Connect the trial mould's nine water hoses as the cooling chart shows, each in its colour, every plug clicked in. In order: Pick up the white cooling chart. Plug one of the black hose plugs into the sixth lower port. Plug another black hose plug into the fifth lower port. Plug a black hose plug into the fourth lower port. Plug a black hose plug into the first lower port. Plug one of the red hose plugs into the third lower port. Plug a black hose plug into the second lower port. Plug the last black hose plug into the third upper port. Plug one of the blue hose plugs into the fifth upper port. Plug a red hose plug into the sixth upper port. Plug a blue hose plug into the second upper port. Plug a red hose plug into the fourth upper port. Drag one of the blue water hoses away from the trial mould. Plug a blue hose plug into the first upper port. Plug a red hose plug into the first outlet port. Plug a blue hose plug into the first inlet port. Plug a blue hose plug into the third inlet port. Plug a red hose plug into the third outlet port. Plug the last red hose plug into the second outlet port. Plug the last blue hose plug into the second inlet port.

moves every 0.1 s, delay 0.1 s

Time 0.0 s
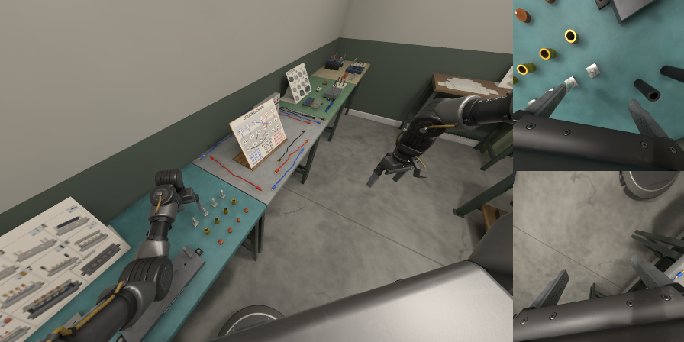C546 R625631360500600500403500477110e629523310 L421672353500600500403500477110e429629277 E487546

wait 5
L500486500503500501500e506500501
L500470501506500501500
L499456500513500503500
L500450499519500504500
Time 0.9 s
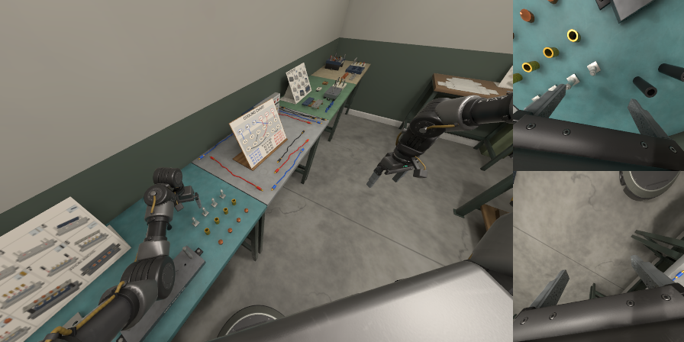C546 R625631360500600500403500477110e629523310 L421667353499600504403500477110e431629277 E487546

L501456496522500505500
L501466495520500505500
L501477495516500504500
L500483496512500503500
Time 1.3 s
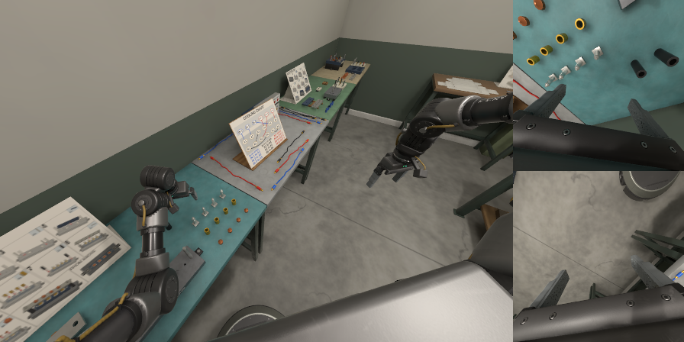C546 R625631361500600500403500477110e629523310 L421650353493595530403500477110e433634270 E487546

L500491498
hold
hold
hold
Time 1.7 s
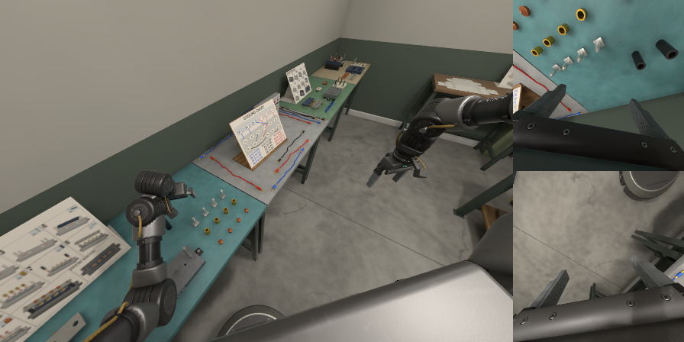C546 R625631360500600500403500477110e629523310 L421645352490591539403500477110e433636265 E487546

L500499500501500500500
L496495504503500501500
L491488512507500504500
L485478522512501507500
L481469530517502510500
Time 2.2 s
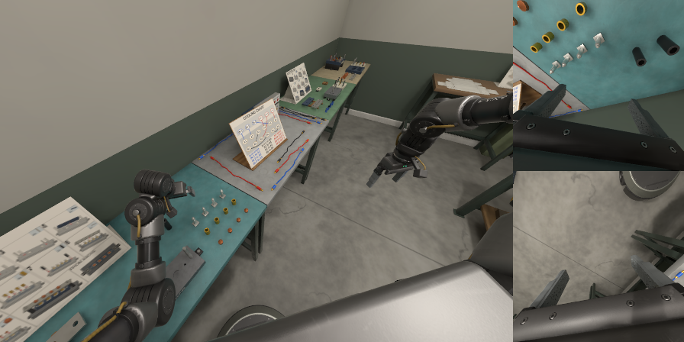C546 R625631360500600500403500477110e629523310 L420643354489589543403499477110e431636266 E487546

L479460535522503511500
L481453537525506512500
L485447536526509511500e445482505
L492446532526513511500e441476503
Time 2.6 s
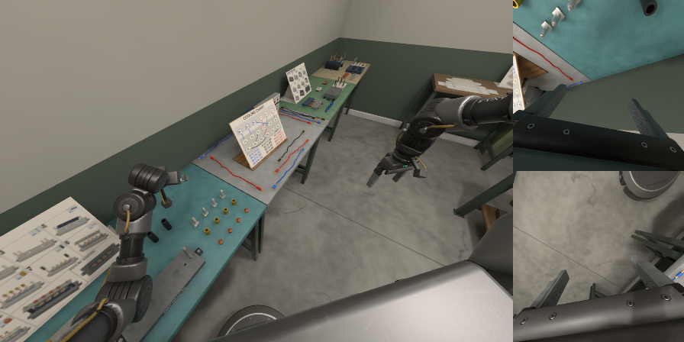C546 R625631360500600500403500477110e629523310 L413629366479572566403490480110e415632268 E487546

L499450525524517509500e437471500
L504459517520521508500e435467495
L506470507515523505500e436462491
L507483496509523503500e439459486
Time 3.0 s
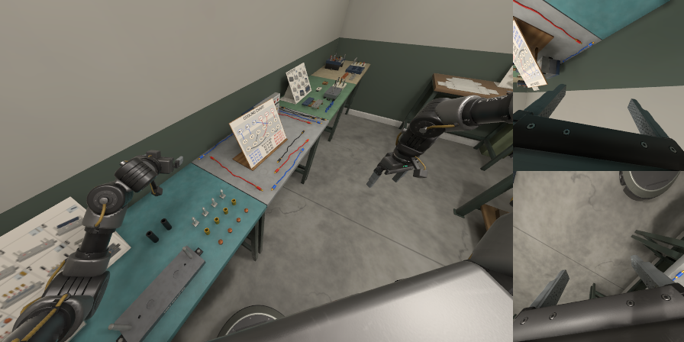C546 R625631360500600500403500477110e629523310 L411609377487545588402481495110e391621268 E487546

L504495487503522501500e442457483
L500505479497521500500e448457480
L495513473493518499500e455459478
L492516470490515498500e462462478
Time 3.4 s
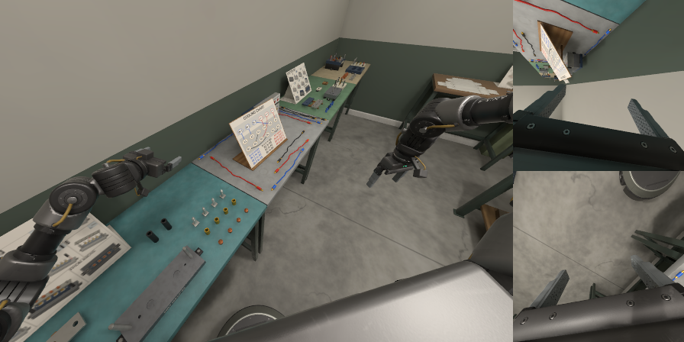C546 R625631360500600500403500477110e629523310 L413606373512539591405478522110e369606262 E487546

L489517469489512497500e469467479
L489514473490508497500e477473482
L490512478491505498500e484479486
L493508485494503498500e490486491
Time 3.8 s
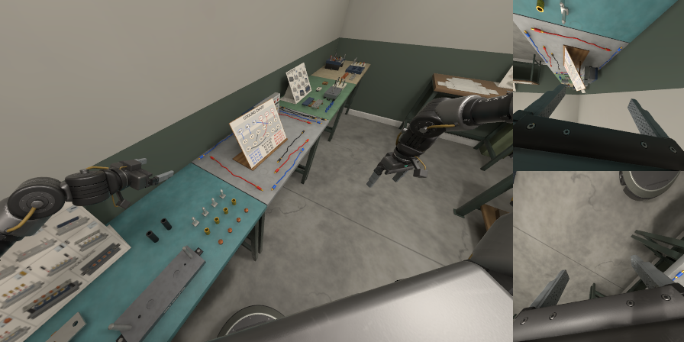C546 R625631360500600500403500477110e629523310 L409612362528550582409485540110e356593254 E487546

R500500500 L496504492497502499500
hold
hold
L500500501
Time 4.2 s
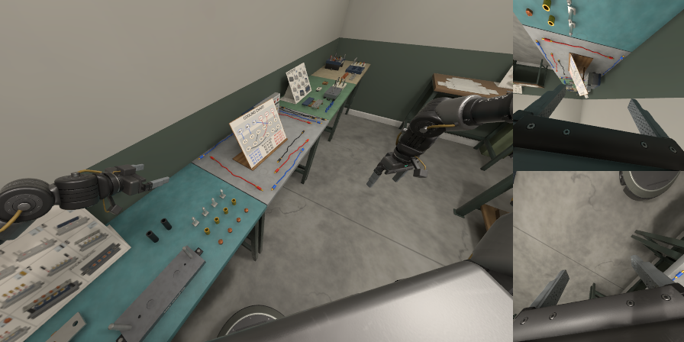C546 R625631360500600500403500477110e629523310 L407614358531554578410489543110e353589252 E487546

hold
B500500499
B500500493
B500500482
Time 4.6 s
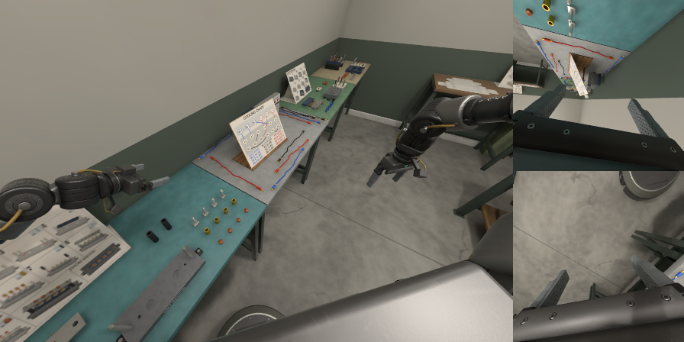C546 R625631360500600500403500477110e629523310 L407614358531554578410489543110e354589252 E487546

B500500470
R503501499 L503499500 B500500459
B500500450
B500500442
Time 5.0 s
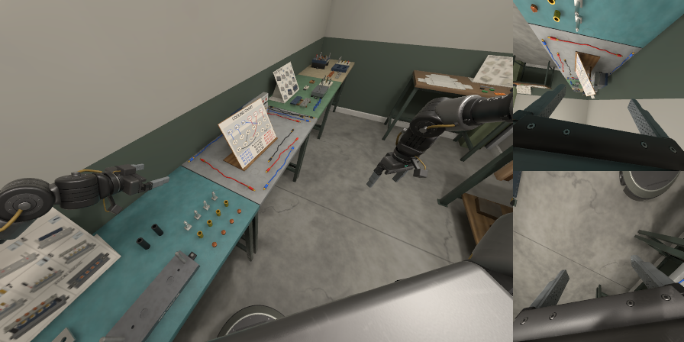C546 R626631360500600500403500477110e629523310 L407614358531554578410489543110e354589252 E487546

R501500499 L501500500 B500500434
B500500428
L501500500 B500500424
R501500499 B500500423
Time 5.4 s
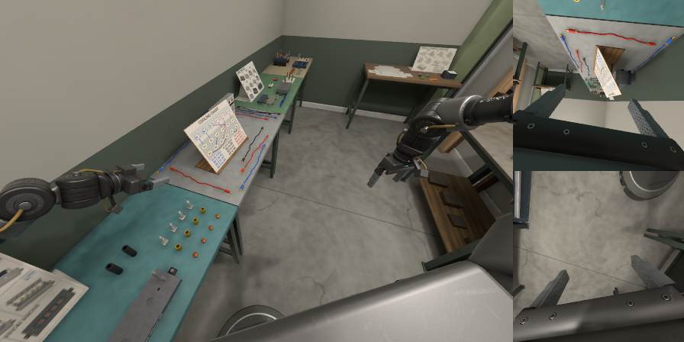C546 R626631360500600500403500477110e629523310 L408614358531554578410489543110e354589252 E487546

B500500421
B500500419
B500500424
B500500427
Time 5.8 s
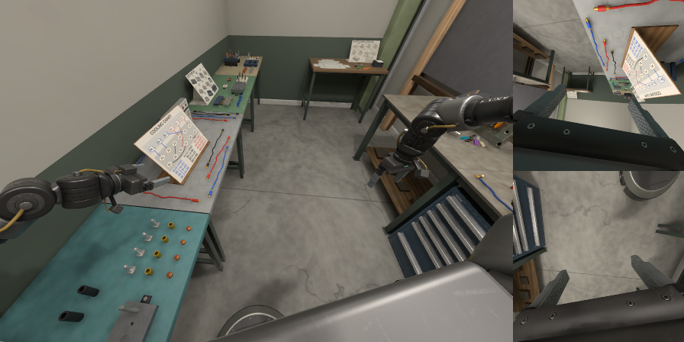C546 R626631360500600500403500477110e629523309 L408614359531554578410489543110e354589252 E487546

B500500432
B500500440
B500500448
R499499500 L498500499 B500500457
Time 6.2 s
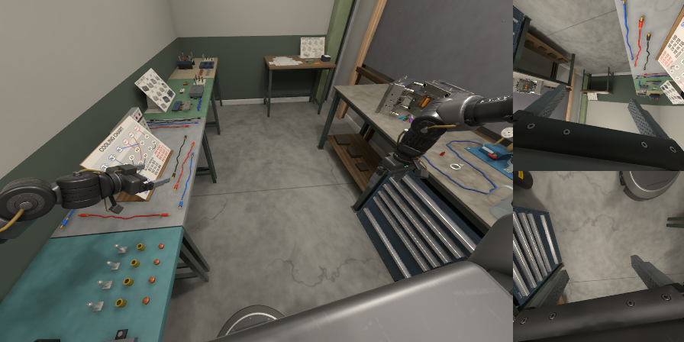C546 R626631360500600500403500477110e629523309 L408614359531554578410489543110e354589252 E487546

R498499500 B500500467
B500500478
R498499501 L498500499 B500500489
R498499501 B502500497
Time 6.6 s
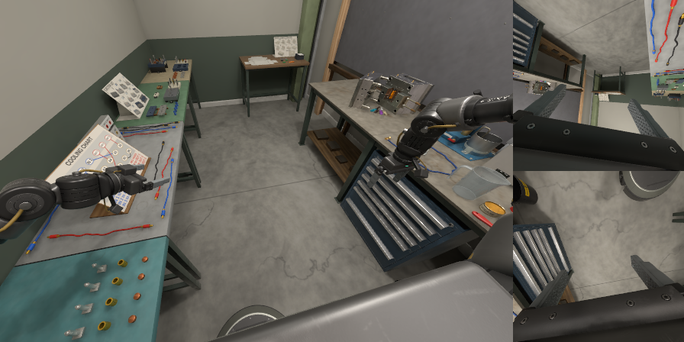C546 R626631360500600500403500477110e629523310 L407614358531554578410489543110e353589252 E487546

L498500499 B507500501
B513500501
R499501502 B519500500
B525500500
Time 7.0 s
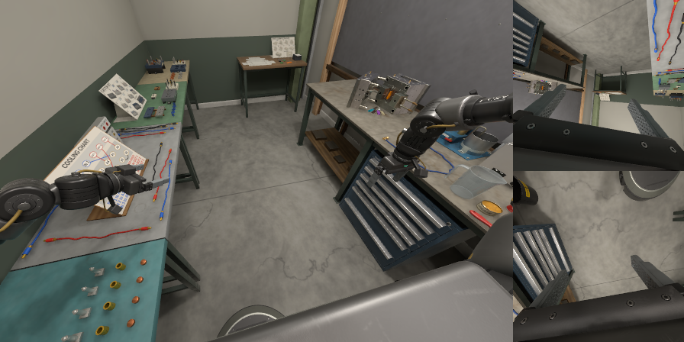C545 R625631361500600500403500477110e629523311 L407614358531553579410489543110e353589253 E487546

B531500500
B538500500
B543500500
B547500500
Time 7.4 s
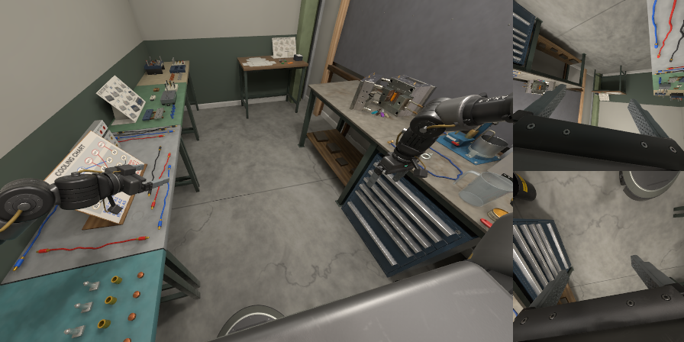C545 R625631361500600500403500477110e629523311 L407614358531554579410489543110e353589252 E487546

B552500500
B556500500
B560500500
B564500500
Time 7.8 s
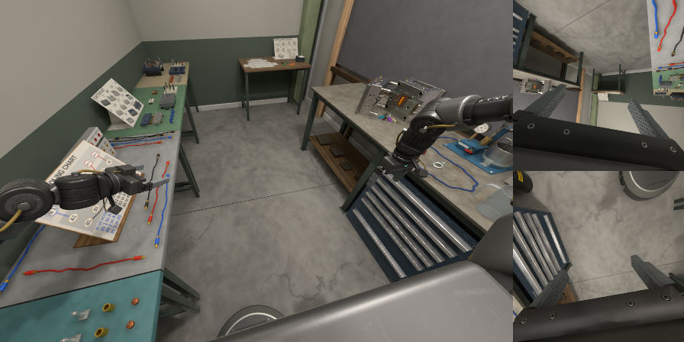C546 R625631360500600500403500477110e629523310 L407614358531554579410489543110e353589252 E487546

B567500499
B569500499
B571500500
B573500500
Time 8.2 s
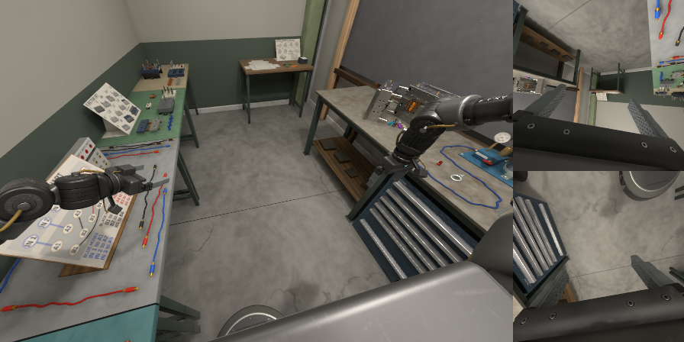C546 R625631360500600500403500477110e629523310 L407614358531554578410489543110e354589252 E487546

B573500500
B574500499
B574500500
B574500500
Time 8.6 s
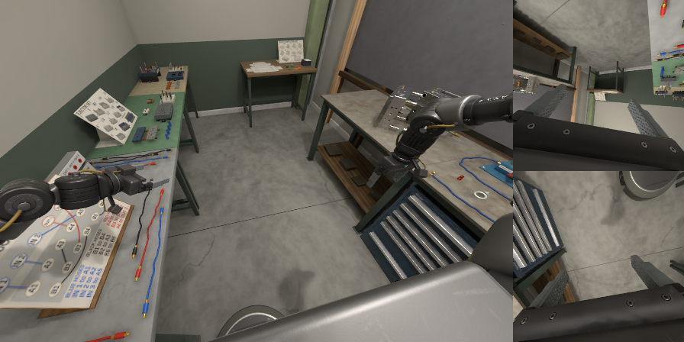C546 R625631360500600500403500477110e629523310 L407614358531554578410489543110e354589252 E487546

B573500500
R500500500 B571500499
B569500499
B564500500
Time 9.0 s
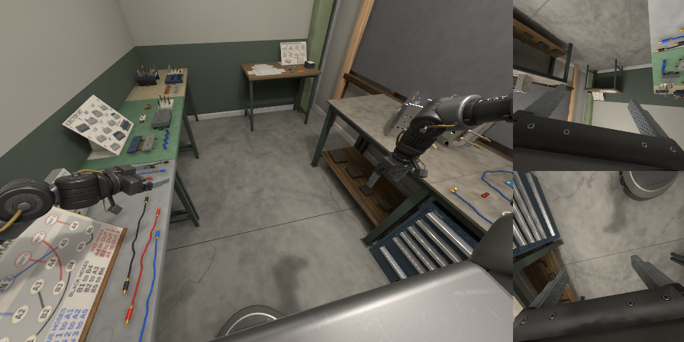C546 R625631360500600500403500477110e629523310 L407614358531554578410489543110e354589252 E487546

B562500500
B559500500
B554500500
B551500500
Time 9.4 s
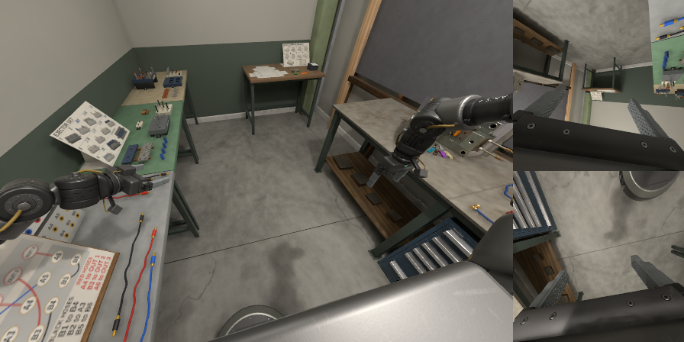C546 R625631360500600500403500477110e629523310 L407614358531554578410489543110e354589251 E487546

B545500500
B541500499
B535500499
B529500500
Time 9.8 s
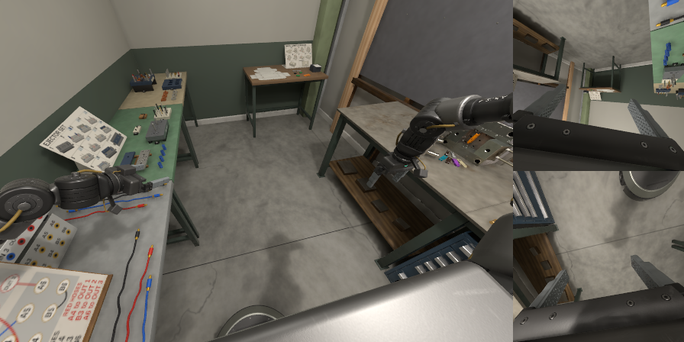C546 R625631360500600500403500477110e629523309 L407614358531554578410489543110e354589251 E487546

B523500500
B517500500
B511500500
hold
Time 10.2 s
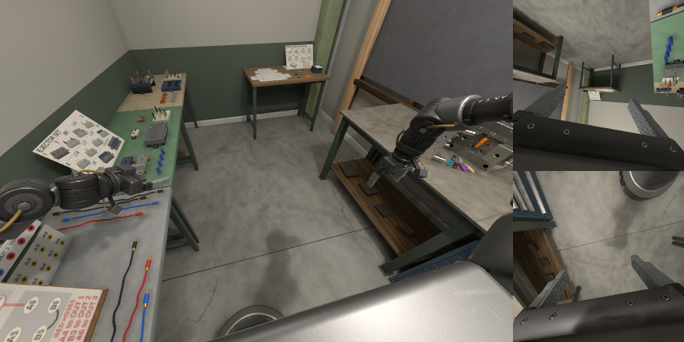C546 R625631360500600500403500477110e629523309 L407614358531554578410489543110e354589251 E487546

B506500505
B514500515
B525501528
R497501506 B536501540
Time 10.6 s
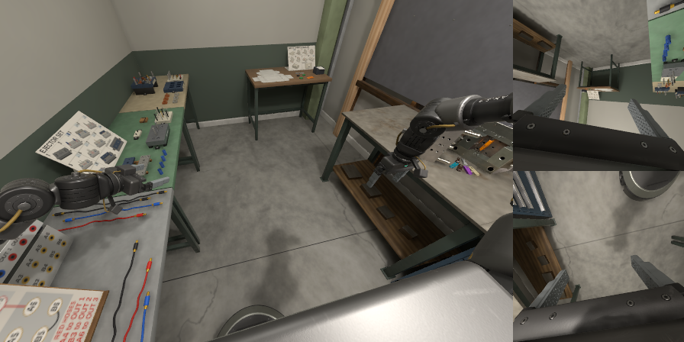C545 R625631361500600500403500477110e628523312 L407613359531553579410488543110e353589253 E487546

R495502508 L495505506 B546502548
B554502556
B560503564
R498499500 B563504567
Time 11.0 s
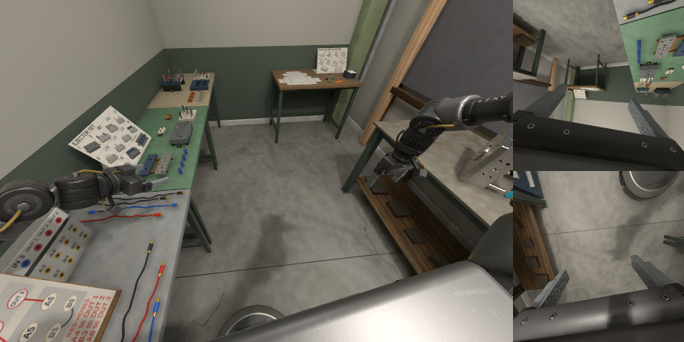C546 R625631361500600500403500477110e628523310 L407614358531554579410489543110e353589251 E487546

L498499498 B566504571
B567504570
B566504569
B562504566
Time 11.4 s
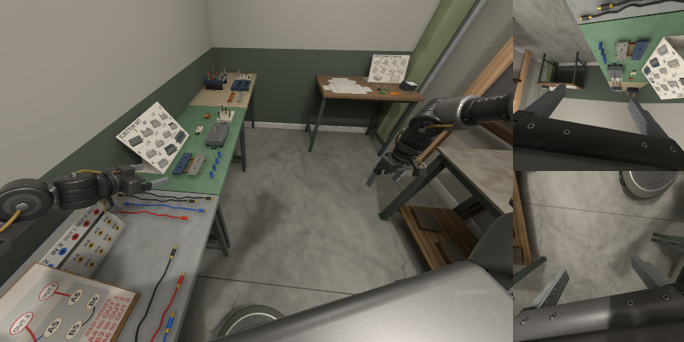C546 R625631361500600500403500477110e628523311 L406614358531554579410489543110e353589251 E487546

B556504559
B549503552
B541502542
L502498496 B532502532
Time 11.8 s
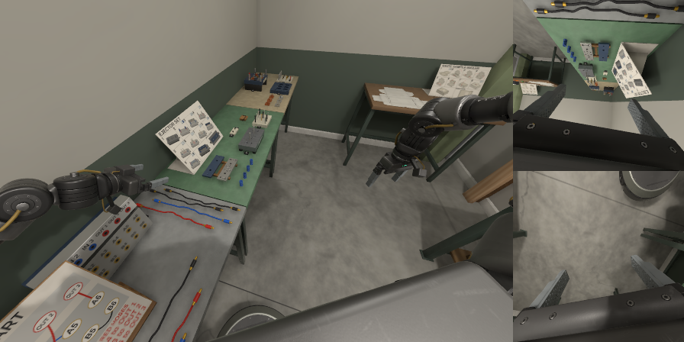C546 R625631360500600499403500477110e629523309 L407614358531554578410489543110e354589250 E487546

R503499497 B521501522
L503499499 B509501509
R503499495 L503497498
hold
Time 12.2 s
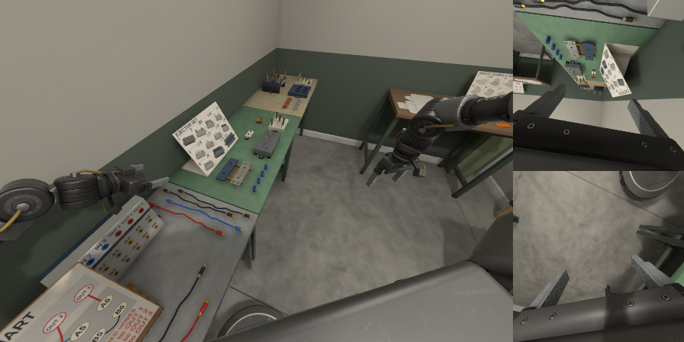C546 R626631360500600499403500477110e629523309 L407615358531554578410489543110e354589250 E487546

hold
hold
hold
L499502502
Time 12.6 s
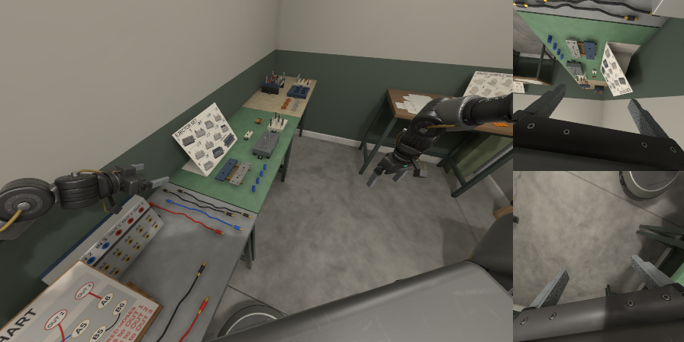C545 R625631361500600500403500477110e628523311 L407614359531553579410489543110e353589253 E487546

hold
hold
hold
hold
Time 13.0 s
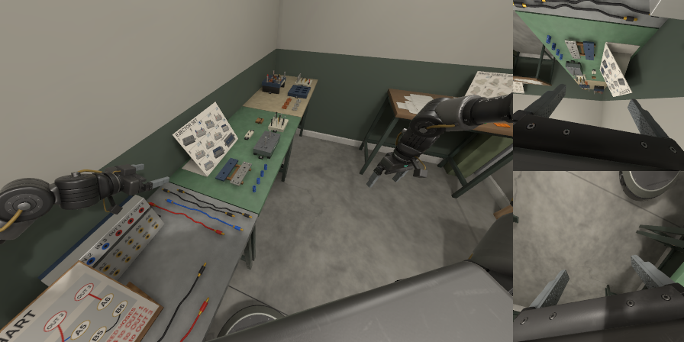C546 R625631360500600500403500477110e629523310 L407614358531554578410489543110e354589252 E487546

hold
E512499
E538498
E571497
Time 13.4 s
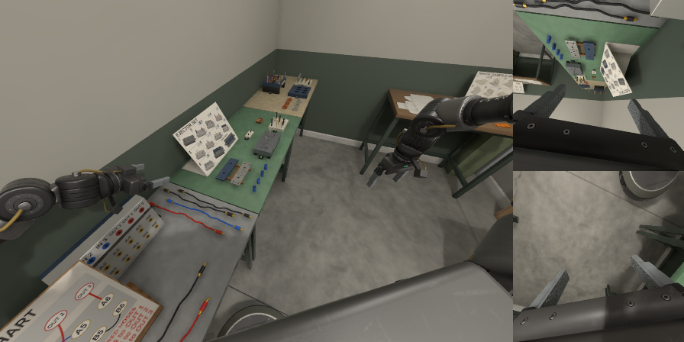C546 R627631359500600500402500478110e630523309 L408614359532554578411489544110e354589253 E487546

E604495
E627494
E639493
E637493
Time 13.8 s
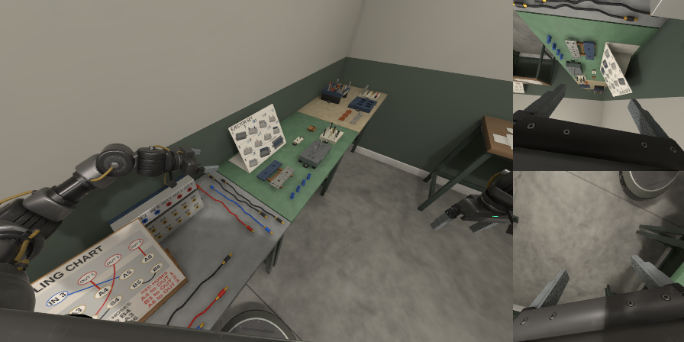C544 R665631303500600500401500516110e649523255 L462614384558554561433489574110e372590305 E509545

E622494
E595496
E559497
hold
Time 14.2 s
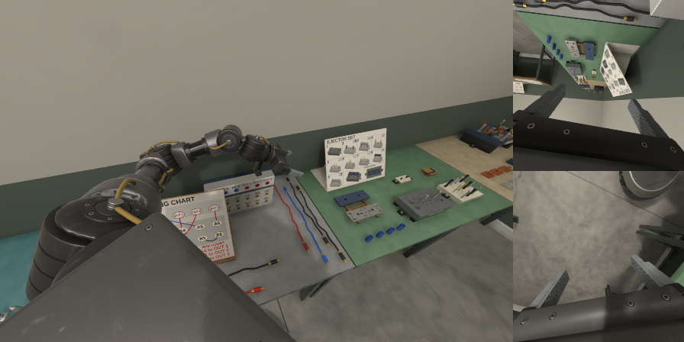C543 R679632207500600500424500564110e641524174 L547615381581554522481489598110e430590360 E540543

hold
hold
hold
hold
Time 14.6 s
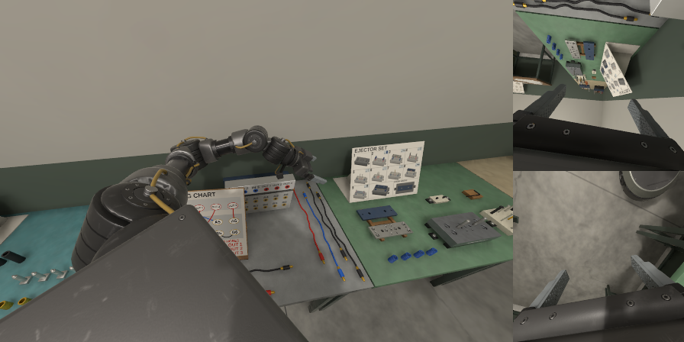C543 R676632189500600500431500572110e635524160 L562615375583554514491489599110e443590366 E546543

hold
L489491500498500501460
L476483500496500503460
L455482500495500503460
L438487499494500502460
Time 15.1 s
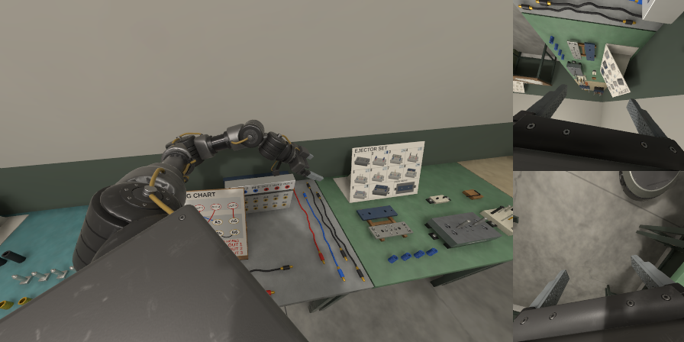C543 R676632189500600500431500572110e634524160 L556611375582556512491492599099e440587367 E546543

L427492499493500502460
L425495499493500502473
L426499499492501503500
L428501498492501504500
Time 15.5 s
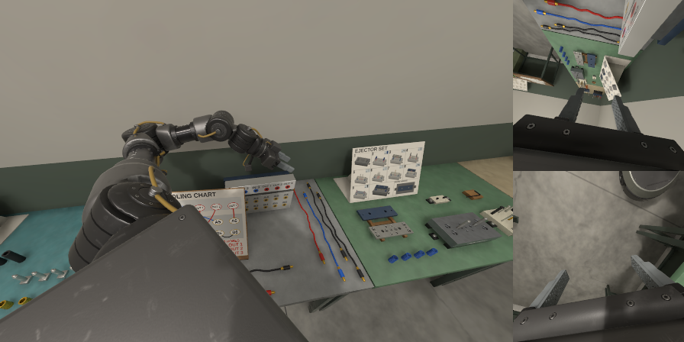C543 R676632189500600500431500572110e635524160 L529608375580559507491500600050e416574362 E546543

L428502498491501507500
L427503496489501509500
L426503496488502513500e473442471
L425504495486504516500e481453475
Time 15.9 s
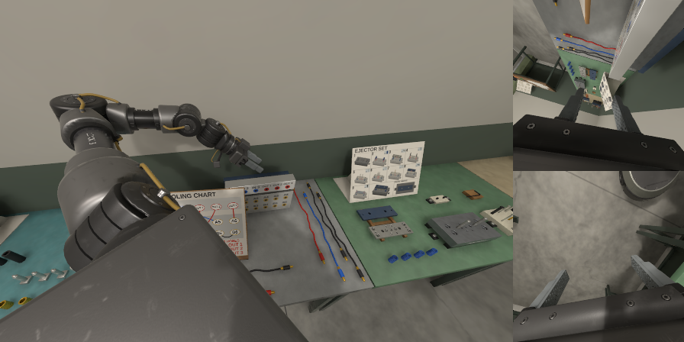C543 R676632189500600500431500572110e635524160 L500609374574567498491513599050e395549350 E546543

L425505494485505519500
L425507493485506522500
L424507492485507524500
L424506490486509524500
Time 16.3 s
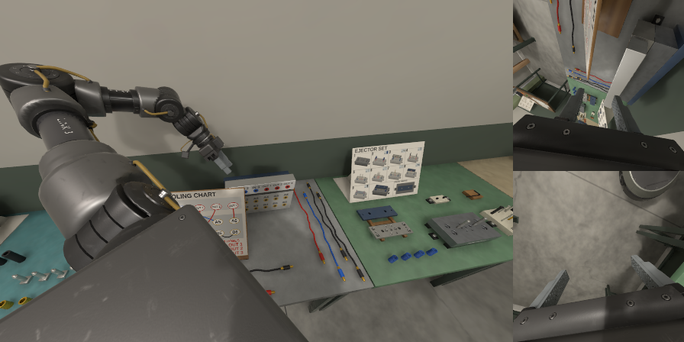C543 R676632189500600500431500572110e635524160 L471611371554582480492529595050e390532342 E546543

L424505489487510524500
L425505489487511523500
L435504490489510521500e529475515
L446504492491509518500
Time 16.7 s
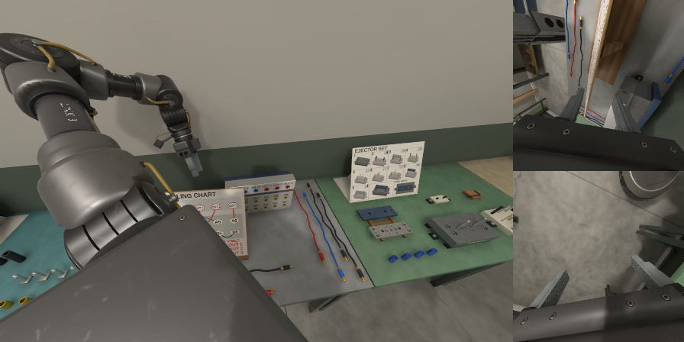C543 R676632189500600500431500572110e635524160 L442612367524588460493543590050e396522344 E546543

L461503494493508514500
L474502495494506509500
L487501497497503505500
hold
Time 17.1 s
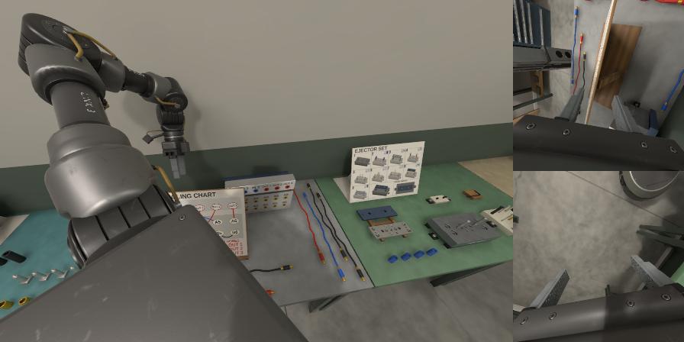C543 R676632189500600500431500572110e635524160 L428613365505587450493550586050e405516349 E546543

hold
hold
hold
L499510494
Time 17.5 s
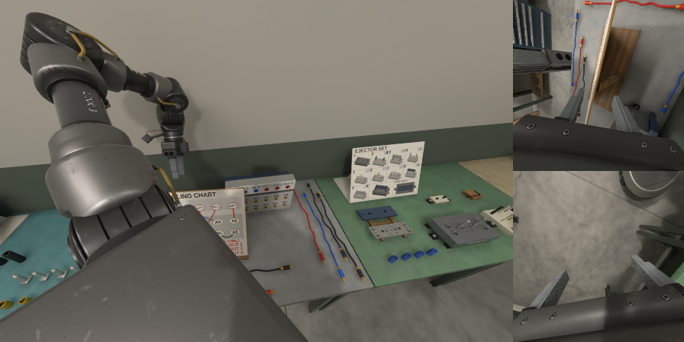C543 R676632189500600500431500572110e635524160 L427613365504587450493550586050e406516350 E546543

L498522488
L498534481
L500540478
L501541476
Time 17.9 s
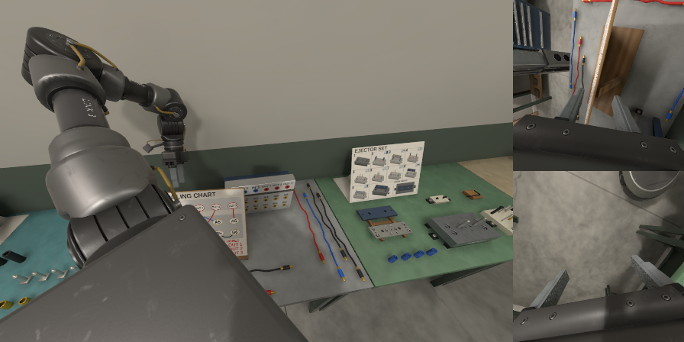C543 R676632189500600500431500572110e635524160 L426623360504587450493550586050e403521349 E546543

L502536479
L502527484
L502517490
L501508494
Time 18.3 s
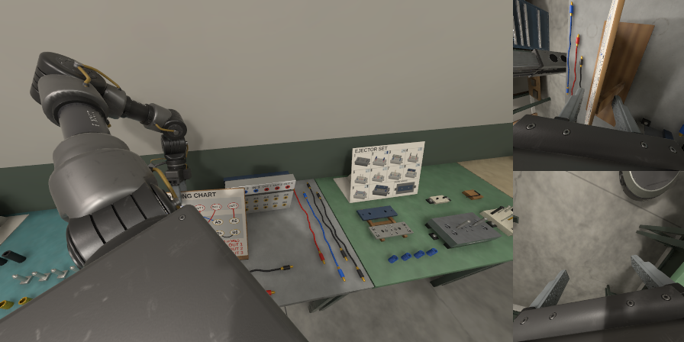C543 R676632189500600500431500572110e635524160 L427636352504587450493550586050e399530350 E546543

L500503498
hold
L500500500500500500460
L500500500500500500460
L500500500500500500460
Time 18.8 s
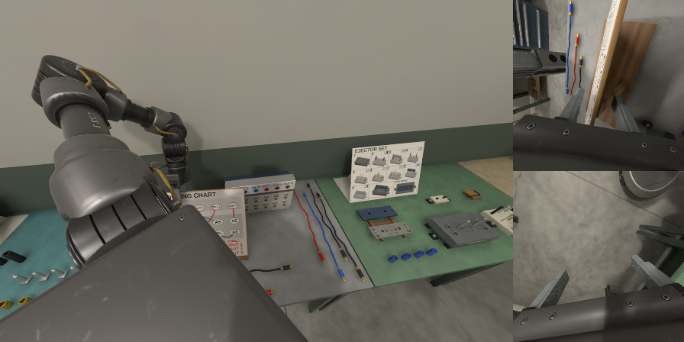C543 R676632189500600500431500572110e635524160 L427637351504587450493550586050e398531350 E546543

L500500500500500500460
L500500500500500500467
hold
hold
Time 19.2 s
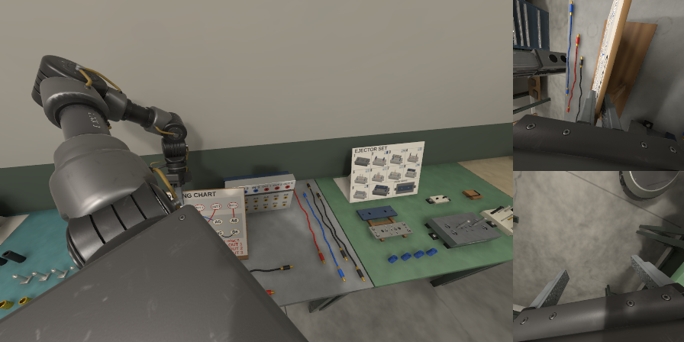C543 R676632189500600500431500572110e635524160 L427637351504587450493550586006e398531350 E546543

hold
hold
hold
L500495500
L500488500
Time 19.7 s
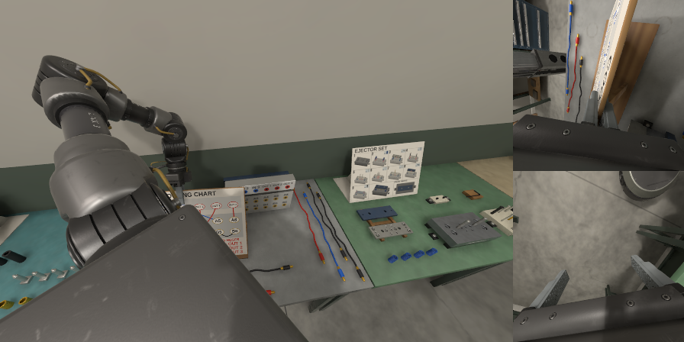C543 R676632189500600500431500572110e635524160 L427637351504587450493550586005e398532350 E546543

L499476500
L498467497
L496464494498500499500
L492468489498500499500
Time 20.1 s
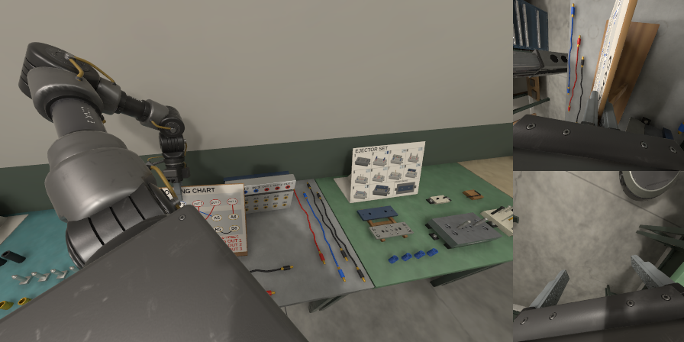C543 R676632188500600500431500572110e635524159 L427630351504587451493549587005e399525347 E546543

L483468481497500499500
L474466472
L466463461497501500500
L462464453497502501500
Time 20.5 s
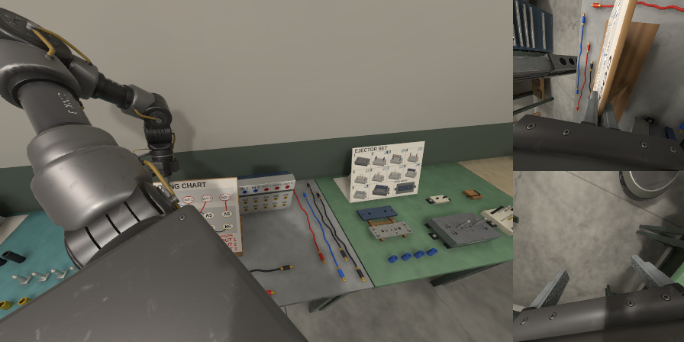C543 R676632189500600500431500572110e635524159 L421618344505586450493550586005e397512338 E546543

L453469456
L446476466499501500500
L447483478
L454487485500500501500
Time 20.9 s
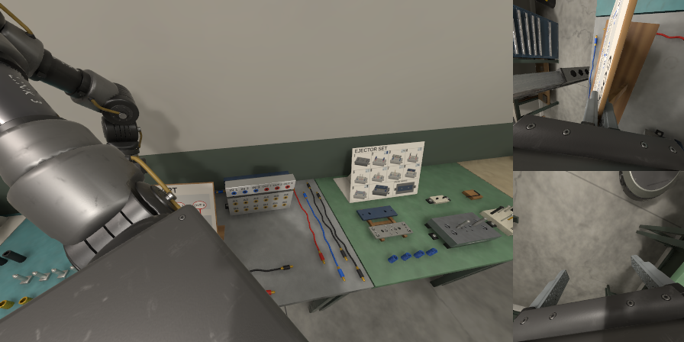C543 R676632189500600500431500572110e635524160 L403607329504586449495551586005e395497323 E546543

L465491490500500501500
L476492492
L487494495
hold
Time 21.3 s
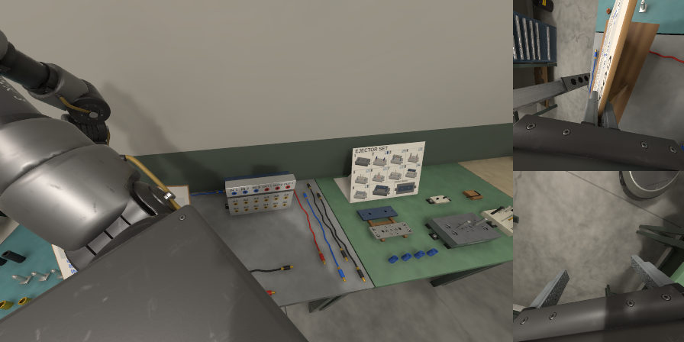C543 R676632189500600500431500572110e635524159 L389603323503587451495549587005e395493315 E546543

hold
hold
L500498501498500499500
hold
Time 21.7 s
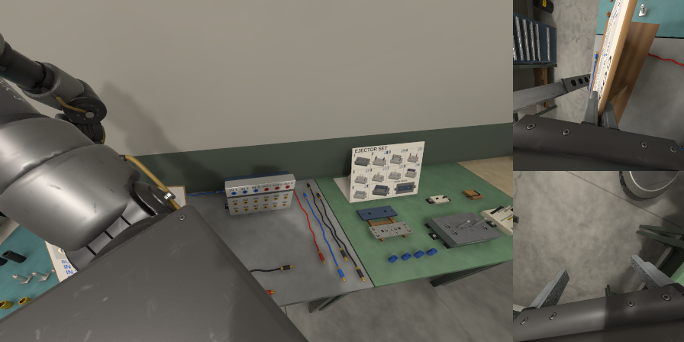C543 R676632189500600500431500572110e635524160 L387603323502587451495549587005e395493315 E546543

L501497499498500499500
hold
L502497499498500499500 B500500503
B499500510
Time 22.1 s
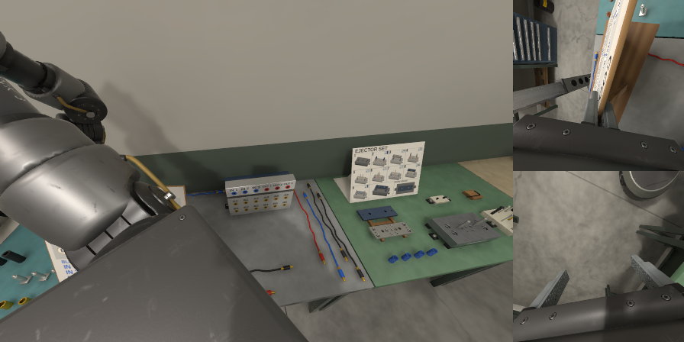C543 R676632189500600500431500572110e635524160 L387603323503587450495550587005e395493315 E546543

B497500521
R500499501 L499498499 B494500533
L498498498 B492500545
R499499500 B491500555
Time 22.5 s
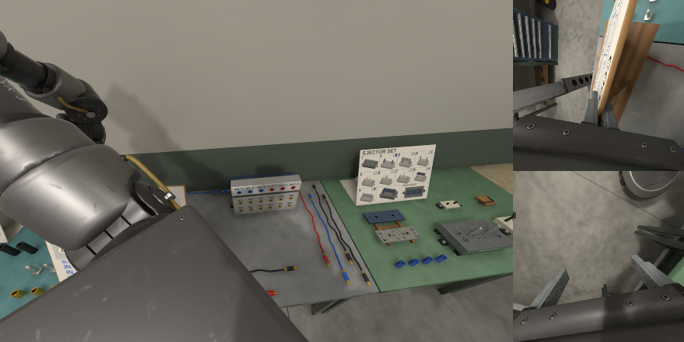C543 R676632189500600500431500572110e634524159 L387603323503587450495550587005e394493315 E546543

R499500500 L498498497 B489499564
B487499571
B486499578
R500500500 B486499583
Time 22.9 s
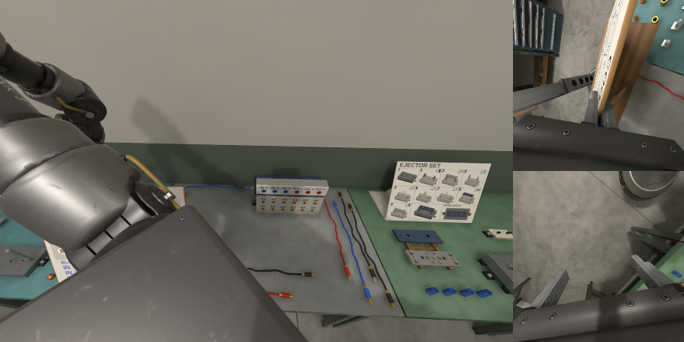C543 R676632189500600500431500572110e635524160 L387603323503587450495550587005e395493315 E546543

B485499586
B485499587
B485499586
B485499584
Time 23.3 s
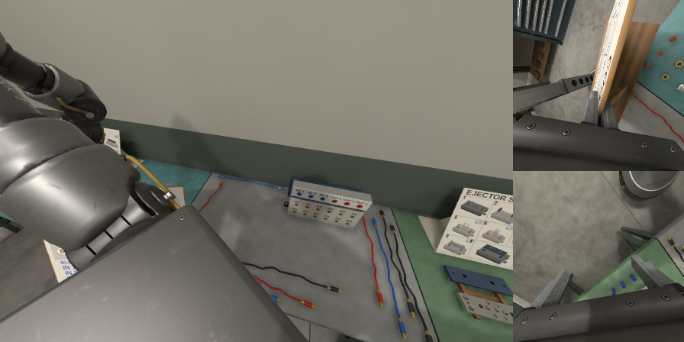C543 R676632189500600500431500572110e635524160 L387603323503587450495550587005e395493315 E546543

B485499581
B487499575
B488499567
R501501499 B490499558
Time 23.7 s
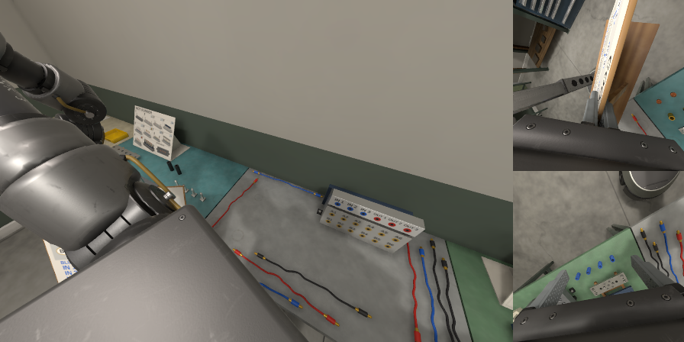C543 R676632189500600500431500572110e635524160 L387603323503587450495550587005e395493316 E546543

B491499548
R502501498 B493499537
L503497500 B495499525
B497499514
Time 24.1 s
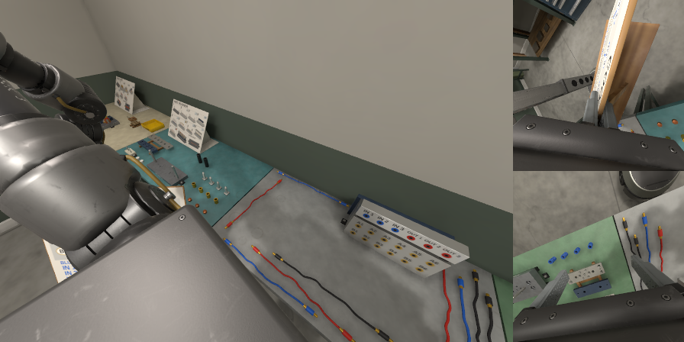C543 R676632189500600500431500572110e635524160 L387603323503587450495550586005e395493315 E546543

R501501498 L503497501
hold
hold
hold
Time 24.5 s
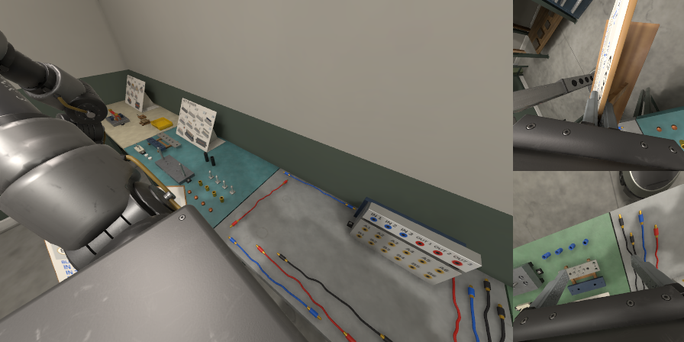C543 R676632189500600500431500572110e635524160 L387603323503587450495550586005e395493316 E546543

hold
hold
hold
hold
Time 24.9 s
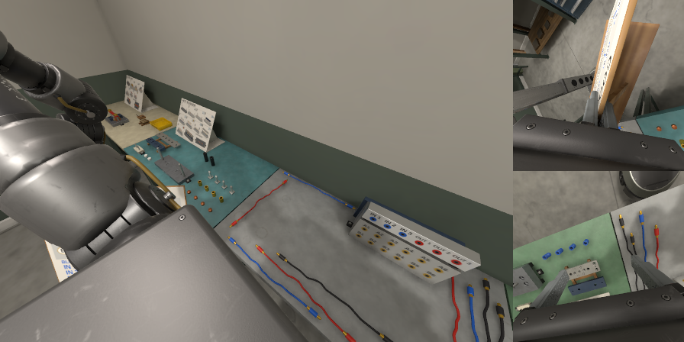C543 R676632189500600500431500572110e635524160 L387603323503587450495550587005e395493316 E546543

hold
L501497500 B500500500 E491503
E468512
E435525
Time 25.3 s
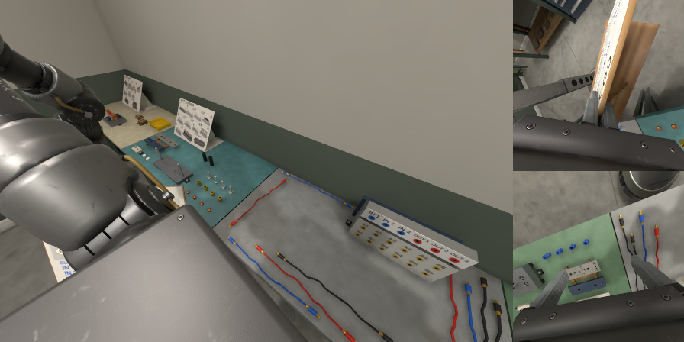C543 R677632192500600500429500571110e636524162 L386603321504587450493550586005e393493314 E545543

E402537
E380545
E374547
E386543
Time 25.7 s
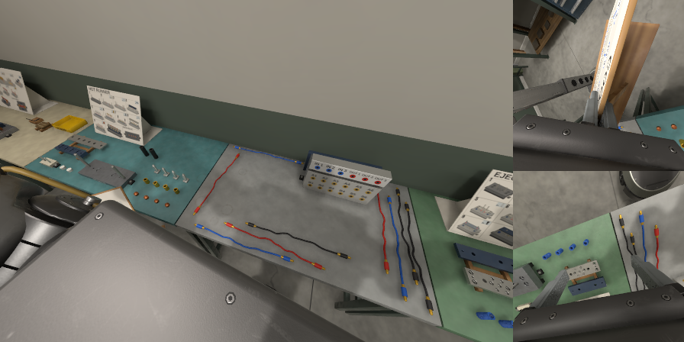C552 R677629267500600500407500537110e652521223 L359600271523587456460550577005e369490267 E522552

E413533
E448520
hold
hold
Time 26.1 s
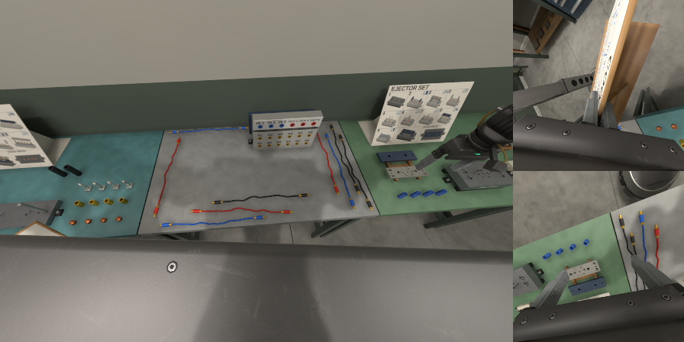C560 R654627329500600500400500502110e645519279 L354597221537587467435550558005e365488221 E501560

hold
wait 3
R501500500500500500460
R501500500500500500460
R501500500500500500460
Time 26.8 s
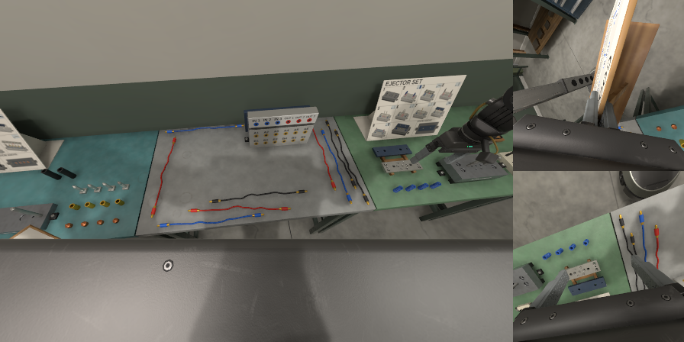C560 R652627331500600500400500500110e644518282 L354597218538587467434550557005e365488219 E500560

R501501500500500500460
R500501500500500500460
R500501500500500500460
R501500500500500500466
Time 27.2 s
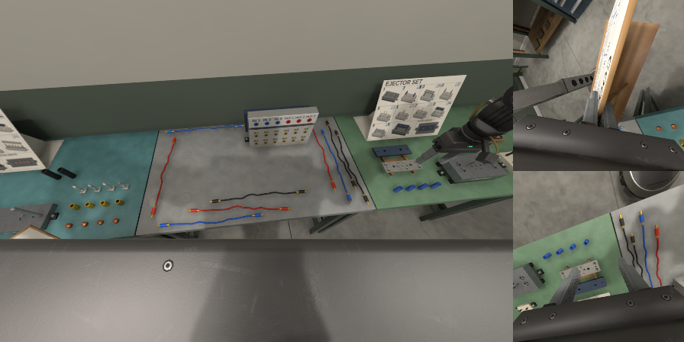C560 R652627331500600500400500500060e644518282 L354597218538587467434550557005e365488219 E500560

R501500500
hold
hold
hold
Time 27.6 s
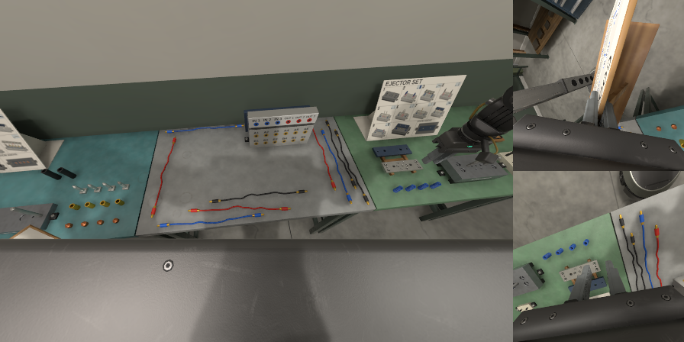C560 R652627332500600500400500500026e644518282 L354597218538587467434550557005e365488219 E500560

hold
hold
hold
hold
R502501500
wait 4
R502500498
R505499494500499501500
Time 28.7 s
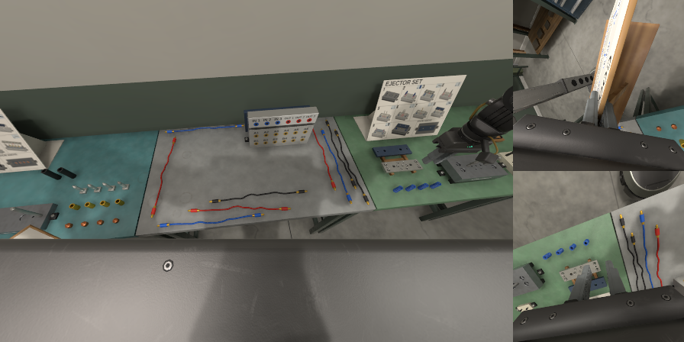C560 R652627331500600500400500500026e644519282 L354597218538587467434550557005e365488219 E500560

R510499489500497501500
R515499484499496501500
R518499478499495501500
R520500473499493502500
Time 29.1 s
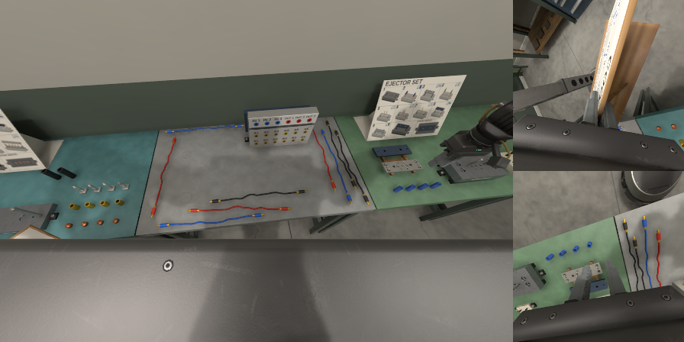C560 R656626327499600499400499496026e646519278 L354597218538587467434550557005e365488219 E500560

R520502468499492503500
R520505463498490504500
R517509459498489506500
R512514455499487508500e515515466
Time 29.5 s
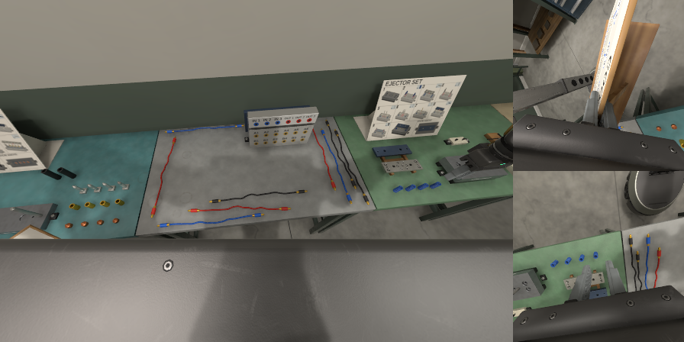C560 R664627314495600497401494485026e650519269 L354597218538587467434550557005e365488219 E500560

R506519454500485509500e516522464
R499525454500482511500e514524465
R490529456501480513500e512529469
R481533459502478516500e510532474
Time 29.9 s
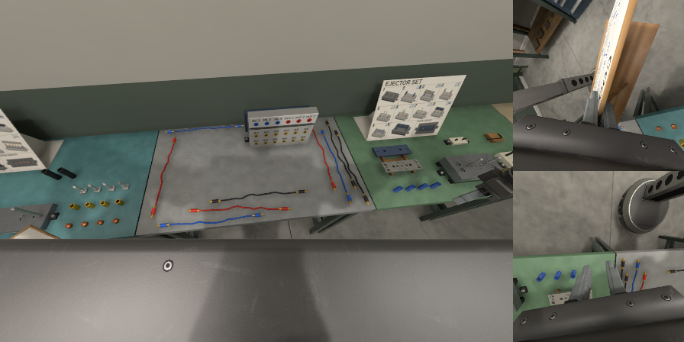C560 R665635296482598495408482464026e656527255 L354597219538587467434550557005e365488219 E500560

R470537463504476518500e509538475
R462539469506474519500e506542482
R453538476508472520500e504545487
R446537482510469522500
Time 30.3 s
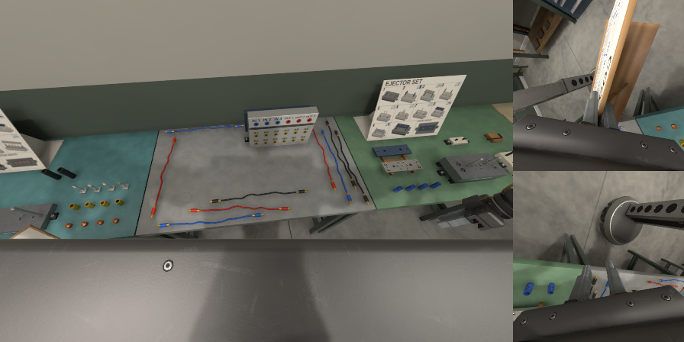C560 R653649283461592492432465436026e660541245 L354597219538587467434550557005e365488219 E500560

R441534489513468523500
R438530494515467523500e496546509
R437524499516467522500e494541518
R435519504518465523500e491539525
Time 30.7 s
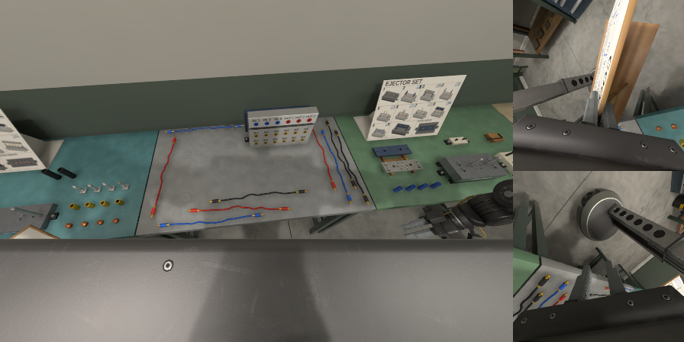C560 R630662278440579486476465410026e659560245 L354597218538587467434550557005e365488219 E500560

R437515506519464523500e488538529
R444509508519466521500e487531532
R449504509519468520500e486525535
R454501509518469519500e484521537
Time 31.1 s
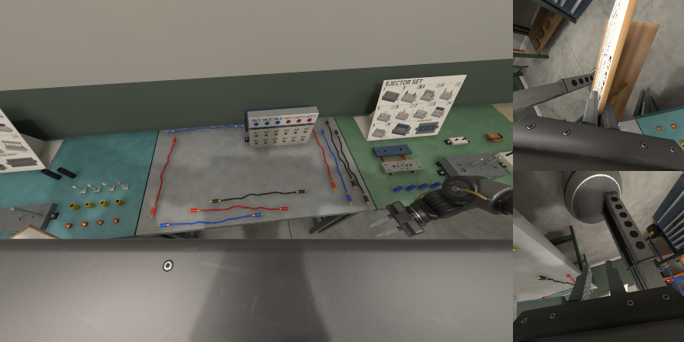C560 R606667281429564472528490405026e655574255 L354597218538587467434550557005e365488219 E500560

R461498509517470518500e483515537
R467496509516472516500e484510537
R473494508515475514500e486505534
R478494508513477513500e485501532
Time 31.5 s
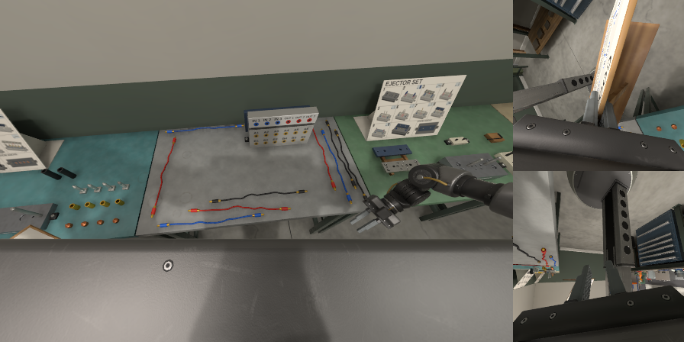C560 R591666284429556457562521424026e649580270 L354597218538587467434550557005e365488219 E500560

R484494507512480511500e487500529
R488494507510482510500e487498526
R492494505508485508500e490497521
R494495505506488506500e491497517
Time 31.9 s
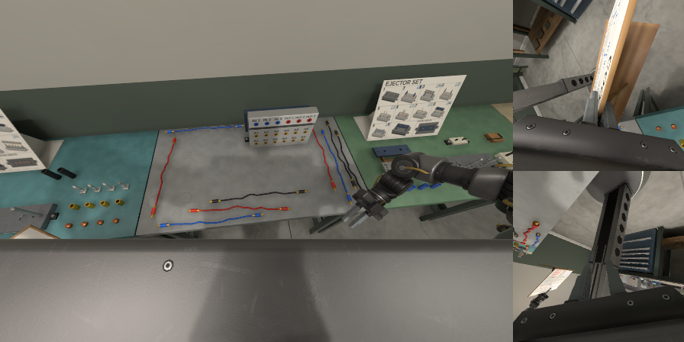C560 R584663287434553447575541448026e644580281 L354597218538587467434550557005e365488219 E500560

R496496503504491504500e493498513
R498498502503495503500e496498507
hold
hold
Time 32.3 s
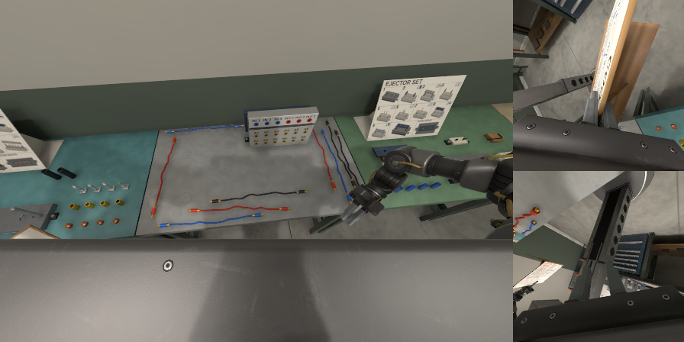C560 R583662288437552443577548459026e641579286 L354597218538587467434550557005e365488219 E500560

hold
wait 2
R502502502501499499500
R508509505503497496500
R518520512506494491500e491497516
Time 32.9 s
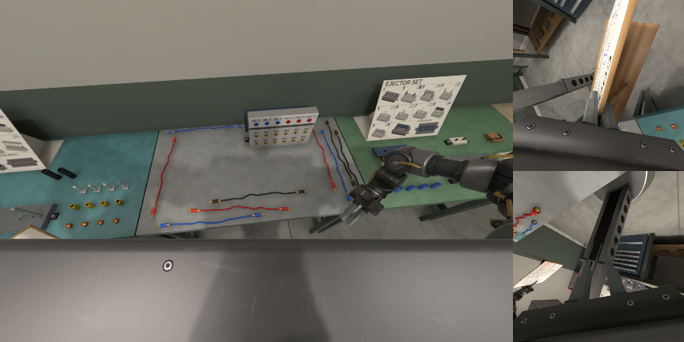C560 R583663288437553443577548459026e641579287 L354598218538587467434550557005e365488219 E500560

R532531521510489486500e485493525
R546535532513485480500e480489531
R561532542516482476500e478485534
R570522549516480474500e476481534
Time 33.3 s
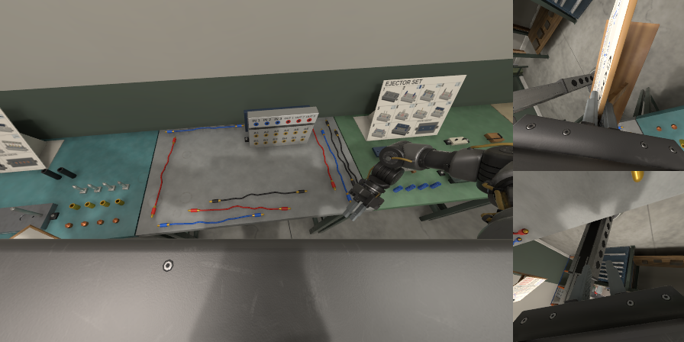C560 R594672296455569443589538475026e636577295 L354597219538587467434550557005e365488219 E500560

R572510552515480475500e477479530
R565500549513482477500e480481525
R549495538510487483500e486484518
R528495521505493490500e492490509
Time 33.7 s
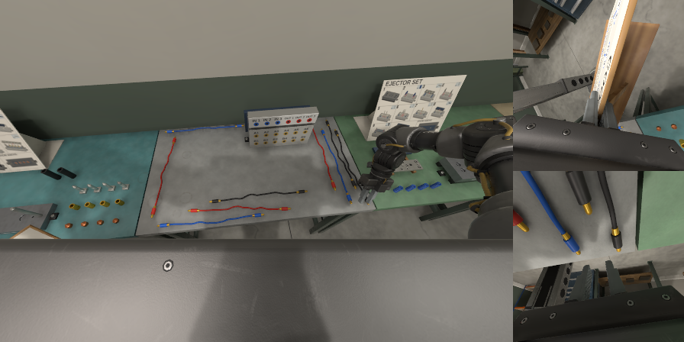C560 R620678315494588452600509504026e627570307 L354597218538587467434550557005e365488219 E500560

R511498507502497496500
R503500501
hold
hold
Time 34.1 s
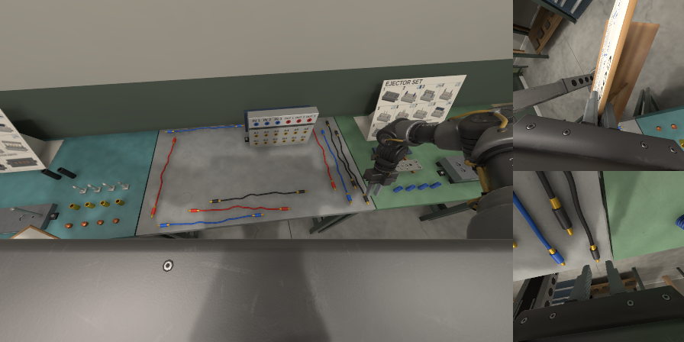C560 R627677320504590456599500511026e625568310 L354597218538587467434550557005e365488219 E500560

R499512500
R497523500e491523500
R497527500e489529499
R499522500e492526497
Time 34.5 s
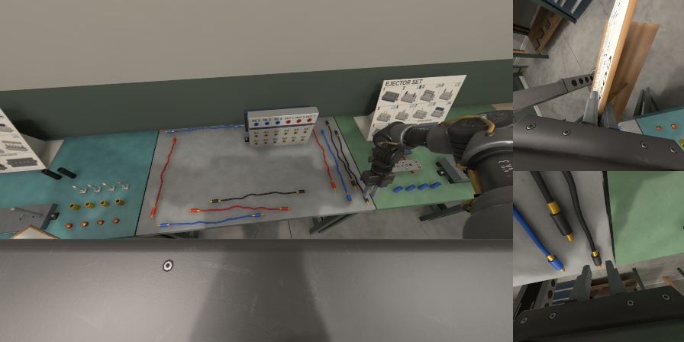C560 R626682320504590456599500510026e623572310 L354597218538587467434550557005e365488219 E500560

R501515499
R501509499
hold
hold
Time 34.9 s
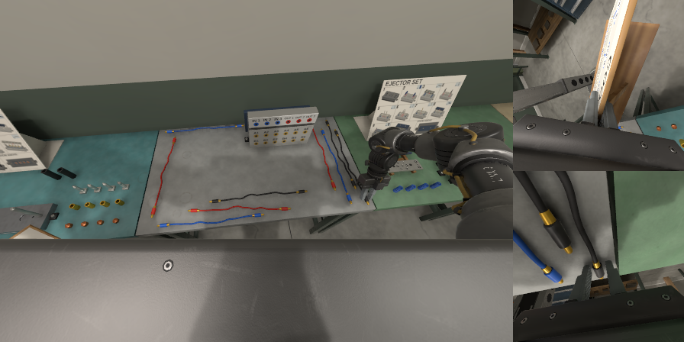C560 R626687320504590456599500510026e621579309 L354597218538587467434550557005e365488219 E500560

hold
R500501500500500500474
hold
hold
hold
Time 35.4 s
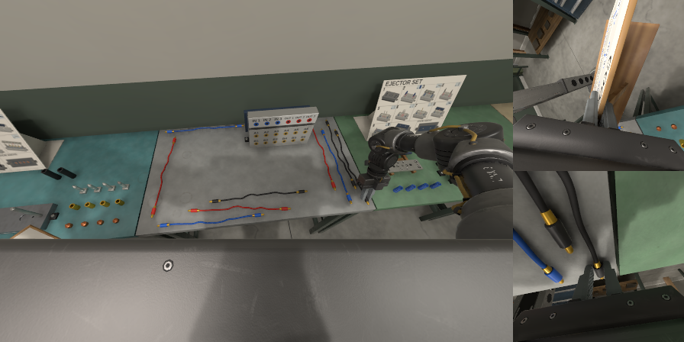C560 R626687320505590456599500510015e621579309 L354597218538587467434550557005e365488219 E500560

hold
hold
hold
hold
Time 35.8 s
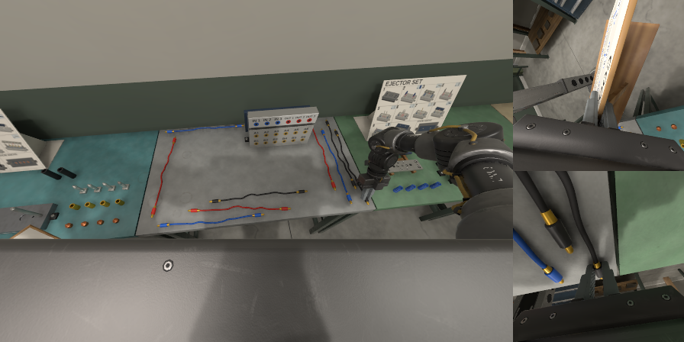C560 R626687320505590456599500510014e621579309 L354597218538587467434550557005e365488219 E500560

hold
R501492500
R501481500500501500500
R500466502500504500500
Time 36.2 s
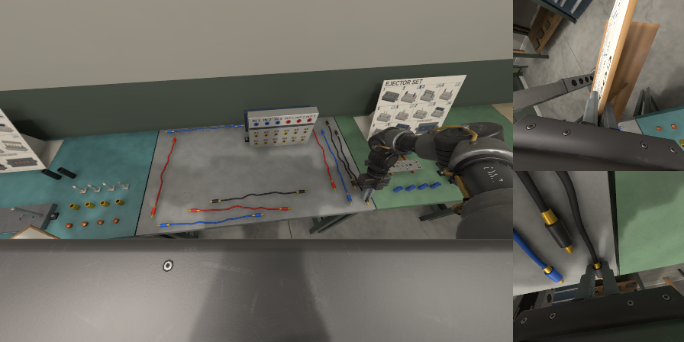C560 R626686320505590456599500510014e621578309 L354597218538587467434550557005e365488219 E500560

R498456505501508498500
R491450514504516495500
R486450522508521491500e514462498
R481451527509524487500e506462501
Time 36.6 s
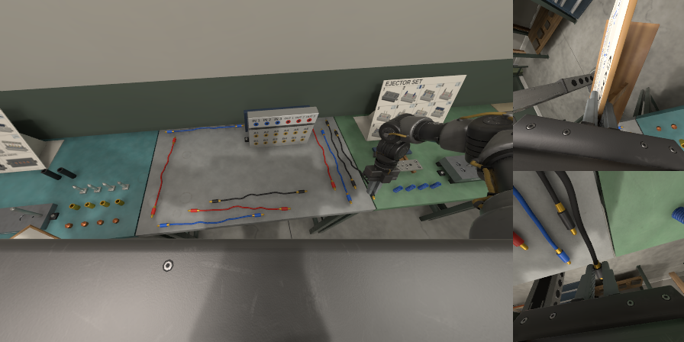C560 R624671322503591458600496499014e628567307 L354597218538587467434550557005e365488219 E500560

R479452525508523486500e497458508
R477453520507523485500e492459513
R477454514505522486500e487457513
R476455506504522487500e487462510
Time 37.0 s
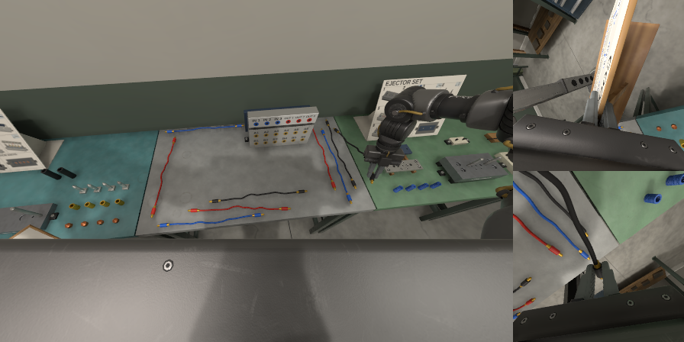C560 R616652332508594468593481468014e629551309 L354597218538587467434550557005e365488219 E500560

R475454499502522488500e485460509
R474454491501523489500e484459507
R473454484500525490500e485456503
R472455477499526492500e491460497
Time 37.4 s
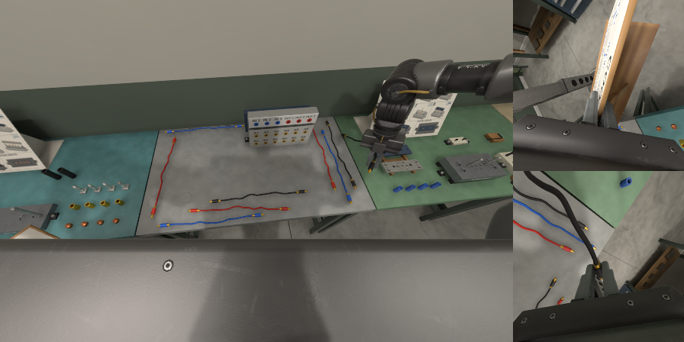C560 R606634333515594468575468441014e624535312 L354597218538587467434550557005e365488219 E500560

R471457473498526494500e496464492
R470460470498527496500e501469488
R470464469498528498500e508476484
R470468470499529500500
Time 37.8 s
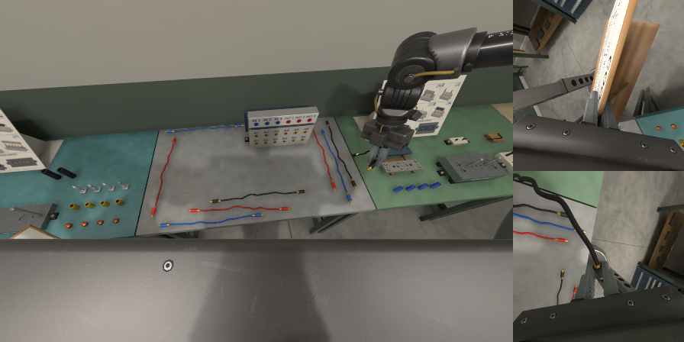C560 R595617323512592463547462420014e622520309 L354597218538587467434550557005e365488219 E500560

R470473473499530501500
R471480478500531502500
R471486484501531503500
R472495492503532504500
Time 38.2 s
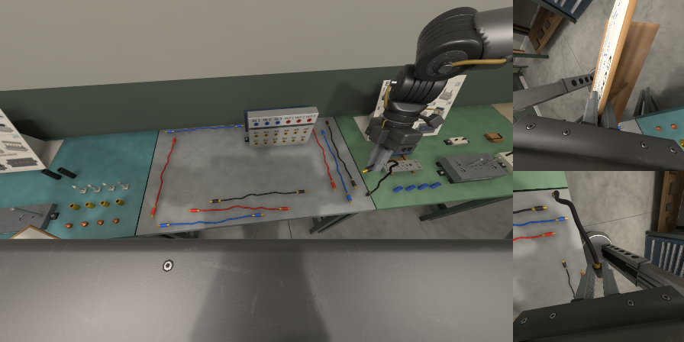C560 R583606312497592461512462408014e628516302 L354597218538587467434550557005e365488219 E500560

R473503500504533504500
R476515512506535504500
R479525524508535504500
R482536537510534503500
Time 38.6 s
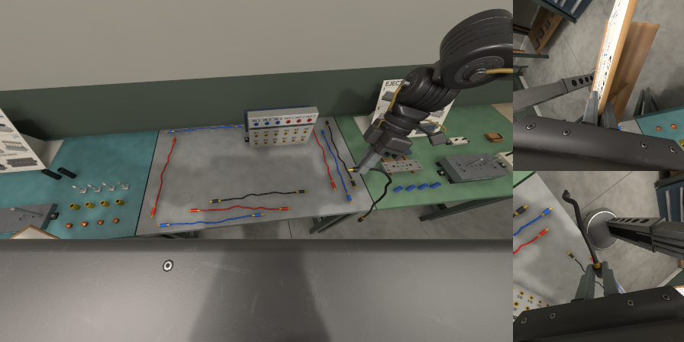C560 R572606312478593472473466410014e636522296 L354597219538587467434550557005e365488219 E500560

R485544547511533503500
R488548552511531502500
R491551555511529500500e490531519
R495552556511526499500e483529523
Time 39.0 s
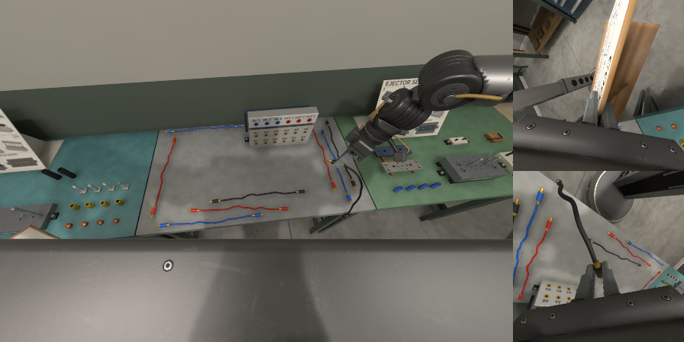C560 R566622328467594497437476426014e637534298 L354597218538587467434550557005e365488219 E500560

R497553556511524498500e482533523
R498553555510522498500e479535524
R499553555510521497500
R501554556509520496500
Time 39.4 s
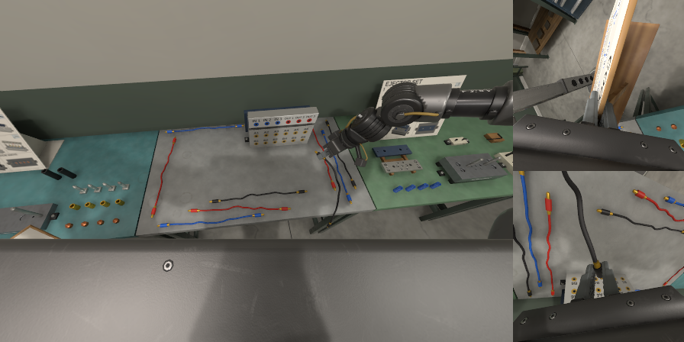C560 R563642349472594519416485448014e630547308 L354598218538587467434550557005e365488219 E500560

R502554555509519496500
R502553553508518496500
R502552551508517496500e459540519
R502546543506515496500
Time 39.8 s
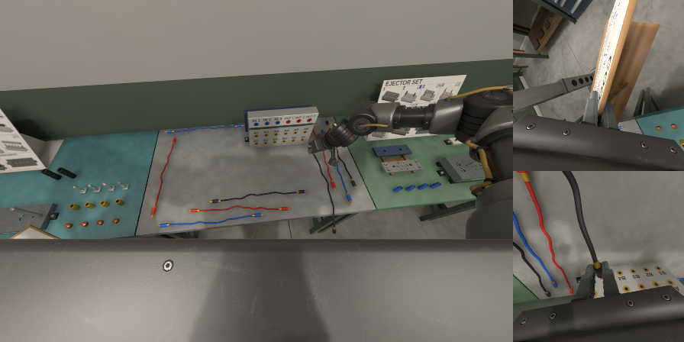C560 R563662370483592535405494470014e618562316 L354597218538587467434550557005e365488219 E500560

R502539534505512496500
R502528524503509497500
R502520516502506499500
R502511508
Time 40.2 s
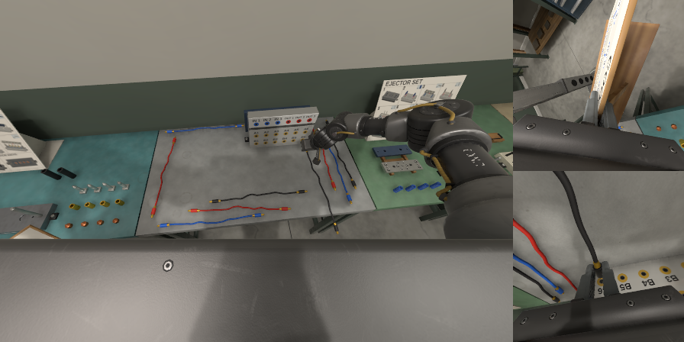C560 R564677384494590542401499487014e604574321 L354597218538587467434550557005e365488219 E500560

hold
hold
R501500500500501499500
R501500500
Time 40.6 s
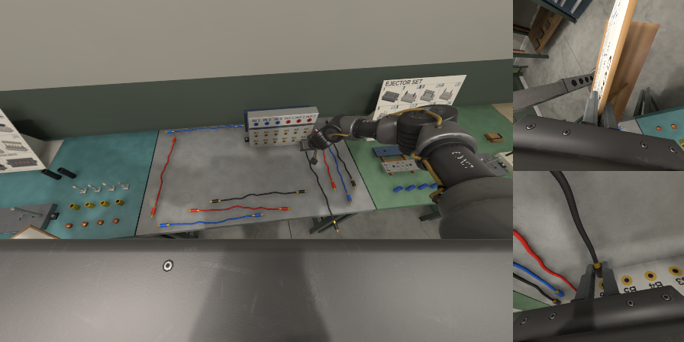C560 R564680386495590543401499489014e601577321 L354597218538587467434550557005e365488219 E500560

hold
hold
hold
hold
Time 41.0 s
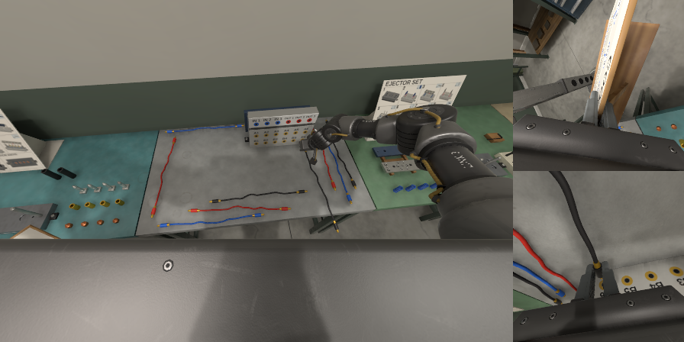C560 R564680386496590543401500490014e601577322 L354597218538587467434550557005e365488219 E500560

R500500509
R499501518
R498501523500499501500
R498500522
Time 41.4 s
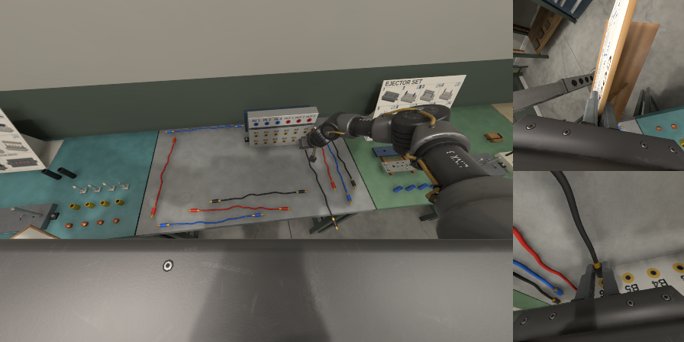C560 R563680390496590543401500490014e598578323 L354597219538587467434550557005e365488219 E500560

R498499522502500500500e481502506
R498498522503500500500
R499497525504501500500
R499496526505501501500
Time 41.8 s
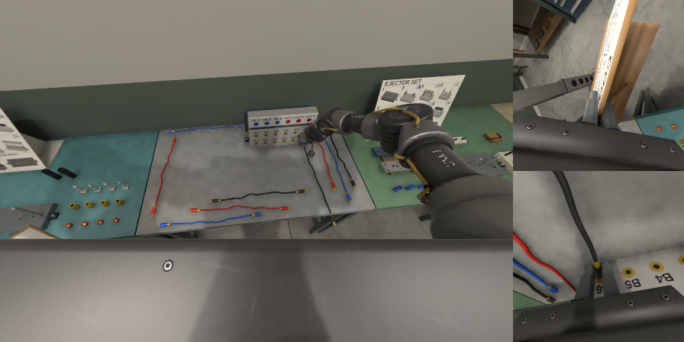C560 R563681397495591542401500489014e591579326 L354597219538587468434550557005e365488220 E500560

R498496526 L501498505
R498496523 L501498506
R499498514505501501500
R500499504504501500500 L501497506
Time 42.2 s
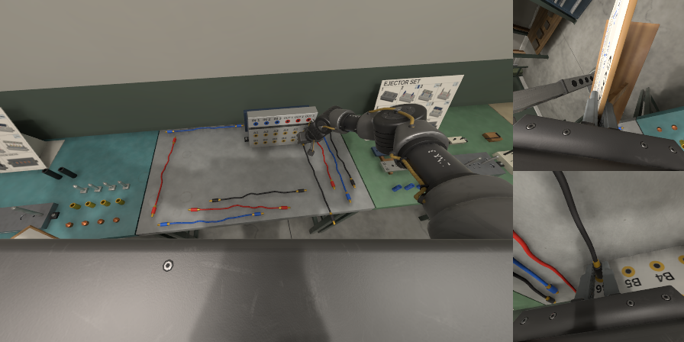C560 R562680398495591541401500489014e588580327 L354598219538587468434550557005e365488221 E500560

R500500502503500501500
hold
R500500503502500501500 L501498501
hold
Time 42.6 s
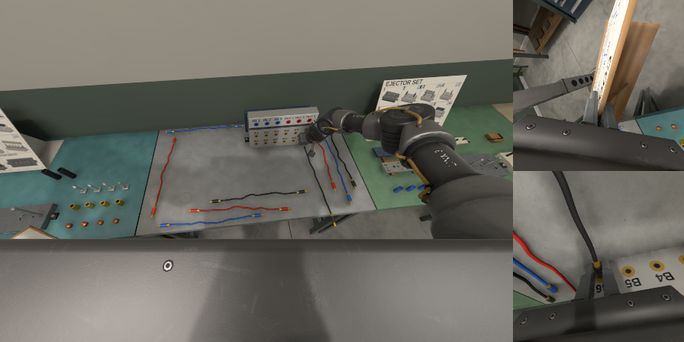C560 R563680396496591542401500489014e592579324 L354597218538587467434550557005e365488219 E500560

hold
R500500502501500500500
R501500500500500500500
R501500494
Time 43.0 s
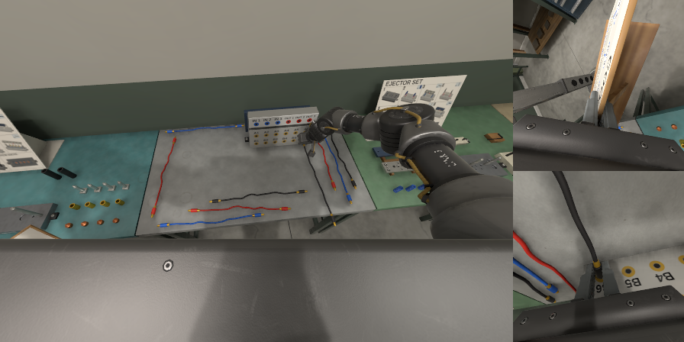C560 R563680396496591542401500489014e592579324 L354597219538587467434550557005e365488219 E500560

R502500487
R502500477e519494496 L501497499
R503501469e522494494
R503498478e515495496
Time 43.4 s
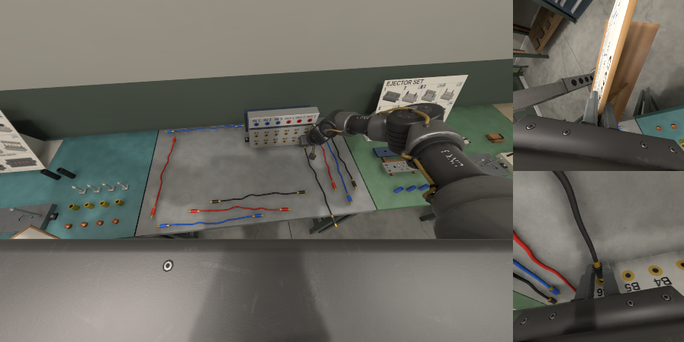C560 R563681390496591542401501489014e596578322 L354597218538587467434550557005e365488218 E500560

hold
hold
R500502501
hold
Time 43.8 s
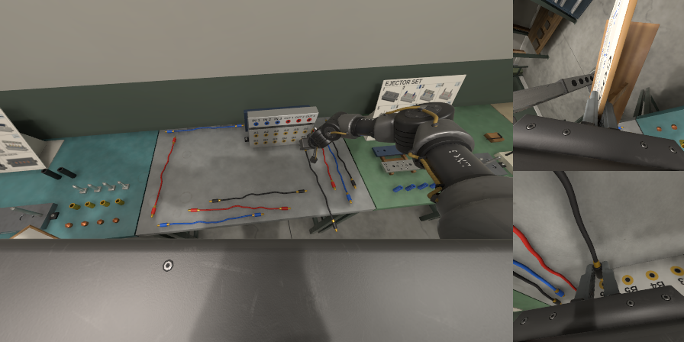C560 R564680387496591542401500489014e599577323 L354597218538587467434550557005e365488219 E500560

hold
hold
hold
R500501507495500500500
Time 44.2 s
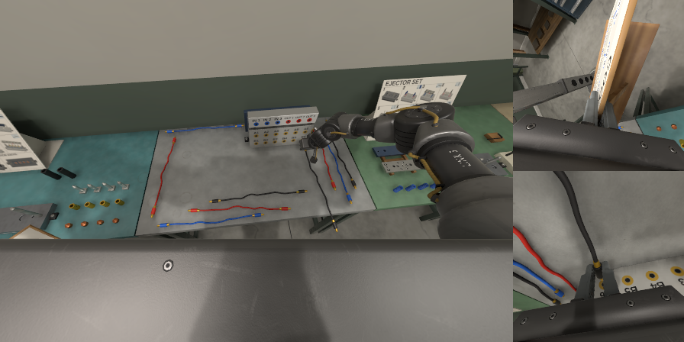C560 R564680387496591542401500489014e599577323 L354597219538587467434550557005e365488219 E500560

R499501515491500499500
R498499520492501499500
R498499520
R498499520500500500500
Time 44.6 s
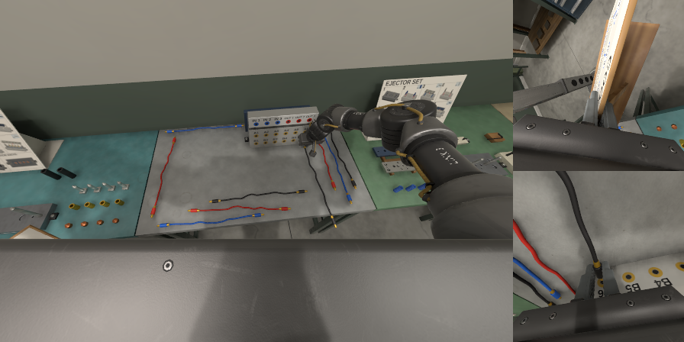C560 R563680392496594534401500489014e592577325 L354597218538587467434550557005e365488218 E500560

R499498522502500501500
R499498524504500501500
R499497524
R498497524506501500500
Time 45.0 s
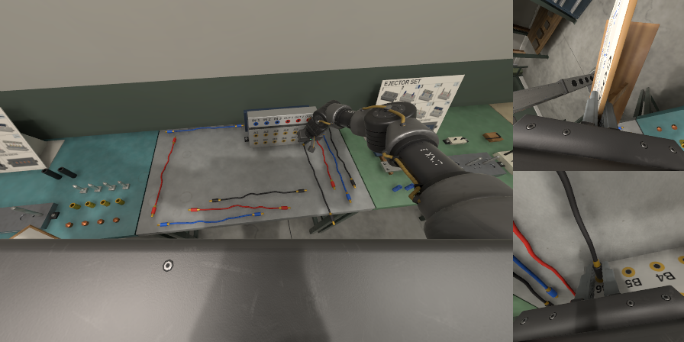C560 R562680398496595532401499488014e583580328 L354597219538587468434550557005e365488221 E500560

R499497522506501500500 L500497506
R500499510504501500500
R501500500502500501500 L501497504
R501500498
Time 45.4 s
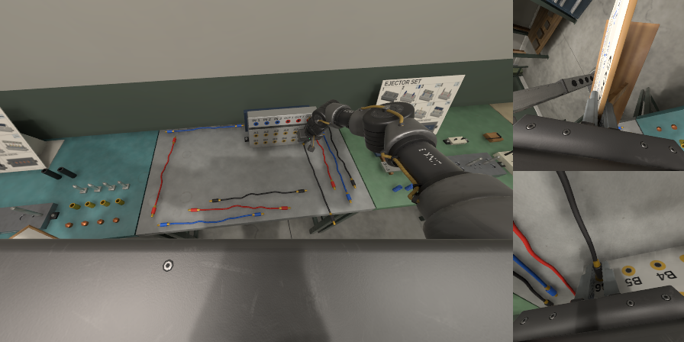C560 R563680398497594533401500489014e582580327 L354597219538587467434550557005e365488220 E500560

R501500498501500501500 L501498502
L501498500
hold
R501500499
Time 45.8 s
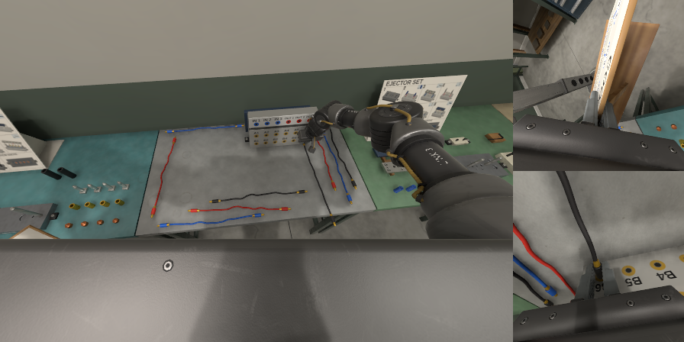C560 R563680396496594534401500489014e586579326 L354597218538587467434550557005e365488219 E500560

R500500500500500500500 L501497501 B500500500
hold
hold
hold
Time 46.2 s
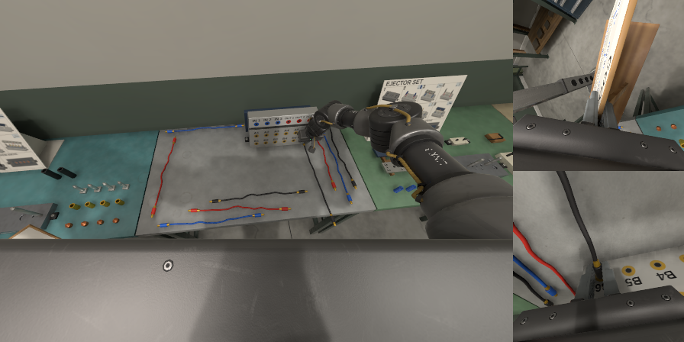C560 R563680396496594533401500489014e585579326 L354597219538587467434550557005e365488219 E500560

R500500500500500500512
hold
hold
hold
R502497498
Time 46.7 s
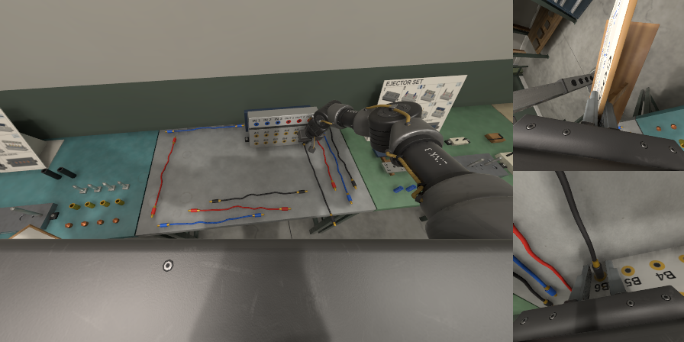C560 R563680396496594533401500489026e585579326 L354597219538587467434550557005e365488219 E500560

R502488496501501500500
R502479491501497500500
R502471482500487501500
R502471470499477501500
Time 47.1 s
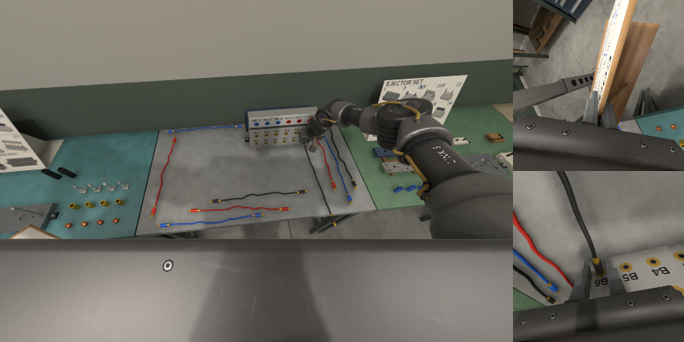C560 R563676395496594534401500488026e590575326 L354597219538587467434550557005e365488219 E500560

R502476461498470502500e546471488
R502484453498466502500e542475486
R502490451498464502500e537480485
R502494449497463502500e531483485
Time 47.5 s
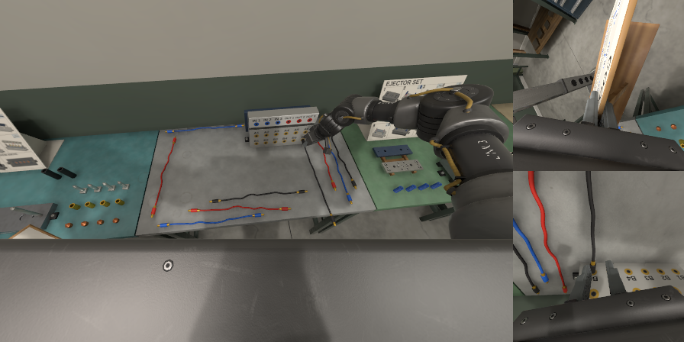C560 R563666381483594529411498454026e607565322 L354597219538587467434550557005e365488219 E500560

R503498449497463502500
R504500450498463502500
R505502451499464501500e521496486
R506502452499464501500e518499487
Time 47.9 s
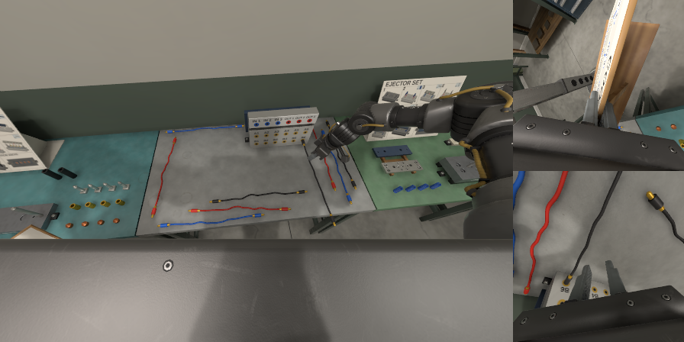C560 R564665362470594515444495417026e618560316 L354598219538587467434550557005e365488219 E500560

R507503452499464501500e515501489
R507504453499464502500e513503490
R508504455500464502500e511502491
R510503458500465502500e509503492
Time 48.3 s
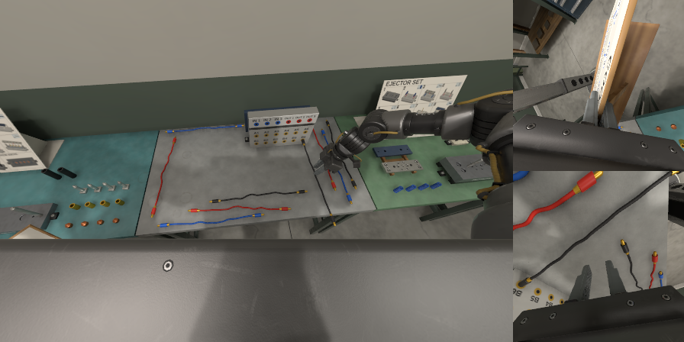C560 R566666343465594498490494401026e625559312 L354597219538587467434550557005e365488219 E500560

R510503460500465502500e507502493
R511504460500464502500e504503496
R512502462500464502500e503503497
R513502463499464503500
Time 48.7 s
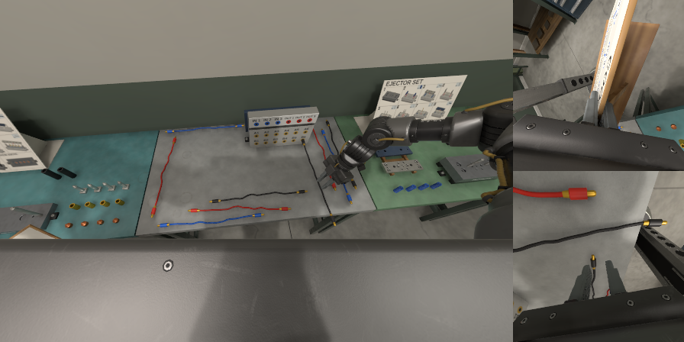C560 R570667327468593483536495407026e628560309 L354597219538587467434550557005e365488219 E500560

R513502465499464503500e500504499
R514502466499464503500e498504501
R514502467499464503500e496504503
R515504468498464503500e495507503
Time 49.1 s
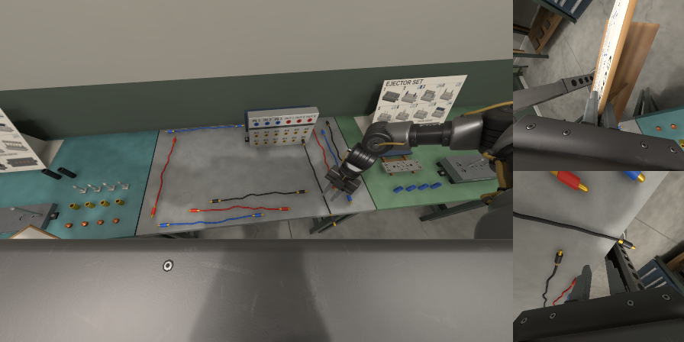C560 R575668313476592468576497435026e628562308 L354597219538587467434550557005e365488219 E500560

R515506470498464502500
R514508474498465502500
R512511479498470502500e490514505
R510514484498476501500e491517503
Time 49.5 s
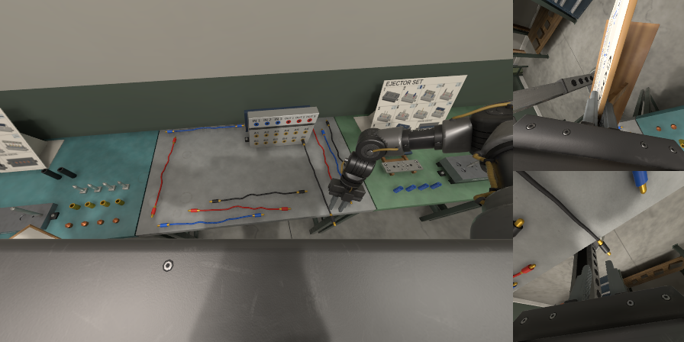C560 R580670301492590458598499478026e625564310 L354597219538587467434550557005e365488219 E500560

R507516490498483500500
R505514495499489500500
R502508498
hold
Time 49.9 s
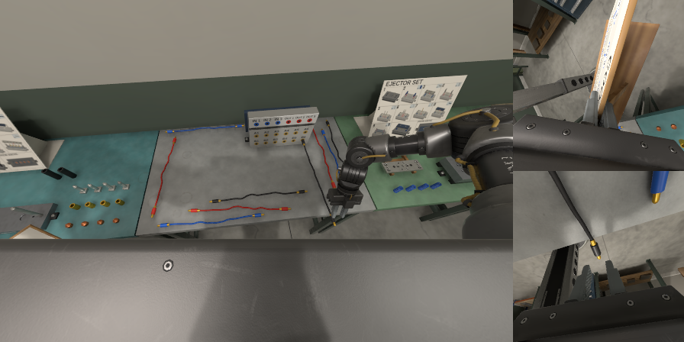C560 R583676296502589455600500504026e621570312 L354597219538587467434550557005e365488219 E500560

hold
R500509501495498500500
R499518503490496499500
R498526503491496499500
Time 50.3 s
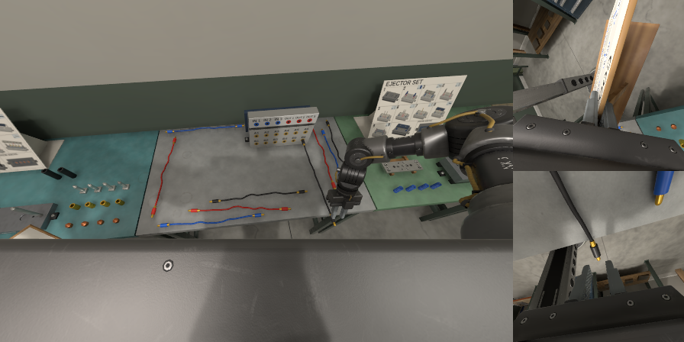C560 R583677296503588453600500506026e620571313 L354597219538587467434550557005e365488219 E500560

R499528502495497500500
R500521500498499500500e491520498
R501511500e498514496
hold
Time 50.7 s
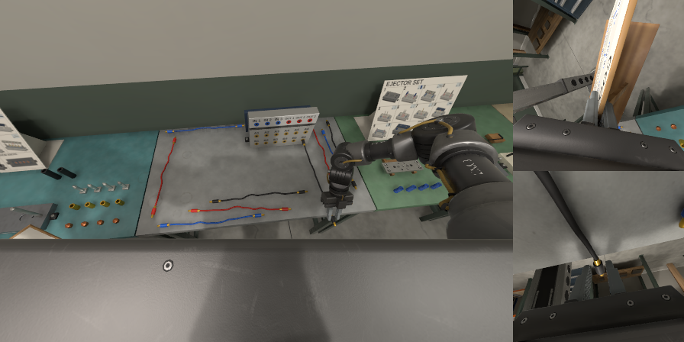C560 R583687297506584445599500510026e611580315 L354597219538587467435550557005e365488218 E500560

hold
R501501500
R500501500500500500474
hold
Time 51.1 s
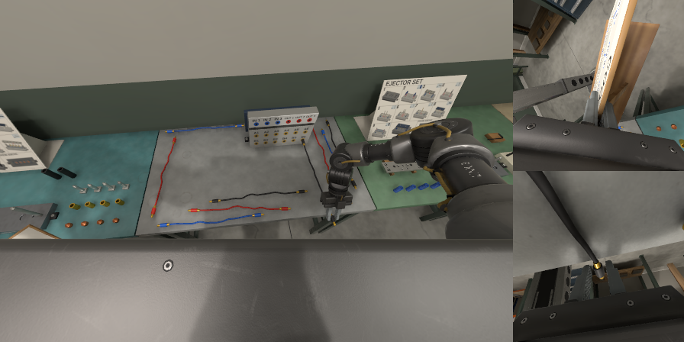C560 R582687297506584446599500510026e611581315 L354597219538587467434550557005e365488219 E500560

R501500500
hold
hold
hold
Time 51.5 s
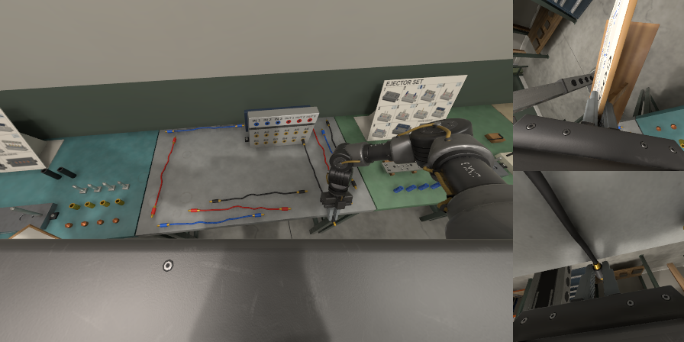C560 R582687297506584446599500510014e611581315 L354597219538587467434550557005e365488219 E500560

hold
hold
R501492504
R500482508
R500470510499502500500
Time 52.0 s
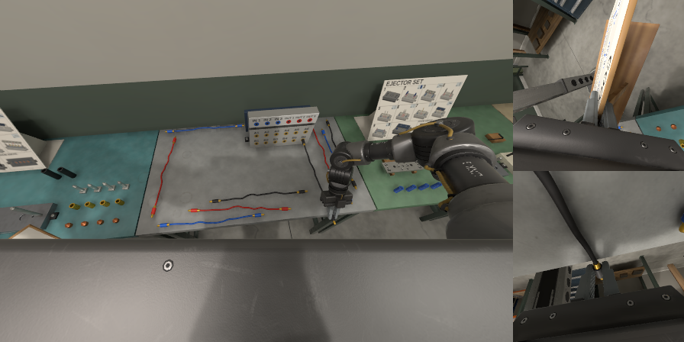C560 R582685299505584446599500510014e612581315 L354597219538587467434550557005e365488219 E500560

R497464514500507500500
R492467520501519500500
R487478525502531499500
R485489531502537499500
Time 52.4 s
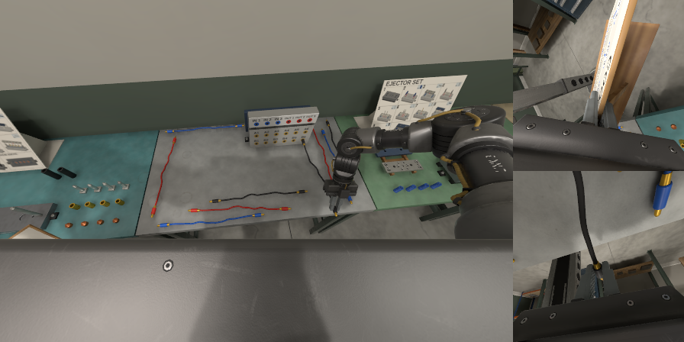C560 R580673305497585447600499493014e616572315 L354597219538587467434550557005e365488219 E500560

R483497535502538499500
R482501539502538498500
R482503540503538498500
R482505542503538497500
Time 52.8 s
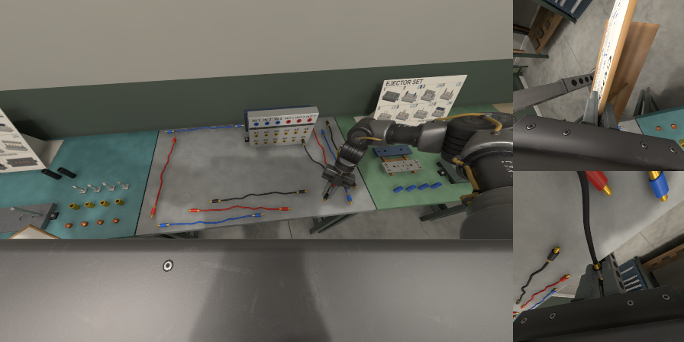C560 R573672319474586457583498445014e621573311 L354597219538587467434550557005e365488219 E500560

R482507543502538497500
R481508546502538497500
R482509547501538498500e496512497
R484506545501538498500e497511497
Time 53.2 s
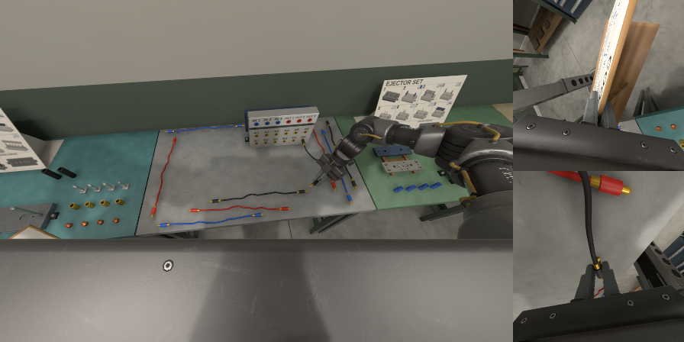C560 R566674336460589476545497411014e622578309 L354597219538587467434550557005e365488219 E500560

R485503541501538499500e500512495
R487500536501538499500e504512490
R489499533501539500500e504512491
R491498531501538500500
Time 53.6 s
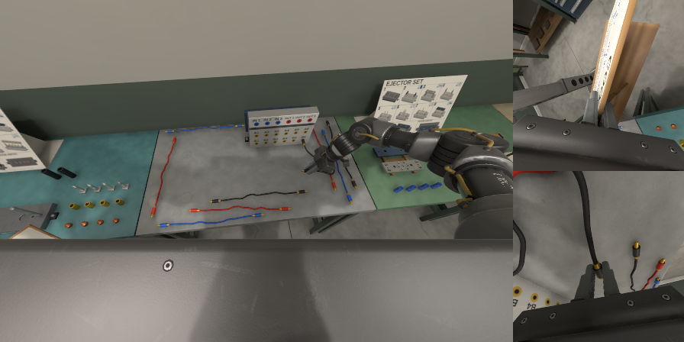C560 R560675351455589499495497400014e621582307 L354597219538587467434550557005e365488219 E500560

R491498531502538500500
R491497531502538500500
R491498530501538500500
R492499529500538499500
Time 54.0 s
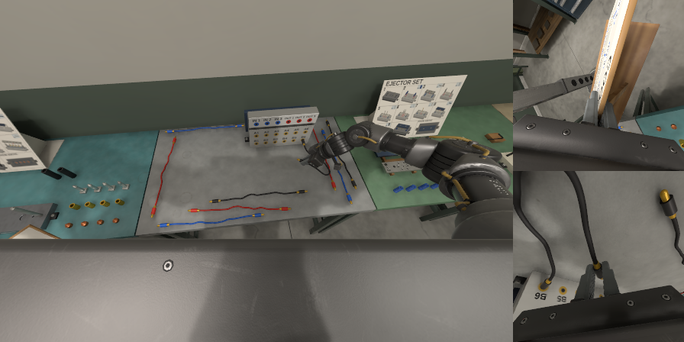C560 R556675364461589523446498416014e621587305 L354597219538587467434550557005e365488219 E500560

R493501529500538499500
R494503529501538499500
R494505529501537499500e471512512
R495508527501533499500e468511513
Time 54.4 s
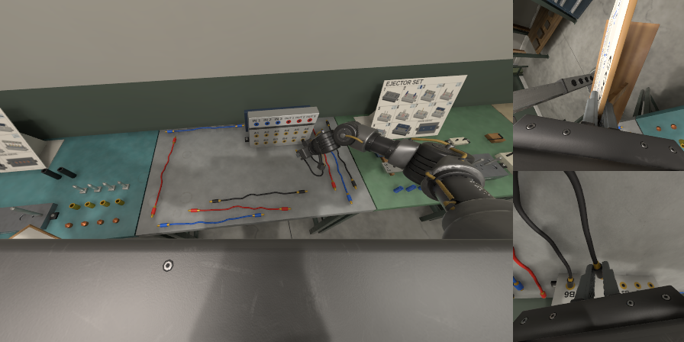C560 R553675375479589539411499453014e614593307 L354597219538587467434550557005e365488219 E500560

R497511523500527499500e469510511
R498513516500519500500e474509508
R499512511500513500500
R501507506
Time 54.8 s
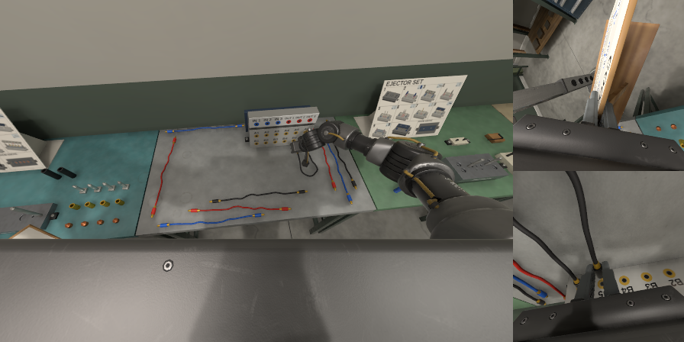C560 R552680383494590544401500486014e602597311 L354597219538587467434550557005e365488219 E500560

hold
hold
R501500500500500500500
hold
R500500505
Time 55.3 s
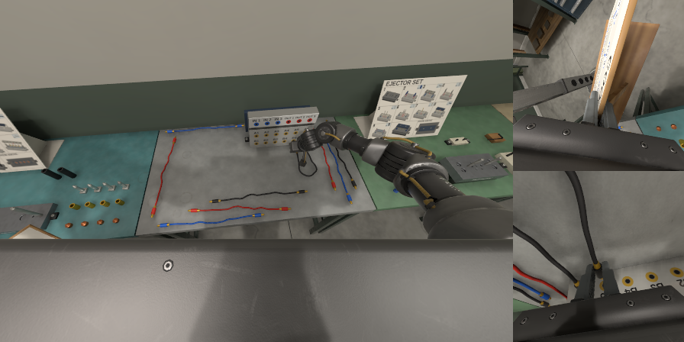C560 R552681385495589544401500489014e599598312 L354597219538587467434550557005e365488219 E500560

R499500515
R498499522
R498500523501500500500
R498500521
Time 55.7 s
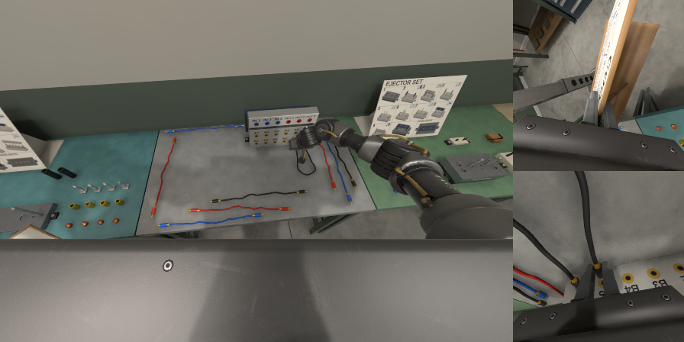C560 R551681389495590544401500489014e595597314 L354597219538587467434550557005e365488219 E500560

R499498522502500500500
R499499523502500501500
R499498524504501501500
R499498524505501501500
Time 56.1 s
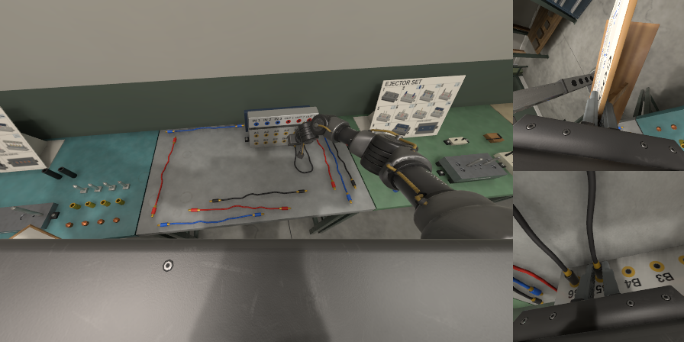C560 R551681396495590544401500489014e589596319 L354597219538587468434550557005e365488220 E500560

R499498523 L501497505
R500499515504501501500
R501500505503500501500
R501501500502500500500
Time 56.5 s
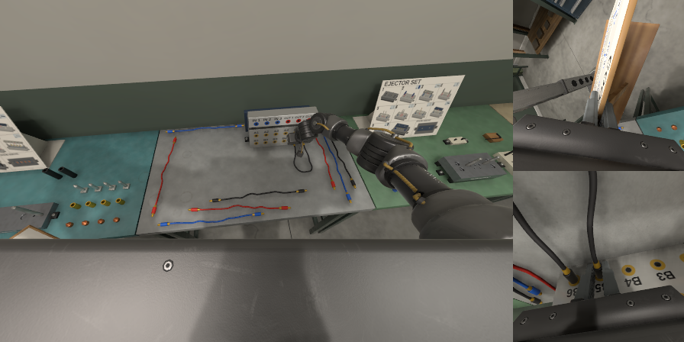C560 R550681398495590544401500489014e587596320 L354597219538587468434550557005e365488221 E500560

R502501499 L502497505
hold
L501498499
hold
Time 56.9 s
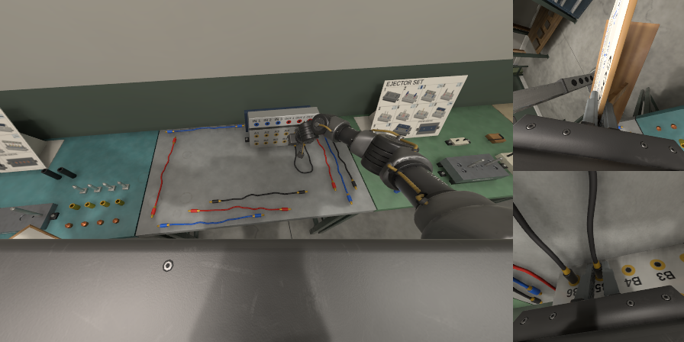C560 R551680395496590544401500489014e589596317 L354597219538587467434550557005e365488219 E500560

R501501500501500501512 L501497502
L502497502
hold
L502497498
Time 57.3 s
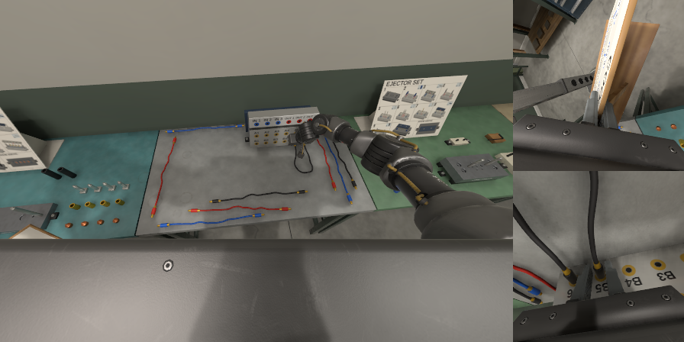C560 R551681395495589544401500489026e590596316 L354597219538587467434550557005e365488219 E500560

R500498499
R500491498
R499483495500499500500e512491501
R490477486502493500500
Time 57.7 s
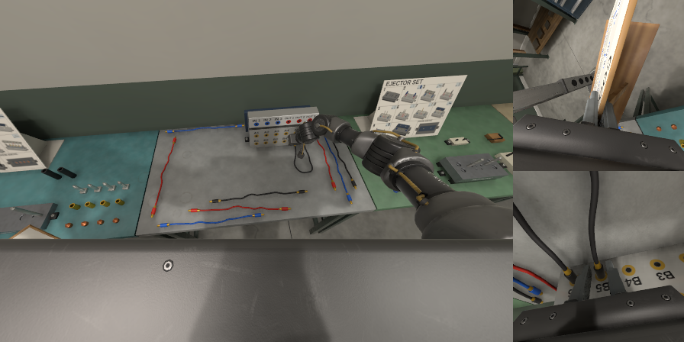C560 R551680395495589545401500489026e591596316 L354597218538587467434550557005e365488219 E500560

R478477475504486500500
R463486467506480501500
R452496465508478502500
R444505464508477503500e503513491 L501498500
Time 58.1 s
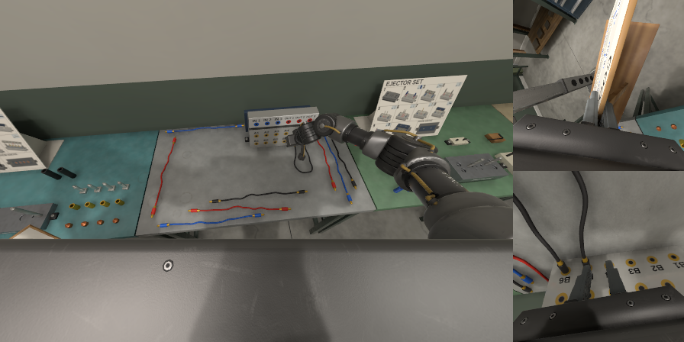C560 R543671387488587548404501474026e599594314 L354597218538587467434550557005e365488219 E500560

R442508465508476504500e498513493
R441509464507475505500e494513494
R443508462506475505500e491513495
R444506460505475504500e488510498
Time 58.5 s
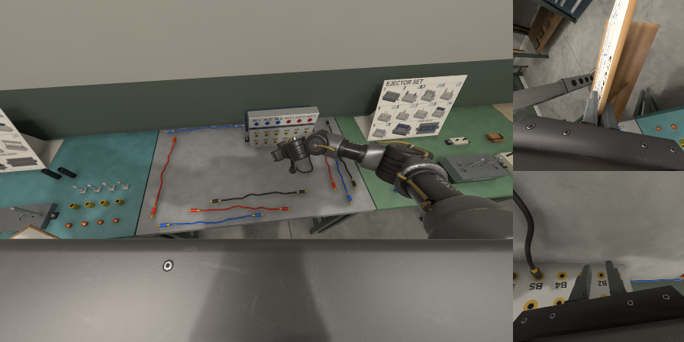C560 R521674373468581550417501445026e599599311 L354597219538587467434550557005e365488219 E500560

R446504457504474503500e485508500
R448501455502473502500e482503504 L501497500
R449498454499473500500
R451495454498474497500
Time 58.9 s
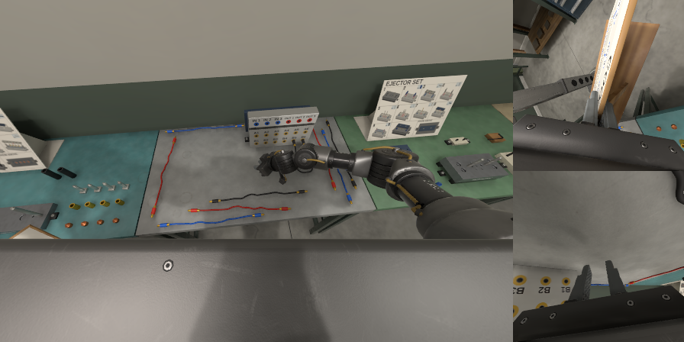C560 R499676357449577539441502419026e593603311 L354597219538587467434550557005e365488219 E500560

R451492453497474495500
R452490453497475493500
R451489455497477491500e444483519
R451490456497479489500
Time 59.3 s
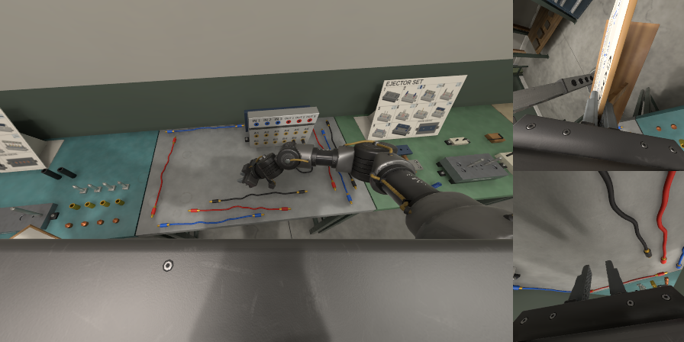C560 R479673338443581518472502404026e579601316 L354597219538587467434550557005e365488219 E500560

R452492458497479488500
R460498464498482489500
R468504472499484491500
R480511481500489494500
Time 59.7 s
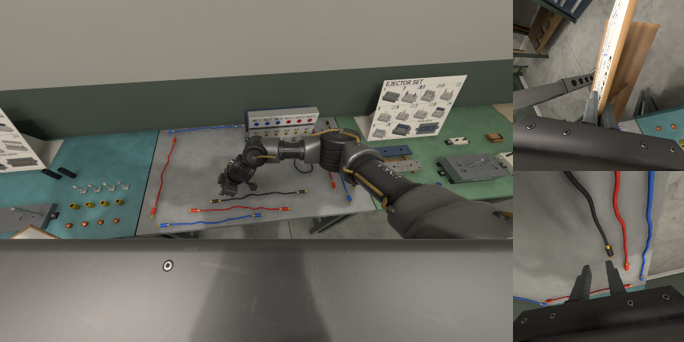C560 R461670322454589500500500400026e554594321 L354598219538587467434550557005e365488219 E500560

R490513490500493497500
R498510496500497499500
R500504499
hold
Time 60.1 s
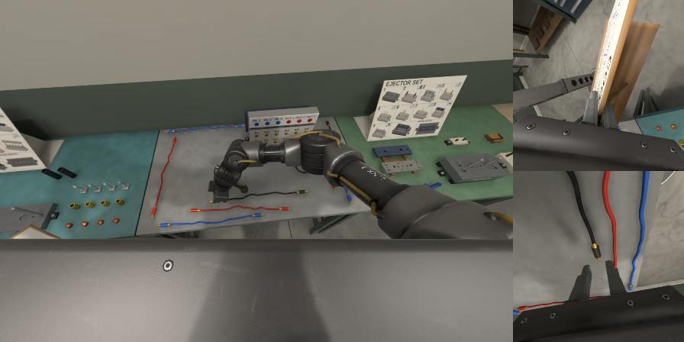C560 R455675317459591495511500401026e543594319 L354597219538587467434550557005e365488219 E500560

hold
hold
hold
R500513501500500502500
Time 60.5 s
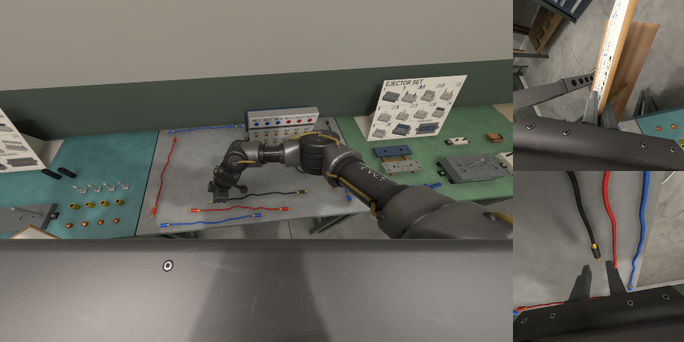C560 R455675317459591495511500401026e543594319 L354597219538587467434550557005e365488219 E500560

R499526502500500503500
R500531502500500503500
R500526501
R501517500
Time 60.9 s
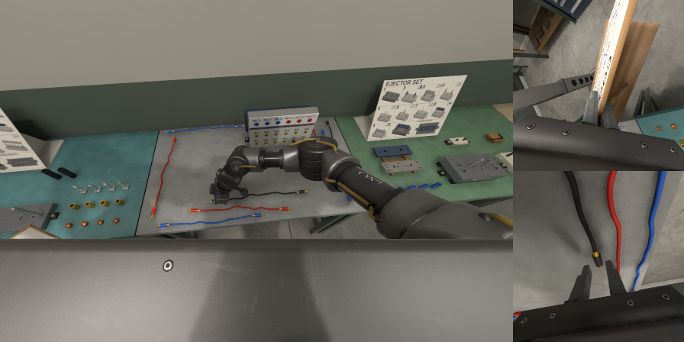C560 R454683317457590495512500401026e542599316 L354597219538587467434550557005e365488219 E500560

R501509500
R501503500
R501502500500500500474
hold
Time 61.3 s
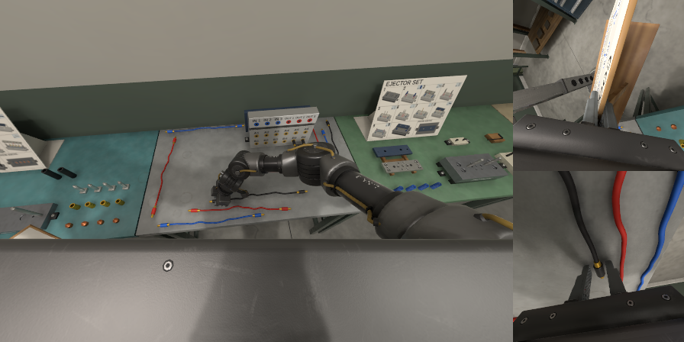C560 R454687318456590495512500401026e542601314 L354597219538587467434550557005e365488219 E500560

hold
hold
hold
hold
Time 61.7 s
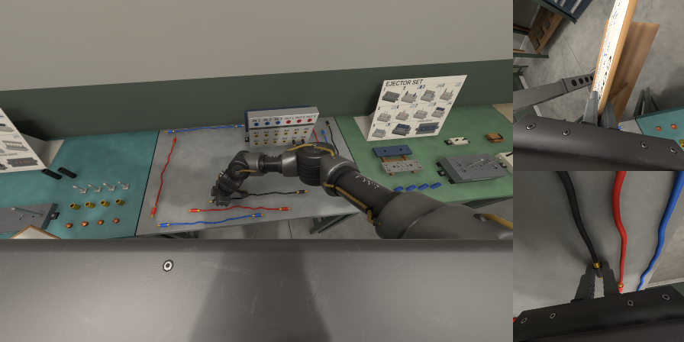C560 R454687318456590495512500401014e542601314 L354597219538587467434550557005e365488219 E500560

R501493500e501493505
R502482501
R503467503500503500500
R509460506499507500500
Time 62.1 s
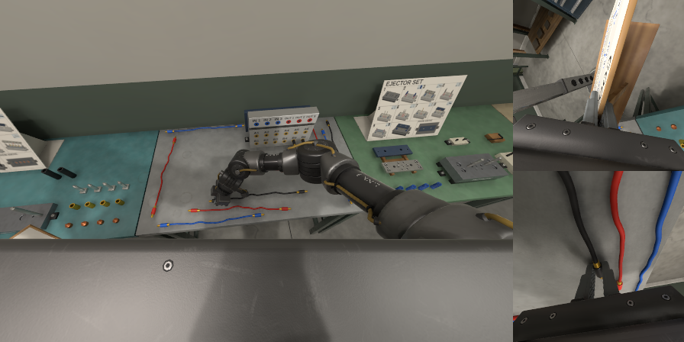C560 R454684317456590495512500401014e542599316 L354597219538587467434550557005e365488219 E500560

R525467518499517500500
R543481530499526500500
R555493539499530501500e555503505
R559500541499531501500e554503502
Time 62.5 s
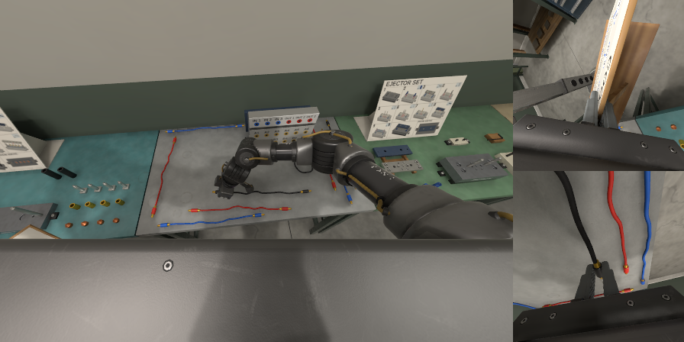C560 R463672324456590504491499400014e554595320 L354598219538587467434550557005e365488219 E500560

R559504543499531501500
R557506542499531501500
R556506542500531500500
R556507542500531500500
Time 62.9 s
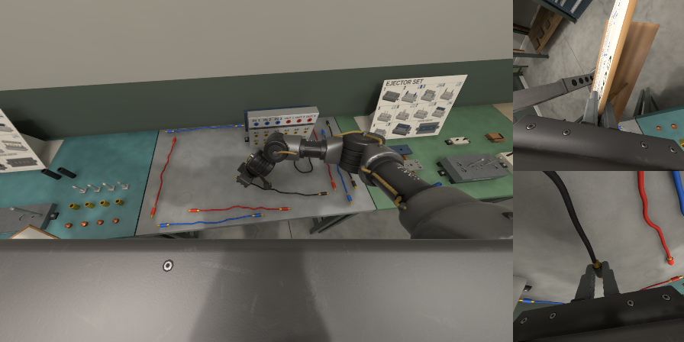C560 R485672340460589520451497413014e574597320 L354597219538587467434550557005e365488219 E500560

R555507544500532500500e528501493
R554506544500533500500e522499495
R554503544500533500500e517499496
R554501543500532500500e515498497
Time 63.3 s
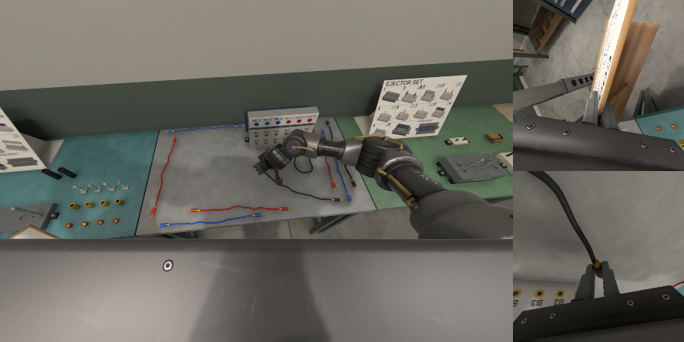C560 R506675357472589535419497442014e586598317 L354597219538587467434550557005e365488219 E500560

R557497542501528499500e515494499
R559495540501523498500
R552501534500516498500
R541509529500512498500
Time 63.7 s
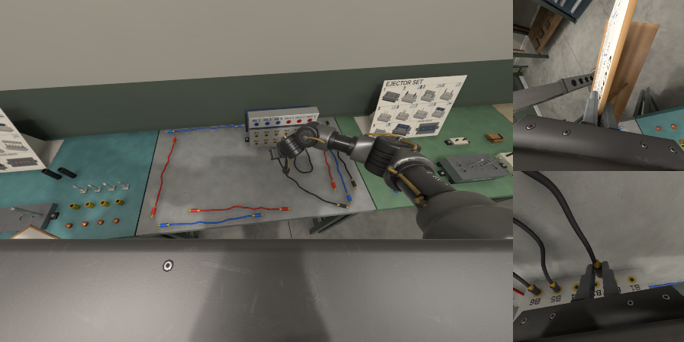C560 R528675374488589543403498477014e592596316 L354597219538587467434550557005e365488219 E500560

R524514521500508498500
R510514514
R502510506500502500500
R500504502
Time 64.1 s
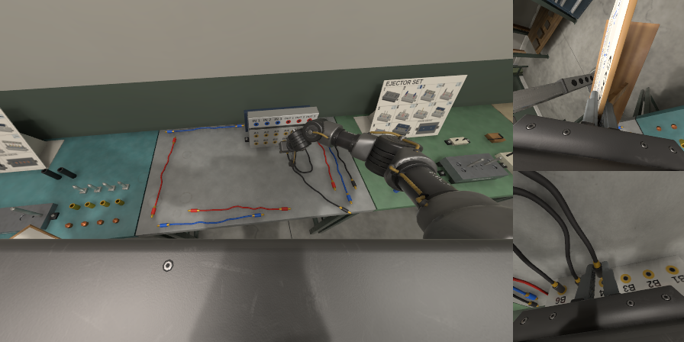C560 R539679383495590544401500488014e591596316 L354597219538587467434550557005e365488219 E500560

hold
hold
hold
R500500509
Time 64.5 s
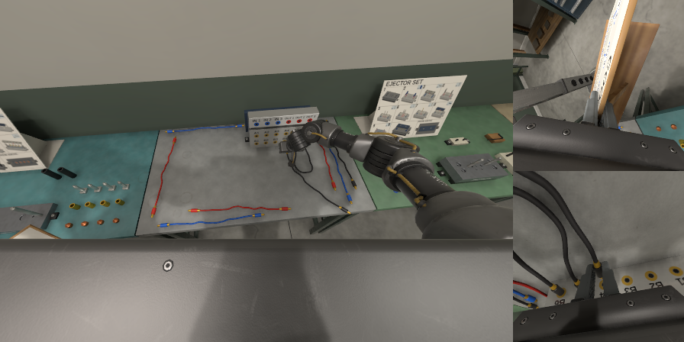C560 R539680383495590544401500490014e591597316 L354597219538587467434550557005e365488219 E500560

R499500519
R497500523
R498500522
R498498522502500500500
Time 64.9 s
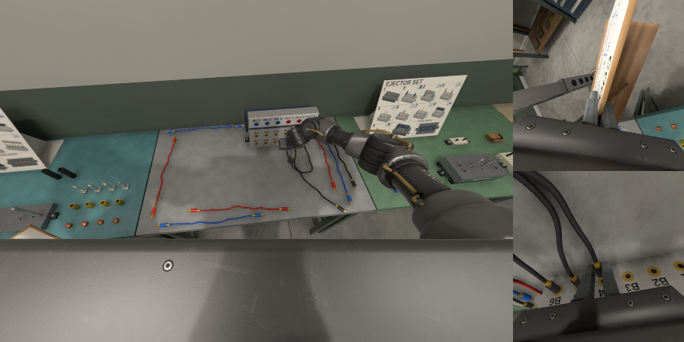C560 R539680389495590544401500489014e586596318 L354597219538587467434550557005e365488219 E500560

R499497522503500500500
R499497524
R499497524505501501500
R500497524
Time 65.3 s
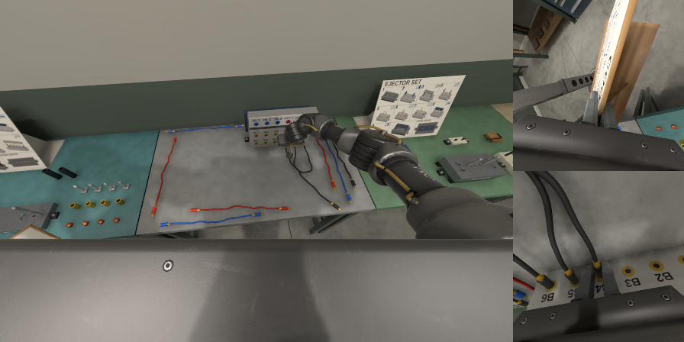C560 R538680395495590543401500488014e579595322 L354597219538587468434550557005e365488221 E500560

R499497521
R500498512504501501500e505498501
R501500502502501501500e510498500 L501497506
R501500500
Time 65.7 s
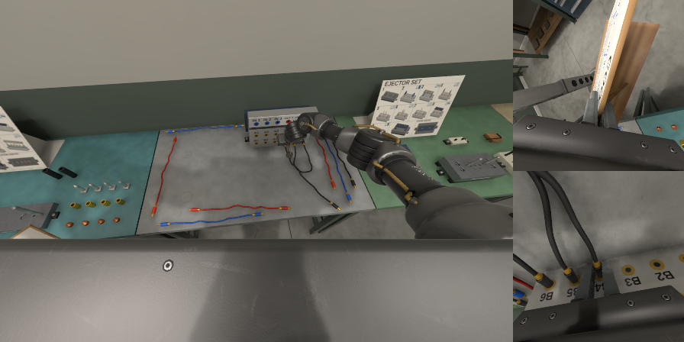C560 R538680395495590543401500489014e579594322 L354597219538587467434550557005e365488220 E500560

R501500500
hold
hold
hold
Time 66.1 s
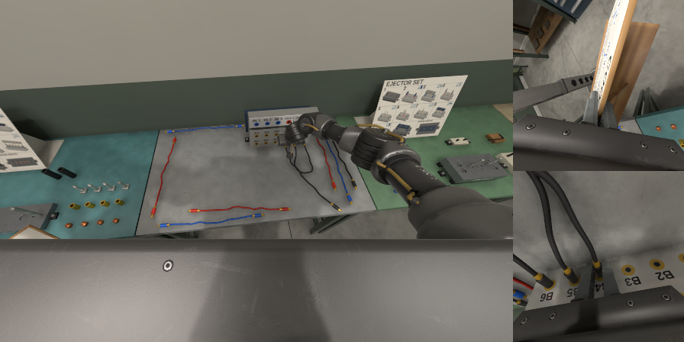C560 R538680394495590543401500489014e581594320 L354597219538587467434550557005e365488219 E500560

R500499506503501500500 L502497502
R500498511
R499497517504501501500
R500497520505501501500 L501498501
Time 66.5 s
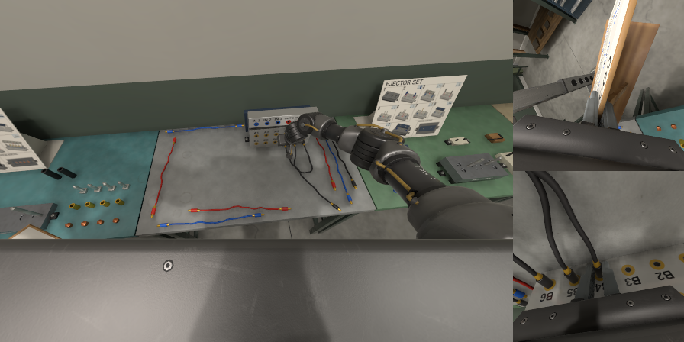C560 R538680394495590543401500489014e580594321 L354597219538587467434550557005e365488220 E500560

R500497521
hold
L501497507
R499497520 L501497506
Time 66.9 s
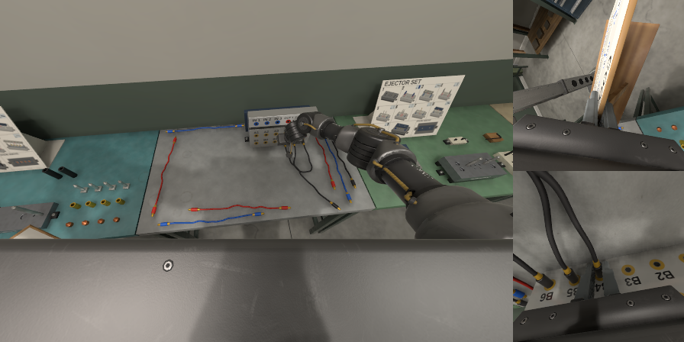C560 R538680396495590543401500489014e579594323 L354597219538587468434550557005e365488221 E500560

R499497520
R500497520
R500497516
R500498510504501501500
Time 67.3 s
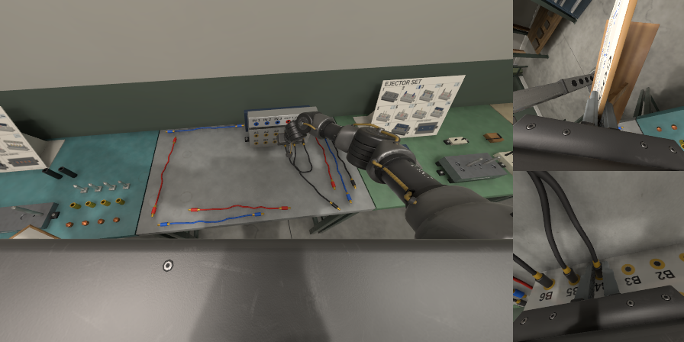C560 R538680396495590543401500489014e578594323 L354597219538587468434550557005e365488221 E500560

R501499505503501501500
R501500500502501501500
R501500498
hold
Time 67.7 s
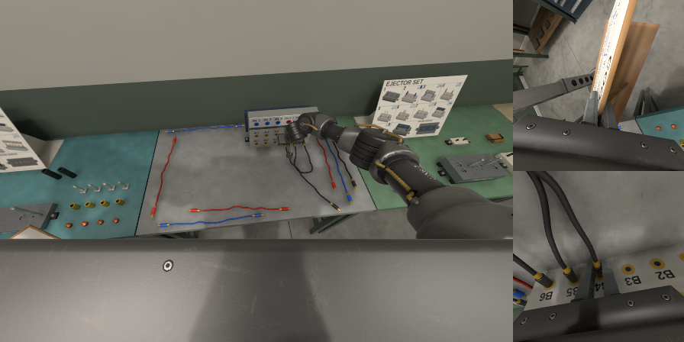C560 R538680394496590543401500489014e581594320 L354597218538587467434550557005e365488219 E500560

R500500498501500500500
R501500498 L501497500
hold
R501500499
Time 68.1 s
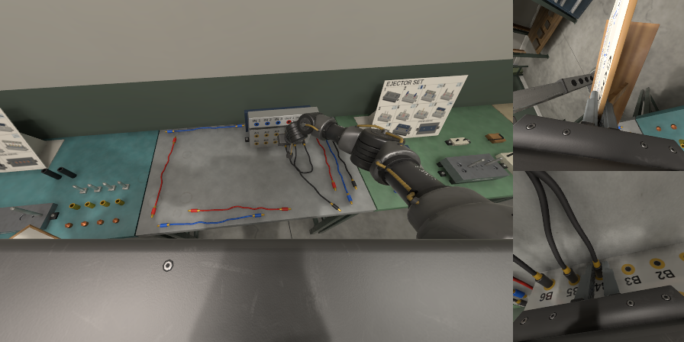C560 R538680394495590544401500489014e581594320 L354597219538587467434550557005e365488219 E500560

hold
hold
hold
R501500500
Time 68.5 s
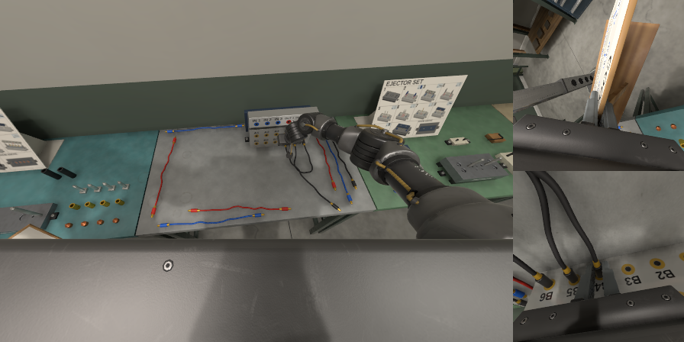C560 R538680394495590544401500489014e581594320 L354597219538587467434550557005e365488219 E500560

hold
hold
hold
hold
R501500500500500500512
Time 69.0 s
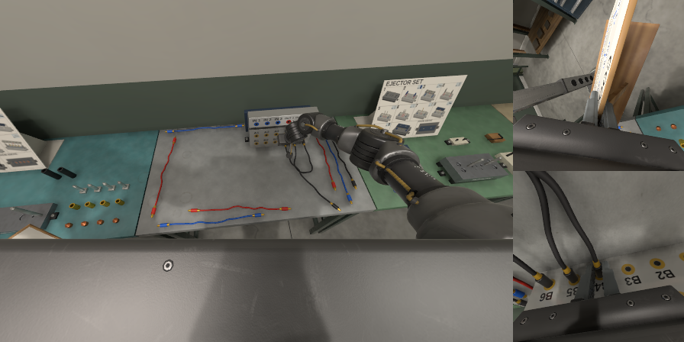C560 R538680394495590544401500489014e581594320 L354597219538587467434550557005e365488219 E500560

hold
hold
hold
hold
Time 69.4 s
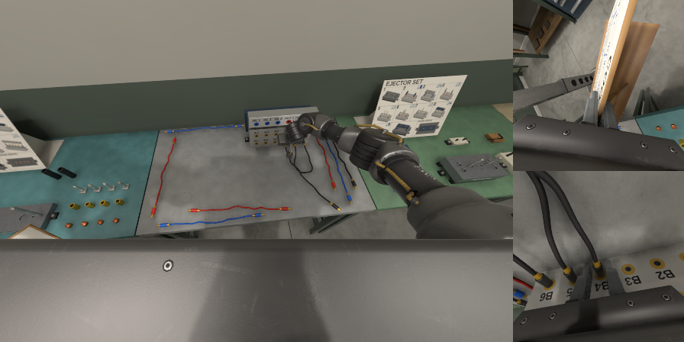C560 R538680394496590544401500489026e581594320 L354597219538587467434550557005e365488219 E500560

hold
R501495498
R502485495
R503477489500493500500
R505474481500482501500
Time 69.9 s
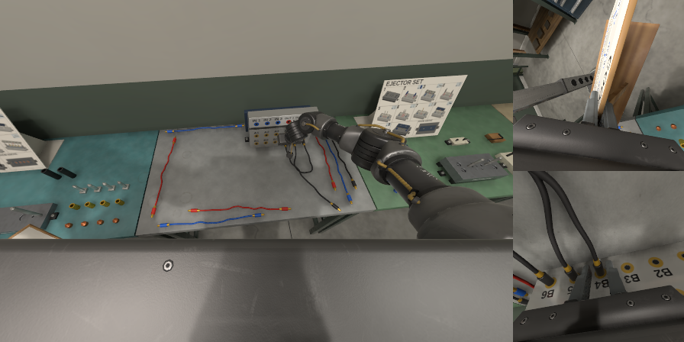C560 R538678393496590544401500489026e583593320 L354597219538587467434550557005e365488219 E500560

R509478473499471501500
R513485468497464500500
R515491465497461500500e541483491
R516496464496460499500
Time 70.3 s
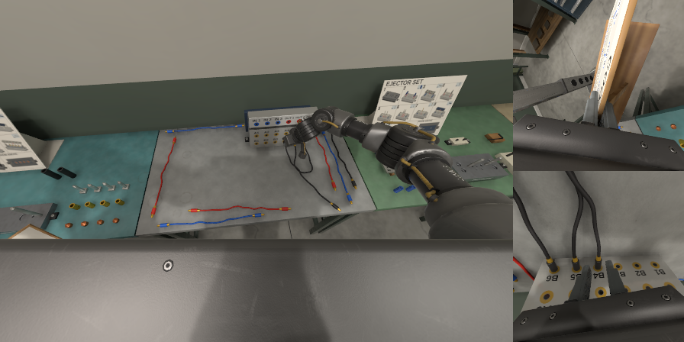C560 R541669384482590539409500458026e599589318 L354597219538587467434550557005e365488219 E500560

R517500464496461499500 L501498500
R518501464497461499500
R518502465497462499500
R518502465498462499500
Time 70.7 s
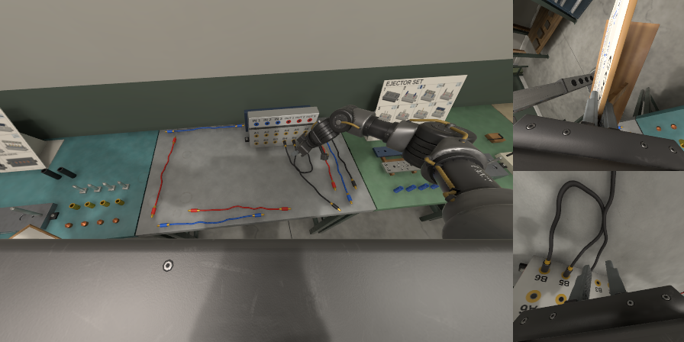C560 R547668370467592521443499418026e611583314 L354597219538587467434550557005e365488219 E500560

R518502467498462499500
R518504467498462499500e505486502
R517504469499462499500e501485505
R517504469499462499500
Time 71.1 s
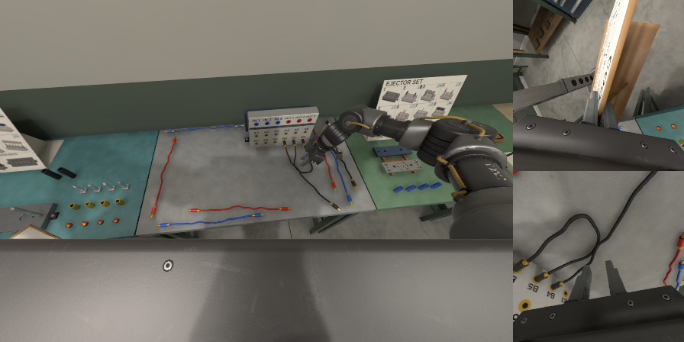C560 R554669357463593501491497400026e615578314 L354597219538587467434550557005e365488219 E500560

R517503470500461499500
R517503471500462500500
R518502472500462500500
R518501472499462500500
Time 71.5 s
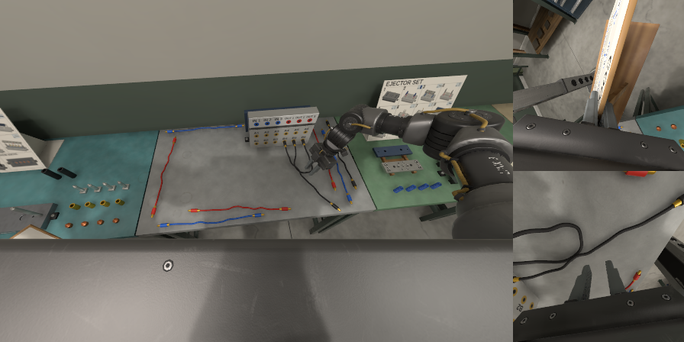C560 R560671345468593482541497409026e615574315 L354597219538587467434550557005e365488219 E500560

R518500473499461501500
R519500473499461501500
R520499474499462501500
R520498475499462501500
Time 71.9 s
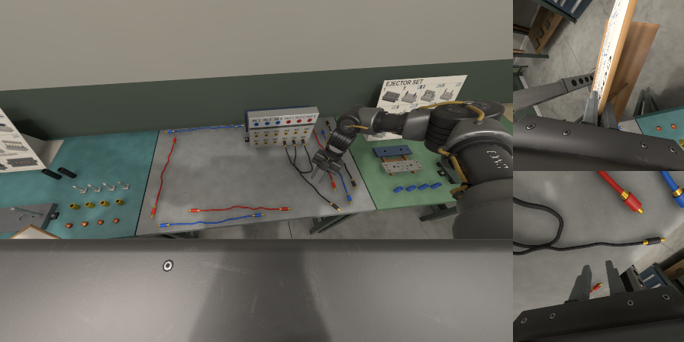C560 R567671334481593468581497442026e612570318 L354597219538587467434550557005e365488219 E500560

R521497475498462501500e493487507
R521497475498461501500e492486508
R522497476497461501500
R522497477497461501500
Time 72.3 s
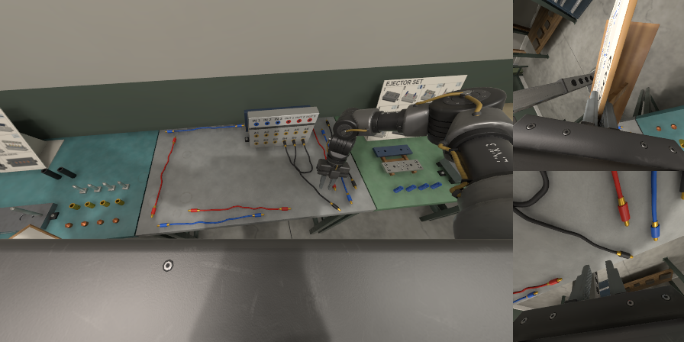C560 R575670325498592461599498490026e610565320 L354597219538587467434550557005e365488219 E500560

R522499478497462501500
R521502478497461500500
R520505481497463499500
R516507485498468499500
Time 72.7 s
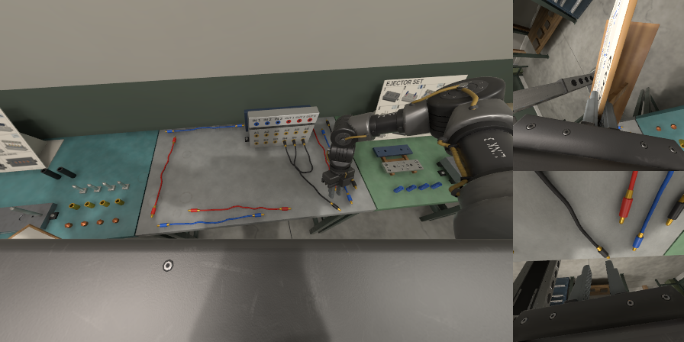C560 R584669316518591462591499542026e608562322 L354597219538587467434550557005e365488219 E500560

R512510490499476500500e496510500
R507513494499483500500e498515498
R504512497499490500500
R502507499500495500500
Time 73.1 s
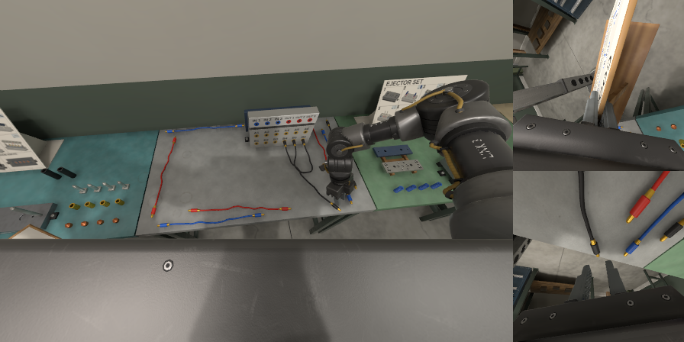C560 R588673311532590469570500571026e606565323 L354597219538587467434550557005e365488219 E500560

hold
hold
R500514499500503500500
R499527499500505500500
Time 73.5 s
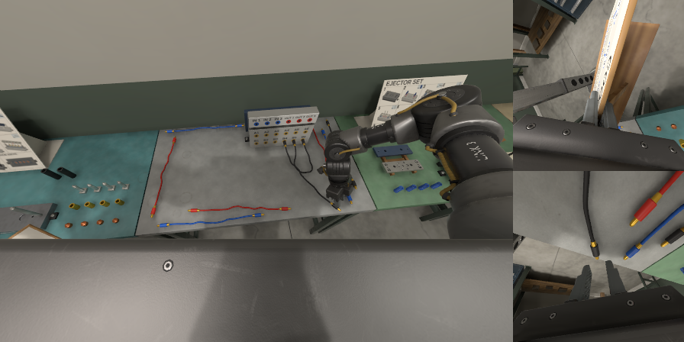C560 R589674311533590470567500574026e605567323 L354597219538587467434550557005e365488219 E500560

R499531499500505500500e496527494
R500526500e499526492
R500517500
R500510499
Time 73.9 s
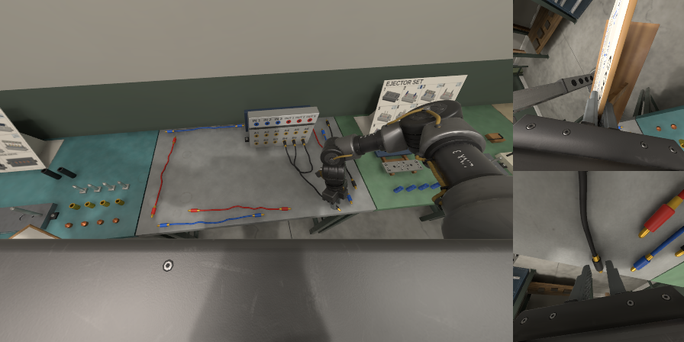C560 R588685311531589468571500570026e603576321 L354597219538587467434550557005e365488219 E500560

R500503500
hold
hold
R500502500500500501474
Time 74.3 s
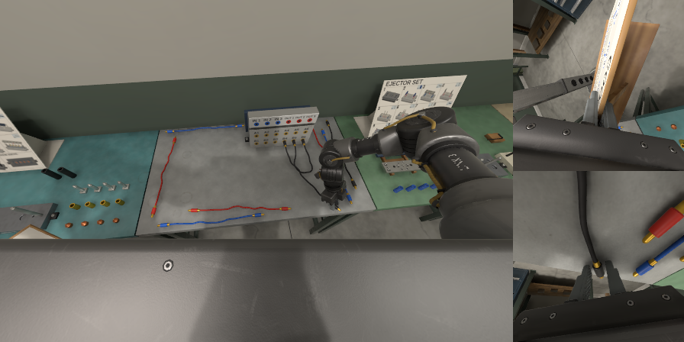C560 R588687311532589469571500570026e603578320 L354597219538587467434550557005e365488219 E500560

hold
hold
hold
hold
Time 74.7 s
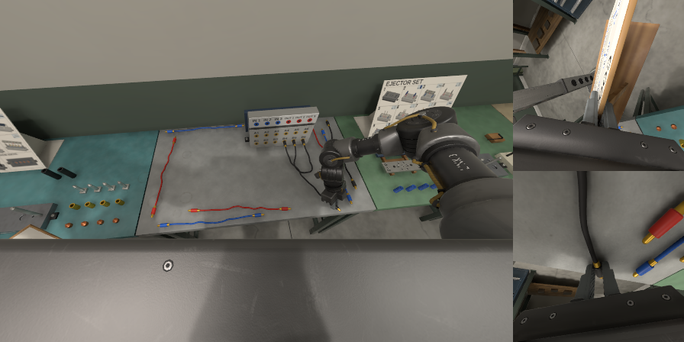C560 R588687311531590468571500570014e603578320 L354597219538587467434550557005e365488219 E500560

hold
R498494502
R496484505
R492471509500503500500
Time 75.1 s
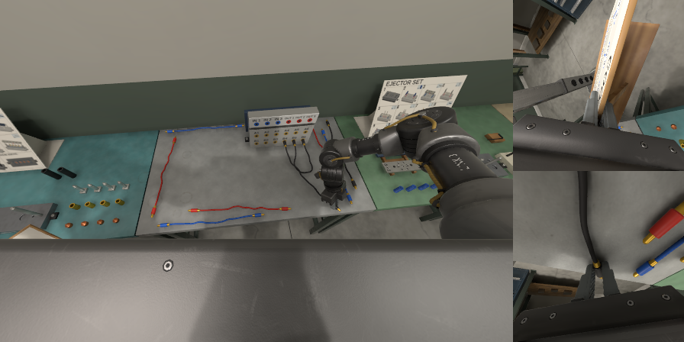C560 R588686311531590468571500570014e603578320 L354597219538587467434550557005e365488219 E500560

R488464510499507500500
R480468509497518500500
R473478506494529501500e493486507
R467489507492536502500e491495505
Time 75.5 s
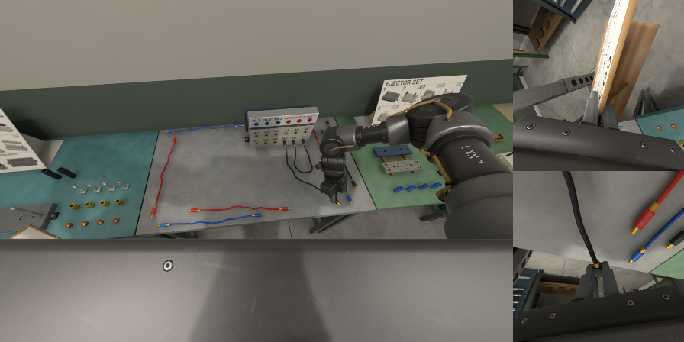C560 R583674314527589464578501563014e604570323 L354597219538587467434550557005e365488219 E500560

R462495511491538504500e493504502
R458500512491538506500e496514498
R456503514492538507500
R456504517493537507500
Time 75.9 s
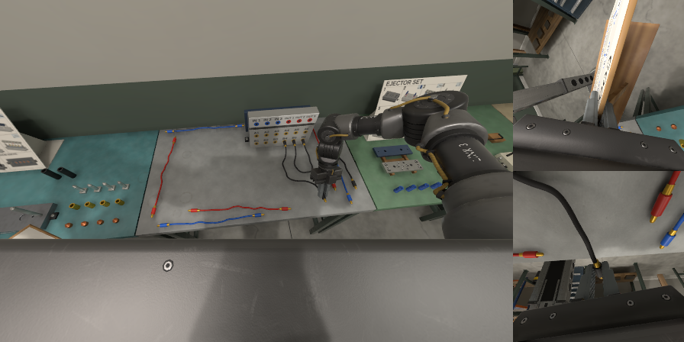C560 R568671318501585447598509517014e601571323 L354597219538587467434550557005e365488219 E500560

R456504520494537508500
R457504523496537508500
R459505525498537508500
R462505528499538507500
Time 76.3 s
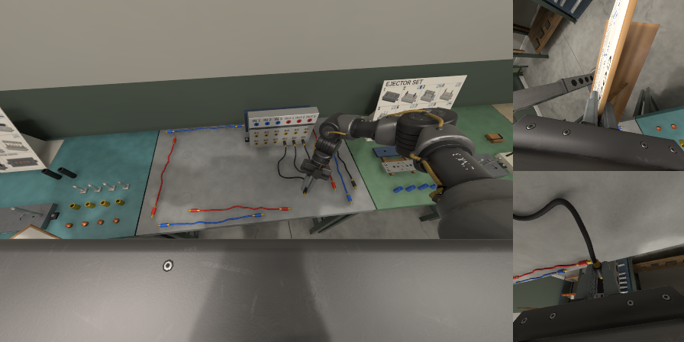C560 R551673325466578448593518467014e602580320 L354598219538587467434550557005e365488219 E500560

R464504531500538506500
R467502533501537505500
R470502534501537503500
R473501535501538502500
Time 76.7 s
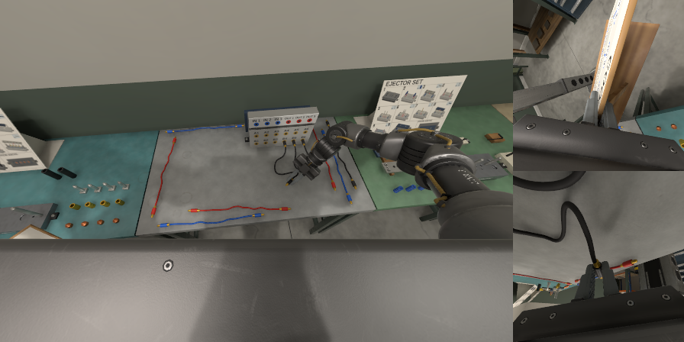C560 R536675337439574472563524426014e608590312 L354597219538587467434550557005e365488219 E500560

R474501535500539501500
R477500534500538499500
R479499533499538498500
R480499531498537497500
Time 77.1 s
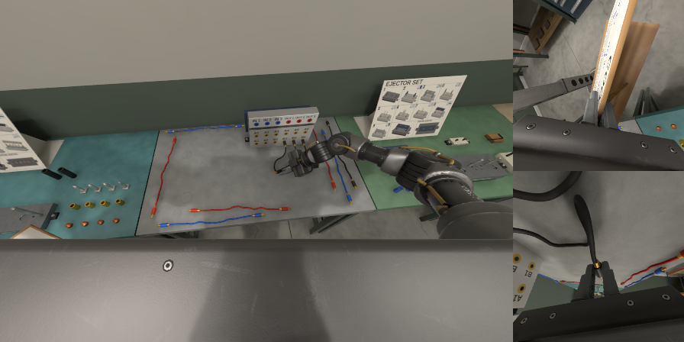C560 R526675350433574506519524405014e611599304 L354597219538587467434550557005e365488219 E500560

R481499529496537497500
R481499526495537497500
R483498524494537497500
R483498520493536497500
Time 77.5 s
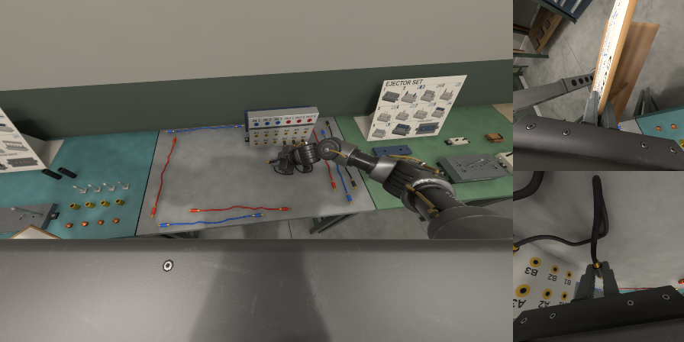C560 R518674362446578533470519406014e605606303 L354597219538587467434550557005e365488219 E500560

R483498519492536498500
R483500517491536499500
R483501516491537500500
R483503516491537501500e447507508
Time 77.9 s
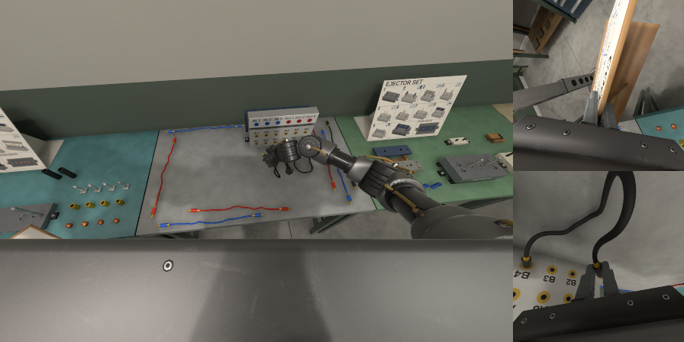C560 R511674370468583545430511430014e590611305 L354597219538587467434550557005e365488219 E500560

R483505516491536502500e447504507
R486508515492532503500e452501505
R489511512494526502500
R494513510497518502500
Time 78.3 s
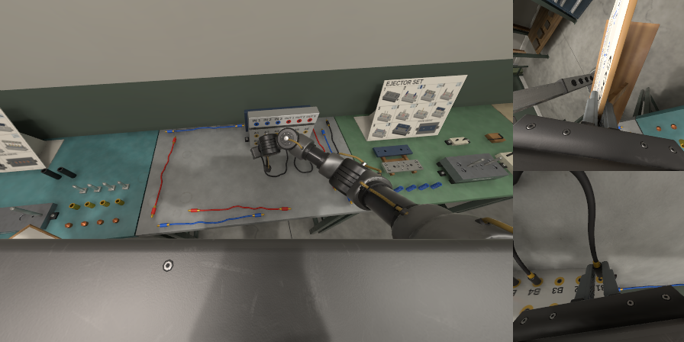C560 R504675376488588545405502470014e569613308 L354597219538587467434550557005e365488219 E500560

R497512509499512501500
R500508505500506501500
R500503502
hold
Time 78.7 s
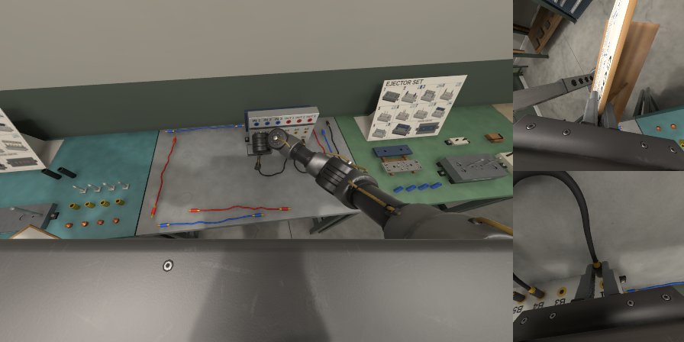C560 R502680379495590544401500489014e560612308 L354597219538587467434550557005e365488219 E500560

R501500500500500500500
hold
hold
R500499509
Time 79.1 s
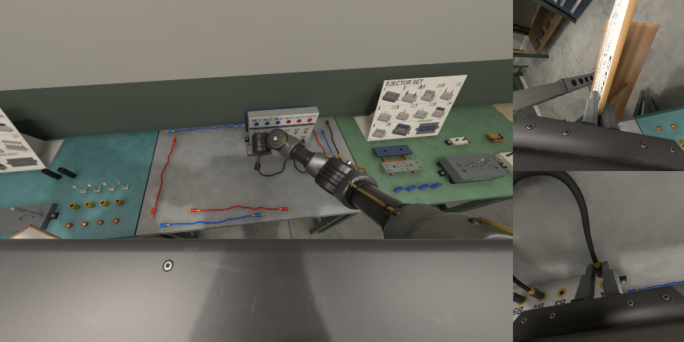C560 R502680379495590544401500489014e560612308 L354597219538587467434550557005e365488219 E500560

R499499518
R498499523
R498499522
R499498522502500500500
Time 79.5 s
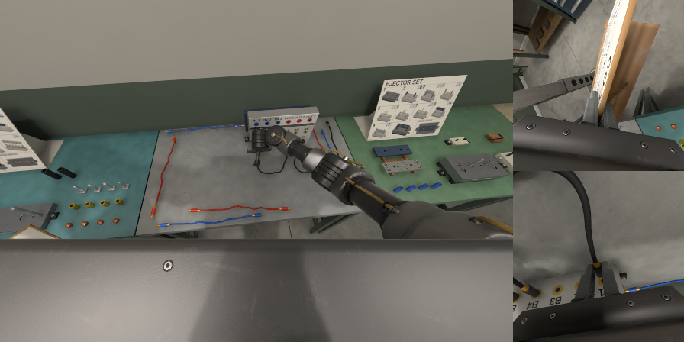C560 R501680385495590544401500489014e556609311 L354597219538587467434550557005e365488219 E500560

R499497522503500500500
R500498521
R500497522504501501500
R500497522
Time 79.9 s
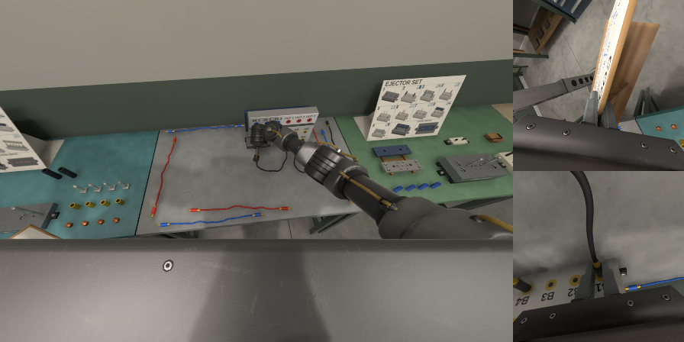C560 R501680391496590543401501489014e550604315 L354597219538587468434550557005e365488221 E500560

R500497519
R501499506502501501500
R502500497501500501500
R502500495
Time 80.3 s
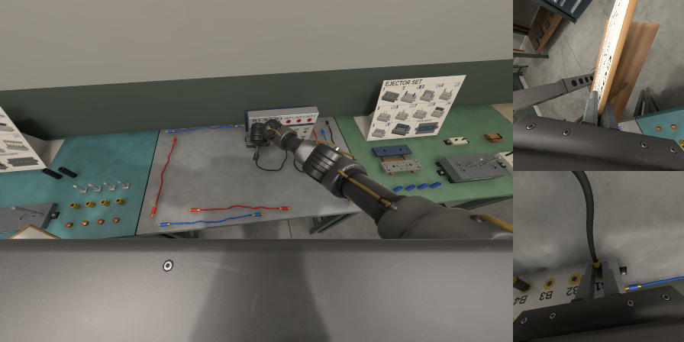C560 R501680391496590543401501489014e550604315 L354597219538587467434550557005e365488220 E500560

hold
hold
R501500496500500500500
hold
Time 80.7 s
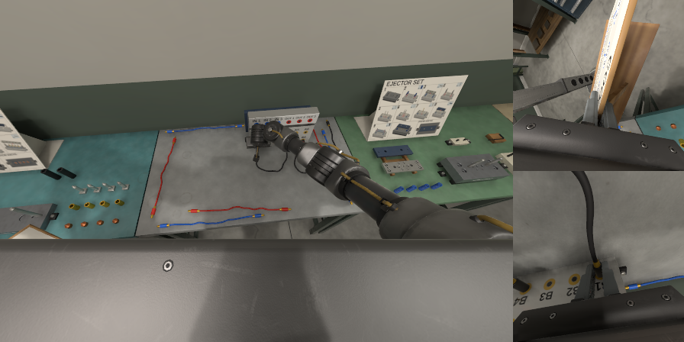C560 R501680390495590544401500489014e552605313 L354597219538587467434550557005e365488218 E500560

hold
R501499499500500500500
hold
hold
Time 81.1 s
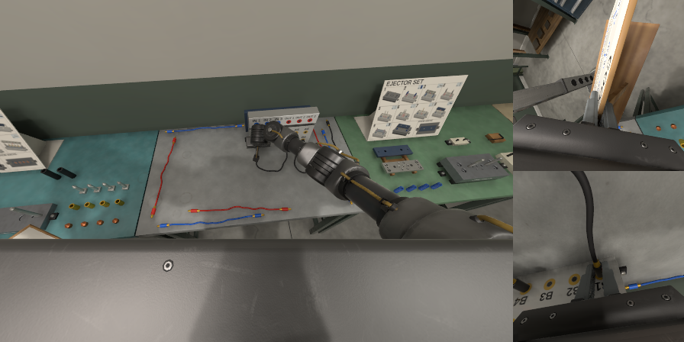C560 R501680390495589544401500490014e552605313 L354597219538587467434550557005e365488218 E500560

hold
R501500500
hold
hold
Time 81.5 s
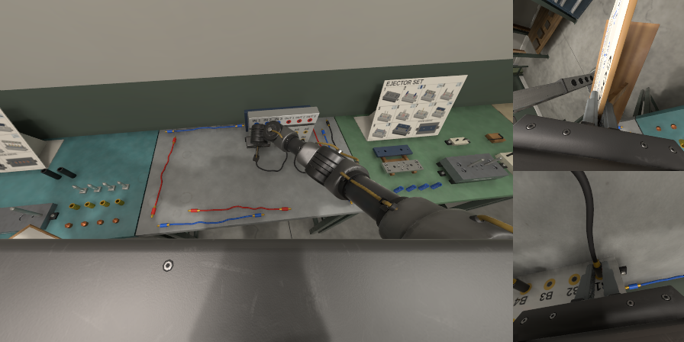C560 R501680390495589544401500490014e552605313 L354597219538587467434550557005e365488219 E500560

hold
hold
hold
hold
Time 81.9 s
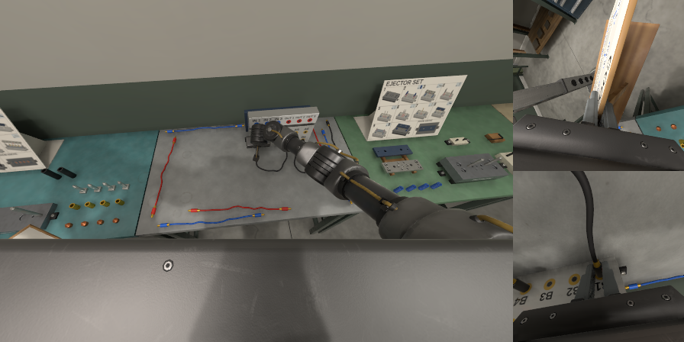C560 R501680390495589544401500490014e551605313 L354597219538587467434550557005e365488219 E500560

hold
R501500500500500500513
hold
hold
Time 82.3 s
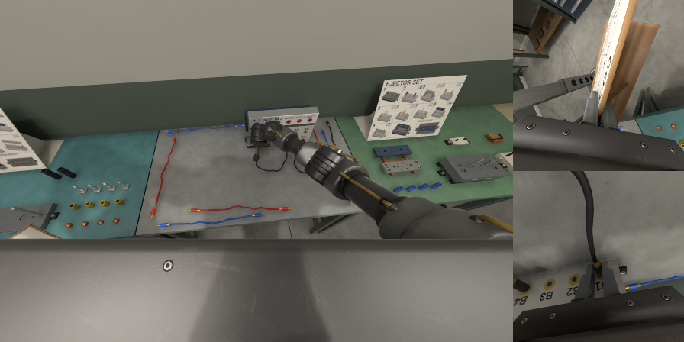C560 R501680391495589544401500490016e551605313 L354597219538587467434550557005e365488219 E500560

R500500500
R500499500
R501492496
R501482491500499500500
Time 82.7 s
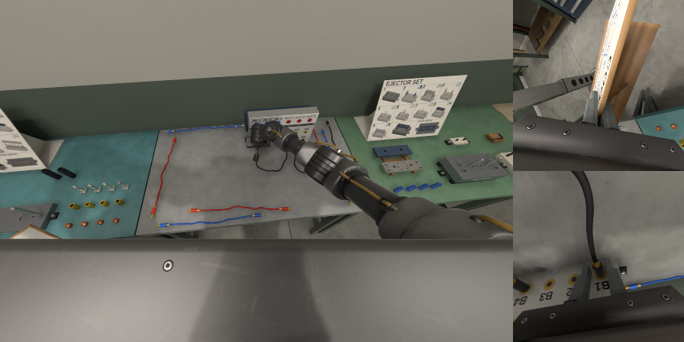C560 R501680391495589544401500490027e551605313 L354597219538587467434550557005e365488219 E500560

R497472483502495499500
R488467477506489499500
R475472471511484498500
R461480465515480498500
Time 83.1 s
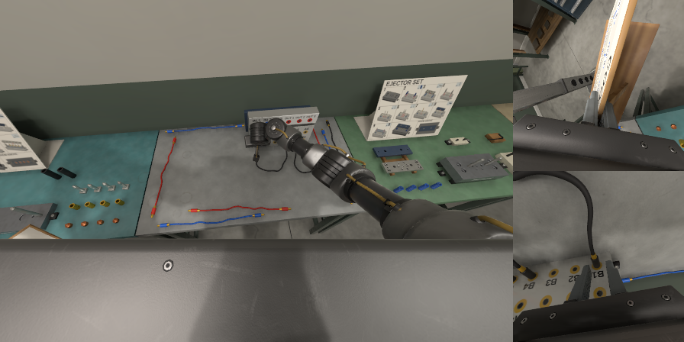C560 R499670385493588547401501483027e558609311 L354597219538587467434550557005e365488219 E500560

R451491460515479498500e508503498
R448499458513479500500e501498502
R448505456510478501500
R449507455508478502500
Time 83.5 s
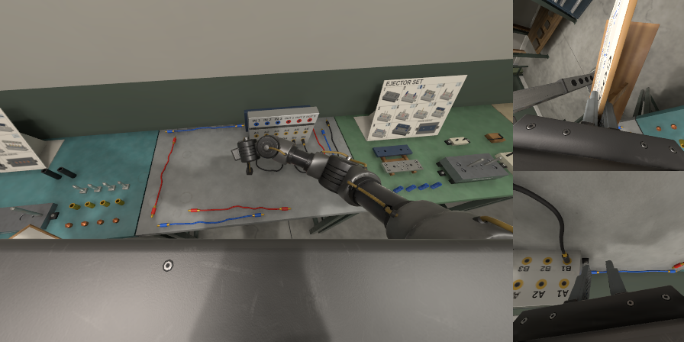C560 R482665371481578560409509459027e562610310 L354597219538587467434550557005e365488219 E500560

R451508452505477502500
R452508449502476502500e485499499
R455507447499475502500e484499499
R455505444498474501500e483500498
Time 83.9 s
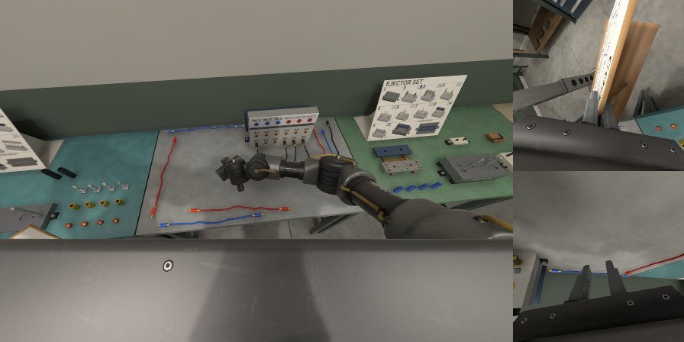C560 R462669352461573557426512434027e557610310 L354597219538587467434550557005e365488219 E500560

R459501443496473500500e482500497
R462498441494472499500e479497498
R465497441493471498500e475494499
R468498441493470497500e471491500
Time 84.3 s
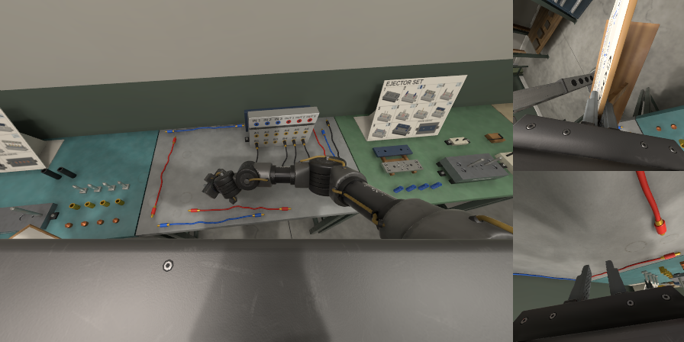C560 R445670330444575536454508412027e550610309 L354597219538587467434550557005e365488219 E500560

R474501448494472496500
R480506458495476496500
R488512473496483497500
R494514485497490498500
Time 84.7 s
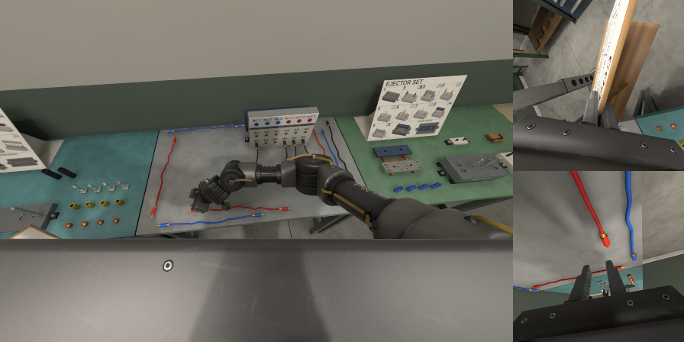C560 R434670310439579508489502401027e540607309 L354597219538587467434550557005e365488219 E500560

R499511494499495499500
hold
hold
hold
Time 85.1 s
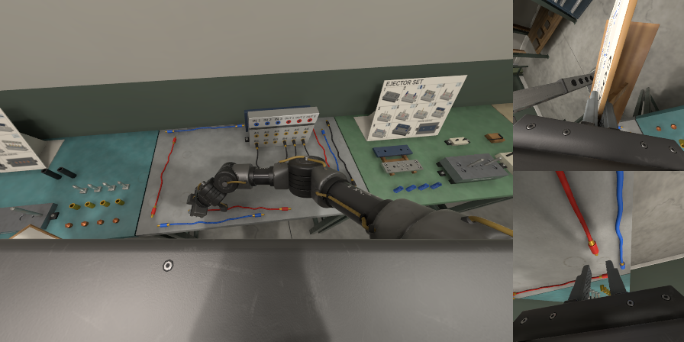C560 R432674305440580500499500400027e536607307 L354597219538587467434550557005e365488219 E500560

R501499500
R501505501
R501518503500499500500
R501527503500498500500
R500528503
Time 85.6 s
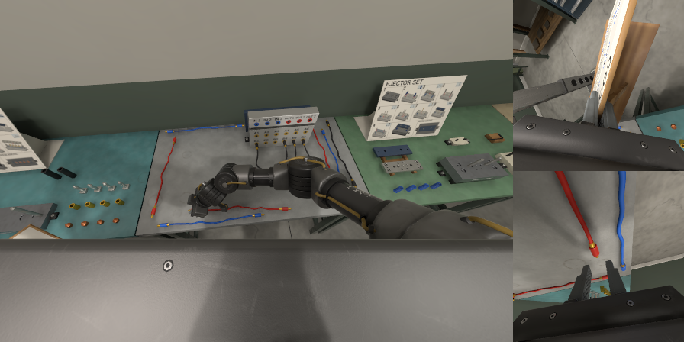C560 R432677306441580500500500400027e535608306 L354597219538587467434550557005e365488219 E500560

R500522501
R501513501
R501506500
hold
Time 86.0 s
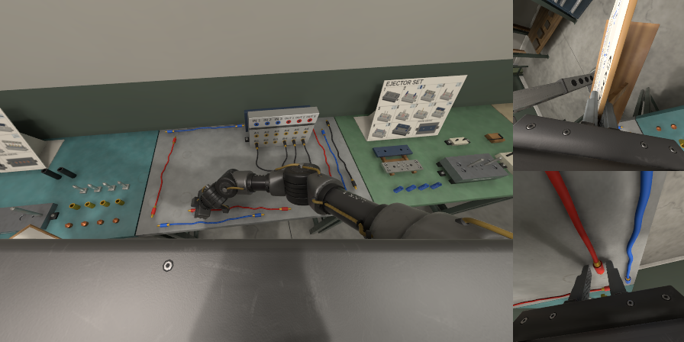C560 R432686307440580499501500400027e533610303 L354597219538587467434550557005e365488219 E500560

hold
hold
R501501500500500500473
hold
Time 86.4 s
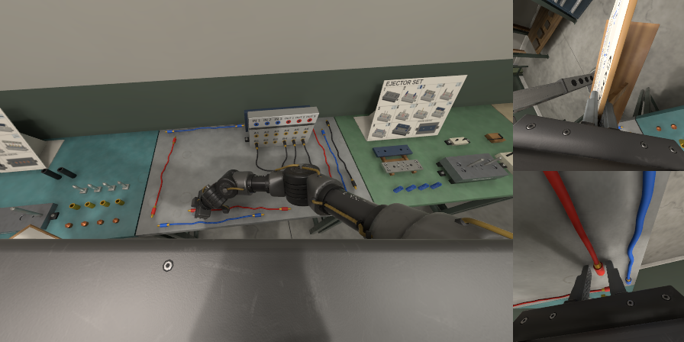C560 R432686307440580499501500400027e533610303 L354597219538587467434550557005e365488219 E500560

hold
hold
hold
hold
R501492501
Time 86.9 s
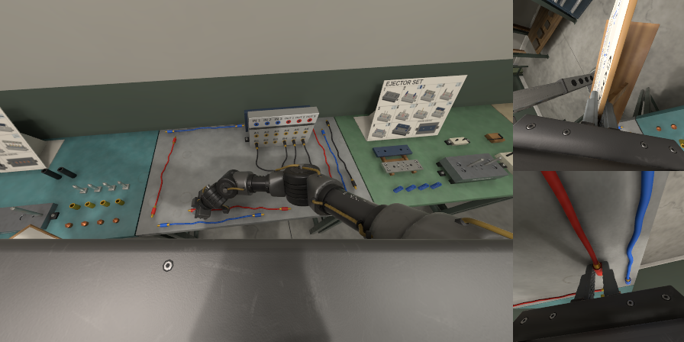C560 R432686307440580499501500400014e533610303 L354597219538587467434550557005e365488219 E500560

R501482501
R502467502500503500500e508488515
R507459506499507500500
R520464518498517499500
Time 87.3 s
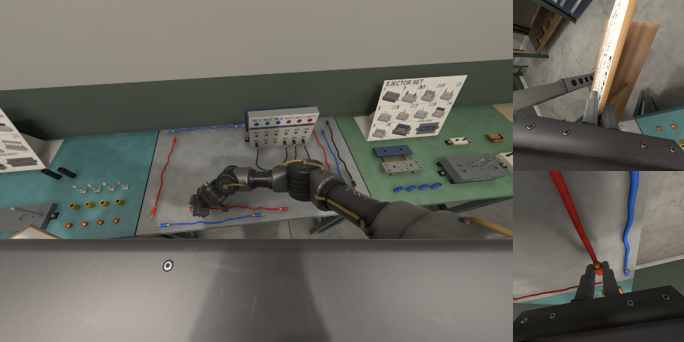C560 R432678307440580501498500400014e535608305 L354597219538587467434550557005e365488219 E500560

R533476530497527499500
R542488538496534499500
R545495541496535499500
R545499542496536500500e529510498
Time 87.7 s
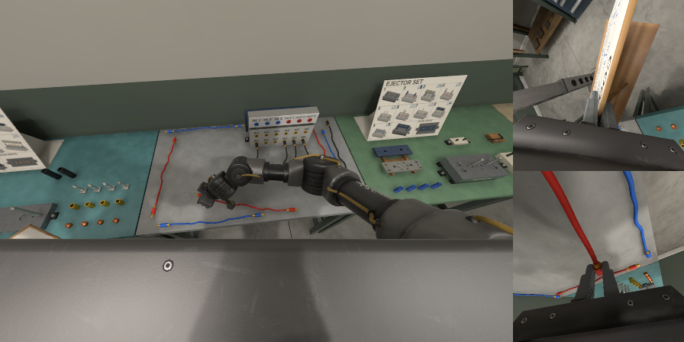C560 R445669319445582519463496407014e546609309 L354597219538587467434550557005e365488219 E500560

R542500540496536500500e523509496
R540500541497537500500e517509494
R537499540498537500500e510510491
R536498539499537501500e505510491
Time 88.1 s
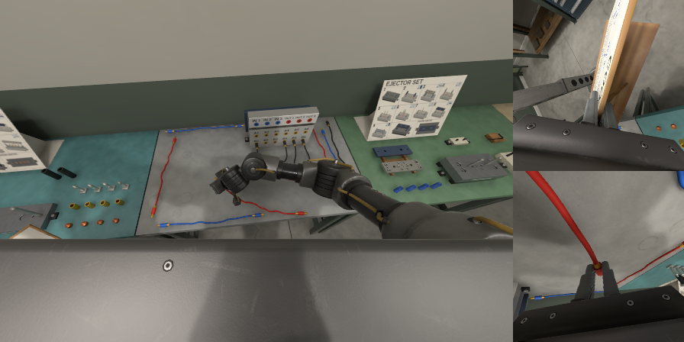C560 R461669335459583538423492436014e556613308 L354597219538587467434550557005e365488219 E500560

R537497540500537501500e503509492
R544498541501533500500e507507495
R551498542502528499500e514503498
R558500541502520498500e526498503
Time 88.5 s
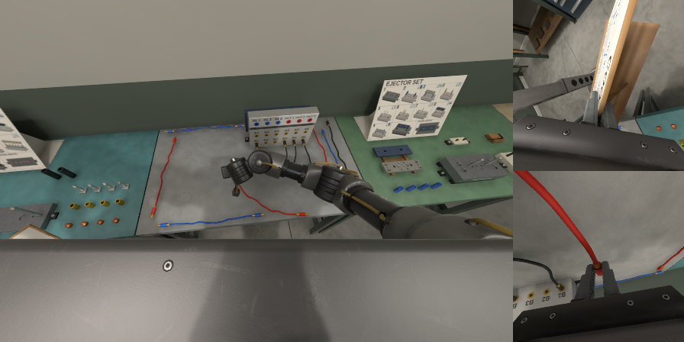C560 R477668351480583552403491478014e558616305 L354597219538587467435550557005e365488219 E500560

R562501538503512497500e536493506
R564504535503505497500e544489509
R564507533503501497500e548486509
R563509533503498497500e548482508
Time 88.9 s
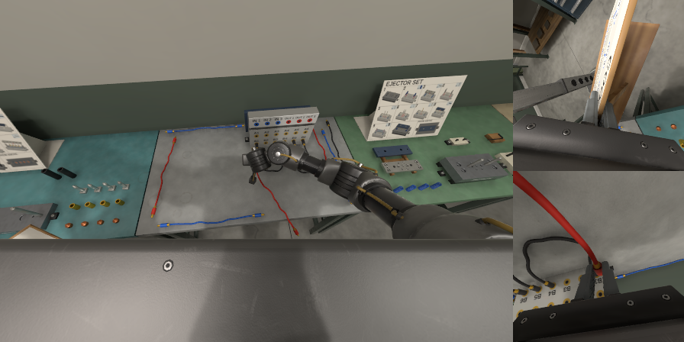C560 R500669365492581558400495493014e571614307 L354597219538587467434550557005e365488219 E500560

R560512532503497497500e545481506
R551516529502497498500e534484504
R539518525502498498500e521490503
R525518519e508495502
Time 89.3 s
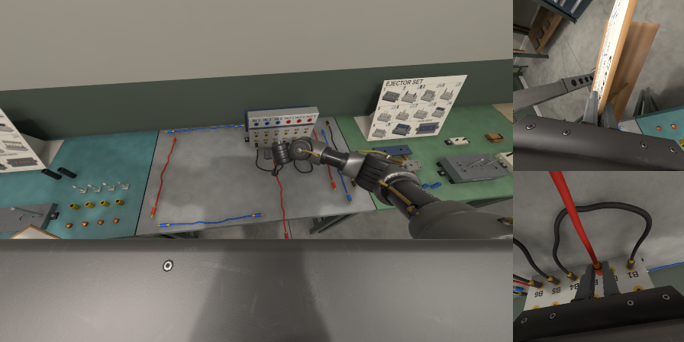C560 R522675377493580560401499489014e588607309 L354597219538587467434550557005e365488219 E500560

R513515513
R505509507500501500500
hold
hold
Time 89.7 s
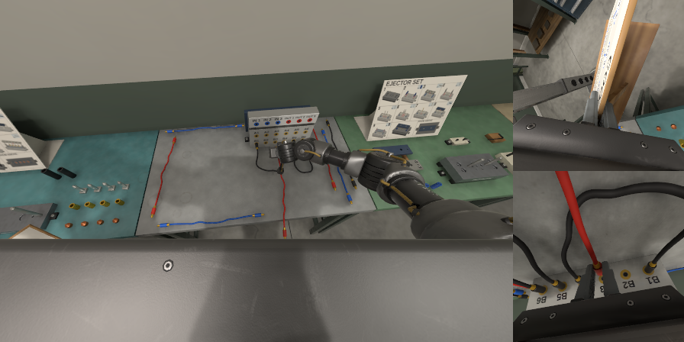C560 R527680382493579561401500489014e590606310 L354597219538587467434550557005e365488219 E500560

hold
hold
hold
R500500502
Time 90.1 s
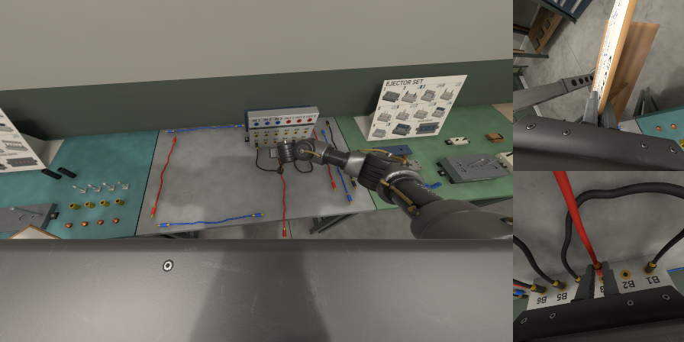C560 R527679382494579561401500489014e589606310 L354597219538587467434550557005e365488219 E500560

R499500510
R498500520499500500500
R498500524
R498500523
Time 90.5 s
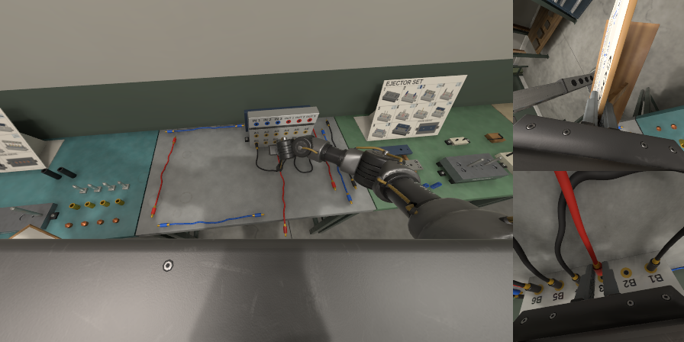C560 R526680387494580560401500489014e587606311 L354597219538587467434550557005e365488219 E500560

R499498523501500500500
R499497523503500501500
R500497524504501501500
R500496526505501501500
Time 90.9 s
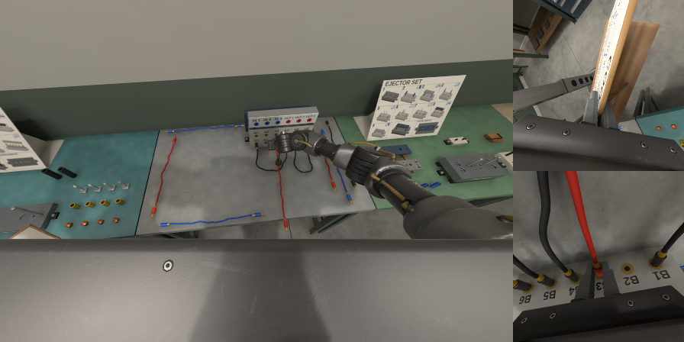C560 R526680394493580559401500489014e581604315 L354597219538587468434550557005e365488221 E500560

R500496527
R500497524
R501498513504502502500e503496502
R502499503502502501500e508499499
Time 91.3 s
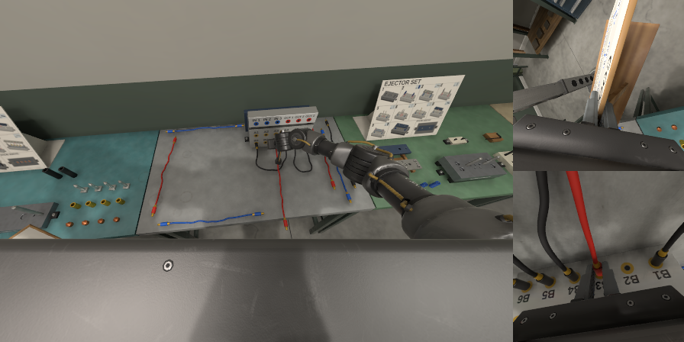C560 R525680395494581559401501488014e579604316 L354597219538587468434550557005e365488221 E500560

R502499500502501501500e507500499
hold
hold
hold
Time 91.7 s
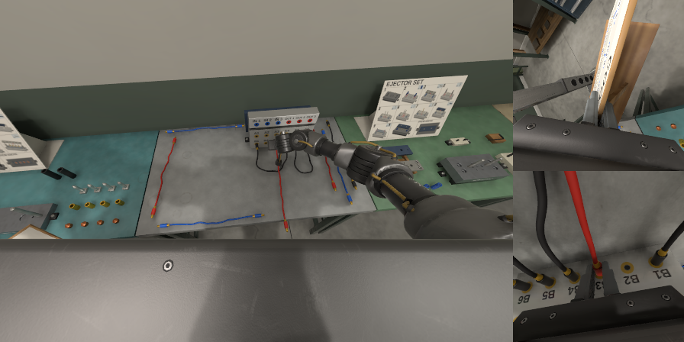C560 R526680392494580559401500489014e581604314 L354597219538587467434550557005e365488219 E500560

hold
R501499507
R501498513503501501500 L502497501
R500498519504501501500
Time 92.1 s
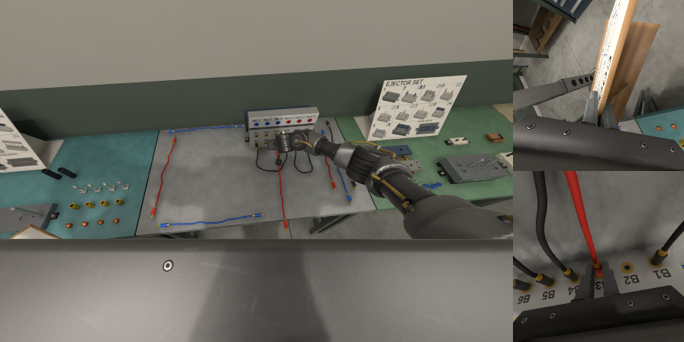C560 R526680393494580559401500489014e581604315 L354597219538587467434550557005e365488219 E500560

R500497523505501501500
R501497524
hold
hold
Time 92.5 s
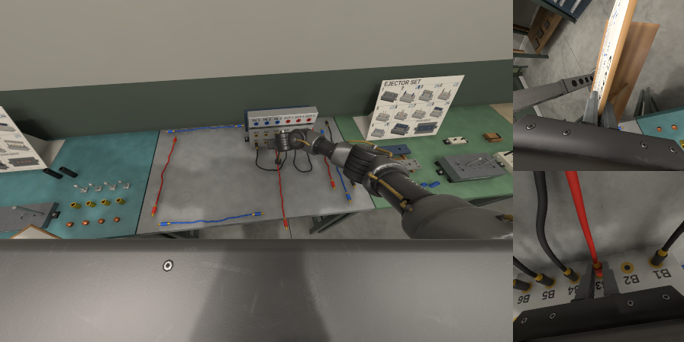C560 R525680395494581559401500489014e579604317 L354598219538587468434550557005e365488221 E500560

R501497523
hold
R501497518
R501498510503501501500
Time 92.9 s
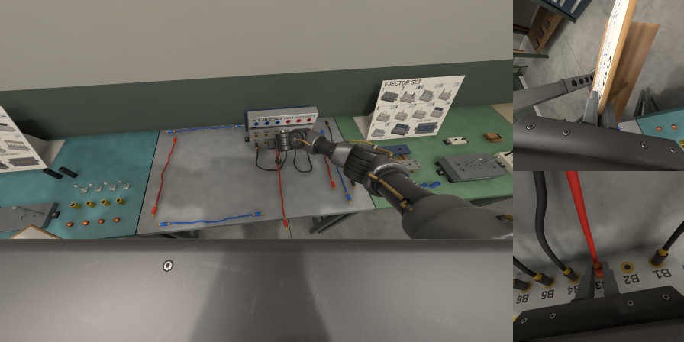C560 R525680396494581559401500489014e579603317 L354597219538587468434550557005e365488221 E500560

R501499504
R501500500502501501500
R501500498
R501500498501501500500
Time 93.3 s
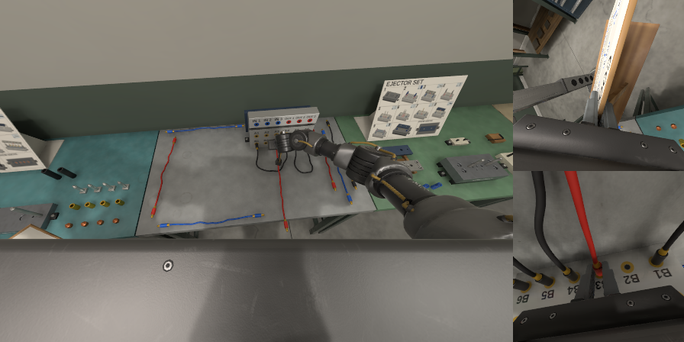C560 R526680393494580559401500489014e581604313 L354597219538587467434550557005e365488219 E500560

hold
hold
R502500498 L501497500
R502500498501500500512
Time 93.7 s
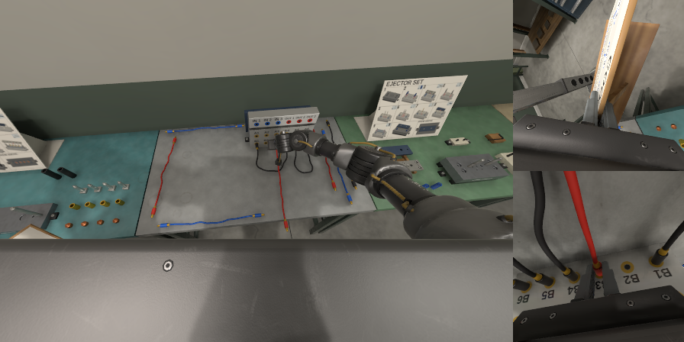C560 R526680393494580560401500490014e581604313 L354597219538587467434550557005e365488219 E500560

R501500498
hold
L502497499
R501499499
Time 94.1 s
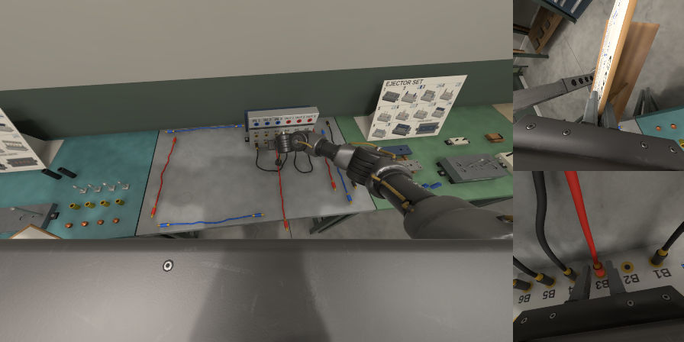C560 R526680393494580560401500490026e581604314 L354597219538587467434550557005e365488219 E500560

R501492498
R501482494
R501469485500496500500e524491501
R503462473500490500500e535489498
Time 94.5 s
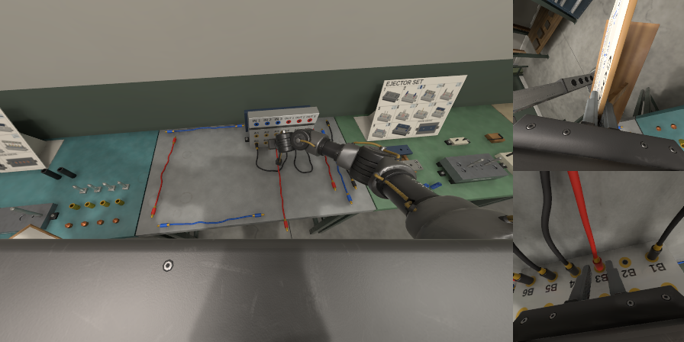C560 R526675391494580560401500489026e584604313 L354597219538587467434550557005e365488219 E500560

R503464462500481500500e544488493
R503472454499475500500e547488489
R502480455499474500500e543488488
R501485461499477501500e534489490
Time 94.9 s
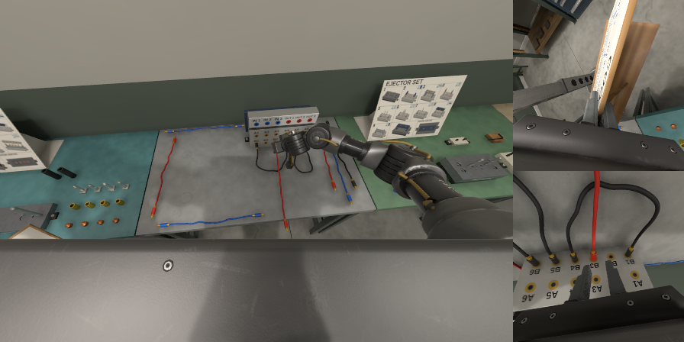C560 R526662376479580557407501464026e599599311 L354597219538587467434550557005e365488219 E500560

R500490472500482500500
R500493481500486500500
R500496489
hold
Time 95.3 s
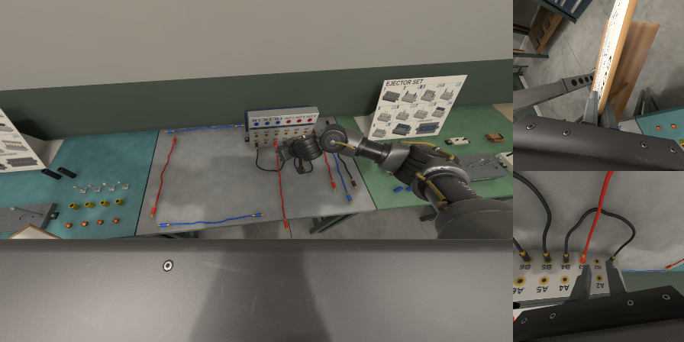C560 R527658366467580551417501444026e609596308 L354597219538587467434550557005e365488219 E500560

hold
hold
B501500500
B510500501
B524500502
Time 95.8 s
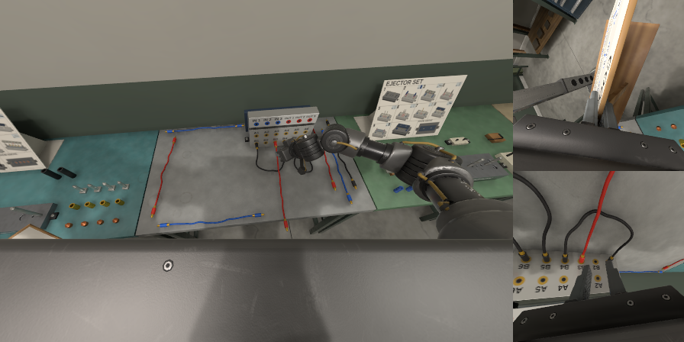C560 R526658365466580550417500444026e610596308 L354597219538587467434550557005e365488219 E500560

B535500503
B537500503
B528500502
B513500501
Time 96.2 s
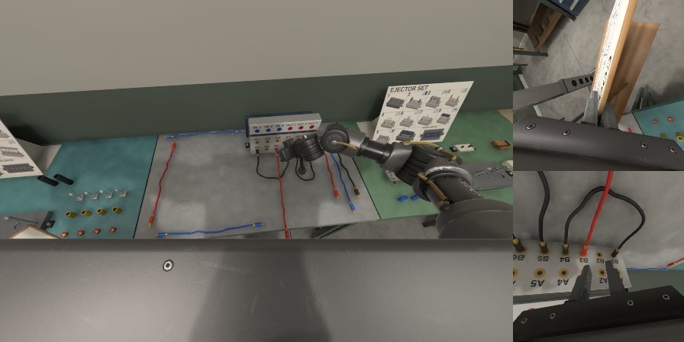C560 R526658365466580550417500444026e610596307 L354597219538587467434550557005e365488219 E500560

hold
hold
hold
hold
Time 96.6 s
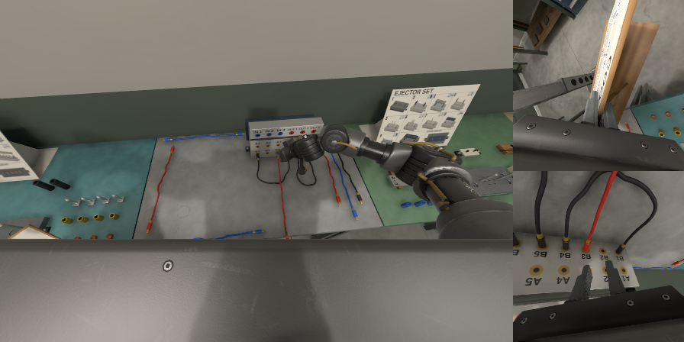C560 R526658365466580550417500444026e610596308 L354597219538587467434550557005e365488219 E500560

hold
hold
hold
R501497496500499500500
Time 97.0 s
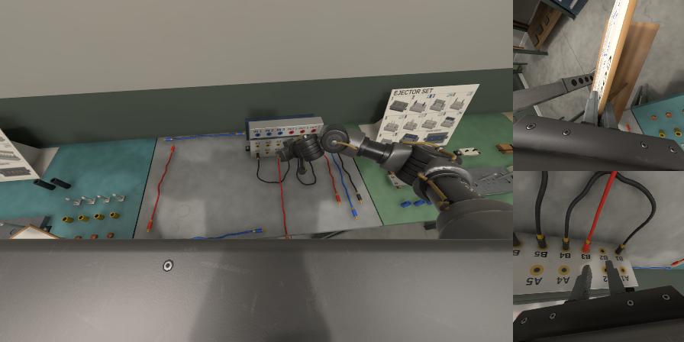C560 R527659365466580550417500444026e610595306 L354597218538586467435550557005e365488217 E500560

hold
hold
E500498
L501497504 E500488
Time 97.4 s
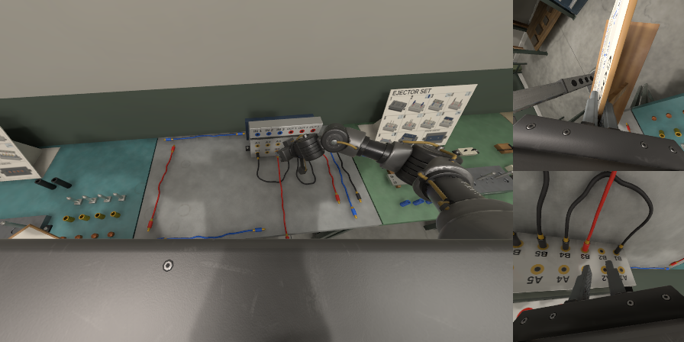C560 R526658366466580550418500443026e610595309 L354597219538587467434550557005e365488220 E500560

E500477
E500474
hold
hold
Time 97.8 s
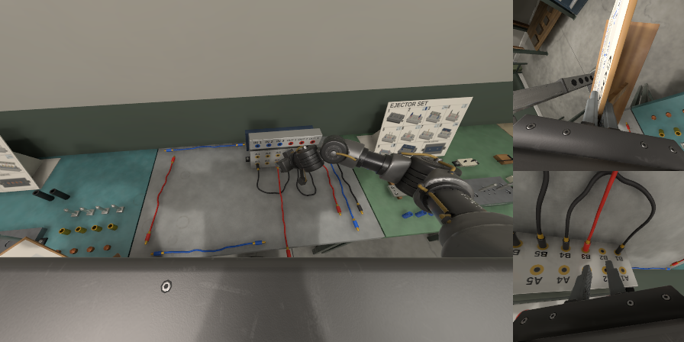C556 R526659364466580549418500443026e610596306 L354598218538587467434550557005e365489218 E500556

hold
hold
hold
hold
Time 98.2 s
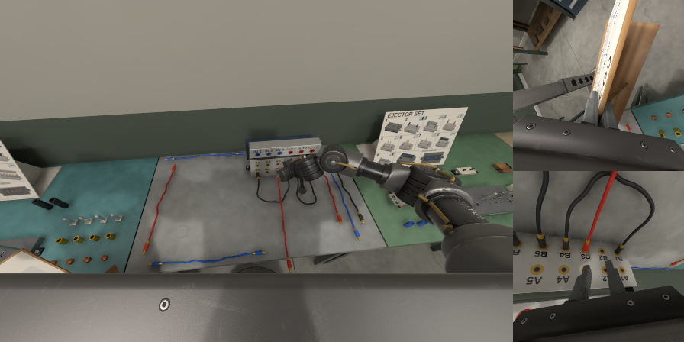C554 R526660364466580549418500443026e610597306 L354599217538587467434550557005e365489217 E500554

hold
R505497497500493500500
R511496495500485499500
R523499491500476499500
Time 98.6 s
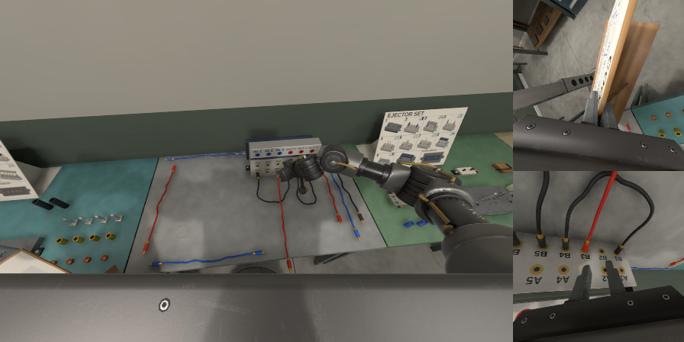C554 R527659363464580548420500440026e611597306 L354599217538587467434550557005e365489217 E500554

R532505486500470499500
R540511482501467499500 L502497500
R543513479501467500500
R542515479501467500500
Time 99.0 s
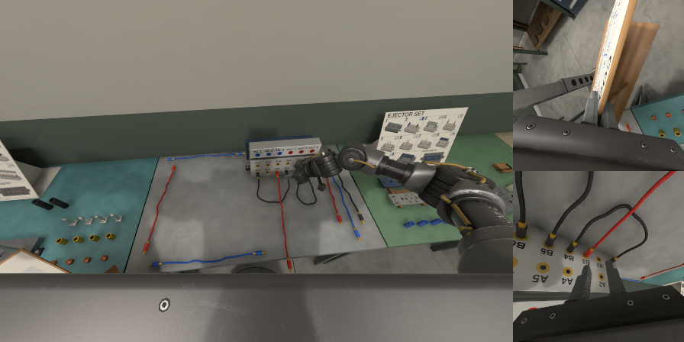C554 R538661359451581533447502415026e622591301 L354599217538587467434550557005e365489217 E500554

R541515478501467499500
R539515478501467498500
R539515477500467498500e502484507
R537513478500467498500e497484512
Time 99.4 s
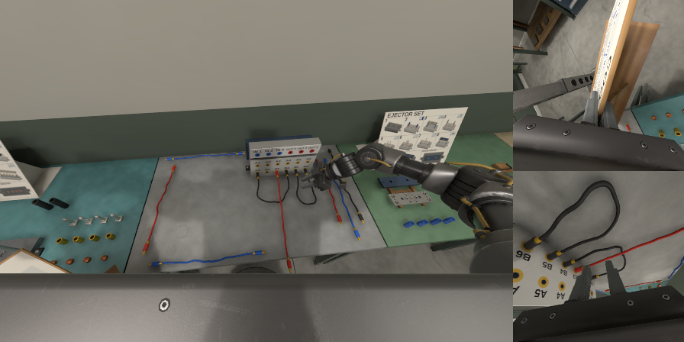C554 R554667350442581510488504401026e629586297 L354599217538587467434550557005e365489217 E500554

R536512478500467498500e492485515
R536511477500467498500e489487516
R537510477500468498500e487487517
R537508478501468497500
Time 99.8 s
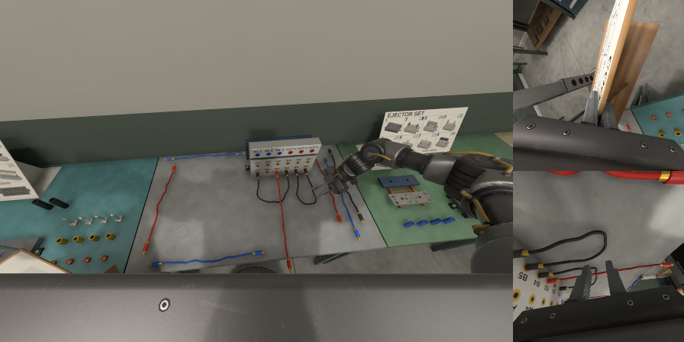C554 R568671341445582485532504405026e627581302 L354599217538587467434550557005e365489217 E500554

R539506478501467497500
R541504479502466497500
R545501479502466497500
R548498480502465496500
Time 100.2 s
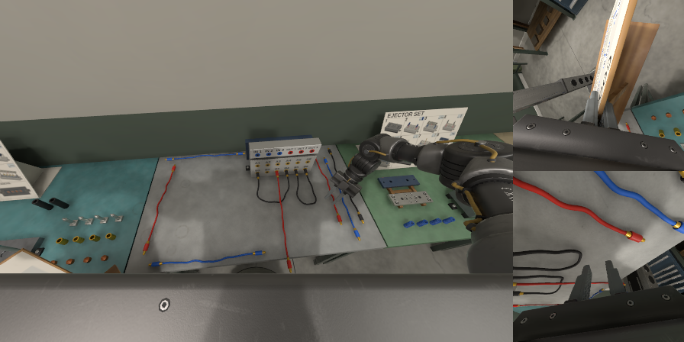C554 R583674333459584465569504428026e622576309 L354599217538587467434550557005e365490217 E500554

R551496480503465496500
R553495482503465497500
R554496483504466497500
R547500487504470497500
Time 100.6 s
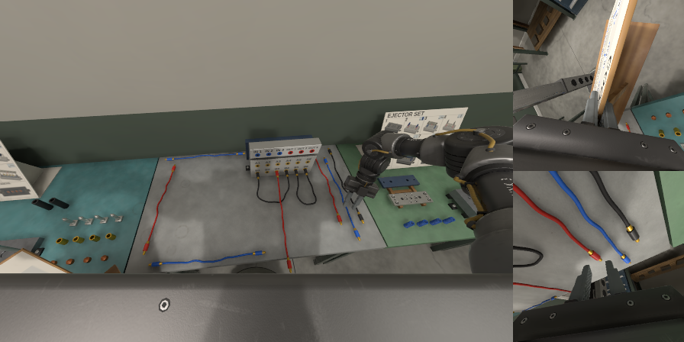C554 R602673325482587455594502467026e621569311 L354599217538587467434550557005e365490217 E500554

R538505490503474498500e507497495
R525511494502481499500
R515514497501488499500
R506510499501494499500
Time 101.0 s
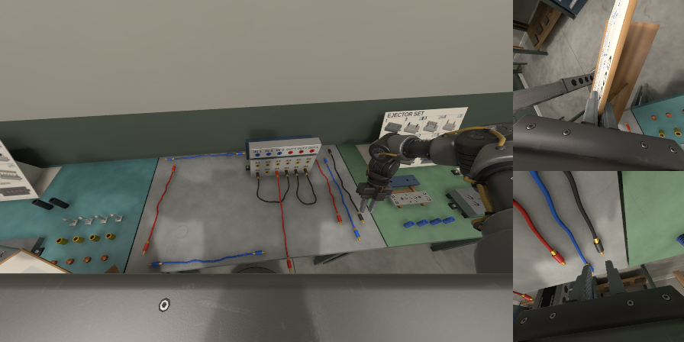C554 R617674321501589455600501502026e624567310 L354599217538587467434550557005e365489218 E500554

hold
hold
hold
R499514501e495514499
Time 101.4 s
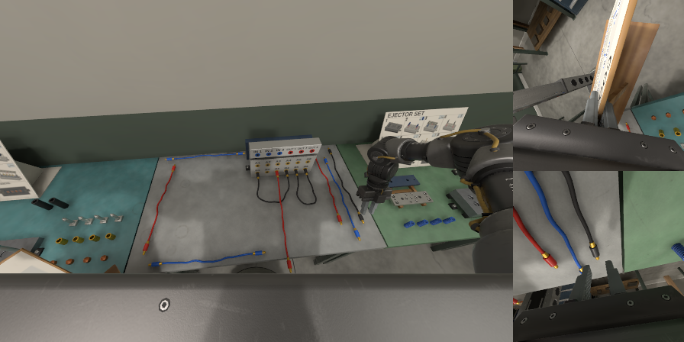C554 R619676320504590456600500508026e623568310 L354599217538587467434550557005e365489217 E500554

R497526501501499501500e491525501
R497531500
R499526501
R500517501
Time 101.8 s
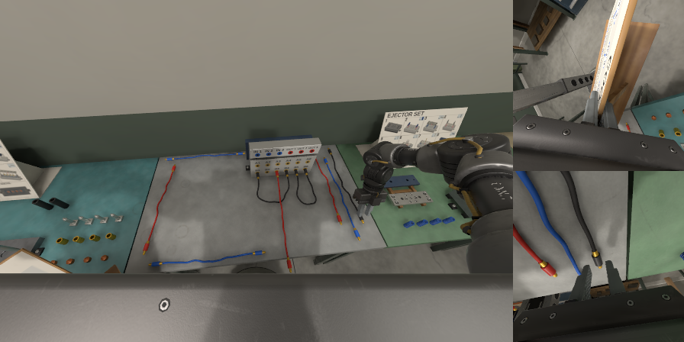C554 R618684321503590457600500508026e620575310 L354599217538587467434550557005e365490217 E500554

R501509500
hold
hold
hold
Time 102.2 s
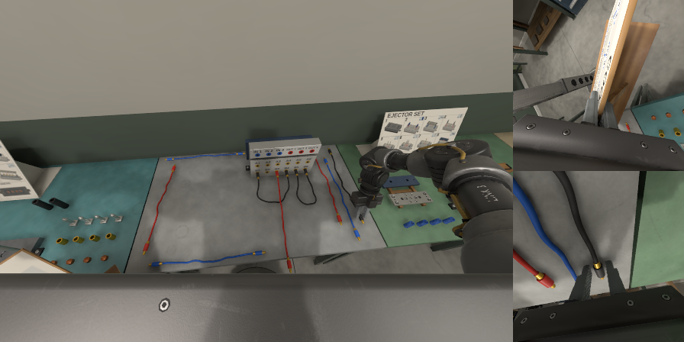C554 R618689321503590457600500508026e618579310 L354599217538587467434550557005e365490217 E500554

R501501500500500500474
hold
hold
hold
R500501500
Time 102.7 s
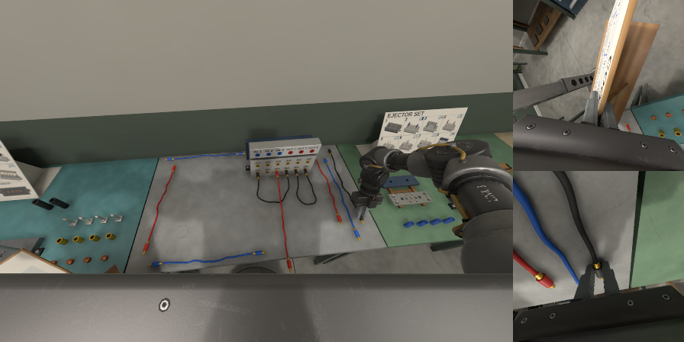C554 R618689321504590457600500508014e618579310 L354599217538587467434550557005e365490217 E500554

hold
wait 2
R501492500
R501482500
R500468500500503500500
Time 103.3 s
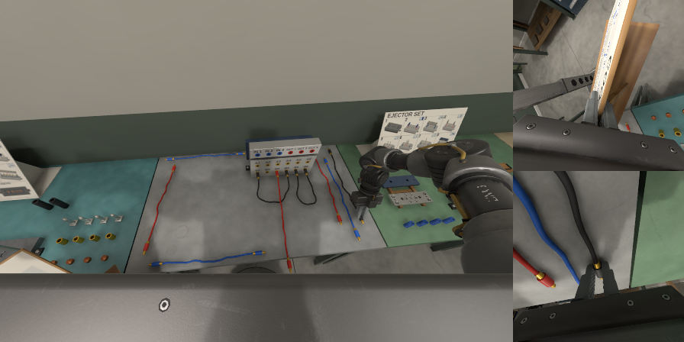C554 R618688321504590457600500509014e618579310 L354599217538587467434550557005e365490217 E500554

R496458498500508500500
R488452497501517499500
R480451496501525498500
R474454495501529498500e525471482
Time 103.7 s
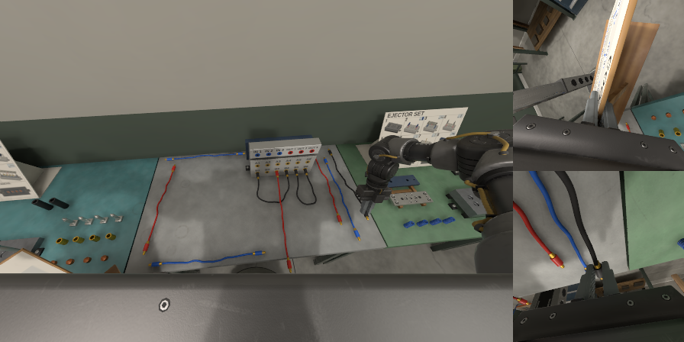C554 R616673320500591458600499498014e627568307 L354599217538587467434550557005e365490217 E500554

R472456495501529498500e522471482
R471458495501528498500e520476483
R471459496500527498500e515475484
R470460496500527498500e513476486
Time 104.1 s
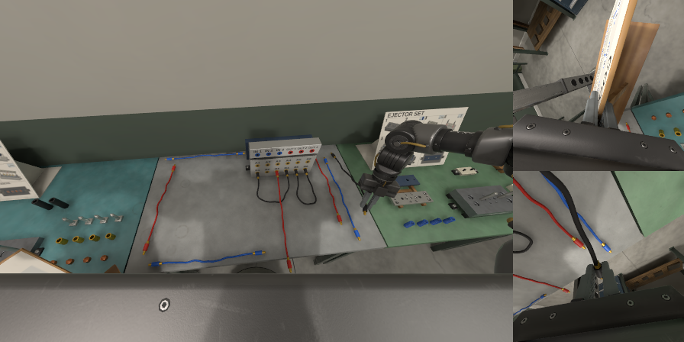C554 R605655319488592463592496461014e636557300 L354599217538587467434550557005e365489217 E500554

R469461496500526497500e510479488
R469463497500525497500e509485489
R469463498500525497500e507486491
R470464498499524498500
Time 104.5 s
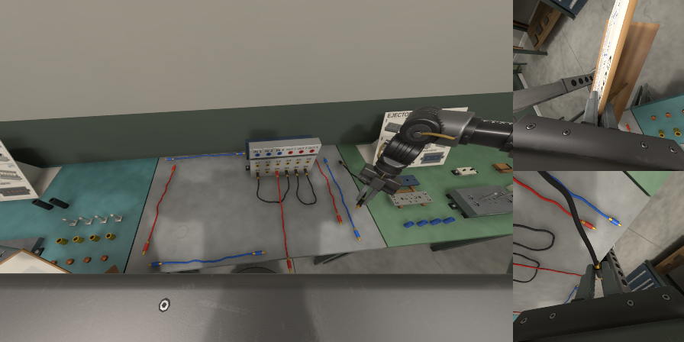C554 R593640317479593469572493431013e641548295 L354599217538587467434550557005e365489217 E500554

R469465498499524498500
R467466498499524498500
R466466499499523497500
R465467500498523498500
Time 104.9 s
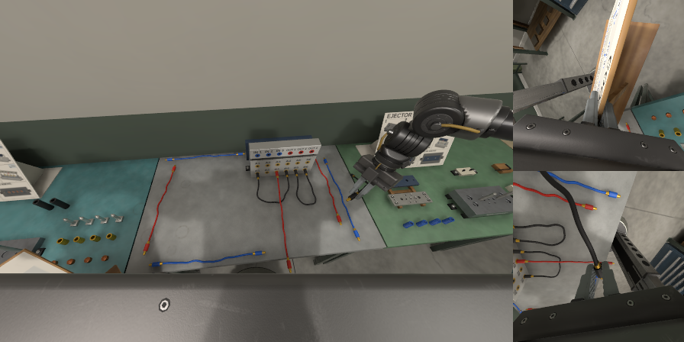C554 R580627317474594477546491412013e642545293 L354600217538587467434550557005e364490217 E500554

R464468502498522498500
R462469504498522499500e486483513
R460470505498522499500e483481516
R457474507499522499500
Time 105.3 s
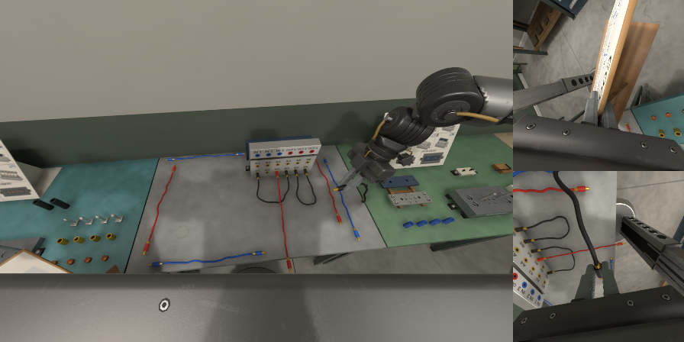C554 R566614317470594483518488402013e638539297 L354599217538587467434550557005e365490217 E500554

R453478510499523499500
R450488514499524500500
R448497520500525501500
R449513525502527501500
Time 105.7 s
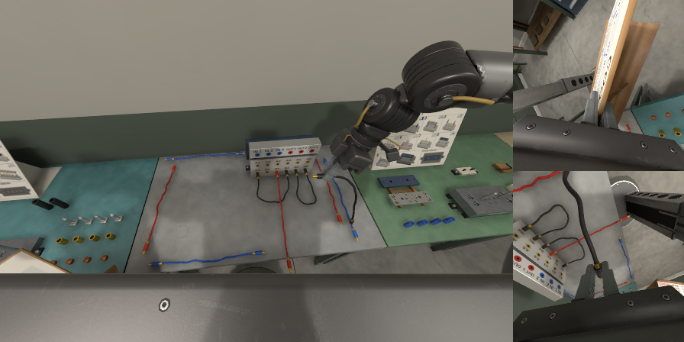C554 R548604321468594492487487402013e628533306 L354599217537587467434550557005e365489218 E500554

R453528529503528501500
R462541530504529502500
R470550530504529502500
R478557529505528502500
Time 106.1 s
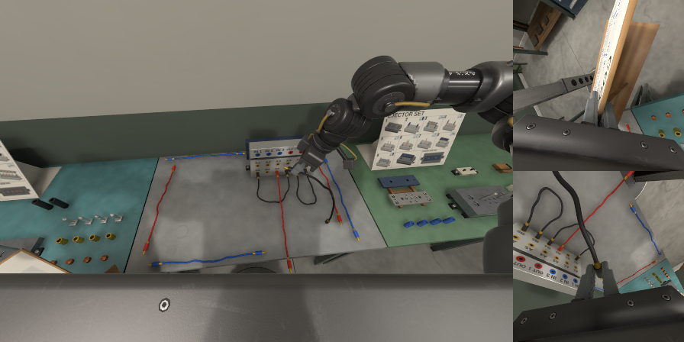C554 R529613332466594507453489413013e612539319 L354599217538587467434550557005e365489217 E500554

R482560529505527501500
R487561528505527500500
R489563528505526499500e469544509
R492565527506526499500
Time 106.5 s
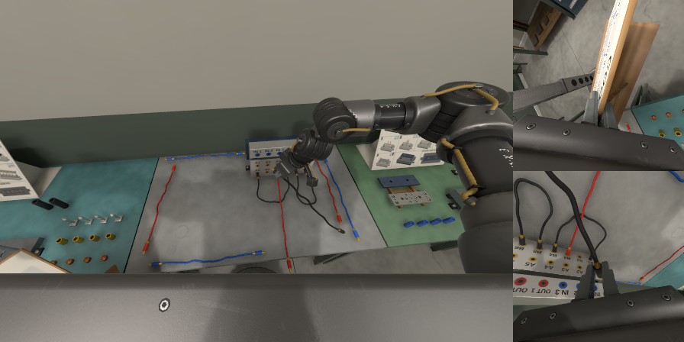C554 R520635343471593524424492435013e600556325 L354599217538587467434550557005e365489217 E500554

R494565527506526498500
R496565526505525498500
R497563525504523498500e465545495
R500556522503520498500e469537494
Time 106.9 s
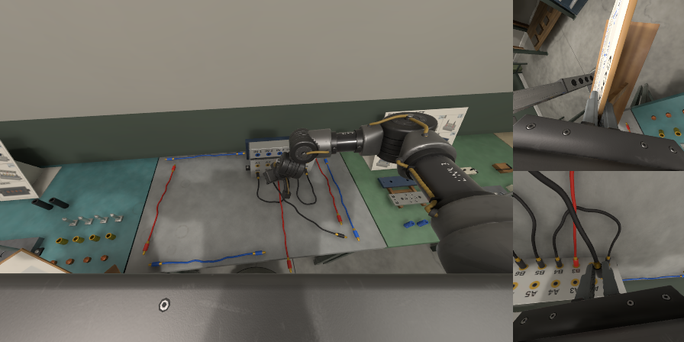C554 R516660353483591538407497464013e587574326 L354599217538587467434550557005e365489217 E500554

R501547519503517498500e473531493
R502534514502512499500e480523494
R502523509501508499500
R503512505
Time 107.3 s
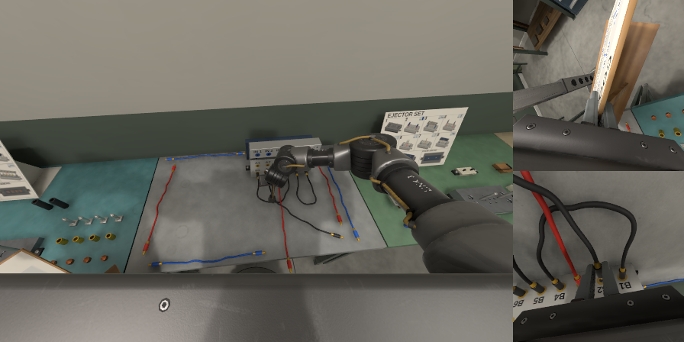C554 R515679361494590543401500487013e576587324 L354599217538587467434550557005e365489217 E500554

hold
hold
hold
hold
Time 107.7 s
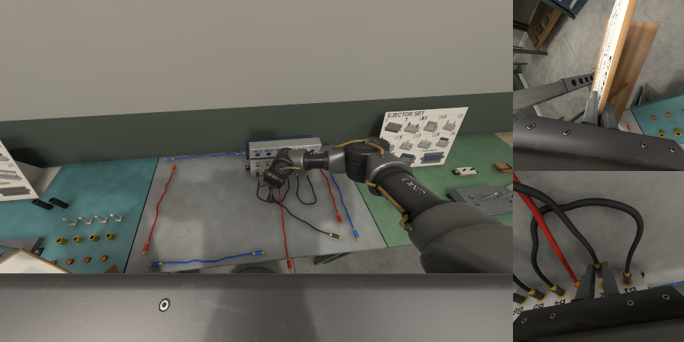C554 R515682362496590544400500490013e574589323 L354599217538587467434550557005e365489217 E500554

R501499509
R500499517
R499498522
R498499521
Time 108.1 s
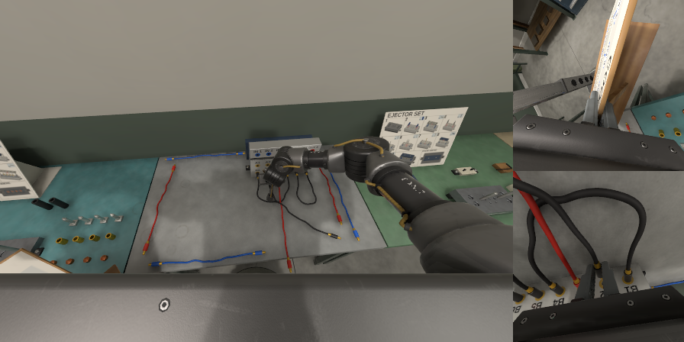C554 R516681366496590544400500490013e573588323 L354599217538587467434550557005e365489217 E500554

R499499523502500501500
R500498524503501501500e491496502
R500497527505501501500
R501497530
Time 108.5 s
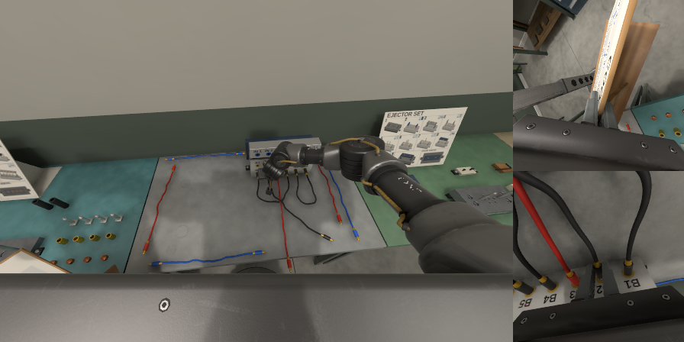C554 R515682372496590543401500490014e570588325 L354599218538587467434550557005e365490218 E500554

R501499528
R502500521
R502501510504501500500
R502502499502501500500
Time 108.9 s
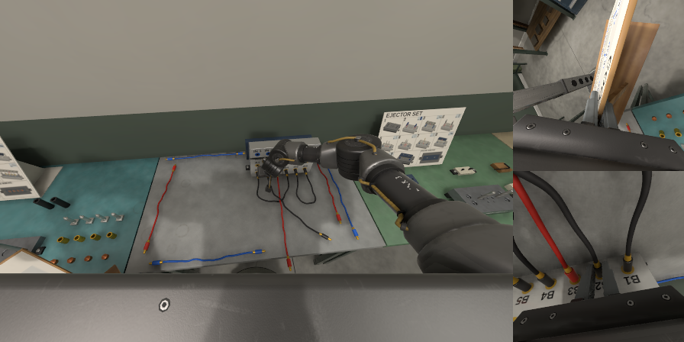C554 R514681375496590543400500490014e568588326 L354599218538587468434550557005e365490219 E500554

R502502497
R502502497500500500500
hold
hold
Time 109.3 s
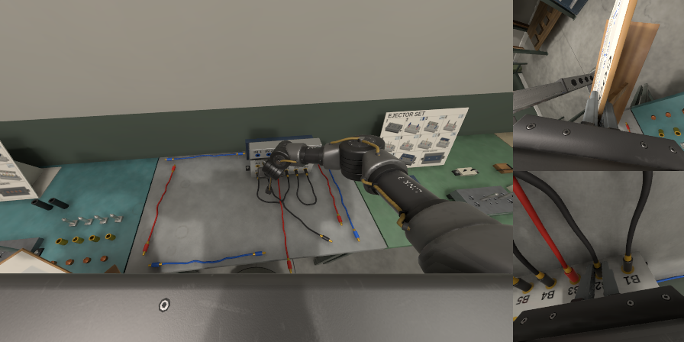C554 R515681372496589545400500491013e570588323 L354599217538587467434550557005e365489217 E500554

hold
R501500500500500500500 B500500500
hold
hold
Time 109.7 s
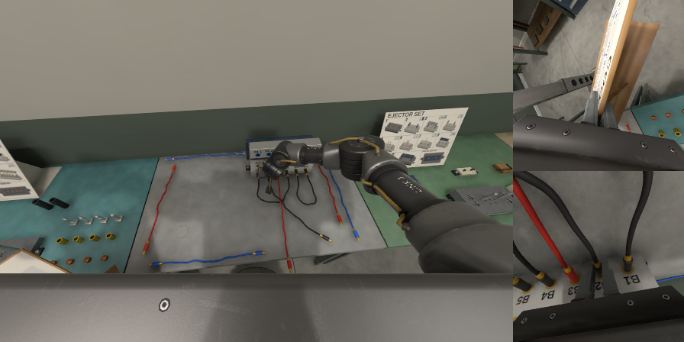C554 R515681373496589545400500490013e570588324 L354599217538587467434550557005e365490217 E500554

hold
R501500500500500500513
hold
hold
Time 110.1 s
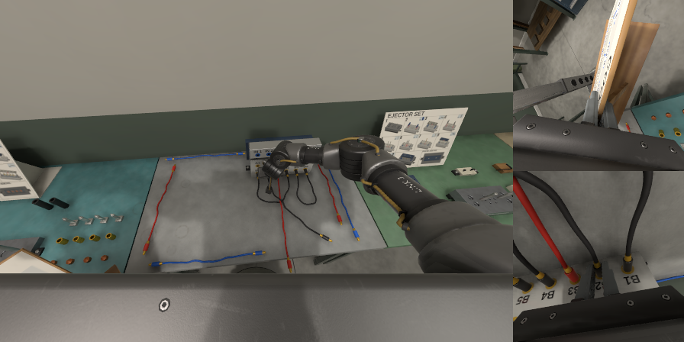C554 R515681373496589545400500490013e570588324 L354599217538587467434550557005e365490217 E500554

hold
R501497498
R501489495499500500500
R504480489498496500500
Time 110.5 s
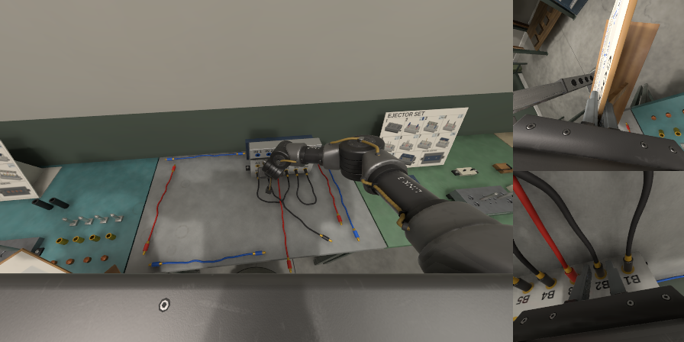C554 R515681373496589545400500490026e570588324 L354599217538587467434550557005e365489217 E500554

R508472480497487500500
R515468470496477500500
R522468462493471500500e551468501
R529472456491468498500e551467498
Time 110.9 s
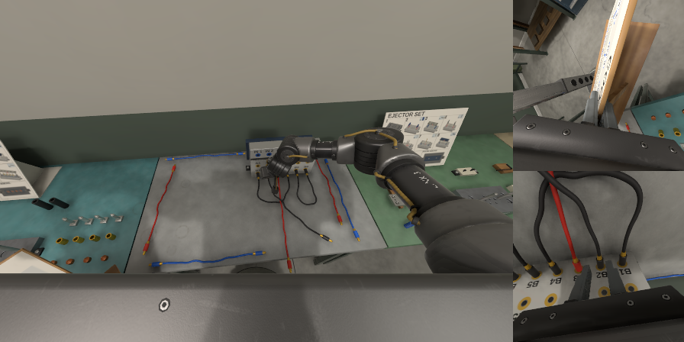C554 R517671366490591541403500475026e581581325 L354599217538587467434550557005e365490217 E500554

R532476454491466497500e548470494
R532480454491465496500e542473492
R532483456491465495500
R532485457492464495500
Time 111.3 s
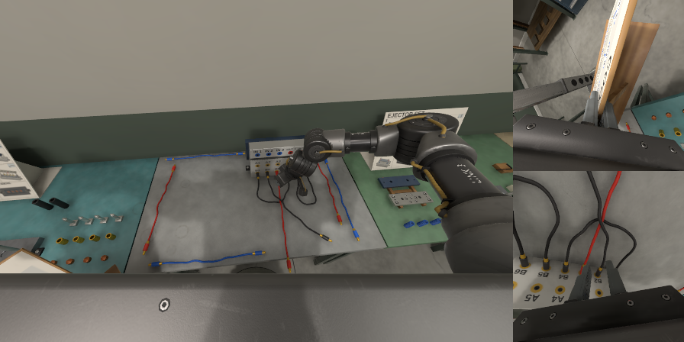C554 R528661349479595523423498436026e599570323 L354599217538587467434550557005e365490217 E500554

R530489459494464495500
R528492462495464495500
R526495466496463494500e511483497
R524497469497463495500
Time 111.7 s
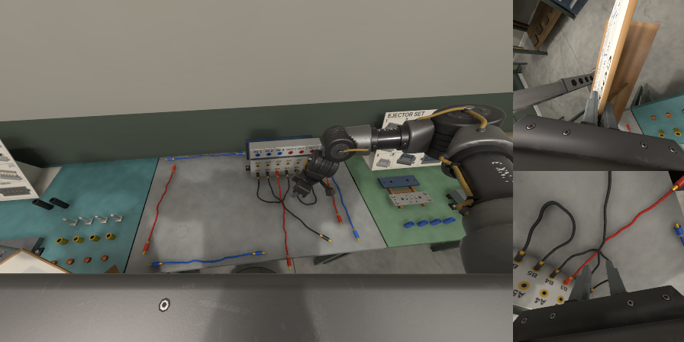C554 R540656333479598505461496408026e609562320 L354599217538587467434550557005e365490217 E500554

R521499472498464496500
R519501475499464497500
R518503477500464497500
R517505478500464498500
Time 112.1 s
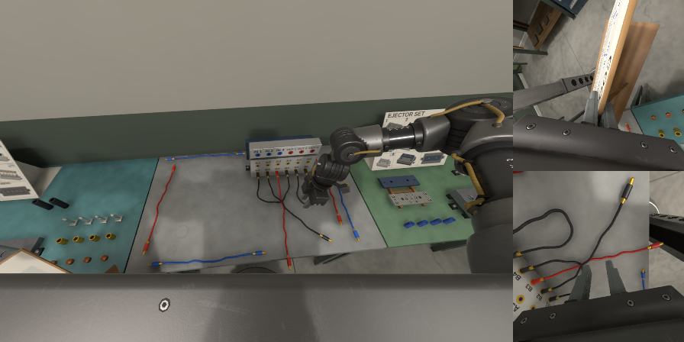C554 R548655322485599494510495401026e613558319 L354599217538587467434550557005e365489217 E500554

R516506479500464498500e499498501
R515506481500463499500e497496502
R513506483500464500500
R513507484499464500500
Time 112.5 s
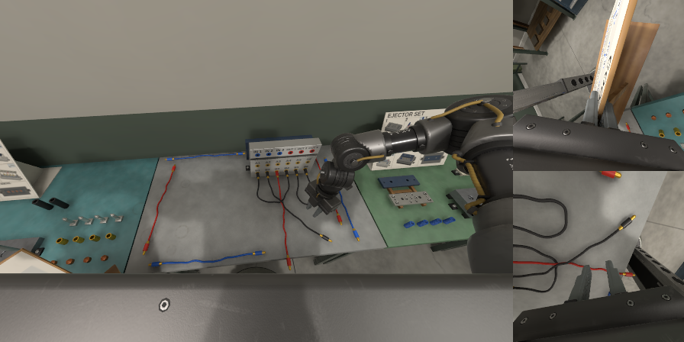C554 R554657313492599488555495417026e612557319 L354599217538587467434550557005e365489217 E500554

R512508485499464501500
R513509485499464501500
R512509486498464502500
R512509487497464501500
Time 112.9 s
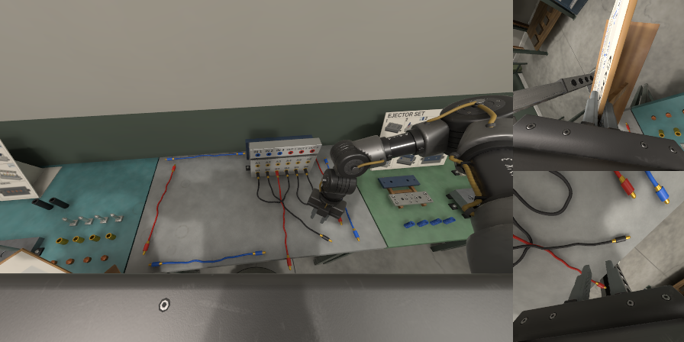C554 R559660307498599485588495453026e612559319 L354599217538587467434550557005e365489217 E500554

R511509488496465501500
R511508489495464501500e495511501
R512508489494464501500
R512508490493465501500
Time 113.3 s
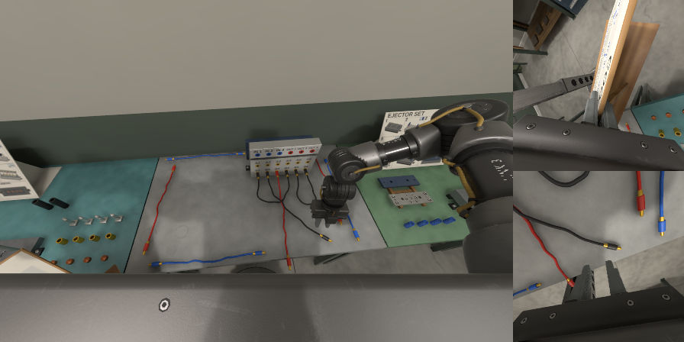C554 R563664303505598480600495500026e610562320 L354599217538587467434550557005e365490217 E500554

R513508490492465499500
R514509492491465498500
R514510493490465496500
R513512494490466495500
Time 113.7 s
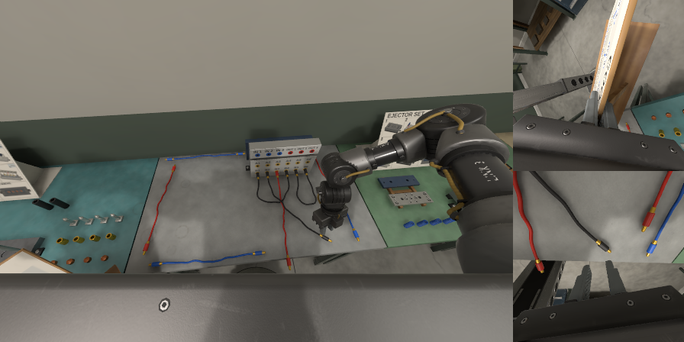C554 R568667299516595475588497547026e605565322 L354599217538587467434550557005e365490217 E500554

R511515497492471495500
R509517499494476496500
R507518499497483497500
R504515499498489498500
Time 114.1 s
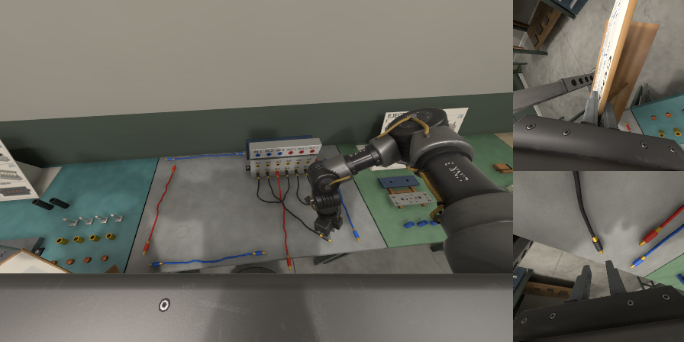C554 R572673297533591474563500578026e594570325 L354599217538587467434550557005e365490217 E500554

R502509500
hold
hold
hold
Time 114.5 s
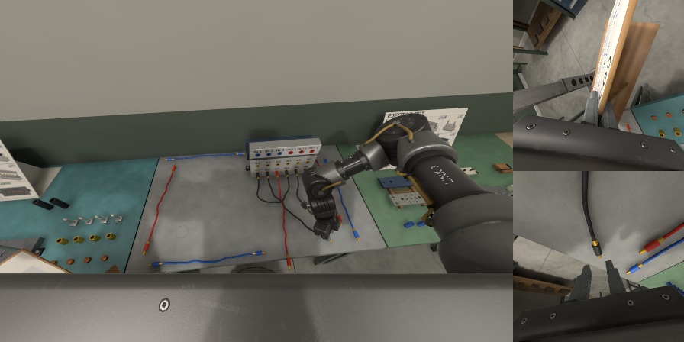C554 R573677297537590476555500584026e590574325 L354599217538587467434550557005e365490217 E500554

R500513501
R499526502500499500500e491516498
R499531501
R500525502
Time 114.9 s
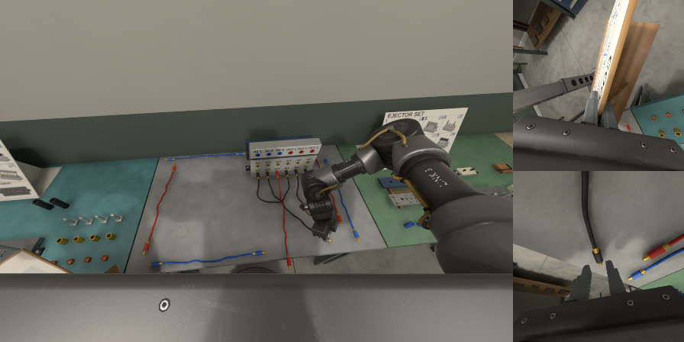C554 R573683298537590476554500584026e589577325 L354599217538587467434550557005e365490217 E500554

R501517500
R501510500
R500504500
hold
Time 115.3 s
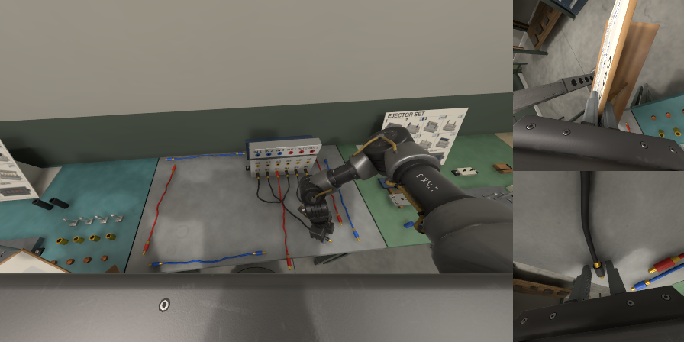C554 R573689298537589476554500584026e587582324 L354599217538587467434550557005e365490217 E500554

hold
R500501500500500501474
hold
hold
R500501499500500500500
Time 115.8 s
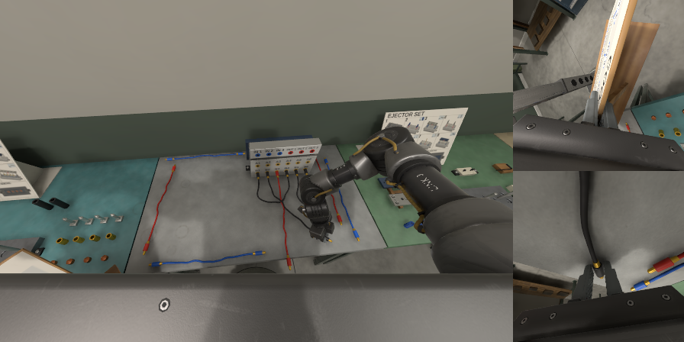C554 R573689298537590476554500584015e587582324 L354599217538587467434550557005e365490217 E500554

hold
hold
hold
hold
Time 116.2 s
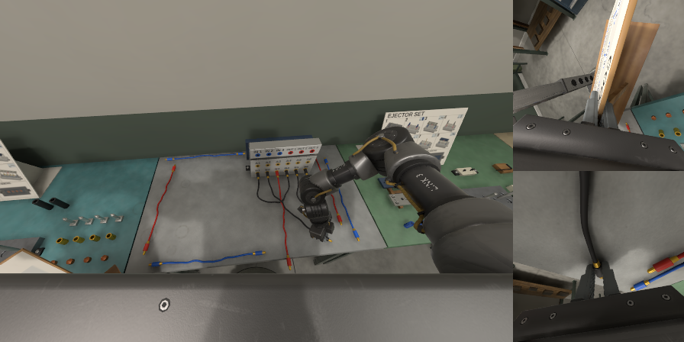C554 R573689298538590476554500584014e587582324 L354599217538587467434550557005e365490217 E500554

R497493501
R494484503
R490471507500502500500
R488464508500506500500
R486467509501518500500
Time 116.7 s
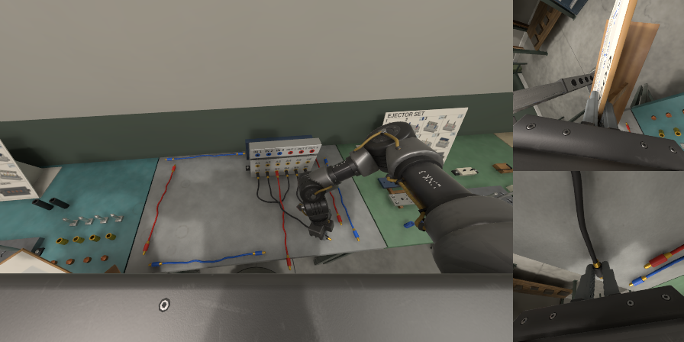C554 R570683299537590476554500584014e586578325 L354599217538587467434550557005e365490217 E500554

R486476509502530500500
R485484512503537501500
R484490515503538501500
R483493517503538500500e516496496
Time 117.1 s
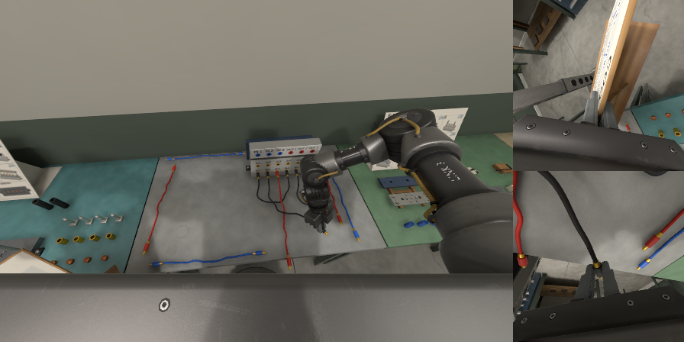C554 R564672303527591467579498561014e592570326 L354599217538587467434550557005e365490217 E500554

R481495518503538500500e514497496
R479496519504538499500
R479498520504538499500
R479499520504537498500
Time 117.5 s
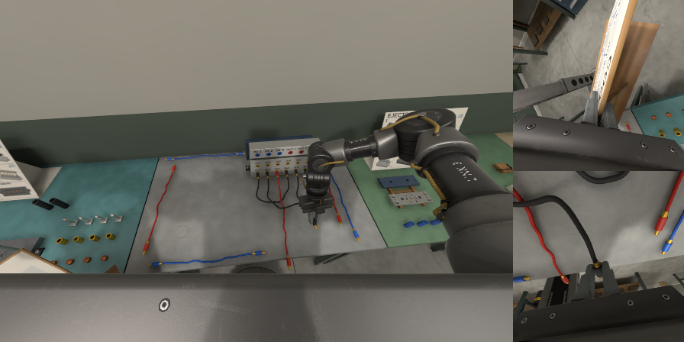C554 R557670310509592462599496513014e597569324 L354599217538587467434550557005e365490217 E500554

R480500521503538498500
R480500522503538498500
R480500523502537498500
R481500524501537498500
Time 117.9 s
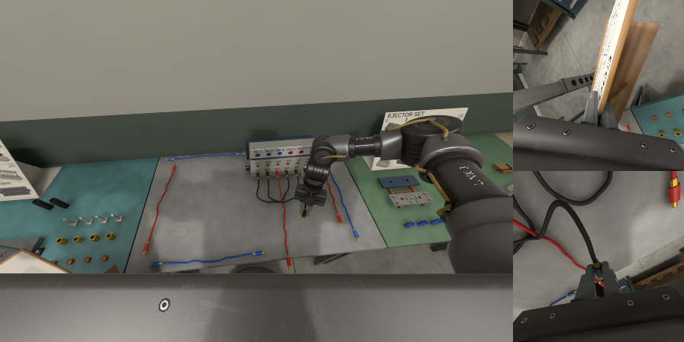C554 R548670318493594465592493462014e601572322 L354599217538587467434550557005e365490217 E500554

R482499524501537499500
R484497523501537500500
R486495522500537502500e513505493
R488494521500537502500
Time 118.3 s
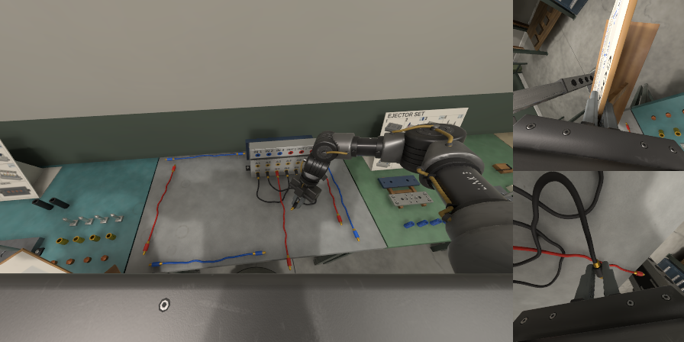C554 R541669327479594474562492422014e604576320 L354599217538587467434550557005e365490217 E500554

R489494520501537503500
R490493520501538503500
R490493521501538503500
R491494521501537502500
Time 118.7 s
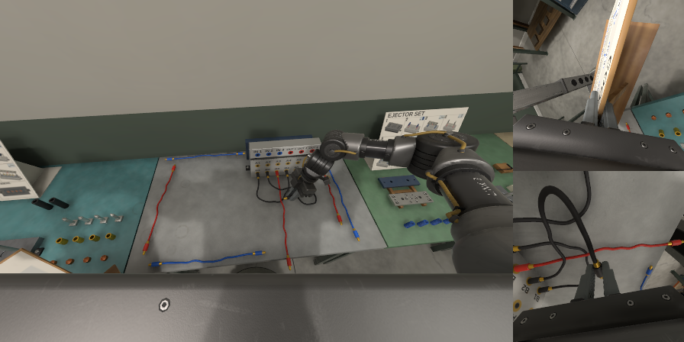C554 R536666336466593489517494402014e609578316 L354599217538587467434550557005e365489217 E500554

R492494521502537502500
R493494521503537502500
R493494521503537502500e499506498
R493495520502535502500
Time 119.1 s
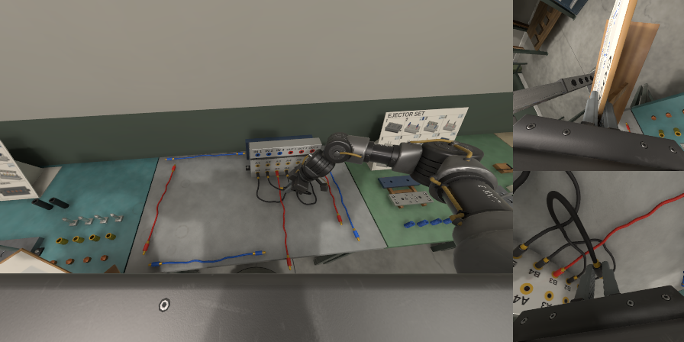C554 R533664344463592509467496406014e612582313 L354599217538587467434550557005e365489217 E500554

R494496520502535501500
R495498520502535501500
R496498520503535500500
R497500520503535500500
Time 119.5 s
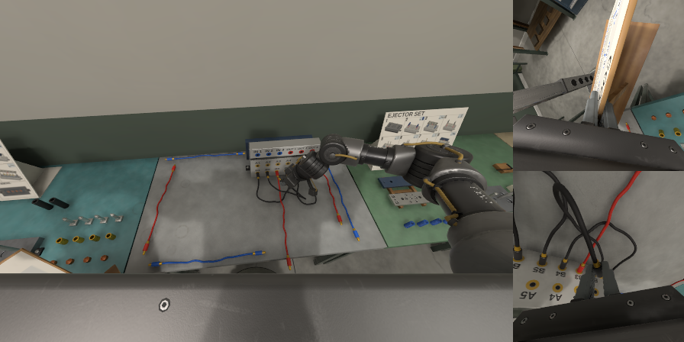C554 R530662352470591528427497432014e609585314 L354599217538587467434550557005e365489217 E500554

R496501520503534500500e469505512
R497505518502531500500
R498507516501525499500
R500510513501519499500
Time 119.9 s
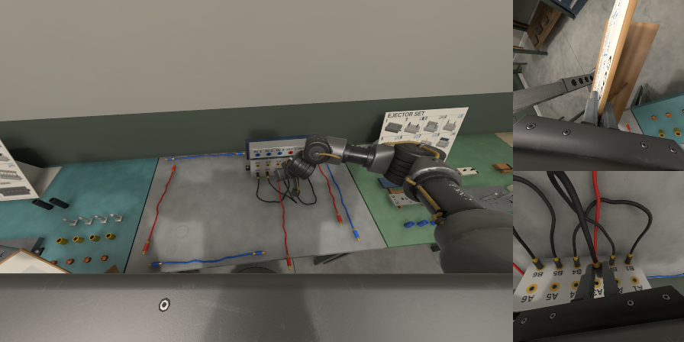C554 R529663360486590541404499470014e598587318 L354599217538587467434550557005e365489217 E500554

R500510510501513499500
R501507505501507500500
R501503502500503500500
R502500500
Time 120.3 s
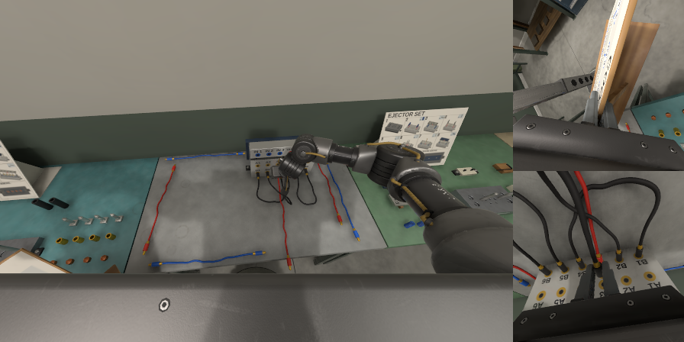C554 R528666363496590544401500490014e591590319 L354599217538587467434550557005e365489217 E500554

hold
hold
hold
R500500510
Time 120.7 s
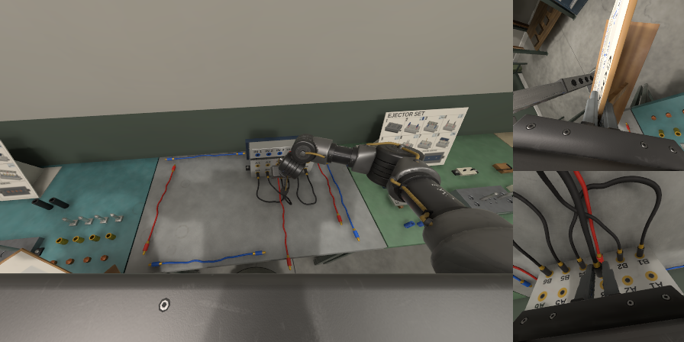C554 R528666364496590544400500491014e591590319 L354599217538587467434550557005e365489217 E500554

R499500520
R498500525
R498500522
R499500523502500500500
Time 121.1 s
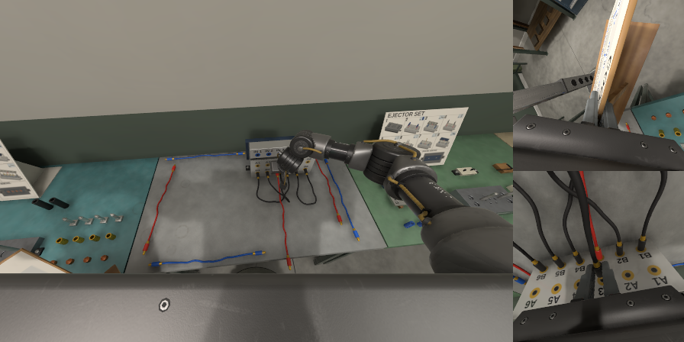C554 R528666371496590543400500491014e588589320 L354599217538587467434550557005e365489217 E500554

R499499522503500501500e493494504
R500499523504501501500
R500499524
R501499524
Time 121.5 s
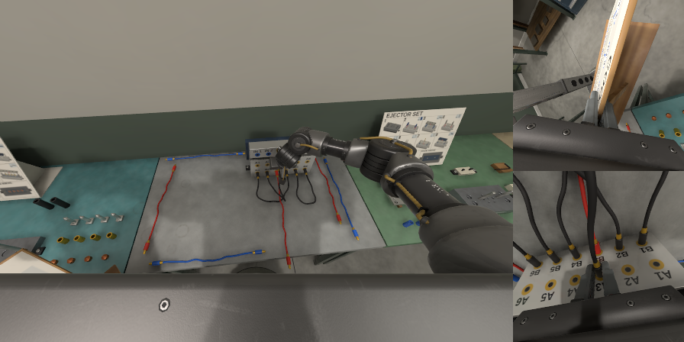C554 R527667377496590544400500490014e585588324 L354599218538587468434549557005e365490220 E500554

R501499519
R501499508503501500500
R502500498501501500500
R502500496
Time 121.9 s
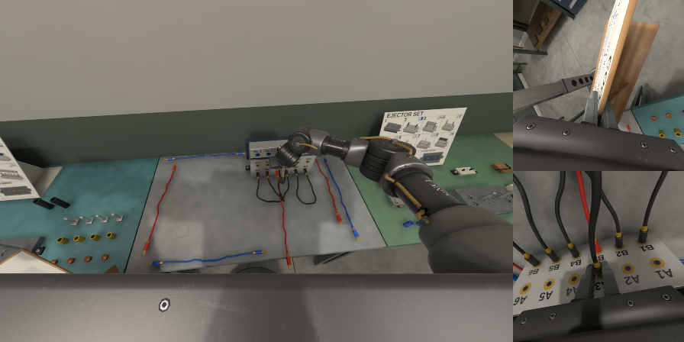C554 R527667376496590544400500490014e585588323 L354599217538587467434550557005e365490218 E500554

hold
R501500497500500500500
hold
hold
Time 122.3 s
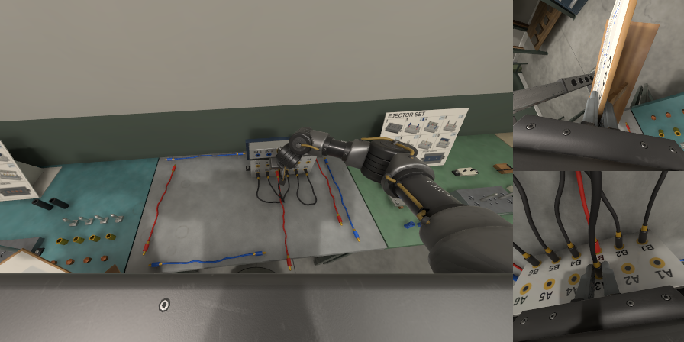C554 R527667375496590544400500491014e587588321 L354599217538587467434550557005e365490217 E500554

R501499499 B500500500
hold
hold
hold
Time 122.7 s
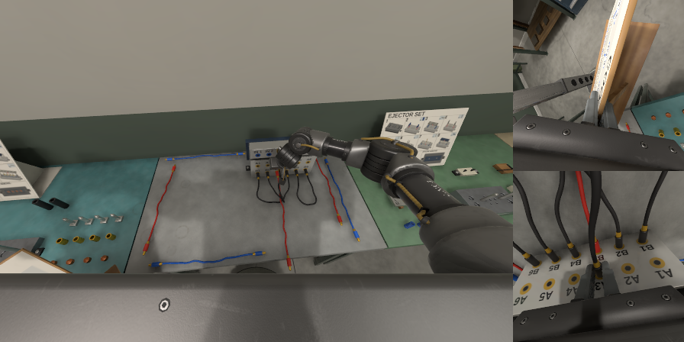C554 R527667375496590544400500491014e586588321 L354599217538587467434550557005e365490217 E500554

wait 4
R501500499500500500512
hold
hold
hold
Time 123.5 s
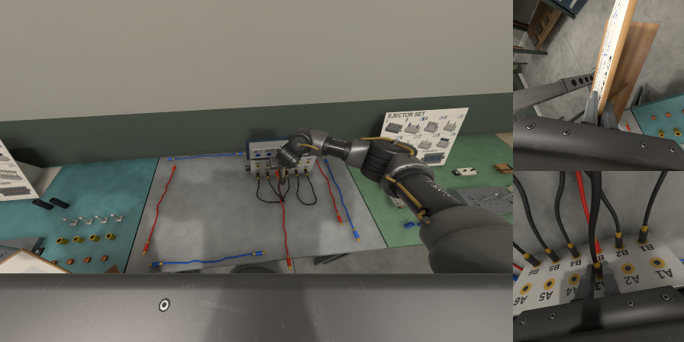C554 R527667375496590544400500491021e586588321 L354599217538587467434550557005e365490217 E500554

R501498499
R501490497
R504480492501500499500
R512472486506501493500
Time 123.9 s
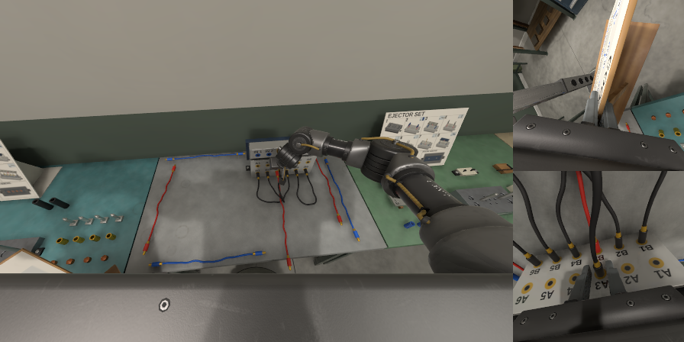C554 R527665374496590544400500490026e587588321 L354599217538587467434550557005e365490217 E500554

R523473481512501487500
R539488481517500482500
R553507482517499480500e514509493
R562523483514499484500e528512485
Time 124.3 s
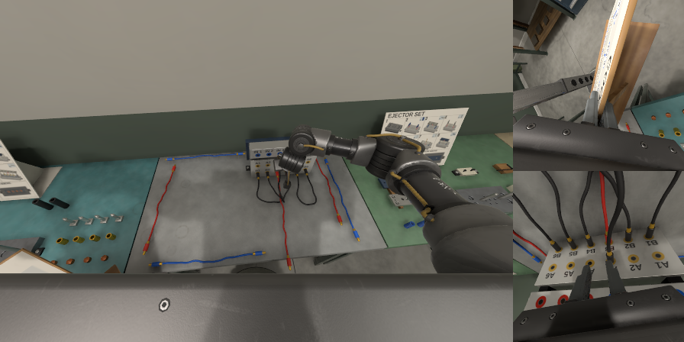C554 R535656368509583556402516492026e589585322 L354599217538587467434550557005e365490217 E500554

R562529483509499489500e541507482
R558529485505500494500e544497483
R551525489
R547522493
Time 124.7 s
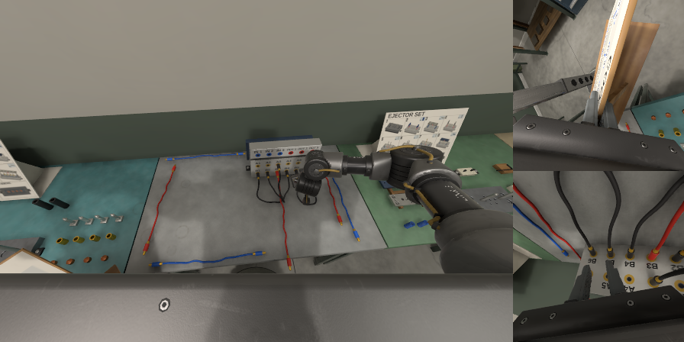C554 R558666362521572567406533494026e602588315 L354599217538587467434550557005e365490217 E500554

R546520498498501501500e529475494
R549519506496502504500e530478490
R552516517495502507500e533483484
R550510530493502509500e528486485
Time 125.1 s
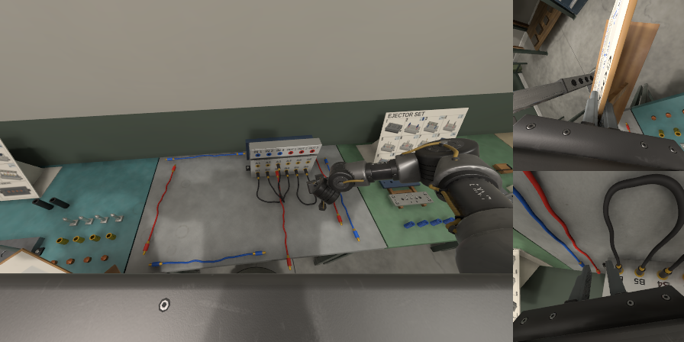C554 R577674361522573565405532495026e615579312 L354599217538587467434550557005e365490217 E500554

R543502542492502511500e517483493
R532494550491503512500
R524490554490503512500
R516490554490502512500
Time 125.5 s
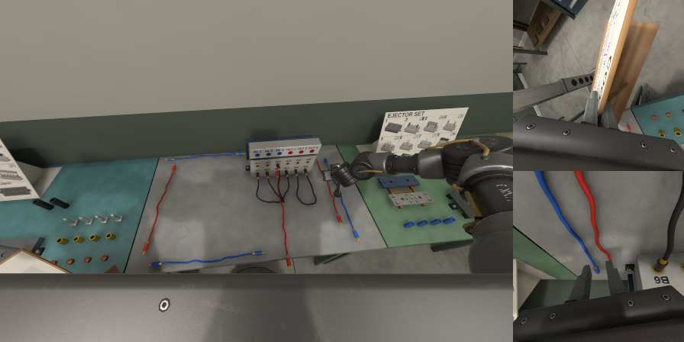C554 R593676376513581557402519496026e621574309 L354599217537587467434550557005e364490218 E500554

R511492551491501511500e472499520
R507498541492500509500
R505503530494500506500
R504508518497501504500
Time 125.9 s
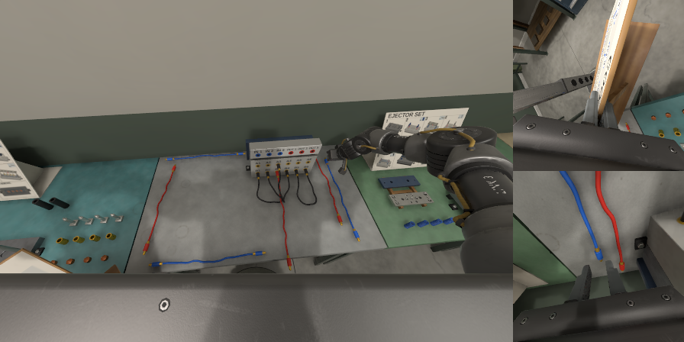C554 R599673395502589546400504496026e613573316 L354599217538587467434550557005e365490217 E500554

R502510509499501502500
R501507503
hold
hold
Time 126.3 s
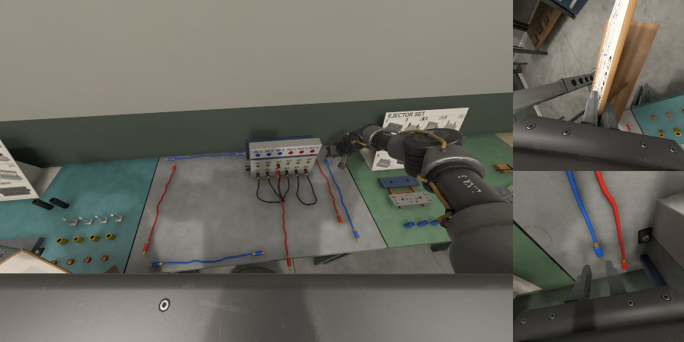C554 R599676400499590543400500497026e605578318 L354599217538587467434550557005e365490217 E500554

R501502501
R500513501501498500500
R499525501501497500500
R499530500501497500500
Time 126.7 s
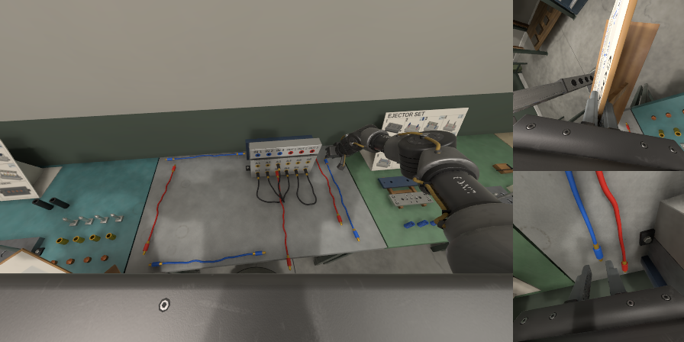C554 R599679401498590544400500495026e604580319 L354599217538587467434550557005e365490217 E500554

R500526501
R501518501
R501510500
hold
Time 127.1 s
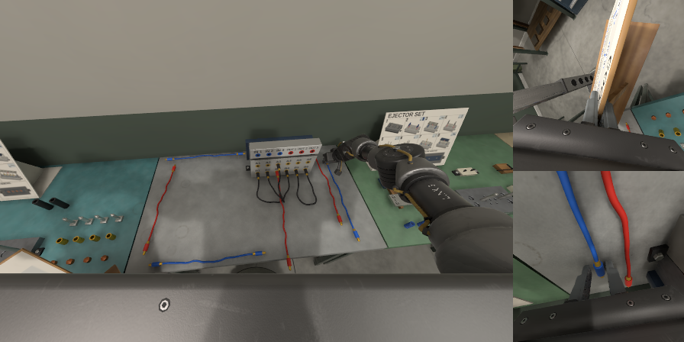C554 R599688401497590544400500493026e595590318 L354599217538587467434550557005e365490217 E500554

hold
hold
R501501500500500500474
hold
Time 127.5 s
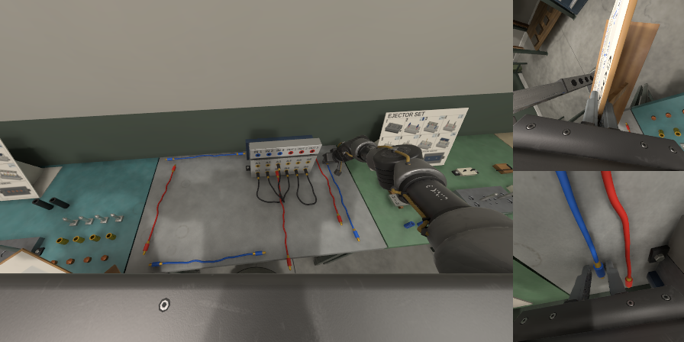C554 R599689401497590544400500493026e594591318 L354599217538587467434550557005e365490217 E500554

R501501500
hold
hold
hold
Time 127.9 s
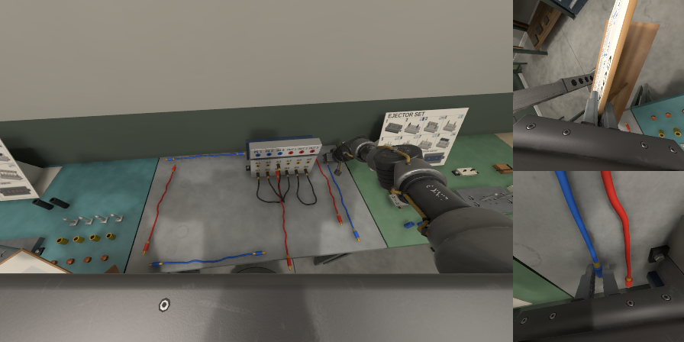C554 R599689401497589545400500493014e594591318 L354599217538587467434550557005e365490217 E500554

R501492500
R500481500
R501465499499500501500
R499459491498500501500e537457500
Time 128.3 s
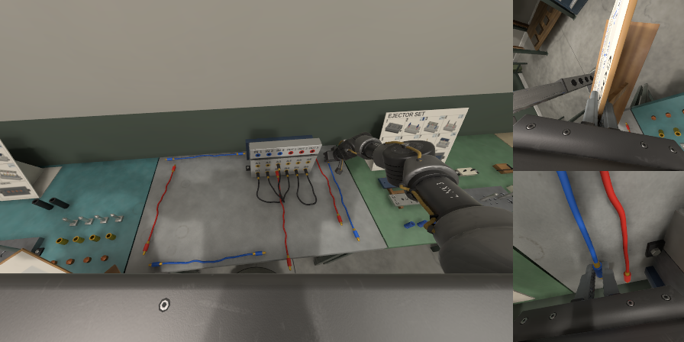C554 R599684400498590544400501493014e598587318 L354599217538587467434550557005e365490217 E500554

R495465472494499503500e541457494
R487480451490499504500
R477490441489499504500
R466491442492499503500
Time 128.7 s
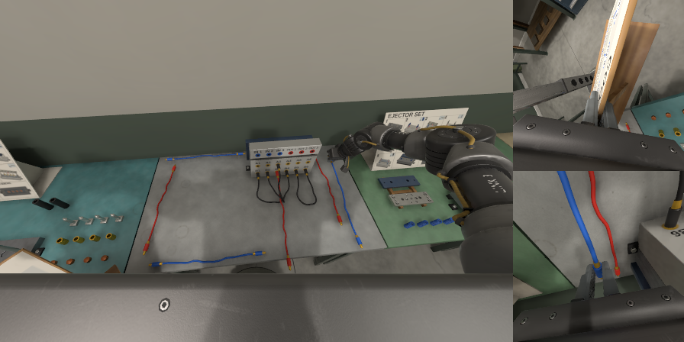C554 R595673388494593537400497493014e614572316 L354599217538587467434550557005e365490217 E500554

R454487453497499502500e515486493
R445481464502499500500e503487501
R438479472505499498500e490491509
R436482475507499497500e480498514
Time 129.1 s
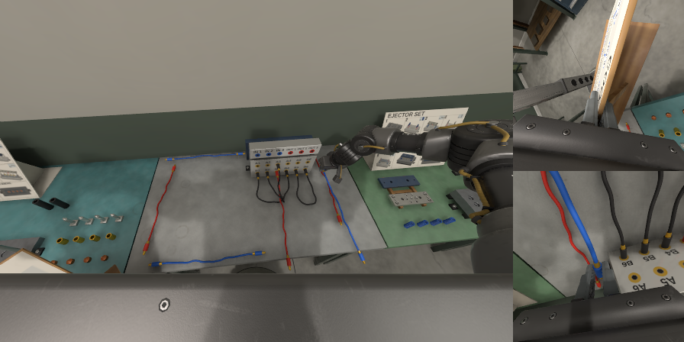C554 R577667371493593535400495492014e620566312 L354599217538587467434550557005e364490217 E500554

R442490482507499498500e472503517
R452499489506500498500
R468508497504500499500
R479513502
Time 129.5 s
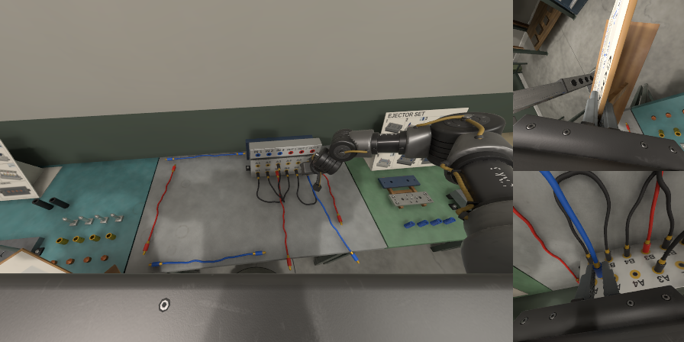C554 R556663365496590543400500491014e612566318 L354599217538587467434550557005e365490217 E500554

R492510504
hold
hold
R501501500
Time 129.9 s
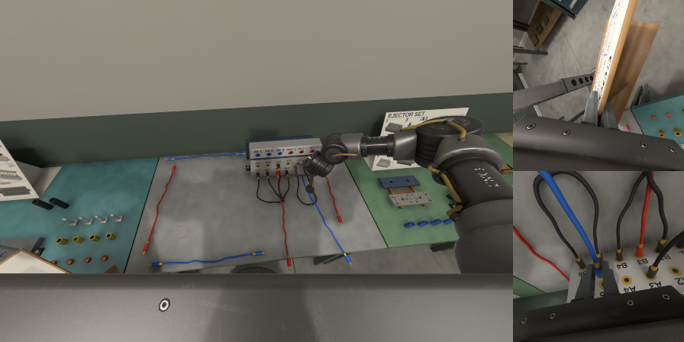C554 R553666366496590544400500491014e607570320 L354599217538587467434550557005e365489217 E500554

hold
hold
R501500502
R500500509
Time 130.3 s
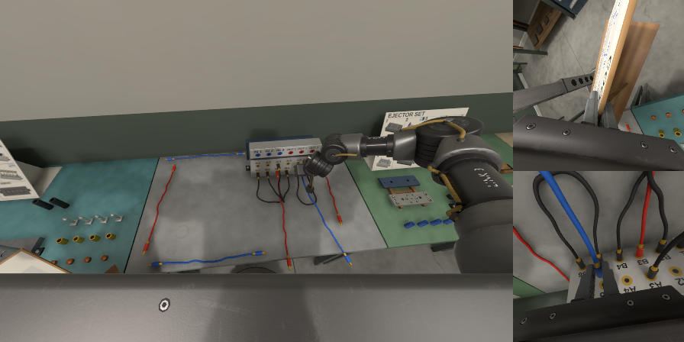C554 R553667366496590544400500491014e607570320 L354599217538587467434550557005e365489217 E500554

R499500518
R499500523
R499500523501500500500e490498505
R499499523502500500500e490498505
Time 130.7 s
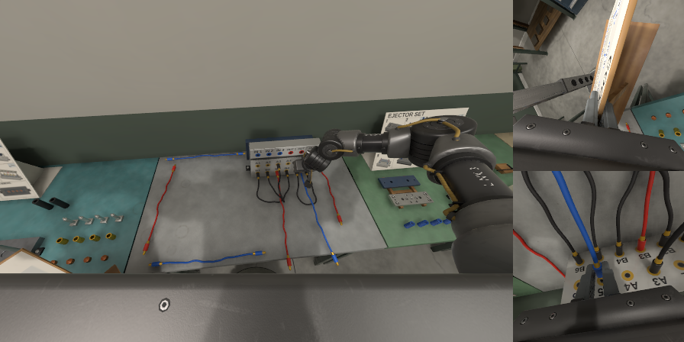C554 R553667373496590544400500491014e605570321 L354599217538587467434550557005e365490217 E500554

R499498523503500500500e489499505
R499496526504501501500
R499496526505501501500
R499496527
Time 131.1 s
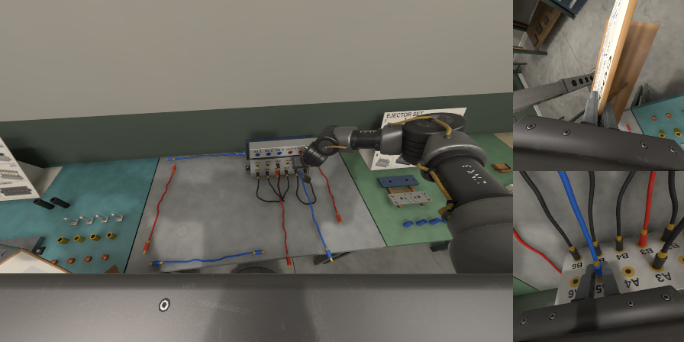C554 R552667378496590542401500490014e601570325 L354599218538587468434550557005e365490220 E500554

R499497524 L501497507
R500499509504501501500
R501500498502501500500
R501501496
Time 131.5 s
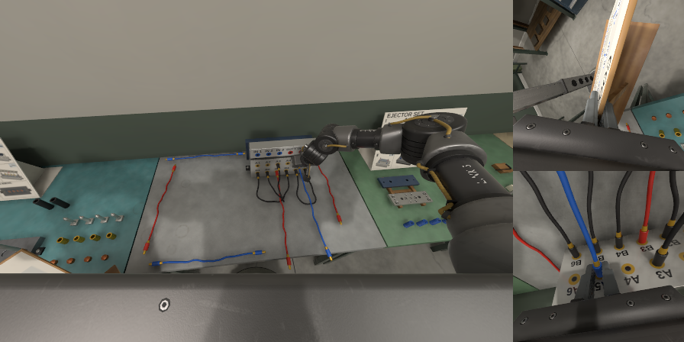C554 R552667378496590543400500490014e601570323 L354599217538587467434550557005e365490218 E500554

R501501496
R500501497501500501500
L501498498
R501501497 L501498500
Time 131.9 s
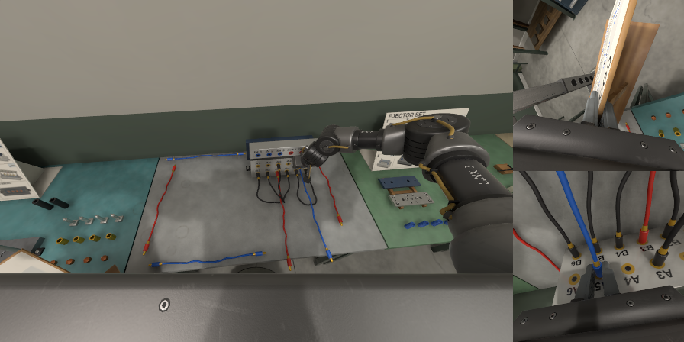C554 R552667377496590544400501491014e602570322 L354599217538587467434550557005e365489217 E500554

R501500499500500500500 B500500500
hold
hold
hold
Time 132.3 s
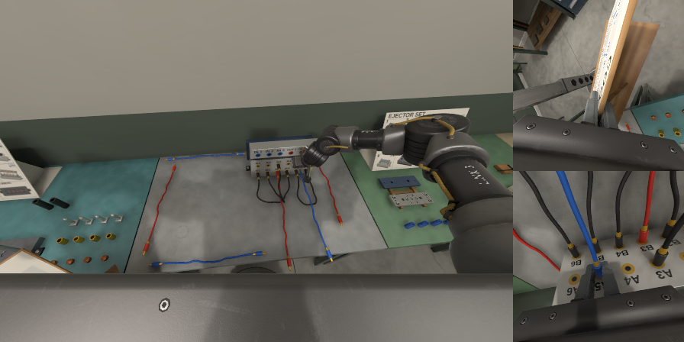C554 R552666377496590544400500491014e602570322 L354599217538587467434550557005e365490217 E500554

hold
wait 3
R501500500500500500512
hold
hold
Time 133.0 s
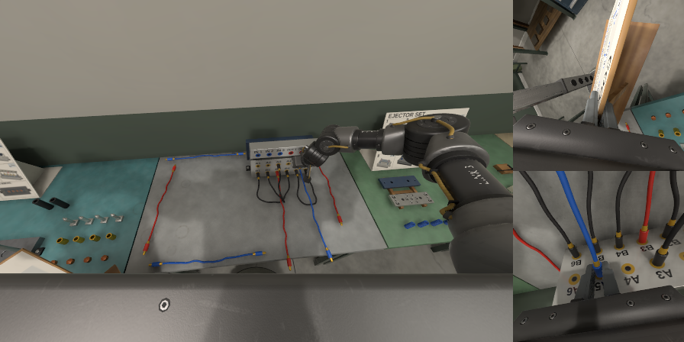C554 R552667377496590544400501491018e602570322 L354599217538587467434550557005e365490217 E500554

hold
R501498499
R501490496
R502481490501498501500
R506476480500488501500
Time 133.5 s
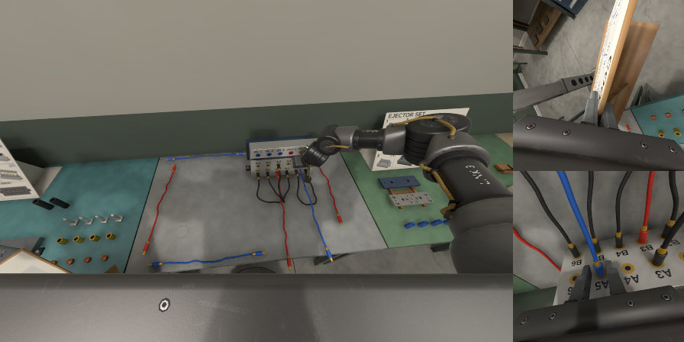C554 R552665376497590544400501491026e603569322 L354599217538587467434550557005e365490217 E500554

R512478470498477500500
R518486464496470499500e541479480
R522496461495467498500 L503496500
R524504461495466498500
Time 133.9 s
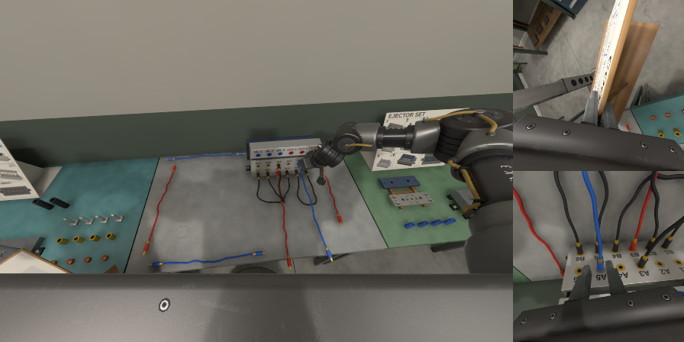C554 R556657366486591540406500466026e616562317 L354599217538587467434550557005e365490217 E500554

R524507463495466498500
R523508465496466498500
R521507467497465497500e518493485
R518506470498464497500e511491491
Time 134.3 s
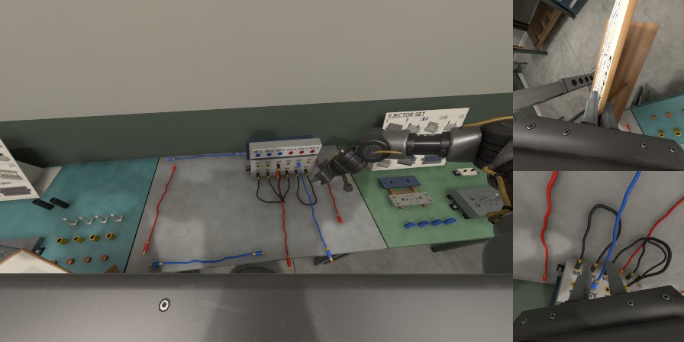C554 R565659352474593525431500428026e628560308 L354599217538587467434550557005e365490217 E500554

R516504473498464498500
R513504477498464498500e506499494
R512503481499464499500e503502497
R511503483500464500500
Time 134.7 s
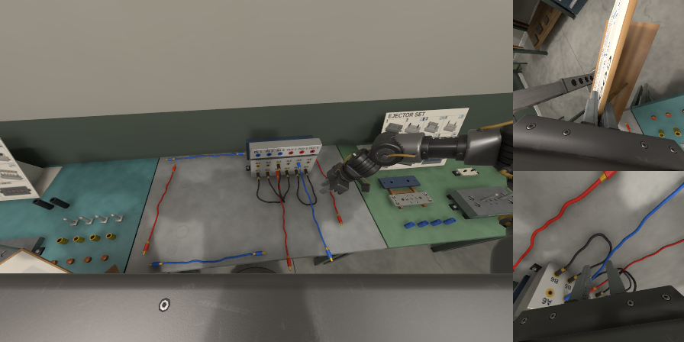C554 R571661341469595508472499404026e632557304 L354599217538587467434550557005e365490217 E500554

R511503483500464501500
R512503484500464501500
R512503485500463502500e495501505
R514505485499464502500e494503505
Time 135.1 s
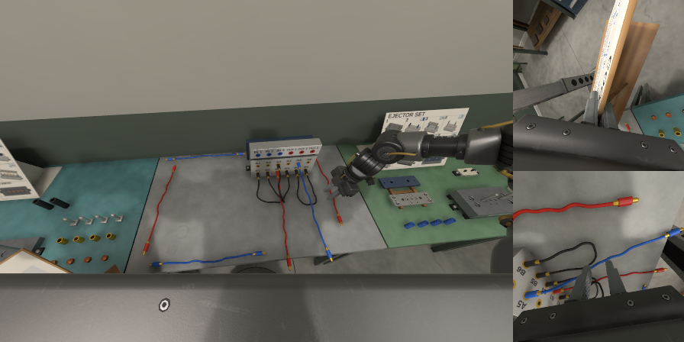C554 R575662334468594493521499402026e631557305 L354599217538587467434550557005e365490217 E500554

R515505485499463502500e493505506
R517506485498463502500e490504508
R518506485498463502500e490507508
R519508484498463502500e488508511
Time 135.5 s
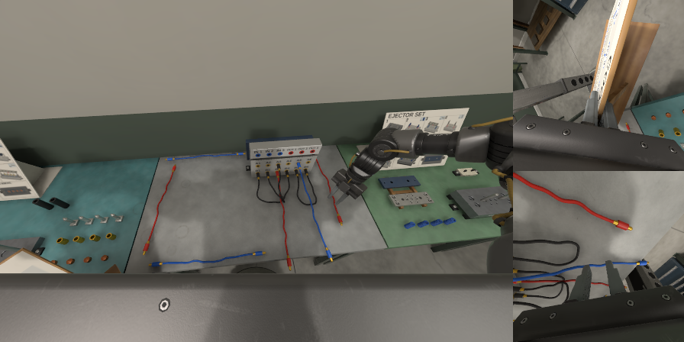C554 R581664328473593477565500424026e629558307 L354599217538587467434550557005e365490217 E500554

R519510484497463502500e487509509
R520512485497464502500e485508511
R520514486497465501500e485512510
R518516489497469501500e484512510
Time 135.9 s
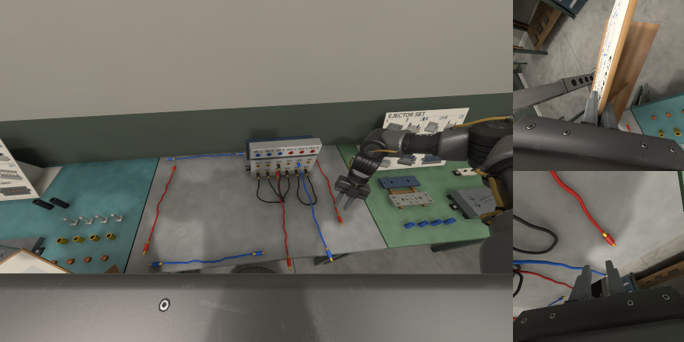C554 R588667322486592463593500464026e624561311 L354599217538587467434550557005e365490217 E500554

R513518492498474500500e485513508
R510518495499482500500e488514506
R506516496499488500500e492515502
R503509498500494500500e497510500
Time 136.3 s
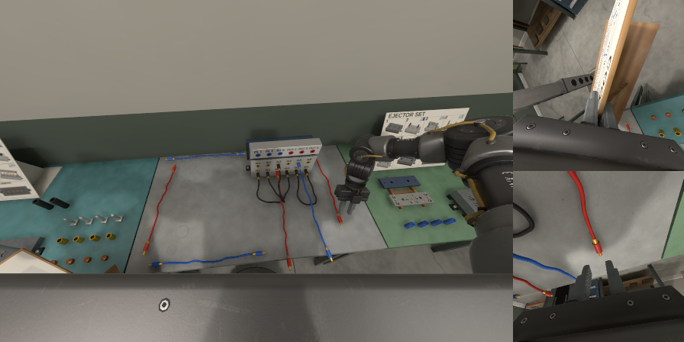C554 R593674319500590457600500499026e619567314 L354599217538587467434550557005e365490217 E500554

hold
R501501500
R501501500500500500500
hold
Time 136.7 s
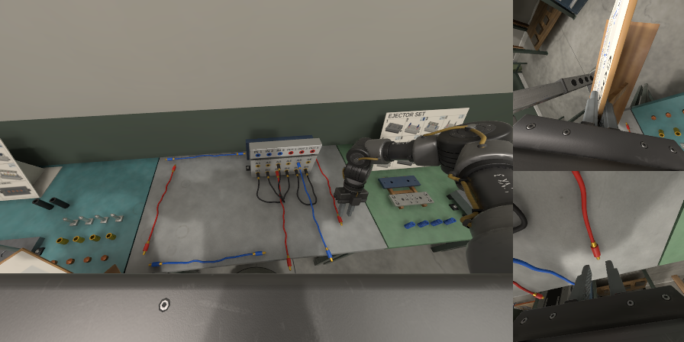C554 R594676318502590457600500505026e618569314 L354599217538587467434550557005e365490217 E500554

R500500500
R500508500
R499521500499500500500
R499529500
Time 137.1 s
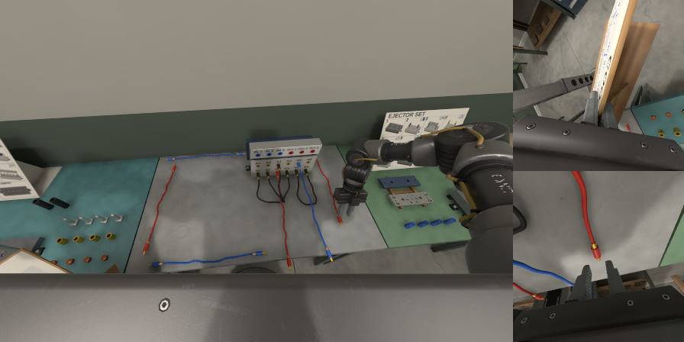C554 R594678318502590457600500505026e617570314 L354599217538587467434550557005e365489217 E500554

R499529500
R500521501
R501512500500500500500
R501505500
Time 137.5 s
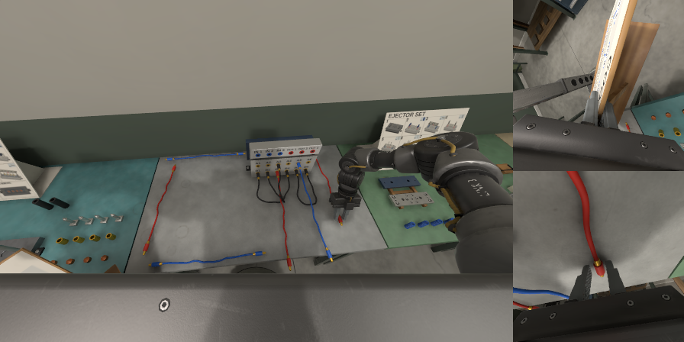C554 R593688318502590456600500505026e612578315 L354599217538587467434550557005e365489217 E500554

R501502500
hold
R501501500500500500474
hold
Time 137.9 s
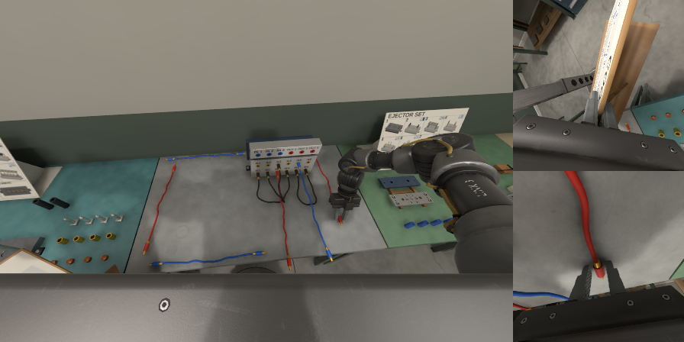C554 R594689319502590456600500505026e611579315 L354599217538587467434550557005e365490218 E500554

hold
hold
hold
hold
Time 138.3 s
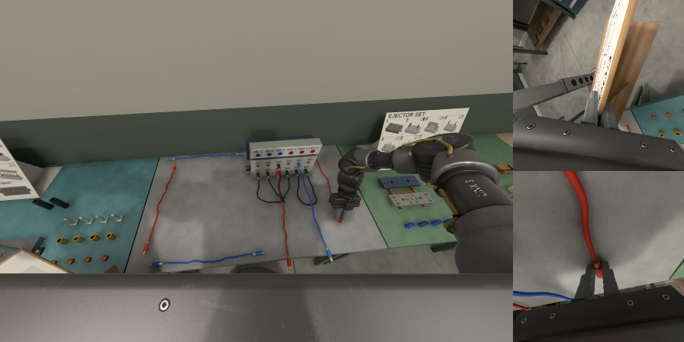C554 R594688318502590456600500505014e611579315 L354599217538587467434550557005e365490217 E500554

R501493500
R500482500
R499469501500504500500
R496461501499509500500
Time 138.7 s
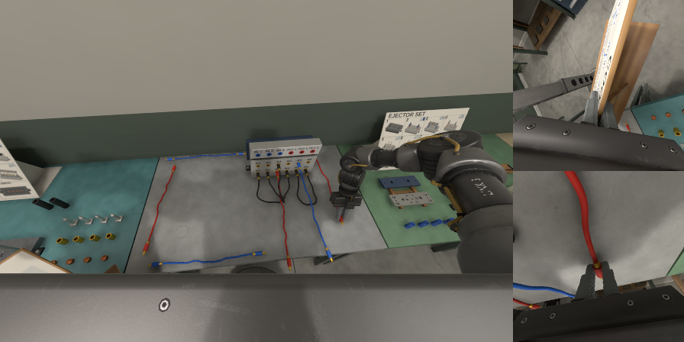C554 R593684318502590456600500504014e613576315 L354599217538587467434550557005e365489217 E500554

R487464505498520499500
R476473510496529498500
R468484513494535497500
R464488516493536498500
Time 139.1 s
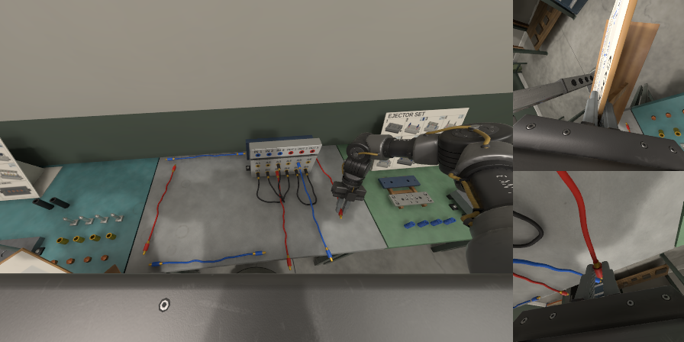C554 R587672321491588454597497475014e618570314 L354599217538587467434550557005e365490218 E500554

R461491517493536499500
R460491517494535499500
R459491518494535500500
R460490518494535501500e504508495
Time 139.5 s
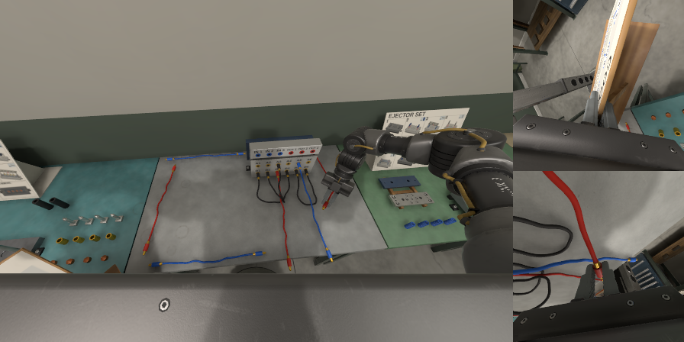C554 R571668327471585456574491434014e616573313 L354599217538587467434550557005e365489217 E500554

R460489518495534502500
R459487518495533502500
R460485519497532502500
R461484519497532502500
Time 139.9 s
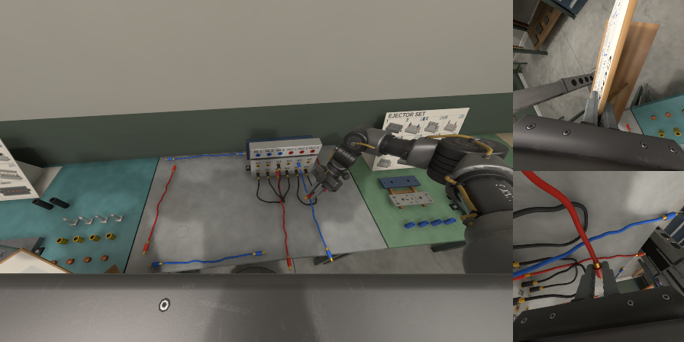C554 R555663335452581468538486409014e618576311 L354599217538587467434550557005e365489217 E500554

R463482519498533502500
R465481518499533501500
R471481519500534501500
R477482520501534500500
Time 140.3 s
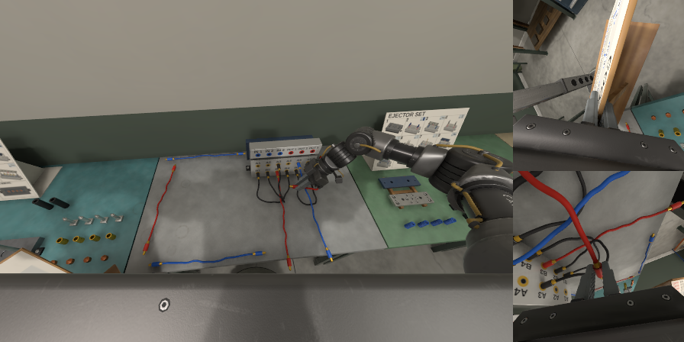C554 R541656342441580490495484401014e622581306 L354599217538587467434550557005e365489217 E500554

R486485520501535499500
R496488520501535497500e505502494
R509494520501535495500e505500495
R521499520501536494500e504500496
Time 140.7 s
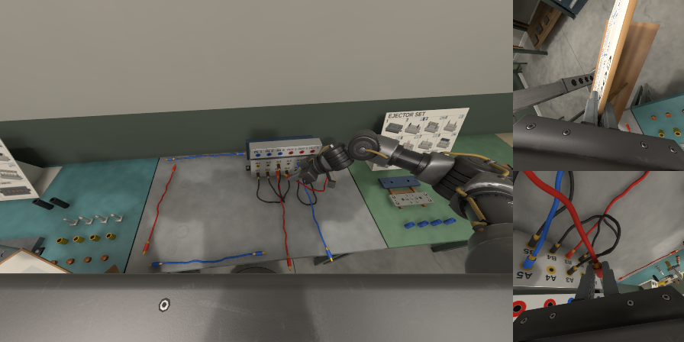C554 R536651350445582519451487414014e624584303 L354599217538587467434550557005e365490217 E500554

R532506520500536493500e504502496
R540511520499536492500e501501499
R546517519498536492500
R548521519497535492500
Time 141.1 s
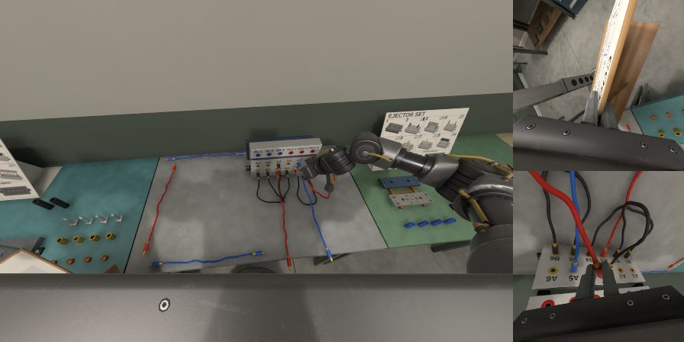C554 R549653358468586540415493447013e626584302 L354599217538587467434550557005e365490217 E500554

R543525517497531493500
R533525516497524495500
R522524513498517497500
R513520510499511498500
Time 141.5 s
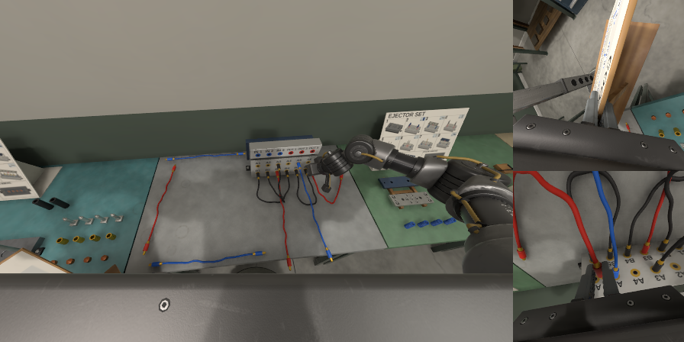C554 R564663365491589544401499483013e623587302 L354599217538587467434550557005e365489217 E500554

R505512505500506499500
hold
R501500500
hold
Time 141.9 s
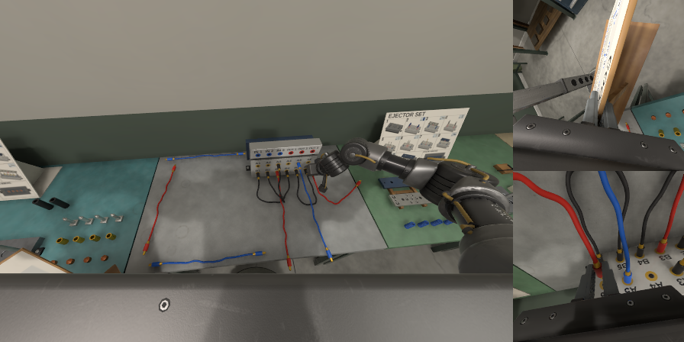C554 R566667367496589545400500491013e621590303 L354599217538587467434550557005e365489217 E500554

hold
hold
hold
R500500510
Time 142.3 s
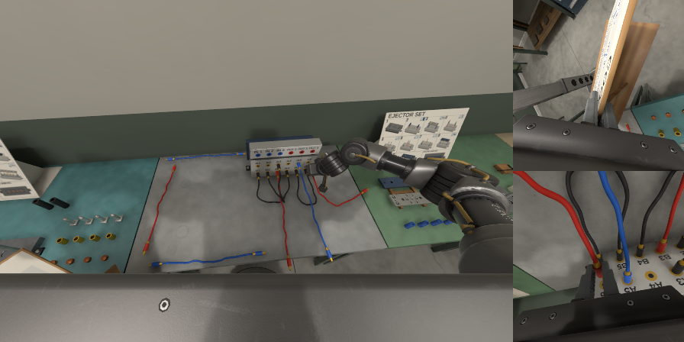C554 R566667367496589545400500491013e621590303 L354599217538587467434550557005e365490217 E500554

R499500519
R498500523
R498500522e489495511
R499499523501500500500
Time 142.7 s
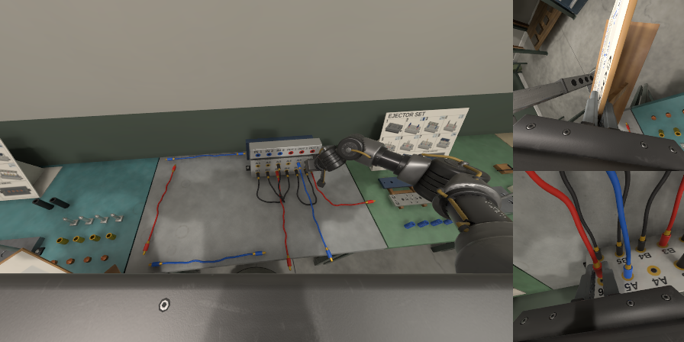C554 R565667373496590544400500491013e618590305 L354599217538587467434550557005e365489217 E500554

R499498523502500500500
R499496523504501501500
R499496526506501501500
R499496526 L501497505
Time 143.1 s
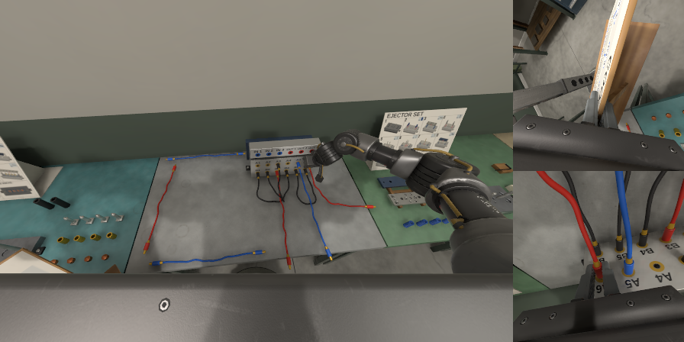C554 R565667379496590543401500490014e614589311 L354599218538587468434550557005e365490220 E500554

R499496524
R500498511504501501500
R501499499502501501500 L501498506
R501500497
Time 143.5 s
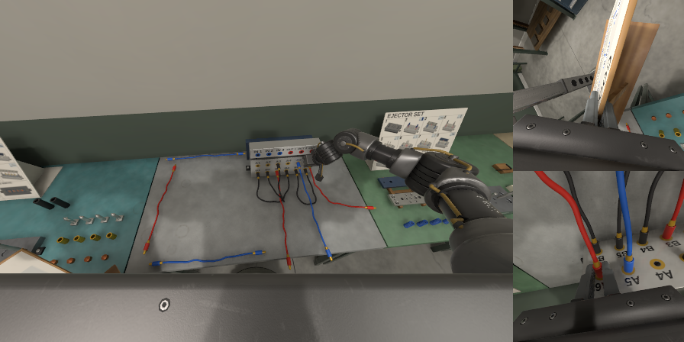C554 R565667379496590543401500490014e613588310 L354599217538587467434550557005e365490218 E500554

R501500497
L501497499
hold
R501500498501501500500
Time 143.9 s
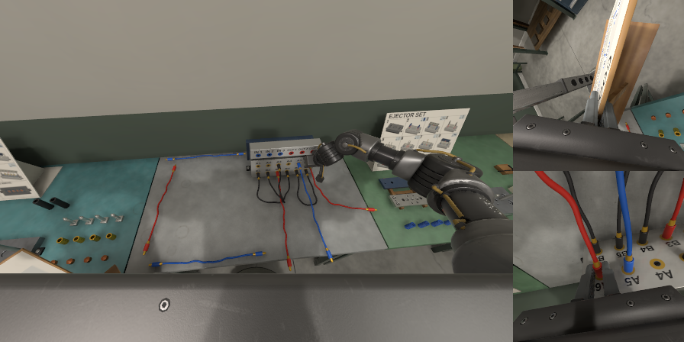C554 R565667378496590544400500490014e615589308 L354599217538587467434550557005e365490217 E500554

hold
L501498500
hold
R501500497 L501497498
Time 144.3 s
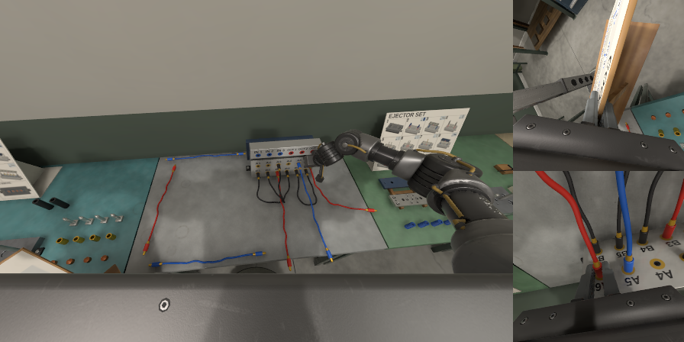C554 R565667378496590544400500490014e615589308 L354599217538587467434550557005e365490217 E500554

L502497498
hold
hold
hold
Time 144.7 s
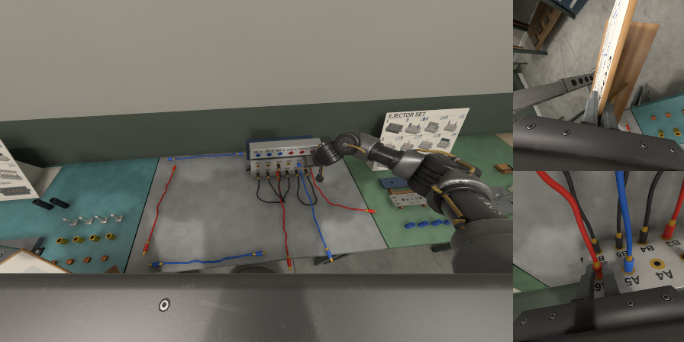C554 R565667378496590544400500490014e614589308 L354599217538587467434550557005e365490217 E500554

hold
hold
hold
hold
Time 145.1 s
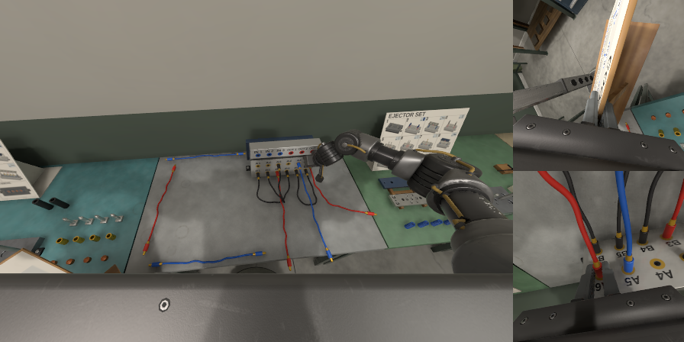C554 R565667378496590544400500491014e615589308 L354599217538587467434550557005e365490217 E500554

hold
hold
hold
hold
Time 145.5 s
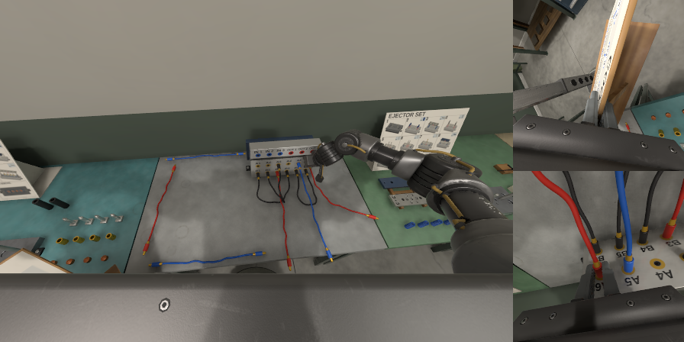C554 R565667378496590544400500491014e614589308 L354599217538587467434550557005e365490217 E500554

hold
hold
hold
R501499499500500500500
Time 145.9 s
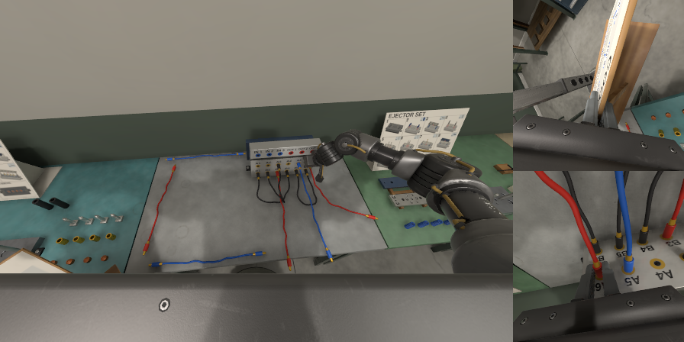C554 R565667378496590544400500491014e614589308 L354599217538587467434550557005e365490217 E500554

hold
hold
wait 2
R501500500500500500500
hold
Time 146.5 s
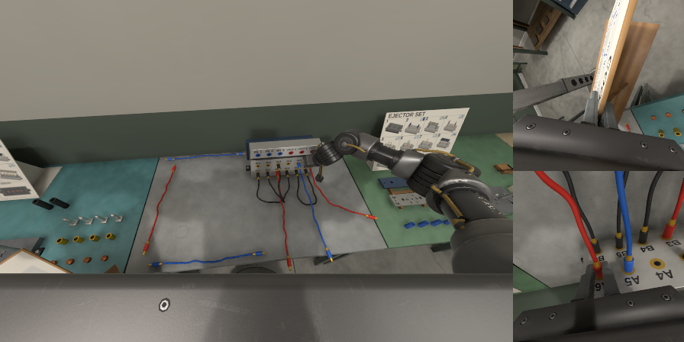C554 R565667378496590544400500491014e614589308 L354599217538587467434550557005e365490217 E500554

hold
hold
R501500500500500500512
hold
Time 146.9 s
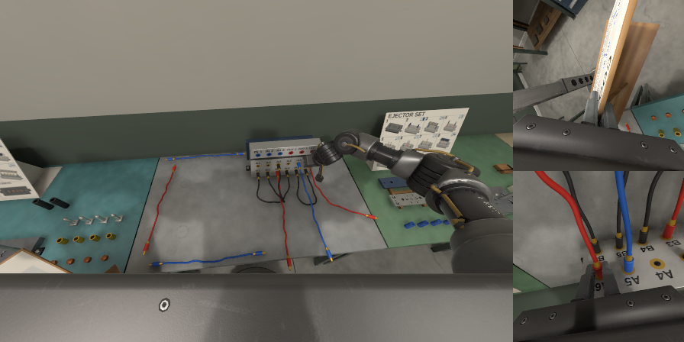C554 R565667378496590543400501491014e614589309 L354599217538587467434550557005e365490217 E500554

hold
hold
R501498499
R501490496501500501500
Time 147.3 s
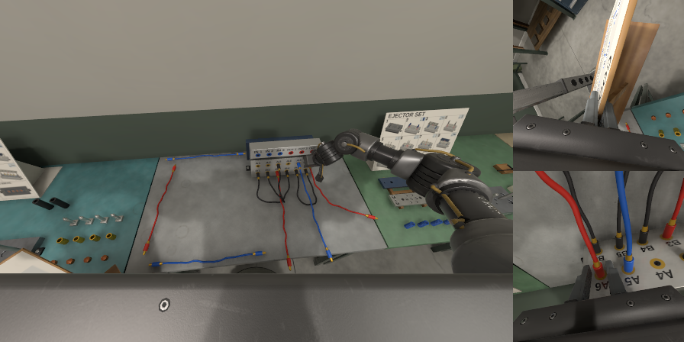C554 R565667378496590543400501491026e614589309 L354599217538587467434550557005e365490217 E500554

R501480491502499501500
R502468484503497501500
R502459478504493501500
R502456472507487501500
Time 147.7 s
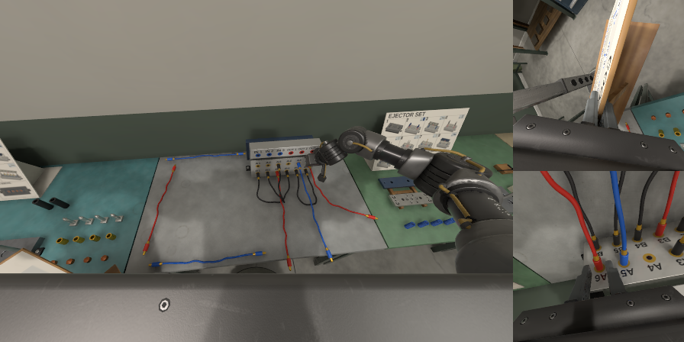C554 R565660375495589546401500489026e618586307 L354599217538587467434550557005e365490217 E500554

R501456468510482502500
R501457465512478504500e546482461
R501459466512478505500e544482458
R500464470511480505500
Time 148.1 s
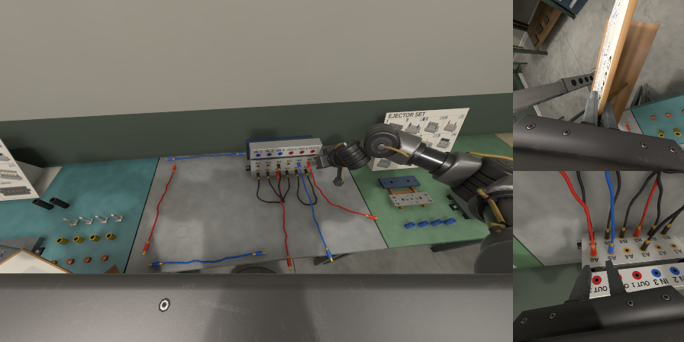C554 R565642363482583554405500468026e633580296 L354599217538587467434550557005e365490217 E500554

R499470475509483505500
R499480483506488504500
R500487490504492503500
R500495496
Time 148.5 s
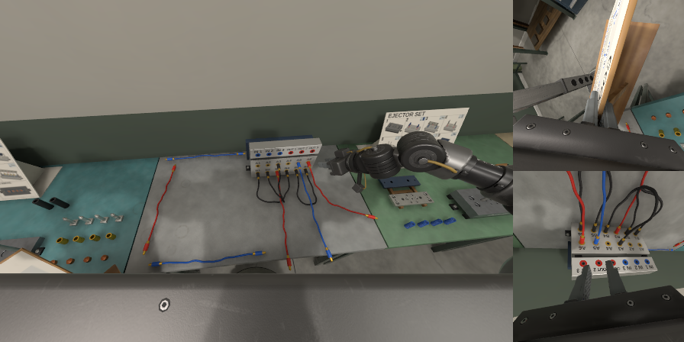C554 R565630353465574557415500447026e644574283 L354599217538587467434550557005e365489218 E500554

R500498499501498501500
hold
R501500500
hold
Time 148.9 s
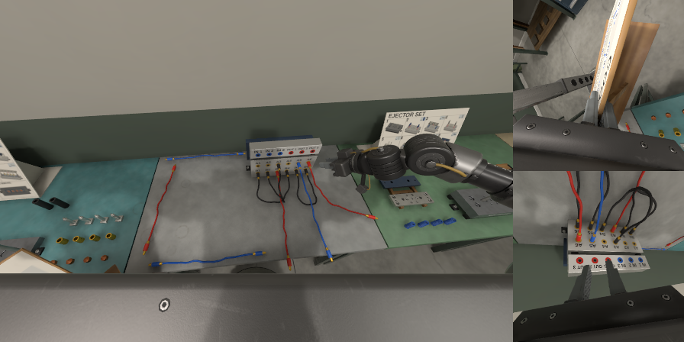C554 R565629352462572557417500444026e646574281 L354599217538587467434550557005e365489217 E500554

L501497500 B502500507
B506500522
L501497500 B510500541
R498501502 B513501553
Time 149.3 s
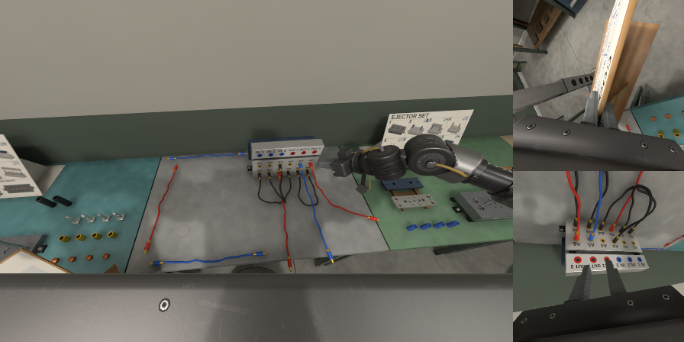C554 R565629352461572558417500444026e646574281 L354599218538587468434550557005e365490218 E500554

L500498500 B514501554
B512500544
B508500527
R503499498 L502497499 B500500513
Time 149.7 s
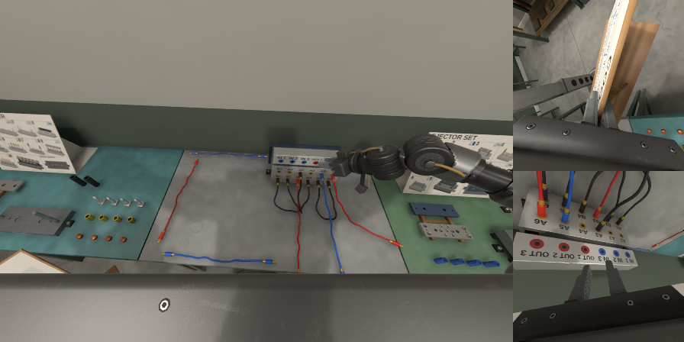C554 R564629352462572557417500444026e646574280 L354599217538586467434550556005e366489217 E500554

R505499497 L503496500 B486500512
R504499497 B470500522
R500497494 L501497493 B458499535
L499499489 B451498541
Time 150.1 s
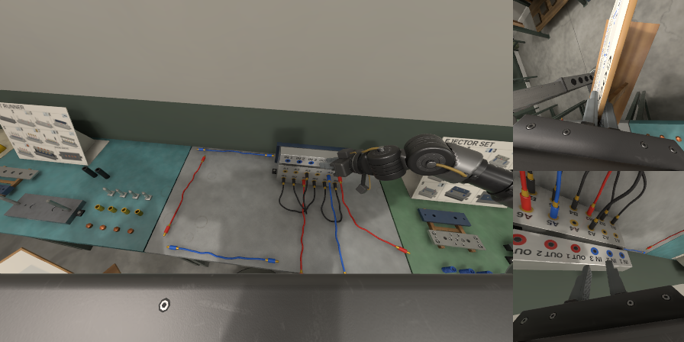C554 R564630351461573557417499444026e645574278 L354598217538587467434550557005e364489214 E500554

B452498540
R500499499 L501498498 B461499530
B477500517
R506506509 L506495512
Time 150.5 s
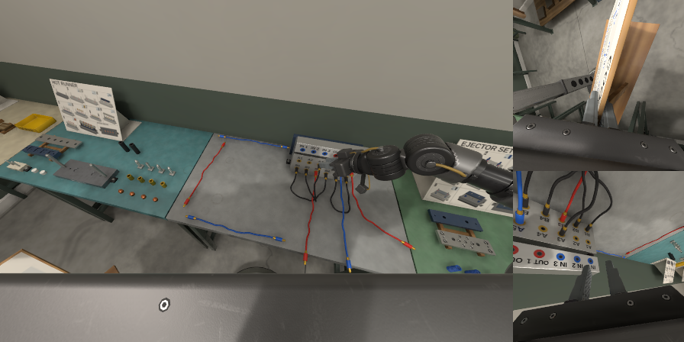C554 R565627353462572558417501444026e647574284 L354600218538587468434550557005e366490221 E500554

hold
hold
hold
hold
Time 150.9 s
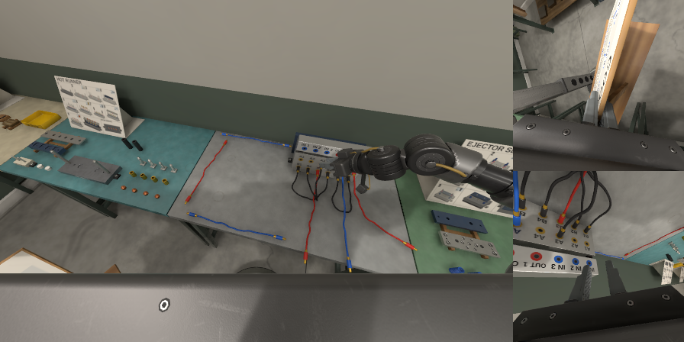C554 R564629351461572557417500444026e645574279 L354598217538587467434550556005e364489215 E500554

hold
hold
hold
hold
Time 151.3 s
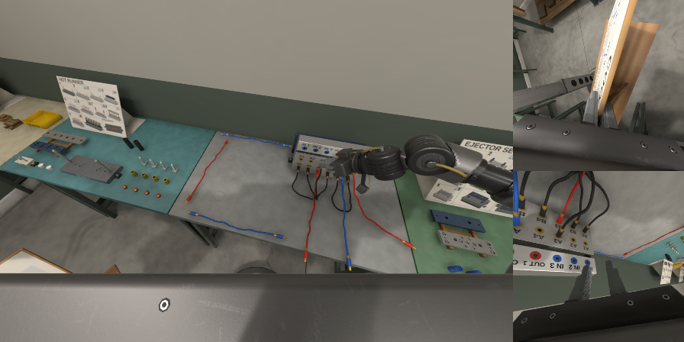C554 R565628353462572558417500444026e646574282 L354599218538587467434550557005e365490219 E500554

hold
hold
E494499
E476494
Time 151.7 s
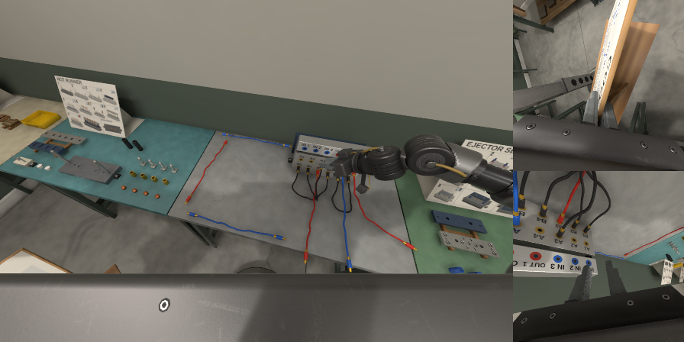C554 R565629352461572557417500444026e646574280 L354599217538587467434550557005e365489217 E500554

L501497501 E457490
E452488
E465491
hold
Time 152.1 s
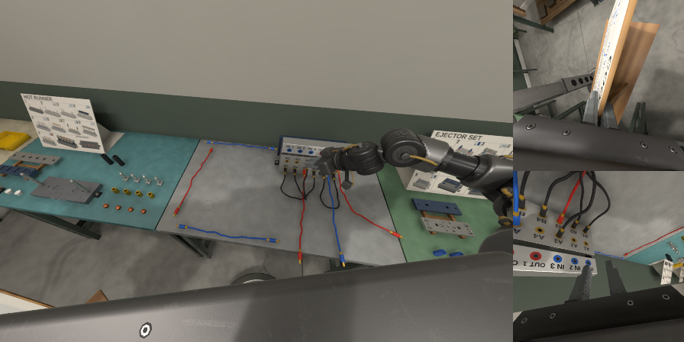C552 R548629359454572552425500434026e638574299 L357599197542587473427550547005e368490199 E492553

hold
hold
hold
hold
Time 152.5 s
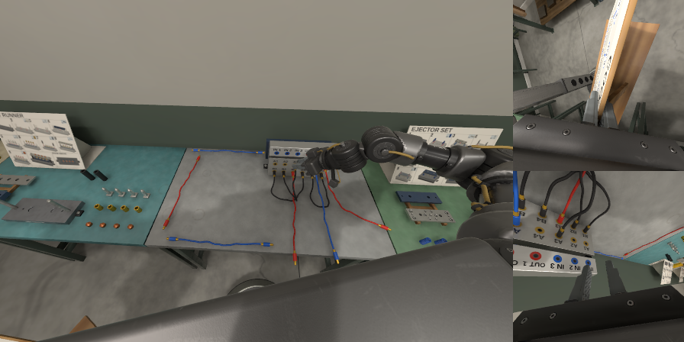C551 R540630362451572549430500429026e634575308 L360600188543587475424550543005e370490191 E489552

hold
R498499497500493500500
R494498493501484500500
R488502487502475500500
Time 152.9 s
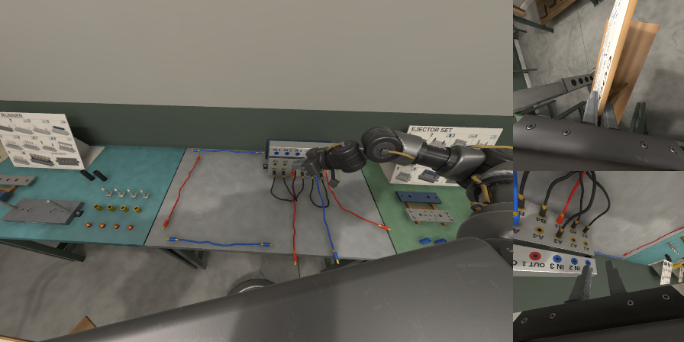C551 R539630361450572547432500427026e634575308 L360600188543587475424550542005e370490190 E489552

R483508481503469501500
R478514476504466502500
R476518473504465503500
R475521472504465504500
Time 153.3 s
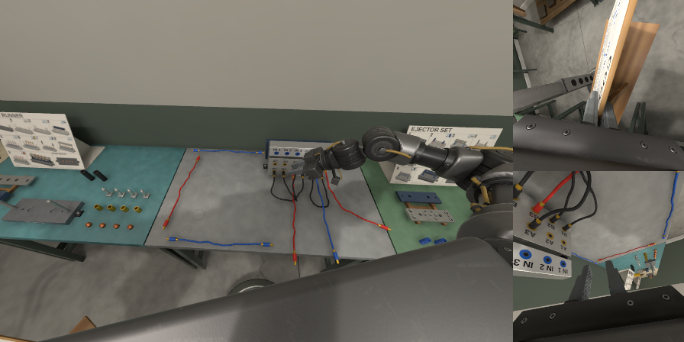C551 R533632355435570527464503407026e633576308 L360600188543587475424550542005e370490190 E489552

R475523471504465504500
R476524469503464504500
R477525468503464504500e470510524
R480524469502464503500e465507527
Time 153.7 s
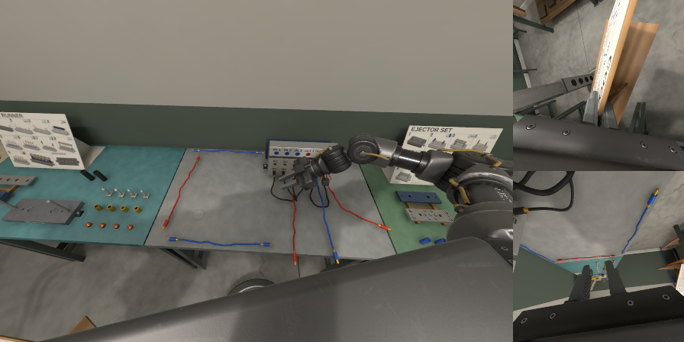C551 R523641343425566496511507401026e626582313 L360600188543587475424550542005e370490190 E489552

R482523470502464502500
R486521471501464500500
R489520472502464499500
R492517474502464497500
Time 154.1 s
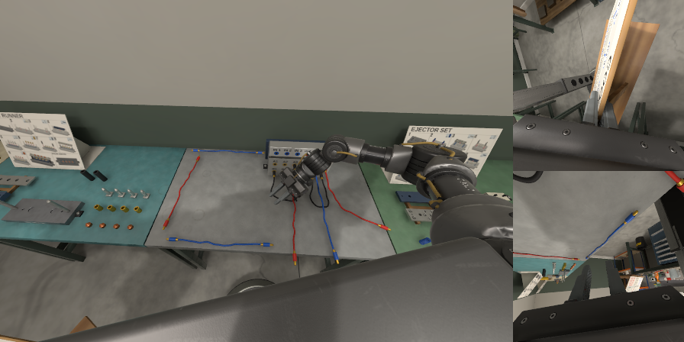C551 R515650331433564462556511418026e611585323 L360600188543587475424550542005e370491190 E489552

R495515475503464496500
R498513477504463496500
R499512479505463496500
R500511480506463496500e435479520
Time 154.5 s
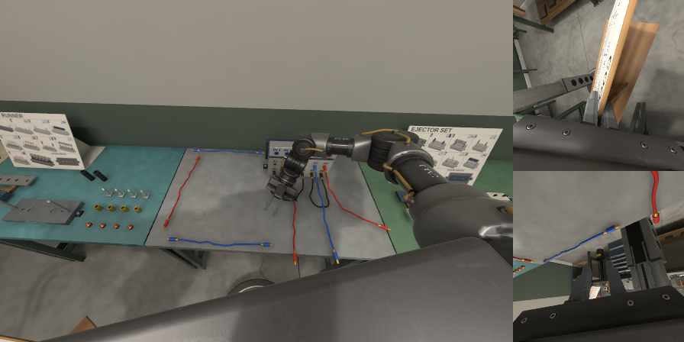C551 R513656321461568438589510455026e589582335 L360600188543587475424550542005e370491190 E489552

R500510481507463497500e435475516
R502509483507464498500
R501509483507463499500e439480504
R501509484508463499500e439481500
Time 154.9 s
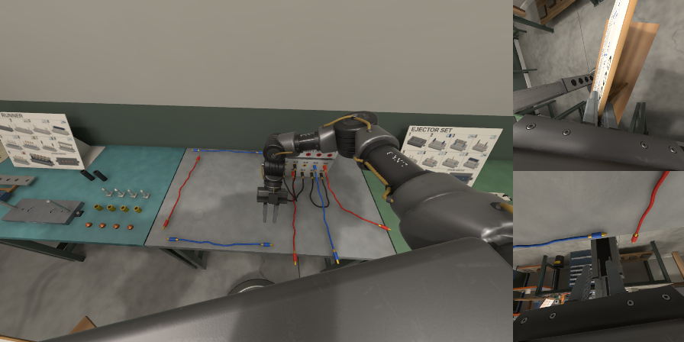C551 R513660314497575434600508504026e564574341 L360600188543587475424550542005e371490190 E489552

R501509485508463500500e442482496
R500509487507464501500
R500510487507463502500
R499511488507463503500
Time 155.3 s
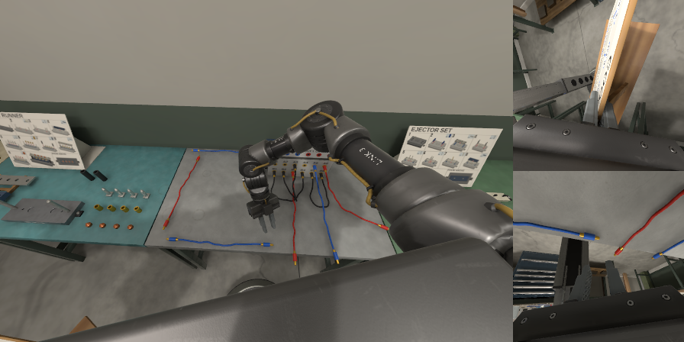C551 R513664308527581448585505552026e542568340 L360600188543587475424550542005e371491190 E489552

R499511488507463504500
R498513489506463505500
R497514490505464505500e468508484
R497516491503469505500e473510485
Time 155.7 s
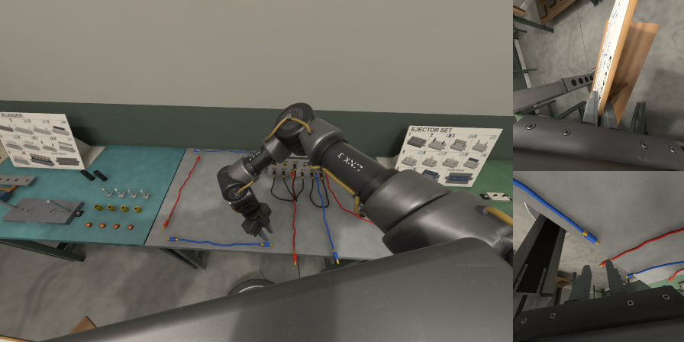C551 R512669303543586474549502587026e525567335 L360600188543587475424550542005e370491190 E489552

R497515493502474504500e479508487
R499515496502481504500
R500514498501487502500
R501509499500493501500
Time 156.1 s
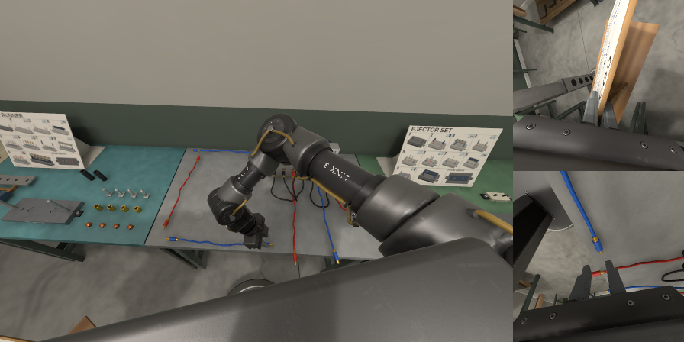C551 R510674300544589494514500599026e516570329 L360600188543587475424550542005e371490190 E489552

hold
hold
R501514502
R501527504500499500500e505528494
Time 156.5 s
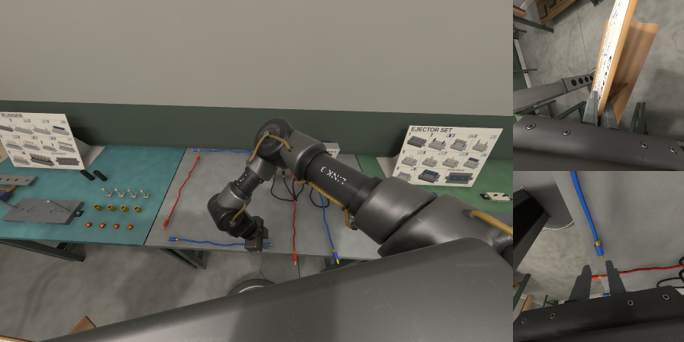C551 R510677300544590496507500600026e515572328 L360600188543587475424550542005e371490190 E489552

R501532503e505534492
R501526501e507530493
R501518501e505521495
R501509500e505514497
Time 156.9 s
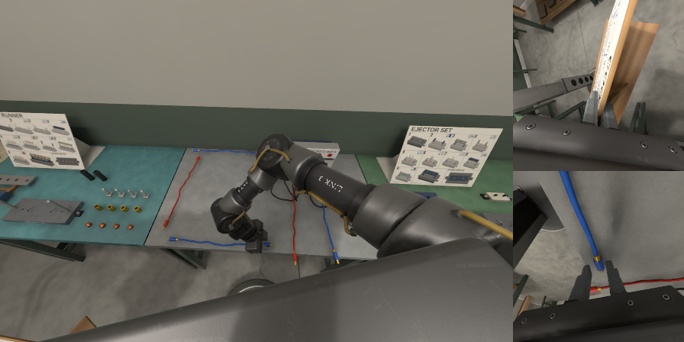C551 R510687301544590497506501600026e517583326 L360600188543587475424550542005e371490190 E489552

R501504500501500500500e503507498
hold
hold
R501502500500500500474
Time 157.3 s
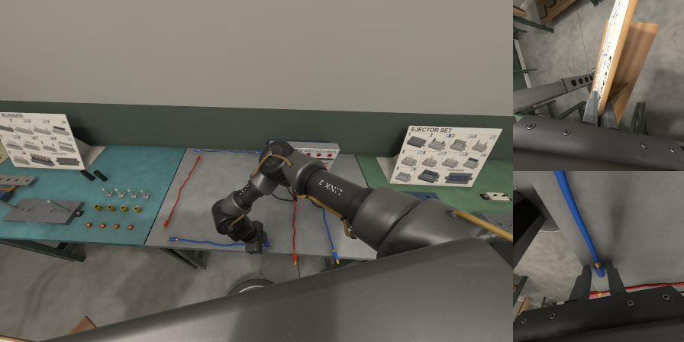C551 R510689301544590497506500600026e518586325 L360600188543587475424550542005e370491190 E489552

hold
hold
hold
hold
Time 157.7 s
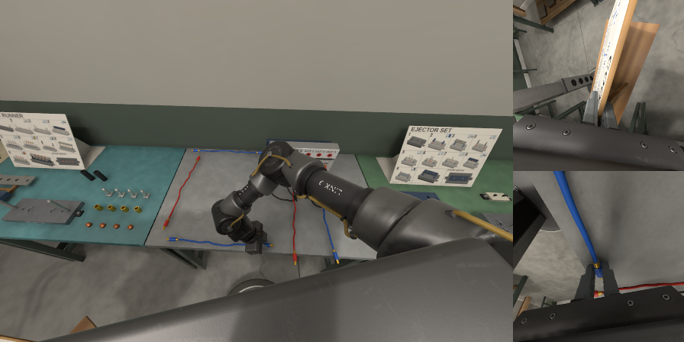C551 R510689301545589497506500600014e518586325 L360600188543587475424550543005e370491190 E489552

hold
R501500501
hold
hold
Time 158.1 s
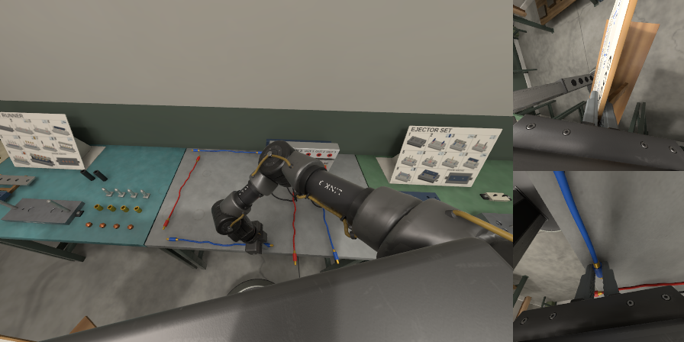C551 R510689301545589497506500600014e518586325 L360600188543587475424550542005e370491190 E489552

hold
R501500500500500500513
hold
hold
hold
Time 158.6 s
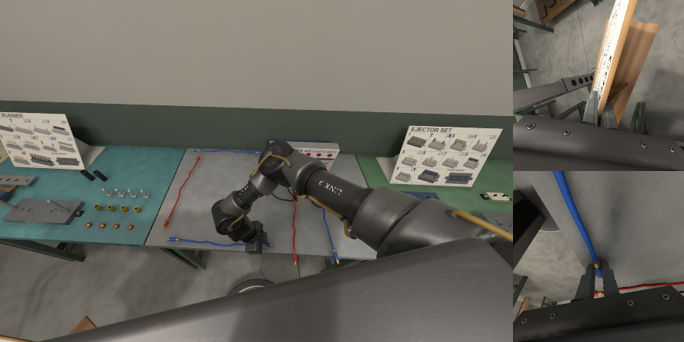C551 R510689301545589497506500600018e518586325 L360600188543587475424550542005e370491190 E489552

hold
R501496500
R501489500
R501477500
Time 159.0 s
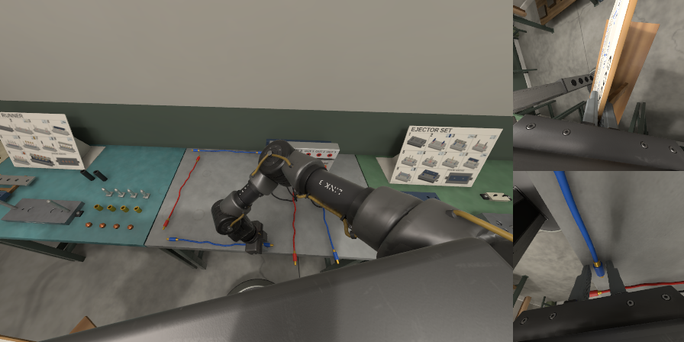C551 R510688301545589497506500600027e518586325 L360600188543587475424550542005e370491190 E489552

R501465500
R501469500
R501484500
R502497500
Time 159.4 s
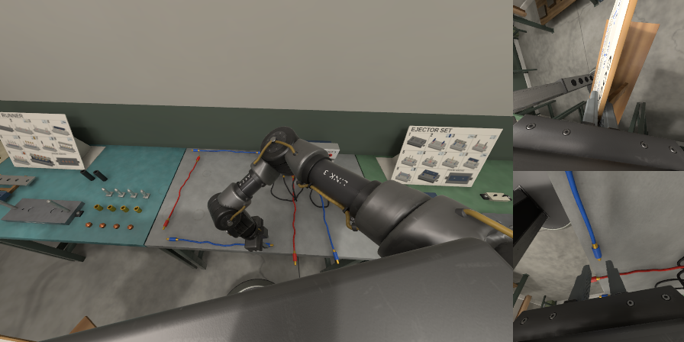C551 R510677301544590498506500600027e519579328 L360600188543587475424550542005e370491190 E489552

hold
hold
R501513500
R501526500
R502531499
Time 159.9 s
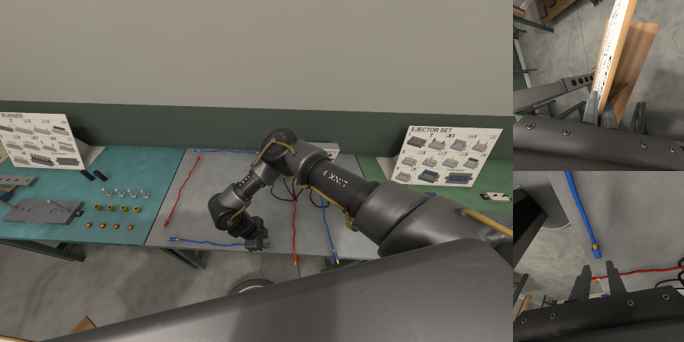C551 R511680301545589497506500600027e519579328 L360600188543587475424550542005e370491190 E489552

R501526499500500501500
R501517500
R501509501
R501504500
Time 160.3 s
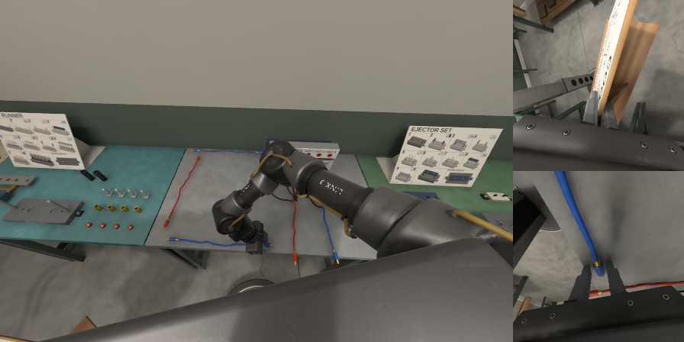C551 R511689301544590497507500600027e518586325 L360600188543587475424550542005e370491190 E489552

hold
hold
R500502500500500500473
hold
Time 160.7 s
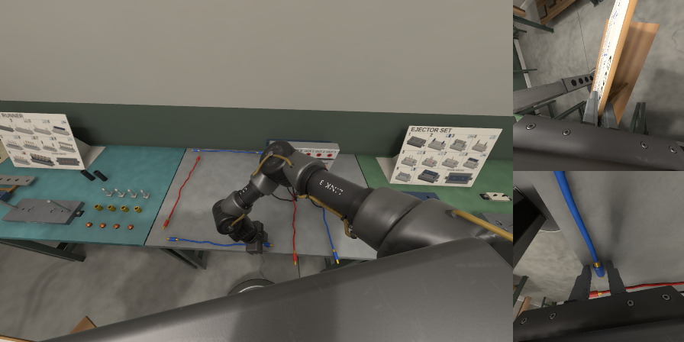C551 R511689301544590497507500600027e518587325 L360600188543587475424550542005e370491190 E489552

hold
hold
hold
hold
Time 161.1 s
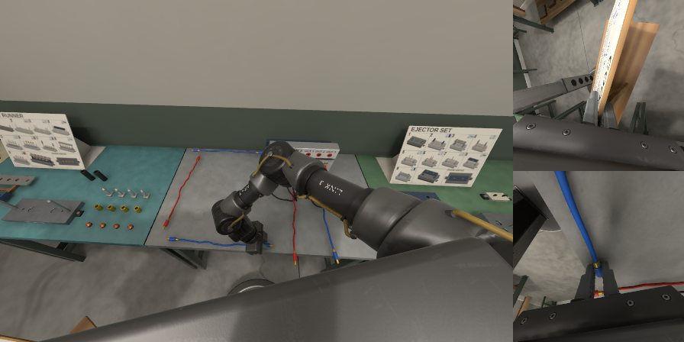C551 R511689301545589497506500600014e518587325 L360600188543587475424550543005e370491190 E489552

R501500501500500500500
hold
hold
hold
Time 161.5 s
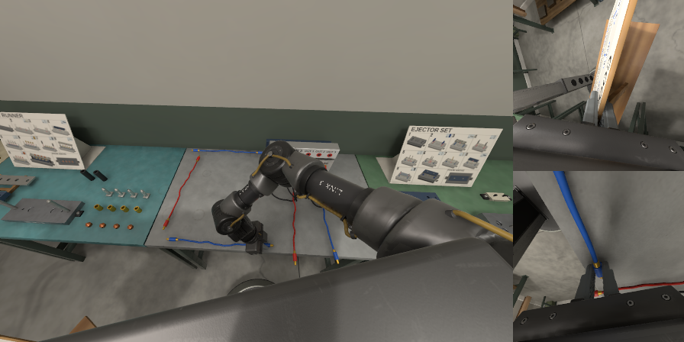C551 R511689301545589497506500600014e518587325 L360600188543587475424550542005e370491190 E489552

hold
hold
hold
hold
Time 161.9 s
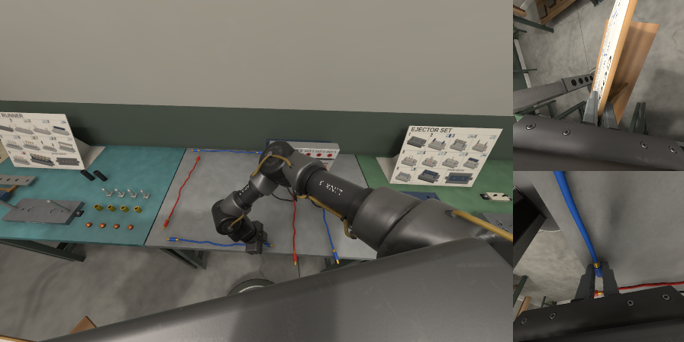C551 R511689301545589497506500600014e518587325 L360600188543587475424550542005e370491190 E489552

hold
R501500500500500500513
hold
hold
hold
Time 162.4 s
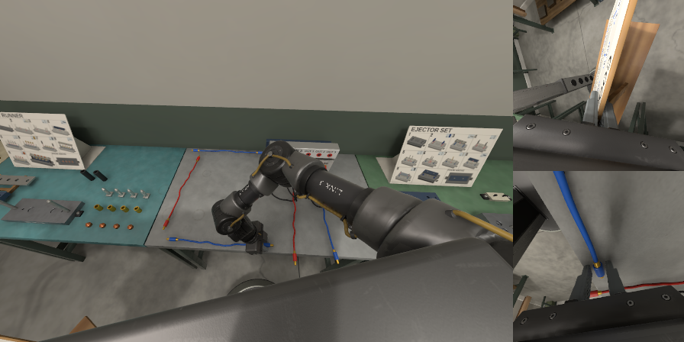C551 R511689301545589497507500600027e518587325 L360600188543587475424550542005e370491190 E489552

R501497500
R501491500500500501500
R501480500
R501467500
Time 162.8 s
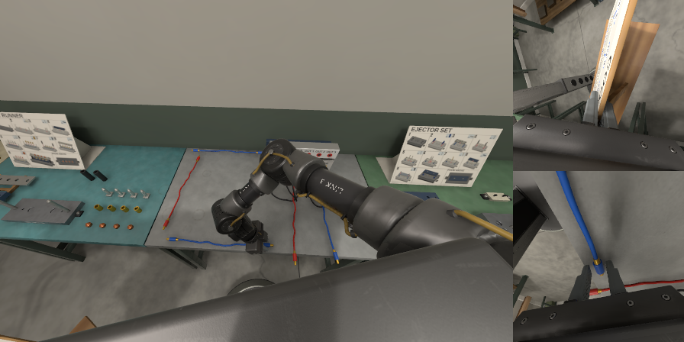C551 R511687301544590497506500600027e518586325 L360600188543587475424550542005e371491190 E489552

R501468500e499472510
R501481501
R501494500
hold
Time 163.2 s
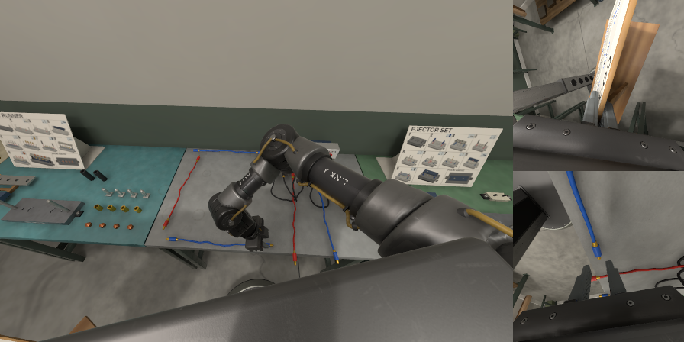C551 R511677301544590497506500600027e518577329 L360600188543587475424550542005e370491190 E489552

hold
R501509500
R501517499
R501520499
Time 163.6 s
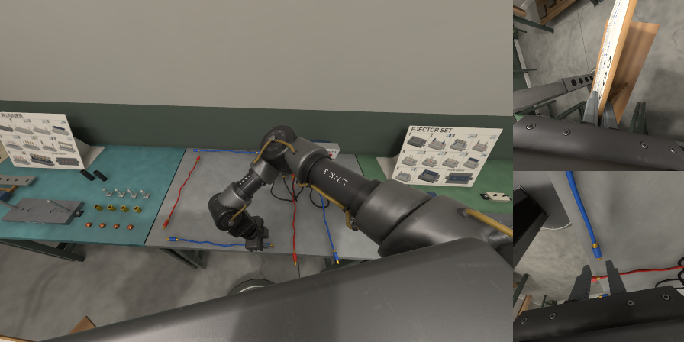C551 R511679301544590497507500600027e518577329 L360600188543587475424550542005e370490190 E489552

R501517500
R500511500
R500506500
hold
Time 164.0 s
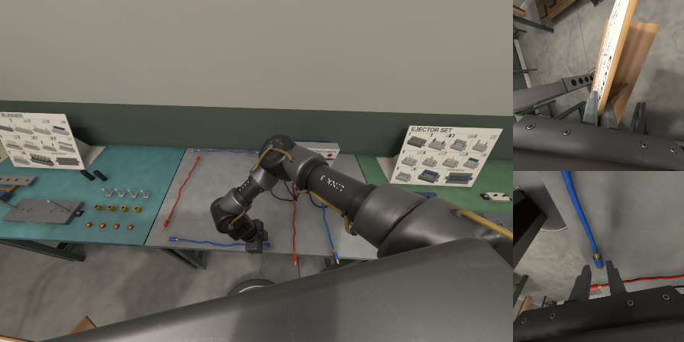C551 R511685301544590497507500600027e518582326 L360600188543587475424550542005e371491190 E489552

hold
hold
R501505500
R501510500500501500500
R501511500
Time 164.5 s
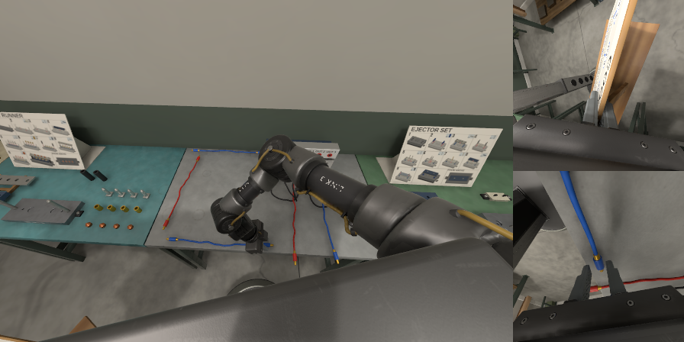C551 R511686301544590497507500600027e518583326 L360600188543587475424550542005e370491190 E489552

R501509500
R501506501500500501500
R501504500
hold
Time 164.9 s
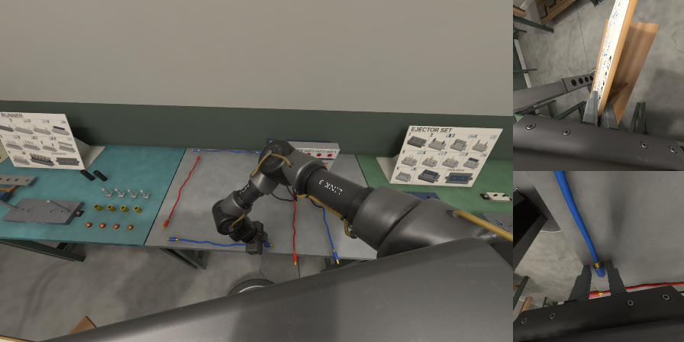C551 R511689301544590497507500600027e518586325 L360600188543587475424550542005e371491190 E489552

hold
R501502500500500500473
hold
hold
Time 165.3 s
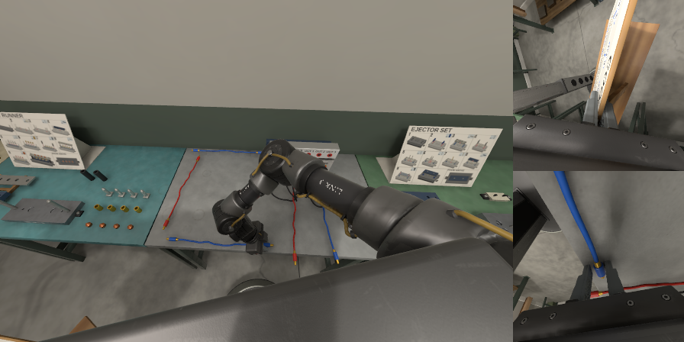C551 R511689301544590497507500600016e518586325 L360600188543587475424550542005e370491190 E489552

hold
hold
hold
R501500501
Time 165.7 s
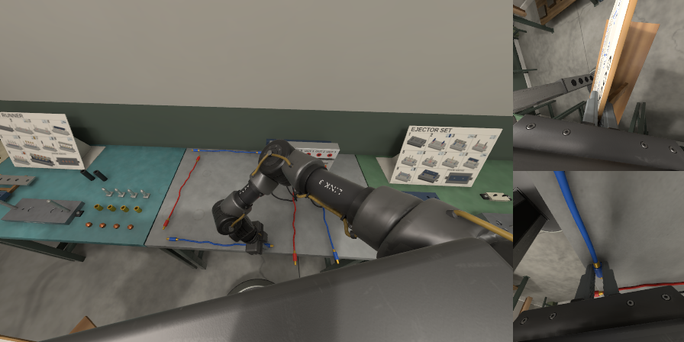C551 R511689301544590497507500600014e518586325 L360600188543587475424550542005e370491190 E489552

hold
hold
hold
R501500500500500500513
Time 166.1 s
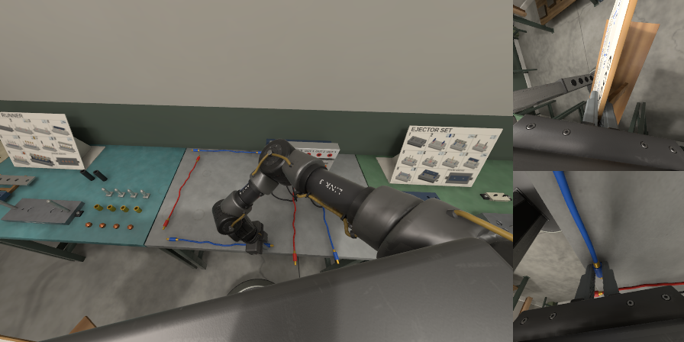C551 R511689301544590497507500600014e518586325 L360600188543587475424550542005e371491190 E489552

hold
hold
hold
hold
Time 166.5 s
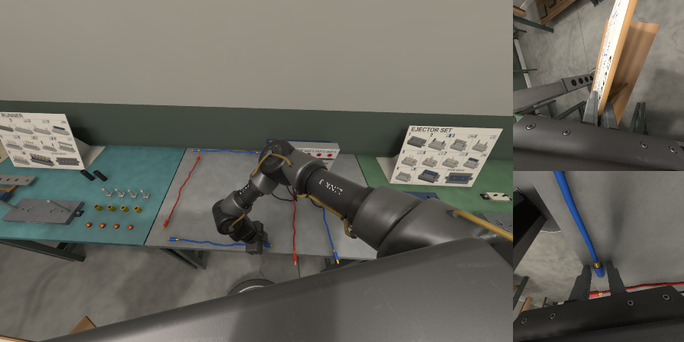C551 R511689301544590497507500600027e518586325 L360600188543587475424550542005e371490190 E489552

R501496500
R501489500
R501476500
R501466500
R501470500
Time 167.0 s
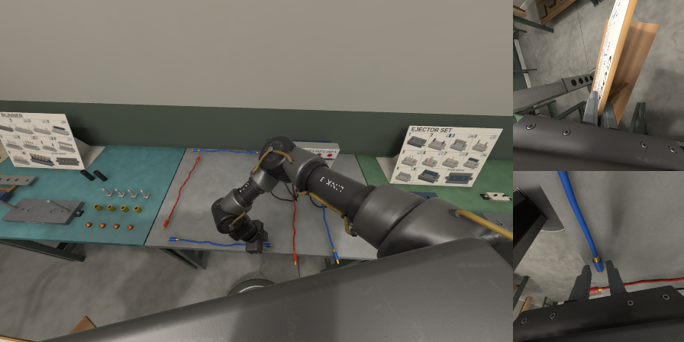C551 R511685301544590497507500600027e518583327 L360600188543587475424550542005e371491190 E489552

R501484500
hold
hold
hold
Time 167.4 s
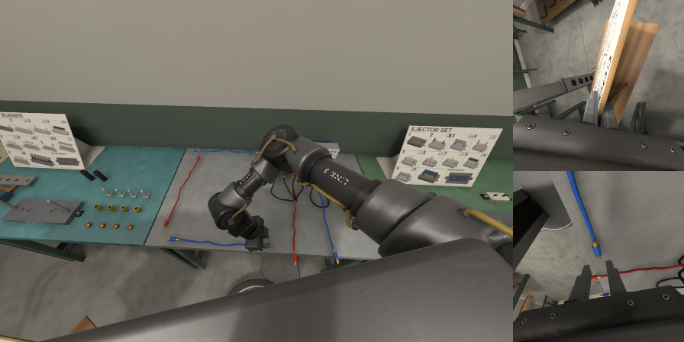C551 R511677301544590497507500600027e519577329 L360600188543587475424550542005e370491190 E489552

B501500504
B502500514
B504500526
R500500500 L501498499 B507500538
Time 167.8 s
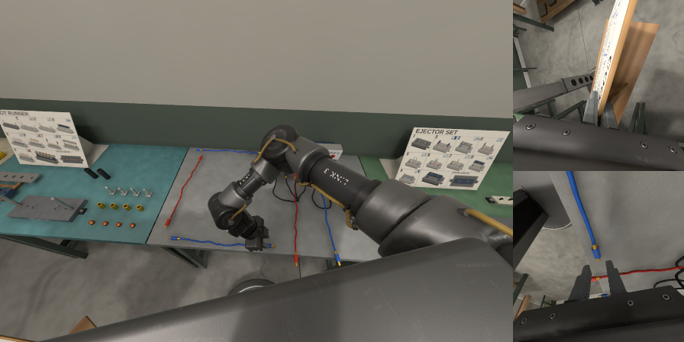C551 R511677301544590497507500600027e520577328 L359600188543587475424550543005e370490191 E489552

L501498498 B509500548
B510500558
R500500500 B511501565
B512501571
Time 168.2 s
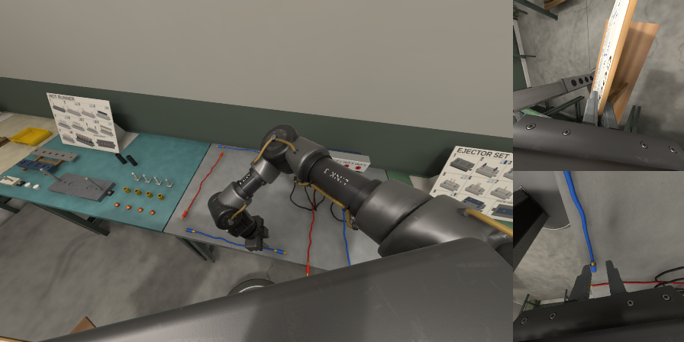C551 R511677301544590497507500600027e522577328 L360600188543587475424550542005e370490193 E489552

L502497499 B513501575
R500500500 B513501577
B513501576
B512501573
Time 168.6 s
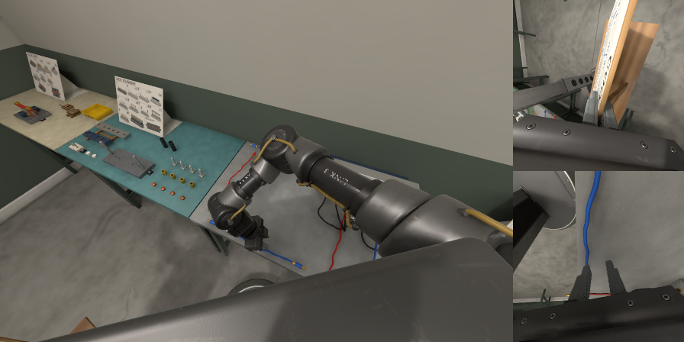C551 R510677301544590497507500600027e522577328 L360600187543587475424550542005e370490193 E489552

B512501570
B510501564
R502500500 B509501556
B507501545
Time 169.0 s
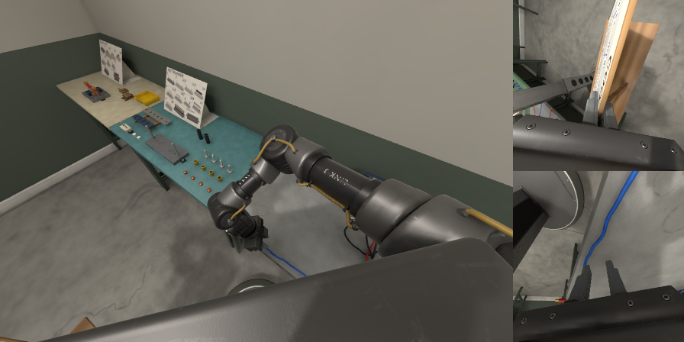C551 R510677301544590497507500600027e521577328 L360600187543587475424550542005e370490192 E489552

L501497501 B505501535
B503501522
L502497502 B501501511
R502500500 L502497502
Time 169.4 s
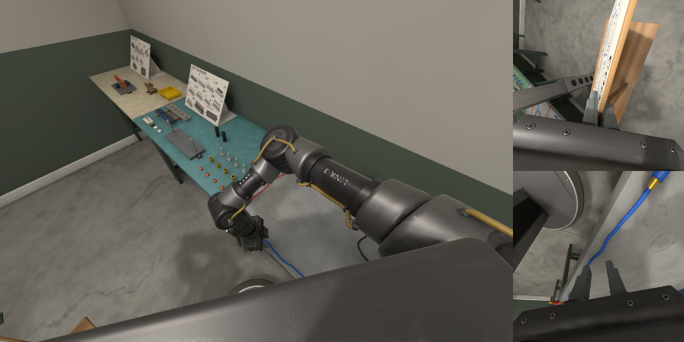C551 R511677301544590497507500600027e519577329 L360600188544587475424550542005e371491191 E489552

L502497502
hold
R501500500
hold
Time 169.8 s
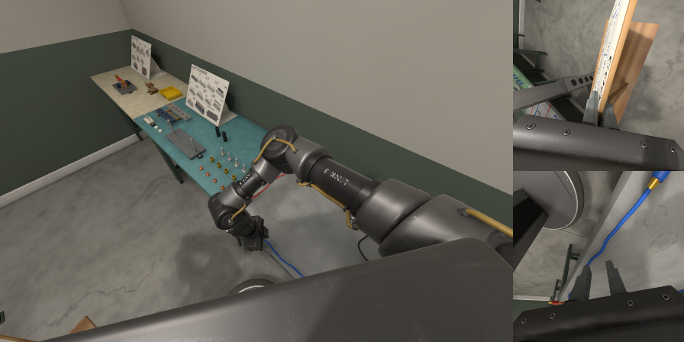C551 R511677301544590497507500600027e519577329 L360600188543587475424550542005e370491190 E489552

hold
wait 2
L501497500 B500500500 E493499
E471493
E442486
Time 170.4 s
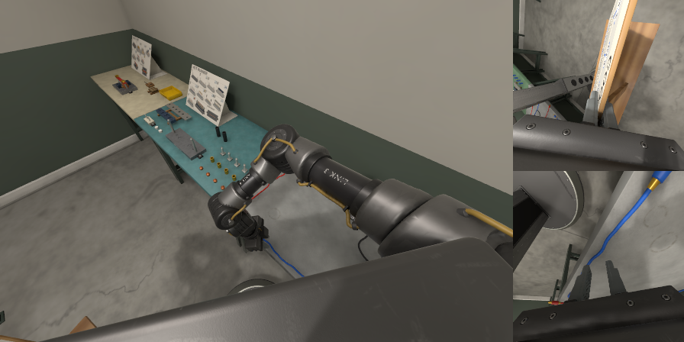C551 R510677301544590497507500600027e518577329 L360600187544587476424550542005e371491190 E488551

E420480
E419480
E440485
hold
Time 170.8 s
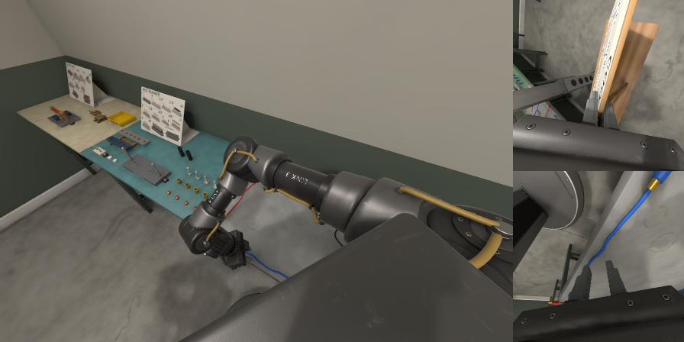C547 R491679300543590509479500598027e491579329 L377601149549587489416550520005e387492155 E472548

hold
hold
hold
hold
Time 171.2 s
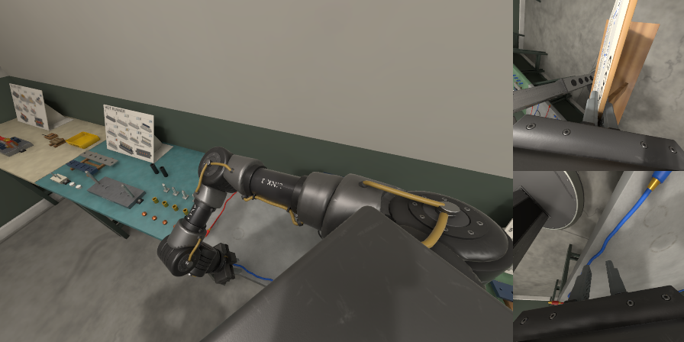C546 R483679298542590514468500595027e479579327 L388602135550587494414550510005e397493142 E466546

hold
R501497500500508500500e501494504
R501495499500517501500e503488509
R500493499499526502500
R499494498499532503500
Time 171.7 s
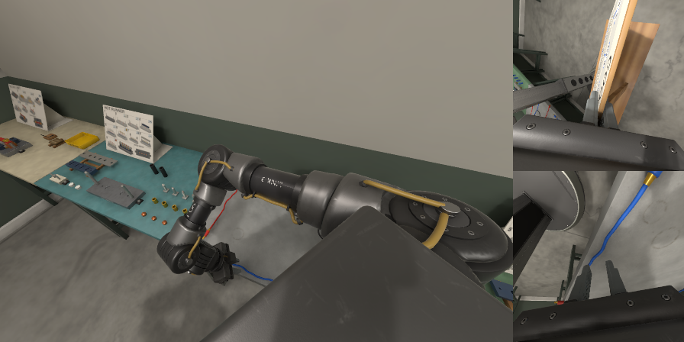C546 R483678298543590510478500597027e480577329 L388602135550587494414550510005e397492142 E466546

R498496498499537503500
R498497499500538503500
R498498499501537504500
R497499499501536504500
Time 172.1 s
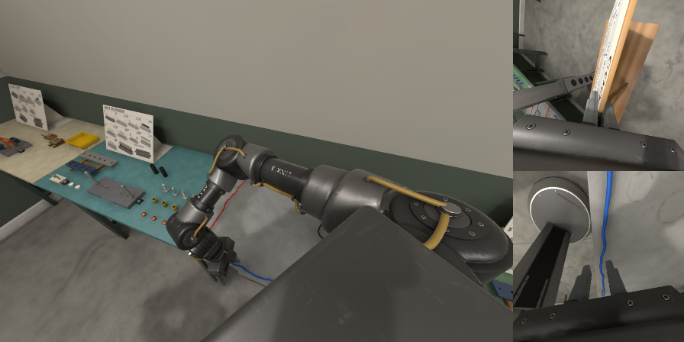C546 R482676297539591490524500597027e489577339 L388602135550587494414550510005e397492142 E466546

R496500499501536503500
R495500499501537503500
R496500500502536503500
R496500501502536503500
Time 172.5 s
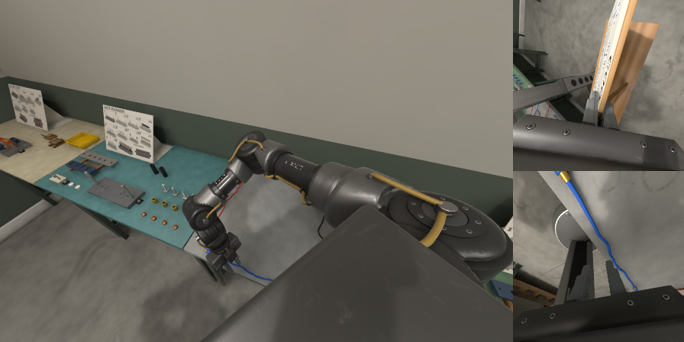C546 R480676297526593475567501574027e502580348 L388602135550587494414550510005e397492142 E466546

R495500502503536502500
R494501502503537502500
R494501503503536502500
R494501503503536501500
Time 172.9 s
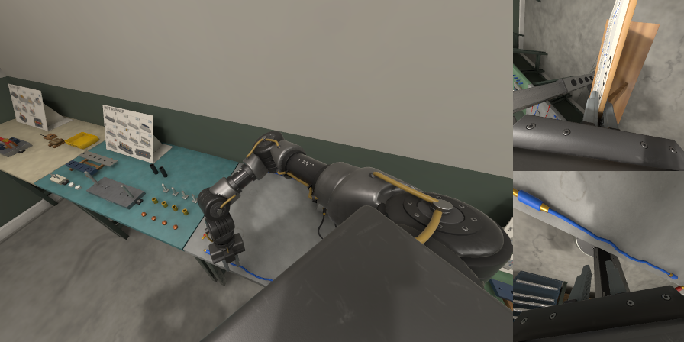C546 R478676297510595470594501533027e514585352 L388602135550587494414550510005e397492142 E466546

R494501504503536500500
R493501504503536500500
R493502505503536500500
R492502505502536500500
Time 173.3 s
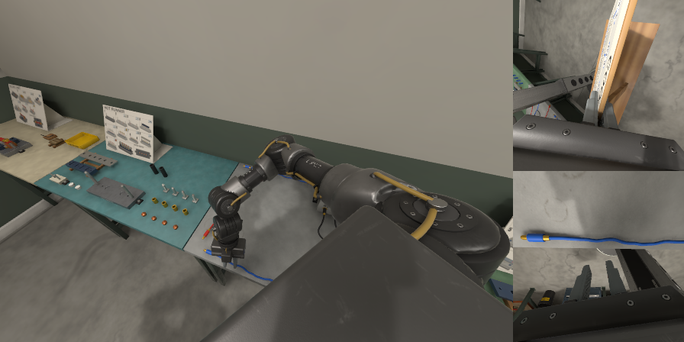C546 R475676298495596473599501485027e523589354 L388602135550587494414550510005e397492142 E466546

R490502506501535500500
R488501507500535500500
R485500509499536501500
R483498511498537502500e505505499
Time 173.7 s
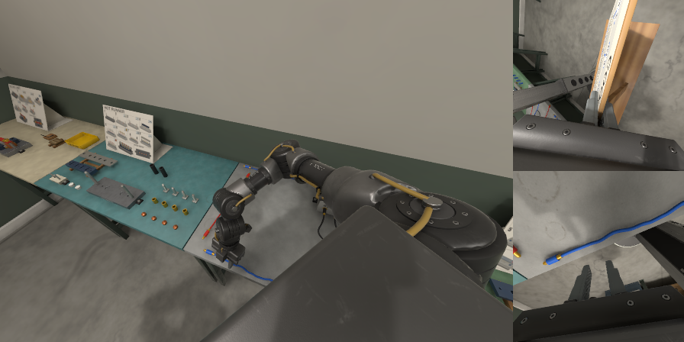C546 R471677301484597480581502441027e526593354 L388602135550587494414550510005e397492142 E466546

R480496512497536504500
R477494514497536505500
R476494514497536506500
R476494514497536507500
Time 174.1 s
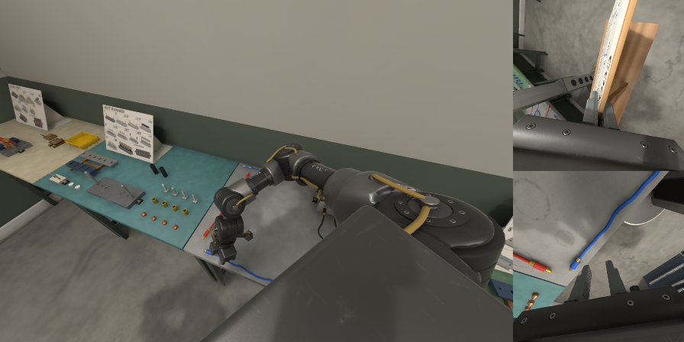C546 R463676305472595488543501410027e528595353 L388602135550587494414550510005e397492142 E466546

R476495515498536507500
R478498515499535507500e494510492
R481503513500531507500e492511491
R486508511501526506500
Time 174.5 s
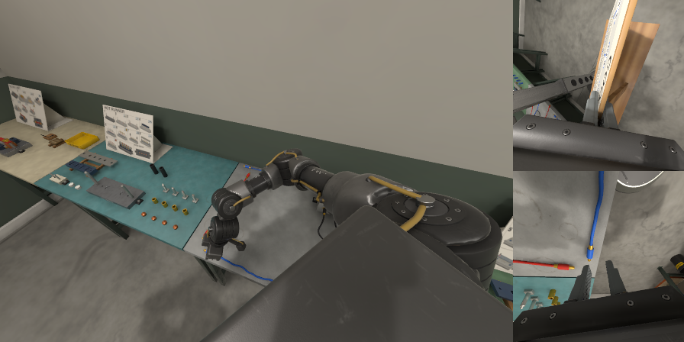C546 R454674311461592502495500400027e528599350 L388602135550587494414550510005e397492142 E466546

R492512507501519504500
R496513505501513502500
R500510502500507501500
hold
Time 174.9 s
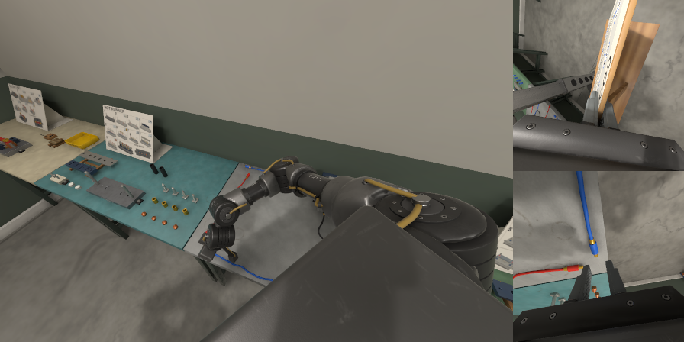C546 R450678314458590515467500406027e526604347 L388602135550587494414550510005e397492142 E466546

hold
hold
R502513501
R504526503
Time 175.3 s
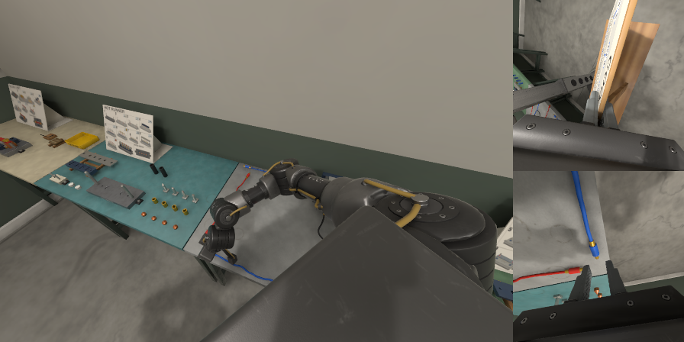C546 R450679314458590516465500406027e526605346 L388602135550587494414550510005e397492142 E466546

R505531503
R503525502e505507496
R502517501e501503497
R501509501e500501498
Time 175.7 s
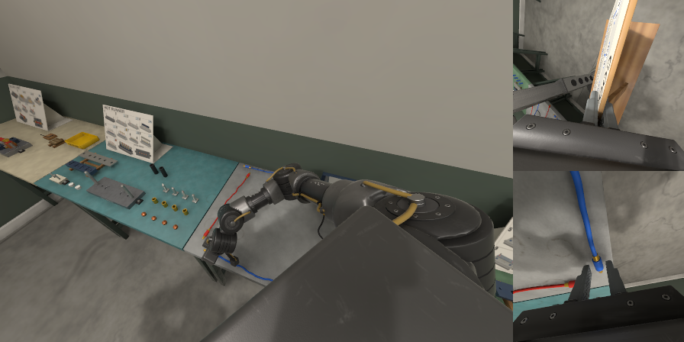C546 R451689315459590516465500406027e529609344 L387602135550587494414550510005e397492142 E466546

Re501501499
hold
hold
R500502500500500499473 L501497502
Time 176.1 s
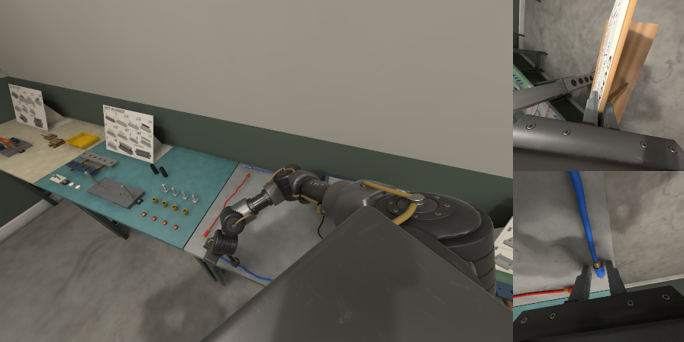C546 R451691315458589516465500406027e530610344 L388602135550587494414550510005e397493142 E466546

hold
hold
R501501502500500500500
hold
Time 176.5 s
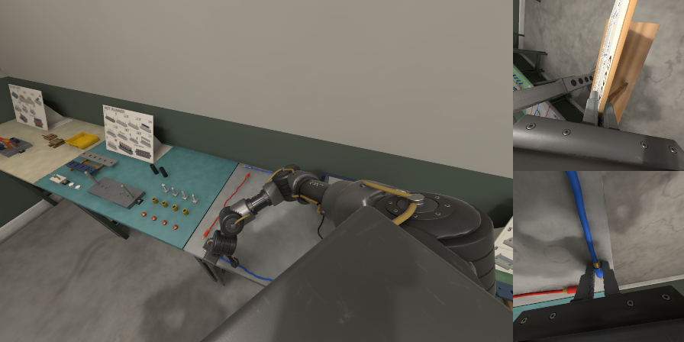C545 R450691315459590515465500406014e529610344 L388602135550587494414550510005e396493142 E466546

hold
hold
hold
hold
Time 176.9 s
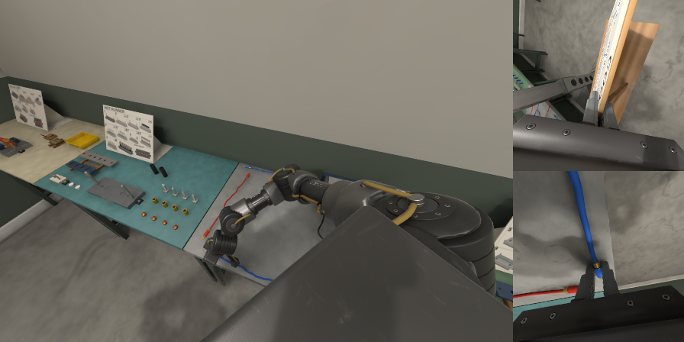C546 R451691315459590515465500406014e529610344 L388602135550587494414550510005e396493142 E466546

hold
R501493501
R501483501
R501469502500501500500
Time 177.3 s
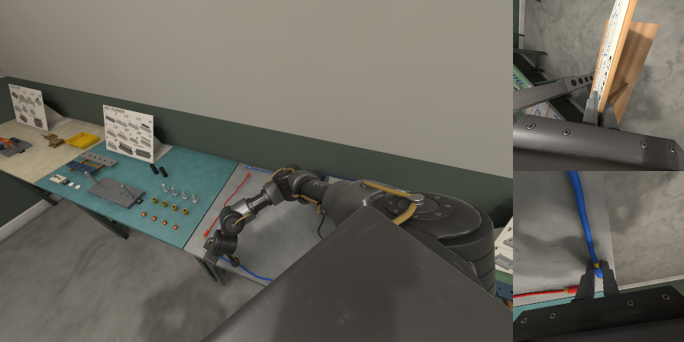C546 R451691315459590515465500406014e529610344 L388602135550587494414550510005e397493142 E466546

R504462505500503500500
R518465519502505501500e512482516
R534475535503507502500e534481520
R546487545503507502500e555483521
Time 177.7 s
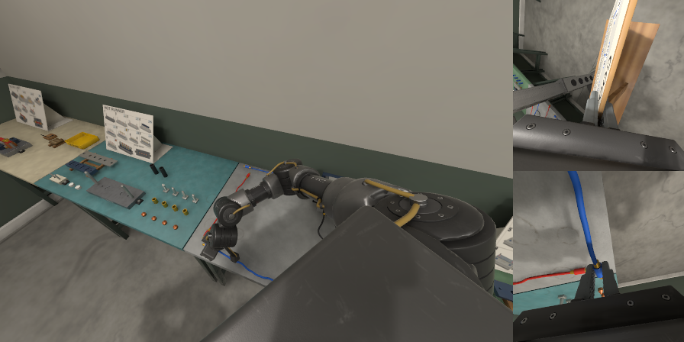C546 R453678318459589517462501407014e530605348 L388602135550587494414550510005e397493142 E466546

R552494548503507502500e566486516
R555498547503507502500e571486510
R556498545503508502500e572484504
R556497542502509501500e568483500
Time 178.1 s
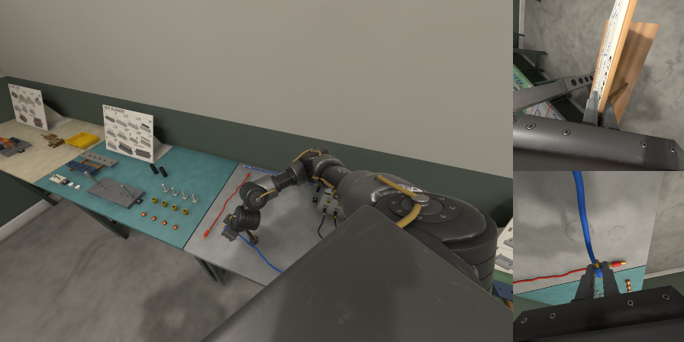C546 R472674335459587525453503412014e554599354 L388602135550587494414550510005e396492141 E466546

R556496541502510501500e564481496
R558494539502512501500e560479493
R560494537501514500500
R564493534500517500500
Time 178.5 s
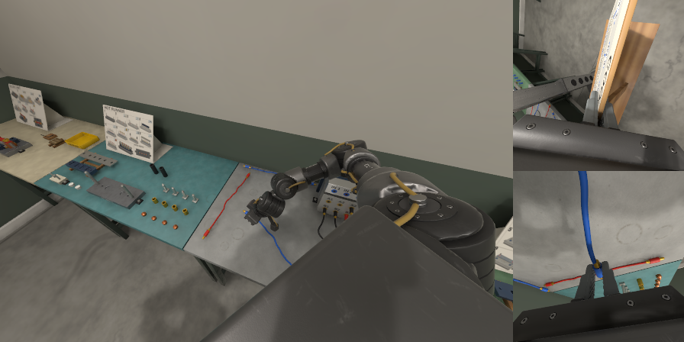C546 R494672351461586533442505419014e580591353 L388602135550587494414550510005e397492142 E466546

R564492529500518500500
R566491523500520500500
R568491518500521500500
R570490511499524500500
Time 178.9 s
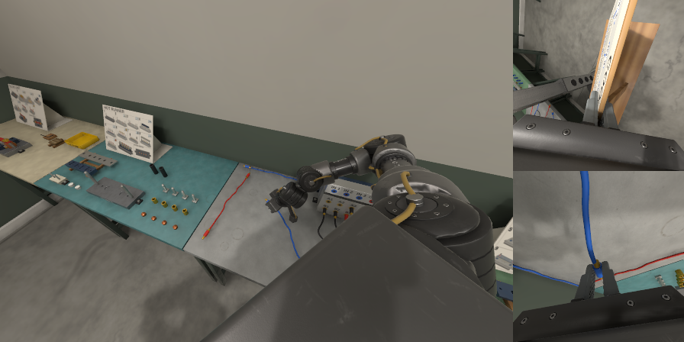C546 R519669363470586542424505435014e599582347 L387601135550587494414550510005e396492142 E466546

R569491503498525500500
R569491494498527500500
R568492486498527500500
R564493478498527501500
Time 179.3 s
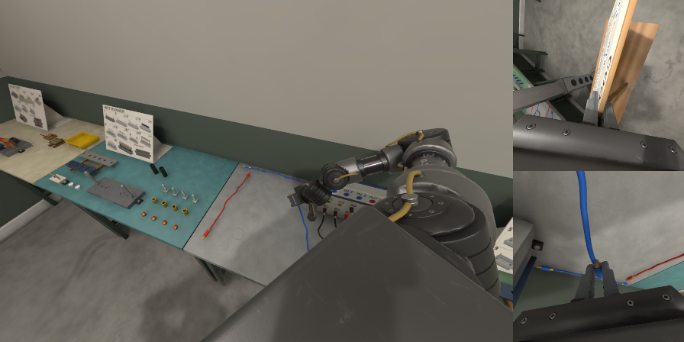C546 R546665365485587547407504464014e615572339 L388602135550587494414550510005e397492142 E466546

R562495473498528501500
R561498468497529501500
R559501467497528502500
R552506471498525502500
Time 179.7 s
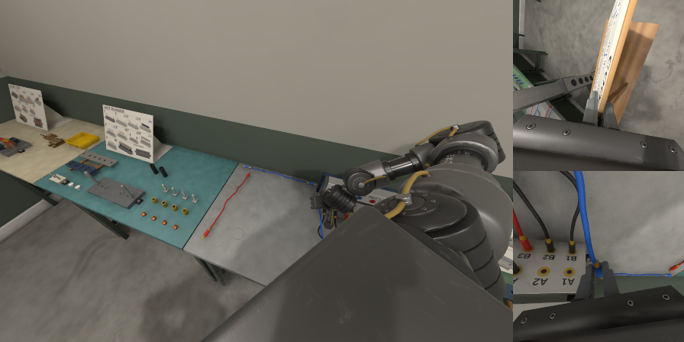C546 R571663355502588547400502501014e625562330 L388602135550587494414550510005e397492142 E466546

R542510477498521501500
R529514488499515501500
R517515497499510500500
R508511501
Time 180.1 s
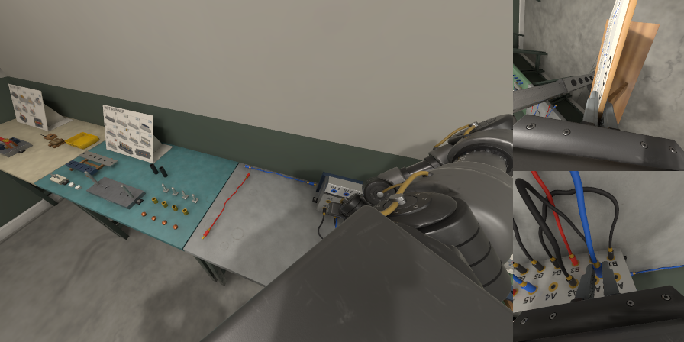C546 R587666346514589543405500530014e628557326 L387602135550587494414550510005e396492142 E466546

hold
R501501500
hold
hold
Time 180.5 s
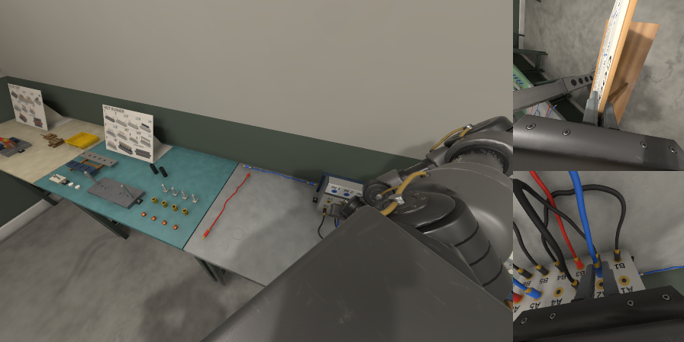C546 R589669345516590542406501534014e628559326 L388602135550587494414550510005e397492142 E466546

hold
hold
R506500508500501501500
R511500515500502501500
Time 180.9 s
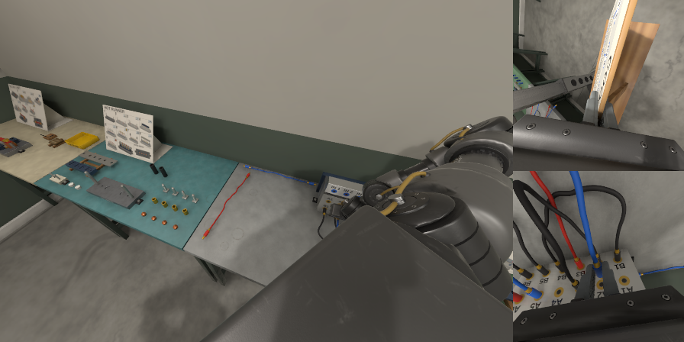C546 R589669345516589542406501534014e628559326 L388602135550587494414550510005e397492142 E466546

R513500519
R510500519
R509500521501500499500
R509499524503501499500
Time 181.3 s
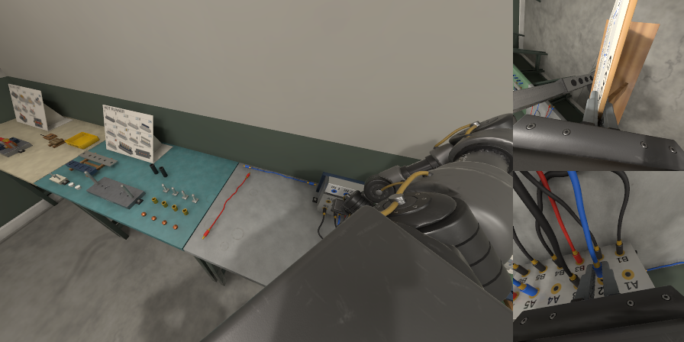C546 R593669351515590541407500536014e629557326 L387602135550587494414550510005e397492142 E466546

R510500523504501498500
R510500524
R511500524505501498500
R510500522
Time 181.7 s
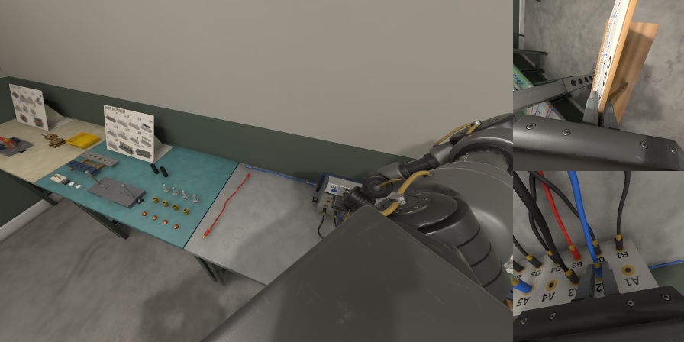C545 R595669356516590541406500535014e630557328 L388603136550587495414550510005e398493144 E466546

R506500512504501499500
R502500502502501499500
R501500500501501499500
hold
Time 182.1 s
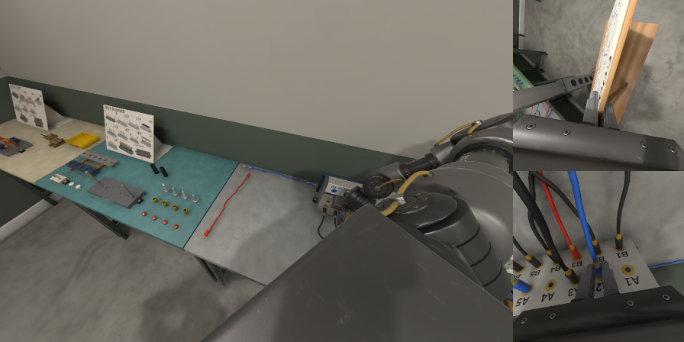C545 R595669355516590541406500535014e629556326 L388602136550587494414550510005e397492142 E466546

R500500500500500500500
hold
hold
R503500506501500500500
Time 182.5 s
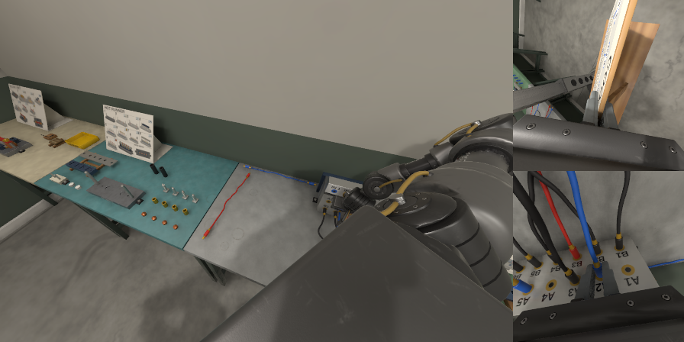C545 R594669355516589542407500536014e629557326 L388602135550587494414550510005e397492142 E466546

R505500512502500500500
R508500517503500499500
R510500522504501498500
hold
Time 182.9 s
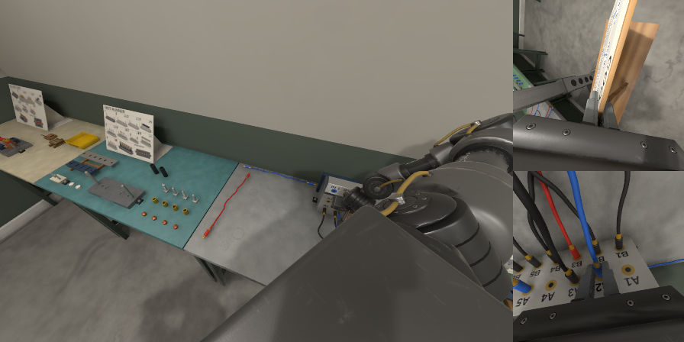C545 R595669356516590542406500535014e629557327 L388602136550587495414550510005e397493143 E466546

R510500522
hold
hold
R510500522
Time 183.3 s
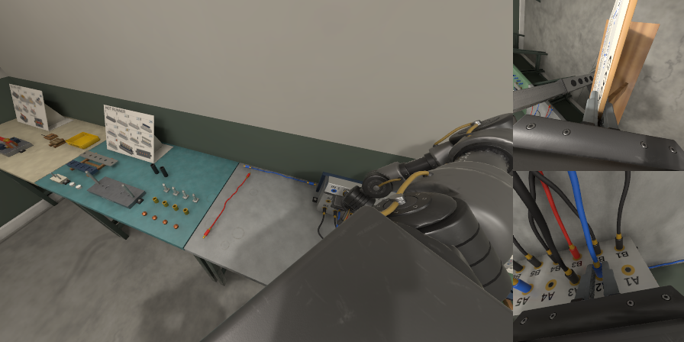C545 R595669356516590541406500535014e629557328 L388602136550587495414550510005e397492144 E466546

hold
R510500523
R510501524
R510501524
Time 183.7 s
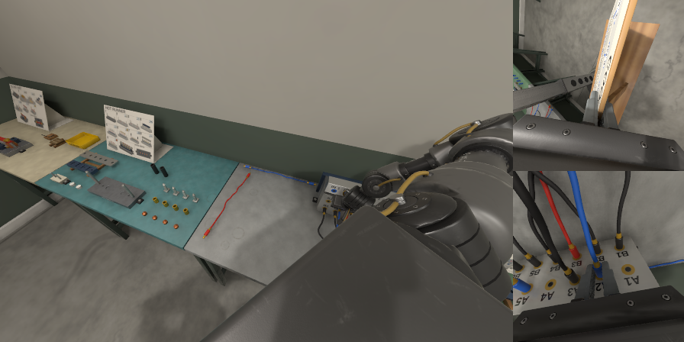C545 R595669357516590541406500535014e629557328 L388602136550587495414550510005e398493144 E466546

R510501524506501498500
hold
hold
hold
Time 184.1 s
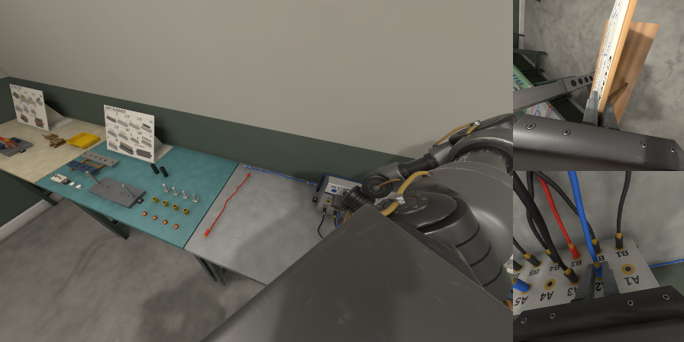C545 R595669357516589542406500535014e629557328 L388603136550587495414550510005e398493144 E466546

R506501515503501499500
R503501507502501500500
R501501502501501500500
R500501499500500500500
R499500498
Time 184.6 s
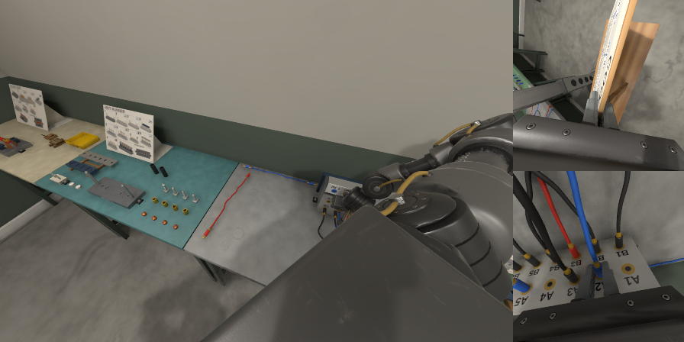C546 R595669355516589542407500536014e628557326 L388602135550587494414550510005e397492142 E466546

hold
hold
hold
hold
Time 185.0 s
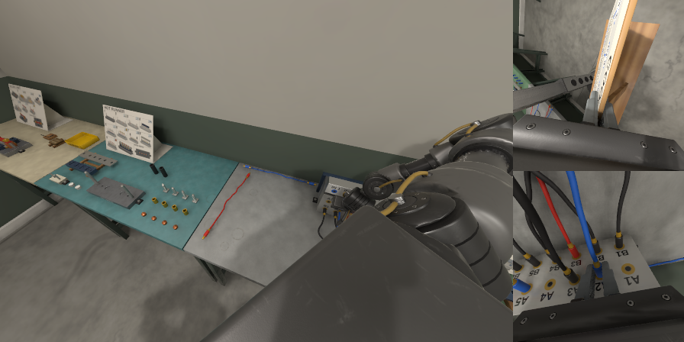C546 R595669355517589543407500536014e628557326 L387602135550587494414550510005e397492142 E466546

R499500498499500501513
hold
hold
hold
hold
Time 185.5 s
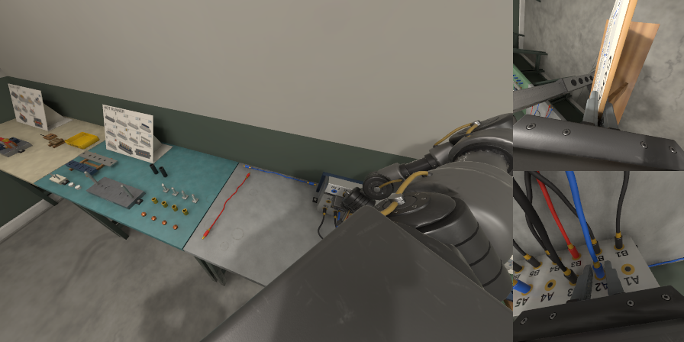C546 R594669355516589542407500536027e628557326 L388602135550587494414550510005e397492142 E466546

R501501501
R501496500
R500487497
R488480495502500501500
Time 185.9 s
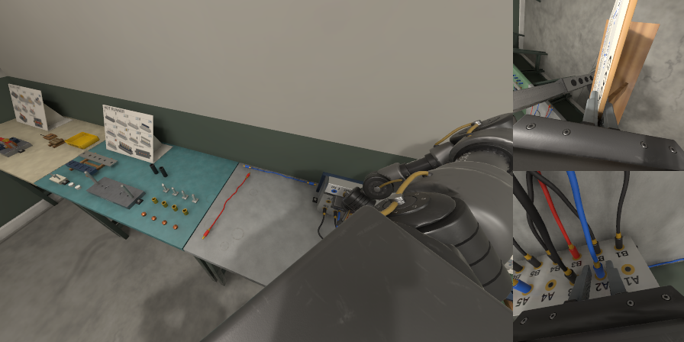C546 R594669355516589542407500536027e629556326 L388602135550587494414550510005e397492142 E466546

R468480495506501504500
R449489500510502507500
R438504509512502509500
R436515519512503509500
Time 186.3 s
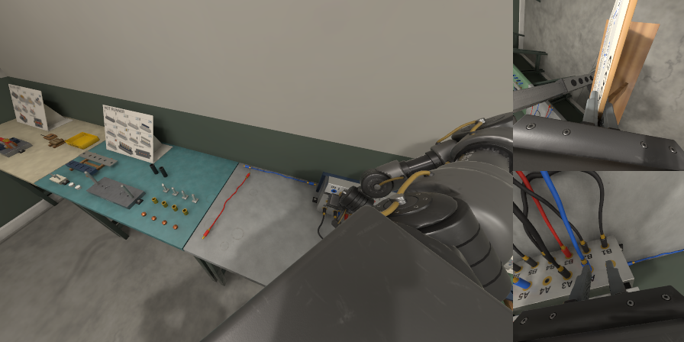C545 R583662353512587548407493537027e628557327 L387602136550587494414550510005e397492142 E466546

R438520524511503509500
R441521530510503508500
R444521534509503507500
R446519540508502505500
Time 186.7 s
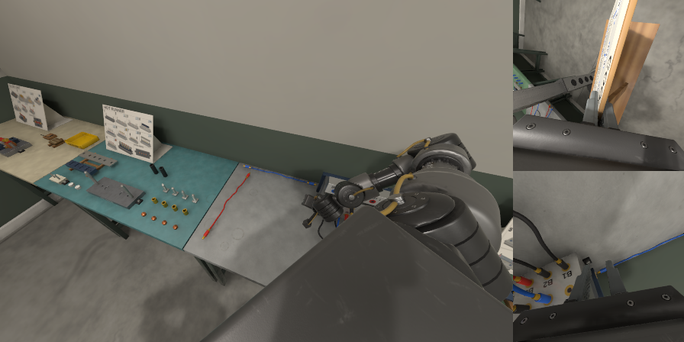C546 R559669361505580560411477538027e617576335 L387601135550587494414550510005e397492141 E466546

R449517544505502504500
R453514546e467543503
R457512546500502500500e468546497
R460509545498501498500e464550491
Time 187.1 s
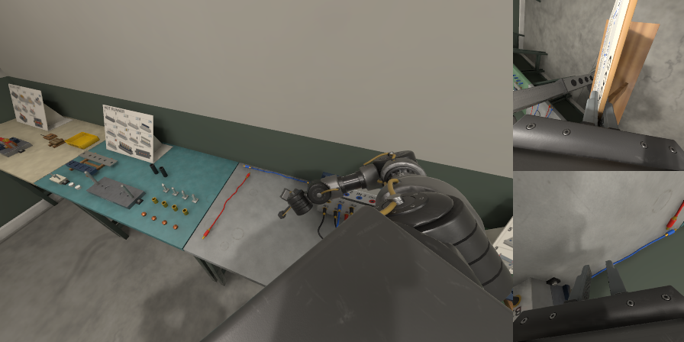C546 R539675378502575566413469539027e603593339 L388602135550587494414550510005e397492142 E466546

R460505544496501497500e455550490
R458501542493501495500
R455497538490501493500
R452493534488501492500
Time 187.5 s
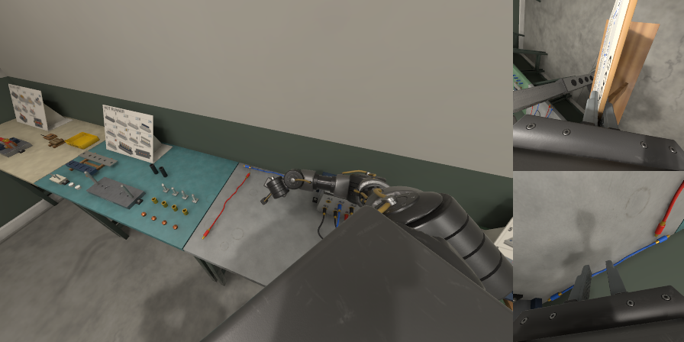C546 R523678395507578562413474542027e585612337 L387601135550587494414550510005e396492142 E466546

R452492529486501492500
R457494522486501492500
R466498516488501493500
R477503510492501495500
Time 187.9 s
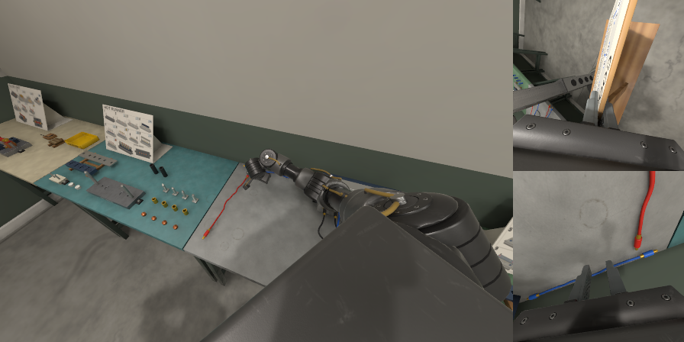C546 R505676406516587547412491546027e554616342 L388602135550587494414550510005e397492142 E466546

R487508505496501497500e473486509
R494510503498501499500e486491505
hold
hold
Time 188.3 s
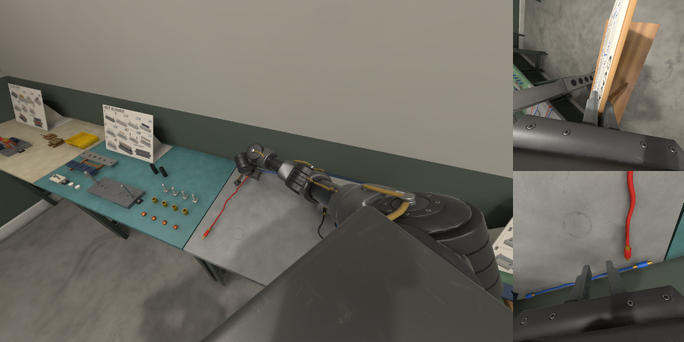C546 R498678409522589539412500548027e540610346 L388602135550587494414550510005e397492142 E466546

hold
hold
B509500500
B523500500
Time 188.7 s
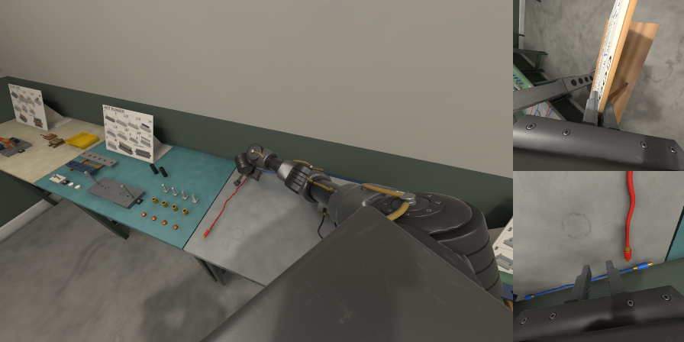C546 R498679409521590539412500548027e540610346 L388602135550587494414550510005e397492142 E466546

B536500500
B539500500
B534500500
B519500500
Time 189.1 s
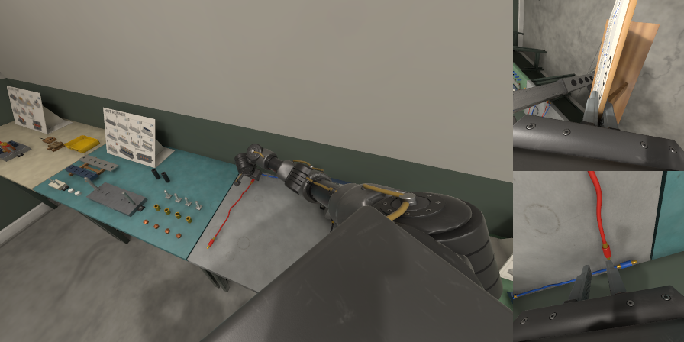C546 R498679409521590539412500548027e542610343 L388602135550587494414550510005e398492139 E466546

hold
hold
hold
hold
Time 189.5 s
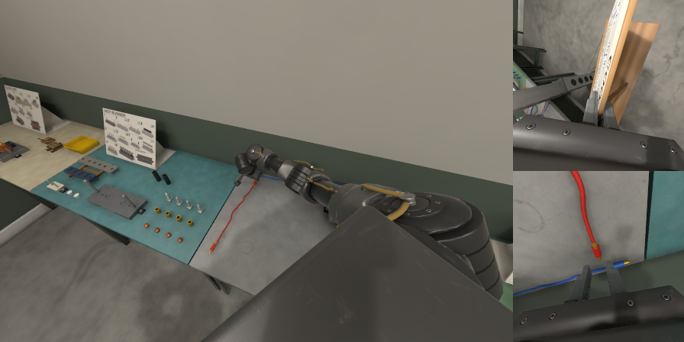C545 R498679409521589539412500548027e540610346 L388602135549587494414550510005e397492142 E466546

hold
hold
hold
hold
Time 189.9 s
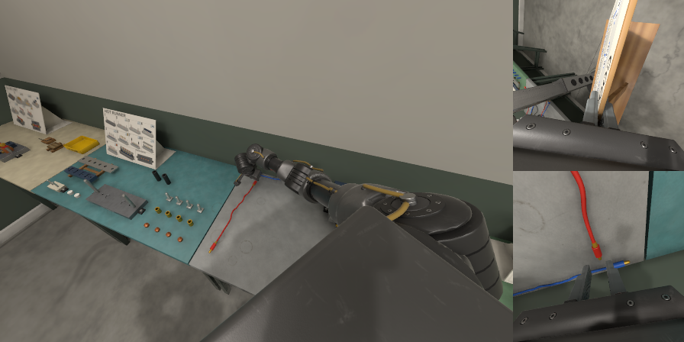C546 R498680409522590539412500548027e541610344 L388602135550586494414550510005e398492140 E466546

hold
hold
L499498502
E489507
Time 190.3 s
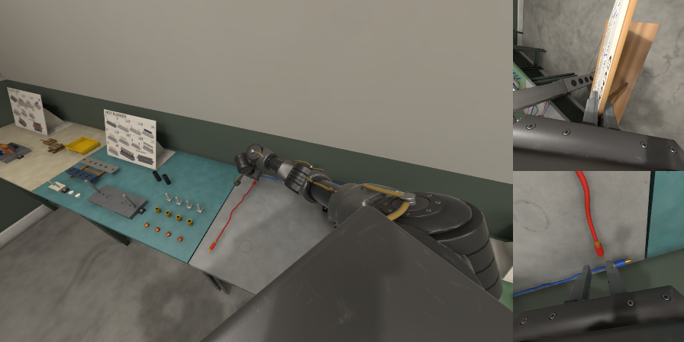C545 R497678410521589539412500548027e539610347 L387602136549587494414550510005e396493143 E466546

L499497503 E470522
E454535
E455534
hold
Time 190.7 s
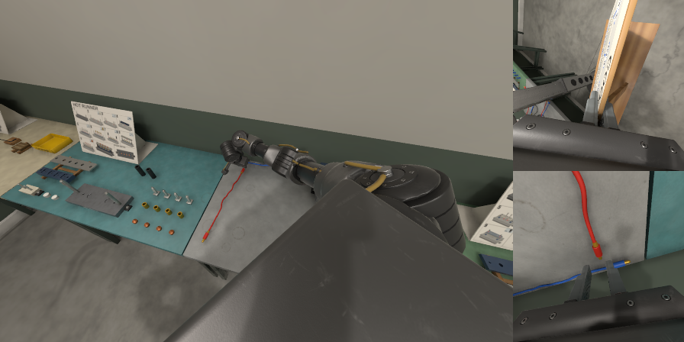C551 R476677409516590541407500537027e526608351 L400600123550587500413550499005e408491131 E459551

hold
hold
hold
hold
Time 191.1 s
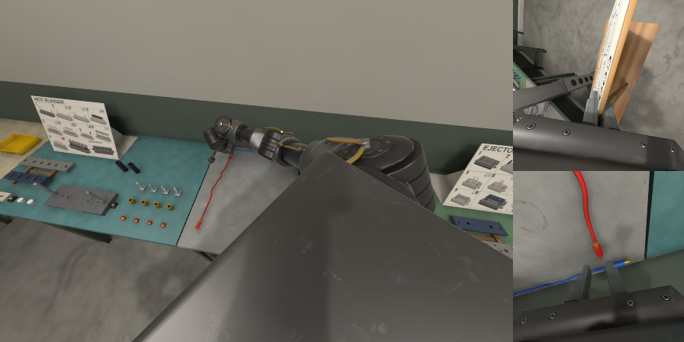C554 R463676407513590543405500530027e517607353 L408599117550587504414550493005e416490125 E454554

hold
hold
R500513501500498500500
R498526501500497500500
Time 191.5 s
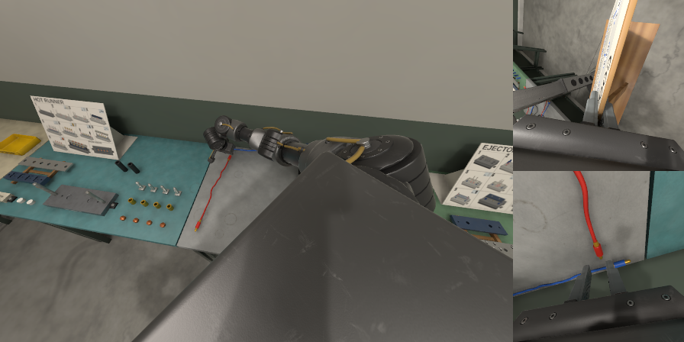C554 R462676408513589543405500530027e516607354 L408599117550587504414550493005e416490125 E454554

R499532501500497500500
R499526501
R501517501
R501509500
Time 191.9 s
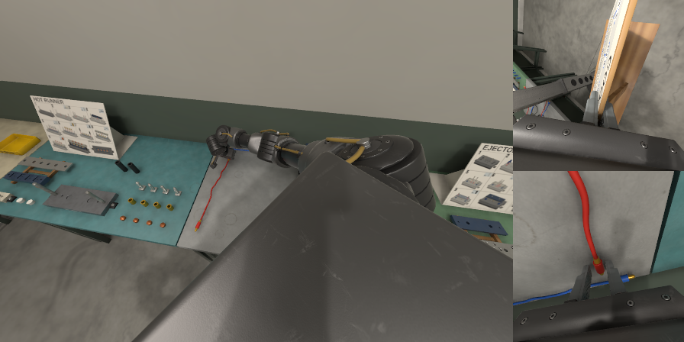C554 R462687408512589543404500527027e515608352 L408599117550587504414550493005e416490125 E454554

hold
R500501500
hold
R500501500499500500473
hold
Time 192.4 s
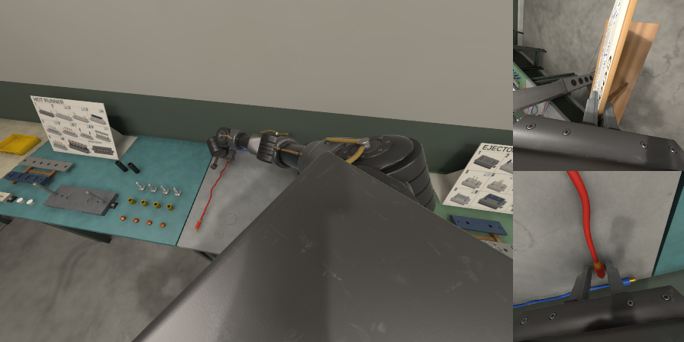C554 R462688408512589543404500527027e515609352 L408599117550587504414550493005e416490125 E454554

hold
hold
hold
R501501501
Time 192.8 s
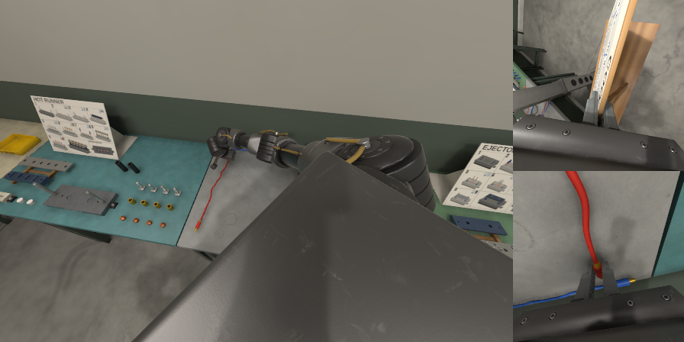C554 R462688408512590543404500527014e514609352 L408599117550587504414550493005e416490125 E454554

hold
hold
R501493501
R501483501
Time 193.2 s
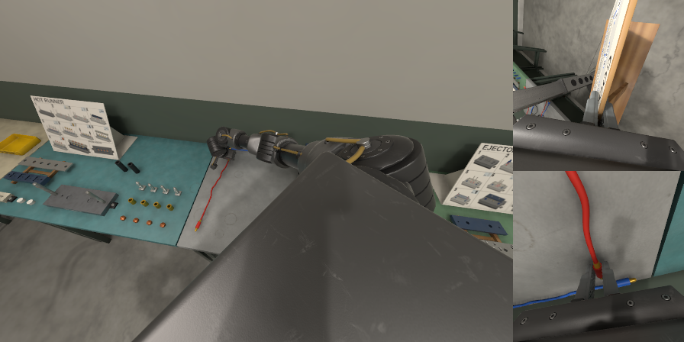C554 R462688408512590543404500527014e514609352 L408599117550587504414550493005e416490125 E454554

R502469500
R506462497500500502500e514499506
R520466489499500506500
R534477481498499511500e549526490
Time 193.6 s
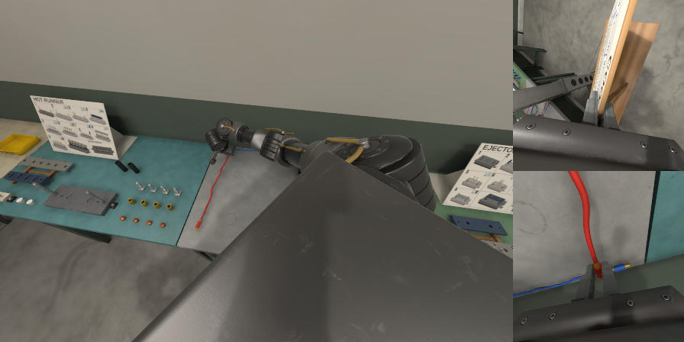C554 R463676406510590543404498526014e518608353 L408599117550587504414550493005e416490125 E454554

R547487476498499514500e560539474
R553491474498499515500
R557494472498500515500
R556494472499499515500e582509480
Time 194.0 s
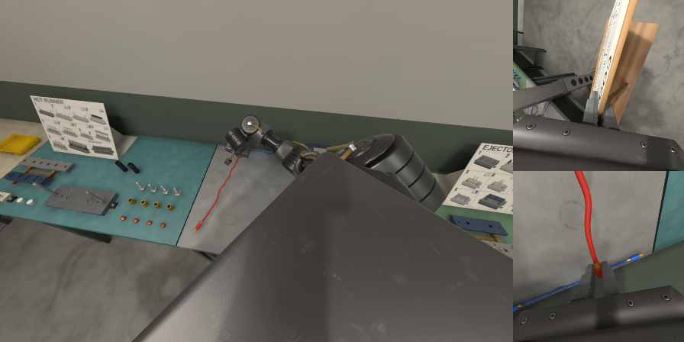C554 R480671397492591541405480525014e539621346 L408599117550587504414550492005e416490125 E454554

R555495470498499515500e597487490
R554492468498498515500e601476487
R554489466497497514500
R552484466498496512500
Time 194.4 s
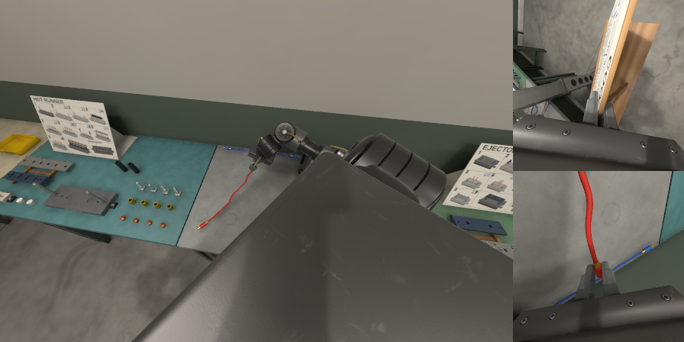C554 R502668385474588539410463524014e574619339 L408599117550587504414550492005e416490125 E454554

R552480467499497508500
R552478468500498505500
R554479469500498501500
R556481470500498497500
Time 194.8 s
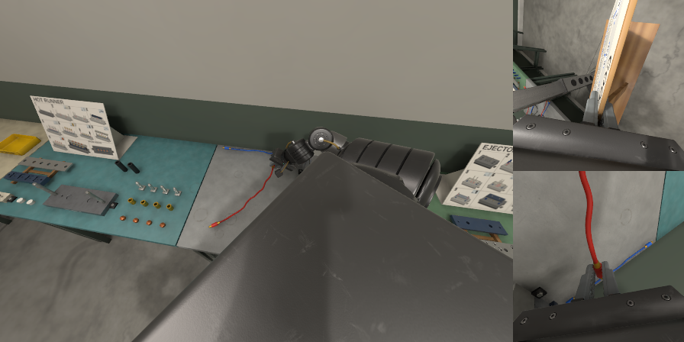C554 R522660372464585537414454521014e603608326 L408599117550587504414550492005e416490125 E454554

R560485471500499493500e542469462
R564489472501500491500e532478453
R566495473501501489500e527484447
R567499474501500487500
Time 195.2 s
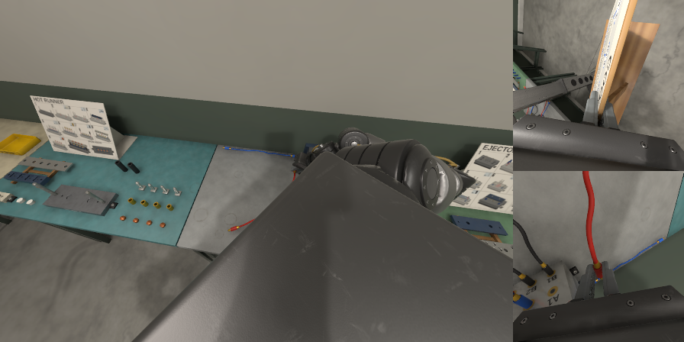C554 R545654361471588537410462520014e620597310 L408599117550587504414550492005e416490125 E454554

R568503476502500486500
R568506478502500486500
R567509479502500486500e503500433
R566511481502500486500e493510433
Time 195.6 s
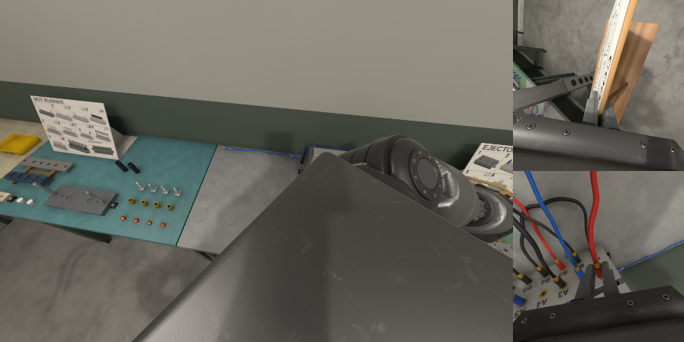C554 R571655351486591540404478518014e628591287 L408599117550587504414550493005e416490125 E454554

R563513483503500486500e480524435
R558516486502500487500e476526444
R547518491502500490500
R535519496501500492500e476524472
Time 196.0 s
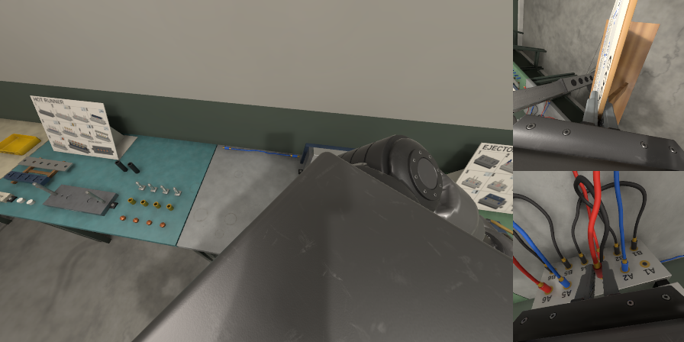C554 R595660345502591542402494517014e622598263 L408599117550587504414550493005e416490125 E454554

R522518502501500495500e475528485
R512516504500500497500e480524494
R506510504
hold
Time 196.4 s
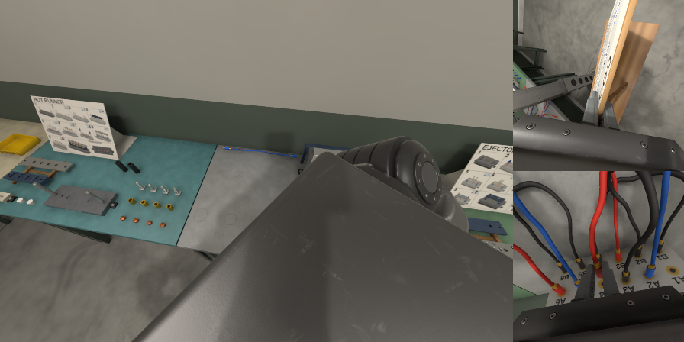C554 R603666345507590543401500517014e613607255 L408599117550587504414550493005e416490125 E454554

hold
hold
R502500510500499500500
R504501520
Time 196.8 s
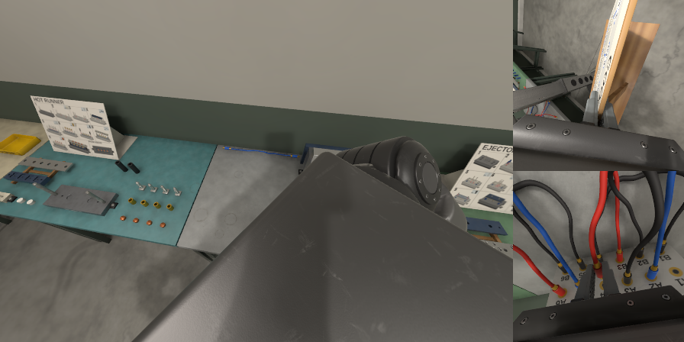C554 R603667345508590543401500517014e612608255 L408599117550587504414550493005e416490125 E454554

R505501525
R504501524
R504500524501500500500
R503500524502500500500
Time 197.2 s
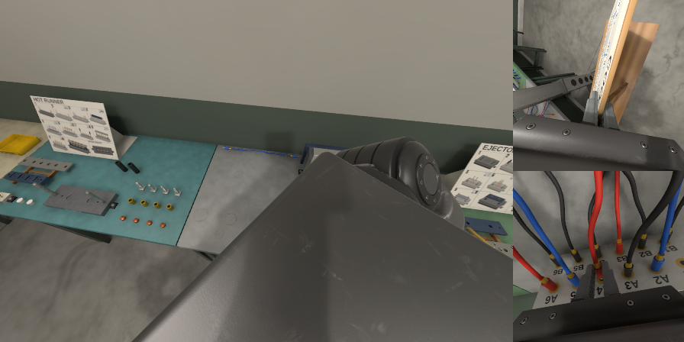C554 R605667354507590543401500516014e615608263 L408599117550587504414550493005e416490125 E454554

R503500525504500500500
R504500527505500499500
R504500527
R504500525 L504493509
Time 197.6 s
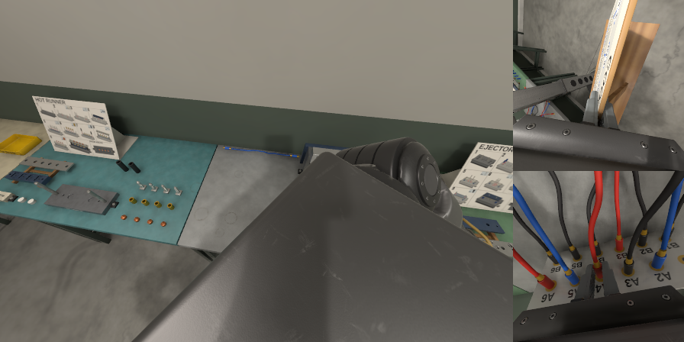C554 R606667359507590543401500515014e617609272 L408600118550587505414550493005e416490128 E454554

R502500512503501500500
R501500500502501500500
R500501498
R500501498 L500496503
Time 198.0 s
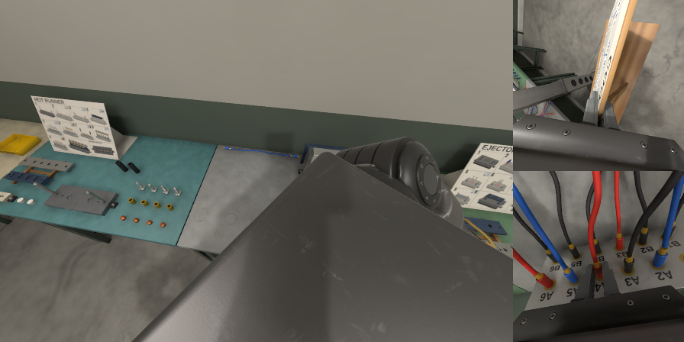C554 R605667357507590543401501516014e616608268 L408599117550587504414550493005e416490125 E454554

R499500498501500500500
R500500498 L498499500
hold
R500500500500500500500 B500500500
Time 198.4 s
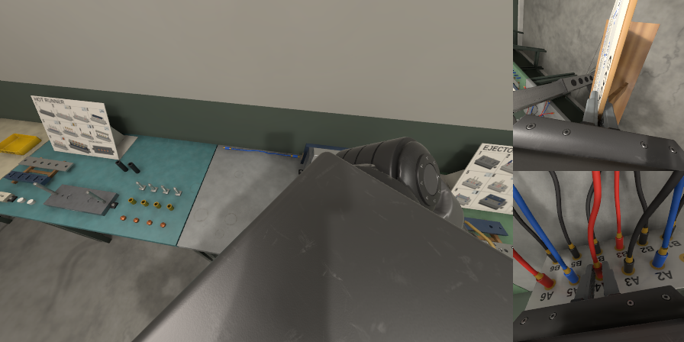C554 R606667356508590543401501516014e616608267 L408599117550587504414550493005e416490125 E454554

L501497501
hold
hold
hold
hold
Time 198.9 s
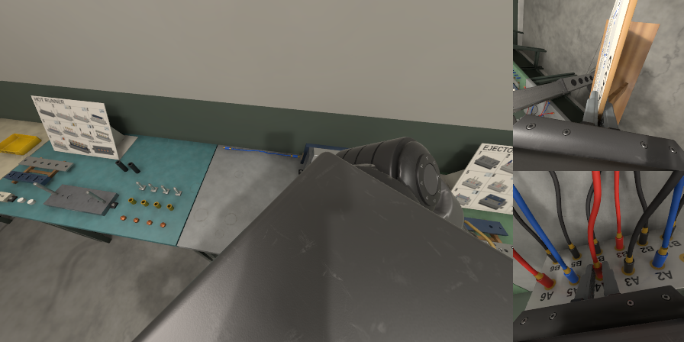C554 R606667356508590543401501516014e616608267 L408599117550587504414550493005e416490125 E454554

hold
hold
R500500500500500500512
hold
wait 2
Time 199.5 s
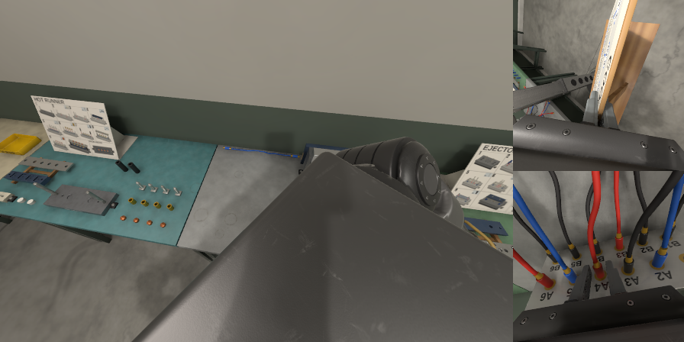C554 R605667356508590543401501516026e616608267 L408599117550587504414550493005e416490125 E454554

R501499500
R500491497500500501500
R495482493500498501500
R479477487497492499500
R460481483493485497500e529461528
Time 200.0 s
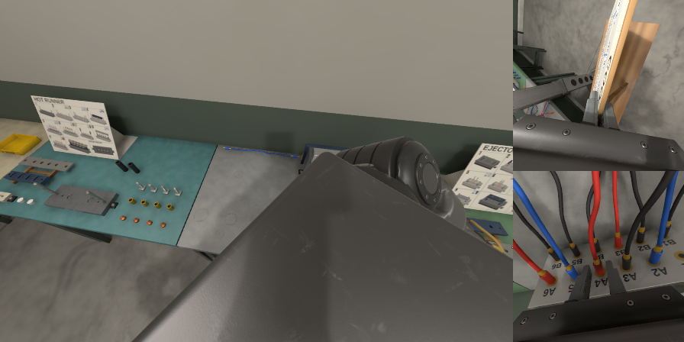C554 R605663355507590543401500516026e618605266 L408599117550587504414550493005e416490125 E454554

R444492485490481496500e532452556
R436503488488481495500e525456583
R435510493489482495500e508463604
R440511496490483495500e490469614
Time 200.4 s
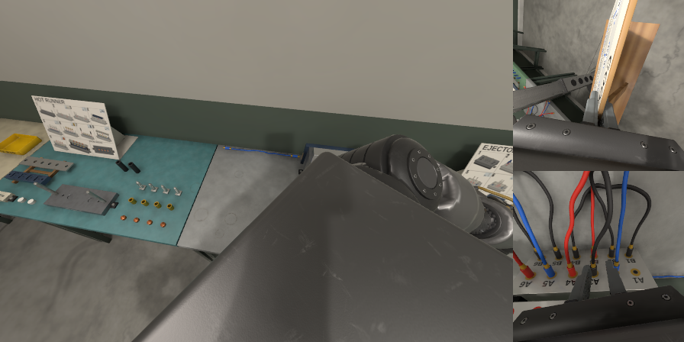C554 R586659350504594534400506494026e628590285 L408599117550587504414550493005e416490126 E454554

R447510498492485495500e475468616
R456507499494488495500e464469607
R468504500495491496500e461473583
R476503502496493497500e464481560
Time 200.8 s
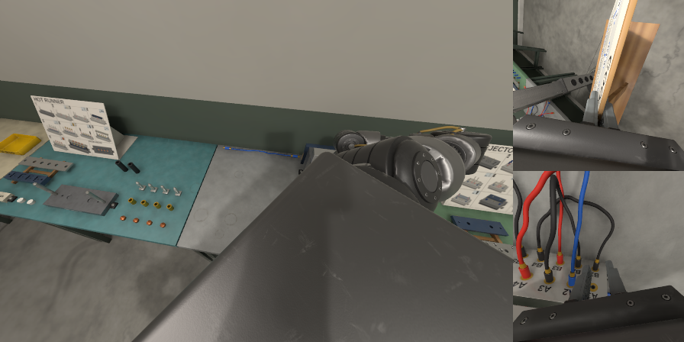C554 R565663347505597525404511473026e621578327 L408599117550587504414550493005e416490125 E454554

R481502503497494498500e471494538
R482502504497494498500e475509524
R482502504497494498500e478519515
R481502505497493498500e477516515
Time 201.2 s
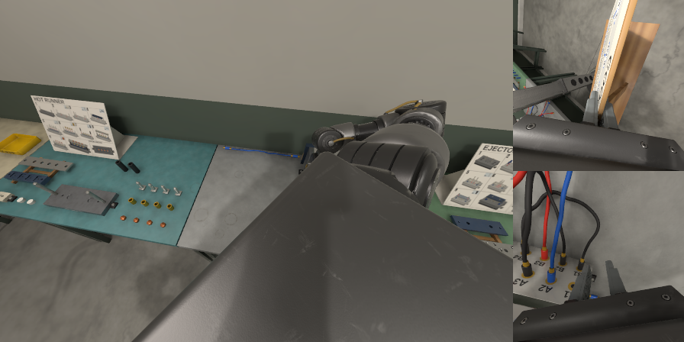C554 R556663348506597522408514464026e609576345 L408599117550587504414550493005e416490125 E454554

R482502505498493498500e476507518
R482501506498493498500e475498522
R481501508498493498500e473495523
R479501510497492497500e471495524
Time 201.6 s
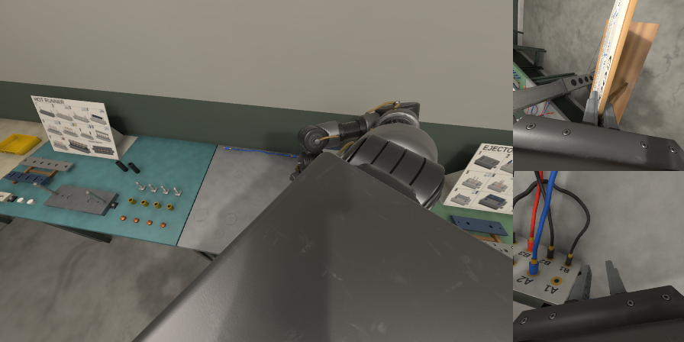C554 R549664350507598519412515455026e599580352 L408599117550587504414550493005e416490125 E454554

R475502516496488497500e468497521
R468502526496483496500e466498522
R466502534495480496500e469498519
R469502540495478497500e475493516
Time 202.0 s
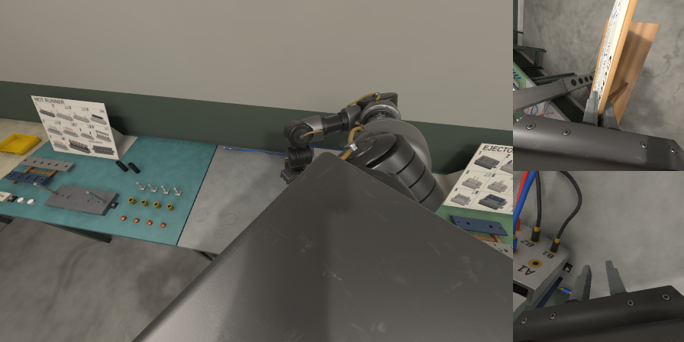C554 R539665356509598516421517441026e587578361 L408599117550587504414550493005e416490125 E454554

R478504541495479499500e486488511
R485507541496479501500e492489507
R491509540496480501500
R495512540496481502500
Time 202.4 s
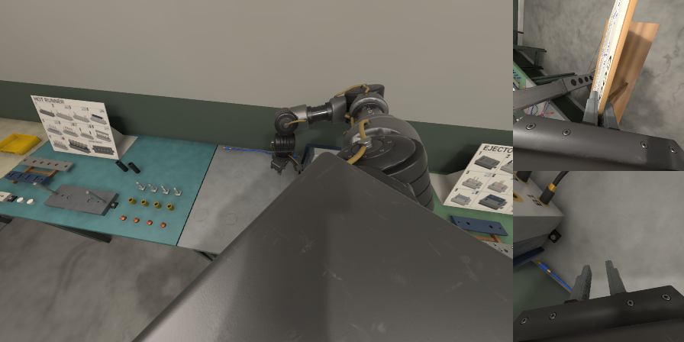C554 R529666371507599512441514420026e580575366 L408599117550587504414550493005e416490125 E454554

R498514540495481502500
R501516540495481503500
R502516538495482503500
R503514532496484502500
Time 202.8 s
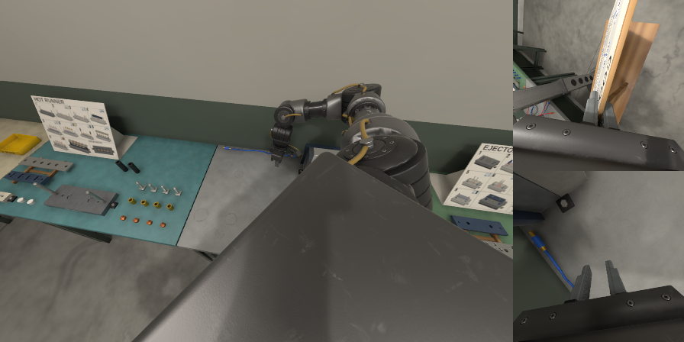C554 R528672387503600506463507407026e578576366 L408599117550587504414550493005e416490125 E454554

R503511524497487501500
R503508516497490500500
R502505509498493500500
hold
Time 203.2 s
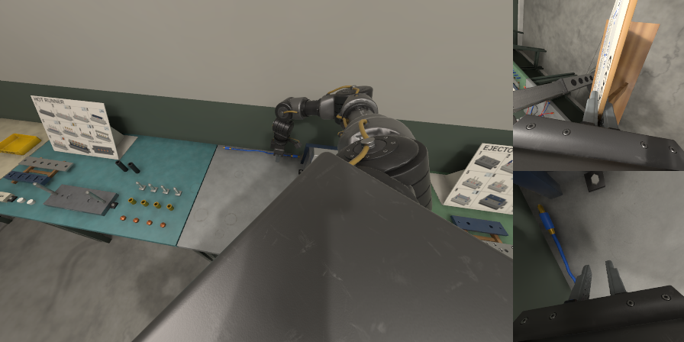C554 R529676397500600501481501402026e573578367 L408599117550587504414550493005e416490125 E454554

R501501501
hold
hold
R500500500500499500540
R500500500500499500540
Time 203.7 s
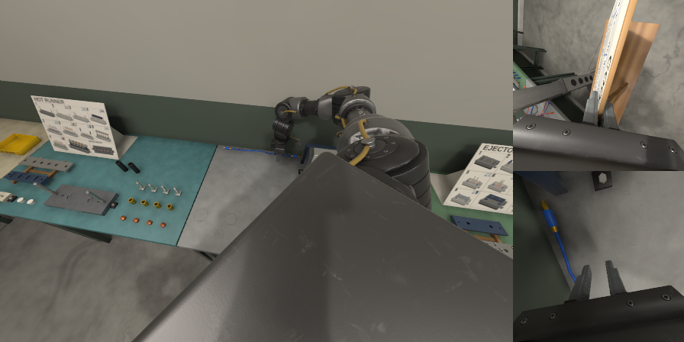C554 R529677398500600500484500401026e573578368 L408599117550587504414550493005e416490125 E454554

R500500501500500500540
R501500501500500500540
R501500500500500500540
R500501500500500500540
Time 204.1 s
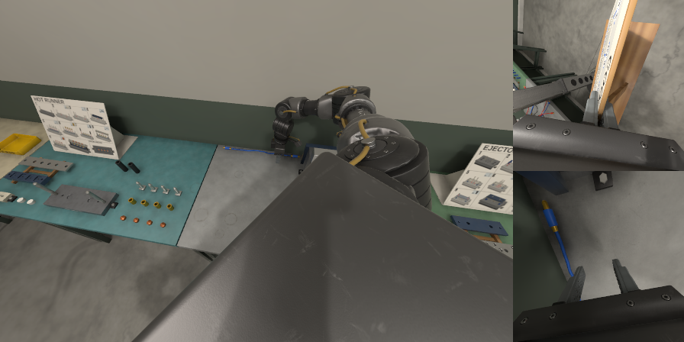C554 R529677398500600500484500401056e573578368 L408599117550587504414550493005e416490125 E454554

R500501500500500500537
hold
hold
hold
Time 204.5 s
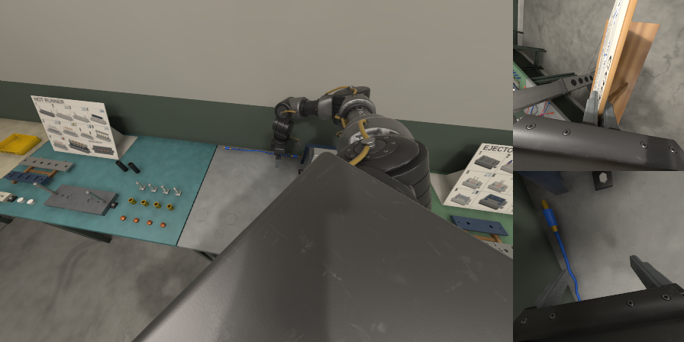C554 R529677398500600500485500401108e573578368 L408599117550587504414550493005e416490125 E454554

R502504505
R503511515
R503519520
R502525516
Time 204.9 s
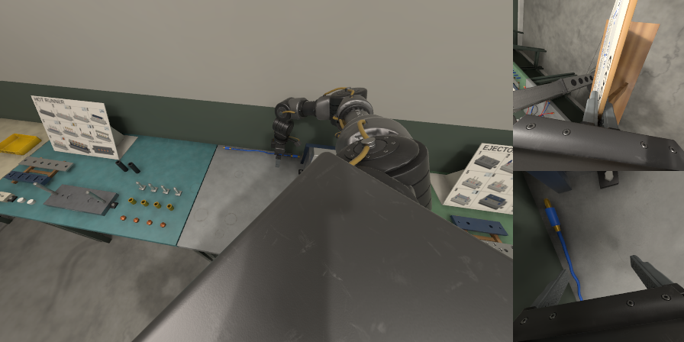C554 R530679401500600500485500401108e571579368 L408599117550587504414550493005e416490125 E454554

R501523508
R501515503
R502506501
R501502500
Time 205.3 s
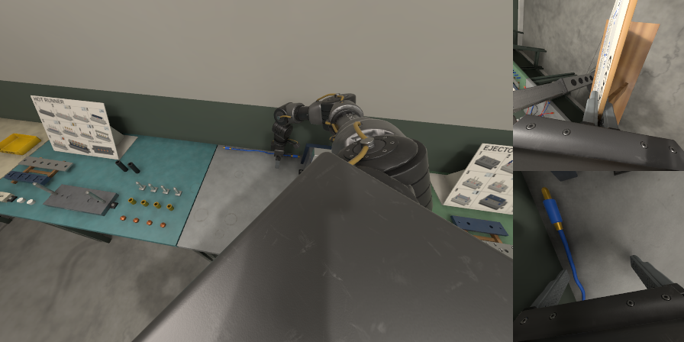C554 R530687404500600500485500401108e566584368 L408599117550587504414550493005e416490125 E454554

hold
hold
hold
R500503501
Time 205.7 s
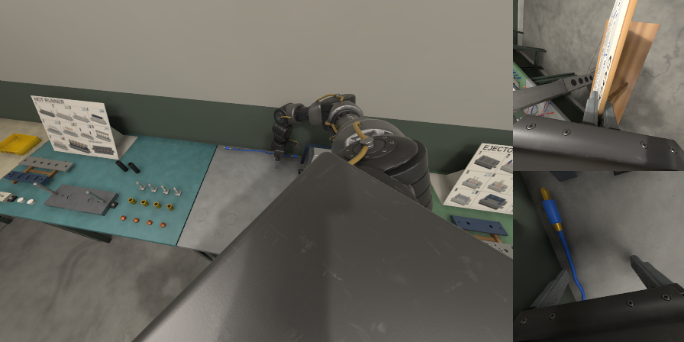C554 R530687404500600500485500401108e565584368 L408599117550587504414550493005e416490125 E454554

R501505500
R501506500
R501505500
hold
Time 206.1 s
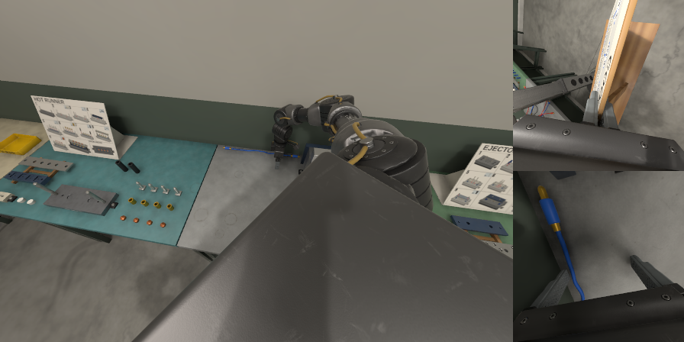C554 R530689404500600500485500401108e565585368 L408599117550587504414550493005e416490125 E454554

R500502501
hold
R501501500500500500460
R501501500500500500460
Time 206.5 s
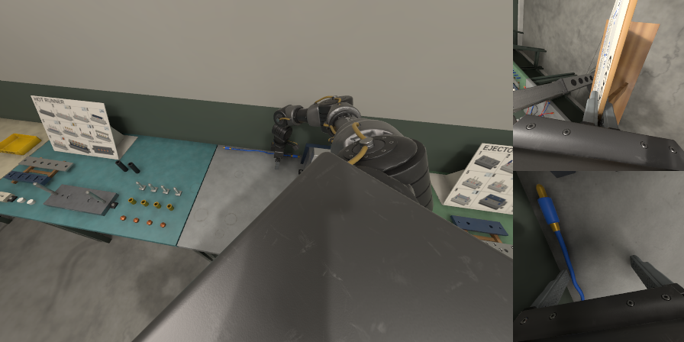C554 R530689404500600500485500401108e564585367 L408599117550587504414550493005e416490125 E454554

R501501500500500500460
R500500501500500500460
R500500501500500500460
R500501501500500500460
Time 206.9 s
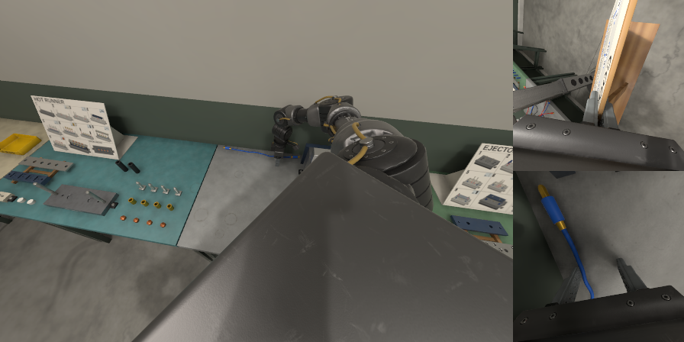C554 R530689404500600500485500401056e564585367 L408599117550587504414550493005e416490125 E454554

R501501500500500500460
R501500500500500500466
hold
hold
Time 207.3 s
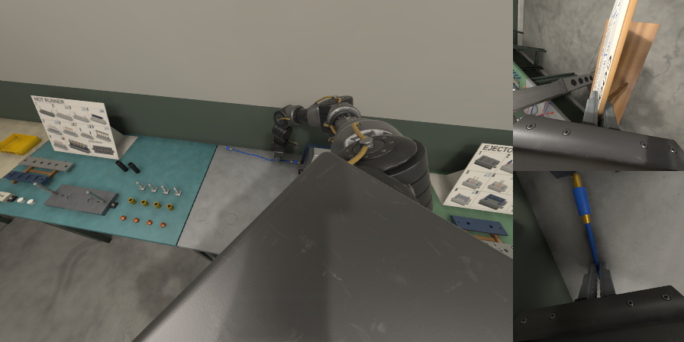C554 R530689404500600500485500401006e564585368 L408599117550587504414550493005e416490125 E454554

hold
hold
hold
hold
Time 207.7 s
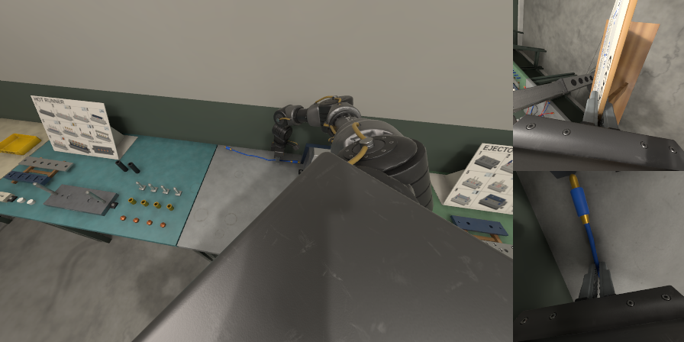C554 R530689404500600500485500401006e564585367 L408599117550587504414550493005e416490125 E454554

R500500500
R499495497500498500500
R497490492500496500500
R494488485500491500500
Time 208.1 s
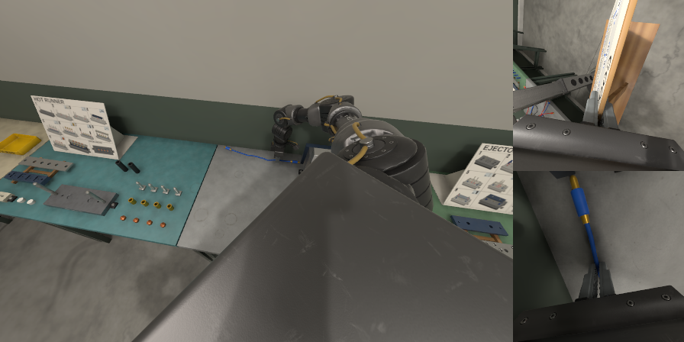C554 R530688404500600500486500401006e565585367 L408599117550587504414550493005e416490125 E454554

R491489477500487500500
R488491471500483500500
R486493465499480500500
R484495461499477500500
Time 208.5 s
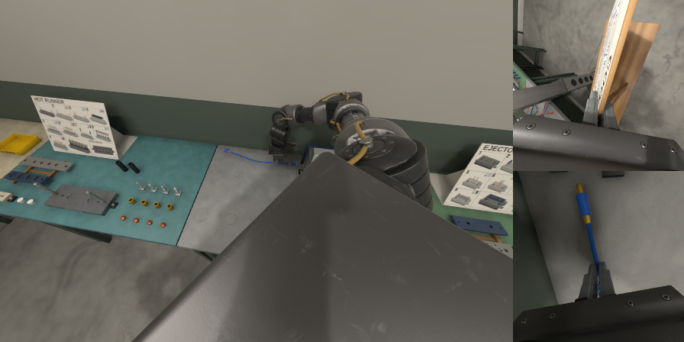C554 R526684394500600501505501400006e569582367 L408599117550587504414550493005e416490125 E454554

R483496457499476500500
R482498455500475500500
R481500454500473500500
R481502454499473500500
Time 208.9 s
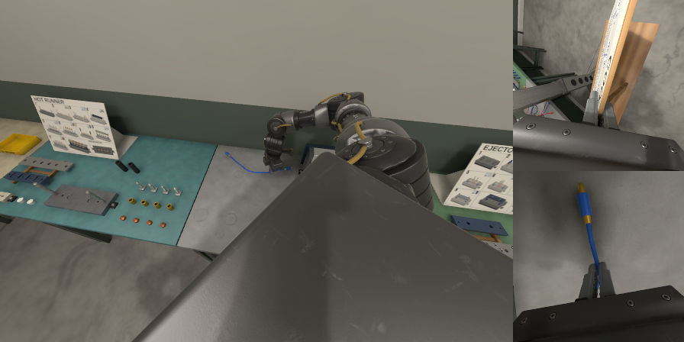C554 R519682377500600501537501407006e571582367 L408599117550587504414550493005e416490125 E454554

R482503456499475500500
R483505459499476500500
R484507462500478500500
R487508467500481500500
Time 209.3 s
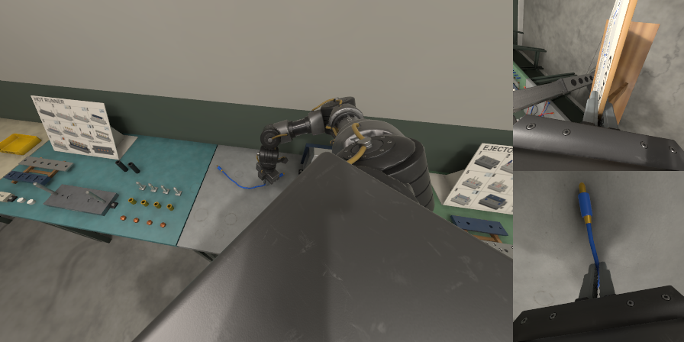C554 R512684361500600500566500425006e567586367 L408599117550587504414550493005e416490125 E454554

R489509472500484500500
R492510480499488500500
R495511487500493500521
R498507494500497500500
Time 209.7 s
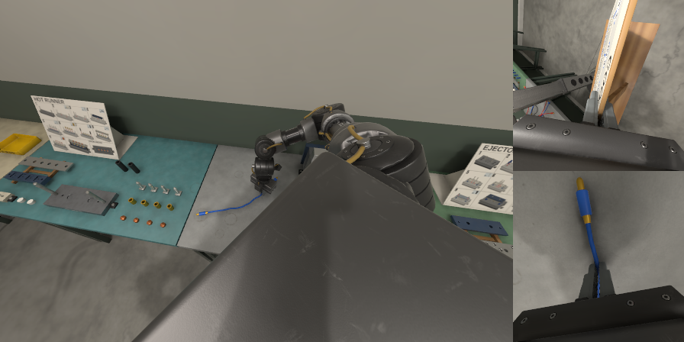C554 R508687350500600500580500440006e561591366 L408599117550587504414550493005e416490125 E454554

hold
hold
R501499501
R501492501
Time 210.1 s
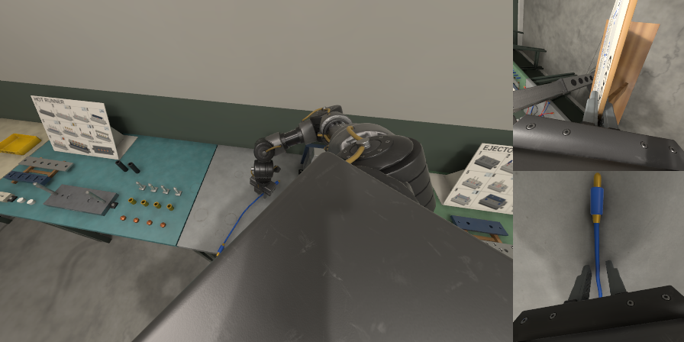C554 R507689349500600500581500441027e560593365 L408599117550587504414550493005e416490125 E454554

R500483501
R500473501
R501469501
R501477501
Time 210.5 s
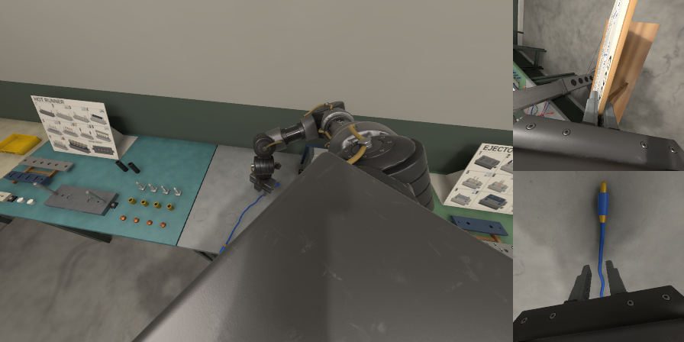C554 R507681349500600500581500441027e561590366 L408599117550587504414550493005e416490125 E454554

hold
R500499500
hold
hold
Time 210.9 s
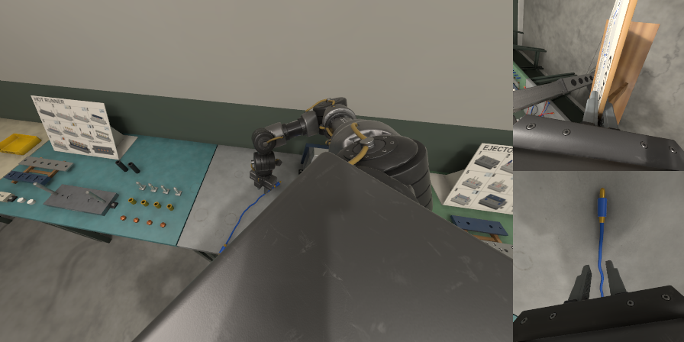C554 R507677349500600500581500441027e561587368 L408599117550587504414550493005e416490125 E454554

R499487496496500503500e508489503
R498475490492500506500e516481504
R496467484487500510500
R495470480485500511500
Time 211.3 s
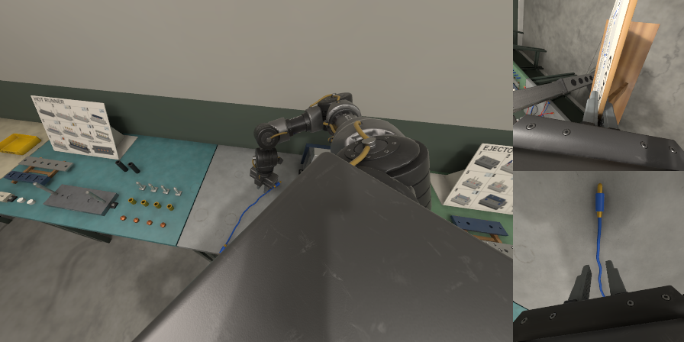C554 R507671347495600494581500441027e564584368 L408599117550587504414550493005e416490125 E454554

R496476482486500510500
R497483487489500507500
R498491493494500504500
R499497498497500502500
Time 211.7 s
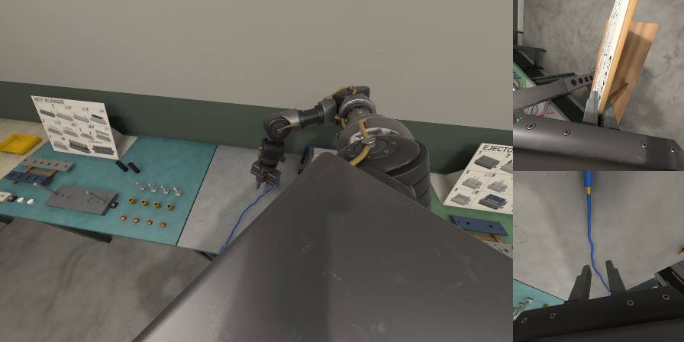C554 R505662341484596477581500441027e572578368 L408599117550587504414550493005e416490125 E454554

hold
hold
hold
B500500498
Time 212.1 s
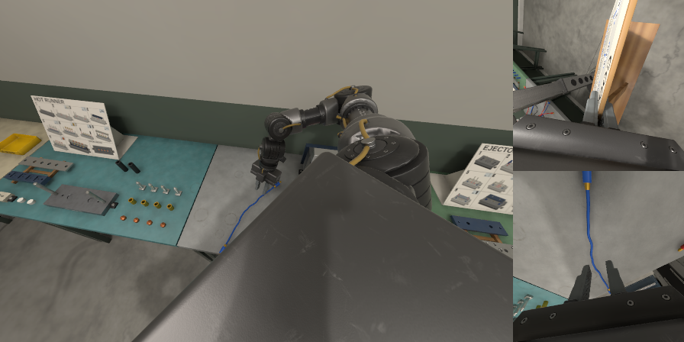C554 R505662340483596476581500441027e574577367 L408599117550587504414550493005e416490125 E454554

B500500491
B499500480
R501500501 B499500469
L500497502 B499500459
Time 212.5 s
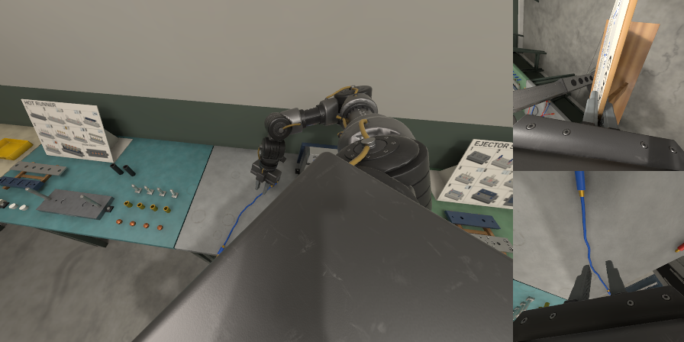C554 R505662340483596476581500441027e572577368 L408599117550587504414550493005e417490124 E454554

B498500450
L500497503 B497500443
R502500500 B497500436
B498500429
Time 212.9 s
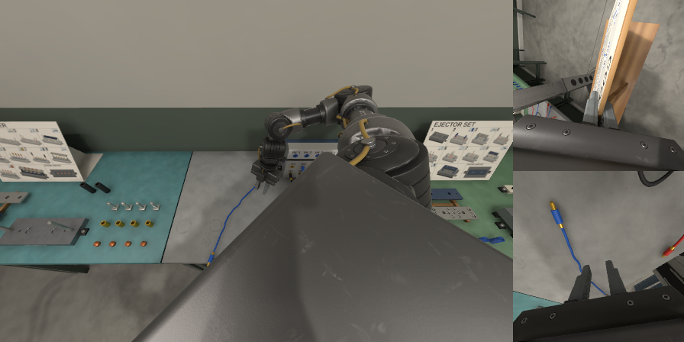C554 R505662340483596476581500441027e570577369 L408599117550587504414550492005e418490123 E454554

B498500425
L500497502 B497500422
B497500419
B497500418
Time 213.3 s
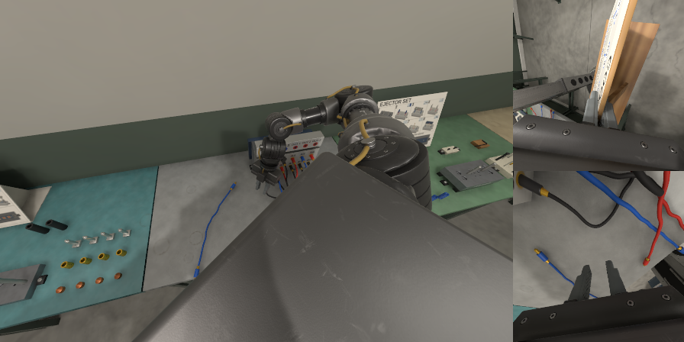C554 R505662340483596476581500441027e570577369 L408599118550587504414550493005e419490122 E454554

L501497501501501499500 B497500419
B497500422
B497500427
L501498500 B497500431
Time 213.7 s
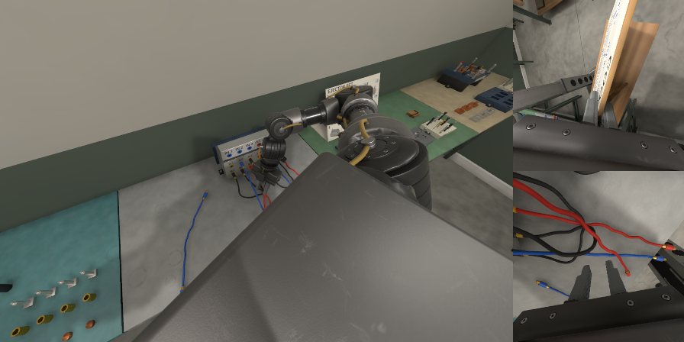C554 R505662340483596476581500441027e570577369 L407599118549587503413549493005e418490123 E454554

B497500437
B498500444
L502497500 B498500453
B499500462
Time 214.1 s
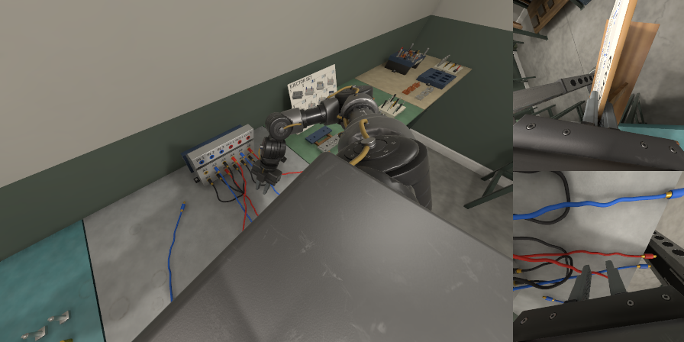C554 R505662340483596476581500441027e571577369 L407599118549587504413550493005e417490124 E454554

R499500501 L502497500501499498500 B499500472
B499500482
R499500500
L501498499
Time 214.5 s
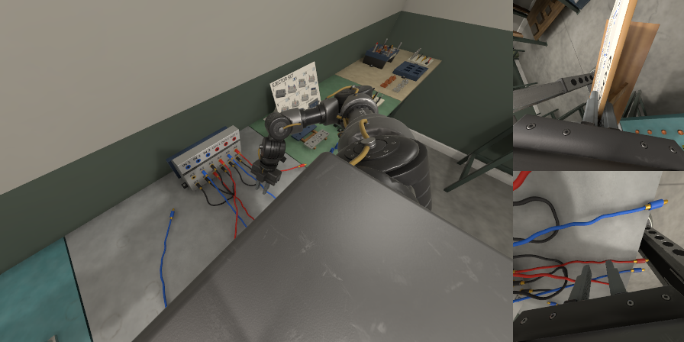C554 R505662340483596476581500441027e573577367 L408599117550587504414550493005e416490125 E454554

hold
hold
hold
L500497501 E501500
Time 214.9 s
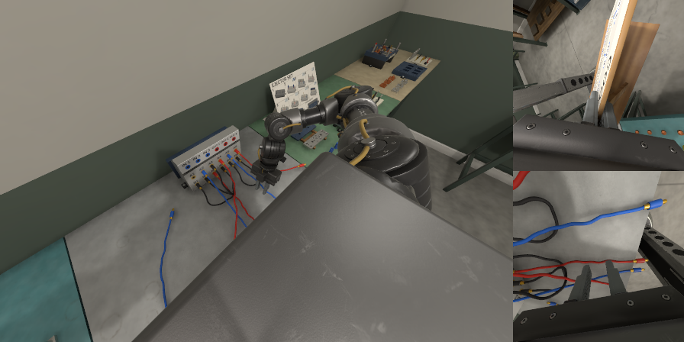C554 R505662340483596476581500441027e574577368 L408599117550587504414550493005e416490125 E454554

E516498
E544493
E578487
E601483
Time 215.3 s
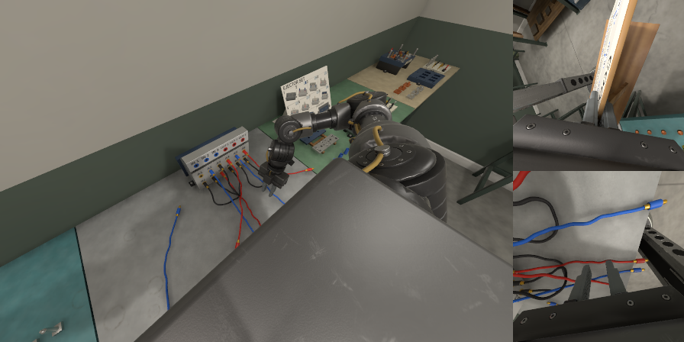C553 R516662339480596478574500433027e587578359 L397599127550587499413550501005e405490134 E460553

E607482
E593485
E562490
hold
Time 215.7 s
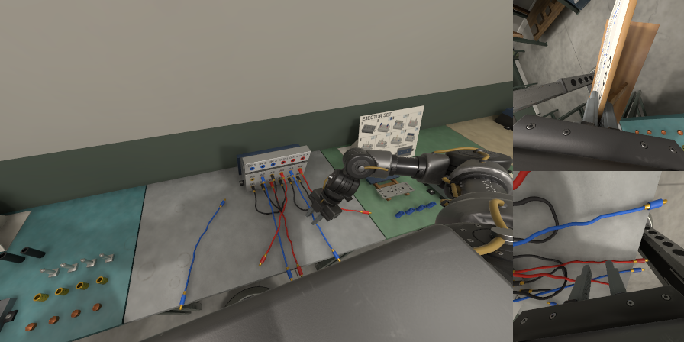C549 R558663322473596488540500408027e632579311 L362600178545587479422550537005e373491181 E484549

hold
hold
hold
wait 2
R497495501499506501504
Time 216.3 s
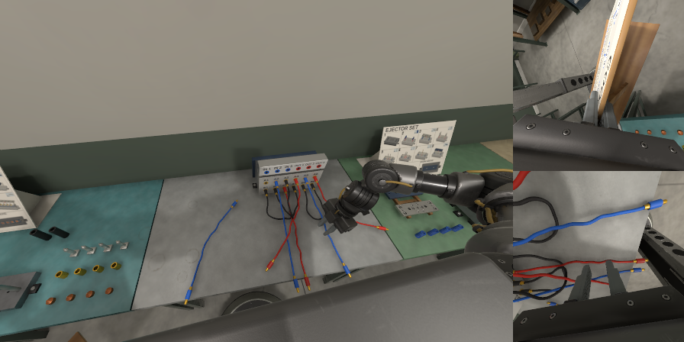C548 R565663317472596490534500406027e637579301 L359601187543587475424550542005e370492190 E489549

R491490502497513502500
R480488504495522503500
R469490506493527504500
R460494509492529505500
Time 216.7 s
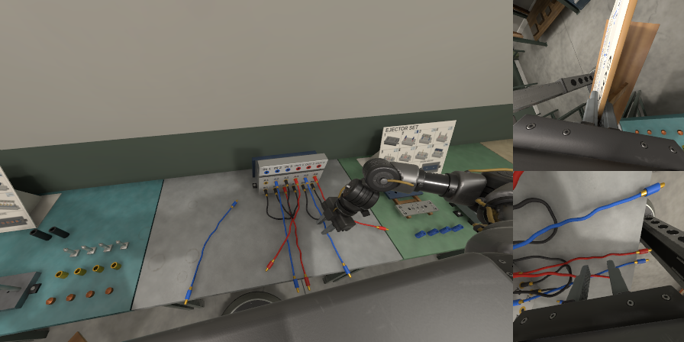C548 R561660318469595491518497402031e637579302 L359601188543587475424550542005e370492190 E489549

R453498512492529506500
R447505516493530507500
R444511518495529507500
R443517521496527506500
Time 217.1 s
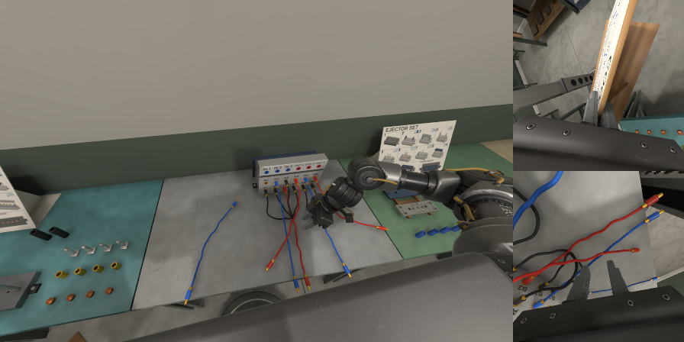C548 R543660323459591496479487403031e629586308 L359601188543587475424550542005e370492190 E489549

R442521523498525506500
R442525525499524504500e455533515
R443527526501523503500
R444525528502524501500
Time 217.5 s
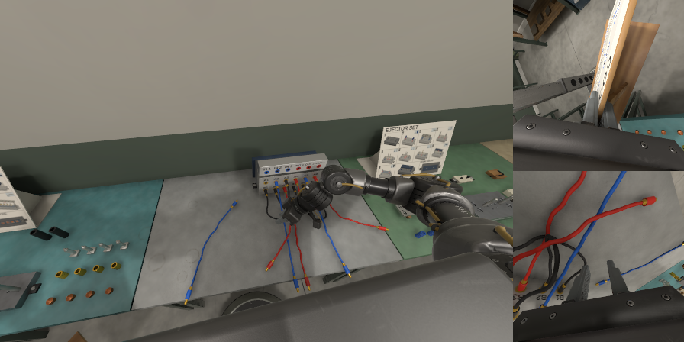C548 R520667331453588508449480416031e613599314 L359601188543587475424550543005e370492190 E489549

R446523529503525500500
R448517530503528498500
R452512530504530497500
R458505528504532496500
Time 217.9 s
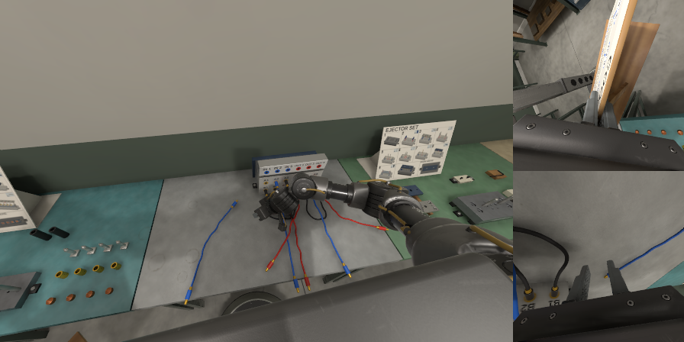C548 R499676342459588525424482438031e591610318 L359601187543587475424550543005e370492190 E489549

R464500525503533495500
R468495524502534494500e423506500
R471492522502534493500
R475492520502534493500
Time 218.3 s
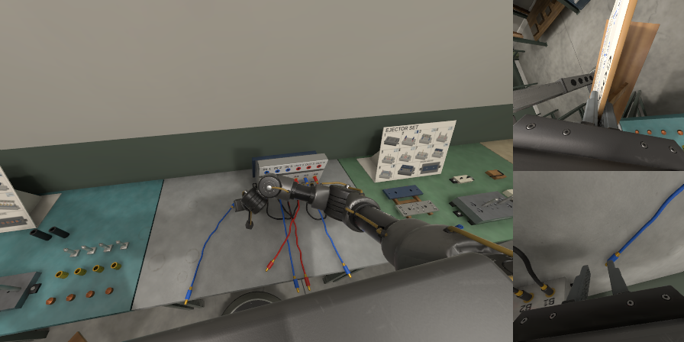C548 R483677353479588542404488476031e563616319 L359601188543587475424550543005e370492190 E489549

R478494517501533493500e428499484
R484499512500528494500
R490504508499523495500
R495508505500516497500
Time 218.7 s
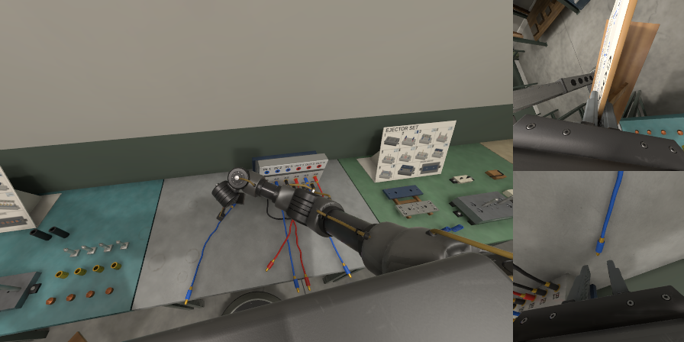C548 R474675359506589546402497519031e536615314 L359601188544587475425550543005e370492190 E489549

R498510504500511498500
hold
R501503501
hold
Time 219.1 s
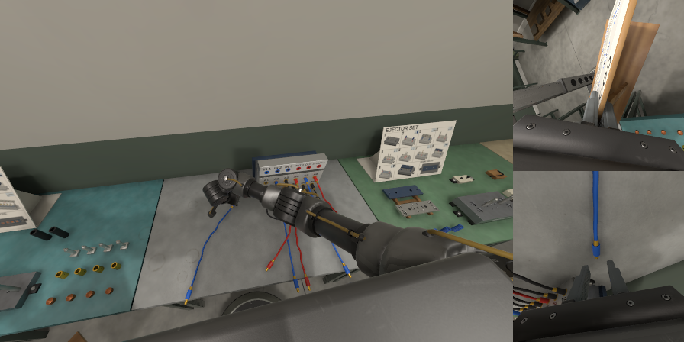C548 R472678361517589543406500535031e527612313 L359601187543587475424550542005e370492190 E489549

hold
hold
R501513500
R501526500498499501500
R501530500
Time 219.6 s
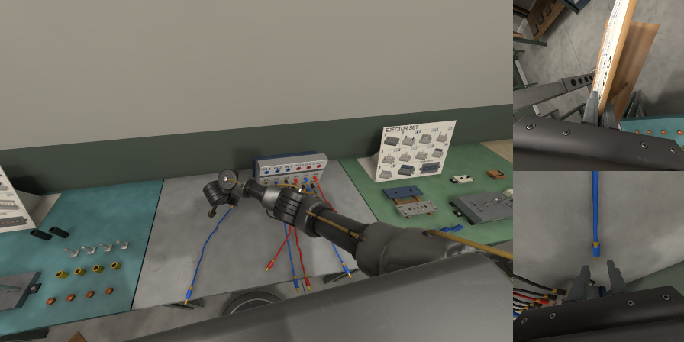C548 R472680361516589543406500535031e528612313 L359601188543587475424550542005e370492190 E489549

R500524500
R500516500
R501509500
hold
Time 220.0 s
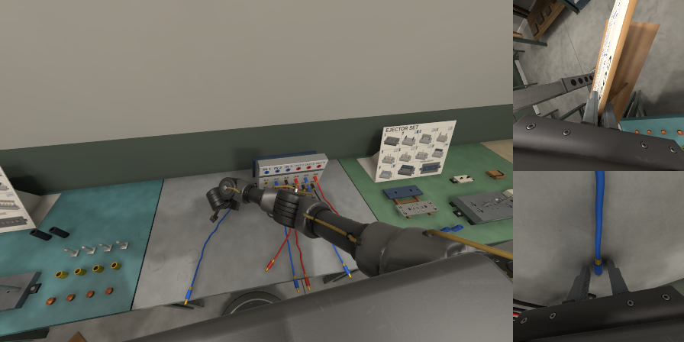C548 R472690361516589542406500534031e526612312 L359601187543587475424550542005e370492190 E489549

hold
hold
R501501500500500500469
hold
hold
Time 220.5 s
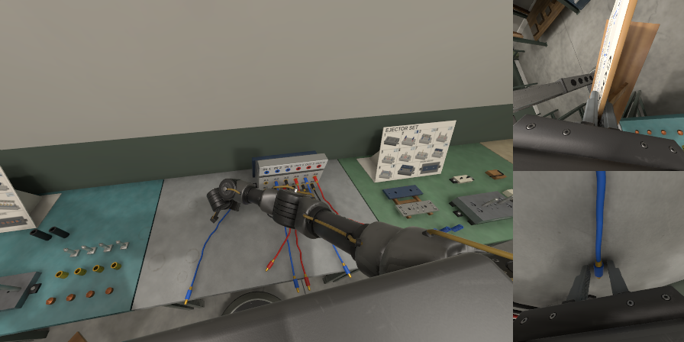C548 R472690361515589542406500534031e526612312 L359601188543587475424550542005e370492190 E489549

hold
hold
hold
hold
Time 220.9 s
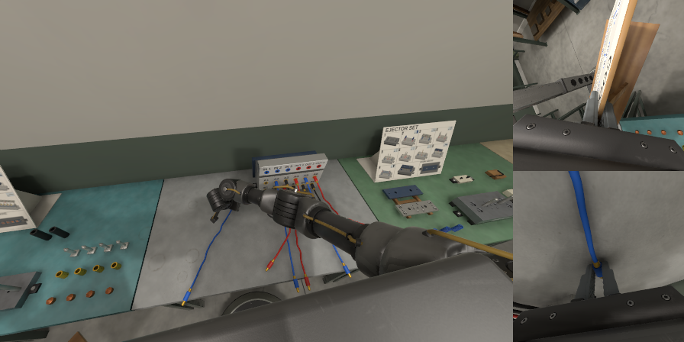C548 R472690361516589542406500534014e526612312 L359601188543587475424550542005e370492190 E489549

R501493501
R501483500
R501469500e505498505
R503461499501499500500
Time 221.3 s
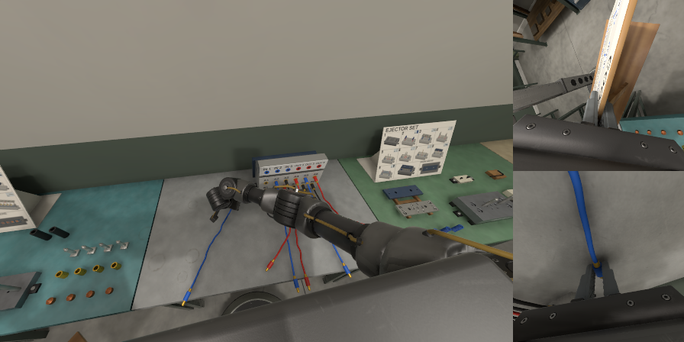C548 R472687361515589542406500534014e527612313 L359601187543587475424550542005e370492190 E489549

R509460499509497500500
R517467499517495501500
R527480502522492501500
R534491505520487502500
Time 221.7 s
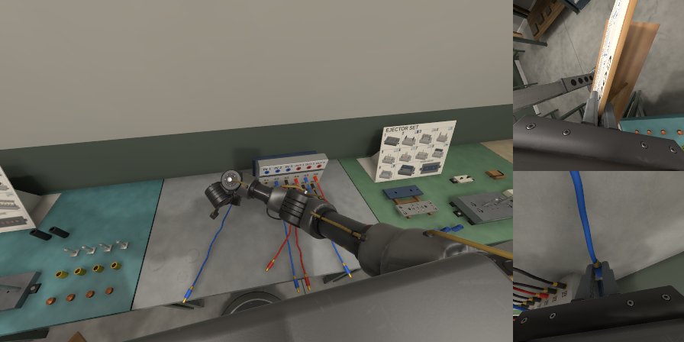C548 R475673361513584552405496531014e535615313 L359601187544587475424550542005e371492190 E489549

R540499509514482502500e571483530
R543501511506479501500e574470534
R549497509497478499500e573467527
R552490504491479497500e567470517
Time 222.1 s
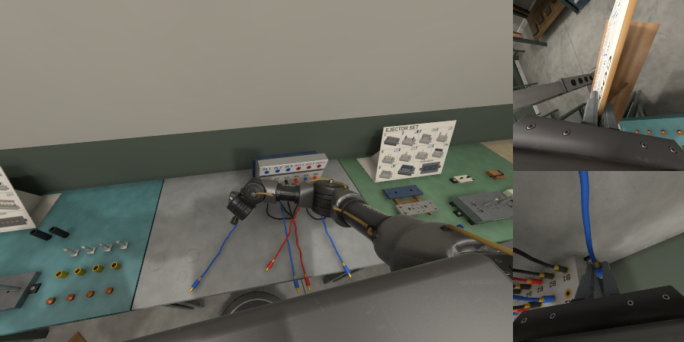C548 R489671363498572569401489508014e560611323 L359601187543587475424550542005e370492190 E489549

R548486497487484495500e550482506
R541485493486490493500e528489503
R534490493486495492500e510487506
R528497496487497492500e503482510
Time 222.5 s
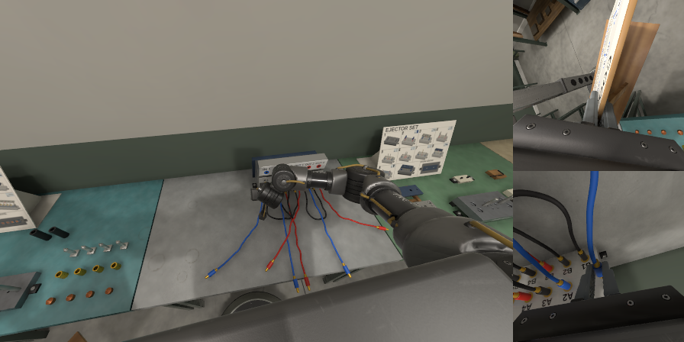C548 R506666363488581557401494487014e579602327 L359601188543587475424550542005e370492190 E489549

R517505501490499494500e500484510
R509510505e499491505
R503509504498500499500e499497502
hold
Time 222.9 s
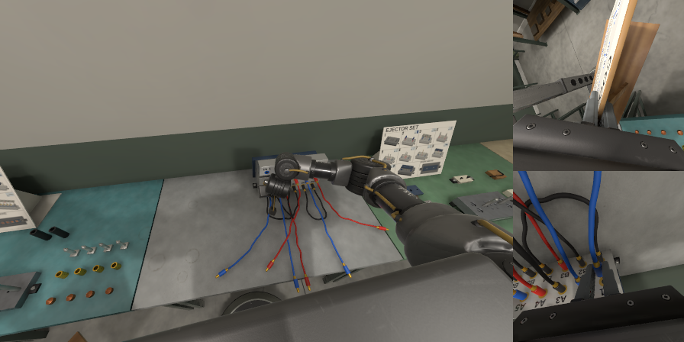C548 R515667362493589546401500485014e581597330 L359601187544587475424550542005e370492190 E489549

hold
hold
hold
R500500502
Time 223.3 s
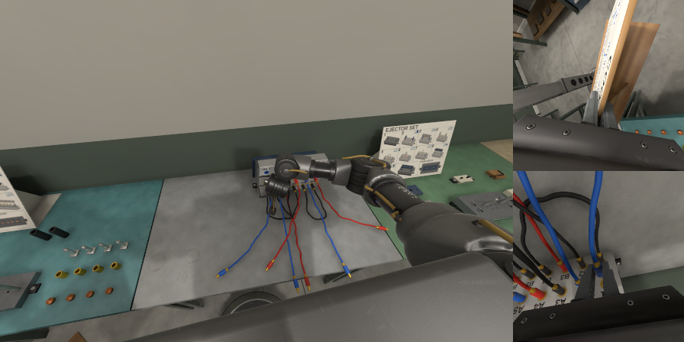C548 R514668363493589545401500485014e581597330 L359601188543587475424550542005e370492190 E489549

R499500509
R496499516
R495499520
R496499521501500500500
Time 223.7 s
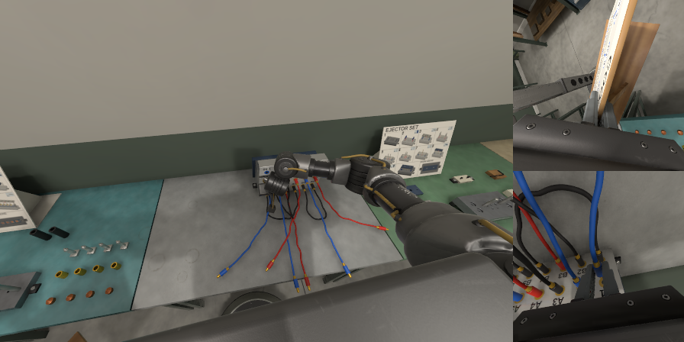C548 R514668366493589545401500485014e580596331 L359601188543587475424550542005e370492190 E489549

R498499523502500500500
R498498524503500501500
R498498524503500501500
R498498526505501501500
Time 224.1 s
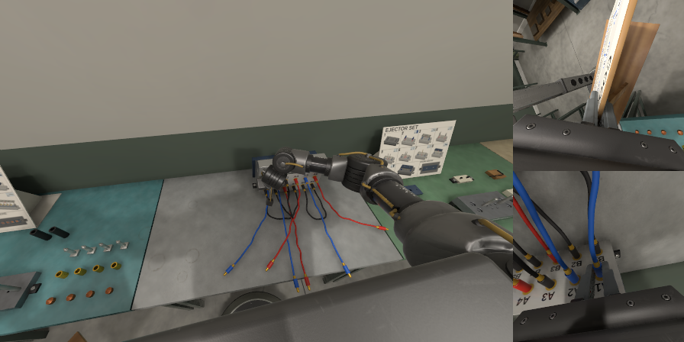C548 R512668373493589546401501484014e578595332 L359601188543587476424550543005e370492191 E489549

R498498525
R499498519
R500499509503501501500
R501499498501501501500e504499500
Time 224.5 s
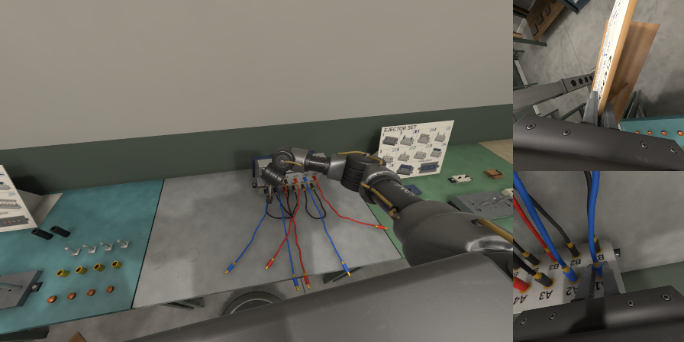C548 R512668376494589545401501484014e577595334 L359601188543587476424550543005e370492192 E489549

R501500496e504498500
R501500496500500501500e503499500
hold
hold
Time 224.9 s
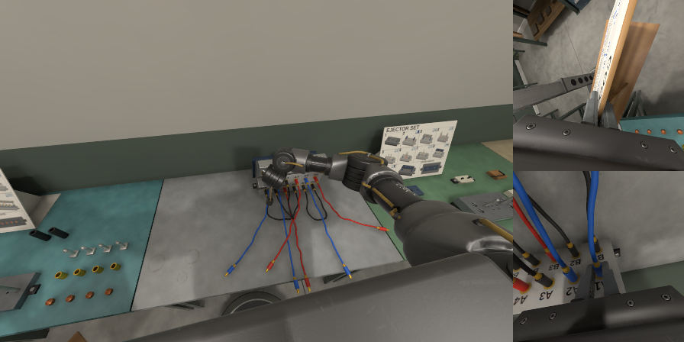C549 R512668373493589546401500485014e578594331 L359601187543587475424550542005e370492189 E489549

hold
R501499499500500500500 B500500500
hold
hold
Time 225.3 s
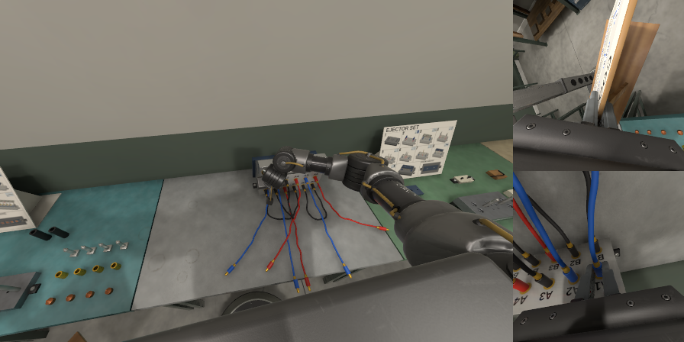C548 R513668373493589546401500485014e579594332 L359600187543587475424550542005e370491189 E489549

hold
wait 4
R501500500500500500513
hold
hold
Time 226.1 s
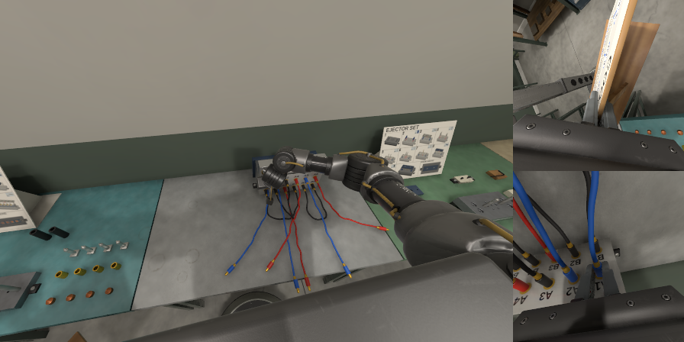C548 R513668374493589546401500485014e578594332 L359601187543587475424550542005e370491190 E489549

hold
R501498499
R502489496
R500481489500498500500
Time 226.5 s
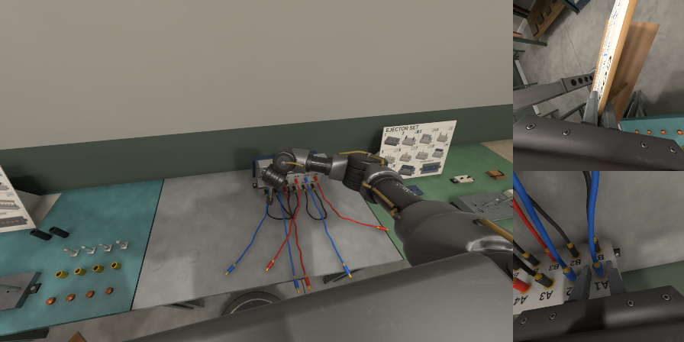C548 R513668374493589546401500485027e578594332 L359601187543587475424550542005e370492190 E489549

R492477478502488500500
R484481467504477499500
R477494462506471499500
R473507461507470499500
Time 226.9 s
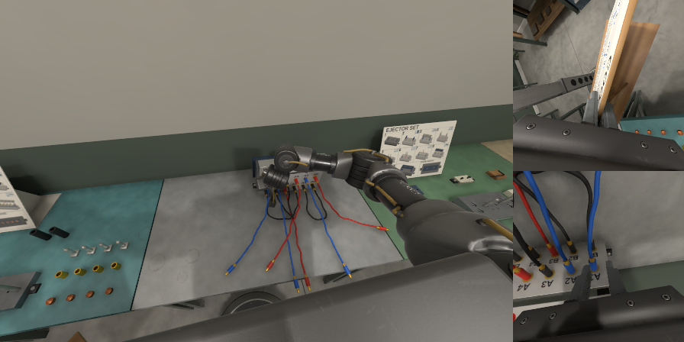C548 R510660366487587547405501470027e581592332 L359601187543587475424550542005e370492190 E489549

R475516463507471500500e513514489
R479516465505472501500
R484516465503472501500
R488515463502471500500
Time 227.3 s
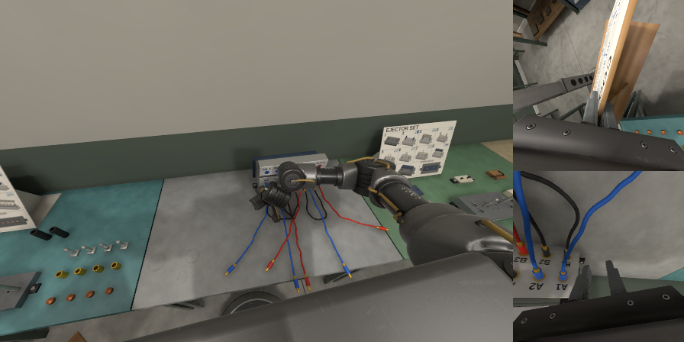C548 R500664351469584545423506436027e585597329 L359601187543587475424550542005e370492190 E489549

R492516459501467500500
R496515456500465499500
R502513453499463497500e511496498
R507511452498463494500e504491504
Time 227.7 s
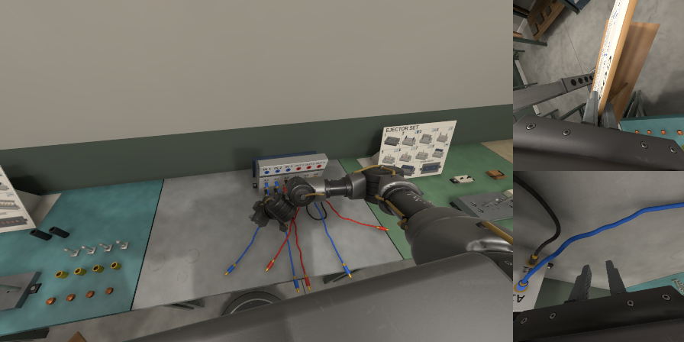C548 R496671336454583530457508410027e592600325 L359601188543587475424550542005e370492190 E489549

R512507452497462492500e498487509
R515504452497463490500e491487511
R519500453499463488500e484483515
R523497454500464486500
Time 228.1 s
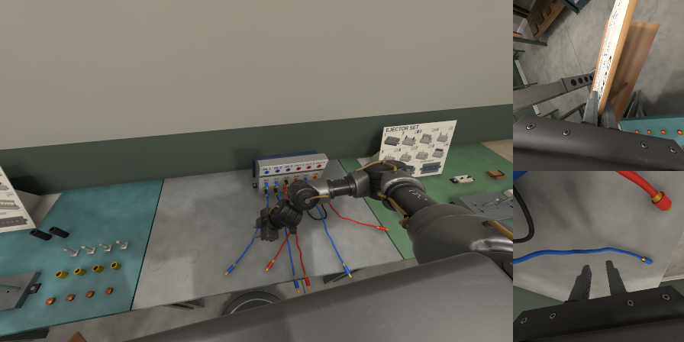C548 R499673316453588503506507400027e592596327 L359600187543587475424550542005e370491190 E489549

R526495456502464485500
R527496460503466484500
R524500468504470486500
R520505476505476488500
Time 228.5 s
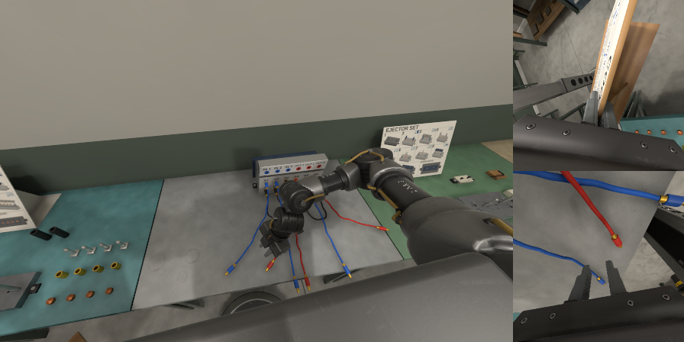C548 R508672299473596487553504415027e581590333 L359601188543587475424550542005e370492190 E489549

R514511486504483492500
R508514493502489495500 L502497501
R504510498501495498500
R502504499
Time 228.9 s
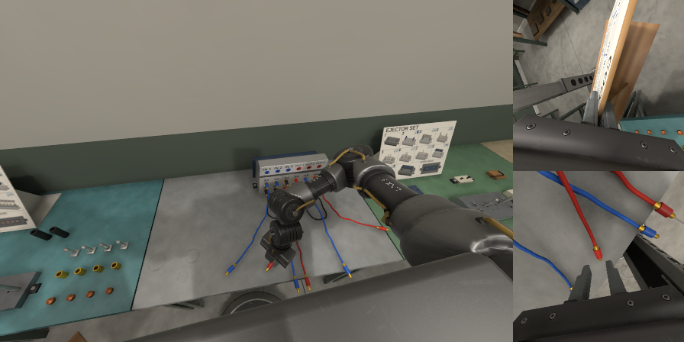C548 R514676292488598487573500432027e572591335 L359601188543587476424550542005e370492190 E489549

hold
R500500500500500500500
hold
R500508502
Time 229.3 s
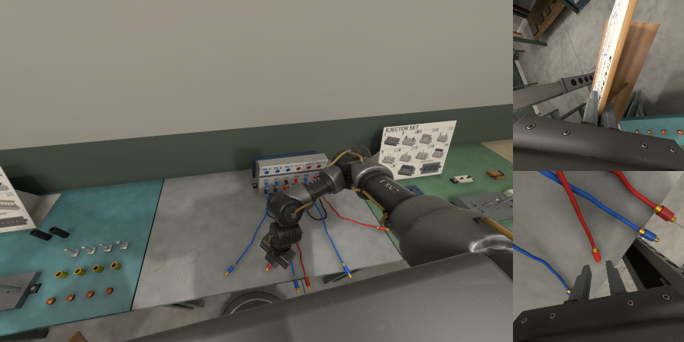C548 R514677292489599488574500433027e571592334 L359601188543587475424550542005e370492190 E489549

R500521503501499500500
R501529503e501516492
R501528501501499499500
R501520501
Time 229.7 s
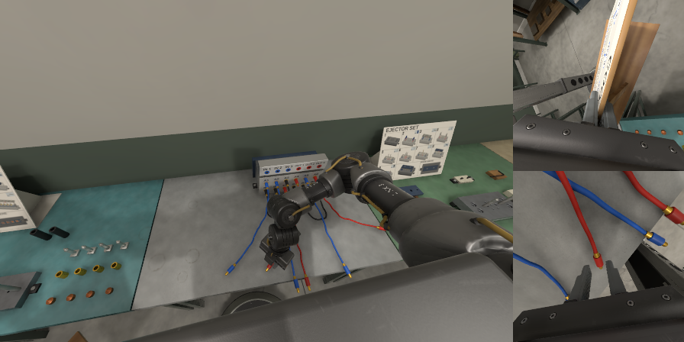C548 R514683293489599488575500434027e571596332 L359601188543587475424550542005e370492190 E489549

R500512500
R501505501
R501502500
hold
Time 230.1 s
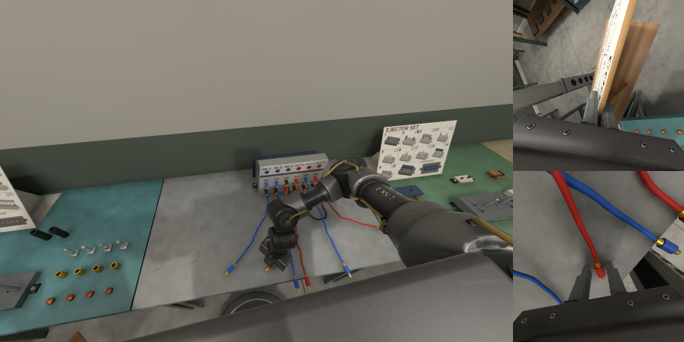C548 R514689293490599489575500434027e571599331 L359600188543587475424550542005e370491190 E489549

R501500500500500501473
hold
hold
hold
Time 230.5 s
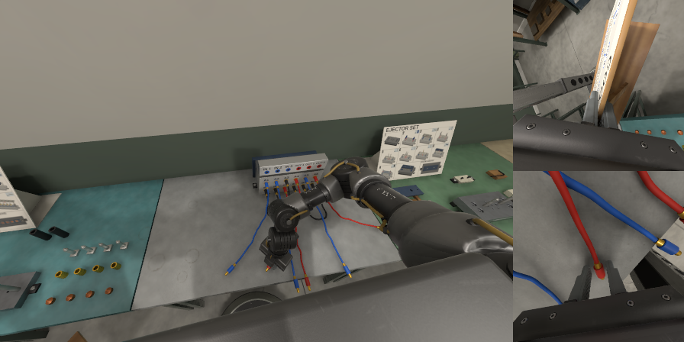C548 R514689293489599489575500434027e572599330 L359600188543587475424550542005e370491190 E489549

hold
hold
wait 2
R503492503
R506482506
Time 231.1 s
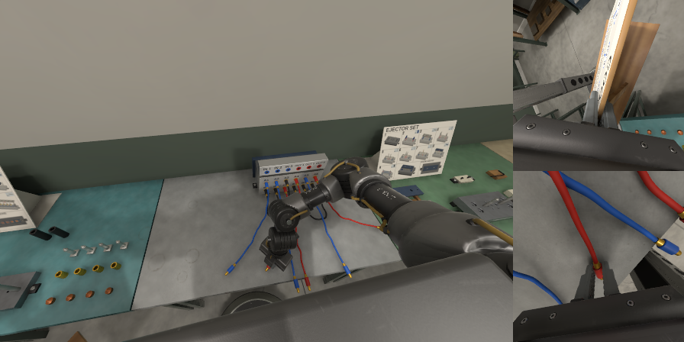C548 R514689293489599489575500434014e572599330 L359600188543587475424550542005e370491190 E489549

R509470510500502500500
R511463513499505500500
R512462520500516501500
R512467527500528503500
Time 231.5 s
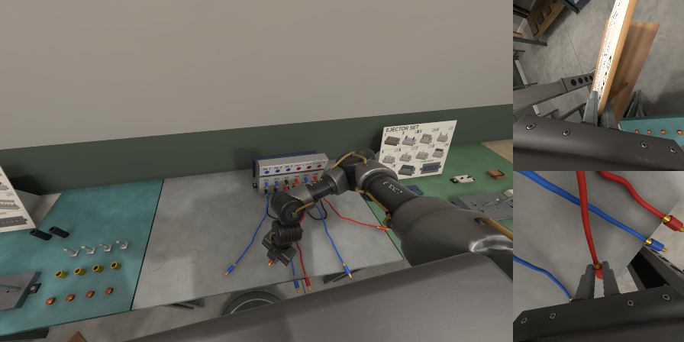C548 R517679296489599489573501432014e575592334 L359600188543587475424550542005e370491190 E489549

R514476533501535503500
R516482538502537504500e538480497
R518486541503537503500
R519488543503537503500
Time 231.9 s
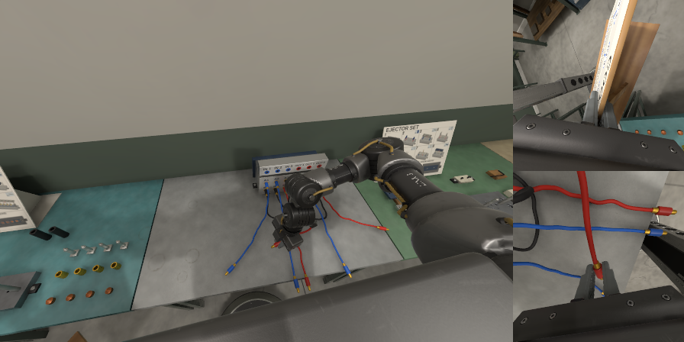C548 R522668308482598496538504408014e588583335 L359600188543587475424550542005e370491190 E489549

R519489543503537502500
R520489543503538502500
R520486542503537503500
R521482541502537505500
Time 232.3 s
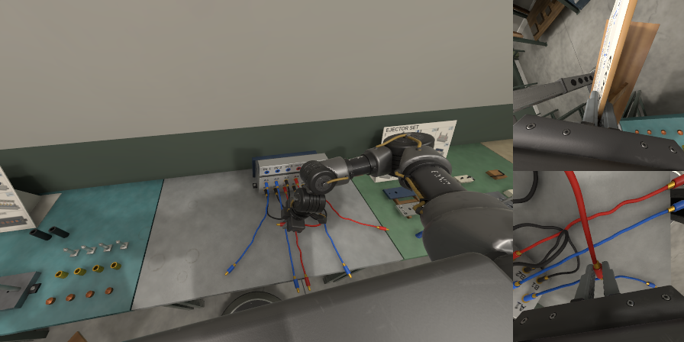C548 R529663325480597510488508401014e600577332 L359600188543587475424550542005e370491190 E489549

R522478540502536506500e524480493
R524476540502536507500
R524474540502536507500
R525475540503536508500
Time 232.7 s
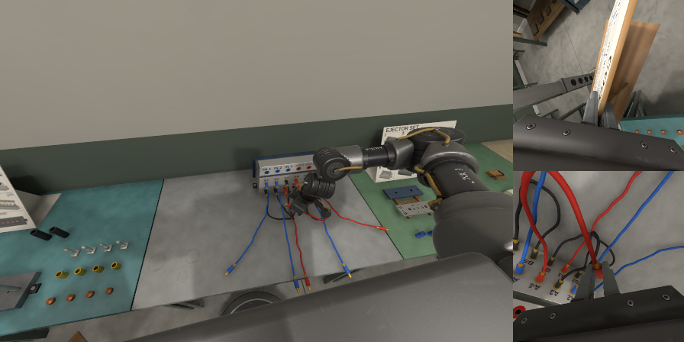C548 R537656341481596523442507419014e609571329 L359601188543587475424550542005e370492190 E489549

R525477541504536507500
R524482541505535507500
R520489538505531505500
R517497533504526504500e498497502
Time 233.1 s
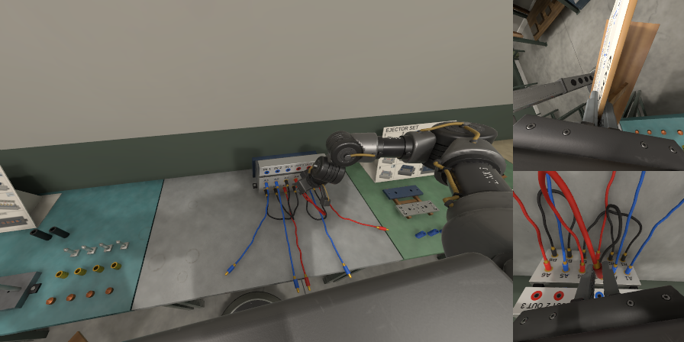C548 R547647356485592535410503456014e615565326 L359601188543587476424550542005e370492190 E489549

R510505525503518502500e494502504
R506510518502512501500e493504504
R503508509501506500500
hold
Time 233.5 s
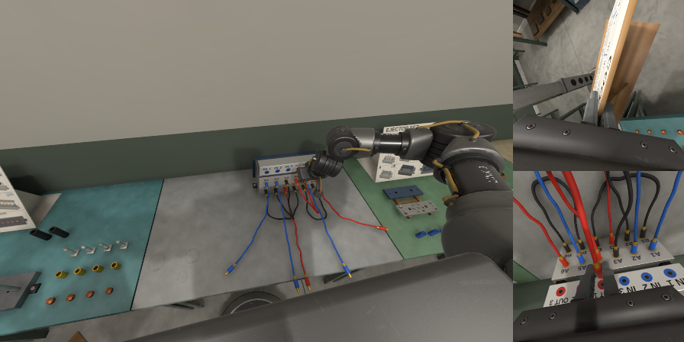C548 R551647367493590542401500483014e614565327 L359600188543587475424550542005e370491190 E489549

hold
hold
hold
R499501510501500501500
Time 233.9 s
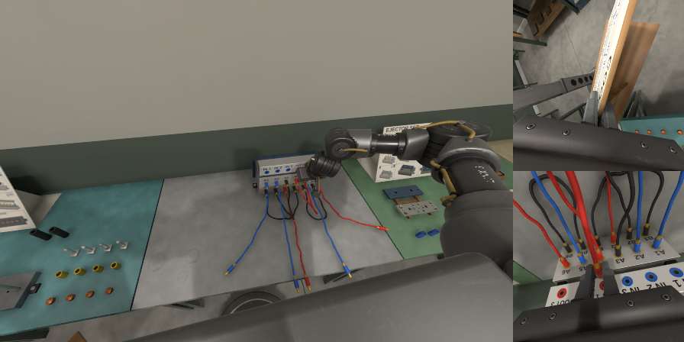C548 R551648368494590543401501485014e613566328 L359600188543587475424550542005e370491190 E489549

R498501520
R497501524501500500500
R497500523501500500500
R497499523502500500500
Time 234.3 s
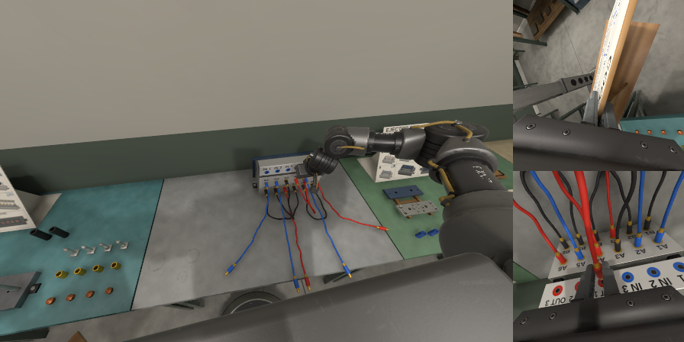C548 R551648373493590543401500485014e612566328 L359600188543587475424550542005e370491190 E489549

R497499523503500501500
R497499523503500501500
R497498525505501501500
R498498525
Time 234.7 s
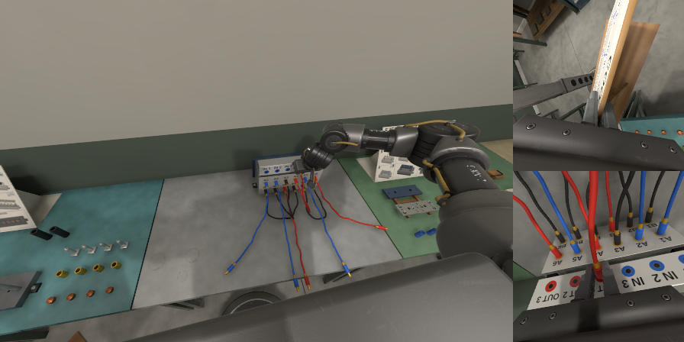C548 R550649380493590543401500484014e609567332 L359601188543587476424550543005e370492192 E489549

R498498520505501501500 L500497506
R499499509503501501500
R501500499502500501500e505497497
R501500497501500500500
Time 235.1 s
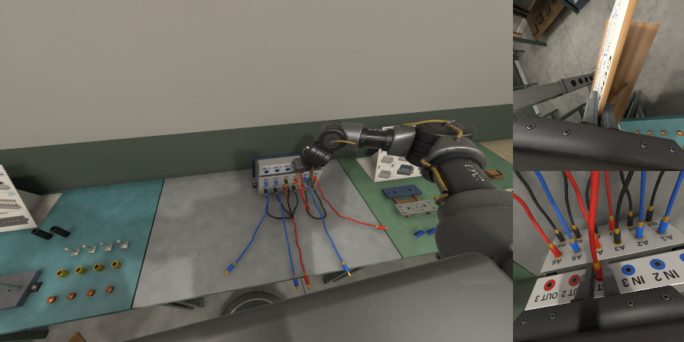C548 R549648381494590543401500485014e609567332 L359601188543587476424550543005e370492192 E489549

R501500497 L501497503
R501500498
hold
hold
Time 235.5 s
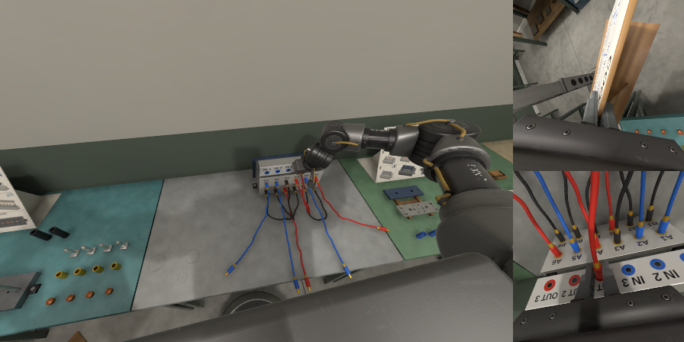C548 R550649379494590543401500485014e610566330 L359601188543587475424550542005e370492190 E489549

R501500500500500500500
hold
R501500499
hold
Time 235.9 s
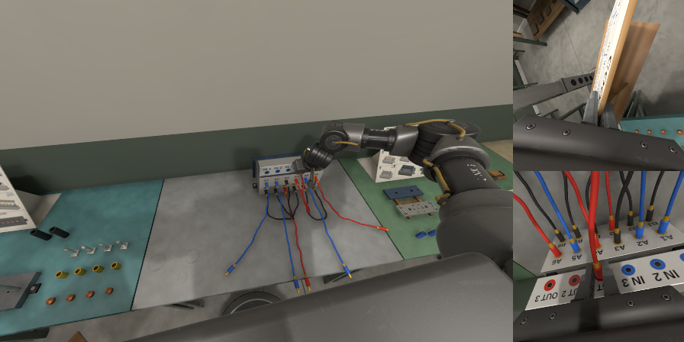C548 R550649379494590543401501485014e610566330 L359601188543587475424550542005e370492190 E489549

R501500500
hold
hold
hold
R501500500
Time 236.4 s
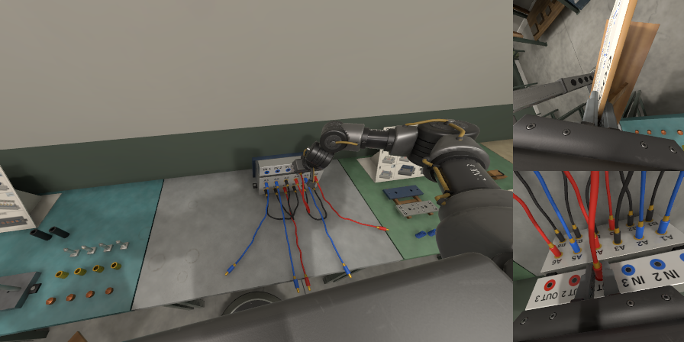C548 R550649379494590543401501485014e610566330 L359601188543587475424550542005e370492190 E489549

hold
hold
hold
R501500500500500500512
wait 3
R501499500
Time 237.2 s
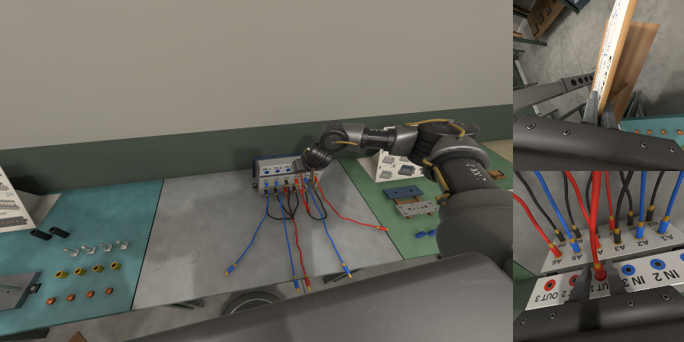C548 R550649379494590543401501485026e610566330 L359601188543587475424550542005e370492190 E489549

R501492497501500501500
R500483492501499501500
R492478480500490501500
R482479468499479500500
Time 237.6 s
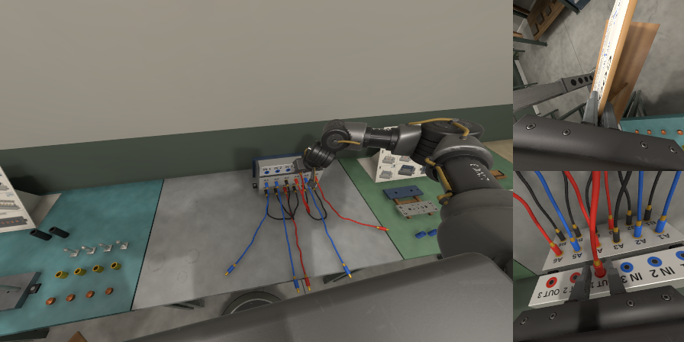C548 R550646377493590544401500485026e611565329 L359601188543587475424550542005e370492190 E489549

R469491458499471500500
R460505454499468501500
R454516452499467501500e491514503
R453520453498467501500e486516506
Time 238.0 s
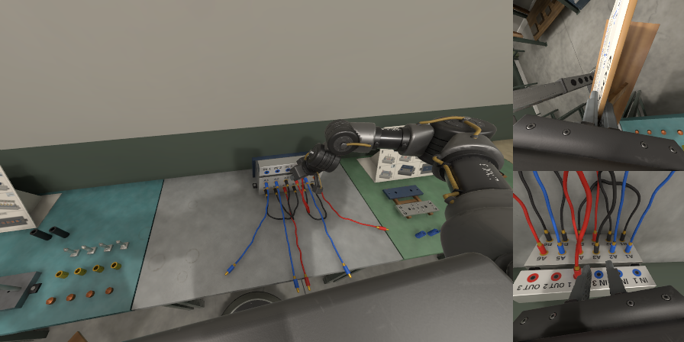C548 R539641363479590539412500453026e613564329 L359601188543587476424550542005e370492190 E489549

R455523454498467500500e482520507
R457524454499466500500e480521507
R459524453499465501500
R461524453499465501500
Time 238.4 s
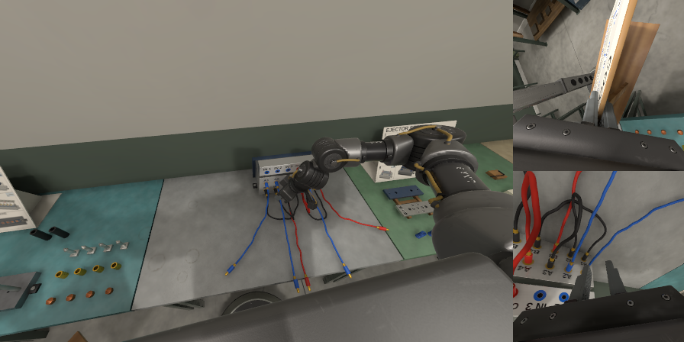C548 R521650345465590524441499419026e606571331 L359601188543587475424550542005e370492190 E489549

R463523454499466500500
R464523454500465500500
R464520454500465500500
R464518453500465500500
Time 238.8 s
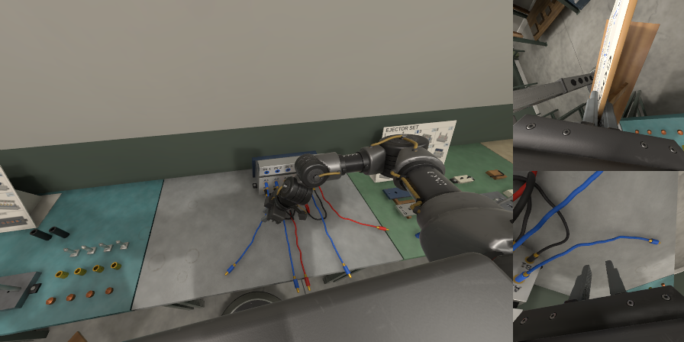C548 R506659327458591504485498401026e594580333 L359601188543587475424550542005e370492190 E489549

R463516451501465501500e450514507
R463515451501465501500
R462514451501465501500
R462515452501467501500
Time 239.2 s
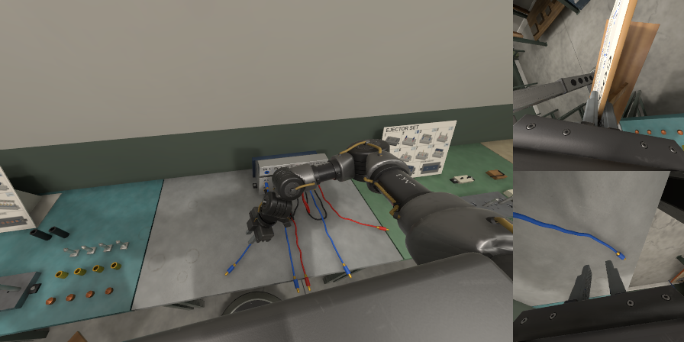C548 R491666308460590485532499405026e576586336 L359600188543587475424550542005e370491190 E489549

R467518458500470501500
R475520468500476500500
R485520480500483500500
R493518489500489500500
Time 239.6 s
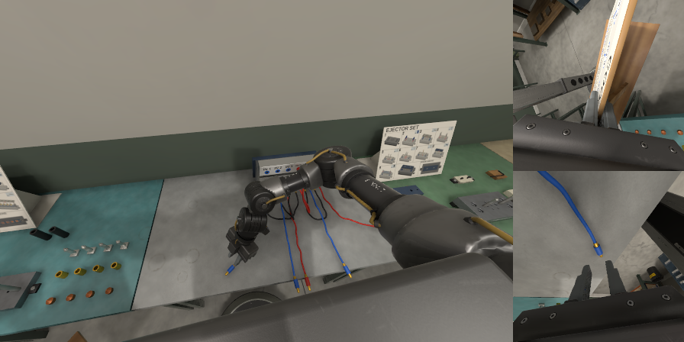C548 R478673291469590471567500426026e555592334 L359601188544587475425550543005e371491190 E489549

R498511497
hold
R501501500500500501500
R501500500
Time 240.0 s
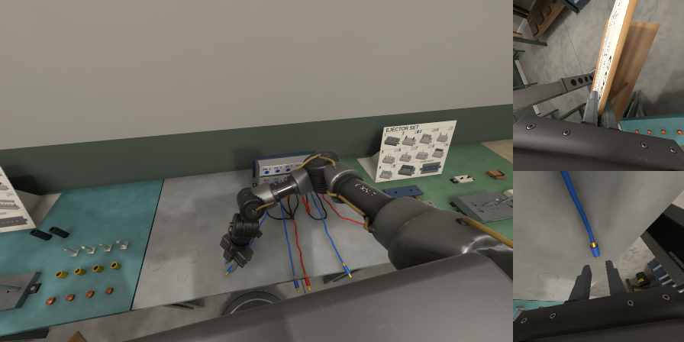C548 R475678288472590468574499433026e549594332 L359600188543587475424550542005e370491190 E489549

hold
R501506501
R500519502500502500500e500508495
R500528502
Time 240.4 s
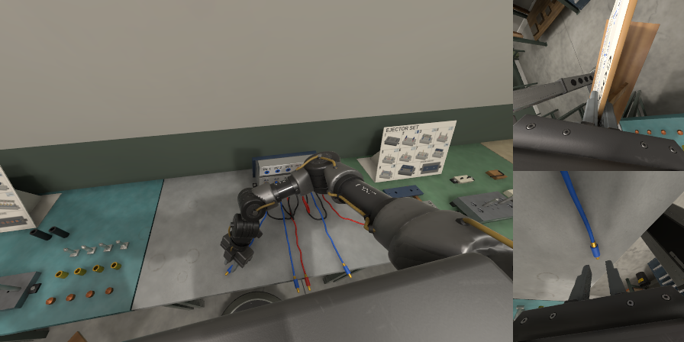C548 R475678289471590468574500433026e550595332 L359601188543587475424550542005e370491190 E489549

R500528502
R500523501500501501500
R500514500
R501506500
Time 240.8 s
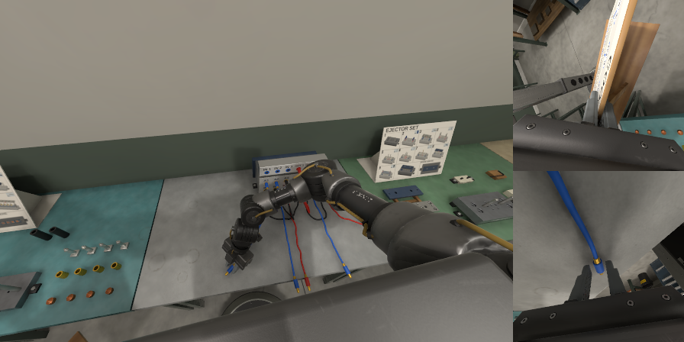C548 R475689289470590468573500432026e549601329 L359601188543587475424550542005e370492190 E489549

R501502500500500500500
hold
hold
R501502500500500500474
hold
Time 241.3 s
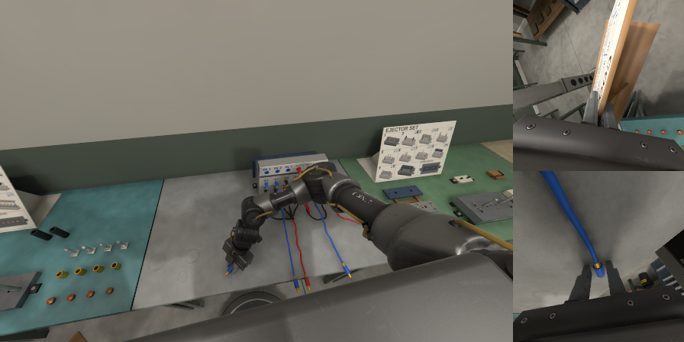C548 R475690289470590468573500432026e550602328 L359601188543587475424550542005e370492190 E489549

hold
hold
hold
hold
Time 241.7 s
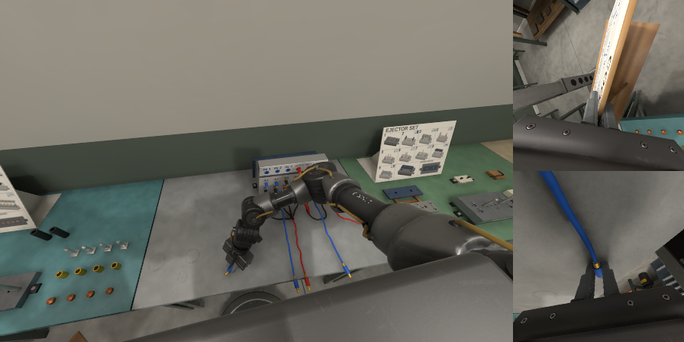C548 R475690289470590468573500432014e550602328 L359601188543587476424550542005e370492190 E489549

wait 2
R503494503
R506484506
R508469510500502500500
R511461513499506500500
R512461520499516499500e524476515
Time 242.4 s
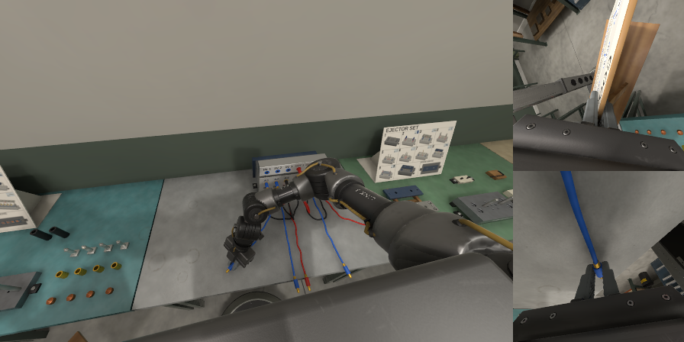C548 R477685291470590468572500431014e553598331 L359601188543587475424550542005e370492190 E489549

R513468526498527497500
R514476533497535497500
R516483537497537497500
R518488540497537497500
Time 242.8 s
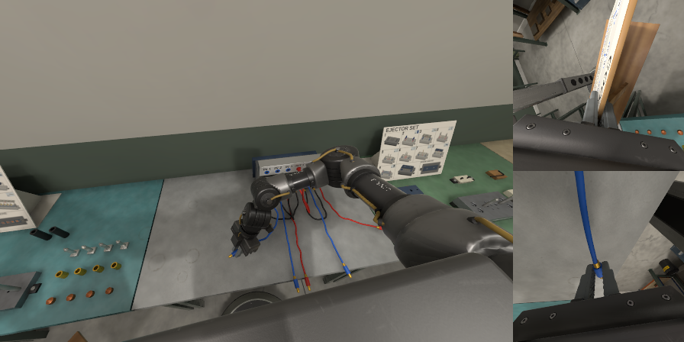C548 R481671300463590477547497412014e563591335 L359601188544587476424550542005e370492190 E489549

R519490541497537498500
R520489541496537499500e531492500
R522486539496537500500e529490499
R523481539496536501500e530487499
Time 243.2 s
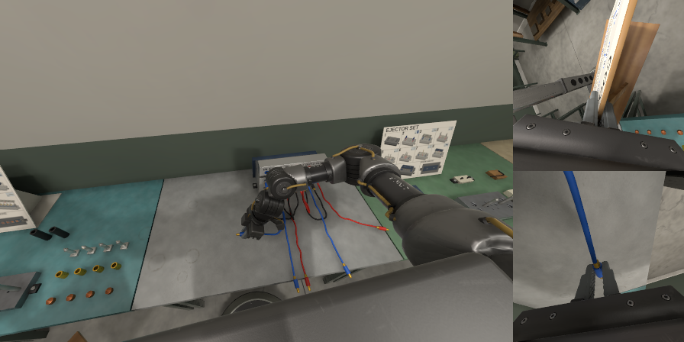C548 R489667316458591493498491400014e576589335 L359601188543587475424550542005e370492190 E489549

R525477539497536502500e530486498
R525475539497536503500e528484499
R525474538497536503500
R525474539498536504500
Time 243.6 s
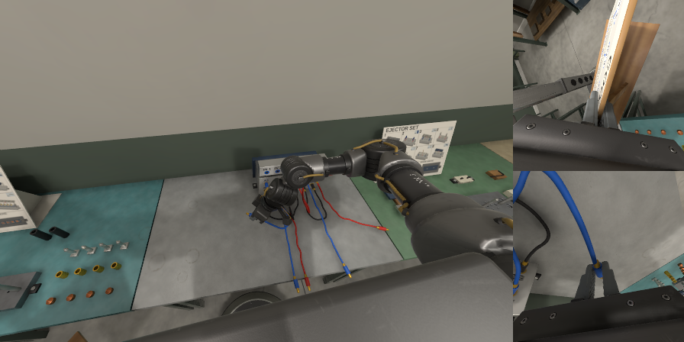C548 R498658331457590510451486414014e588583335 L359601188543587476424550542005e370492190 E489549

R525475539498535504500
R525478540499535504500
R524481540499535504500
R521489537500532504500
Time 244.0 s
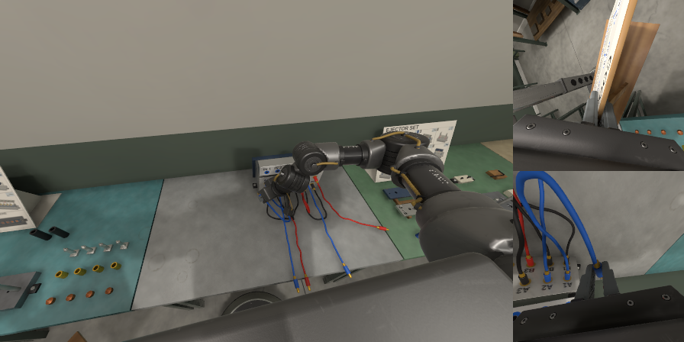C548 R507648347461588527418480446014e595577334 L359600188543587475424550542005e370491190 E489549

R517495533500527503500e500493502
R512504526500519502500e498498501
R507508518500512501500
R503509509500506501500
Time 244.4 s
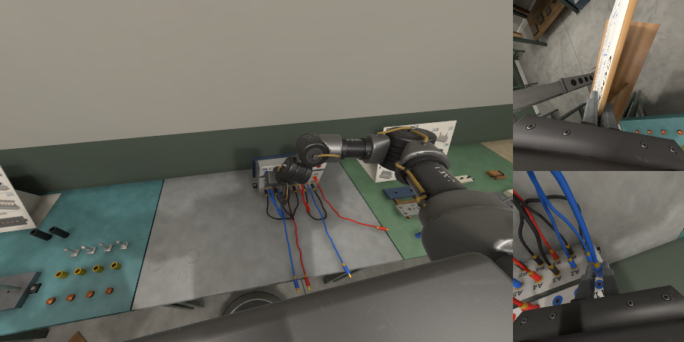C548 R514646360470587540405476480014e596574335 L359601188543587475424550542005e370492190 E489549

hold
hold
hold
hold
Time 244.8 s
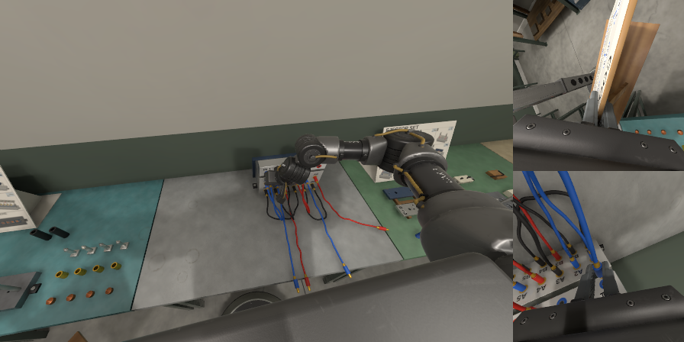C548 R514648362471586542404475485014e596576334 L359601188543587475424550542005e370492190 E489549

R499500510
R497499519
R497499524
R497500522
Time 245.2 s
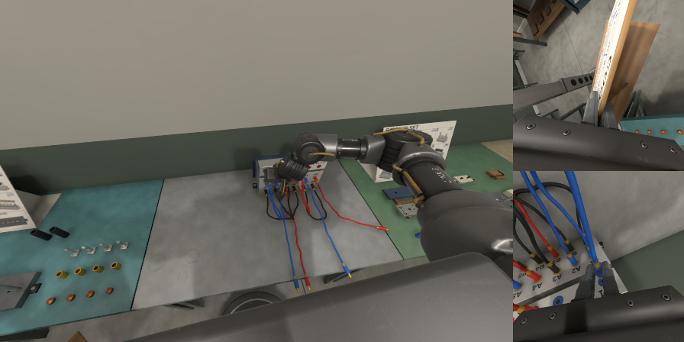C548 R513648367471586541404475485014e595576335 L359601188543587475424550542005e370492190 E489549

R498500523502501500500
R498499524503502500500
R498498524504502501500
R498497525504503501500
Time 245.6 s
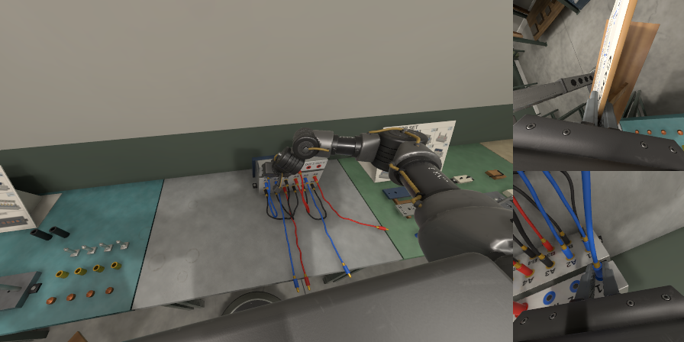C548 R512648374472587541404476485014e593576337 L359601188543587476424550543005e370492191 E489549

R499498525505503501500
R499498522
R501498510503501501500e504496500
R502499497501500501500e505497499
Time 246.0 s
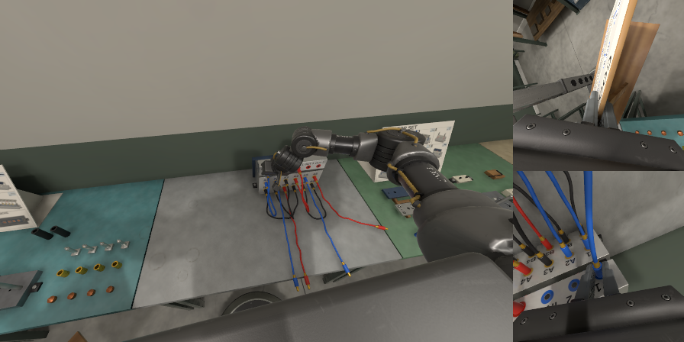C548 R512648375472586542404476486014e592576337 L359601188543587476424550543005e370492191 E489549

R502499495500500501500e505498499
hold
hold
hold
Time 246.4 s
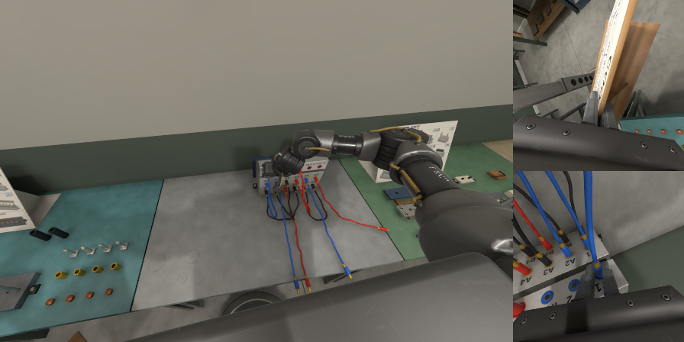C549 R513648373472586542404475486014e593575335 L359600187543587475424550542005e370491189 E489549

hold
R501499499
hold
hold
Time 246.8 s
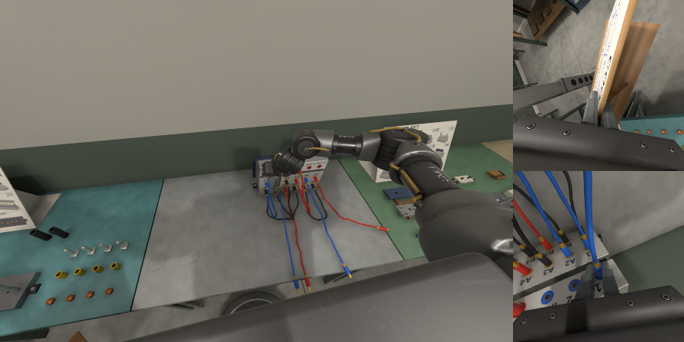C548 R512648373471586542404475486014e593575335 L359601188543587475424550542005e370492189 E489549

hold
R501500500
hold
hold
hold
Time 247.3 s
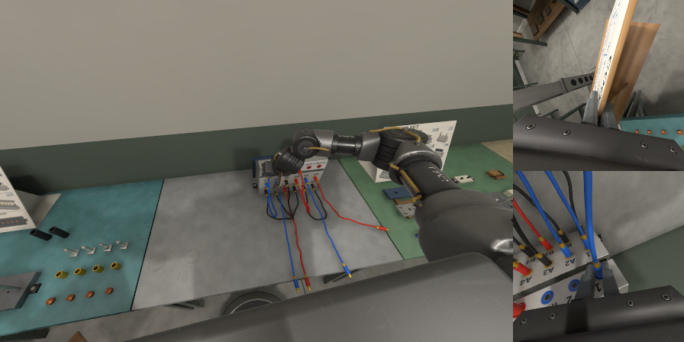C548 R512648374471586542404475486014e593575335 L359601188543587475424550542005e370492190 E489549

R501500500500500500513
hold
hold
hold
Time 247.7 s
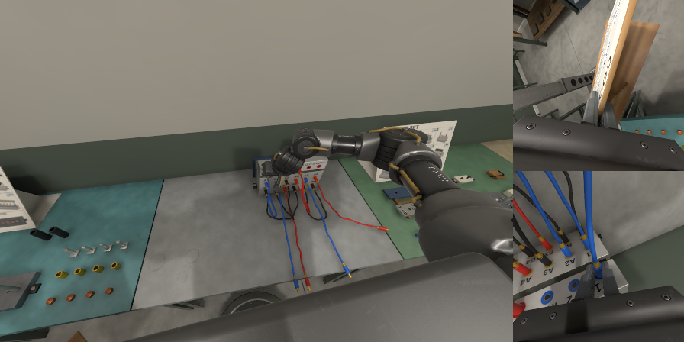C548 R512648374471586542404475486018e593575335 L359601188543587475424550542005e370492190 E489549

R501498499
R502489495
R503481490500497500500
R506477483499488498500
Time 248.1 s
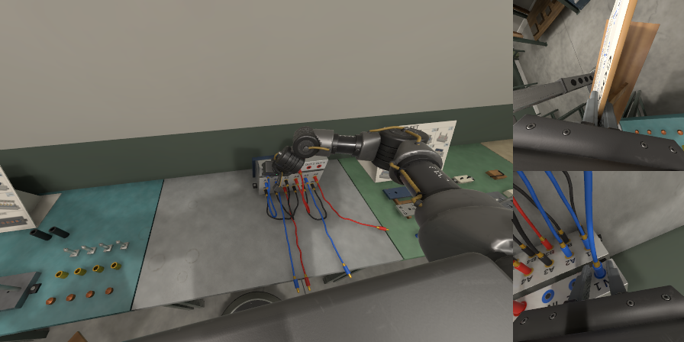C548 R513647373472586542404475486027e593575335 L359601188543587475424550542005e370492190 E489549

R510479478499478497500
R515485475499471496500
R518494473499468495500
R520500473500466495500e527490489
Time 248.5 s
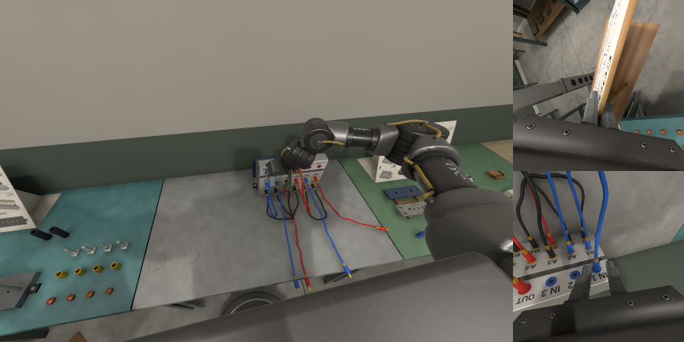C548 R516639365465588533410479462027e601569334 L359601188543587475424550542005e370492190 E489549

R522504473500466495500e527492488
R523505472501466495500
R524506472502466495500
R525508473502466496500
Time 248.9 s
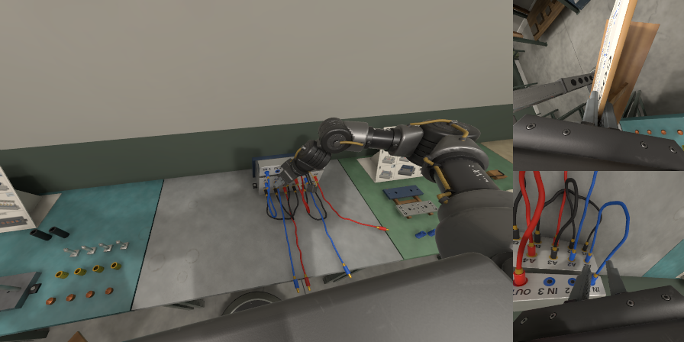C548 R524639354460590516435485426027e610566329 L359601188543587475424550542005e370492190 E489549

R526509474503466496500
R528510473503466496500
R529511473504467496500
R530512474504467497500
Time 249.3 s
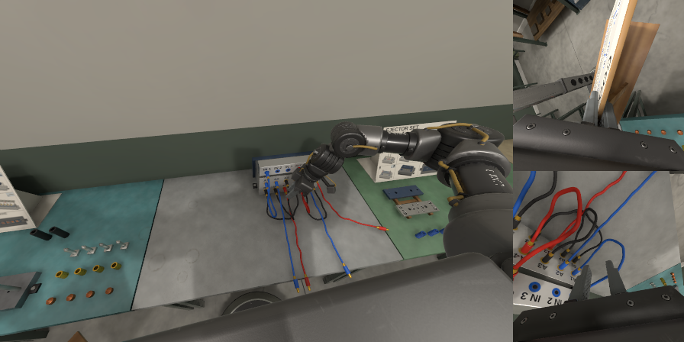C548 R533643344461592502474491404027e618566325 L359601188543587475424550542005e370492190 E489549

R530513474504466497500e514496490
R532515474504466497500
R533516474504467498500
R535517473504468498500
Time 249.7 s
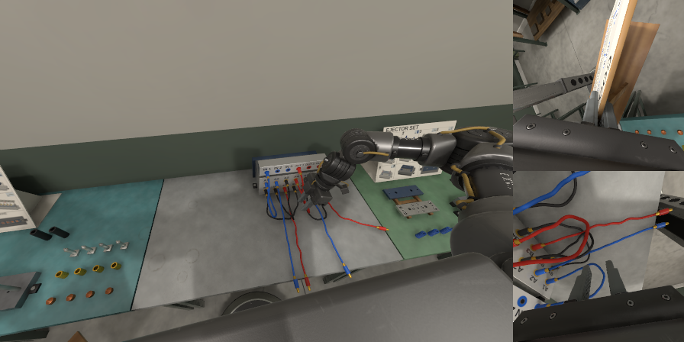C548 R545648333467594491518497402027e623565321 L359601188543587476424550542005e370492190 E489549

R536518471503467497500
R536519470504467497500
R535519470504467497500
R535518467504466497500
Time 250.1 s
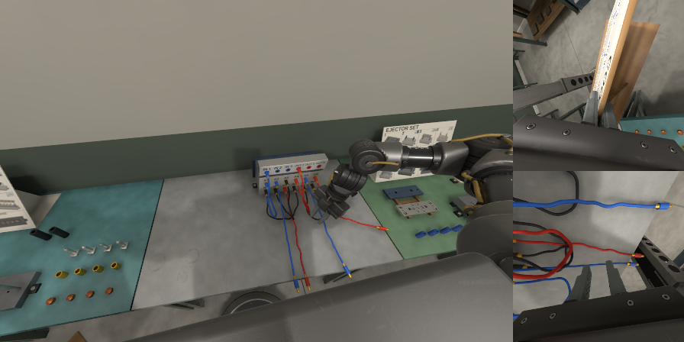C548 R559655322476596483559500419027e629566315 L359600188543587475424550542005e370492190 E489549

R535518466504466497500
R533517465505465497500e510502489
R532517464506465497500
R530516465506465497500
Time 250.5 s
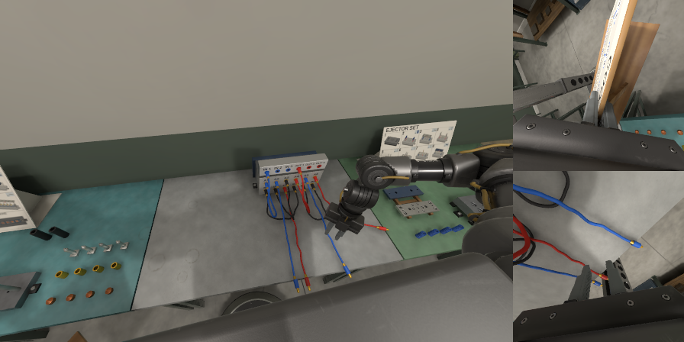C548 R572662309489597480589501454027e633568310 L359601188543587475424550542005e370492190 E489549

R528517465506467498500
R526519467506467499500
R523521471505470500500
R518521477504474500500
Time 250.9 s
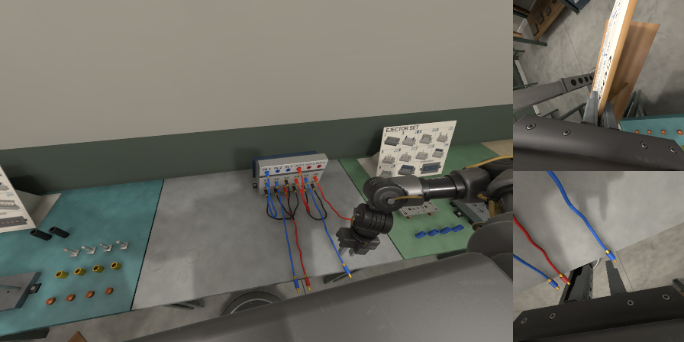C548 R583668295499599486600500498027e638571304 L359601188543587475424550542005e370492190 E489549

R512519484503481500500
R507516491502487500500
R504514496501492501500
R501508499501496501500
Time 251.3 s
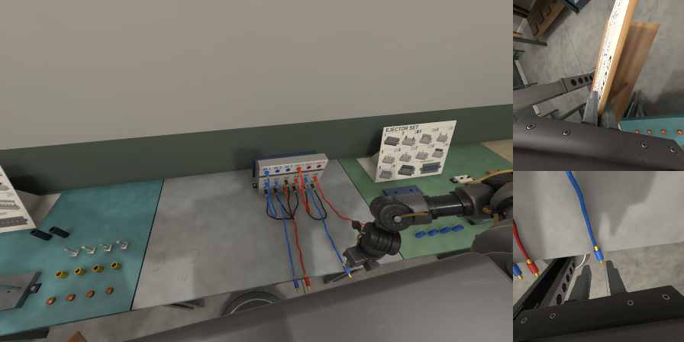C548 R588676288503600491596500527027e640576299 L359601188543587476424550542005e370492190 E489549

hold
hold
hold
hold
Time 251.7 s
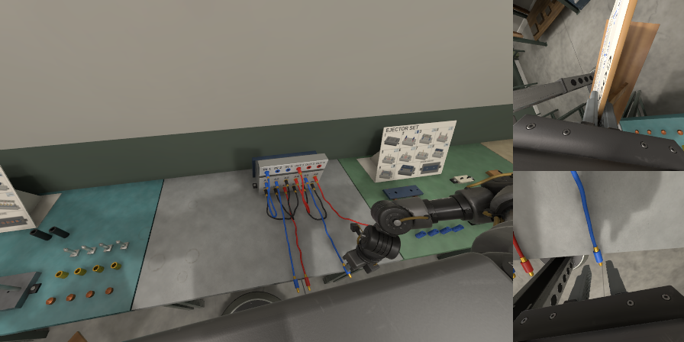C548 R588678288503600492595500530027e640576298 L359601188543587475424550542005e370492190 E489549

hold
R500500501
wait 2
R500503500
R500514502499499500500
R499525503499498500500
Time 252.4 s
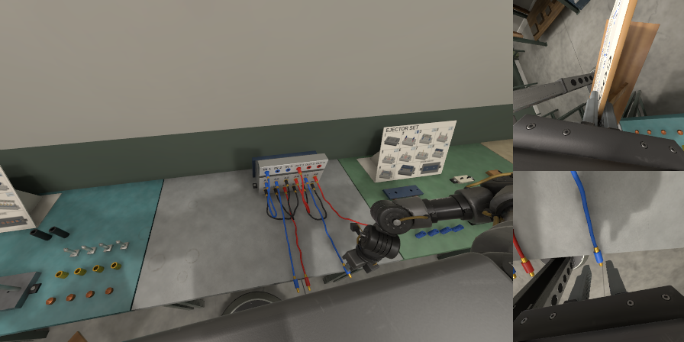C548 R588678288503600492595500530027e640577298 L359601188543587475424550542005e370492190 E489549

R499529503
R500525502500499500500
R501517501
R501509500
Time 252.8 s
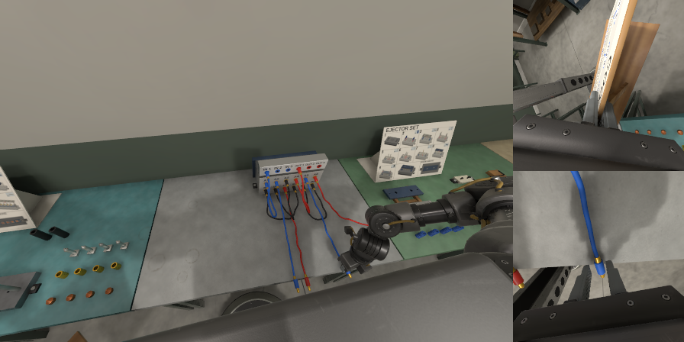C548 R587688289503600491595500532027e637582299 L359601188543587475424550542005e370492190 E489549

hold
R500501500
hold
R500500501500500500473
hold
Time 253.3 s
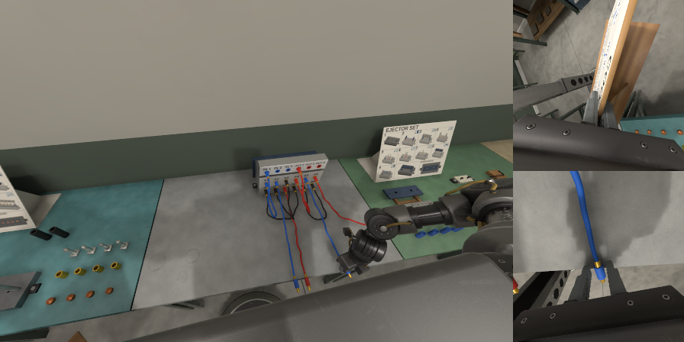C548 R587690289503600491595500532027e637584299 L359601188543587475424550542005e370492190 E489549

hold
hold
hold
hold
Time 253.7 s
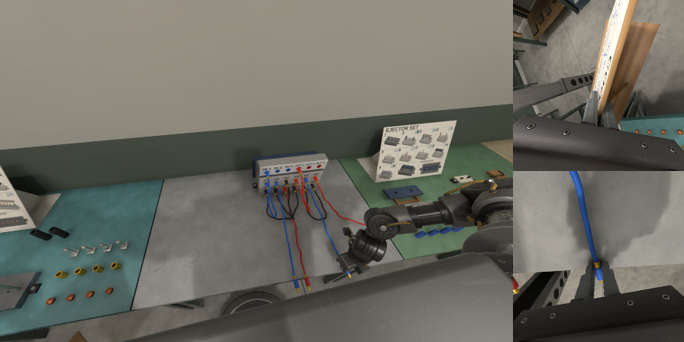C548 R587690289503600491595500532014e637584299 L359601188543587475424550542005e370492190 E489549

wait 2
R500492503e498494505
R499483507
R497471512500502500500
R495464514499505500500
R492463515498515500500
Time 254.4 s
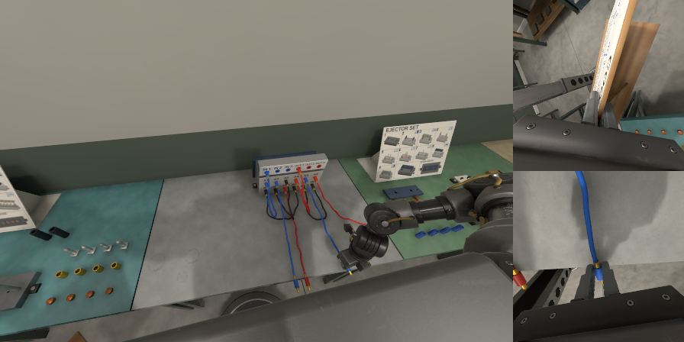C548 R587684291503600491595500531014e637580301 L359601188543587475424550542005e370492190 E489549

R489468514498525500500
R486474515497531500500
R483477519496533501500
R480478522496534502500
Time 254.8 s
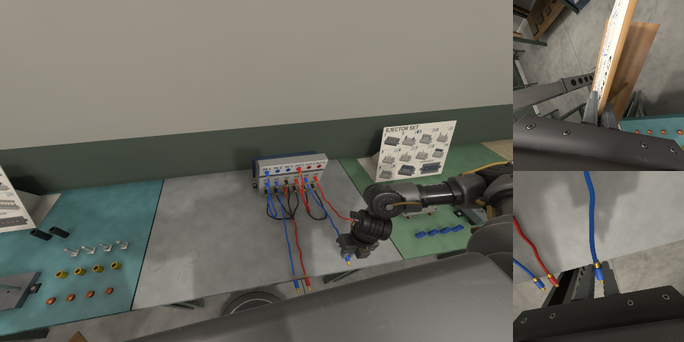C548 R583671297500599488600501503014e637573304 L359601188543587475424550542005e370492190 E489549

R479479524497535502500
R478479526497536503500e496487508
R478479527497536503500
R478477529498535504500
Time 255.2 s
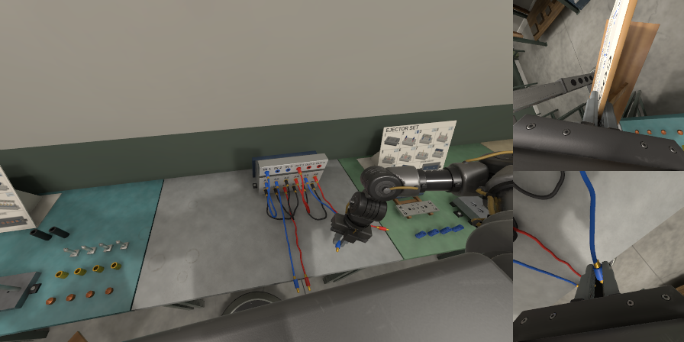C548 R574663306490598485590502457014e636569307 L359601188543587475424550542005e370492190 E489549

R478476530498535504500
R478475532499535503500
R479475533499535502500
R480476533499534502500
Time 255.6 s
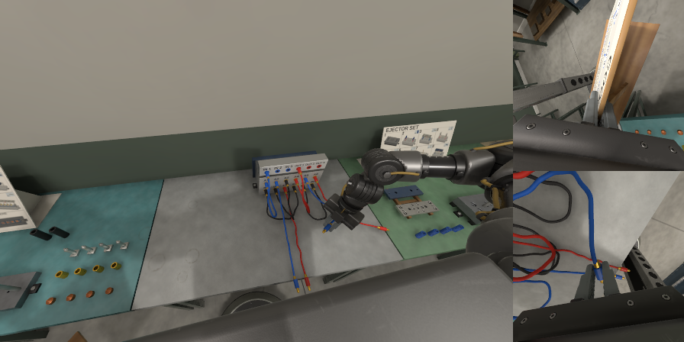C548 R566653318480597490560504420014e635565309 L359601188543587475424550542005e370492190 E489549

R482478532499534502500
R483482531500534501500e489490513
R484485529500534500500
R485489528500534500500
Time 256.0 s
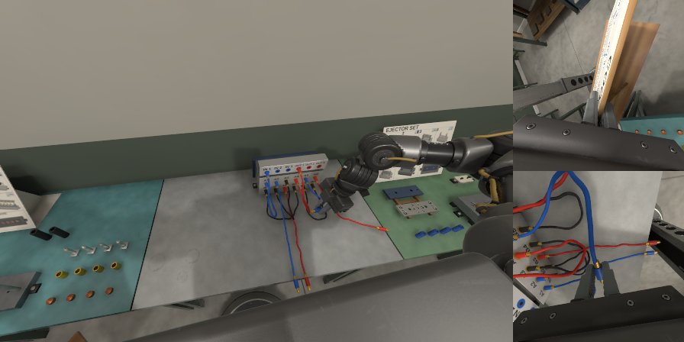C548 R558645330475597499518504402014e631561314 L359601188543587475424550542005e370492190 E489549

R485492527499534500500
R486495526499534500500
R486496526499535500500
R486498525499534500500
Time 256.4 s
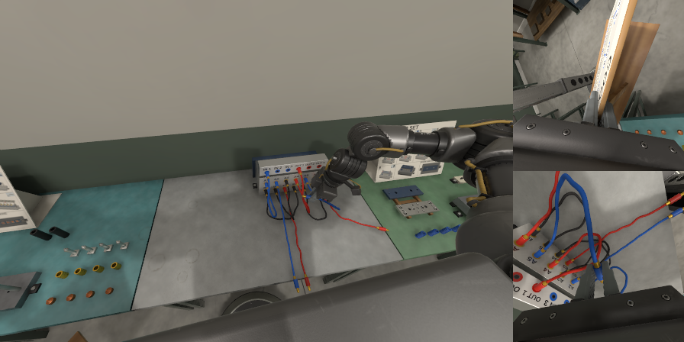C548 R552641341478597510472503404014e625560320 L359601188543587475424550542005e370492190 E489549

R486499525500534500500
R487501524500535500500e474498519
R487503524500535501500e473496518
R487505525499535501500e468492519
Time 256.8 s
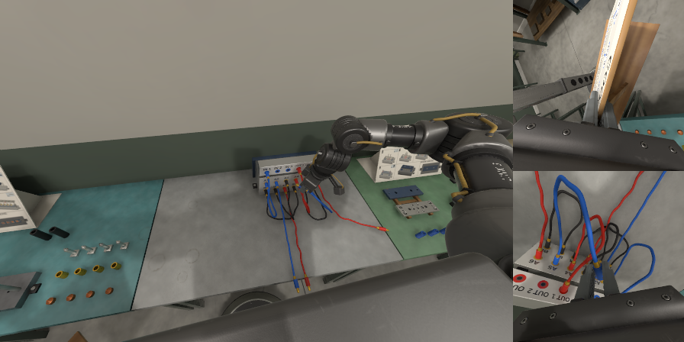C548 R546641350484597518432502427014e615560327 L359601188543587475424550542005e370492190 E489549

R487508526499535501500e468495518
R489511524500531501500e469500515
R492513521500527501500
R495514517500519500500
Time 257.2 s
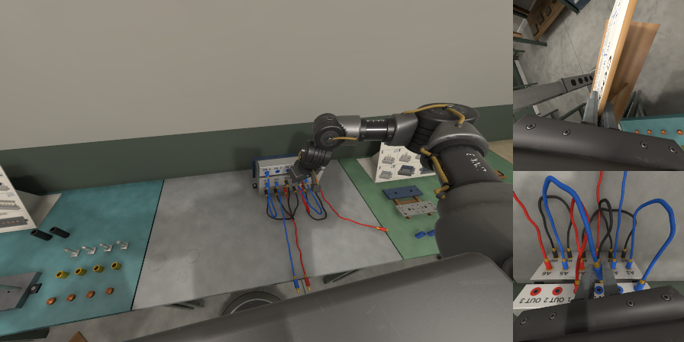C548 R541644360492597522406501465014e603559334 L359601188543587475424550542005e370492190 E489549

R498513512500513500500
R500509506
hold
hold
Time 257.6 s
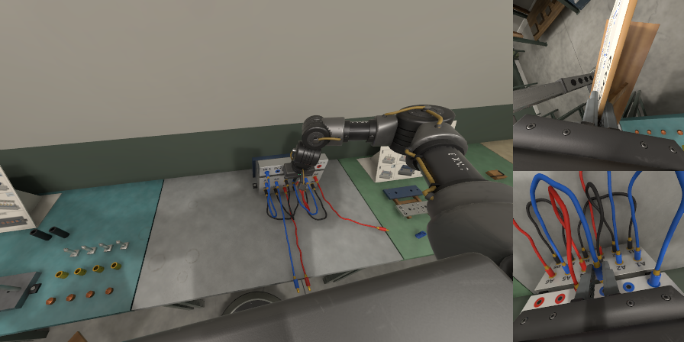C548 R539649365497597523401501484014e597562336 L359601188543587475424550542005e370492190 E489549

R501500500500500500500
hold
R500500505
R499499514
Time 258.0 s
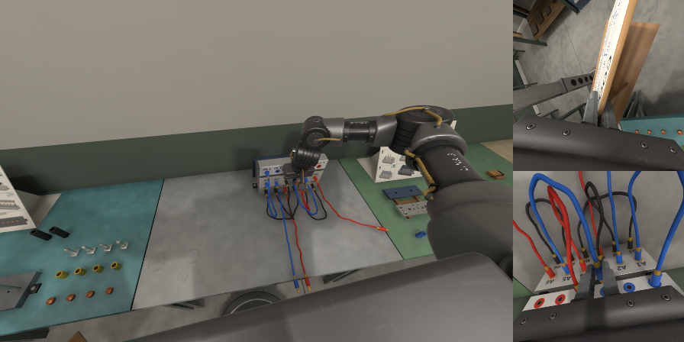C548 R539649365497597524401500485014e597562337 L359601188543587475424550542005e370492190 E489549

R498499521
R497499523
R497499522
R497499523502501501500
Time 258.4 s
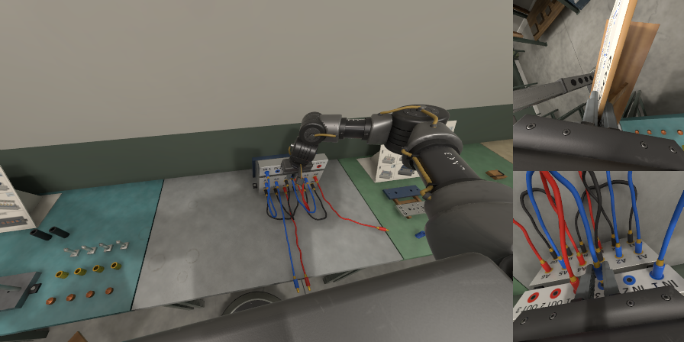C548 R538648372497597523401501484014e595562337 L359601188543587475424550542005e370492190 E489549

R497498523504501501500
R497497524505501501500
R497497526
hold
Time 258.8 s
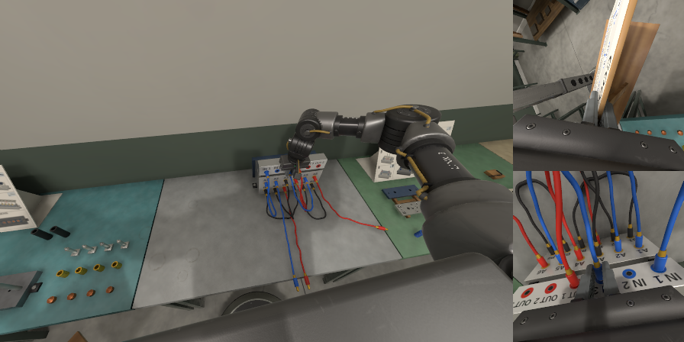C548 R537649378497597522401501484014e591562341 L359601188543587476424550543005e370492192 E489549

R498498517505501501500 L500497508
R500499503503501501500
R501499498501500501500
R501499497
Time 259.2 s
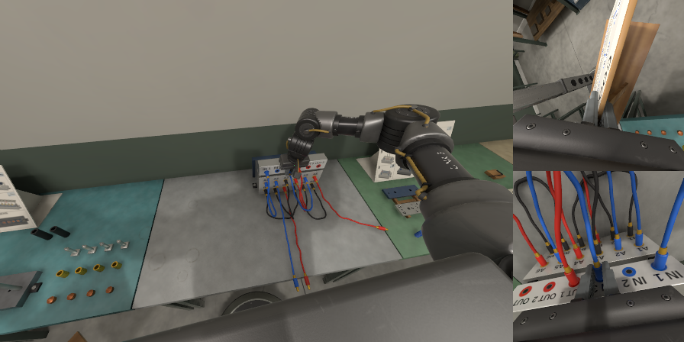C548 R537649378497597523401501485014e592562339 L359601188543587476424550543005e370492191 E489549

hold
hold
R500499497e501497500
R500499496500500500500e501497500
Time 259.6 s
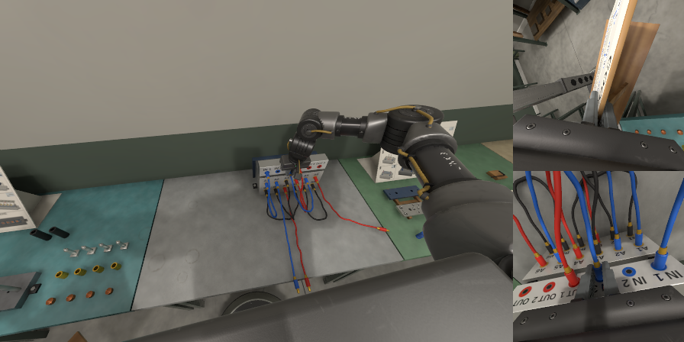C548 R538649376497597523401500485014e593562338 L359601188543587475424550542005e370492190 E489549

Re501498500
hold
hold
R501499495
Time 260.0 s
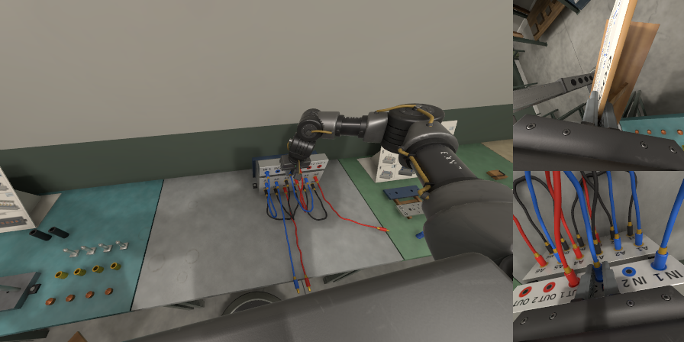C549 R537648376497597523401500485014e593561337 L359600187543587475424550542005e370492189 E489549

hold
R501499499500500500500
hold
hold
hold
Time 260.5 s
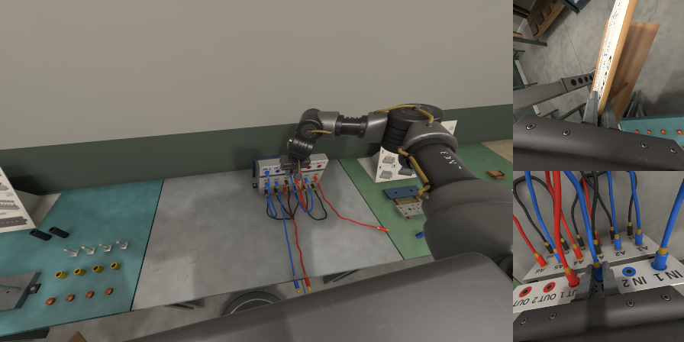C548 R537648376497597523401500485014e593561338 L359601188543587475424550542005e370492190 E489549

R501500500
hold
hold
hold
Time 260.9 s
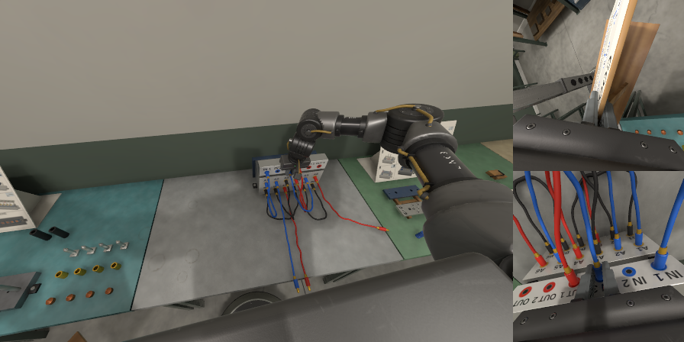C548 R537648377497597523401500485014e593562338 L359601188543587475424550542005e370492190 E489549

R501500500500500500512
hold
hold
hold
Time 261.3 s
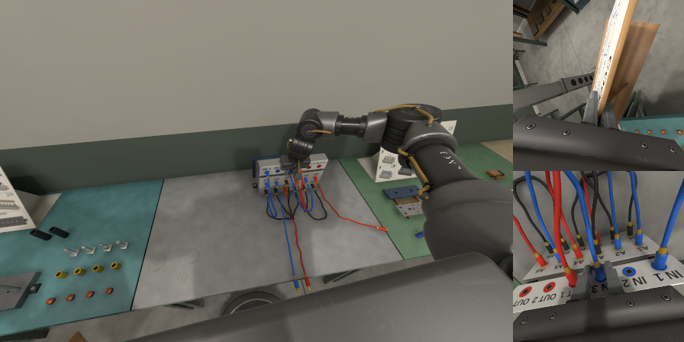C548 R537648377497597524401500485026e593562338 L359601188543587475424550542005e370492190 E489549

R501498499
R501489495
R503480490499497500500
R507475483499487500500
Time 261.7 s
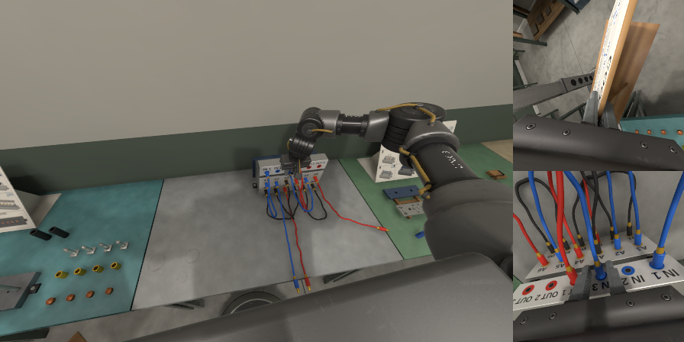C548 R538646375497597523401500485026e593561338 L359601188543587475424550542005e370492190 E489549

R514476477499477500500
R521482472498469499500 L502497500
R527488469497465498500
R530495469497464498500e538491480
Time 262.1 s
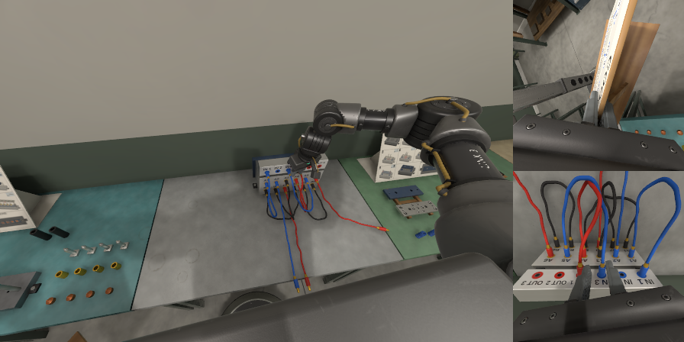C548 R543637366491598520411501454026e603555335 L359601188543587475424550542005e370492190 E489549

R531499470497465498500
R531501470498465498500
R530503471498466497500
R530505472499466497500
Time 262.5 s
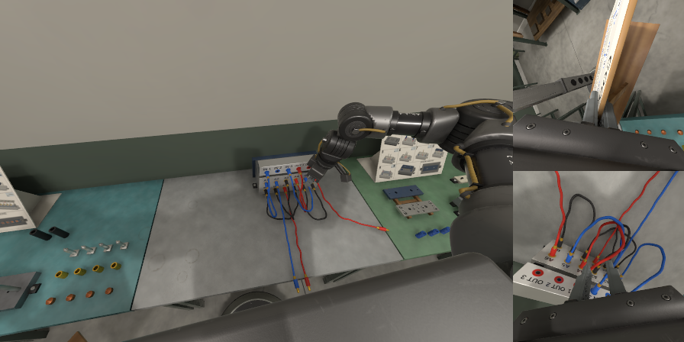C548 R555637354486598511443501418026e617553326 L359601188543587475424550542005e370492190 E489549

R530507474499466497500
R530509475499466498500
R529510477499466498500
R527511478500466499500
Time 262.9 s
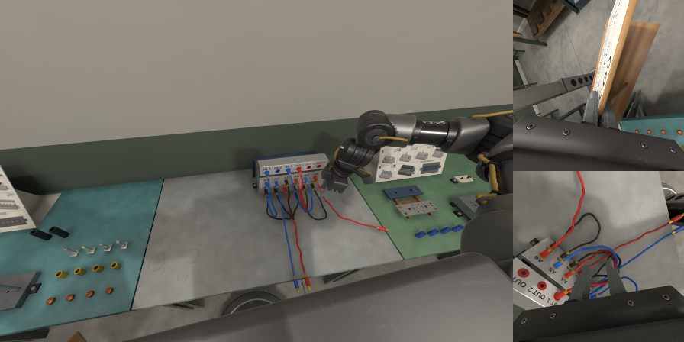C548 R566639344486599504485502401026e627554318 L359601188543587475424550542005e370492190 E489549

R525511480500467499500e517500482
R525512481500467499500e515500484 Le498501503
R524513483500467500500e513502485
R523514484500468500500e512505485
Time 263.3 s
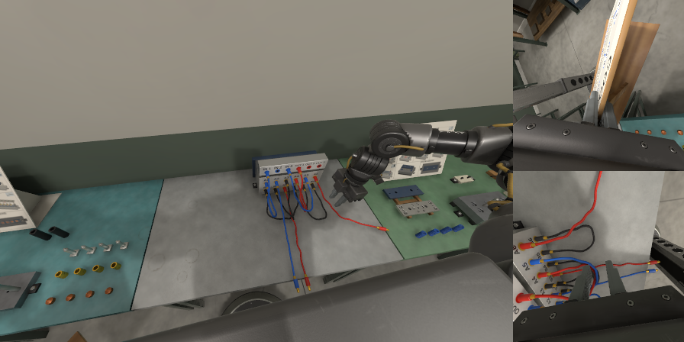C548 R576644336487599498530502405026e634554311 L359600188544587475424550542005e370491190 E489549

R524514484500468500500e511504486
R523514485500467501500e509503488
R523515486499467501500
R523515487499467501500
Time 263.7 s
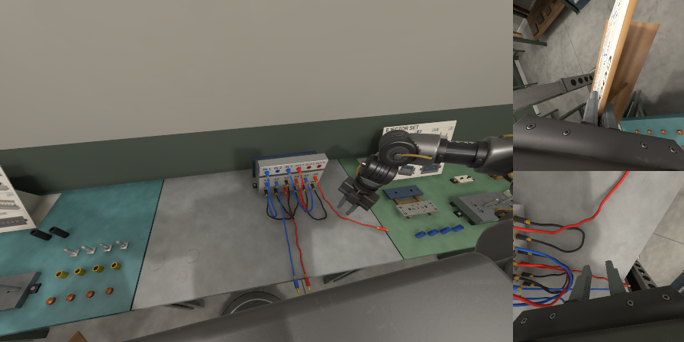C548 R585650330489599492568502427026e639556305 L359601188543587475424550542005e370492190 E489549

R523515488499468501500
R523515489498468501500
R525516490498467501500
R526516491497466501500
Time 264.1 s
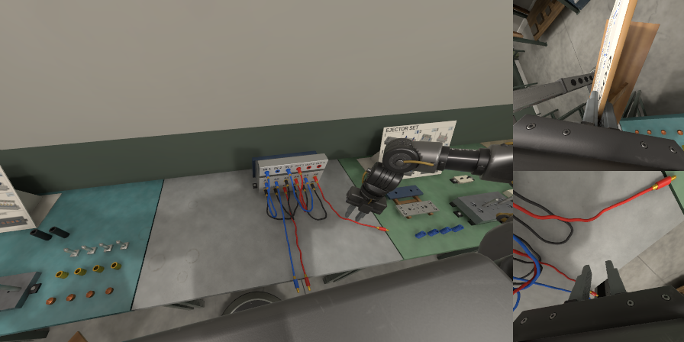C548 R594656325492599486593502462026e641558302 L359601188543587475424550542005e370492190 E489549

R526515492497467500500
R527514493497466500500
R529514494496466499500e498501503
R531513497496466499500e496500506
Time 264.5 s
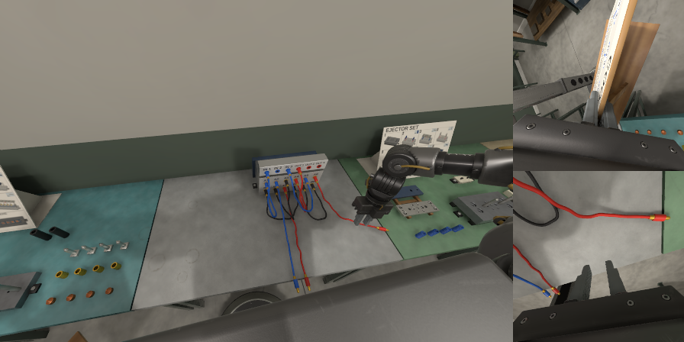C548 R604661322500598480600502507026e641560302 L359601188543587475424550542005e370492190 E489549

R532512500495467498500
R534511502495467498500
R537511503495466497500
R540510505495466496500
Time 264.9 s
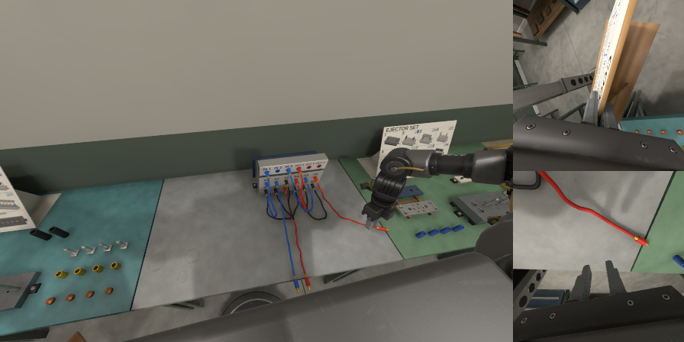C548 R617666322512596476587502550026e639560304 L359600188543587475424550542005e370491190 E489549

R541510507495465494500
R541511510495466493500
R540512511496467493500
R535514512497470494500
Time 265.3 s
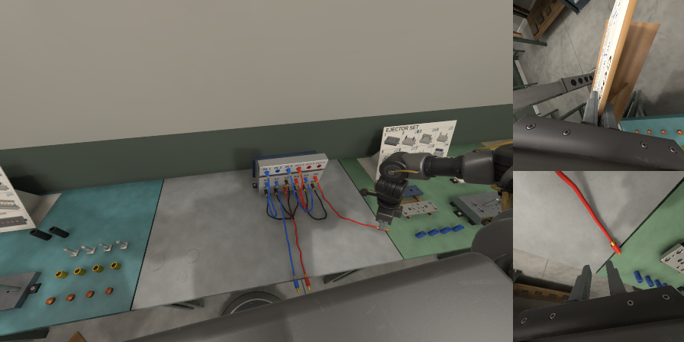C548 R632670325530593479555501583026e638562306 L359600188543587475424550542005e370491190 E489549

R527515510498475495500
R517516507500482496500e499510499
R510515504500488498500e500512497
R504510502500494499500
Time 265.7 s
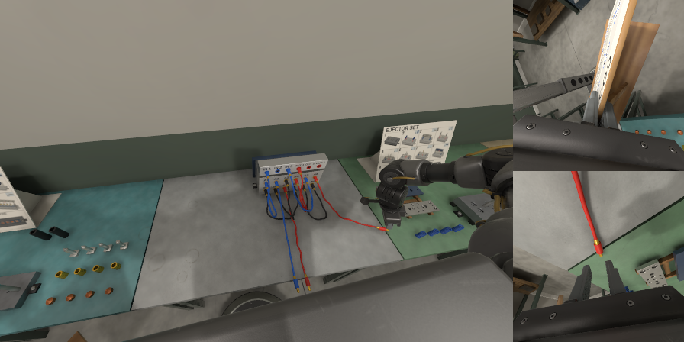C548 R642676328541590488527500596026e637565307 L359600188543587475424550542005e370492190 E489549

hold
hold
hold
hold
hold
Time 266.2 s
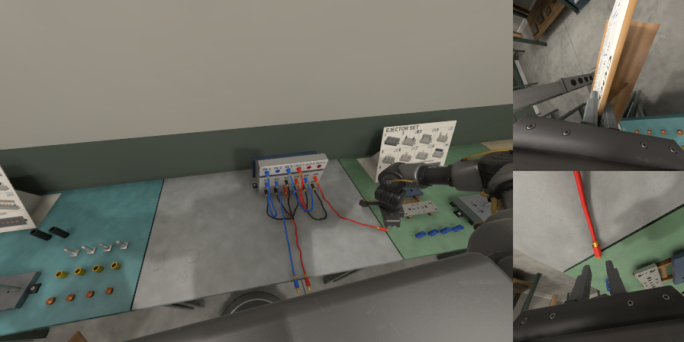C548 R642678329542590489524500597026e637567306 L359601188543587475424550542005e370492190 E489549

hold
R501501499
hold
hold
R501500500
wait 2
R501509500500501500500
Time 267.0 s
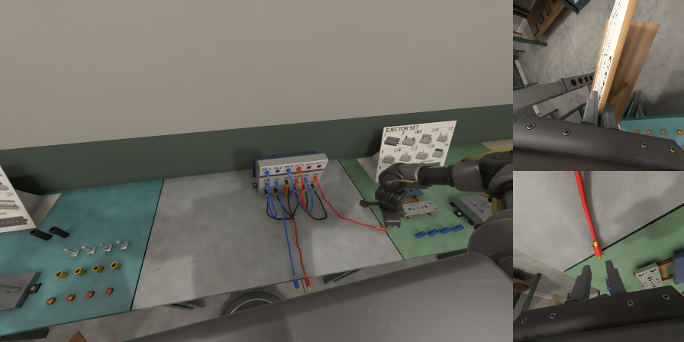C548 R642678328542590489524500597026e637567306 L359601188543587475424550542005e370492190 E489549

R501522501500502499500
R501529501500503499500
R500529501
R501522500
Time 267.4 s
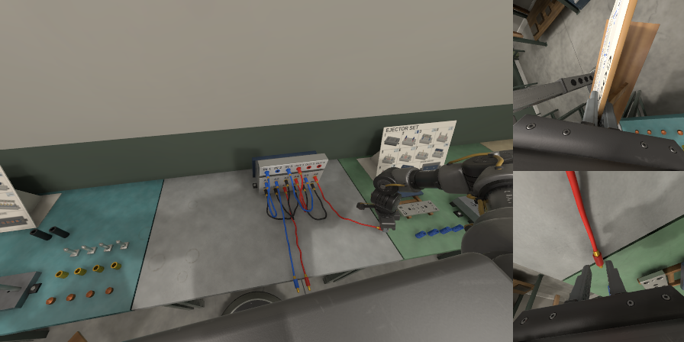C548 R643686328543590488527500596026e634572309 L359601188543587475424550542005e370492190 E489549

R501513500
hold
R500501500500500500474
hold
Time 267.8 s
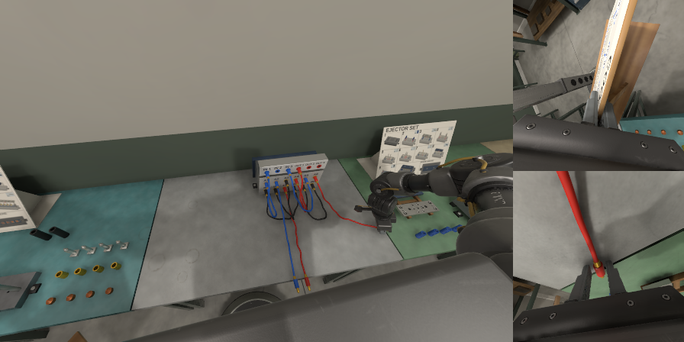C548 R643690329543590488527500596026e631576310 L359601188543587475424550542005e370492190 E489549

hold
hold
hold
R500501499500500501500
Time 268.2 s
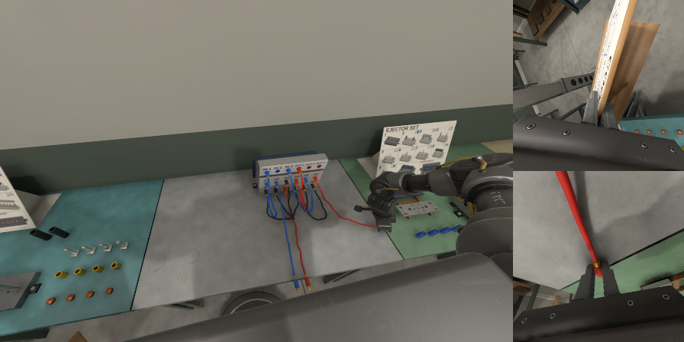C548 R643690328543589488527500596014e631576310 L359601188543587475424550542005e370492190 E489549

hold
R501501500
hold
hold
R498493501
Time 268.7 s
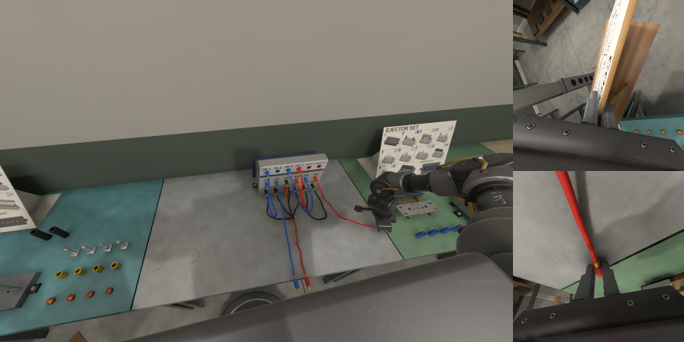C548 R643690328543590488527500596014e631576310 L359601188543587475424550542005e370492190 E489549

R494484502500501500500
R489472503500503500500
R485465504500506501500
R481467505502517504500
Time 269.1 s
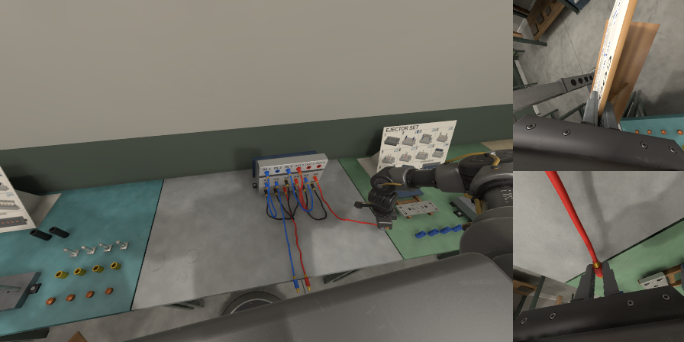C548 R639683329542590487529500596014e632572310 L359601188543587475424550542005e370492190 E489549

R477475506504528507500
R474487507507534509500
R472495510508535509500
R472500511509535508500
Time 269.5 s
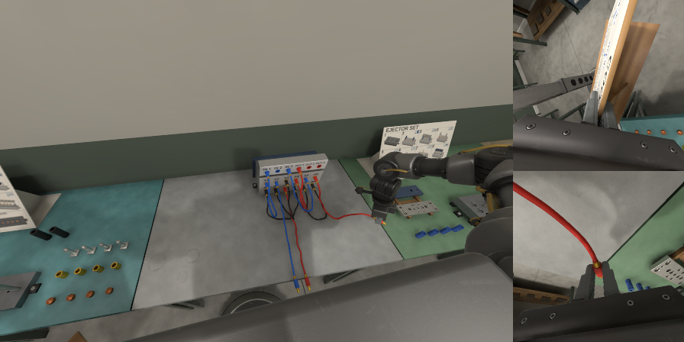C548 R630674332528594481562498579014e635567309 L359601188543587475424550542005e370492190 E489549

R474500511509535506500
R477499510508536504500
R480498509506536503500e501499499
R483497508504536502500e499499502
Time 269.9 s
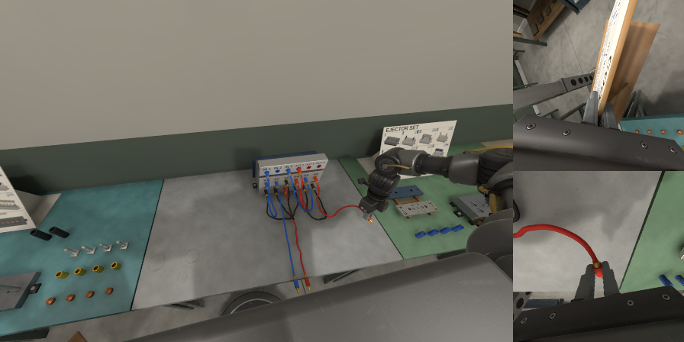C548 R620673336512598482591497541014e636568307 L359601188543587475424550542005e370492190 E489549

R485495508503536501500
R486495508502536500500
R487494508502536500500
R487493508501536500500
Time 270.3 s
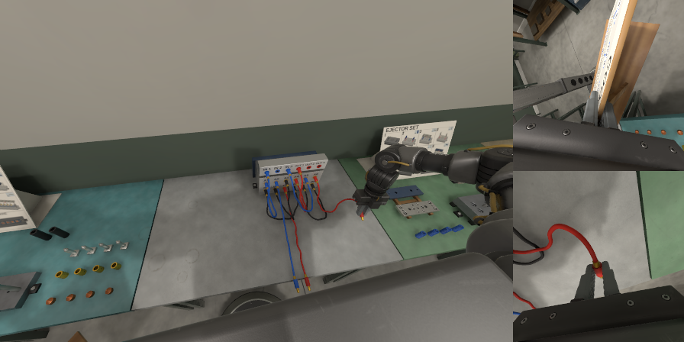C548 R614672339502598483600497493014e635567308 L359601188543587475424550542005e370492190 E489549

R488492508500536500500
R487492508499536501500
R487491509499536501500
R486490509499536501500
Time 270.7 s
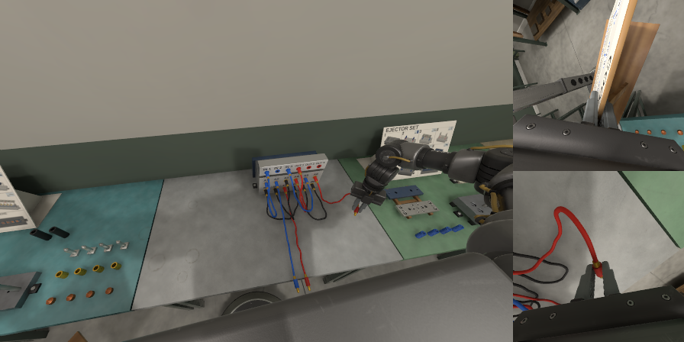C548 R609668342494598484585497447014e636568307 L359601188543587475424550542005e370492190 E489549

R486490509499536502500
R486489509499536503500
R485488510499536503500
R484487512499535503500
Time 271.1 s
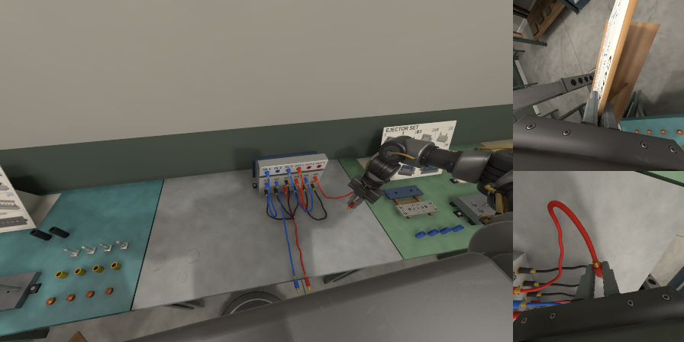C548 R603664345484598488549497413014e637568306 L359601188543587475424550542005e370492190 E489549

R484487512499535504500e505495495
R484487512500535504500
R484486513500534504500
R483486513501534505500
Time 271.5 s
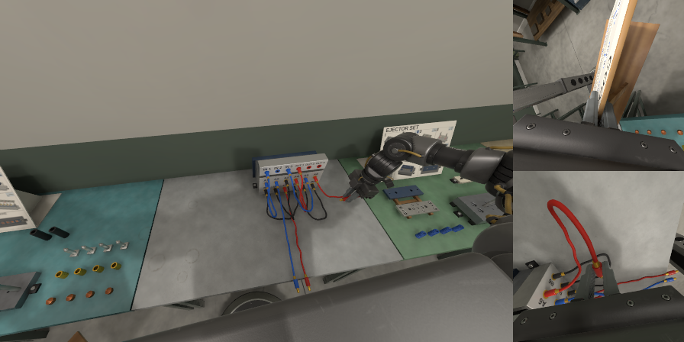C548 R596659350476597497504498400014e639566303 L359601188543587475424550542005e370492190 E489549

R484485514501534505500
R483485514502534505500
R483486515503533505500
R483486515503533505500
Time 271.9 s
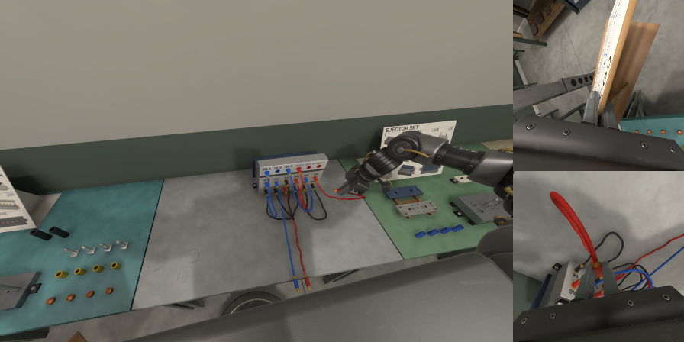C548 R589653356471595511459498409014e641566300 L359601188543587475424550542005e370492190 E489549

R484487516503533504500
R484487517504533504500
R484488517505533503500
R485491517505532503500e491501512
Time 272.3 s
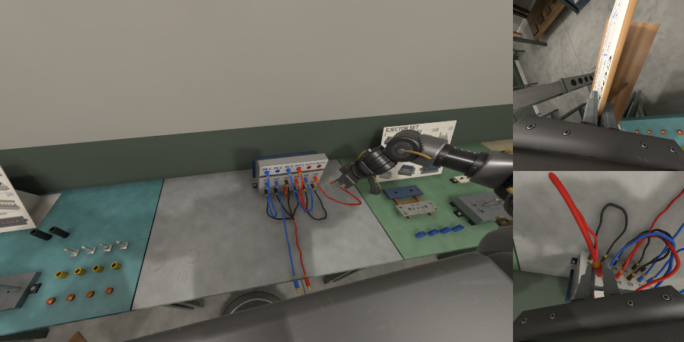C548 R583648362475593528424499435014e642566300 L359601188543587475424550542005e370492190 E489549

R486493518505531502500
R488497517504528502500
R491501515503524501500
R495506512502517500500
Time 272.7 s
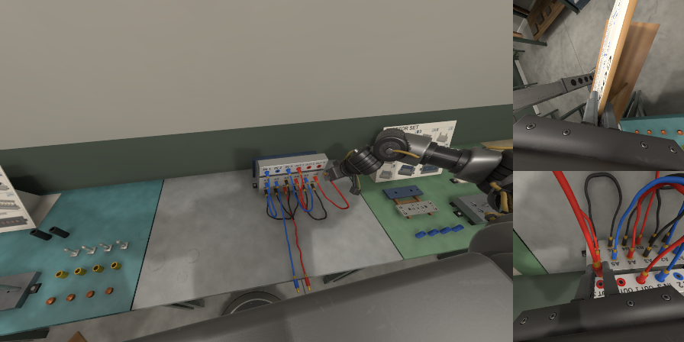C548 R578645368487590541405500470014e637568305 L359601188543587475424550542005e370492190 E489549

R497509510502512500500
R499507505501507500500
hold
hold
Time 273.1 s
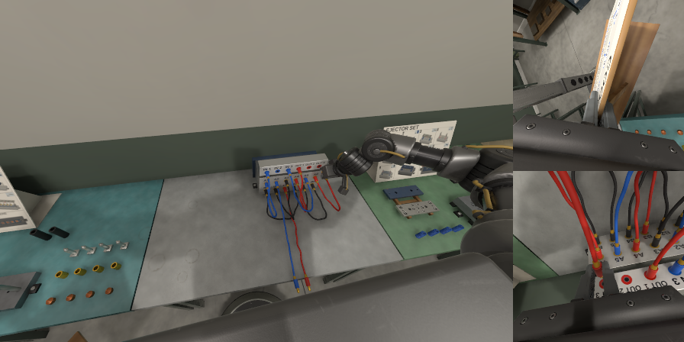C548 R576648371493589545401500485014e633571310 L359601188543587475424550542005e370492190 E489549

R501500500
hold
hold
hold
R501501501
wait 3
R499501511
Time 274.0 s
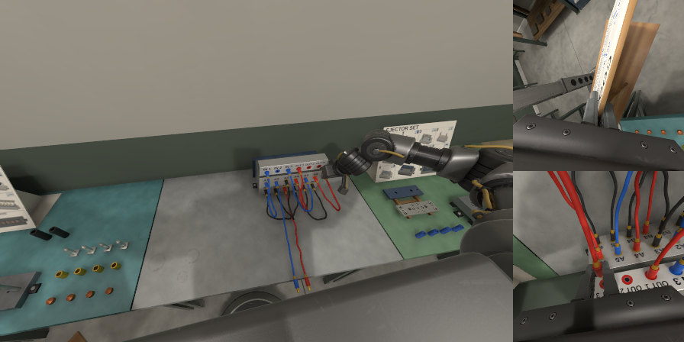C548 R576648372493589545401500485014e633571310 L359601188543587475424550542005e370492190 E489549

R498501521
R497501526
R497500524
R497500523502500500500
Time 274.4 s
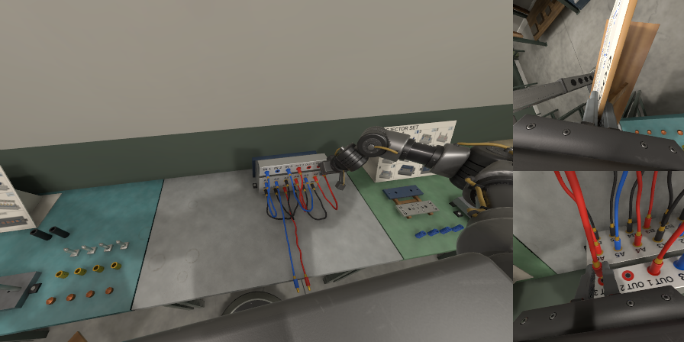C548 R575648378493589544401500485014e630572313 L359601188543587475424550542005e370492190 E489549

R497499523503500500500
R497499524504500501500
R497499526
R497499525505501501500
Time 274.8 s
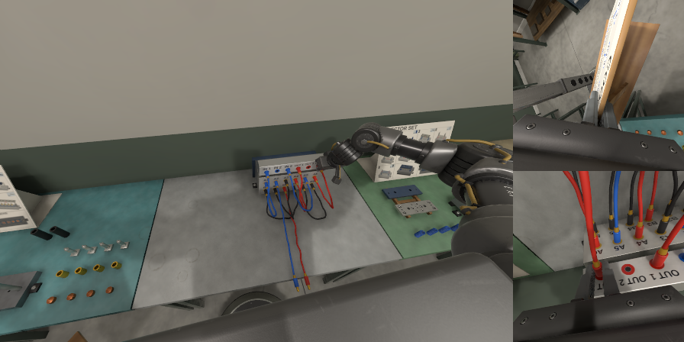C548 R574648385493589544401500484014e626573318 L359601188543587476424550543005e370492192 E489549

R498499520 L501497506
R500500510503500500500
R502500500501500500500
R502501498500500500500
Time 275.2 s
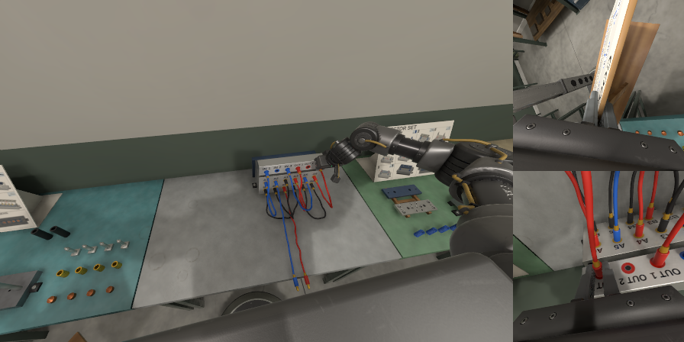C548 R574648386493589545401500484014e626573319 L359601188543587476424550543005e370492192 E489549

R502501497 L501497504
hold
hold
R501500500500500500500 B500500500
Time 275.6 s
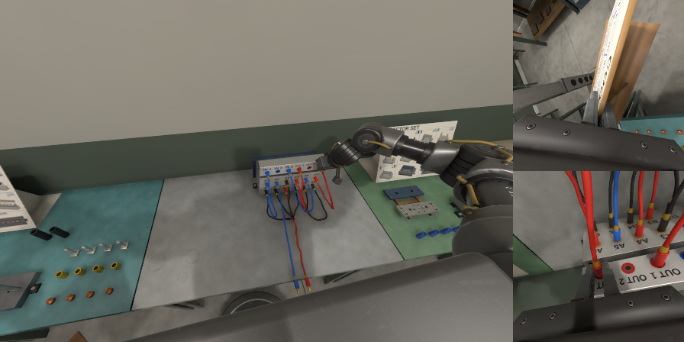C548 R575648383494589545401501485014e627573315 L359601188543587475424550542005e370492190 E489549

hold
hold
R500500500
R500500500500500500512
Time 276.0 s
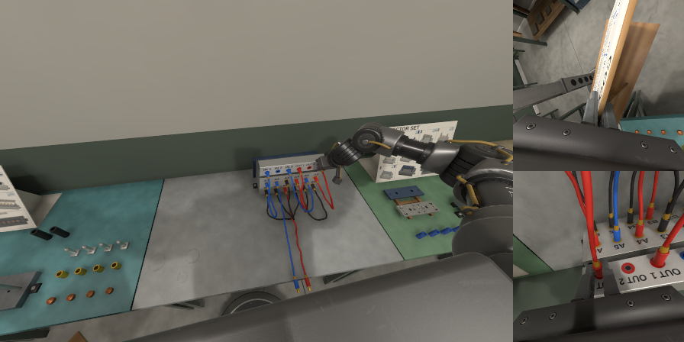C548 R575648383494589545401501485014e627573315 L359601188543587475424550542005e370492190 E489549

hold
hold
hold
R501499500
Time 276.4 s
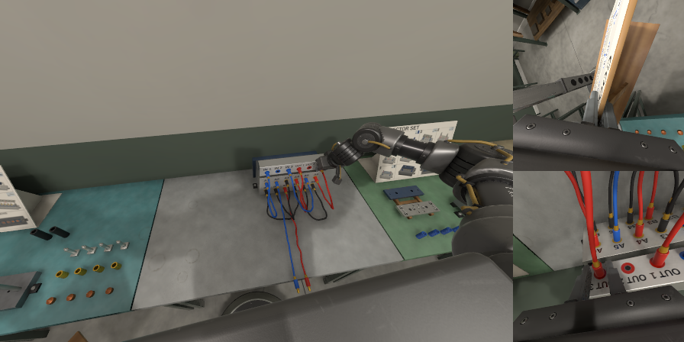C548 R575648383494589545401501485026e627573315 L359601188543587475424550542005e370492190 E489549

R502493497
R503484494500499500500
R501477484500491501500
R497475475501480501500
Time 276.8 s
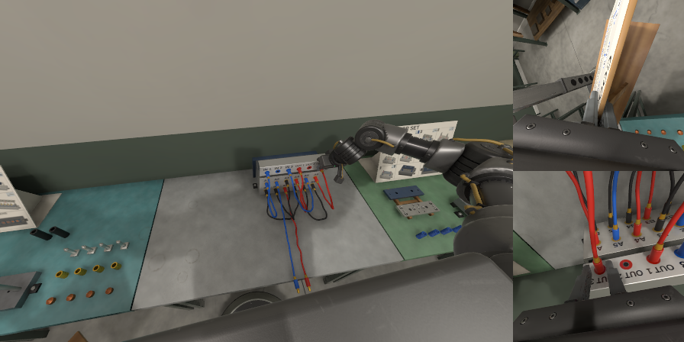C548 R575644382493589545401501483026e628571315 L359601188543587475424550542005e370492189 E489549

R492481465502471501500
R488489460502466502500
R486497457502464503500 L501497500
R485502457502464503500
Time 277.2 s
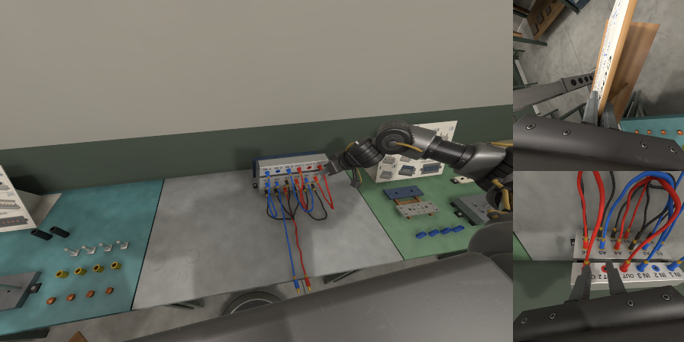C548 R571637368475588541415500447026e637567306 L359601188543587476424550542005e370492190 E489549

R484505456502464503500
R483508455501464504500
R484511454500464504500
R485514454500464504500
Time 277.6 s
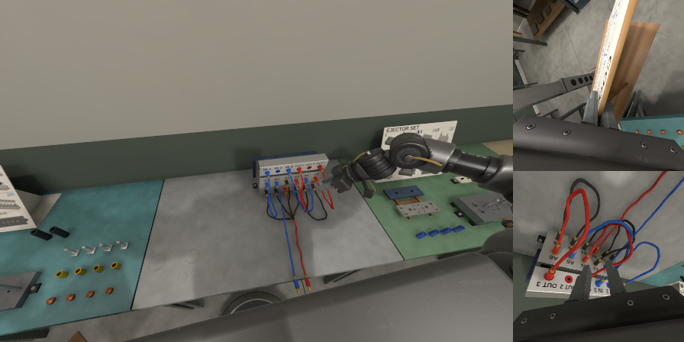C548 R565639351455586525449499414026e643566297 L359601188543587475424550542005e370492190 E489549

R485518453500464503500e499504500
R486521454500464503500e496506505
R486523456500464502500
R487526456499464501500
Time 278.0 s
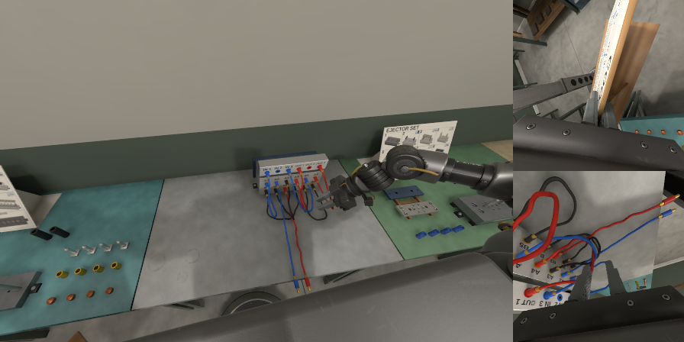C548 R559646333445584501496498400026e644568296 L359601188543587475424550542005e370492190 E489549

R488528456499464500500
R489528457500464500500
R491528457501463499500
R492525457502463498500
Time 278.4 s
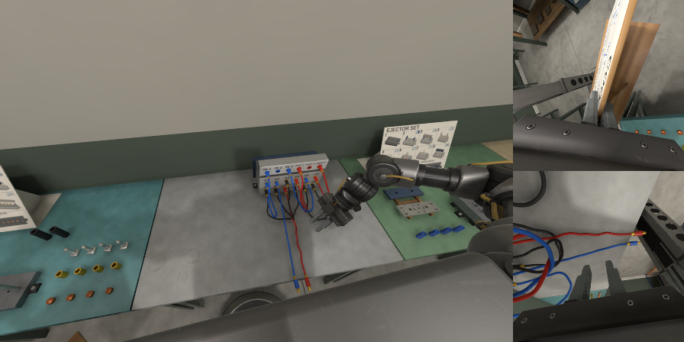C548 R554657315451583474544498410026e638574303 L359600188543587475424550542005e370492190 E489549

R493522458502463498500
R494518459503463498500e468516526
R495516460504463498500e464515527
R495513460504463498500
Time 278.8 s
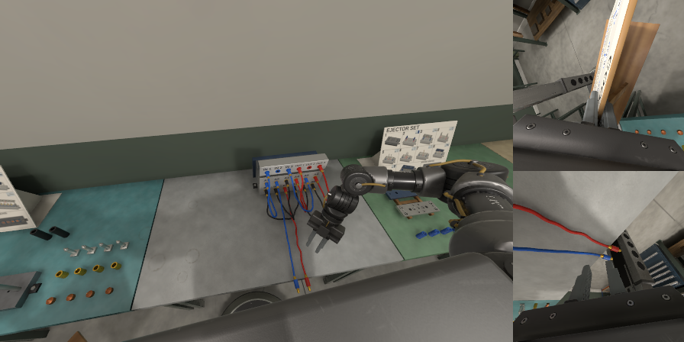C548 R551666299471586457582499443026e627582312 L359600188543587475424550542005e370492190 E489549

R496513461504463499500
R496514463505463500500e453516525
R497515469505466500500e453512524
R498516477504472500500e455507522
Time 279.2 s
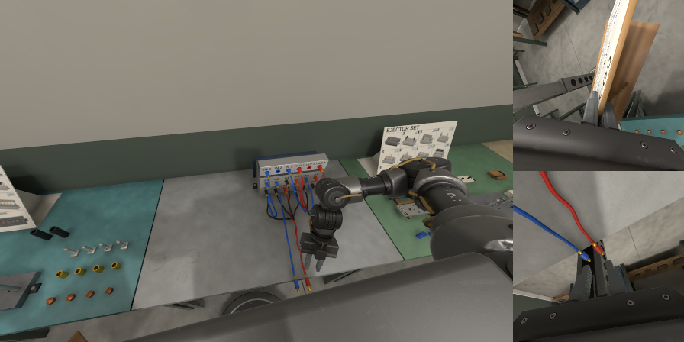C548 R549671284495589454599500489026e611589322 L359601188543587475424550543005e370492190 E489549

R500517485502480500500e465508513
R501517491501486500500e477509506
R501512496500493500500
R501506498500497500500
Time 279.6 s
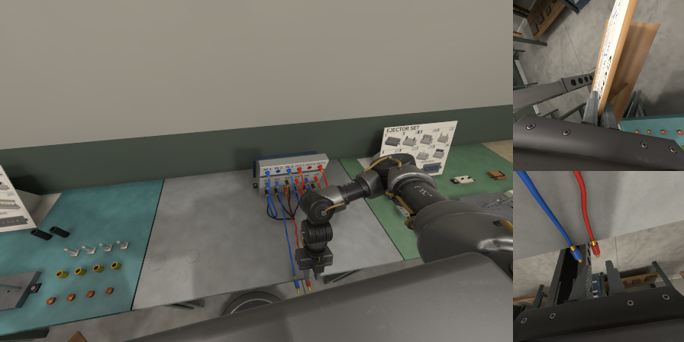C548 R549678278507590457599500516026e597592327 L359601188543587475424550542005e370492190 E489549

hold
hold
hold
hold
hold
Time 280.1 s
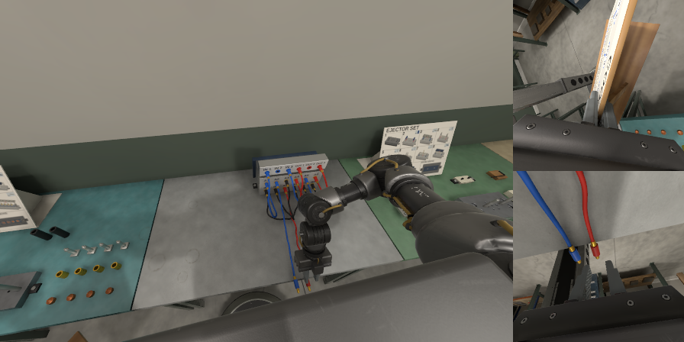C548 R549679278507590457599500517026e596593327 L359601188543587475424550542005e370492190 E489549

hold
hold
R499513501502502501500
R498525502503504501500
R499530502
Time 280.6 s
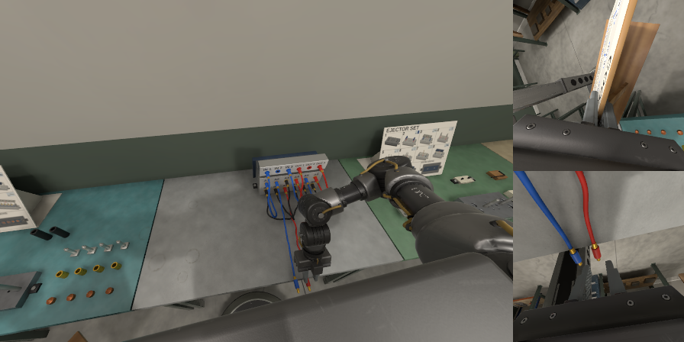C548 R548681278506591458599500515026e596594327 L359601188543587475424550542005e370492190 E489549

R500525502502502500500
R501517501
R500510500
hold
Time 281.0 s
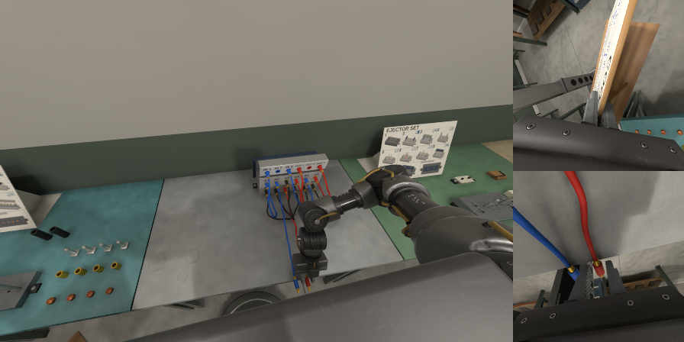C548 R548690279505592460599500513026e596600324 L359601188543587475424550542005e370492190 E489549

hold
hold
R501500500500500500474
hold
hold
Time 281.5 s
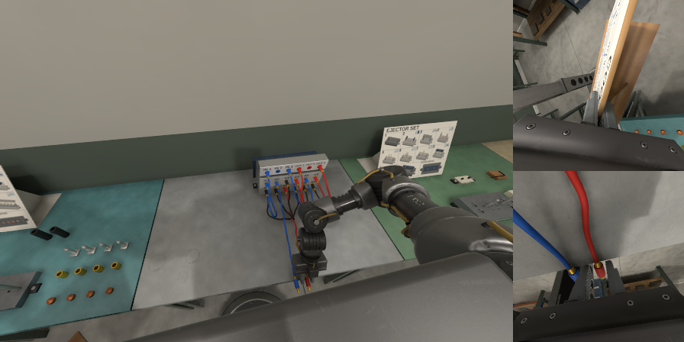C548 R548691279505592460599500513026e596600323 L359601188543587475424550542005e370492190 E489549

hold
hold
hold
R501500500
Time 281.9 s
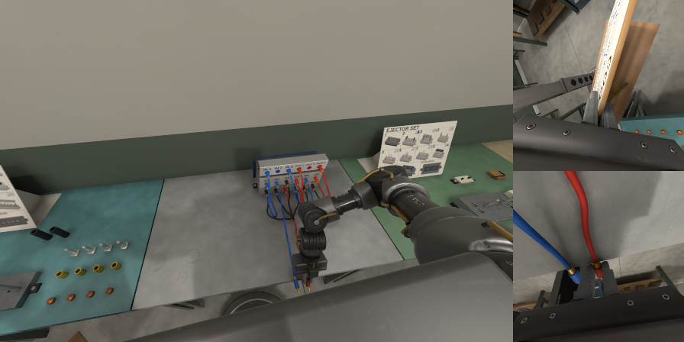C548 R548691279505592460599500513014e596600323 L359601188543587475424550542005e370492190 E489549

hold
hold
R500492503
R500482508
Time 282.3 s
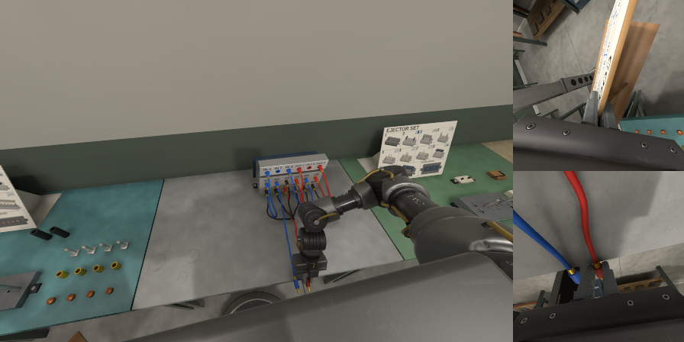C548 R548691279505592460599500513014e596600323 L359601188543587475424550542005e370492190 E489549

R499469513500503500500
R498462516500507500500
R498461520501518500500
R500466524501530499500e533469498
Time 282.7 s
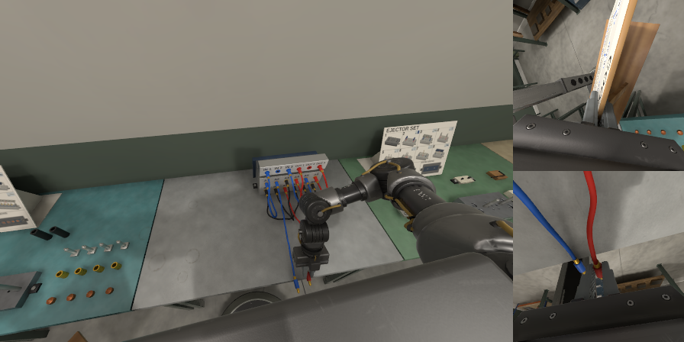C548 R547680283503592460600500509014e598593326 L359601188543587475424550542005e370492190 E489549

R502472530502537499500e540470492
R503477534502539499500
R504479536502539499500
R505479538501538499500
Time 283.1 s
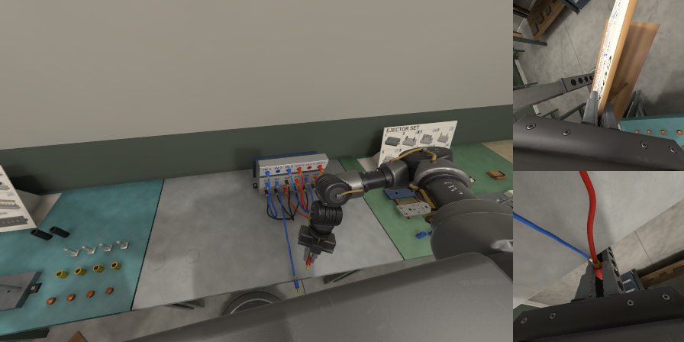C548 R547668294488593465593499464014e612582324 L359601188543587476424550542005e370492190 E489549

R506478539501538498500
R508477538500538498500
R509476538500538499500
R510475538500538500500
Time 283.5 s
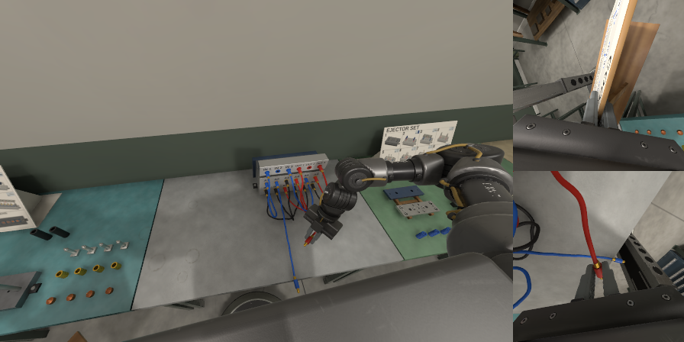C548 R549660308474594476563497422014e624574318 L359601188543587475424550542005e370492190 E489549

R512475538500538500500e521480484
R512475538500538500500e519481485
R512477537500538501500e515484486
R511479537501538501500
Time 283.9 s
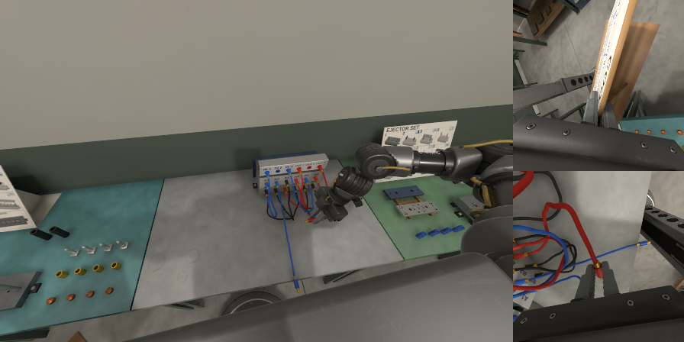C548 R553650323466594492516497401014e633566311 L359600188543587475424550542005e370492190 E489549

R512481538501538501500
R512484538501538501500
R512488538502538501500
R510492537502537502500
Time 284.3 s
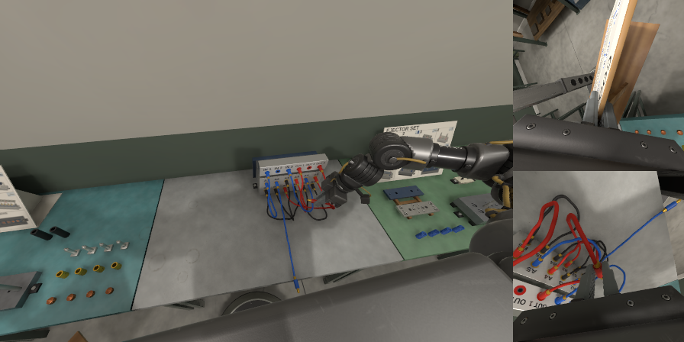C548 R558642338465593511465498406014e637563307 L359601188543587475424550542005e370492190 E489549

R509495537502537502500
R509498537503538501500
R509503537503538500500e486502517
R508507536503536500500e482504520
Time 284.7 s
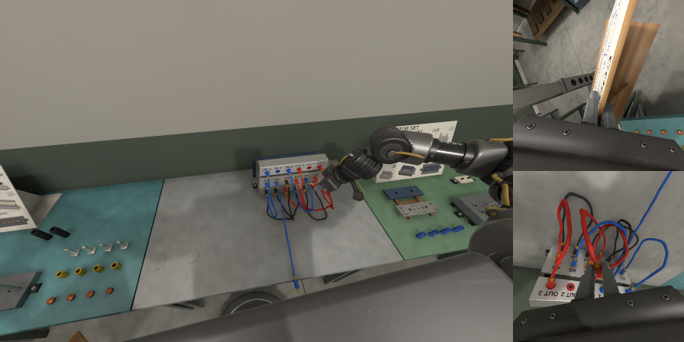C548 R561640353473592529424499435014e635563309 L359601188543587475424550542005e370492190 E489549

R507512534502532500500e480506521
R505515529502526500500e480508519
R504517521502519500500e483509514
R503516514501512500500
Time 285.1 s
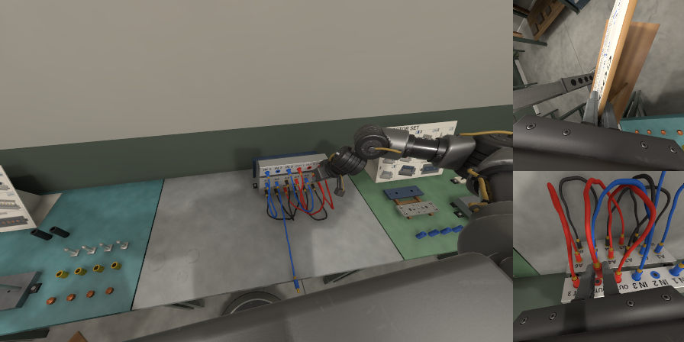C548 R564644366488591541404500473014e628565316 L359601188543587475424550542005e370492190 E489549

R502510507501506500500
hold
hold
R500500500
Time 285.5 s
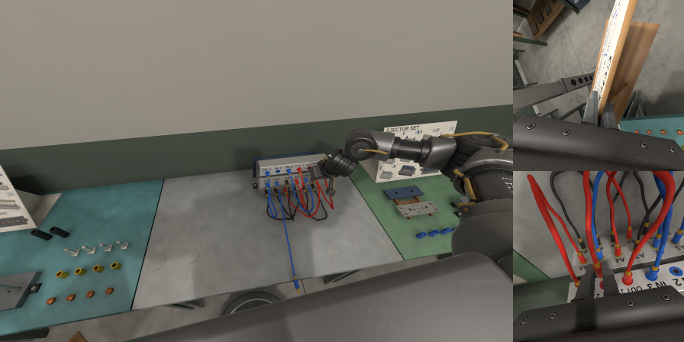C548 R564648369493590543401500485014e625568319 L359601188543587475424550542005e370492190 E489549

hold
R499501506
R498501515499500499500
R497500521
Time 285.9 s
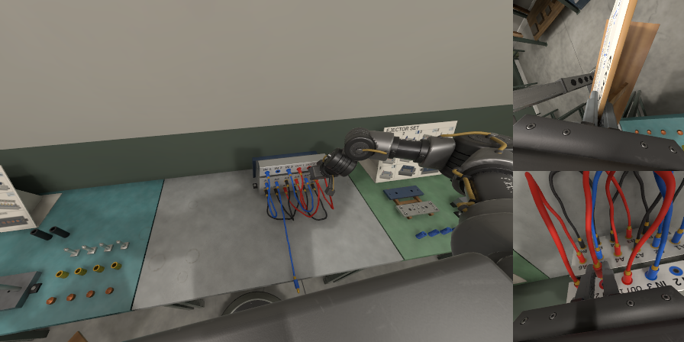C548 R564648371493590543401500485014e624568319 L359601188543587475424550542005e370492190 E489549

R497500523
R497500522501500500500
R497499523502500501500
R497498524503500501500
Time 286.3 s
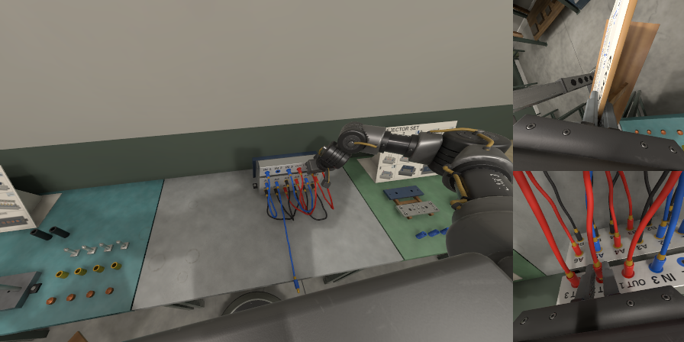C548 R563648379494591542401501484014e620568323 L359601188543587476424550543005e370492190 E489549

R497498526505501501500
R497498526
R497499522505501501500
R498499515504501501500 L501497507
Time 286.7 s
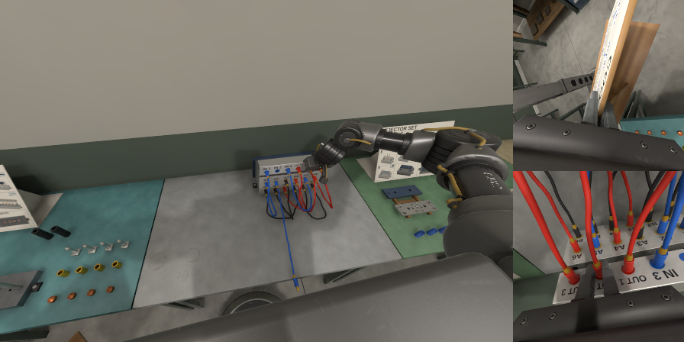C548 R562648383494591542401501484014e617569327 L359601188543587476424550543005e370492192 E489549

R500500503502501501500e505498497
R501501497501500501500e506497496
R501501497e505496497
R501501497e502500498
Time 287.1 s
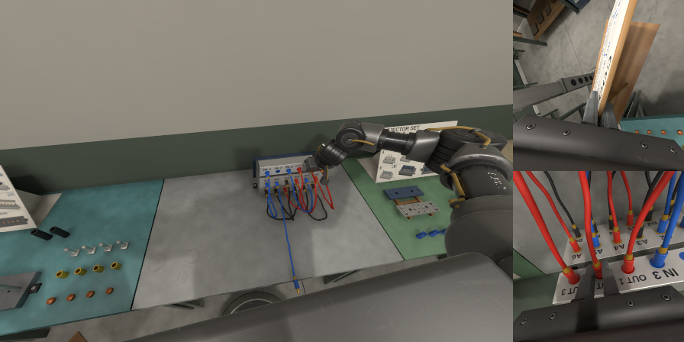C548 R562648380494590542401500485014e619568323 L359601188543587475424550542005e370492189 E489549

R501501497500500500500 L500498499
hold
hold
R501500500500500500500 L501497501 B500500500
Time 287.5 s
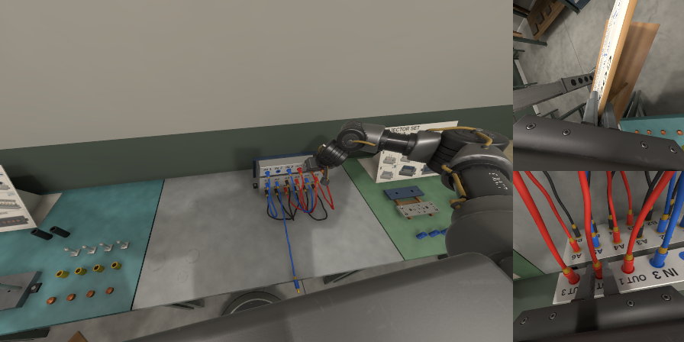C548 R563648381494590543401500485014e619567323 L359601188543587475424550542005e370492190 E489549

hold
hold
hold
R501500500500500500513
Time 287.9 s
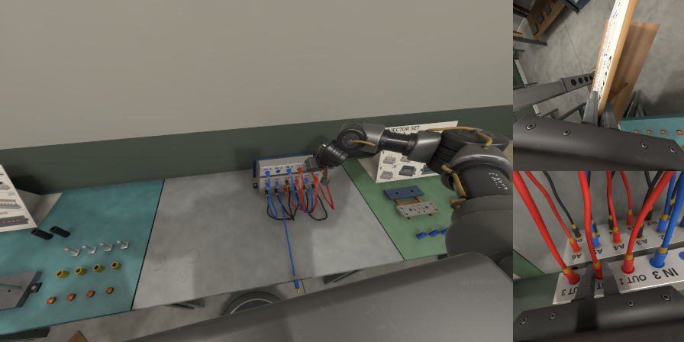C548 R563648381494590543401500485014e619568323 L359601188543587475424550542005e370492190 E489549

hold
hold
hold
hold
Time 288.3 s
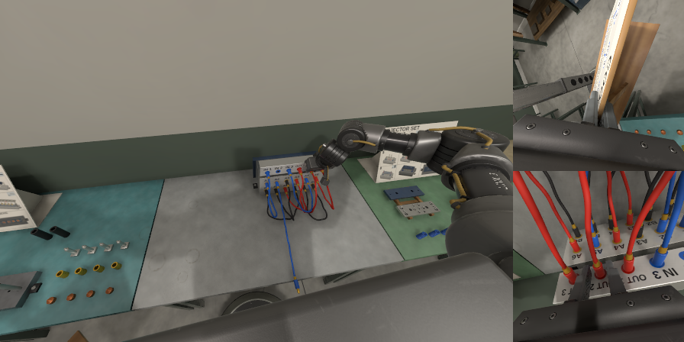C548 R563648381494590543401500485027e619567323 L359601188543587475424550542005e370492190 E489549

R501493497
R501484493499499500500
R499476484500491500500
R496474474501481501500
R491479464501472503500
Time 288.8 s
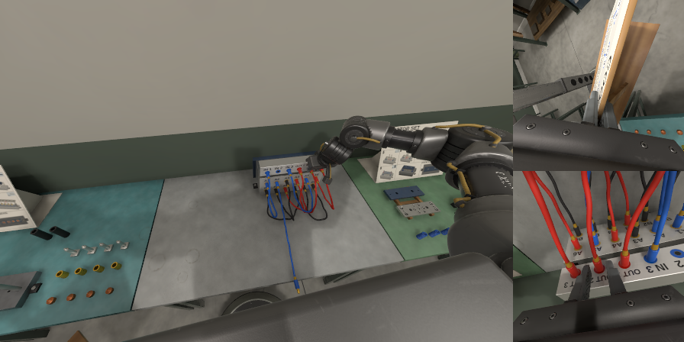C548 R562643378492590542402500481027e622565322 L359601188543587475424550542005e370492190 E489549

R487487459501467504500
R484496455501465504500
R481501455501465505500
R480505454500465505500e516503481
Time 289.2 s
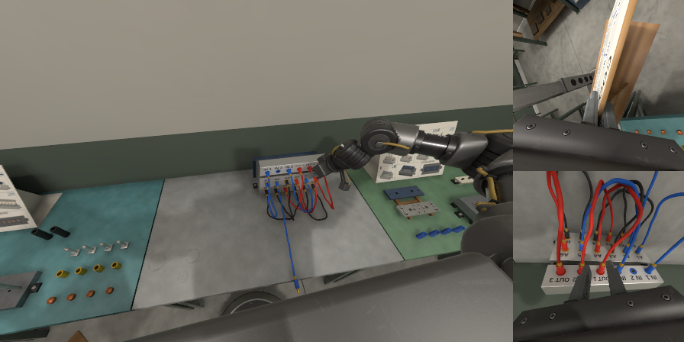C548 R558637363472589537417497444027e632563313 L359601188543587476424550542005e370492190 E489549

R479508454500464505500e510502487
R479511454499464504500
R480514455499464504500
R481517457499464503500
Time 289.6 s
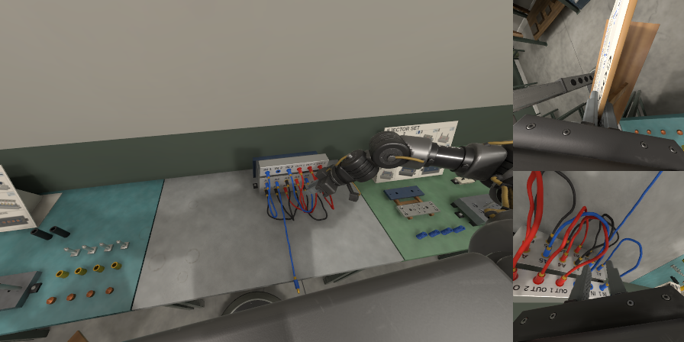C548 R550639345454587519453494412027e636564307 L359601188543587475424550542005e370492190 E489549

R483520459498464502500
R484521461499464501500
R485523461499464501500
R486523460500464500500
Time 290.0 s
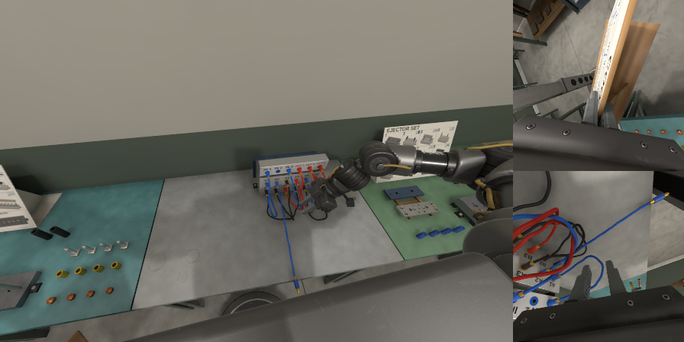C548 R542647328448585493500492400027e633569311 L359601188543587475424550542005e370492190 E489549

R489524460500464499500e471512524
R491523460501464499500e469511524
R494522461502463499500
R496520460503464499500
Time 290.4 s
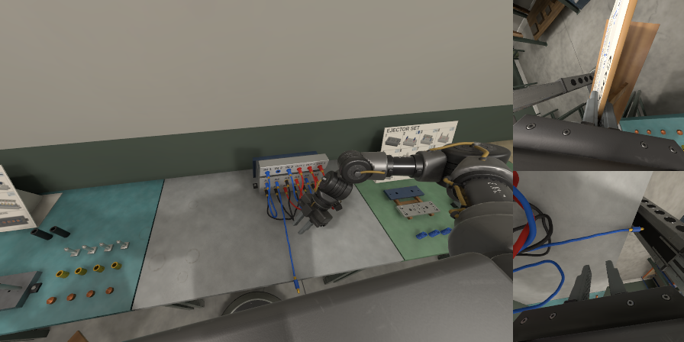C548 R537656313458586470547492412027e622574319 L359601188543587475424550542005e370492190 E489549

R498519459504463500500
R500517458504463500500
R501516458504464501500
R502518458504464501500e459517515
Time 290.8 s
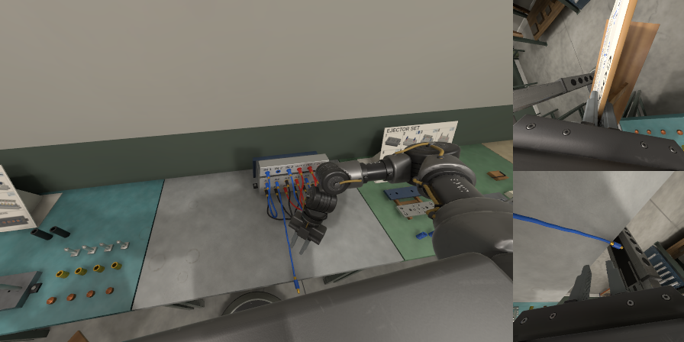C548 R536663297477588458583495445027e609580326 L359601188543587475424550542005e370492190 E489549

R504519459504464502500
R504520466504467502500
R504520473503473502500
R503520482502480501500
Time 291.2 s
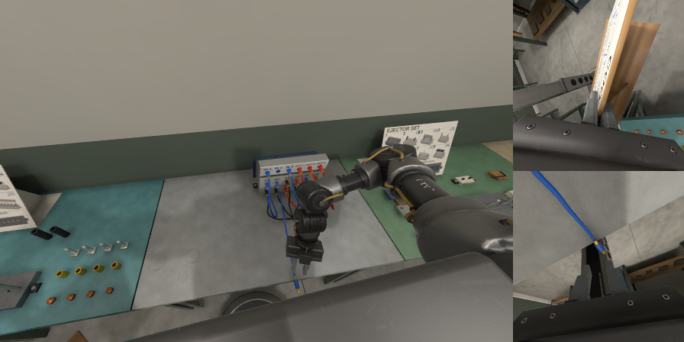C548 R537671281496590456599499490027e594588331 L359601188543587475424550542005e370492190 E489549

R503519490502487501500
R502513496501493500500
hold
hold
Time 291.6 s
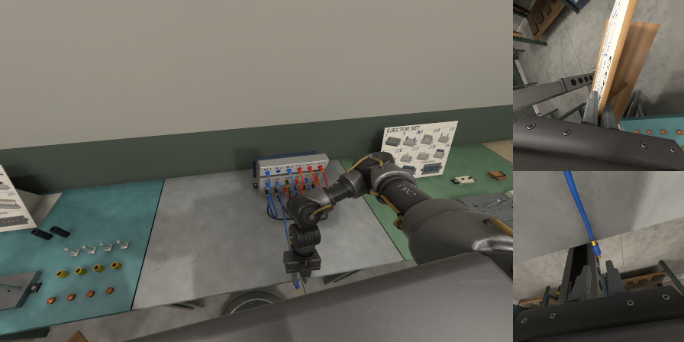C548 R538678276504591458599500510027e586594331 L359601188543587475424550542005e370492190 E489549

hold
R500513501499498500500
R500525502498496500500
R500530502
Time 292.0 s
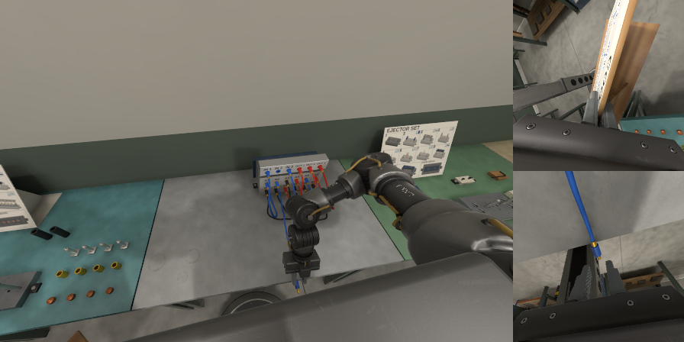C548 R537679276505591458599500512027e585595330 L359601188543587475424550542005e370492190 E489549

R500525502499498500500
R500517501
R501510500
hold
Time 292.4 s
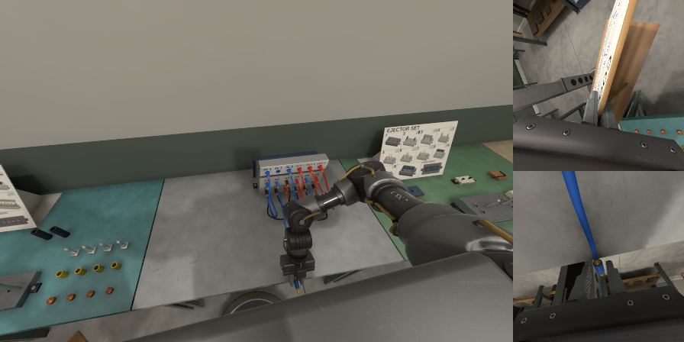C548 R537689276507590456599500515027e583601327 L359601188543587475424550542005e370492190 E489549

hold
hold
R500500500500500500473
hold
hold
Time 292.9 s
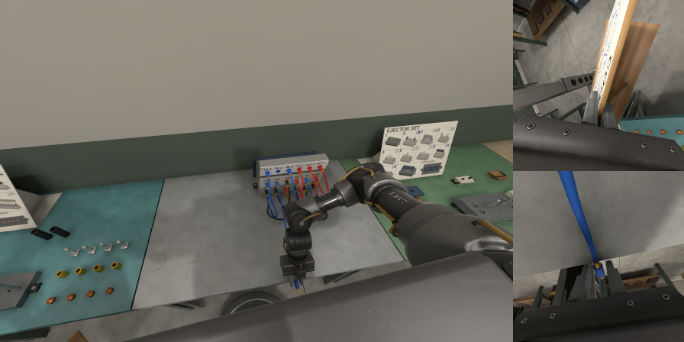C548 R537690277507590457599500515027e583601327 L359601188543587475424550542005e370492190 E489549

hold
hold
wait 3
R501500500500500500512
hold
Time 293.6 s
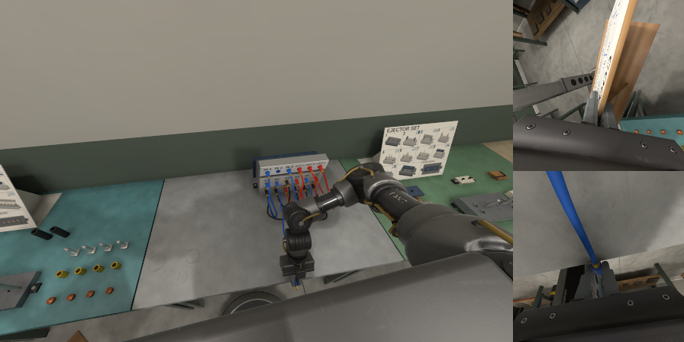C548 R537690277507590456599500515014e583601327 L359601188543587475424550542005e370492190 E489549

hold
hold
hold
hold
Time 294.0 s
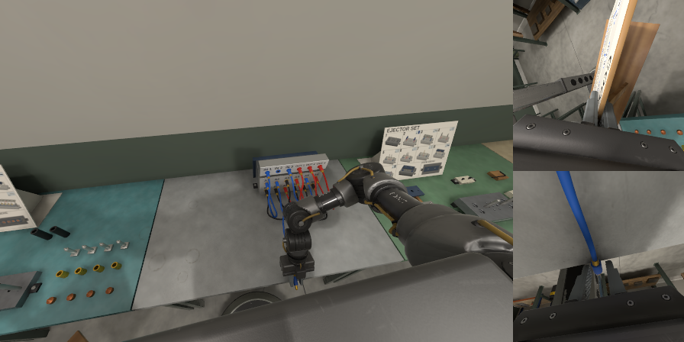C548 R537690277507590457599500515026e583601327 L359601188543587475424550542005e370492190 E489549

R501496501
R501489501
R501478500
R500467500e501479512
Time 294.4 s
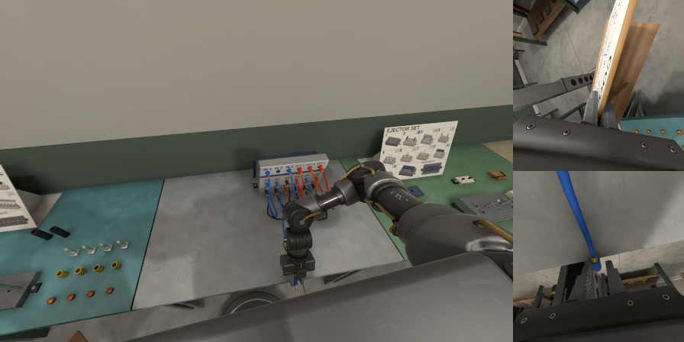C548 R537687277507590457599500515026e583600328 L359601188543587475424550542005e370492190 E489549

R501468500
R501481500
hold
hold
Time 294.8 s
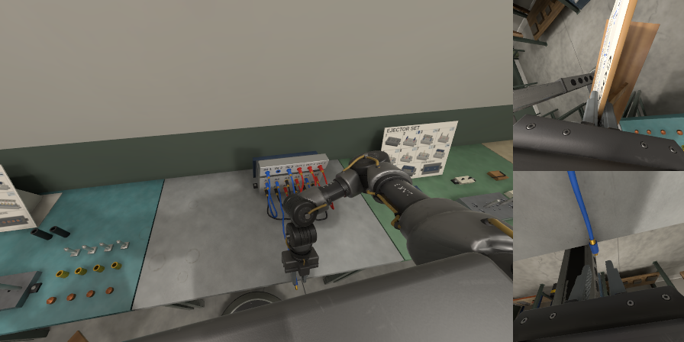C548 R537678277507590457599500515026e584594331 L359601188543587475424550542005e370492190 E489549

hold
R499510504508503502500
R497521508515506502500
R497529507514506502500
R499530504509503501500
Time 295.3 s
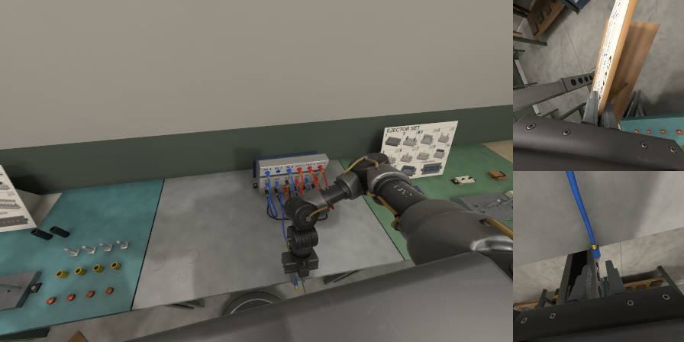C548 R537681278504593465599500512026e584596330 L359601188543587475424550542005e370492190 E489549

R501523502
R500513501501500501474
R500504501
hold
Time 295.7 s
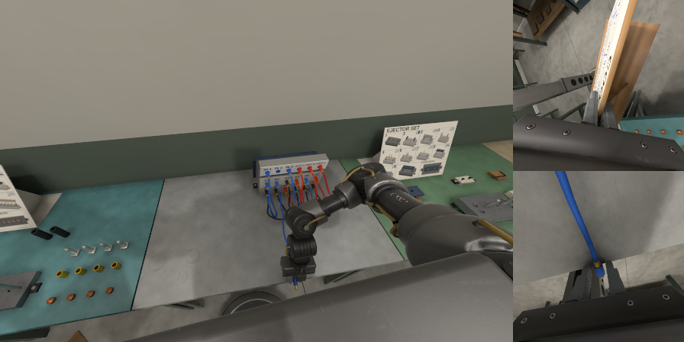C548 R536690279502596472600500509026e584601327 L359601188543587475424550542005e370492190 E489549

hold
hold
hold
R501492503
R500482507500501500500
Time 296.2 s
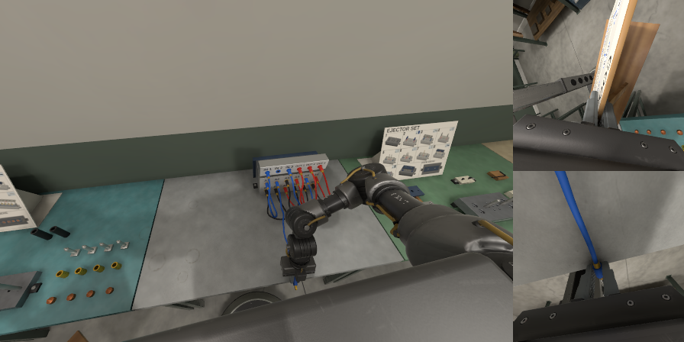C548 R536690279502596472600501509014e585601327 L359601188543587475424550542005e370492190 E489549

R499470513500503499500
R499463516500506499500
R498464520500517499500
R497469522499529498500e522472507
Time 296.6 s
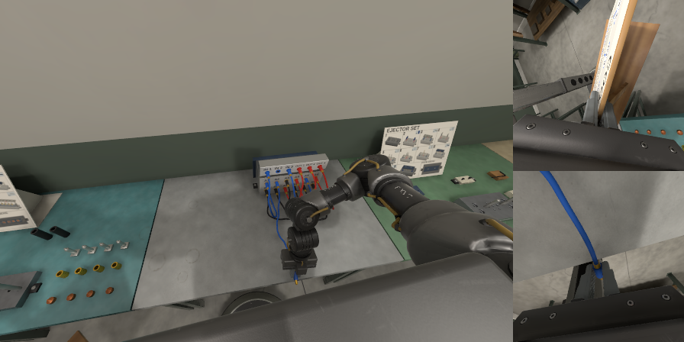C548 R536680283502596472600500505014e585594331 L359601188543587475424550542005e370492190 E489549

R497476526498537498500e527475502
R497481529499539498500e529479499
R498485530499539498500e528485495
R497487531499539499500e527486494
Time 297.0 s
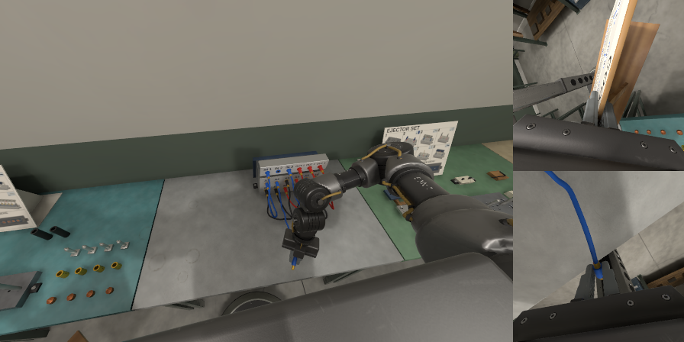C548 R534670293492596472592497462014e594585332 L359601188543587475424550542005e370492190 E489549

R497488531498539499500
R498488530498538499500
R499487529498538499500
R500487526498538500500
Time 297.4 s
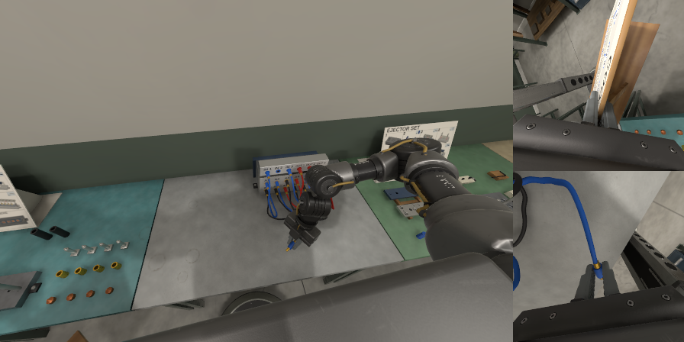C548 R533665305480595478560494420014e604579329 L359600188543587476424550542005e370492190 E489549

R501486525497537501500
R501484524497537501500
R500483525497537502500
R499483527497538503500e514489493
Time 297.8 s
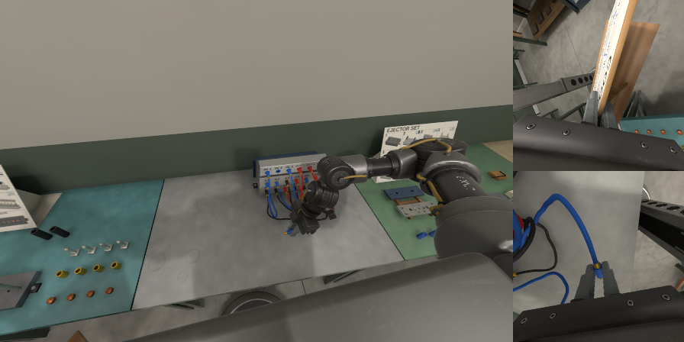C548 R533659315470595487514491401014e612576326 L359600188543587475424550542005e370492190 E489549

R498483531497538504500
R496483534497537504500
R495483538498537504500
R495483541499537505500
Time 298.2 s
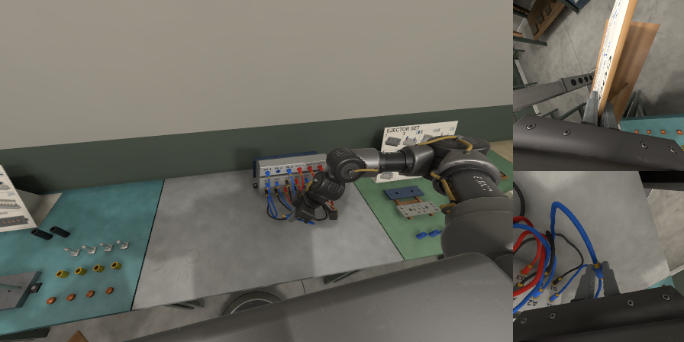C548 R532652326463593500464486408014e617573324 L359601188543587475424550542005e370492190 E489549

R495485543500537505500
R495486544500538505500
R494489545501537505500e488495510
R495493545501536505500
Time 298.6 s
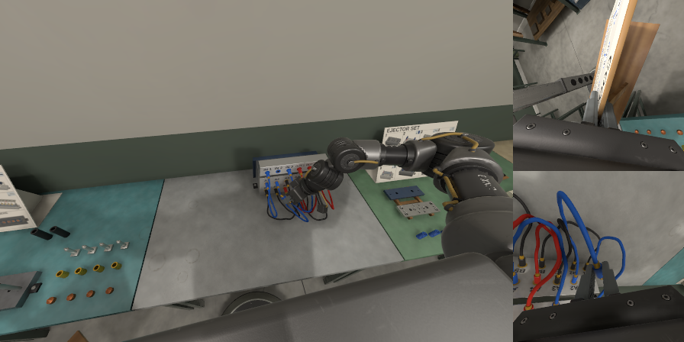C548 R529646343461590519425481437014e617571324 L359601188543587475424550542005e370492190 E489549

R496499541502532504500
R496503536502527504500
R498509526501520503500
R499511518501513502500
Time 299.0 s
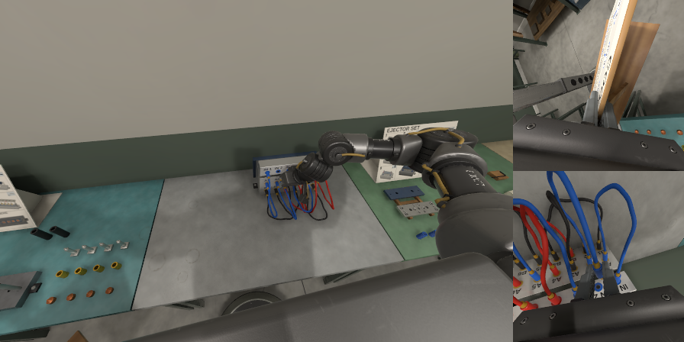C548 R527645359468588536406477474014e610571328 L359601188543587475424550542005e370492190 E489549

R500509509501507500500
hold
R502500500500500500500
R501500500
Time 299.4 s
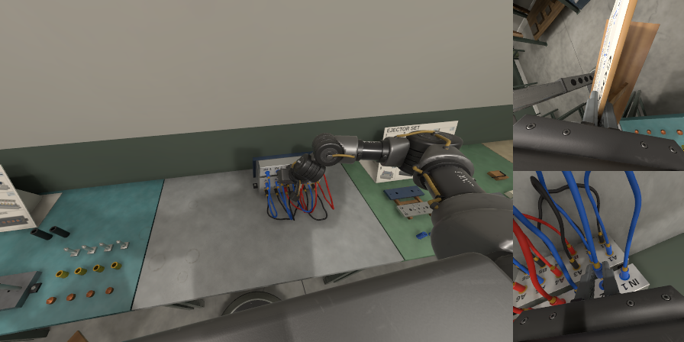C548 R527648364472587541404476486014e607574330 L359600188543587475424550542005e370492190 E489549

R501500500
hold
R500500505
R499500514
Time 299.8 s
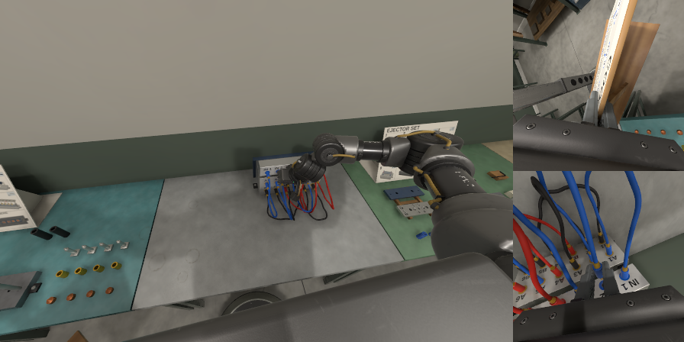C548 R527648364472587540404475485014e608574329 L359601188543587475424550542005e370492190 E489549

R498500521499500500500
R497500522
R497499523500500500500e491497505
R498499524502501500500e492496505
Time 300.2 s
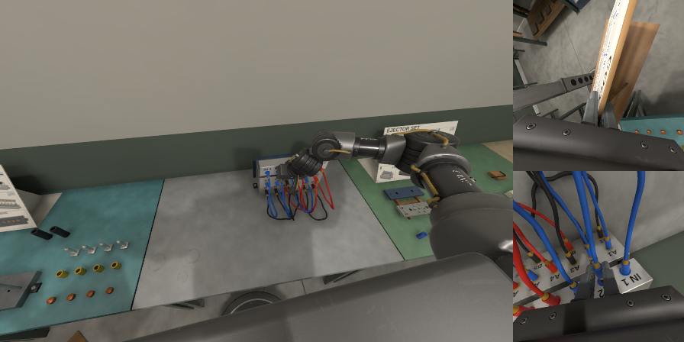C548 R526648370472587539404475486014e605574331 L359601188543587475424550542005e370492190 E489549

R497498523503501501500
R498498523504502501500
R498498523
hold
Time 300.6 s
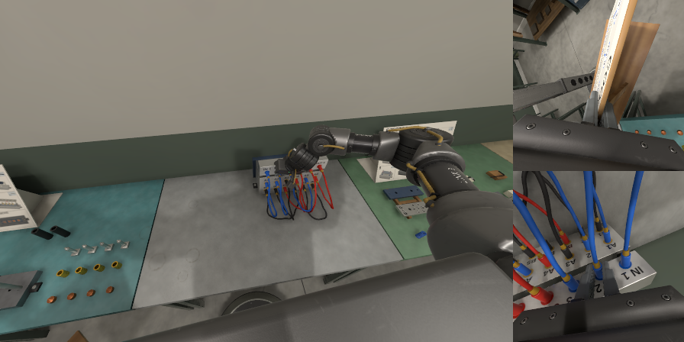C548 R525648377472587539404476486014e602573334 L359601189543587476424550543005e370492192 E489549

R500498514
R500499503501500500500 L501497507
R501500497 L501497506
R501500496 L501497503
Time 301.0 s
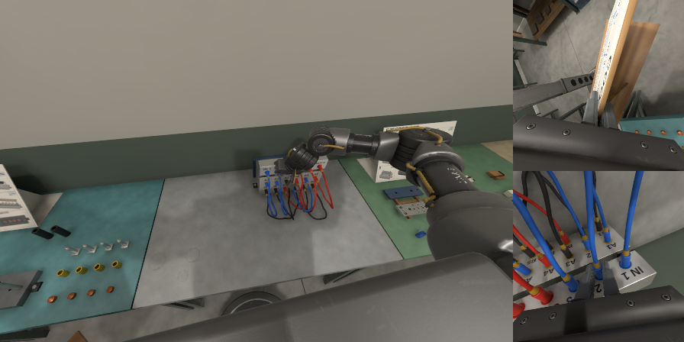C548 R525648376472588540404476486014e603573333 L359601188543587476424550543005e370492191 E489549

hold
hold
hold
R501499499500500500500
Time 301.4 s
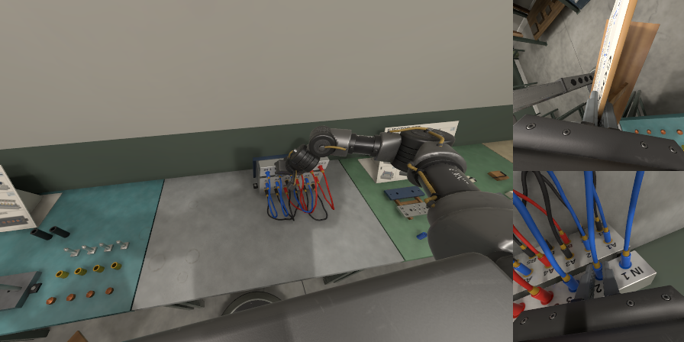C548 R525648375472587540404476486014e604573331 L359600188543587475424550542005e370492190 E489549

hold
R501499499
hold
hold
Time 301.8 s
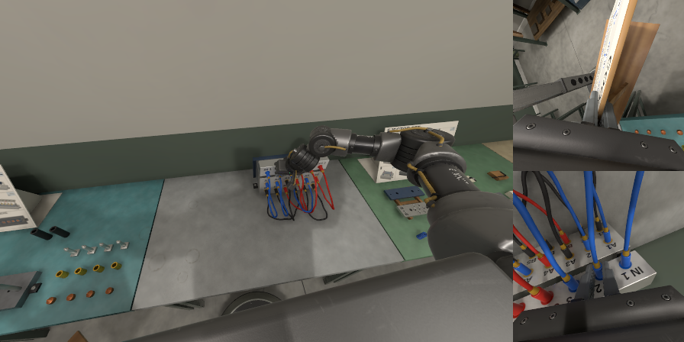C548 R525648375472587540404476486014e604573331 L359601188543587475424550542005e370492190 E489549

hold
R501499499
hold
R501499499500500500512
R501500499
hold
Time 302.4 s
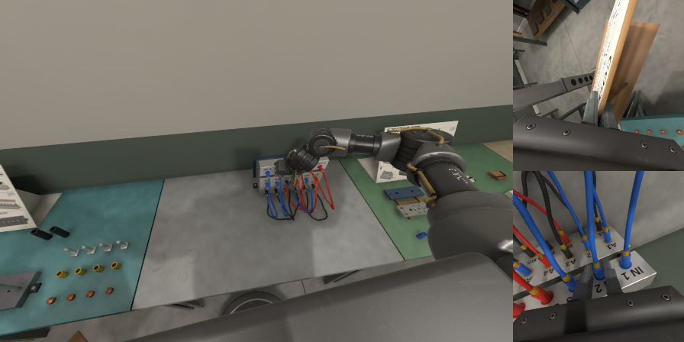C548 R525648375472587540404476486026e603573332 L359601188543587475424550542005e370492190 E489549

hold
hold
R501495498
R502486495499499501500
R502473489500496499500
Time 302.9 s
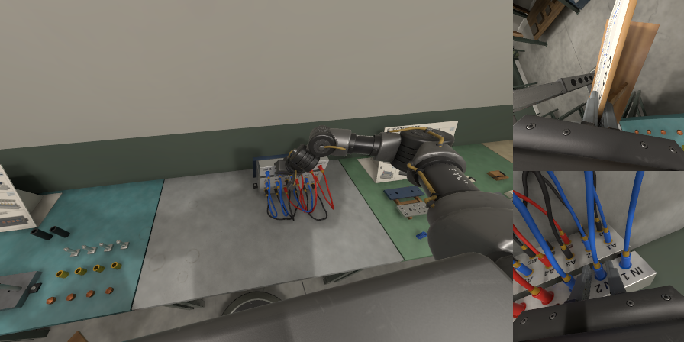C548 R525648374472587540404476486026e604573332 L359601188543587475424550542005e370492190 E489549

R504462482501491496500
R503461481502484492500
R503469485503477489500
R502479490504474487500
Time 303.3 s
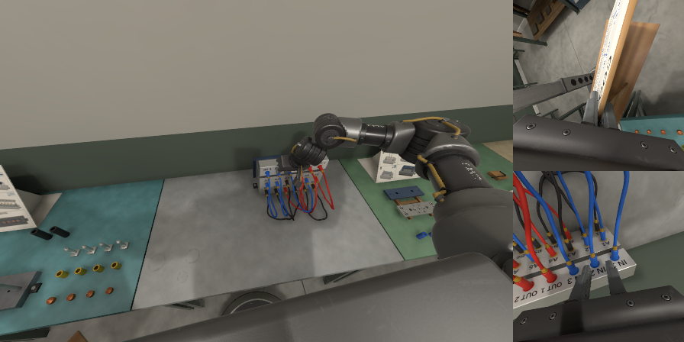C548 R526635369472588538405481475026e606565332 L359601188543587475424550542005e370492190 E489549

R502485493505476489500e497481503
R502489495504481492500
R502492496503486494500
R502495498502492496500
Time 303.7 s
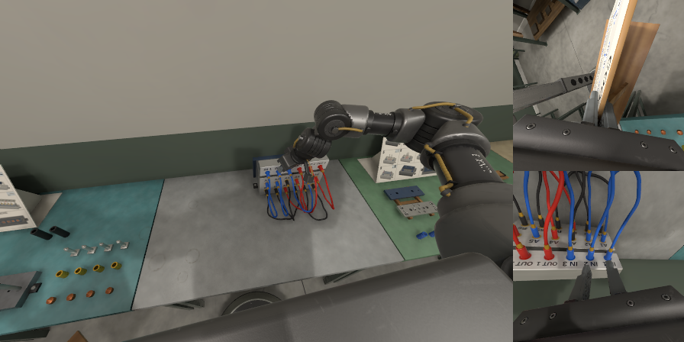C548 R527628365474590535416496446026e605558333 L359600188543587475424550542005e370492190 E489549

hold
R501500500500499500500
hold
hold
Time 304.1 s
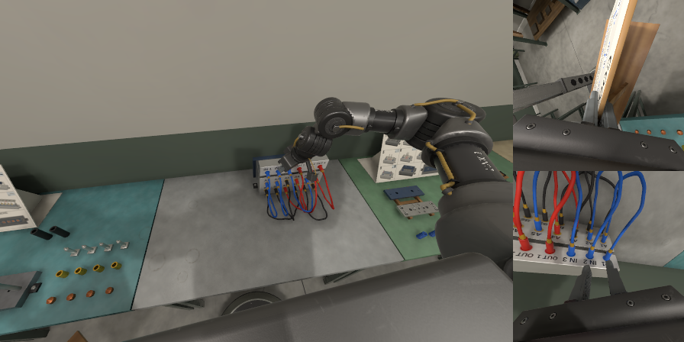C548 R527627365474590535420500440026e605556334 L359600188543587475424550542005e370492190 E489549

hold
B500500494
B500500483
B501500470
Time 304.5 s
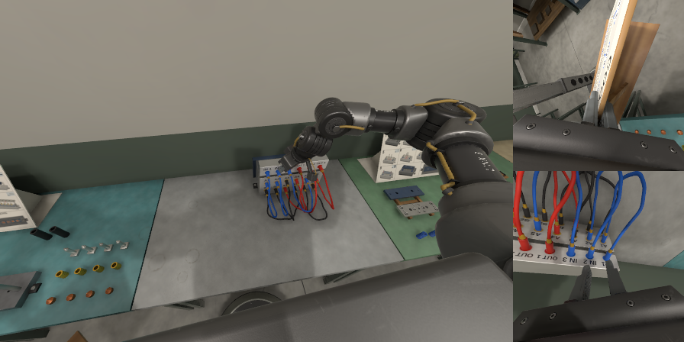C548 R527627365474590534420500439026e605556334 L359600188543587475424550542005e370492190 E489549

R502500501 L502497503 B501500459
R503501501 B501500450
L502497503500501498500 B501500442
R503500500 B501500434
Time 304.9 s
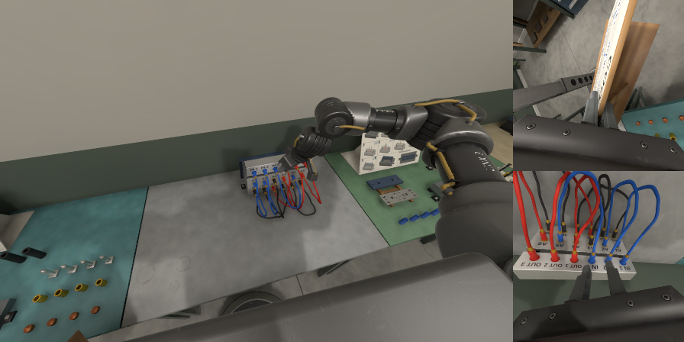C548 R527627365474590534420500439026e605556333 L359601188543587475424550542005e370492190 E489549

B501500428
B501500425
B501500422
L502497501 B501500420
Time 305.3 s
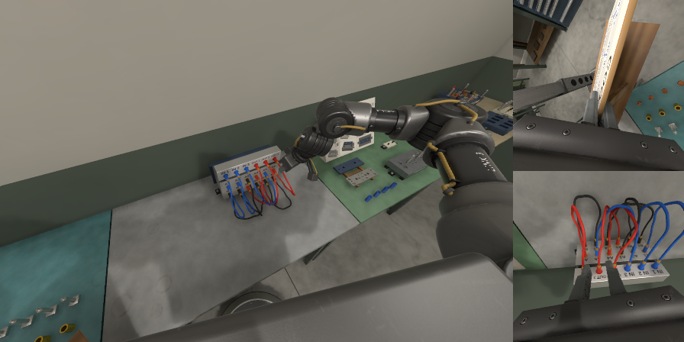C548 R527627365474590534420500439026e605556333 L359601188543587475425550543005e370492190 E489549

B502500421
B502500424
B501500428
B501500434
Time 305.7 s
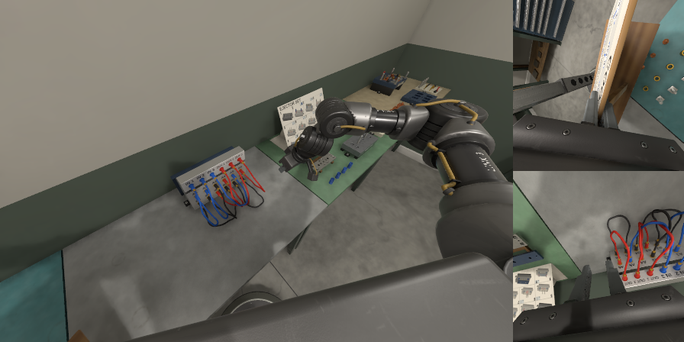C548 R527627365474590534420500439026e605556333 L359600189543587475425550543005e370492190 E489549

B501500442
L501497499 B501500450
L501497499 B501500459
R500500500 B501500469
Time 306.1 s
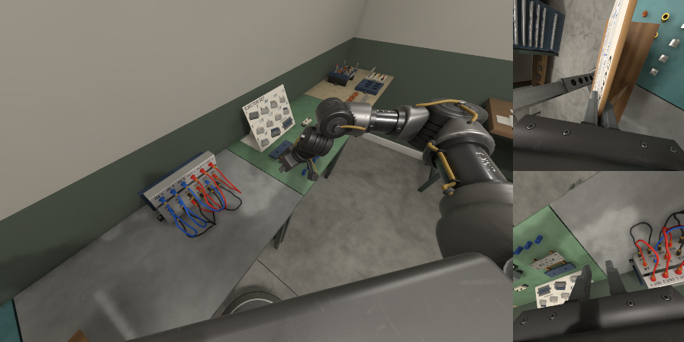C548 R527627365474590534420500439026e605556333 L359600189543587475425550543005e370492190 E489549

R499500500 B500500482
L501498498 B500500493
R499499499
hold
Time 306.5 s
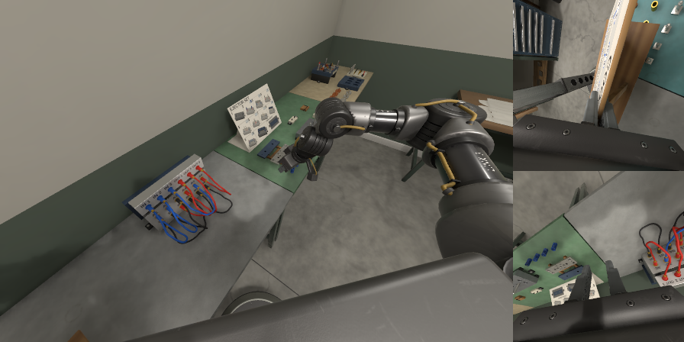C548 R527627365474590534420500439026e605556333 L359600188543587475425550543005e370492190 E489549

R500500500
hold
hold
hold
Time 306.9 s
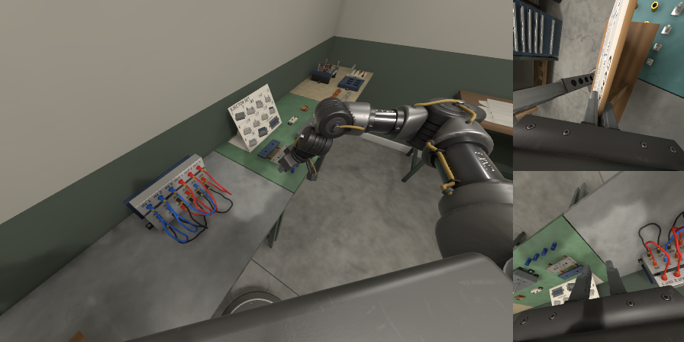C548 R527627365474590534420500439026e605556334 L359601188543587475425550543005e370492190 E489549

hold
hold
L501496509
L503494522499501498500
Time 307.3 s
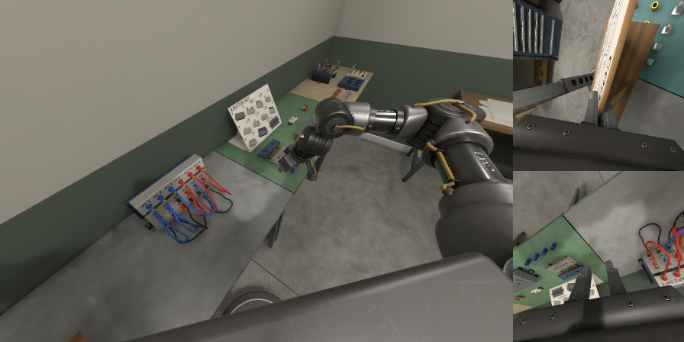C548 R527627365474590534420500439026e605556334 L359600188543587475425550543005e370492190 E489549

L507491543499502498500
L511490559499503498500
L512490569499504498500
L512493570499504498500
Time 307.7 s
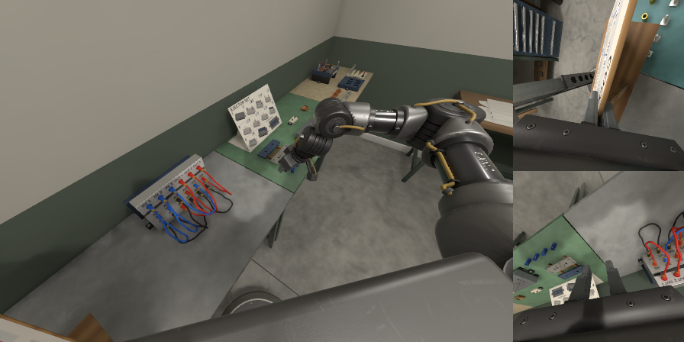C548 R527627365474590534420500439026e605556334 L361598202542586472426551543005e368491196 E489549

L510501568499504498500
L508510567500504497500
L506523564501505497500e472528545
L504533561502504497500e472535547
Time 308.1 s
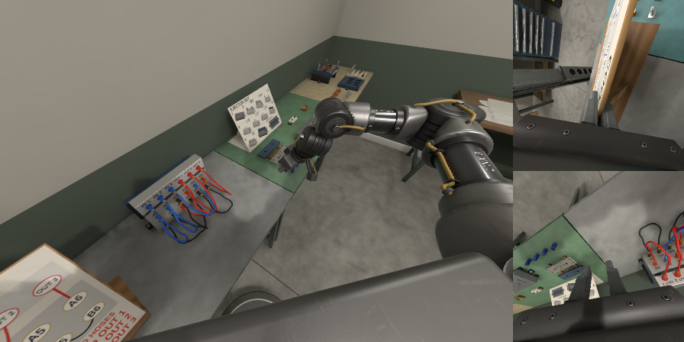C548 R527627365474590534420500439026e604556334 L364599229540586468428552546005e360496209 E489549

L504540558503503497500e475539547
L505541555503501497500
L505538547503501497500
L505534538
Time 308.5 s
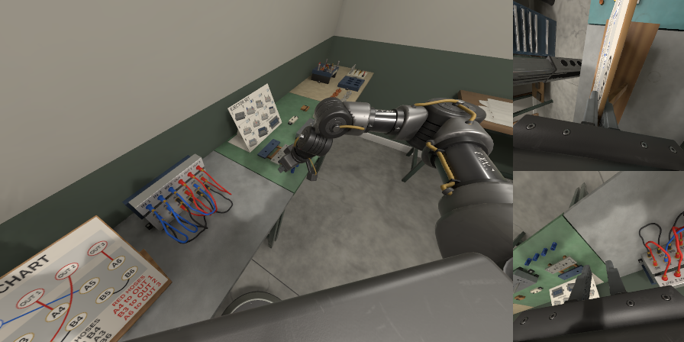C548 R527627365474590534420500439026e605556333 L366614251540586468431551551005e351509227 E489549

L505529526502500498500
L506525518501500498500
L507520514
L509516513
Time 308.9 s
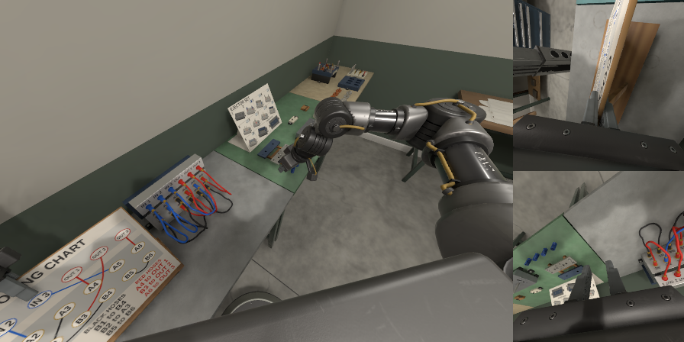C548 R527627365474590534420500439026e605556333 L367627263540587470431549552005e348519239 E489549

L511511516
L514506520
L516501521
L515498520
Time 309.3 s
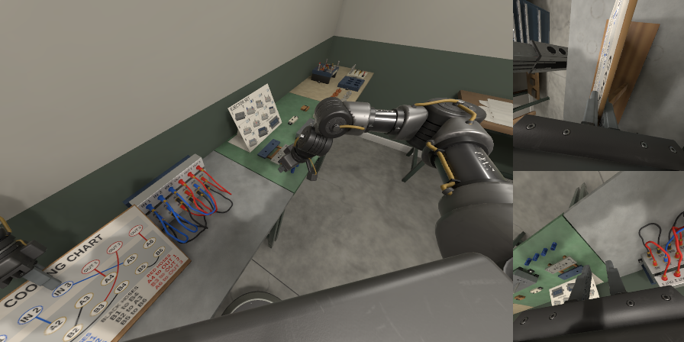C548 R527627365474590534420500439026e605556333 L371633269540587470431550552005e348523247 E489549

L512498515
L508500510
L505500505
hold
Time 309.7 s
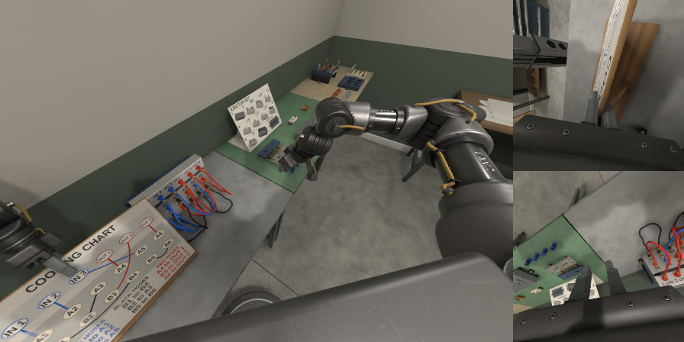C548 R527627365474590534420500439026e605556333 L376634276540587470431550552005e350524253 E489549

hold
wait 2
L501499500
L501500500
L500497500
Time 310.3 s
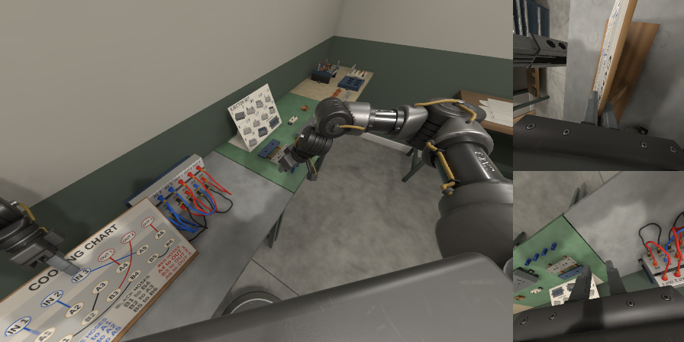C548 R527627365474590534420500439026e605556333 L376634276540587470431550552005e350524254 E489549

hold
L501498500
hold
hold
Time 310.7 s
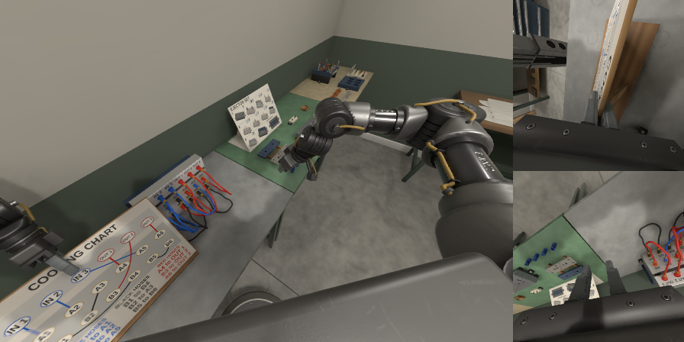C548 R527627365474590534420500439026e605556333 L376634276540587470431550553005e350524254 E489549

hold
L501497500500500498540
L502500500500500500540
L502500500500500500540
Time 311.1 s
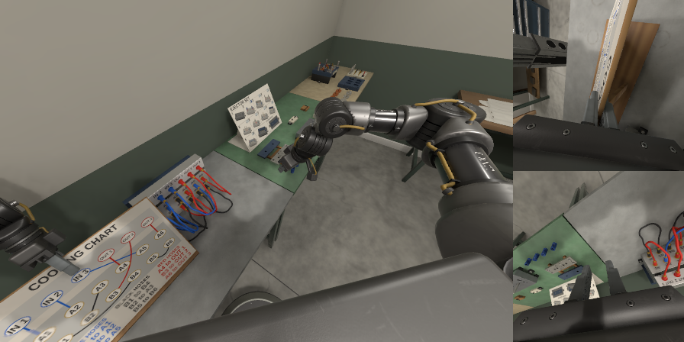C548 R527627365474590534420500439026e605556333 L376634276540587470431550552006e350524254 E489549

L501501499500500500530
hold
hold
hold
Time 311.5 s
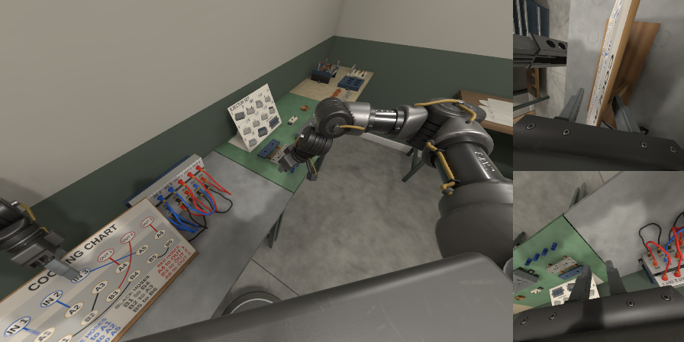C548 R527627365474590534420500439026e604556333 L376634276540587470431550553051e350524254 E489549

L498496501
L496489503
L490478507
L485466512500500500540
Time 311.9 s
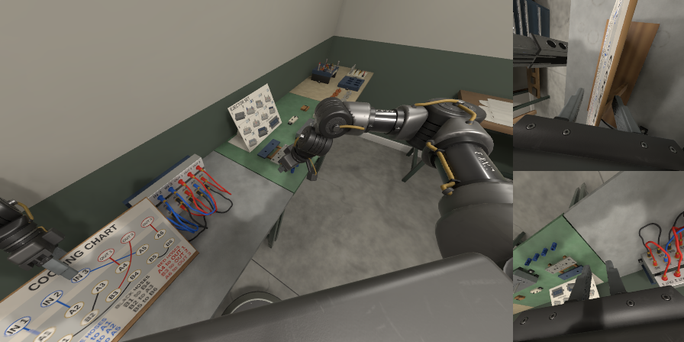C548 R527627365474590534420500439026e605556333 L375632277540587470431550553051e350523253 E489549

L481460514500500500540
L482459514499500500540
L487455510499500500540
L494448505500500501528
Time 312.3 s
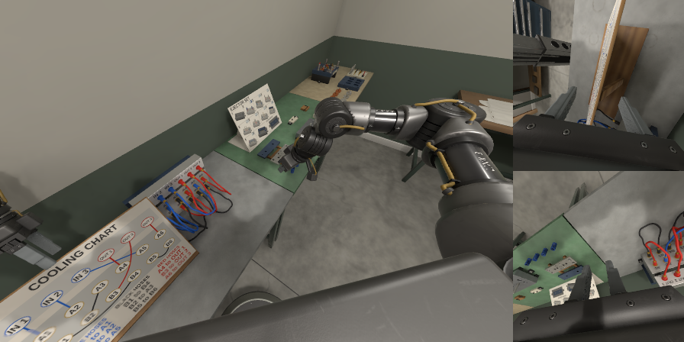C548 R527627365474590534420500439026e604556334 L369618282540587470431550553082e353515253 E489549

L498456501
L501476499
hold
L499500500499500499500
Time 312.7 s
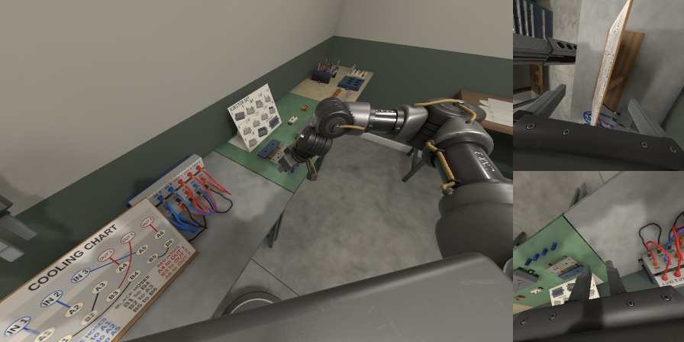C548 R527627365474590534420500439026e604556334 L367602283539587471431549553110e357505250 E489549

hold
hold
hold
hold
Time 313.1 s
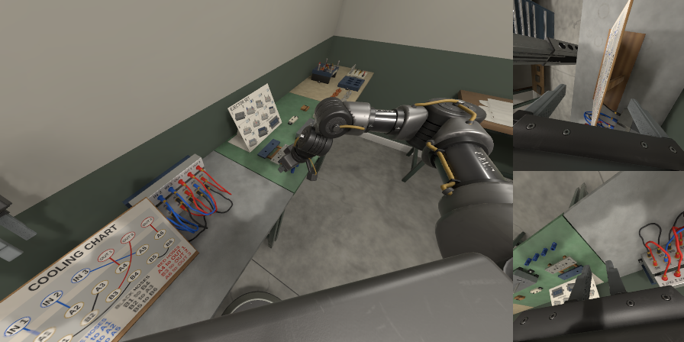C548 R527627365474590534420500439026e605556333 L367603283540586470431550552110e358505250 E489549

hold
R500500500500500500540
R500500500500500500540
R500500500500500500540
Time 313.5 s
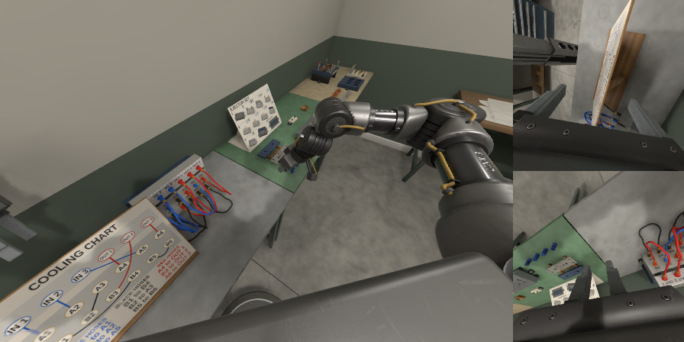C548 R527627365474590534420500439032e604556334 L367602283540587470431550552110e358505251 E489549

R500500500500500500540
R500500500500500500540
R500500500500500500535
hold
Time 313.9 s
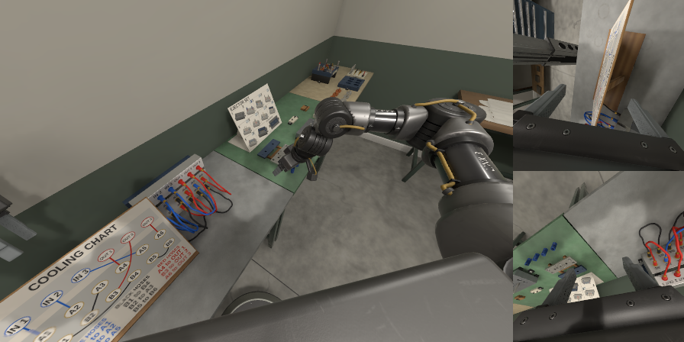C548 R527627365474590534420500439089e604556334 L367602283540586470431550552110e358505251 E489549

hold
hold
hold
hold
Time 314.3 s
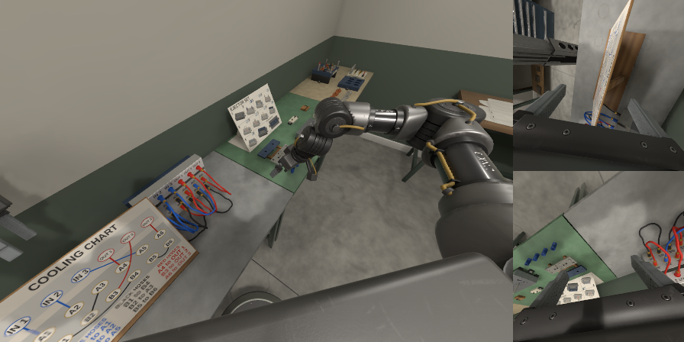C548 R527627365474590534420500439110e604556333 L367602283540586470431550552110e358505251 E489549

hold
hold
hold
hold
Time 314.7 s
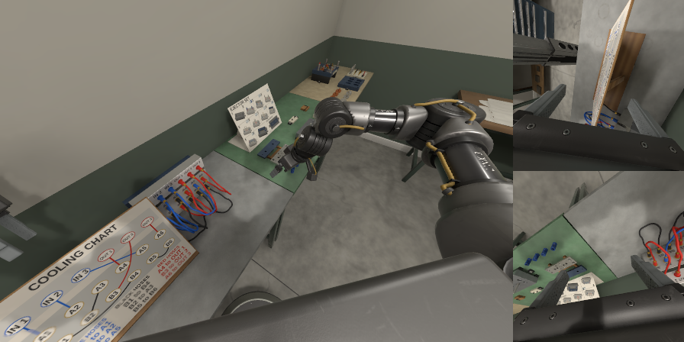C548 R527627365474590534420500439110e604556334 L367602283540586470431550552110e358505251 E489549

hold
hold
hold
hold
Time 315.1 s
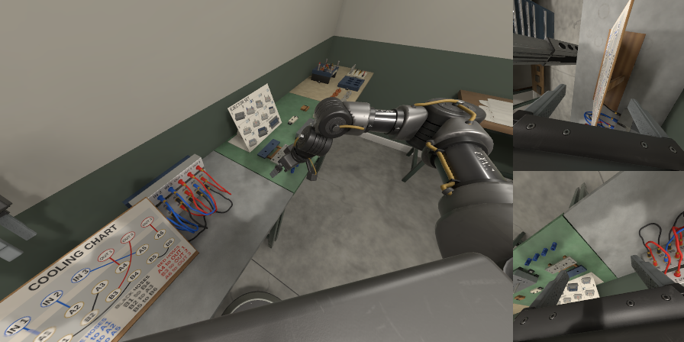C548 R527627365474590534420500439110e604556334 L367602283540586470431550552110e358505251 E489549

done
